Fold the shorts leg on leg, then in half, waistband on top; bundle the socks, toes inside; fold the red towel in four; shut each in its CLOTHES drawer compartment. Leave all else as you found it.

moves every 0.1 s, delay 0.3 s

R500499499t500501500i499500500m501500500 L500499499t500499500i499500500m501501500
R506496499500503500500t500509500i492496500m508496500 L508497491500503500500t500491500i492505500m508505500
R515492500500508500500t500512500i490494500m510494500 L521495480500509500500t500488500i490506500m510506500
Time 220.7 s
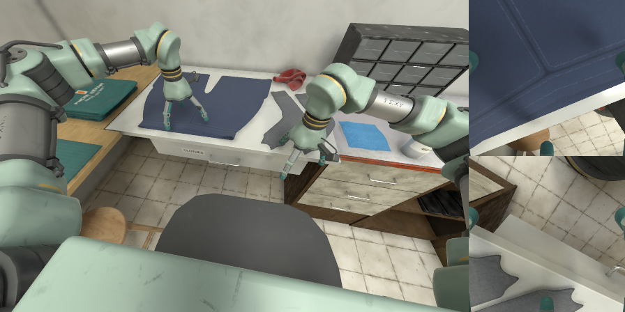C552 R545599327500600500401500517142t500418647i571541647m429541647e608549297 L448594376500600500599500483142t500582647i571459647m429459647e399533324 E509552

R524487501500512500500t500511500i491494500m509494500 L533493468500514500500t500489500i490506500m510506500
R529485502500515500500t500508499i491495499m509495499 L541492462500517500500t500492500i491505500m509505500
R531484502500516500500t500506500i491495500m509495500 L543491459500518500500t500494500i490505500m510505500
R531484502500516500500t500505500i491495500m509495500 L544492459500518500500t500495500i490505500m510505500
R531484502500516500500t500506500i490494500m510494500 L543492459500518500500t500495500i490506500m510506500
R530484502501516500500t500507500i490494500m510494500 L543493459500518500500t500493500i490506500m510506500
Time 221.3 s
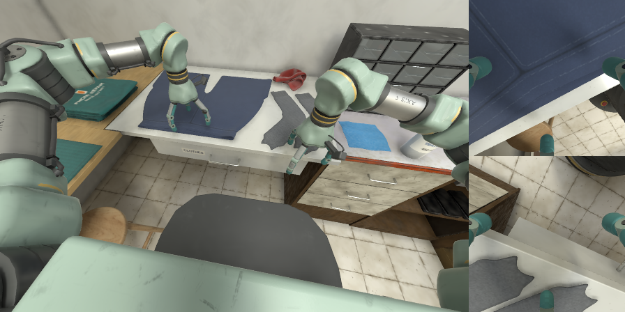C552 R552595327500600500404500528116t500433647i557533647m443533647e613547293 L458593367500600500595500470117t500567647i557467647m443467647e401532325 E509552

R530484502501517500500t500508500i490494500m510494500 L543492459500518500500t500492500i490506500m510506500
R530484501500517500500t500508500i490494500m510494500 L542492459500519500500t500492500i490506500m510506500
R530485501500516500500t500508500i491495500m509495500 L542492459500519500500t500492500i496503500m504503500
R531484502500516500500t500508500i496497500m504497500 L542492459500518500500t500492500i496503500m504503500
R530484502500516499500t500508500i497498500m503498500 L543492459499518499500t500491500i496502500m503502500
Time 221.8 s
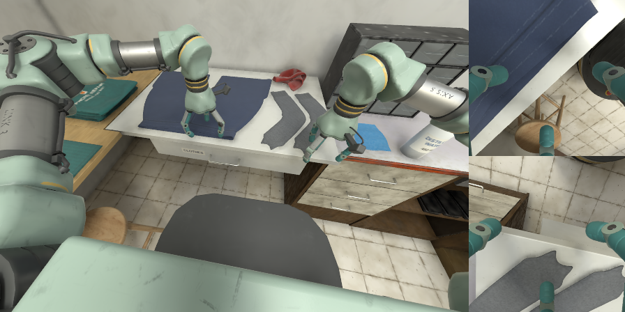C552 R563590329500600500413500548088t500443647i543525647m457525647e619544286 L474590352500600500585501448087t500557647i542475647m458475647e409529328 E509552

R530484502500516499500t500501500 L543492459499518499500t500498500i498501500m502501500
R530485502500516499500t500507499i487493497m513493497 L542492459499518499500t500492498i488507497m512507497
R530484502500516500500t500504500i499500500m501500500 L542492459500518500500t500496500i499501500m501501500
R524487501500513500500t500505500 L533493466500515500500t500495500
R515491500500509500500t500503500 L522495478m496497501
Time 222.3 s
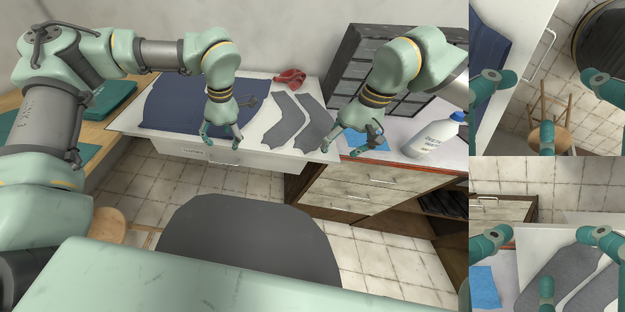C552 R575584330500600500425500566071t500453647i536520647m464520647e623541280 L491587336500600500570500429072t500547647i536479647m463479647e422526332 E509552

Rt500502500
R501497500 Li501499500
R499498500
hold
L499499499
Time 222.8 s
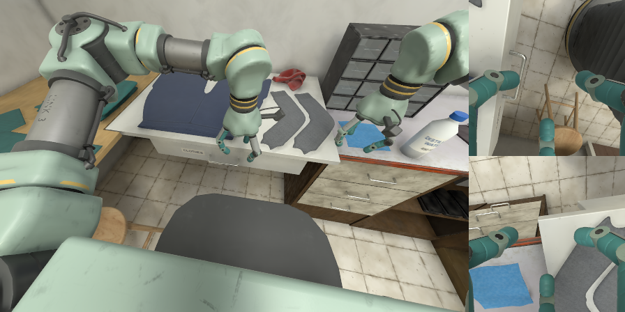C552 R582581330500600500435500576065t500459646i535520647m465520647e625539277 L501586326500600500558501419066t500541647i535480647m465480647e431525333 E509552

hold
hold
R498498498 L498498498
R498497498
hold
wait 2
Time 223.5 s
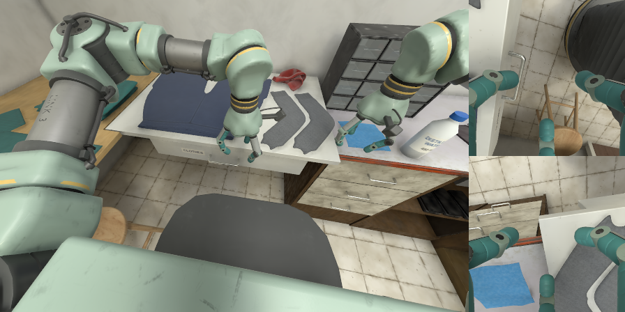C552 R583581330500600500435500576065t500459646i535520647m465520647e625539277 L501586326500600500558500419066t500541647i536480647m465479647e431525333 E509552

hold
B501499503
B504498511
B508496522
B513494534
B517492546
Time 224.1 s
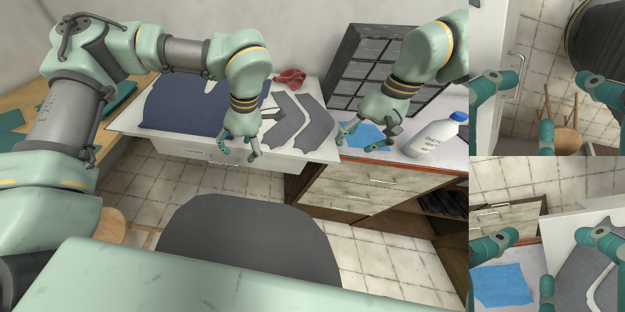C552 R583580330500600500435500576065t500459646i535520647m465520647e625539278 L501585326500600500558500419066t500541647i536480647m465479647e431525333 E509552

B522491556
R499499500 B525490565
B528489572
B529488578
B531487583
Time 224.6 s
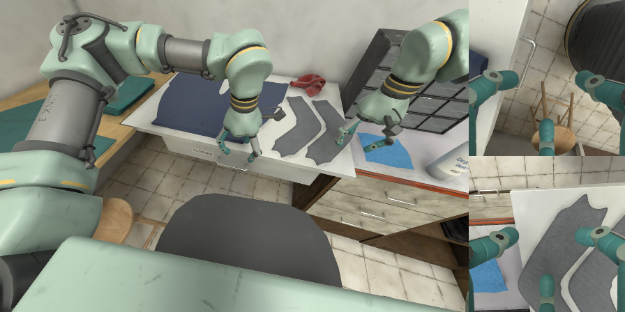C552 R583580330500600500435500576065t500459646i535520647m465520647e625539278 L501585326500600500558500419066t500541647i536480647m465479647e431525334 E509552

B533487586
B534487588
B533487587
B532487584
B531488580
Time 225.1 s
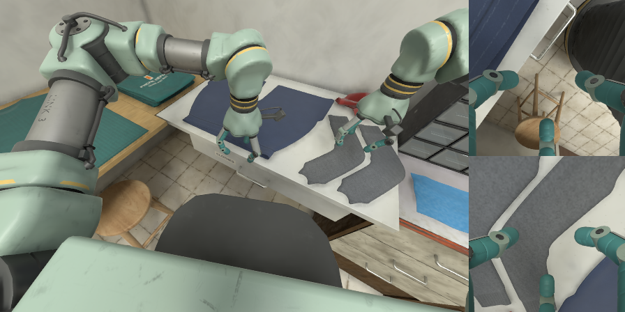C552 R583580330500600500435500576065t500459646i535520647m465520647e624539283 L501585326500600500558500419066t500541647i536480647m465479647e429525333 E509552

B529488575
B525489569
B522490560
B519492550
B515494539
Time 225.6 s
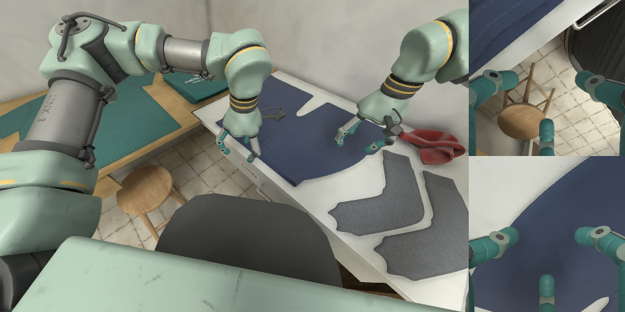C552 R583580330500600500435500576065t500459646i535520647m465520647e625539281 L501585326500600500558500419066t500541647i536479647m465479647e429525332 E509552

B510495528
B506497516
hold
hold
hold
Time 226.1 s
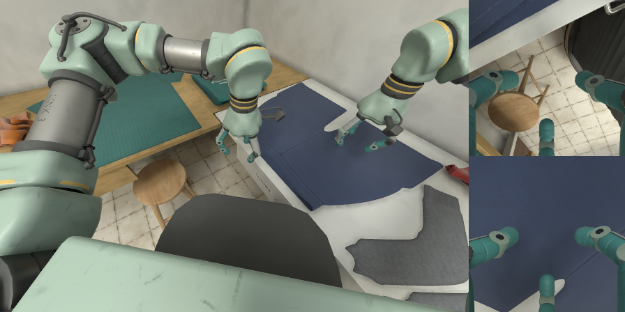C552 R583580330500600499435500576065t500459646i535520647m465520647e625539277 L501585326500600500558500419066t500541647i536479647m465479647e431525332 E509552

hold
hold
E499500
E484499
E456496
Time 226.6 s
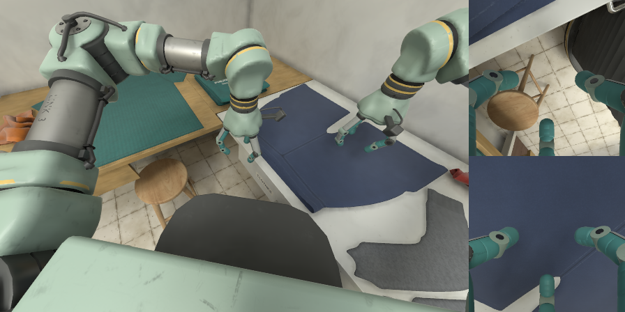C552 R583580330500600500435500576065t500459646i535520647m465520647e625539277 L501585326500600500558500419066t500541647i536479647m465479647e431525333 E509552

E420494
E390491
E372490
E373490
E393491
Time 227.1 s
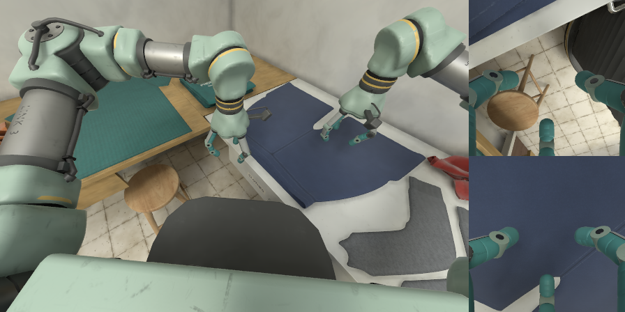C551 R570581340500600500426500567065t500459646i535520647m465520647e619539293 L489586326500600500568500427066t500541647i536479647m465479647e419525324 E502552

E428494
hold
hold
hold
hold
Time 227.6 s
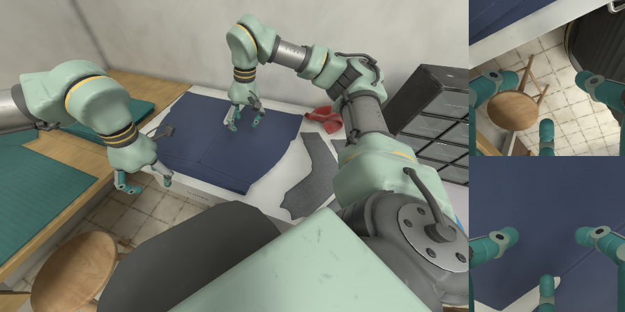C549 R499581362500600500401500516065t500459646i535520647m465520647e565540350 L439586306500600500597500476066t500541647i536479647m465479647e381526266 E469549

hold
hold
R514498510500501500500 L511499503
R529499521500502500500 L523499508500501500500
R542499531500503500500 L533499512
R546500533500504500500 L538499513500502500500
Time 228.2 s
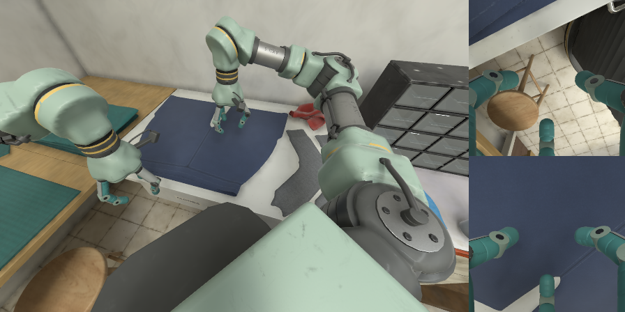C549 R492581363500600500401500510065t500459646i535520647m465520647e559540353 L435587303500600500598500481066t500541647i536479647m465479647e380526260 E466549

R546500533501504500500 L538500513
R543500532501504500500 L536500512501502500500
R541500530501503500500 L535501511501502500500
R540501529500503500500 L535500510
R539501528500504500500 L535501510500502500500
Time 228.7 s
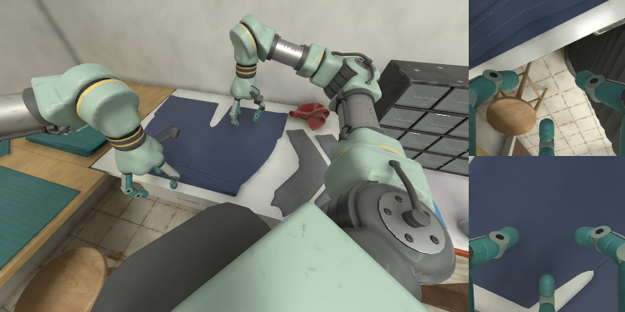C549 R508582375500600500401500515065t500459646i535520647m465520647e571540349 L448587308500600500598500479066t500541647i536479647m465479647e389526270 E466549

R538502527500504500500 L534501509
R536502526501504499500 L534502508500502500500
R534502525501504499500 L533502508
R532502523 L532502507501502499500
R531503522500504500500 L532502506500502499500
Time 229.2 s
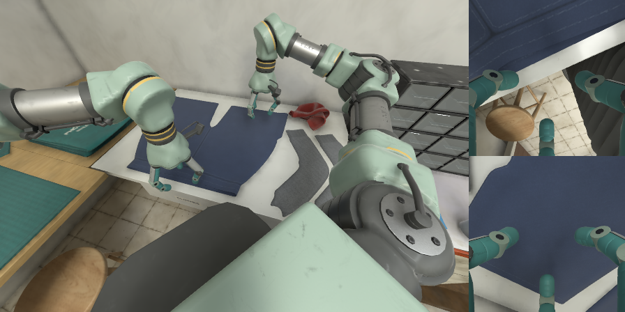C549 R523583386500600499402500520065t500459646i535520647m465520647e578540346 L461588312499600500597501477066t500541647i536479647m465479647e400526279 E466549

R530504520500504500500 L531502505
R528504519 L531503505500502500500e528507515
R526506518501503500500 L530504504
R525508517 L530506503
R524512516 L529508503
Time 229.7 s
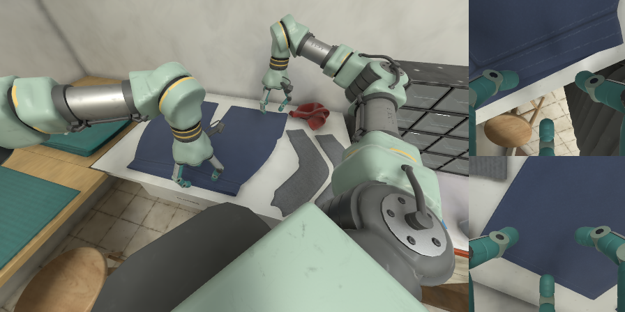C549 R535585395500600499403500525065t500459646i535520647m465520647e581540344 L474589315500600500597500475066t500541647i536479647m465479647e411527285 E466549

R523515514 L529511502
R521519513 L528513502
R519521512 L527515501
R517524511 L527517501
R515523509 L525517500
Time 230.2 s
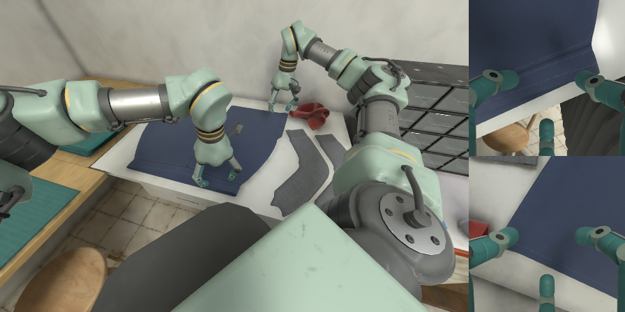C549 R544590402500600500404500526065t500459646i535520647m465520647e583542344 L485592317500600500597500474066t500541647i536479647m465479647e421530289 E466549

R511517506 L518513500
L510507499
R502502500
hold
hold
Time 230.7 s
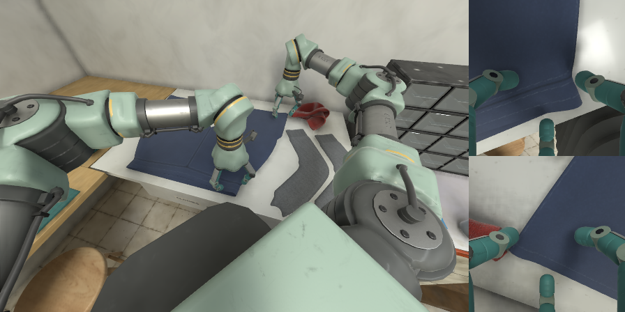C549 R550598406500600500403500526065t500459646i535520647m465520647e583546343 L494598317500600500597500474066t500541647i536479647m465479647e428534292 E466549

hold
R500499499
R500502497 L500502499
R499506496500499500500 L500505499
R499508495 L500508499
R499508495 L500508499
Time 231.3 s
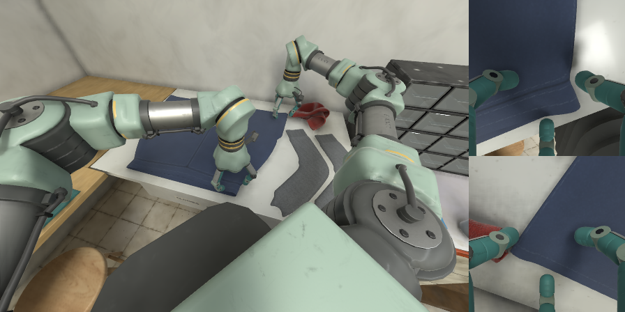C549 R550599406500600500404500526065t500459646i535520647m465520647e583546343 L494599317500600500597500474066t500541647i536479647m465479647e428534292 E466549

R499506496 L500506499
R499504497 L500504499
R500503498 L500502498
R500503499 L500502498
L500502498
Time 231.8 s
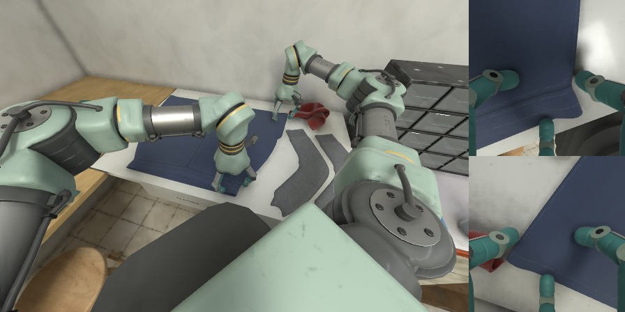C549 R550602405500600500403500525065t500459646i535520647m465520647e584547343 L494602317500600500597500474066t500541647i536479647m465479647e429536292 E466549

Ri501500500 L500502499
R500501498499500499500 Lm499500500
Rm499500500
R500502498
hold
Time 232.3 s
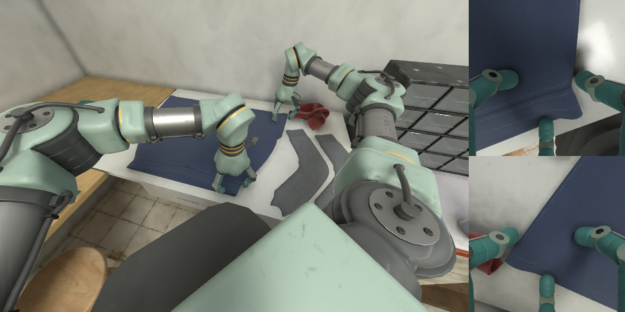C549 R550603405499600501403499525065t500459646i535520647m465520647e584548343 L494602318500600500597500474066t500541647i536479647m465479646e429536293 E466549

R500501499 Li499500500
Ri502501500
Lm499501501
Li499501500
Rm499501501
R500501498
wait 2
Rt500504500i498499501m503499501 Lt500496500i496502500m503502501
Rt500505500i496498500m504498500 Lt500495500m504503500
Rt500505500 L499502499t500495500i496502500
Rt500505500i496498500m505498500 L499501499t500495500i496502500m505503500
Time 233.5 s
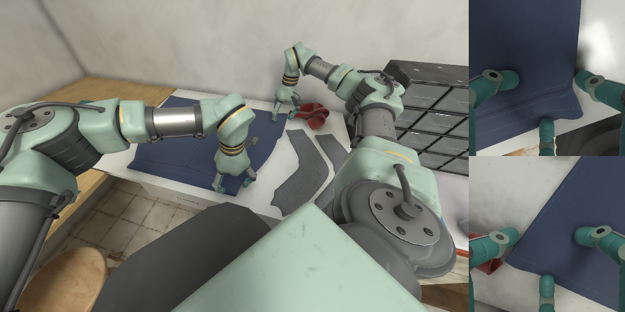C549 R550603405500600500403500525065t500459646i535520646m465520646e584548343 L494602318499600500597501474066t500541647i536480647m465480646e429536293 E466549

Rt500505500i496498500m504498500 Lt500495500i496502500
Rt500505500m504498500 Lt500495500i495502500
Rt500505500i496498500m504498500 L500502499t500495500i495502500m504502500
Rt500505500i496498500m504498500 Lt500495500i495502500m504503500
Rt500505500m504498500 Lt500495500i495503500m504503500
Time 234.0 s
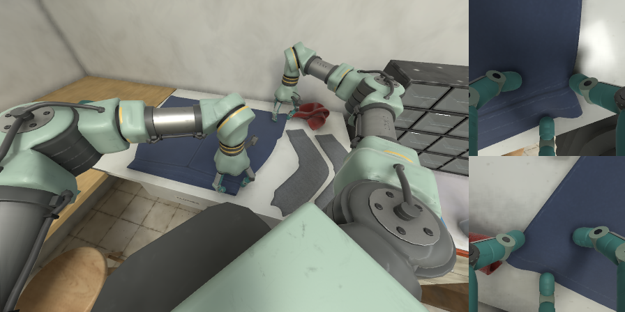C549 R549603405500600500403500525056t500467647i533519647m469518646e584548343 L494602318499600500597501474055t500533647i533482647m468482647e429536293 E466549

R501502499t500505500i499500500m504498500 L500501498t500495500i495503500m504503500
Rt500505500m503498500 Lt500495500i494503500m504503500
Rt500505500m503497500 Lt500495500m504502500
Rt500505500i499500500m503497500 Lt500495500i498500499m504503500
Rt500505500 Lt500494500m504503500
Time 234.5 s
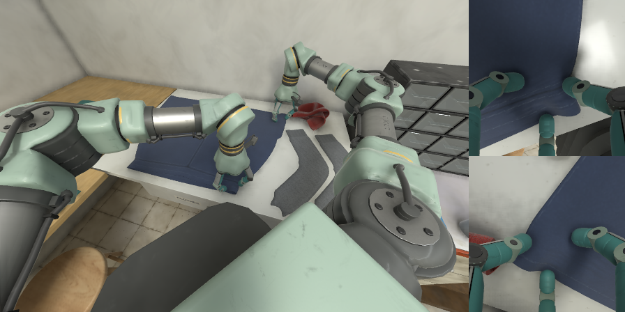C549 R549603405500600500403500525048t500474647i533519647m472517646e584548343 L494602318499600500597501474047t500527647i531483647m471483646e429536293 E466549

R501501499t500505500m503498501 Lt500494500m504503500
Rt500505500m503498501 Lt500494500m504503500
Rt500505500i499500500m503497500 Lt500494500i499500500m504503500
Rt500505500m504497500 L500502499t500494499m504503500
R500502498t500505500i499500500m504497500 Lt500493499m504503500
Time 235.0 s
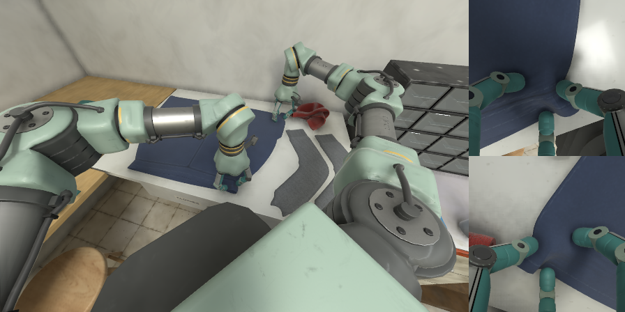C549 R549603405500600500403500525041t500482647i533519647m475515646e584548343 L494602318500600500597500474038t500518647i530483647m476485647e429536293 E466549

Rt500505500m504497500 Lt500494499m504503500
Rt500506500m504497500 L500501499t500495500m504503500
Rt500506500m504497500 Lt500495500m504503500
R501501499t500506499m504497500 L500502499t500495500m504503500
Rt500506499m504497500 Lt500494500m504504500
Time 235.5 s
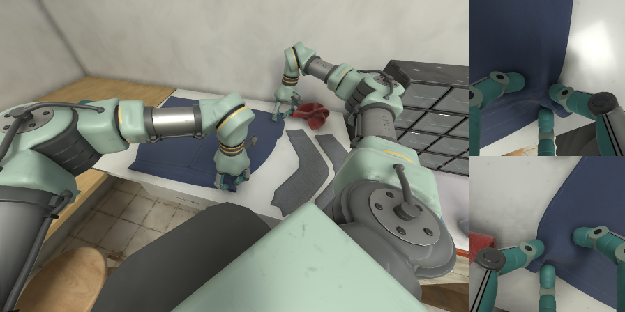C549 R549603405500600500403500525033t500489647i534519647m480513646e584548344 L494602318500600500597500474030t500510647i530483647m480487647e429536293 E466549

Rt500506499m504497500 Lt500494500m504504500
Rt500505500m504496500 Lt500494497i493503498m505505497
R500502498m504496500 L500501499t500484490i478512492m519512489
Rm504496500 Lt500475482i467519483m529518479
R500502498m504496500 Lt500475481i468518481m530519477
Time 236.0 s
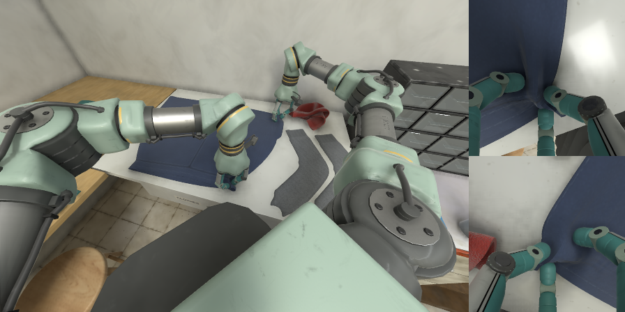C549 R550603405500600500403500525025t500497647i534519647m484511647e584548344 L494602318500600500597500474023t500504648i530483647m483489647e429536293 E466549

R500501498m502497500 L499501498t500476482i478513486
Rt500512493i486492496m512492493 Lt500476482
Rt500522485i473484489m524485482 L499502498
Rt500528478i465480481m532480472
Rt500526480i474485485
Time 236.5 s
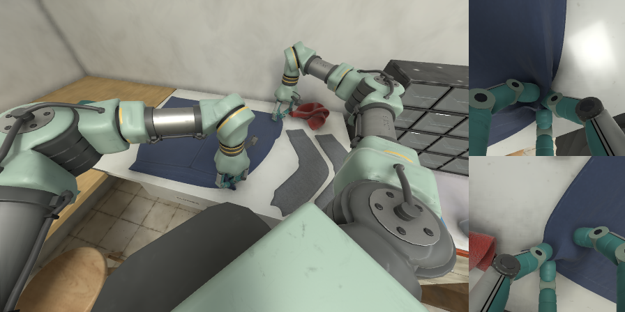C549 R549602405500600500403500525022t500498648i534520647m487509647e584548343 L494603318500600500597500474007t500500645i515492642m487489645e429537293 E466549

Ri483491491m531478474
R501501500i485492492
hold
Ri485492491
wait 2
R501502500
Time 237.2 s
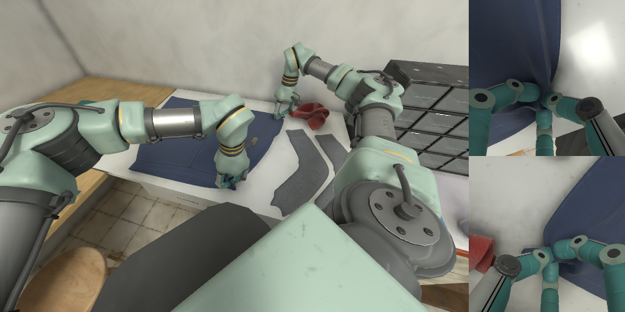C549 R549603405500600500403500525006t500502645i514508640m490511645e584548344 L494603318500600500597500474007t500500645i515492642m487489645e429537293 E466549

hold
R500501500
hold
hold
R500502500 L498502499
hold
R500501500 L498501499
hold
R499501500 L498502499
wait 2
L498501499
L497501499
R499502500 L497502499
hold
R499501500
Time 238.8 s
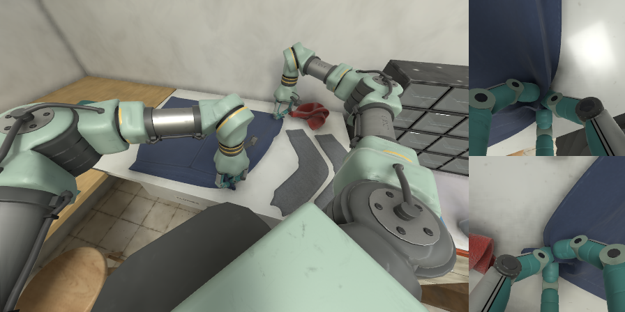C549 R549603405500600500403500525006t500502645i514508640m490511645e583548344 L494603318500600500597500474007t500500645i515492642m487489645e428537293 E466549

hold
L497501499
R499501500
hold
R499502500 L498502498
L498502498
R499501500
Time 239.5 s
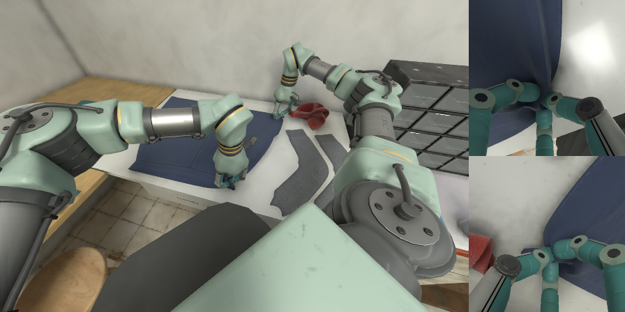C549 R548603405500600500403500525006t500502645i514508640m490511645e583548344 L493603318500600500597500474007t500500645i515492642m487489645e428537293 E466549

hold
L497502499
R499501500
hold
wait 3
R499495500 L498497498
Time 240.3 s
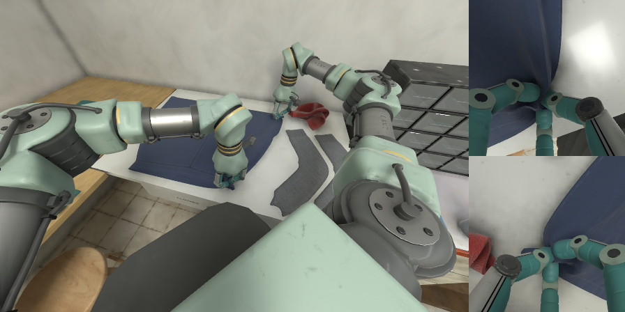C549 R548603405500600500403500526006t500502645i514508640m490511645e583548344 L493603318500600500597500474007t500500645i515492642m487489645e428537293 E466549

R498488500 L497492498
R497481501501500500500 L496487498
R496475501 L496483497
R495472500 L496481496
R494471500 L497482496
R493471501502500499500 L497482498
R493471502503501499500 L496483499
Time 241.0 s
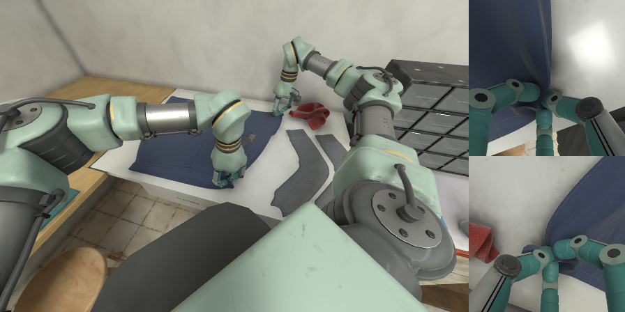C549 R547597405500600500403500525006t500502645i514507640m490511645e582545344 L492599318500600500597500474007t500500645i515492642m487489645e427534291 E466549

R491471502504500499500 L495483499
R490470502504500499500 L495483498
R488469502504500499500 L494483498
R487468502504500499500 L494483498
R485468503504500499500 L493483499
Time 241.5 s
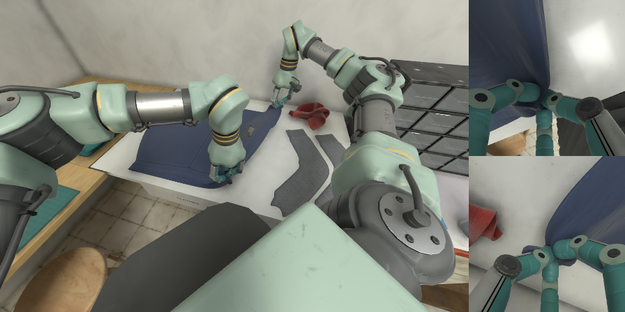C549 R544587406501600503403500526006t500502645i514507640m490511645e580541345 L491593318500600500597500474007t500500645i515492642m487489645e426529290 E466549

R484467503504500499500 L493484499
R482466504505500499500 L493484499
R483467503 L493485499
R487475502503500499500 L495488499
hold
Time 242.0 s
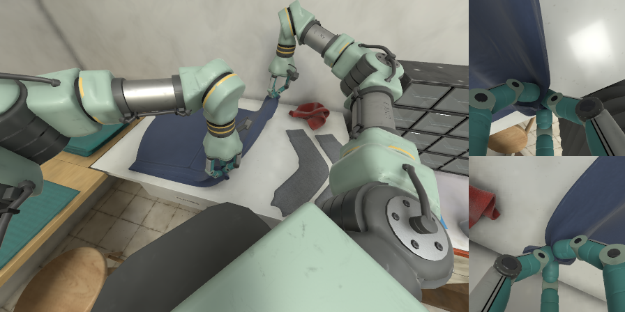C549 R539576408502600508403500525006t500502645i514507640m490511645e576535346 L488588318500600500597500474007t500500645i515492642m487489645e424525289 E466549

R497492500
hold
hold
hold
R489490501502501499500 L495495499
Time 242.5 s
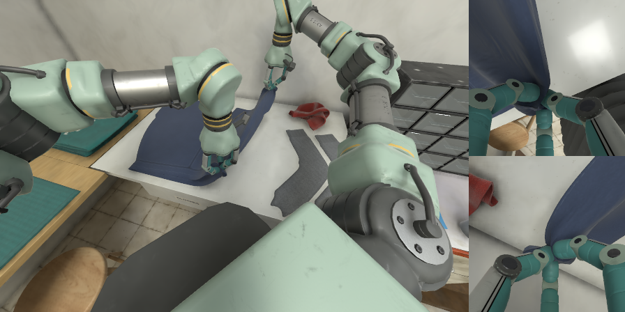C549 R535570409502600510403500525006t500502645i514507640m490511645e572532347 L487585319500600500597500474007t500500645i515492642m487489645e424524288 E466549

R478482504504501499500 L492491500
R468475506505501499500 L489488501
R464473507505500499500 L487487501
R463472506505500499500 L487486501
R464473506505500498500 L487486502
R464473506505500498500e462479503 L488486502
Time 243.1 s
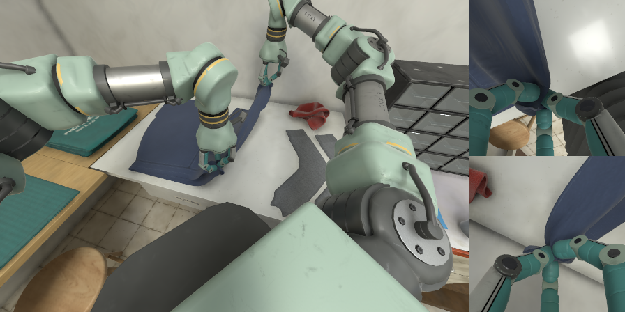C549 R528565411503599513403500526006t500502645i514507640m490511645e566528349 L485583319500600500597500474007t500500645i515492642m487489645e422522287 E466549

R464472506505500498500e459478502 L488487502
R463472506505500499500e458478501 L488487502
R463472506505500499500 L487487502
R464473506505501499500 L487487502
R466474505 L488487502
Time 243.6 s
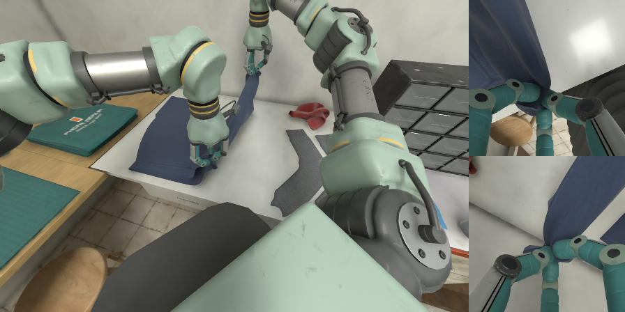C549 R514555414506598519403501526006t500502645i514507640m490511645e552520350 L480578321500600500597500474007t500500645i515492642m487489645e419519285 E466549

R475480503503500499500
R485488501 L495494499
R494494499502500500500
hold
hold
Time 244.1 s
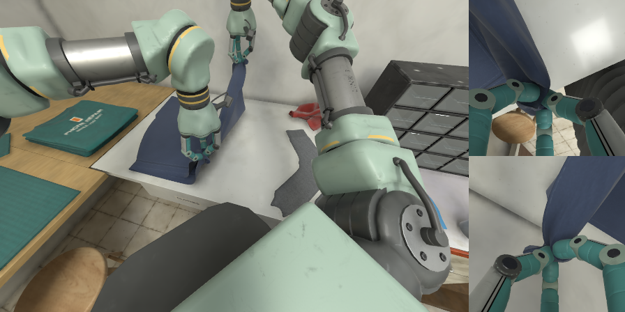C549 R502547416507597523403501526006t500502645i514507640m490511645e538515349 L476574322500600500597500474007t500500645i515492642m487489645e418516284 E466549

hold
hold
B504503500
B512511500
R499499499 B524521500
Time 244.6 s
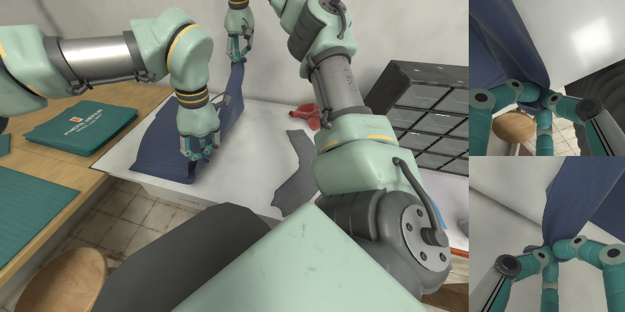C549 R502547416507597524404500526006t500502645i514507640m490511645e538515349 L476574322500600500597500474007t500500645i515492642m487489645e417516284 E466549

L495500499500500499500 B535530500
B544537500
R492502503500500499500 L493501503500500499500 B497498501
B495495500
B492492498
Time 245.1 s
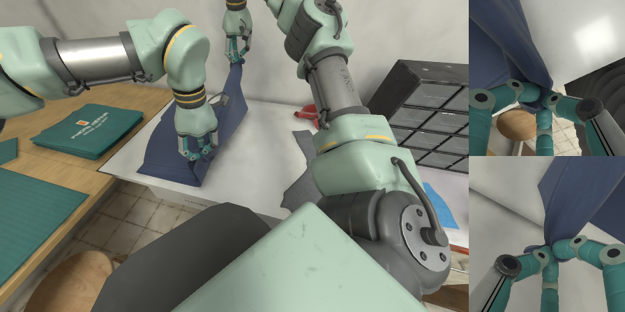C548 R501546417507597524403501526006t500502645i514507640m490511645e537515351 L475574323500600500597500474007t500500645i515492642m487489645e416516285 E466549

R504500499 L503499500
hold
L506499501500500501500
R495501501
hold
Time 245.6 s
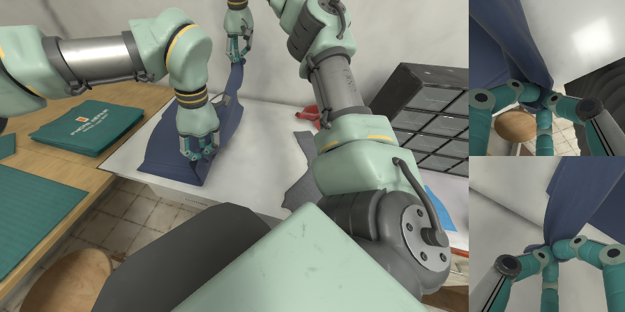C548 R502547416507597524403500526006t500502645i514507640m490511645e537515350 L476574322500600501597500474007t500500645i515492642m487489645e416516284 E466549

hold
hold
L503498497
hold
L499499499
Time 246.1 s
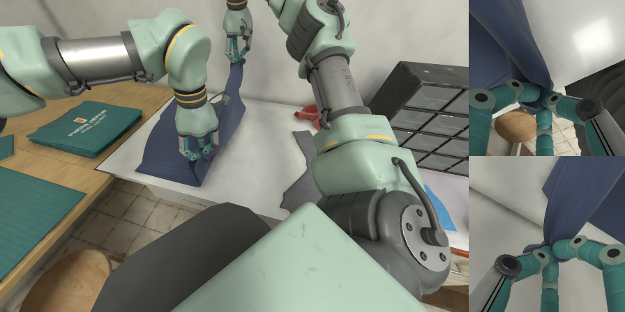C549 R501547416507597524403501526006t500502645i514507640m490511645e538515350 L476574322500600500597500475007t500500645i515492642m487489645e417516284 E466549

hold
hold
hold
hold
hold
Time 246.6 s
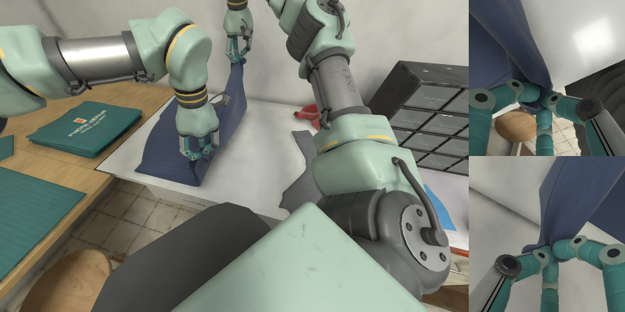C549 R501547416507597524403501526006t500502645i514507640m490511645e538515349 L476574323500600500597500475007t500500645i515492642m487489645e417516283 E466549

hold
hold
hold
hold
hold
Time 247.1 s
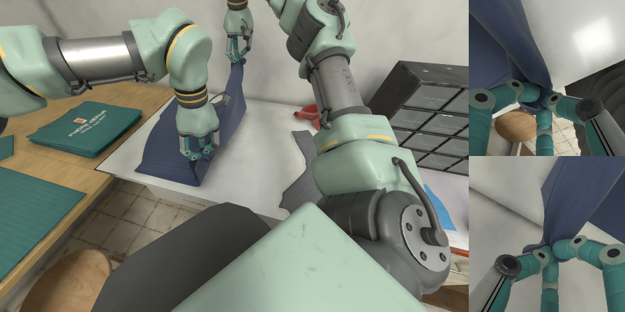C549 R501547416507597524403501526006t500502645i514507640m490511645e538515349 L476574323500600500597500475007t500500645i515492642m487489645e417516284 E466549

hold
hold
hold
hold
hold
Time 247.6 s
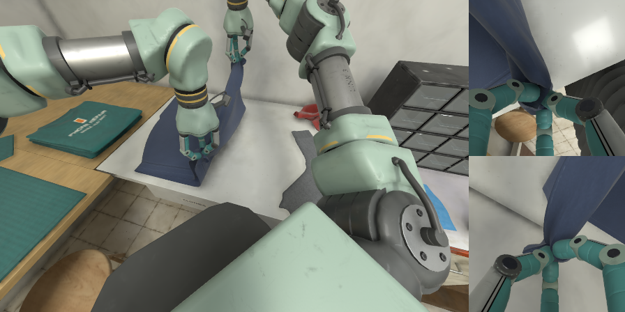C549 R501547416507597524403501526006t500502645i514507640m490511645e538515349 L476574323500600500597500475007t500500645i515492642m487489645e417516284 E466549

hold
hold
hold
hold
hold
hold
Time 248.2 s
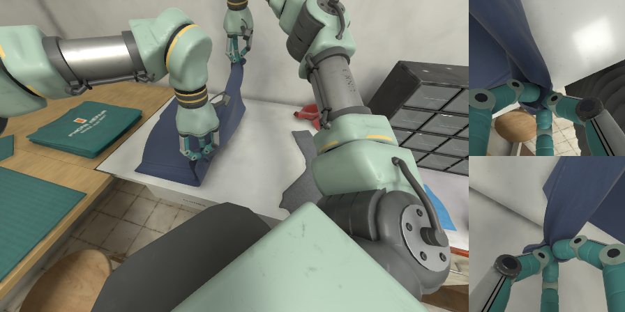C549 R501547416507597524403501526006t500502645i514507640m490511645e538515349 L476574323500600500597500475007t500500645i515492642m487489645e417516284 E466549

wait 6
R496497498503500501500 L496498499
R492496498507500501500 L492496500
R488496499510499502500 L488495500
R486495499511499502500 L486495501
R485495499511499503500 L486495501
R485494500511499503500 L486495501
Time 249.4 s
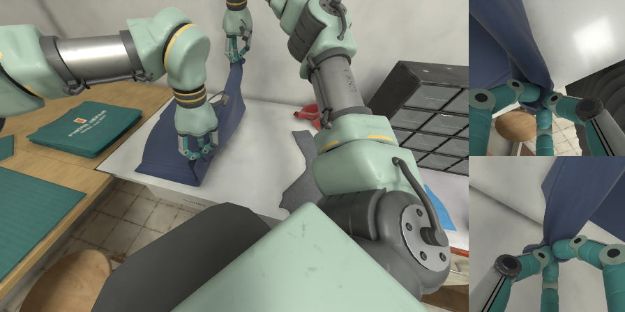C549 R499547417506596529403499526006t500502645i514507640m490511645e539515350 L474574323500600500597500475007t500500645i515492642m487489645e416516283 E466549

R486494500512500503500 L486495501
R486494500512499503500 L486495501
R486495499512499503500e505505502 L486495501
R486495499511499503500e504503501 L486495501
R490496499 L490496500
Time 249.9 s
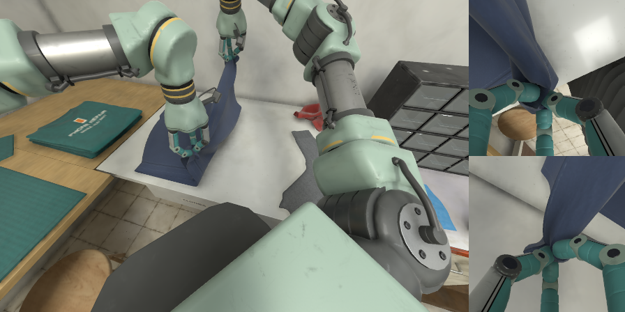C549 R494545418503590543403492524006t500502645i514507640m490511645e543518351 L469573324500600500597500475007t500500645i515492642m487489645e413515281 E466549

L494497499
R498498499502500501500
hold
hold
hold
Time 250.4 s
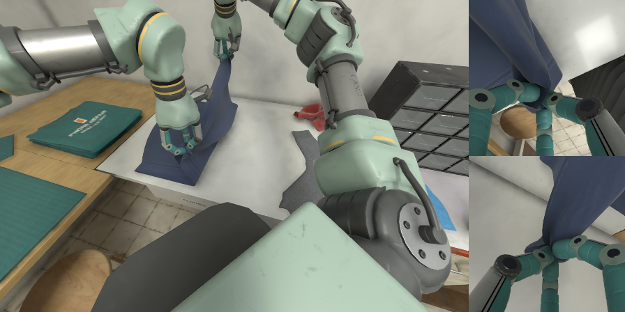C549 R490544418500586551403487522006t500502645i514507640m490511645e545518351 L465572325500600500597500475007t500500645i515492642m487489645e411514280 E466549

hold
R502498500 L501498500500501500500 B500501501
R506498502500501500500 L504498503 B498503503
R513498506500502500500 L508499507500502500500 B496506507
R519497509 L512499511500502500500 B494509510
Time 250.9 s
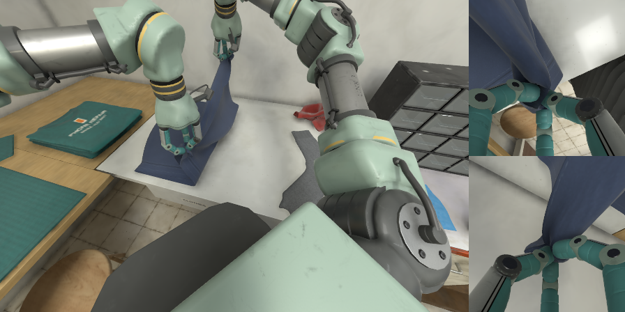C549 R490545418500586552403486522006t500502645i514507640m490511645e545519351 L465572325500600500597500475007t500500645i515492642m487489645e411514280 E466549

R525496511501503500500 L516498514500503500500 B493511512
R528497514501503500500 L518498517500503500500 B492512513
R531498516501504500500 L520499519500504500500 B491513514
R531499516500504500500 L520499519501504500500 B491512514
R529499514 L519499517501504500500 B492511513
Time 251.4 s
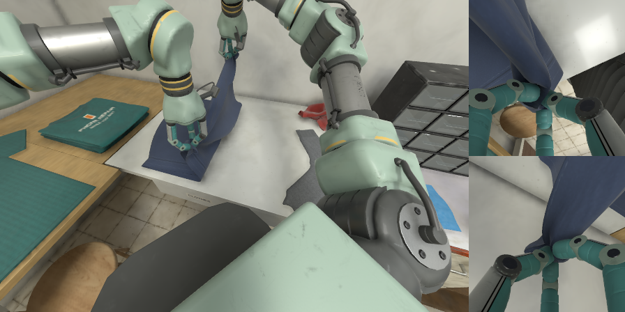C549 R497544422501586552404486524006t500502645i514507640m490511645e548519350 L470571330500600500596500472007t500500645i515492642m487489645e417514283 E466549

R525498511500503500500 L516498514 B494509511
R519499509 L513499511500502500500 B496507507
R511499505 B498503504
R506498502
L502499500
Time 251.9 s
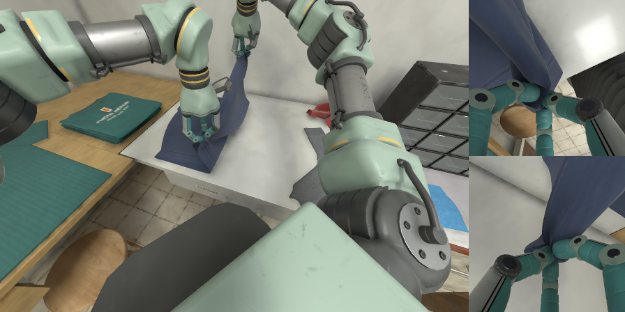C549 R508544428503586551405486529006t500502645i514507640m490511645e551520351 L477571337500600500595500468007t500500645i515492642m487489645e427515287 E466549

hold
hold
hold
R499498498
hold
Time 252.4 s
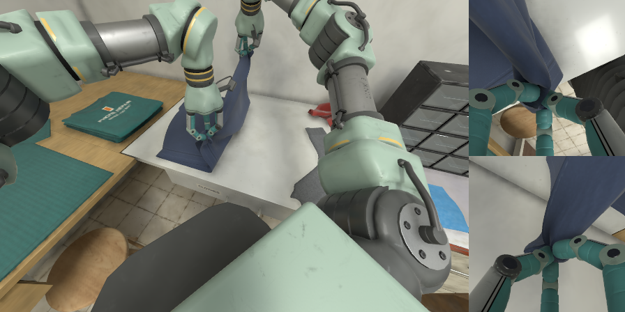C549 R509545429503586551405486529006t500502645i514507640m490511645e552520350 L477572337500600500594500467007t500500645i514492642m487489645e428515286 E466549

hold
hold
hold
hold
B504503500
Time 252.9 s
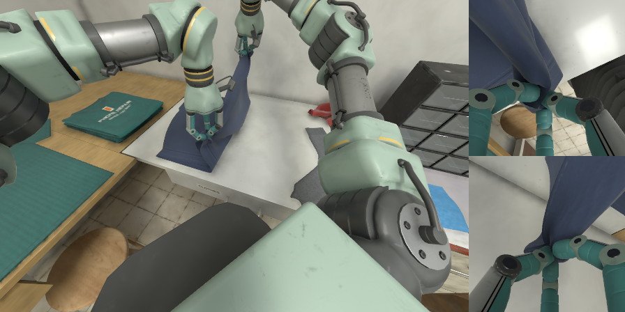C549 R509545429503586551405486529006t500502645i514507640m490511645e552520350 L477572338500600500594500467007t500500645i514492642m487489645e429515287 E466549

R500498498 B514511500
B527521500
B538530500
B543534500
B541532500
B532525500
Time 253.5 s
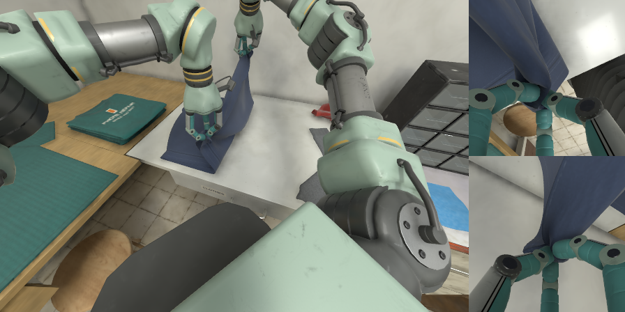C548 R508544429503586551405486529006t500502645i514507640m490511645e551520350 L476571338499600500594501467007t500500645i514492642m487489645e428515287 E466549

B518514500
hold
hold
hold
hold
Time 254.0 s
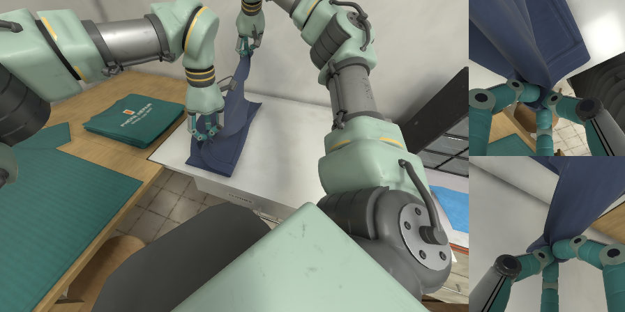C549 R511545428504586551405487529006t500502645i514507640m490511645e555520349 L479572337501600500594499467007t500500645i514492642m487489645e432514286 E466549

hold
hold
hold
hold
hold
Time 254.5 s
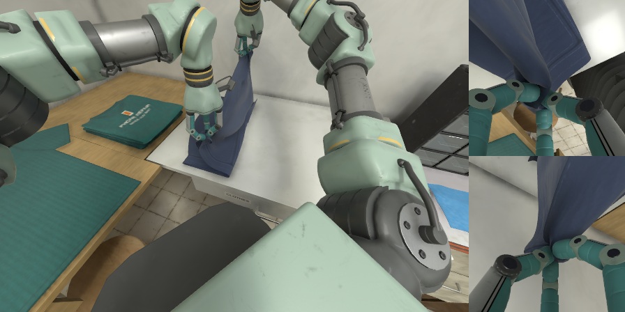C549 R509545429503586551405487529006t500502645i514507640m490511645e552520350 L477572338500600500595500467007t500500645i514492642m487489645e429515286 E466549

hold
hold
hold
R495507500 L499507498
R491516501 L500515499
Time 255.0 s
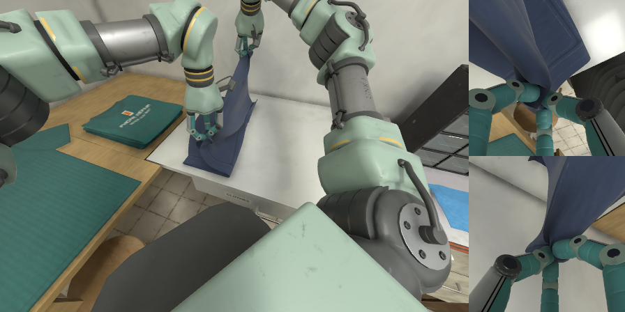C549 R509545429503586551405486529006t500502645i514507640m490511645e552520350 L477571338500600500594500467007t500500645i514492642m487489645e428515287 E466549

R486525503 L499522499
R483528505 L498525500
R482529505 L498526499
R482528505 L498526499
R483528504 L498526499
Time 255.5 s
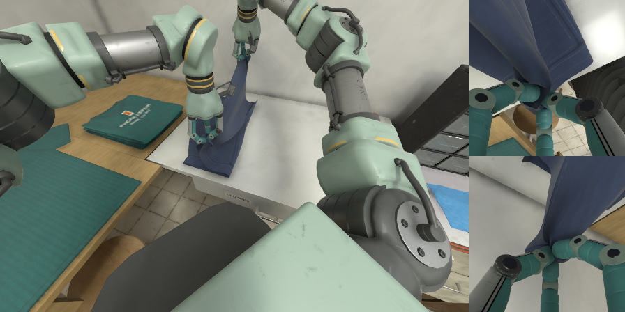C549 R506551430503586551405487529006t500502645i514507640m490511645e550524351 L477577338500600500594500467007t500500645i514492642m487489645e428518288 E466549

R484527504 L498524499
R488519502 L499518499
hold
R497502499
hold
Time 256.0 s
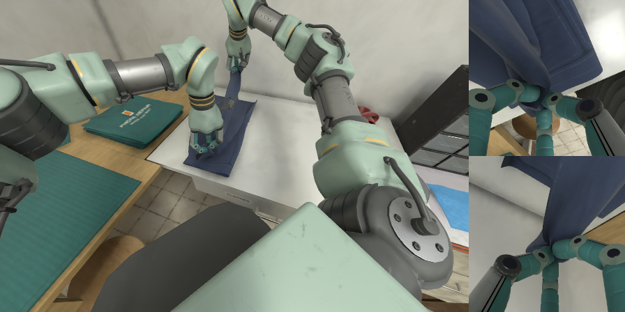C549 R500562432504586551405487529006t500502645i514507640m490511645e546530353 L477587338500600500594500467007t500500645i515492642m487489645e426524289 E466549

hold
hold
hold
B505503500
B516510499
B528518497
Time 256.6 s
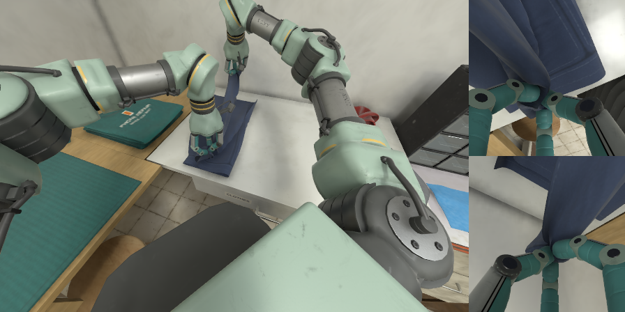C549 R499563432503586551405486529006t500502645i514507640m490511645e545530354 L477588338500600500594500467007t500500645i515492642m487489645e426525289 E466549

L495500501500500499500 B534523497
B531521498
B521514499
hold
hold
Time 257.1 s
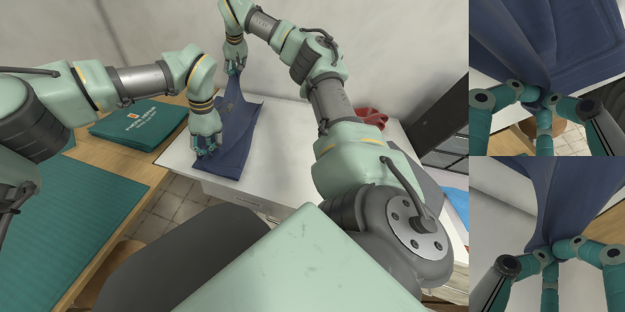C549 R498564432504586551405487529006t500502645i514507640m490511645e545530353 L476589338501600500595499467007t500500645i514492642m487489645e426525289 E466549

L505497496
L499499498
R493501500500500499500
hold
hold
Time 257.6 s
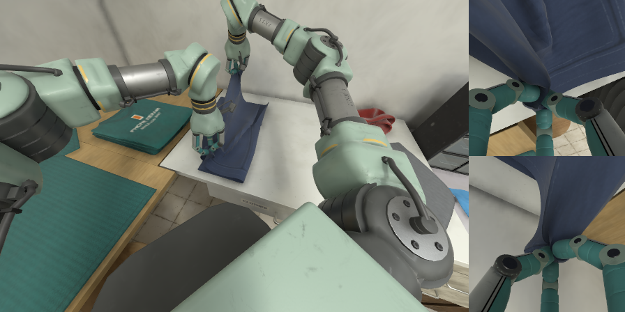C549 R499563432503586551405486529006t500502645i514507640m490511645e545530354 L477588338500600500594500467007t500500645i515492642m487489645e425525290 E466549

hold
hold
hold
hold
hold
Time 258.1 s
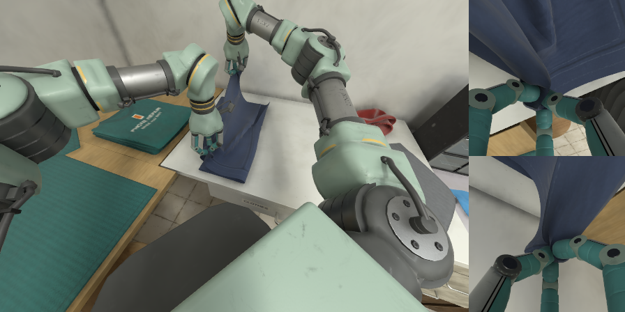C549 R499563432504586551405487529006t500502645i514507640m490511645e545530354 L477588338500600500594500467007t500500645i514492642m487489645e426525289 E466549

R500498498
R501498498
hold
hold
hold
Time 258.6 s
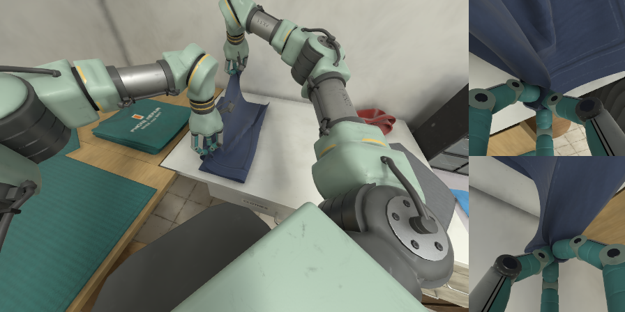C549 R499563432504586551405487529006t500502645i514507640m490511645e546530354 L477588338500600500594500467007t500500645i514492642m487489645e426525289 E466549

R509491495499500500500 L506493496499500497500
R518483492499500499500 L512487493498500495500
R527476488498500499500 L518482491498500493500
R531474487498500499500 L521480490498500492500
R532474486497501499500 L522480490498500491500
R531476487497501498500 L522481490497500491500
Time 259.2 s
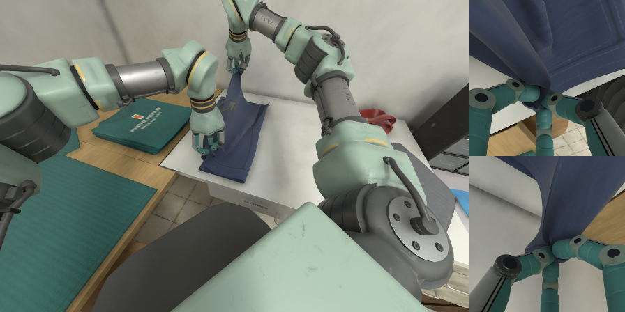C549 R503560431504586550405488529006t500502645i514507640m490511645e549528353 L480586337504600498594496467007t500500645i514492642m487489645e426525289 E466549

R531477487497500498500 L522482490497500491500
R531477487497500498500 L522482489497500491500
R532478486 L523483489497500491500
R532479486498501499500 L524484489497499491500
R532480486498501498500 L525485489497500491500
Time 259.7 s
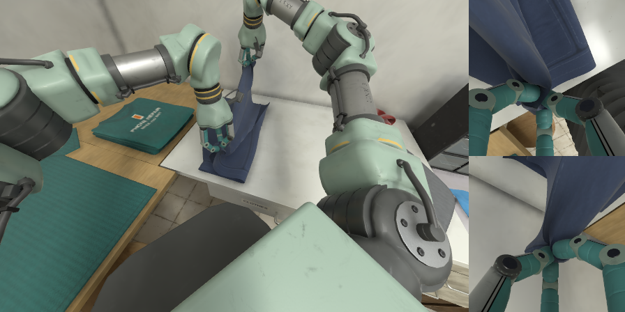C549 R515551426506588547405490530006t500502645i514507640m490511645e558523350 L488579334515599495593484468007t500500645i514492642m487489645e427524289 E466549

R532481487497501498500 L526485489497500492500
R531481486497501498500 L526486488497500492500
R531482486497501498500 L527486488497500491500
R532483486498501498500 L528487488497500491500
R532483486498500497500 L528488488497500491500
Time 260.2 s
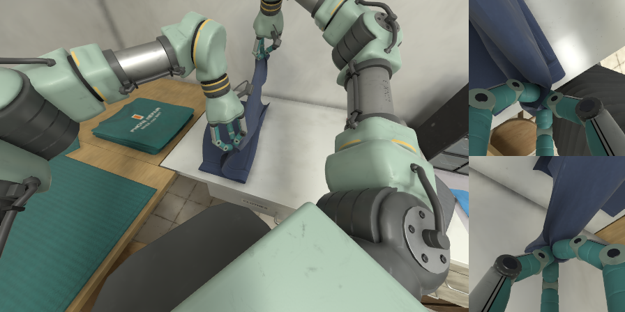C549 R527544421508590544405493531006t500502645i514507640m490511645e565519346 L498573330526596491591472469006t500500645i514492642m487489645e429524290 E466549

R532484485497500497500 L529488487497500491500
R532484485497500497500 L529489487498500491500
R532486485497501498500e516489488 L530489487498500491500
R530487486498501498500 L529490488498500492500
R522490489 L522493490498500494500
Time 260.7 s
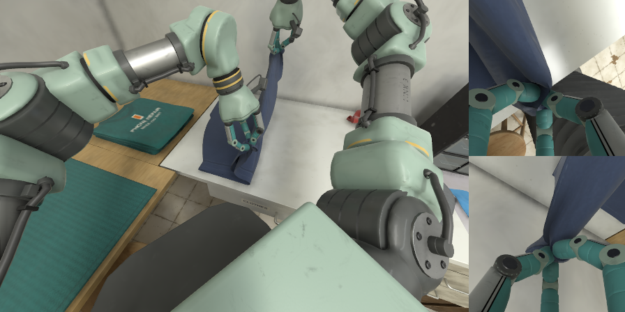C549 R539539417511591541405497531006t500502645i514507640m490511645e571517343 L508569326536592487588462471006t500500645i514492642m487489645e432526291 E466549

hold
hold
L500498498500500499500
hold
R500498498
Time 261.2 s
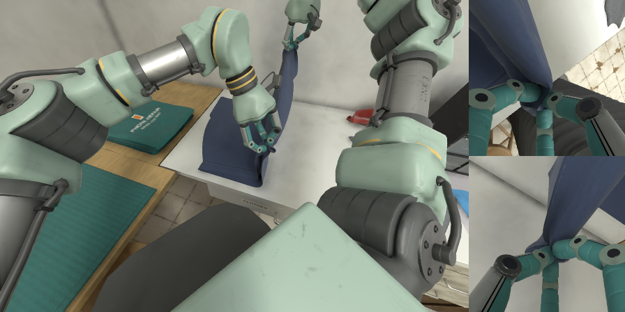C549 R548536413513591539405499532006t500502645i514507640m490511645e577513339 L517567323544589485584454472006t500500645i514492642m487489645e435529292 E466549

hold
hold
hold
R500497498
hold
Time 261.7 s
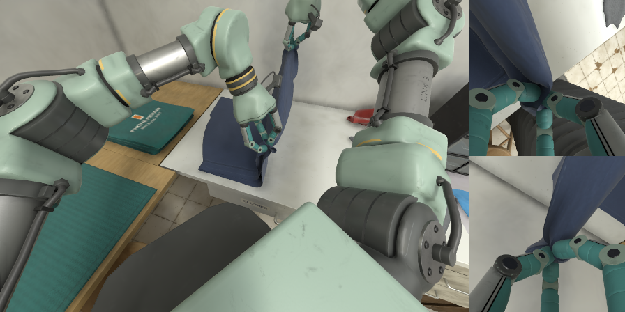C549 R548536413513591539405500532006t500502645i514507640m490511645e577513339 L518567323544588485584453472006t500500645i514492642m487489645e435529292 E466549

hold
hold
R500498498
hold
hold
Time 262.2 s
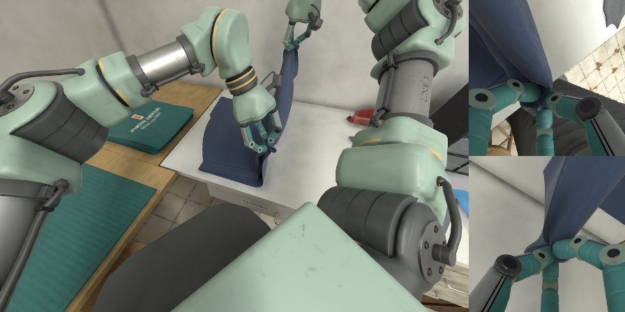C549 R548536413513591539405500532006t500502645i514507640m490511645e577513339 L518567323544588485584453472006t500500645i514492642m487489645e435529292 E466549

hold
R490499501 L493501500
R481501505501500500500 L487503502500500501500
R471503509502500501500 L481505504
R468505510 L479507505501500501500
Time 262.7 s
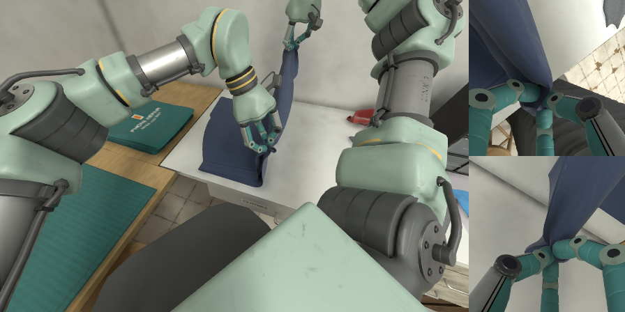C549 R548536413513591539405500532006t500502645i514507640m490511645e578513339 L518567323544588485584453472006t500500645i514492642m487489645e435529292 E466549

R467506510502500501500 L479508505501500501500
R468508510502500501500 L480509505
R469511510503499502500 L481509504
R469513510 L481510504500500501500
R469516510503499502500 L481511504500500502500
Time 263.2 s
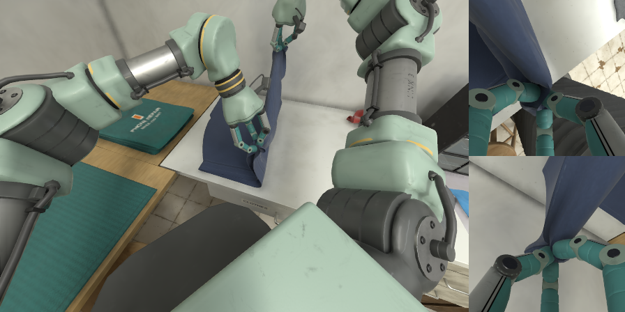C549 R537538417512591540405498532006t500502645i514507640m490511645e570514343 L510570326543589486584454472006t500500645i514492642m487489645e430530292 E466549

R468518510503500501500 L481512504
R468522509503500501500 L481513504
R468524509503500501500 L481513504501500501500
R469527509503500501500 L481514504
R469529510503500501500 L482515504501500501500e490514499
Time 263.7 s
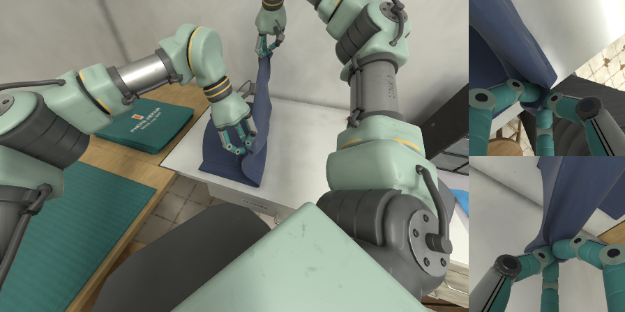C549 R526544421510590543405496531006t500502645i514507640m490511645e564516346 L504574328542590486585456472006t500500645i514492642m487489645e426532291 E466549

R469531510503499501500 L482516504
R469534510503499502500 L482517504
R469536509503499502500 L482517504501500501500
R469539509 L483518504
R469541509503500501500 L483519504501501502500
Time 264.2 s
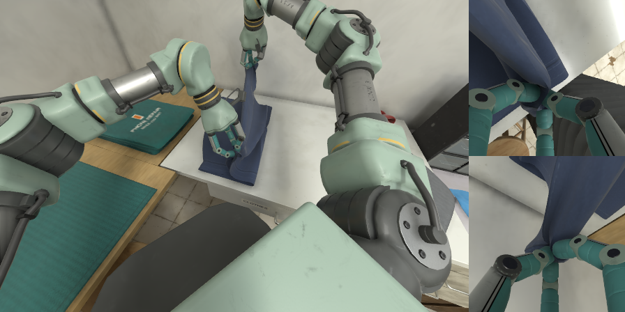C549 R514556426509588546405494531006t500502645i514507640m490511645e557523350 L497580330541590486585457471006t500500645i514492642m487489645e422536290 E466549

R469544509503500501500 L483520504
R469546509503500501500 L484521503
R471546508503500501500 L485520503500500501500
R479534505 L489515501
R488519502
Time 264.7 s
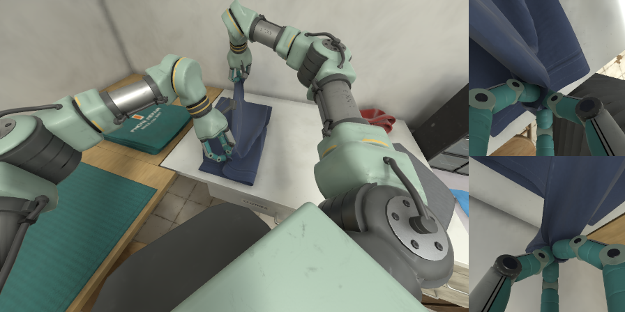C549 R501574430508587549405491530006t500502645i514507640m490511645e548534354 L489589333539591487586458470006t500500645i514492642m487489645e418541290 E466549

hold
hold
hold
hold
hold
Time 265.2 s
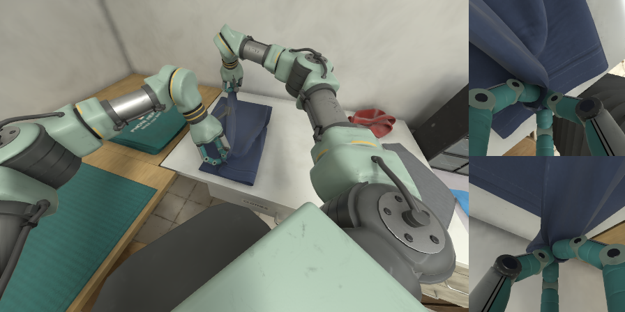C549 R495583432507586551405490530006t500502645i514507640m490511645e544539355 L487593334539591487586459471006t500500645i514492642m487489645e416543289 E466549

R494503501501499501500 L496501499
R489509503 L493503500501500501500
R484514504501499502500 L489505502
R482515505502500502500 L488506502
R481516505 L488507503501500501500
R481515505502500502500 L488507502
R481516505 L488507502
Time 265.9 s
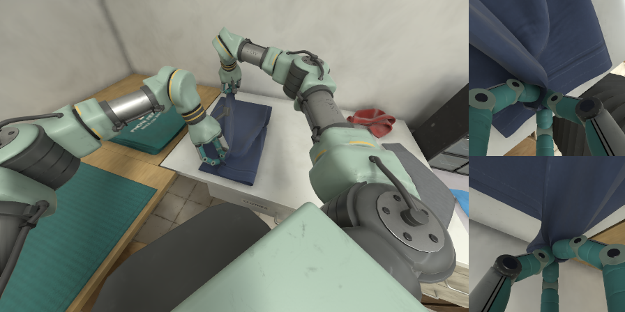C549 R492586433505586551405489529006t500502645i514507640m490511645e540542355 L485594334538592487587460471006t500500645i515492642m487489645e415544289 E466549

R481516505502499502500 L487507502500500501500
R481516505 L487507502500500502500
R482516505502499501500 L488507502
R482515505502499502500 L488506502
R483515505 L489506501501501501500
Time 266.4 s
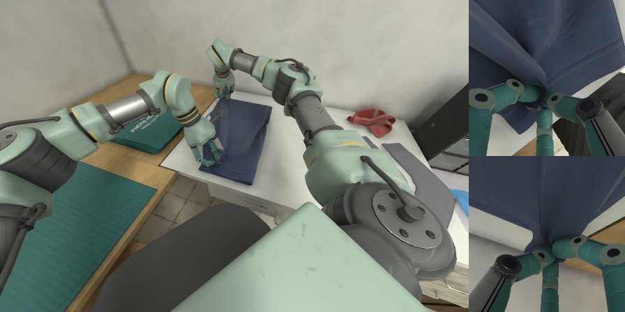C549 R486592436504585552405486529006t500502645i514507640m490511645e535545356 L481597336537592488587461470006t500500645i515492642m487489645e414545288 E466549

R487510503 L491504500
hold
R497501500
L499499498
hold
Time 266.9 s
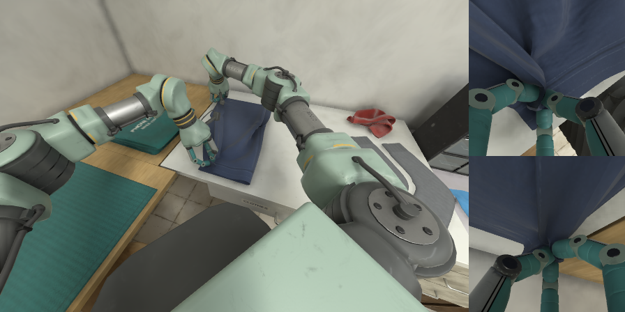C549 R479598438501584554405484527006t500502645i514507640m490511645e527550355 L476600337536593488588462470006t500500645i515492642m487489645e413545288 E466549

hold
R504498498500501499500 L502499497
R507499497499501498500 L505500496499500499500
R510499496 L508500496
R511500496498501497500 L510501495499499498500
R511500495498501497500 L510501495
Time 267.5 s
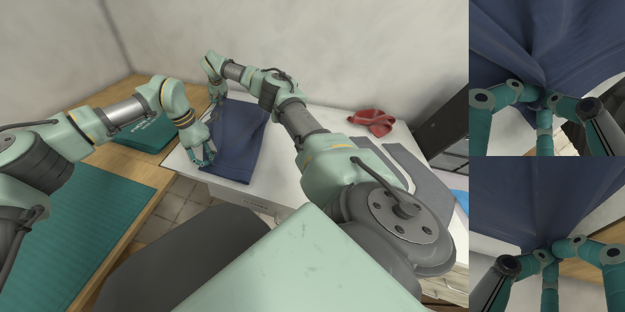C549 R478599438501584554405484527006t500502645i514506640m490511645e526550355 L476600338535593488588463470006t500500645i515492642m487489645e413545288 E466549

R511500495497501497500 L511501495499500498500
R510500495497501497500 L510501495
R510500495497502497500 L510501495499500498500
R508500496
L505500496
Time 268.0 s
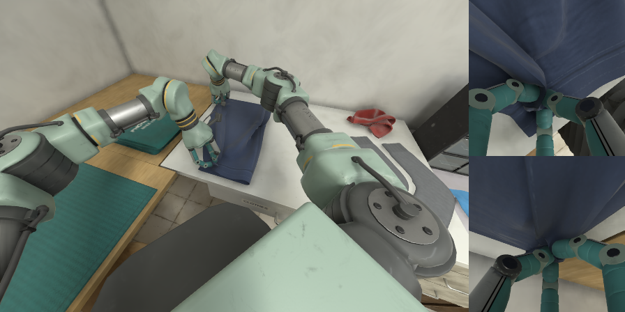C549 R482600437505586551405488529006t500502645i514507640m490511645e528549355 L479601337537592488587461471006t500500645i515492642m487489645e414547288 E466549

hold
hold
hold
hold
R507487497 L504495496
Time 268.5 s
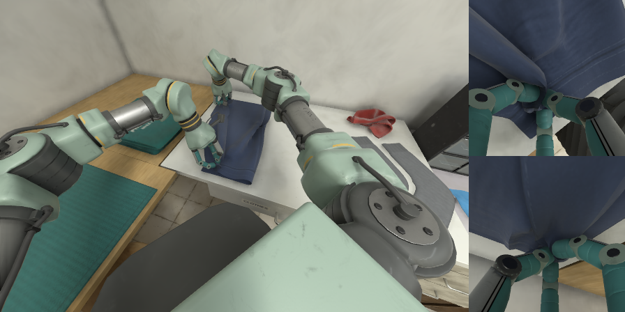C549 R484601436507587549405491530006t500502645i514507640m490511645e528549355 L481601336538591487587459471006t500500645i515492642m487489645e414547289 E466549

R514475494500500499500 L507489495500501499500
R520465492 L511484494500501498500
R524460490499500499500 L512482493
R525460489499500499500 L513481492499501497500
R526460489 L513480492m530520477
R527461489499500498500 L514480493499500497500
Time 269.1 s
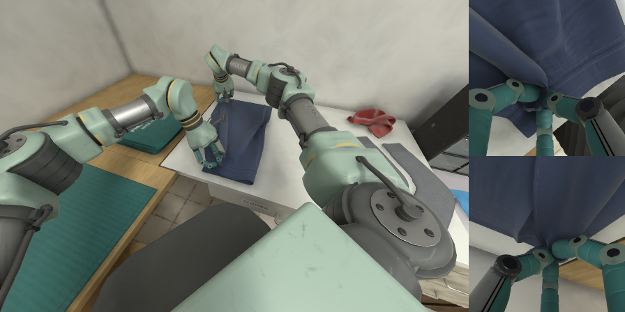C549 R488594435508587549405492530006t500502645i514507640m490511645e534545355 L483598335539591487586459471006t500500645i514492642m487489645e415546289 E466549

R529461489498501497500 L516480493
R530462488498501497500 L517481492499500498500
R532462487498501497500 L518481491499500497500
R533462486498501497500 L518481491
R534462486497501497500 L519481491500500497500
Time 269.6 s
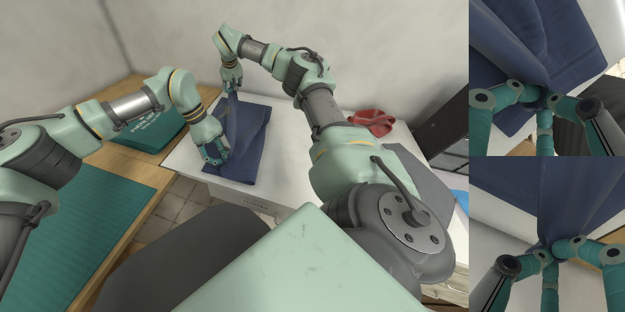C549 R498580431510588547405494530006t500502645i514507640m490511645e544536355 L489591333542590486585456471006t500500645i514492642m487489645e417543289 E466549

R534463486497501496500 L520481491500500497500
R535463486 L521481491
R536464485498501496500 L521481491499500497500
R537464485498501497500 L522481491
R539464484497501496500 L523480490499500497500
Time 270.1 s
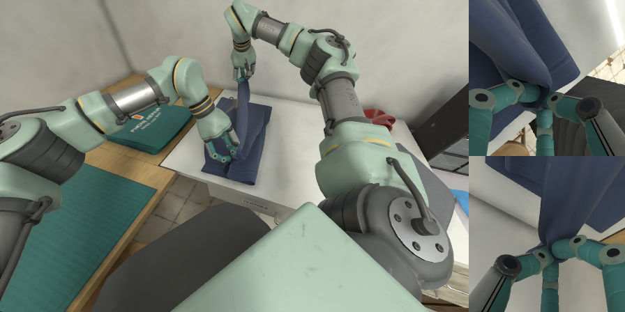C549 R511567427514589544405499532006t500502645i514507640m490511645e553527352 L496584330545588485583452472006t500500645i514492642m487489645e420541290 E466549

R540464484497501497500 L524480490
R541465484497501497500 L525480489499500497500
R542465483498501497500 L526481489
R543466483498501496500 L527481489499500497500
R545466482498501496500e521479484 L528481489
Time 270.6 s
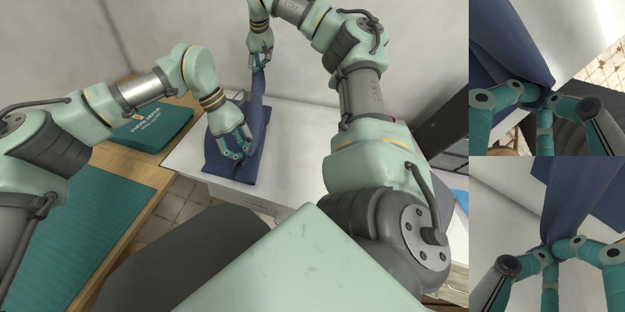C549 R525553421518589541405504532006t500503645i514507640m490511645e563520347 L505577327548586484582450472006t500500645i514492642m487489645e425538291 E466549

R546466482498502496500e520477482 L529481488499500497500
R545468482498502497500e520479482 L528482488
R533476486498501498500 L521486490
R519485491
hold
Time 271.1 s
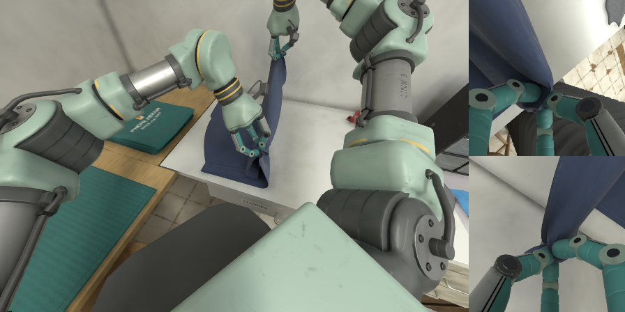C549 R542541415523590538406509534006t500503645i514507640m490511645e572511341 L515570324550585483580447473006t500500645i514492642m487489645e431535293 E466549

hold
hold
hold
hold
hold
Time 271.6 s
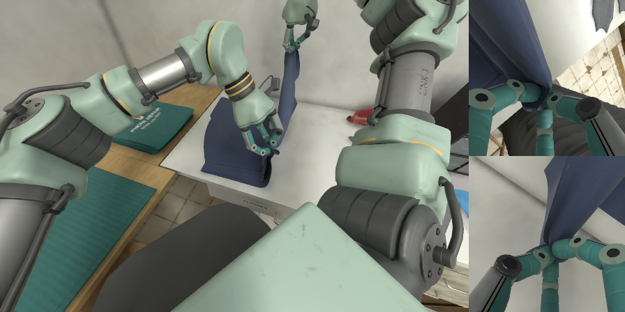C549 R549537413524590536407511534006t500503645i514507640m490511645e574509339 L520568322551584482580446473006t500500645i514492642m487489645e433534293 E466549

hold
R491499502 L495501500
R481501505501500501500 L490503502501500500500
R473503508 L485505504
R469504509502500502500 L483506504501500501500
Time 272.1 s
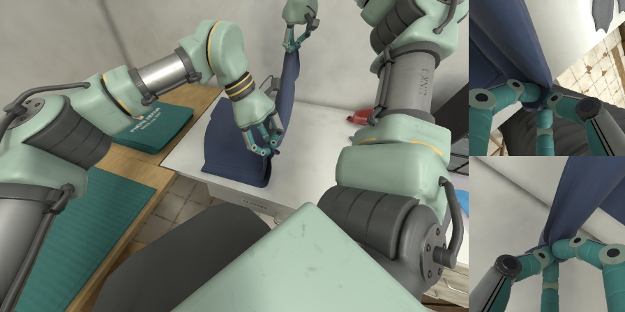C549 R549536412524590537407511534006t500503645i514507640m490511645e574509339 L520568322551584482580446473006t500500645i514492642m487489645e433534293 E466549

R469507509 L483508505
R468510510502500502500 L483509504
R468514510 L483511504501500501500e492509500
R467518510502500502500 L482512504e491511500
R467523510 L481514505501500502500
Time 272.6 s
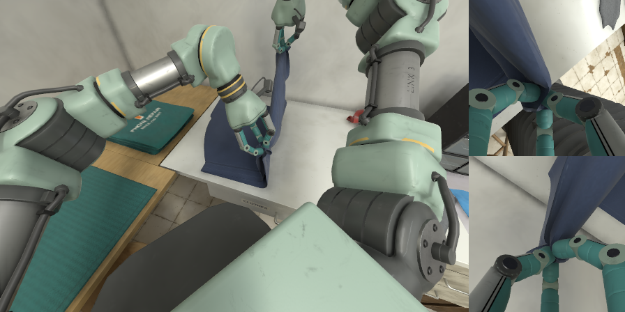C549 R540538416523590538406509534006t500503645i514507640m490511645e568510342 L515570324551585483580447473006t500500645i514492642m487490645e430535292 E466549

R467526510502499502500 L481515505
R467530510 L481516505
R467532510502499502500 L481517505501500501500
R466534510 L481517505501500502500
R467536509502500502500 L481518504
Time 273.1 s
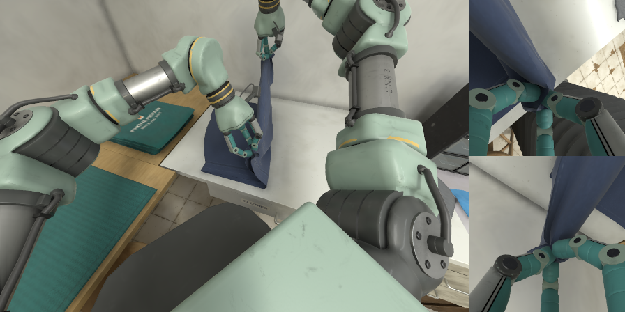C549 R527547421521590539406507534006t500503645i514507640m490511645e558515347 L508576327549586484581448472006t500500645i514492642m487489645e425539292 E466549

R468538509502500502500 L481518504
R469539509 L481517504501500501500
R469538509502499501500 L482517504501501501500
R470538509502499501500 L483517504501501502500
R471536508502499502500 L484516504
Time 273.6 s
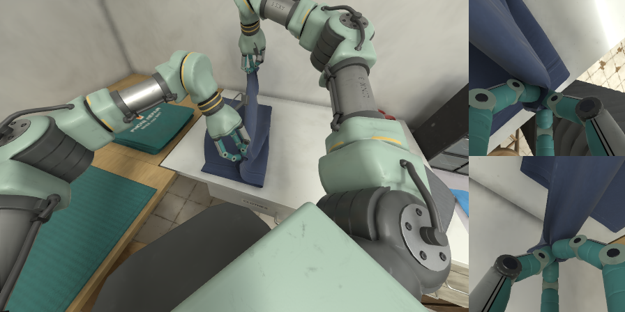C549 R514561425519589541406504534006t500503645i514507640m490511645e550523351 L500583329548586484582450472006t500500645i514492642m487489645e421542291 E466549

R473535508502499502500 L485515504
R474533507502499502500 L486514503500500502500
R476531506502500502500 L486513503
R477528506502500502500 L487511502501500502500
R479526505502500501500 L488511502
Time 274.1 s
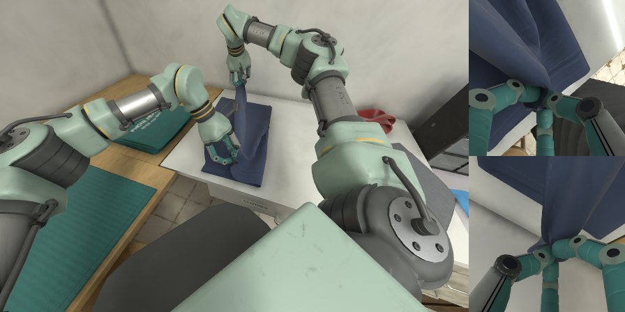C549 R504575429517589543406502533006t500503645i514507640m490511645e544530354 L495589331546587484582451471006t500500645i514492642m487489645e418545290 E466549

R480524505502499501500 L490510502501500501500
R482523504 L491509502501500501500
R483523504502500501500 L491508502501500502500
R484522504502500501500 L492507502
R484521503 L492507502501500502500
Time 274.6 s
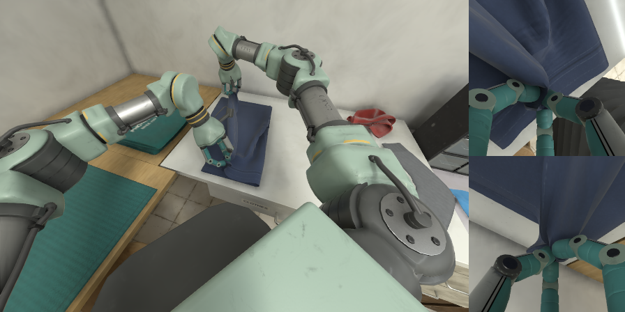C549 R494588432515588545405500532006t500502645i514507640m490511645e535539355 L489595333544588485583453471006t500500645i514492642m487489645e416547289 E466549

R486519502 L493506502
R490513501501500501500 L495504500
R495507500 L497502499
hold
hold
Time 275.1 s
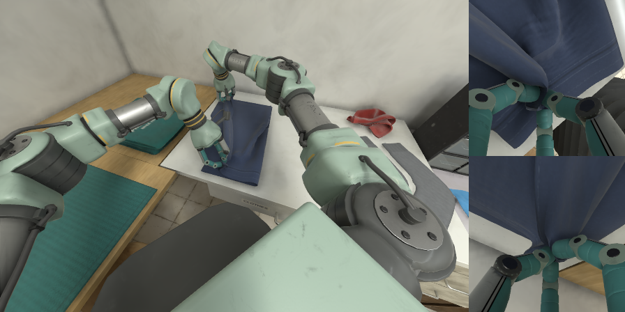C549 R488597434514588546405498532006t500502645i514507640m490511645e528544355 L486598335542589486585455471006t500500645i514492642m487489645e416548289 E466549

hold
R500499498t500523482m530478475 L500498498500500501500m529520478
R499499498t500511490i490496496m521483484 L499498498500500502500t500488490i487508492m520515486
R499499499501499500500t500487499i502503503m501494496 Lt500512499i501500501m502504497
R498498499t500472502i510508506m486504501 L499498498500500503500t500526501i511493504m488496501
R498498499t500474501i512511506m484507501 L498498499501500503500t500525501i513491505m485492502
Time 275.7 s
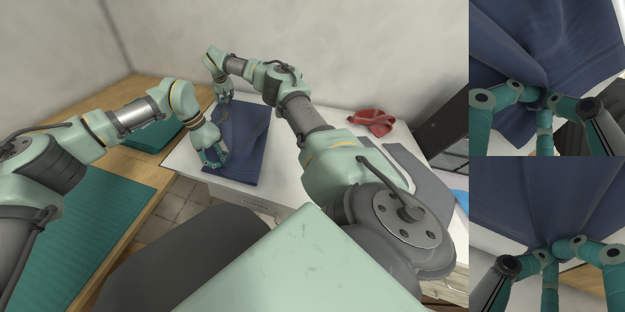C549 R487598434513588546405498532006t500502645i514507640m490511645e528545355 L486599335542590486585456471006t500500645i514492642m487490645e416548289 E466549

R497498498t500477502i512510505m484509503 L497498500501500504500t500523501i512492504m484490503
R497498498500500501500t500490500i505504502m493504501 L496499500502500504500t500510501i505497502m493495502
R496498499i501501500 L496499500502500504500i501499500m498499501
R496497499t500500501i499499499 L495499500502500504500t500499501
R495497500500500501500t500501500 L495498500502500504500t500499500m501501500
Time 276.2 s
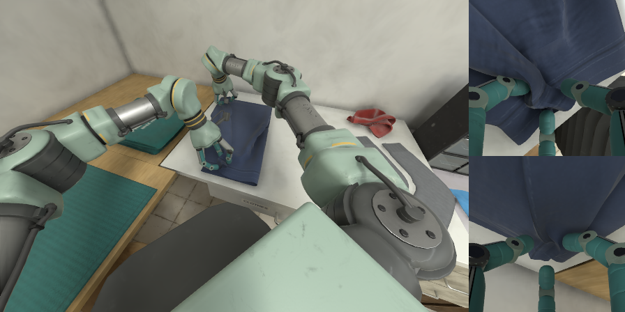C549 R486598435513587547405497531044t500471646i527516647m474515646e527545355 L485599335538591486586459471046t500530646i527485647m473484646e417546289 E466549

R494497500 L494498500501500504500
R493497500501499501500 L494498500501500504500
R493497500 L493498501501500505500
R493497500501499501500 L493498501502500504500
R495497500 L494498500
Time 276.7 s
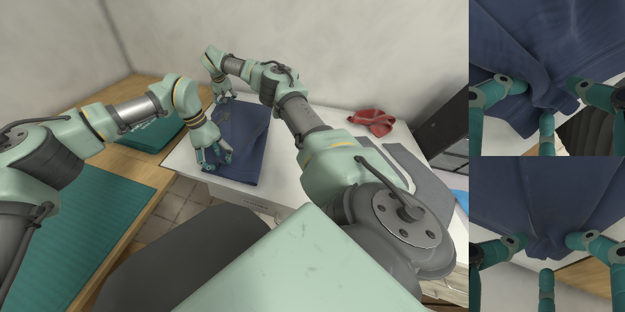C549 R485598436512587547405496531045t500470646i526515646m473515647e525545355 L483599336533594488589465470046t500531647i527484646m473484647e417544289 E466549

L496499499501500502500
L498499499
hold
hold
hold
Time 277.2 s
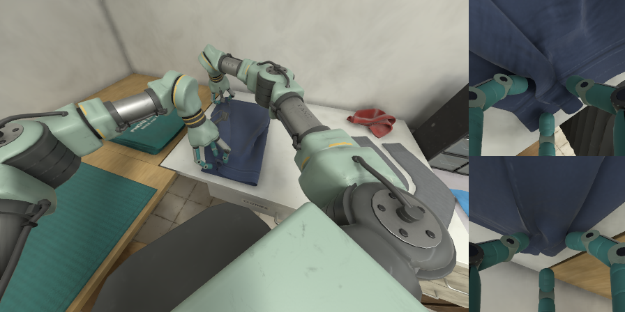C549 R482598436511587548405495530044t500470646i526515646m473515647e523546354 L481599337529595490590469469046t500531647i527484646m473485647e417542289 E466549

R498499498501500503500 L498500499502500506500
R495500499502499507500 L495501500504500511500
R492501499503498510500 L493501501506500517500
R491500500504498511500 L492501502507499518500
R490499501504498509500 L491500503506499515500
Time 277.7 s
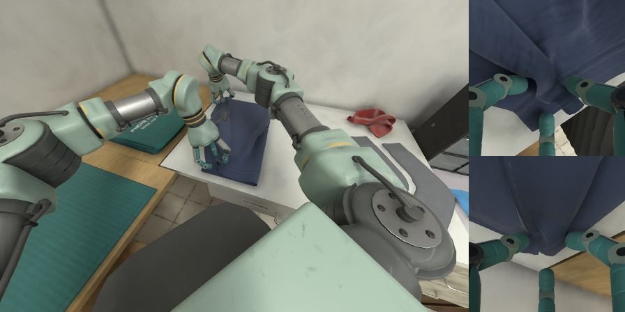C549 R482598436510587548405495530044t500470646i526515646m473515647e523546354 L481599337528595490590470469046t500531647i527484646m473485647e418541289 E466549

R489498501503498507500 L489500503504499510500
R488498502503499504500 L487499503502500505500
R487498502503499504500 L485499504501500503500
R486498502503499503500 L485498504501500503500
R487498502503499503500 L484499504
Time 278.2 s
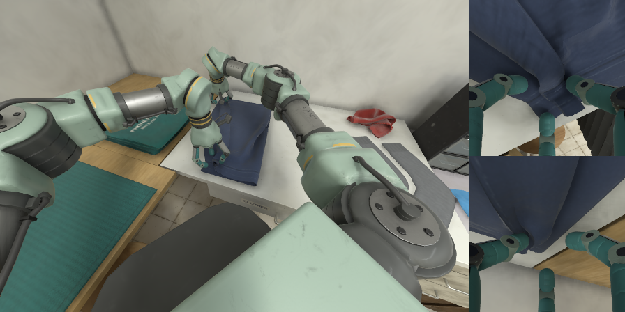C549 R478598438498585552406481527044t500470646i526515646m473515647e527548355 L476600338508600498595492469046t500531647i527484646m473485647e422535290 E466549

R486498502502499503500 L484499504501500503500
R486498503502499503500 L483499505501500503500
R485498503502499504500 L482498505
R485498503503499504500 L481498505501500503500
R484498503503499504500 L480498505
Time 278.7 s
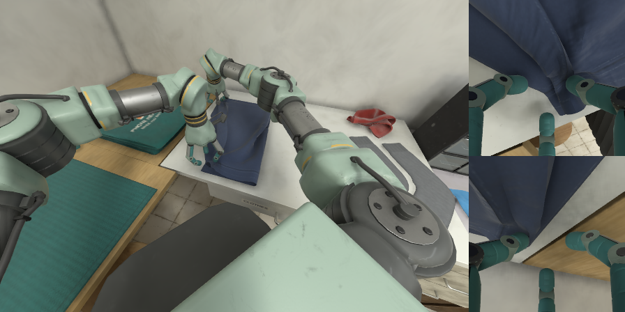C549 R473598439494584555406476526045t500470646i526515646m473515647e523550355 L471600341504600499595496468046t500531647i527484646m473485647e420533290 E466549

R484497503503499503500 L481499505501500503500
R488497502 L485499504
hold
R498498498
hold
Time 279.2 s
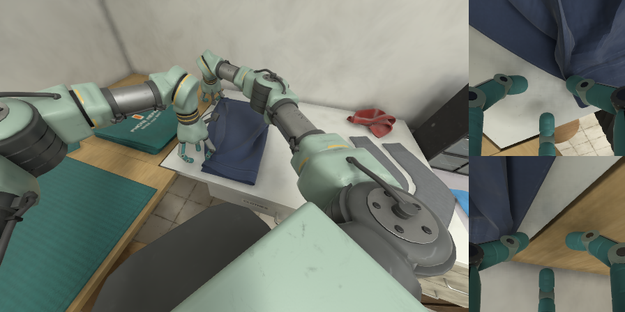C549 R466598442489581557407471524045t500470646i526515646m473515647e518551353 L463600343501600500595499468046t500531647i527484646m473485647e419532289 E466549

hold
hold
hold
hold
hold
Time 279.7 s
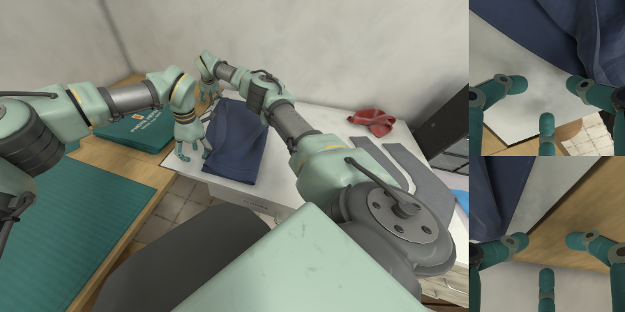C549 R465598442489581557407471523045t500470646i526515646m473515647e517551353 L462600344500600500595500468046t500531647i527484646m473485647e419532289 E466549

R500497497
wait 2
R503489490498499500500t500491500i508504500m493505500 L494490496500495500500t500507500i506497500m494496500
R506480484496497500500t500482500i515508500m485509500 L489482494500491500500
R510472478494496500500i514508500 L484475493500486500500m495497500e487491493
R511469475494495500500t500490500 L482473492501485500500
R511471474493495500500 L481475491501484500500
R510475474493495501500 L480477491500484500500
R510480474493495501500 L481481490500484499500
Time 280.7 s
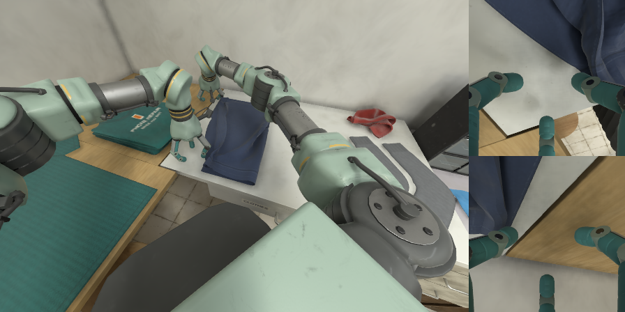C549 R466594439488583555407471522072t500456646i538521646m462522647e522548354 L460596343500600500597500475058t500538647i532482647m468481647e416530287 E466549

R510485474493495501500 L481485489500483499500
R510490473493495501500 L481489488500481500500
R510494471493495501500 L481492487500479500500
R511497469493495501500 L480494487500477500500
R512498467493495501500 L480496486500476500500
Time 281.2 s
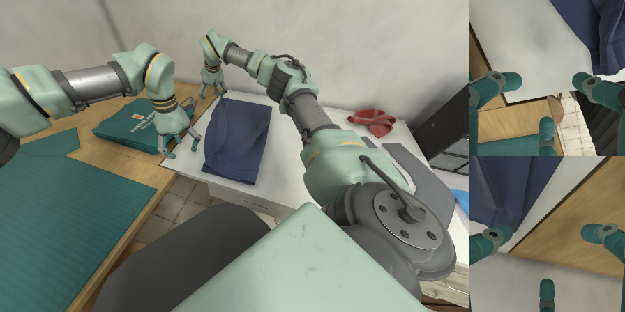C549 R471585428483587546406472518079t500452646i541524646m459524646e535542355 L452588340501600500600499499060t500538647i532481647m467481647e408526283 E466549

R513498466492495501500 L479496486500476500500
R512499464492494501500 L479497485500476500500
R512499463492494501500 L479497484500476500500
R513500462492494501500 L479497484500476500500
R513500462493495501500 L479497483500476500500
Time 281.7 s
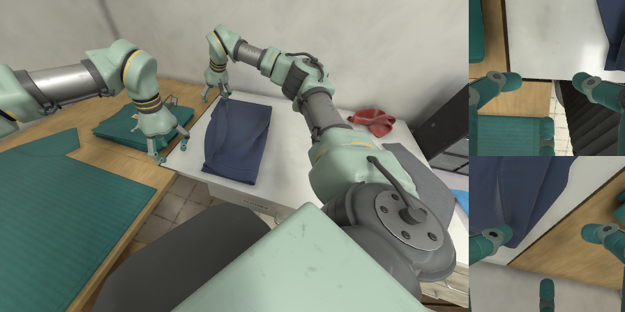C549 R474584418479591537405472515079t500452646i541524646m459524646e543542355 L445586336500600500597500526060t500538647i532481647m467481647e402525279 E466549

R513500461493495501500 L479497483500476500500
R512500462493495502500 L479497482500475500500
R511500463492494502500 L479497481499475500500
R511500465492494502500 L480497480499476500500
R510500467492494501500 L480498480500476500500
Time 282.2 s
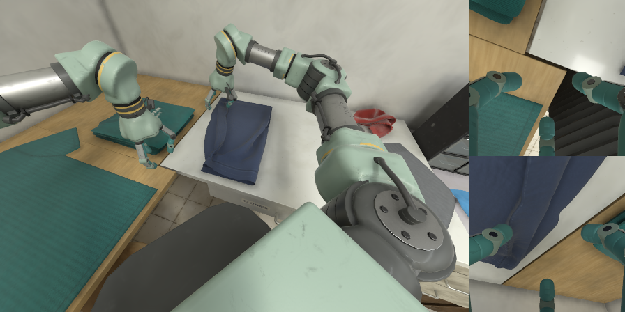C549 R479585402475593526405472510079t500452646i541524646m459524646e556543354 L436585330500600501581500558060t500538647i532481647m467481647e392525272 E466549

R509500470493495501500 L480498479500476500500
R508500473493495501500 L480498478500476500500
R507501476493495501500 L481498477500476500500
R506501480492494501500 L482498477500476500500
R504501484492494501500 L483499476500476500500e481509481
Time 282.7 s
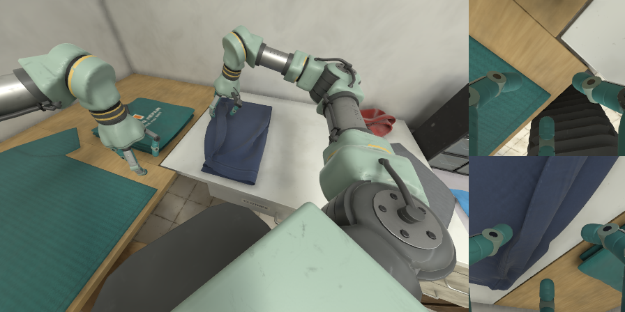C549 R483586389472595514405471506079t500452646i541524646m459524646e563544352 L428585323500600500558500581060t500538647i532481647m467481647e384526265 E466549

R503501488493495502500 L484499476500476500500
R501502492495496501500 L484499474500476500500
R500504494497498501500 L484499473500476500500
R500506496 L484499471500476500500
R499507496 L484499470500476500500
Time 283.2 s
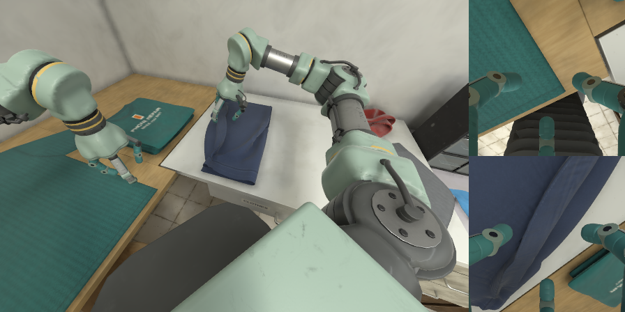C549 R485587383469595503405469502079t500452646i541524646m459524646e566545352 L421585314500600500529500596060t500538647i532481647m467481647e377529258 E466549

R500509497 L485499469500477500500
R499511497 L485499468500477500500
R500513498 L485499466499477500500
R499514498 L485499465499477499500
R500515498 L485499464500477499500
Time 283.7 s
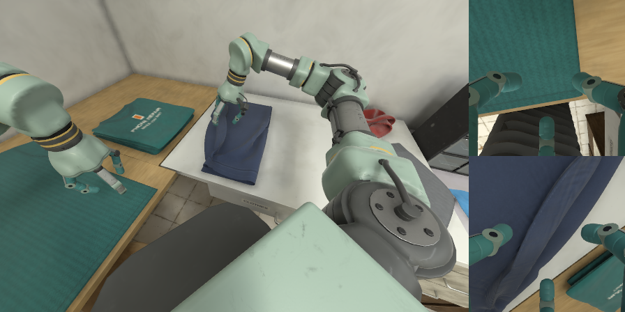C549 R485590381469595500405469501079t500452646i541524646m459524646e566547352 L415585303500600501498499600060t500538647i532481647m467481647e370531248 E466549

R500515498e500506500 L486499465500478500500
Re500502500 L490499474500483500500
hold
hold
R500500499 L500499498
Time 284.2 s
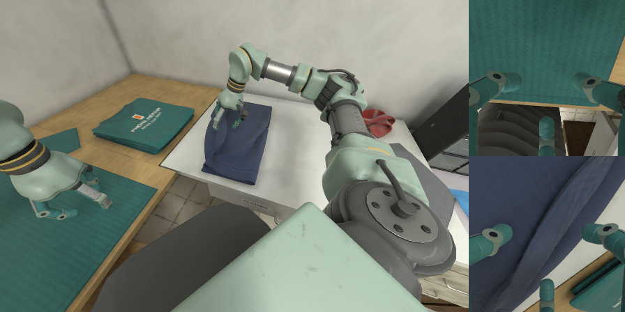C549 R485596381469595500405469501079t500452646i541524646m459524646e567550351 L409585291500600501468499595060t500538647i532481647m467481647e364533236 E466549

hold
hold
hold
hold
R499498500
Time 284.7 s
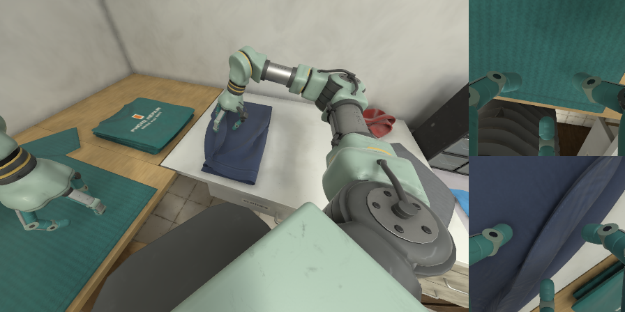C549 R485597381469595500405469501079t500452646i541524646m459524646e567549351 L409585288500600500462500593060t500538647i532481647m467481647e363533235 E466549

hold
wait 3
R495500499
R490500499
R485501499
R483500499
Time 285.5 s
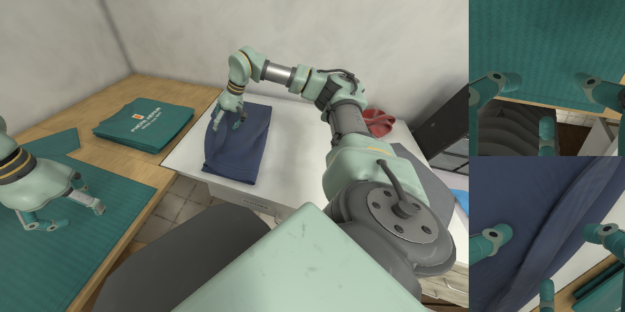C549 R485597382469595500405469501079t500452646i541524646m459524646e567549351 L409585288500600500462500593060t500538647i532481647m467481647e363533235 E466549

R483499499
R483498499
R484497499
R483497499
R484496499
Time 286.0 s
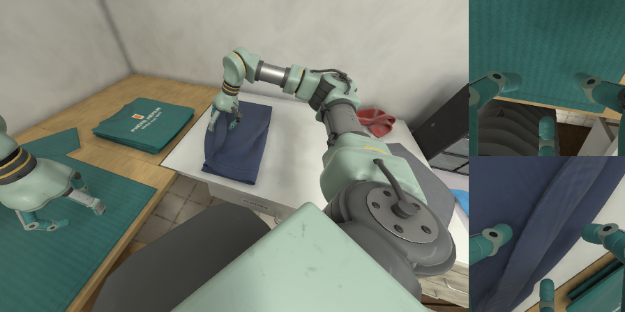C549 R479597382469595500405469501079t500452646i541524646m459524646e561550353 L409585288500600500462500593060t500538647i532481647m467481647e363533235 E466549

R484495499
R485493500
R484493499
R484493500
R484495499
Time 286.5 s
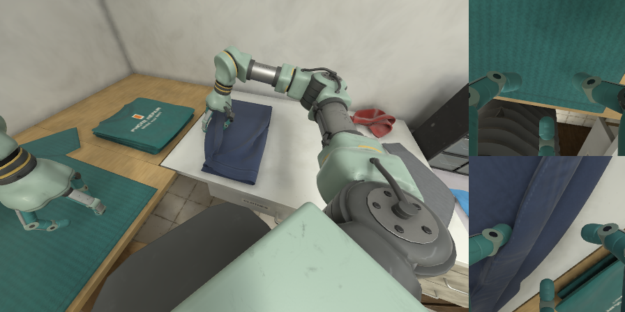C549 R473596382469595500405469502079t500452646i541524646m459524646e555549354 L409585288500600500462500593060t500538647i532481647m467481647e363533235 E466549

R484496499
R484498499
R483499499
R483500499
R482500499
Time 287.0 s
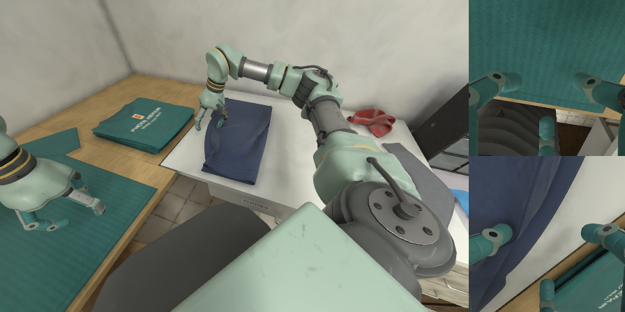C549 R468595382469595500405469501080t500452646i541524646m459524646e551548355 L409585288500600500462500593060t500538647i532481647m467481647e363533235 E466549

R482500499
R481500499
R480499500
R479499500
R479498500
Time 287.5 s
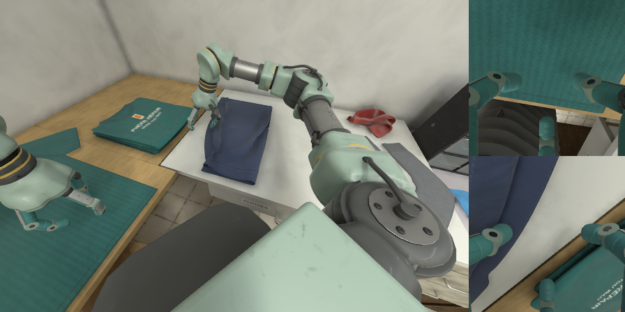C549 R460595382469595500405469501080t500452646i541524646m459524646e543548356 L409585288500600500462500593060t500538647i532481647m467481647e363533235 E466549

R484499499
hold
hold
hold
hold
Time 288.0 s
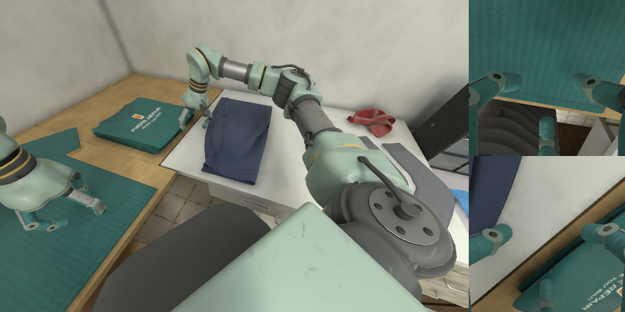C549 R453595382469595500405469501080t500452646i541524646m459524646e536548356 L409585288500600500462500593060t500538647i532481647m467481647e364533235 E466549

hold
hold
R501498499
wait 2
R508491499
R515483500
R522477500
R525477500500499499500
R526482500
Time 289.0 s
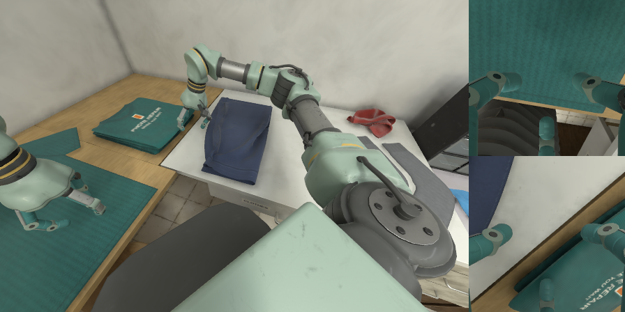C549 R453595382469595500405469501080t500452646i541524646m459524646e537547356 L409585288500600500462500593060t500538647i532481647m467481647e364533235 E466549

R527487500
R530493501500500500500 L500499499
R534497501
R538500502
R539502502
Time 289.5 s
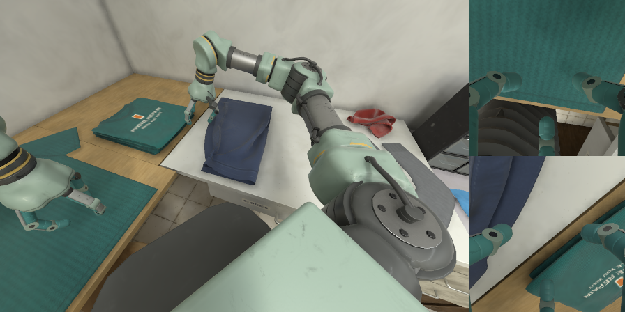C549 R462588383470595500405470501080t500452646i541524646m459524646e545544356 L409585288500600500462500593060t500538647i532481647m467481647e363533235 E466549

R534504502
R526506501
R516511500
R507516499
R502520499
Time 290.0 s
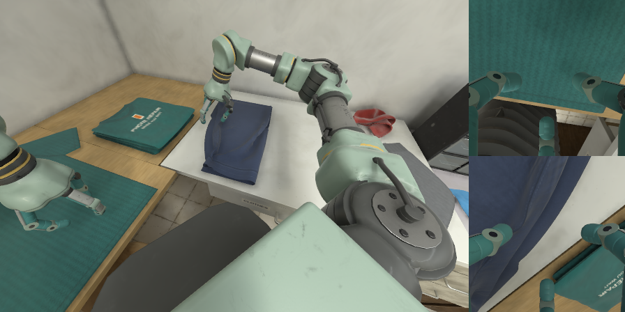C549 R476588384469595501405469501080t500452646i541524646m459524646e558545354 L409585288500600500462500593060t500538647i532481647m467481647e363533235 E466549

R498520500
R494515500
R488508500
R482503499
R478500499
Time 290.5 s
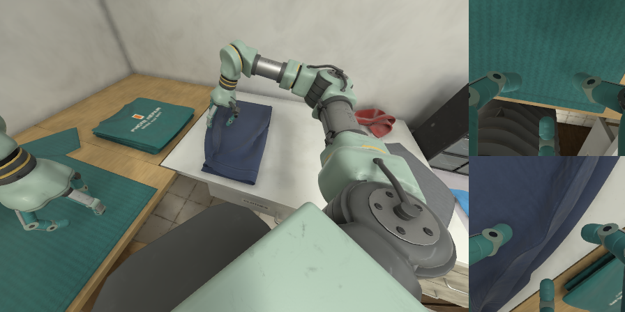C549 R478595384469595500405469501080t500452646i541524646m459524646e559549354 L409585288500600500462500593060t500538647i532481647m467481647e363533235 E466549

R477500499
R478499499
R479499499
R480499499
R480499499
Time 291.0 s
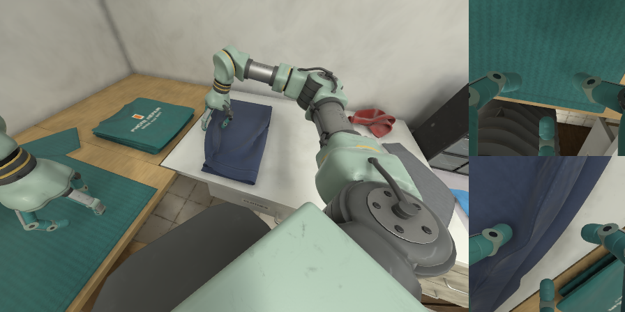C549 R471597385469595500405469501080t500452646i541524646m459524646e552549355 L409585288500600500462500593060t500538647i532481647m467481647e363533235 E466549

R480499499
R480499499
R481499499
R481499499
R482498499
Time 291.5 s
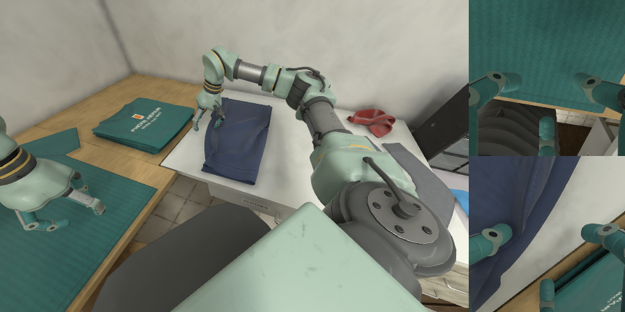C549 R464597385469595500405469501080t500452646i541524646m459524646e545549356 L409585288500600500462500593060t500538647i532481647m467481647e363533235 E466549

R482498498
R483498498
R487499498
R493499499
hold
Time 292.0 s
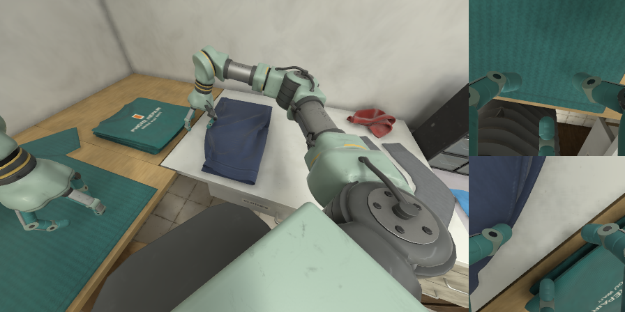C549 R456597385469595500405469501080t500452646i541524646m459524646e538549356 L409585288500600500462500593060t500538647i532481647m467481647e363533235 E466549

hold
hold
R502489495502495499500t500503500i498499500m502499500
R504480490504490498500t500511500i491495500m509495500
R505471486507485497500t500512500i490494500m510494500
R505469484507483496500t500512500i490494500m510494500
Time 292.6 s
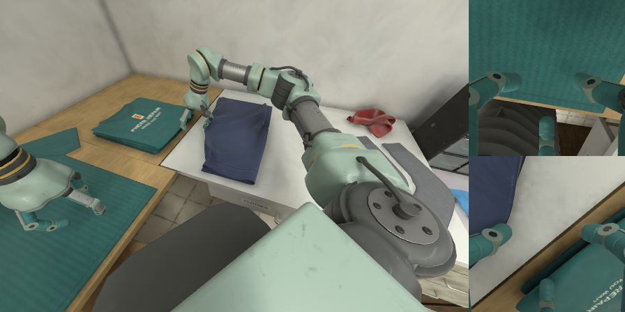C549 R454597385469595500405469501080t500452646i541524646m459524646e536549356 L409585288500600500462500593060t500538647i532481647m467481647e363533235 E466549

R504473483508483496500t500503499i496498499m504498499
R503478482507483496500t500512496i485491495m515491495
R502486481508481497500t500501500i499499500m501499500
R502491480508480497500t500510498i488493497m512493497
R502494479508478498500t500497502i504502502m496502502
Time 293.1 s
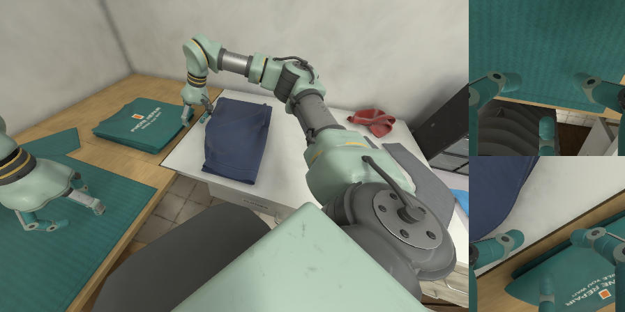C549 R455588380473596503405474480054t500465646i530517646m470517646e537541356 L409585288500600500462500593060t500538647i532481647m467481647e363533235 E466549

R501495478508478498500t500505499i492496498m508496498
R501496477507478498500t500496502i506504502m494503502
R500496476507478498500t500497501
R500496475507477497500
R499496474508477497500
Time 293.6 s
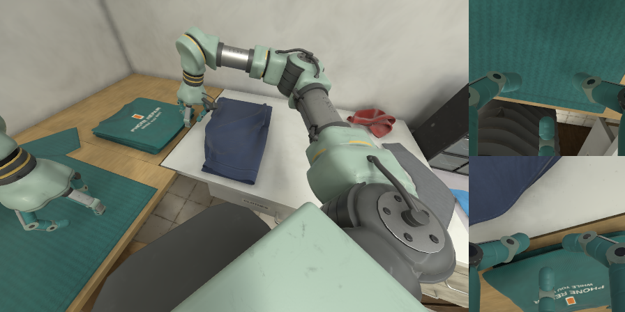C549 R456585373475597506414481453036t500472645i522512644m478513645e539538356 L409585288500600500462500593060t500538647i532481647m467481647e363533235 E466549

R499497473508477498500
R498497472508478498500
R498497471508478498500
R497497470508478498500
R496498469508477498500
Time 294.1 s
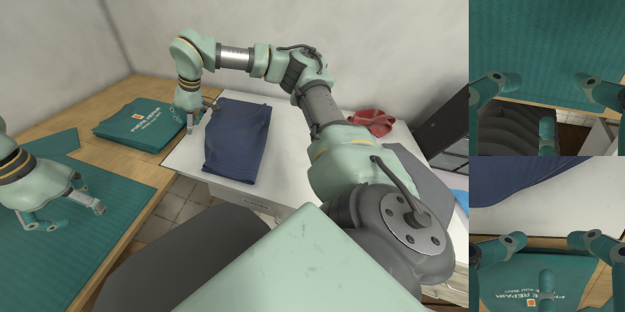C549 R455584363476597509432490428048t500468646i528516646m472515646e539536355 L409585288500600500462500593060t500538647i532481647m467481647e363533235 E466549

R496498468508477498500
R496498467507477498500
R495498466507478497500
R495498465507478497500
R494498464508478498500
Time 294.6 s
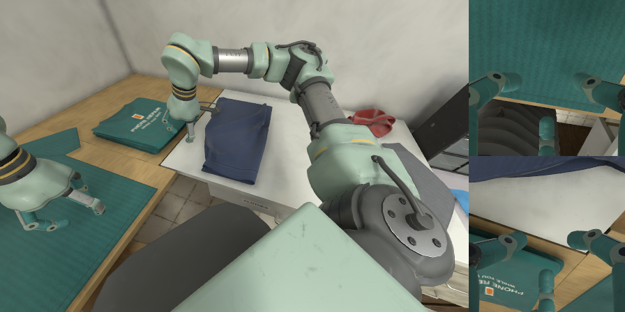C549 R454584352476596512456500410048t500468646i528516646m472515646e537533355 L409585288500600500462500593060t500538647i532481647m467481647e364533235 E466549

R494498463508477498500
R493498462508477498500e481487496
R492499462508477498500e477488495
R492499462507479498500
R494499472505484498500
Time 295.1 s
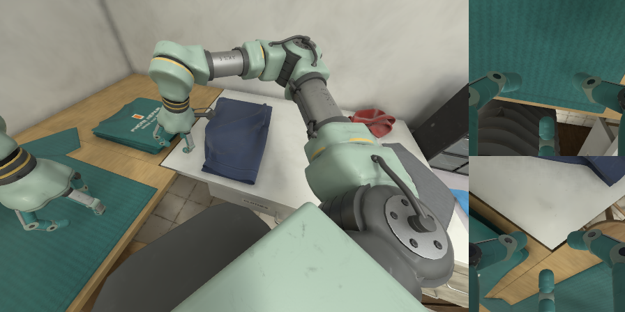C549 R451583339475596514485511402048t500468646i528516646m472515646e531530354 L409585288500600500462500593060t500538647i532481647m467481647e364533235 E466549

R497499483503491499500
hold
hold
hold
hold
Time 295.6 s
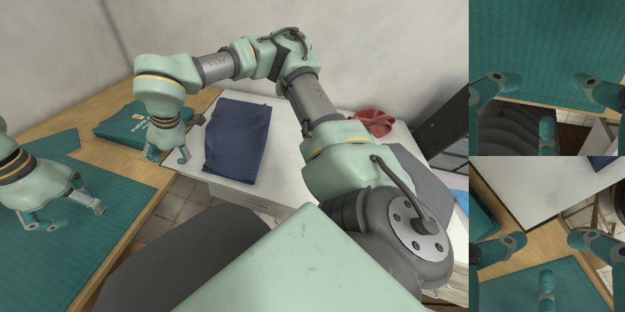C548 R449583328474595516508519402048t500468646i528516646m472515646e525526353 L409585288500600500462500593060t500538647i532481647m467481647e364533235 E466549

B498501495
B494503486
B490505473
B486507463
B482509452
B478512443
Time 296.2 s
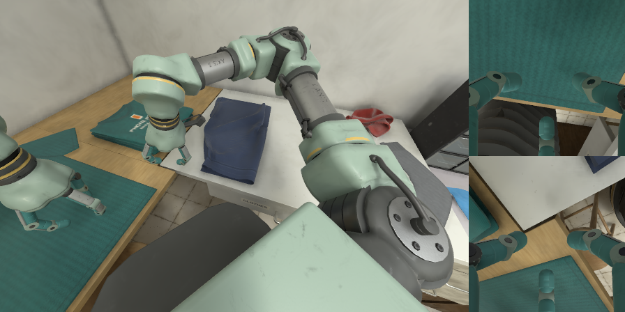C549 R449584327474595516508519402048t500468646i528516646m472515646e527526351 L409585288501600500462500593060t500538647i532481647m467481647e364533235 E466549

B475514435
B472515428
B470516422
B468518417
B467519414
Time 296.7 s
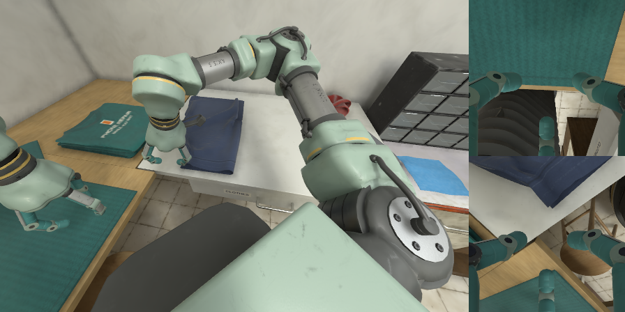C549 R449583327474595516508519402048t500468646i528516646m472515646e525526352 L409585288500600500462500593060t500538647i532481647m467481647e363533234 E466549

B467519412
B467519412
B468519413
B468518416
B470517421
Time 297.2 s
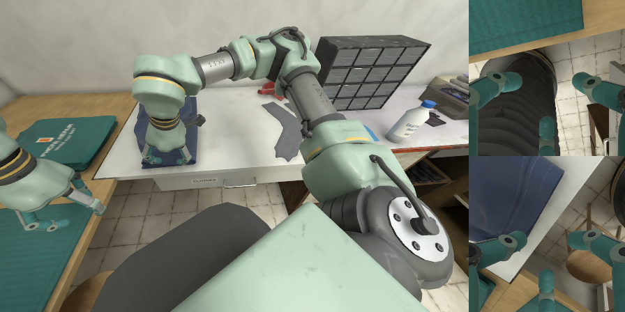C548 R449583328474595516508519402048t500468646i528516646m472515646e529526350 L409585288500600500462500593060t500538647i532481647m467481647e364533237 E466549

B472515427
B475514434
B478512442
B481510451
B485508461
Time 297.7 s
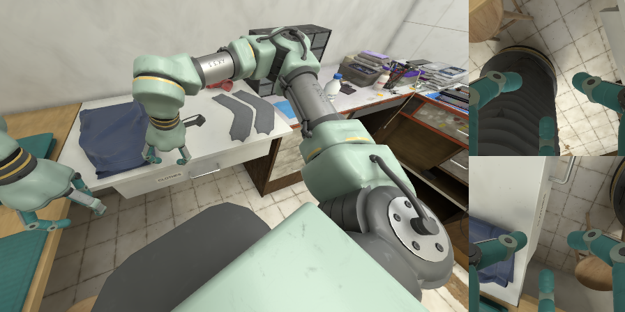C548 R449583328474595516508519402048t500468646i528516646m472515646e528526351 L408585288500600500462500593060t500538647i532481647m467481647e364533237 E466549

B489505472
B494503484
hold
hold
hold
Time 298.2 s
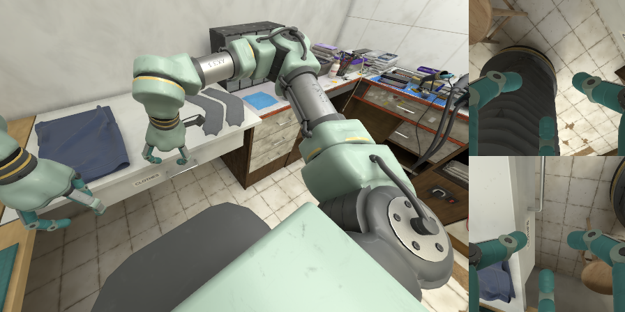C548 R449583328474595516508519402048t500468646i528516646m472515646e525527353 L408585289500600500462500593060t500538647i532481647m467481647e363533236 E466549

hold
hold
E505500
E525499
E558496
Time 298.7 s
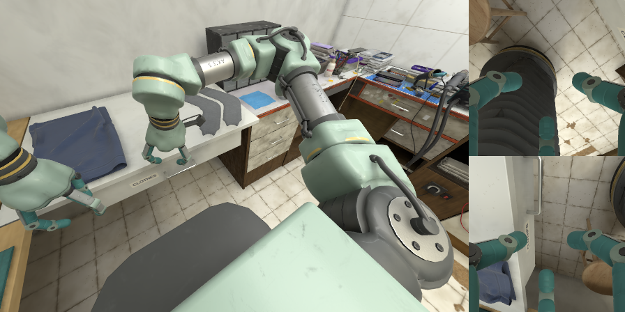C549 R449584328474595516508519402048t500468646i528516646m472515646e525526353 L409585288501600500462500593060t500538647i532481647m467481647e364533235 E466549

E594494
E622492
E633492
E627492
E602494
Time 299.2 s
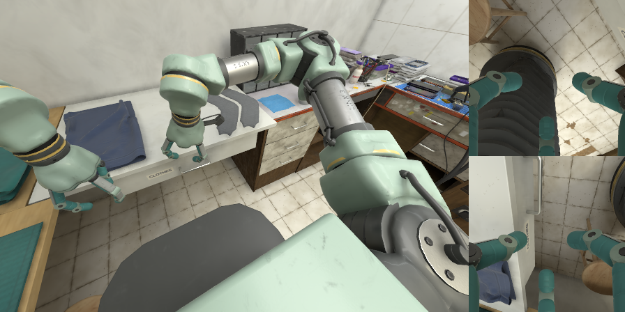C548 R472584335478595522486519403048t500468646i528516646m472515646e552527343 L424585306501600500484500599060t500538647i532481647m467481647e368534264 E479548

E566496
hold
hold
hold
hold
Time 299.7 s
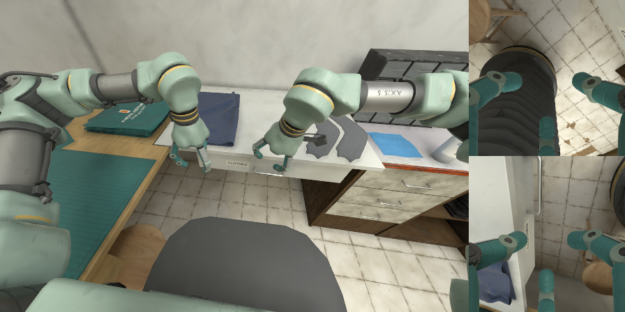C546 R527584333492595530439519423048t500468646i528516646m472515646e600527299 L471586331501600500536500593060t500538647i532481647m467481647e402534323 E509546

hold
hold
L505499521500498500500t500504500i504498500m496498500
L509500543500497500500t500512500i511494500m489494500
L512501562500495500500t500520500i518490500m482490500
L513502567500495500500t500521500i519489500m482489500
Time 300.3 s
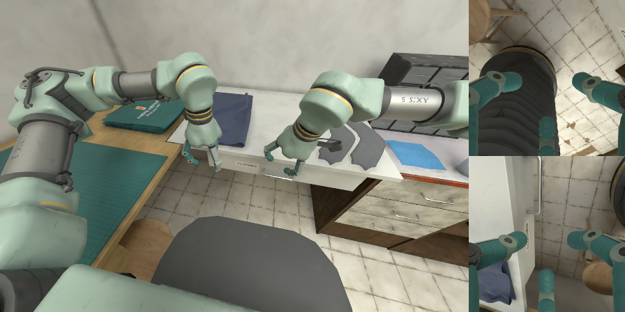C546 R532584331493595530435519426048t500468646i528516646m472515646e603527294 L476586332501600500540500592060t500538647i533481647m467481647e406534328 E511546

L513502566501495500500i513492500
R500499499 L512503562501495500500
L511503557501495501500
L510504553501495500500
L509505548501495500500
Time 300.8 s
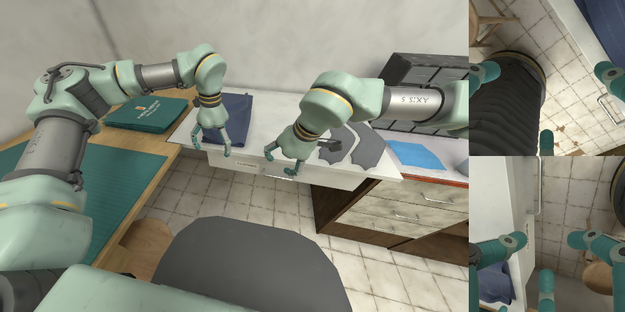C546 R532584331493595530435519426048t500468646i528516646m472515646e603527294 L481587357501600499534501594109t500563647i554469647m447469647e416533331 E511546

L509506543501494500500
L507506537501494500500
L506506531501494501500
L505506526
L505508522501497500500
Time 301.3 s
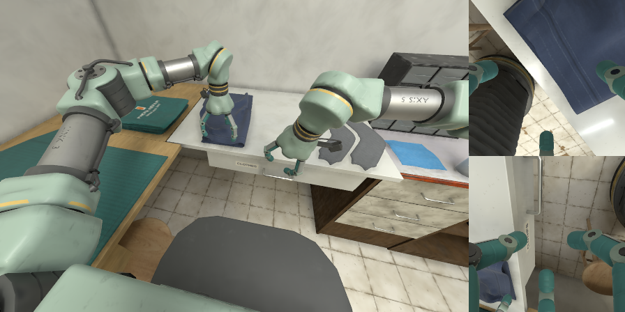C546 R532584331493595530435519426048t500468646i528516646m472515646e603527294 L484589375500600499528501596110t500563647i554468647m446468647e426533333 E511546

L504509519501498500500
L504511518
L503513515501498500500
L503514513
L502515509
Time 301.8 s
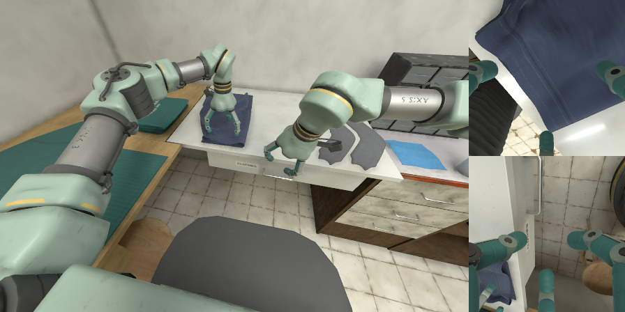C546 R532584331493595530435519426048t500468646i528516646m472515646e603527294 L487593386500600499523501597110t500563647i554468647m446468647e437536335 E511546

L501515506500499500500
L501511503500499500500
L500506501
hold
hold
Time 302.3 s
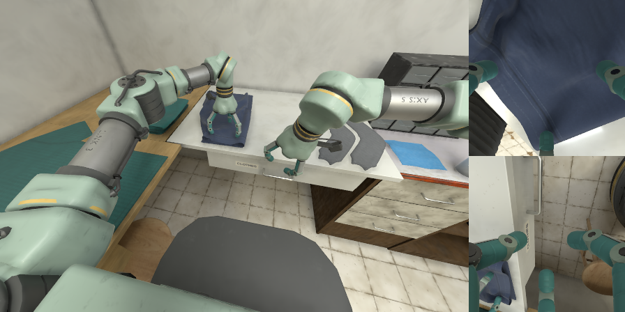C546 R532584331493595530435519426048t500468646i528516646m472515646e603527294 L487599390500600499521501598110t500563647i554468647m446468647e442540336 E511546

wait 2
L499502498
L499505498501500500500
L499506498
L499505498
L499503498
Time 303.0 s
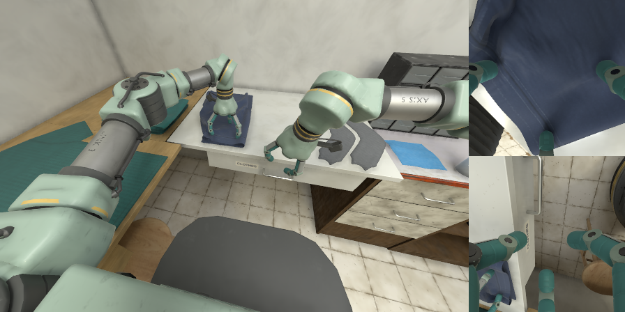C546 R532584331493595530435519426048t500468646i528516646m472515646e603527294 L487600390500600500521500598110t500563647i554468647m446468647e442541336 E511546

hold
L500499498
L500499498
hold
L500500498
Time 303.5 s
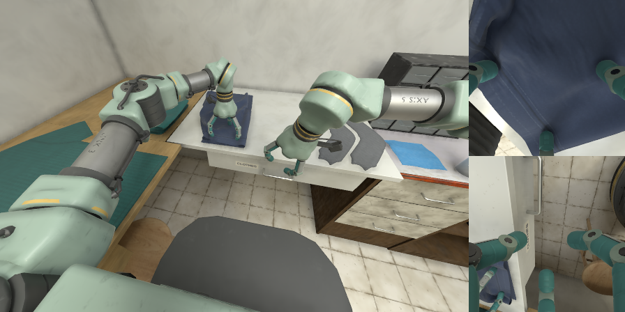C546 R532584331493595530435519426048t500468646i528516646m472515646e603527294 L487602390500600500521500598110t500563647i554468647m446468647e441542336 E511546

hold
hold
L499500499
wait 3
Lm500501500
L500500498
hold
L500501498i500500499m500500499
hold
hold
L499501499
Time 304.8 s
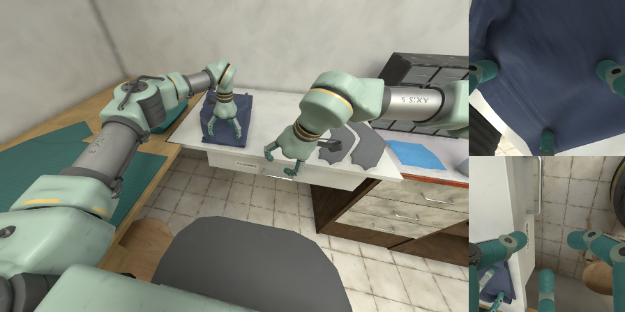C546 R532584331493595530435519426048t500468646i528516646m472515646e603527294 L487603390500600500521500598110t500563647i555468647m446469647e441542336 E511546

hold
L499501498i500500501
L499500496m500500501
L499501494i499500501
L499501493
L498501491
L498501490
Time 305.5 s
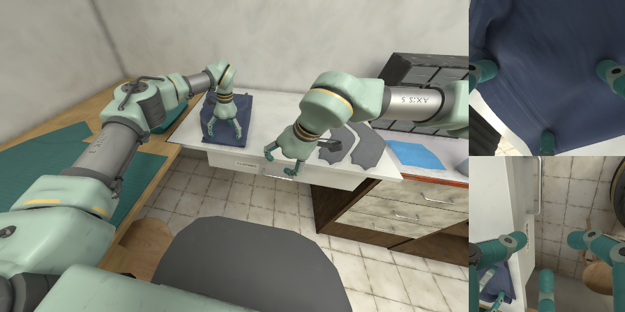C546 R532584331493595530435519426048t500468646i528516646m472515646e603527294 L487603390500600500521500598110t500563647i555469646m445469646e440542336 E511546

L498501488
L497501487m501497500
L497501485
L497502484i499498500
L496502483
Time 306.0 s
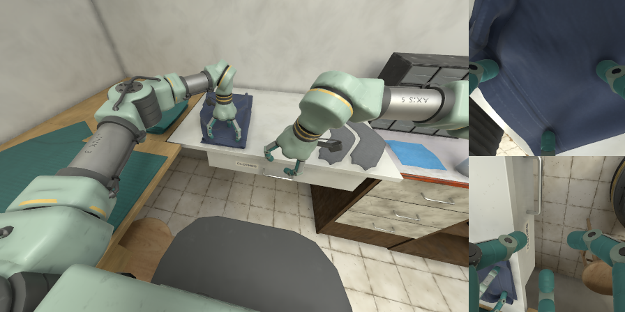C546 R532584331493595530435519426048t500468646i528516646m472515646e603527294 L487603387500600500521500598110t500563647i555470647m445470647e437542336 E511546

L497502482i499497500m500497501
L496501481
L496501480
L496502480i500497500m500497500
L497502484
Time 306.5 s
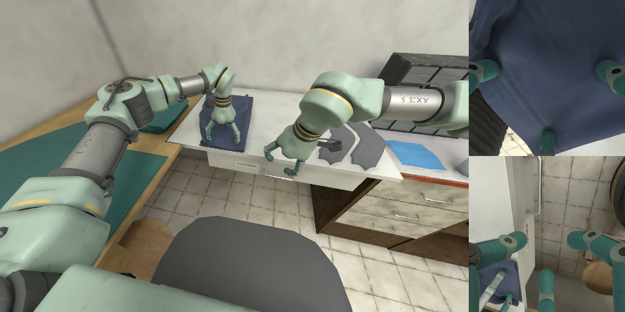C546 R532584331493595530435519426048t500468646i528516646m472515646e603527294 L486603382500600501521499598110t500563647i554470647m445469647e431542336 E511546

L498502490500500500500m501496500
hold
Lm501497500
Lm500497499
hold
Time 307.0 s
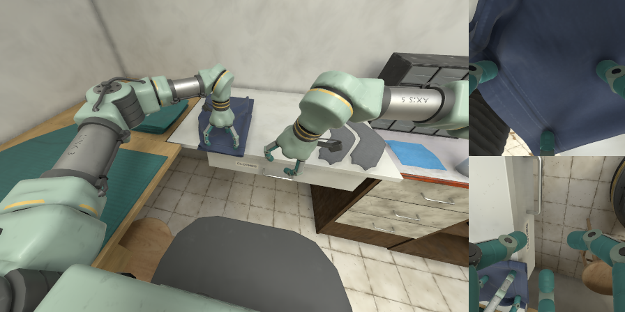C546 R532584331493595530435519426048t500468646i528516646m472515646e603527294 L485603377500600500520500598110t500563647i554468646m445468647e427542335 E512546

L499502497
L499502495m500498500
L498502492m500499500
L498502491
L498501491i500499501
L498495492
L499489493m501500501
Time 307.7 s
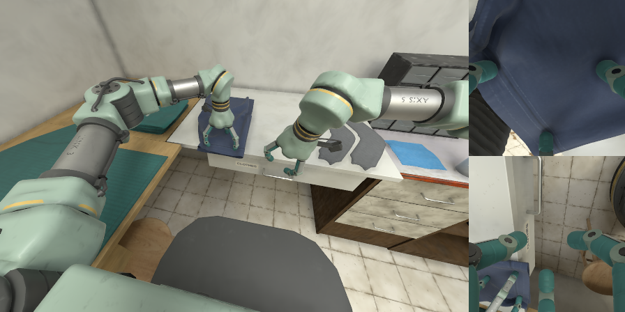C546 R532584331493595530435519426048t500468646i528516646m472515646e603527294 L484603375500600500520500598111t500563647i555468646m445467646e426542335 E511546

L499487495
hold
Li500501499m500501500
hold
hold
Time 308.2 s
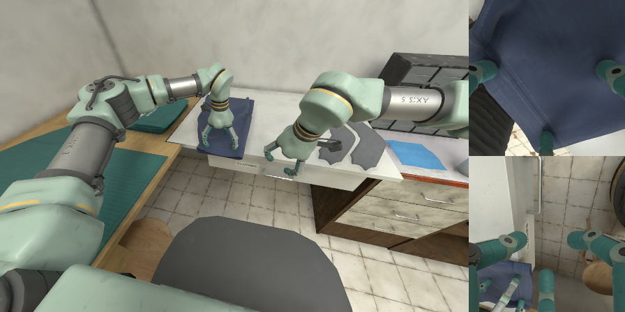C546 R532584331493595530435519426048t500468646i528516646m472515646e603527294 L484600373500600500520500598111t500563647i555467647m446467647e425541334 E512546

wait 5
L501498499
hold
hold
L500499499
hold
hold
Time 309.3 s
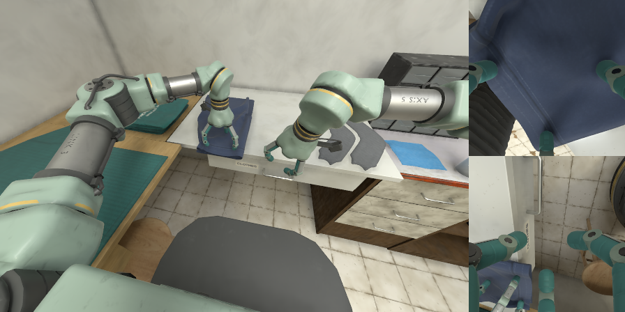C546 R532584331493595530435519426048t500468646i528516646m472515646e603527294 L484600373500600500520500598110t500563647i555468646m446468647e425540334 E511546

R497500500502497496500t500491500i508504500m492505500 L495492498502500498500t500495500i495503500m504503500
R494501501504494493500t500482500i515509500m485509500 L490485497504500495500
R490502502505491489500t500480500i518510500m482511500 L485479495506500493500i495503500
R488503503506490488500t500486500 L482479493507500492500t500498500i495503500m504502500
R486504504506490487500i507504500 L482483492507501492500i497502500m504502500
R485505505507490488500 L482488491508501492500t500498500
R481506506507489492500 L482493489509501492500t500497500
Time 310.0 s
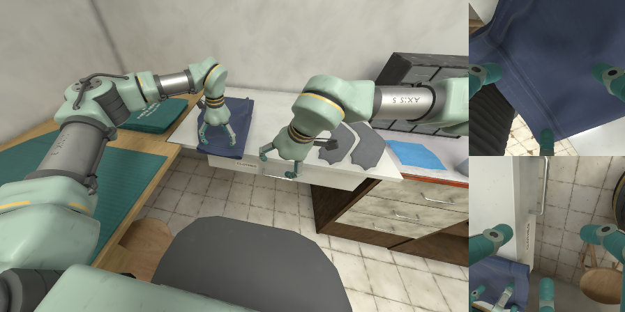C546 R530585332499594534443527422087t500448647i544525646m456525647e598524296 L481596372506600505520494598099t500558647i549472646m450471647e417539332 E511546

R478507506508488496500 L480497486510501492500t500499500i498501500m501501500
R474509506508487499500 L478499481512502492500t500495500i491505500m508505500
R471511507509486500500 L477502477512502492500t500498500i499500500m501500500
R467512509509486501500 L476503474513502491500t500495500i495503500m506503500
R465513510509486501500 L476504473513502491500t500501500i504498500m496498500
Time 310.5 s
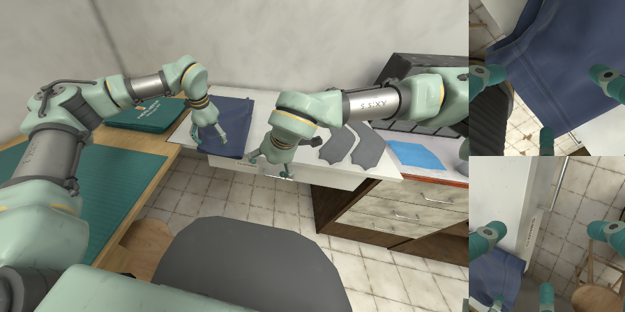C546 R523588335503590543459540418092t500446647i547527646m453527646e589522301 L474593369517597517520480596091t500556647i545474646m454474647e402542326 E512546

R465515510509486502500 L478505473513502491500t500501500
R466516510509486502500 L480506474513502492500m496498500
R469516509509486502500 L484507477512502492500
R473517509509487501500 L488508481512502492500
R477517509508490500500 L493510486511501494500
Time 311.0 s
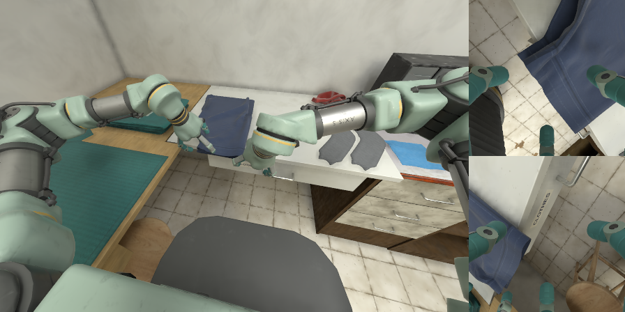C546 R511593339495585552472549417092t500446647i547527646m453527646e583526305 L466594361527591532519462591090t500554647i545474646m454474647e387547317 E511546

R480518508507494500500 L497513490510501496500
R483519509505498500500 L500517492509501497500
R486520509505499500500 L501521494509500498500
R488521509504500500500e483516507 L502525495509500498500
R490521508504500499500 L503526495508500499500
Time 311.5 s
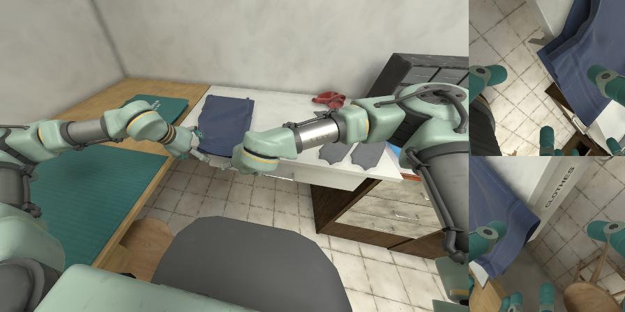C546 R500601344486579560484558420092t500446647i547527646m453527646e576535310 L462599355536582545517447583091t500554647i546473646m454473647e375554306 E512546

R494515506 L503519496506500499500
hold
R499502500501500500500
hold
hold
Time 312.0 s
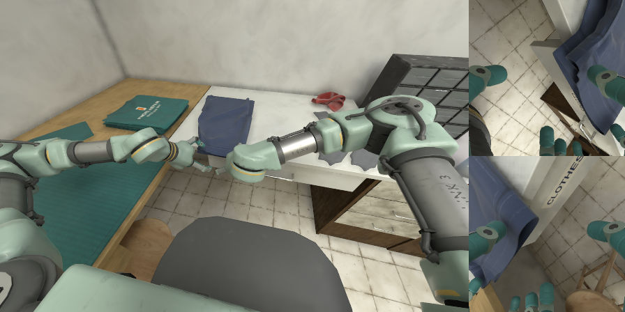C546 R496609347487577563484561423092t500446647i547527646m453527646e570540312 L463609354537576553516439577091t500554647i546473646m454473647e374561303 E512546

hold
R502500503500502498500 L503500503500499502500
R502501507500503496500 L505501508501497504500
R503502511499505494500 L507502512501495507500
R503501512499505493500 L507501514502495507500
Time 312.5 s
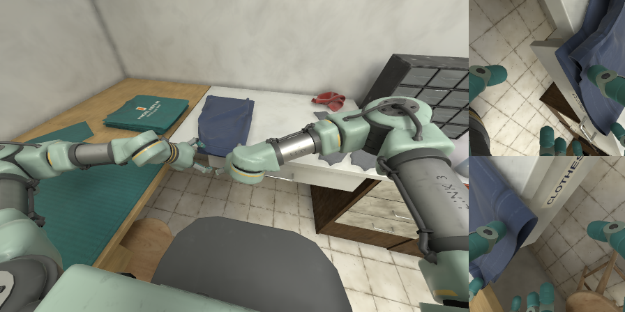C546 R496609347487576563484561423092t500446647i547527646m453527646e570541312 L463609354537576553516438577091t500554647i546473646m454473647e374561303 E511546

R504500513 L506500515501496506500
R504499514500503497500 L505499515
R504498515 L505498516
R504498515 L505498516
R504498516 L505498517
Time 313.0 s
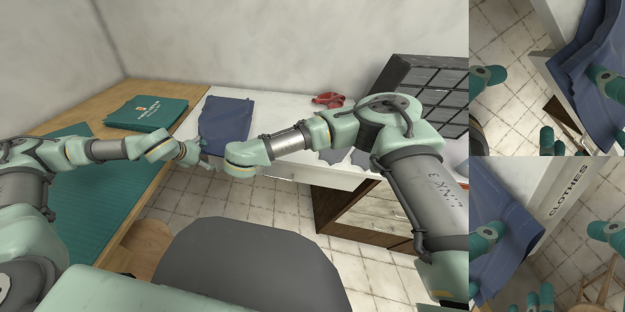C546 R497610352496578563484562423092t500446647i547527646m453527646e565539313 L465610360528578556516439577091t500554647i546473646m453473647e380561310 E511546

R504498517 L505498517
R504498518 L505498517
R504498517 L505497516
R504498512 L504498511
L502498506
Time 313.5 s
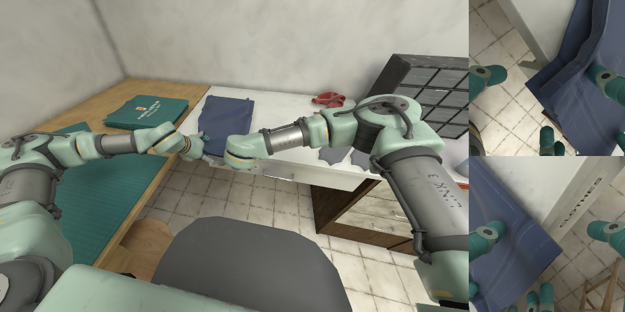C546 R499610359497578563484562423092t500446647i547527646m453527646e566540313 L466610366528578556517439577091t500554647i546473646m453473647e383562313 E511546

hold
hold
hold
hold
hold
R501499500
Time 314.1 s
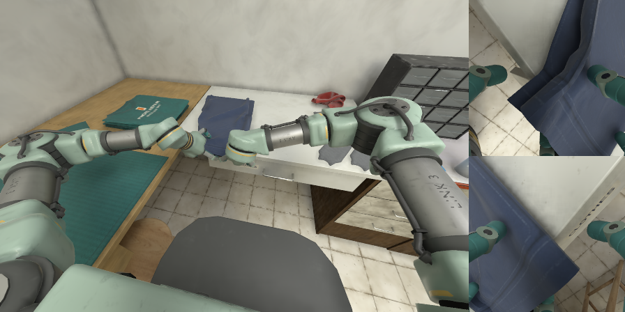C546 R499609362497577563484562423092t500446647i547527646m453527646e567541312 L467610370528578556517439577092t500554647i546473646m453473647e384562314 E511546

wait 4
R501498498t500505500i495497500m505497500 L501498499t500495500i495503500m504502500
R501497498 L501497499
Rt500505500 Lt500495500m504502500
R500496498t500505500i495498500m505497500 L501496498t500495500i496503500m504502500
Rt500505500i496498500 Lt500495500i496503500m504502500
R500497498t500505500i496497500m504498500 L500496498t500495500i496502500m504503500
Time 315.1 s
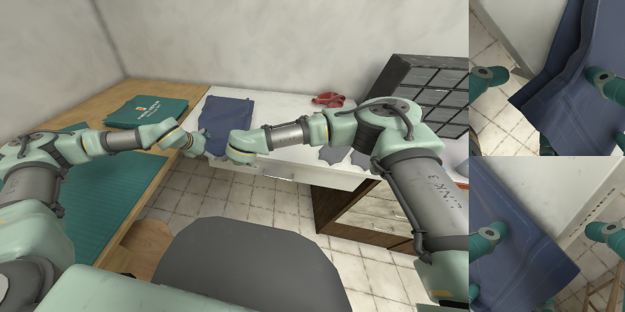C546 R500609362497577563484562423084t500450647i543525646m457525646e567541312 L467610370528578556516439577084t500550647i542476646m456475647e384562314 E511546

R500497498t500505500i496497500m504498500 Lt500495500i496502500m504503500
Rt500505500i496497500m504498500 L500496498t500495500i496502500m504503500
R501496498t500505500i496498500m504498500 Lt500495500i496502500m505502500
Rt500505500i496498500m504498500 L501497498501499500500t500495500i496502500m505502500
R501496498t500505500i496498500m504497500 L501497499t500495500i496502500m505503500
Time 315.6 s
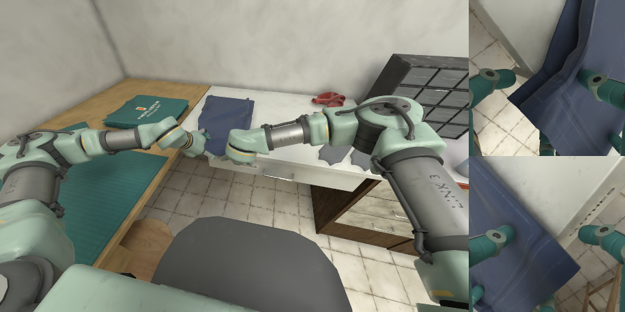C546 R499609362497577563484562423070t500457647i538521646m462522646e567540312 L467609369528578556517439577071t500543647i537479646m461478647e384561314 E511546

Rt500505500i496498500m504497500 L501497499t500495500i496502500m505503500
R500497498t500505500i496498500m504497500 L501497498500500500500t500494500i496502500m505503500
Rt500505500i496498500m504498500 Lt500494500i496502500m505503500
R500497498t500505500i496498500m504498500 L500497498t500494500i496502500m505503500
Rt500505500i496498500m504498500 L500497499t500494500i496502500m505503500
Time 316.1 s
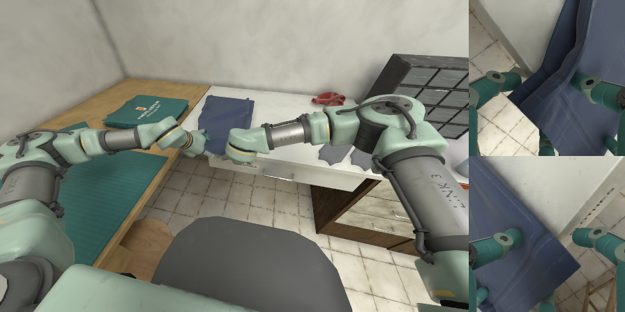C546 R499608361497577563484562423057t500465647i532518646m468518646e567540312 L467608369527578557516438577057t500535647i532482647m468481647e384561314 E511546

R500497498t500505500i496498500m504498500 L500496499t500494500i496503500m505503500
R501497498499500500500t500505500i496498500m504498500 Lt500494500i496503500m505503500
Rt500505500i496498500m504498500 Lt500494500i496502500m505503500
R501497498t500505500i496498500m504498500 L501497498t500494500i496502500m505503500
Rt500505500i496497500m504498500 L501497498t500494499i496502500m505503499
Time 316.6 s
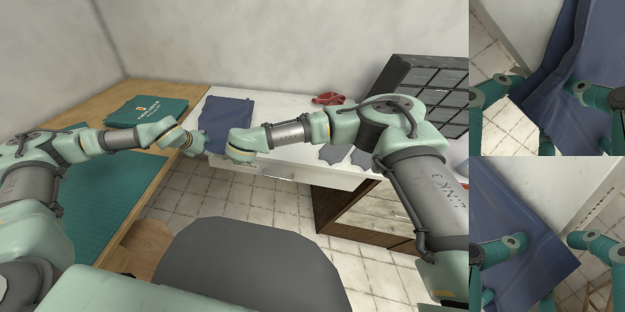C546 R499607361497577563484562423044t500472647i526515646m473516646e567539312 L467608369528578556516438577041t500526647i526485646m475485647e384561314 E512546

Rt500505500i496497500m504497500 Lt500494499i496502500m505503499
R500498498t500506500i496497500m504497500 L500497498t500494500i496502500m505503500
R500497499t500506500i496498500m504497500 Lt500495500i496502500m504503500
Rt500506499i496498500m504498500 L500497498t500495500i496503500m504503500
R500497498t500507499i496498500m505498500 Lt500493499i496503500m505503500
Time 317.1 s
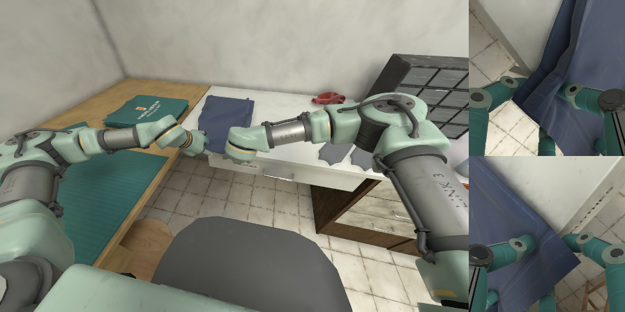C546 R499607361497578562484561423031t500479647i521512647m478513647e567539312 L467607369528578557516438577026t500518647i521488647m482489647e384561314 E511546

Rt500506499i496497500m505497500 Lt500493499i496503500m505503500
Rt500506500i495497500m505497500 L501498498t500493499i495503500m506503499
R501498498t500506500i495497500m505497500 L501498498t500498499i495503500m506504499
Rt500502499i495497499m506496499 Li495503500m507504499
R501498498i494497499m506496499 L500498499i494503499
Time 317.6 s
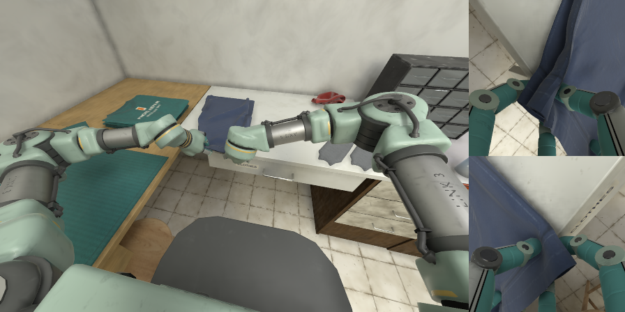C546 R499606361497578562484561423019t500486647i516509647m484510647e567539312 L467606369528578557516438577016t500514648i516491647m487492648e384560314 E511546

Ri494496499m507496499 Li494504499m507504498
R501498499i494497499m506496499 L500497499i494504499m507505498
Ri494496499m506496499 Li494504499m507505499
R501497499i494496499m507495499 L501497499i493505498m507505498
Ri494496499m507495499 Li493505498m508505498
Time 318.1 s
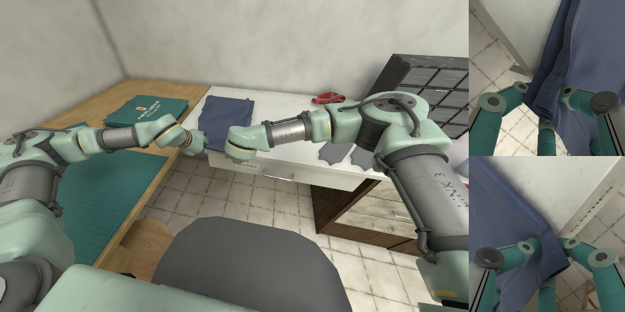C546 R499606361497578562484561423012t500485648i512507648m488507648e567538312 L467606368528578556516438577010t500515648i511493648m491494648e384560314 E511546

Ri493495499m508495498 Li493505498
Ri493495498m508495497 Li493505498
Ri495496498m506496497 Lt500491496i491507494m511508493
Rt500515493i484489488m518489488 Lt500480490i479514484m524515482
Rt500523487i475484479m527484478 Lt500471482i469520471m534521468
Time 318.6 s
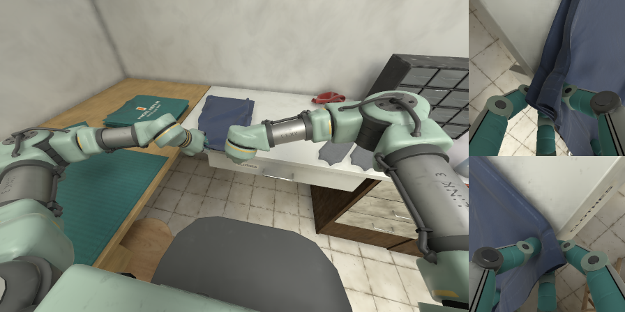C546 R499606361497578562484561423006t500484648i507505649m493504649e567538312 L467606368528578556516438577005t500516648i506494649m495495650e384560314 E511546

Rt500517491i481488486m521488485 Lt500469480i466521467m537523463
Ri482488487 Lt500469480
R501498499t500516492 L501498500
R500495497 L500495498
R500491495 L500491496
R499488493 L500487493
R499486491t500517491i482488486m521488485 L499485490
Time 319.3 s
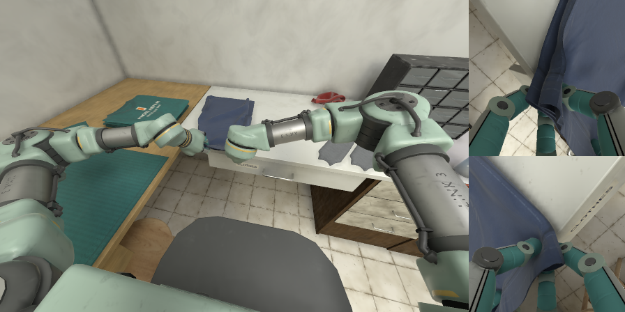C546 R499605361497578562484561423002t500485648i505504648m494503648e567538312 L467605368528578556516438577002t500514648i505496647m495497649e384560314 E512546

R499485490501500500500 L499484489
R499484489t500518491i480487485m522487484 L499483488
R498483488500500500500m523487483 L499483488499500500500
R498483487498500500500t500519490i479487484 L498483487498500500500
R498483485497500501500t500520490m524486482 L498482486
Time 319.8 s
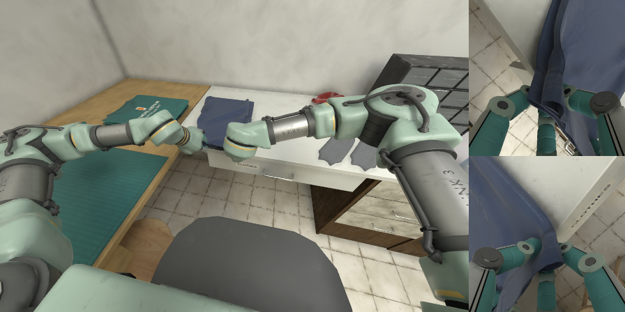C546 R499601358497578563484562423002t500485648i505504648m494503648e567534312 L466601365528578557516438577002t500514648i505496647m495497649e383557313 E512546

R498483484497499501500t500520489i478486482m525486481 L498482484497500500500
R498482484497499501500t500521489e501486496 L498481483497500501500
R497481482497499501500i477485482m526485480 L497481481496500501500e496485498
R497481481497500501500t500522488i476485481m526485479 L497481480
R497480479497500501500i476484480m527485479 L496481479497501500500
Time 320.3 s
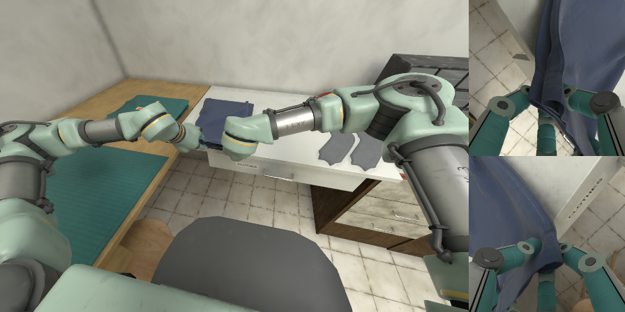C546 R497595353496579561484559421002t500486648i505504647m494503648e567529311 L465595360528579554516441579002t500514648i505496647m496497649e381554312 E512546

R497480478497500501500t500523487i475484479m528484477 L496480478497501500500
R497480477497500501500 L496480477496500500500
R496480475497500501500i474483478m529484476 L496480475
R496480474497500501500t500524486i473483477 L496479474497500501500
R496480472496500501500m530483475 L496479472497500501500
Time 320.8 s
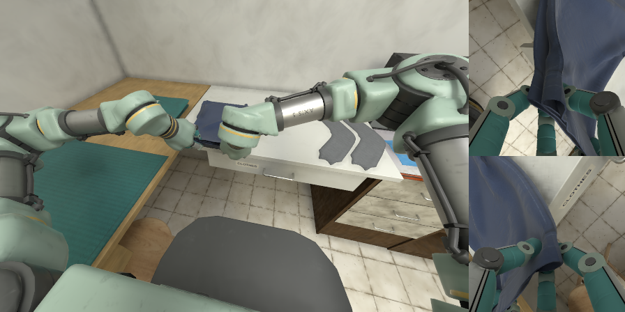C546 R496587345495582557484556419002t500486648i504504647m495503648e567522309 L464587353528582551517444581002t500514648i505496647m496497649e379547310 E511546

R495479471t500525485i472483476m530483474 L495478472496501501500
R495478470497500501500i472482475m531482473 L495478471
R495479471497500501500t500526484i471482474 L495480472497500500500
R497484479m532482472 L496485479498500500500
Rt500527484i470481473m532482471 L498491487
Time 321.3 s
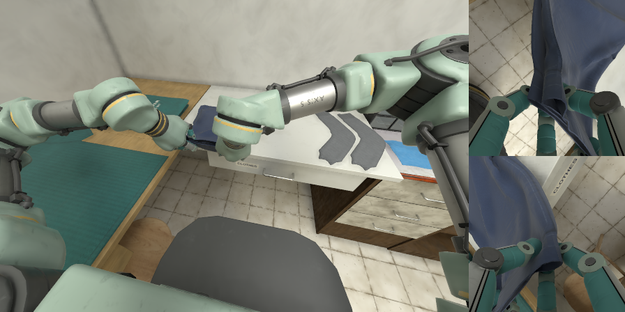C546 R494580335494584554483552416002t500486647i504504647m495503648e566516307 L462580343527584547517448584002t500514648i505496647m496497649e378543308 E511546

R500496495t500527483i470481472m533481470
Rt500528483
Ri469480471m534481469
Rt500529482i468480470m534480468
Ri468480469m535480467
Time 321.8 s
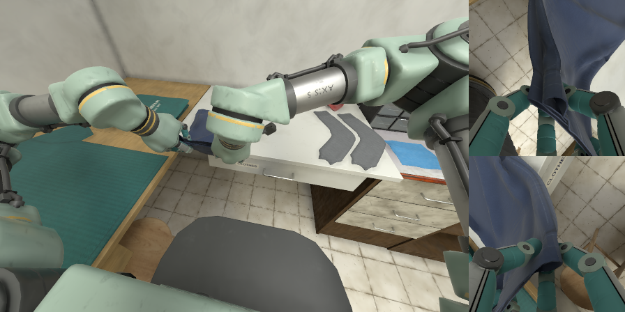C546 R493576330493585552482550415002t500486647i504504647m495503648e566514306 L461576338527585545517449585002t500514648i505496647m496497649e377541307 E511546

Rt500529481i468480468m535480466
Rt500530481i467479468 L502498498
hold
hold
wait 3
R503491507499500500500 L502491507499500500500
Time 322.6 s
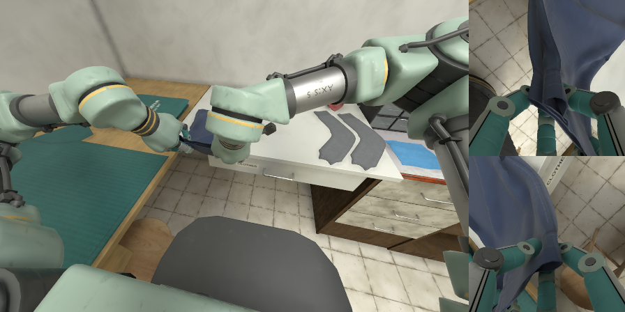C546 R493576330493585552482550415001t500486647i504504647m495503648e565514306 L461576337527585545517450585002t500514648i505496647m496497649e377540307 E511546

R504484516498500501500 L504483516498500501500
R506478524497500501500 L506477524497500501500
R507476528497500501500 L507476527497500501500
R507477529497500501500 L507477528497500501500
R506478529497500501500 L506478529497500501500
R506479529497500501500 L506479529497500501500
R507480529497500501500 L506480529497500501500
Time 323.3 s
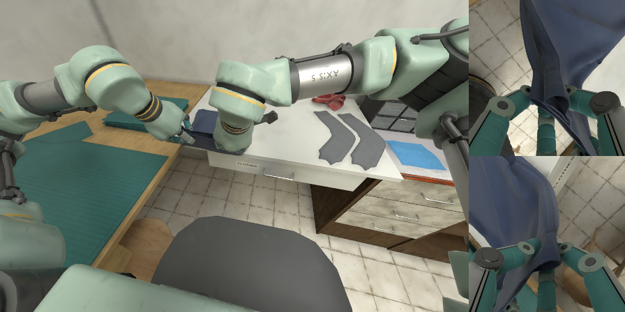C546 R494570337493587549482547414001t500486647i504504647m495503648e569512305 L462570344526587542518452586002t500514648i505496647m496497649e381537311 E512546

R508482530497500501500 L507481530497500501500
R508483530496500501500 L507482530496500501500
R508484530496500501500 L508484531496500501500
R507484531496500501500 L508484531496500501500
R507485531496500501500 L507485532496500501500
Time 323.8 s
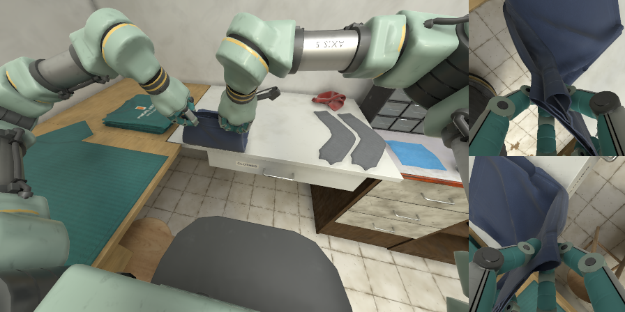C546 R497563349492589545482543412001t500486647i504504647m495503648e570511304 L465563356525589538519457588002t500514648i505496647m496497649e387533315 E512546

R507486532496500501500 L507486532496500501500
R508487532496500501500 L507487532496500501500
R507489531496500501500 L507488531496500501500
R506492522 L506491522
L504494512
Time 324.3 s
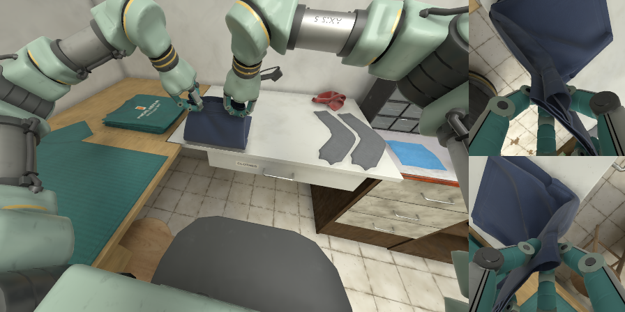C546 R499558361490591539481537409001t500486647i504504647m495503648e566511305 L467558369524591532519463591002t500514648i505496647m496497649e395528320 E511546

hold
hold
hold
R501498499500500500500
hold
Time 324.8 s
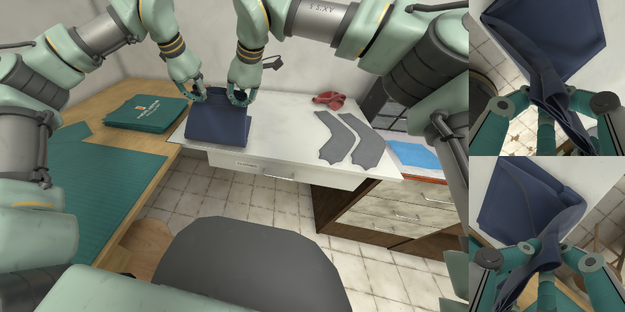C546 R501556368490593536481534408001t500486647i504504647m495503648e563512305 L469556376524593529520466592002t500514648i505496647m496497649e400526322 E511546

hold
hold
hold
hold
R501499497 L501498498 B501500500
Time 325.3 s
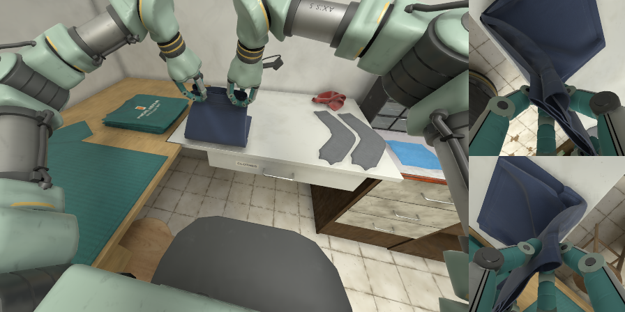C546 R501556368490593536481534408001t500486647i504504647m495503648e563512305 L469556376524593530520466592002t500514648i505496647m496497649e400526322 E511546

R501499495 L501498496 B503500501
R501499494 L501499495 B504500501
R501499493 L501499494 B505499502
R501498492500501500500 L501499492 B506499502
R502498489 L502498490 B508499503
R502498488 L502498489500501500500 B509500503
R501499487 L501498488 B510500503
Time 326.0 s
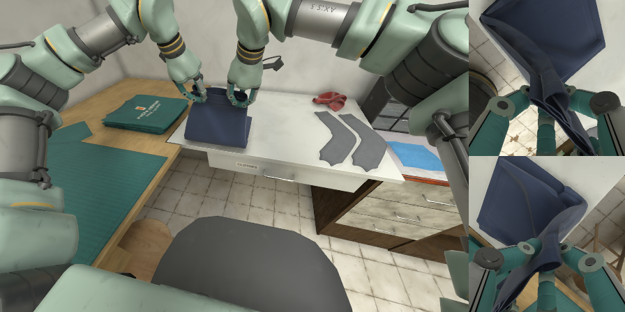C546 R501556367490593536481534408001t500486647i504504647m495503648e564511305 L469556374524593530520466592002t500514648i505496647m496497649e400527322 E512546

R501499486500501500500 L501498487 B511499503
R501498484 L502498485500501500500 B512499504
R502498482 L503498484500501500500 B513499504
R502498481500501500500 L503498483 B513499505
R501499480500501500500 L501498482500501500500 B514499505
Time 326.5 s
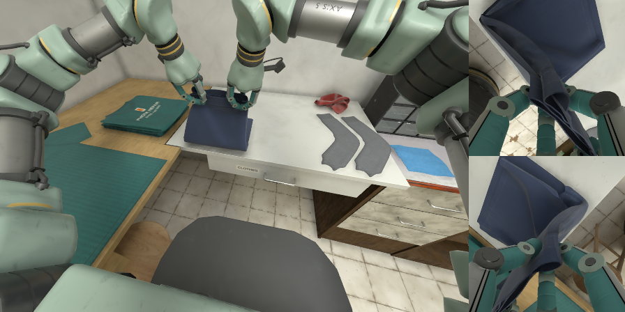C546 R501556362491593537480534408001t500486647i504504647m495503648e567510304 L469556370524593529520466592002t500514648i505496647m496497649e398527321 E512546

R501499480 L501498481500501500500 B515499505
R501499479500502500500 L501498480500502500500 B516499505
R502499479 L502499480 B517499505
R502499477 L502499479 B517499506
R501498476500501500500 L502498478500501500500 B518499506
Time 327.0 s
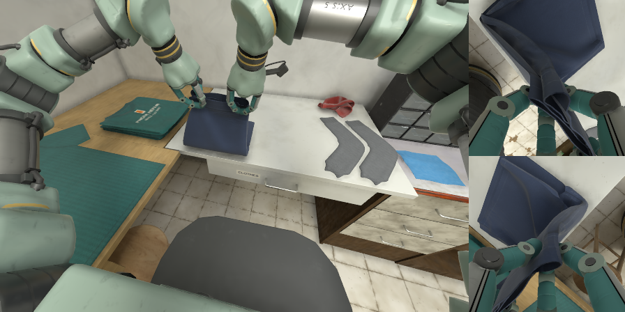C546 R501556355491592537479534409001t500486647i504504647m495503648e569509303 L469556364525593529522466591002t500514648i505496647m496497649e396527320 E512546

R501499475500502500500 L501498478500502500500 B518499506
R501498475 L501498477 B519499506
R501499476 L501499477500502500500 B519498506
R501499476500501500500 L502499477 B519498506
R501499475499502500500 L502498477500502500500 B518499506
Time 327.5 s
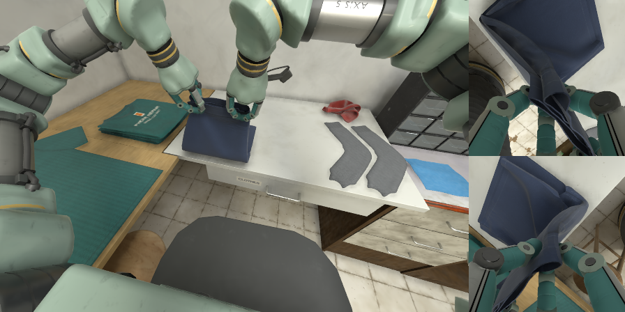C546 R501556347492592537476535409001t500486647i504504647m495503648e572507301 L470556356525592529524466591002t500514648i505496647m496497649e393527318 E511546

R501498474 L501498477 B518499506
R499498474500502500500 L500498476500502500500 B519499506
R500498475 L500498477 B519499506
R501499477500502501500 L502499478499502500500 B518499506
R501499477 L501499478 B517499506
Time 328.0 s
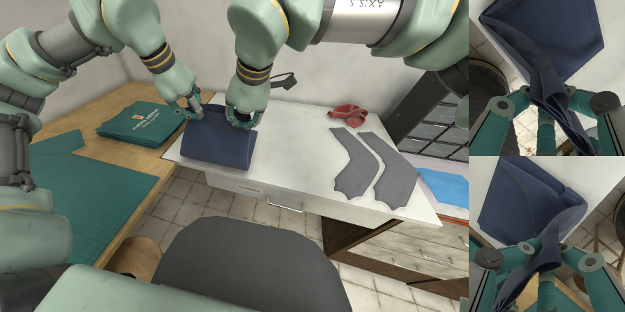C546 R501556337493593537475534410001t500486647i504504647m495503648e574505300 L470556348526592528526465590002t500514648i505496647m496496649e391527317 E512546

R500499476 L501498477 B517498506
R500499476500501500500 L500498478500501500500 B517499506
R500499478 L500498480500501500500 B516499506
R500499479500502500500 L500499481500502500500 B516499505
R499499480 L500499482 B515499504
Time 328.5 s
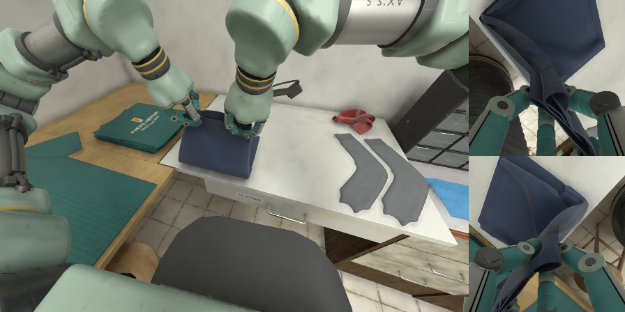C546 R501556329493592537473534410001t500486647i504504647m495503648e575504299 L470556339527593527527466590002t500514648i505496647m496496649e390527316 E512546

R500498481 L501498482 B514499504
R501499482 L501498483500501500500 B513499504
R500498483500501500500 L500498483500501500500e498496497 B512499504
R500499484 L500498485 B511499504
R500499486 L500499487500501500500 B509499504
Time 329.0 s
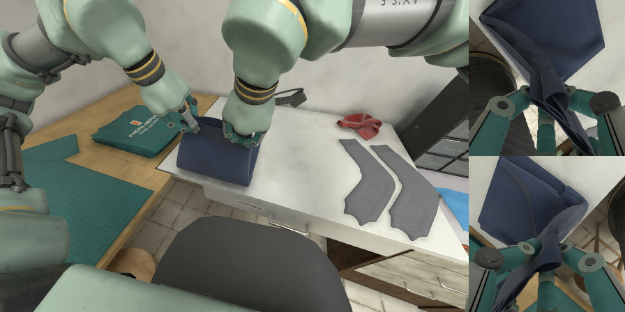C546 R501556322494592538471534411001t500486647i504504647m495503648e574502298 L470556333527592527529466589002t500514648i505496647m496496649e389526315 E511546

R500499487500501500500 L500498488500501500500 B509499503
R500499488 L501499489 B508500502
R500498490 L501498491 B507500502
R500499492 L501499493 B505500502
R500498493 L500498493 B504500502
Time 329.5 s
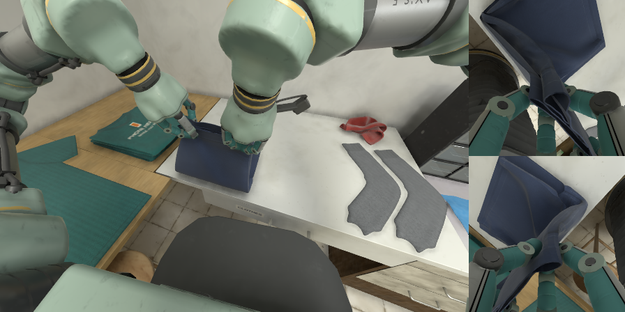C546 R500556317494592538470534411001t500486647i504504647m495503648e574502298 L469556328527592526530466589002t500514648i505496647m496496649e388526314 E512546

R501499494 L501498494
hold
R501499497
hold
hold
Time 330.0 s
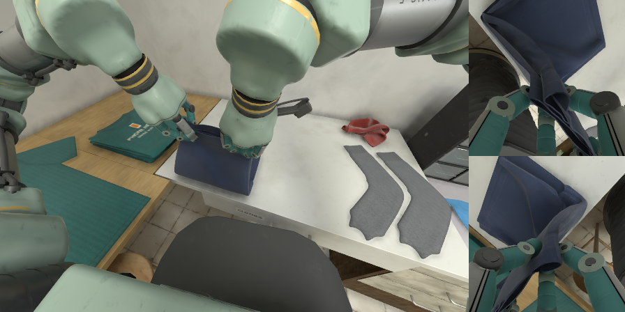C546 R500556315494592538470534411001t500486647i504504647m495503648e573501297 L469556326527593526530466589002t500514648i505496647m496496649e388525314 E511546

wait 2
R503505506498500501500 L503505506498500501500
R506511514496500501500 L506511513496500502500
R509517521494500502500 L508516521494500502500
R510519524493500502500 L510518524493500502500
R510519524493500503500 L509519524493500502500
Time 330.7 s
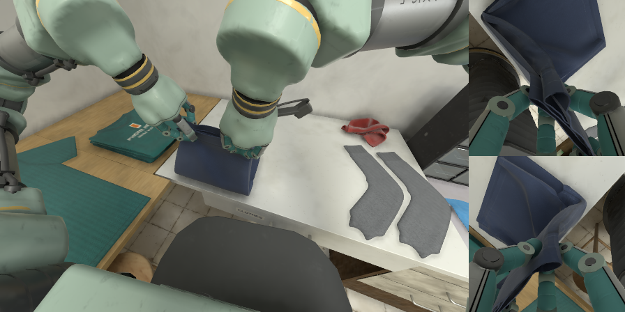C546 R500557315494593537470533411001t500486647i504504647m495503648e574503298 L470557327527593525530467589002t500514648i505496647m496496649e389526315 E511546

R509518523493500503500 L509519523493500503500
R509518523493500503500 L509519523494500503500
R509519523493500502500 L509518524494500503500
R509519524494500502500 L509518524494500502500
R509519524494500502500 L509519524493500502500
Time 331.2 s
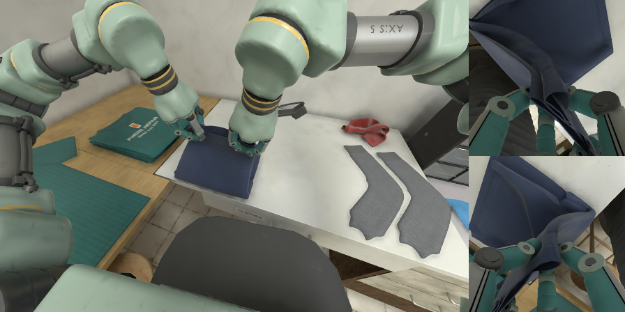C546 R504564324491596528469524408001t500486647i504504647m495503648e579511301 L473564336524596516531477592002t500514648i505496647m496496649e393530319 E511546

R509519524494500503500 L509519524493500502500
R510519524493501503500 L509519524493500502500
R510519524493501503500 L509519524494500502500
R510518524493500502500 L509519523494500503500
R509519523493500502500 L509519523494500503500
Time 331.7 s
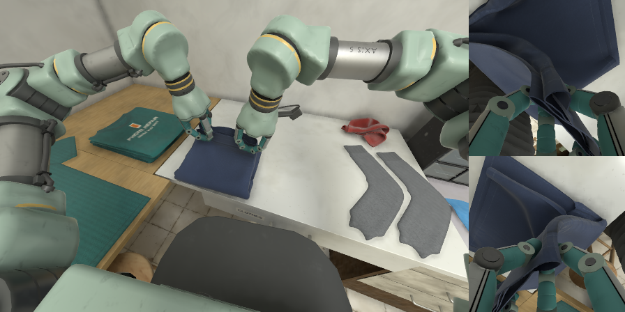C546 R507572333488597519468514406001t500486647i504504647m495503648e582520304 L476572345521597507532486594002t500514648i505496647m496496649e399533324 E512546

R509519523493500502500 L509519523493500503500
R509519523493500502500 L509518524493500502500
R509518524494500503500 L509518524493500502500
R509519524493500503500 L509518524494500502500
R510519524494500503500 L509519524494500503500
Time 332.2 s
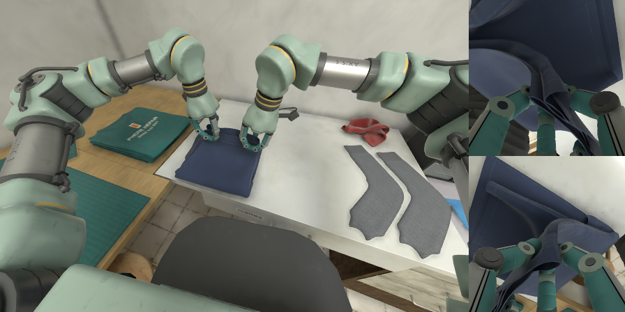C546 R510580343485598509468504405001t500486647i504504647m495503648e581526306 L479580354518598498533496594002t500514647i505496647m496496649e407536328 E511546

R510519523493500502500 L509519524494500503500
R510519523494500502500 L509519524493500503500
R509519524493500502500 L509519524493500502500
R509519524493501502500 L509519524493500502500
R509519524493501502500 L509518524494499502500
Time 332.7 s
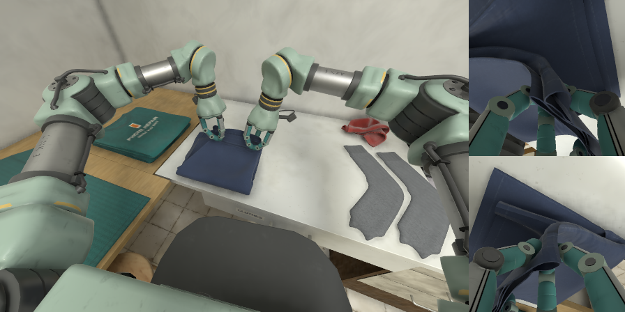C546 R513588352481598500468494405001t500486647i504504647m495503648e579533308 L482588364514598489533506594002t500514647i505496647m496496649e417538332 E512546

R508518522494500502500 L508517522495500502500
R507513515496500502500 L507512516496500502500
R504506508
hold
hold
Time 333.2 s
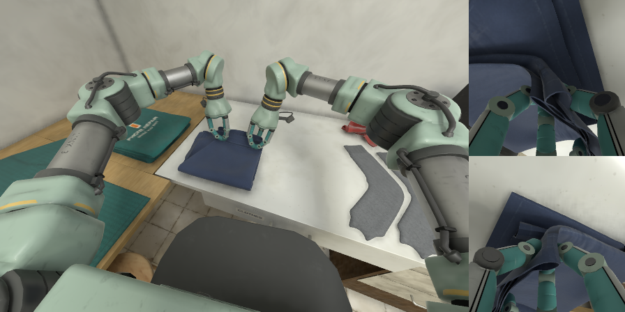C546 R516595360479597491468485407001t500486647i504504647m495503648e573537310 L485595372512597480532515593002t500514647i505496647m496496649e427540334 E512546

hold
hold
hold
hold
L500499499
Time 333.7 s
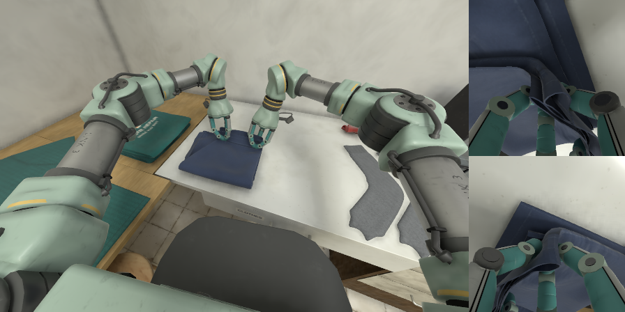C546 R517597363478597490468483407001t500486647i504504647m495503648e571538311 L486597375511597478532518593002t500514647i505496647m496496649e432540335 E512546

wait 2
L500499499
Rt500527483i470481471m533481469 Lt500472482i469519471m534521467
R500500498t500510492i488491487m514492486 L500500498t500489492i487509487m514509486
R500501497499500500500t500485498i516507498m485509498 L499500497t500514498i516492498m485492497
Rt500477500i529515500m476514499 L499500496t500523500i529485500m473485499
Rt500472501i534518501m467519500 L499500497501499500500t500528500i533482501m472485499
R500499498500500499500t500482501i523513502m477513501 Lt500520500i524487501m476487500
R500499498501500499500t500493500i510505500m489507500 Lt500507500i509495500m488494500
R500499499502500499500i502501500m498502500 L500499499502500500500m495497500
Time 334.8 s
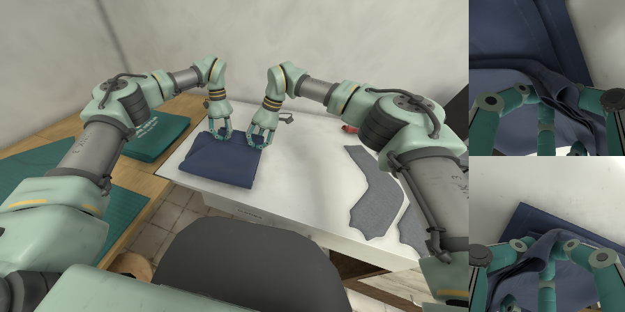C546 R517597362478597489468482407036t500470646i521512646m480511646e571539311 L486597374511597478532518593036t500530647i522487646m480488647e431541335 E511546

Rt500501500 Li497502500m504502500
R501498500502500499500t500501500i499500500 L500498500t500494499i490506498m511506498
R502498500 L501498500502500500500t500489498i484509496m517510496
R502498501 L501498501t500491498i489506497m512507497
R502499501502500499500 L501498501502500500500t500504501i507496502m491495502
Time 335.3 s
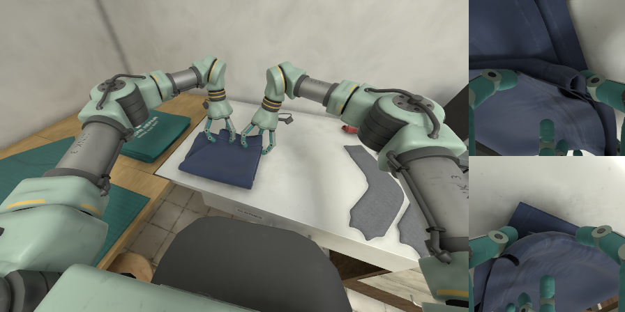C546 R517597362479597490468484407068t500458647i536521646m464521646e571539311 L486598374511597480532516594067t500542647i536479647m465480646e430541335 E511546

R502498502 L501498502502500499500
R502498502502500499500 L501498502
R502498502 L501498502502500500500
R502498502502500499500 L501498502502500500500
R502498502 L502498503
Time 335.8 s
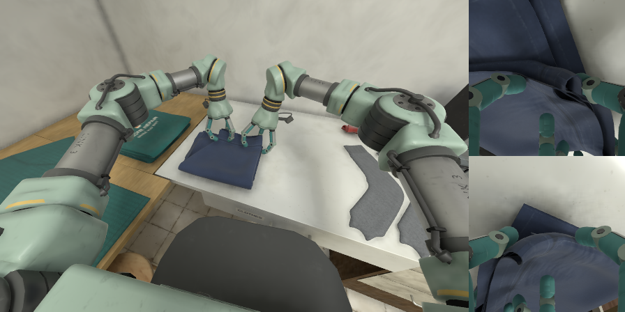C546 R517597363480598492468486406067t500459647i536521646m464521646e571538311 L486597375511598482532514594057t500539646i531482646m470483646e430541335 E511546

R503498503 L502498503502500500500
R503498503501500499500 L502497503502500500500
R503498503502500499500 L501497503503500500500
R503497504503500498500 L502496505504500499500
R503496505505500498500 L502496506505500499500
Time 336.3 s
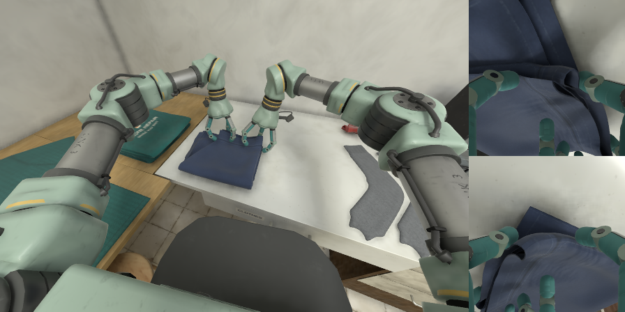C546 R518597365481598494467488406067t500459647i536521646m464521646e570538311 L486597377512598484532512594065t500541647i535480647m465480647e431541335 E512546

R504494506506500497500 L502495507506500499500
R504493506506500497500 L502493507506500499500
R504492506506500497500 L502492506507500499500
R504490504506500497500 L501490504507500499500
R504487501506500497500 L500487502506500499500
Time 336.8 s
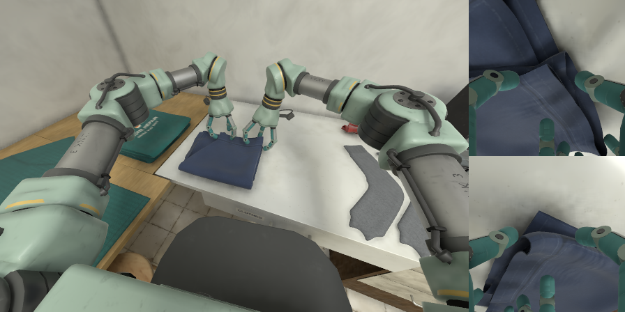C546 R519596368484599499467493406067t500459647i536521646m464521646e570536311 L487596380512599490532506595065t500541647i535480647m465480647e430540335 E512546

R504483499506500498500 L499483500506500499500
R504479497505500498500 L499478499505500498500
R505474497505500499500 L499473499505500498500
R506469496505500498500 L498469499505500498500
R506470496505500499500 L498470499505500499500
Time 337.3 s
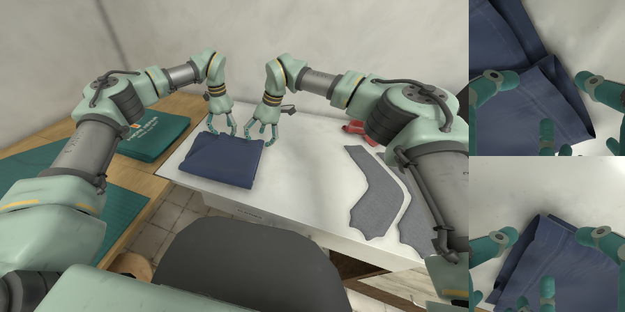C546 R521592369488599506467502406067t500459647i536521646m464521646e572533310 L487592382514599498532498595065t500541647i535480647m465480647e427538334 E512546

R504478496 L499478498
R502488497
hold
hold
hold
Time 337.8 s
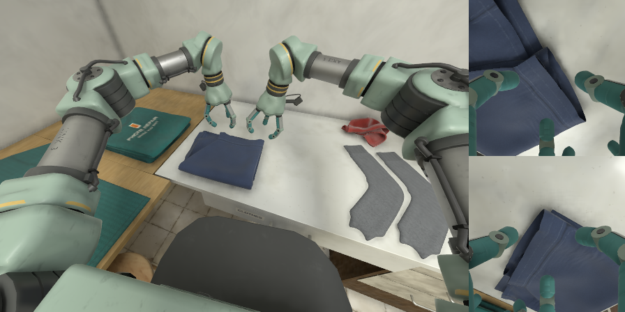C546 R522582369489599512467508406067t500459647i536521646m464521646e575527308 L486582382516599504532491594065t500541647i535480647m465480647e425533333 E512546

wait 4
L500498498
hold
hold
hold
R493500490499498499500t500503500i498499500m502499500 L491498499499496501500t500497500i497501500m502501500
R486500481498497498500t500505500i496497500m504497500 L481498500499492502500t500495500i495503500m504503500
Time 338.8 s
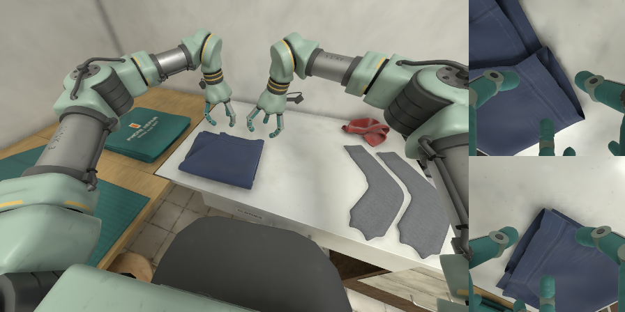C546 R522582369489599512467508406067t500459647i536521646m464521646e575526308 L486582382516599504532491594065t500541647i535480647m465480647e425533333 E511546

R479501472498496497500t500505500 L473498500498488503500t500495500m504503500
R476501469498495497500t500505500i496497500m504497500 L469498500498486503500t500495500i496503500m505503500
R475502468498495497500t500504500i496498500m504498500 L469498500498486503500t500496499i495503499m505502499
R476502468497495497500t500507498i492495498m508495498 L469498500498485503500t500489497i486508496m514508496
R476502468497495497500t500502500i498499500m502499500 L469497500498486503500t500497499i496502499m504502499
R477501469497495497500t500507498i492496498m508496498 L469497500498486503500t500502501i503498501m498499501
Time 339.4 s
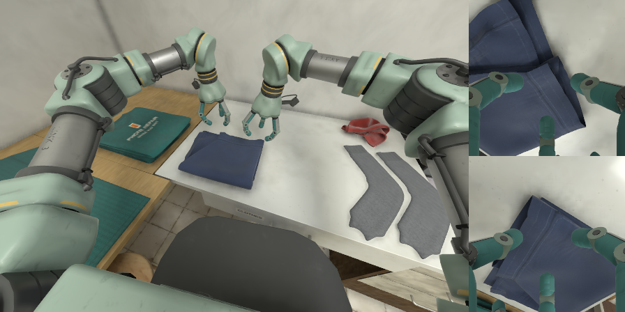C546 R516583361492599510472507404056t500465647i531518647m469518646e573525308 L478582383513599504521494598053t500535647i530483647m470483647e420532332 E512546

R476501468497495498500t500498501i502501501m498501501 L469497500498486504500t500505502
R476502468497495498500 L469498500498486504500
R476502468497495498500 L469498500498486504500
R477502469497495497500 L469498500498485503500
R476502469497495497500 L469497500498485503500
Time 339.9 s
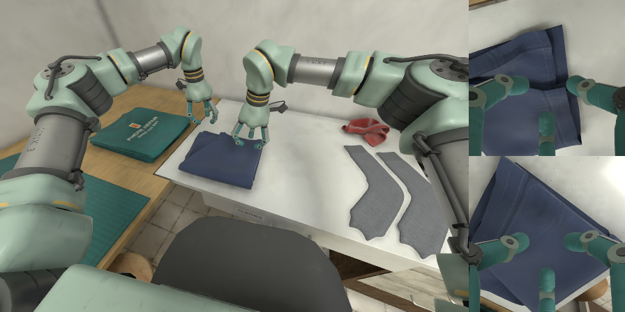C546 R507584350495600506478505402044t500470646i526515646m474515646e569524308 L466581383508600503502497600048t500533647i528484647m473484646e414531330 E511546

R476502469497495497500 L469497501498485503500
R476502468498495497500 L469497500498486504500
R478502469498496498500 L471498500498487504500
R484501477498497498500 L479498500499490503500
L488498499
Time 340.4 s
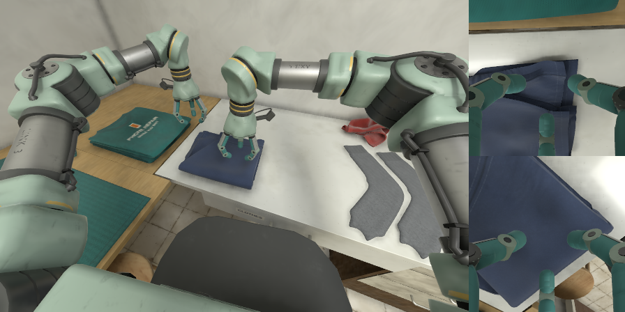C546 R498585338499600502485502401050t500467647i528516647m472516646e563523309 L454581384503600501482499598050t500533647i529483647m472484647e409530327 E511546

R497499494
hold
hold
B500499499
B500495491
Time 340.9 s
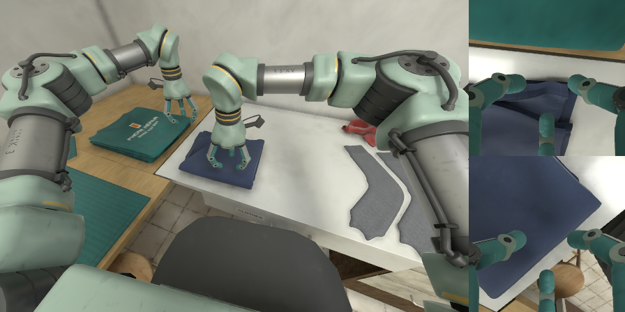C546 R493586331501600500488500401050t500467647i528516647m472516646e559522310 L447581384500600500472500596050t500533647i529483647m472484647e407530326 E512546

B500487476
B499478458
B498470442
B497464432
B497461427
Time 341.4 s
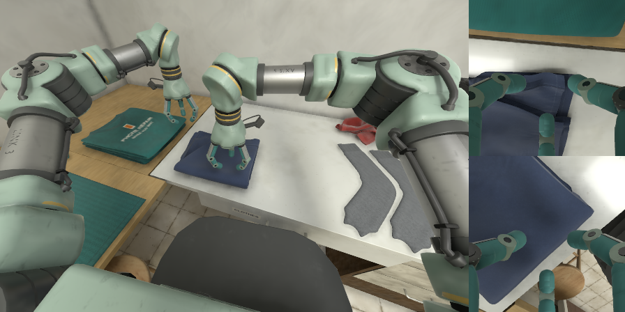C546 R493586331501600500488500401050t500467647i528516647m472516646e559522311 L448581384501600500472500596050t500533647i529483647m472484647e406530325 E512546

B497461428
B497465433
B498471444
B499479459
B500488477
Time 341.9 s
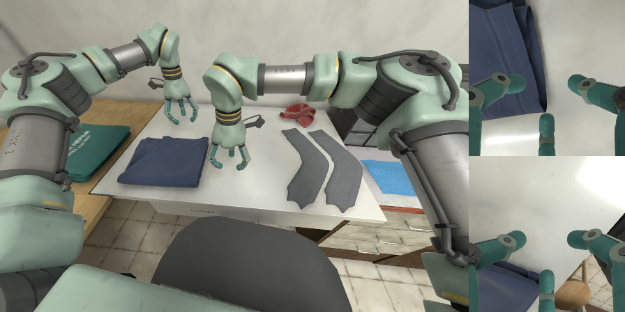C546 R492586331500600500488500401050t500467647i528516647m472516646e558522310 L447581384500600500472500596050t500533647i529483647m472484647e406529326 E511546

B501494487
B504492483
B508485467
R504499500 B513476449
B516469435
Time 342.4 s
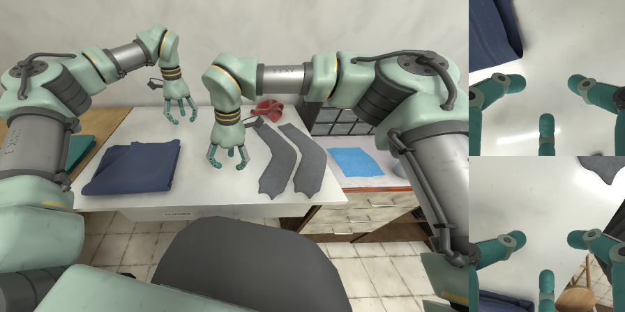C546 R492586331501600500488500401050t500467647i528516647m472516646e558522310 L447581384500600500472500596050t500533647i529483647m472484647e406530326 E511546

B517464427
B517464426
B516466429
B514471437
B511477450
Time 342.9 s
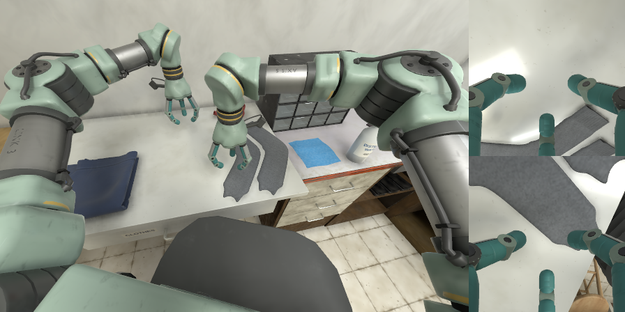C546 R493586331500600499488499401050t500467647i528516647m472516646e559522309 L447581384500600500472500596050t500533647i529483647m472484647e406529326 E511546

B508485467
B504493484
hold
hold
hold
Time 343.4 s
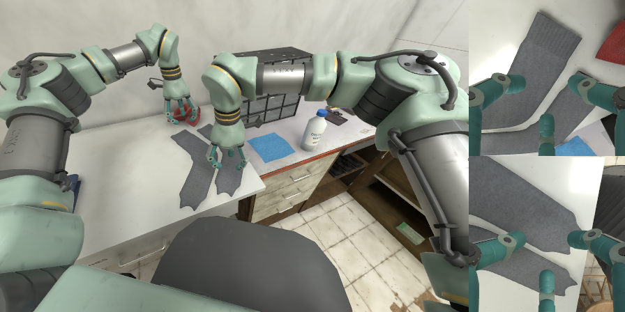C546 R492586331500600500488500401050t500467647i528516647m472516646e557522310 L446581384500600500472500596050t500533647i529483647m472484647e405529326 E511546

hold
hold
hold
hold
hold
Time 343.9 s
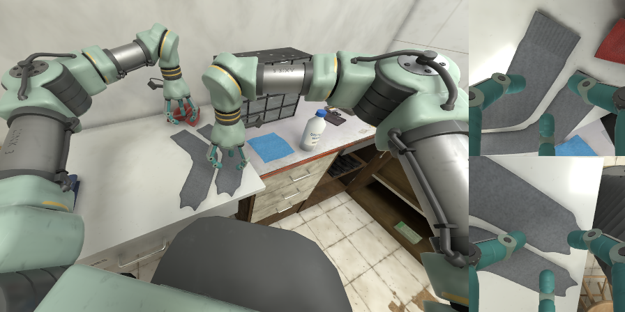C546 R493586331501600500488500401050t500467647i528516647m472516646e559522310 L447581384500600500472500596050t500533647i529483647m472484647e407530326 E512546

R499503496 L511503506500498500500
R498507495 L523508514500495500500
R497511493 L533513521500493500500
R496512493 L534516522500492500500
R496513492 L531517520500491500500
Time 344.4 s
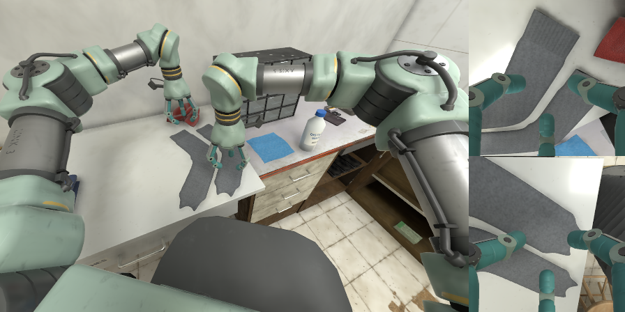C546 R492586331501600500488500401050t500467647i528516647m472516646e559523310 L449582386501600500471500596050t500533647i529483647m472484647e410530328 E512546

R495512492500500501500 L527517517501491500500
R496513493 L522517514501491500500
R497513494 L518517512501492501500
R498513495 L513517509
R499513495 L509517507
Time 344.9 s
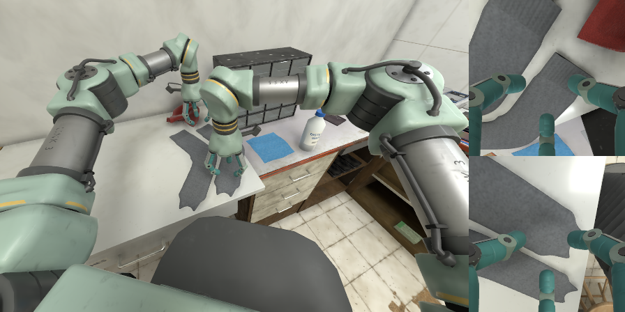C546 R490592328500600500488500401050t500467647i528516647m472516646e558526311 L461589394501600500460500592050t500533647i529483647m472484647e424534333 E512546

R499513495 L506518504500499500500
R499514496 L505518503
R499514496 L504519502
R500514497 L503519501
L502513500
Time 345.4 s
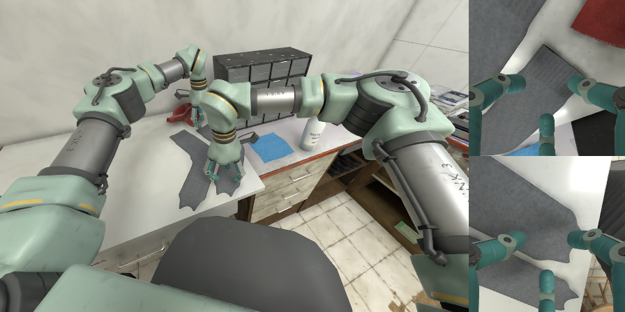C546 R489597327500600500488500401050t500467647i528516647m472516646e557530312 L464596397500600500456500590050t500533647i529483647m472484647e431539335 E511546

R500505498
hold
hold
hold
hold
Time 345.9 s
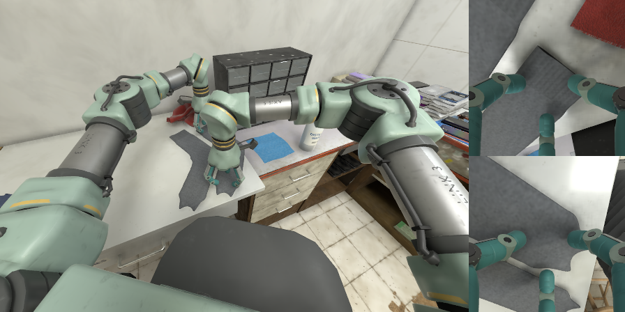C546 R489601327500600500488500401050t500467647i528516647m472516646e557533312 L465601398500600500455500590050t500533647i529483647m472484647e432542335 E511546

R501501499 L501501497
R502505499501500500500 L501505497
R502507500 L501508497
R502507500 L501507497
R502505500 L501505498
R501503499 L501503498
R501502498
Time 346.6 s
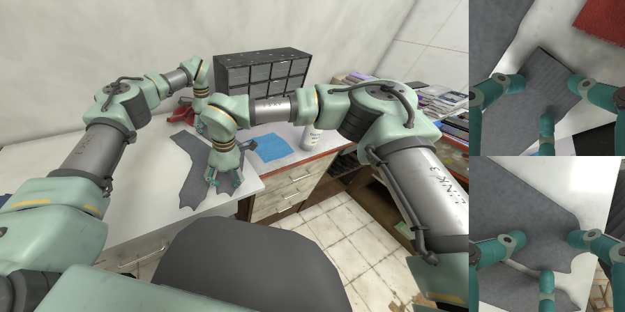C546 R489603327500600500488500401050t500467647i528516647m472516646e557534313 L465603398500600500455500590050t500533647i529483647m472484647e432543335 E511546

R501503498 L501500498
hold
R501502499 L501501498m499499500
hold
Ri501501501
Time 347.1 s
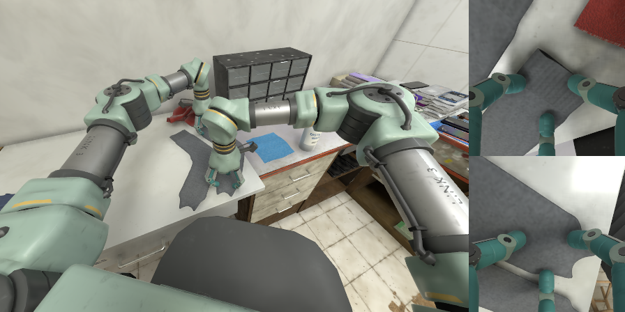C546 R489604327500600501488501401050t500467647i528516646m472516646e557535313 L465604398500600500455500590050t500533647i529483647m472484647e432544336 E511546

Rm500501501
L501502498500500500500
hold
Lm498499501
Ri501501501
hold
Ri501502500m499502500
R501502499t500505500i496498500m504498500 Lt500495500i495503500m503502500
R501501501 L501501497m504503500
R501501502t500505500 L502501496t500495500
R501501504t500505500i496498500m504498500 L502501495t500495500i496503500m504503500
R501502505t500505500i496497500m504498500 L502502495t500495500i496502500m504502500
R502501505t500505500m504497500 L502501495t500495500i496502500m504502500
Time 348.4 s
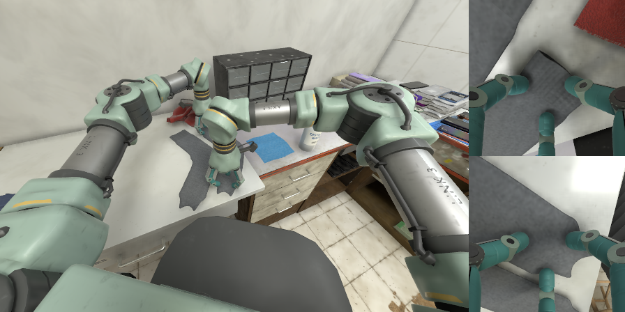C546 R489604328500600500488500401042t500471647i525515646m475515646e557535313 L465604398500600501455500590042t500529647i525486647m475485646e431544336 E511546

R502501504t500505500i496497500m504497500 L502501496t500495500i495502500m504502500
R501501504t500504500i497498500m503497500 L502501496t500495500m504502500
R501501504t500504500i497498500m503498500 L502501496t500495500i496502500m504502500
R501501503t500504500i497498500m503498500 L502501496t500496500i496502500m504502500
R501501503t500504500i497498500m503498500 L502501496t500496500i496502500m504502500
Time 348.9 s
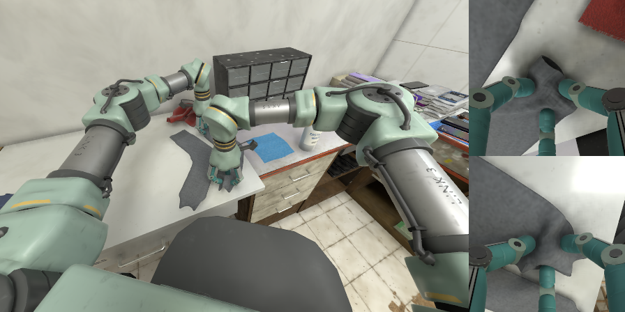C546 R490604330500600500488500401028t500479646i520512646m480511646e557535313 L466604397500600501456499590028t500521646i519489647m480489646e430544336 E511546

R501501502t500504501i497498501m503498501 L502501496t500496500i496502500m504502500
R501501502t500504501i497498501m503498501 L502501496t500496500i496502500m504502500
R501502502t500504500i497498500m504498500 Lt500496500i496502500m504502500
R501502502t500505500i496497500m505497500 Lt500496500i496502500m504502500
R501501501t500505500i496497500 L501502497t500496500i496502500m504502500
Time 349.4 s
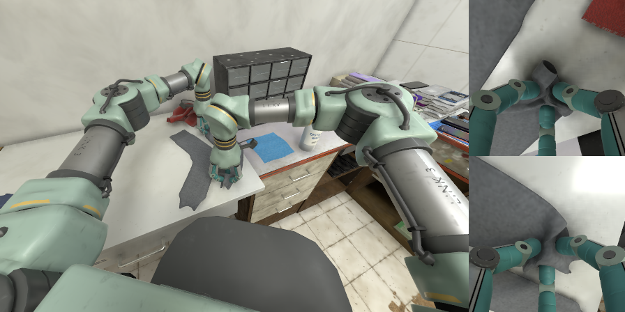C546 R490604331500600501488501401018t500485647i515509647m485509647e557535313 L467604397500600501455499590016t500515646i514492647m485492646e430544336 E511546

Rt500505500i496497500m504497500 Lt500496500i495502500m504502500
R501502500t500505500i496497500m504496500 L501501497t500496500i495502500m504502500
R501502500t500506500i495497500m505496500 Lt500496500i495503500m504502500
Rt500501499m505496499 Lt500495500i494503500m505503500
R501502499t500504498i496497498m504496498 Lt500499500i494504499m506503499
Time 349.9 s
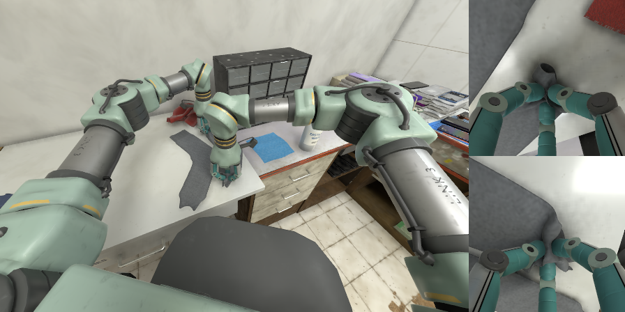C546 R490604332500600501488501401008t500491647i511507647m489507647e557534313 L467604396500600501456499590006t500510647i510495647m489494647e430544336 E511546

R501502499t500516491i482489488m518488488 Lt500497498i495503497m505502498
Rt500526484i471483477m529483477 Lt500485492i481511487m519510488
R501501499t500530479i466480469m534480469 Lt500475485i470517476m530516477
Ri467480470 Lt500470480i464520467m535520469
Rt500529480
hold
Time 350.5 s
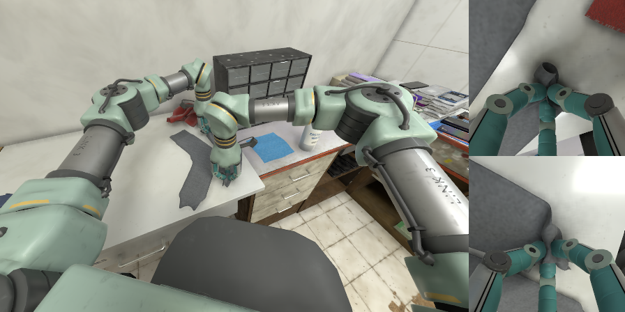C546 R490604332500600500488500401004t500493647i509506647m491507647e557534313 L467604396500600500455500590004t500509647i508495648m490495648e430544336 E511546

hold
R501499499 L501501498
R501495499 L501496498
R501489499 L501491497
R500483499 L501484497
R500478499 L501479496m534520469
R500476499 L501475496
R500474499 L500473496
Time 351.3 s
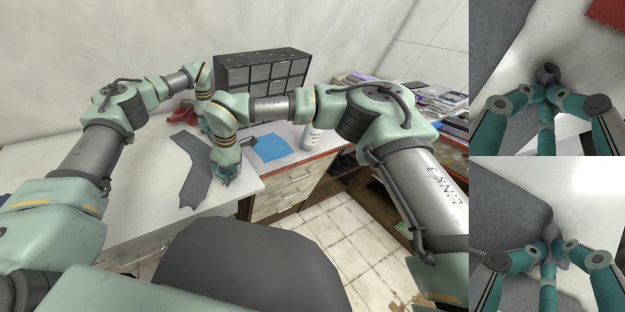C546 R490603332500600500488500401003t500493647i509507647m491507647e557534313 L467603396500600500455500590002t500508647i507495648m491494648e430543335 E512546

R500472499 L500471497
R499470498 L499469497
R498467498 L499467496
R497466497 L498465496
R496463497 L497464495
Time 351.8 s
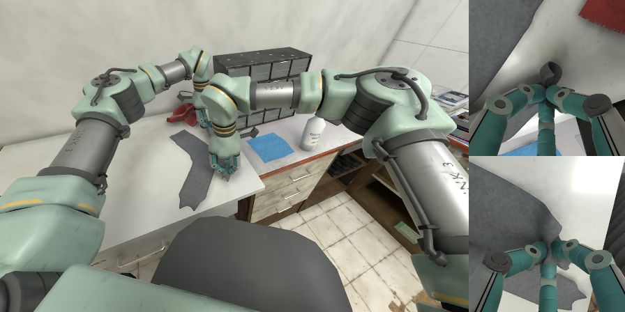C546 R490592332500600500488500401003t500493647i509507647m491507647e557526311 L467593395500600500455500590002t500508647i507495648m491494647e430537334 E512546

R496464497 L497464496
R498472497 L498473496
R499484498 L499483497
hold
hold
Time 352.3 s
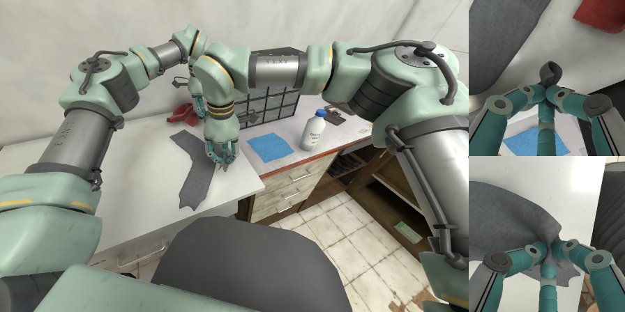C546 R488581331500600500488500401003t500493647i509507647m491507647e555519309 L466581394500600500455500590002t500508647i507495648m491494647e430530333 E511546

hold
hold
hold
hold
hold
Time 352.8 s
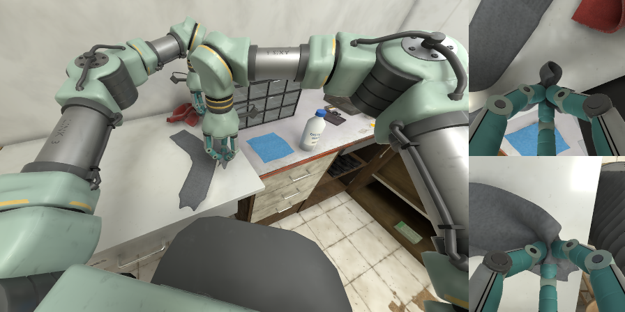C546 R488578331500600500488500401003t500493647i509507647m491507647e554517308 L466578394500600500456500590002t500508647i507495648m491494647e430528333 E511546

hold
R493498495 L492498495
R484498492 L484498492
R478498489 L477497489
R475499488 L476498488
R478500488 L478500489
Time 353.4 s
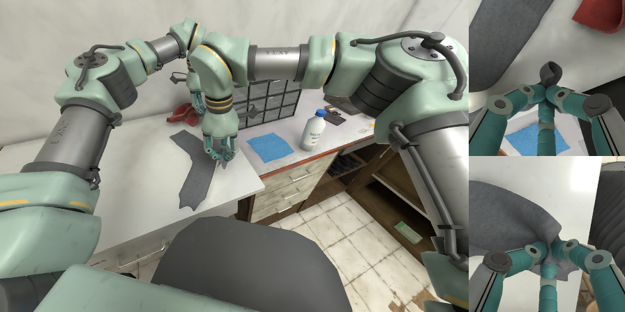C546 R487578331500600500488500401003t500493647i509507647m491507647e554517308 L465578394500600500455500590002t500508647i507495648m491494647e430528333 E512546

R481503489 L481502490
R483507490 L483506491
R484511491 L484510491
R485514491 L484514492
R486517492 L485517492
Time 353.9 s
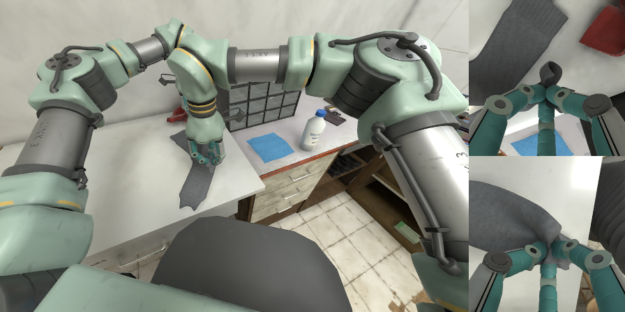C546 R478579327500600500488500401003t500493647i509507647m491507647e547517309 L456579390500600500455500590002t500508647i507495648m491494647e420528331 E512546

R487519492 L486519493
R488520493 L487520492
R488520493 L488519493
R489519493 L488519493
R488518493 L489518494
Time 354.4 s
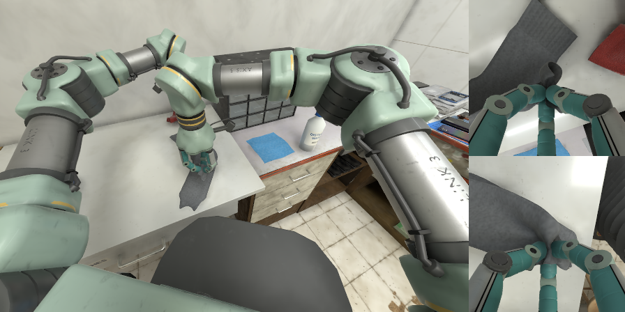C546 R472586324500600500488500401003t500493647i509507647m491507647e541522310 L449586388500600500456500590002t500508647i507495648m491494647e411532329 E512546

R489517493 L488517494
R490517493 L489516494
R491517494 L489516494
R491517494 L491516495
R491516495 L491516495
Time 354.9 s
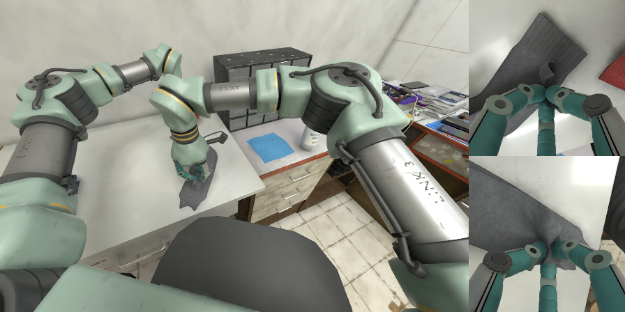C546 R467593322500600500488500401003t500493647i509507647m491507647e536527311 L445593386500600500455500589002t500508647i507495648m491494647e405537327 E511546

R492516495 L492516496
R493515495 L492515496
R495512496 L495511496
hold
hold
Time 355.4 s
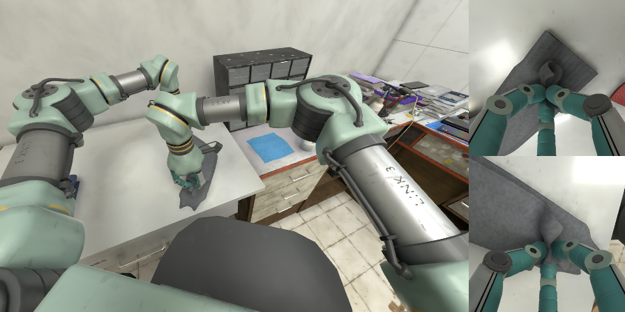C546 R464600321500600500488500401003t500493647i509507647m491507647e533532311 L441600384500600500456500590002t500508647i507495648m491494647e401541326 E511546

hold
hold
R503500499t500524484i471482475m529481475 L502500499t500476484i469519473m530518474
R505501499t500504494i490492490m510492490 L503502500t500495493i488508488m512507488
R506502499t500481499i513506498m487506498 L504502500501500500500t500518499i513494498m489494498
R505501498t500476500i522512500m478511500 Lt500525500i522488499m480489500
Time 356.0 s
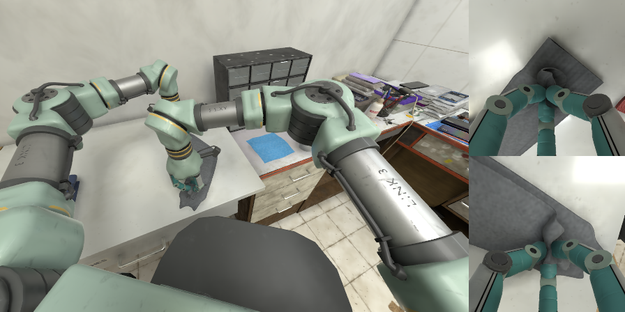C546 R463602320500600500488500401003t500493647i509507647m491507647e532533311 L440602384500600500455500590002t500508647i507495648m491494647e400542325 E511546

Rt500471501i525515501m475514501 Lt500527502i525485501m477486502
R502499497t500484500i516509501m484509501 L500498499t500514501i516490501m485491501
R502498496t500493500i505503500m494503500 Lt500504500i506497500m495497500
Rt500500501 L500498500t500499500i500500501
R502498496 Lt500497499i496502499m504502499
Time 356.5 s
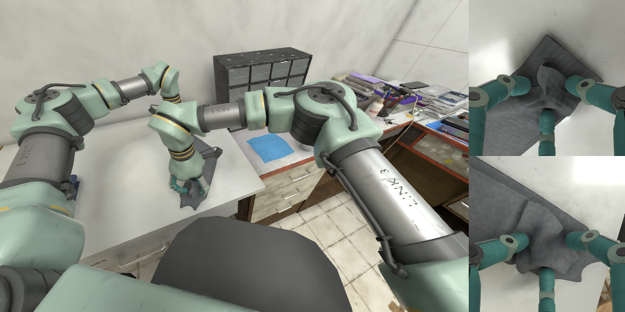C546 R464603320500600500488500401056t500464646i531518646m469518646e533533312 L441603384500600501455499590053t500535646i530483646m471483647e401542325 E511546

R501499496t500501500m501500500 L500499500t500493498i491505497m509505497
R501499496 L500499500t500490498i487507496m513508496
R501499496 L499499500t500494499i492505498m508505498
R501499495 L499498500i497502500m503502500
R501499495 L499498501t500499501m500500502
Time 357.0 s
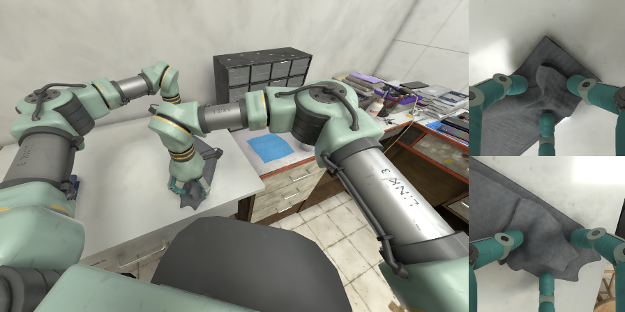C546 R465603319500600500488500401056t500464647i531518646m469518646e534533312 L441603385500600501455499590038t500529645i523487644m477487644e401542326 E511546

R500499495 L499498501t500500501i502499502m498499502
R499499495 L499498501t500501501
R499499494 L499498501t500500501
R499498493 L498498501t500500501m499499501
R499498493 L498498502i501499501
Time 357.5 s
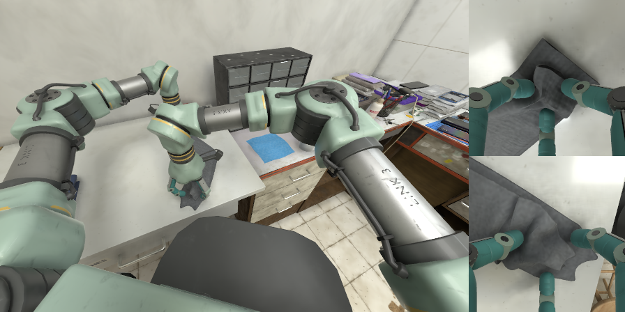C546 R465603318500600500488500401056t500464646i531518646m469518646e534533312 L440603386500600501455499590033t500526645i521488645m480489645e401542326 E511546

R498498494 L498498502
hold
R499499497
hold
hold
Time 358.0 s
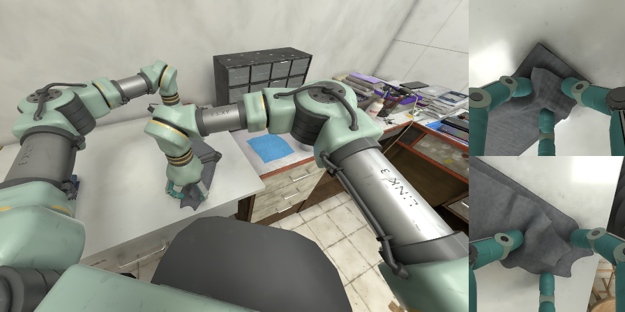C546 R464603316500600500488500401056t500464646i531518646m469518646e533533311 L439603387500600501455499589035t500526646i522487646m479487646e402542326 E511546

hold
L500497499
R501497497500499500500 L500492499
R501496496 L500485500
R501495495 L500479500
R501495495 L499475499499500500500t500508500i507496500m492496500
L496473496
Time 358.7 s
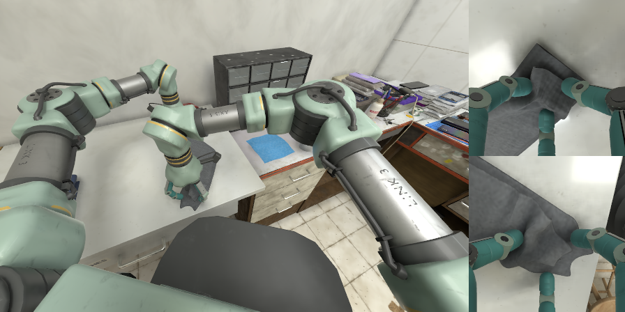C546 R464602315500600500489500401056t500464646i531518646m469518646e533533311 L439602387500600501455499590035t500526646i522487646m479487646e402542326 E511546

R501498496 L493472492
L487471485
R500499496 L481470479
R500500496 L474468473
L472468470
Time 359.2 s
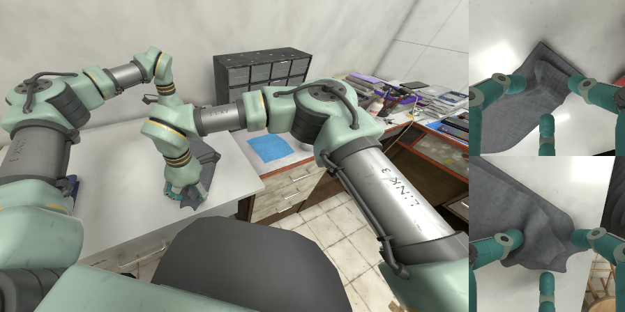C546 R464602314500600500489500401056t500464646i531518646m469518646e533532311 L437593386500600500456500590050t500534646i529483646m471484646e402537325 E511546

L478476475
R501500498
hold
hold
hold
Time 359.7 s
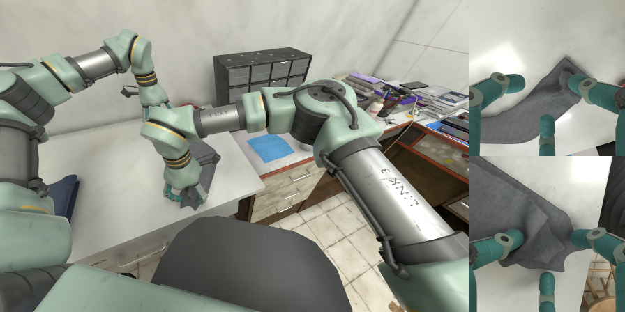C546 R463602313500600500489500401056t500464646i531518646m469518646e533533311 L428582377500600500455500590052t500534646i529483646m471483646e392531318 E511546

hold
R501499498501500500500
R500501499
R500503499501501501500
R500504499
R501504499
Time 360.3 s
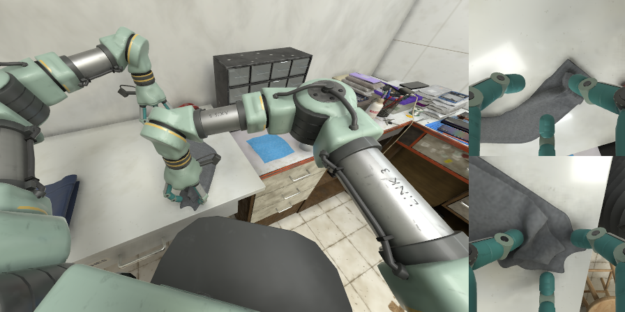C546 R464602313500600500489500401056t500464646i531518646m469518646e533533311 L428582376500600500455500590052t500534646i529483646m471483646e390531317 E511546

R501503499
R501503499
R501503499
hold
hold
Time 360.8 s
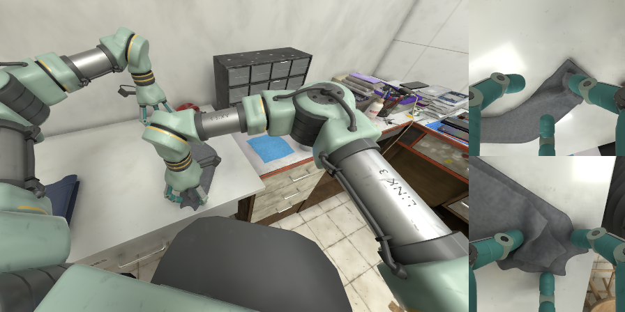C546 R463604313499600501488501401056t500464646i531518646m469518646e533534312 L428582376500600500455500590052t500534646i529483646m471483646e390531317 E511546

hold
Rt500499501
Ri500499501
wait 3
R501502500t500504500i496497500m504498500
R501502501t500505500
R501501502i495497500m504498500
R501501503t500505500i496497500m503498500
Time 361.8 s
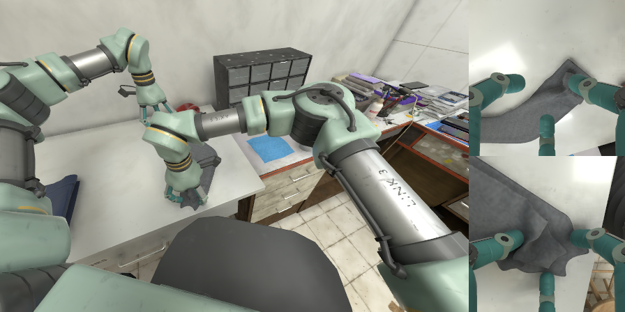C546 R463604314500600502488502401055t500465646i530518647m469518646e533534312 L428582376500600500455500590052t500534646i529483646m471483646e390531317 E511546

R501501503t500504500i496497500m503498500
R501501503t500504500i496497500m503498500
R501501503t500504500i496498500m503498500
R501501503t500504500i496498500m503498500
R501501503t500504500i496498500m503498500
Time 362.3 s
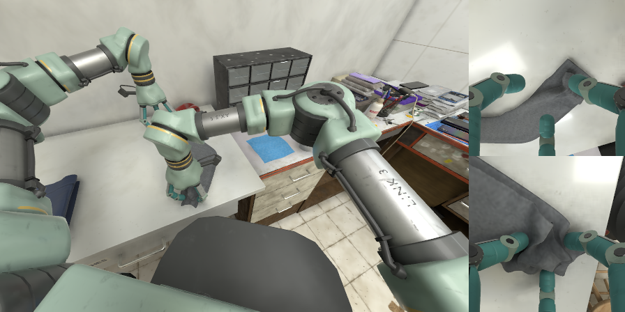C546 R464604315500600502488502401041t500471646i524513647m475515646e533534312 L428582376500600500456500590052t500534646i529483646m471483646e390531317 E511546

R501501503t500503501i496497500m503498501
R501502502t500503501i496497500m503498500
R501502502t500503501i496497500m504497500
R501502502t500504501i495498500m505497500
R501501501t500504501i495498500
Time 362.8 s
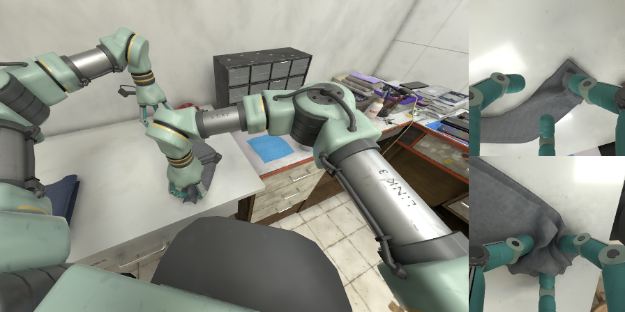C546 R464604317499600502488502401030t500477646i519510647m479513647e533534312 L428582376500600500456500590052t500534646i529483646m471483646e390531317 E511546

R501501501t500504500i495497500m505497500
Ri495497500m505497500
R501502500t500499500i494496499m505497499
Ri494496499m506496499
R501501500i494496499m506496499
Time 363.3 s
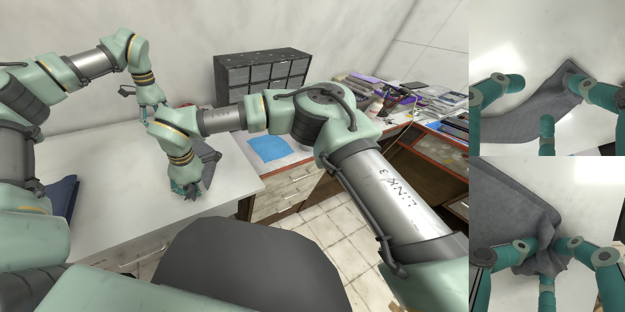C546 R464604318499600502488502401019t500482646i513508647m484510647e533534312 L428582376500600500455500590052t500534646i529483646m471483646e390531317 E511546

Ri494497499
Ri493497499m506497499
R501502500i498499499m507496499
Rt500509496i485492490m515492491
R501502500t500520490i473485479m527485480
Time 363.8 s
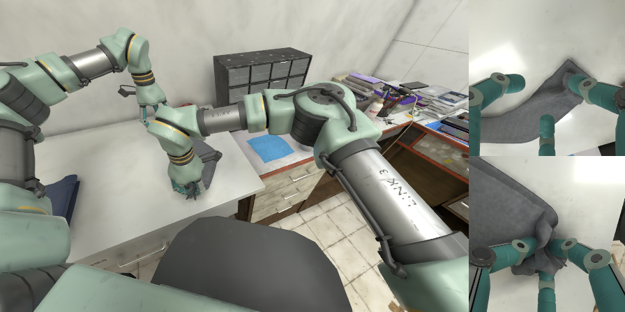C546 R464604318499600501488501401014t500481646i510505648m487507648e534534312 L428582377500600500455500590052t500534646i529483646m471483646e390531317 E511546

Rt500527484i465481468m533481470
Ri466482470m532483472
Rt500524486m531484473
Rt500523486
hold
hold
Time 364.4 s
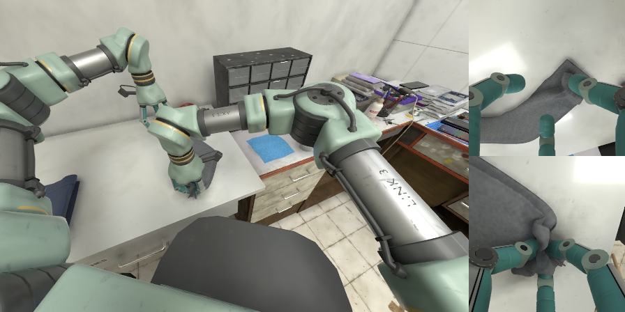C546 R464604318499600501488501401006t500485645i508503646m490504646e534534312 L428582376500600500456500590052t500534646i529483646m471483646e390531317 E511546

R501492500
R501485503
R501479505
R501477507
R501477509
R502479510
R502480512
R502482514
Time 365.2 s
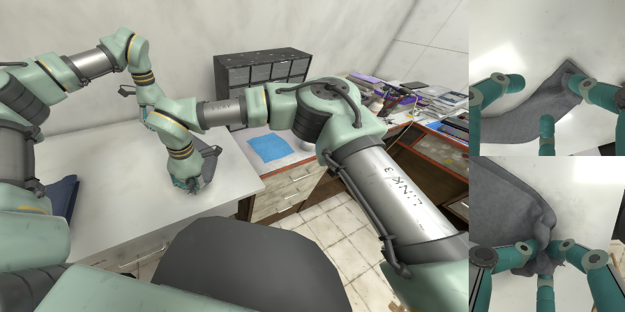C546 R464600320499600501488501401006t500485645i507503646m490503646e534531311 L428582376500600500455500590052t500534646i529483646m471483646e390531317 E512546

R503483516
R503485517501500500500
R503486519
R503488519
R502491514
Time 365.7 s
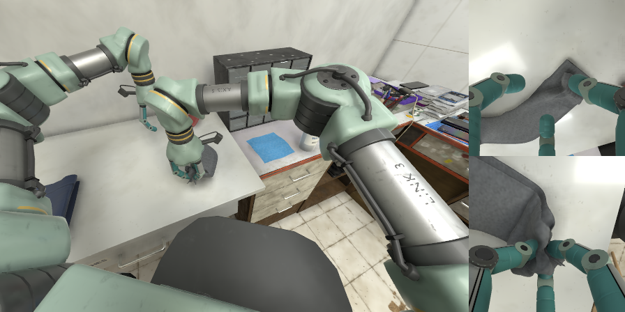C546 R465592326499600501488501401006t500485645i507503646m490503646e534526310 L428582376500600500455500590052t500534646i529483646m471483646e390531317 E511546

hold
hold
hold
hold
hold
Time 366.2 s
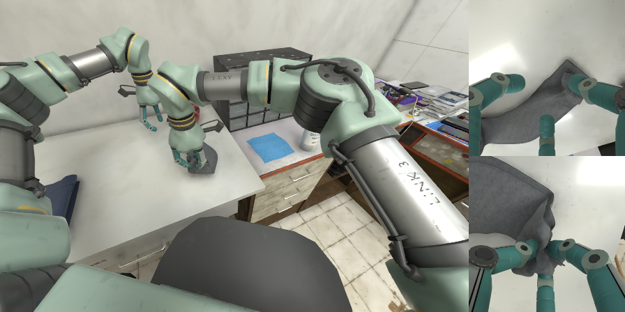C546 R465588332499600501488501401006t500485645i507503646m490503646e533524309 L428582376500600500455500590052t500534646i529483646m471483646e390531317 E511546

R502500506500500500500
R503502512
R504504518499500500500
R504505519
R504506519
R503506517
R503507516
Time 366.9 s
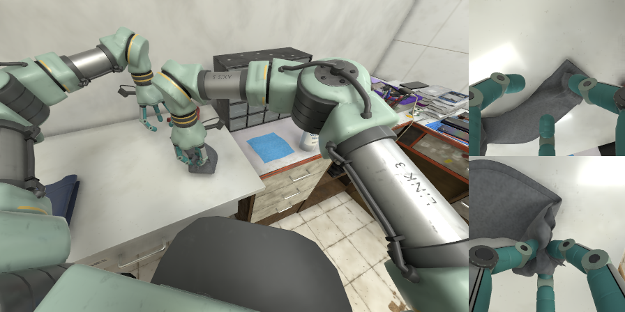C546 R466590336500600501488501401006t500485645i507503646m490503646e532525309 L428582376500600500455500590052t500534646i529483646m471483646e390531317 E511546

R503508514
R503509513501500500500
R502510512502500500500
R502512511
R502513511502500501500
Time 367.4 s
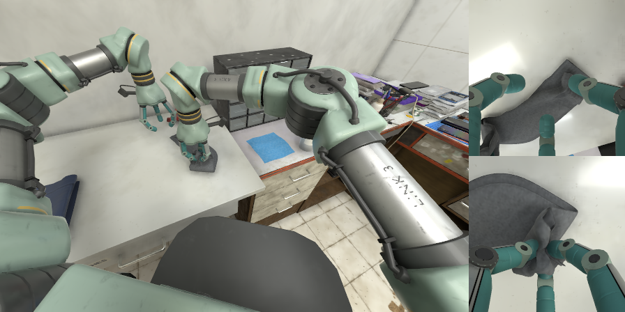C546 R467593343500600501488500401006t500485645i507503646m490503646e530528310 L428582376500600500456500590052t500534646i529483646m471483646e390531317 E511546

R502514510502500501500
R502513508
R502509505
R501505502
hold
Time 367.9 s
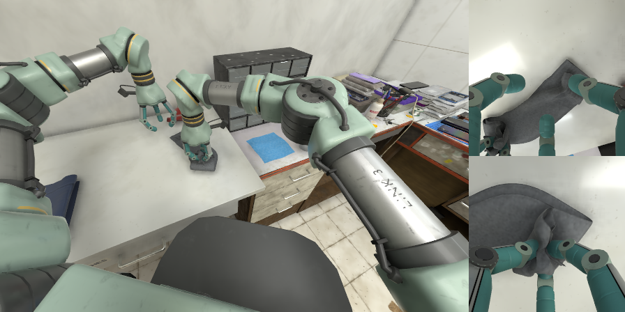C546 R467598348499600503488503401006t500485645i507503646m490503646e529532310 L428582376500600500455500590052t500534646i529483646m471483646e390531317 E512546

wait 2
Ri468483472m531484474
Rt500514492i478489482m521490484
R500499499t500497499i501502496m500502496
R500499499501500501500t500484502i518512500m484511501
Rt500482502i521513501m481513501
R501499499t500484502i521513502m481512502
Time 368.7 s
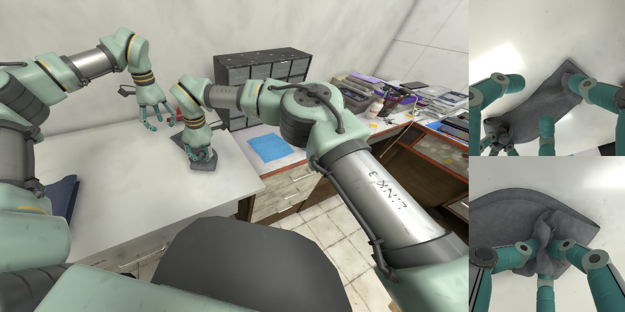C546 R467600349499600503488503401007t500485645i508503646m490504646e529534310 L428582376500600500455500590052t500534646i529483646m471483646e390531317 E511546

Rt500494501i509505501m491506501
R501498500t500500501i502501500m498501500
R501498500t500502500
R501497500
R502497500
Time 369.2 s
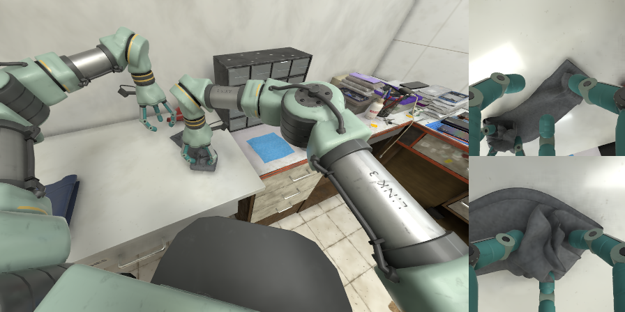C546 R467600349498600504488504401052t500466647i529517647m471517647e529534311 L428582376500600500455500590052t500534646i529483646m471483646e390531317 E511546

R502497500
R502497500
R501497500
R501496500
R500495500
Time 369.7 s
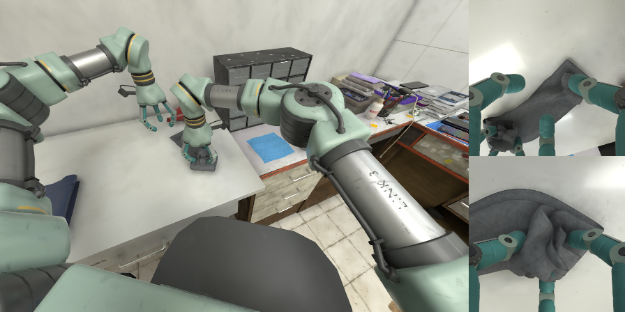C546 R467599350498600504488504401049t500468647i528516647m472516646e529534311 L428582376500600500456500590052t500534646i529483646m471483646e390531317 E511546

R501494500
R501494499
R501495499
hold
hold
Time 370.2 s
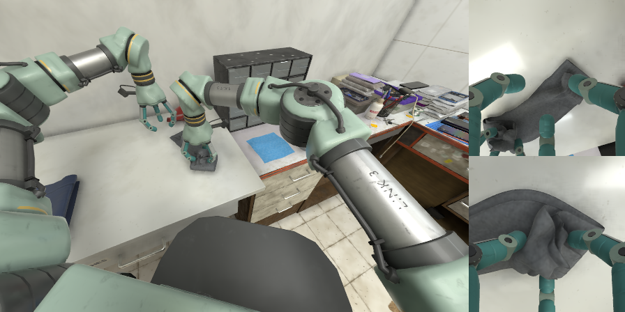C546 R467598350498600504488503401049t500468647i528516647m472516646e528533310 L428582376500600500455500590052t500534646i529483646m471483646e390531317 E511546

hold
R501490498t500495500i504502500m497502500 L500498499
R501482498t500494500i505503500m496503500
R502475497499499500500
R503474497 L500498498501500500500
R503475497
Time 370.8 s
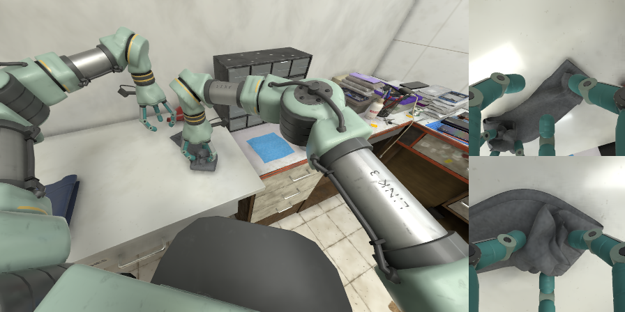C546 R467596350498600504489504401055t500464647i531518647m470518646e528531310 L428582376500600500456500590052t500534646i529483646m471483646e390531317 E511546

R504478496m499500500
R506481496500502499500 L501498498500503501500
R509484495500504499500 L501498496500505501500
R513486494499505499500 L502498493500508501500
R518486493499506500500 L502498489500508500500
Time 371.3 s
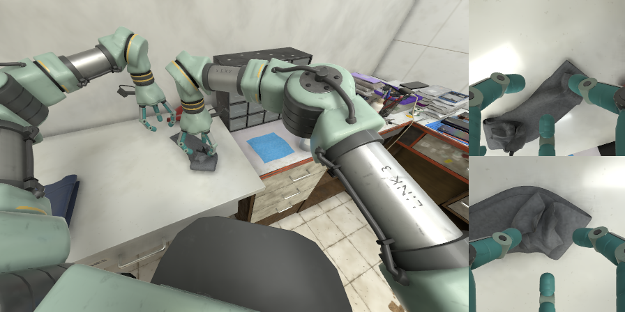C546 R468588350498600503489503401060t500462647i533519647m467519646e528527309 L427582376500600501456500590052t500534646i529483646m471483646e390531317 E511546

R525487491499506500500 L503498485500509500500
R531487490499506500500 L503498481500509500500
R537488489499505500500 L504498477500509500500
R541488489499505500500 L504498474500509500500
R547489488499505500500 L505498471500509500500
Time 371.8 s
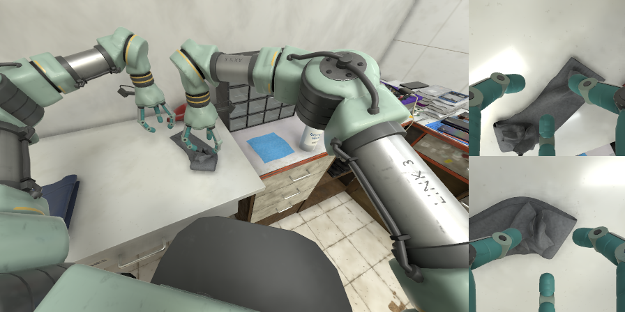C546 R475582347499600502482502402060t500462647i533519647m467519646e536521309 L428582373500600500466499594052t500534646i529483646m471483646e388531315 E512546

R551490487499506500500 L505499468500509500500
R557491485499506499500e556496496 L506499465500509500500
R561492484499506499500e559497493 L506499463500509500500
R565493483499506499500 L506499460500509500500
R568494483499506500500 L506499458499509500500
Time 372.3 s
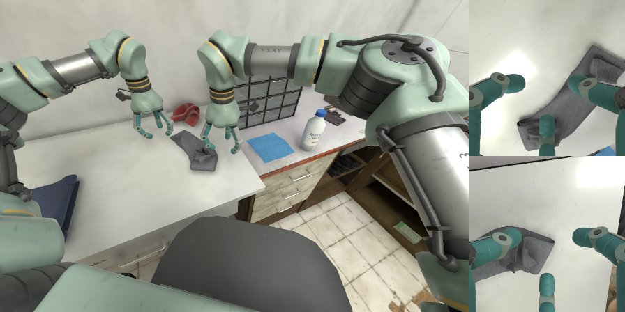C546 R492579343499600501475501403060t500462647i533519647m467519646e555517309 L429582362500600501477499597052t500534646i529483646m471483646e382531310 E511546

R572495482499506500500 L507499455499509500500
R571496482499505500500 L507498456499508500500
R554498486 L506498466500506500500
hold
R512499496
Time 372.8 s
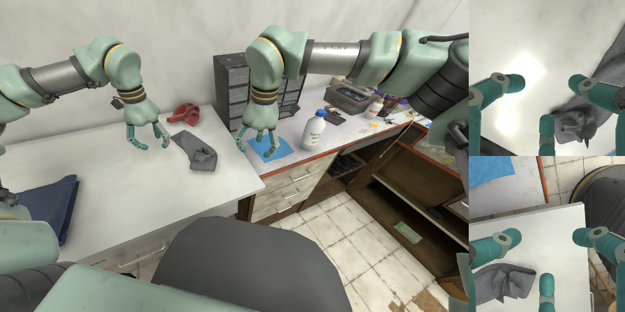C546 R518577337499600500467500406060t500462647i533519647m467519646e581516303 L431582346500600501489499599052t500534646i529483646m471483646e376532304 E512546

hold
hold
hold
hold
hold
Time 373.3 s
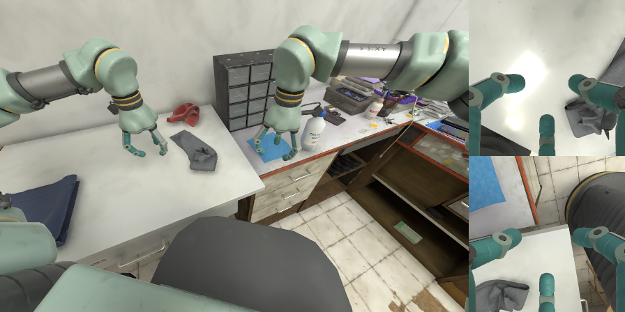C546 R526577335500600500466500406060t500462647i533519647m467519646e587516300 L432582342500600501492499600052t500534646i529483646m471483646e374533303 E512546

hold
L501498499
hold
L502498499
hold
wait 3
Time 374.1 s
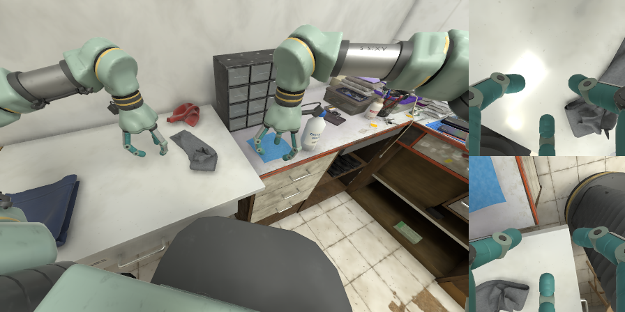C546 R526576335500600500466500406060t500462647i533519647m467519646e587516300 L432582342500600501492499600052t500534646i529483646m471483646e374533303 E512546

L503500517500494500500t500505500i505497500m495497500
L505501534500488500500
L507502549500483500500i504498500
L508504553500481500500
L507505552500481500500
L507506549500481500500
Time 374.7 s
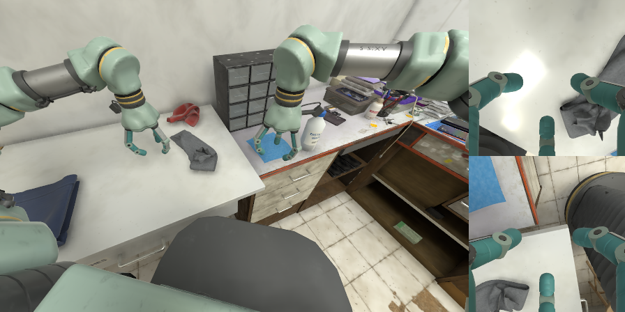C546 R526576335500600500466500406060t500462647i533519647m467519646e587516300 L433582348500600500486500599060t500538647i533481647m467481646e378532307 E512546

L506506545501481500500
L506507542501480500500
L505508538501480500500
L505509534501480500500
L504509529500481500500
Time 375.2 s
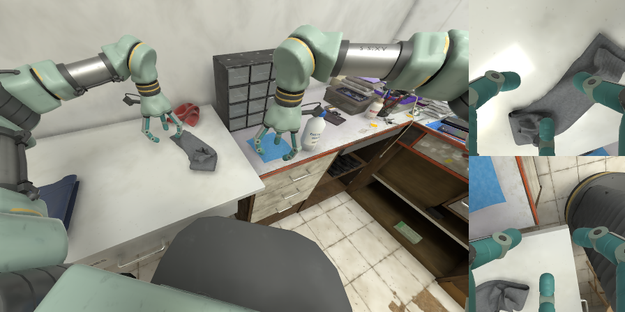C546 R526577335500600500466500406060t500462647i533519647m467519646e587516300 L436584365500600499464501593062t500539646i534481647m466481646e387533315 E511546

L504510524500482500500
L503510520500485500500
L503512517501489500500
L503513515501493501500
L502515513501494501500
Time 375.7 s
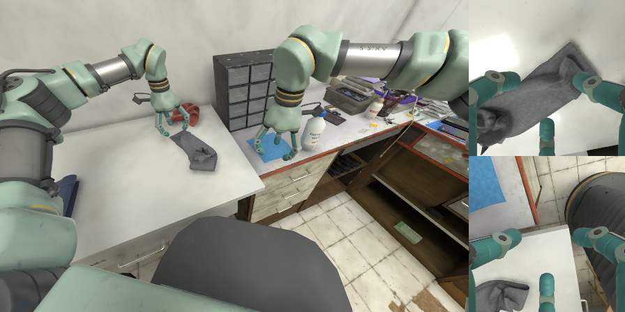C546 R526576335500600500466500406060t500462647i533519647m467519646e587516299 L437589380500600499439501579062t500539646i534481647m466481646e397536323 E512546

L502517511500495501500
L502518510500495500500
L502520507500495500500
L502519505501495500500
L501514502
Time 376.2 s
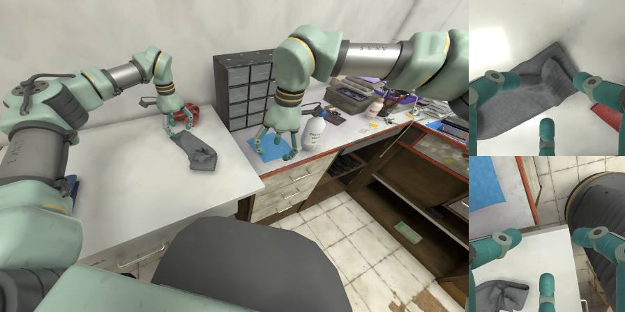C546 R526576335500600500466500406060t500462647i533519647m467519646e587516299 L438595386500600500431500572062t500539646i534481647m466481646e401539326 E511546

hold
hold
hold
hold
L501501498
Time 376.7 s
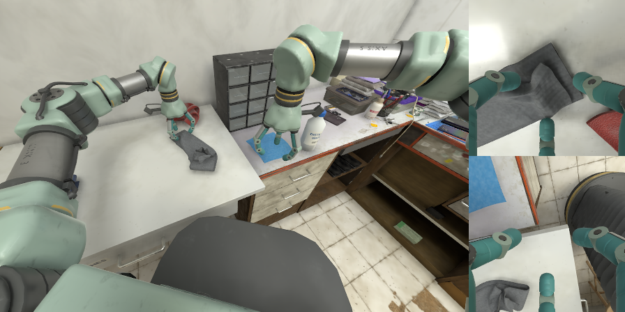C546 R526576335500600500466500406060t500462647i533519647m467519646e587516299 L438601388500600500427500569062t500539646i534481647m466481646e402542326 E511546

L502504498
L502507498
L501506498
L501505499
L501503499
L501503499
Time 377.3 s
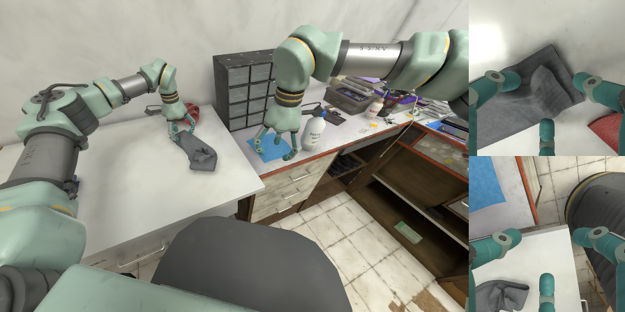C546 R526576335500600500466500406060t500462647i533519647m467519646e587516299 L438603388500600500427500569062t500539646i534481647m466481646e402544327 E511546

L501503498
Lm500500501
hold
hold
hold
hold
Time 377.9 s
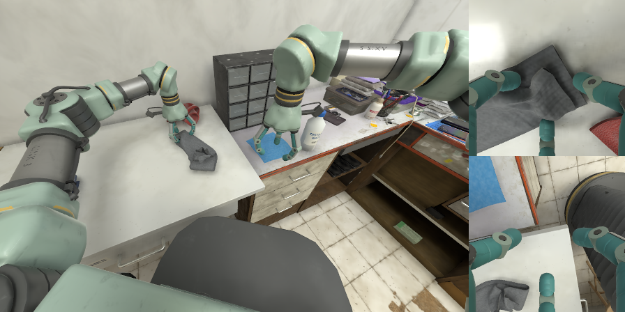C546 R526576335500600500466500406060t500462647i533519647m467519646e587516300 L439604388500600500427500569061t500539646i534481646m467481646e402544327 E511546

Lm499499501
Li499499501
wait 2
Lt500495500i495502500m504502500
L501502498
L501502497t500495500
L502502497500500500500t500495500i495502500m504502500
Lt500495500i496502500m504502500
L502502497t500495500i496502500
L502502496t500495500i496502500m504501500
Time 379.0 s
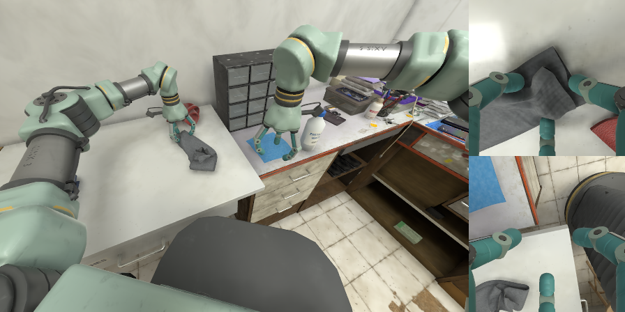C546 R526576335500600500466500406060t500462647i533519647m467519646e587516300 L439604388500600500427500569053t500533646i530483647m469483646e402544327 E511546

Lt500495500i496502500m504501500
L502502496t500495500i496502500
Lt500495500i496502500m503501500
L501502497t500495500i496502500m503501501
L501502497t500495500m503501501
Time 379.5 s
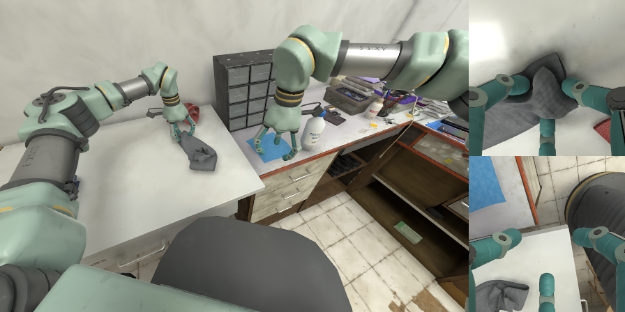C546 R526576335500600500466500406060t500462647i533519647m467519646e587516300 L440604387501600500427501569039t500525646i525486646m474486646e402545327 E511546

L501502497t500495500i497501501m503501501
L501502497t500495500i497502500m504501500
L501502497t500495500i496502500m504501500
L501502497t500495500i496502500m504501500
Lt500495500
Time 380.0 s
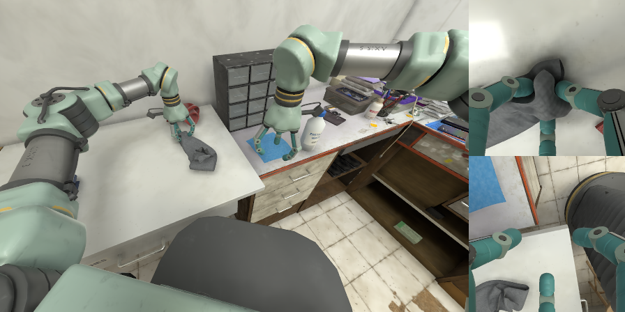C546 R526576335500600500466500406060t500462647i533519647m467519646e587516300 L440604386501600500427500569028t500517647i520489646m477488646e401545326 E511546

Lt500495500i496502501m503501501
L500502498t500495500m503501501
Lt500494500i496502501m503501501
L500503498t500494500i495502500m504502501
Lt500493499i495503499m505502500
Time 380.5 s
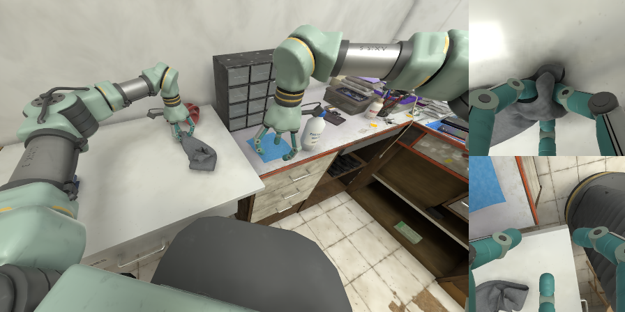C546 R526576335500600500466500406060t500462647i533519647m467519646e587516300 L440604386501600500427500569018t500511647i516491647m481490646e401545326 E511546

L500502498t500493499i494503500m505502500
Lt500496498i497502499m503501499
Lt500486492i484510491m515509492
Lt500475484i472517480m528516482
Lt500470479i466521471m533519474
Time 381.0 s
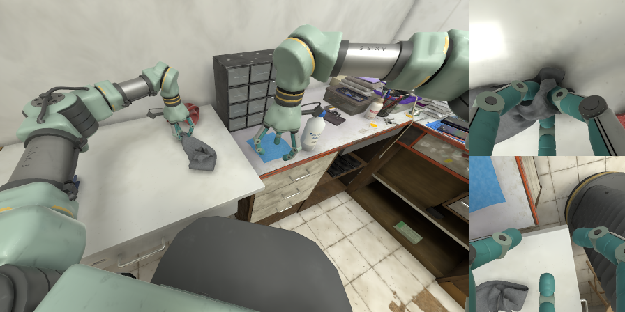C546 R526576335500600500466500406060t500462647i533519647m467519646e587516300 L440604386501600500427500569012t500507649i513492648m484491647e401544326 E511546

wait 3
L503495496
L506488493499500501500
L509482490
L512478488500501501500
L513477487501503501500
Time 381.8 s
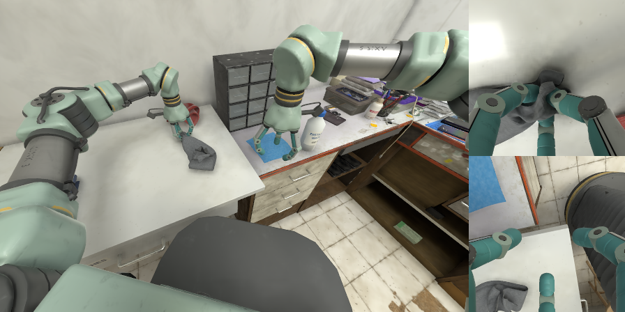C546 R526576335500600500466500406060t500462647i533519647m467519646e587516300 L440604386501600500427500569006t500504647i510491647m488492646e401544326 E511546

L513478486502505502500
L514478485503506502500
L514478484504507502500
L516478482504507502500
L516478482504508502500
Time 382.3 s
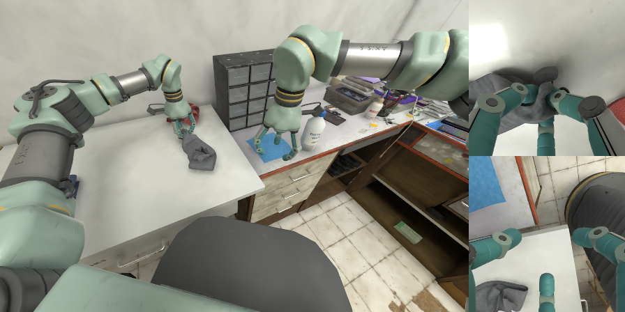C546 R526576335500600500466500406060t500462647i533519647m467519646e587516299 L445596381499600501430499571006t500504647i510491647m488492646e401539326 E511546

L517479480503508502500
L518479480503508502500
L519479478503507502500
L519479478504507502500
L520479477504508503500
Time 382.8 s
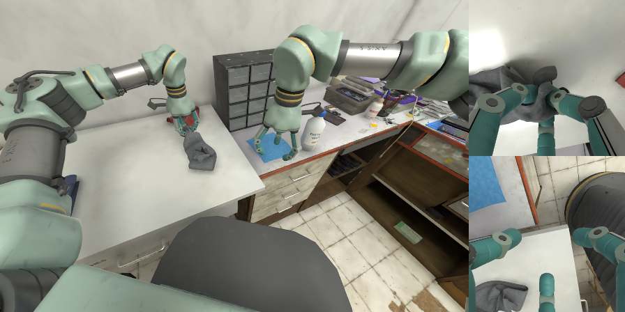C546 R526576335500600500466500406060t500462647i533519647m467519646e587516300 L450589376497600506436493577006t500504647i510491647m488492646e400536325 E512546

L519480477503507503500
L515485482502506502500
hold
hold
hold
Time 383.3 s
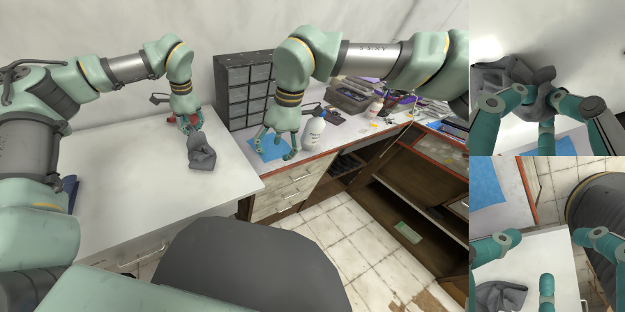C546 R526576335500600500466500406060t500462647i533519647m467519646e587516300 L458581367494599511445487583006t500504647i510491646m487492646e401530324 E512546

hold
hold
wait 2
L504500492503502501500
L506502486505505501500
L508504480508508502500
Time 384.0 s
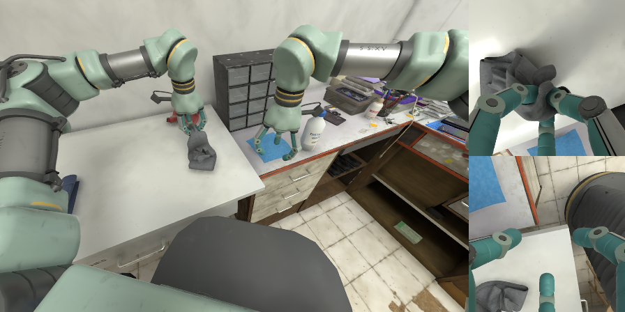C546 R526576335500600500466500406060t500462647i533519647m467519646e587516300 L459580365494599512447487584006t500504647i510490646m487492646e402529324 E511546

L509505478508509502500
L509506478508510502500
L508507478508510502500
L507508479508510502500
L507508479508509502500
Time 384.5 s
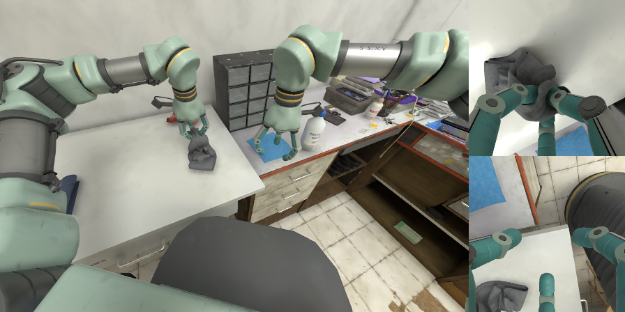C546 R526576335500600500466500406060t500462647i533519647m467519646e587516300 L462582360493598521455478587006t500504647i510490646m487493646e400530323 E512546

L507508480507509502500
L507509480506508502500
L506510480505508502500
L505511481505508502500
L504512481505508502500
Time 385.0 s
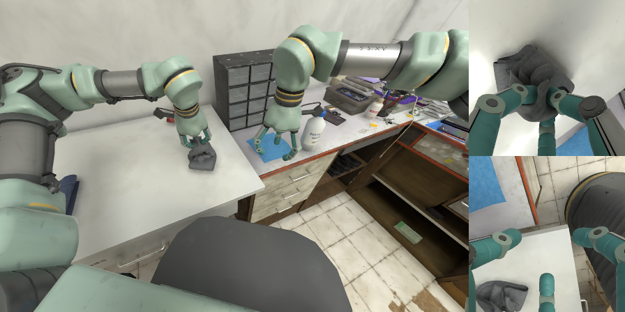C546 R526576335500600500466500406060t500462647i533519647m467519646e587516300 L464585353494595531466469589006t500504647i509490646m487493646e399531323 E512546

L504512482505508502500
L503513482505507502500
L503513482505508502500
L503514483505508502500
L503514484505507502500
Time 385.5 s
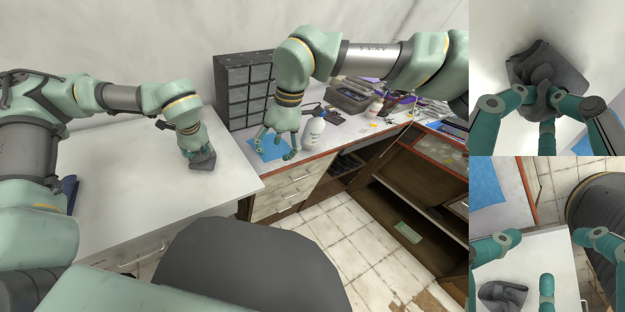C546 R526576335500600500466500406060t500462647i533519647m467519646e587516300 L465590346495592538477462589006t500504647i509490646m487493646e399533323 E511546

L502511488503505501500
L501506492502503501500
hold
hold
hold
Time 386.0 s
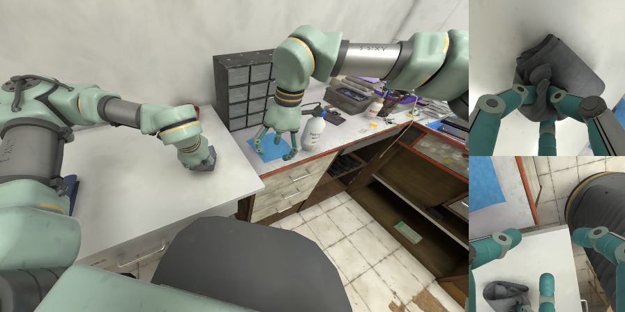C546 R526576335500600500466500406060t500462647i533519647m467519646e587516300 L466595341496590544485456589006t500504647i509490646m487493646e399535324 E512546

hold
hold
hold
L500499500
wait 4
L501500498t500476483i473520477m528515479
L501501497t500496493i490511490m512506491
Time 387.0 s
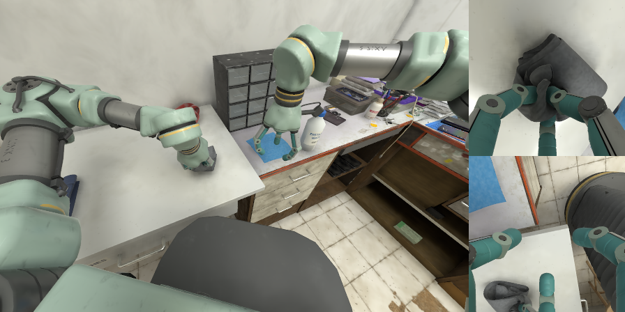C546 R526576335500600500466500406060t500462647i533519647m467519646e587516300 L466596341496590544486456589006t500504647i509490646m487493646e399536324 E511546

L501502496t500520499i511498499m492495499
L500502496t500525500i519493501m485490502
L500501495499500500500t500527501i521490502m482487503
L501500495497500499500t500515500i514493501m488492502
L501499495496500499500t500505500i505497500m496497500
L501499496496500499500t500499500
L501499495496500500500
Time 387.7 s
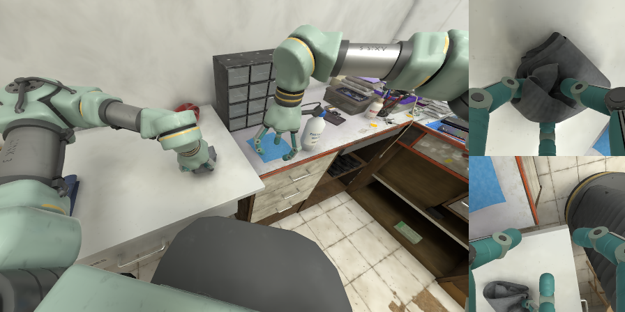C546 R526576335500600500466500406060t500462647i533519647m467519646e587516300 L466597340496590544486456589047t500532647i527485646m473485647e399536324 E511546

L501499495496500500500
L501499494495500500500
L501499494495500500500
L501499494495500500500
L501499494495500500500
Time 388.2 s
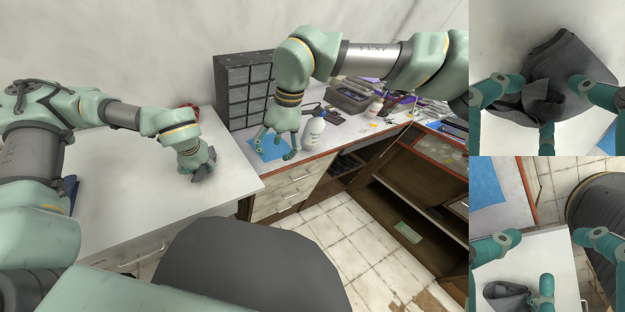C546 R526576335500600500466500406060t500462647i533519647m467519646e587516300 L466597338497592538486462591051t500533646i529483646m471483646e399537324 E512546

L502499494496500499500
L502499493496500499500
L502499492496500499500
L501499491495500500500
L502499491495500500500
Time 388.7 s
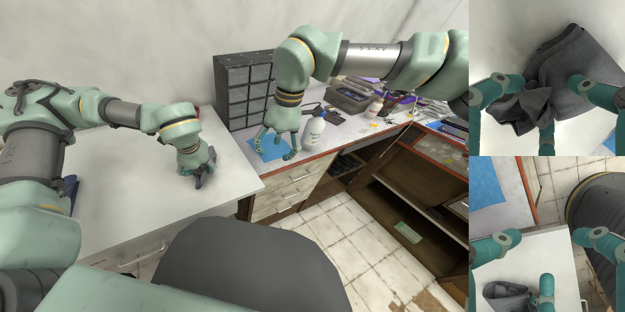C546 R526576335500600500466500406060t500462647i533519647m467519646e587516300 L467597336498595532486468594051t500533646i529483646m471483646e399538324 E511546

L502499489495500500500
L503500487495500500500
L503500485495500500500
L503500484495500500500
L503500484495500500500
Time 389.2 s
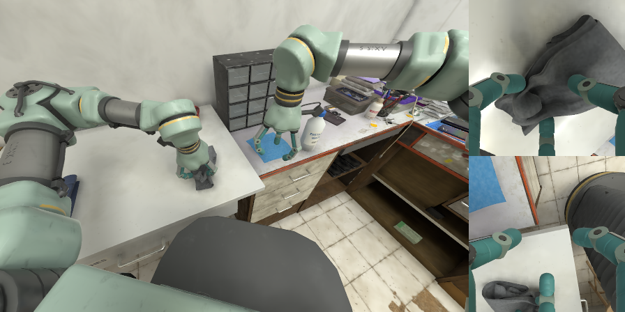C546 R526576335500600500466500406060t500462647i533519647m467519646e587516300 L467597333498596526485474595051t500533646i529483646m471483646e399538324 E512546

L502500485495500499500
L501499487496500499500
L499497489496501499500
L496493490496502500500
L494488491496503500500
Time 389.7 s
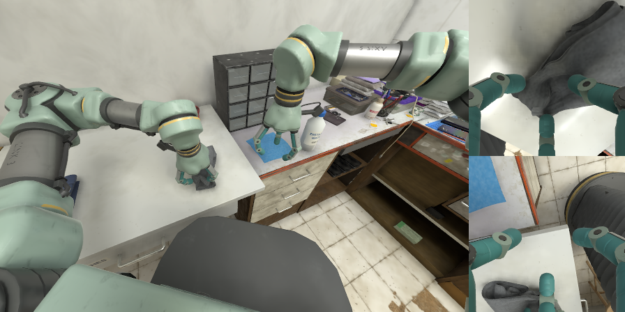C546 R526576335500600500466500406060t500462647i533519647m467519646e587516300 L468598328498598520485480597051t500533646i529483646m471483646e400539325 E512546

L492482491497503501500
L490476491497503500500
L489471491497503500500
L487468490497504500500
L487467491497503500500
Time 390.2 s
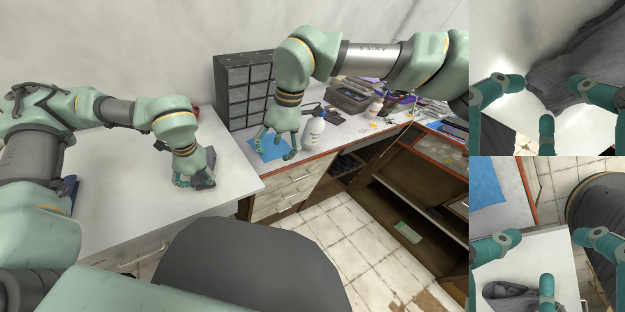C546 R526576335500600500466500406060t500462647i533519647m467519646e587516300 L466595324499599515488485598051t500533646i529483646m471483646e397537323 E511546

L490475493
L494484496
L498493498499501501500
hold
hold
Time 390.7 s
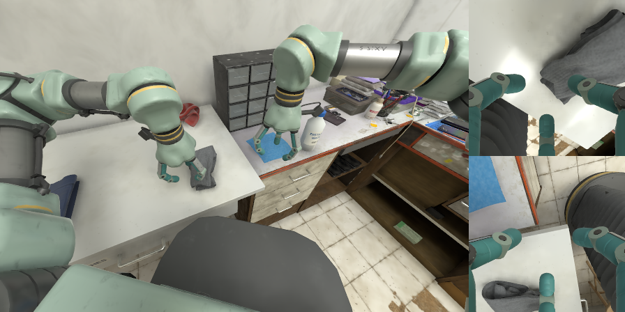C546 R526576335500600500466500406060t500462647i533519647m467519646e587516300 L461584321500599511492489599051t500533646i529483646m471483646e392532319 E511546

L501499498500500500500
hold
hold
L497496516500499500500
L493493533501498500500
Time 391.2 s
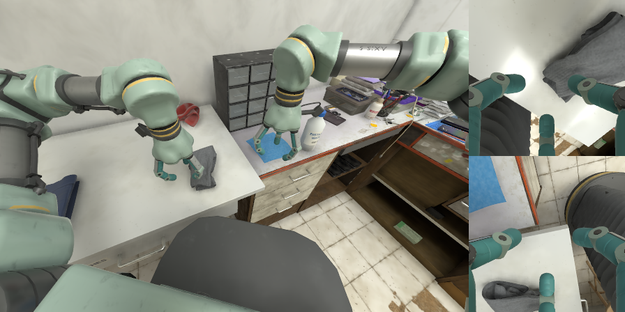C546 R526577335500600500466500406060t500462647i533519647m467519646e587516300 L461583320499599511492489599051t500533646i529483646m471483646e392531319 E511546

L490491548
L489490553501497500500
L489491554
L489492553501497500500
L490494552
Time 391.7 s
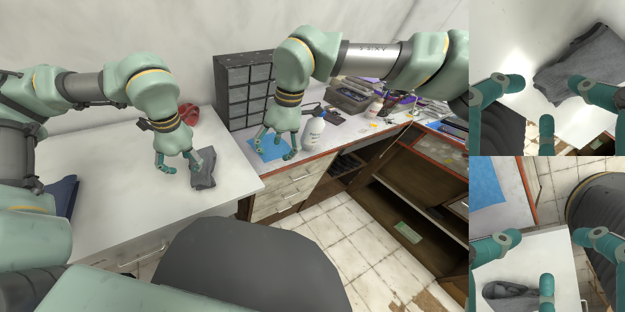C546 R526576335500600500466500406060t500462647i533519647m467519646e587516300 L459582330500599511491489599051t500533646i529483646m471483646e390531317 E511546

L490495552502497500500
L491496552
L491497551502497500500
L491498550
L491499550501497500500
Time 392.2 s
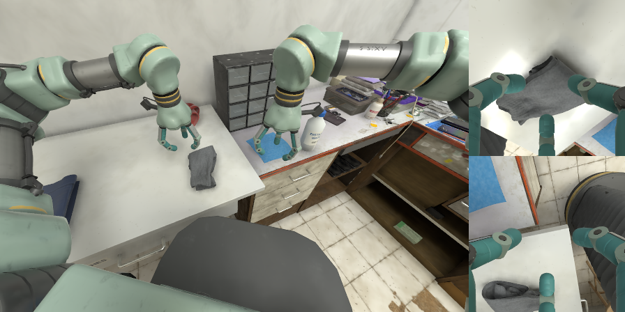C546 R526576335500600500466500406060t500462647i533519647m467519646e587516300 L455579351499599511487489599051t500533646i529483646m471483646e391530318 E511546

L491501549501498499500
L492502549501498499500
L493504548502498499500
L493506548502498500500
L493508547502497500500
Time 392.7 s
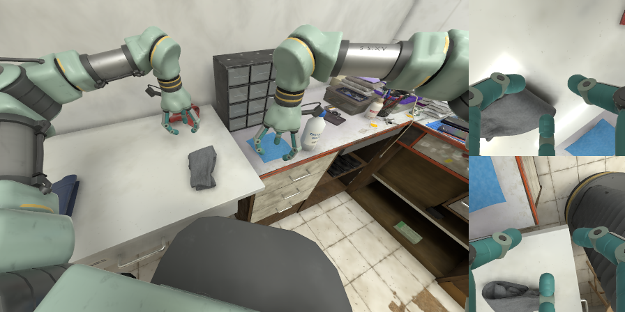C546 R526576335500600500466500406060t500462647i533519647m467519646e587516300 L451579371500599512484488598051t500533646i529483646m471483646e397530321 E512546

L493508547
L493509546501498500500
L493511546501498500500
L494512545501498500500
L495513543502498500500
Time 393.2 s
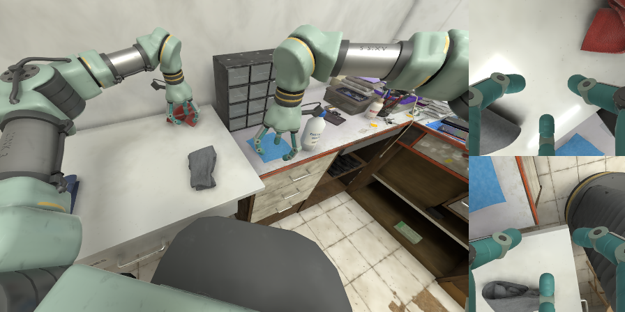C546 R526576335500600500466500406060t500462647i533519647m467519646e587516299 L448583390500599513481487597051t500533646i529483646m471483646e407532327 E511546

L496509531
L498505517
L499501505501499500500
hold
hold
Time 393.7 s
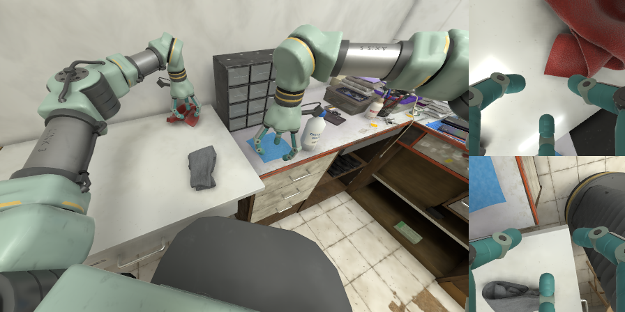C546 R526577335500600500466500406060t500462647i533519647m467519646e587516299 L446587406500599514479487597051t500533646i529483646m471483646e420535332 E512546

hold
hold
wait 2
L501498497
hold
hold
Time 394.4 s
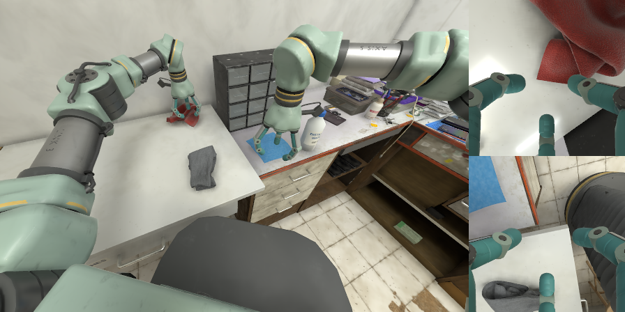C546 R526576335500600500466500406060t500462647i533519647m467519646e587516299 L446588407500599514478486597051t500533646i529483646m471483646e421535332 E511546

hold
L501505497
L502511497499500500500
L502518497
L503520497498500500500
L503522497
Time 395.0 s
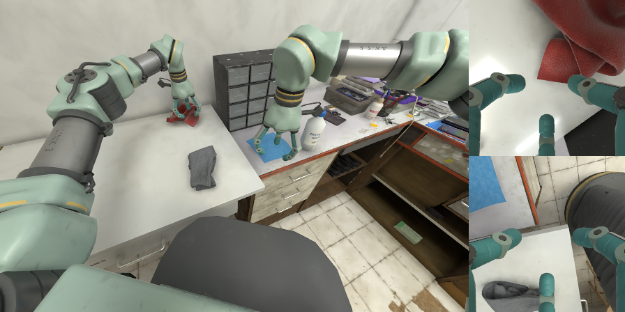C546 R526576335500600500466500406060t500462647i533519647m467519646e587516299 L446589407500599514478486597051t500533646i529483646m471483646e420536332 E511546

L503521497498501500500
L503521497
L503520497498501500500
L503514497499500500500
L502508497
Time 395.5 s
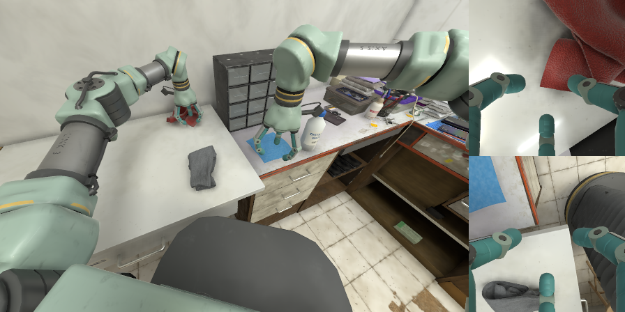C546 R526576335500600500466500406060t500462647i533519647m467519646e587516299 L447597406500599512478489597051t500533646i529483646m471483646e421539333 E511546

hold
hold
hold
L500499498
L500502498
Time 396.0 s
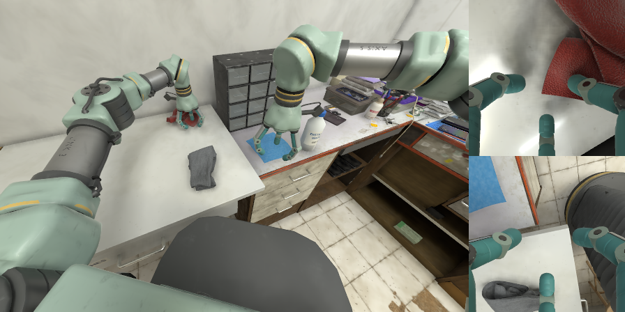C546 R526576335500600500466500406060t500462647i533519647m467519646e587516299 L447602406500599510479490597051t500533646i529483646m471483646e421543334 E511546

L500506499
L500507499
L500506499
hold
L500501498
hold
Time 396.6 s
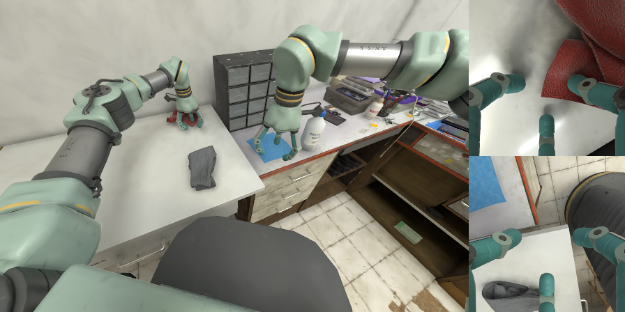C546 R526576335500600500466500406060t500462647i533519647m467519646e587516299 L447604406500599511479490597051t500533646i529483646m471483646e421544334 E512546

Li499500501
hold
Lt500501501
hold
L501502498i500501500
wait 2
L500501499t500495500i496503500m504502500
L500501501i496502500
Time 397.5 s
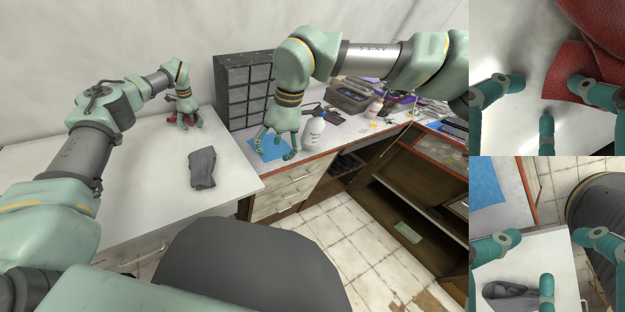C546 R526576335500600500466500406060t500462647i533519647m467519646e587516300 L447604407500599511479489597050t500533647i529483647m471483646e422544334 E511546

L499501502t500494500i496502500m504502500
L499501503t500495500i496502500m504503500
L499500503t500495500i496502500m504503500
L499500503t500495500i496502500m504502500
L499500502t500495500i496502500m504502500
L499501502t500496500i496502500m504502500
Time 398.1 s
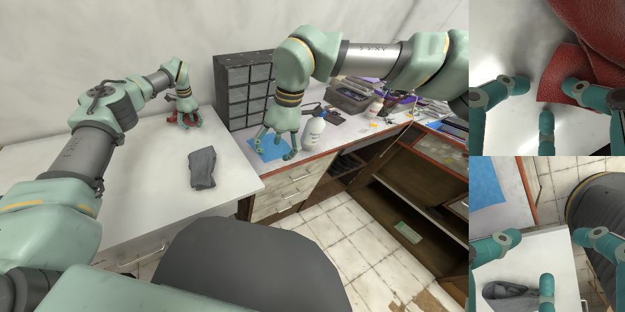C546 R526576335500600500466500406060t500462647i533519647m467519646e587516300 L447604408500599511479489597036t500525646i523487646m477487646e424544334 E511546

L499501502t500496500i496503500m504502500
L499501502t500496500i496503500m504502500
L499500501t500497501i496503500m504503500
L499500501t500497501i496502500m504503500
L499501500t500497501i496502500m504503500
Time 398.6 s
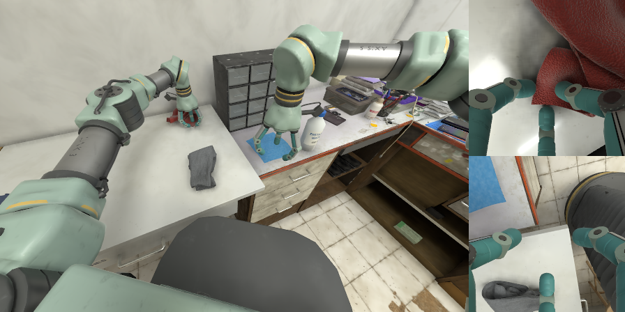C546 R526576335500600500466500406060t500462647i533519647m467519646e587516300 L446604410500599511479489597023t500517646i518490647m482489646e427544335 E511546

L500501500t500496500i496502500m504502500
Lt500496500i496503500m504502500
L500501499t500496501i495503500m504502500
Lt500496501i495503500m505503500
Lt500500501i495503499
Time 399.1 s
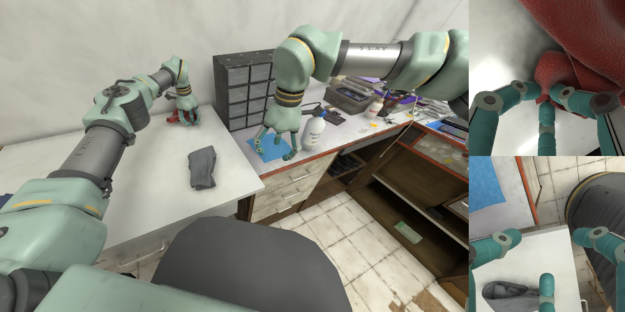C546 R526576335500600500466500406060t500462647i533519647m467519646e587516300 L446603411500599511479489597010t500511646i512493647m488493647e431544336 E511546

Lt500501500i494505499m506504499
L500502497i493505498m507505498
Lm503502498
L500501497t500488494i485509490m515509490
Lt500478487i473515479m527515479
Lt500471481i465520468m535520469
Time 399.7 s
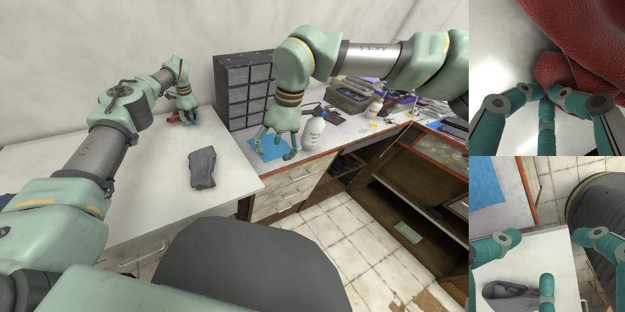C546 R526576335500600500466500406060t500462647i533519647m467519646e587516300 L446603412500599511478490597006t500510647i509495649m490494649e432545336 E511546

Li467520469
hold
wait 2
L500494495501500500500
L500486492503500501500
L499478490504500501500m531519471
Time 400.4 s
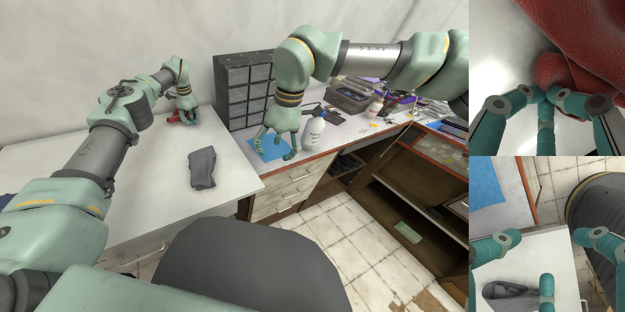C546 R526576335500600500466500406060t500462647i533519647m467519646e587516300 L446603412500599511479490597001t500508646i507494647m493495646e432545336 E511546

L498472489505499500500
L497468488506499500500
L496465487508499500500
L494461487509499500500
L491457486510499500500
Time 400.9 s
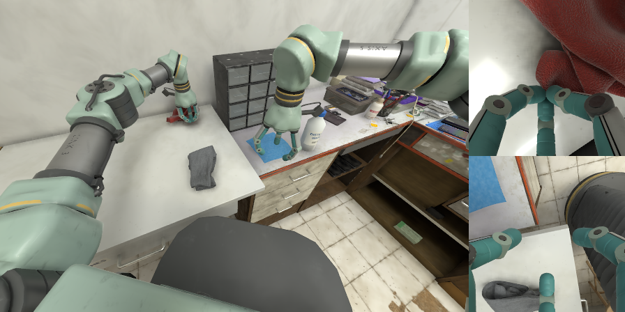C546 R526576335500600500466500406060t500462647i533519647m467519646e587516299 L446596409500599515478485596001t500508646i507494647m494495646e422540333 E512546

L489453485509499500500
L488451484509499500500
L487450483509498500500
L486450483510498500500
L485450483510498501500
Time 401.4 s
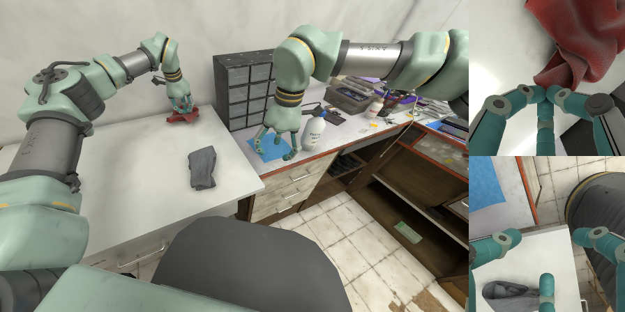C546 R526576335500600500466500406060t500462647i533519647m467519646e587516299 L442581405499596527477473594001t500508646i507494647m495495646e408532327 E511546

L485451482510499501500
L486453482510499501500i471515473m526521474
L487455481510499500500m525519475
L488456480510499500500
L488456479509499500500
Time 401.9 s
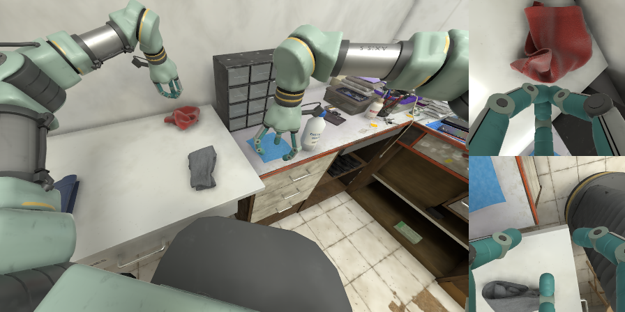C546 R526576335500600500466500406060t500462647i533519647m467519646e587516300 L436562399498592540475461589000t500507646i506500645m499494644e397524320 E511546

L487457479509498500500
L487457478509498501500
L487458477510498501500t500477484i472512476m522518478
L487458476510499501500t500483489i478508484m515514486
L488458475510499500500t500490493i486503491m508510492
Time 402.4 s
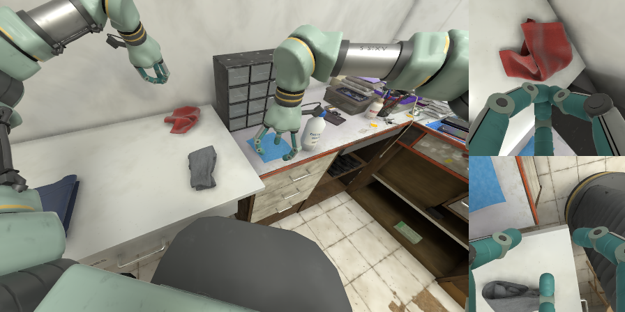C546 R526576335500600500466500406060t500462647i533519647m467519646e587516300 L431546392497586551474450582000t500507646i506500645m499494644e389518312 E511546

L488458474510499500500t500497497i494498497m499505498
L488459473510499500500t500499499i498497500m496504500
L487459473509498500500t500499499i498497500
L487460472509498500500m499502499
L487460471509498500500t500499500i500499501m498500501
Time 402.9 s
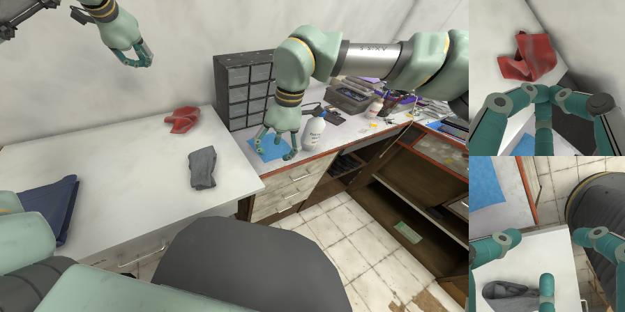C546 R526576335500600500466500406060t500462647i533519647m467519646e587516300 L426530384496578562473439574000t500509646i507498645m494495645e382514304 E511546

L488460470510499501500
L488462471510499501500i499500501
L491472478t500498500m501500501
L495483487504499500500m502501500
Lt500497500
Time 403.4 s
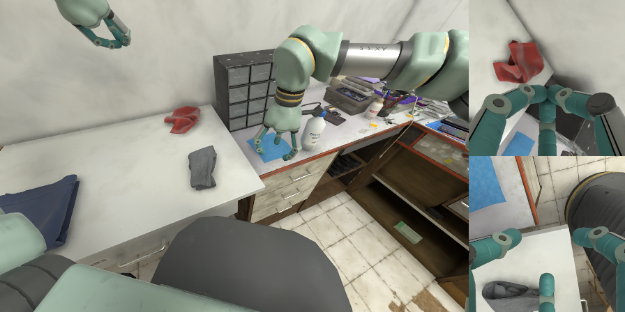C546 R526576335500600500466500406060t500462647i533519647m467519646e587516300 L421516375494570571471431566002t500509646i507496647m491496646e378512297 E511546

Lm503502500
Lt500498498i496503497m504502498
Lt500498498i495503497
L501501499m504502497
L503513504496501500500t500503500i502499499m498499499
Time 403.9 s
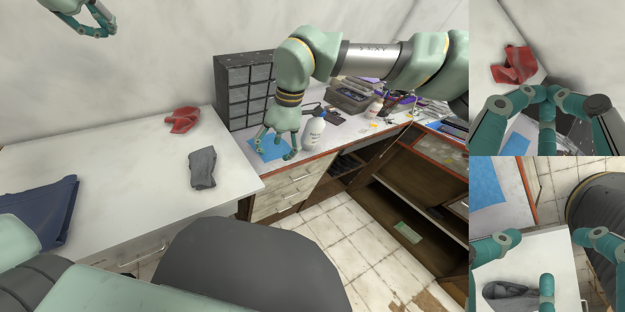C546 R526577335500600500466500406060t500462647i533519647m467519646e587516300 L419511371494567574471428563000t500508647i507496647m492496647e376511293 E511546

L505528511493502501500t500514500i513493500m488493500
L507539516489503501500t500517500i520489501m482489501
L507545518488503501500t500518500i518490501m483490501
L508545518488503501500
L507545517488503501500
L507543516488503501500
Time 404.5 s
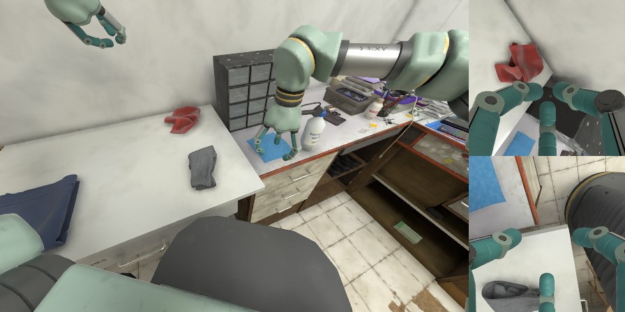C546 R526576335500600500466500406060t500462647i533519647m467519646e587516300 L420519374495572569473432568028t500522646i519489647m481490647e377513297 E511546

L507543516488504501500i500500499m500499500
L507542516488503501500
L507542515488503501500
L506540515488503500500
L506539514488503500500
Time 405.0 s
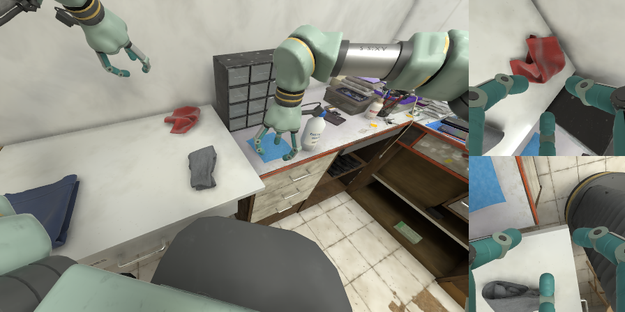C546 R526576335500600500466500406060t500462647i533519647m467519646e587516300 L423537381496583556477444580044t500530646i526485647m474485647e380518303 E511546

L506538514488504500500
L506538513488503501500
L506537513488503501500
L506537512488503501500
L505536512488503501500
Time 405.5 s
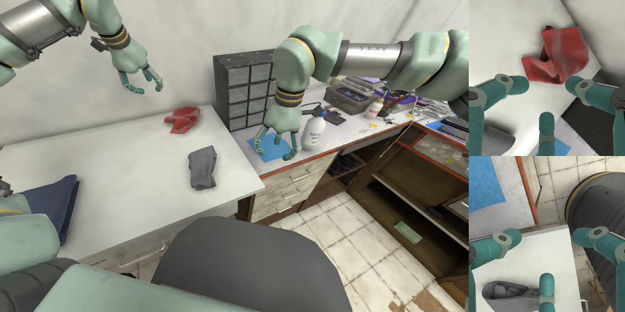C546 R526576335500600500466500406060t500462647i533519647m467519646e587516300 L425553387498591542481458589044t500530646i526485646m474485647e385522310 E511546

L505535511488503501500
L505533511488504501500
L505533510488503500500
L505532509489503500500
L505531509489503499500
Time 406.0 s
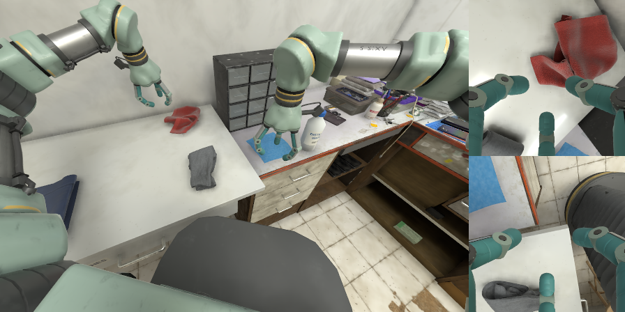C546 R526576335500600500466500406060t500462647i533519647m467519646e587516300 L427567391498596528484472595044t500530646i526485646m474485647e391525316 E511546

L504530508489503500500
L504529508489503499500
L504528508489503500500
L504526507490503499500
L503518504493503500500
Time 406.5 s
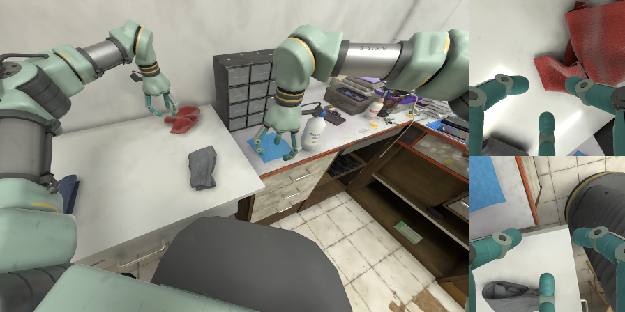C546 R526576335500600500466500406060t500462647i533519647m467519646e587516299 L428581395499599511489489599044t500530646i526485646m474485647e402530324 E511546

L502510501
hold
L501499498500500500500
hold
hold
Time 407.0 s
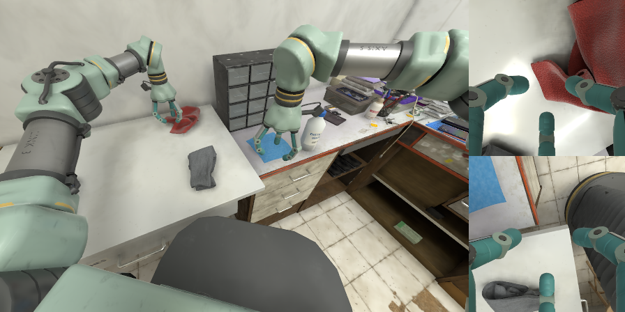C546 R526577335500600500466500406060t500462647i533519647m467519646e587516299 L429590397500600500493500600044t500530646i526485646m474485647e410534328 E511546

L500502501500495500500t500503500i503498501m498499500
L499506502500489500500
L499509503500485500500m498499500
L499510503500483500500i501499500
L499510502500483500500
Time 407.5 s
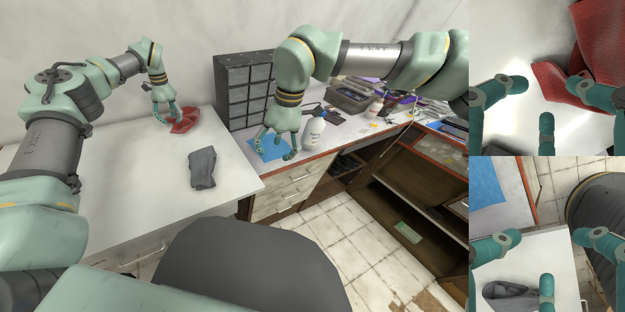C546 R526576335500600500466500406060t500462647i533519647m467519646e587516299 L429591398500600500489500599048t500532646i528484647m473484647e410534329 E511546

L499511501500483500500
L500511500500487500500
L501511499
L501512498
L501512498
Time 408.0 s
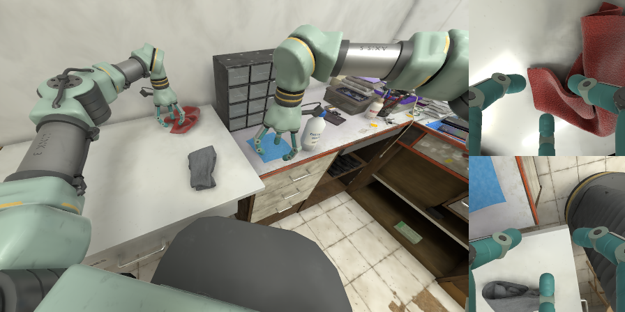C546 R526576335500600500466500406060t500462647i533519647m467519646e587516299 L429595399500600500469501595050t500533646i529483647m472484647e412537330 E511546

L501512498
L501512498
L501509498
hold
hold
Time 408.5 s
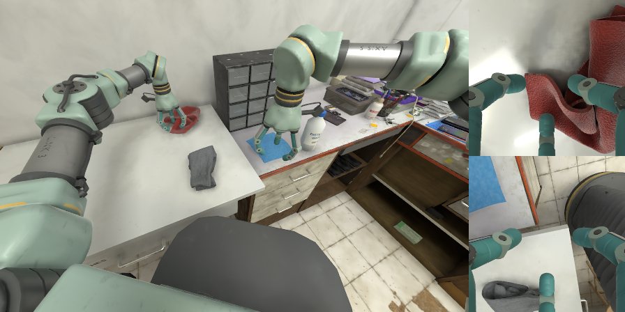C546 R526576335500600500466500406060t500462647i533519647m467519646e587516299 L429600399500600500465501594050t500533646i529483647m472484647e412541330 E512546

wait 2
L501500498
L501502497501500501500
L501503497
L500501497
hold
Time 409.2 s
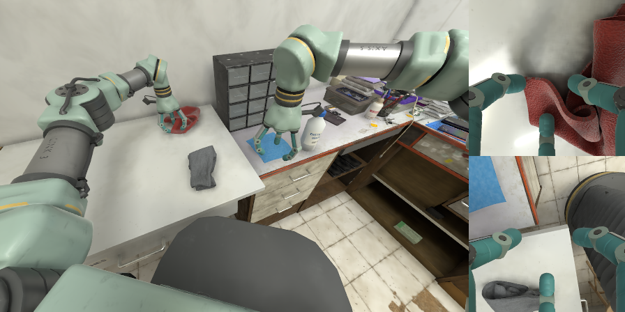C546 R526576335500600500466500406060t500462647i533519647m467519646e587516299 L429602399500600500465501594050t500533646i529483647m472484647e411542330 E511546

hold
L501500498
hold
L501501498
hold
hold
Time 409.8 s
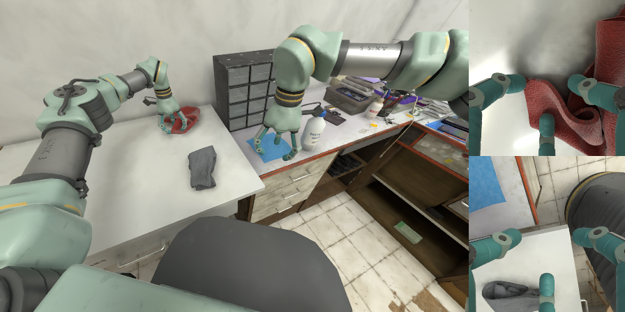C546 R526576335500600500466500406060t500462647i533519647m467519646e587516299 L429603399500600500465500594050t500533646i529483647m472484647e410542330 E511546

Lm499499500
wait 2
Lt500495500i495503500m504502500
L501501498
hold
Lt500495500i495503500m504502500
Li495503500
Lt500495500i495503500m503502500
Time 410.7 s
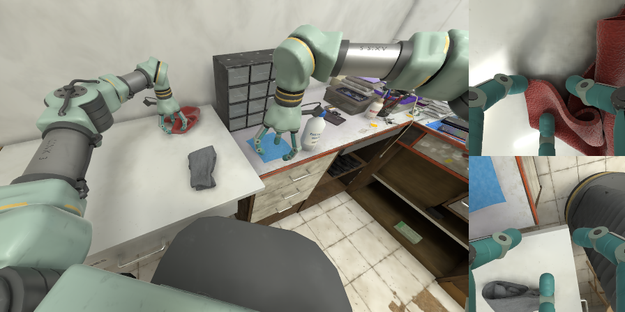C546 R526576335500600500466500406060t500462647i533519647m467519646e587516300 L429604399500600500465500594043t500529646i525486647m474485646e410542330 E511546

Lt500495500i495503500m503502501
Li495503500m503502501
Lt500496501i495503500m503502501
Lt500496500i495503500m504502500
Lt500495500i495503500m505502500
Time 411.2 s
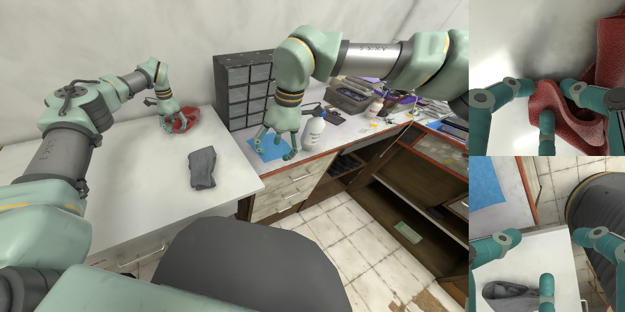C546 R526576335500600500466500406060t500462647i533519647m467519646e587516300 L429604399500600500465500594031t500522646i518489647m477487646e410542330 E512546

Lt500494500i495503500m505502500
Lt500495500i495503500m504502500
Lt500494499i495503499m504502500
Lt500494499i494503499m504502500
Lt500494499i495504499m504502500
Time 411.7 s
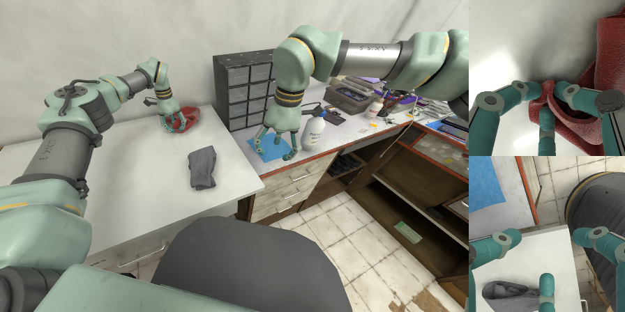C546 R526576335500600500466500406060t500462647i533519647m467519646e587516300 L429604399500600500465500594017t500515647i512493647m482490646e410542330 E511546

Lt500494499i495504499m504502500
L499502498t500496499i495505499m504503500
Lt500499499i495505499m500501500
L499501498t500493497i493506496m506504497
Lt500482490i480513485m520511488
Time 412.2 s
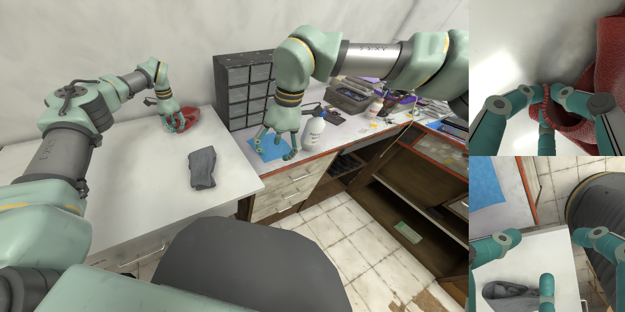C546 R526576335500600500466500406060t500462647i533519647m467519646e587516300 L429603399500600500465500594009t500512648i506495648m485491647e410542330 E511546

L500501499t500473483i470519472m530517478
L500501499t500471480i467521468m533518474
hold
Lt500472481i468520469m531517475
L500501498
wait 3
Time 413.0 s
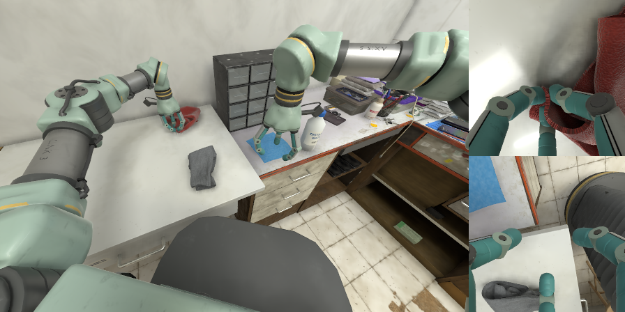C546 R526576335500600500466500406060t500462647i533519647m467519646e587516300 L429604399500600500465500594005t500510647i505495647m487493646e410542330 E511546

hold
hold
hold
hold
hold
hold
hold
L500502498
hold
L500501498
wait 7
L500497498501500501500
L500492497
L499487497502500501500
L499482496503500500500
L499479495504501500500
L498477495504500500500
L498477494504500500500
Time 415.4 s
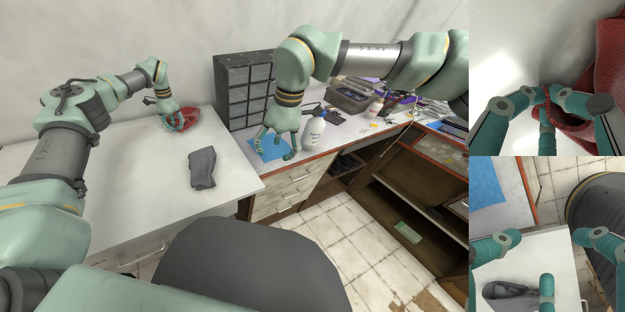C546 R526577335500600500466499406060t500462647i533519647m467519646e587516299 L428602399499600501465498594005t500510647i505495647m487494646e409542329 E511546

L498477495505500500500
L497476494506500500500
L497475493507500501500
L496473492507500501500
L496473492507500501500
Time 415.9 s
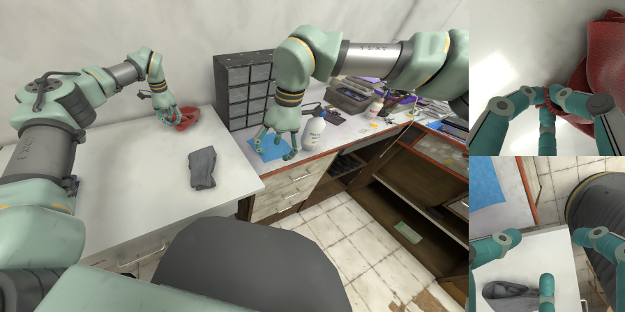C546 R526576335500600500466500406060t500462647i533519647m467519646e587516299 L427593397499600508465492594005t500510647i505495647m487494646e403537326 E511546

L495472492507500500500
L495472491507500500500
L494470490508500500500
L495471490507500501500
L496478493
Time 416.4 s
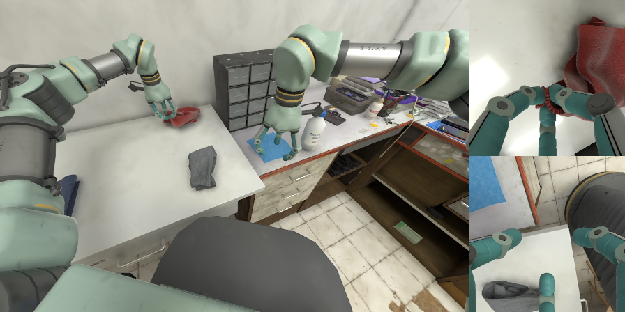C546 R526576335500600500466500406060t500462647i533519647m467519646e587516299 L425584395498598517465483592005t500510647i505495647m487494646e396532321 E511546

L498487495
L500494498501500500500
hold
L501498499
hold
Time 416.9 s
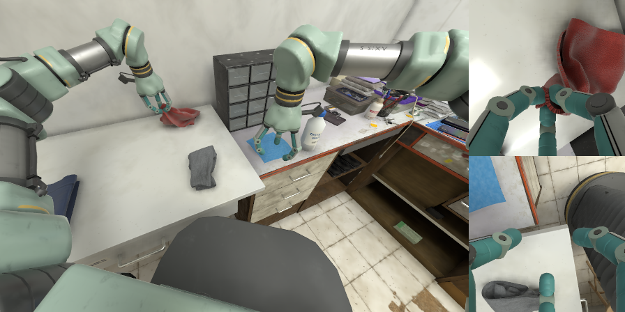C546 R526576335500600500466500406060t500462647i533519647m467519646e587516300 L424576393498597523466477591004t500510647i505495647m487494646e392529318 E511546

L500498498
L499489496503500500500
L497476493505500501500
L496464490508500501500
L494457488509500501500
L494456486510500501500
L494456486510500501500
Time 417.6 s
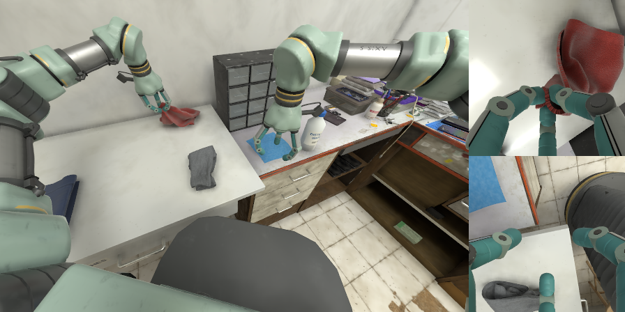C546 R526577335500600500466499406060t500462647i533519647m467519646e587516299 L423573392498596526466474590004t500510647i505495647m487494646e389528316 E511546

L495457485510500500500
L495457485510500500500
L495458484510500500500
L495458484510500501500
L495459483510500501500
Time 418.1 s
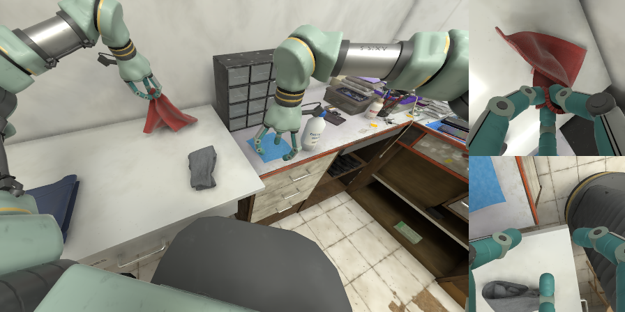C546 R526576335500600500466500406060t500462647i533519647m467519646e587516300 L421557388497592539466463586004t500510647i505495647m487494646e384522309 E512546

L495459483510499501500
L496460482509499501500
L496460482509500501500
L496461481508500501500
L496461480508500501500
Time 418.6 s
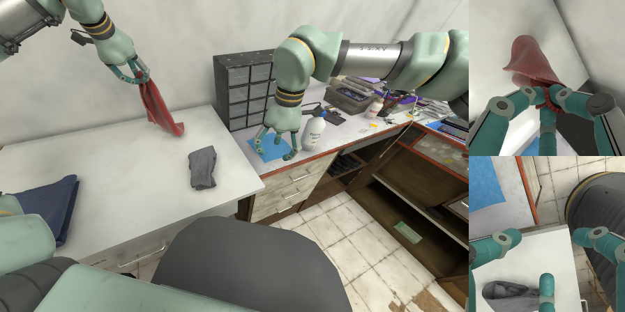C546 R526576335500600500466500406060t500462647i533519647m467519646e587516300 L418541383496586551466451581004t500510647i505495647m487494646e379518303 E511546

L496461479508500501500
L497462478507500500500
L497462477507500500500
L497462476507500501500
L497463475508500501500
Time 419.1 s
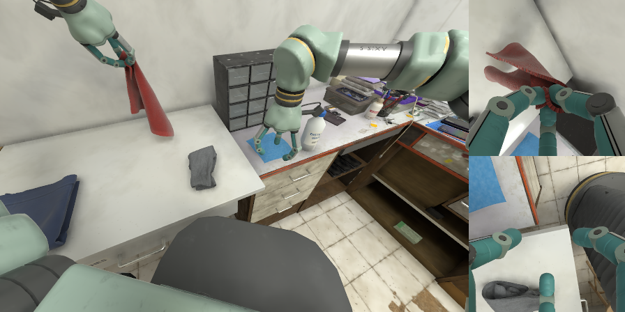C546 R526576335500600500466500406060t500462647i533519647m467519646e587516300 L417527376495580560467442575004t500510647i505495647m487494645e377514297 E511546

L497463475508500501500
L498464474508500501500
L498464474508500501500
L498465472507500501500
L498466472507500500500
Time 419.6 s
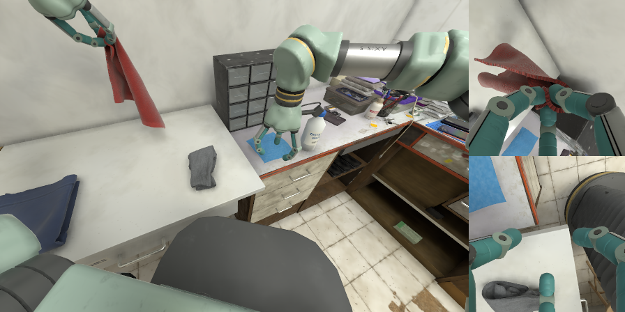C546 R526576335500600500466500406060t500462647i533519647m467519646e587516300 L415513368495574567467435569004t500510647i504496647m487494645e375510291 E511546

L499473477506500500500
L500482485
hold
hold
hold
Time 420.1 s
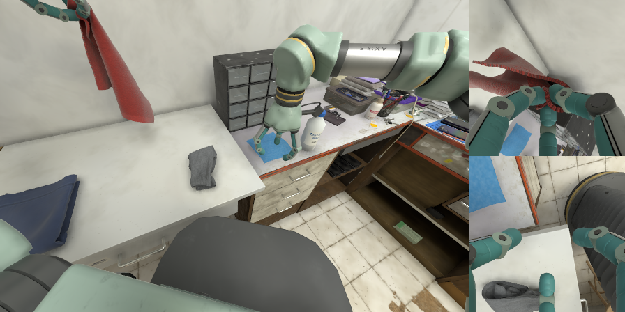C546 R526576335500600500466500406060t500462647i533519647m467519646e587516300 L414500359494567574468429562004t500510647i504496647m487494645e373507286 E511546

hold
hold
hold
hold
hold
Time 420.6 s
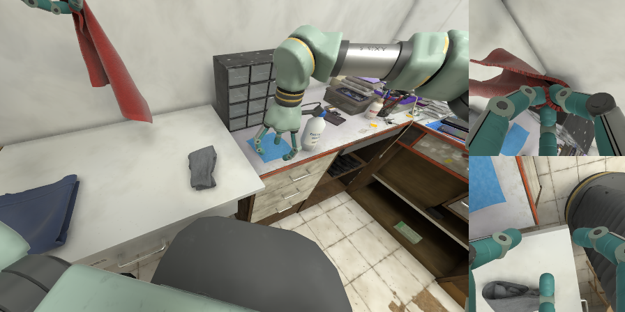C546 R526577335500600500466500406060t500462647i533519647m467519646e587516300 L414499358494567574468428562004t500510647i504496647m487494645e373507286 E511546

hold
hold
hold
hold
hold
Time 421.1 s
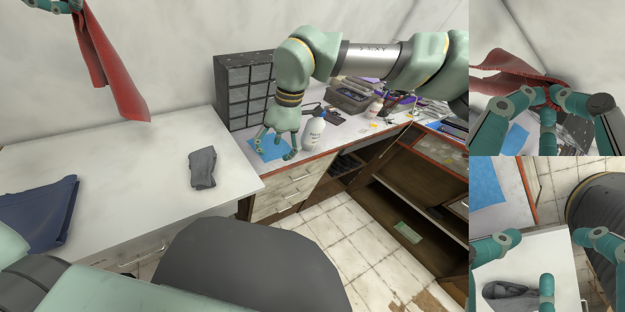C546 R526577335500600500466500406060t500462647i533519647m467519646e587516300 L414499358494567574468428562004t500510647i504496647m487494645e373506286 E511546

hold
hold
hold
hold
hold
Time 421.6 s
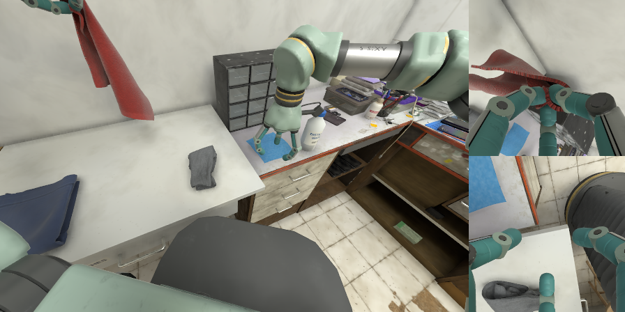C546 R526576335500600500466500406060t500462647i533519647m467519646e587516300 L414499358494567574468428562004t500510647i504496647m487494645e373506286 E511546

hold
hold
hold
hold
hold
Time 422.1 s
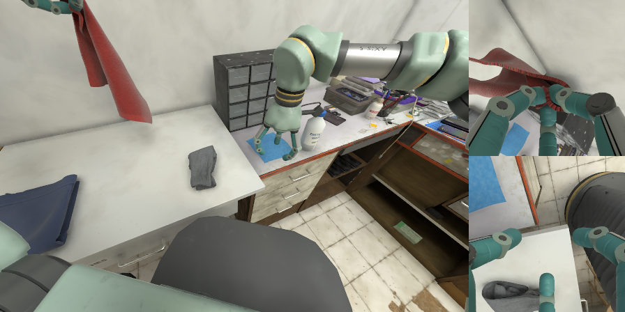C546 R526577335500600500466500406060t500462647i533519647m467519646e587516300 L414499358494567574468428562004t500510647i504496647m487494645e373506286 E511546

hold
hold
hold
hold
hold
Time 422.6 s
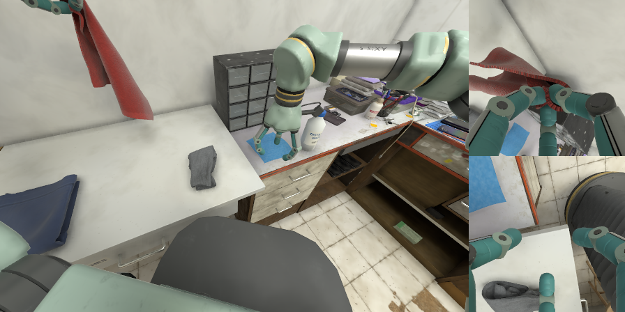C546 R526577335500600500466500406060t500462647i533519647m467519646e587516300 L414499358494567574468428562004t500510647i504496647m487494645e373506286 E511546

hold
hold
hold
hold
hold
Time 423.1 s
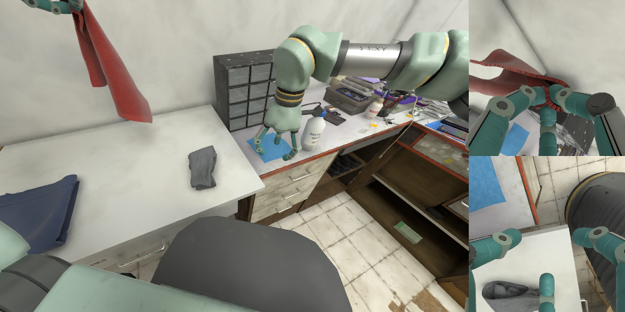C546 R526577335500600500466500406060t500462647i533519647m467519646e587516300 L414499358494567574468428562004t500510647i504496647m487494645e373506286 E511546

hold
hold
hold
hold
hold
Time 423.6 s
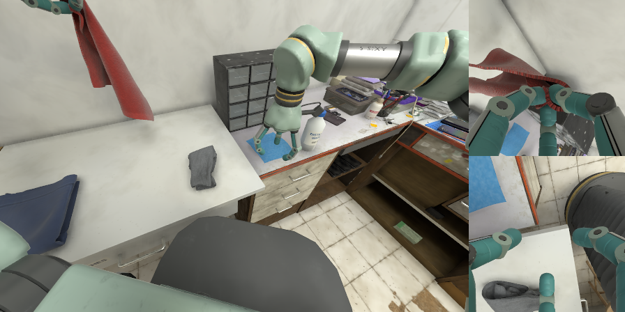C546 R526577335500600500466500406060t500462647i533519647m467519646e587516300 L414499358494567574468428562004t500510647i504496647m487494645e373506286 E511546

hold
hold
hold
B499502507
B497505518
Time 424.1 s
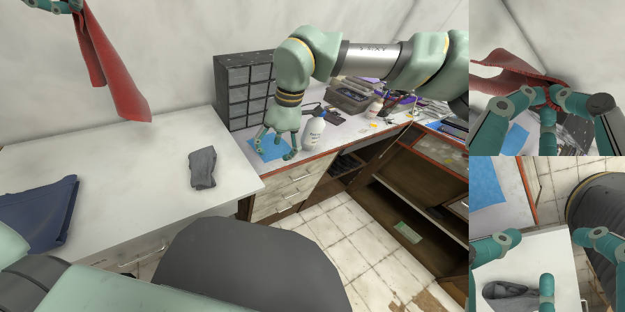C546 R526577335500600500466500406060t500462647i533519647m467519646e587516300 L414499358494567574468428562004t500510647i504496647m487494645e373506286 E511546

B495508533
B492511547
B490514559
B488517569
B487519575
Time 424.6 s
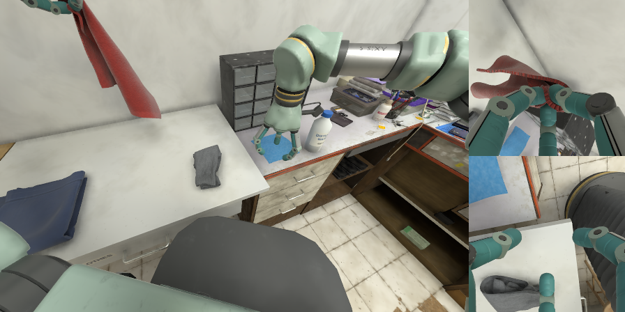C546 R526577335500600500466499406060t500462647i533519647m467519646e584516301 L414499358494567574468428562004t500510647i505496647m487494645e371507283 E511546

B486520581
B486520582
B486519582
B487518579
B487517573
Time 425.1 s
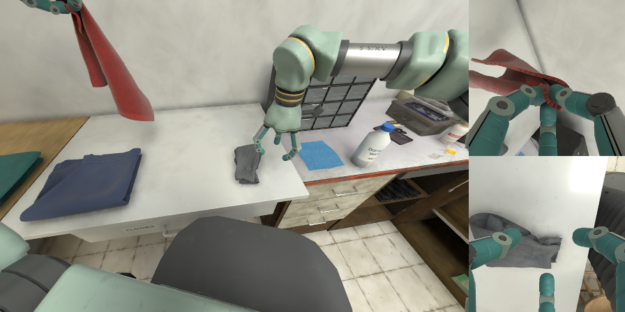C546 R526576335500600500466499406060t500462647i533519647m467519646e584516302 L414499358494567574468428562004t500510647i505496647m488494645e370507281 E511546

B489516564
B491513553
B494510541
B496507527
B498504513
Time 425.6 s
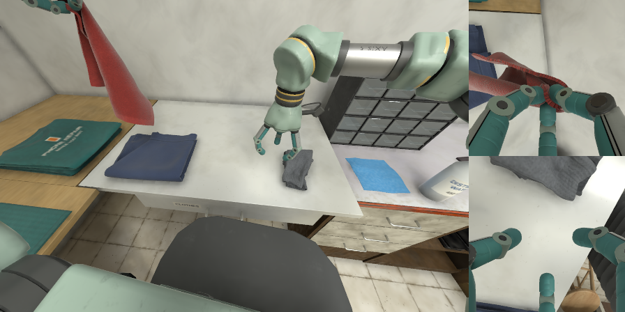C546 R526576335500600500466500406060t500462647i533519647m467519646e586516301 L414499358495566575468428562004t500510647i505496647m488495645e372506284 E512546

hold
hold
B500500500
E491495
E472483
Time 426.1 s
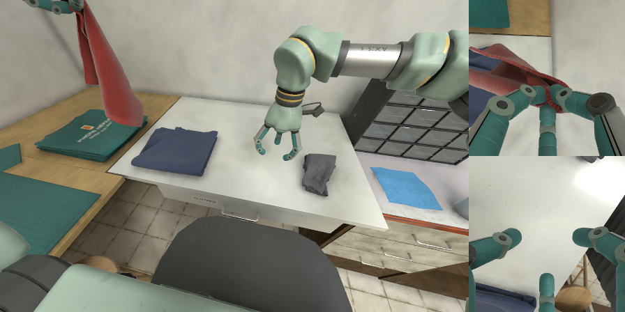C546 R526577335500600500466500406060t500462647i533519647m467519646e588516300 L414499358495567574468428562004t500510647i505496647m488495645e374506286 E512546

E454472
E451470
hold
hold
hold
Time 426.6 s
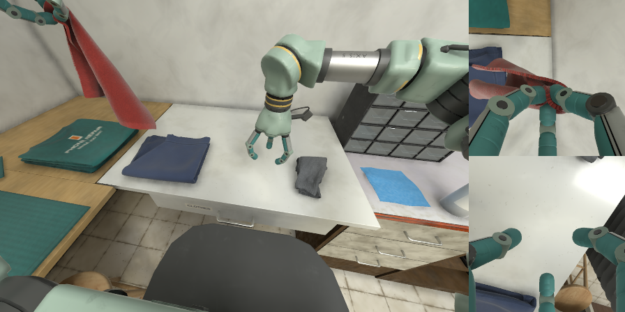C542 R515578337500600500476500403060t500462647i533519647m467519646e579517308 L401501347487567573461428558004t500510647i505496647m488495645e368508272 E505542

hold
hold
hold
hold
hold
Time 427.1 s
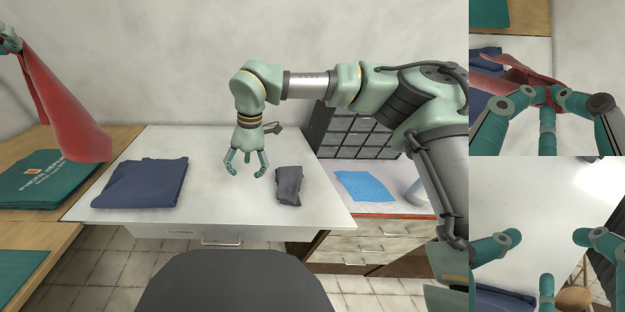C539 R505579337500600500485500401060t500462647i533519647m467519646e572518315 L390502337480567572456428554004t500510647i505496647m488495645e365509259 E500539

hold
hold
hold
hold
hold
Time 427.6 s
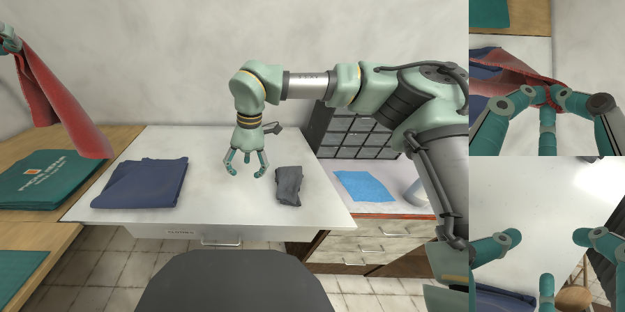C539 R505579337500600500485500401060t500462647i533519647m467519646e572518315 L390502337480567572456428554004t500510647i505496647m488495645e365509259 E500539

hold
hold
hold
hold
hold
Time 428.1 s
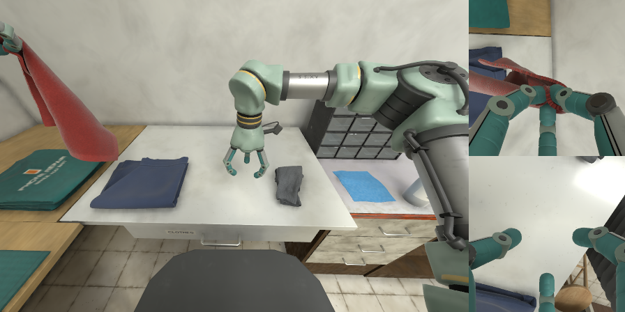C539 R505579337500600500485500401060t500462647i533519647m467519646e572518315 L390502337480567572456428554004t500510647i505496647m488495645e365509259 E500539

hold
hold
hold
hold
hold
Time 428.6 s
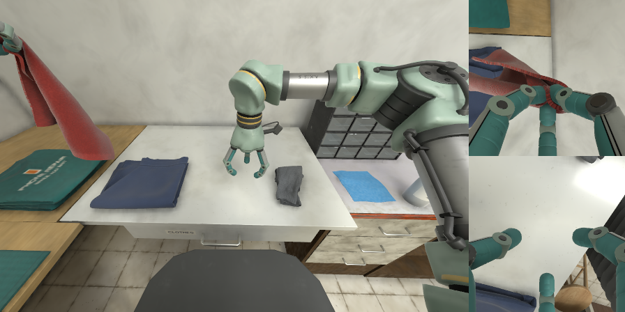C539 R505579337500600500485500401060t500462647i533519647m467519646e572518315 L390502337480567572456428554004t500510647i505496647m488495645e365509259 E500539

hold
hold
hold
hold
hold
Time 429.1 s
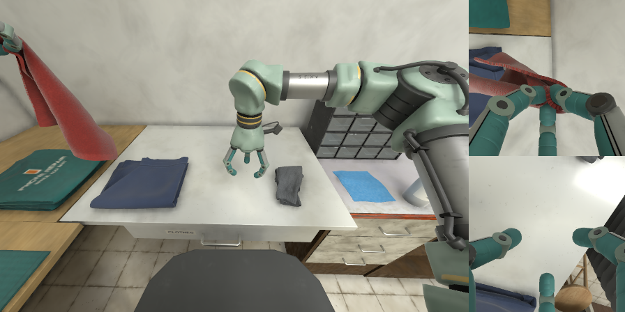C539 R505579337500600500485500401060t500462647i533519647m467519646e572518315 L390502337480567572456428554004t500510647i505496647m488495645e365509259 E500539

hold
hold
hold
hold
hold
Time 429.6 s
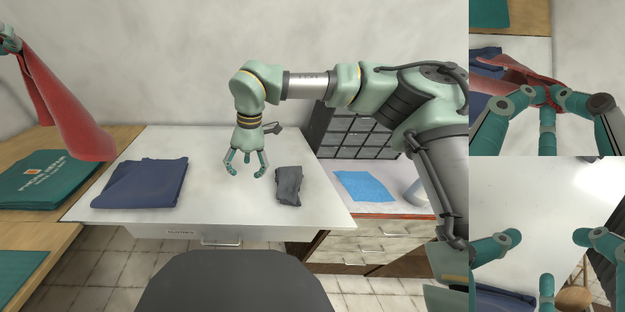C539 R505579337500600500485500401060t500462647i533519647m467519646e572518315 L390502337480567572456428554004t500510647i505496647m488495645e365509259 E500539

hold
hold
hold
hold
hold
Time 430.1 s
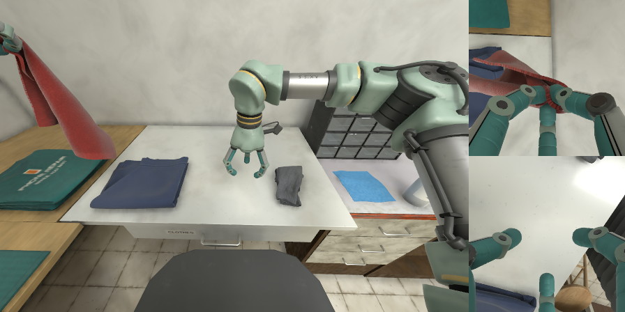C539 R505579337500600500485500401060t500462647i533519647m467519646e572518315 L390502337480567572456428554004t500510647i505496647m488495645e365509259 E500539

hold
hold
hold
hold
hold
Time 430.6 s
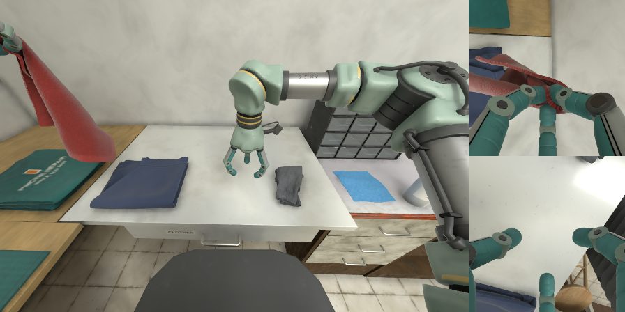C539 R505579337500600500485500401060t500462647i533519647m467519646e572518315 L390502337480567572456428554004t500510647i505496647m488495645e365509259 E500539

hold
hold
hold
hold
hold
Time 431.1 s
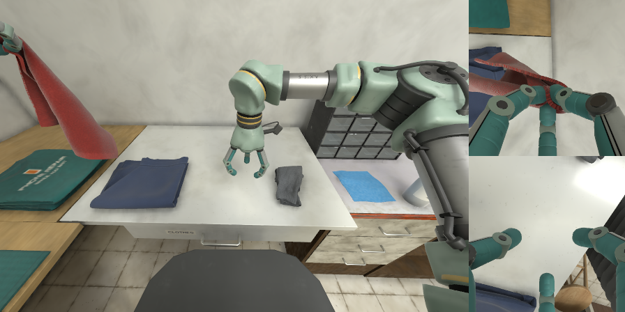C539 R505579337500600500485500401060t500462647i533519647m467519646e572518315 L390502337480567572456428554004t500510647i505496647m488495645e365509259 E500539

hold
hold
hold
hold
hold
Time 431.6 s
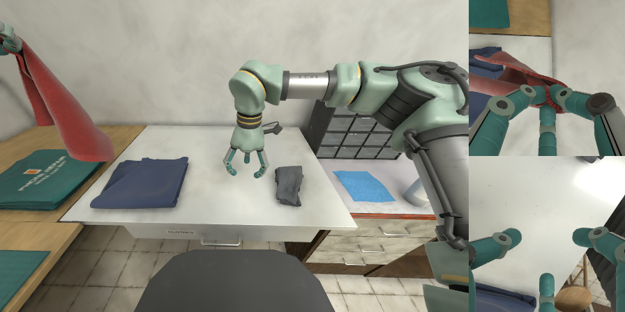C539 R505579337500600500485500401060t500462647i533519647m467519646e572518315 L390502337480567572456428554004t500510647i505496647m488495645e365509259 E500539

hold
hold
hold
hold
hold
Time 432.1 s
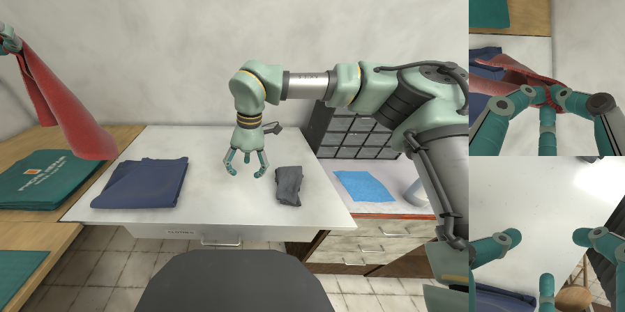C539 R505579337500600500485500401060t500462647i533519647m467519646e572518315 L390502337480567572456428554004t500510647i505496647m488495645e365509259 E500539

hold
hold
hold
hold
hold
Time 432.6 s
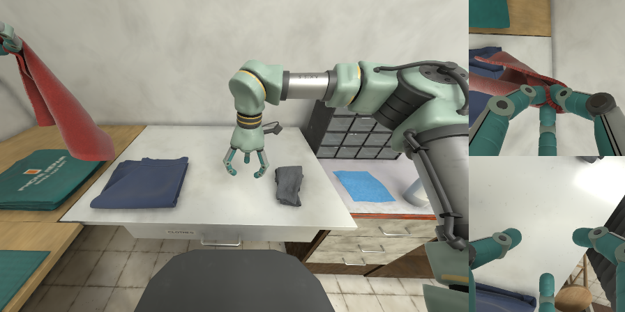C539 R505579337500600500485500401060t500462647i533519647m467519646e572518315 L390502337480567572456428554004t500510647i505496647m488495645e365509259 E500539

hold
hold
hold
hold
hold
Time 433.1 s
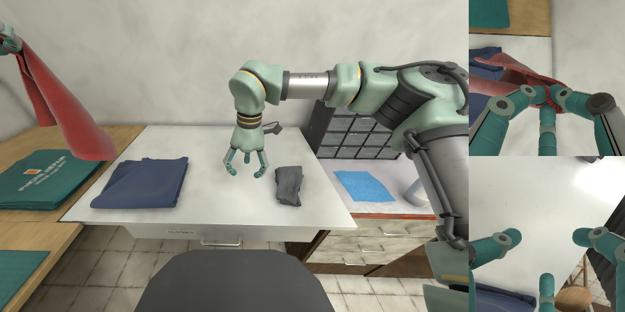C539 R505579337500600500485500401060t500462647i533519647m467519646e572518315 L390502337480567572456428554004t500510647i505496647m488495645e365509259 E500539

hold
hold
hold
hold
hold
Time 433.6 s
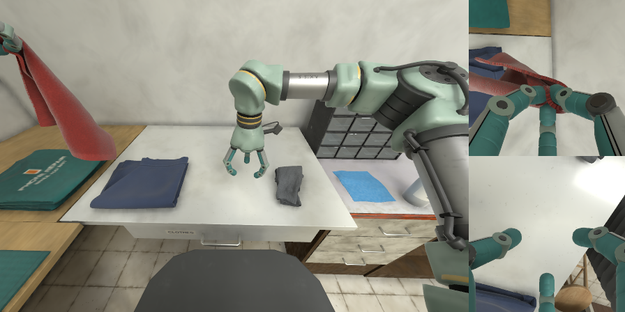C539 R505579337500600500485500401060t500462647i533519647m467519646e572518315 L390502337480567572456428554004t500510647i505496647m488495645e365509259 E500539

hold
R501496500502501504500t500502500i499499500m501499500 L511500503499498499500
R501494500503502508500t500505500i496498500m504498500 L521502507499497497500
R502491501504503512500t500505500 L530503511498495496500
R503491501504504514500t500505500i496498500m504498500 L534503512498494496500
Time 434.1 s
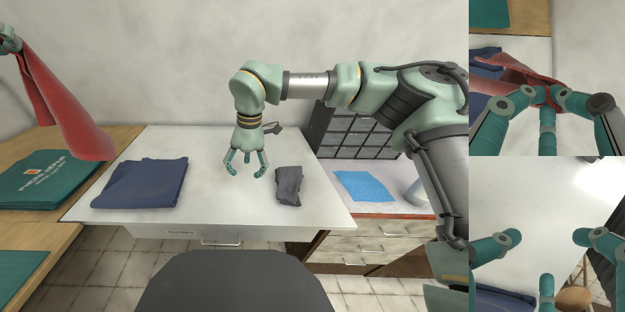C539 R505579337500600500485500401060t500462647i533519647m467519646e572518315 L390502337480567572456428554004t500510647i505496647m488495645e365509259 E500539

R502491501505504514500t500504500i496498500m504498500 L534504512497494496500
R501490501505504514500t500503499i496498499m504498499 L533504512497494496500
R501490501505504514500t500511496i486492495m513492495 L533504512497494495500
R501490501505504514500t500503499i497498499m503498499 L533504512498494495500
R501491501505504514500t500507498i491495497m508495497 L533504512498494495500
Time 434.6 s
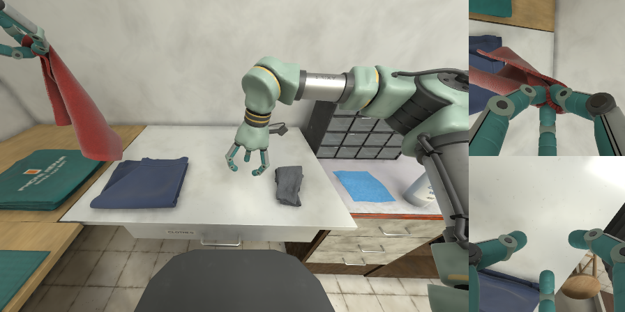C539 R504576338485599505481502402048t500469647i528516647m472516646e581522313 L401504342478570568449432553004t500510647i505496647m489494645e371504266 E500539

R501491501505504514500t500494502i506503503m494503503 L534505512498494496500
R501491501505504514500t500495502 L533504512498494496500
R501491501505504514500 L533504512497495496500
R501491501505503514500 L533504513497495495500
R501491501505503514500 L533504513497495495500
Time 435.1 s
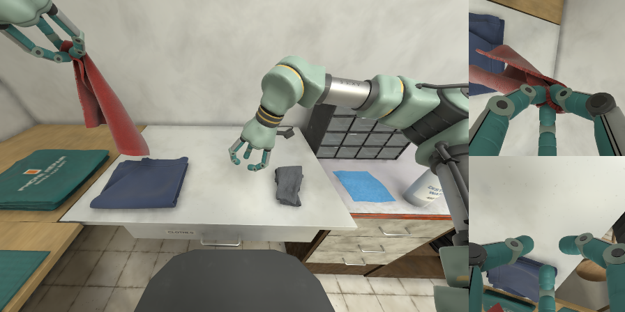C539 R504573339469594512475505403031t500476645i520512644m480511644e589527311 L412506346478573565442437551003t500510647i506496647m489494645e377500273 E500539

R501491501505503514500 L533505513498494495500
R501491501505504515500 L533504512498494496500
R501491501505504515500 L533504512498494496500
R501491501505504514500 L533504512498494496500
R501491501505504514500 L533504512498494495500
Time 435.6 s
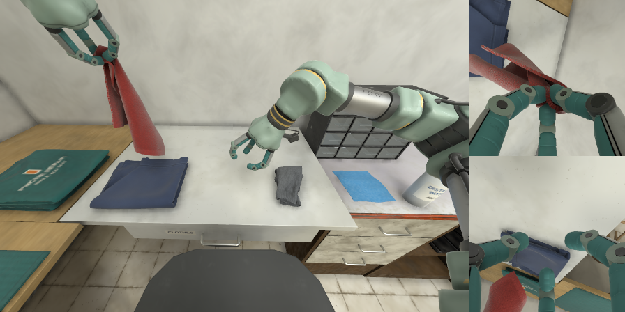C539 R503570340452585521469506405044t500470646i526515647m474515647e598535308 L425508352478577560434443549003t500510647i506496647m489494645e389496283 E500539

R500491501505504514500 L532505512497494495500
R500491500505504514500 L532505512497494495500
R500491500505504514500 L532505512497494496500
R500492501505504514500 L532505513498494496500
R500491501505503514500 L532504512498494496500
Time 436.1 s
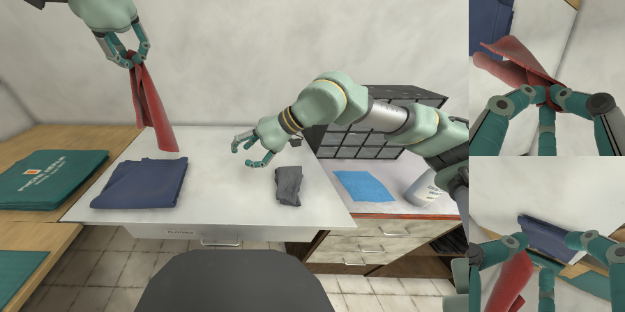C539 R503567341439574529464506407044t500470646i526515647m474515647e604541305 L437510356477580556428448545003t500510647i506496647m489494645e397494289 E500539

R500492501505503514500 L532504512498494495500e534497515
R499491501505503514500 L532504512498494495500
R499492501505504514500 L532504512498494495500
R499491501505504514500 L531504512498494496500
R499492501505504514500 L531505513498494496500
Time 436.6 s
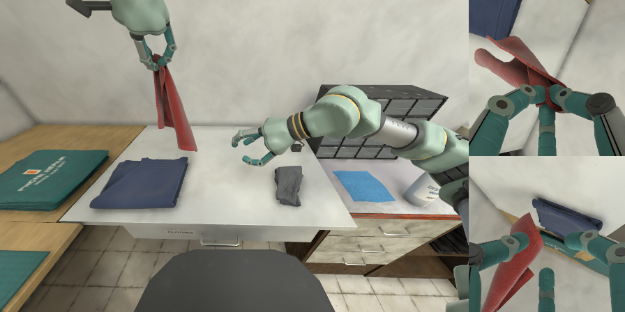C539 R503563342427558537458505410044t500470646i526515647m474515647e610550301 L450513362478584550421455541003t500509647i506496647m489494645e412492296 E500539

R499492501505504514500 L531505513498495496500
R499492501505504514500 L531505513498495495500
R499492500505503513500e504521493 L530504511498495495500
R499493500503502510500e505515494 L522503508498496496500
R499496499502501506500
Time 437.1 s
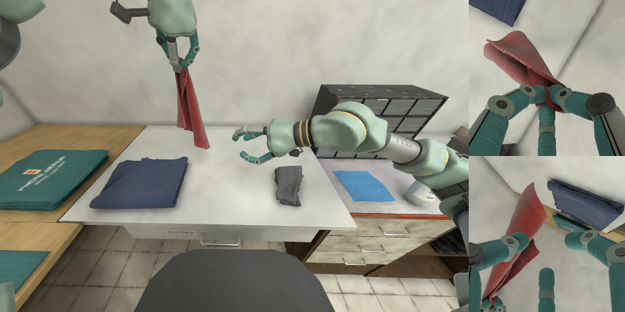C539 R502560344420541544452502412044t500470646i526515647m474515647e613559298 L463515367479586546415460536003t500509647i506496647m489494645e425493301 E500539

hold
hold
hold
hold
hold
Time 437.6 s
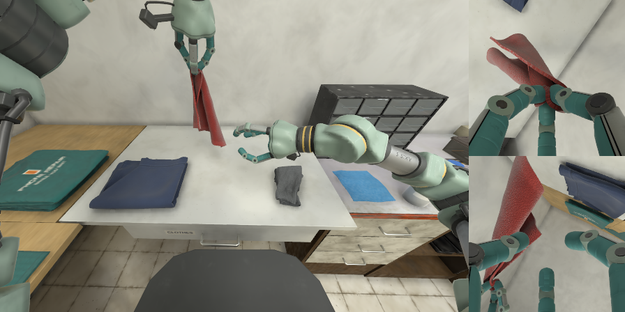C539 R502558344418531548450500413044t500470646i526515647m474515647e613562296 L470517370480588543413465533003t500509647i506496647m489494645e432494303 E500539

hold
R498498499 L498498498
R497499499 L496498499
hold
L497499499
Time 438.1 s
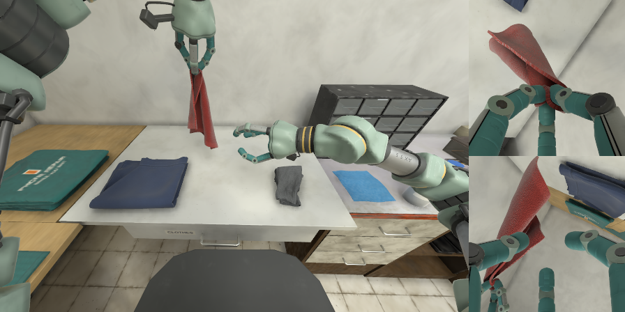C539 R502558344418531548450500413044t500470646i526515647m474515647e614562296 L470517370480588543413465533003t500509647i506496647m489494645e432494303 E500539

hold
hold
hold
hold
hold
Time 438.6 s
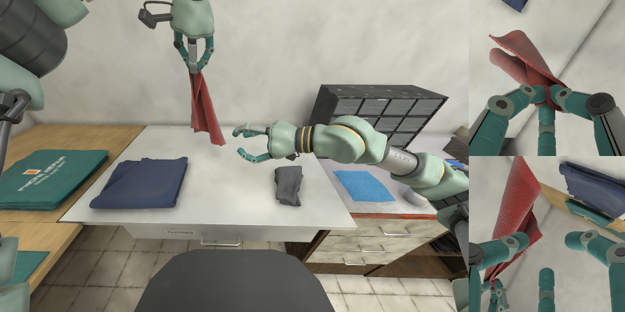C539 R502558344418531548450500413044t500470646i526515647m474515647e613563297 L469516370481588543413465533003t500509647i506496647m489494645e432494303 E500539

hold
hold
hold
hold
hold
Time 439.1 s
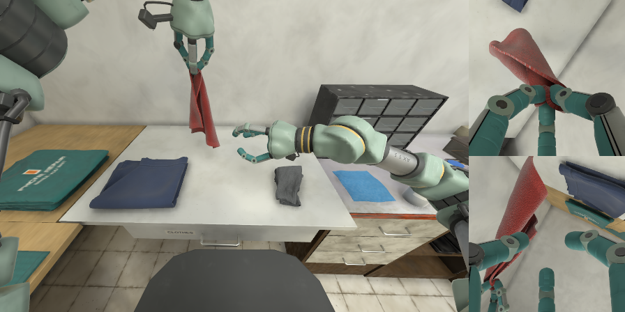C539 R502558344418531548450500413044t500470646i526515647m474515647e613563297 L469516370481588543413465533003t500509647i506496647m489494645e432494303 E500539

hold
hold
hold
hold
hold
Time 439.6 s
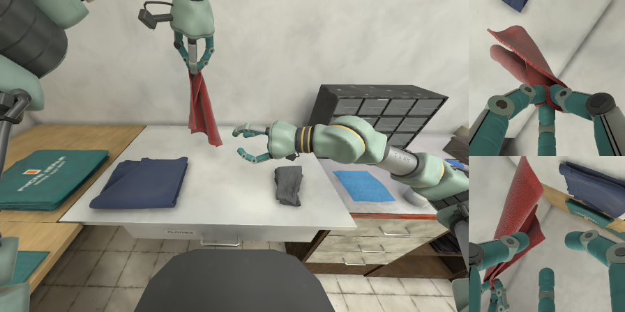C539 R502558344418531548450500413044t500470646i526515647m474515647e613563297 L469516370480588543413465533003t500509647i506496647m489494645e432494303 E500539

hold
hold
hold
hold
hold
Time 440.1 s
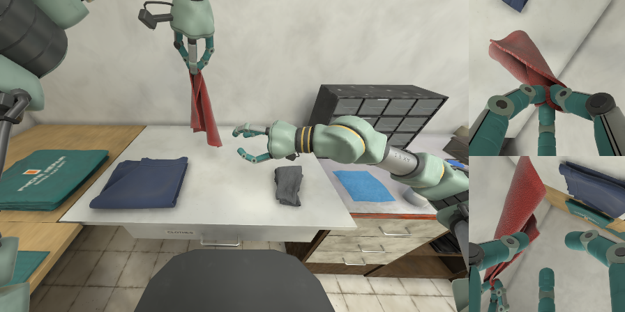C539 R502558344418531548450500413044t500470646i526515647m474515647e613563297 L469516370480588543413465533003t500509647i506496647m489494645e432494303 E500539

hold
hold
hold
hold
hold
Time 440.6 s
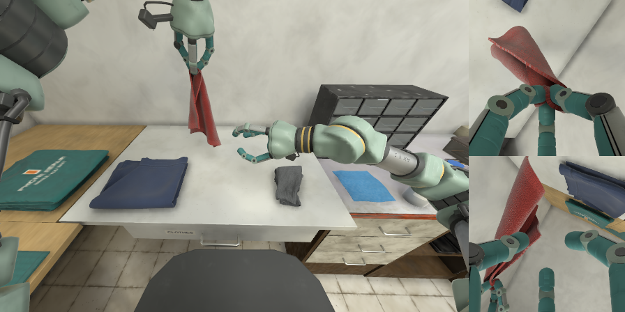C539 R502558344418531548450500413044t500470646i526515647m474515647e613563297 L469516370480588543413465533003t500509647i506496647m489494645e432494303 E500539

hold
hold
hold
hold
hold
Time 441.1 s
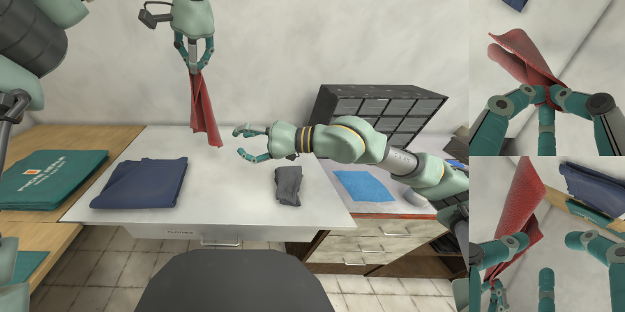C539 R502558344418531548450500413044t500470646i526515647m474515647e613563297 L469516370480588543413465533003t500509647i506496647m489494645e432494303 E500539

hold
hold
hold
hold
hold
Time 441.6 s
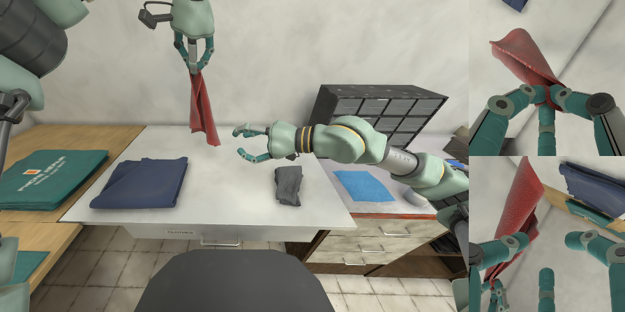C539 R502558344418531548450500413044t500470646i526515647m474515647e613563297 L469516370480588543413465533003t500509647i506496647m489494645e432494303 E500539

hold
hold
hold
hold
hold
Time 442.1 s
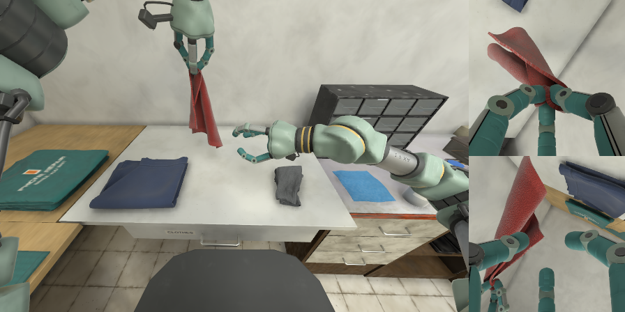C539 R502558344418531548450500413044t500470646i526515647m474515647e613563297 L469516370480588543413465533003t500509647i506496647m489494645e432494303 E500539

hold
hold
hold
hold
hold
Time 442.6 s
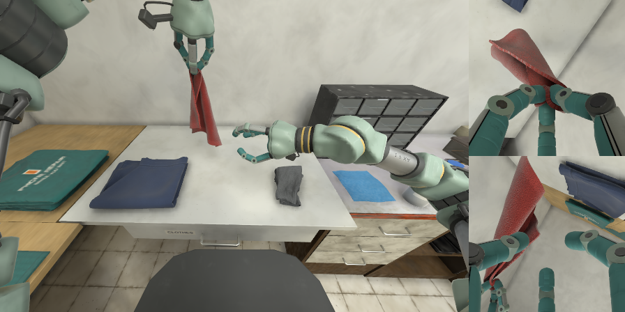C539 R502558344418531548450500413044t500470646i526515647m474515647e613563297 L469516370480588543413465533003t500509647i506496647m489494645e432494303 E500539

hold
hold
hold
hold
hold
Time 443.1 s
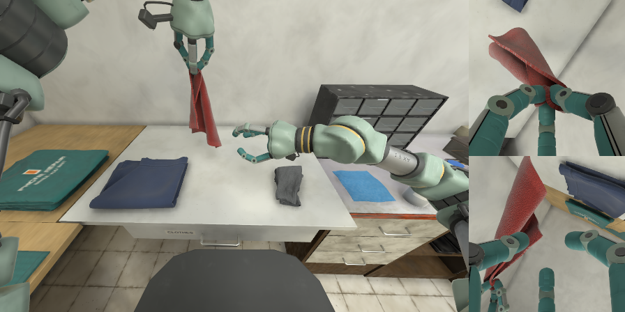C539 R502558344418531548450500413044t500470646i526515647m474515647e613563297 L469516370480588543413465533003t500509647i506496647m489494645e432494303 E500539

hold
hold
hold
hold
hold
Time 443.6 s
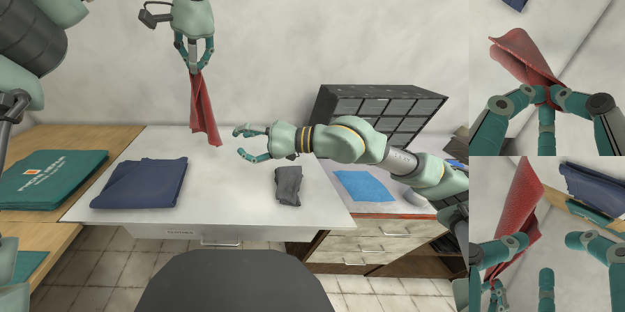C539 R502558344418531548450500413044t500470646i526515647m474515647e613563297 L469516370480588543413465533003t500509647i506496647m489494645e432494303 E500539

hold
hold
hold
hold
hold
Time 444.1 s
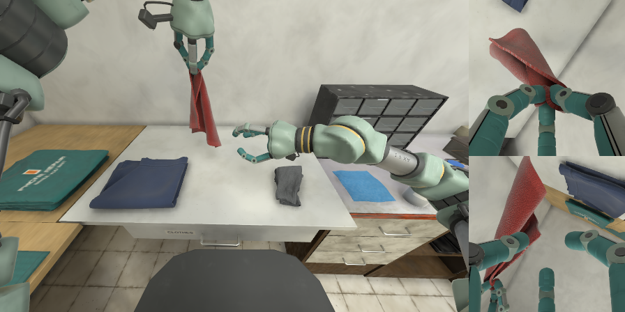C539 R502558344418531548450500413044t500470646i526515647m474515647e613563297 L469516370480588543413465533003t500509647i506496647m489494645e432494303 E500539

hold
hold
hold
hold
hold
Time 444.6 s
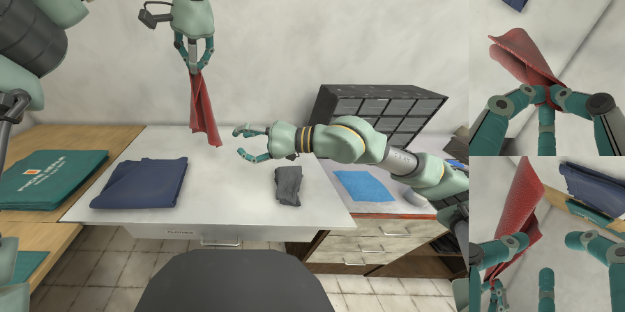C539 R502558344418531548450500413044t500470646i526515647m474515647e613563297 L469516370480588543413465533003t500509647i506496647m489494645e432494303 E500539

hold
R494498500 L499499498500498500500
R490497501500501500500 L499499498500496500500
R486496501 L499499498500494500500
R485496502 L499499499500493500500
R484496502 L499498499500493500500
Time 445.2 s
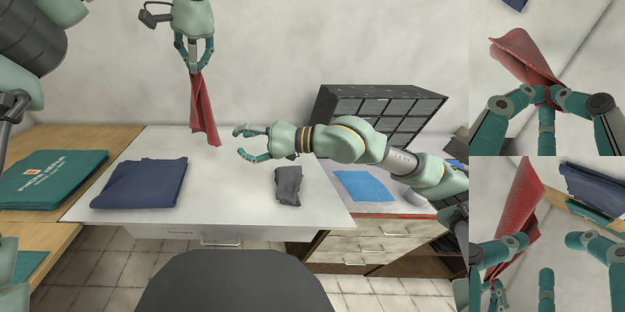C539 R502558344418531548450500413044t500470646i526515647m474515647e613563297 L469517370480588543412465533003t500509647i506496647m489494645e432494303 E500539

R484496502 L499498499500493500500
R484496502500501500500 L499498499500493500500
R485496502 L499499499501493500500
R484496502 L499499499501493500500
R485496502 L499499499501493500500
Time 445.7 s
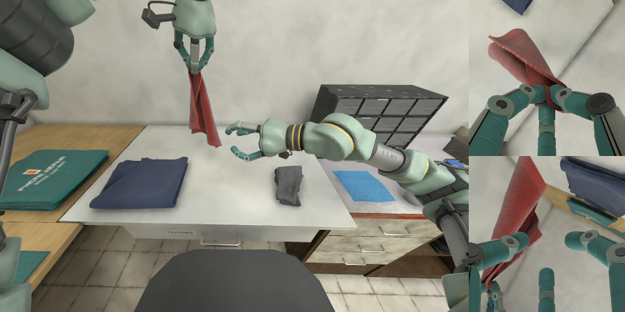C539 R496557345418531548449500414044t500470647i526515647m474515647e608563301 L469516370477588541410465526003t500509647i506496647m490494645e435493303 E500539

R484496501500501500500 L499499498500494500500
R485496501 L500499498500494500500
R484496501e487496510 L500499498500494500500
R484496502 L499499499500493500500e512498499
R484496502 L499498499500493500500
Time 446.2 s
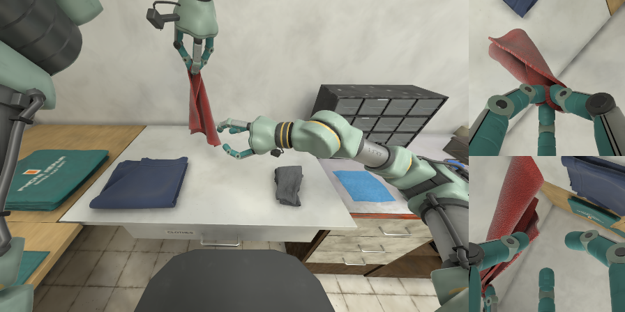C539 R491556347418531549448500414044t500470646i526515647m474515647e603563305 L469516370473588539408464517003t500509647i506496647m490494645e437492303 E500539

R485496502501501500500 L499498499500493500500
R485496502 L500498498500493500500
R485497502 L499499498500493500500
R485496502500501500500 L499499499501494500500
R485496502 L499499499501494500500
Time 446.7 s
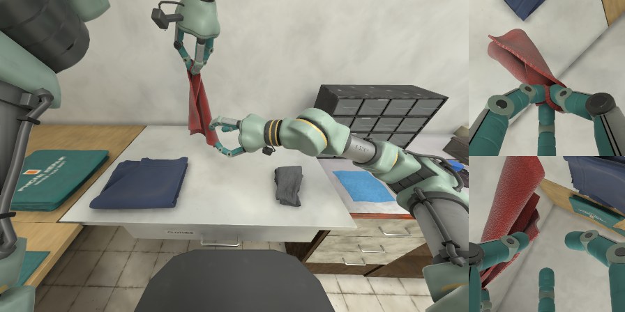C539 R484555348419531550448500415044t500470646i526515647m474515647e596561310 L469517370469588536407464509003t500509647i507496647m490494645e442491302 E500539

R489497501
hold
R497499499
hold
hold
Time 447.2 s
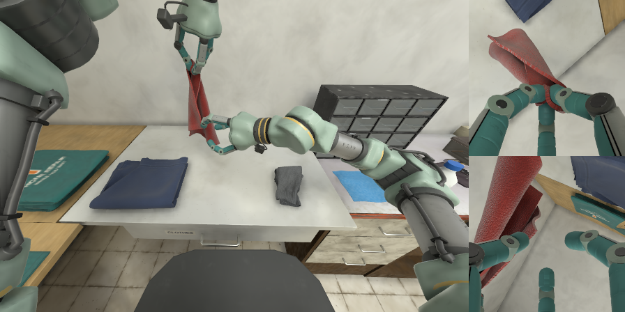C539 R479554349419531551447500415044t500470646i526515647m474515647e591561313 L469517370467588534407464501003t500510647i507496647m490494645e444491302 E500539

hold
hold
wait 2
R495499503
R490499507
R486499510
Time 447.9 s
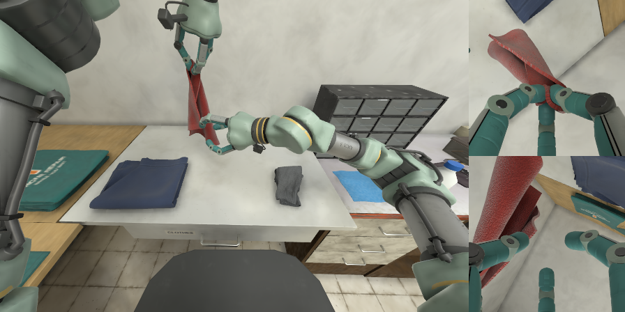C539 R479554349419531551447500415044t500470646i526515647m474515647e591561313 L469517370467588534407464501003t500510647i507496647m490494645e444491302 E500539

R484499512
R484499512
R484499512
R484499512
R484498512
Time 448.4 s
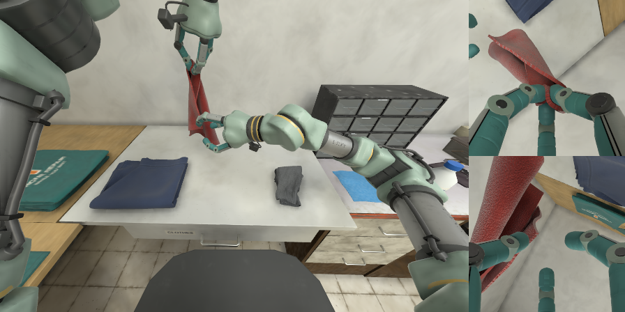C539 R476554352419531551447500415044t500470646i526515647m474515647e588561314 L469517370467588534407464501003t500510647i507496647m490494645e444491302 E500539

R484498512500500499500e483495507
R484498512e485496506
R484499511e484496506
R485499511e486498505
R489499508
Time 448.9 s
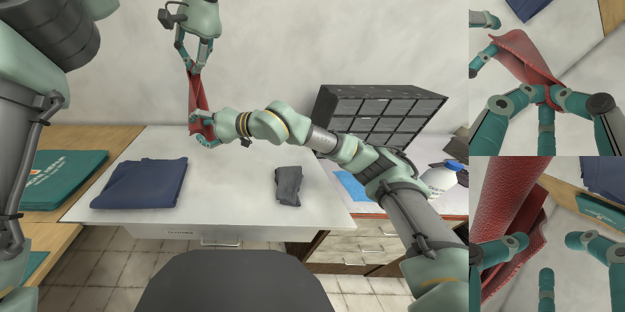C539 R469554357419531550447500415044t500470646i526515647m474515647e581560318 L469516370467588534407464501003t500510647i507496647m490494645e445491302 E500539

hold
hold
hold
hold
hold
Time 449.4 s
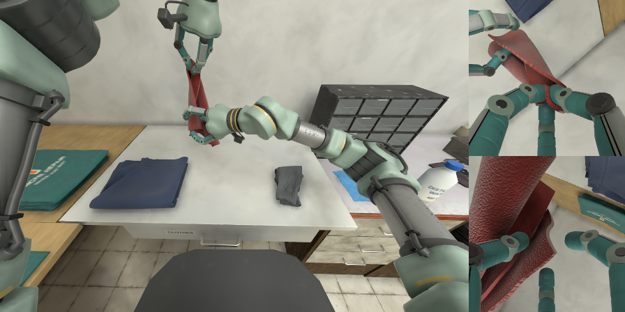C539 R465554361420531550447500415044t500470646i526515647m474515647e577559319 L469516370467588534407464501003t500510647i507496647m490494645e445491302 E500539

Rt500504500i496498500m504498500
R500499499t500505500i495497500
R500499500t500505500m504498500
Rt500505500i495497500m504498500
R501499500t500505500i495497500m504498500
Rt500505500i495497500m504498500
Rt500505500i495497500m504498500
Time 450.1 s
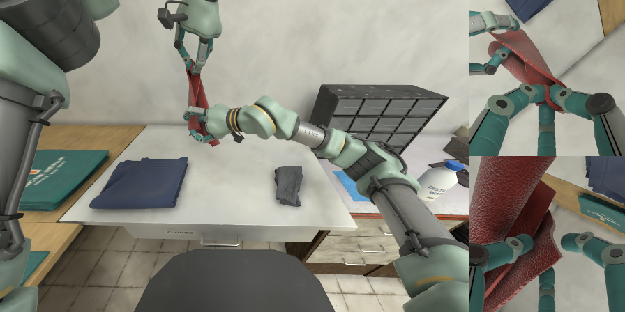C539 R465554362420531550447500415033t500476647i521512647m478512647e577559319 L469516370467588534407464501003t500510647i507496647m490494645e445491302 E500539

Rt500505500i495497500m504498500
R500499500500500501500t500505500i495497500m504497500
Rt500505500i495497500m504497500
Rt500505500i495497500m504497500
R500498499t500505500i495497500m505498500
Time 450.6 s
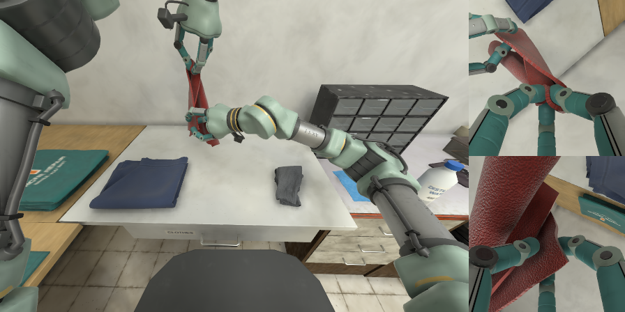C539 R465554362420531550447500415018t500484647i514508647m484509647e577559319 L469516370467588534407464501003t500510647i507496647m490494645e445491302 E500539

R500498499t500505500i494497499m505498500
Rt500505500i494497499m505497500
Rt500506500i494496499m505497500
Rt500507499i493496498m506496499
Rt500502499i497498498m507496499
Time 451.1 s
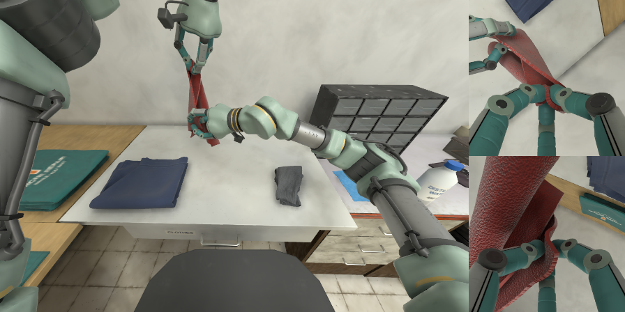C539 R465554362419531550447500415006t500490647i509506648m490506647e577560319 L469516370467588534407464501003t500510647i507496647m490494645e445491302 E500539

Rt500502498m506496498
Rt500515492i482489489m516490490
Rt500526485i471482478m527484478
Rt500532478i464478467m535480467
hold
Rt500531479
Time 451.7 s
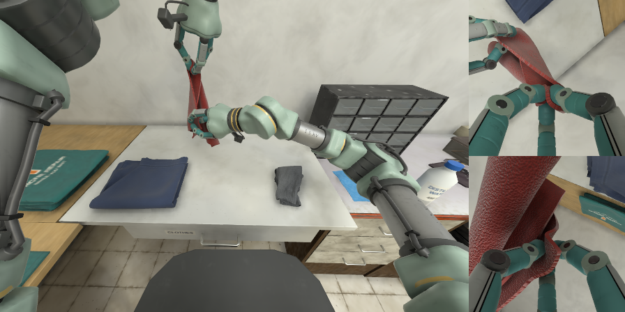C539 R465554362419531551447500415003t500491648i507506648m492506648e577560319 L469516370467588534407464501003t500510647i507496647m490494645e445491302 E500539

hold
hold
hold
R508498495501499496500 L498501498500501499500
R515496491502497493500 L497503498500502497500
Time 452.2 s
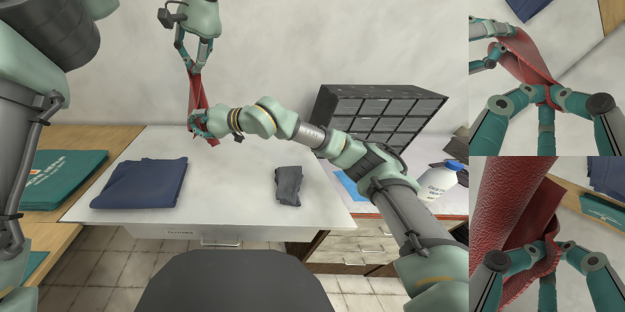C539 R465554362419531551447500415002t500492648i507506648m492506648e577560319 L469516370467588534407464501003t500510647i507496647m490494645e445491302 E500539

R523495488503496489500 L496506498499503496500
R525494487503495488500 L495506498499504496500
R525493488503494487500 L496507498499504496500
R524493489503494487500 L495507498500504496500
R523493491503494487500 L496507498500504496500
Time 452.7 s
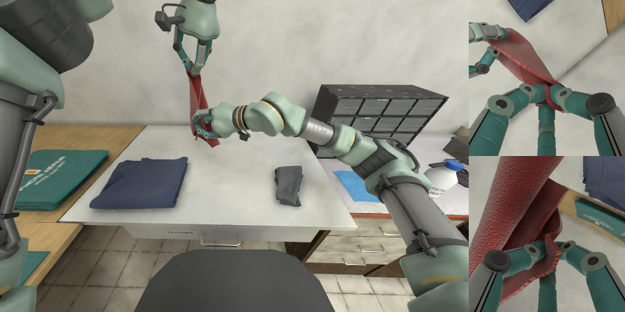C539 R471553360421537549450506414002t500492648i506506648m492506648e582554317 L468518370470589534406467504003t500509647i507496647m490494645e441492302 E500539

R522493492503494488500 L496507498499504496500
R522492494503495488500 L496507499499505496500
R522492495503495487500 L497508499499504496500
R521491497502495487500 L497508499499504496500
R520491498502495486500 L497508498499503496500
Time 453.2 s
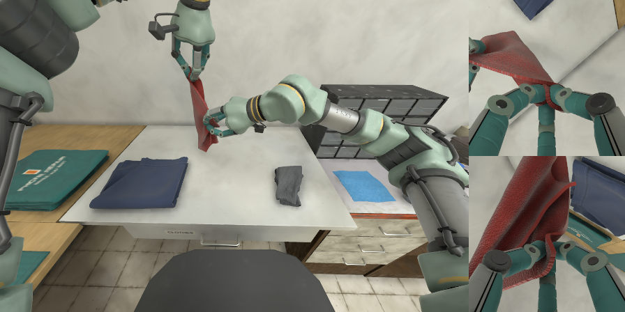C539 R480552356424548544459517411002t500492648i506506648m492506648e589545314 L467521370477591535404472510003t500509647i507496647m490494645e434494304 E500539

R520490499501495486500e504472493 L497508498498503496500
R520490500501496486500 L497509498498503496500
R519489501501496486500 L498509497498503496500
R519489501501496486500 L498509497498502496500
R518488502501495486500 L498509497498502495500
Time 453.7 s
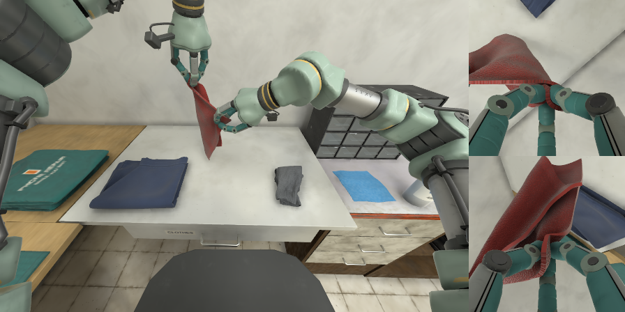C539 R488549356431560541469526409002t500492648i506506648m492506648e593535311 L466525370483593534404477515003t500509646i507496647m490494645e428497305 E500539

R518488503501495485500 L497509497498502495500
R517487504501496485500 L497509497498503496500
R517487504501496485500 L497510496498503496500
R517486505501496486500 L498510496498503496500
R517486506501496486500 L498510496498502496500
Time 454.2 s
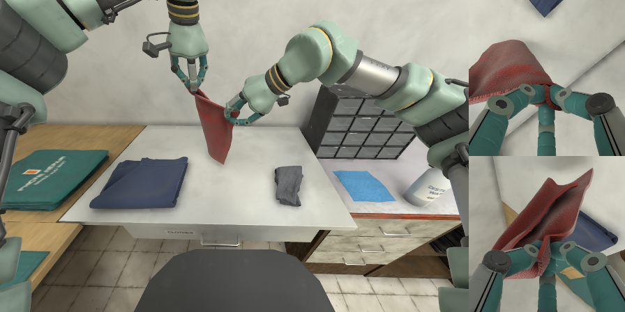C539 R496545357441571538480532408002t500492648i506506648m492506648e592525309 L466529369490594532403483518003t500509646i507496647m490494645e424501307 E500539

R516486508501496486500 L498510496498502496500
R516486508501496486500 L497511496498502496500
R515485510502496486500 L497511496498502496500
R515485510502496486500 L497511496498502496500
R511488508501497490500 L498508497
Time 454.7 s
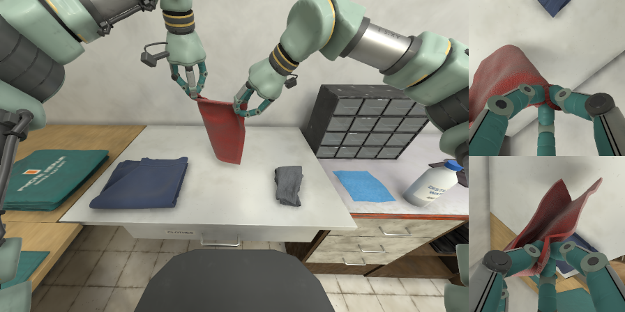C539 R502541360453581536491536407002t500492648i506506648m492506648e588515307 L466533368496596529403489522003t500509646i507496647m490493645e419505308 E500539

R507492504 L498505498499501498500
hold
L498500499
hold
hold
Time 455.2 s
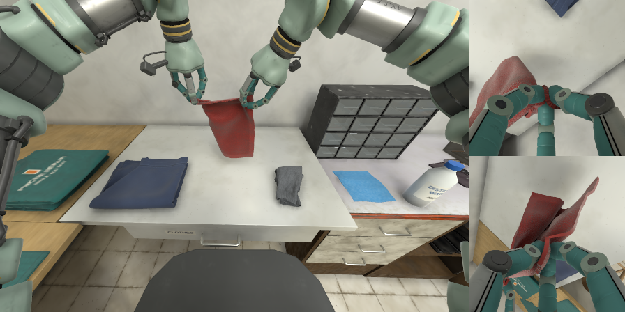C539 R506537363462586534500537407002t500492648i506507648m492506648e584509306 L466536367501596527403494525003t500508646i507495647m490493645e416508309 E500539

hold
hold
hold
hold
hold
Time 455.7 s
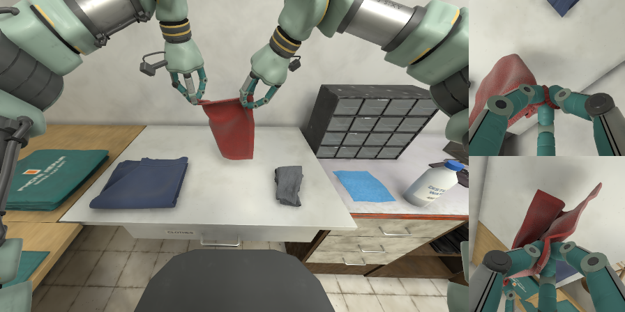C539 R506537363463586534500537407002t500492648i506507648m492506648e584509306 L466536367501596527403494525003t500508646i507495647m490493645e416508309 E500539

hold
hold
hold
hold
hold
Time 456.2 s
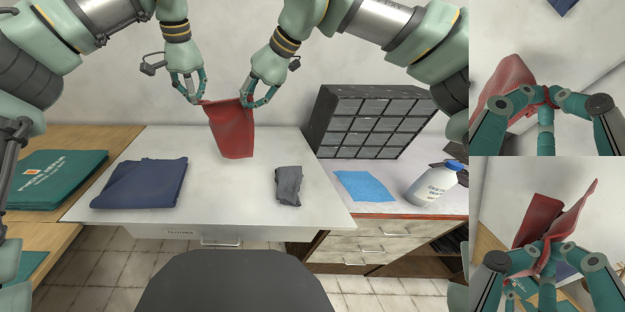C539 R506537363463586534500537407002t500492648i506507648m492506648e584509306 L466536367501596527403494525003t500508646i507495647m490493645e416508309 E500539

hold
hold
hold
hold
hold
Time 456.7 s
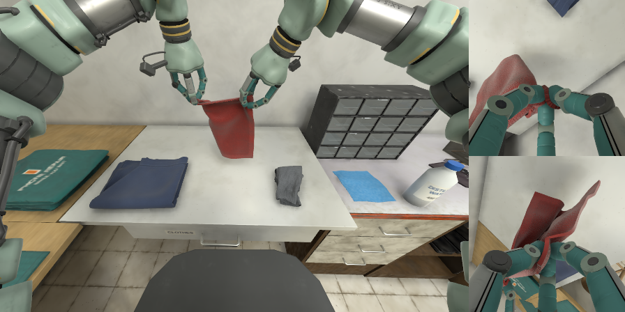C539 R506537363463586534500537407002t500492648i506507648m492506648e584509306 L466537367501596527403494525003t500508646i507495647m490493645e416508309 E500539

hold
hold
hold
hold
hold
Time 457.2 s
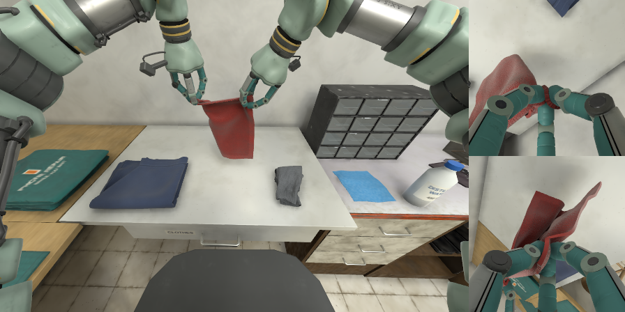C539 R506537363463586534500537407002t500492648i506507648m492506648e584509306 L466537367501596527403494525003t500508646i507495647m490493645e416508309 E500539

hold
hold
R500498500 L501500500501500501500t500475483i468520470m527517478
R499497501501501500500 L503501500t500488491i481512484m516510488
R498497501 L505501500501500502500t500509498i505498496m496499498
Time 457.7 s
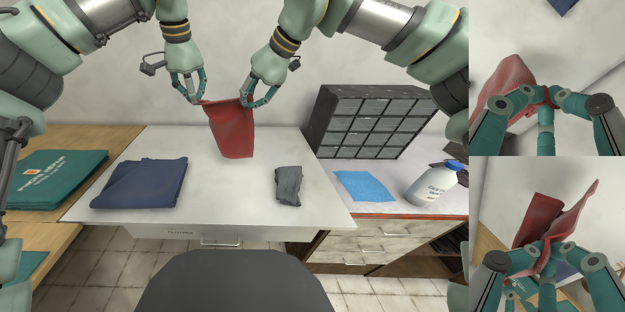C539 R506537363463586534500537407002t500492648i506507648m492506648e584509306 L466536367501596527403494525003t500508646i507495647m490493645e416508309 E500539

R498496501 L504501500t500521500i518490499m485492501
Lt500522501i520488500m483491502
R498496499500500501500 Lt500517501i519489501m484492503
L501498498t500505501i508496501m494497502
R498497499500499502500 L500497498t500500501i502499501
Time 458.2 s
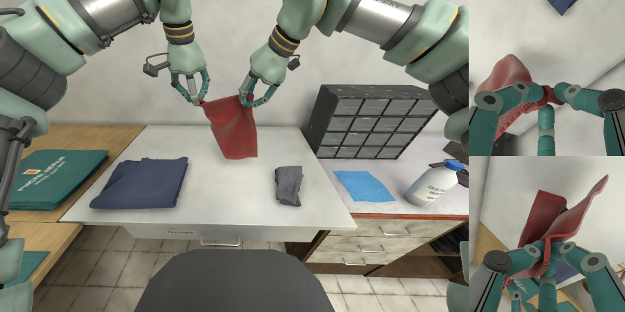C539 R506537364463586535499538407002t500492647i506507648m492506648e583509306 L467537367500596528403492525032t500526646i519489646m479488645e417508310 E500539

R499498499 Lt500498500m501501500
R500497499 L499496499i498501500
R500497499499500501500 L499496499t500499500
R500497499499500501500 L499496499
R499496499 L499496498
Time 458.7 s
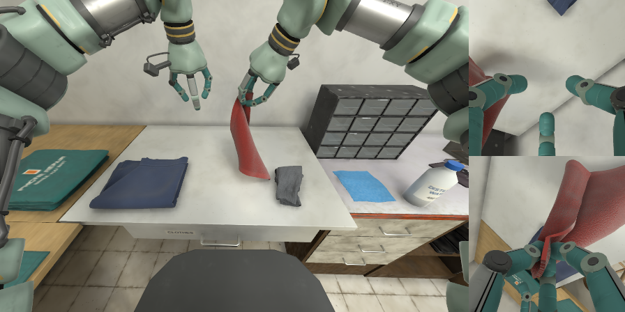C539 R505536364461585535499538407002t500492647i506507648m492506648e583509306 L467537367499596528403492525046t500530646i527484647m473485647e418507309 E500539

R499496499499499502500 L498496498
R499495499499498502500 L497495498501502498500
R499493499498496503500 L494495498501504497500
R498491499498495504500 L491494497501505496500
R497488500498494504500 L488495496501506495500
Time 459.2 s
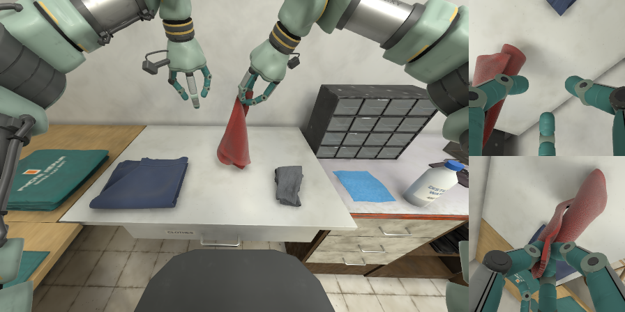C539 R505535364460585533499536407002t500492647i506507648m492506648e583509306 L467536367500596528404492525044t500530647i526485647m473485647e417507309 E500539

R496486500498494504500 L486494495501506495500
R496485500498494504500 L486495494502506495500
R497488499 L489495495
L493497496501502498500
R500496499
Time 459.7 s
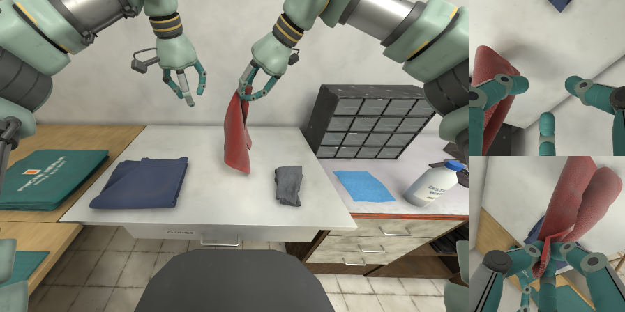C539 R504531364453584528504534406002t500492647i506507648m492506648e582509307 L463534366508595529405498532044t500530647i526485647m473485647e411509308 E500539

hold
hold
L500499499
hold
hold
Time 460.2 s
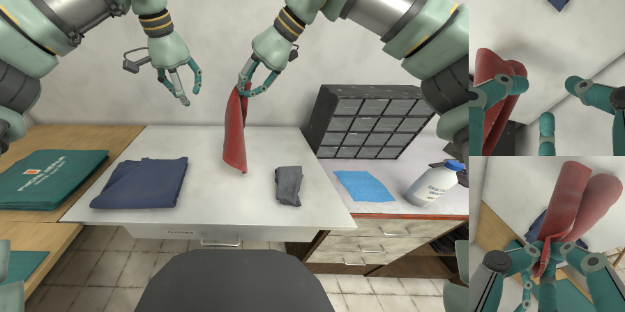C539 R504530364451583526506533406002t500492647i506507648m492506648e581509307 L461533365510595530406499534044t500530647i526485647m473485647e408509307 E500539

hold
R501499498 L501499499
hold
hold
hold
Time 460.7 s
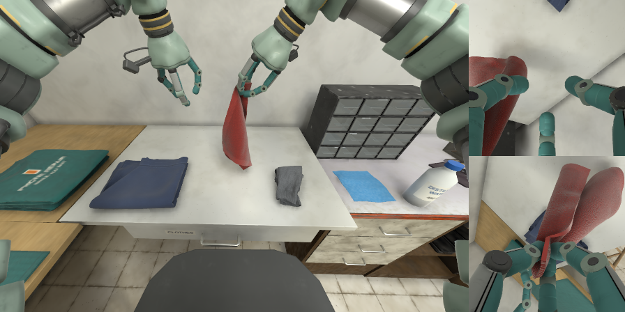C539 R504530364451583526506533406002t500492647i506507648m492506648e581509307 L461533366510595530406499534044t500530647i526485647m473485647e408509307 E500539

hold
hold
hold
hold
hold
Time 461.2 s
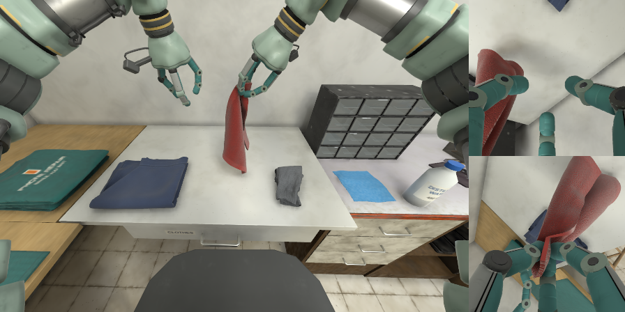C539 R504530364451583526506533406002t500492647i506507648m492506648e581509307 L462533366510595530406499534044t500530647i526485647m473485647e408509307 E500539

hold
hold
hold
hold
hold
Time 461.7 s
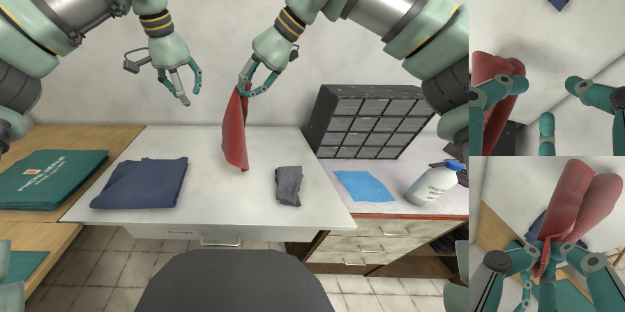C539 R504530364451583526506533406002t500492647i506507648m492506648e581509307 L462533366510595530406499534044t500530647i526485647m473485647e408509307 E500539

hold
hold
hold
hold
hold
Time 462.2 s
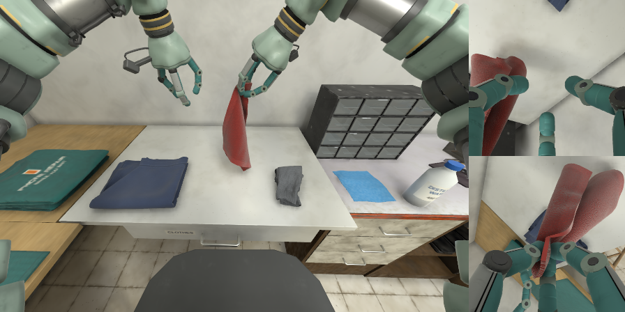C539 R504530364451583526506533406002t500492647i506507648m492506648e581509307 L462533366510595530406499534044t500530647i526485647m473485647e408509307 E500539

hold
hold
hold
hold
hold
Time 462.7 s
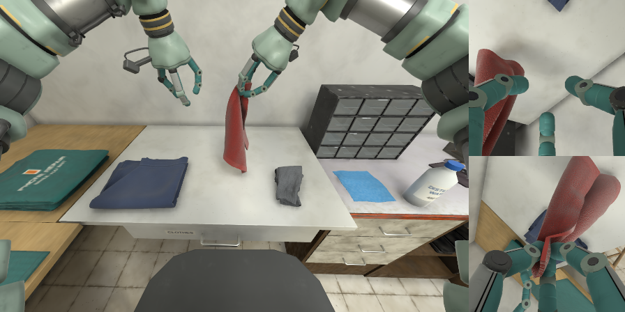C539 R504530364451583526506533406002t500492647i506507648m492506648e581509307 L462533366510595530406499534044t500530647i526485647m473485647e408509307 E500539

hold
hold
hold
hold
hold
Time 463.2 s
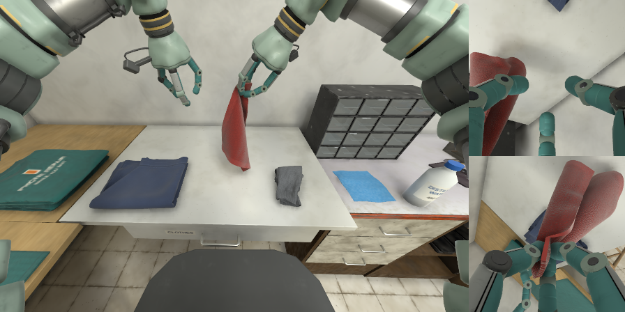C539 R504530364451583526506533406002t500492647i506507648m492506648e581509307 L462533366510595530406499534044t500530647i526485647m473485647e408509307 E500539

hold
hold
hold
hold
hold
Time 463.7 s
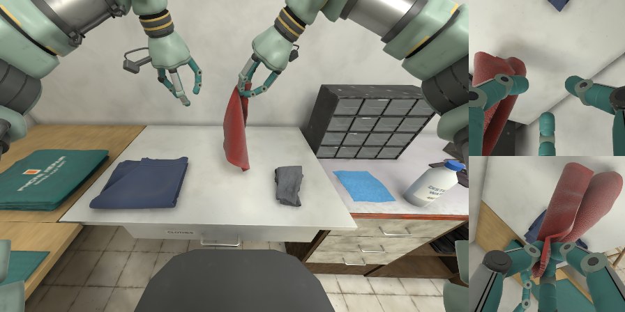C539 R504530364451583526506533406002t500492647i506507648m492506648e581509307 L462533366510595530406499534044t500530647i526485647m473485647e408509307 E500539

hold
hold
hold
hold
hold
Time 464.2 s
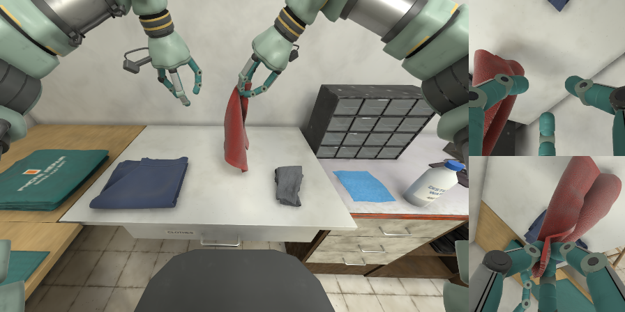C539 R504530364451583526506533406002t500492647i506507648m492506648e581509307 L462533366510595530406499534044t500530647i526485647m473485647e408509307 E500539

R499497499500499500500 L495502497503501497500
R498495500499497501500 L490504495506502494500
R496494500499496501500 L486507494508503492500
R495493500499495501500 L484508493509503491500
R495494500499496501500 L485509492509503491500
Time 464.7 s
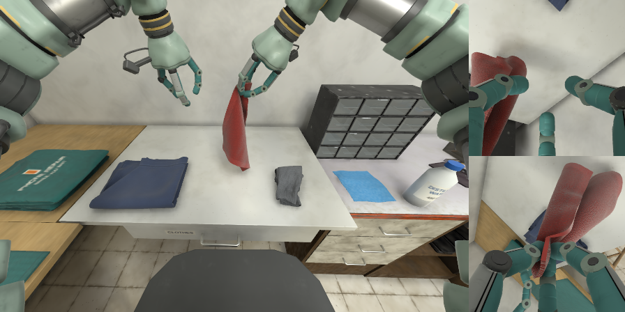C539 R503529364451583526507533406002t500492647i506507648m492506648e581509307 L461534365512594531406500535044t500530647i526485647m473485647e405511307 E500539

R497494500499496501500 L486510492510503490500
R497494500499496501500 L487510491510503490500
R497494500499495501500 L487510491510503490500
R497494500499495501500 L488510491510503490500
R497494500499495502500 L490511491510503491500
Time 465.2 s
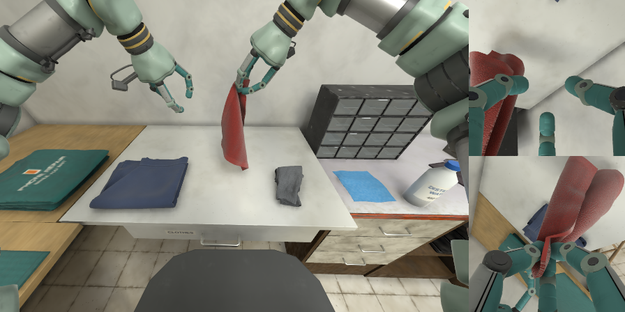C539 R502527364449583521512532406002t500492647i506507648m492506648e578509308 L455538363525587542408507539044t500530647i526485647m473485647e392522304 E500539

R497495500499496502500 L492511490510506492500
R497495500499496502500 L493511490510508493500
R498495500499496501500 L493511490511511493500e478537487
R498495500499495501500 L493512490511512493500
R498495499499495501500 L494513489511512493500
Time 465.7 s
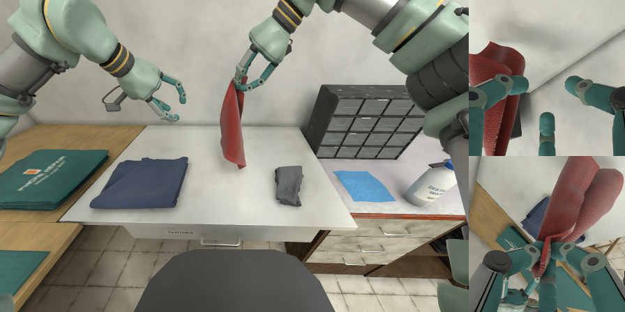C539 R500526365446582517517530406002t500492647i506507648m492506648e576508309 L452542360537577551412512546044t500530647i526485647m473485647e380535299 E500539

R497495499499495501500 L494513489511512494500
R497495499499496502500 L494513488511512494500
R498495500499496502500 L495513488512512494500
R499495500499496502500 L495513488512512494500
R498496500499495501500 L496514488512512494500
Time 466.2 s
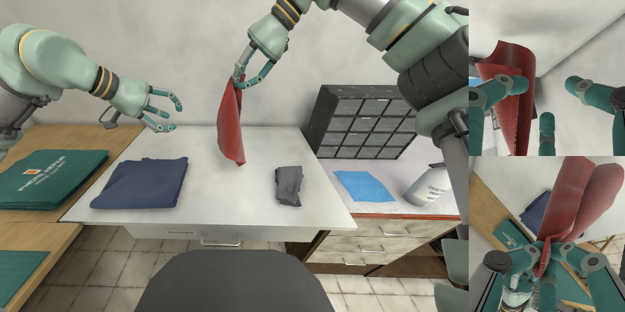C539 R499524365444582512522529407002t500492647i506507648m492506648e572508309 L449547357552566555421512561044t500530647i526485647m473485647e372549292 E500539

R498496500499495501500 L496514488511512494500
R498496499499495501500 L497514487511512494500
R499495499499496502500 L497514486511512494500
R499495499499496502500 L498515486511512494500
R499496499499496502500 L498516486511513494500
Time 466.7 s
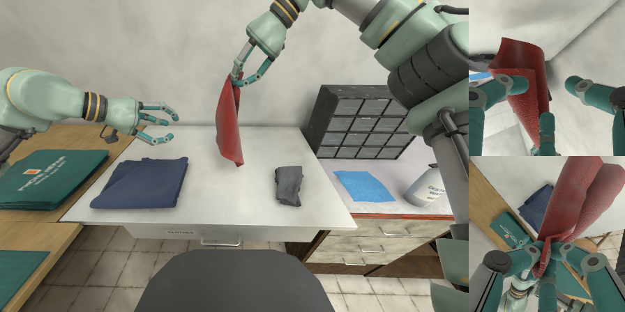C539 R498523366442581508527528408002t500492647i506507648m492506648e569508310 L448553353566552554433508574044t500530647i526485647m473485647e365560282 E500539

R499497499499495501500 L499515486511512494500
L499511490508509495500
R500498499 L500505494505505497500
L501501497
hold
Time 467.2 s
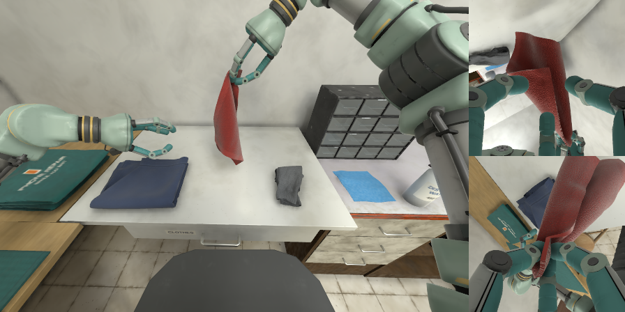C539 R497522366440580503532528409002t500492647i506507648m492506648e566507311 L447558348577540550445502583044t500530647i526485647m473485647e361567274 E500539

hold
hold
hold
hold
R502499498
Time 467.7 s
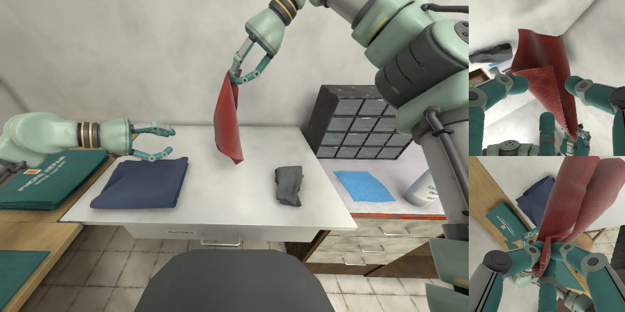C539 R497522366440580502533527410002t500492647i506507648m492506648e565507311 L447559347579537549448500585044t500530647i526485647m473485647e360569271 E500539

L502498499
hold
hold
hold
hold
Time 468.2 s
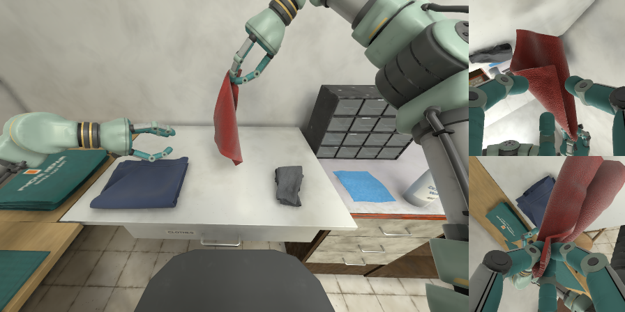C539 R497522366440580502533527410002t500492647i506507648m492506648e565507311 L447559347579537549447500585044t500530647i526485647m473485647e360569271 E500539

hold
hold
hold
hold
hold
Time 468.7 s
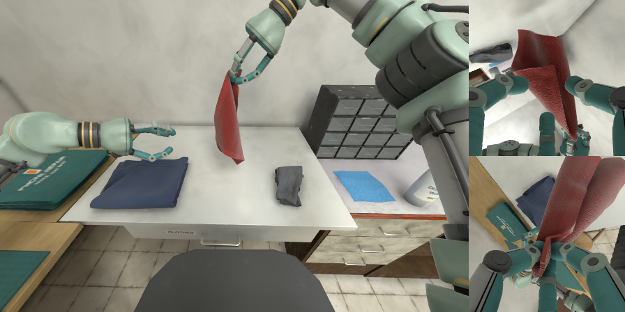C539 R497522366440580502533527410002t500492647i506507648m492506648e565507311 L447559347579537549447500585044t500530647i526485647m473485647e360569271 E500539

hold
hold
hold
hold
hold
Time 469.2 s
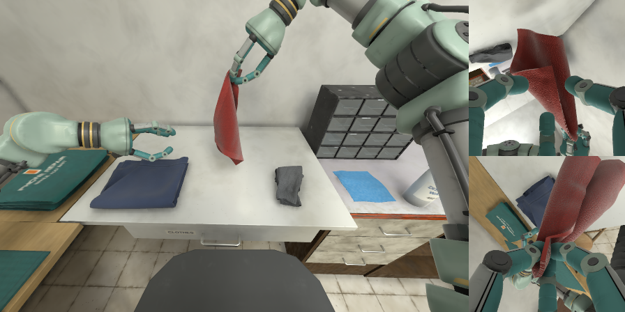C539 R497522366440580502533527410002t500492647i506507648m492506648e565507311 L447559347579537549447500585044t500530647i526485647m473485647e360569271 E500539

hold
hold
hold
hold
hold
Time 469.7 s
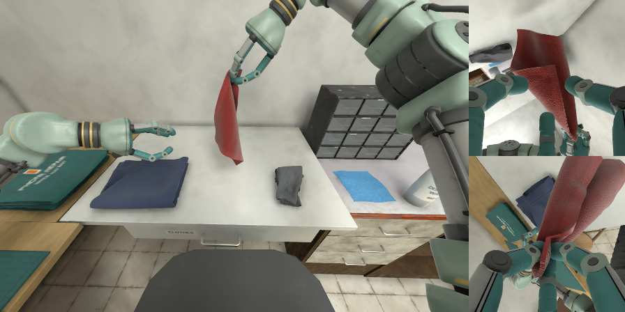C539 R497522366440580502533527410002t500492647i506507648m492506648e565507311 L447559347579537549447500585044t500530647i526485647m473485647e360569271 E500539

hold
hold
hold
hold
hold
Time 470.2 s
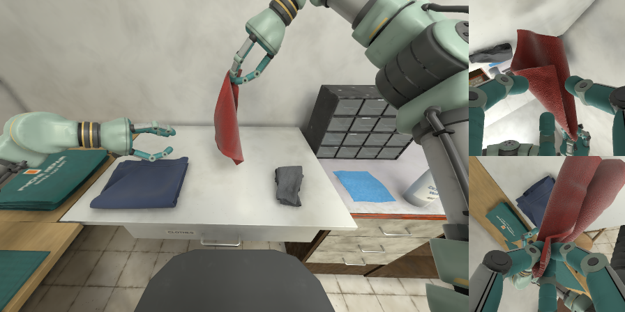C539 R497522366440580502533527410002t500492647i506507648m492506648e565507311 L447559347579537549447500585044t500530647i526485647m473485647e360569271 E500539

hold
hold
hold
hold
hold
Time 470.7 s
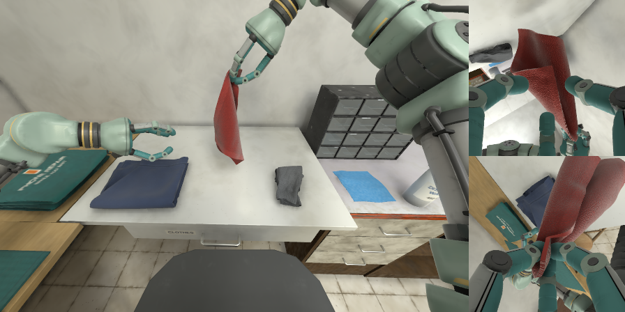C539 R497522366440580502533527410002t500492647i506507648m492506648e565507311 L447559347579537549447500585044t500530647i526485647m473485647e360569271 E500539

hold
hold
hold
hold
hold
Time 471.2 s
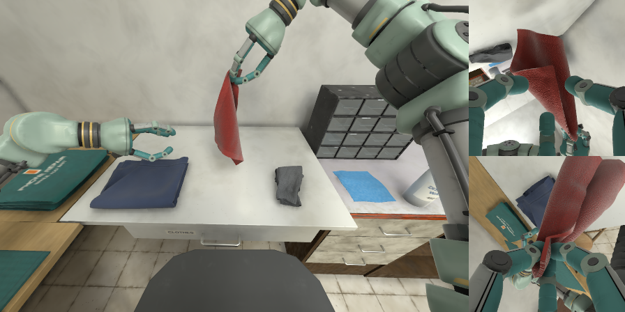C539 R497522366440580502533527410002t500492647i506507648m492506648e565507311 L447559347579537549447500585044t500530647i526485647m473485647e360569271 E500539

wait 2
R503499496501496499500 L503499497500502500500
R504499495503492499500 L505500496500504500500
R505499493504489498500 L507501496500505499500
R506500493505487498500 L508501496501506499500
R506500493504487497500 L509501495501506499500
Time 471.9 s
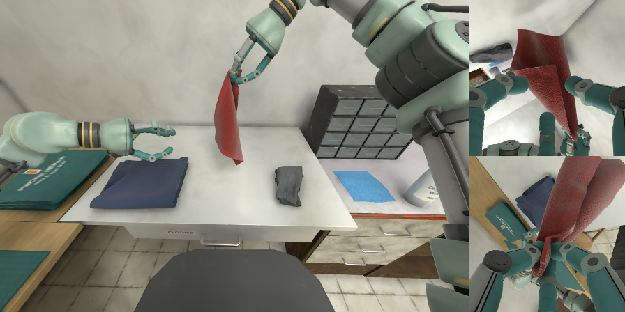C539 R497522366440580502534528410002t500493647i505507648m492506648e565507311 L448559347579537548448500585044t500530647i526485647m473485647e360569271 E500539

R506499493505487497500 L509500495501506499500
R506499493504487497500 L509500495500506500500
R506499492505487497500 L508500495500506499500
R506499493505486497500 L508501495500506500500
R506500493505486497500 L508501495501506499500
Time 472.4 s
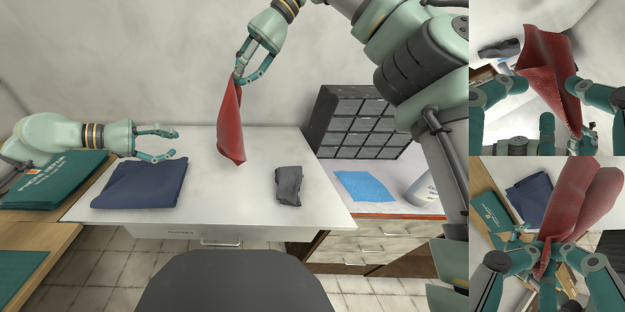C539 R499522364443582496551532420002t500493647i505507648m492506648e563506310 L451560345584536541456501590044t500530647i526485647m473485647e362571273 E500539

R506500493504486497500 L508501496501506499500
R506500492504487497500 L509501496501506499500
R506499492504487497500 L509501496500506499500
R506499492505487497500 L509501495500506500500
R506499492505487497500 L508500495500506500500
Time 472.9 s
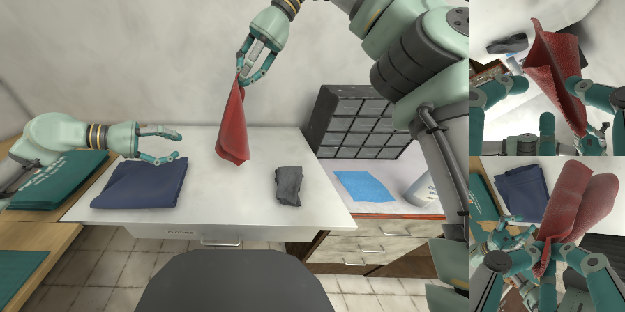C539 R501522362448585491566534433002t500493647i505507648m492506648e560504310 L454561344587535535463500593044t500530647i526485647m473485647e363572275 E500539

R506500492505487497500 L508500495501506500500
R506500492505487497500 L508500495500506499500
R506500492505486497500 L509501495500506499500
R506500492504486497500 L509501495500506499500
R505500492504486497500 L509501496501506499500
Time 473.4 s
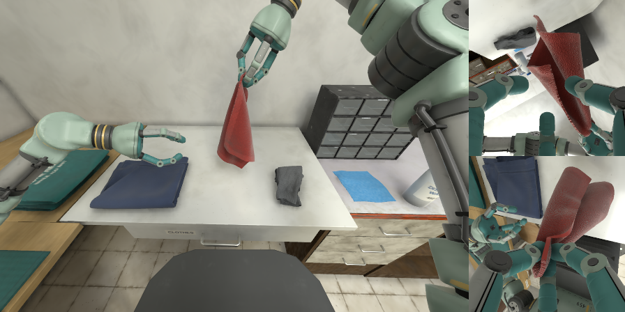C539 R503522359453587488577535446002t500493647i505507648m492506648e558502309 L456561343589534528470500595044t500530647i526485647m473485647e365574277 E500539

R505500492504487498500 L508501496501506499500
R505500492505487498500 L508501495500506499500
R506500492505487498500 L508501495500506500500
R507500492505487497500 L509500495500506500500
R507500492505487497500 L509500495501506500500
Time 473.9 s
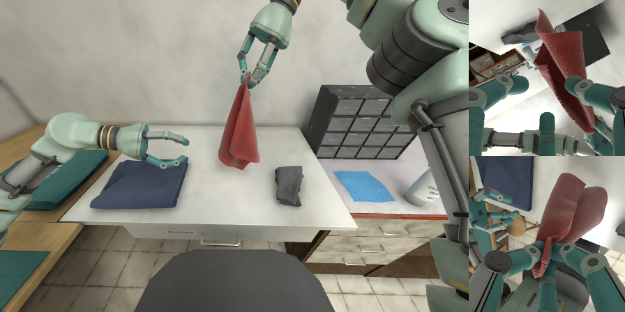C539 R505522357459590485587534464002t500493647i505507648m492506648e556500308 L459562341592533520478500598044t500530647i526485647m473485647e367576280 E500539

R506500492505487497500 L508500496501506499500
R505499492504486497500 L508501496501506499500
R506499492504487497500 L508501496500506499500
R506500492504487497500 L509501495500506499500
R506500492505487497500 L509501495500506499500
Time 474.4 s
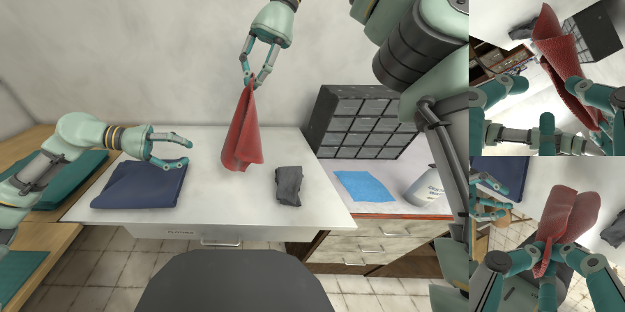C539 R507523355465592484593533482002t500493647i504508648m492506648e556499307 L462563339594532513486500599044t500530647i526485647m473485647e369577282 E500539

R506500492505487497500 L509501495500506500500
R506500492505487497500 L509501495500506500500
R504500494503490498500
hold
hold
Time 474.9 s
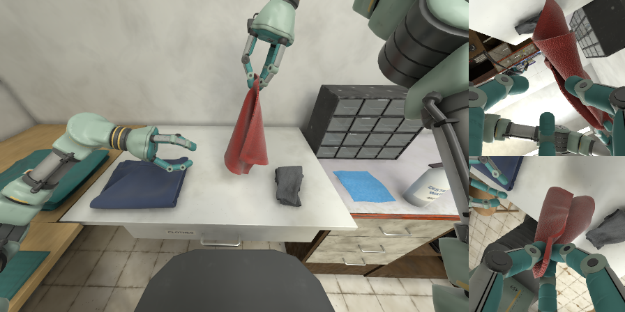C539 R509523353471595484596529501002t500493647i504508648m492506648e556497305 L465564338595531505494500600044t500530647i526485647m473485647e371578285 E500539

hold
hold
hold
hold
hold
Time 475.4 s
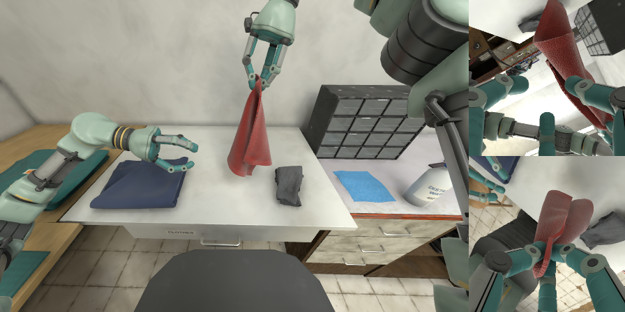C539 R510523352473595484596528506002t500493647i504508648m492506648e556496305 L466564337595531503496500600044t500530647i526485647m473485647e372578286 E500539

hold
hold
hold
hold
hold
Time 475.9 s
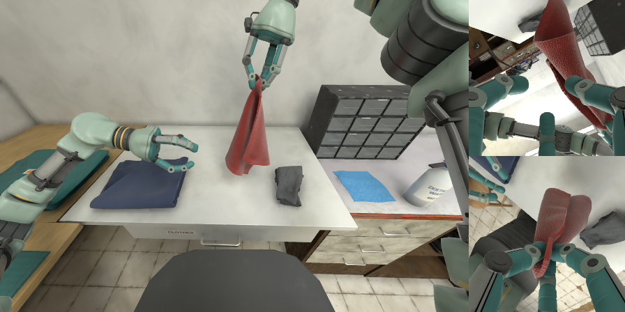C539 R510523352473595484596528506002t500493647i504508648m492506648e556496305 L466564337595531504496500600044t500530647i526485647m473485647e372578286 E500539

hold
hold
hold
hold
hold
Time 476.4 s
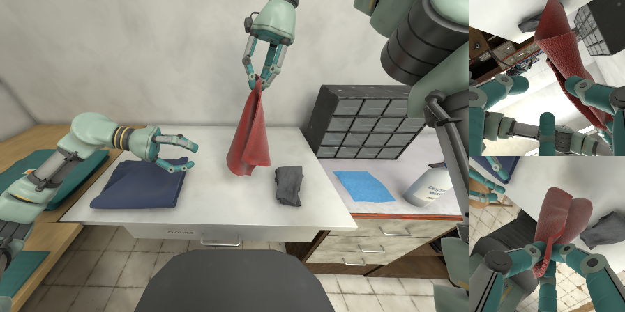C539 R510523352473595484596528506002t500493647i504508648m492506648e556496305 L466564337595531504496500600044t500530647i526485647m473485647e372578286 E500539

hold
hold
hold
hold
hold
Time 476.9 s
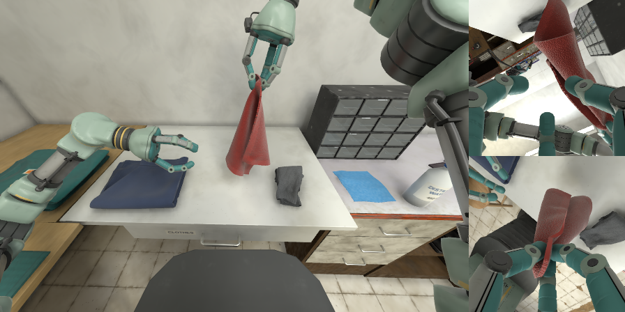C539 R510523352473595484596528506002t500493647i504508648m492506648e556496305 L466564337595531504496500600044t500530647i526485647m473485647e372578286 E500539

L509496494500496500500
L517494490500492500500
L523492486501488500500
L526492484501487500500
L526492485500486500500
L526492486500486500500
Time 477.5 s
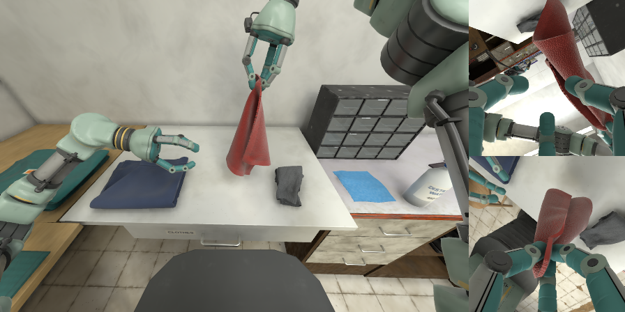C539 R510523352473595484596528506002t500493647i504508648m492506648e556496305 L468564336595531506493500600044t500530647i526485647m473485647e372578285 E500539

L525492487500486499500
L525493489500486499500
L525494491500486499500
L525494493500486500500
L524495495500488500500
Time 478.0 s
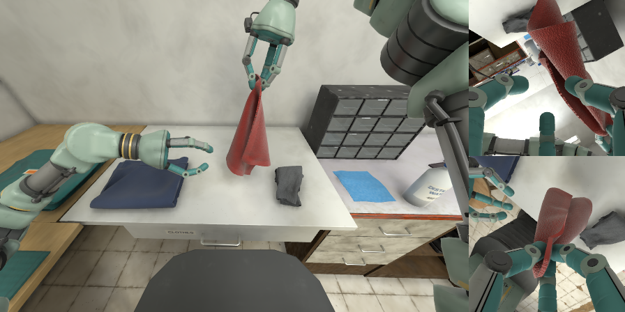C539 R510523352473595484596528506002t500493647i504508648m492506648e556496305 L478561332592531525473500596044t500530647i526485647m473485647e372577286 E500539

L524495496500490500500
L523495498500492499500
L522496499500492499500
L522496499500493500500
L522497499500493500500
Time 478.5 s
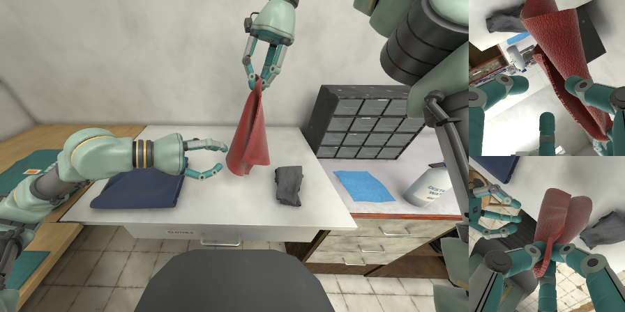C539 R510523352473595484596528506002t500493647i504508648m492506648e556496305 L486560330587531539459500591044t500530647i526485647m473485647e376576292 E500539

L522497500500493501500
L522497501500493500500
L521498502500492500500
L519498502501493500500e523495518
L514498501
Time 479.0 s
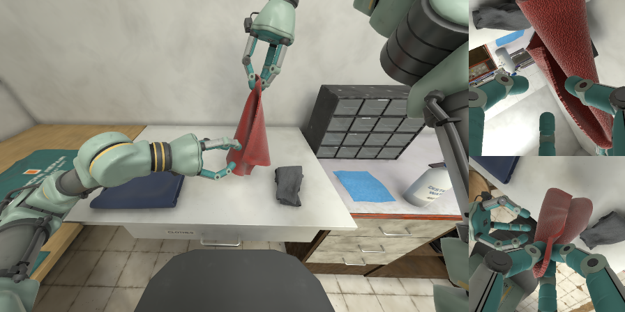C539 R510523352473595484596528506002t500493647i504508648m492506648e556496305 L495559330582531548450500586044t500530647i526485647m473485647e388576303 E500539

L508498500501497500500
hold
hold
hold
hold
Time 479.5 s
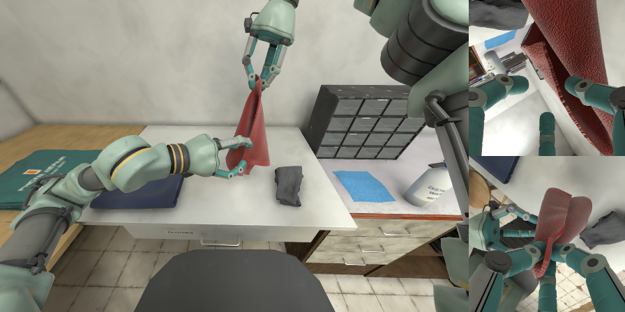C539 R510523352473595484596528506002t500493647i504508648m492506648e556496305 L500559331579530554444500583044t500530647i526485647m473485647e394574308 E500539

hold
L506499502
L511499504
L516499506
L517499505499500501500
L517499504
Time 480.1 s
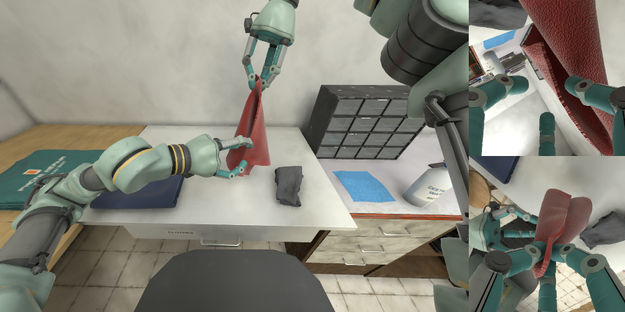C539 R510523352473595484596528506002t500493647i504508648m492506648e556496305 L501559332578530554443500582044t500530647i526485647m473485647e395575308 E500539

L516500502
L516502500500501500500
L516505499500502500500
L514508498500503500500
L511510497500504500500
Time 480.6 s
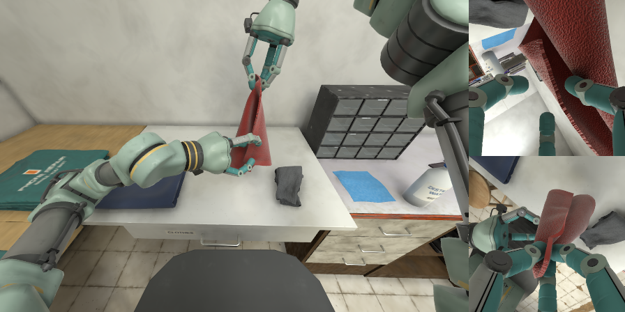C539 R510523352473595484596528506002t500493647i504508648m492506648e556496305 L507559334578532554443500582044t500530647i526485647m473485647e402574312 E500539

L507511497500504500500
L504511496500504500500
L501511496
L500511496500502500500
L499511496500502500500
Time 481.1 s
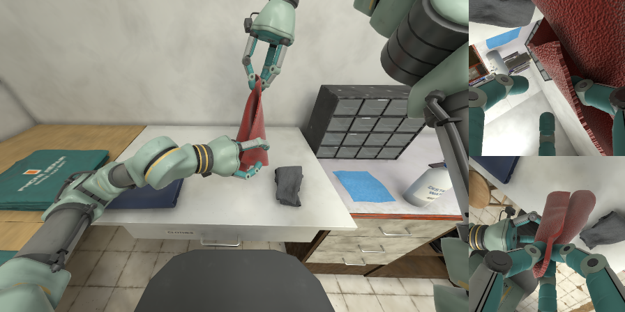C539 R510523352473595484596528506002t500493647i504508648m492506648e556496305 L511562333580531550447500585044t500530647i526485647m473485647e404579312 E500539

L499510496500502500500e493510493
L499507497e494506495
Le495503497
hold
hold
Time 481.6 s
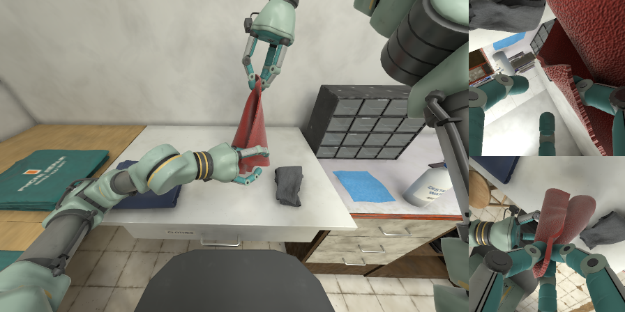C539 R510523352473595484596528506002t500493647i504508648m492506648e556496305 L511567332582531548450500586044t500530647i526485647m473485647e402582309 E500539

hold
hold
hold
hold
Lt500499500m501500500
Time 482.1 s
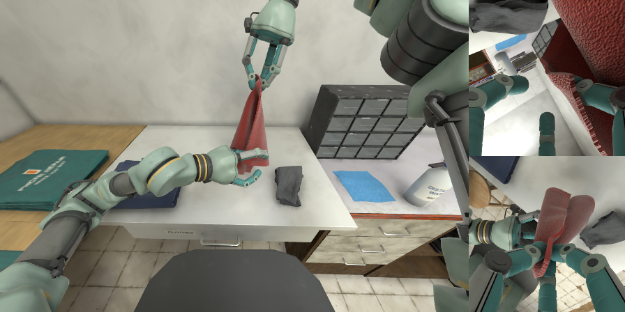C539 R510523352473595484596528506002t500493647i504508648m492506648e556496305 L511568332582531547450500587044t500530647i526485647m473485647e402582309 E500539

L500499500500501500500t500495500i496502500m504502500
L499499501t500495500
L498499502500502500500t500495500i496502500m504502500
L498499503t500495500i496503500m504502500
L498498503501502500500t500495500i496503500m504502500
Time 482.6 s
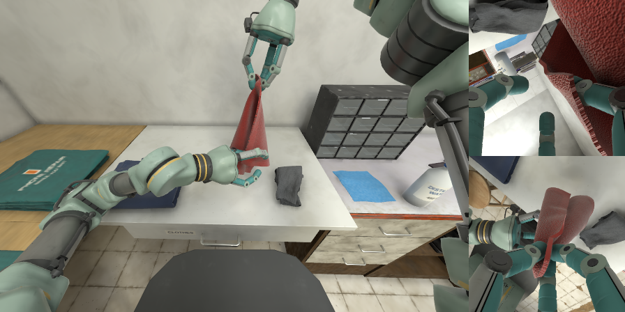C539 R510523352473595484596528506002t500493647i504508648m492506648e556496305 L511568332582531547450500587040t500527647i524486647m475486647e401582309 E500539

L498498502t500495500i496503500m504502500
L498499502t500495500i496502500m504503500
L498499502500502500500t500495500i496502500m504503500
Lt500495500i496502500m504503500
L499499501500502500500t500495500i496502500m505502500
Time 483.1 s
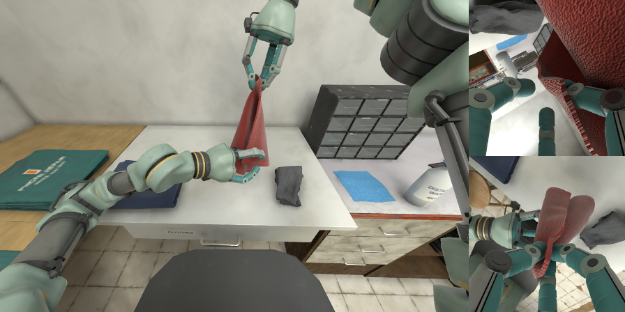C539 R510523352473595484596528506002t500493647i504508648m492506648e556496305 L510568334583531546452500588026t500520647i519490647m481489647e400583308 E500539

L499498501t500495500i495502500m505502500
L499499501500502500500t500495500i495503500m505502500
L499498501t500495500i495503500m505503500
L499499501500502500500t500495500i495503500m505503500
Lt500495500i495503500m505503500
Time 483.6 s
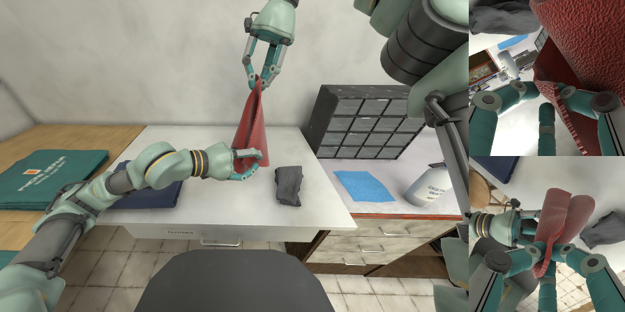C539 R510523352473595484596528506002t500493647i504508648m492506648e556496305 L509568334584531544454500589012t500512647i513492647m487492647e399583307 E500539

L500499500501502500500t500494499i494504499m506504499
Lt500492499i493504499m507504499
Lt500496498i496503498m504503498
Lt500484492i482511489m518510489
Lt500474483i470518476m530518476
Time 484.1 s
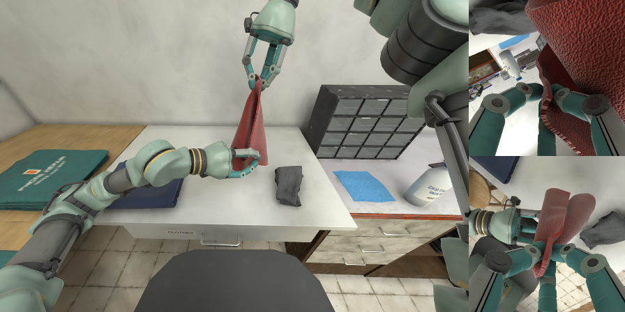C539 R510523352473595484596528506002t500493647i504508648m492506648e556496305 L509568335585531542456500590005t500509649i510494649m490494649e398583307 E500539

Lt500467477i463522466m538522466
Lm537522466
hold
hold
hold
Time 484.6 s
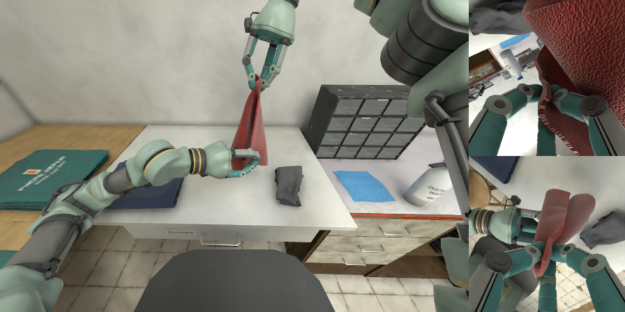C539 R510523352473595484596528506002t500493647i504508648m492506648e556496305 L509568335586531541457499590001t500507648i508494648m492495648e397583307 E500539

hold
hold
hold
hold
hold
hold
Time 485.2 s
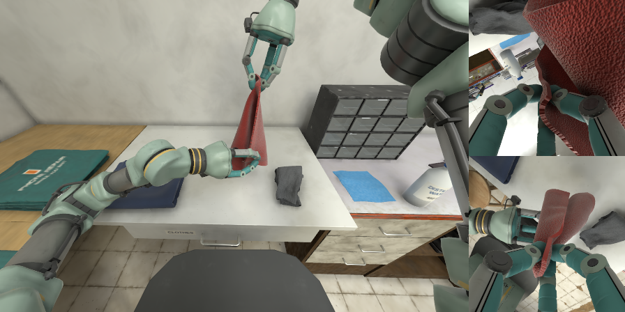C539 R510523352473595484596528506002t500493647i504508648m492506648e556496305 L509568335586531541457499590001t500507648i508494648m492495648e397583307 E500539

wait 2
R503500498501501499500 L501498496497498502500
R505501499501503499500 L502497493495496505500
R507502500501504498500 L503495490492495507500
R509503500501504498500 L504494489492494508500
R509503501501504497500 L504494489491494508500
R509503501501504497500 L503493489491494508500
R508503501501505497500 L503492489491494508500
R509503501501505497500 L503491489491494509500
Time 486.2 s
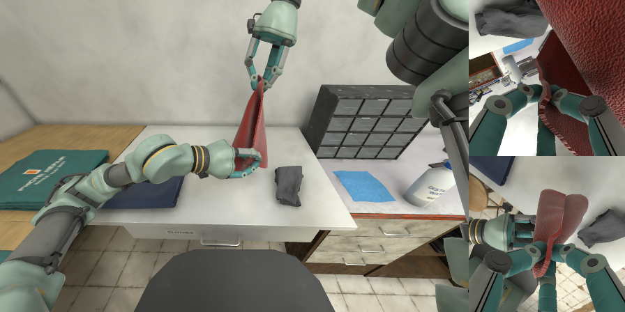C539 R512524353475596486597526503002t500493647i504508648m492506648e558496305 L510567332580541543451504587001t500507648i508494648m492494648e401575311 E500539

R509504501501505497500 L503491488491494509500
R509504501501504497500 L503490489491494509500
R509504501501505497500 L503490488491494509500
R509503501501505497500 L503488488490493509500
R510504501502505497500 L503487487490493510500
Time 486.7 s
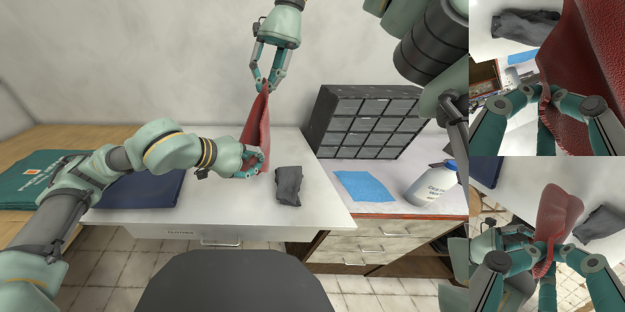C539 R515526354478597489598522497002t500493647i504508648m492506648e560496304 L510565328571555544444508582000t500506648i508494648m493494648e408563317 E500539

R510504501502505496500 L502486486489493510500
R510504502502505496500 L502484486489493511500
R510504502501506496500 L502483486489493510500
R510504502501506497500 L503482488489492510500
R510504502501506497500 L503482489489493510500
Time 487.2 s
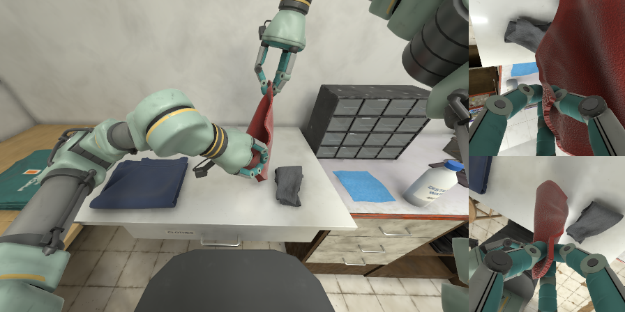C539 R518527355481598492598518491002t500493647i504508648m492506648e563496304 L511561325561567542436511576000t500506648i508494648m493494648e414551320 E500539

R510504502501505497500 L503482490489492511500
R510504502501505496500 L503481491489493511500
R510504502501505496500 L504480492489493510500
R510504502501505496500 L504479493489493510500
R510504502501506496500 L504479493489493510500
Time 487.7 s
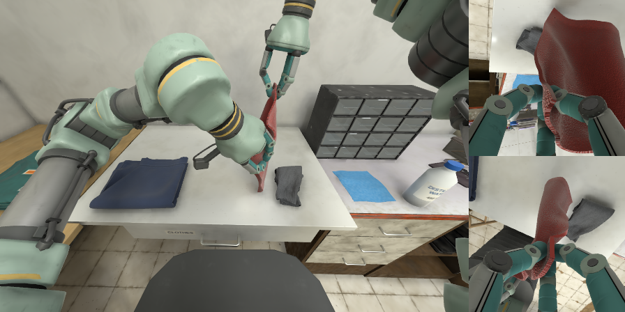C539 R523529357485599494598513483002t500493647i504508648m492506648e565497304 L511555320545582535426512567000t500506648i507494648m493494648e425533321 E500539

R510504502501506496500 L504479494489492510500
R509504502502506496500 L504480495489492510500
R509503501502505497500 L504481497489492510500
R508503501502505497500 L504482498490493510500
R508503501501505497500 L505483499491494509500
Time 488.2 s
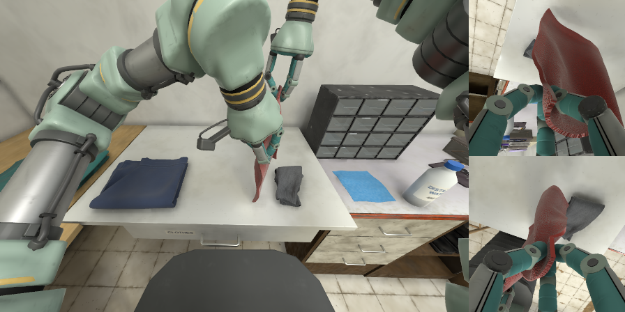C539 R526531358490599496597509477002t500493647i504508648m492506648e566497303 L512548318532591527420511558000t500506648i507494648m493494648e431523319 E500539

R508503502501505497500 L505484499491494508500
R508503502501504497500 L505485500491494508500
R508503502501504497500 L505485501491494508500
R507503501501504497500 L505486501491494508500
R507503501501504497500 L505486501492494508500
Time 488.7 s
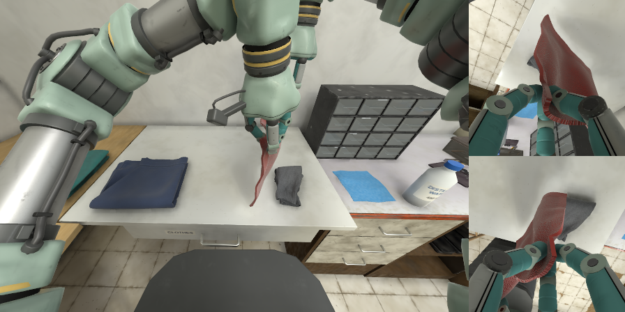C539 R530533360494600499595505470002t500493647i504508648m492506648e568497303 L514542317517597516413507549000t500506648i507495648m493494648e440511315 E500539

R507503501501504497500 L506487501492494508500
R507503501501505497500 L506488502492494508500
R506503501501504497500 L506489503492494507500
R504501500501503498500 L504492502494496505500
hold
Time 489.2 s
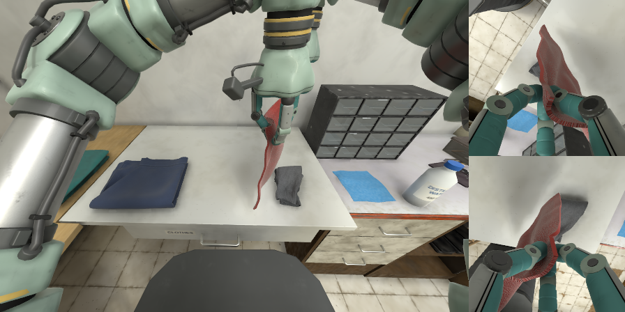C539 R533534361497600500594502465002t500493647i504508648m492506648e569497303 L516537318506600506409503542000t500506648i507495648m493494648e446505312 E500539

R500499499
hold
L498498499
Lm535522467
hold
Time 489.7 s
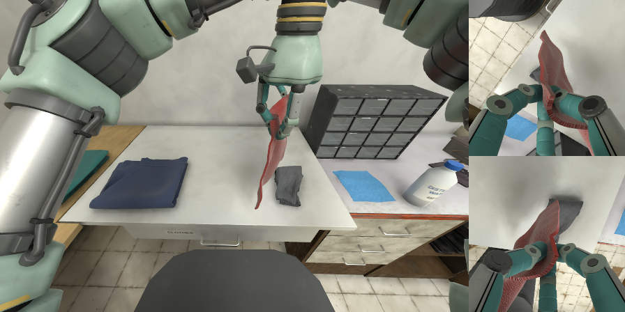C539 R535535361500600501593501462002t500493647i504508648m492506648e570497303 L517535319501600500407501538000t500506648i508495648m493494648e452501308 E500539

hold
hold
R498499498 L498499498
R497499498 L497500498
hold
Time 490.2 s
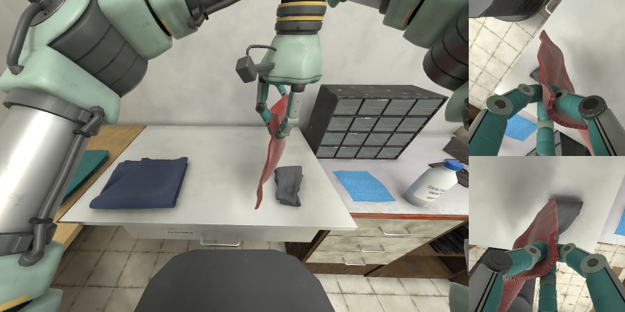C539 R535535361500600501593501462002t500493647i504508648m492506648e570497303 L517535319501600500407501538000t500506648i508495648m493494648e452501308 E500539

hold
hold
hold
hold
hold
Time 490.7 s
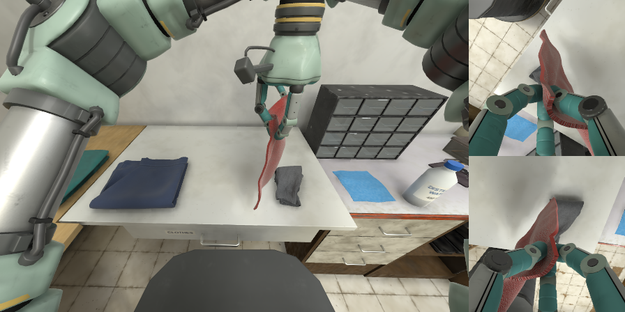C539 R534535361500600501593501462002t500493647i504508648m492506648e569497303 L517535319501600500407501538000t500506648i508495648m493494648e452501308 E500539

hold
hold
hold
B499499501
B496495510
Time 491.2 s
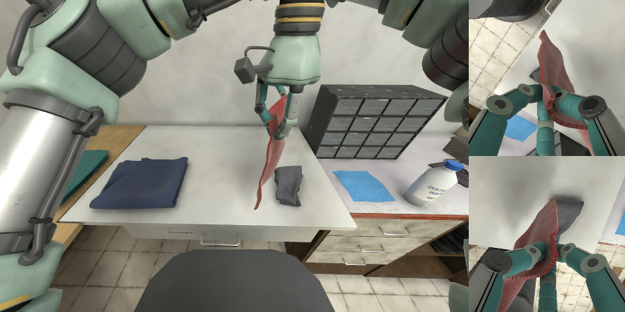C539 R534535361499600501593501462002t500493647i504508648m492506648e569497303 L517535319501600500407501538000t500506648i508495648m493494648e452501308 E500539

B491486526
L500498498 B486476544
B481468558
R503498497 L503498497500500501500 B478462568
B476459573
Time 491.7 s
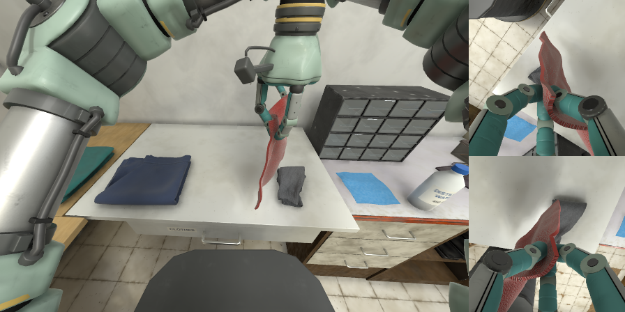C539 R534535361500600500593500462002t500493647i504508648m492506648e571497302 L517535318501600500407501538000t500506648i508495648m493494648e453501308 E500539

B476459574
B477462569
B481468559
B485476544
B491485527
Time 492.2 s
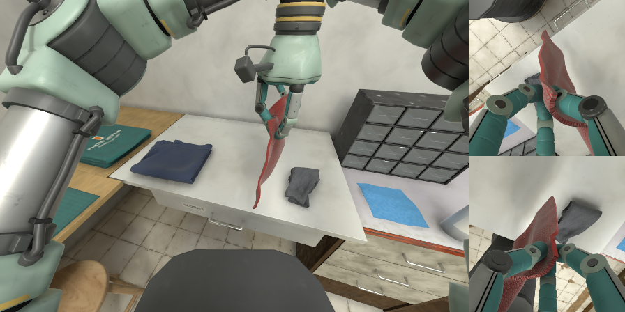C539 R534535362499600501593501462002t500493647i504508648m492506648e569497303 L517535319500600500407500538000t500506648i508495648m493494648e452501311 E500539

hold
hold
hold
hold
hold
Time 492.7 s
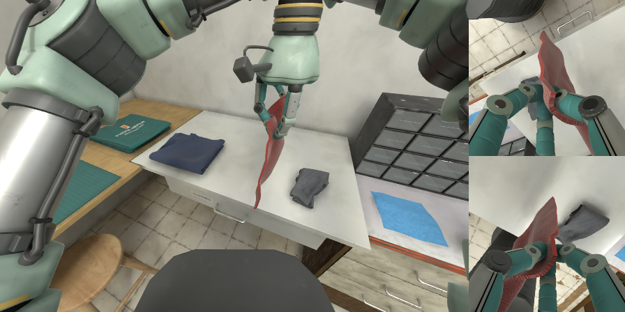C539 R534535362500600501593501462002t500493647i504508648m492506648e568498304 L516535319500600500407500538000t500506648i508495648m493494648e451501309 E500539

hold
hold
hold
hold
hold
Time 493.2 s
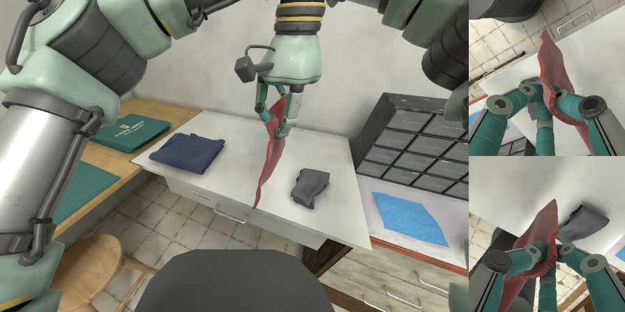C539 R534535361499600501593501462002t500493647i504508648m492506648e569497303 L517535319500600500407500538000t500506648i508495648m493494648e452501308 E500539

hold
hold
hold
hold
hold
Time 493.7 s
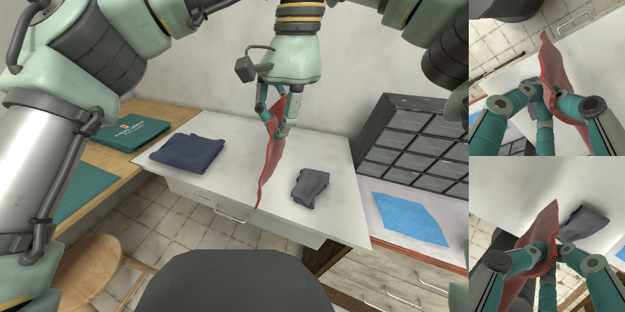C539 R534535361500600501593501462002t500493647i504508648m492506648e569497303 L517535319500600500407500538000t500506648i508495648m493494648e452501308 E500539

hold
hold
R503504501 L501504499
R506510503 L504510499
R508515506 L505515499
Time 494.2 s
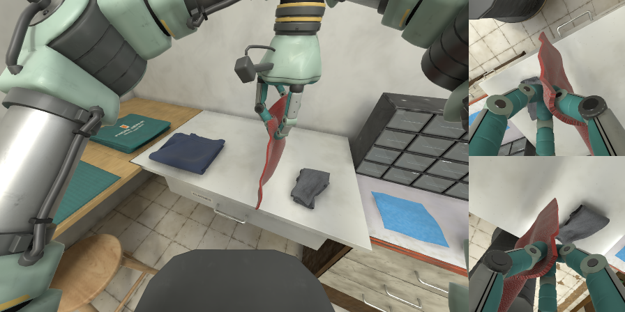C539 R534535361500600501593501462002t500493647i504508648m492506648e569497303 L517535319500600500407500538000t500506648i508495648m493494648e452501308 E500539

R508517506 L505517500
R507516506 L504516500
R505515505 L502516500
R502515503 L501515499
R501515502500501499500 L500515500
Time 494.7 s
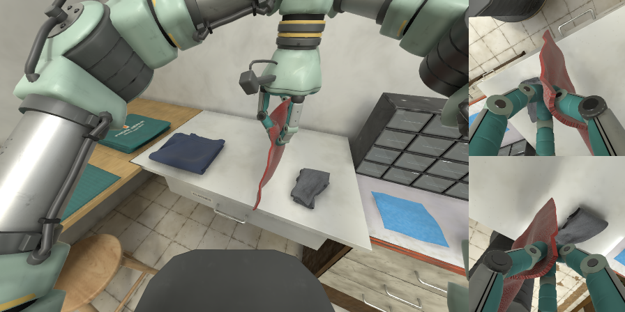C539 R537540364499600501593501462002t500493647i504508648m492506648e572500305 L518540319500600499407500538000t500506648i508495648m493494648e453504310 E500539

R498515501499501498500 L497515501500500499500
R495514502 L494515501500500498500
R490514503499500497500 L490514502499500497500
R486514504499500497500 L486514504499500497500
R483514505499500497500 L484514505499500497500
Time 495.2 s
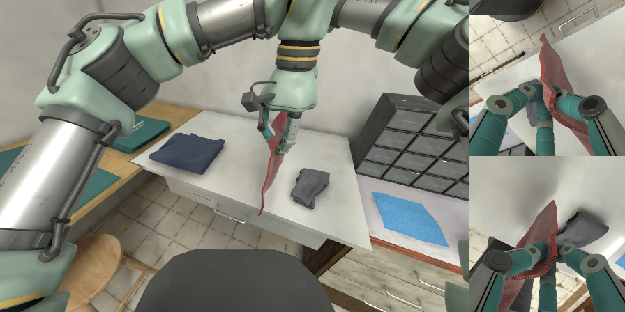C539 R538547365501600500592499462002t500493647i504508648m492506648e573504306 L519547319500600499407501538000t500506648i508495648m493494648e452509313 E500539

R482514505499500497500 L482514506499500497500
R481515506499500497500 L481515506499500497500
R480515506499500497500 L480515507
R479516507 L478516507499500498500
R477517507499500498500 L477517507499500498500
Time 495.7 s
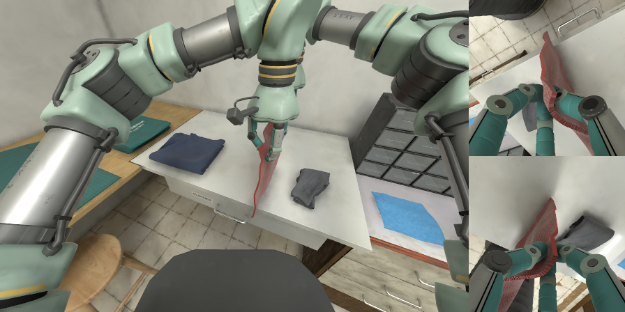C539 R533552367504600498592496462002t500493647i504508648m492506648e568506309 L514552321504600498408505538000t500506648i508495648m493494648e446515316 E500539

R477517508499500498500 L476518508499500498500
R475517508499500497500 L476518508499500497500
R476518508 L475517509
R476517508500500497500 L475517509499500498500
R477517507 L476516508
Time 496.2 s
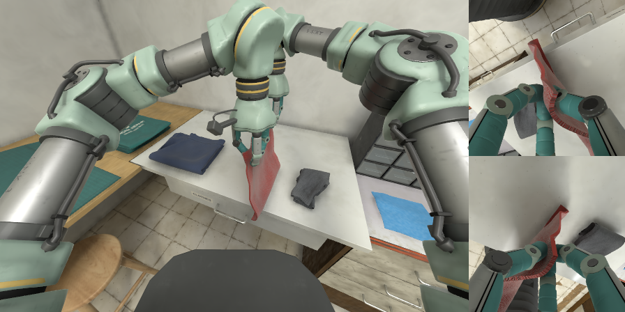C539 R524559371507600497592492462002t500493647i504508648m492506648e557511314 L505560325508600497408508538000t500506648i508495648m493494648e435523319 E500539

R477517507 L477517508
R478517507501499501500 L478517508
R478517507 L478516508501500501500
R479516507 L479516507
R479516506 L479515507
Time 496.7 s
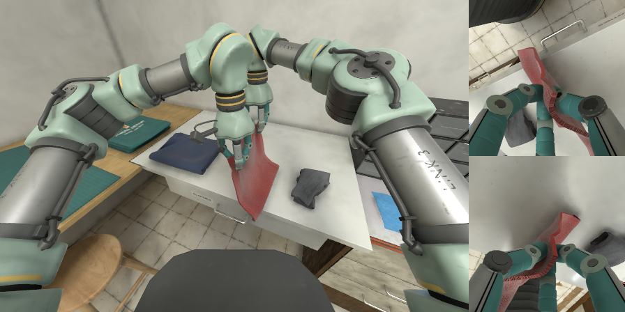C539 R515566375510599496592489462002t500493647i504508648m492506648e545517316 L496567329509599496408510538000t500506648i508495648m493494648e425529320 E500539

R480514506 L480514506
R482513505501500501500 L482513506500500501500
R484511504501500502500 L484512506501500502500
R487510503501501504500 L486510505502500504500
R489509502502500505500 L488508505502500505500
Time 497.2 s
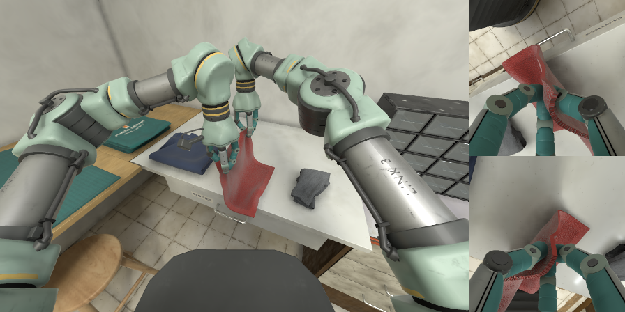C539 R508572378509600497592491462002t500493647i504508648m492506648e537522317 L489572332509600497408509538000t500506648i508495648m493494648e419532319 E500539

R490508502502500505500 L489507504502500505500
R491508501503500505500 L490506503502500505500
R492506501502500505500 L492505502502500505500
R495504499 L494503501
L497501500
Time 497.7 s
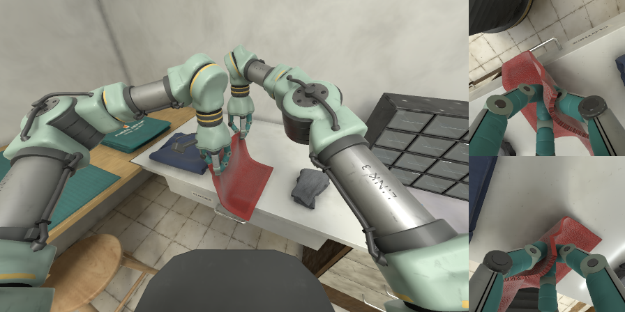C539 R502577381503600499592496462002t500493647i504508648m492506648e530527318 L483577334503600499408504538000t500506648i508495648m493494648e415533318 E500539

hold
hold
hold
hold
hold
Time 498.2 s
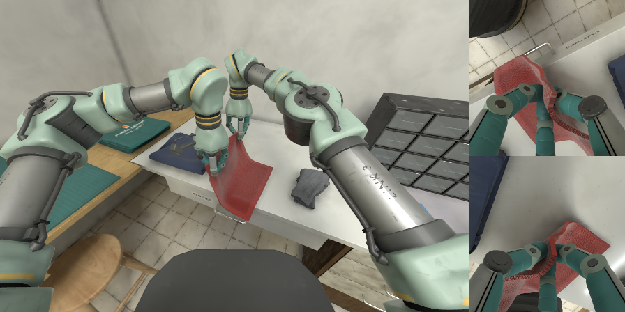C539 R500578381500600500592500462002t500493647i504508648m492506648e531528318 L481578335500600500408500538000t500506648i508495648m493494648e415532318 E500539

L502499499
L503499499
hold
hold
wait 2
R504500495501499502500 L502499497501499502500
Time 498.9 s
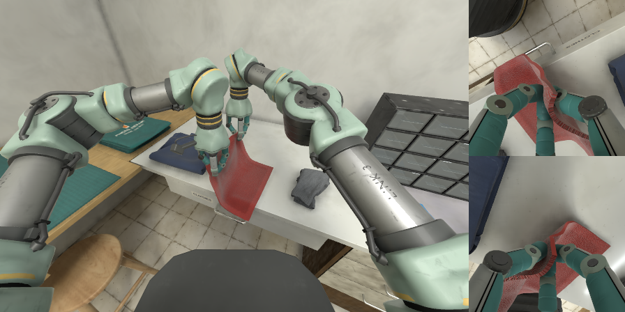C539 R500578381500600500592500462002t500493647i504508648m492506648e531528318 L482578335500600500408500538000t500506648i508495648m493494648e415532318 E500539

R506500493502498504500 L503499496502498504500
R509501492502497506500 L505500494503497505500e511499503
R511501491503497507500 L507501493503496506500
R511503491502497507500 L507502493503496506500
R510503491502496506500 L507503493502496506500
R510504491502496506500 L507504493502496507500
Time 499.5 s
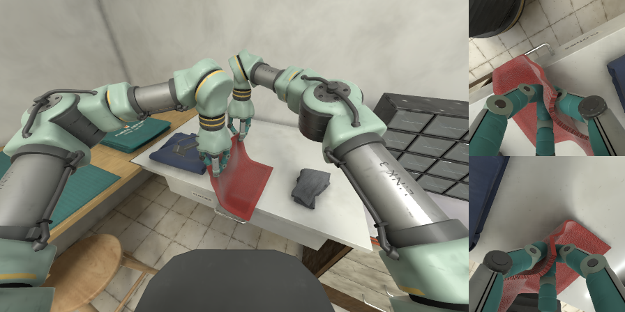C539 R501578380497600501593504464002t500493647i504508648m492506648e539526319 L482578334497600502407496536000t500506648i508495648m493494648e417532318 E500539

R510504492502496506500 L507505493502496506500
R511506492502498507500 L508506493502498507500
R512507492502499507500 L509506493502499506500
R513508491502499507500 L510507492502500506500
R514509491502500506500 L511509492502500506500
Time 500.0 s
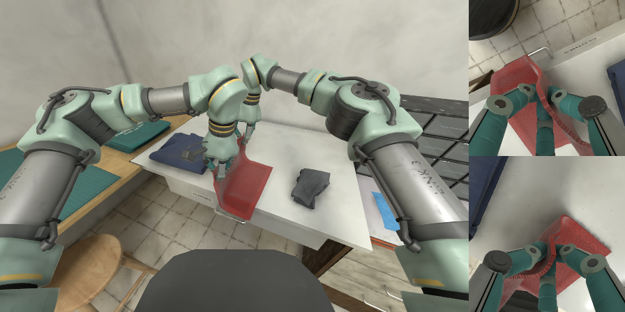C539 R505580378487599504594513469002t500493647i504508647m492506648e557527320 L485580332487599504406487531000t500506648i508495648m494494648e423530320 E500539

R514510491502500506500 L511511491502500506500
R514512491502500506500 L512512491503500506500
R514512491502500506500 L512513491502500506500
R514512491502500506500 L512513491502500506500
R514513491502500506500 L512513492502500506500
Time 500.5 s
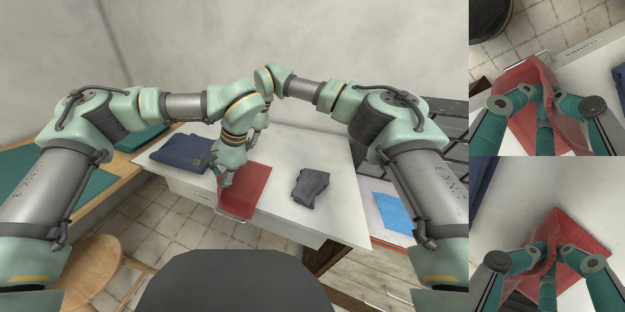C539 R510584375479598507593522470002t500493647i504508647m492506648e570531319 L489584329479598507407478530000t500506648i508495648m494494648e431530321 E500539

R513513492502500507500 L511513492502500506500
R513513492502500506500 L511513492502500506500
R513513492502500506500 L511513491502500506500
R513513491502500505500 L511513492502500505500
R513514491502500505500 L511513492502500505500
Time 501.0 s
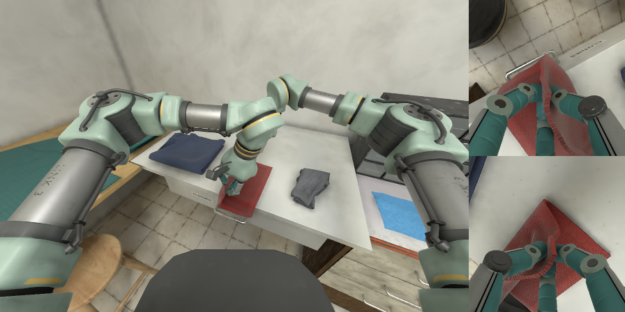C539 R515589372472595509591530470002t500493647i504508647m492506648e580536317 L492589327472596509409471530000t500506648i508495648m494494648e438531322 E500539

R513514491502500505500 L511514492502499505500
R512514492501500505500 L510514491502500505500
R512513492501500505500 L510514492502500505500
R511513493501500505500 L509514492502500505500
R510513493502500505500 L508513494502500505500
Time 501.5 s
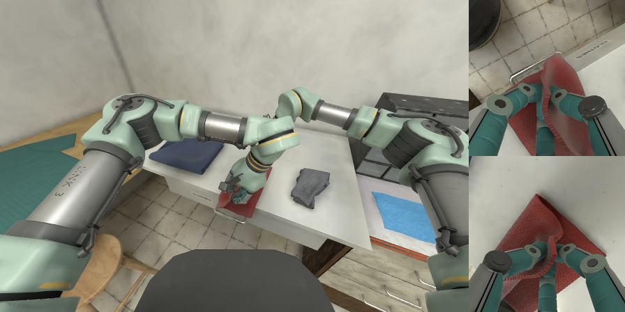C539 R520595369464593512588538471002t500493647i504508647m492506648e591543313 L497595324465593512412463528000t500505648i508495648m494494648e448533322 E500539

R509512494502500505500 L508512494501500505500
R507511495 L506511495501500504500
R506510496501500503500 L506510496
R504509497 L504509497
R503508497 L503508498501500501500
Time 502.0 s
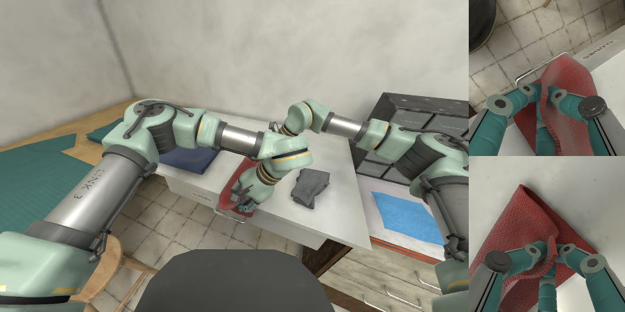C539 R524601367458590514585544472002t500493647i504508647m492506648e598549309 L500600321458590514415456528000t500505648i508495648m494494648e456536322 E500539

L502505498
R501502498 L501503498
hold
hold
R499499499
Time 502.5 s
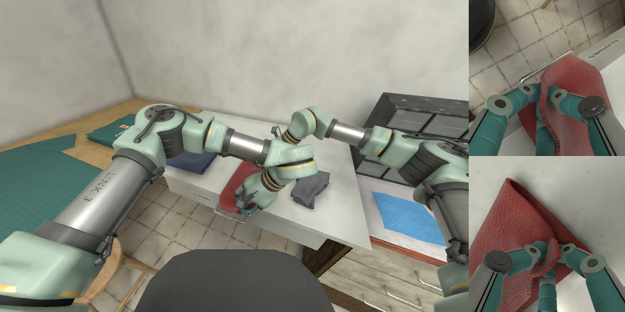C539 R525604366457589514585545472002t500493647i504508647m492506648e600552308 L502604321457589514415455527000t500505648i508495648m494494648e459538321 E500539

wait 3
L498498499
L497498499
hold
L498499499
hold
hold
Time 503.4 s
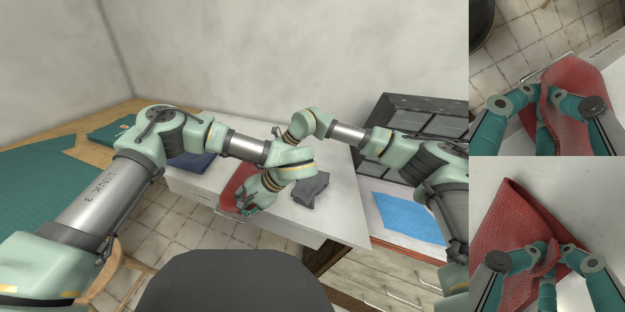C539 R525604366457589514585545472002t500493647i504508647m492506648e600552308 L502604321457589514415455527000t500505648i508495648m494494648e459538321 E500539

Rt500526482i472478472m531481472 Lt500474482i467519471m531521472
R500498500t500509492i488488487m515490486 L500499500t500491491i484510486m514511487
Rt500490498i510500497m495502496 Lt500512498i505497496m493499497
R501498500501499501500t500483500i518505500m487506499 Lt500518499i513492498m485494499
Rt500482501i520506501m485508500 L501498500t500519500i514491499m483492500
R501499500i514506502m489506502 Lt500512501m487493502
R501499499500500500500t500497500i505502501 Lt500504501i505498501m495497501
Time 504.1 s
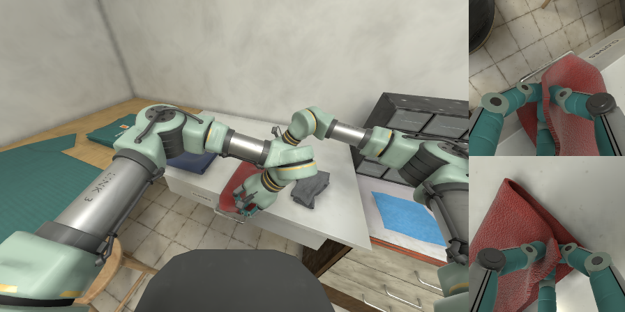C539 R526604367457589514585545472006t500488645i506507644m490506645e600552308 L502604321457589514415455527006t500511645i510494645m492494645e459538321 E500539

R501499499m500500501 L501499499t500499501i501500501
R501499498i499500500 L501499499
R502498498500500499500 L502499498t500499500i499500500
R503498497 L503499498499500499500
R503497497 L503498497
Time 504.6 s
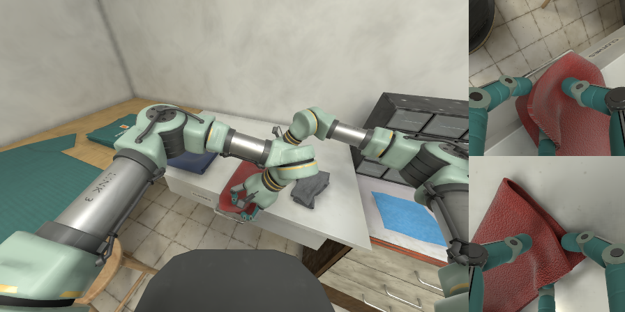C539 R526604367456589514585546473035t500474646i523513647m478513647e601552307 L502604321457589514415454527035t500525647i522487647m478487647e460538321 E500539

R504497497500500499500 L504498497
R504497496 L504498496500500499500
R505497496499500498500 L506498495500500498500
R507497495499500497500 L507498495499500497500
R508497494499500497500 L509497494499500497500
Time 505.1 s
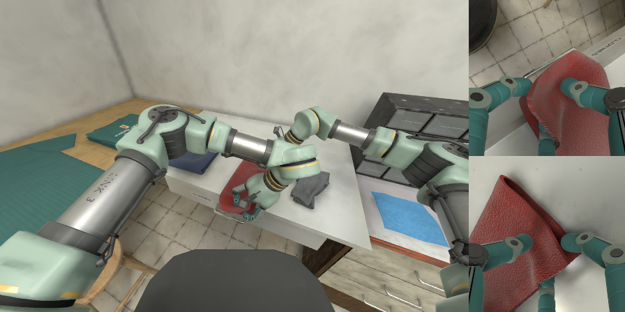C539 R528604366457589514585545473035t500474646i522513647m479512647e601552307 L504604321457589514415455528035t500525647i522487646m478487647e460538321 E500539

R510497493499500497500 L510497494499500497500
R511497492499500497500 L511497493499500497500
R512496493499500497500 L511497493499500497500
R511496493499500496500 L510496493499500497500
R509495494499500496500 L508495494499500496500
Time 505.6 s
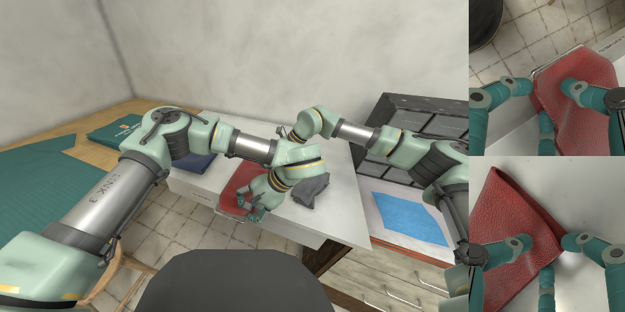C539 R531603364460591513586542472035t500474646i522513647m479512647e603550305 L508603319461591513413459528035t500525647i522487646m478487647e462539321 E500539

R506492495498500494500 L506492494498500494500
R504488497498500492500 L503488494497500491500
R502481497497500491500 L501481494497500489500
R501475498497500490500 L499476494497500488500
R501472497497500490500 L499472494497499487500
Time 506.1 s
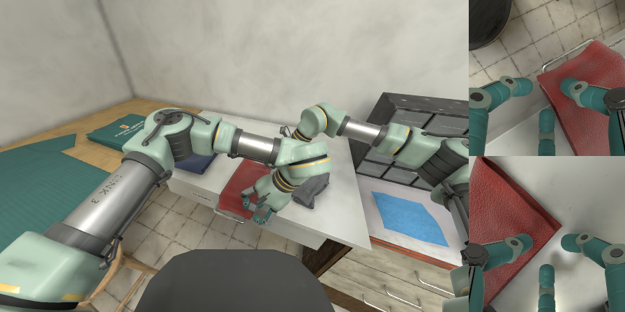C539 R535602362466593511589536471035t500474646i522513647m479512647e604547305 L511601317466594511411465529035t500525647i522487646m478487647e462540321 E500539

R500472498497500489500 L498471494496500488500
R499474498497500491500 L497472494496500489500
R497477498497500492500 L494474495497500490500e478501503
R495479498498500494500 L491476496497500491500
R493480499498500494500 L488477497497500492500
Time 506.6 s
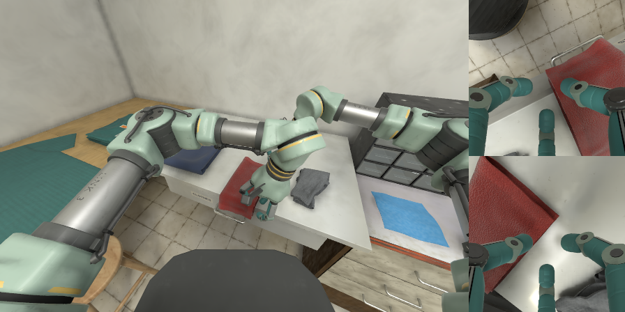C539 R536592362478597507593523470035t500475646i522513647m479512647e599537308 L512592314482598506407481530035t500525647i522487646m478487647e454539322 E500539

R490481499499500494500 L485477499497500492500
R488482499499500494500 L482477499498500493500
R486483499499500494500 L479477500498500492500
R485485499498500495500 L478479500498500493500
R488489499499500496500 L483484500
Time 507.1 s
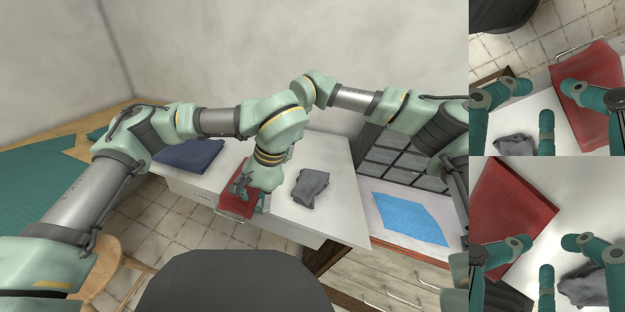C539 R535586362485599505594515470035t500475646i522513647m479512647e594531309 L509584314492600502405492531035t500525647i522487646m478487647e447539323 E500539

R493493499 L490491500499500497500
hold
hold
hold
hold
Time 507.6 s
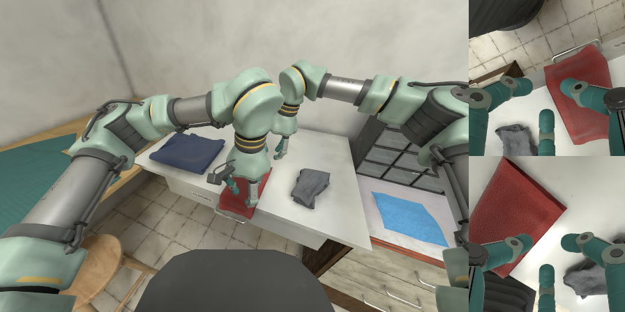C539 R531582362491600503595509470035t500475646i522513647m479512647e588526311 L503578314500600500405500531035t500525647i522487646m478487647e437538323 E500539

R495500498499507500500t500496500i504502500m496502500 L489494498501505500500
R492502498499514499500t500488500i511506500m489507500 L479489497501509500500
R489504498498521499500t500486500i512507500m487507499 L470484496502514501500
R488504497498524498500 L467483496502515501500
R488505497498524498500m495503500 L466483496503516501500
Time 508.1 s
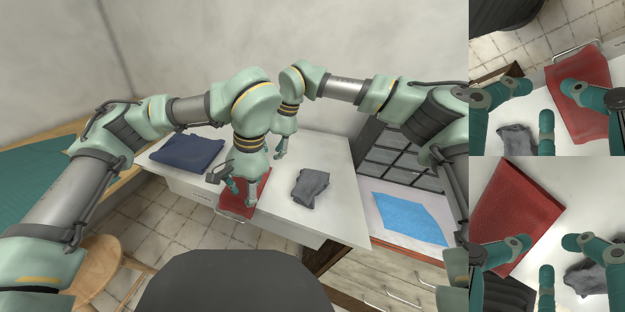C539 R530582362491600503593509465043t500470647i525515647m475514647e586526311 L501577314500600501406500534035t500525647i522487646m478487647e434537323 E500539

R488505497498524498500 L467484497503516501500
R489505497499524499500 L466485497503516500500
R489505498499525499500 L466485497502516501500
R490505497499525499500 L466486496502516501500
R489506497498524498500e487509507 L466487496502516501500
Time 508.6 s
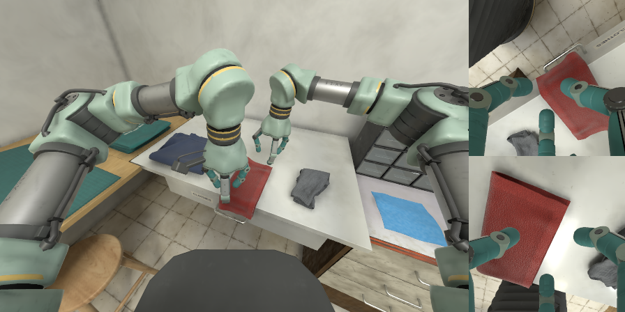C539 R526584361495600503578506437064t500460646i534520647m465520647e583527314 L488571313499600504415497553035t500525647i522487646m478487647e422530320 E500539

R490506497498524498500 L466488496503516501500
R490507498498524498500 L466489497503516500500
R491507498498524499500 L466490497503516501500
R491507497499524499500 L466491497502516501500
R492507497499524499500 L466493497502516501500
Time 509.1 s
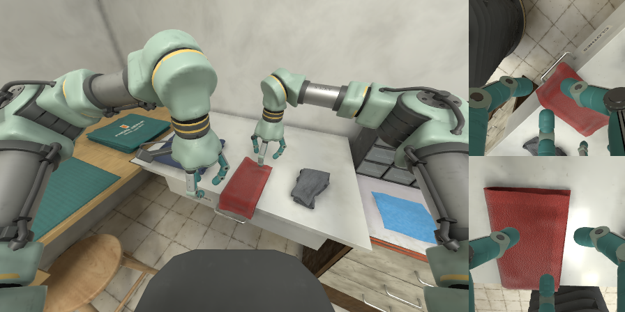C539 R522587360498600502553503415064t500460646i534520647m465520647e579530316 L475567312500600508428495570035t500525647i522487646m478487647e409526314 E500539

R492507497499524498500 L466494497502516501500
R492507497499522499500 L466495498503516500500
R492507497499521499500 L466496498503516499500
R493508497499519500500 L465497497503516499500
R494508497500519500500 L465497497503516499500
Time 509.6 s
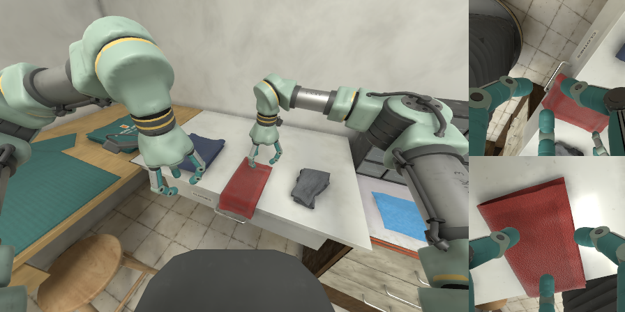C539 R519590360500600500524500403064t500460646i534520647m465520647e576532317 L462564312501599511445492583035t500525647i522487646m478487647e394524306 E500539

R494509497500518500500 L465497497503516499500
R494509497500518500500 L466497498503515499500
R494509497500518500500 L466498498503515499500
R494510497500518500500 L465498498503515499500
R494510498500518500500 L465498498503516499500
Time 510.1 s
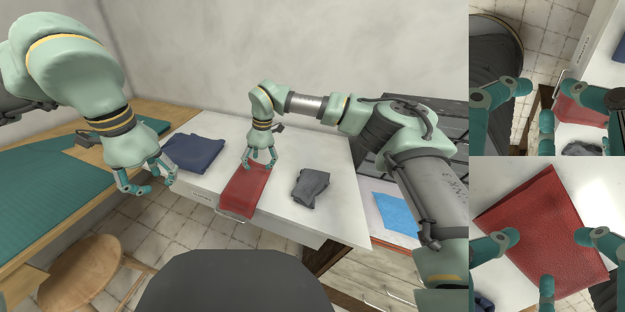C539 R517594359500600500499500400064t500460646i534520647m465520647e574535319 L449563312506599514464489593035t500525647i522487646m478487647e380526295 E500539

R494510498500518500500 L465498498503516498500
R495510497500518500500 L465498498503516498500
R496511497500519500500 L465498498503515498500
R496511497501519500500 L465498498503515499500
R496511497501518500500 L467498498503515499500
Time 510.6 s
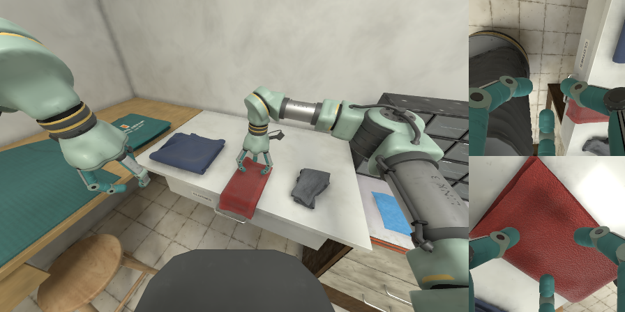C539 R514598359500600499475499403064t500460646i534520647m465520647e573539320 L435563311511598516483486598035t500525647i522487646m478487647e367530282 E500539

R497507498500513500500 L476498499
R499503498 L486499499
hold
hold
hold
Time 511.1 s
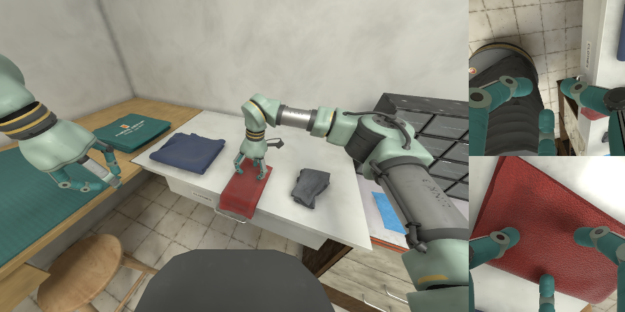C539 R513602358500600500455500411064t500460646i534520647m465520647e572543321 L424563311516597517500483599035t500525647i522487646m478487647e360534270 E500539

hold
hold
L501498499
R501499499 L502498499
R502499500 L503497500
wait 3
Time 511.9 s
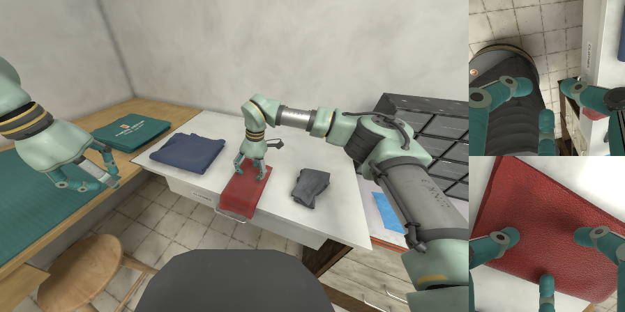C539 R513602358500600499455500411064t500460646i534520647m465520647e572543321 L424563311516597517500483599035t500525647i522487646m478487647e359535270 E500539

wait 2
R501500499
R502502499
R502503499
R502504498501500501500
R501504498
R501504498
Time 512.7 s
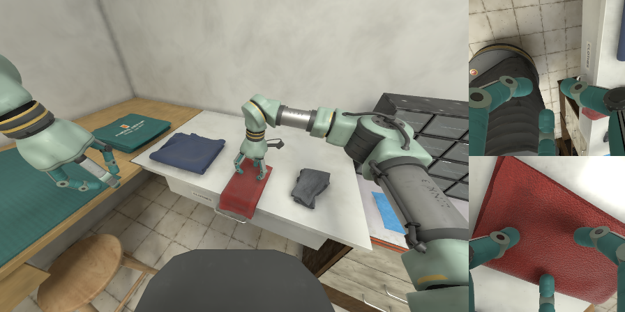C539 R513603358500600499455500411064t500460646i534520647m465520647e572543320 L424563312516597517500483599035t500525647i522487646m478487647e360534270 E500539

R501504499
R501503499
R501503499
R501504499
R501504499
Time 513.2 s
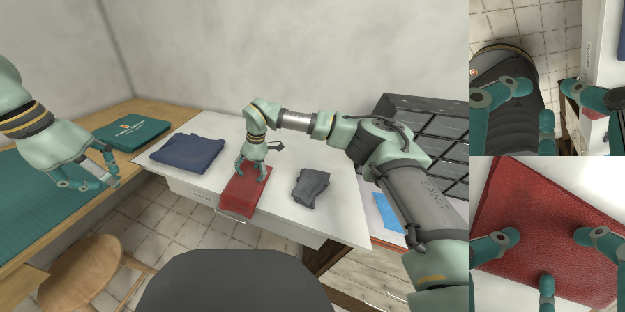C539 R513604358500600500455500411064t500460646i534520647m465520647e573544320 L424563312516597517500483599035t500525647i522487646m478487647e360534270 E500539

R501505499
R501499499
hold
hold
hold
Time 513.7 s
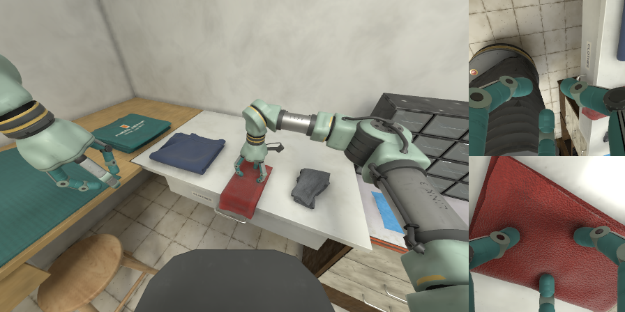C539 R513605358500600500455500411064t500460646i534520646m465520647e573545321 L424563312516597517500483599035t500525647i522487646m478487647e360534270 E500539

Rm500500499
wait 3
R501500499
R501501499t500500501m501499501
hold
Ri501500501
R501501500
hold
R502501501
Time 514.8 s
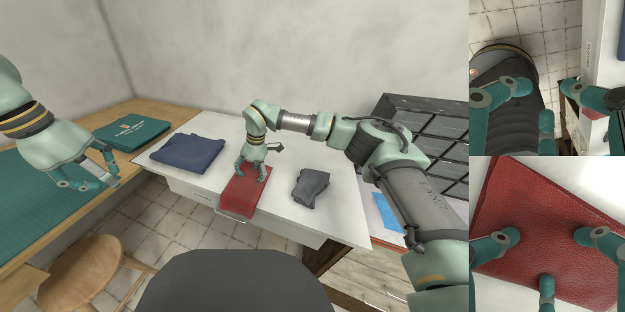C539 R513605358500600500455500411064t500460647i535520647m465520647e573545321 L424563312516597517500483599035t500525647i522487646m478487647e360534270 E500539

R503501502t500500499
R503501503
R504501504
R504501505t500498500m500499500
R504501506i500499500
R505501507
R505501508i500498500
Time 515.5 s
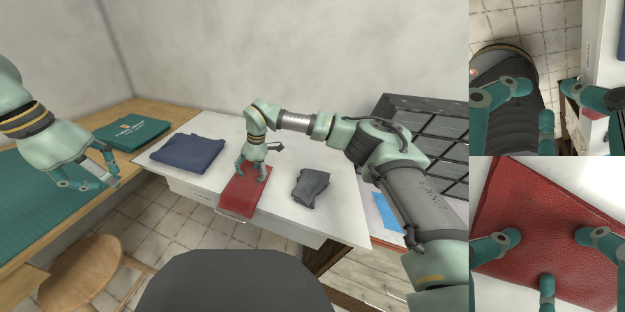C539 R514605359500600500454500411064t500461646i535521647m466520647e573545321 L424563312516597517500483599035t500525647i522487646m478487647e360534270 E500539

R505501508m499499500
R506500509
R506500509t500499501i500498500
R505501507i500498499
Rt500499501
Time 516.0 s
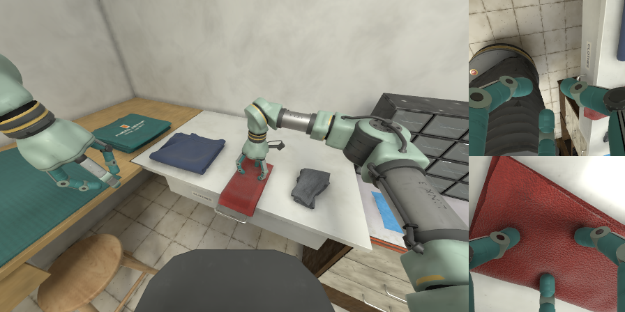C539 R515605362500600500455499411064t500460646i535521647m466520647e572545321 L424563312516597517500483599035t500525647i522487646m478487647e360534270 E500539

hold
hold
hold
R501495500500500499500t500492500i506502501m494502500
R501489500t500485500i512506501m488505500
R501484500t500484499i514507500m487506499
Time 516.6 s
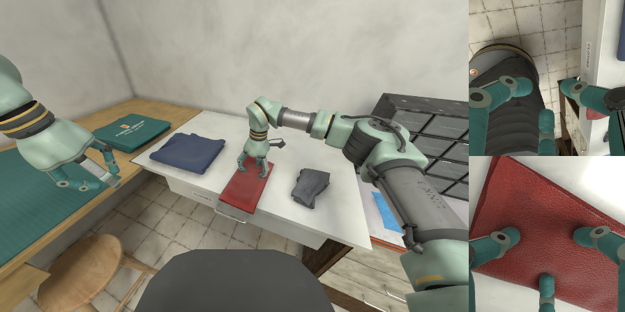C539 R516605364499600500455500411064t500460647i534519646m465520647e572545321 L424563312516597517500483599035t500525647i522487646m478487647e360534270 E500539

R500482498501500499500t500489499i512507500m489506500
R498481493503499498500t500499500i503502500m498502500
R495481487506499497500t500504500i498500500m502500500
R491481478508500496500i496499500
R487482470510500496500t500503500
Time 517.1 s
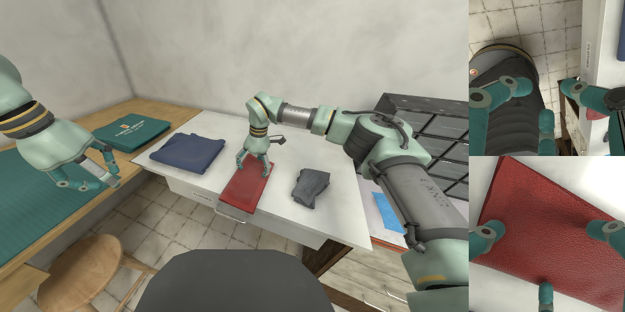C539 R516601364501600501454501411095t500444646i548527647m452526646e571541320 L424563312516597517500483599035t500525647i522487646m478487647e360534270 E500539

R484484463510500496500
R483488459510500495500
R482493458510500495500
R481497457511500494500
R480501455512500494500
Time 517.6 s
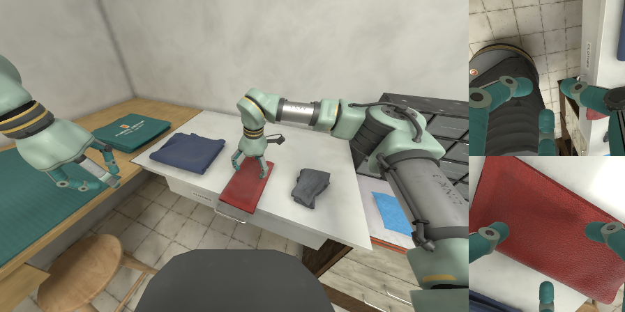C539 R511595354507599513455514412087t500449647i545526647m455526646e572536320 L424563312516597517500483599035t500525647i522487646m478487647e360534270 E500539

R479504454513500494500
R479506453513500494500
R479507454513500494500
R481508458513500494500
R484509463512500494500
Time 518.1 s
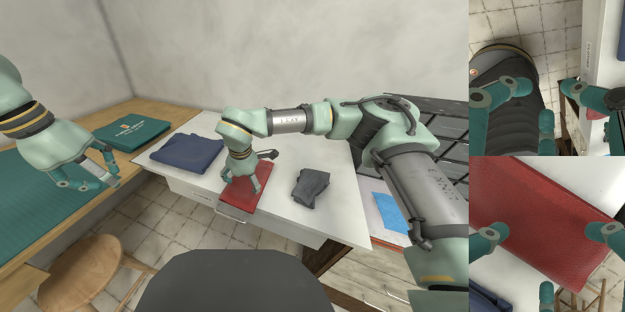C539 R503595338515595528457532416087t500449647i545526647m455526646e564532320 L424563312516597517500483599035t500525647i522487646m478487647e360534270 E500539

R486511469511500494500
R489514473509500495500
R490518477508500496500
R492521480507500497500
R494523484506500497500
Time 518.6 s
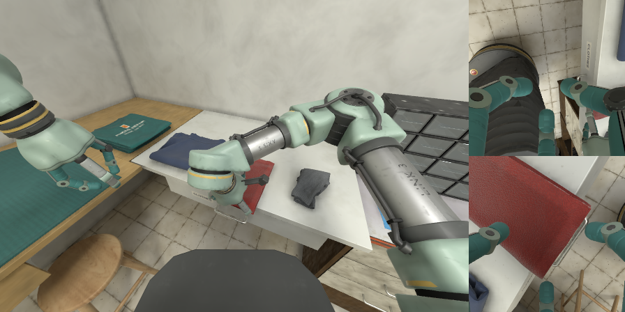C539 R497599324522587543461549422087t500449647i545526647m455526646e548530321 L424563312516597517500483599035t500525647i522487646m478487647e360534270 E500539

R496522488506500497500e472506498
R499520495
R501517501
R505513506
R506510510
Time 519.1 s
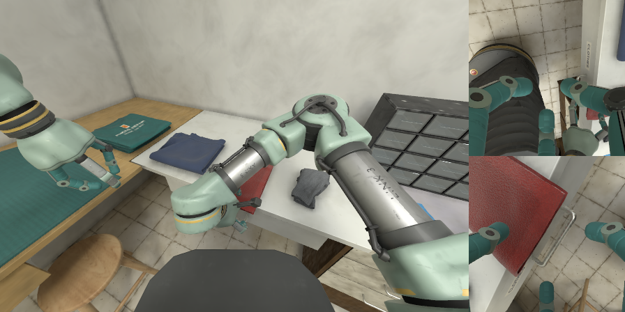C539 R494607319526582550463557427087t500449647i545526647m455526646e536533321 L424563312516597517500483599035t500525647i522487646m478487647e360534270 E500539

R508506512
R508502513
R507500513
R507499513
R508499514
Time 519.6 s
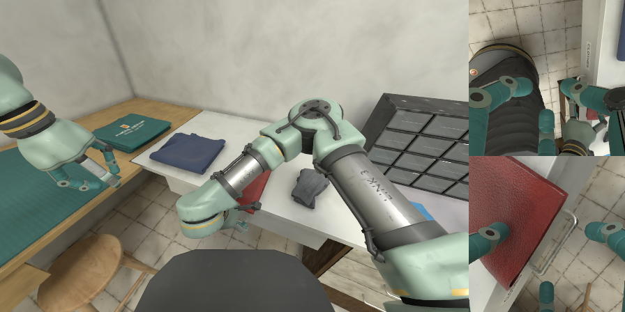C539 R496612322526582551463557427087t500449647i545526647m455526646e537535321 L424563312516597517500483599035t500525647i522487646m478487647e360534270 E500539

R509498514
R507498510
R504498506
hold
hold
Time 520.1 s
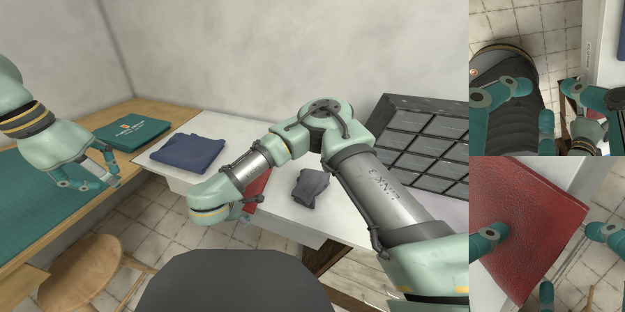C539 R499612328526582551463557427087t500449647i545526647m455526646e543535322 L424563312516597517500483599035t500525647i522487646m478487647e360534270 E500539

hold
R501499500t500504500i496498500m504498500
R502498501t500505500m505498500
R502497502501500500500t500505500i496497500m505498500
R502496502t500505500i496497500m504498500
R502496502t500505500i496497500m504497500
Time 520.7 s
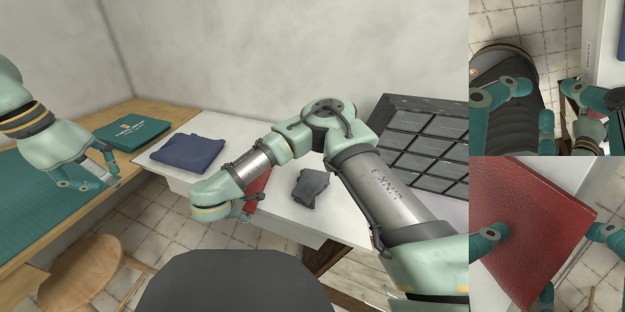C539 R499612329526582551463557427081t500452647i542525647m458524646e543535322 L424563312516597517500483599035t500525647i522487646m478487647e360534270 E500539

Rt500505500i496498500m504497500
R502497501t500505500i495498500m504497500
R501496500t500505500i495498500m504498500
R501496500t500505500i496497500m504498500
R501495499t500505500i496497500m504498500
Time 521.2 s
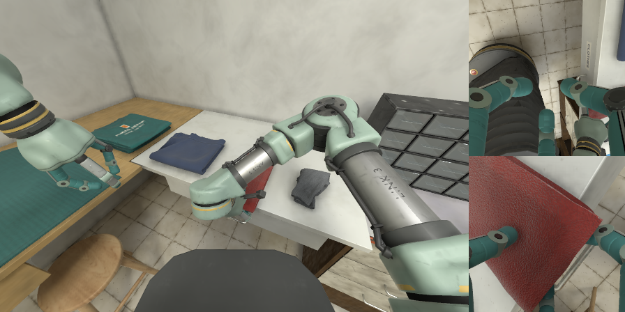C539 R500611330526582552463558427068t500459647i537521647m463521646e544534322 L424563312516597517500483599035t500525647i522487646m478487647e360534270 E500539

R501496499t500505500i496497500m504498500
R501496498t500505500i495497500m504498500
R501496498t500505500i495497500m504498500
R500495498t500505500i495497500m504498500
R500495498t500505500i495497500m504498500
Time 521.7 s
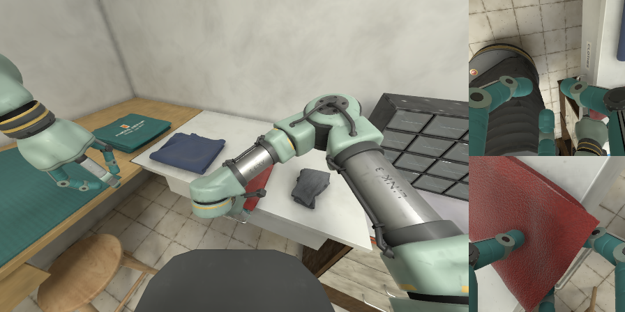C539 R500610330526582552463558427054t500467647i531517647m469518646e544533322 L424563312516597517500483599035t500525647i522487646m478487647e360534270 E500539

R500495498t500505500i495497500m504498500
R501495498t500505500i495497500m504498500
Rt500505500i495497500m504498500
R501495499t500505500i495497500m504497500
R501495499t500505500i495497500m504497500
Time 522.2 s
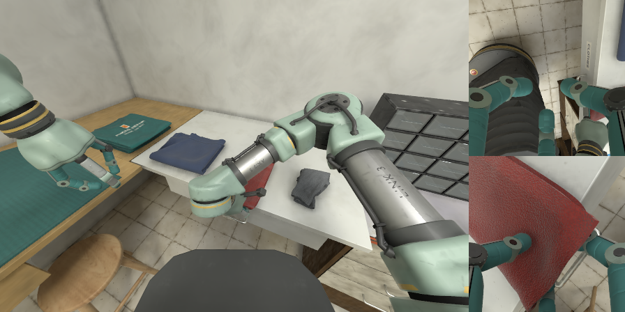C539 R499608330526582552463558427039t500475647i523513647m474515646e544532321 L424563312516597517500483599035t500525647i522487646m478487647e360534270 E500539

R500495499t500505500i495497500m504497500
R500495499t500505500i495497500m504497500
R501496499t500505500i495497500m504497500
R501496499t500505500i494497499m504497500
Rt500505500i494496499m504497500
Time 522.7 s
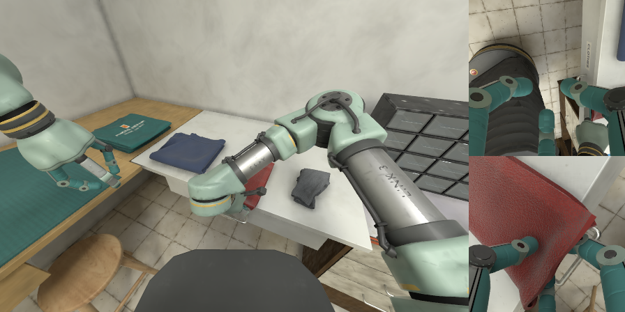C539 R499607329526582551463558427025t500482647i517510647m480512647e544531321 L424563312516597517500483599035t500525647i522487646m478487647e360534270 E500539

R501497500t500505500i494495499m505496500
R501497500t500505500i495496500m505496500
R501497500t500506500i495497500m506495499
R502497500t500507499i494496499m507494498
Rt500508499i493495499m507495499
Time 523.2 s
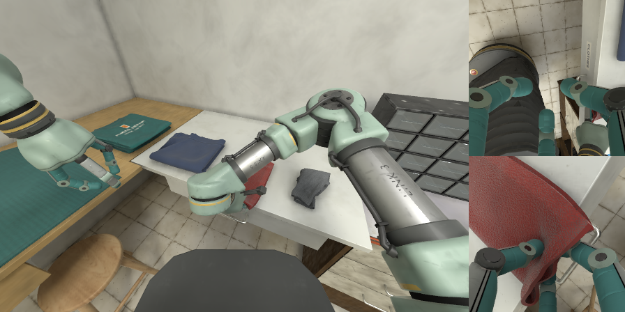C539 R499606329526582552463558427015t500488647i511507647m483512648e544530321 L424563312516597517500483599035t500525647i522487646m478487647e360534270 E500539

Rt500504498i497497498m506496499
Rm507496499
Rt500507497i493495497m505497498
Rt500517491i480487488m517490489
Rt500527484i469481476m528484478
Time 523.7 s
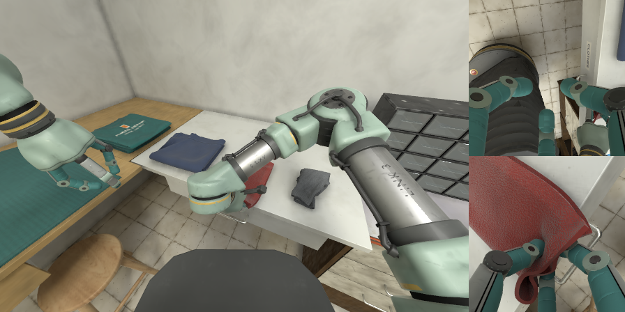C539 R499605330526582552463558427009t500489649i510507649m488507649e545530321 L424563312516597517500483599035t500525647i522487646m478487647e360534270 E500539

Rt500533478i463477466m535480469
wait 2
R501494500499500501500
R502489501497500502500
R503485504495500503500
R504483505495500503500
R504483507495500503500
R505482507495499503500
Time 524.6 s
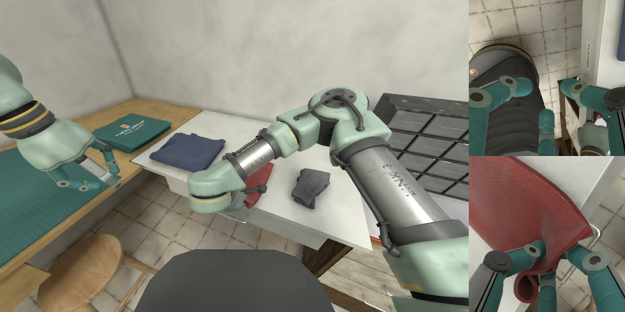C539 R499605330526582551463557427005t500492648i508507648m490507648e546529321 L424563312516597517500483599035t500525647i522487646m478487647e360534270 E500539

R505482508495499503500
R506482509494500503500
R506482510493500503500
R507481511492500504500
R508480513491500505500
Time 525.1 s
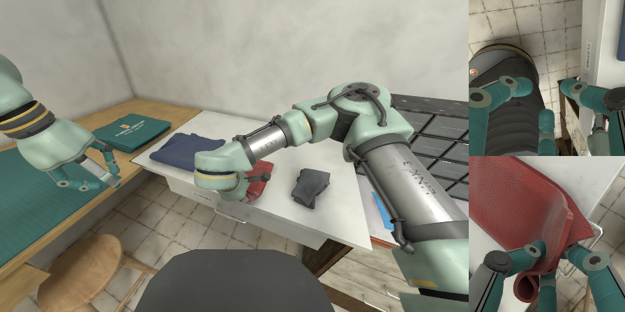C539 R501598332522587544461549422005t500492648i508508648m490507648e554526320 L424563312516597517500483599035t500525647i522487646m478487647e360534270 E500539

R509479514491500505500
R510479516490500505500
R510480517490500505500
R510482518490500505500
R510484519490500506500
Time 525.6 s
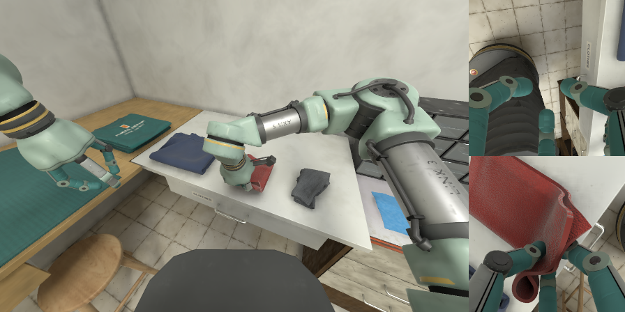C539 R503591337517592534458538418005t500492648i508508648m490508648e563525319 L424563312516597517500483599035t500525647i522487646m478487647e360534270 E500539

R511486519490500506500
R511488519490500505500
R511490519490500505500t500530479
R511491519490500505500m533479470
R511491519490500505500
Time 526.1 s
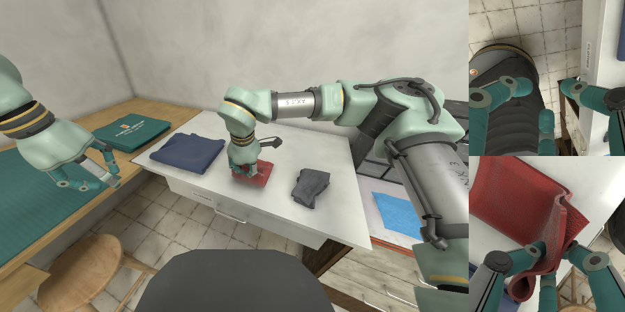C539 R506586343511597522456525414005t500493648i508508649m490508648e569525318 L424563312516597517500483599035t500525647i522487646m478487647e360534270 E500539

R512492520490500505500
R512493520491500505500
R512495520491500505500
R509497514494500504500
hold
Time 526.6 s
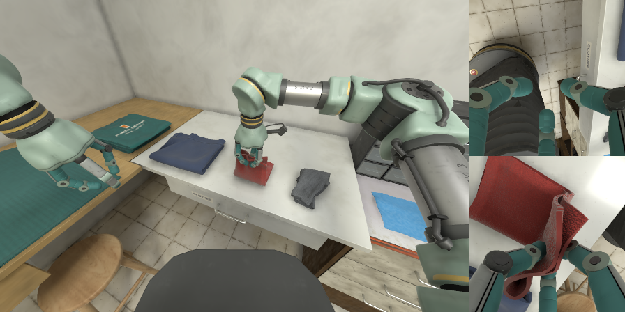C539 R510582352504600507455508411005t500493648i508508649m490508648e572526317 L424563312516597517500483599035t500525647i522487646m478487647e360534270 E500539

hold
hold
hold
R504503505497500501500
R506508510495500502500
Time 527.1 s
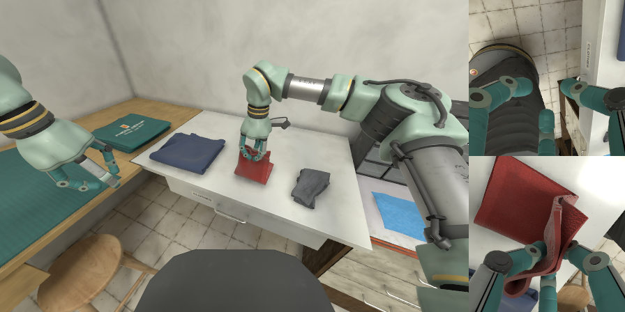C539 R513582356500600501455501411005t500493648i508508649m490508648e572526317 L424563312516597517500483599035t500525647i522487646m478487647e360534270 E500539

R509512515493500503500
R509514516493500504500
R510513516493500504500
R509513515493500504500
R509513514493500504500
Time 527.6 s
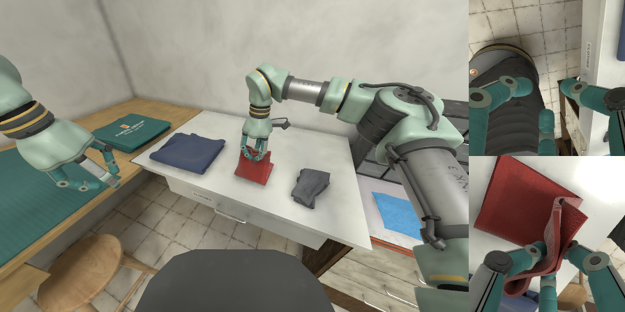C539 R514585360498600495455494411005t500493648i508508649m490508648e571529318 L424563312516597517500483599035t500525647i522487646m478487647e360534270 E500539

R508513513493500504500
R508513512494500503500
R508513511495500503500
R507512511496500502500
R507512511496500502500
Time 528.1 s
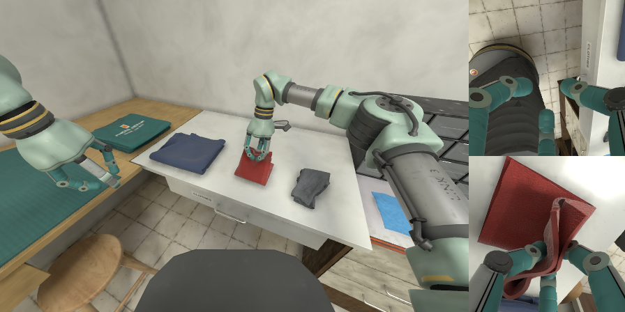C539 R517590365492599485455483412005t500493647i508508649m490508648e568534320 L424563312516597517500483599035t500525647i522487646m478487647e360534270 E500539

R507512510496500502500
R507512510496500502500
R507511509496500502500
R505511508496500502500
R505511507496500502500
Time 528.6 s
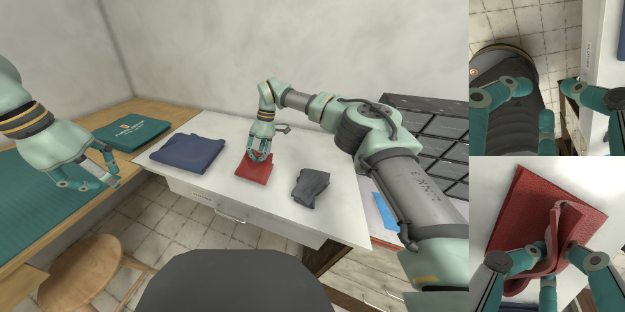C539 R520595370490597479456477413005t500493647i508508649m490508648e563538322 L424563312516597517500483599035t500525647i522487646m478487647e360534270 E500539

R504510506497500502500
R504508505497500502500
R504507503
R504507502
R503506501499500501500
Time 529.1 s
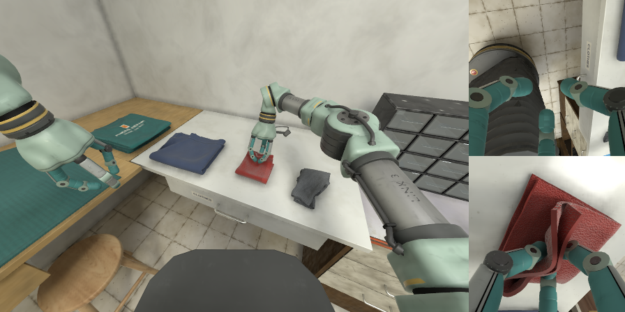C539 R521600373487596474457471415005t500493647i508508649m490508648e556542323 L424563312516597517500483599035t500525647i522487646m478487647e360534270 E500539

hold
hold
hold
hold
hold
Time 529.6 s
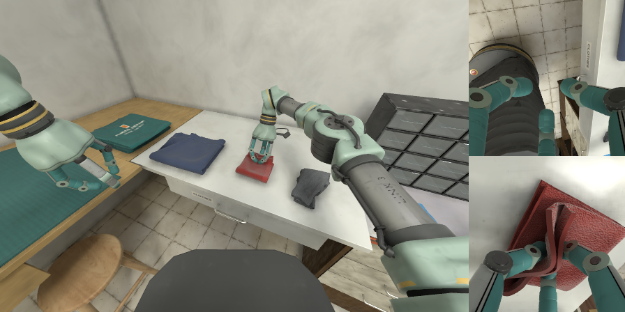C539 R522602375486595472457469415005t500493647i508508649m490508648e552544323 L424563312516597517500483599035t500525647i522487646m478487647e360534270 E500539

hold
hold
R501500496
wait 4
Rt500525482i468478471m530481474
R502499497t500508492i485488486m514490487
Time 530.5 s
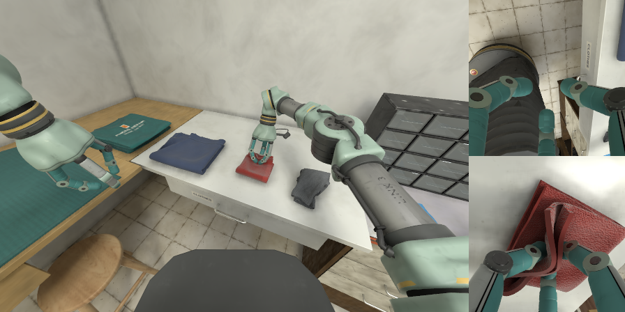C539 R522602374486595472457469415005t500493647i508508649m490508648e553544323 L424563312516597517500483599035t500525647i522487646m478487647e360534270 E500539

Rt500487498i507501496m494501497
R502498498t500480500i516506499m486506500
R502498498t500479501i518508500m485508501
Rt500487501i513507501
R502498498t500497500i505503500m496503500
R502498499
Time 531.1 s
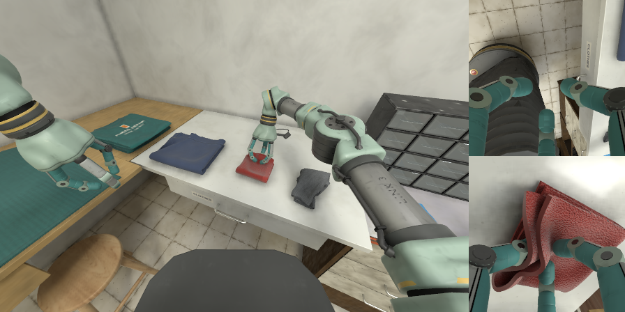C539 R522602374486595472457469415032t500475646i520512646m479511646e553544323 L424563312516597517500483599035t500525647i522487646m478487647e360534270 E500539

R503498500501501499500i499499500m501500500
R503498500502501499500t500501500
R503499501503501498500
R504498503504500498500
R504498504504500498500
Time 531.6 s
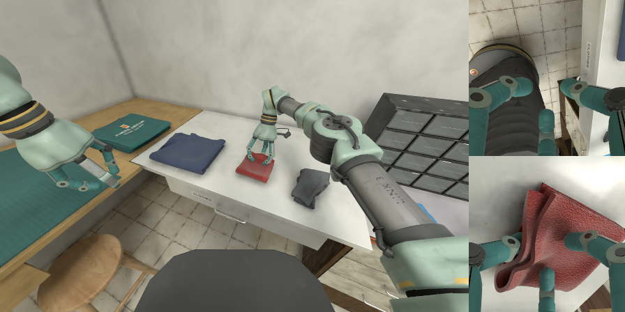C539 R523602375486595473456470415041t500472646i525514646m475514646e552544323 L424563312516597517500483599035t500525647i522487646m478487647e360534270 E500539

R505498505505500498500
R505498506506500497500
R506498506507500497500
R507498508508500497500
R507498509508500497500
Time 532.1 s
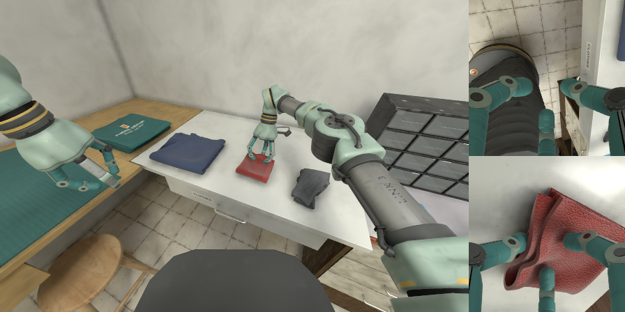C539 R524602377489597477456475414040t500472646i524514646m475514646e552543323 L424563312516597517500483599035t500525647i522487646m478487647e360534270 E500539

R507498510508500496500
R506497510508500496500
R507497509508500496500
R506497508508500496500
R506498506508500496500
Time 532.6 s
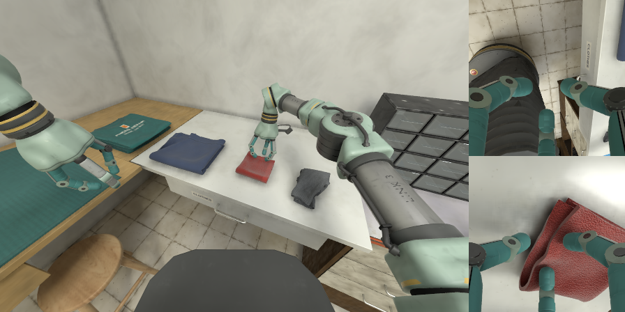C539 R526602382493599487455485412040t500472646i524514646m475514646e555542323 L424563312516597517500483599035t500525647i522487646m478487647e360534270 E500539

R504496504508500496500
R503491502508500496500
R502484500507500497500
R502478499506500498500
R501475498504500498500
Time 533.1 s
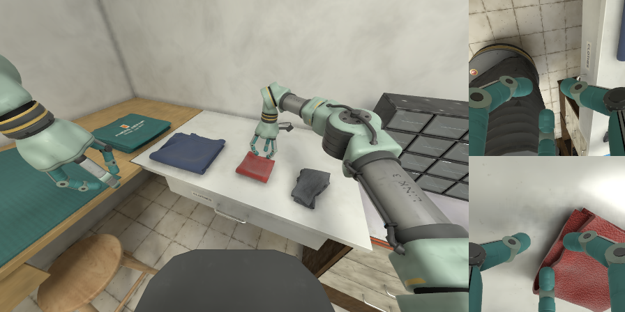C539 R528601385500600498454498411040t500472646i524514646m475514646e559540322 L424563312516597517500483599035t500525647i522487646m478487647e360534270 E500539

R499478496
R498482493500500500500
R495487488
R493489482498500501500
R490490476498500501500
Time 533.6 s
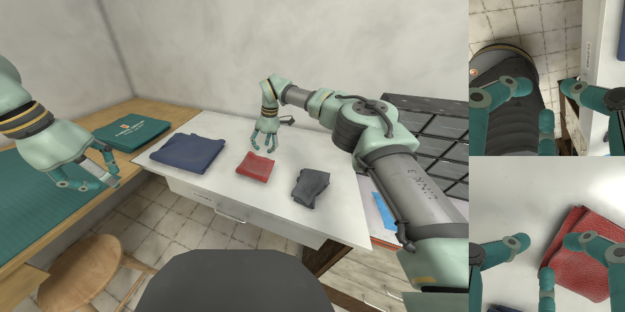C539 R528593386502600504454504411040t500472646i524514646m475514646e561535321 L424563312516597517500483599035t500525647i522487646m478487647e360534270 E500539

R488492470498500501500
R485493466498500501500
R484495464498500502500
R487496472
R493498483498500501500
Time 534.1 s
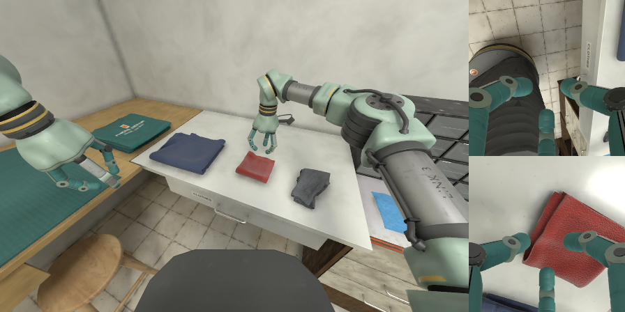C539 R524590377501600502454502411040t500472646i524514646m475514646e567531320 L424563312516597517500483599035t500525647i522487646m478487647e360534270 E500539

hold
R500499497
hold
hold
hold
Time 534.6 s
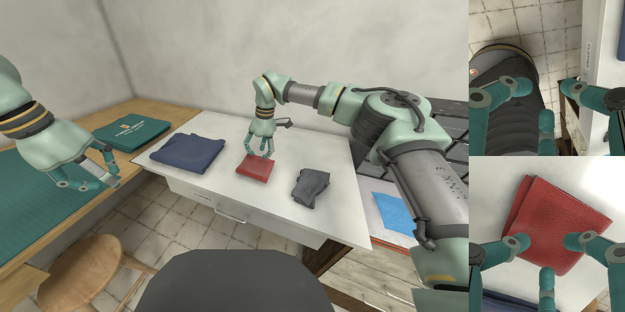C539 R520589370500600500454500411040t500472646i524514646m475514646e569530319 L424563312516597517500483599035t500525647i522487646m478487647e360534270 E500539

hold
R501499500
hold
hold
R501499500
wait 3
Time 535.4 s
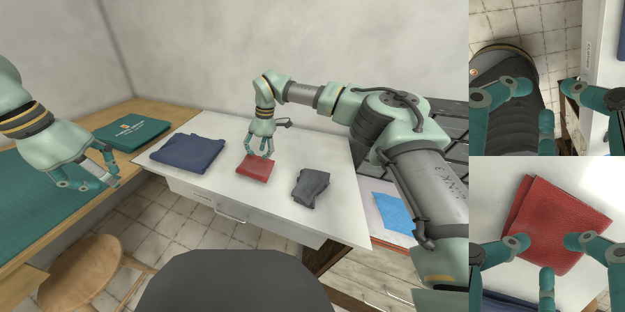C539 R520589370500600499454499411040t500472646i524514646m475514646e569530319 L424563312516597517500483599035t500525647i522487646m478487647e360534270 E500539

Rt500495500i504503500m496502500 L504502514499502501500t500504500i503498500m497498500
R501500498t500488500i510506500m490506500 L506506529499504502500t500513500i511494500m490494500
R500501499 L509510543498506503500t500520500i518490500m483490500
R501502499 L510512548498506503500t500525500i522487500m478488500
R500502499 L510512548498506503500t500526500i524486500m476486500
R500501498501500500500 L509512547498506503500t500524500i523487500m476487500
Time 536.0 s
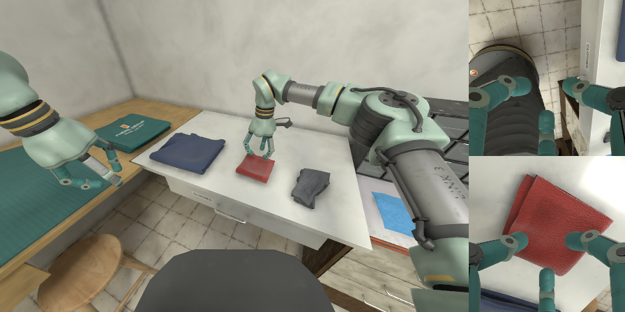C539 R520589371500600499454500411049t500467647i528516646m472516647e569530319 L424563315515597516501484599043t500530647i525485646m475485647e361534272 E500539

R500501498 L509512545498506503500t500517499
R501502499 L509512544499506504500
R501502499 L509513543499506504500m497498499
R501503499 L509513542499506504500
R500503499 L509513541498506503500
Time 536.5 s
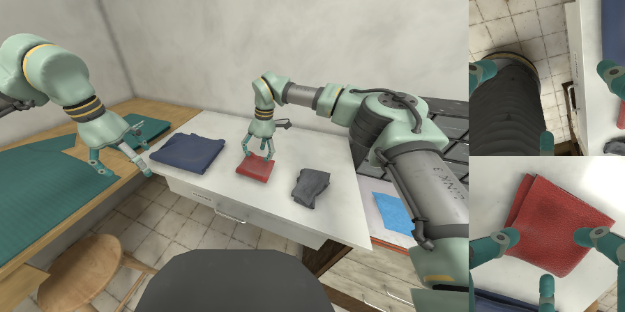C539 R520590370500600500454500411064t500460646i534520646m466520647e569531319 L428569335513599511511488599120t500568647i559466647m441466647e370533287 E500539

R500503498 L509513539498507503500
R500503499 L509514538498507503500
R500503499 L509514537499506503500
R500503499 L509514537499506503500
R500503499 L509514537499505503500
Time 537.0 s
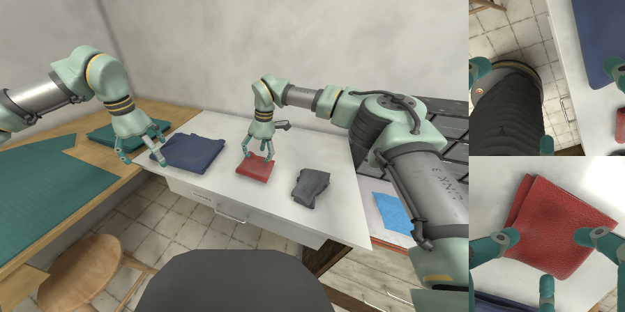C539 R520592370500600500454500411064t500460646i534520646m465520647e569532319 L431574351509599507520492598124t500570646i560465647m439465647e380533298 E500539

R500504499 L510515537499505503500
R500504499 L510516537499504503500
R500505499 L510516537499504502500
R500504499 L510516536499504502500
R500505499 L510517534499504502500
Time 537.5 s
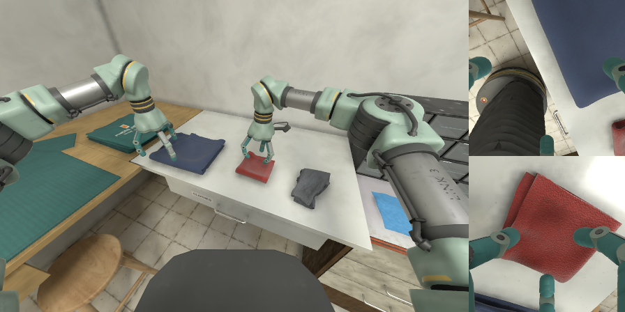C539 R520594371500600500454500411064t500460646i534520646m465520647e569533319 L434581366506600504528495596124t500570646i560465647m439465646e392533307 E500539

R500505499 L510517532499504503500
R500505499 L508517529499504503500
R500505499 L507516526500504503500
R500505498 L506516521500504502500
R500505498 L505515516500504502500
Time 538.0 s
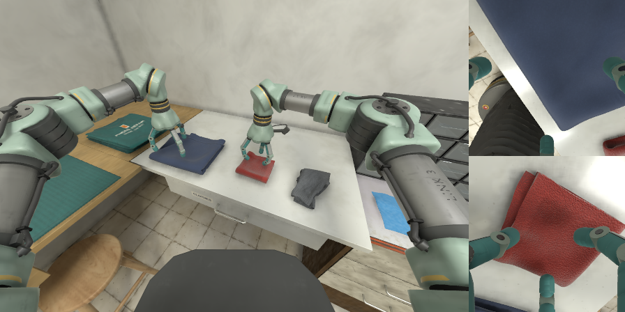C539 R519596371500600500454500411064t500460646i534520646m465520647e569535320 L438588379503600501533498594124t500570646i560465647m439465646e407535316 E500539

R500505498 L503514511
R500505499 L502514508500502501500
R500505499 L501514505
R500505499 L501514504
R500505499 L501513502
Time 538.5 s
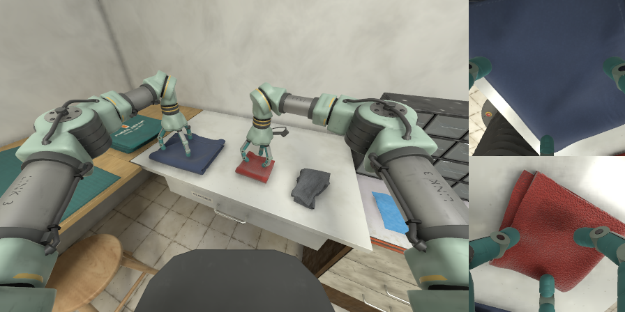C539 R519598371500600500454500411064t500460646i534520646m465520647e569536320 L440594387500600500538500593124t500570646i560465647m439465646e417539320 E500539

R501505498 L501512501
L501508499
L501504499
hold
R500499499
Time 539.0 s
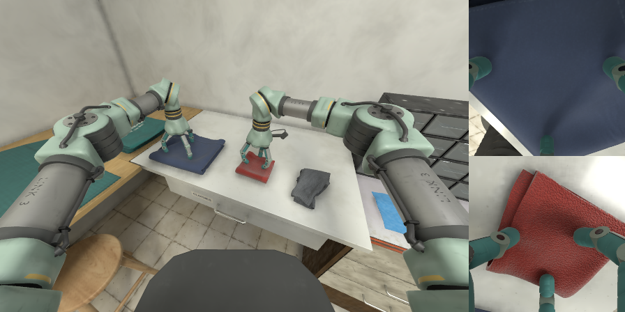C539 R519601371500600500454500411064t500460646i534520646m465520647e569538320 L440600389500600500538500592124t500570646i560465647m439465646e420542321 E500539

hold
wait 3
L500499496
hold
L499499496
hold
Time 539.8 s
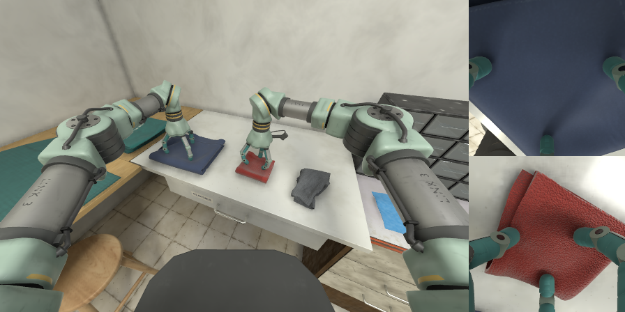C539 R519601371500600500454500411064t500460646i534520646m465520647e569538320 L440601390500600500538500592124t500570646i560465647m439465646e420543321 E500539

hold
hold
hold
hold
R500500499 L500500498
R500501499 L500501498
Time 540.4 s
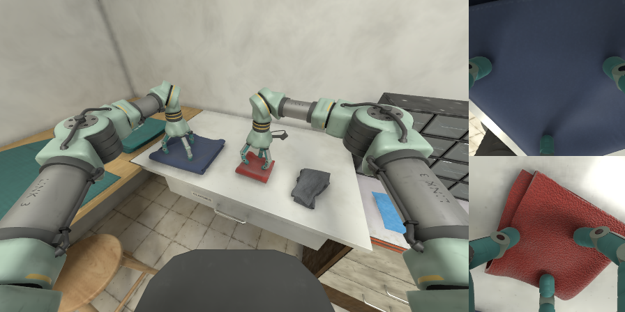C539 R519601371500600500454500411064t500460646i534520646m465520647e569538320 L440601389500600500538500592124t500570646i560465647m439465646e419543321 E500539

R500502499 L500502498
R501502498 L501503497
R501502498 L501503497
R501502498
R500502499 L500502498
R500502499 L500502498
L500502498
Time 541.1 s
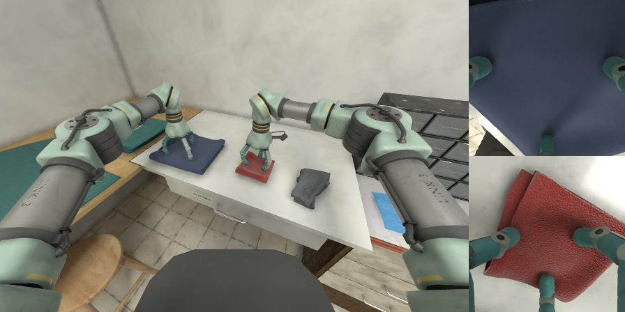C539 R519602371500600500454500411064t500460646i534520646m466520646e569538320 L440602389500600500538500592124t500570646i560465647m439465646e419544321 E500539

L501502498
hold
Ri501500501
R501501499
hold
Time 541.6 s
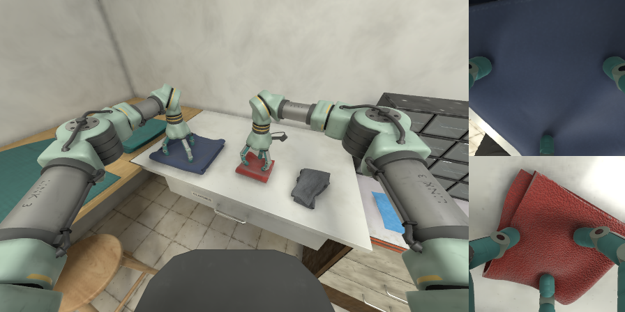C539 R519603371500600500454500411064t500460646i534520646m466520646e569539320 L440603389500600500538500592124t500570646i560465647m439465646e419544321 E500539

L500499498
Ri501501500
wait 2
Rt500500501 Li501499499
Rm499499501 L500500498
R500501498500500501500 L500501498m501500500
hold
Rt500499500 L501501498499500500500
Rm499500500
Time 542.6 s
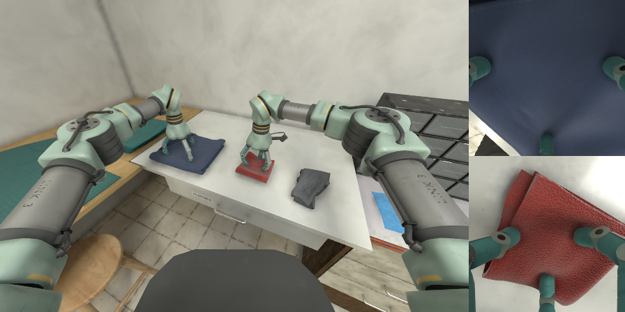C539 R519603371500600500454500411064t500460647i534520647m465520647e569539320 L440604389500600500538500592125t500570646i561465646m439465646e419545321 E500539

Li500500501
R501501499 L500501498m500501501
Ri502501501
Rt500500499 L500501498
hold
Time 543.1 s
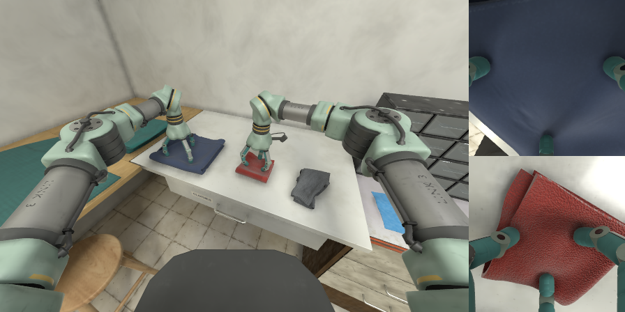C539 R519604371499600500455500411064t500460647i534520646m466520647e569539320 L440604389500600499538501592124t500570646i561465647m440465646e420545321 E500539

R500502498500499500500 L500501498
Ri502501500m499500500 L500501497
R500501497 Lt500499501
R499501496 L500501496
R499501495m499501500 L501501496m500500499
R498501494 L501501495
R498501493500499500500t500500501m499502500 L501501494t500499500
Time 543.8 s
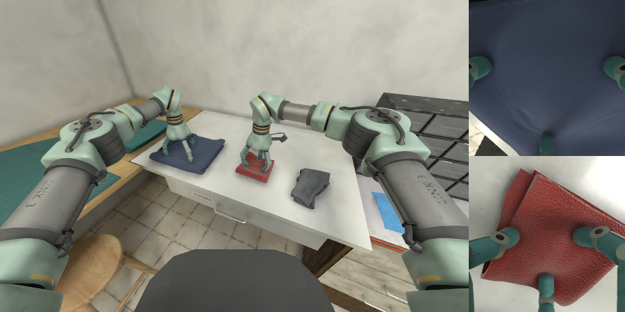C539 R519604371499600500455500411064t500460646i534519646m465519647e569539321 L440605389500600499538501592124t500570647i561465647m440465647e420545321 E500539

R498501491 L500501493500501500500
R497501491t500501501i502503501 L500501492m499499500
R497501490m499503500 L500501492i499499499
R496501489 L501501492m498498500
R496501488500499500500 L501501491t500498500
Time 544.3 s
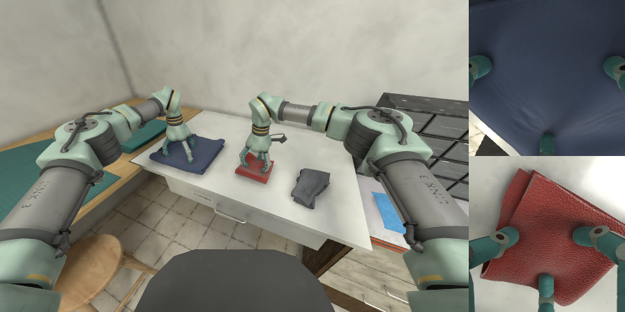C539 R518604369499600500456500410064t500459647i534519646m466519646e570539320 L440605388500600500539500592124t500571647i561466647m440466646e417545321 E500539

R496501487i502503501m498502501 L501501490i500498500
R496501487t500501500 L501501490m499498500
R495501486t500501499 L501501489i499498501
R495501485i502503501 L500501489
R494502484 L500501489m499498500
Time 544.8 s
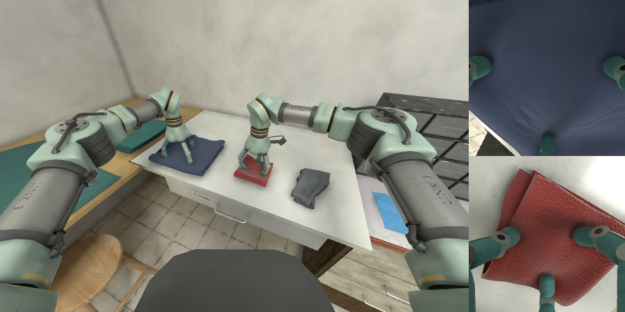C539 R516604365500600501457500410064t500460647i535520647m465520646e571539320 L440605385500600500539500592124t500570647i561465646m439466647e414545320 E500539

R494501484500499500500 L501501488500501500500
R494501483 L501501488
R494501482 L501501487
R494502482 L501501487
R494502481i503503500m498501501 L501501486m500498500
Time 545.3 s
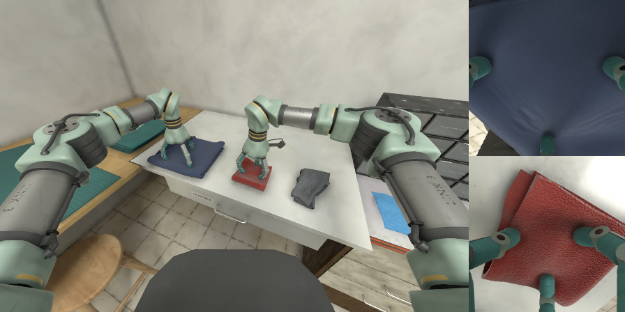C539 R514604360500600501457501410064t500461646i534520647m465520646e572539320 L440605382500600500540500592124t500570647i561465647m439465647e409544318 E500539

R493501480499499500500 L501501486
R493501480t500499500 L501501485
R492501479 L501502485
R492501479 L501502485
R492501478 L501501484
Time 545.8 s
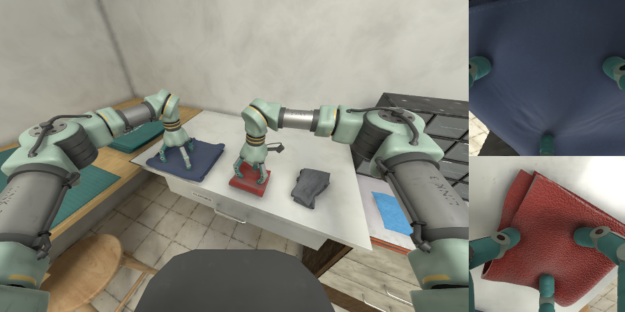C539 R512604354500600500458500409064t500460646i535520646m465520647e574539319 L440605378500600500540500592124t500570647i561465647m440465647e405544316 E500539

R492501477500499500500t500500501 L501501484m499498499
R492502477 L501501483499501500500
R492502476t500501501m498502500 L501502483
R492502476t500501500 L501501483i499499500
R493501478i503502501 L501501485
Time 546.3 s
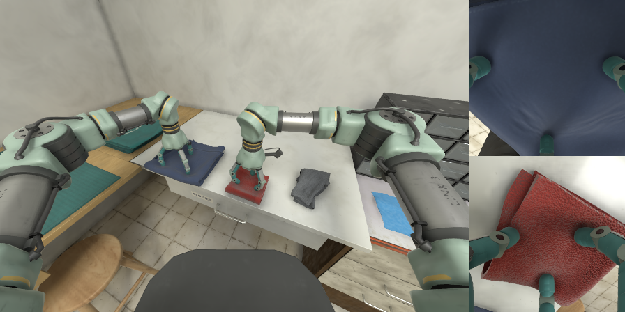C539 R509604346500600501459500409064t500459647i535520646m465520647e574539319 L440605373500600500540500592124t500570647i561465647m440465646e401544314 E500539

L501501489
R497501491 L500501493500500500500
L500501496
Lm500499501
hold
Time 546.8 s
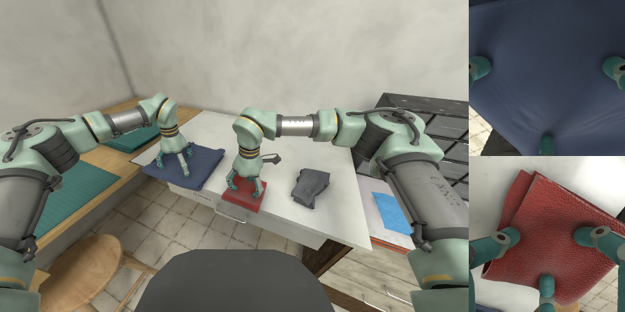C539 R506604340500600501459501409064t500460647i535520646m466520646e574539319 L441605369500600500541500591124t500570647i561465647m439464646e398544313 E500539

hold
R500496498t500492499i509506501m490506500 L500496498t500492500i493504500m507504500
R500491498t500481499i518512500m481511500 L501492498t500488500i490506500m509506500
R500487498t500470498i529518498m471517498 L501487498i490506500m510506500
R501484498t500462496i536521495m465520495 L501484498t500493500i489506500m510506500
R501483498t500473499i538521490m467519493 L501482498t500496500i489506500m510506500
R502482499t500487501i516509497m487507499 L500482498t500496500i490506500m510506500
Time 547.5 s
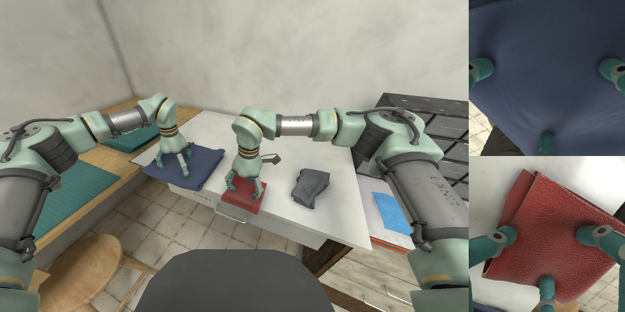C539 R506603339500600500459500409088t500448646i544526647m455526647e573538319 L440604368500600500540501591109t500561647i554469647m445468647e397543312 E500539

R504482499t500499502i499499502m500499502 L499482497501499499500t500494500i490506500m510506500
R507482499500501500500t500501502i490494506m507496505 L498482495502498497500t500492500i490506500m510506500
R513481500500502500500t500501501m505497503 L498482491503497496500t500492500i490506500m510506500
R518480500500503500500 L497481487504496495500t500490500i491506500m510506500
R525479500500503500500t500501500 L496482483504496495500t500488500i496503500m505502500
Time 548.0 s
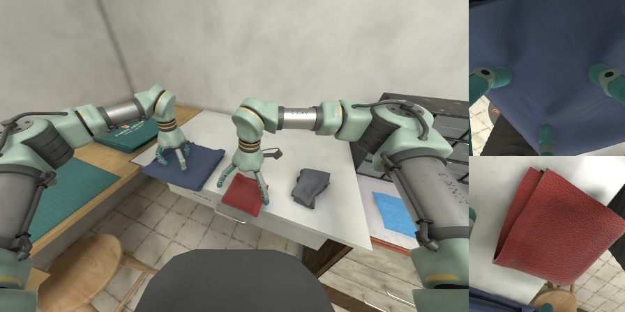C539 R506597339500600500459500409142t500417646i576545644m425543644e574534318 L440598368500600500540500592081t500553647i539477647m460477647e397540312 E500539

R530480500500503500500 L494482480504496495500t500488500i496502500m505502500
R534481500500503500500 L494482478503496495500t500496499i493504498m507504498
R536483501500503500500 L493483476503496495500t500486496i479512492m522513492
R537486500499503500500 L494484476503496495500t500498500i498501500m502502500
R537488500499503500500 L493486476504496495500t500489498i491505497m509506497
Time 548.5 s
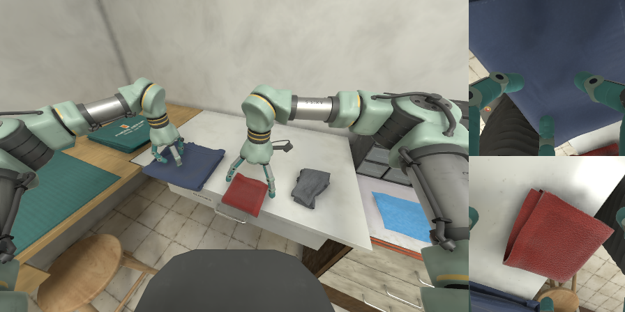C539 R513590339500600500456500410142t500418647i571542647m429541647e580530316 L439592364506600505536494593057t500538647i530483647m469482647e390539307 E500539

R536491500499503500500 L494486477503497495500t500503502i511494504m489494504
R535493501500503500500 L494487477503497495500
R535494501500503500500 L495488477503498495500
R535495501500503500500 L495489476503498496500
R536495500500503500500 L496489476503498496500
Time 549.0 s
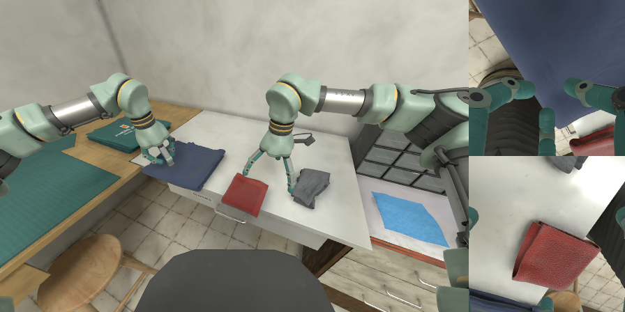C539 R528585340499600499452499412142t500418647i571542647m429541647e593527309 L436586355513599510530486594037t500530645i522488645m478488645e379539298 E500539

R537496500500503500500 L496490475502498496500m499499500
R539496501500503500500 L496490475502498495500
R540496501500503499500 L496491474502498495500
R541497501500504499500 L496491473502498495500
R541497501 L496492473503498495500
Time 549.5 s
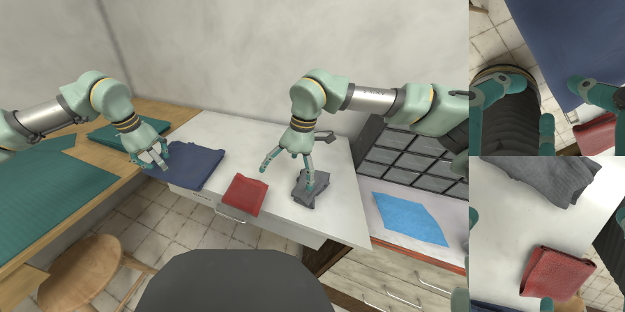C539 R542583341499600499449499414142t500418647i571542647m429541647e603527302 L434582346518597515526481595049t500533646i528484647m472484647e372540291 E500539

R542498501500504500500 L496493472503498496500
R541498501 L497493473503498496500
R530499501 L498495479
R518499500
L499498495500500499500
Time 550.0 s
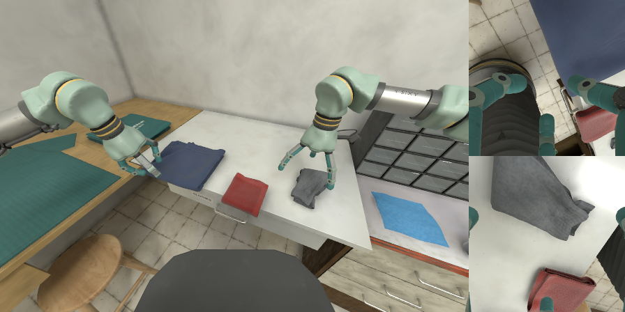C539 R557582341500600499445499416142t500418647i571542647m429541647e612527295 L433579336524595519522476594050t500533646i528484647m471484647e365542282 E500539

hold
L500499499
hold
hold
hold
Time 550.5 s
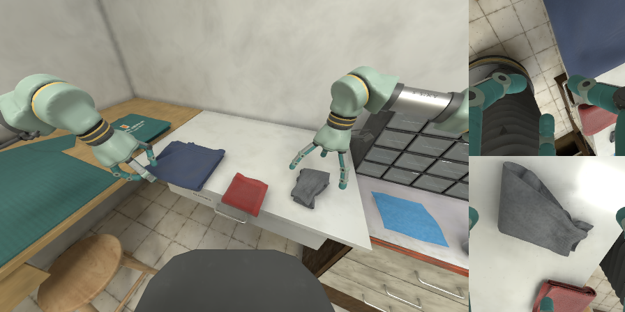C539 R563583342500600499444499417142t500418647i571542647m429541647e614528293 L432578332526595520521475594050t500533646i528484647m471484647e363543280 E500539

L500499500
R499498499
hold
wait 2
R500499499
hold
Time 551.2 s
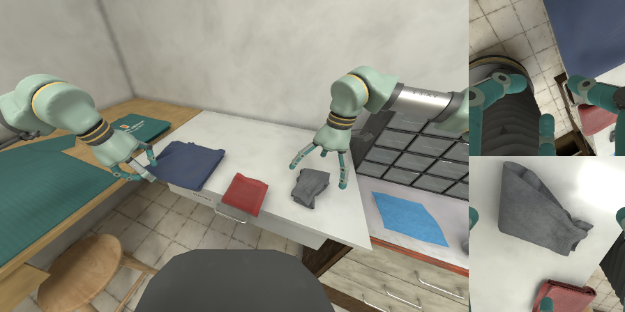C539 R563582342500600499444499417142t500418647i571542647m429541647e614527293 L432578333526595520521475594050t500533646i528484647m471484647e363543280 E500539

hold
R503509500501499500500
R505518502501498500500
R507527503501497500500
R507529503500497500500
R506527502501497500500
R505524501501497500500
R503521501501497500500
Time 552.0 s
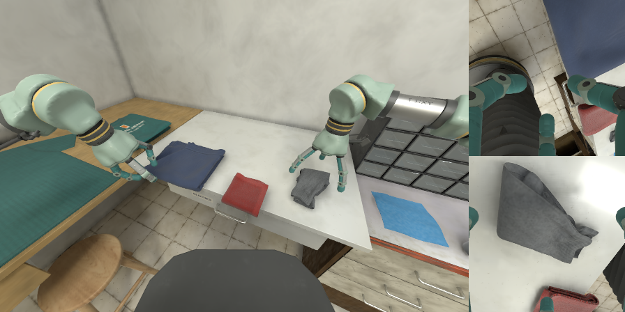C539 R565589343500600500446500416142t500418647i571542647m429541647e615531293 L432578333526595520521475594050t500533646i528484647m471484647e363543280 E500539

R502519500
R501517500
R501517499
R501515499
R501515499
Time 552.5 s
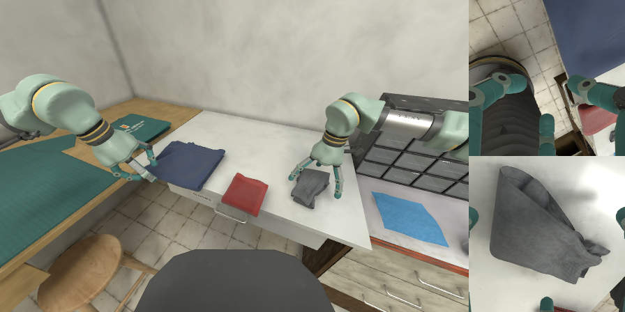C539 R566598344500600500449500414142t500418647i571542647m429541647e616536293 L432578333526595520521475594050t500533646i528484647m471484647e363543280 E500539

R500513499
R500511499
R500509499
R500507499
hold
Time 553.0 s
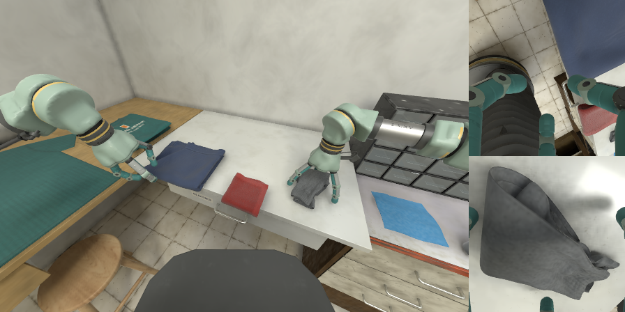C539 R566604344500600501449500414142t500418647i571542647m429541647e616539294 L432578333526595520521475594050t500533646i528484647m471484647e363543280 E500539

R500502499
hold
hold
hold
Rt500504500i496497500m504498500
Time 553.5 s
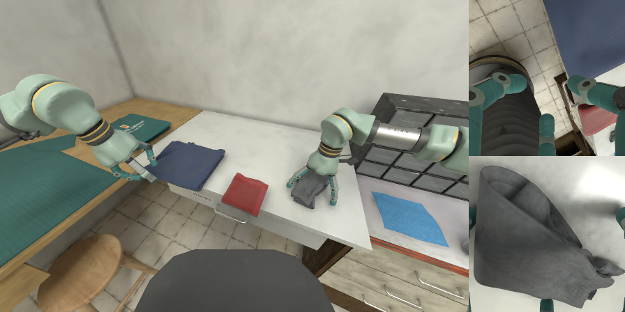C539 R566606344500600500449500414142t500418647i571542647m429541647e616541294 L432578333526595520521475594050t500533646i528484647m471484647e363543280 E500539

R501499500t500512500i489493500m511494500
Rm510494500
Rt500510500i491495500m509495500
R501499500t500506500i491495500m509495500
R501498500t500506500i490494500m510494500
Rt500505500i491495500m509494500
R501498500t500506500i490495500m510494500
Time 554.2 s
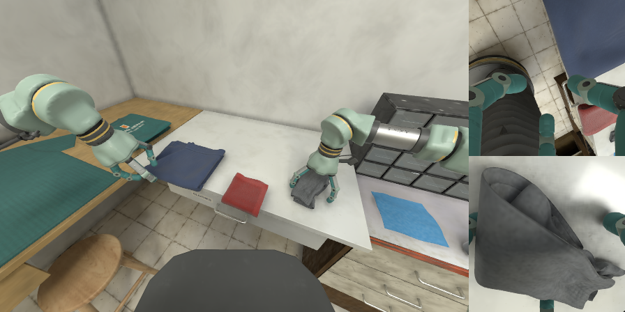C539 R566606344500600501449500414121t500432647i559534647m441534647e616541294 L432578333526595520521475594050t500533646i528484647m471484647e363543280 E500539

Rt500507500i490494500m510494500
R501499500t500508500i490494500m510495500
R501499500t500509500i490494500m510494500
R501499500t500509500i491495500m509495500
R501499500t500509500i495497500m504497500
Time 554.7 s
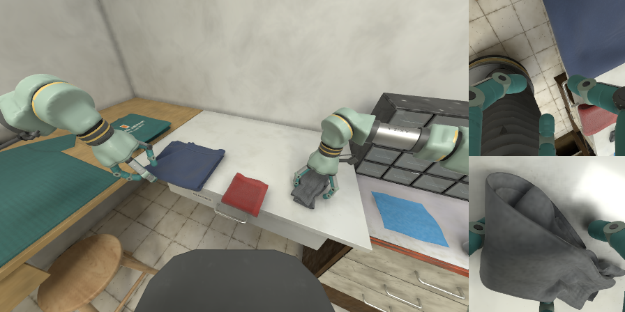C539 R567606344500600500449500414091t500441647i544526647m456525647e616541294 L432578333526595520521475594050t500533646i528484647m471484647e363543280 E500539

R501499500499500499500t500509500i497498500m504498500
Rt500504500m502499500
Rt500510498i484491495m517491495
R500499500500500500500t500521494i470483488m530483488
Rt500528491i465480482m535480482
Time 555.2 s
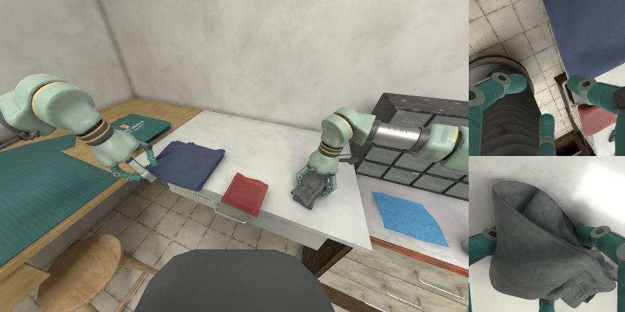C539 R567606345500600500449500414070t500453647i535520647m464521647e616541294 L432578333526595520521475594050t500533646i528484647m471484647e363543280 E500539

Rt500519495i479488491m521488491
Rt500506500i494497500m506497500
R501499500t500499502i498501503m502501503
Rt500498502i499502503m501501503
R501499500i500502502m500501502
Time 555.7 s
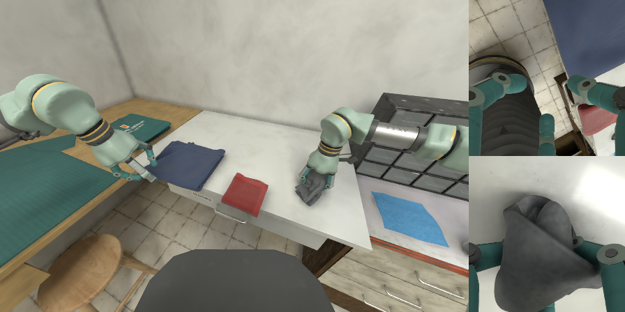C539 R567606345500600500449500414017t500476642i512504639m488505639e616540294 L432578333526595520521475594050t500533646i528484647m471484647e363543280 E500539

Rt500499502i500501502m500501502
Rt500499501i501501501m500501501
R500499500t500499501i501501502m499501501
hold
R501499500i501501501m499500501
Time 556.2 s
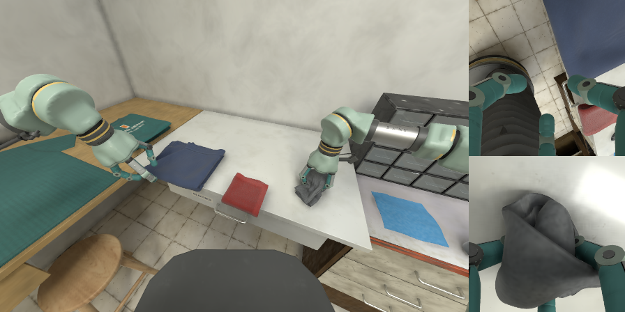C539 R567606345500600500449500414026t500472646i514508644m485509645e616540294 L432578333526595520521475594050t500533646i528484647m471484647e363543280 E500539

hold
Rt500499500
Ri501500500
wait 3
Rt500503500i496498499m504498499
Rt500505499i494497498m506497498
Rt500505499
Rt500504499i495497498m505497498
Rt500504499m505497498
Ri496498498
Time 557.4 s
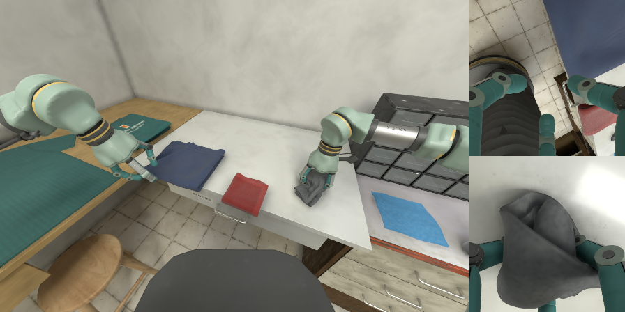C539 R567606345500600500449500414024t500473646i514508645m486508645e616540295 L432578333526595520521475594050t500533646i528484647m471484647e363543280 E500539

hold
R500498499i495498498
Rm505498498
R500497499i496498499
R500496499
R500495499
R500494499
R500491499t500503500i495498498
R500489499
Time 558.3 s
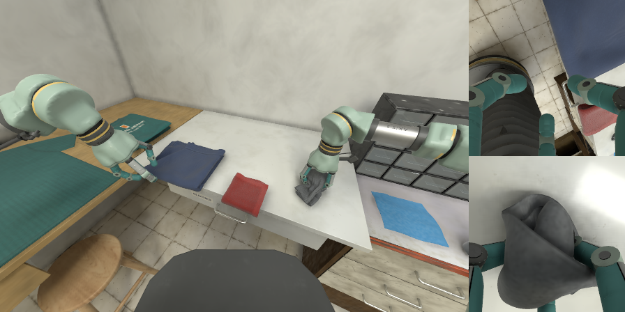C539 R567605345500600500449500414020t500475645i513506645m487507645e616540294 L432578333526595520521475594050t500533646i528484647m471484647e363543280 E500539

R500486498m505497498
R499485498t500503499i495498498m506497498
R499483497
R499482497
R499481497t500503499
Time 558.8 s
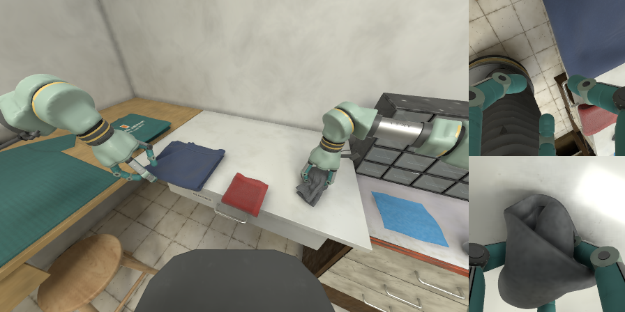C539 R567602345500600500449500414019t500476646i512506645m486507645e616539294 L432578333526595520521475594050t500533646i528484647m471484647e363543280 E500539

R499482496
R499481495502498500500
R499481494504496500500
R499480492505495500500
R499480490506495500500 L501498499
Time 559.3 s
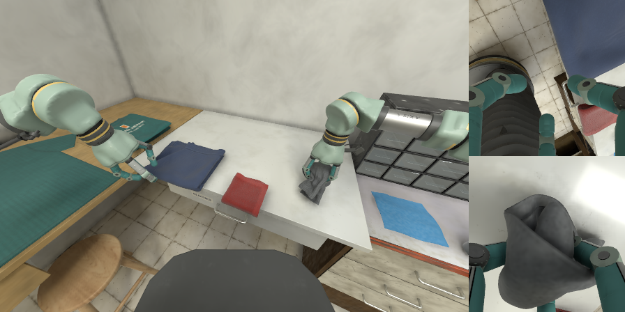C539 R567595344500600500449500414019t500477646i512506645m487507646e616535293 L432578333526595520521475594050t500533646i528484647m471484647e363543280 E500539

R499479488506495500500
R499478486506495500500
R499476484505495500500
R499476482505494500500 L500499499
R498475481505494501500
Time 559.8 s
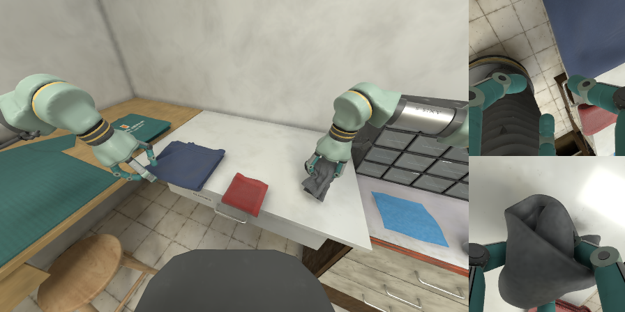C539 R566588341500600508455507411019t500477646i512506645m487507646e618532289 L432578333526595520521475594050t500533646i528484647m471484647e363543280 E500539

R498476482505495501500
R499481486504496500500
hold
R500495496501499500500
hold
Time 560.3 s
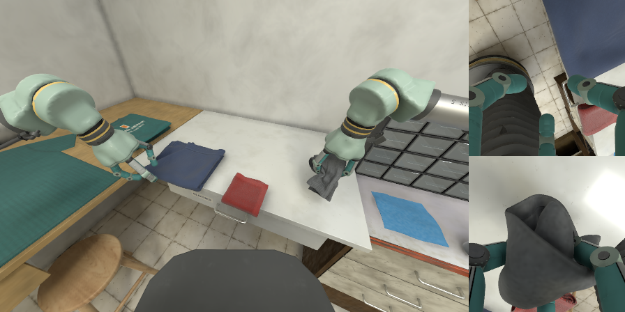C539 R566580336499599514461512409018t500477646i512506645m487507646e621529285 L432578333526595520521475594050t500533646i528484647m471484647e363543280 E500539

hold
hold
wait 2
B498500498
B496499497
B494499496
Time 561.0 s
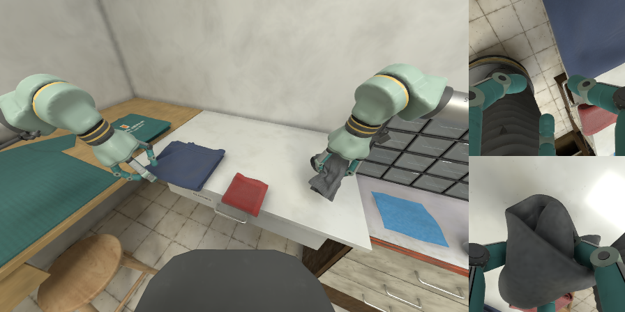C539 R566578334499599515462514408018t500477646i512506645m487506646e622528283 L432578333526595520521475594050t500533646i528484647m471484647e363543280 E500539

R500498498 B494498495
B493498493
B491498493
B490498492
B490498492
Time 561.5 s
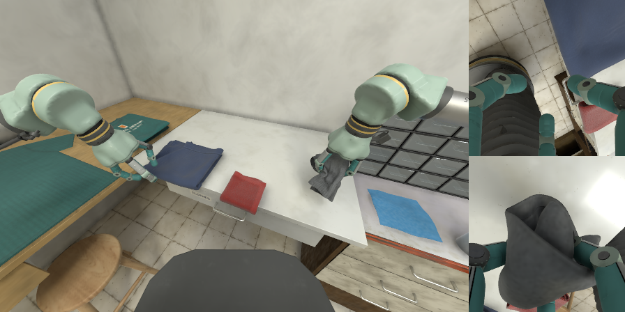C539 R566578334499599515462514408018t500477646i512506645m487506646e622528284 L432578333526595520521474594050t500533646i528484647m471484647e363543280 E500539

B489498491
B489498491
B489497490
B489497491
B489498491
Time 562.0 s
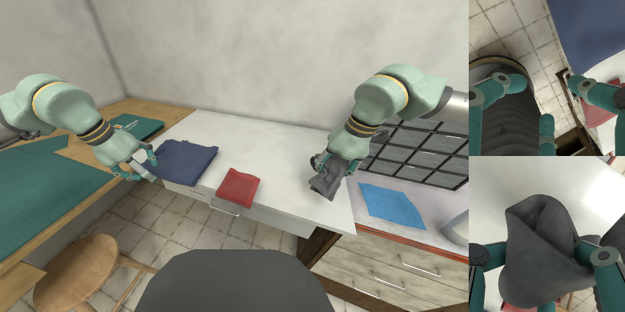C539 R565578334499599515462514408018t500477646i512506645m487506646e622528283 L432578333526595520521475594050t500533646i528484647m471484647e363543280 E500539

B490498492
B491498492
B491498493
B492499494
B494499495
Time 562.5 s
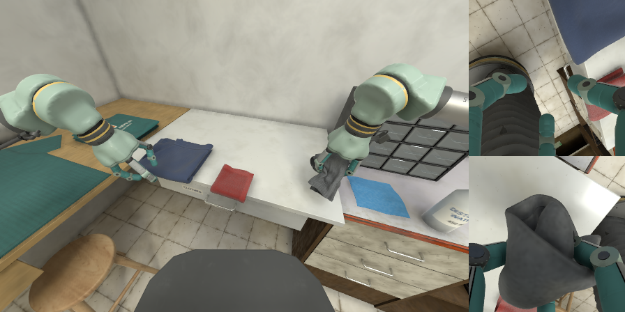C539 R565578335499599515462514408018t500477646i512506645m487507646e622528283 L432578333526595520521475594050t500533646i528484647m471484647e364543281 E500539

B496499496
B497499497
hold
hold
B499499499
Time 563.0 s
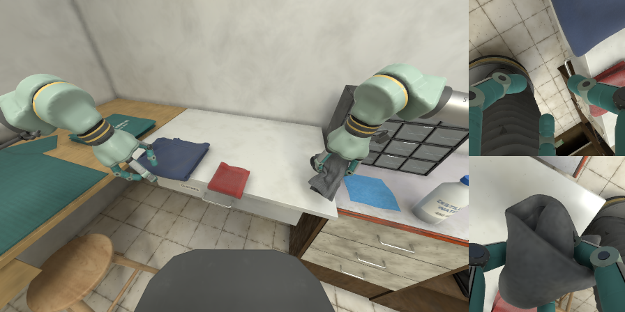C539 R565578335499599515462514408018t500477646i512506645m487507646e622528284 L432578333526595520521475594050t500533646i528484647m471484647e363543281 E500539

B497499498
B495499496
B494499495
B493498494
B492498493
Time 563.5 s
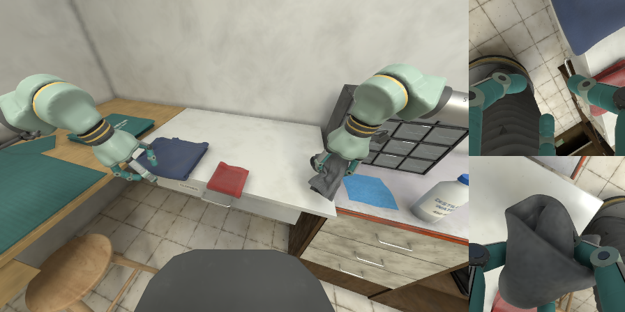C539 R565578334499599515462513408018t500477646i512506645m487507646e622528283 L432578333526595520521475594050t500533646i528484647m471484647e363543280 E500539

B490498492
B490498492
B489498492
B489498491
B489498490
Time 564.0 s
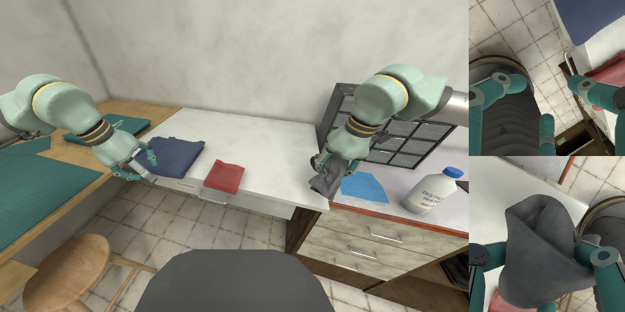C539 R565578334499599515462514408018t500477646i512506645m487507646e622528283 L432578333526595520521475594050t500533646i528484647m471484647e363543280 E500539

B489497491
B489497491
B489498492
B490498492
B491498493
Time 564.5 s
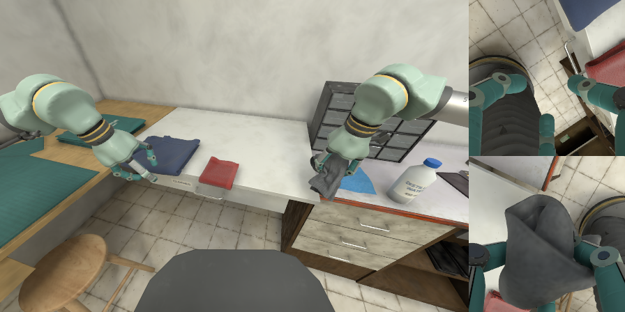C539 R565578334499599515462514408018t500477646i512506645m487507646e622528283 L432578333526595520521475594050t500533646i528484647m471484647e364543280 E500539

B493498493
B494499494
B495499496
B496499497
hold
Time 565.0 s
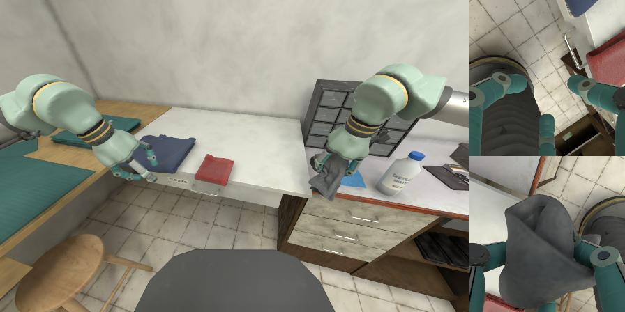C539 R565578335499599515462514408018t500477646i512506645m487507646e622528283 L432578333526595520521475594050t500533646i528484647m471484647e363543281 E500539

B497499497
B489498491
B475495479
R501497495501500500500 B459492467
B447490457
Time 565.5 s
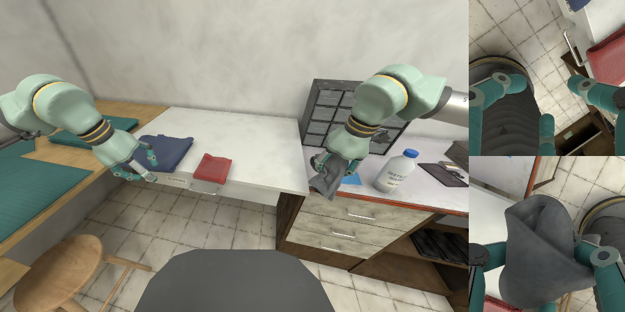C539 R566578334499599515462513408018t500477646i512506645m487507646e622528282 L432579332526595519521475594050t500533646i528484647m471484647e364542279 E500539

R503497494 B440489452
B440489451
Ri494498498 B445490456
B457492464
Rm506497497 B472495476
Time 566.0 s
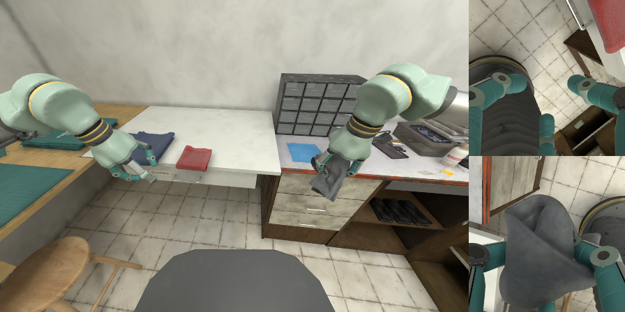C539 R565578334499599516462514409018t500477646i512505645m487507646e622528283 L432578332526595520521474594050t500533646i528484647m471484647e363543281 E500539

Rt500503499 B488498489
hold
hold
hold
hold
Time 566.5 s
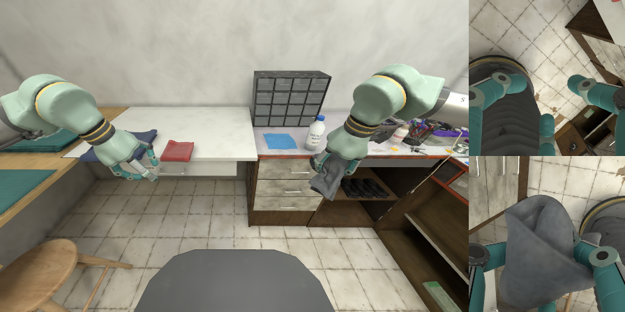C539 R565578335499599516462514408018t500477645i512505645m487507646e622528285 L432578334526595520521475594050t500533646i528484647m471484647e363543282 E500539

hold
hold
hold
hold
hold
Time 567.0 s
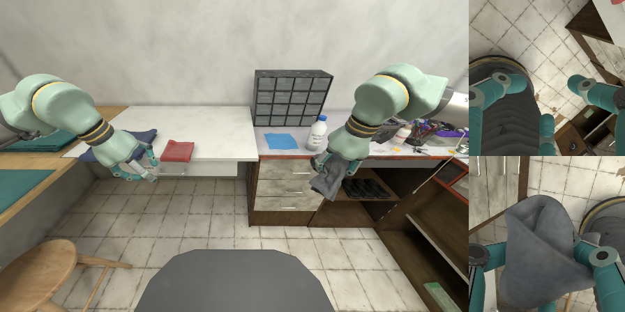C539 R565578334499599516462514409018t500477645i512505645m487507646e622528283 L432578333526595520521474594050t500533646i528484647m471484647e363543281 E500539

hold
L499500499501500500500i499500500m501501500
L494506502505500499500t500495500i496502500m505503500
L489515505509501498500
L484521508512501497500t500495500i496502500m505503500
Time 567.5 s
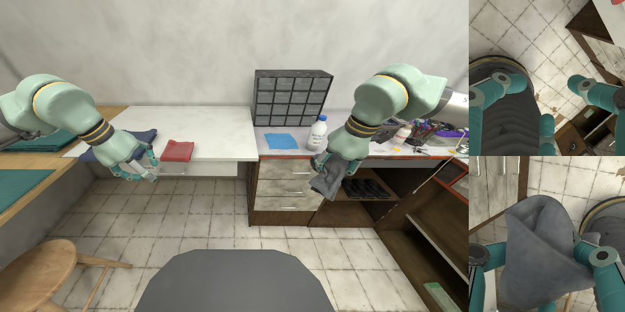C539 R565578334499599516462514408018t500477645i512505645m487507646e622528283 L432578333526595520521475594050t500533646i528484647m471484647e363543280 E500539

L482524509514502496500i496502499m504502499
L481524510515502496500t500490497i487507495m513507495
L482525510515502496500t500497499i496502499m505503498
L483525511515501496500t500492497i491505496m510506496
L484525511515501496500t500504502i506497503m494496503
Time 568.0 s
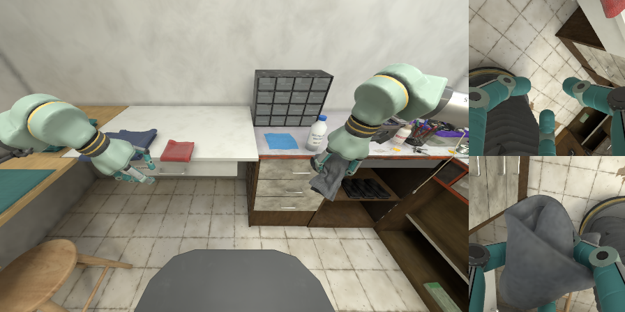C539 R566578334499599516462514408018t500477645i512505645m487507646e622528283 L427586336530590532521461589033t500525646i521488645m480488646e358549272 E500539

L486524511515501497500m493496503
L487524511515502497500
L489524511515502497500
L490524512515502496500
L491524512515501496500
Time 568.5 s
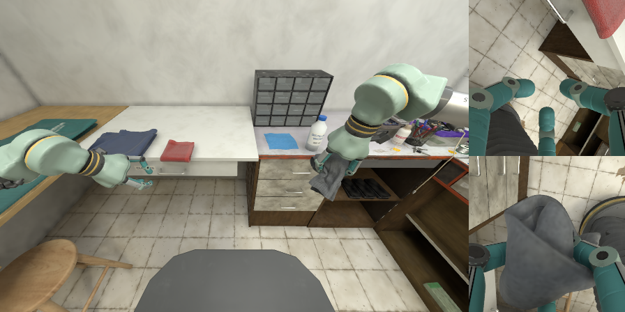C539 R566578335499599516462514408018t500477645i512505645m487507646e622528283 L422595341534581547521444581032t500525646i521488646m480488646e355553262 E500539

L493523513515501496500
L495523513515501496500
L496523513516502496500
L497523513516502496500
L497523513515502497500
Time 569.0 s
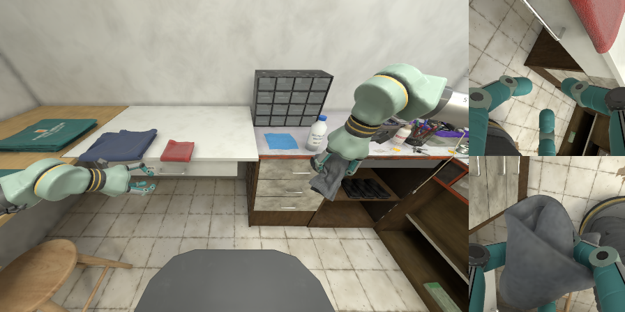C539 R566578335499599516462514408018t500477645i512505645m487507646e622528283 L418604347539569561519429568036t500526647i523487647m478487647e353557255 E500539

L498523514515501497500
L499523515515501496500
L500523515515502496500
L500522515515502496500
L500522515515502496500
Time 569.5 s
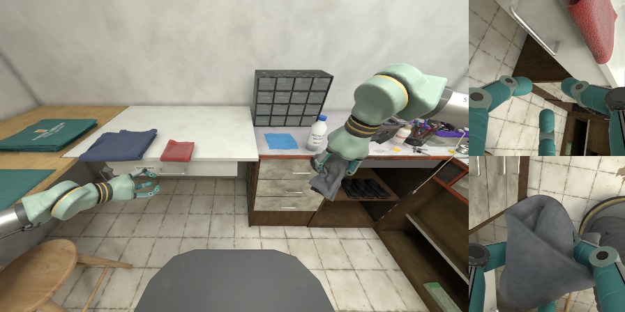C539 R566578335499599516462514408018t500477645i512505645m487507646e622528283 L417614353544552574516415550036t500526647i523487647m478487647e353563254 E500539

L499523515515502496500
L498523515515501496500
L497523515515501497500
L497523516515501497500
L498522516514501497500e522545503
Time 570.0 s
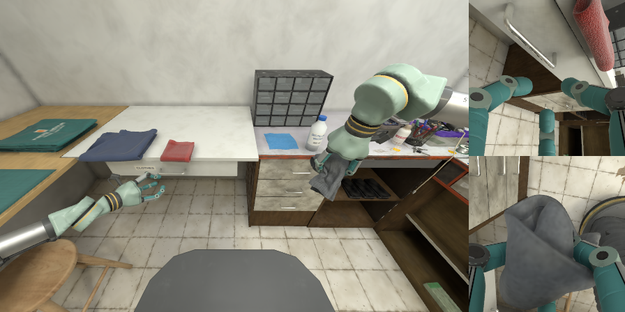C539 R565578335499599516462514408018t500477645i512505645m487507646e622528283 L417621359548535580513407533036t500526647i523487647m478487647e355575254 E500539

L499516512511500497500e517531504
Le510517504
hold
L500499499501500500500
hold
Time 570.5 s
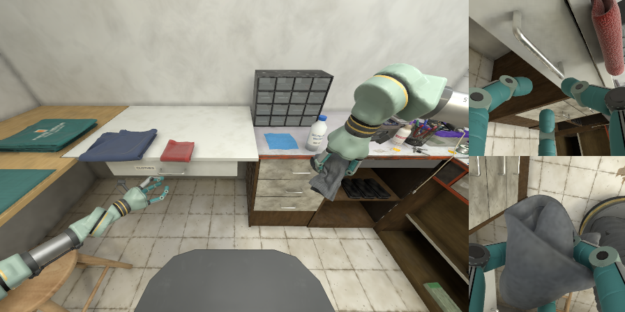C539 R566578335499599516462514408018t500477645i512505645m487507646e622528283 L416630366551518584509402515036t500526647i523487647m478487647e364595254 E500539

hold
hold
L502499507t500495500i496502500m504502500
L504500514t500496499i495503498m505503498
L505501521t500487495i484509493m516509493
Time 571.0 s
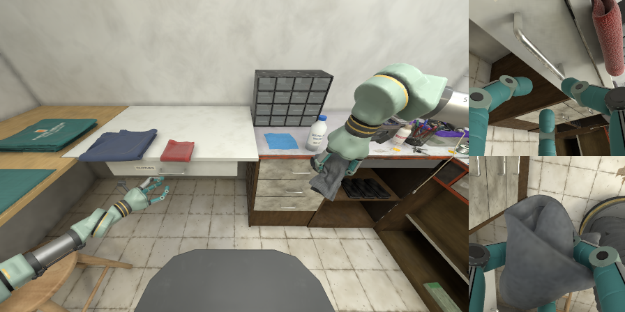C539 R566578335499599516462514408018t500477645i512505645m487507646e622528283 L416630366551517585509401515036t500526647i523487647m478487647e364595254 E500539

L505501522t500497499i496502499m504502499
L505500521500500501500t500491497i489506495m511506495
L505499519t500505502i505497503m494497503
L505499517t500504502i505497503m494497503e506495521
L504499515i507496504
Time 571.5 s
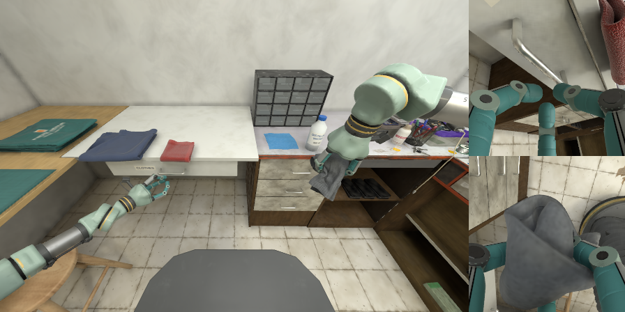C539 R565578335499599516462514408018t500477645i512505645m487507646e622528283 L417630372551517584508401515015t500517644i513493644m487493644e365595259 E500539

L503499514
L503499513
L504498511
L504498510
L503498508e504496514
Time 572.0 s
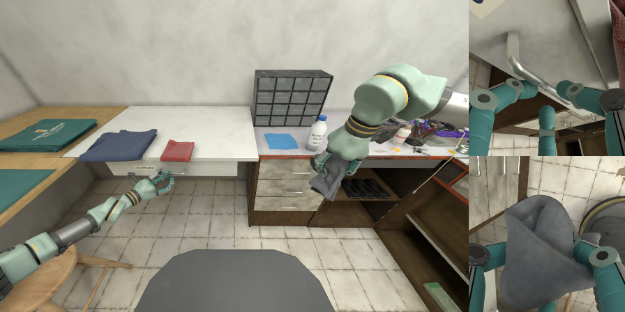C539 R565578334499599516462514408018t500477645i512505645m487507646e622528283 L419631379551517584509402515024t500520646i517490647m482490646e368594267 E500539

L503499507e503495513
L502499505e502495510
Le502497506
hold
hold
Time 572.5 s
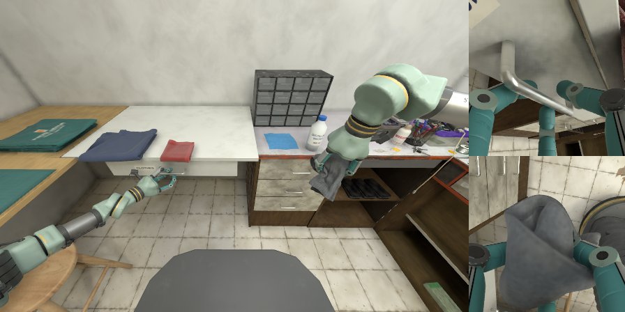C539 R566578334499599516462514408018t500477645i512505645m487507646e622528283 L420631382551517584509402515024t500520646i517490647m482490646e369593271 E500539

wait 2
L500498499t500496500i496502500m504502500
L499498498
Lt500496500i496503500m504502500
Lt500496500i496503500m500501500
Lt500496500i496503500m499500500
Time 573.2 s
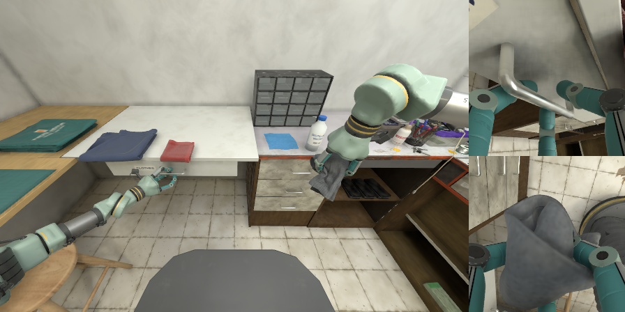C539 R565578334499599516462514408018t500477645i512505645m487507646e622528283 L420631383551517584509402515023t500519646i517490647m483490646e369593272 E500539

Lt500496501i495502500
Lt500496501i495502500
Lt500495500i495503500
Lt500494500i495503500
Lt500494500i499501500
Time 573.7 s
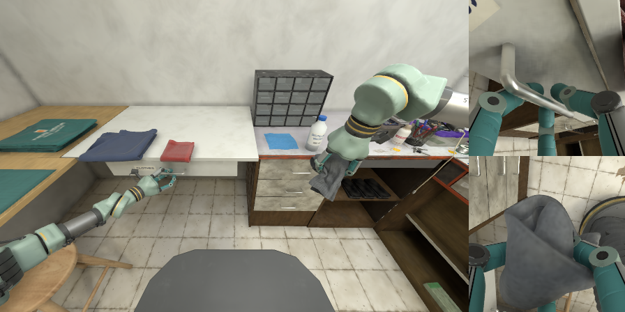C539 R565578334499599516462514408018t500477645i512505645m487507646e622528283 L420631383551517584509402515012t500512647i510494647m484490647e369593271 E500539

Lt500490494i488508491m514508493
L501499499499500500500t500481487i476515480m526515483
Lt500475480i469519470m532520474
Li473518474m523518480
Lt500476483i473518475m524518479
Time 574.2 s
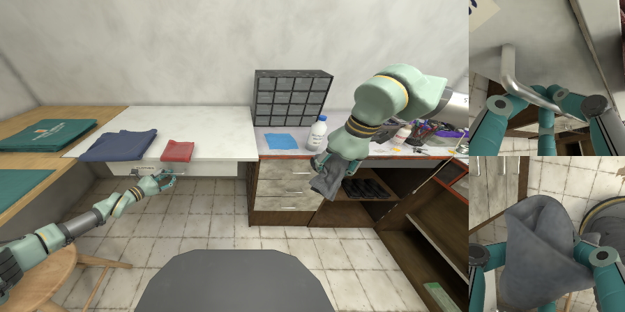C539 R566578334499599516462514408018t500477645i512505645m487507646e622528283 L420631383551517584509402515005t500507648i506495647m486491646e369592272 E500539

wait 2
L500498496i472518473
L500498494m523517479
L500498492
L500498489
L500498487
L500498486
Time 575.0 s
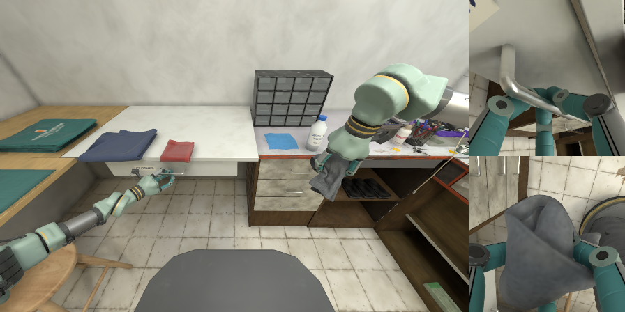C539 R565578334499599516462514408018t500477645i512505645m487507646e622528283 L420631383551518584509402516000t500506646i503497645m494493643e369592271 E500539

L500498486
L500498486
L500498486
L500498486
L500498486
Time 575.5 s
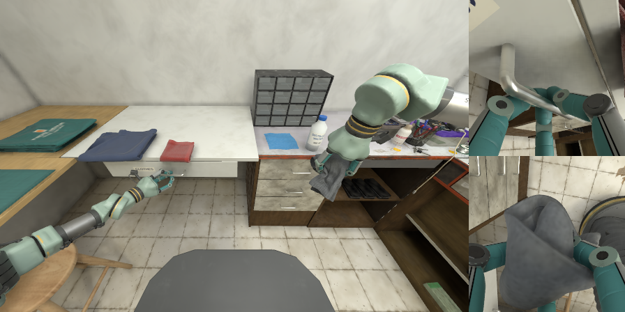C539 R566578334499599516462514408018t500477645i512505645m487507646e622528282 L420631380551518584509402516000t500506646i503497645m494492643e368593268 E500539

L500498486501500500500
L500498486
L500498485
L499498485
L499498485
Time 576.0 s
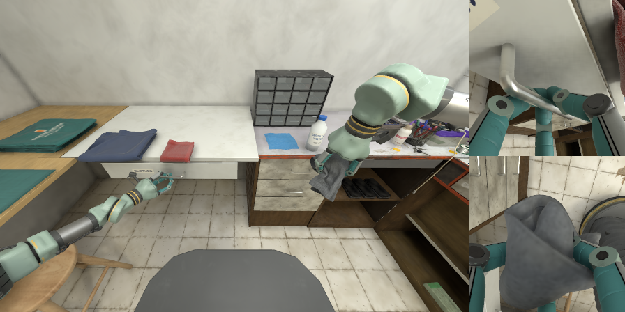C539 R566578334499599515462514408018t500477645i512505645m487507646e622528282 L420631377550518584509402515000t500506646i503497645m494492643e367594265 E500539

L499498486
L500498486
L500498486
L500498486
L499498486
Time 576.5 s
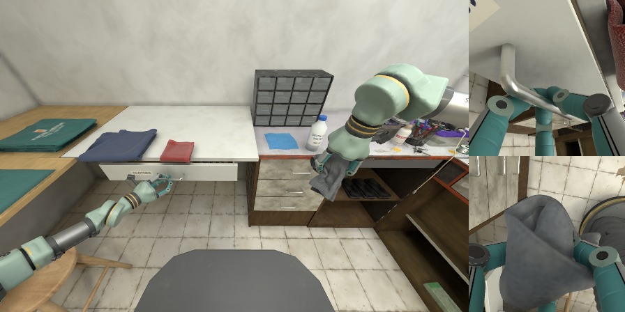C539 R566578334499599515462514408018t500477645i512505645m487507646e622528282 L420631374550517585509402515000t500506646i503497645m494492643e367595263 E500539

L500498486
L500498486
L500498486
L499498486
L499498486
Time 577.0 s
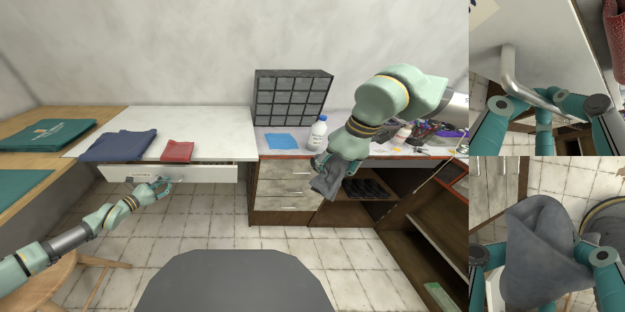C539 R565578334499599515462514408018t500477645i512505645m487507646e622528282 L420631371550517585509402515000t500506646i503497645m494492643e366595260 E500539

L499498486
L500498486
L500498486
L500498486
L499498486
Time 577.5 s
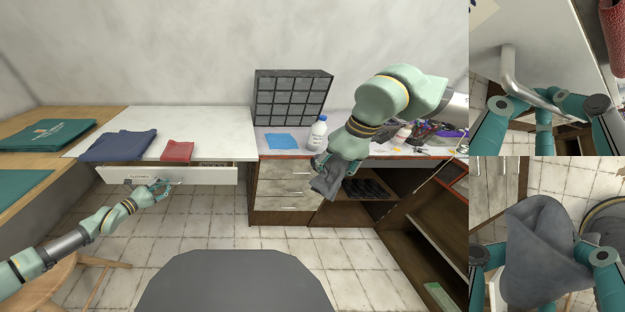C539 R565578334499599515462514408018t500477645i512505645m487507646e622528282 L420631368550517585509402515000t500506646i503497645m494492643e365596257 E500539

L499498486
L499498486
L500498485
L500498485
L500498486
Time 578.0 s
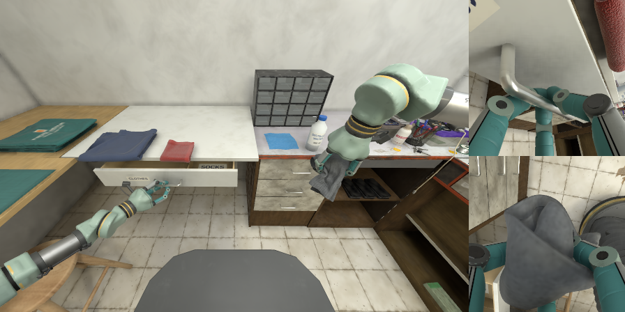C539 R565578334499599515462514408018t500477645i512505645m487507646e622528282 L420631365550517585509402515000t500506646i503497645m494492643e364596253 E500539

L499498486
L499498486
L499498486
L500498486
L500498486
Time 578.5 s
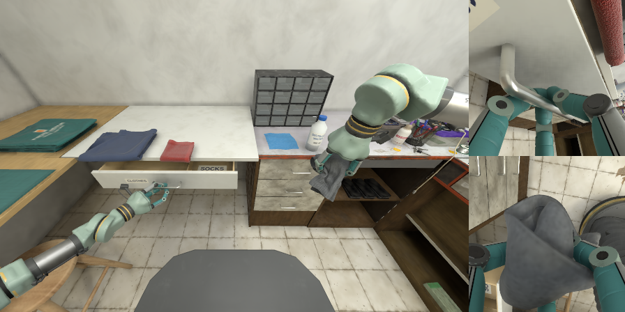C539 R566578334499599515462514408018t500477645i512505645m487507646e622528282 L420631362550517585509402515000t500506646i503497645m494492643e364597250 E500539

L500498486
L499498486
L499498486
L499498486
L500498486
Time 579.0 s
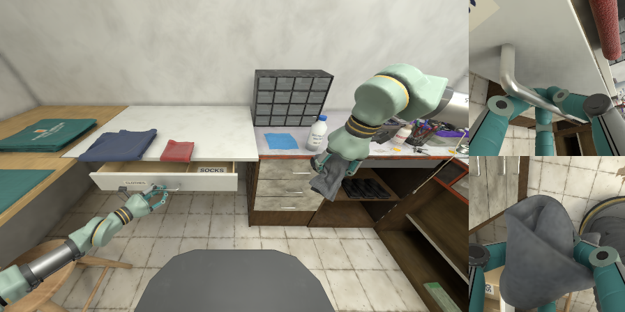C539 R566578334499599515462514408018t500477645i512505645m487507646e622528282 L420631358550517585509402515000t500506646i503497645m494492643e363597247 E500539

L500498486
L499498486
L499498486
L499498486
L500498486
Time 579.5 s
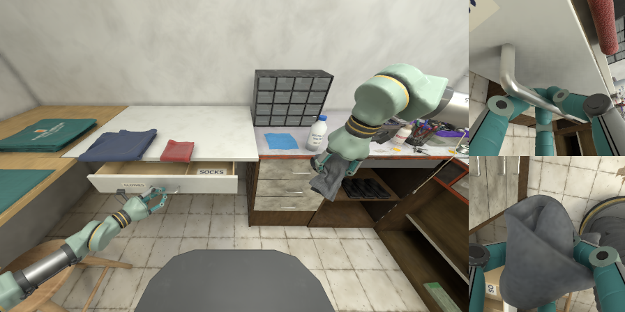C539 R565578334499599515462514408018t500477645i512505645m487507646e622528282 L420631355550517585509402515000t500506646i503497645m494492643e363597244 E500539

L500499486
L499499486
L499499486
L499498486t500475482
L500498486
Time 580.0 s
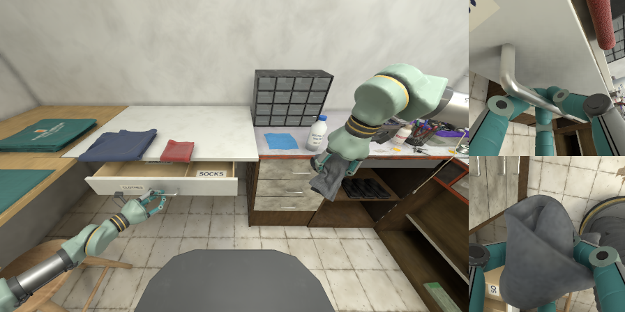C539 R565578334499599515462514408018t500477645i512505645m487507646e622528283 L420631352550517585509402515000t500506646i503497645m494492643e363598241 E500539

L500499486
L499499486
L499499486
L499498485
L499498486
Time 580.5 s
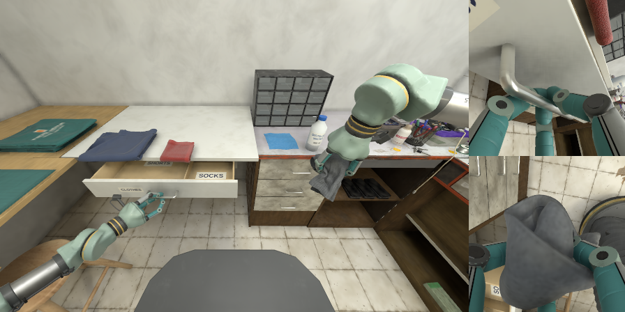C539 R565578334499599515462514408018t500477645i512505645m487507646e622528283 L420631350550517585509402515000t500506646i503497645m494492643e362598239 E500539

L500499486
L499499486
L500499486
L499498486
L499499486
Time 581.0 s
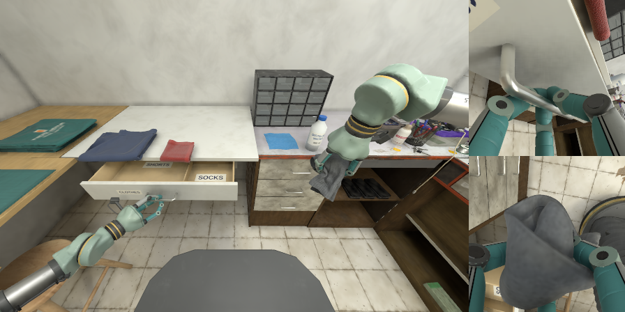C539 R565578334499599515462514408018t500477645i512505645m487507646e622528283 L420631346550517585509402515000t500506646i503497645m494493643e362597235 E500539

L499499486
L499499486
L499499486
L499499486
L500499486
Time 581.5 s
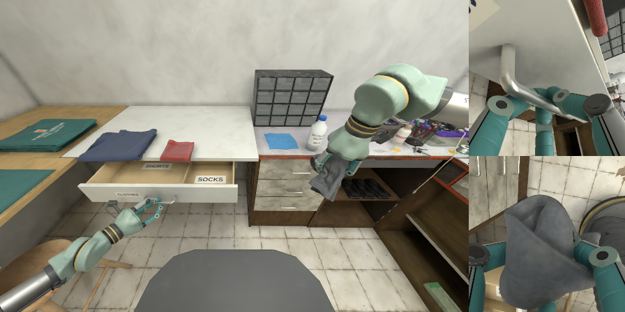C539 R565578334499599515462514408018t500477645i512505645m487507646e622528283 L420631343550517585509402515000t500506646i503497645m494493643e362597232 E500539

L500499486
L499499486
L499499486
L499499486
L499499485
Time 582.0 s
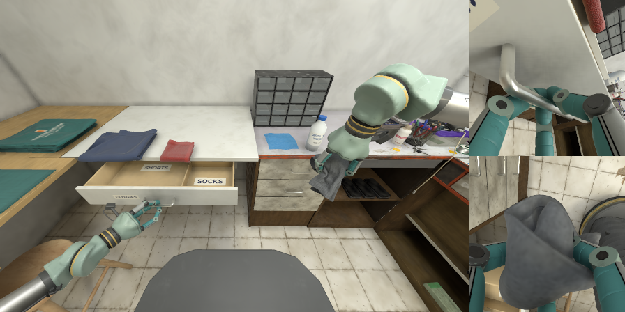C539 R565578334499599515462514408018t500477645i512505645m487507646e622528283 L420631340550517585509402515000t500506646i503497645m494493643e362597229 E500539

L499499486
L499499486
L499499486
L499499486
L499499486
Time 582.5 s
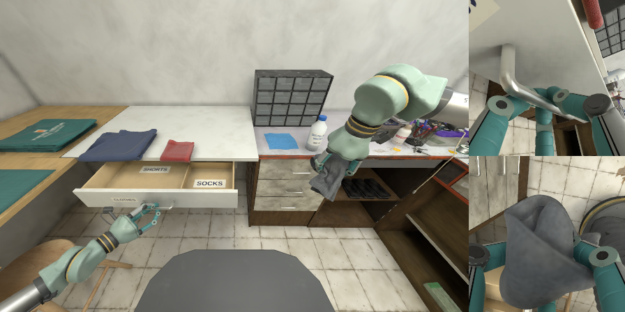C539 R565578334499599515462514408018t500477645i512505645m487507646e622528283 L420631337550517585509402515000t500506646i503497645m494493643e362596226 E500539

L500499486
L499499486
L499499486
L499499486
L499499486
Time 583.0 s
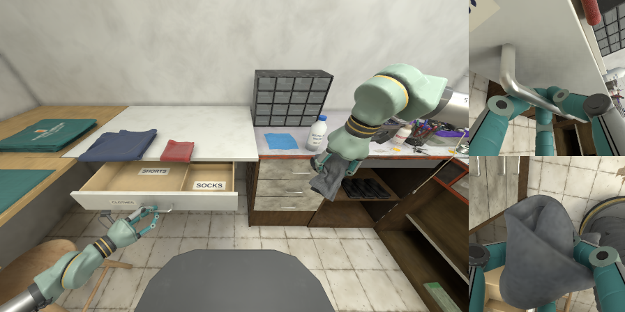C539 R565578334499599515462514408018t500477645i512505645m487507646e622528283 L420631334550517585509402515000t500506646i503497645m494493643e362596224 E500539

L499499486
L499499486
L499499486
L499499486
L499499486
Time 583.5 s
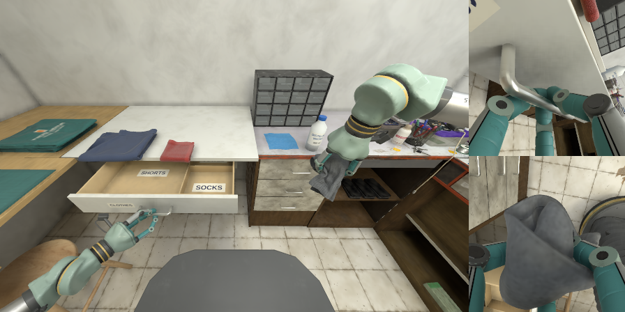C539 R565578334499599515462514408018t500477645i512505645m487507646e622528283 L419631331550517585509402515000t500506646i503497645m494493643e361595221 E500539

L499499486
L499499486
L499499486
L499499486
L499499486
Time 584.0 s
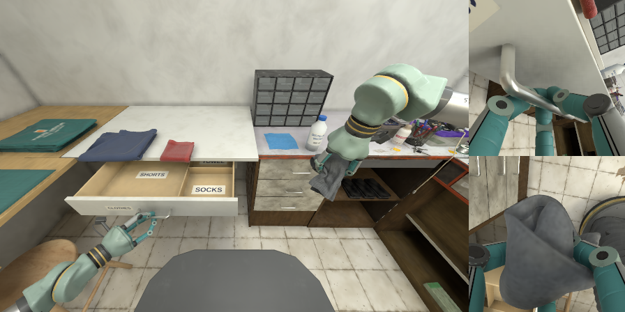C539 R565578334499599515462514408018t500477645i512505645m487507646e622528283 L419631328550517585509402515000t500506646i503497645m494493643e361594218 E500539

L499499486
L499499486
L499499486
L499499486
L499499486
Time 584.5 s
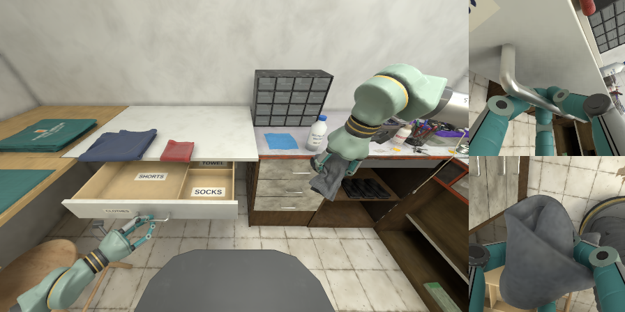C539 R565578334499599515462514408018t500477645i512505645m487507646e622528283 L419631324550517585509402515000t500506646i503497645m494493643e361593216 E500539

L499499486
L499499486
L499499486
L499499486
L499499486
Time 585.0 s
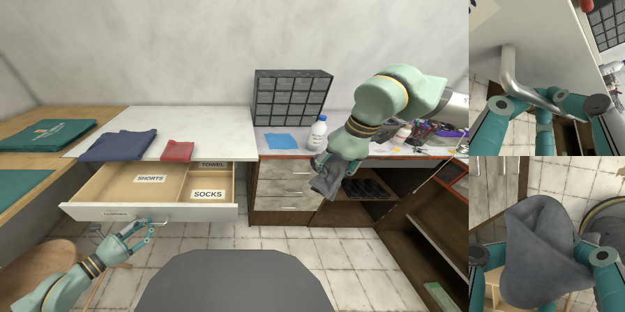C539 R565578334499599515462514408018t500477645i512505645m487507646e622528283 L419631322550517585509402515000t500506646i503497645m494493643e361592214 E500539

L499499486
L499499486
L499499486
L499499485
L499499486
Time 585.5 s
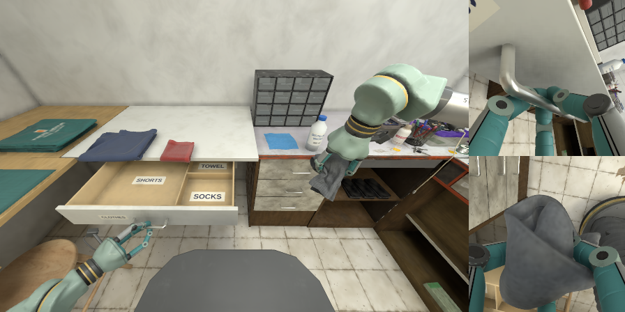C539 R565578334499599515462514408018t500477645i512505645m487507646e622528283 L419631319550517585509402515000t500506646i503497645m494493643e361591211 E500539

L499499486
L499499486
L499499486
L499499486
L499499486
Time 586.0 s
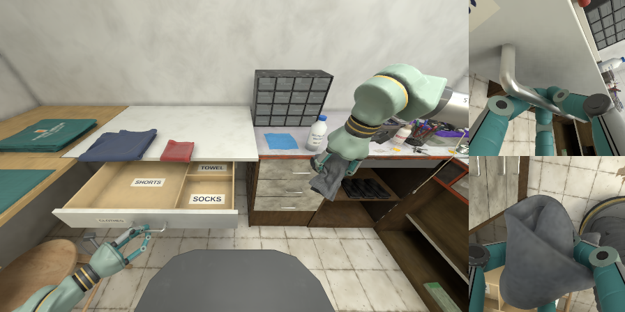C539 R565578334499599515462514408018t500477645i512505645m487507646e622528283 L419631315550517585509402515000t500506646i503497645m494493643e361589209 E500539

L499499486
L499499486
L499499486
L499499486
L499499486
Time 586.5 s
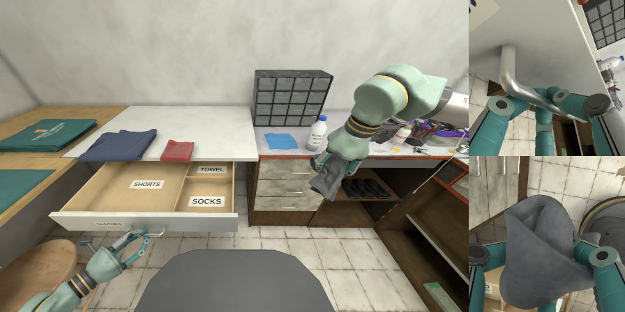C539 R565578334499599515462514408018t500477645i512505645m487507646e622528283 L419631312550517585509402515000t500506646i503497645m494493643e361587206 E500539

hold
hold
hold
hold
L499499493
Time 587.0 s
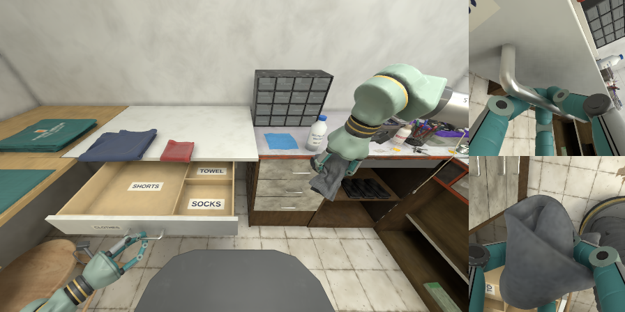C539 R565578334499599516462514408018t500477645i512505645m487507646e622528283 L419631309550517585509402515000t500506646i503497645m494493643e361586205 E500539

L499499491
L499499489
L499499487
L499499487
L499499486
L499499486
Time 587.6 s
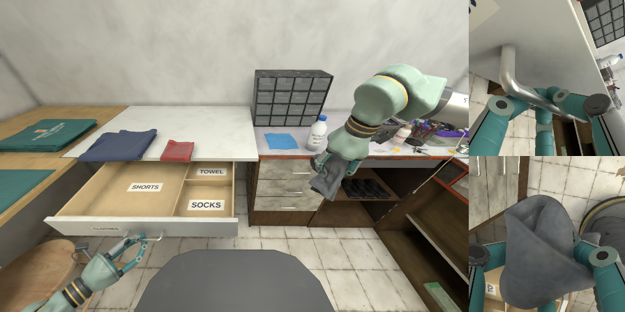C539 R565578334499599515462514408018t500477645i512505645m487507646e622528283 L419631308550517585509402515000t500506646i503497645m494493643e361585204 E500539

L499499486
L499499486
L499499486
L499499486
L499499486
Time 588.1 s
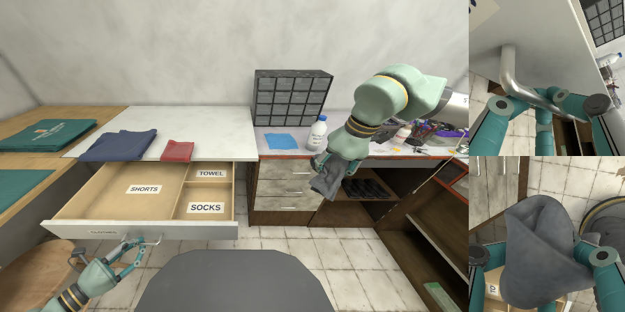C539 R565578334499599515462514408018t500477645i512505645m487507646e622528283 L419631305550517585509402515000t500506646i503497645m494492643e361584202 E500539

L499499486
L499499486
L499499486
L499499486
L499499486
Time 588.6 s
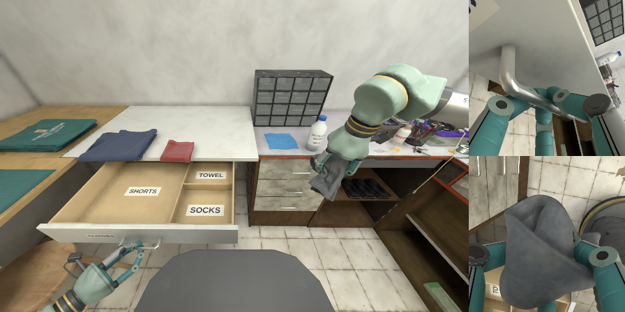C539 R565578334499599515462514408018t500477645i512505645m487507646e622528283 L419631302550517585509402515000t500506646i503497645m494493643e361582200 E500539

L499499486
L499499486
L499499486
L499499486
L499499485
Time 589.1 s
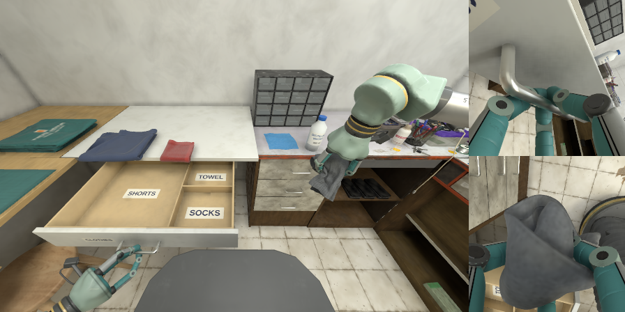C539 R565578334499599515462514408018t500477645i512505645m487507646e622528283 L419631299550517585509402515000t500506646i503497645m494493643e362580198 E500539

L499499485
L499499486
L499500486
L499499486
L499499486
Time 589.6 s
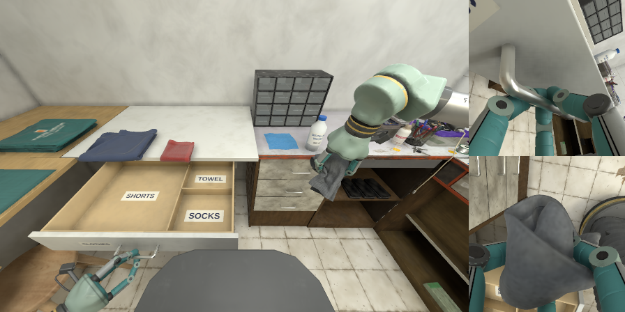C539 R565578335499599515462514408018t500477645i512505645m487507646e622528283 L419631295550517585509402515000t500506646i503497645m494493643e362579196 E500539

L499499486
L499499486
L499499486
L499499485
L499499485
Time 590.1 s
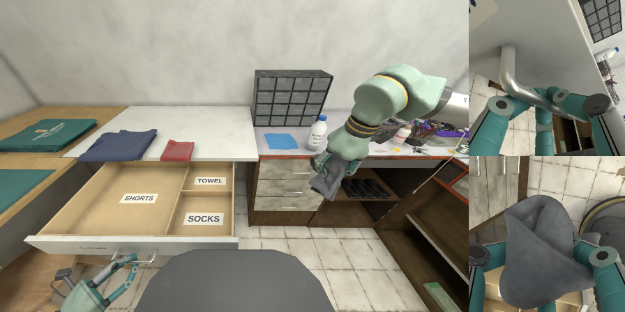C539 R565578335499599515462514408018t500477645i512505645m487507646e622528283 L419631292550517585509402515000t500506646i503497645m494493643e362577195 E500539

L499500485
L499500486
L499500484500500499500
L500498499500500500500
L500498499
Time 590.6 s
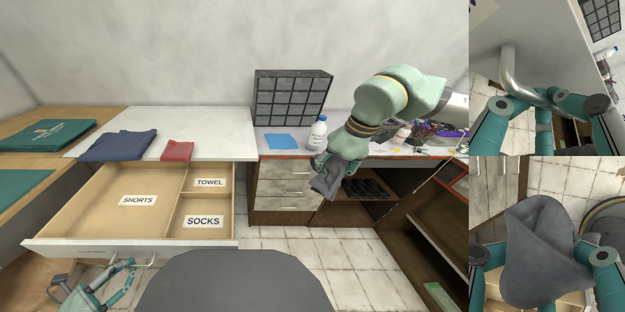C539 R565578334499599515462514408018t500477645i512505645m487507646e622528283 L419631290550517585509401514000t500507646i503497645m494492643e366579188 E500539

hold
hold
hold
hold
hold
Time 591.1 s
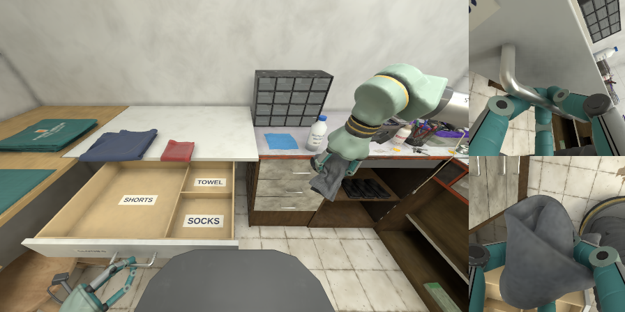C539 R566578335499599516462514408018t500477645i512505645m487507646e622528283 L419631291550517585509401514000t500507646i503497645m495492643e368582187 E500539

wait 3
Le495494503
Le492492508
Le490491511
hold
hold
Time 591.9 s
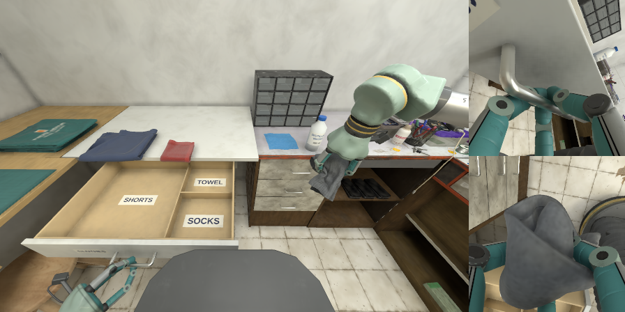C539 R565578335499599516462514408018t500477645i512505645m487507646e622528284 L419631291550517585509401515000t500507646i503497645m495492643e368581188 E500539

hold
hold
L500499499
hold
hold
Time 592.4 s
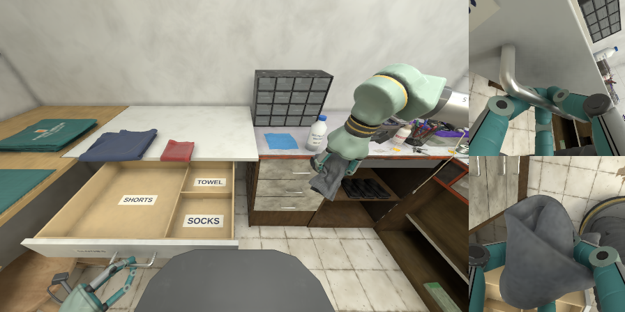C539 R565578335499599516462514408018t500477645i512505645m487507646e622528284 L419631291550517585509401514000t500506646i503497645m495492643e366579189 E500539

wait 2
L500499499
Li472517473
Lt500476482i472516473m521517479
Lt500477482
Lt500485489i481510484m513511488
Lt500499498i496500498m501502498
Lt500504500i503496501m496499500
Lt500505500i504495501m495498500
Lt500506500i505495500m495498500
Lt500513501i513492501m486495502
Li513494502m483495504
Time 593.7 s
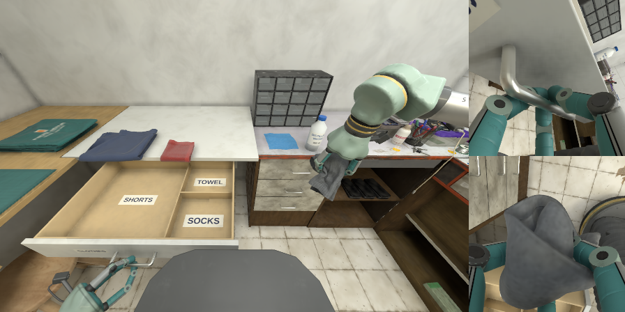C539 R565578335499599516462514408018t500477645i512505645m487507646e622528284 L419631291550517585509401514003t500510645i505496645m492491643e366580190 E500539

Lm489497503
Lm497500502
Lm503502500
Li501500500m504502500
Lt500499500i500501500m503502500
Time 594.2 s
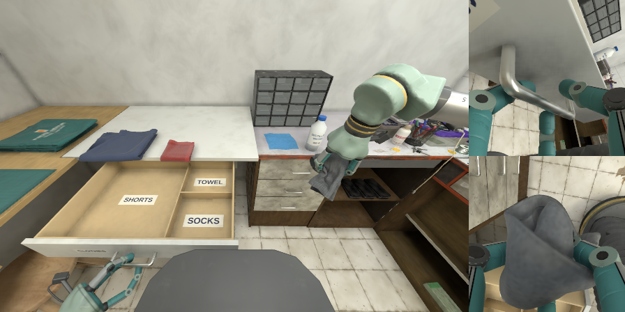C539 R566578335499599516462514408018t500477645i512505645m487507646e622528284 L419631291550517585509401514033t500523646i519488647m476486646e366579190 E500539

hold
hold
Lm501500500
Li500501500
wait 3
B499500500
B497500500
B495500500
B493500500
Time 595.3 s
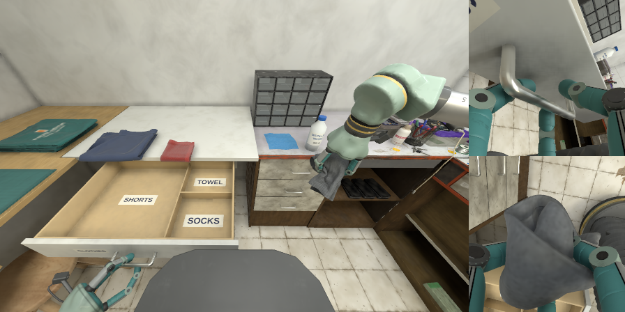C539 R565578335499599516462514408018t500477645i512505645m487507646e622528284 L419631291550517585509401515029t500523646i519489647m480489646e366579190 E500539

B491500500
B490500500
B489500500
B489500500
B489500500
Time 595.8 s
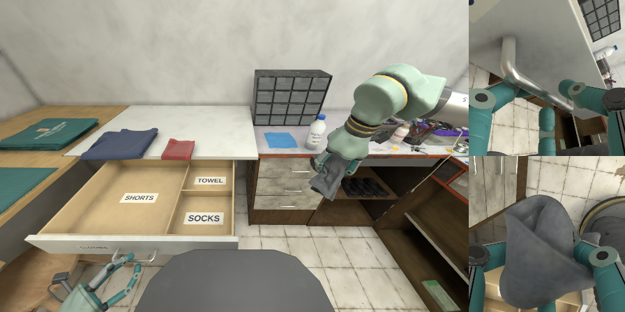C539 R565578335499599516462514408018t500477645i512505645m487507646e622528284 L419631291550517585509401514029t500523646i519489647m480489646e366579190 E500539

B490500500
B491500500
B492500500
B493500500
B494500500
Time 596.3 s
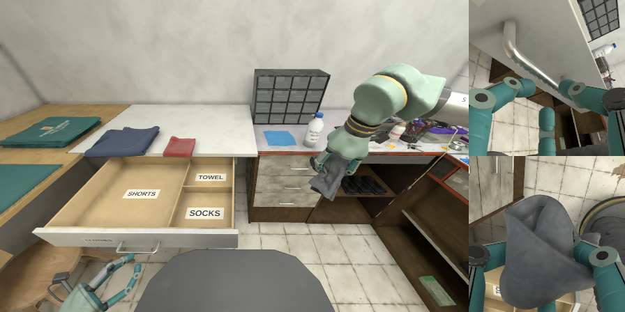C539 R566578335499599516462514408018t500477645i512505645m487507646e622528284 L419631292550517585509401514029t500523646i519489647m480489646e366579190 E500539

hold
hold
hold
hold
hold
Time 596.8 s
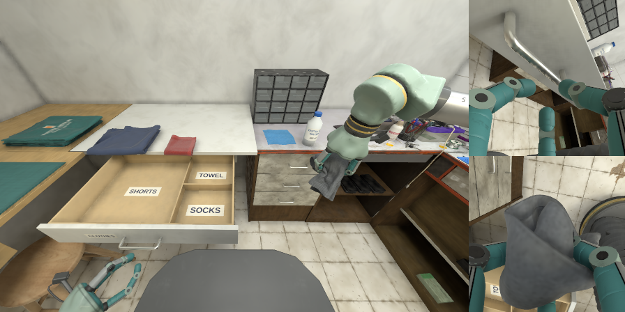C539 R565578335499599516462514408018t500477645i512505645m487507646e622528284 L419631292550517585509401514029t500523646i519489647m480489646e366580190 E500539

hold
hold
R500498499 L500498499
R500494499e500496500 L500495499e500496500
R500487499e500489501 L500488499e500489500
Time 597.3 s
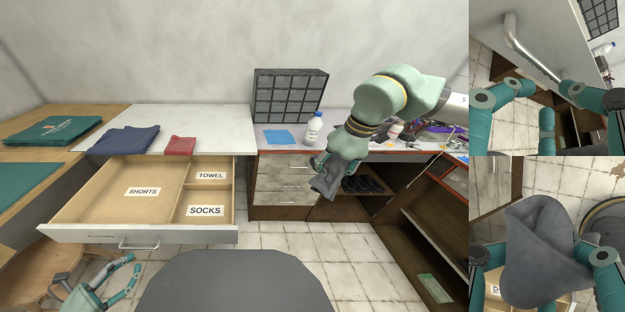C539 R565578335499599516462514408018t500477645i512505645m487507646e622528284 L419631291550517585509401514029t500523646i519489647m480489646e366579190 E500539

R500478499e500479500 L500478499e500480501
R500470499e499472500 L500470499e499472500
R501466499e499470500 L500466499e499469500
R501467499e499470500 L501467499e499470500
R501469499e499472501 L501469500e500472500
R500469499e499471501 L501469500e500472500
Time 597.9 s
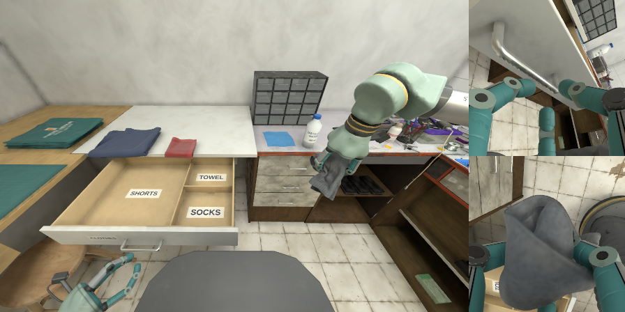C539 R565577335499599516462514408018t500477645i512505645m487507646e622528284 L419630291550517585509401514029t500523646i519489647m480489646e366579190 E500539

R500470499e500472501 L500470500e500472500
R500470499e500471501 L500470499e500471500
R500470499e500471501 L500470499e500471501
R500469499e500470501 L500469499e500470501
R500471499e500470501 L500471499e500471501
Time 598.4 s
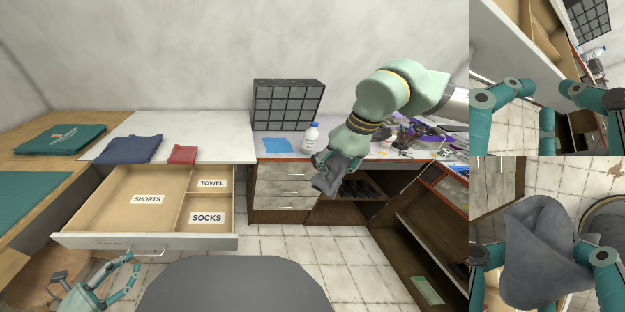C539 R566576335499599516462514408018t500477645i512505645m487507646e622526284 L419629292550517585509401515029t500523646i519489647m480489646e366577190 E500539

R500477499e500474501 L500476499e500476502
R501486499
hold
hold
hold
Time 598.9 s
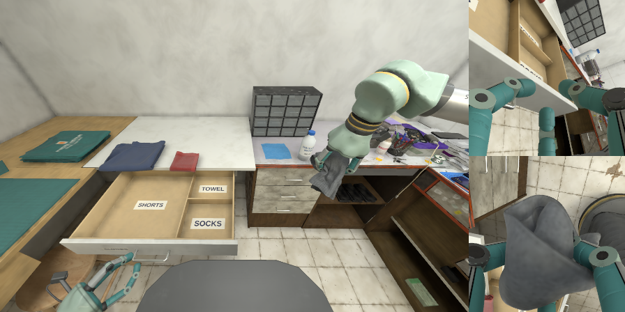C539 R565577335499599516462514408018t500477645i512505645m487507646e622528284 L419630291550517585509401515029t500523646i519489647m480489646e366579190 E500539

hold
R488501502501499500500 L500497507499500500500t500504501i504498500m497498501
R475505505503497499500 L500496515498500501500t500512501i511493500m489494501
R464510507504495499500 L499495522t500520500i518490500m482490500
R459512509504495499500 L498495525497500502500t500524500i521487500m478488500
R457514509504495499500 L498496525497500502500
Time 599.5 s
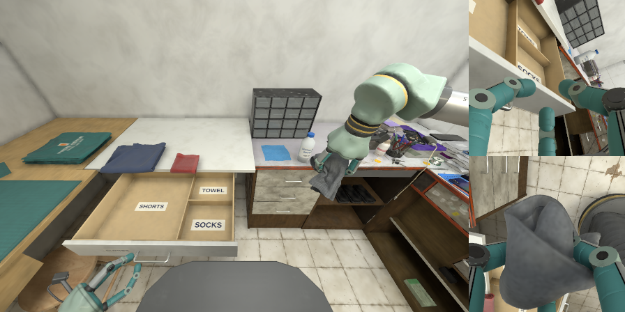C539 R564578335499599516463514408018t500477645i512505645m487507646e621528286 L419631292550517585509402515033t500525647i521488647m479488647e365580191 E500539

R457515509504495499500 L498495525497500502500
R457516508504495499500 L498495526497501502500
R457517509505494499500 L497494526
R457518509505494499500 L497495526497500502500
R456519510505494499500 L497494526497500502500
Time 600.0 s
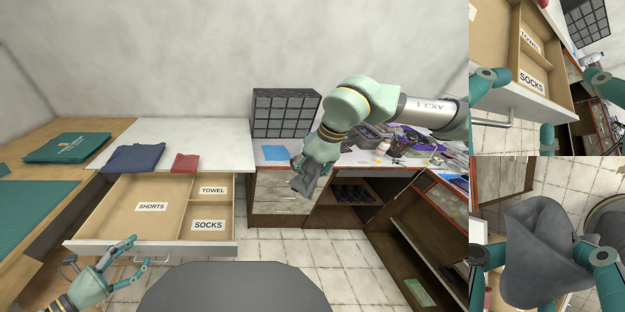C539 R551583339500598520468519407018t500477645i512505645m487507646e613528294 L419630301550521584511402518083t500550647i542475647m457476647e364582196 E500539

R456520509504495499500 L497494526497500502500
R456521510504495499500 L497494527497500502500
R454522510505494499500 L497494527495499503500
R453524511505493499500 L496493528493498504500
R450526512506493499500 L496492528491497505500
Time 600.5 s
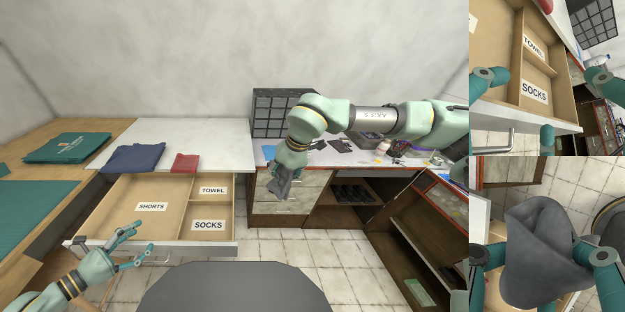C539 R534590343500597526476525406018t500477645i512505645m487507646e601531306 L418628311550526583513403522085t500551647i544474647m456475647e361584205 E500539

R449529513506493499500 L495491528491497505500e495502528
R447531513506493499500 L495491529491497505500
R446533514506493498500 L494491529491497505500
R446534514506492498500 L493491530491497505500
R448535513507492498500 L493491529490496505500
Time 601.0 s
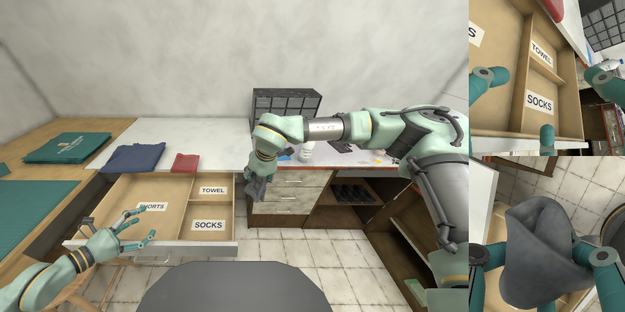C539 R513602349499595533485532406018t500477645i512505645m487506646e580538318 L416627323546536581518407532085t500551647i544474647m456475647e358586216 E500539

R450534511507492499500 L493491529490496505500
R454533510507493499500 L494492528490496506500
R458531508506493499500 L494493528491497506500
R462529506506493499500 L495494528491497506500
R467527504505493499500 L495496527491496505500
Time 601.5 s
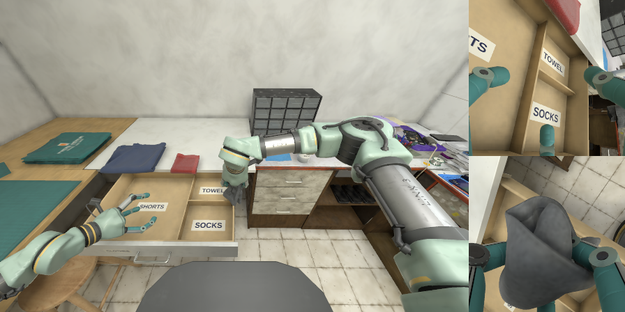C539 R493616354498592540495540408018t500477645i512505645m487506646e561548323 L413625335540549577522413544085t500551647i544474647m456475647e357584229 E500539

R470526502504495499500 L497497526492495503500
R473525501503496499500 L497497526492494503500
R475523500503497500500 L498497526493494503500
R477522500503497500500 L498497526493494503500
R479521500503497500500 L498498525493493503500
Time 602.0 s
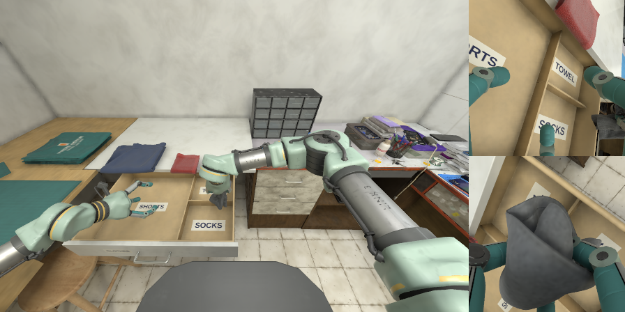C539 R478627357496589545504545411018t500477645i511506645m487506646e547556323 L411624346533561572524421556085t500551647i544474647m456475647e358586243 E500539

R481521500 L498499525493493503500
R483520500502497499500e476510496 L498499524493493503500
R485519499502497500500e479507496 L499500524493494503500
R488517499502497500500e482505496 L499500523493494503500
R493512499502498500500e487505497 L500500516
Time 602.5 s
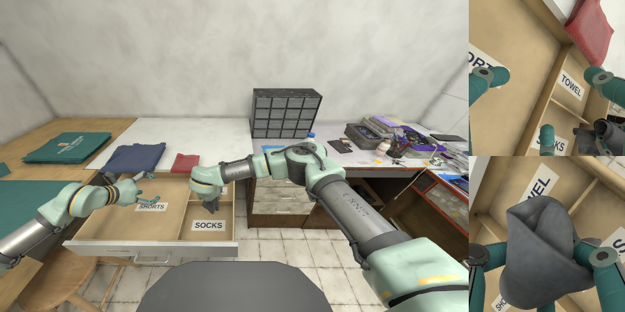C539 R469636358495588548507548413018t500477645i511506645m487506646e538563322 L409624356524569569522427565085t500551647i544474647m456475647e362590255 E500539

L501499509497497501500
hold
hold
hold
hold
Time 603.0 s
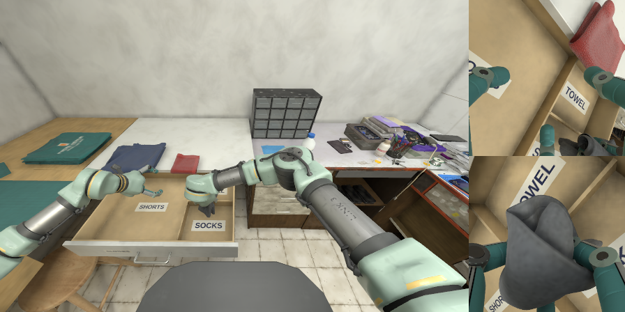C539 R465642358494587550510550414018t500477645i511506645m487506646e534564321 L409625363518574565520433571085t500551647i544474647m456475647e365591263 E500539

hold
hold
hold
R502498499
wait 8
R501498501
R500497509
R500495519
R500495526
R500495529
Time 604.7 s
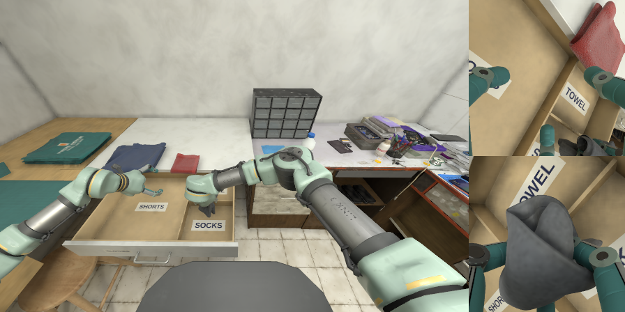C539 R466642358494587550510550414018t500477645i511506645m487506646e534564321 L409625363518574564519433572085t500551647i544474647m456475647e366591263 E500539

R500496528
R499496527
R500497524
R500498522
R500500520
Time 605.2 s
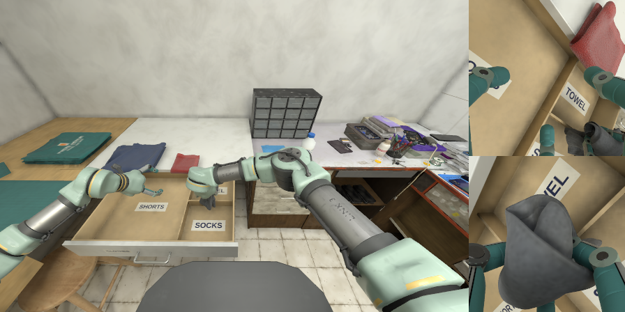C539 R465641368494587550510550414018t500477645i511506645m487506646e532565321 L409625363518574564519433572085t500551647i544474647m456475647e366591263 E500539

R500502520
R501505518
R501507516
R501510513
R501510509
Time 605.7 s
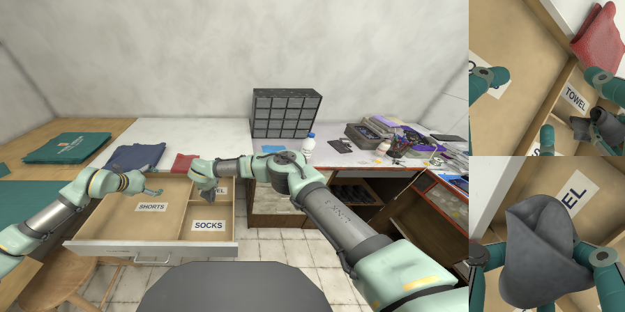C539 R465642377494587550510550414018t500477645i511506645m487506646e529567319 L409625363518574564519433572085t500551647i544474647m456475647e366591263 E500539

R501511504
R501511499
R501512494
R502511491
R502510488
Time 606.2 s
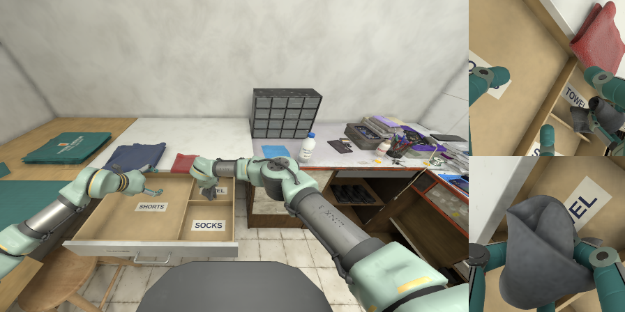C539 R465646381494587550510550414018t500477645i511506645m487506646e526571318 L409625363518574564519433572085t500551647i544474647m456475647e366591263 E500539

R502508487
R501505485 L501498499
R501502483
R501500480
R502499478
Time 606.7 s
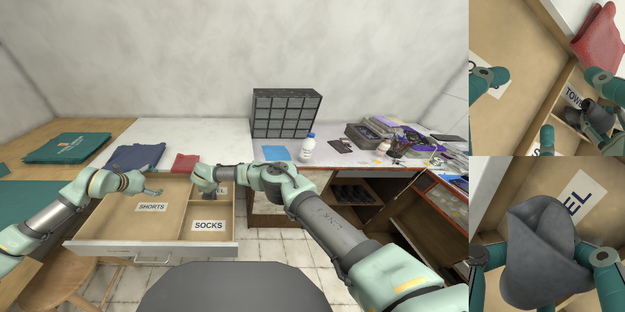C539 R465650378494586550510550414018t500477645i511506645m487506646e527574318 L409625363518574564520433572085t500551647i544474647m456475647e366591263 E500539

R503499475
R503499474
R502499474
R502499476
R503499477
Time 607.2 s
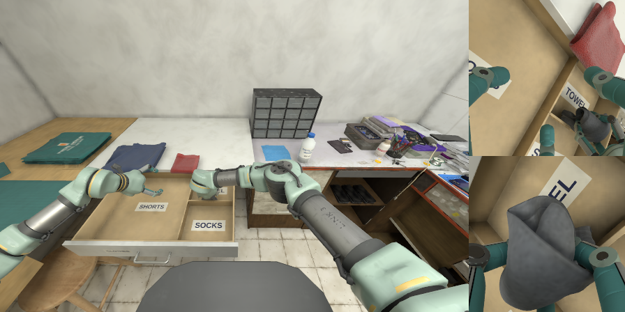C539 R465651371494586550510550414018t500477645i511506645m487506646e531573319 L409625363518574564519433572085t500551647i544474647m456475647e366591263 E500539

R503500478
R502500479
R502501480
R502501481
R502501482
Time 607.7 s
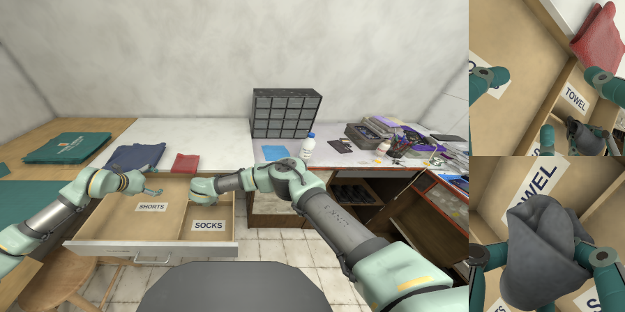C539 R466652362494586550510550414017t500477645i511505645m487506646e533572319 L409625363518574564519433572085t500551647i544474647m456475647e366591263 E500539

R502502483
R502502484
R502501488
hold
hold
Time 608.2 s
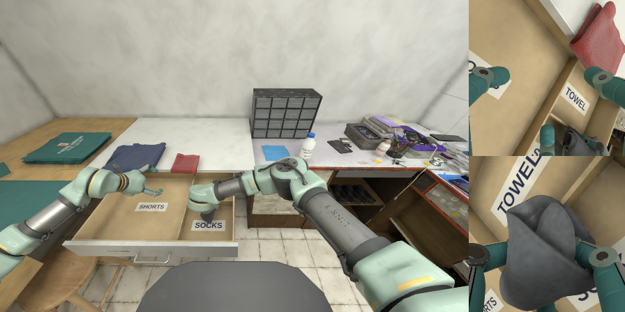C539 R466652356494586550510550414017t500477645i511506645m487506646e533572320 L409625363518574564519433572085t500551647i544474647m456475647e366591263 E500539

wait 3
R501500498
R501502496
R501504494
R501504493
R501503493
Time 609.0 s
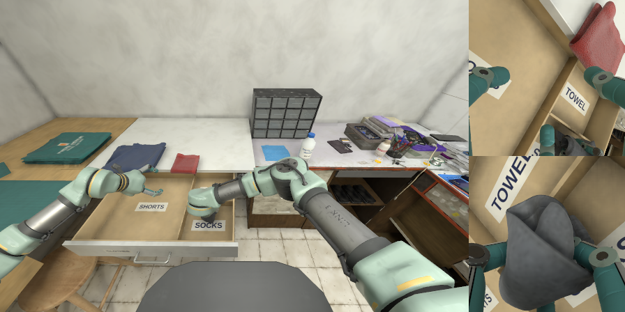C539 R466653353494587550510550414017t500477645i511506645m487506646e534572320 L409625363518574564519433572085t500551647i544474647m456475647e366591263 E500539

R501503492
R501503492
R501503491
R501502491
R501501491
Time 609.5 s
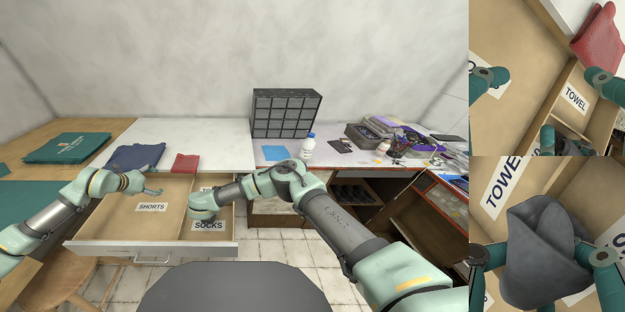C539 R466655351494586550510550414017t500477645i511506645m487506646e533573319 L409625363518574564519433572085t500551647i544474647m456475647e366591263 E500539

R501501492
R501501492
R502501492
R502501491
R502501491
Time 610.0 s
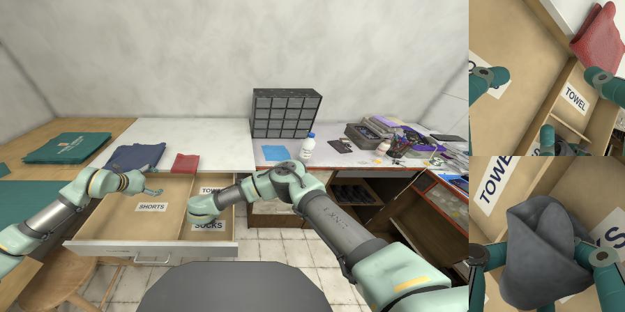C539 R466656348494586550510550414017t500477645i511506645m487506646e533574319 L409625363518574564519433572085t500551647i544474647m456475647e366591263 E500539

R501501491
R501501492
R501501492499501500500
R501501492498501500500
R501501491497501500500
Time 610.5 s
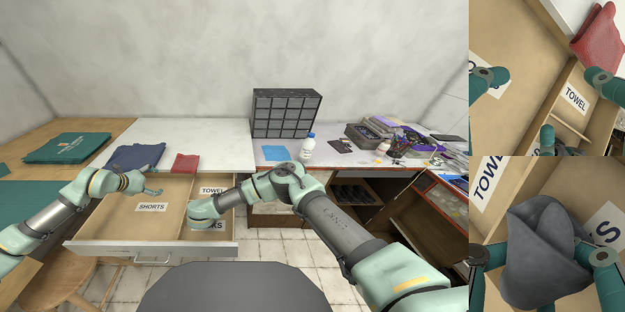C539 R467657345494586550510550414017t500477645i511506645m487506646e533575319 L409625363518574564519433572085t500551647i544474647m456475647e366591263 E500539

R501502491497501500500
R501502492
R501502493498501500500
R501502493497502500500
R501503493496502499500
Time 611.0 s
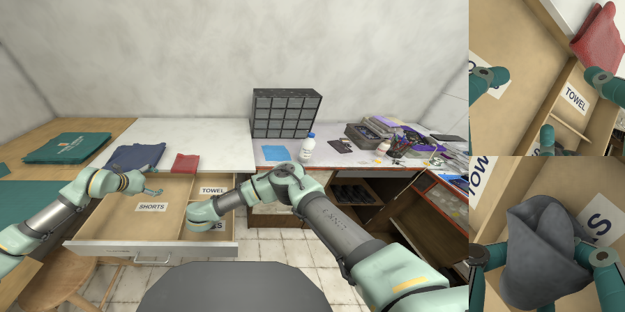C539 R467659342495588547509548413017t500477645i511506645m487506646e533576319 L409625363518574564519433572085t500551647i544474647m456475647e366591263 E500539

R501504493
R501504494
R501504496
R501504497
R501504498
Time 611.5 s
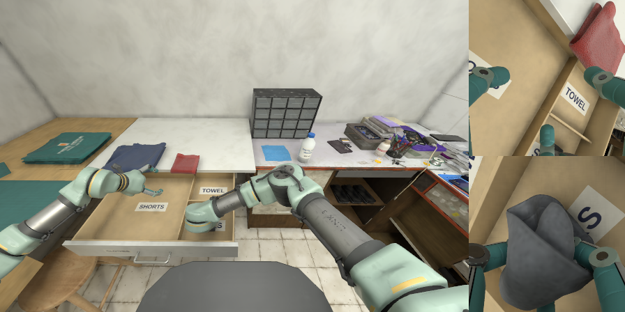C539 R467660339497590544508544411017t500477645i511505645m487506646e532577318 L409625363518574564519433572085t500551647i544474647m456475647e366591263 E500539

hold
hold
hold
hold
hold
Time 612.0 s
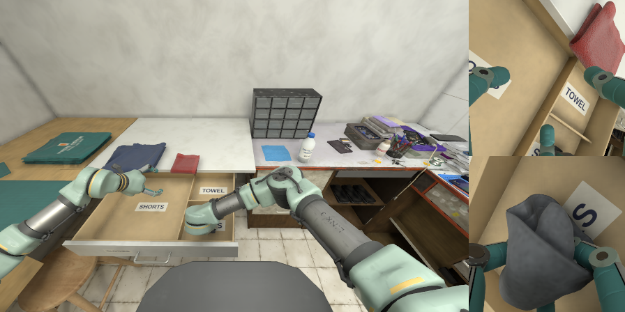C539 R467662339497590544508544410017t500477645i511505645m487506646e532578318 L409625363518574564519433572085t500551647i544474647m456475647e366591264 E500539

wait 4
Ri496499498m506498498
Rt500492502i507505502m495505502
Rt500472503i530518504m472518504
R501498500500501501500t500460501i542525502m458526501
Rt500466499i540524499m461522499
R502499499i533520495m477514497
Ri525517494
Ri519515494m497502499
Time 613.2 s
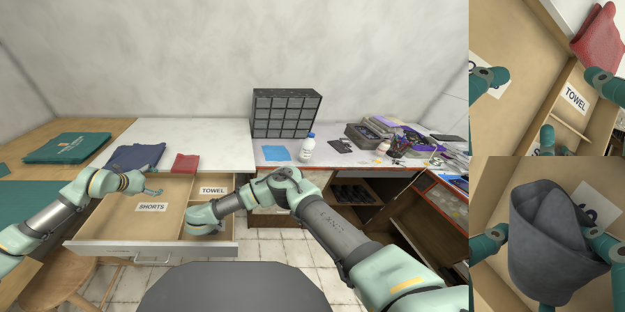C539 R467662339496590544507544410094t500440648i544523649m452528649e532578318 L409625363518574564519433572085t500551647i544474647m456475647e366591264 E500539

R502501499499500500500i513512495
R501501499498500501500i507509497e500500500
R501500499497500501500i502506499
R501500499496501501500i498504501
R502500499496501501500i495502502
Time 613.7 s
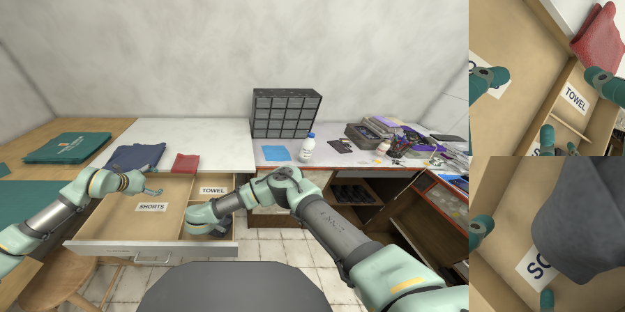C539 R467662339497590543507543410126t500434647i569538643m442534647e532578318 L409625363518574564519433572085t500551647i544474647m456475647e366592264 E500539

R501500498496501501500i493501502
R501500498496501501500i492500502
R500500498496501501500i491499502
R500500498496501501500i490499503
R500500498496500500500i491498503
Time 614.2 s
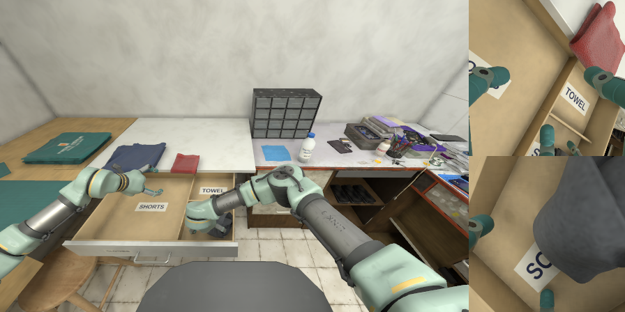C539 R467662339497592538507538408124t500433647i566538644m442534647e532577318 L409625363518574564520433572085t500551647i544474647m456475647e366592264 E500539

R500500498496500500500i491498502
R500500498496501501500i492498502
R500500498496501501500i493498501
R501500498496501501500i495498501
hold
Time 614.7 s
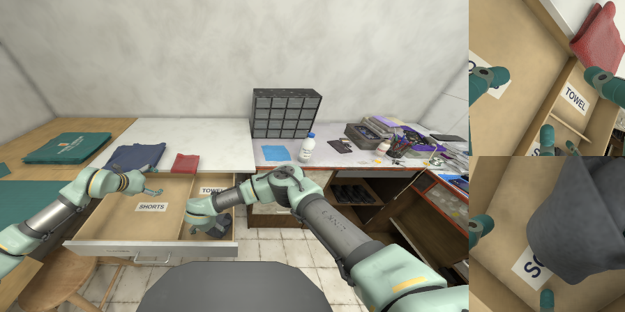C539 R467662339498594534506534406119t500433647i558536646m442534647e532577318 L408625363518574564519433572085t500551647i544474647m456475647e366591264 E500539

R501499498497500500500i498499501
R500499498496501500500i499499500
R500499499496501500500i500499500
R500499499496501501500i501501500
R501498499497501501500
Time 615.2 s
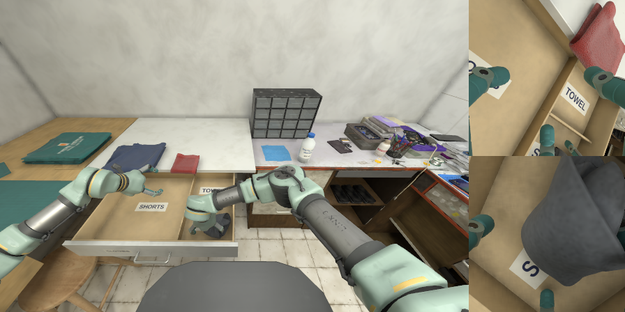C539 R467662338499596528505528404115t500433647i555533647m442534647e533577318 L409625363518574564519433572085t500551647i544474647m456475647e366591264 E500539

Ri502501500
R501497499499500500500
R501496500i502501499
R501494500i502502499
R501493499i502502499
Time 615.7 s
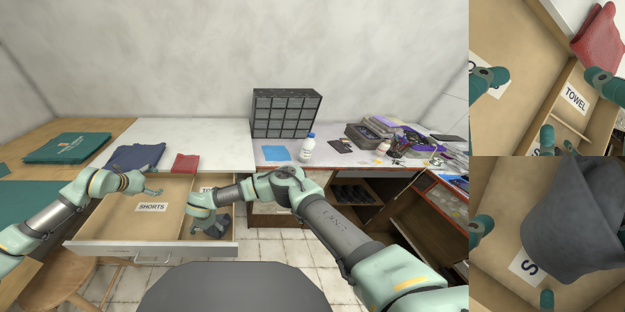C539 R467662338498597524504524403116t500433647i556533647m442534647e533577318 L409625363518574564520433572085t500551647i544474647m456475647e366591263 E500539

R501492499i501501500
R501489499i501500500
R501487499i500499500
R502482499
R502479499
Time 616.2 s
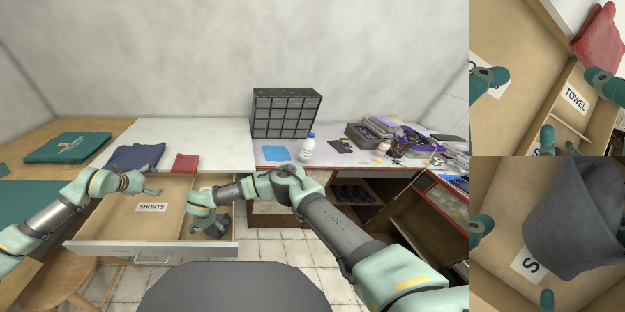C539 R467660338499597524504524403118t500433647i558534647m442534647e533576319 L409625363518574564519433572085t500551647i544474647m456475647e366591263 E500539

R502474499
R503472499
R503469499
R503468499
R503469499
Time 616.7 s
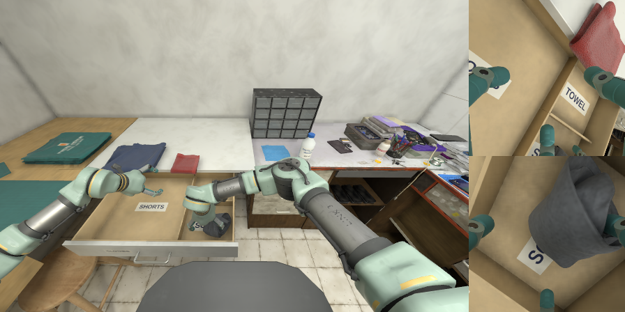C539 R467653338499597524504524403118t500433647i558533646m442534647e534572320 L409625363518574564519433572085t500551647i544474647m456475647e366591263 E500539

R504470499
R506472500500500501500
R509473500501500502500
R513474501502500503500
R518475502503499503500
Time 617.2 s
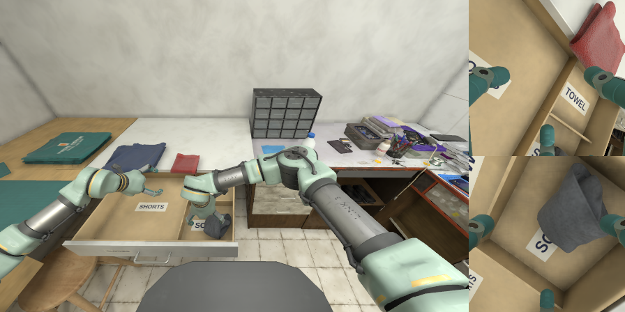C539 R469641338498597524504524403118t500433647i558533646m442534647e537562322 L409625363518574564519433572085t500551647i544474647m456475647e366591263 E500539

R524475503
R529476504503499502500
R534475505503499503500
R538476506
R543476507502499503500
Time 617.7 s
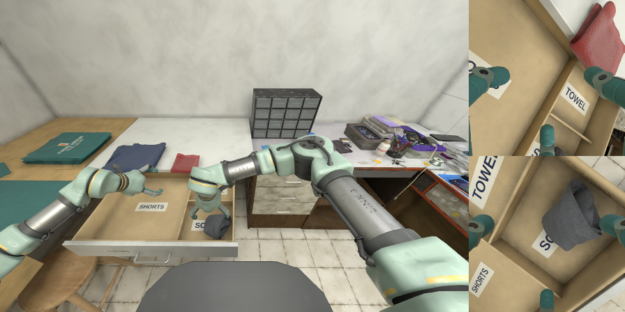C539 R474632339495596527504527404118t500433647i558533646m442534647e544557323 L409625363518574564519433572085t500551647i544474647m456475647e366591263 E500539

R546476508502499503500
R550476508503499503500
R552476509503499503500
R555477509503500503500
R554478509
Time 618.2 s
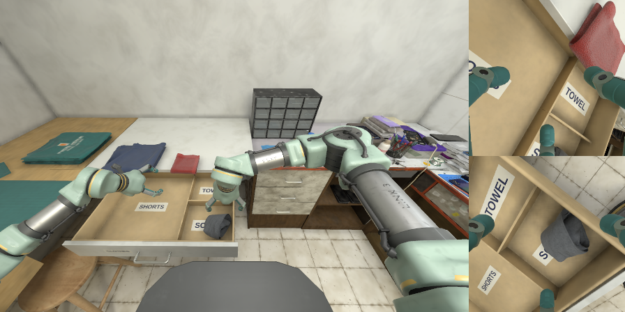C539 R491623342491595530504531405118t500433647i558533646m442534647e565550322 L408625363518574564519433572085t500551647i544474647m456475647e365591263 E500539

R540484506502500502500
R524490503
hold
hold
hold
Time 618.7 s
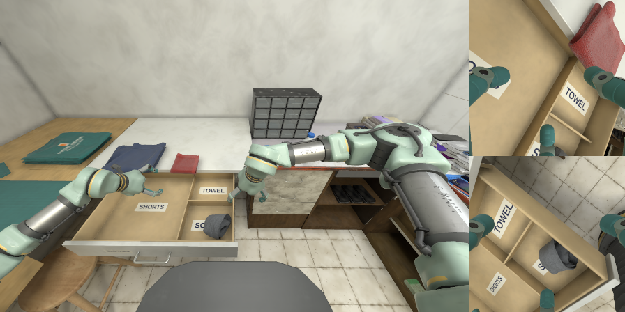C539 R508616345488593533504534406118t500433647i558533646m442534647e584546317 L408625363518574564520433572085t500551647i544474647m456475647e365591263 E500539

hold
L511501506499498500500t500504500i504498500m497498500
L520505513498495501500t500509500i508496500m492495500
L528509520497493501500i508496500
L530510523497492501500
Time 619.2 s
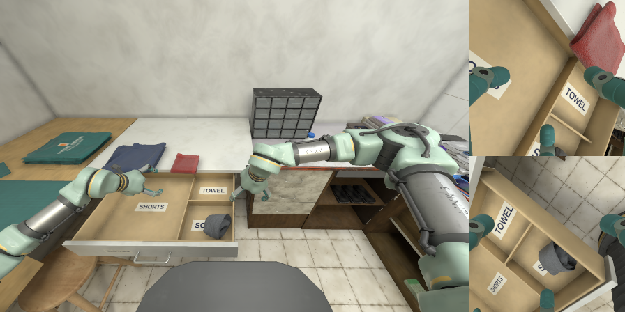C539 R509615346488593533504534406118t500433647i558533646m442534647e584546317 L408625363518574564519433572087t500551647i544474647m455475647e365592264 E500539

L530510523497492501500
L528510522498492501500e527509535
L526510521498492501500e521497535
L524510520498492501500e516487535
L521511520498493500500e514482533
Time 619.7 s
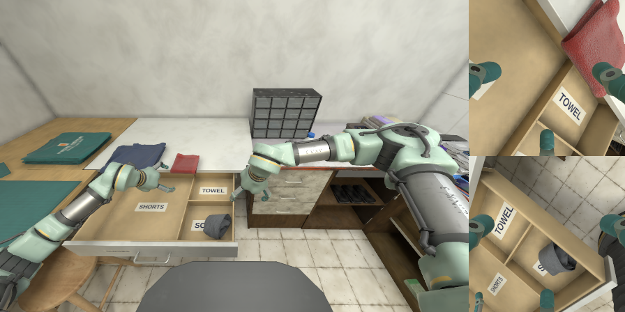C539 R509615345488593533504534406118t500433647i558533646m442534647e584546316 L419630371511577563513437576103t500559647i552470647m448470647e375597276 E500539

L519513519498494500500e515484530
L518515518499495500500e516488527
L517515517499495500500e518492525
L515513517499496500500e519495523
L512510518499496500500e520497521
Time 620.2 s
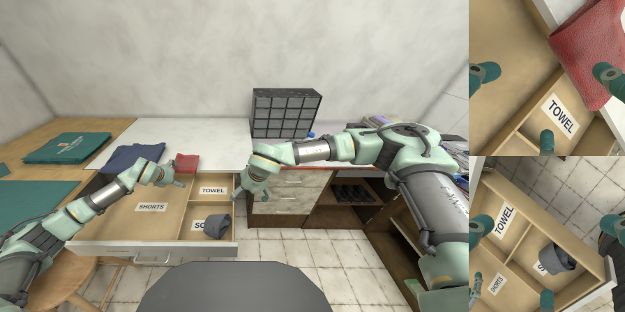C539 R509615345488593534504534406118t500433647i558533646m442534647e584546316 L426634379505579561506439579104t500559647i552470647m448470647e380593286 E500539

L508506518
L505502518
L502500518
L502499519
L501498519
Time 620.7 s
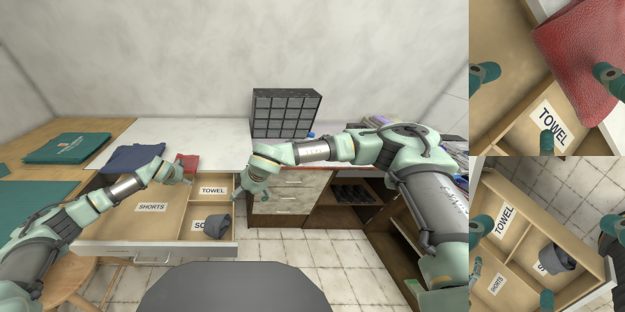C539 R509615345488593534504534406118t500433647i558533646m442534647e584546316 L431639387502580560502440580104t500559647i552470647m448470647e387591295 E500539

L501499519e515495515
L501499519e514491516
L501498518
L501497514
hold
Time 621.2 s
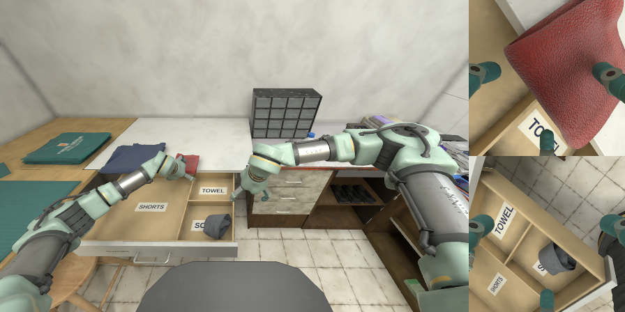C539 R509615345488593533504534406118t500433647i558533646m442534647e584546316 L431640394502580560502440580104t500559647i552470647m448470647e392589299 E500539

L500498502
hold
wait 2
L501499500t500495500i497502500m503502500
L500499501t500494500i496502500m504502500
L500498502
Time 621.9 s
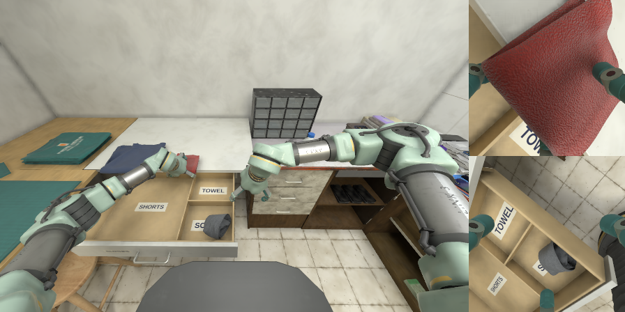C539 R509615345488593533504534406118t500433647i558533646m442534647e584546316 L431639398502580560502440580103t500559647i552470647m448470647e394588302 E500539

L500498502500499500500i496502500m504502500
L500497502i496502500m504502500
Li496502500m504502500
Lt500499500i496502500m504502500
Lt500498500i496503500m504502500
L501497500t500497500i496503500m504503500
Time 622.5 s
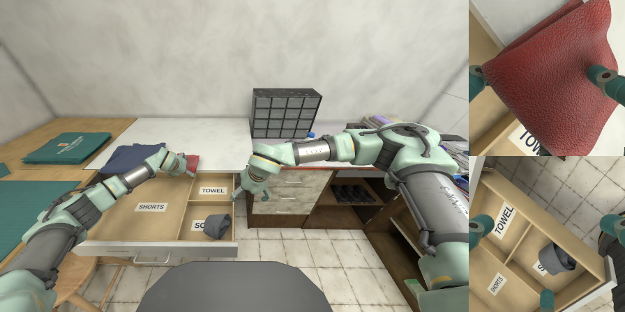C539 R509615345488593533504534406118t500433647i558533646m442534647e584546316 L431640399501580560501440580091t500554647i546473647m454473647e395588302 E500539

Lt500497500i496503500m504503500
L501497499t500496500i496502500m504503500
L500497498t500495500i496502500m504502500
Lt500495500i496502500m504502500
L500496498t500495500i496503500m505503500
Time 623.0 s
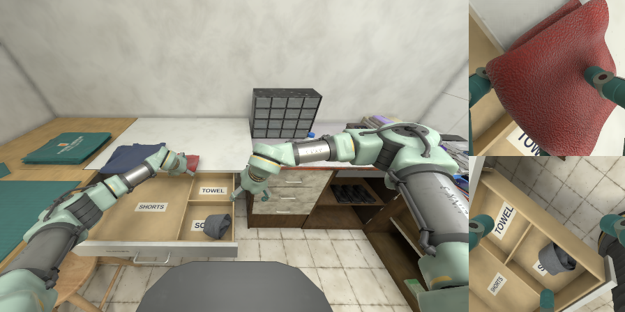C539 R509615345488593533504534406118t500433647i558533646m442534647e584546316 L431639400501580560501440580080t500550647i540477647m459477647e395587303 E500539

L500496498t500495500i495503500
L501496498t500495500i495503500m505503500
L501496497t500494500i495503500m505503500
Lt500494500i495503500m505503500
L500496497t500494500i495503500m505503500
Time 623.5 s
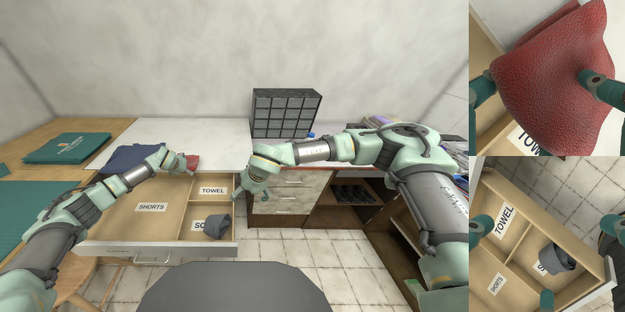C539 R509615345488593533504534406118t500433647i558533646m442534647e584546316 L431639399501580560501440580066t500542647i534480647m465480647e394587302 E500539

L500496498t500494500i495503500m505503500
L500496498t500494500i495503500m505503500
L501496498t500494500i495503500m505503500
L501495498t500494500i495503500m505503500
L501495498t500494499i495503499m505503499
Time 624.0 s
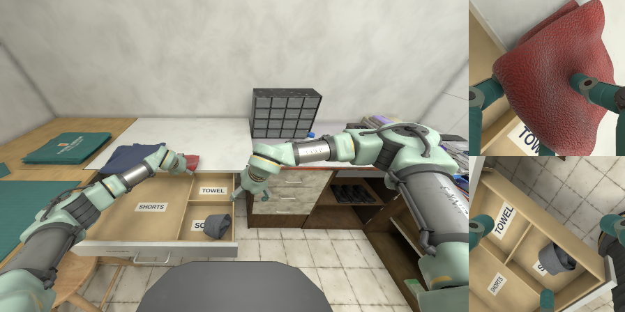C539 R509615345488593533504534406118t500433647i558533646m442534647e584546316 L431638399501580560501440580049t500534647i528484647m472484647e394587302 E500539

L501495498t500493499i494504499m505503499
Lt500494499m505503499
L501496499t500495500i496504500m504503500
L501496499t500495500i496504500m504503500
L501495500t500495500i495504500m504503500
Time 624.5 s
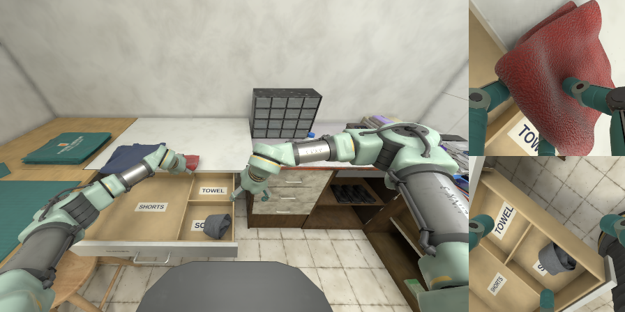C539 R509615345488593533504534406118t500433647i558533646m442534647e584546316 L431637398501580560501440580034t500525646i522486647m479487647e393586302 E500539

L500495500500500501500t500495500i494505499m505504500
Lt500495500i494505499m505504500
L500496500t500494500i494506499m505505499
Lt500494500i494506499m507506499
L500497500t500493499i494504499
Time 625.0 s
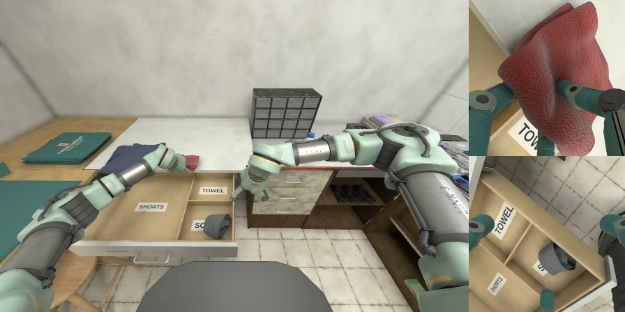C539 R509615345488593534504534406118t500433647i558533646m442534647e584546317 L431636398501580560501440580026t500519647i517487648m482487648e393585303 E500539

Lt500493499i494504499m506505499
L501497499t500496499i494504499m507505499
Li497502499
Lt500497498
Lt500488495i488507494m511507493
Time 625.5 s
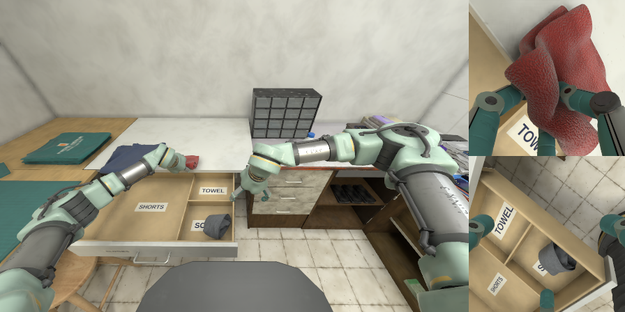C539 R509615345488593533504534406118t500433647i558533646m442534647e584546316 L431635398501580560502440580015t500515649i513492648m487492649e393585303 E500539

Lt500481491i480512488m519512487
Lt500477488i475515483m524515482
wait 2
L501494499
L501489499
L501484499
L501481499
L502480499500501499500
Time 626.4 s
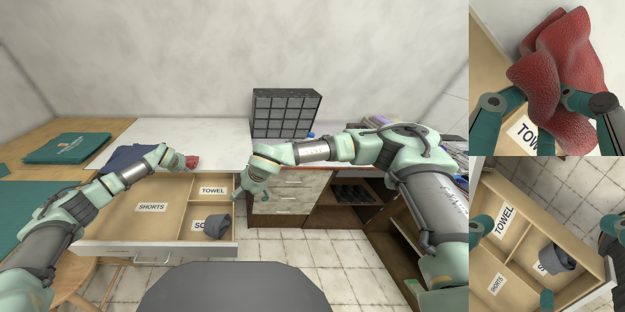C539 R509615345488593533504534406118t500433647i558533646m442534647e584546316 L431634398501580560502440580010t500513648i511493647m490493648e393585303 E500539

L503480499
L503480499
L504479499
L505477498
L508475497
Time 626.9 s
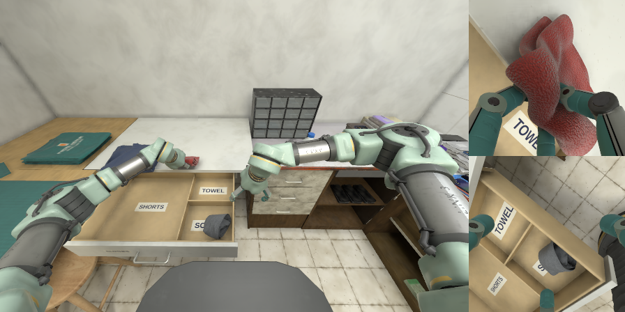C539 R509615345488593533504534406118t500433647i558533646m442534647e584546316 L432627399502580560502440580010t500513648i511493647m490493648e392581304 E500539

L511472496e502482508
L514471494e502476510
L518471493
L520473491
L522477490
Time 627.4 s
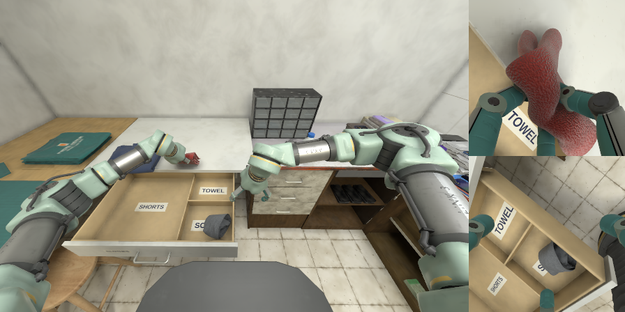C539 R509615345488593533504534406118t500433647i558533646m442534647e584546316 L434618398502580560502440580010t500513648i511493647m490493648e392575305 E500539

L522482490e507486508
L523489489e508488508
L524495488e509490508
L527499486e511495508
L529501485e512493509
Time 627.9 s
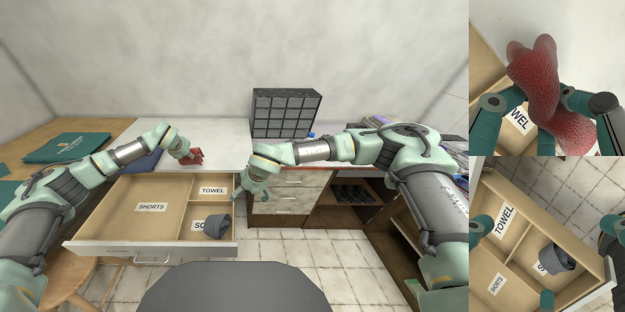C539 R509615345488593533504534406118t500433647i558533646m442534647e584545316 L442610395502580560502440580010t500513648i511493647m490493648e393568308 E500539

L531501484e512491509
L532502483e515488511
L530503483e514488510
L529504483
L525505485
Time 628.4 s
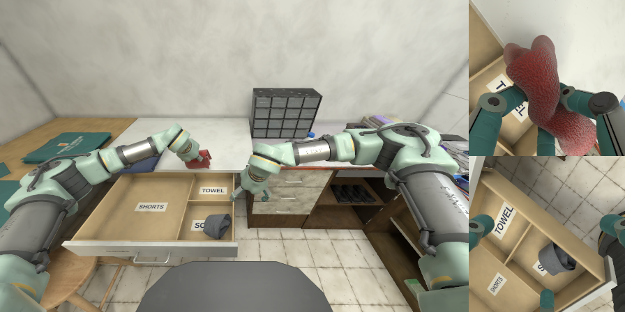C539 R509615345488593533504534406118t500433647i558533646m442534647e584545316 L453611389502580560502440580010t500513648i511493647m490493648e396565311 E500539

L521506487e511498506
L516508490e511497506
L512510491e509497505
L509513493
L508516493
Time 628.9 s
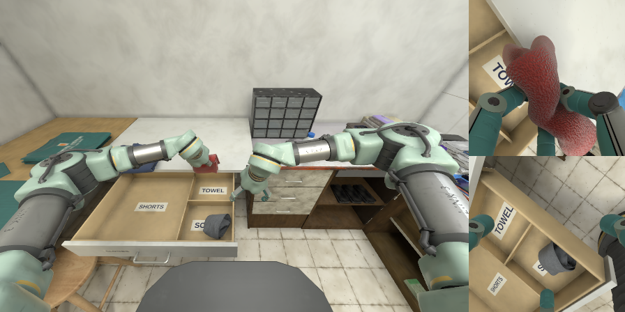C539 R509615345488593533504534406118t500433647i558533646m442534647e584545316 L462613385502580560502440580010t500513648i511493647m490493648e400563313 E500539

L507519494
L506523494
L505525496e507513501
L503525496e507508502
L502518498e506503502
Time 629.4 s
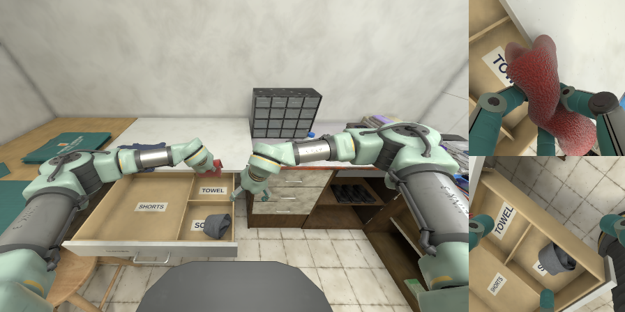C539 R509615345488593533504534406118t500433647i558533646m442534647e584545316 L465619382502580560502440580010t500513648i511493647m490493648e402563314 E500539

hold
hold
hold
hold
hold
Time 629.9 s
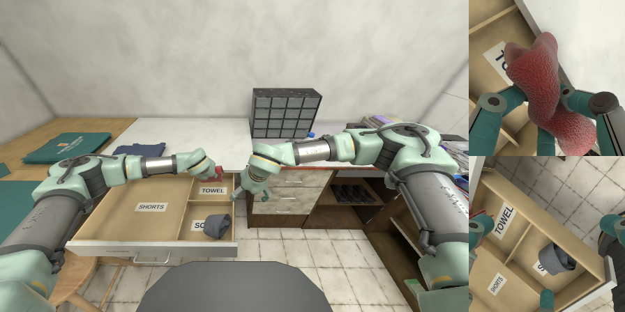C539 R509615345488593534504534406118t500433647i558533646m442534647e584546316 L466627382502580560502440580010t500513648i511493647m490493648e404566315 E500539

hold
hold
hold
hold
hold
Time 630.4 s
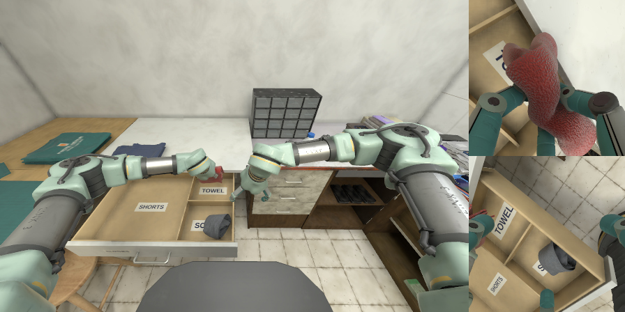C539 R509615345488593533504534406118t500433647i558533646m442534647e584546316 L466628382502580560502440580010t500513648i511493647m490493648e404566315 E500539

L500505500
L499511501
L499516503
L499518504
L499517504
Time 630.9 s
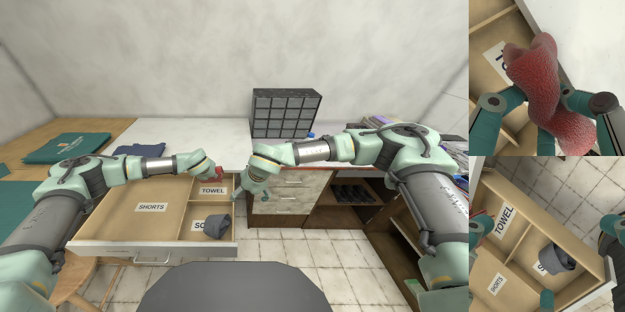C539 R509615345488593533504534406118t500433647i558533646m442534647e584546316 L466629382502580560502440580010t500513648i511493647m490493648e404567315 E500539

L500517504
L499516505
L500516506
L499515507
L500515507
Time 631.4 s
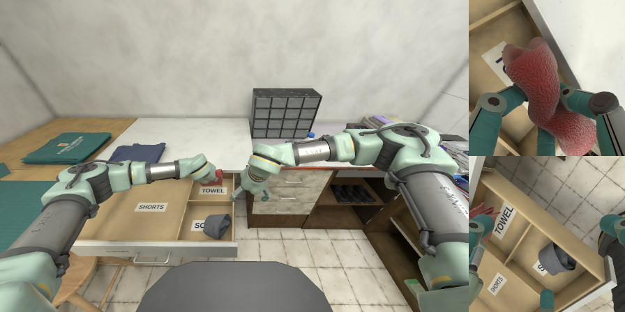C539 R509615345488593533504534406118t500433647i558533646m442534647e584546316 L466636384502580560502440580010t500513648i511493647m490493648e405572314 E500539

L500514506501499500500
L500513504
L501512501
L500511498
L500510494
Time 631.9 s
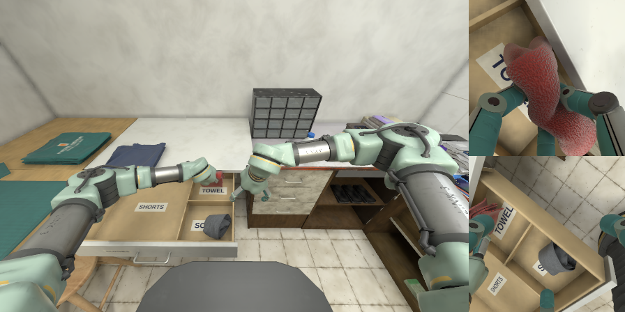C539 R509615345488593533504534406118t500433647i558533646m442534647e584546316 L466642386502580560502440580010t500513648i511493647m490493648e407576314 E500539

L500510491
L500509489e500501500
L500509487e501496502
L500508486e501491504
L500508485e501489504
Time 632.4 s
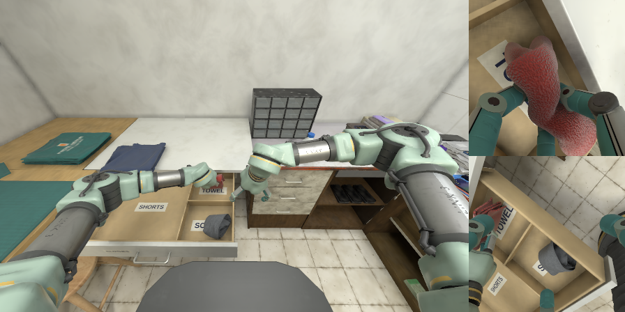C539 R509615345488593533504534406118t500433647i558533646m442534647e584546316 L466647385501580560501440580010t500513648i511493647m490493648e408579313 E500539

L500508485e503489505
L500508487e504489505
L501508489e506491505
L500508491499500500500e505492504
L500508492e506494504
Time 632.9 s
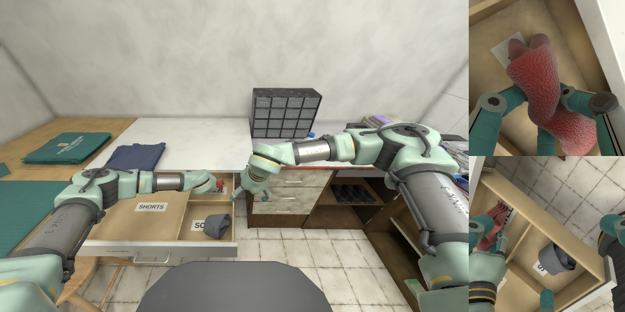C539 R509615345488593533504534406118t500433647i558533646m442534647e584545316 L466651380501579561501439579010t500513648i511493647m490493647e408575314 E500539

L500507493e507495504
L500507495e508497504
L501507496e507498503
L500508498499500500500e508501503
L500508500498500500500
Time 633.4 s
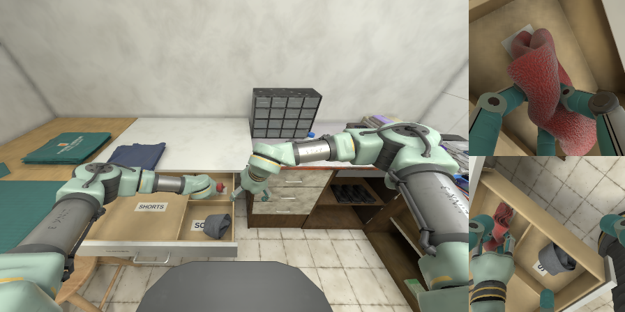C539 R509615345488593533504534406118t500433647i558533646m442534647e584545316 L466654377501580560501440580010t500513648i511493647m490493648e410572316 E500539

L500508502497500500500
L500507503496500500500
L500507504496500500500
L500507504495500500500
L500507504495500500500
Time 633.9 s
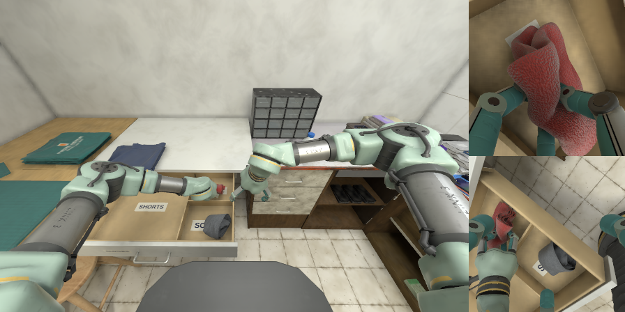C539 R509615345488593533504534406118t500433647i558533646m442534647e584545316 L466658378501582558501442582010t500513648i511493647m490493648e412572317 E500539

L500506504496500500500
L500505503496500500500
L500505503496500500500
L500504503496501500500
L500504503496500500500
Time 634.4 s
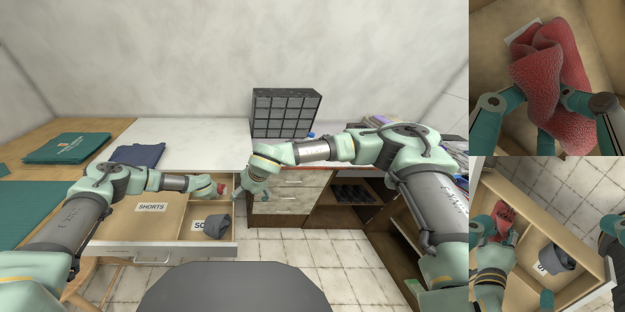C539 R509615345488593534504534406118t500433647i558533646m442534647e584545316 L466661380501585553501447585010t500513647i511493647m490492648e414573317 E500539

hold
L500501501498500500500
hold
hold
hold
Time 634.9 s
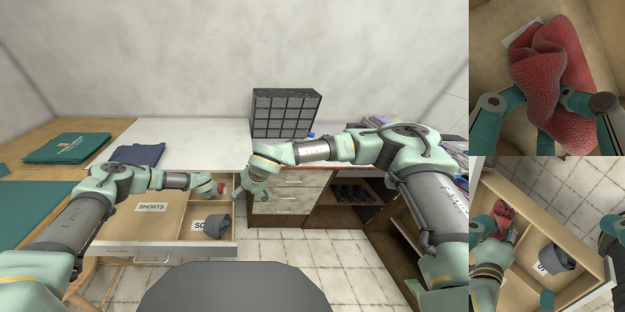C539 R508615345488593534504534406118t500433647i558533646m442534647e584545317 L466662381501587549501451587010t500512647i511493647m490492648e416574318 E500539

hold
L499498498501500500500
L499495498502500501500
L499493497
L499491497503500500500
L499490497503500500500
L499490497503500500500
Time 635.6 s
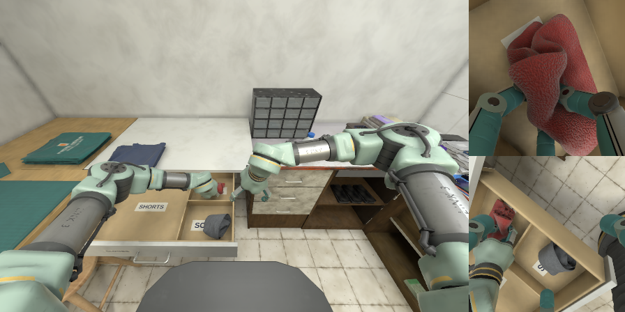C539 R509615345488593533504534406118t500433647i558533646m442534647e584546316 L466662381501587550502450587010t500512647i511493647m490492648e415573318 E500539

L500490497503500500500
L500491496503500500500
L500491496503500500500
L500491496503500500500
L500491495503500500500
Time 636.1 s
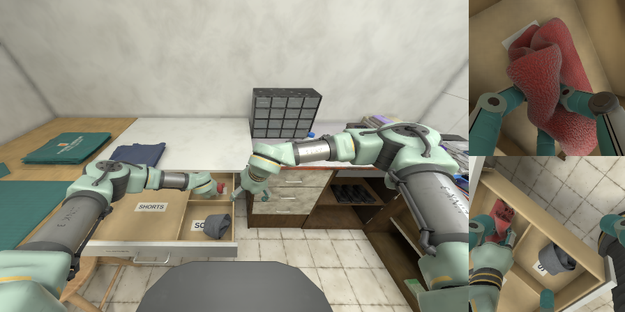C539 R509615345488593533504534406118t500433647i558533646m442534647e584545316 L466659380501585552502448585010t500513647i511493647m490492648e414572317 E500539

L500492495503500500500
L500493494503500500500
L500493494503500500500
L500493493503500500500
L500493493
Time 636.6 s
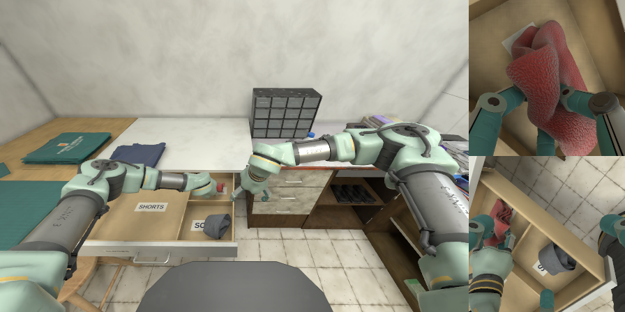C539 R509615345488593533504534406118t500433647i558533646m442534647e584545316 L466656379501583556502444583010t500513647i511493647m490492647e411570317 E500539

L500493492502500500500
L500494493502500500500e500495501
L500495494502500500500e501498501
hold
hold
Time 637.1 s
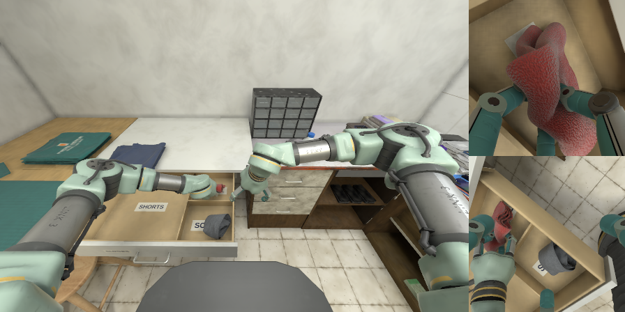C539 R509615345488593533504534406118t500433647i558533646m442534647e584545316 L466654377501581558502442581010t500513647i511493647m490492647e410570317 E500539

hold
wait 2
L500489499499501500500
L500480499497503500500
L500473499496504500500
L501471499495505500500
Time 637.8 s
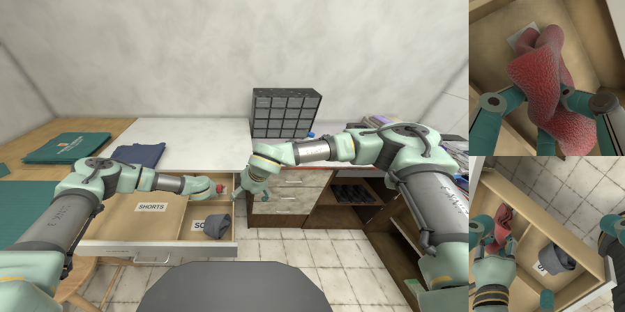C539 R509615345488593533504534406118t500433647i558533646m442534647e584545316 L466653376501580560502440580010t500513647i511493647m490492647e410569317 E500539

L501473499495505500500
L501476499495505500500
L501479499496508501500
L500481500497512502500e494481499
Re499498500 L500483499498515502500
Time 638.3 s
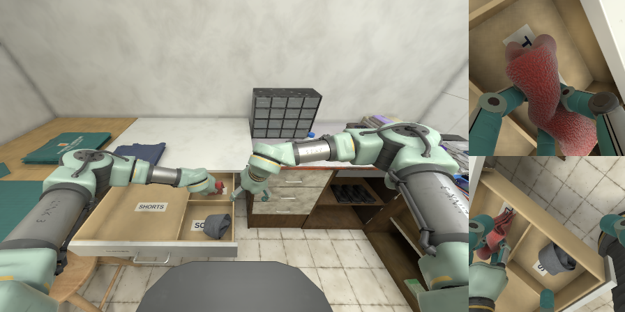C539 R509615345488593533504534406118t500433647i558533646m442534647e584545316 L466645375504583556506444583010t500513647i511493647m490492647e407562317 E500539

L500483499499517502500
L501485499499517502500
L501485499499517502500
L502487499498517502500
L502487499498517502500
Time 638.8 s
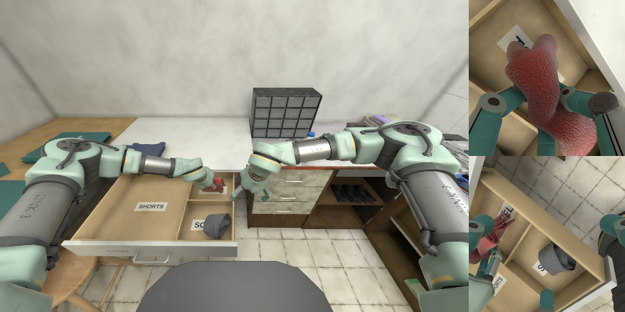C539 R509614345488593534504534406118t500433647i558533646m442534647e584544316 L466637375511585551521448583010t500513647i511492647m489493648e404553316 E500539

L502489500498518502500
L501490500499518502500
L501493500499518502500
L502495499499517502500e503491501
L503496499499518503500e506493503
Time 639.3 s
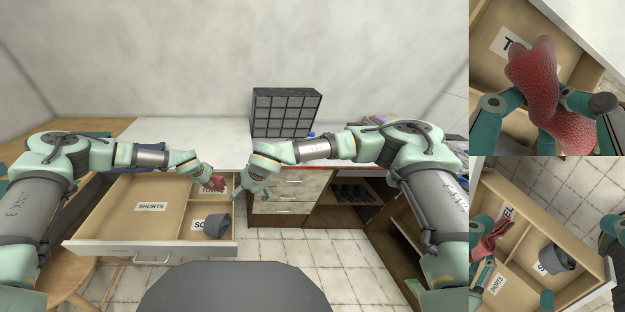C539 R509614345488593533504534406118t500433647i558533646m442534647e584544316 L467632375520587545541451577010t500513647i510492647m489493648e402548315 E500539

L504497500499519504500m524514483
L505498500499521505500
L506499501500521505500
L507498502500522506500
L508498503500521506500
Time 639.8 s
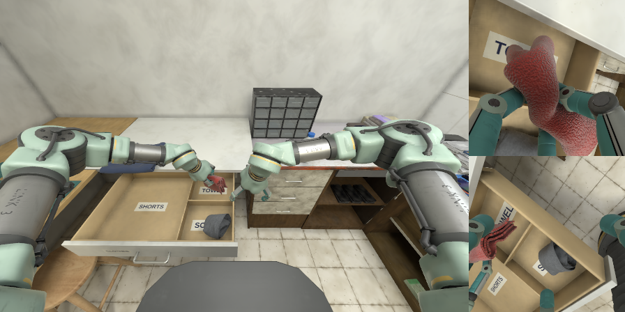C539 R509615345488593533504534406118t500433647i558533646m442534647e584544316 L468632376527588538560454565010t500512647i509492647m488493648e403547315 E500539

L508498503500521506500
L509498503500521505500
L509498503500522505500
L509498503500522505500
L509498503500522506500
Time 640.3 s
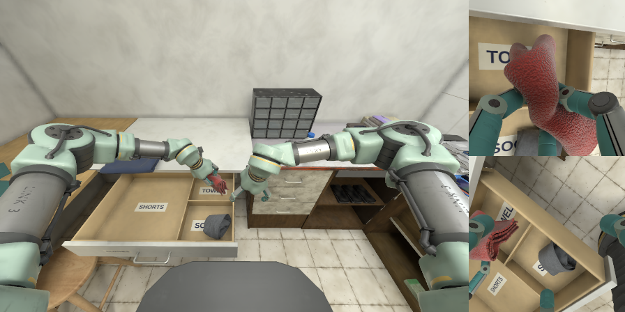C539 R509615345488593533504534406118t500433647i558533646m442534647e584544316 L470632377529591531578459548010t500512647i508491647m488493648e406546317 E500539

L509498503501521506500
L510499503501518505500
L509502503501515505500
L510505503501513505500
L509508504501512505500
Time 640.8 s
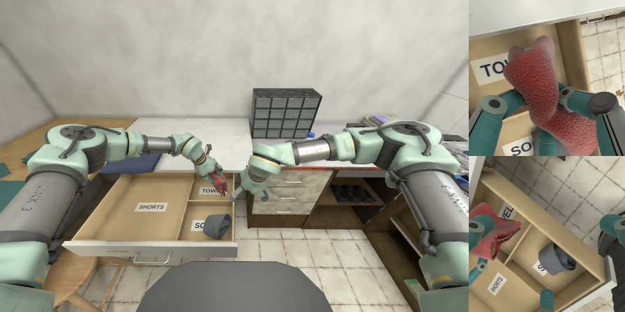C539 R509615345488593533504534406118t500433647i558533646m442534647e584544316 L474632378530593521591465521009t500512647i507491646m487494648e412548319 E500539

L510511504501511504500
L509513504500511504500
L510514504500511504500
L510515504500510504500
L508511502501508503500
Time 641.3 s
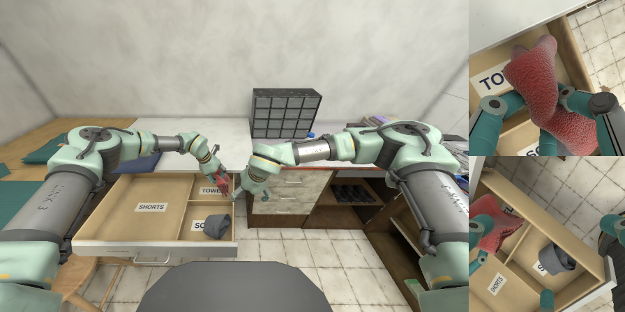C539 R509615345488593533504534406118t500433647i558533646m442534647e584544316 L477635380528594518595471506009t500512647i507491646m487494648e417550321 E500539

hold
hold
hold
L500498499
L500498499
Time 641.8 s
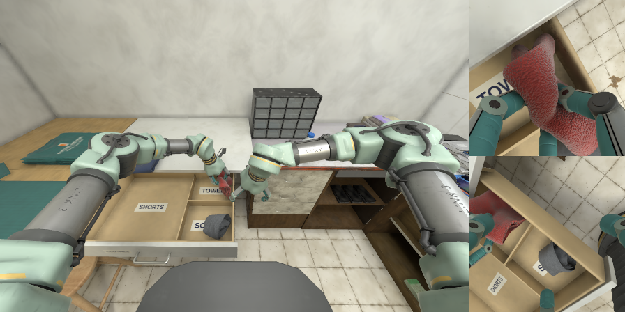C539 R508615345487593533504534406118t500433647i558533646m442534647e583544316 L481640381526596514597475494009t500512647i507491646m487494648e424555322 E500539

hold
hold
L499502499
L499505499
L498509499
L497509499
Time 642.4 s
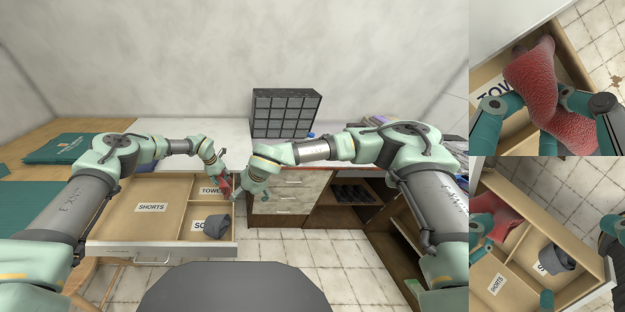C539 R508615345487593533504534406118t500433647i558533646m442534647e584544316 L481640382526596515597475493009t500512647i507491646m487494648e425555322 E500539

L496510499
L495509499500499500500
L493509499
L491508499
L489508498
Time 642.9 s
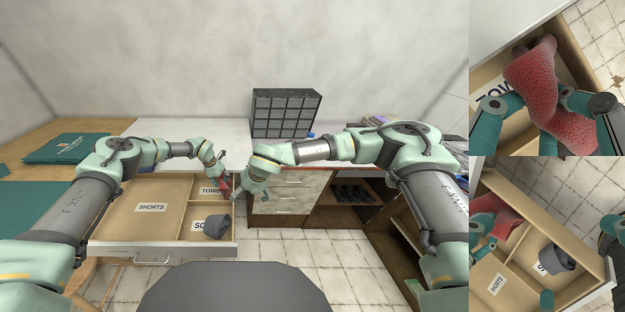C539 R508615345487593533504534406118t500433647i558533646m442534647e584544316 L480644382526596515597475494009t500512647i507491646m487494648e425558322 E500539

L486508498
L484507498
L483507498
L484506498
L484507498
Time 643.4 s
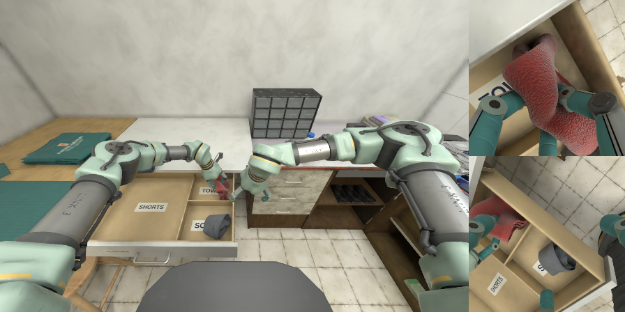C539 R508615345487593533504534406118t500433647i558533646m442534647e584544316 L475648382526595515597475494009t500512647i507491646m487494648e422561321 E500539

L485507498
L486507498
L488507498
L488506498
L488506498
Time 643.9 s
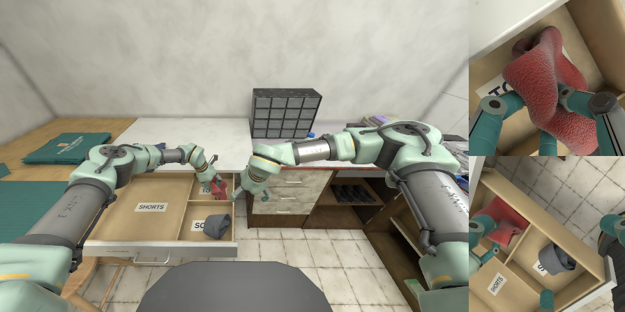C539 R509615345488593533504534406118t500433647i558533646m442534647e584544316 L469651382526595515597475494009t500512647i507491646m487494648e419563320 E500539

L489506499
L489506498
L490507498
L490507498
L490507498
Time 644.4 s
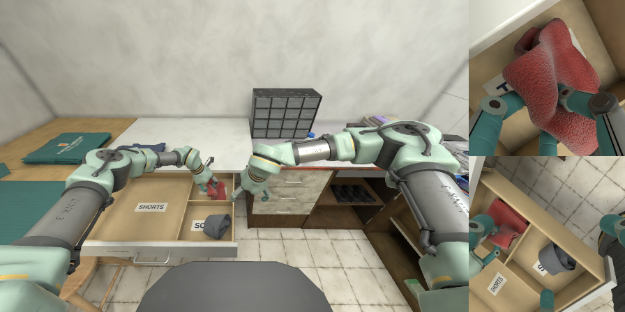C539 R509615345488593533504534406118t500433647i558533646m442534647e584544316 L465654382526595515597475494009t500512647i507491646m487494648e417565319 E500539

L490506498
L490505498
L493504498
hold
hold
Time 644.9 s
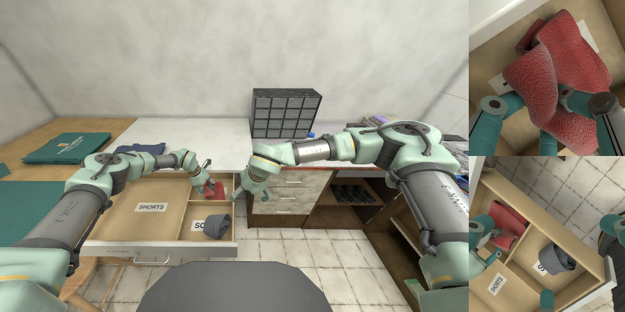C539 R509615345488593533504534406118t500433647i558533646m442534647e584544316 L461658382526595515597475494009t500512647i507491646m487494648e415567318 E500539

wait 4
L500497498
hold
hold
L500498498
hold
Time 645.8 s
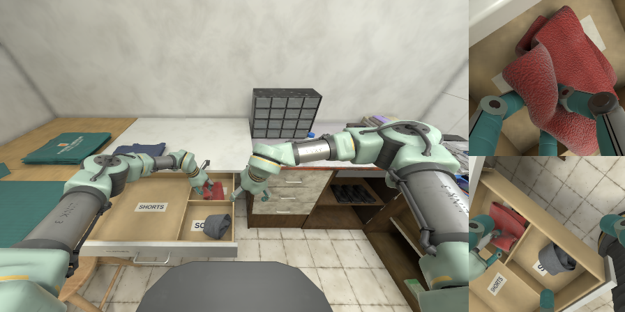C539 R509615345488593533504534406118t500433647i558533646m442534647e584544316 L460659382526595515597475494009t500512647i507491646m487494648e414568318 E500539

hold
L500499498
L498501499
L497503499
L496504499
L497504498500501501500
L497504498
L497503498
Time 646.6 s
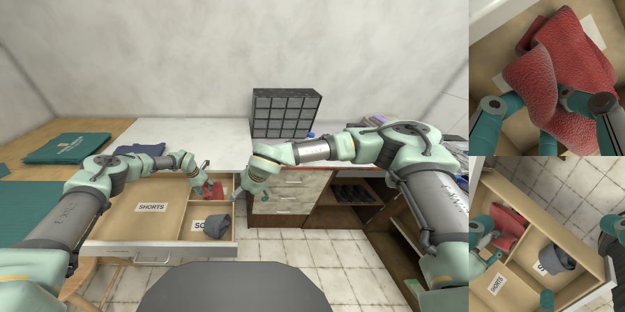C539 R509615345488593533504534406118t500433647i558533646m442534647e584544316 L460659382526595515597475494009t500512647i507491646m487494648e414568318 E500539

hold
L499500498500500500500
hold
hold
L500498499t500484491i484515487m523511485
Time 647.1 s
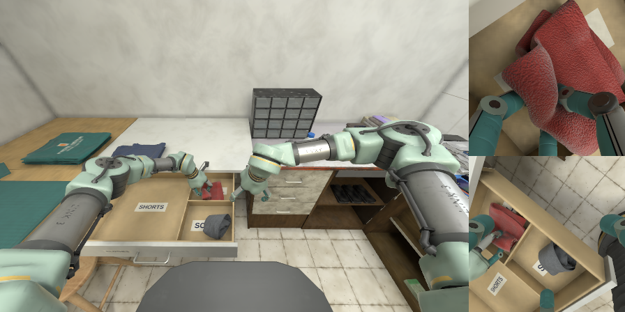C539 R509615345488593533504534406118t500433647i558533646m442534647e584544316 L458661381525596514597475494009t500512647i507491646m487494648e414570318 E500539

Lt500497496i498507495m509503493
L499498499t500512499i513498500m493494498
Lt500517500i519494501m488491499
L499498498500500499500t500517500i520493501m486491500
L499497498t500510500i513495500m490494500
L498497498t500503500i504498500m496498500
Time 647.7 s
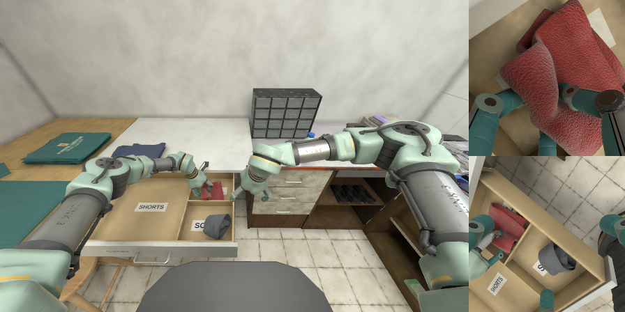C539 R509615345488593533504534406118t500433647i558533646m442534647e584544316 L458661382525596514597475494019t500519646i512491645m485491646e414570318 E500539

L498497498t500499500
L497497498m501500500
L496497498
L495497498
L495497497
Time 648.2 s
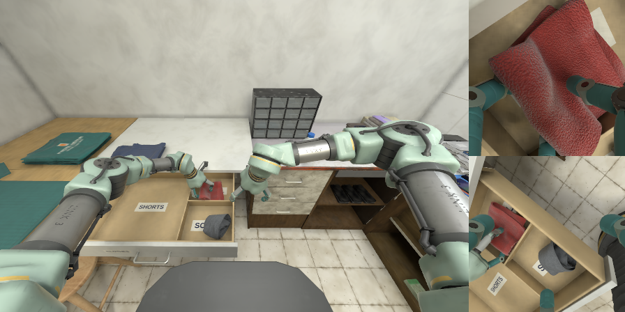C539 R509615345488593533504534406118t500433647i558533646m442534647e584544316 L457661382526595514596474494046t500531646i527485646m473485646e414570318 E500539

L494497497
L494497498
L494497498
L494496498
L494496498
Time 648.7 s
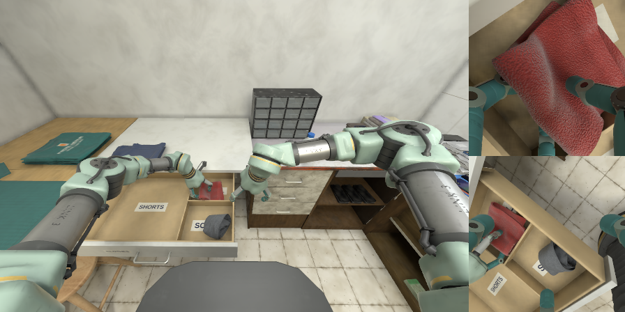C539 R509615345488593533504534406118t500433647i558533646m442534647e584544316 L455660381526595514596474494045t500531646i527485646m474484646e412569317 E500539

L493495498
L492495498
L492495498
L492494498
L492493497
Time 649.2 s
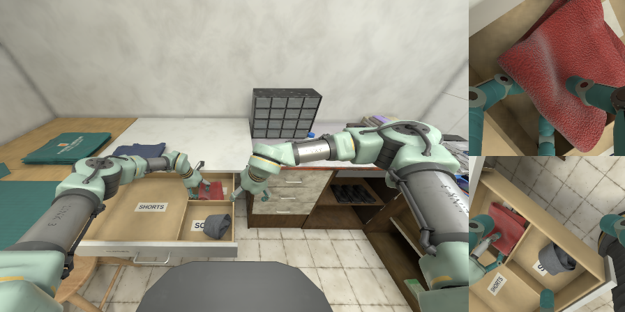C539 R509615345488593533504534406118t500433647i558533646m442534647e584544316 L453659381526595514596474494045t500531646i527485647m474484646e410569317 E500539

L491491497
L490489497
L490487497
L491486496
L491483496500498500500
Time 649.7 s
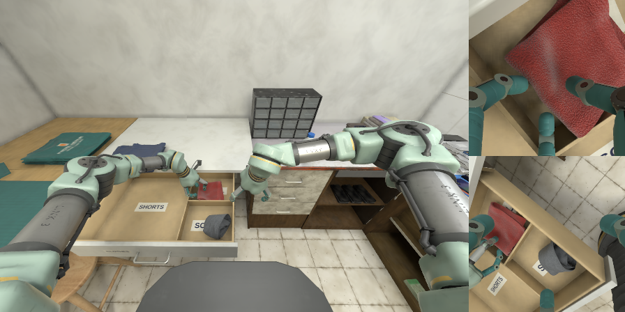C539 R509615345488593533504534406118t500433647i558533646m442534647e584544316 L449657381526595514596474494045t500531646i527485647m474484646e407567316 E500539

L491481495500495499500
L491477494500493498500
L492475494500493498500
L492472494500493498500
L492473493500493498500e487481495
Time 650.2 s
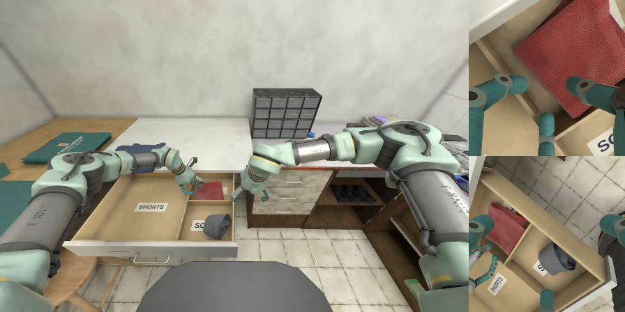C539 R509615345488593533504534406118t500433647i558533646m442534647e584544316 L446651380526595515596474497045t500531646i526485646m474484646e402562314 E500539

L491474493500490497500
L490476493500488496500
L489476493499486495500
L489477492499485494500
L488478492499484494500
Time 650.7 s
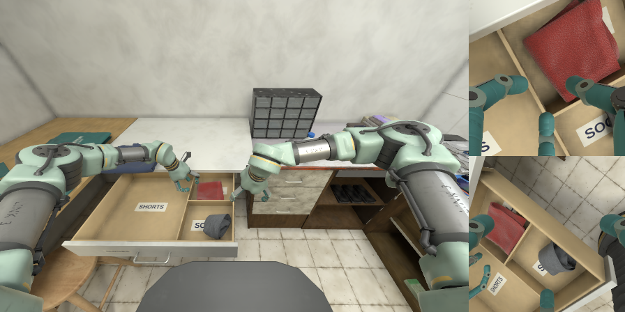C539 R509615345488593533504534406118t500433647i558533646m442534647e584544316 L442641378528594519595470508045t500531646i526485646m474484646e395554311 E500539

L488479491499484494500
L488479491499484494500
L487480491499485494500
L486481491500485494500
L487482492500485494500
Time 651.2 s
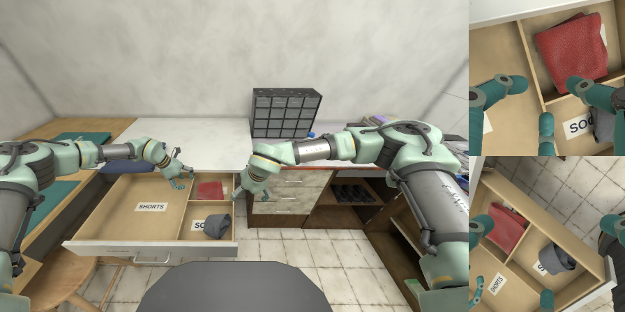C539 R509615345488593533504534406118t500433647i558533646m442534647e584544316 L437633375531592523589463528045t500531646i526485646m474484646e387549306 E500539

L491486493500489496500
hold
hold
hold
hold
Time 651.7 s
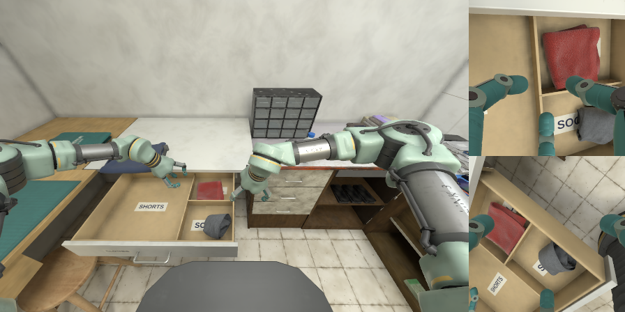C539 R509615345488593534504534406118t500433647i558533646m442534647e584544316 L433628373532590529580458543045t500531646i526485646m474484646e380546300 E500539

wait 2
B500502500
B500508500
B501518500
B501529500
L496500499 B502539500
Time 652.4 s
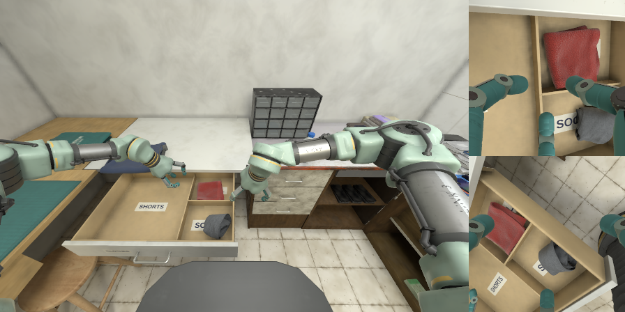C539 R508615345487593533504534406118t500433647i558533646m442534647e583544316 L432627373532590529580458543045t500531646i526485646m474484646e379546300 E500539

B502548500
B503555500
B503561500
B504565501
B504568501
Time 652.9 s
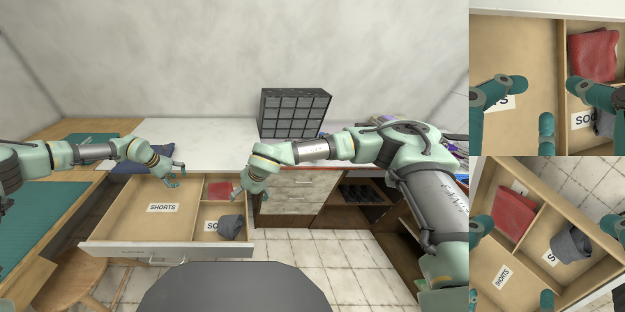C539 R508615345487593533504534406118t500433647i558533646m442534647e583544317 L432627373532590529580458543045t500531646i526485646m474484646e379546300 E500539

B504570500
B503571500
B503570500
B503566501
B504561500
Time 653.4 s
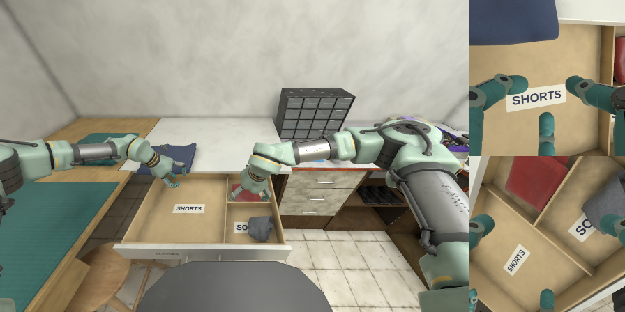C539 R509615345488593533504534406118t500433647i558533646m442534647e584544316 L433627373532590529580458543045t500531646i526485646m474484646e380546300 E500539

B503556500
B503549500
B502540500
B502531500
B501521500
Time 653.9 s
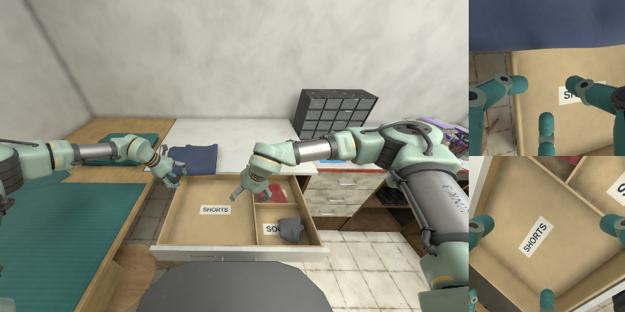C539 R509615345488593533504534406118t500433647i558533646m442534647e585544316 L433628373533590529580458543045t500531646i526485646m474484646e381546300 E500539

B500511500
hold
hold
hold
hold
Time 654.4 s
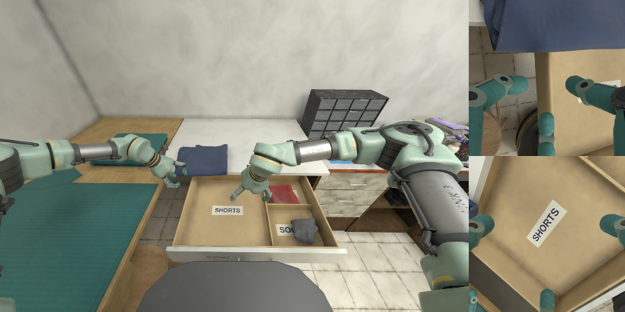C539 R510615345488593533504534406118t500433647i558533646m442534647e586544316 L434628373533590529580458543045t500531646i526485646m474484646e382546300 E500539

hold
hold
hold
hold
R495499503502500500500t500501500i499500500m500499500 L502498497501495499500t500502500i502499500m498499500
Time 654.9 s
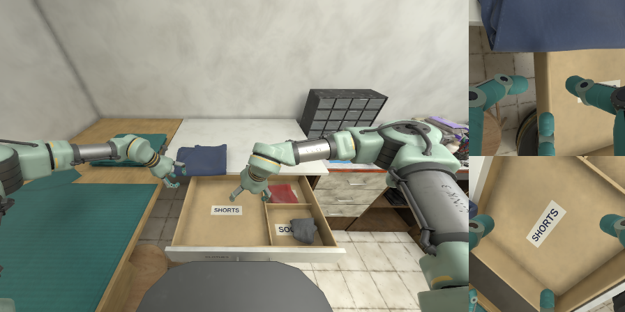C539 R509615345488593533504534406118t500433647i558533646m442534647e584544316 L433628373532590529580458543045t500531646i526485646m474484646e380546300 E500539

R487500508503501500500 L502498495501491498500t500511500i509495500m490495500
R480501512504501500500 L502498494502486497500t500519500i516491500m483491500
R477502514505501500500 L502498494502485496500t500524500i521488500m478488500
R478503514505501499500 L502498494502484496500t500526500i523486500m477487500
R479504514505501499500 L503498494502484496500i517490500
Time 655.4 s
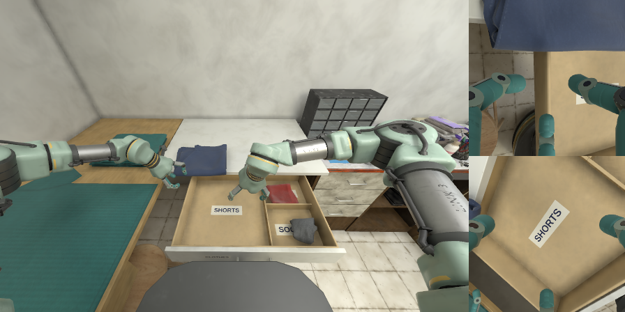C539 R505615347488593536503536407117t500434647i557533646m442533647e580544318 L433627372532589532576456548063t500540647i534481647m466480647e379546299 E500539

R480505513505501499500 L503498495502484496500
R480505513505501500500 L503498496502484496500
R480506513505501500500 L503498496502484496500
R481507513505501500500 L503499496502484496500
R482508513505501500500 L503499497502485496500
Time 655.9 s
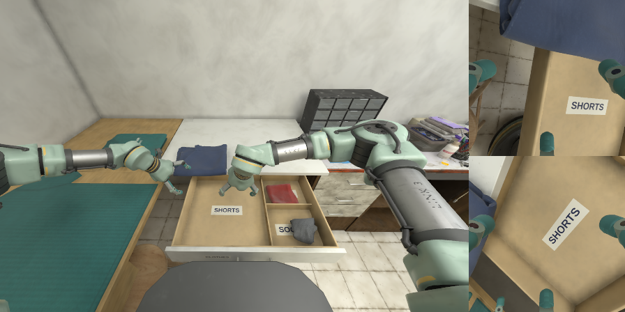C539 R497617353490590541502542409117t500434647i557533646m442533647e571546321 L433627371529587540561451562115t500566647i557467647m444468647e377546297 E500539

R482508512505502500500 L503499497502485496500
R483508512506502500500 L503499498502484496500
R483508512506501500500 L503498498502484496500
R484508512505501500500 L502498498502484496500
R485509512505501500500 L502499498502485496500e503505503
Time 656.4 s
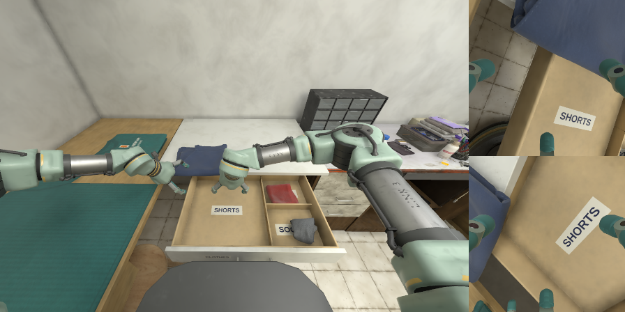C539 R490620359491588547501548412116t500434647i557533646m442533647e563549322 L434627371524584548545446572116t500566647i557467647m443467647e375548296 E500539

R485510512504501500500 L503500499502486497500
R485511512504501499500 L503502499501487497500
R485513511504501499500 L503504500501488497500
R484515511504501500500 L503507501501489497500
R484517510504501500500e477515499 L502511501501489497500
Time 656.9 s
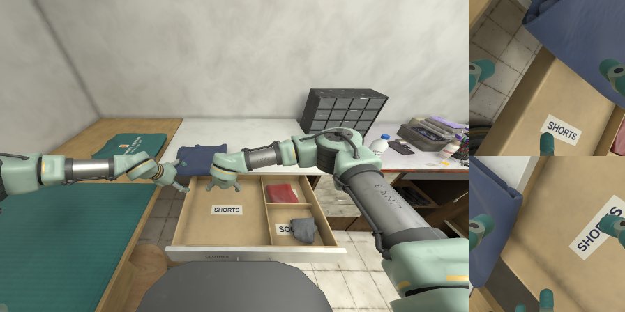C539 R484623364492585553500553415116t500434647i557533646m442533647e555553323 L434627371518582554527443578116t500566647i557467647m443467647e376549296 E500539

R485518510504501500500e475511499 L502513502501489498500
R487518510504501500500e477507498 L502514503502489498500
R489518510504500500500e479509498 L502515504502489498500
R491516511504500500500 L502514504502489498500
R493514512 L503512505501490497500
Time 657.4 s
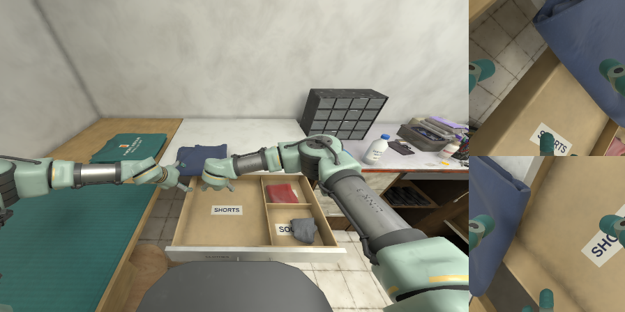C539 R477631369493582557499557418116t500434647i557533646m442533647e546558323 L435632372513581557513441580116t500566647i557467647m443467647e378554298 E500539

R496513512502501500500 L502511506501493498500
R498511512 L502509508
R500509512 L501509511
R500508512 L502507513
R500506513 L501506514
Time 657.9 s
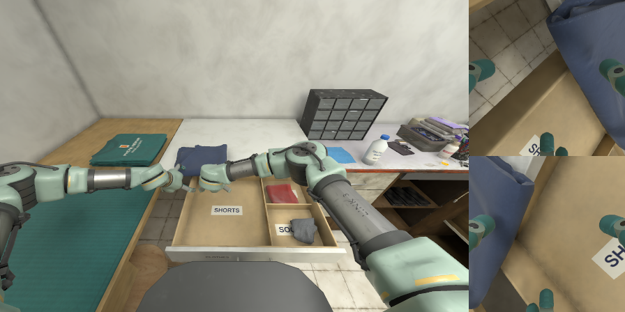C539 R475637374494580560499560420116t500434647i557533646m442533647e541562322 L435637374508580560502440580116t500566647i557467647m443467647e380560300 E500539

R500504514 L501504515
R501503515 L501502516
R501501516 L501501517
R501500517 L501500517
R501499518 L500499518
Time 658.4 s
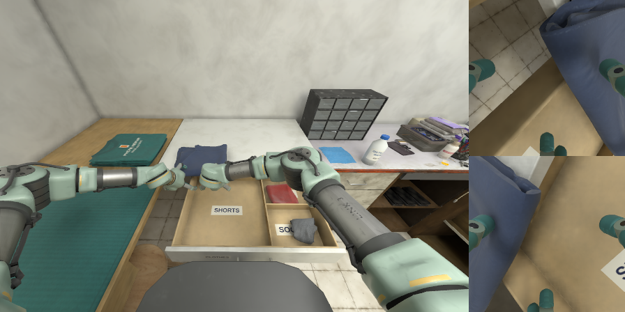C539 R474640379494580560499560420116t500434647i557533646m442533647e539566321 L435640380508580560501440580116t500566647i557467647m443467647e383562302 E500539

R500498519 L501499519
R500498520 L500498520
R500498520 L501498520
R501499520 L501498520
R501498514 L500498514
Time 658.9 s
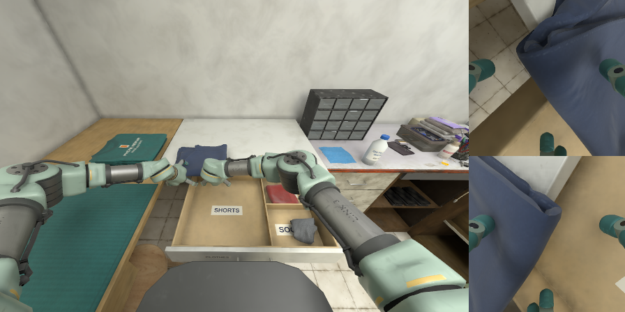C539 R474641387494580560499560420116t500434647i557533646m442533647e536568321 L435641387508580560502440580116t500566647i557467647m443467647e387563305 E500539

R501498508 L501498508
hold
hold
hold
R501498500t500504500i496497500m503499500 L500499501t500493500i497502500m504502500
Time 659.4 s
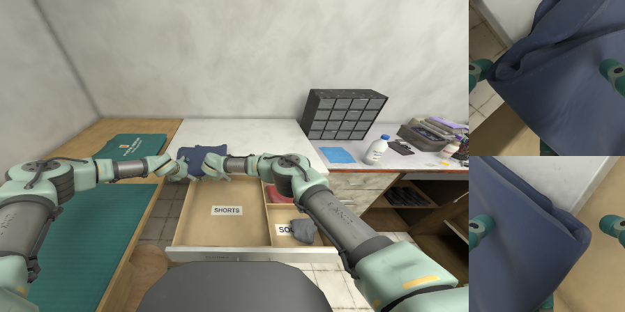C539 R474641392494580560499560420116t500434647i557533646m442533647e533569320 L435641393508580560501440580116t500566647i557467647m443467647e391563307 E500539

R501498502i495497500m504498500 L500499502t500492500
R500498503t500504500 L500499504i497502500m505502500
R500498504i495497500m504498500 L500498504t500498500i497502500m505503500
R500498503t500502500i495497500m504498500 L501497503i496502500
R500497502501500500500t500502500i495497500m504498500 L501497502500499500500m504503500
R500497501t500503500i495497500m504498500 L501497502t500498500i496502500m505503500
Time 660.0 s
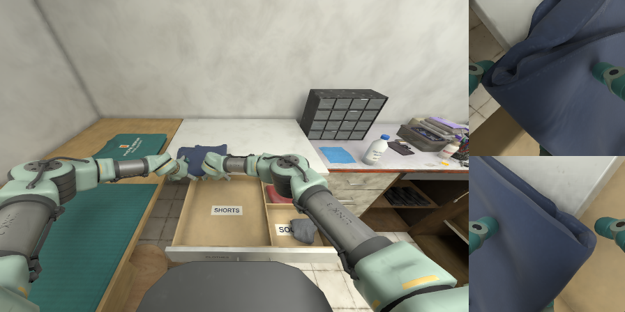C539 R474641394494580560499560420107t500439647i552530646m446531647e532570319 L435641394508580560502440580104t500559647i554469647m448470647e391563308 E500539

Rt500503500i495497500m504498500 Lt500497500i496502500
R501497500t500504500i495497500m504498500 L501497500t500496500i496502500m505503500
R501497499t500504500i495497500m504498500 Lt500497500i496502500m505503500
R501496498t500504500i495497500m504498500 L501496498t500497500i496503500
R501496497t500503500i496497500m504497500 Lt500497500i496503500m504503500
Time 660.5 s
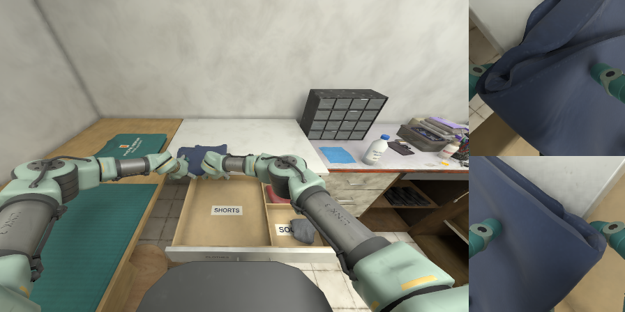C539 R473640395494579560499561420094t500442647i545526646m452528647e531570319 L435641396508580560501440580094t500556647i548472647m454474646e392563308 E500539

R501496497t500503500i496497500m504497500 L501496497t500497500i496503500m504502500
R501496497t500504500i496498500m504497500 L501496497t500496500i496502500m504502500
R500495497t500505500i496498500m504498500 L501495497t500495500i496502500m504502500
R500495497t500505500i496498500m504498500 L501495497t500495500i496502500m504502500
R500495497t500505500i496498500m504498500 L501495497t500495500i496503500m504503500
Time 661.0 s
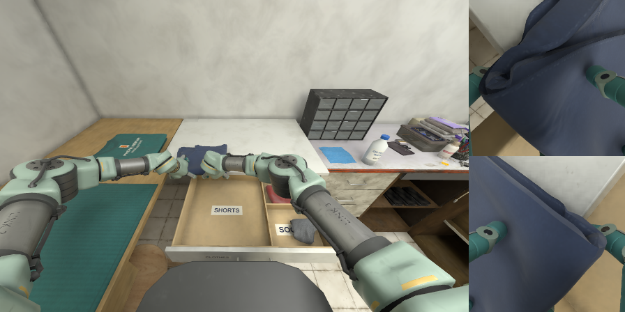C539 R473640395494579561499561420081t500448647i539522646m457525647e531569319 L435640395508580560501440580082t500552647i543475647m460477646e392563308 E500539

R500495497t500505500i496498500m504497500 L502495497t500495500i496503500m504503500
R500495496t500505500i496498500m504497500 L502495497t500495500i496503500m504503500
R500495496t500505500i496498500m504497500 L502495497t500495500i495502500m504502500
R501495496t500505500i496498500m505498500 L501495497t500495500i495502500m504502500
R501495497t500505500i496498500m505498500 L501495497t500495500i495502500m504502500
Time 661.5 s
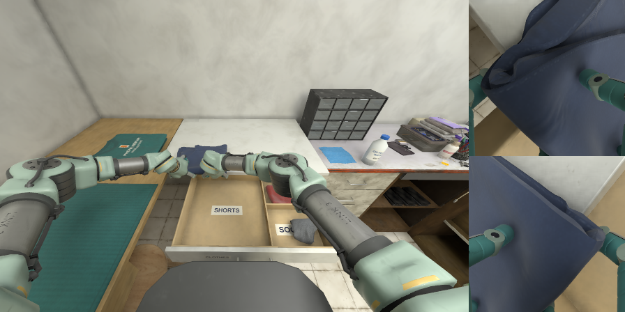C539 R473639394494579561499561420068t500456647i533519646m462521647e531568320 L435639395508580560501440580068t500544647i537479647m465480647e391562308 E500539

R501495497t500505500i496497500m505498500 L501495497t500495500i495503500m504502500
R500495497t500505500i496497500m505497500 L501495497t500495500i495503500m504502500
R500495497t500505500i496498500m505497500 L501495497t500495500i495503500m504503500
R501495497t500505500i496498500m505497500 L501495498t500495500i495503500m504503500e504495504
R501495498t500505500i496498500m505497500 L501495498t500495500i495503500m504503500e504496504
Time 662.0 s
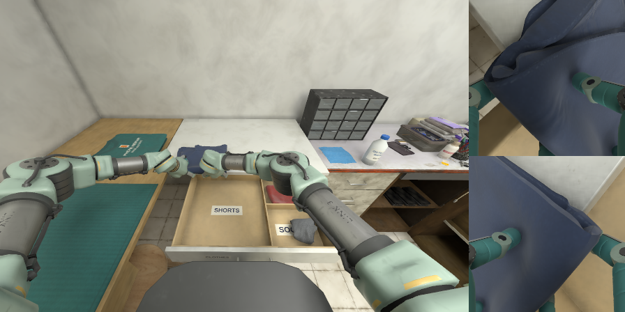C539 R473637393494579561499561420054t500463647i528516646m469518647e532567320 L435637394508580560501440580054t500536647i530482647m471483647e391561308 E500539

R501495498t500505500i496498500m505497500 L501495498t500495500i495503500m505502500
R501495498t500505500i496497500m505497500 L502495498t500495500i495503500m505502500
R501495498t500505500i496497500m505497500 L501495498t500495500i495503500m505502500
R501495498t500505500i496497500m505497500 L501496498t500495500i495503500m505503500
Rt500505500i496497500m505497500 L501496499t500495500i495504500m505503500
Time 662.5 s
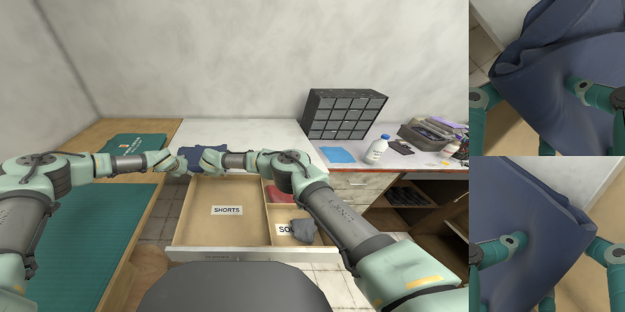C539 R472636393494579560499561420040t500471647i523513647m476514647e532566320 L435635394508580560501440580039t500528647i524486647m477486647e391559308 E500539

R501495499t500505500i495497500m505497500 L501496499t500495500i495504499m505503500
Rt500505500i495496500m505497500 L501496499t500495500i494505499m505503500
R501496498t500505500i495497500m505496500 L501495499t500495500i494505499m505503500
R501496498t500506499i495497499m506496499 Lt500495500i494505499m505503500
Rt500506499i494496499m506496499 L501496499t500495500i495504500m505504500
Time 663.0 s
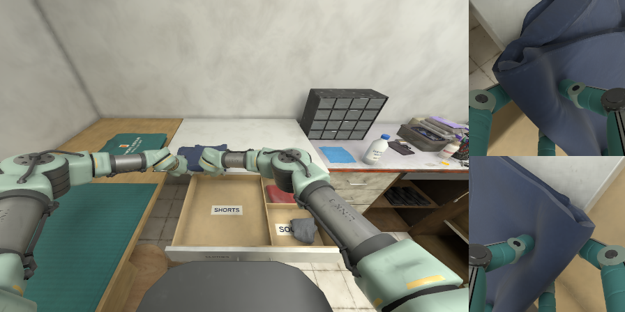C539 R472634393494579561499561420026t500478647i517510647m482511647e533565320 L435635394507580560501440580026t500521647i518487648m483490647e391558308 E500539

Rt500506499i494496499m506497499 Lt500494499i495503499m506504499
R502497498t500505500m505497500 L501497498t500494499i495503499m506504499
Rt500506500i495497500m505497500 Lt500493499i494504499m506504499
Rt500507499i495497499m506496499 Lt500498499m506504499
Rt500502498i494496499m507495498 Li494504499m506505499
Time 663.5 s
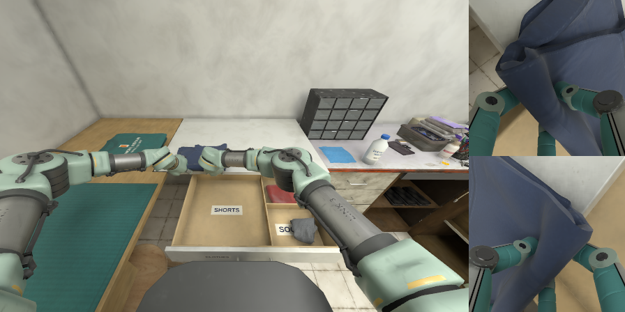C539 R472634393494579561499561420013t500483647i511507647m489507647e533565320 L435634394508580560501440580013t500516647i512492647m489493648e390558308 E500539

Rt500502498i494495499m507494498 Li494505499m507505499
Ri494495499m507494498 Li494505499m507505499
Ri494495499m506495499 Li494505499m507505498
Rm505496498 Li493505499
Rt500515493i485491489m515490489 Lt500490496i490507494m511508493
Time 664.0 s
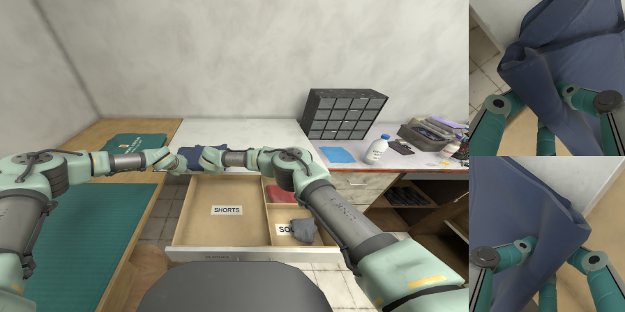C539 R473634393494579561499561420007t500482648i506505648m494505648e533565320 L435634394508580560501440580007t500518648i507495648m494495649e390558308 E500539

Rt500525487i473484477m527483477 Lt500479490i477514482m524515481
Rt500532480i465480466m535479466 L501498499t500470483i467520469m534521468
Rt500531481 Lt500469481i465521466m536521465
Ri466481468m534480467
hold
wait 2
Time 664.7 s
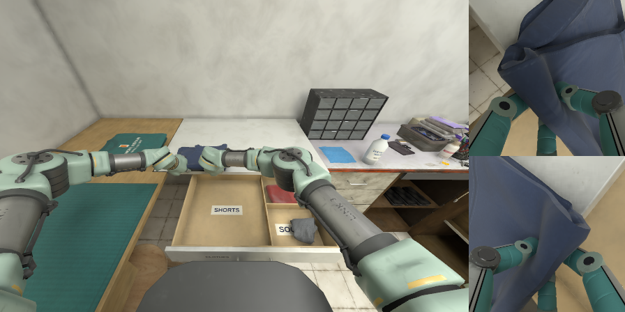C539 R473634393494579561499561420003t500483647i505502647m495503648e533565320 L435634394508580560501440580003t500516647i505496648m496497648e390558308 E500539

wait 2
R501492500499499500500 L500492500499500500500
R501485502 L500485502
R501479504 L500479504498501500500
R501476505498500501500 L501476505
R501475505 L501475505498501499500
R501474504498499501500 L501474505
R501474503498499501500 L501473504
R502473503 L501473503498501500500
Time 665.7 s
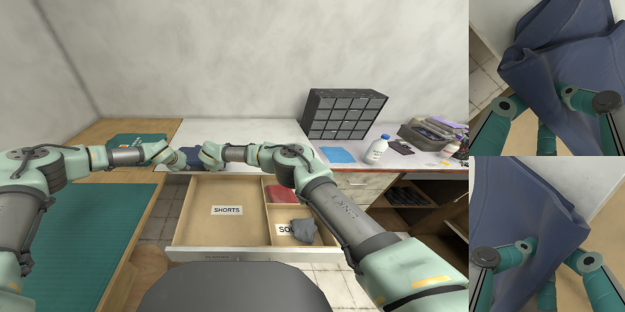C539 R472628395493580559499559419003t500484647i505502647m495503648e533562321 L435628395508581559501441581003t500516647i505496648m495497648e391555308 E500539

R502472503498500501500 L501472503
R502471503498500500500 L501471503497500500500
R502469503497500500500 L502469503497500500500
R502469503497500500500 L502468503497500500500
R502468502497500500500 L503467503497500500500
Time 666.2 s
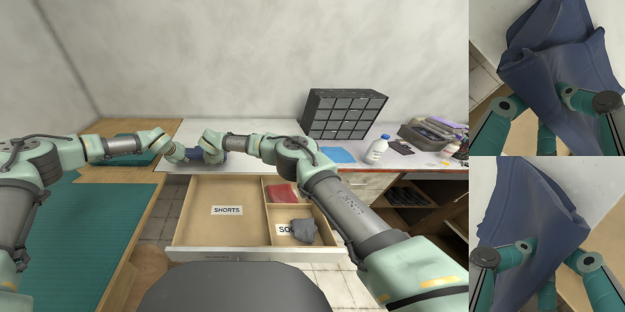C539 R472619396492582557499557418003t500484647i505502647m495503648e533556321 L435619397509582557502443582003t500516647i505496648m495497648e391549308 E500539

R503468502497500500500 L503467503497500500500
R503467502497500500500 L503467502497500500500
R503467502497500500500 L503468501497500500500
R503468500497500500500 L503468501497500500500
R504469500497500500500 L503469500497500500500
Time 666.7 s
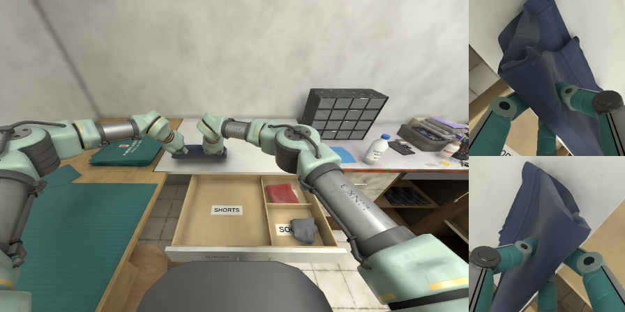C539 R473607398492584553499553415003t500484647i505502647m495503648e531548321 L436606399509585553502447585002t500516647i505496648m496497648e393541309 E500539

R505470498497500500500 L504470499497500500500
R506470497497500500500 L505470498497500500500
R507470496497500500500 L507469496497500500500e511482503
R508469494497500500500 L508468495497500500500i466521466
R510469493497500500500 L510468493497500500500
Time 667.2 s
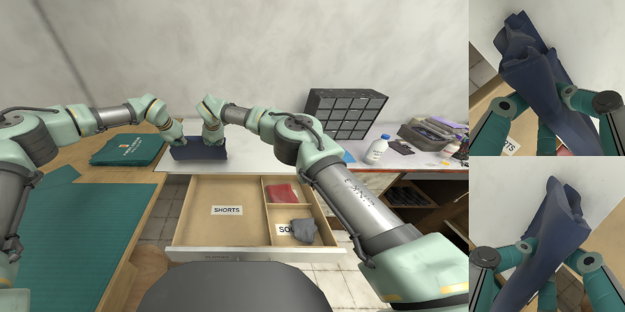C539 R474596399492586550499550413003t500484647i505502647m495503648e530543320 L437596399509586549502450587002t500516647i505496648m496497648e395536309 E500539

R512469491497500500500 L511470492496500500500
R513472490497500500500 L512473491
R513475490497500500500 L513475491497500500500
R514481490497500500500 L513480490497500500500
R515485490497500500500 L514485490497500500500
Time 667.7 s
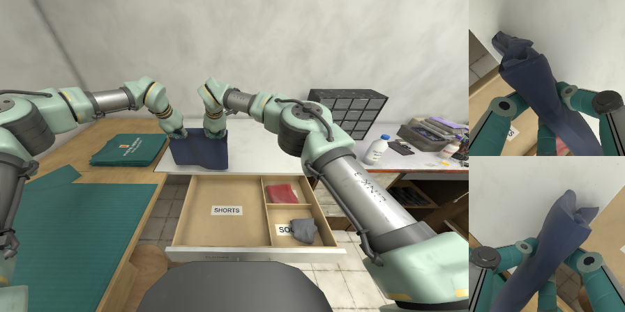C539 R477585397492589546499546411003t500484647i505502647m495503648e532534320 L440585397510589545502455589002t500516647i505496648m496497648e399528309 E500539

R516491489 L515491489
R517495488498500500500 L517495489498500500500
R520497486 L519497487
R522498485 L522497485
R525498484 L524498484
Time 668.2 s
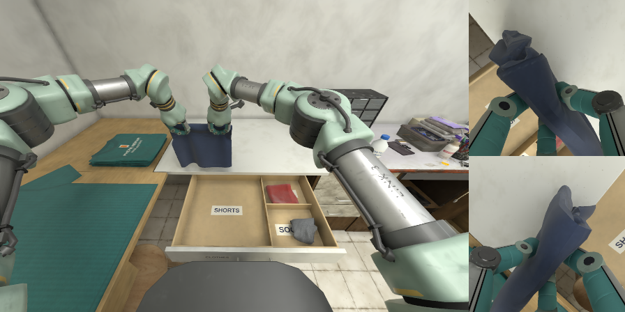C539 R481580394492590543499543410002t500484647i505502647m495504648e537530320 L445580394510590542502458591002t500515647i505496648m496497648e401524310 E500539

R527498483499500500500 L526498483
R527498483 L527498483
R527498483 L527498483499500500500
R526498484 L525498484
R525499485 L524498485
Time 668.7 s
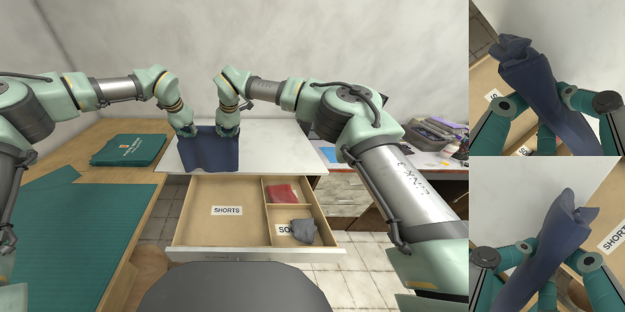C539 R491580388492591542499542409002t500484647i505502647m495504648e551528320 L454580389510591541502458591002t500515647i505496648m496497648e403522310 E500539

R522499487499500500500 L522498487
R520499489 L519498489
R517501491 L516501491
R515505493 L514505493
R513511494 L513511494
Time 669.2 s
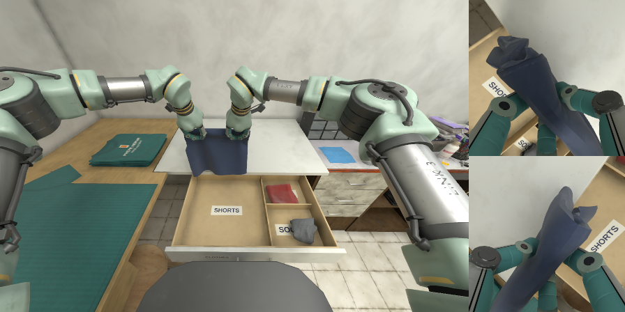C539 R499580383492591541499541409002t500484647i505502647m495504648e561526319 L462580384510591540502459591002t500515647i505496648m496497648e405521311 E500539

R512517495 L511517495
R510522495 L510522496
R509525496 L509525496
R508526496 L507526496
R506525497 L505524497
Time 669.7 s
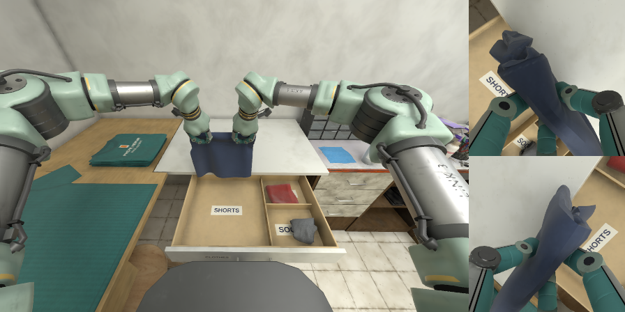C539 R504585381492591541499541409002t500484647i505502647m495504648e568529318 L467585382510591540502459591002t500515647i505496648m496497648e408522312 E500539

R504523498 L504523497
R503521498 L503521498
R502520499 L502520498
R502518499501500500500 L501519499
R501518500 L501518499
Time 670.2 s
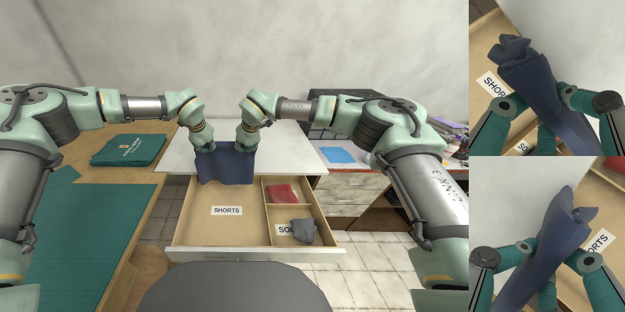C539 R506595381492591540499540409002t500484647i505502647m495504648e571535319 L469595381509591540502459591002t500515647i505496648m496497648e409528315 E500539

R501518500 L501518500501500500500
R501518501501500500500 L501517501
R501518501 L500517502
R501517502 L500517502e505511504
R501516502501500500500 L500516502
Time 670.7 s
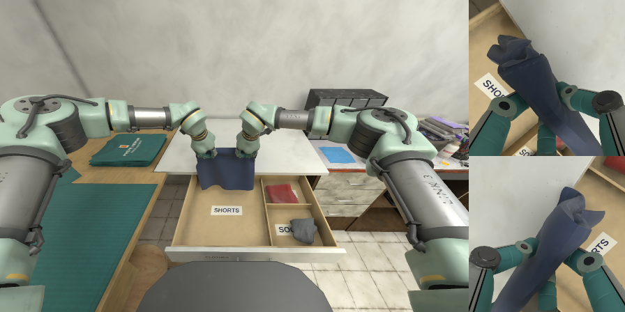C539 R507602381492591541499541409002t500484647i505502647m495504648e571540320 L470602382510591541502459591002t500515647i505496648m496497648e409532316 E500539

R501511501 L500511501501500500500
hold
hold
R500499498
hold
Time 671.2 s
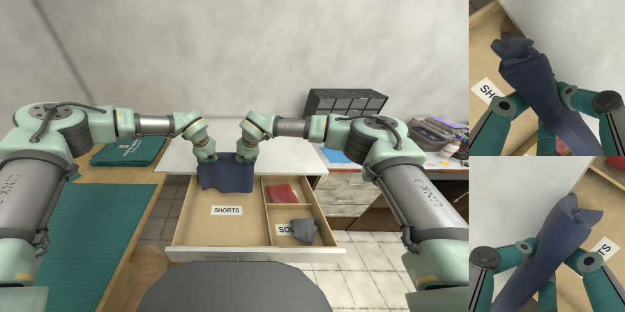C539 R507608382492590542499542409002t500484647i505502647m495504648e571544320 L470608383510591541502458591002t500515647i505496648m496497648e410535317 E500539

hold
hold
hold
R500498499 L500498499
hold
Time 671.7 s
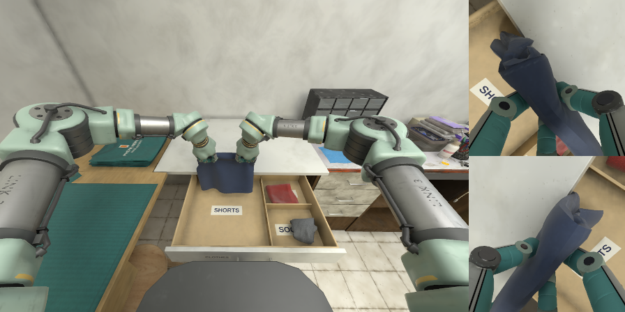C539 R507608382492590542499542409003t500484647i505502647m495504648e571544320 L470609383510590542502458591002t500515647i505496648m496497648e410535317 E500539

hold
L500498499
hold
hold
L500498499
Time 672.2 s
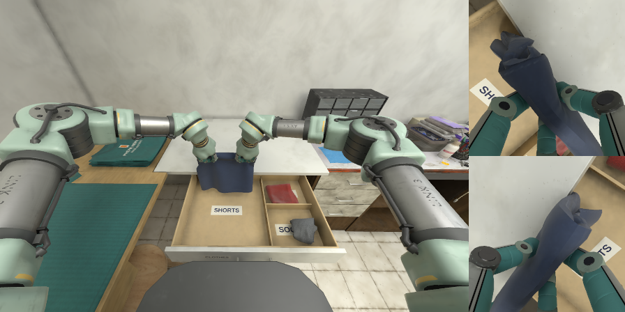C539 R507608382492590542499542409003t500484647i505502647m495504648e571544320 L470609383510590542502458591002t500515647i505496648m496497648e410536317 E500539

hold
hold
R500500502 L500500502
R500504507 L500503506500499500500
R500507510 L500507510
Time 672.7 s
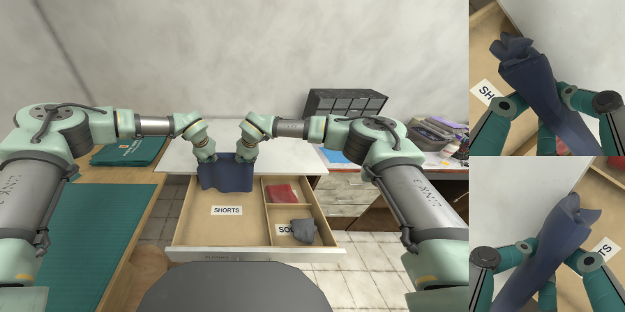C539 R507608382492590542499542409003t500484647i505502647m495504648e571544320 L470608383510590542502458591002t500515647i505496648m496497648e410536317 E500539

R500509511499500501500 L500508511499499500500
R500509510 L500509510
R500508508 L500509507
R500509504 L500509504
R500510502500500500500 L500510502
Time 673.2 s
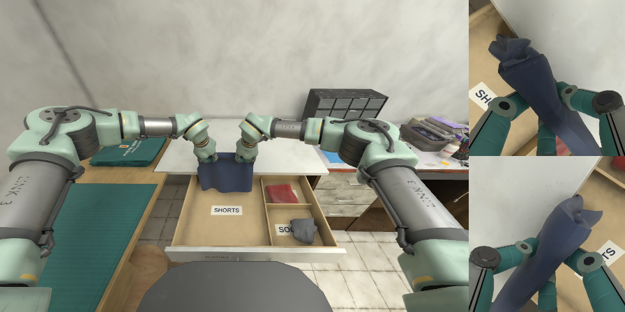C539 R507611386492591541499541409003t500484647i505502647m495504648e568546321 L470611387509591541501459591002t500515647i505496648m496497648e412538318 E500539

R500511501 L500510501
R501511501 L500511500
R501510500 L500510500
R501509499 L500509499
R500507496 L500508497
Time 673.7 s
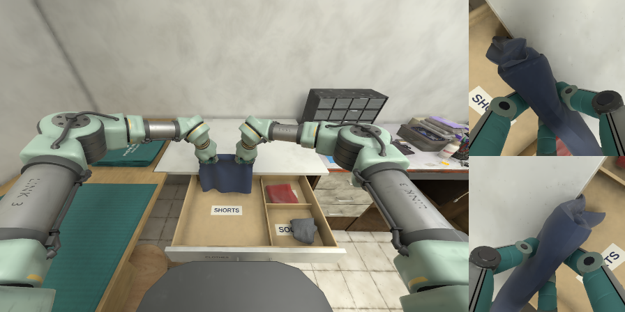C539 R506615388491591541499541409002t500484647i505502647m495504648e567549321 L470615388509591541501459591002t500515647i505496648m496497648e413541319 E500539

R500506494 L500506494
R500504489501500500500 L500504489501500500500
R500503485 L500502485
R501502482 L500502481
R500502479501500500500 L499502480501500500500
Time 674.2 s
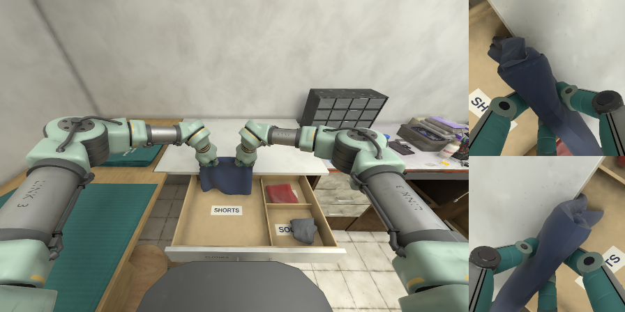C539 R506619387491591541499541409002t500484647i505502647m495504648e567552321 L469619388509591541501459591002t500515647i505496648m496497648e413544319 E500539

R500503479502500500500 L500503478501500500500
R500504478 L499504478502500500500
R500504478502500500500 L500504477
R500505476502500500500 L500505477502500500500
R500505476502500500500 L500505476502500500500
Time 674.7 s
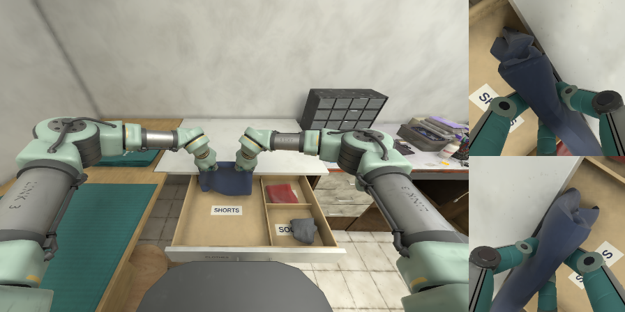C539 R506621380491590543498543410003t500484647i505502647m495504648e571552320 L469621381509590542501457591002t500515647i505496648m496497648e409543318 E500539

R501506476502500500500 L500506477502500500500
R501507478502500500500 L500508477
R500509479 L500509478501500500500
R500511480 L500510479501500500500e497504499
R500512480501500500500e500505500 L500511480
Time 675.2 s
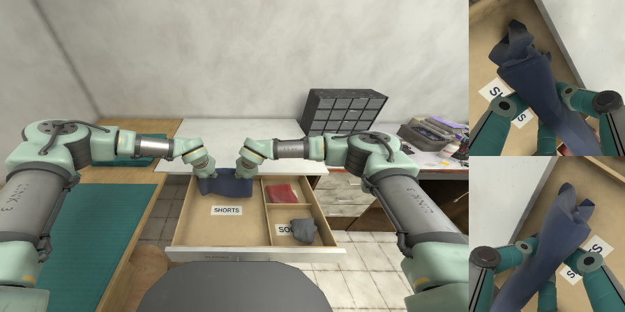C539 R506624372492589545499545411003t500484647i505502647m495504648e575553320 L469624372509589545501455589002t500515647i505496648m496497648e406544316 E500539

R501513481e502507499 L500512481501500500500
R501513481 L500514482
R500514482501500500500 L500515482501500500500
R500516482 L500516482
R500514486 L500513486
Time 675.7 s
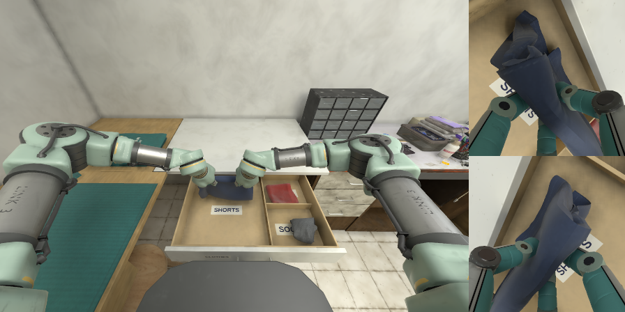C539 R506629364491588546499546411003t500484647i505502647m495504648e576555319 L469629365509588546501454589002t500515647i505496648m496497648e404546316 E500539

L500507491
hold
hold
hold
hold
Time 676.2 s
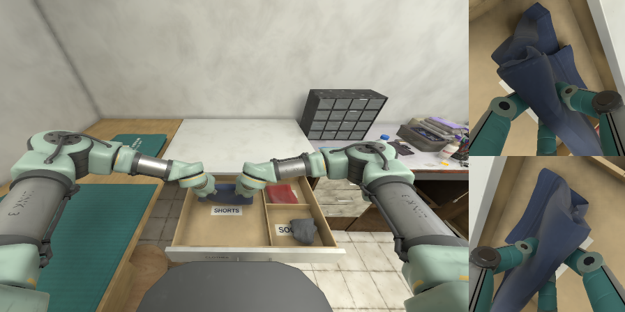C539 R506634360492588547498547412003t500484647i505502647m495504648e576559319 L469634361509588546501453588002t500515647i505496648m496497648e403550316 E500539

R501504493 L501504493
R501510487 L501510488
R501516481499500500500 L501516482
R501517480 L501517480499500500500
R501517480 L500517480
R501517480499500499500 L501517480
R501517480 L501517481499500500500
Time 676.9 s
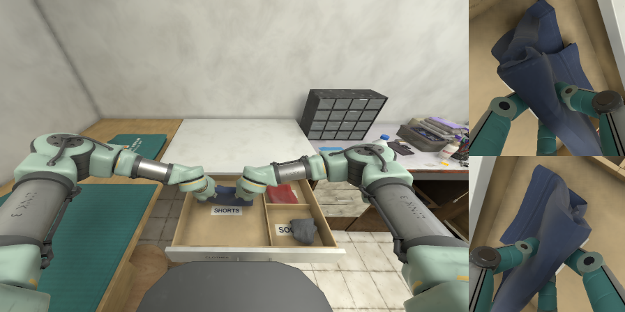C539 R506638357492588546498546411003t500484647i505502647m495504648e576562319 L469637357509588546501454589002t500515647i505496648m496497648e403553316 E500539

R501517480498500499500 L501517481
R501517481 L501516481499500500500
R501516482 L500516481499500500500
R501515482498500500500e499511499 L500516481498500500500e503511500
R501516481e498510499 L500516481497500500500
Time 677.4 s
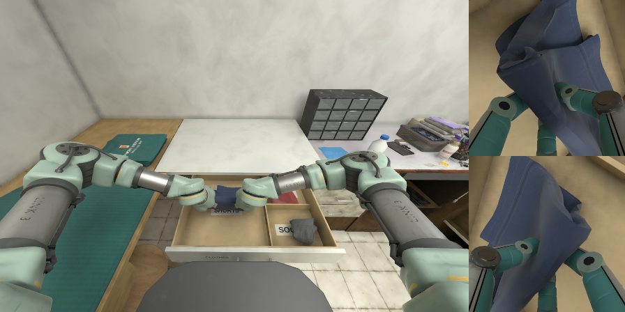C539 R506645349492589545499545411003t500484647i505502647m495504648e576567318 L469645350509589545501455589002t500515647i505496648m496497648e403559315 E500539

R501516482497500500500 L500516482497500500500
R500515482497500500500 L500515482497500500500
R500515482497500500500 L500515482497500500500
R500515482497500500500 L500515482497500500500
R500514483497500500500 L500514484497500500500
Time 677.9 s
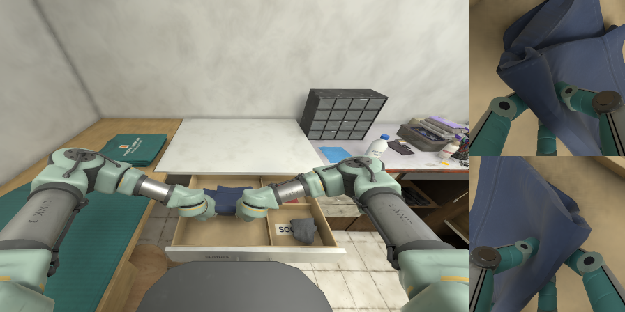C539 R506651343492590543499543410003t500484647i505502647m495504648e575570318 L469651344509590542501457591002t500515647i505496648m495497648e404562315 E500539

R500512485497500500500 L500512485497500500500
R500511486496500500500 L500511486496500500500
R501510487 L500510487
R501509488496500500500 L500509488497500500500
R501508489 L500508489497500500500
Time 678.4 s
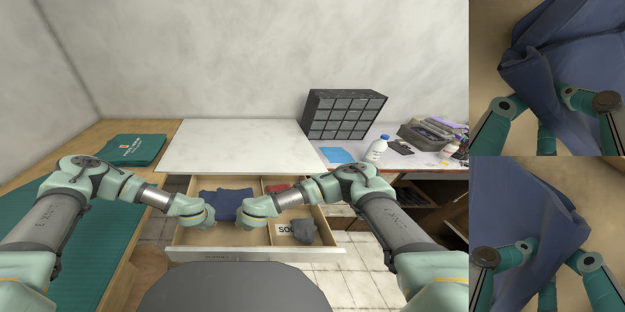C539 R506657337492592539499539408003t500484647i505502647m495504648e575575317 L469657338509592539501461592002t500515647i505496648m496497648e404567315 E500539

R501507490496500500500 L500507489496500500500
R501506491 L500505491
L500503493
hold
R500500497499500500500
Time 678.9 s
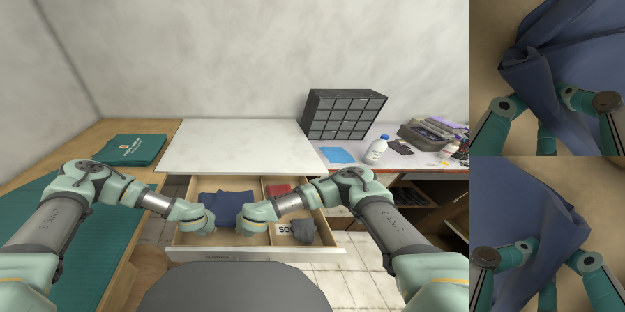C539 R506660333492593535499535406003t500484647i505502647m495504648e575577316 L469661334509593535501465594002t500515647i505496648m496497648e404569314 E500539

hold
hold
L500499499
hold
hold
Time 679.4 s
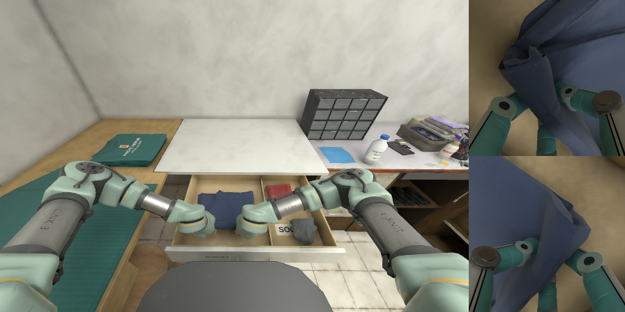C539 R506662331492594533499533406003t500484647i505502647m495504648e575578316 L469662332509594533501466594002t500515647i505496648m496497648e404570314 E500539

hold
Rt500528483i468482470m532480469 L500499499499500500500t500473483i468520469m534520467
Rt500514491i483491484m516489484 Lt500486491i483511484m518511483
R500499499499500501500t500492498i511507497m489505497 Lt500509498i511495497m489495496
Rt500479500i522513499m478511499 L500499499499500500500t500522500i522489499m476487499
Rt500477501i529517501m471515501 Lt500524501i528485500m472485500
Rt500482501i525514502m473514501 L500498499499500500500t500518501i524487501m474486501
Rt500494500i512507500m487507500 Lt500505500i512493500m488493500
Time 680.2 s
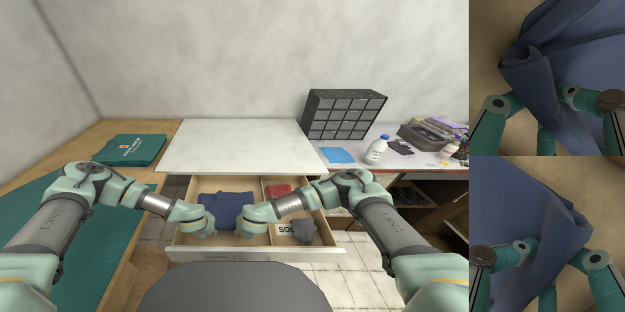C539 R506662331492594532499532405010t500480645i508505644m493506645e575578316 L469662332509594532501467594010t500519645i508494645m493495645e404570314 E500539

R500498499499500500500t500501500i503502500m497502500 L500498499499500500500i504498500m496498500
Rt500502500i499499500 Lt500498500
L500499498498500500500i499501500m501501500
R501498498498500500500
R501498498497500500500 L500498497497500500500
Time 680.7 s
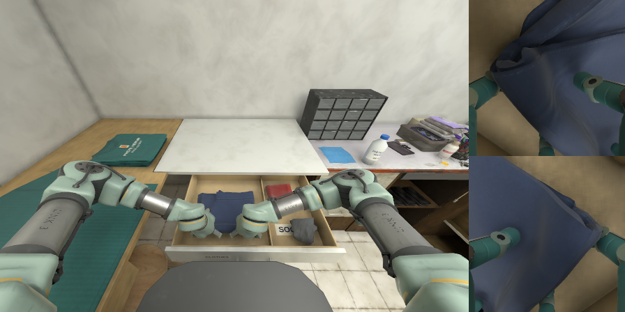C539 R506662331492595531498531405062t500462647i533520646m466520646e576578315 L469662332509595531501469595062t500539647i534480647m466480646e404570314 E500539

R501498497497500500500 L501498496497500500500
R500498496497500500500 L501498496496500500500
R500499495496500500500 L501498494496500501500
R500498494496500500500 L500498494496500500500
R500498493496500500500 L500498493496500500500e503496502
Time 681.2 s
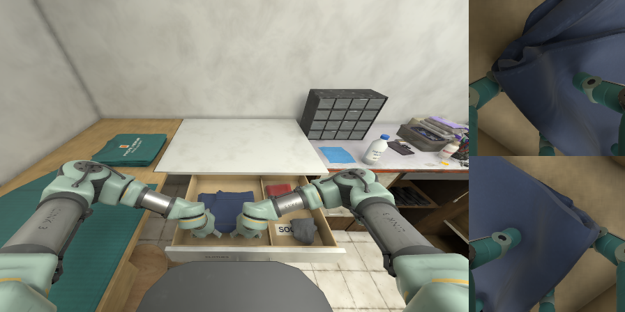C539 R506662331492596528498528404061t500462647i533519646m467519646e576578315 L469662331509596528501472596060t500538647i533481647m467481646e404569314 E500539

R500498493496500500500 L500498493496500500500
R500498493496500500500 L500498493496500500500
R501498493496500500500 L501498493496500500500
R501498493496500500500 L501498493496500500500
R501497493496500500500 L500497493496500500500
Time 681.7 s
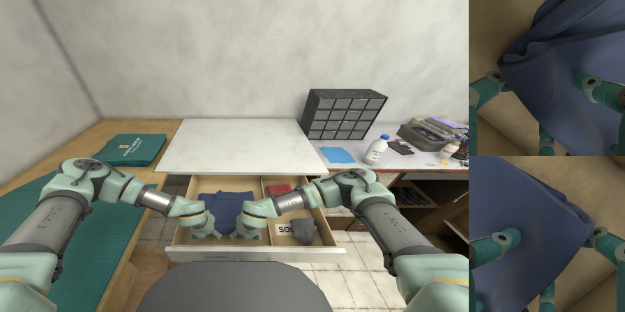C539 R506661328492597523498523403061t500462647i533519646m467519646e576578315 L469661329509597522501477597060t500538647i533481647m467481646e404567315 E500539

R500495493496499500500 L500495493496500500500
R500494493496500501500 L500494493496500500500
R500493493496500501500 L500492493496500500500
R500492493496500500500 L500492493496500500500
R500490493496500500500 L501490493496500501500
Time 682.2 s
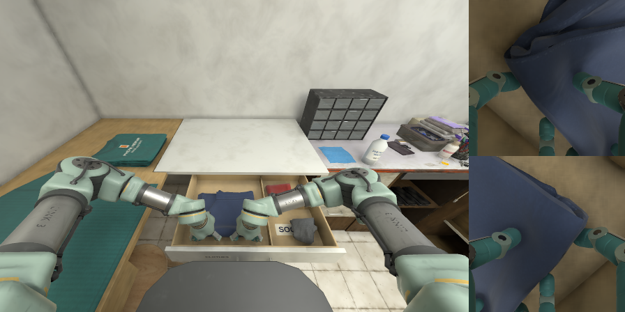C539 R506660326491598518499518402061t500462647i533519646m467519646e577577315 L469661326509598517501483598060t500538647i533481647m467481646e404566315 E500539

R500489493 L501490493
R501488493497500500500 L501488493497500500500
R501486493 L500486493498500500500
R501484494498500500500 L500484495498500500500
R500482495498500500500e501486503 L500482496498500500500
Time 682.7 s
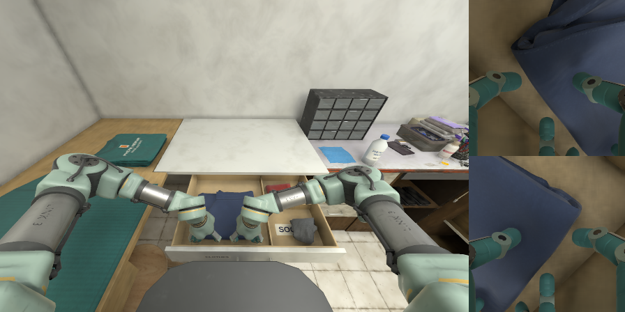C539 R506657323491599513498513401060t500462647i533519646m467519646e578575316 L469657324508599512501488599060t500538647i533481647m467481646e404564315 E500539

R500480497 L500480497
R500478499 L500478498
R500476499 L500475499
R501473500 L500473500
R501471500 L501471500
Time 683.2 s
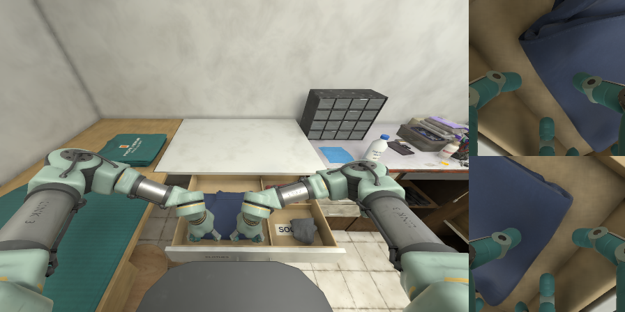C539 R506652322491599511498511401060t500462647i533519646m467519646e578572316 L469652323509599510501490599060t500538647i533481647m467481646e403561315 E500539

R501470500 L500470500e498478500
R502470500501500501500e502487500 L499470500501500499500e495477498
R504469502502499502500e509481499 L497469501502500498500
R508469504503499503500e514478497 L494469503503500497500
R511468507504499503500e520478495 L491468506504500497500
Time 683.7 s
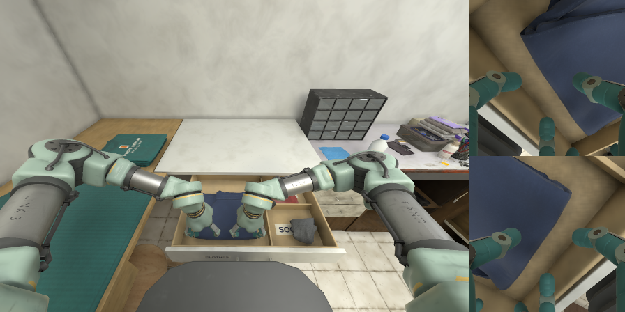C539 R507641322491599511498511401060t500462647i533519646m467519646e579563318 L469641323509599510501490599060t500538647i533481647m467481646e401552315 E500539

R515468509504500503500e522478493 L488468508504501497500
R519467511504500503500 L485467510504501497500
R523466514504500503500 L482466512504501497500
R526465516504499503500 L480465514504500497500
R528465518504499503500 L478464515504500497500
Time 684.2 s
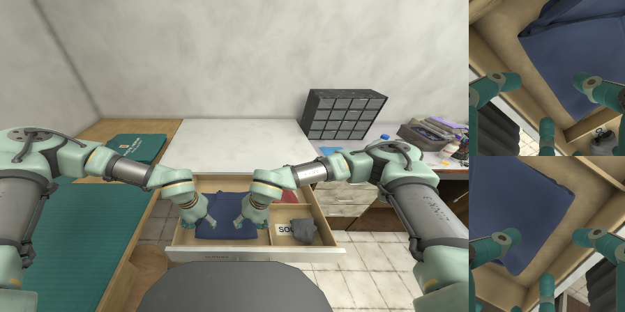C539 R511628325487598515499515401060t500462647i533519646m467519646e586554316 L466628326513598515501485599060t500538647i533481647m467481646e394543310 E500539

R528467518504499503500 L477467515503500497500
R522475513 L482475511e482486484
hold
R505493502 L496493502501500500500
hold
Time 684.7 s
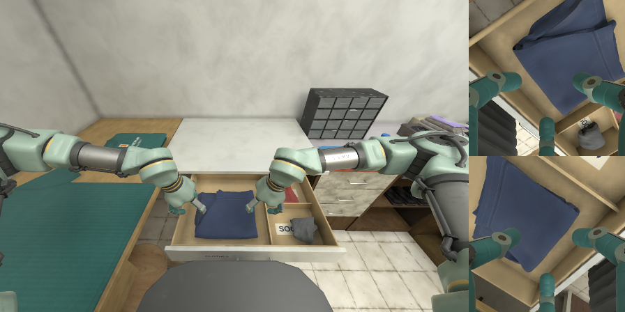C539 R521615332483597520499520402060t500462647i533519646m467519646e599546309 L458615332517597519501481598060t500538647i533481647m467481646e383536302 E500539

hold
hold
R514500498499500500500t500504500i497498500m503498500
R528501498498500499500t500505500i496498500m504497500
R540503498497501499500t500505500i496498500 L501499499
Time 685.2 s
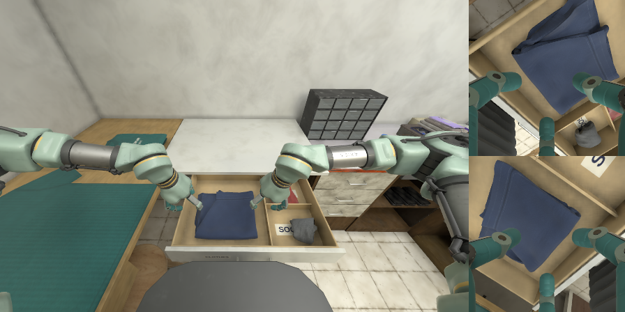C539 R522615333483596520499520402060t500462647i533519646m467519646e600546308 L457615332517597520501480598060t500538647i533481647m467481646e383536301 E500539

R544504497497501498500t500505500i496498500m504498500
R544504497496501498500t500505500i496498500m504498500
R543505497496500498500t500505500i496498500m504498500
R542505498496500498500t500505500i496498500m504498500
R540506497496500498500t500505500i496498500m504498500
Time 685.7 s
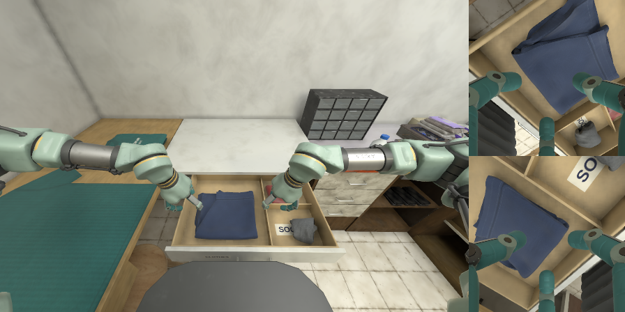C539 R535616332484597517498517401047t500469647i527516646m472516646e610547301 L457615332517597520501480598060t500538647i533481647m467481646e383536301 E500539

R539506497496501498500t500505500i496498500m504498500
R537507497496501498500t500505500i496498500m504498500
R536507497497500498500t500505500i496498500m504498500
R535508497497500498500t500505500i496498500m504498500
R534509497497499498500t500505500i496497500m504497500
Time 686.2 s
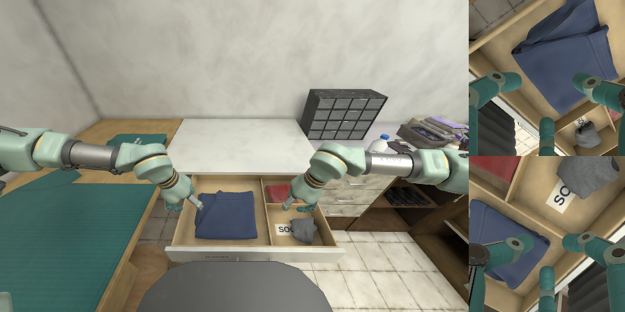C539 R550619332487598512498512401034t500477647i522513646m478513646e619547291 L457615332517597520501480598060t500538647i533481647m467481646e383536301 E500539

R533509498497499498500t500505500i496497500m504497500e510500486
R532510497497499499500t500505500i496497500m504497500
R531510497497499499500t500505500i496498500m504498500
R530511497497500499500t500505500i496498500m504498500
R529512497497500499500t500505500i496498500m504498500
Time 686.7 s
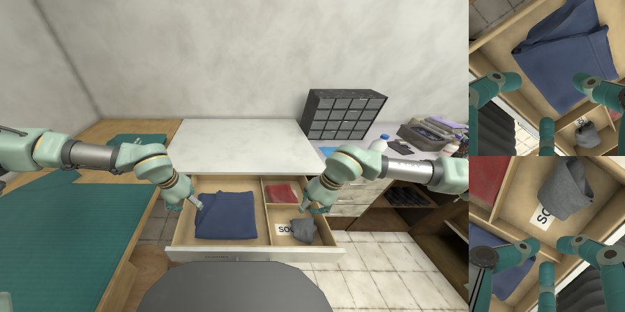C539 R564623331489599507499507400020t500485647i516509646m483509647e624548284 L457615332517597520501480598060t500538647i533481647m467481646e383536301 E500539

R528513498497499498500t500505500i496498500m504498500
R527513498497499498500t500505500i496497500m504497500
R526514498497499498500t500505500i496497500m504497500
R524514497497499499500i496497500m505497500
R517510497i495497500m505498500
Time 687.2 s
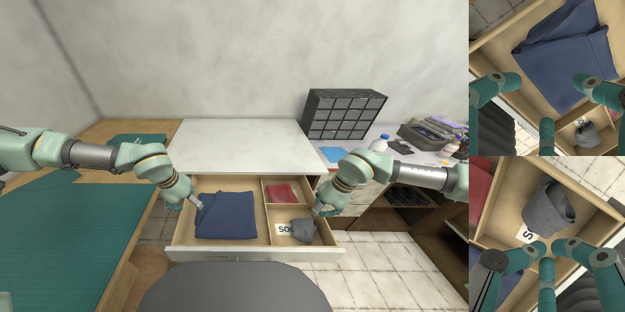C539 R575628330490599503500503400006t500492647i511506647m489506647e628549279 L457614333517597520501480598060t500538647i533481647m467481646e383536301 E500539

Ri495497499m505497499
Rt500504498i496498498m504498498
Rt500506497i494497496m506496496
hold
hold
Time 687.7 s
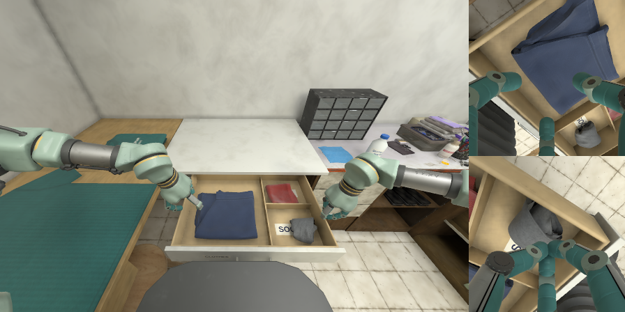C539 R581632329491600500501500400000t500494647i507505647m493504647e629551277 L457614333517597520501480598060t500538647i533481647m467481646e383536301 E500539

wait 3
R498499500t500504497i495497497m505497497
hold
hold
Rt500504498
R500498499
Rm504498497
Ri496498497
R497499497i496498498
R493499494500500499500
R488500490500500498500
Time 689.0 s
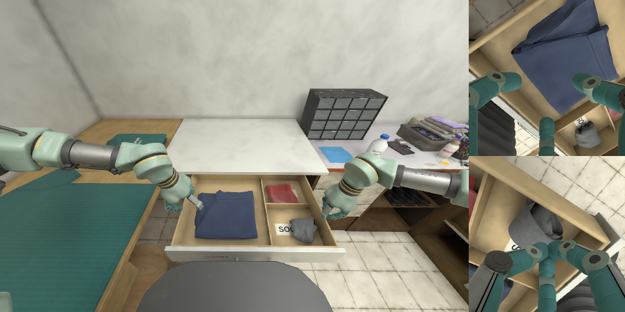C539 R581632329491600500501500400000t500494647i507505647m493505646e629551277 L457615333517597520501480598060t500538647i533481647m467481646e383536301 E500539

R485501488
R484501487499501498500
R485501487499501498500
R485501488
R485501487500500498500
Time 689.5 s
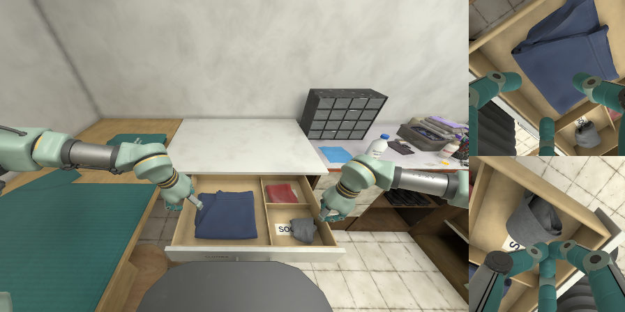C539 R578632326493600500501500400000t500494647i507505647m493505646e629551278 L457615333517597520501480598060t500538647i533481647m467481646e383536301 E500539

R487501489
hold
R495499496
Rm504498498
Rt500503498
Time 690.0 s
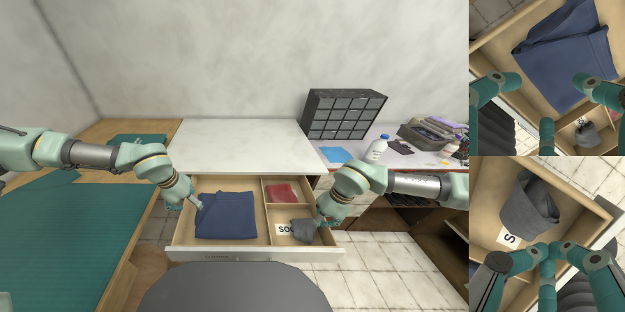C539 R573633322495600500501500400000t500494647i507505647m493505646e627552280 L457615333517597520501480598060t500538647i533481647m467481646e383536301 E500539

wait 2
R496500489499500501500
R492502480498500503500
R489503471497500504500e505504492
R488504467497500505500e506504490
R488504467497500505500e506503490
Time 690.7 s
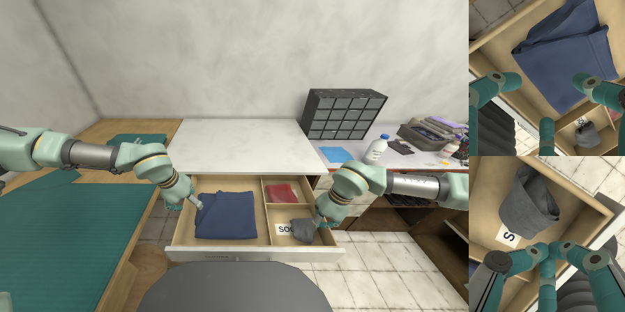C539 R572633322495600500501500400000t500494646i507505647m493505646e627552280 L457615333517597520501480598060t500538647i533481647m467481646e383536301 E500539

R488505467497500506500
R489505467498500506500i496498498
R489506467499500506500
R490506467500500506500
R490506467501500507500
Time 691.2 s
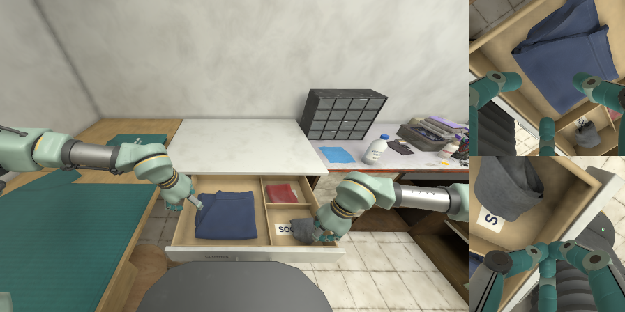C539 R567636309488599496501496400000t500494646i507505647m493505646e630554275 L457615333517597520501480598060t500538647i533481647m467481646e383536302 E500539

R491507470501500507500
R492508473501500507500
R493510478501500506500
R494512482501500505500
R494515486502500505500
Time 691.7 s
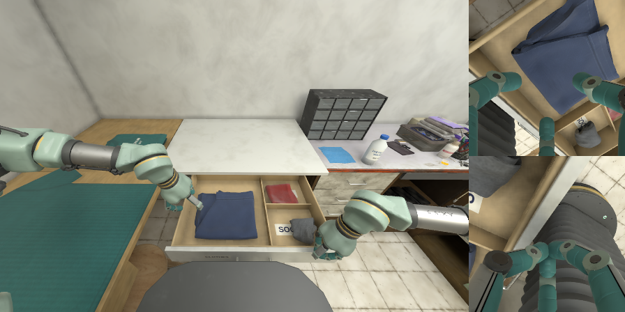C539 R563639297479598496501496400000t500494646i507505647m493505646e634558267 L457615333517597520501480598060t500538647i533481647m467481646e383536302 E500539

R495517488502500504500
R496520491503500504500
R497521493502500504500
R498516495
R499509497501500502500
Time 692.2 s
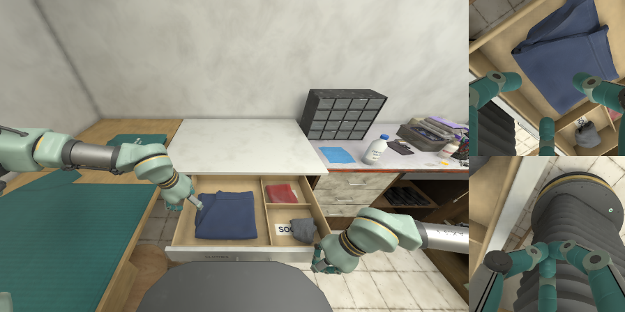C539 R561644291473596498501498400000t500494646i507505647m493505646e635561263 L457615333517597520501480598060t500538647i533481647m467481646e383536302 E500539

hold
hold
hold
R499500502501500501500
R498500506501499501500
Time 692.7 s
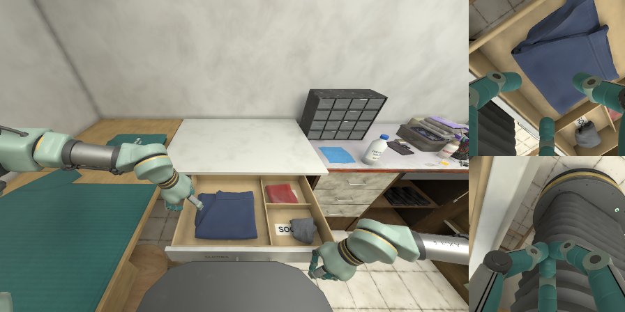C539 R560649290470595499501500400000t500494646i507505647m493505646e635563262 L457615333517597520501480598060t500538647i533481647m467481646e383536302 E500539

R498501509502499502500
R498500511
R498501513502499502500
R498500513502498502500
R498501515e496499511
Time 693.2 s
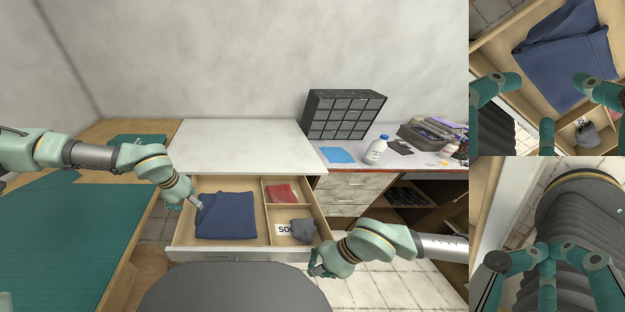C539 R560650292468595500502501400000t500494646i507505647m493505646e635563263 L457615333517597520501480598060t500538647i533481647m467481646e383536302 E500539

R498501515502498501500e496498512
R499501519503498501500t500501499i497498498
R498502523504497501500
R498502526504497501500
R498502528504497500500
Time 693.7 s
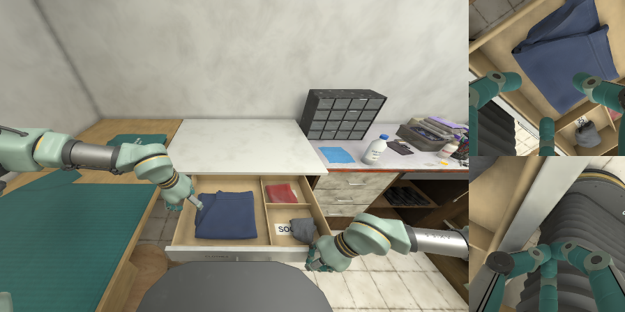C539 R559650297466594502504503400000t500498645i507507647m493507647e634563266 L457615333517597520501480598060t500538647i533481647m467481646e383536303 E500539

R497503529505497500500t500498500
R497503530505497500500m503496498
R496503531505496500500i497497498
R496503531504496500500t500497500
R496503532504496500500
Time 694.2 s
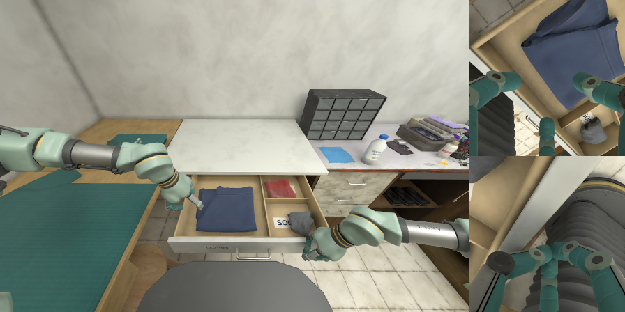C539 R559651306465593507507510401000t500498644i507508647m493508647e633563269 L457615333517597520501480598060t500538647i533481647m467481646e383536303 E500539

R496504533504496500500m503497498
R496504533504496501500
R496504533504496501500
R496505532504496500500e488502521
R496505531504496500500i498497498e488501521
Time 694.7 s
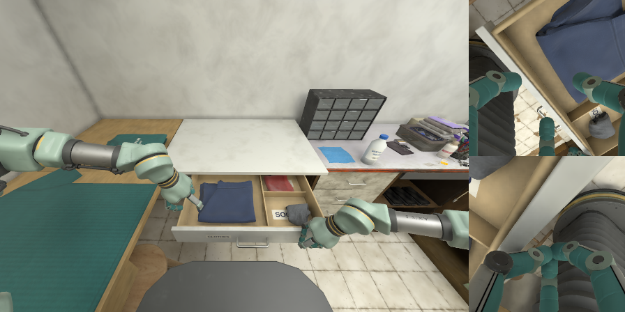C539 R559651317464593512510516402000t500498643i507508646m493508646e630564273 L457615333517597520501480598060t500538647i533481647m467481646e383536303 E500539

R496505530505496499500
R496506530506497499500
R496507529507498498500t500496501
R496508529507498498500
R496508529507498498500m502497499
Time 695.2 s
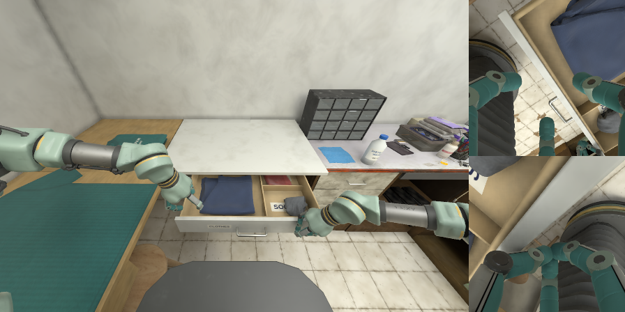C539 R559652327463591518514524404000t500498643i508508646m493508646e628564278 L457615333517597520501480598060t500538647i533481647m467481646e383536303 E500539

R496509529507498498500
R497509530507498498500
R497510529507498498500
R497510529507498499500
R497510529507498499500
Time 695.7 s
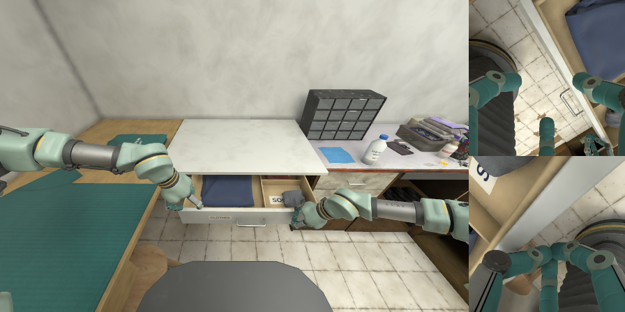C539 R559653337465590527516534407000t500498643i508508646m493508646e626566280 L457615333517597520501480598060t500538647i533481647m467481646e383536303 E500539

R498510528507498498500
R498510527507499498500
R498509527507499498500
R498510526507499498500
R498509526507499498500e488508513
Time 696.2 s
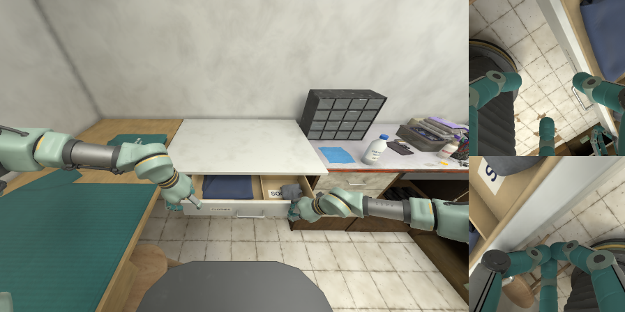C539 R559655348465586538519546413000t500496643i508507646m493507646e623570284 L457615333517597520501480598060t500538647i533481647m467481646e383536303 E500539

R498509526507499499500
R498508525507499499500i497498499
R498507524506500499500
R498507523506501499500
R499506523506502499500m503498499
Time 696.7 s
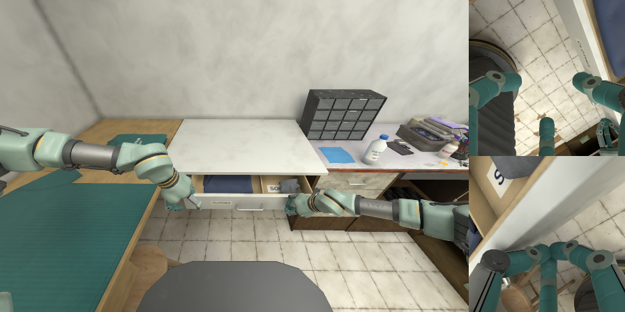C539 R558658357466581548520556420000t500496644i508507646m493507646e621574286 L457615333517597520501480598060t500538647i533481647m467481646e383536303 E500539

R499507523507502500500t500500501
R499506523507502500500m503498498
R499506522507502500500
R499506522506502499500t500500499m503498498
R499507521506502499500
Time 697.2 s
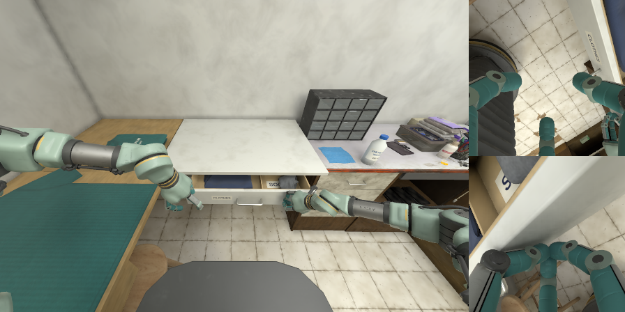C539 R558659365467575557520565426000t500495645i507506646m493506647e618580286 L457615333517597520501480598060t500538647i533481647m467481646e383536303 E500539

R499507522506501500500t500508494i486491490m514491490
R499506522507501500500t500517488i475485479m525485479
R499505521507501500500t500521484i471482472m530482472
R499504521508502500500t500514490i477486481m523486481e487523499
R499504521508502500500t500507496i485490489m516490489e486525498
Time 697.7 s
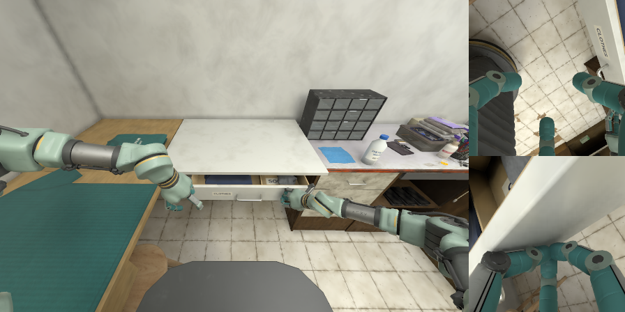C539 R558661372469569565519572433000t500498642i506506645m494506645e615587285 L457615333517597520501480598060t500538647i533481647m467481646e383536302 E500539

R499504521508502500500t500507496i484488489m516488488e484530495
R500504521508502500500t500517489i474481477m527482476e482533492
R499503520509502500500t500491505i504498502m497499502e480535490
R500503518509502500500t500493505i502497502m499498502e479535490
R501503514t500494504m500497501e483526493
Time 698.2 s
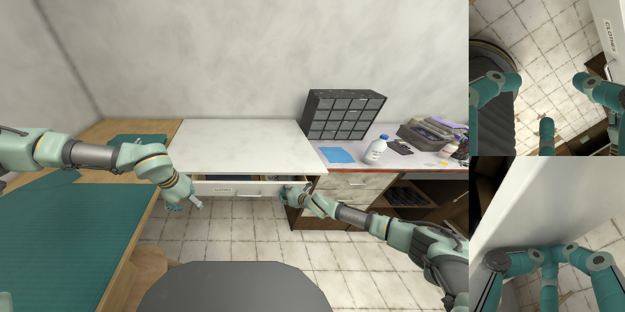C539 R558663379470562573518579441000t500499641i505508645m494507645e611597283 L457615333517597520501480598060t500538647i533481647m467481646e383536302 E500539

Rt500496504i500496501m503496500
Rt500497503i499495500m504495499
Rt500498503i498495500
Rt500501499i492492494m511492492
Rt500511493i480484484m524485482
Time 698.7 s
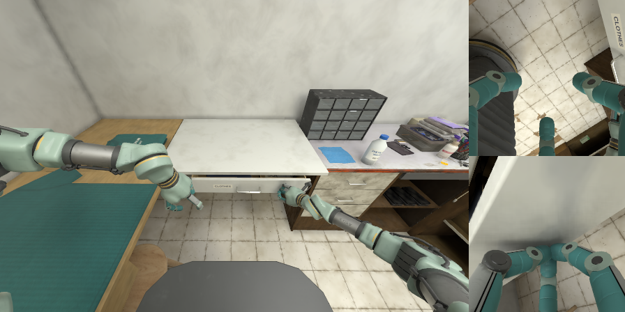C539 R558664383471556578517583446000t500497644i506508647m492507648e607605279 L457615333517597520501480598060t500538647i533481647m467481646e383536302 E500539

Rt500521485i470478471m534479469
R500498505i470478471m533479469
R499498506
R499498507e493503505
R499498509i471478472
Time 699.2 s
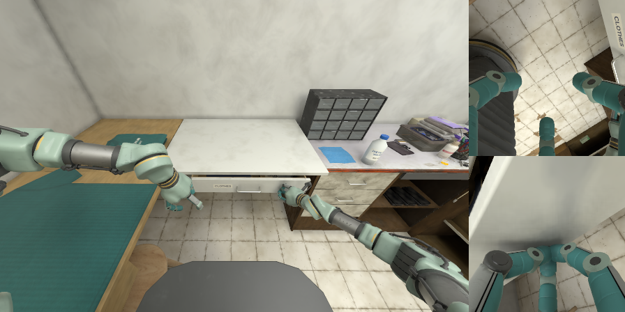C539 R558664383471556578517583446000t500499643i504507646m494505647e606606279 L457615333517597520501480598060t500538647i533481647m467481646e383536302 E500539

R499498510
R500498510
R499498510e491503505
R499498510e491504505
R499498510
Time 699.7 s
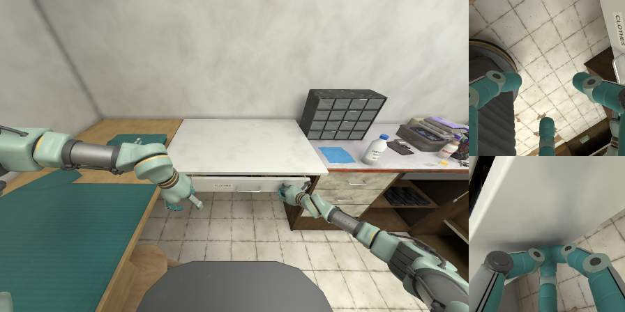C539 R558664385471556578517583446000t500499643i504508646m494505647e605606280 L457615333517597520501480598060t500538647i533481647m467481646e383536302 E500539

R499498509
R500498509
R500498510
R500498510
R499498510
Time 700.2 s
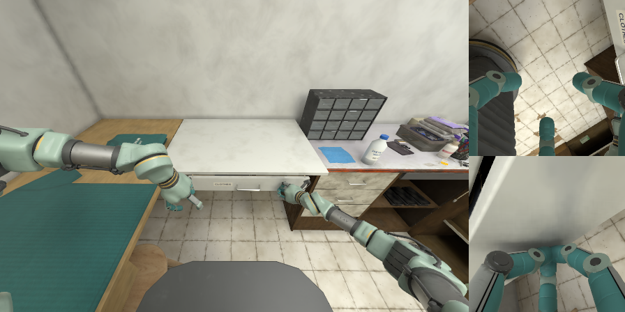C539 R558664387471556577517583446000t500499643i504508646m494505647e603607281 L457615333517597520501480598060t500538647i533481647m467481646e383536302 E500539

R499498510
R499498510
R499498510
R499498509
R500498509
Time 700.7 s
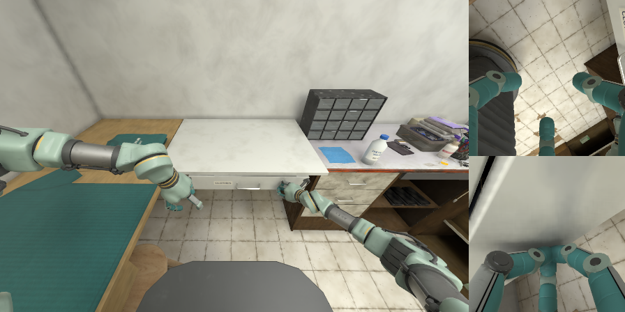C539 R558664389471556578516583446000t500499643i504508646m494505647e602607283 L457615333517597520501480598060t500538647i533481647m467481646e383536302 E500539

R500498509
R500498510
R500498510
R500498510
R499498509
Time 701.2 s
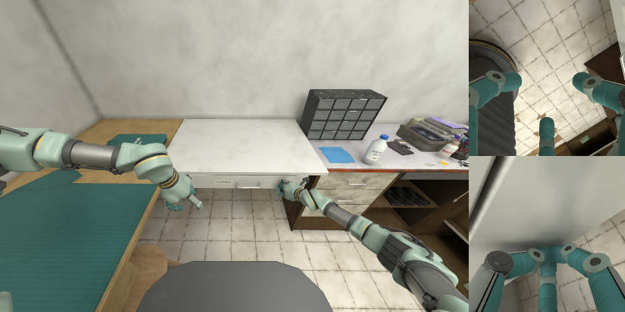C539 R559664391471556578517583446000t500499643i504508646m494505647e601606285 L457615333517597520501480598060t500538647i533481647m467481646e383536302 E500539

R499498509
R499498509
hold
hold
hold
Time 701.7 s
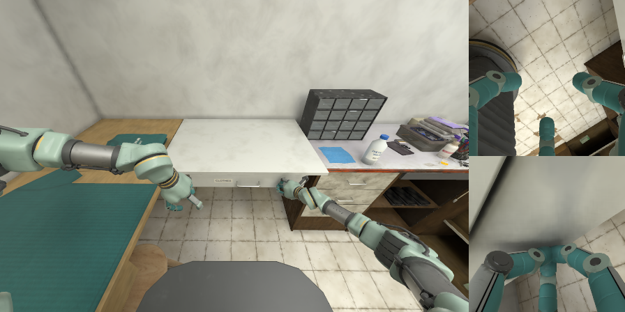C539 R559664393471556578517583446000t500499643i504508646m494505647e601605286 L457615333517597520501480598060t500538647i533481647m467481646e383536302 E500539

hold
R500498502t500513491i476482478m528482475 Lt500508500i508495500m493496500
R500498498t500488502i499496495m504496493 Lt500514500i513493500m488493500
R500498494502500499500t500462506i528512502m475513501
R500496490t500450505i540520501m462521500 Li507496500
R500493487t500451505i538518502 Lm497498500
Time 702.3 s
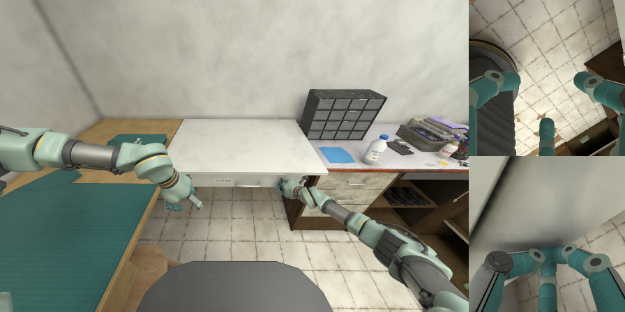C539 R559664393471556577517582446000t500498642i504508645m493505647e600605287 L457615333517597520501480598073t500545647i539478647m462478647e383536302 E500539

R500490488t500454503m478512499
R501489488500499500500t500457501
R501489487498499500500t500460499i503501500
R502487485496498499500t500465498
R503485482494498499500t500472498
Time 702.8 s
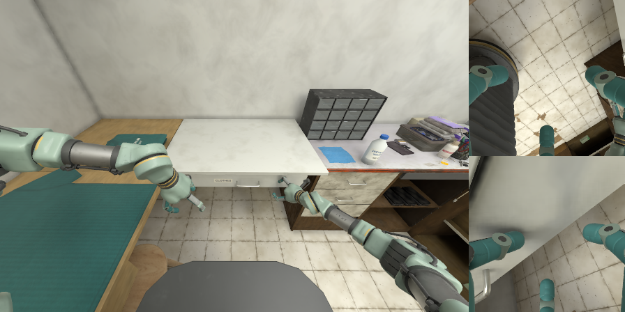C539 R559664387472556578518583447080t500458644i544526647m456526647e603608281 L457615333517597520501480598088t500552647i545474647m455474647e383536302 E500539

R503483480493498499500e520478499
R504482478493498499500t500491499
R503482477493498499500t500500501
R503482477493498499500t500506502
R501484477493499499500t500516503
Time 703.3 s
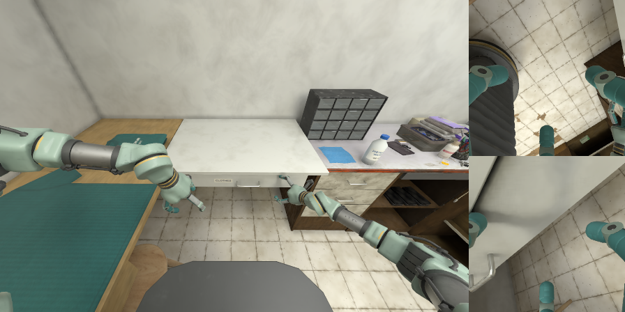C539 R560661380471561574520579442103t500427644i545526647m455526647e609604278 L457615333517597520501480598088t500552647i545474647m455474647e383536301 E500539

R501484479493500500500t500518502
R500483480493501500500t500514501
R500482481492501501500t500508500
R499481481492501500500
R499480482492501501500
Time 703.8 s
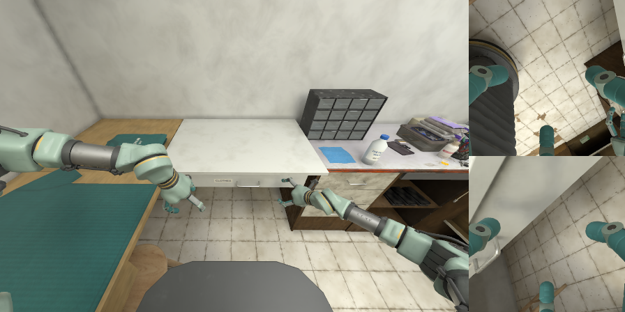C539 R561654372470568567521573435091t500444646i545526647m455526647e617596275 L457615332517597520501480598088t500552647i545474647m455474647e383536302 E500539

R499480482492501500500
R499480483492501500500
R498479483492501500500
R498478484493501500500
R498477484493501501500
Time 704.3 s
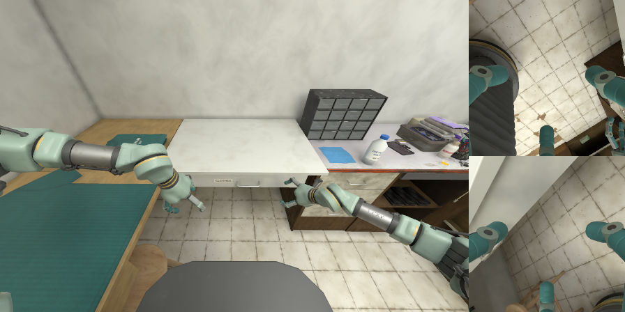C539 R561648365471575560520566427089t500447646i545526647m455526647e621590275 L457615333517597520501480598088t500552647i545474647m455474647e383536302 E500539

R498477484493501501500
R498476485492501501500
R497476485492500500500
R497475486492501500500e504481507
R496474486492501500500
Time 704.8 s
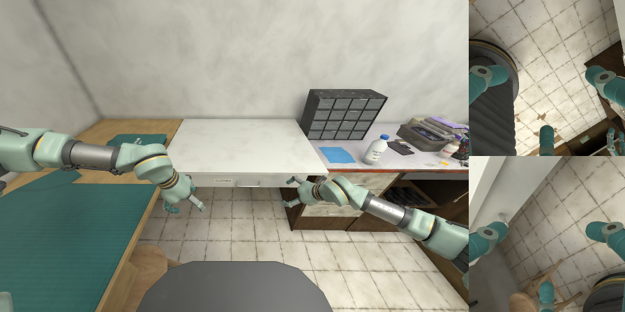C539 R560640359471580553518559421089t500447646i545526647m455526647e624584275 L457615333517597520501480598088t500552647i545474647m455474647e383536302 E500539

R496473487492501500500
R495474488493501501500
R496481491495500500500
R498488494497500500500
hold
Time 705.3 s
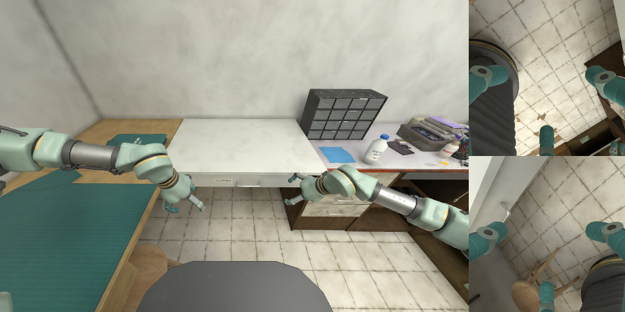C539 R559630354472585544517550415089t500448646i545526647m455526647e625577277 L457615333517597520501480598088t500552647i545474647m455474647e383536302 E500539

hold
hold
hold
hold
hold
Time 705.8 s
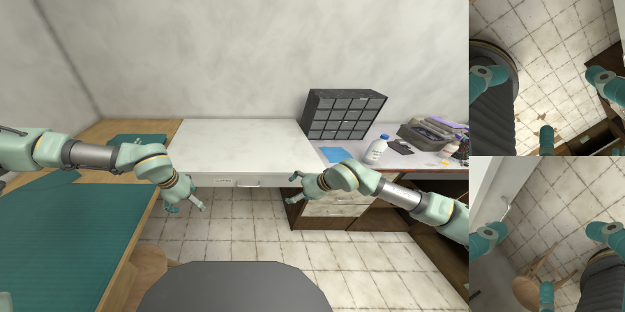C539 R559627352472586542517548414089t500447646i545526647m455526647e625575278 L457615333517597520501480598088t500552647i545474647m455474647e383536302 E500539

hold
hold
hold
hold
hold
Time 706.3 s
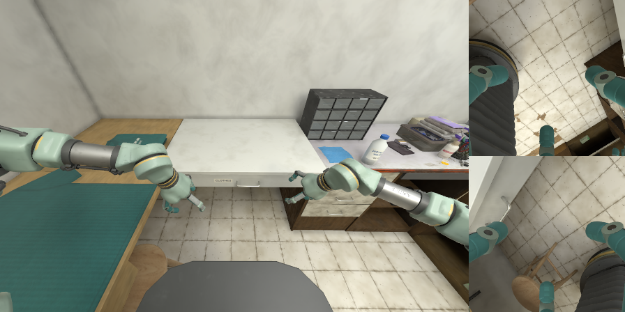C539 R559627352472586542517548414089t500447646i545526647m455526647e625575277 L457615333517597520501480598088t500552647i545474647m455474647e383536302 E500539

done
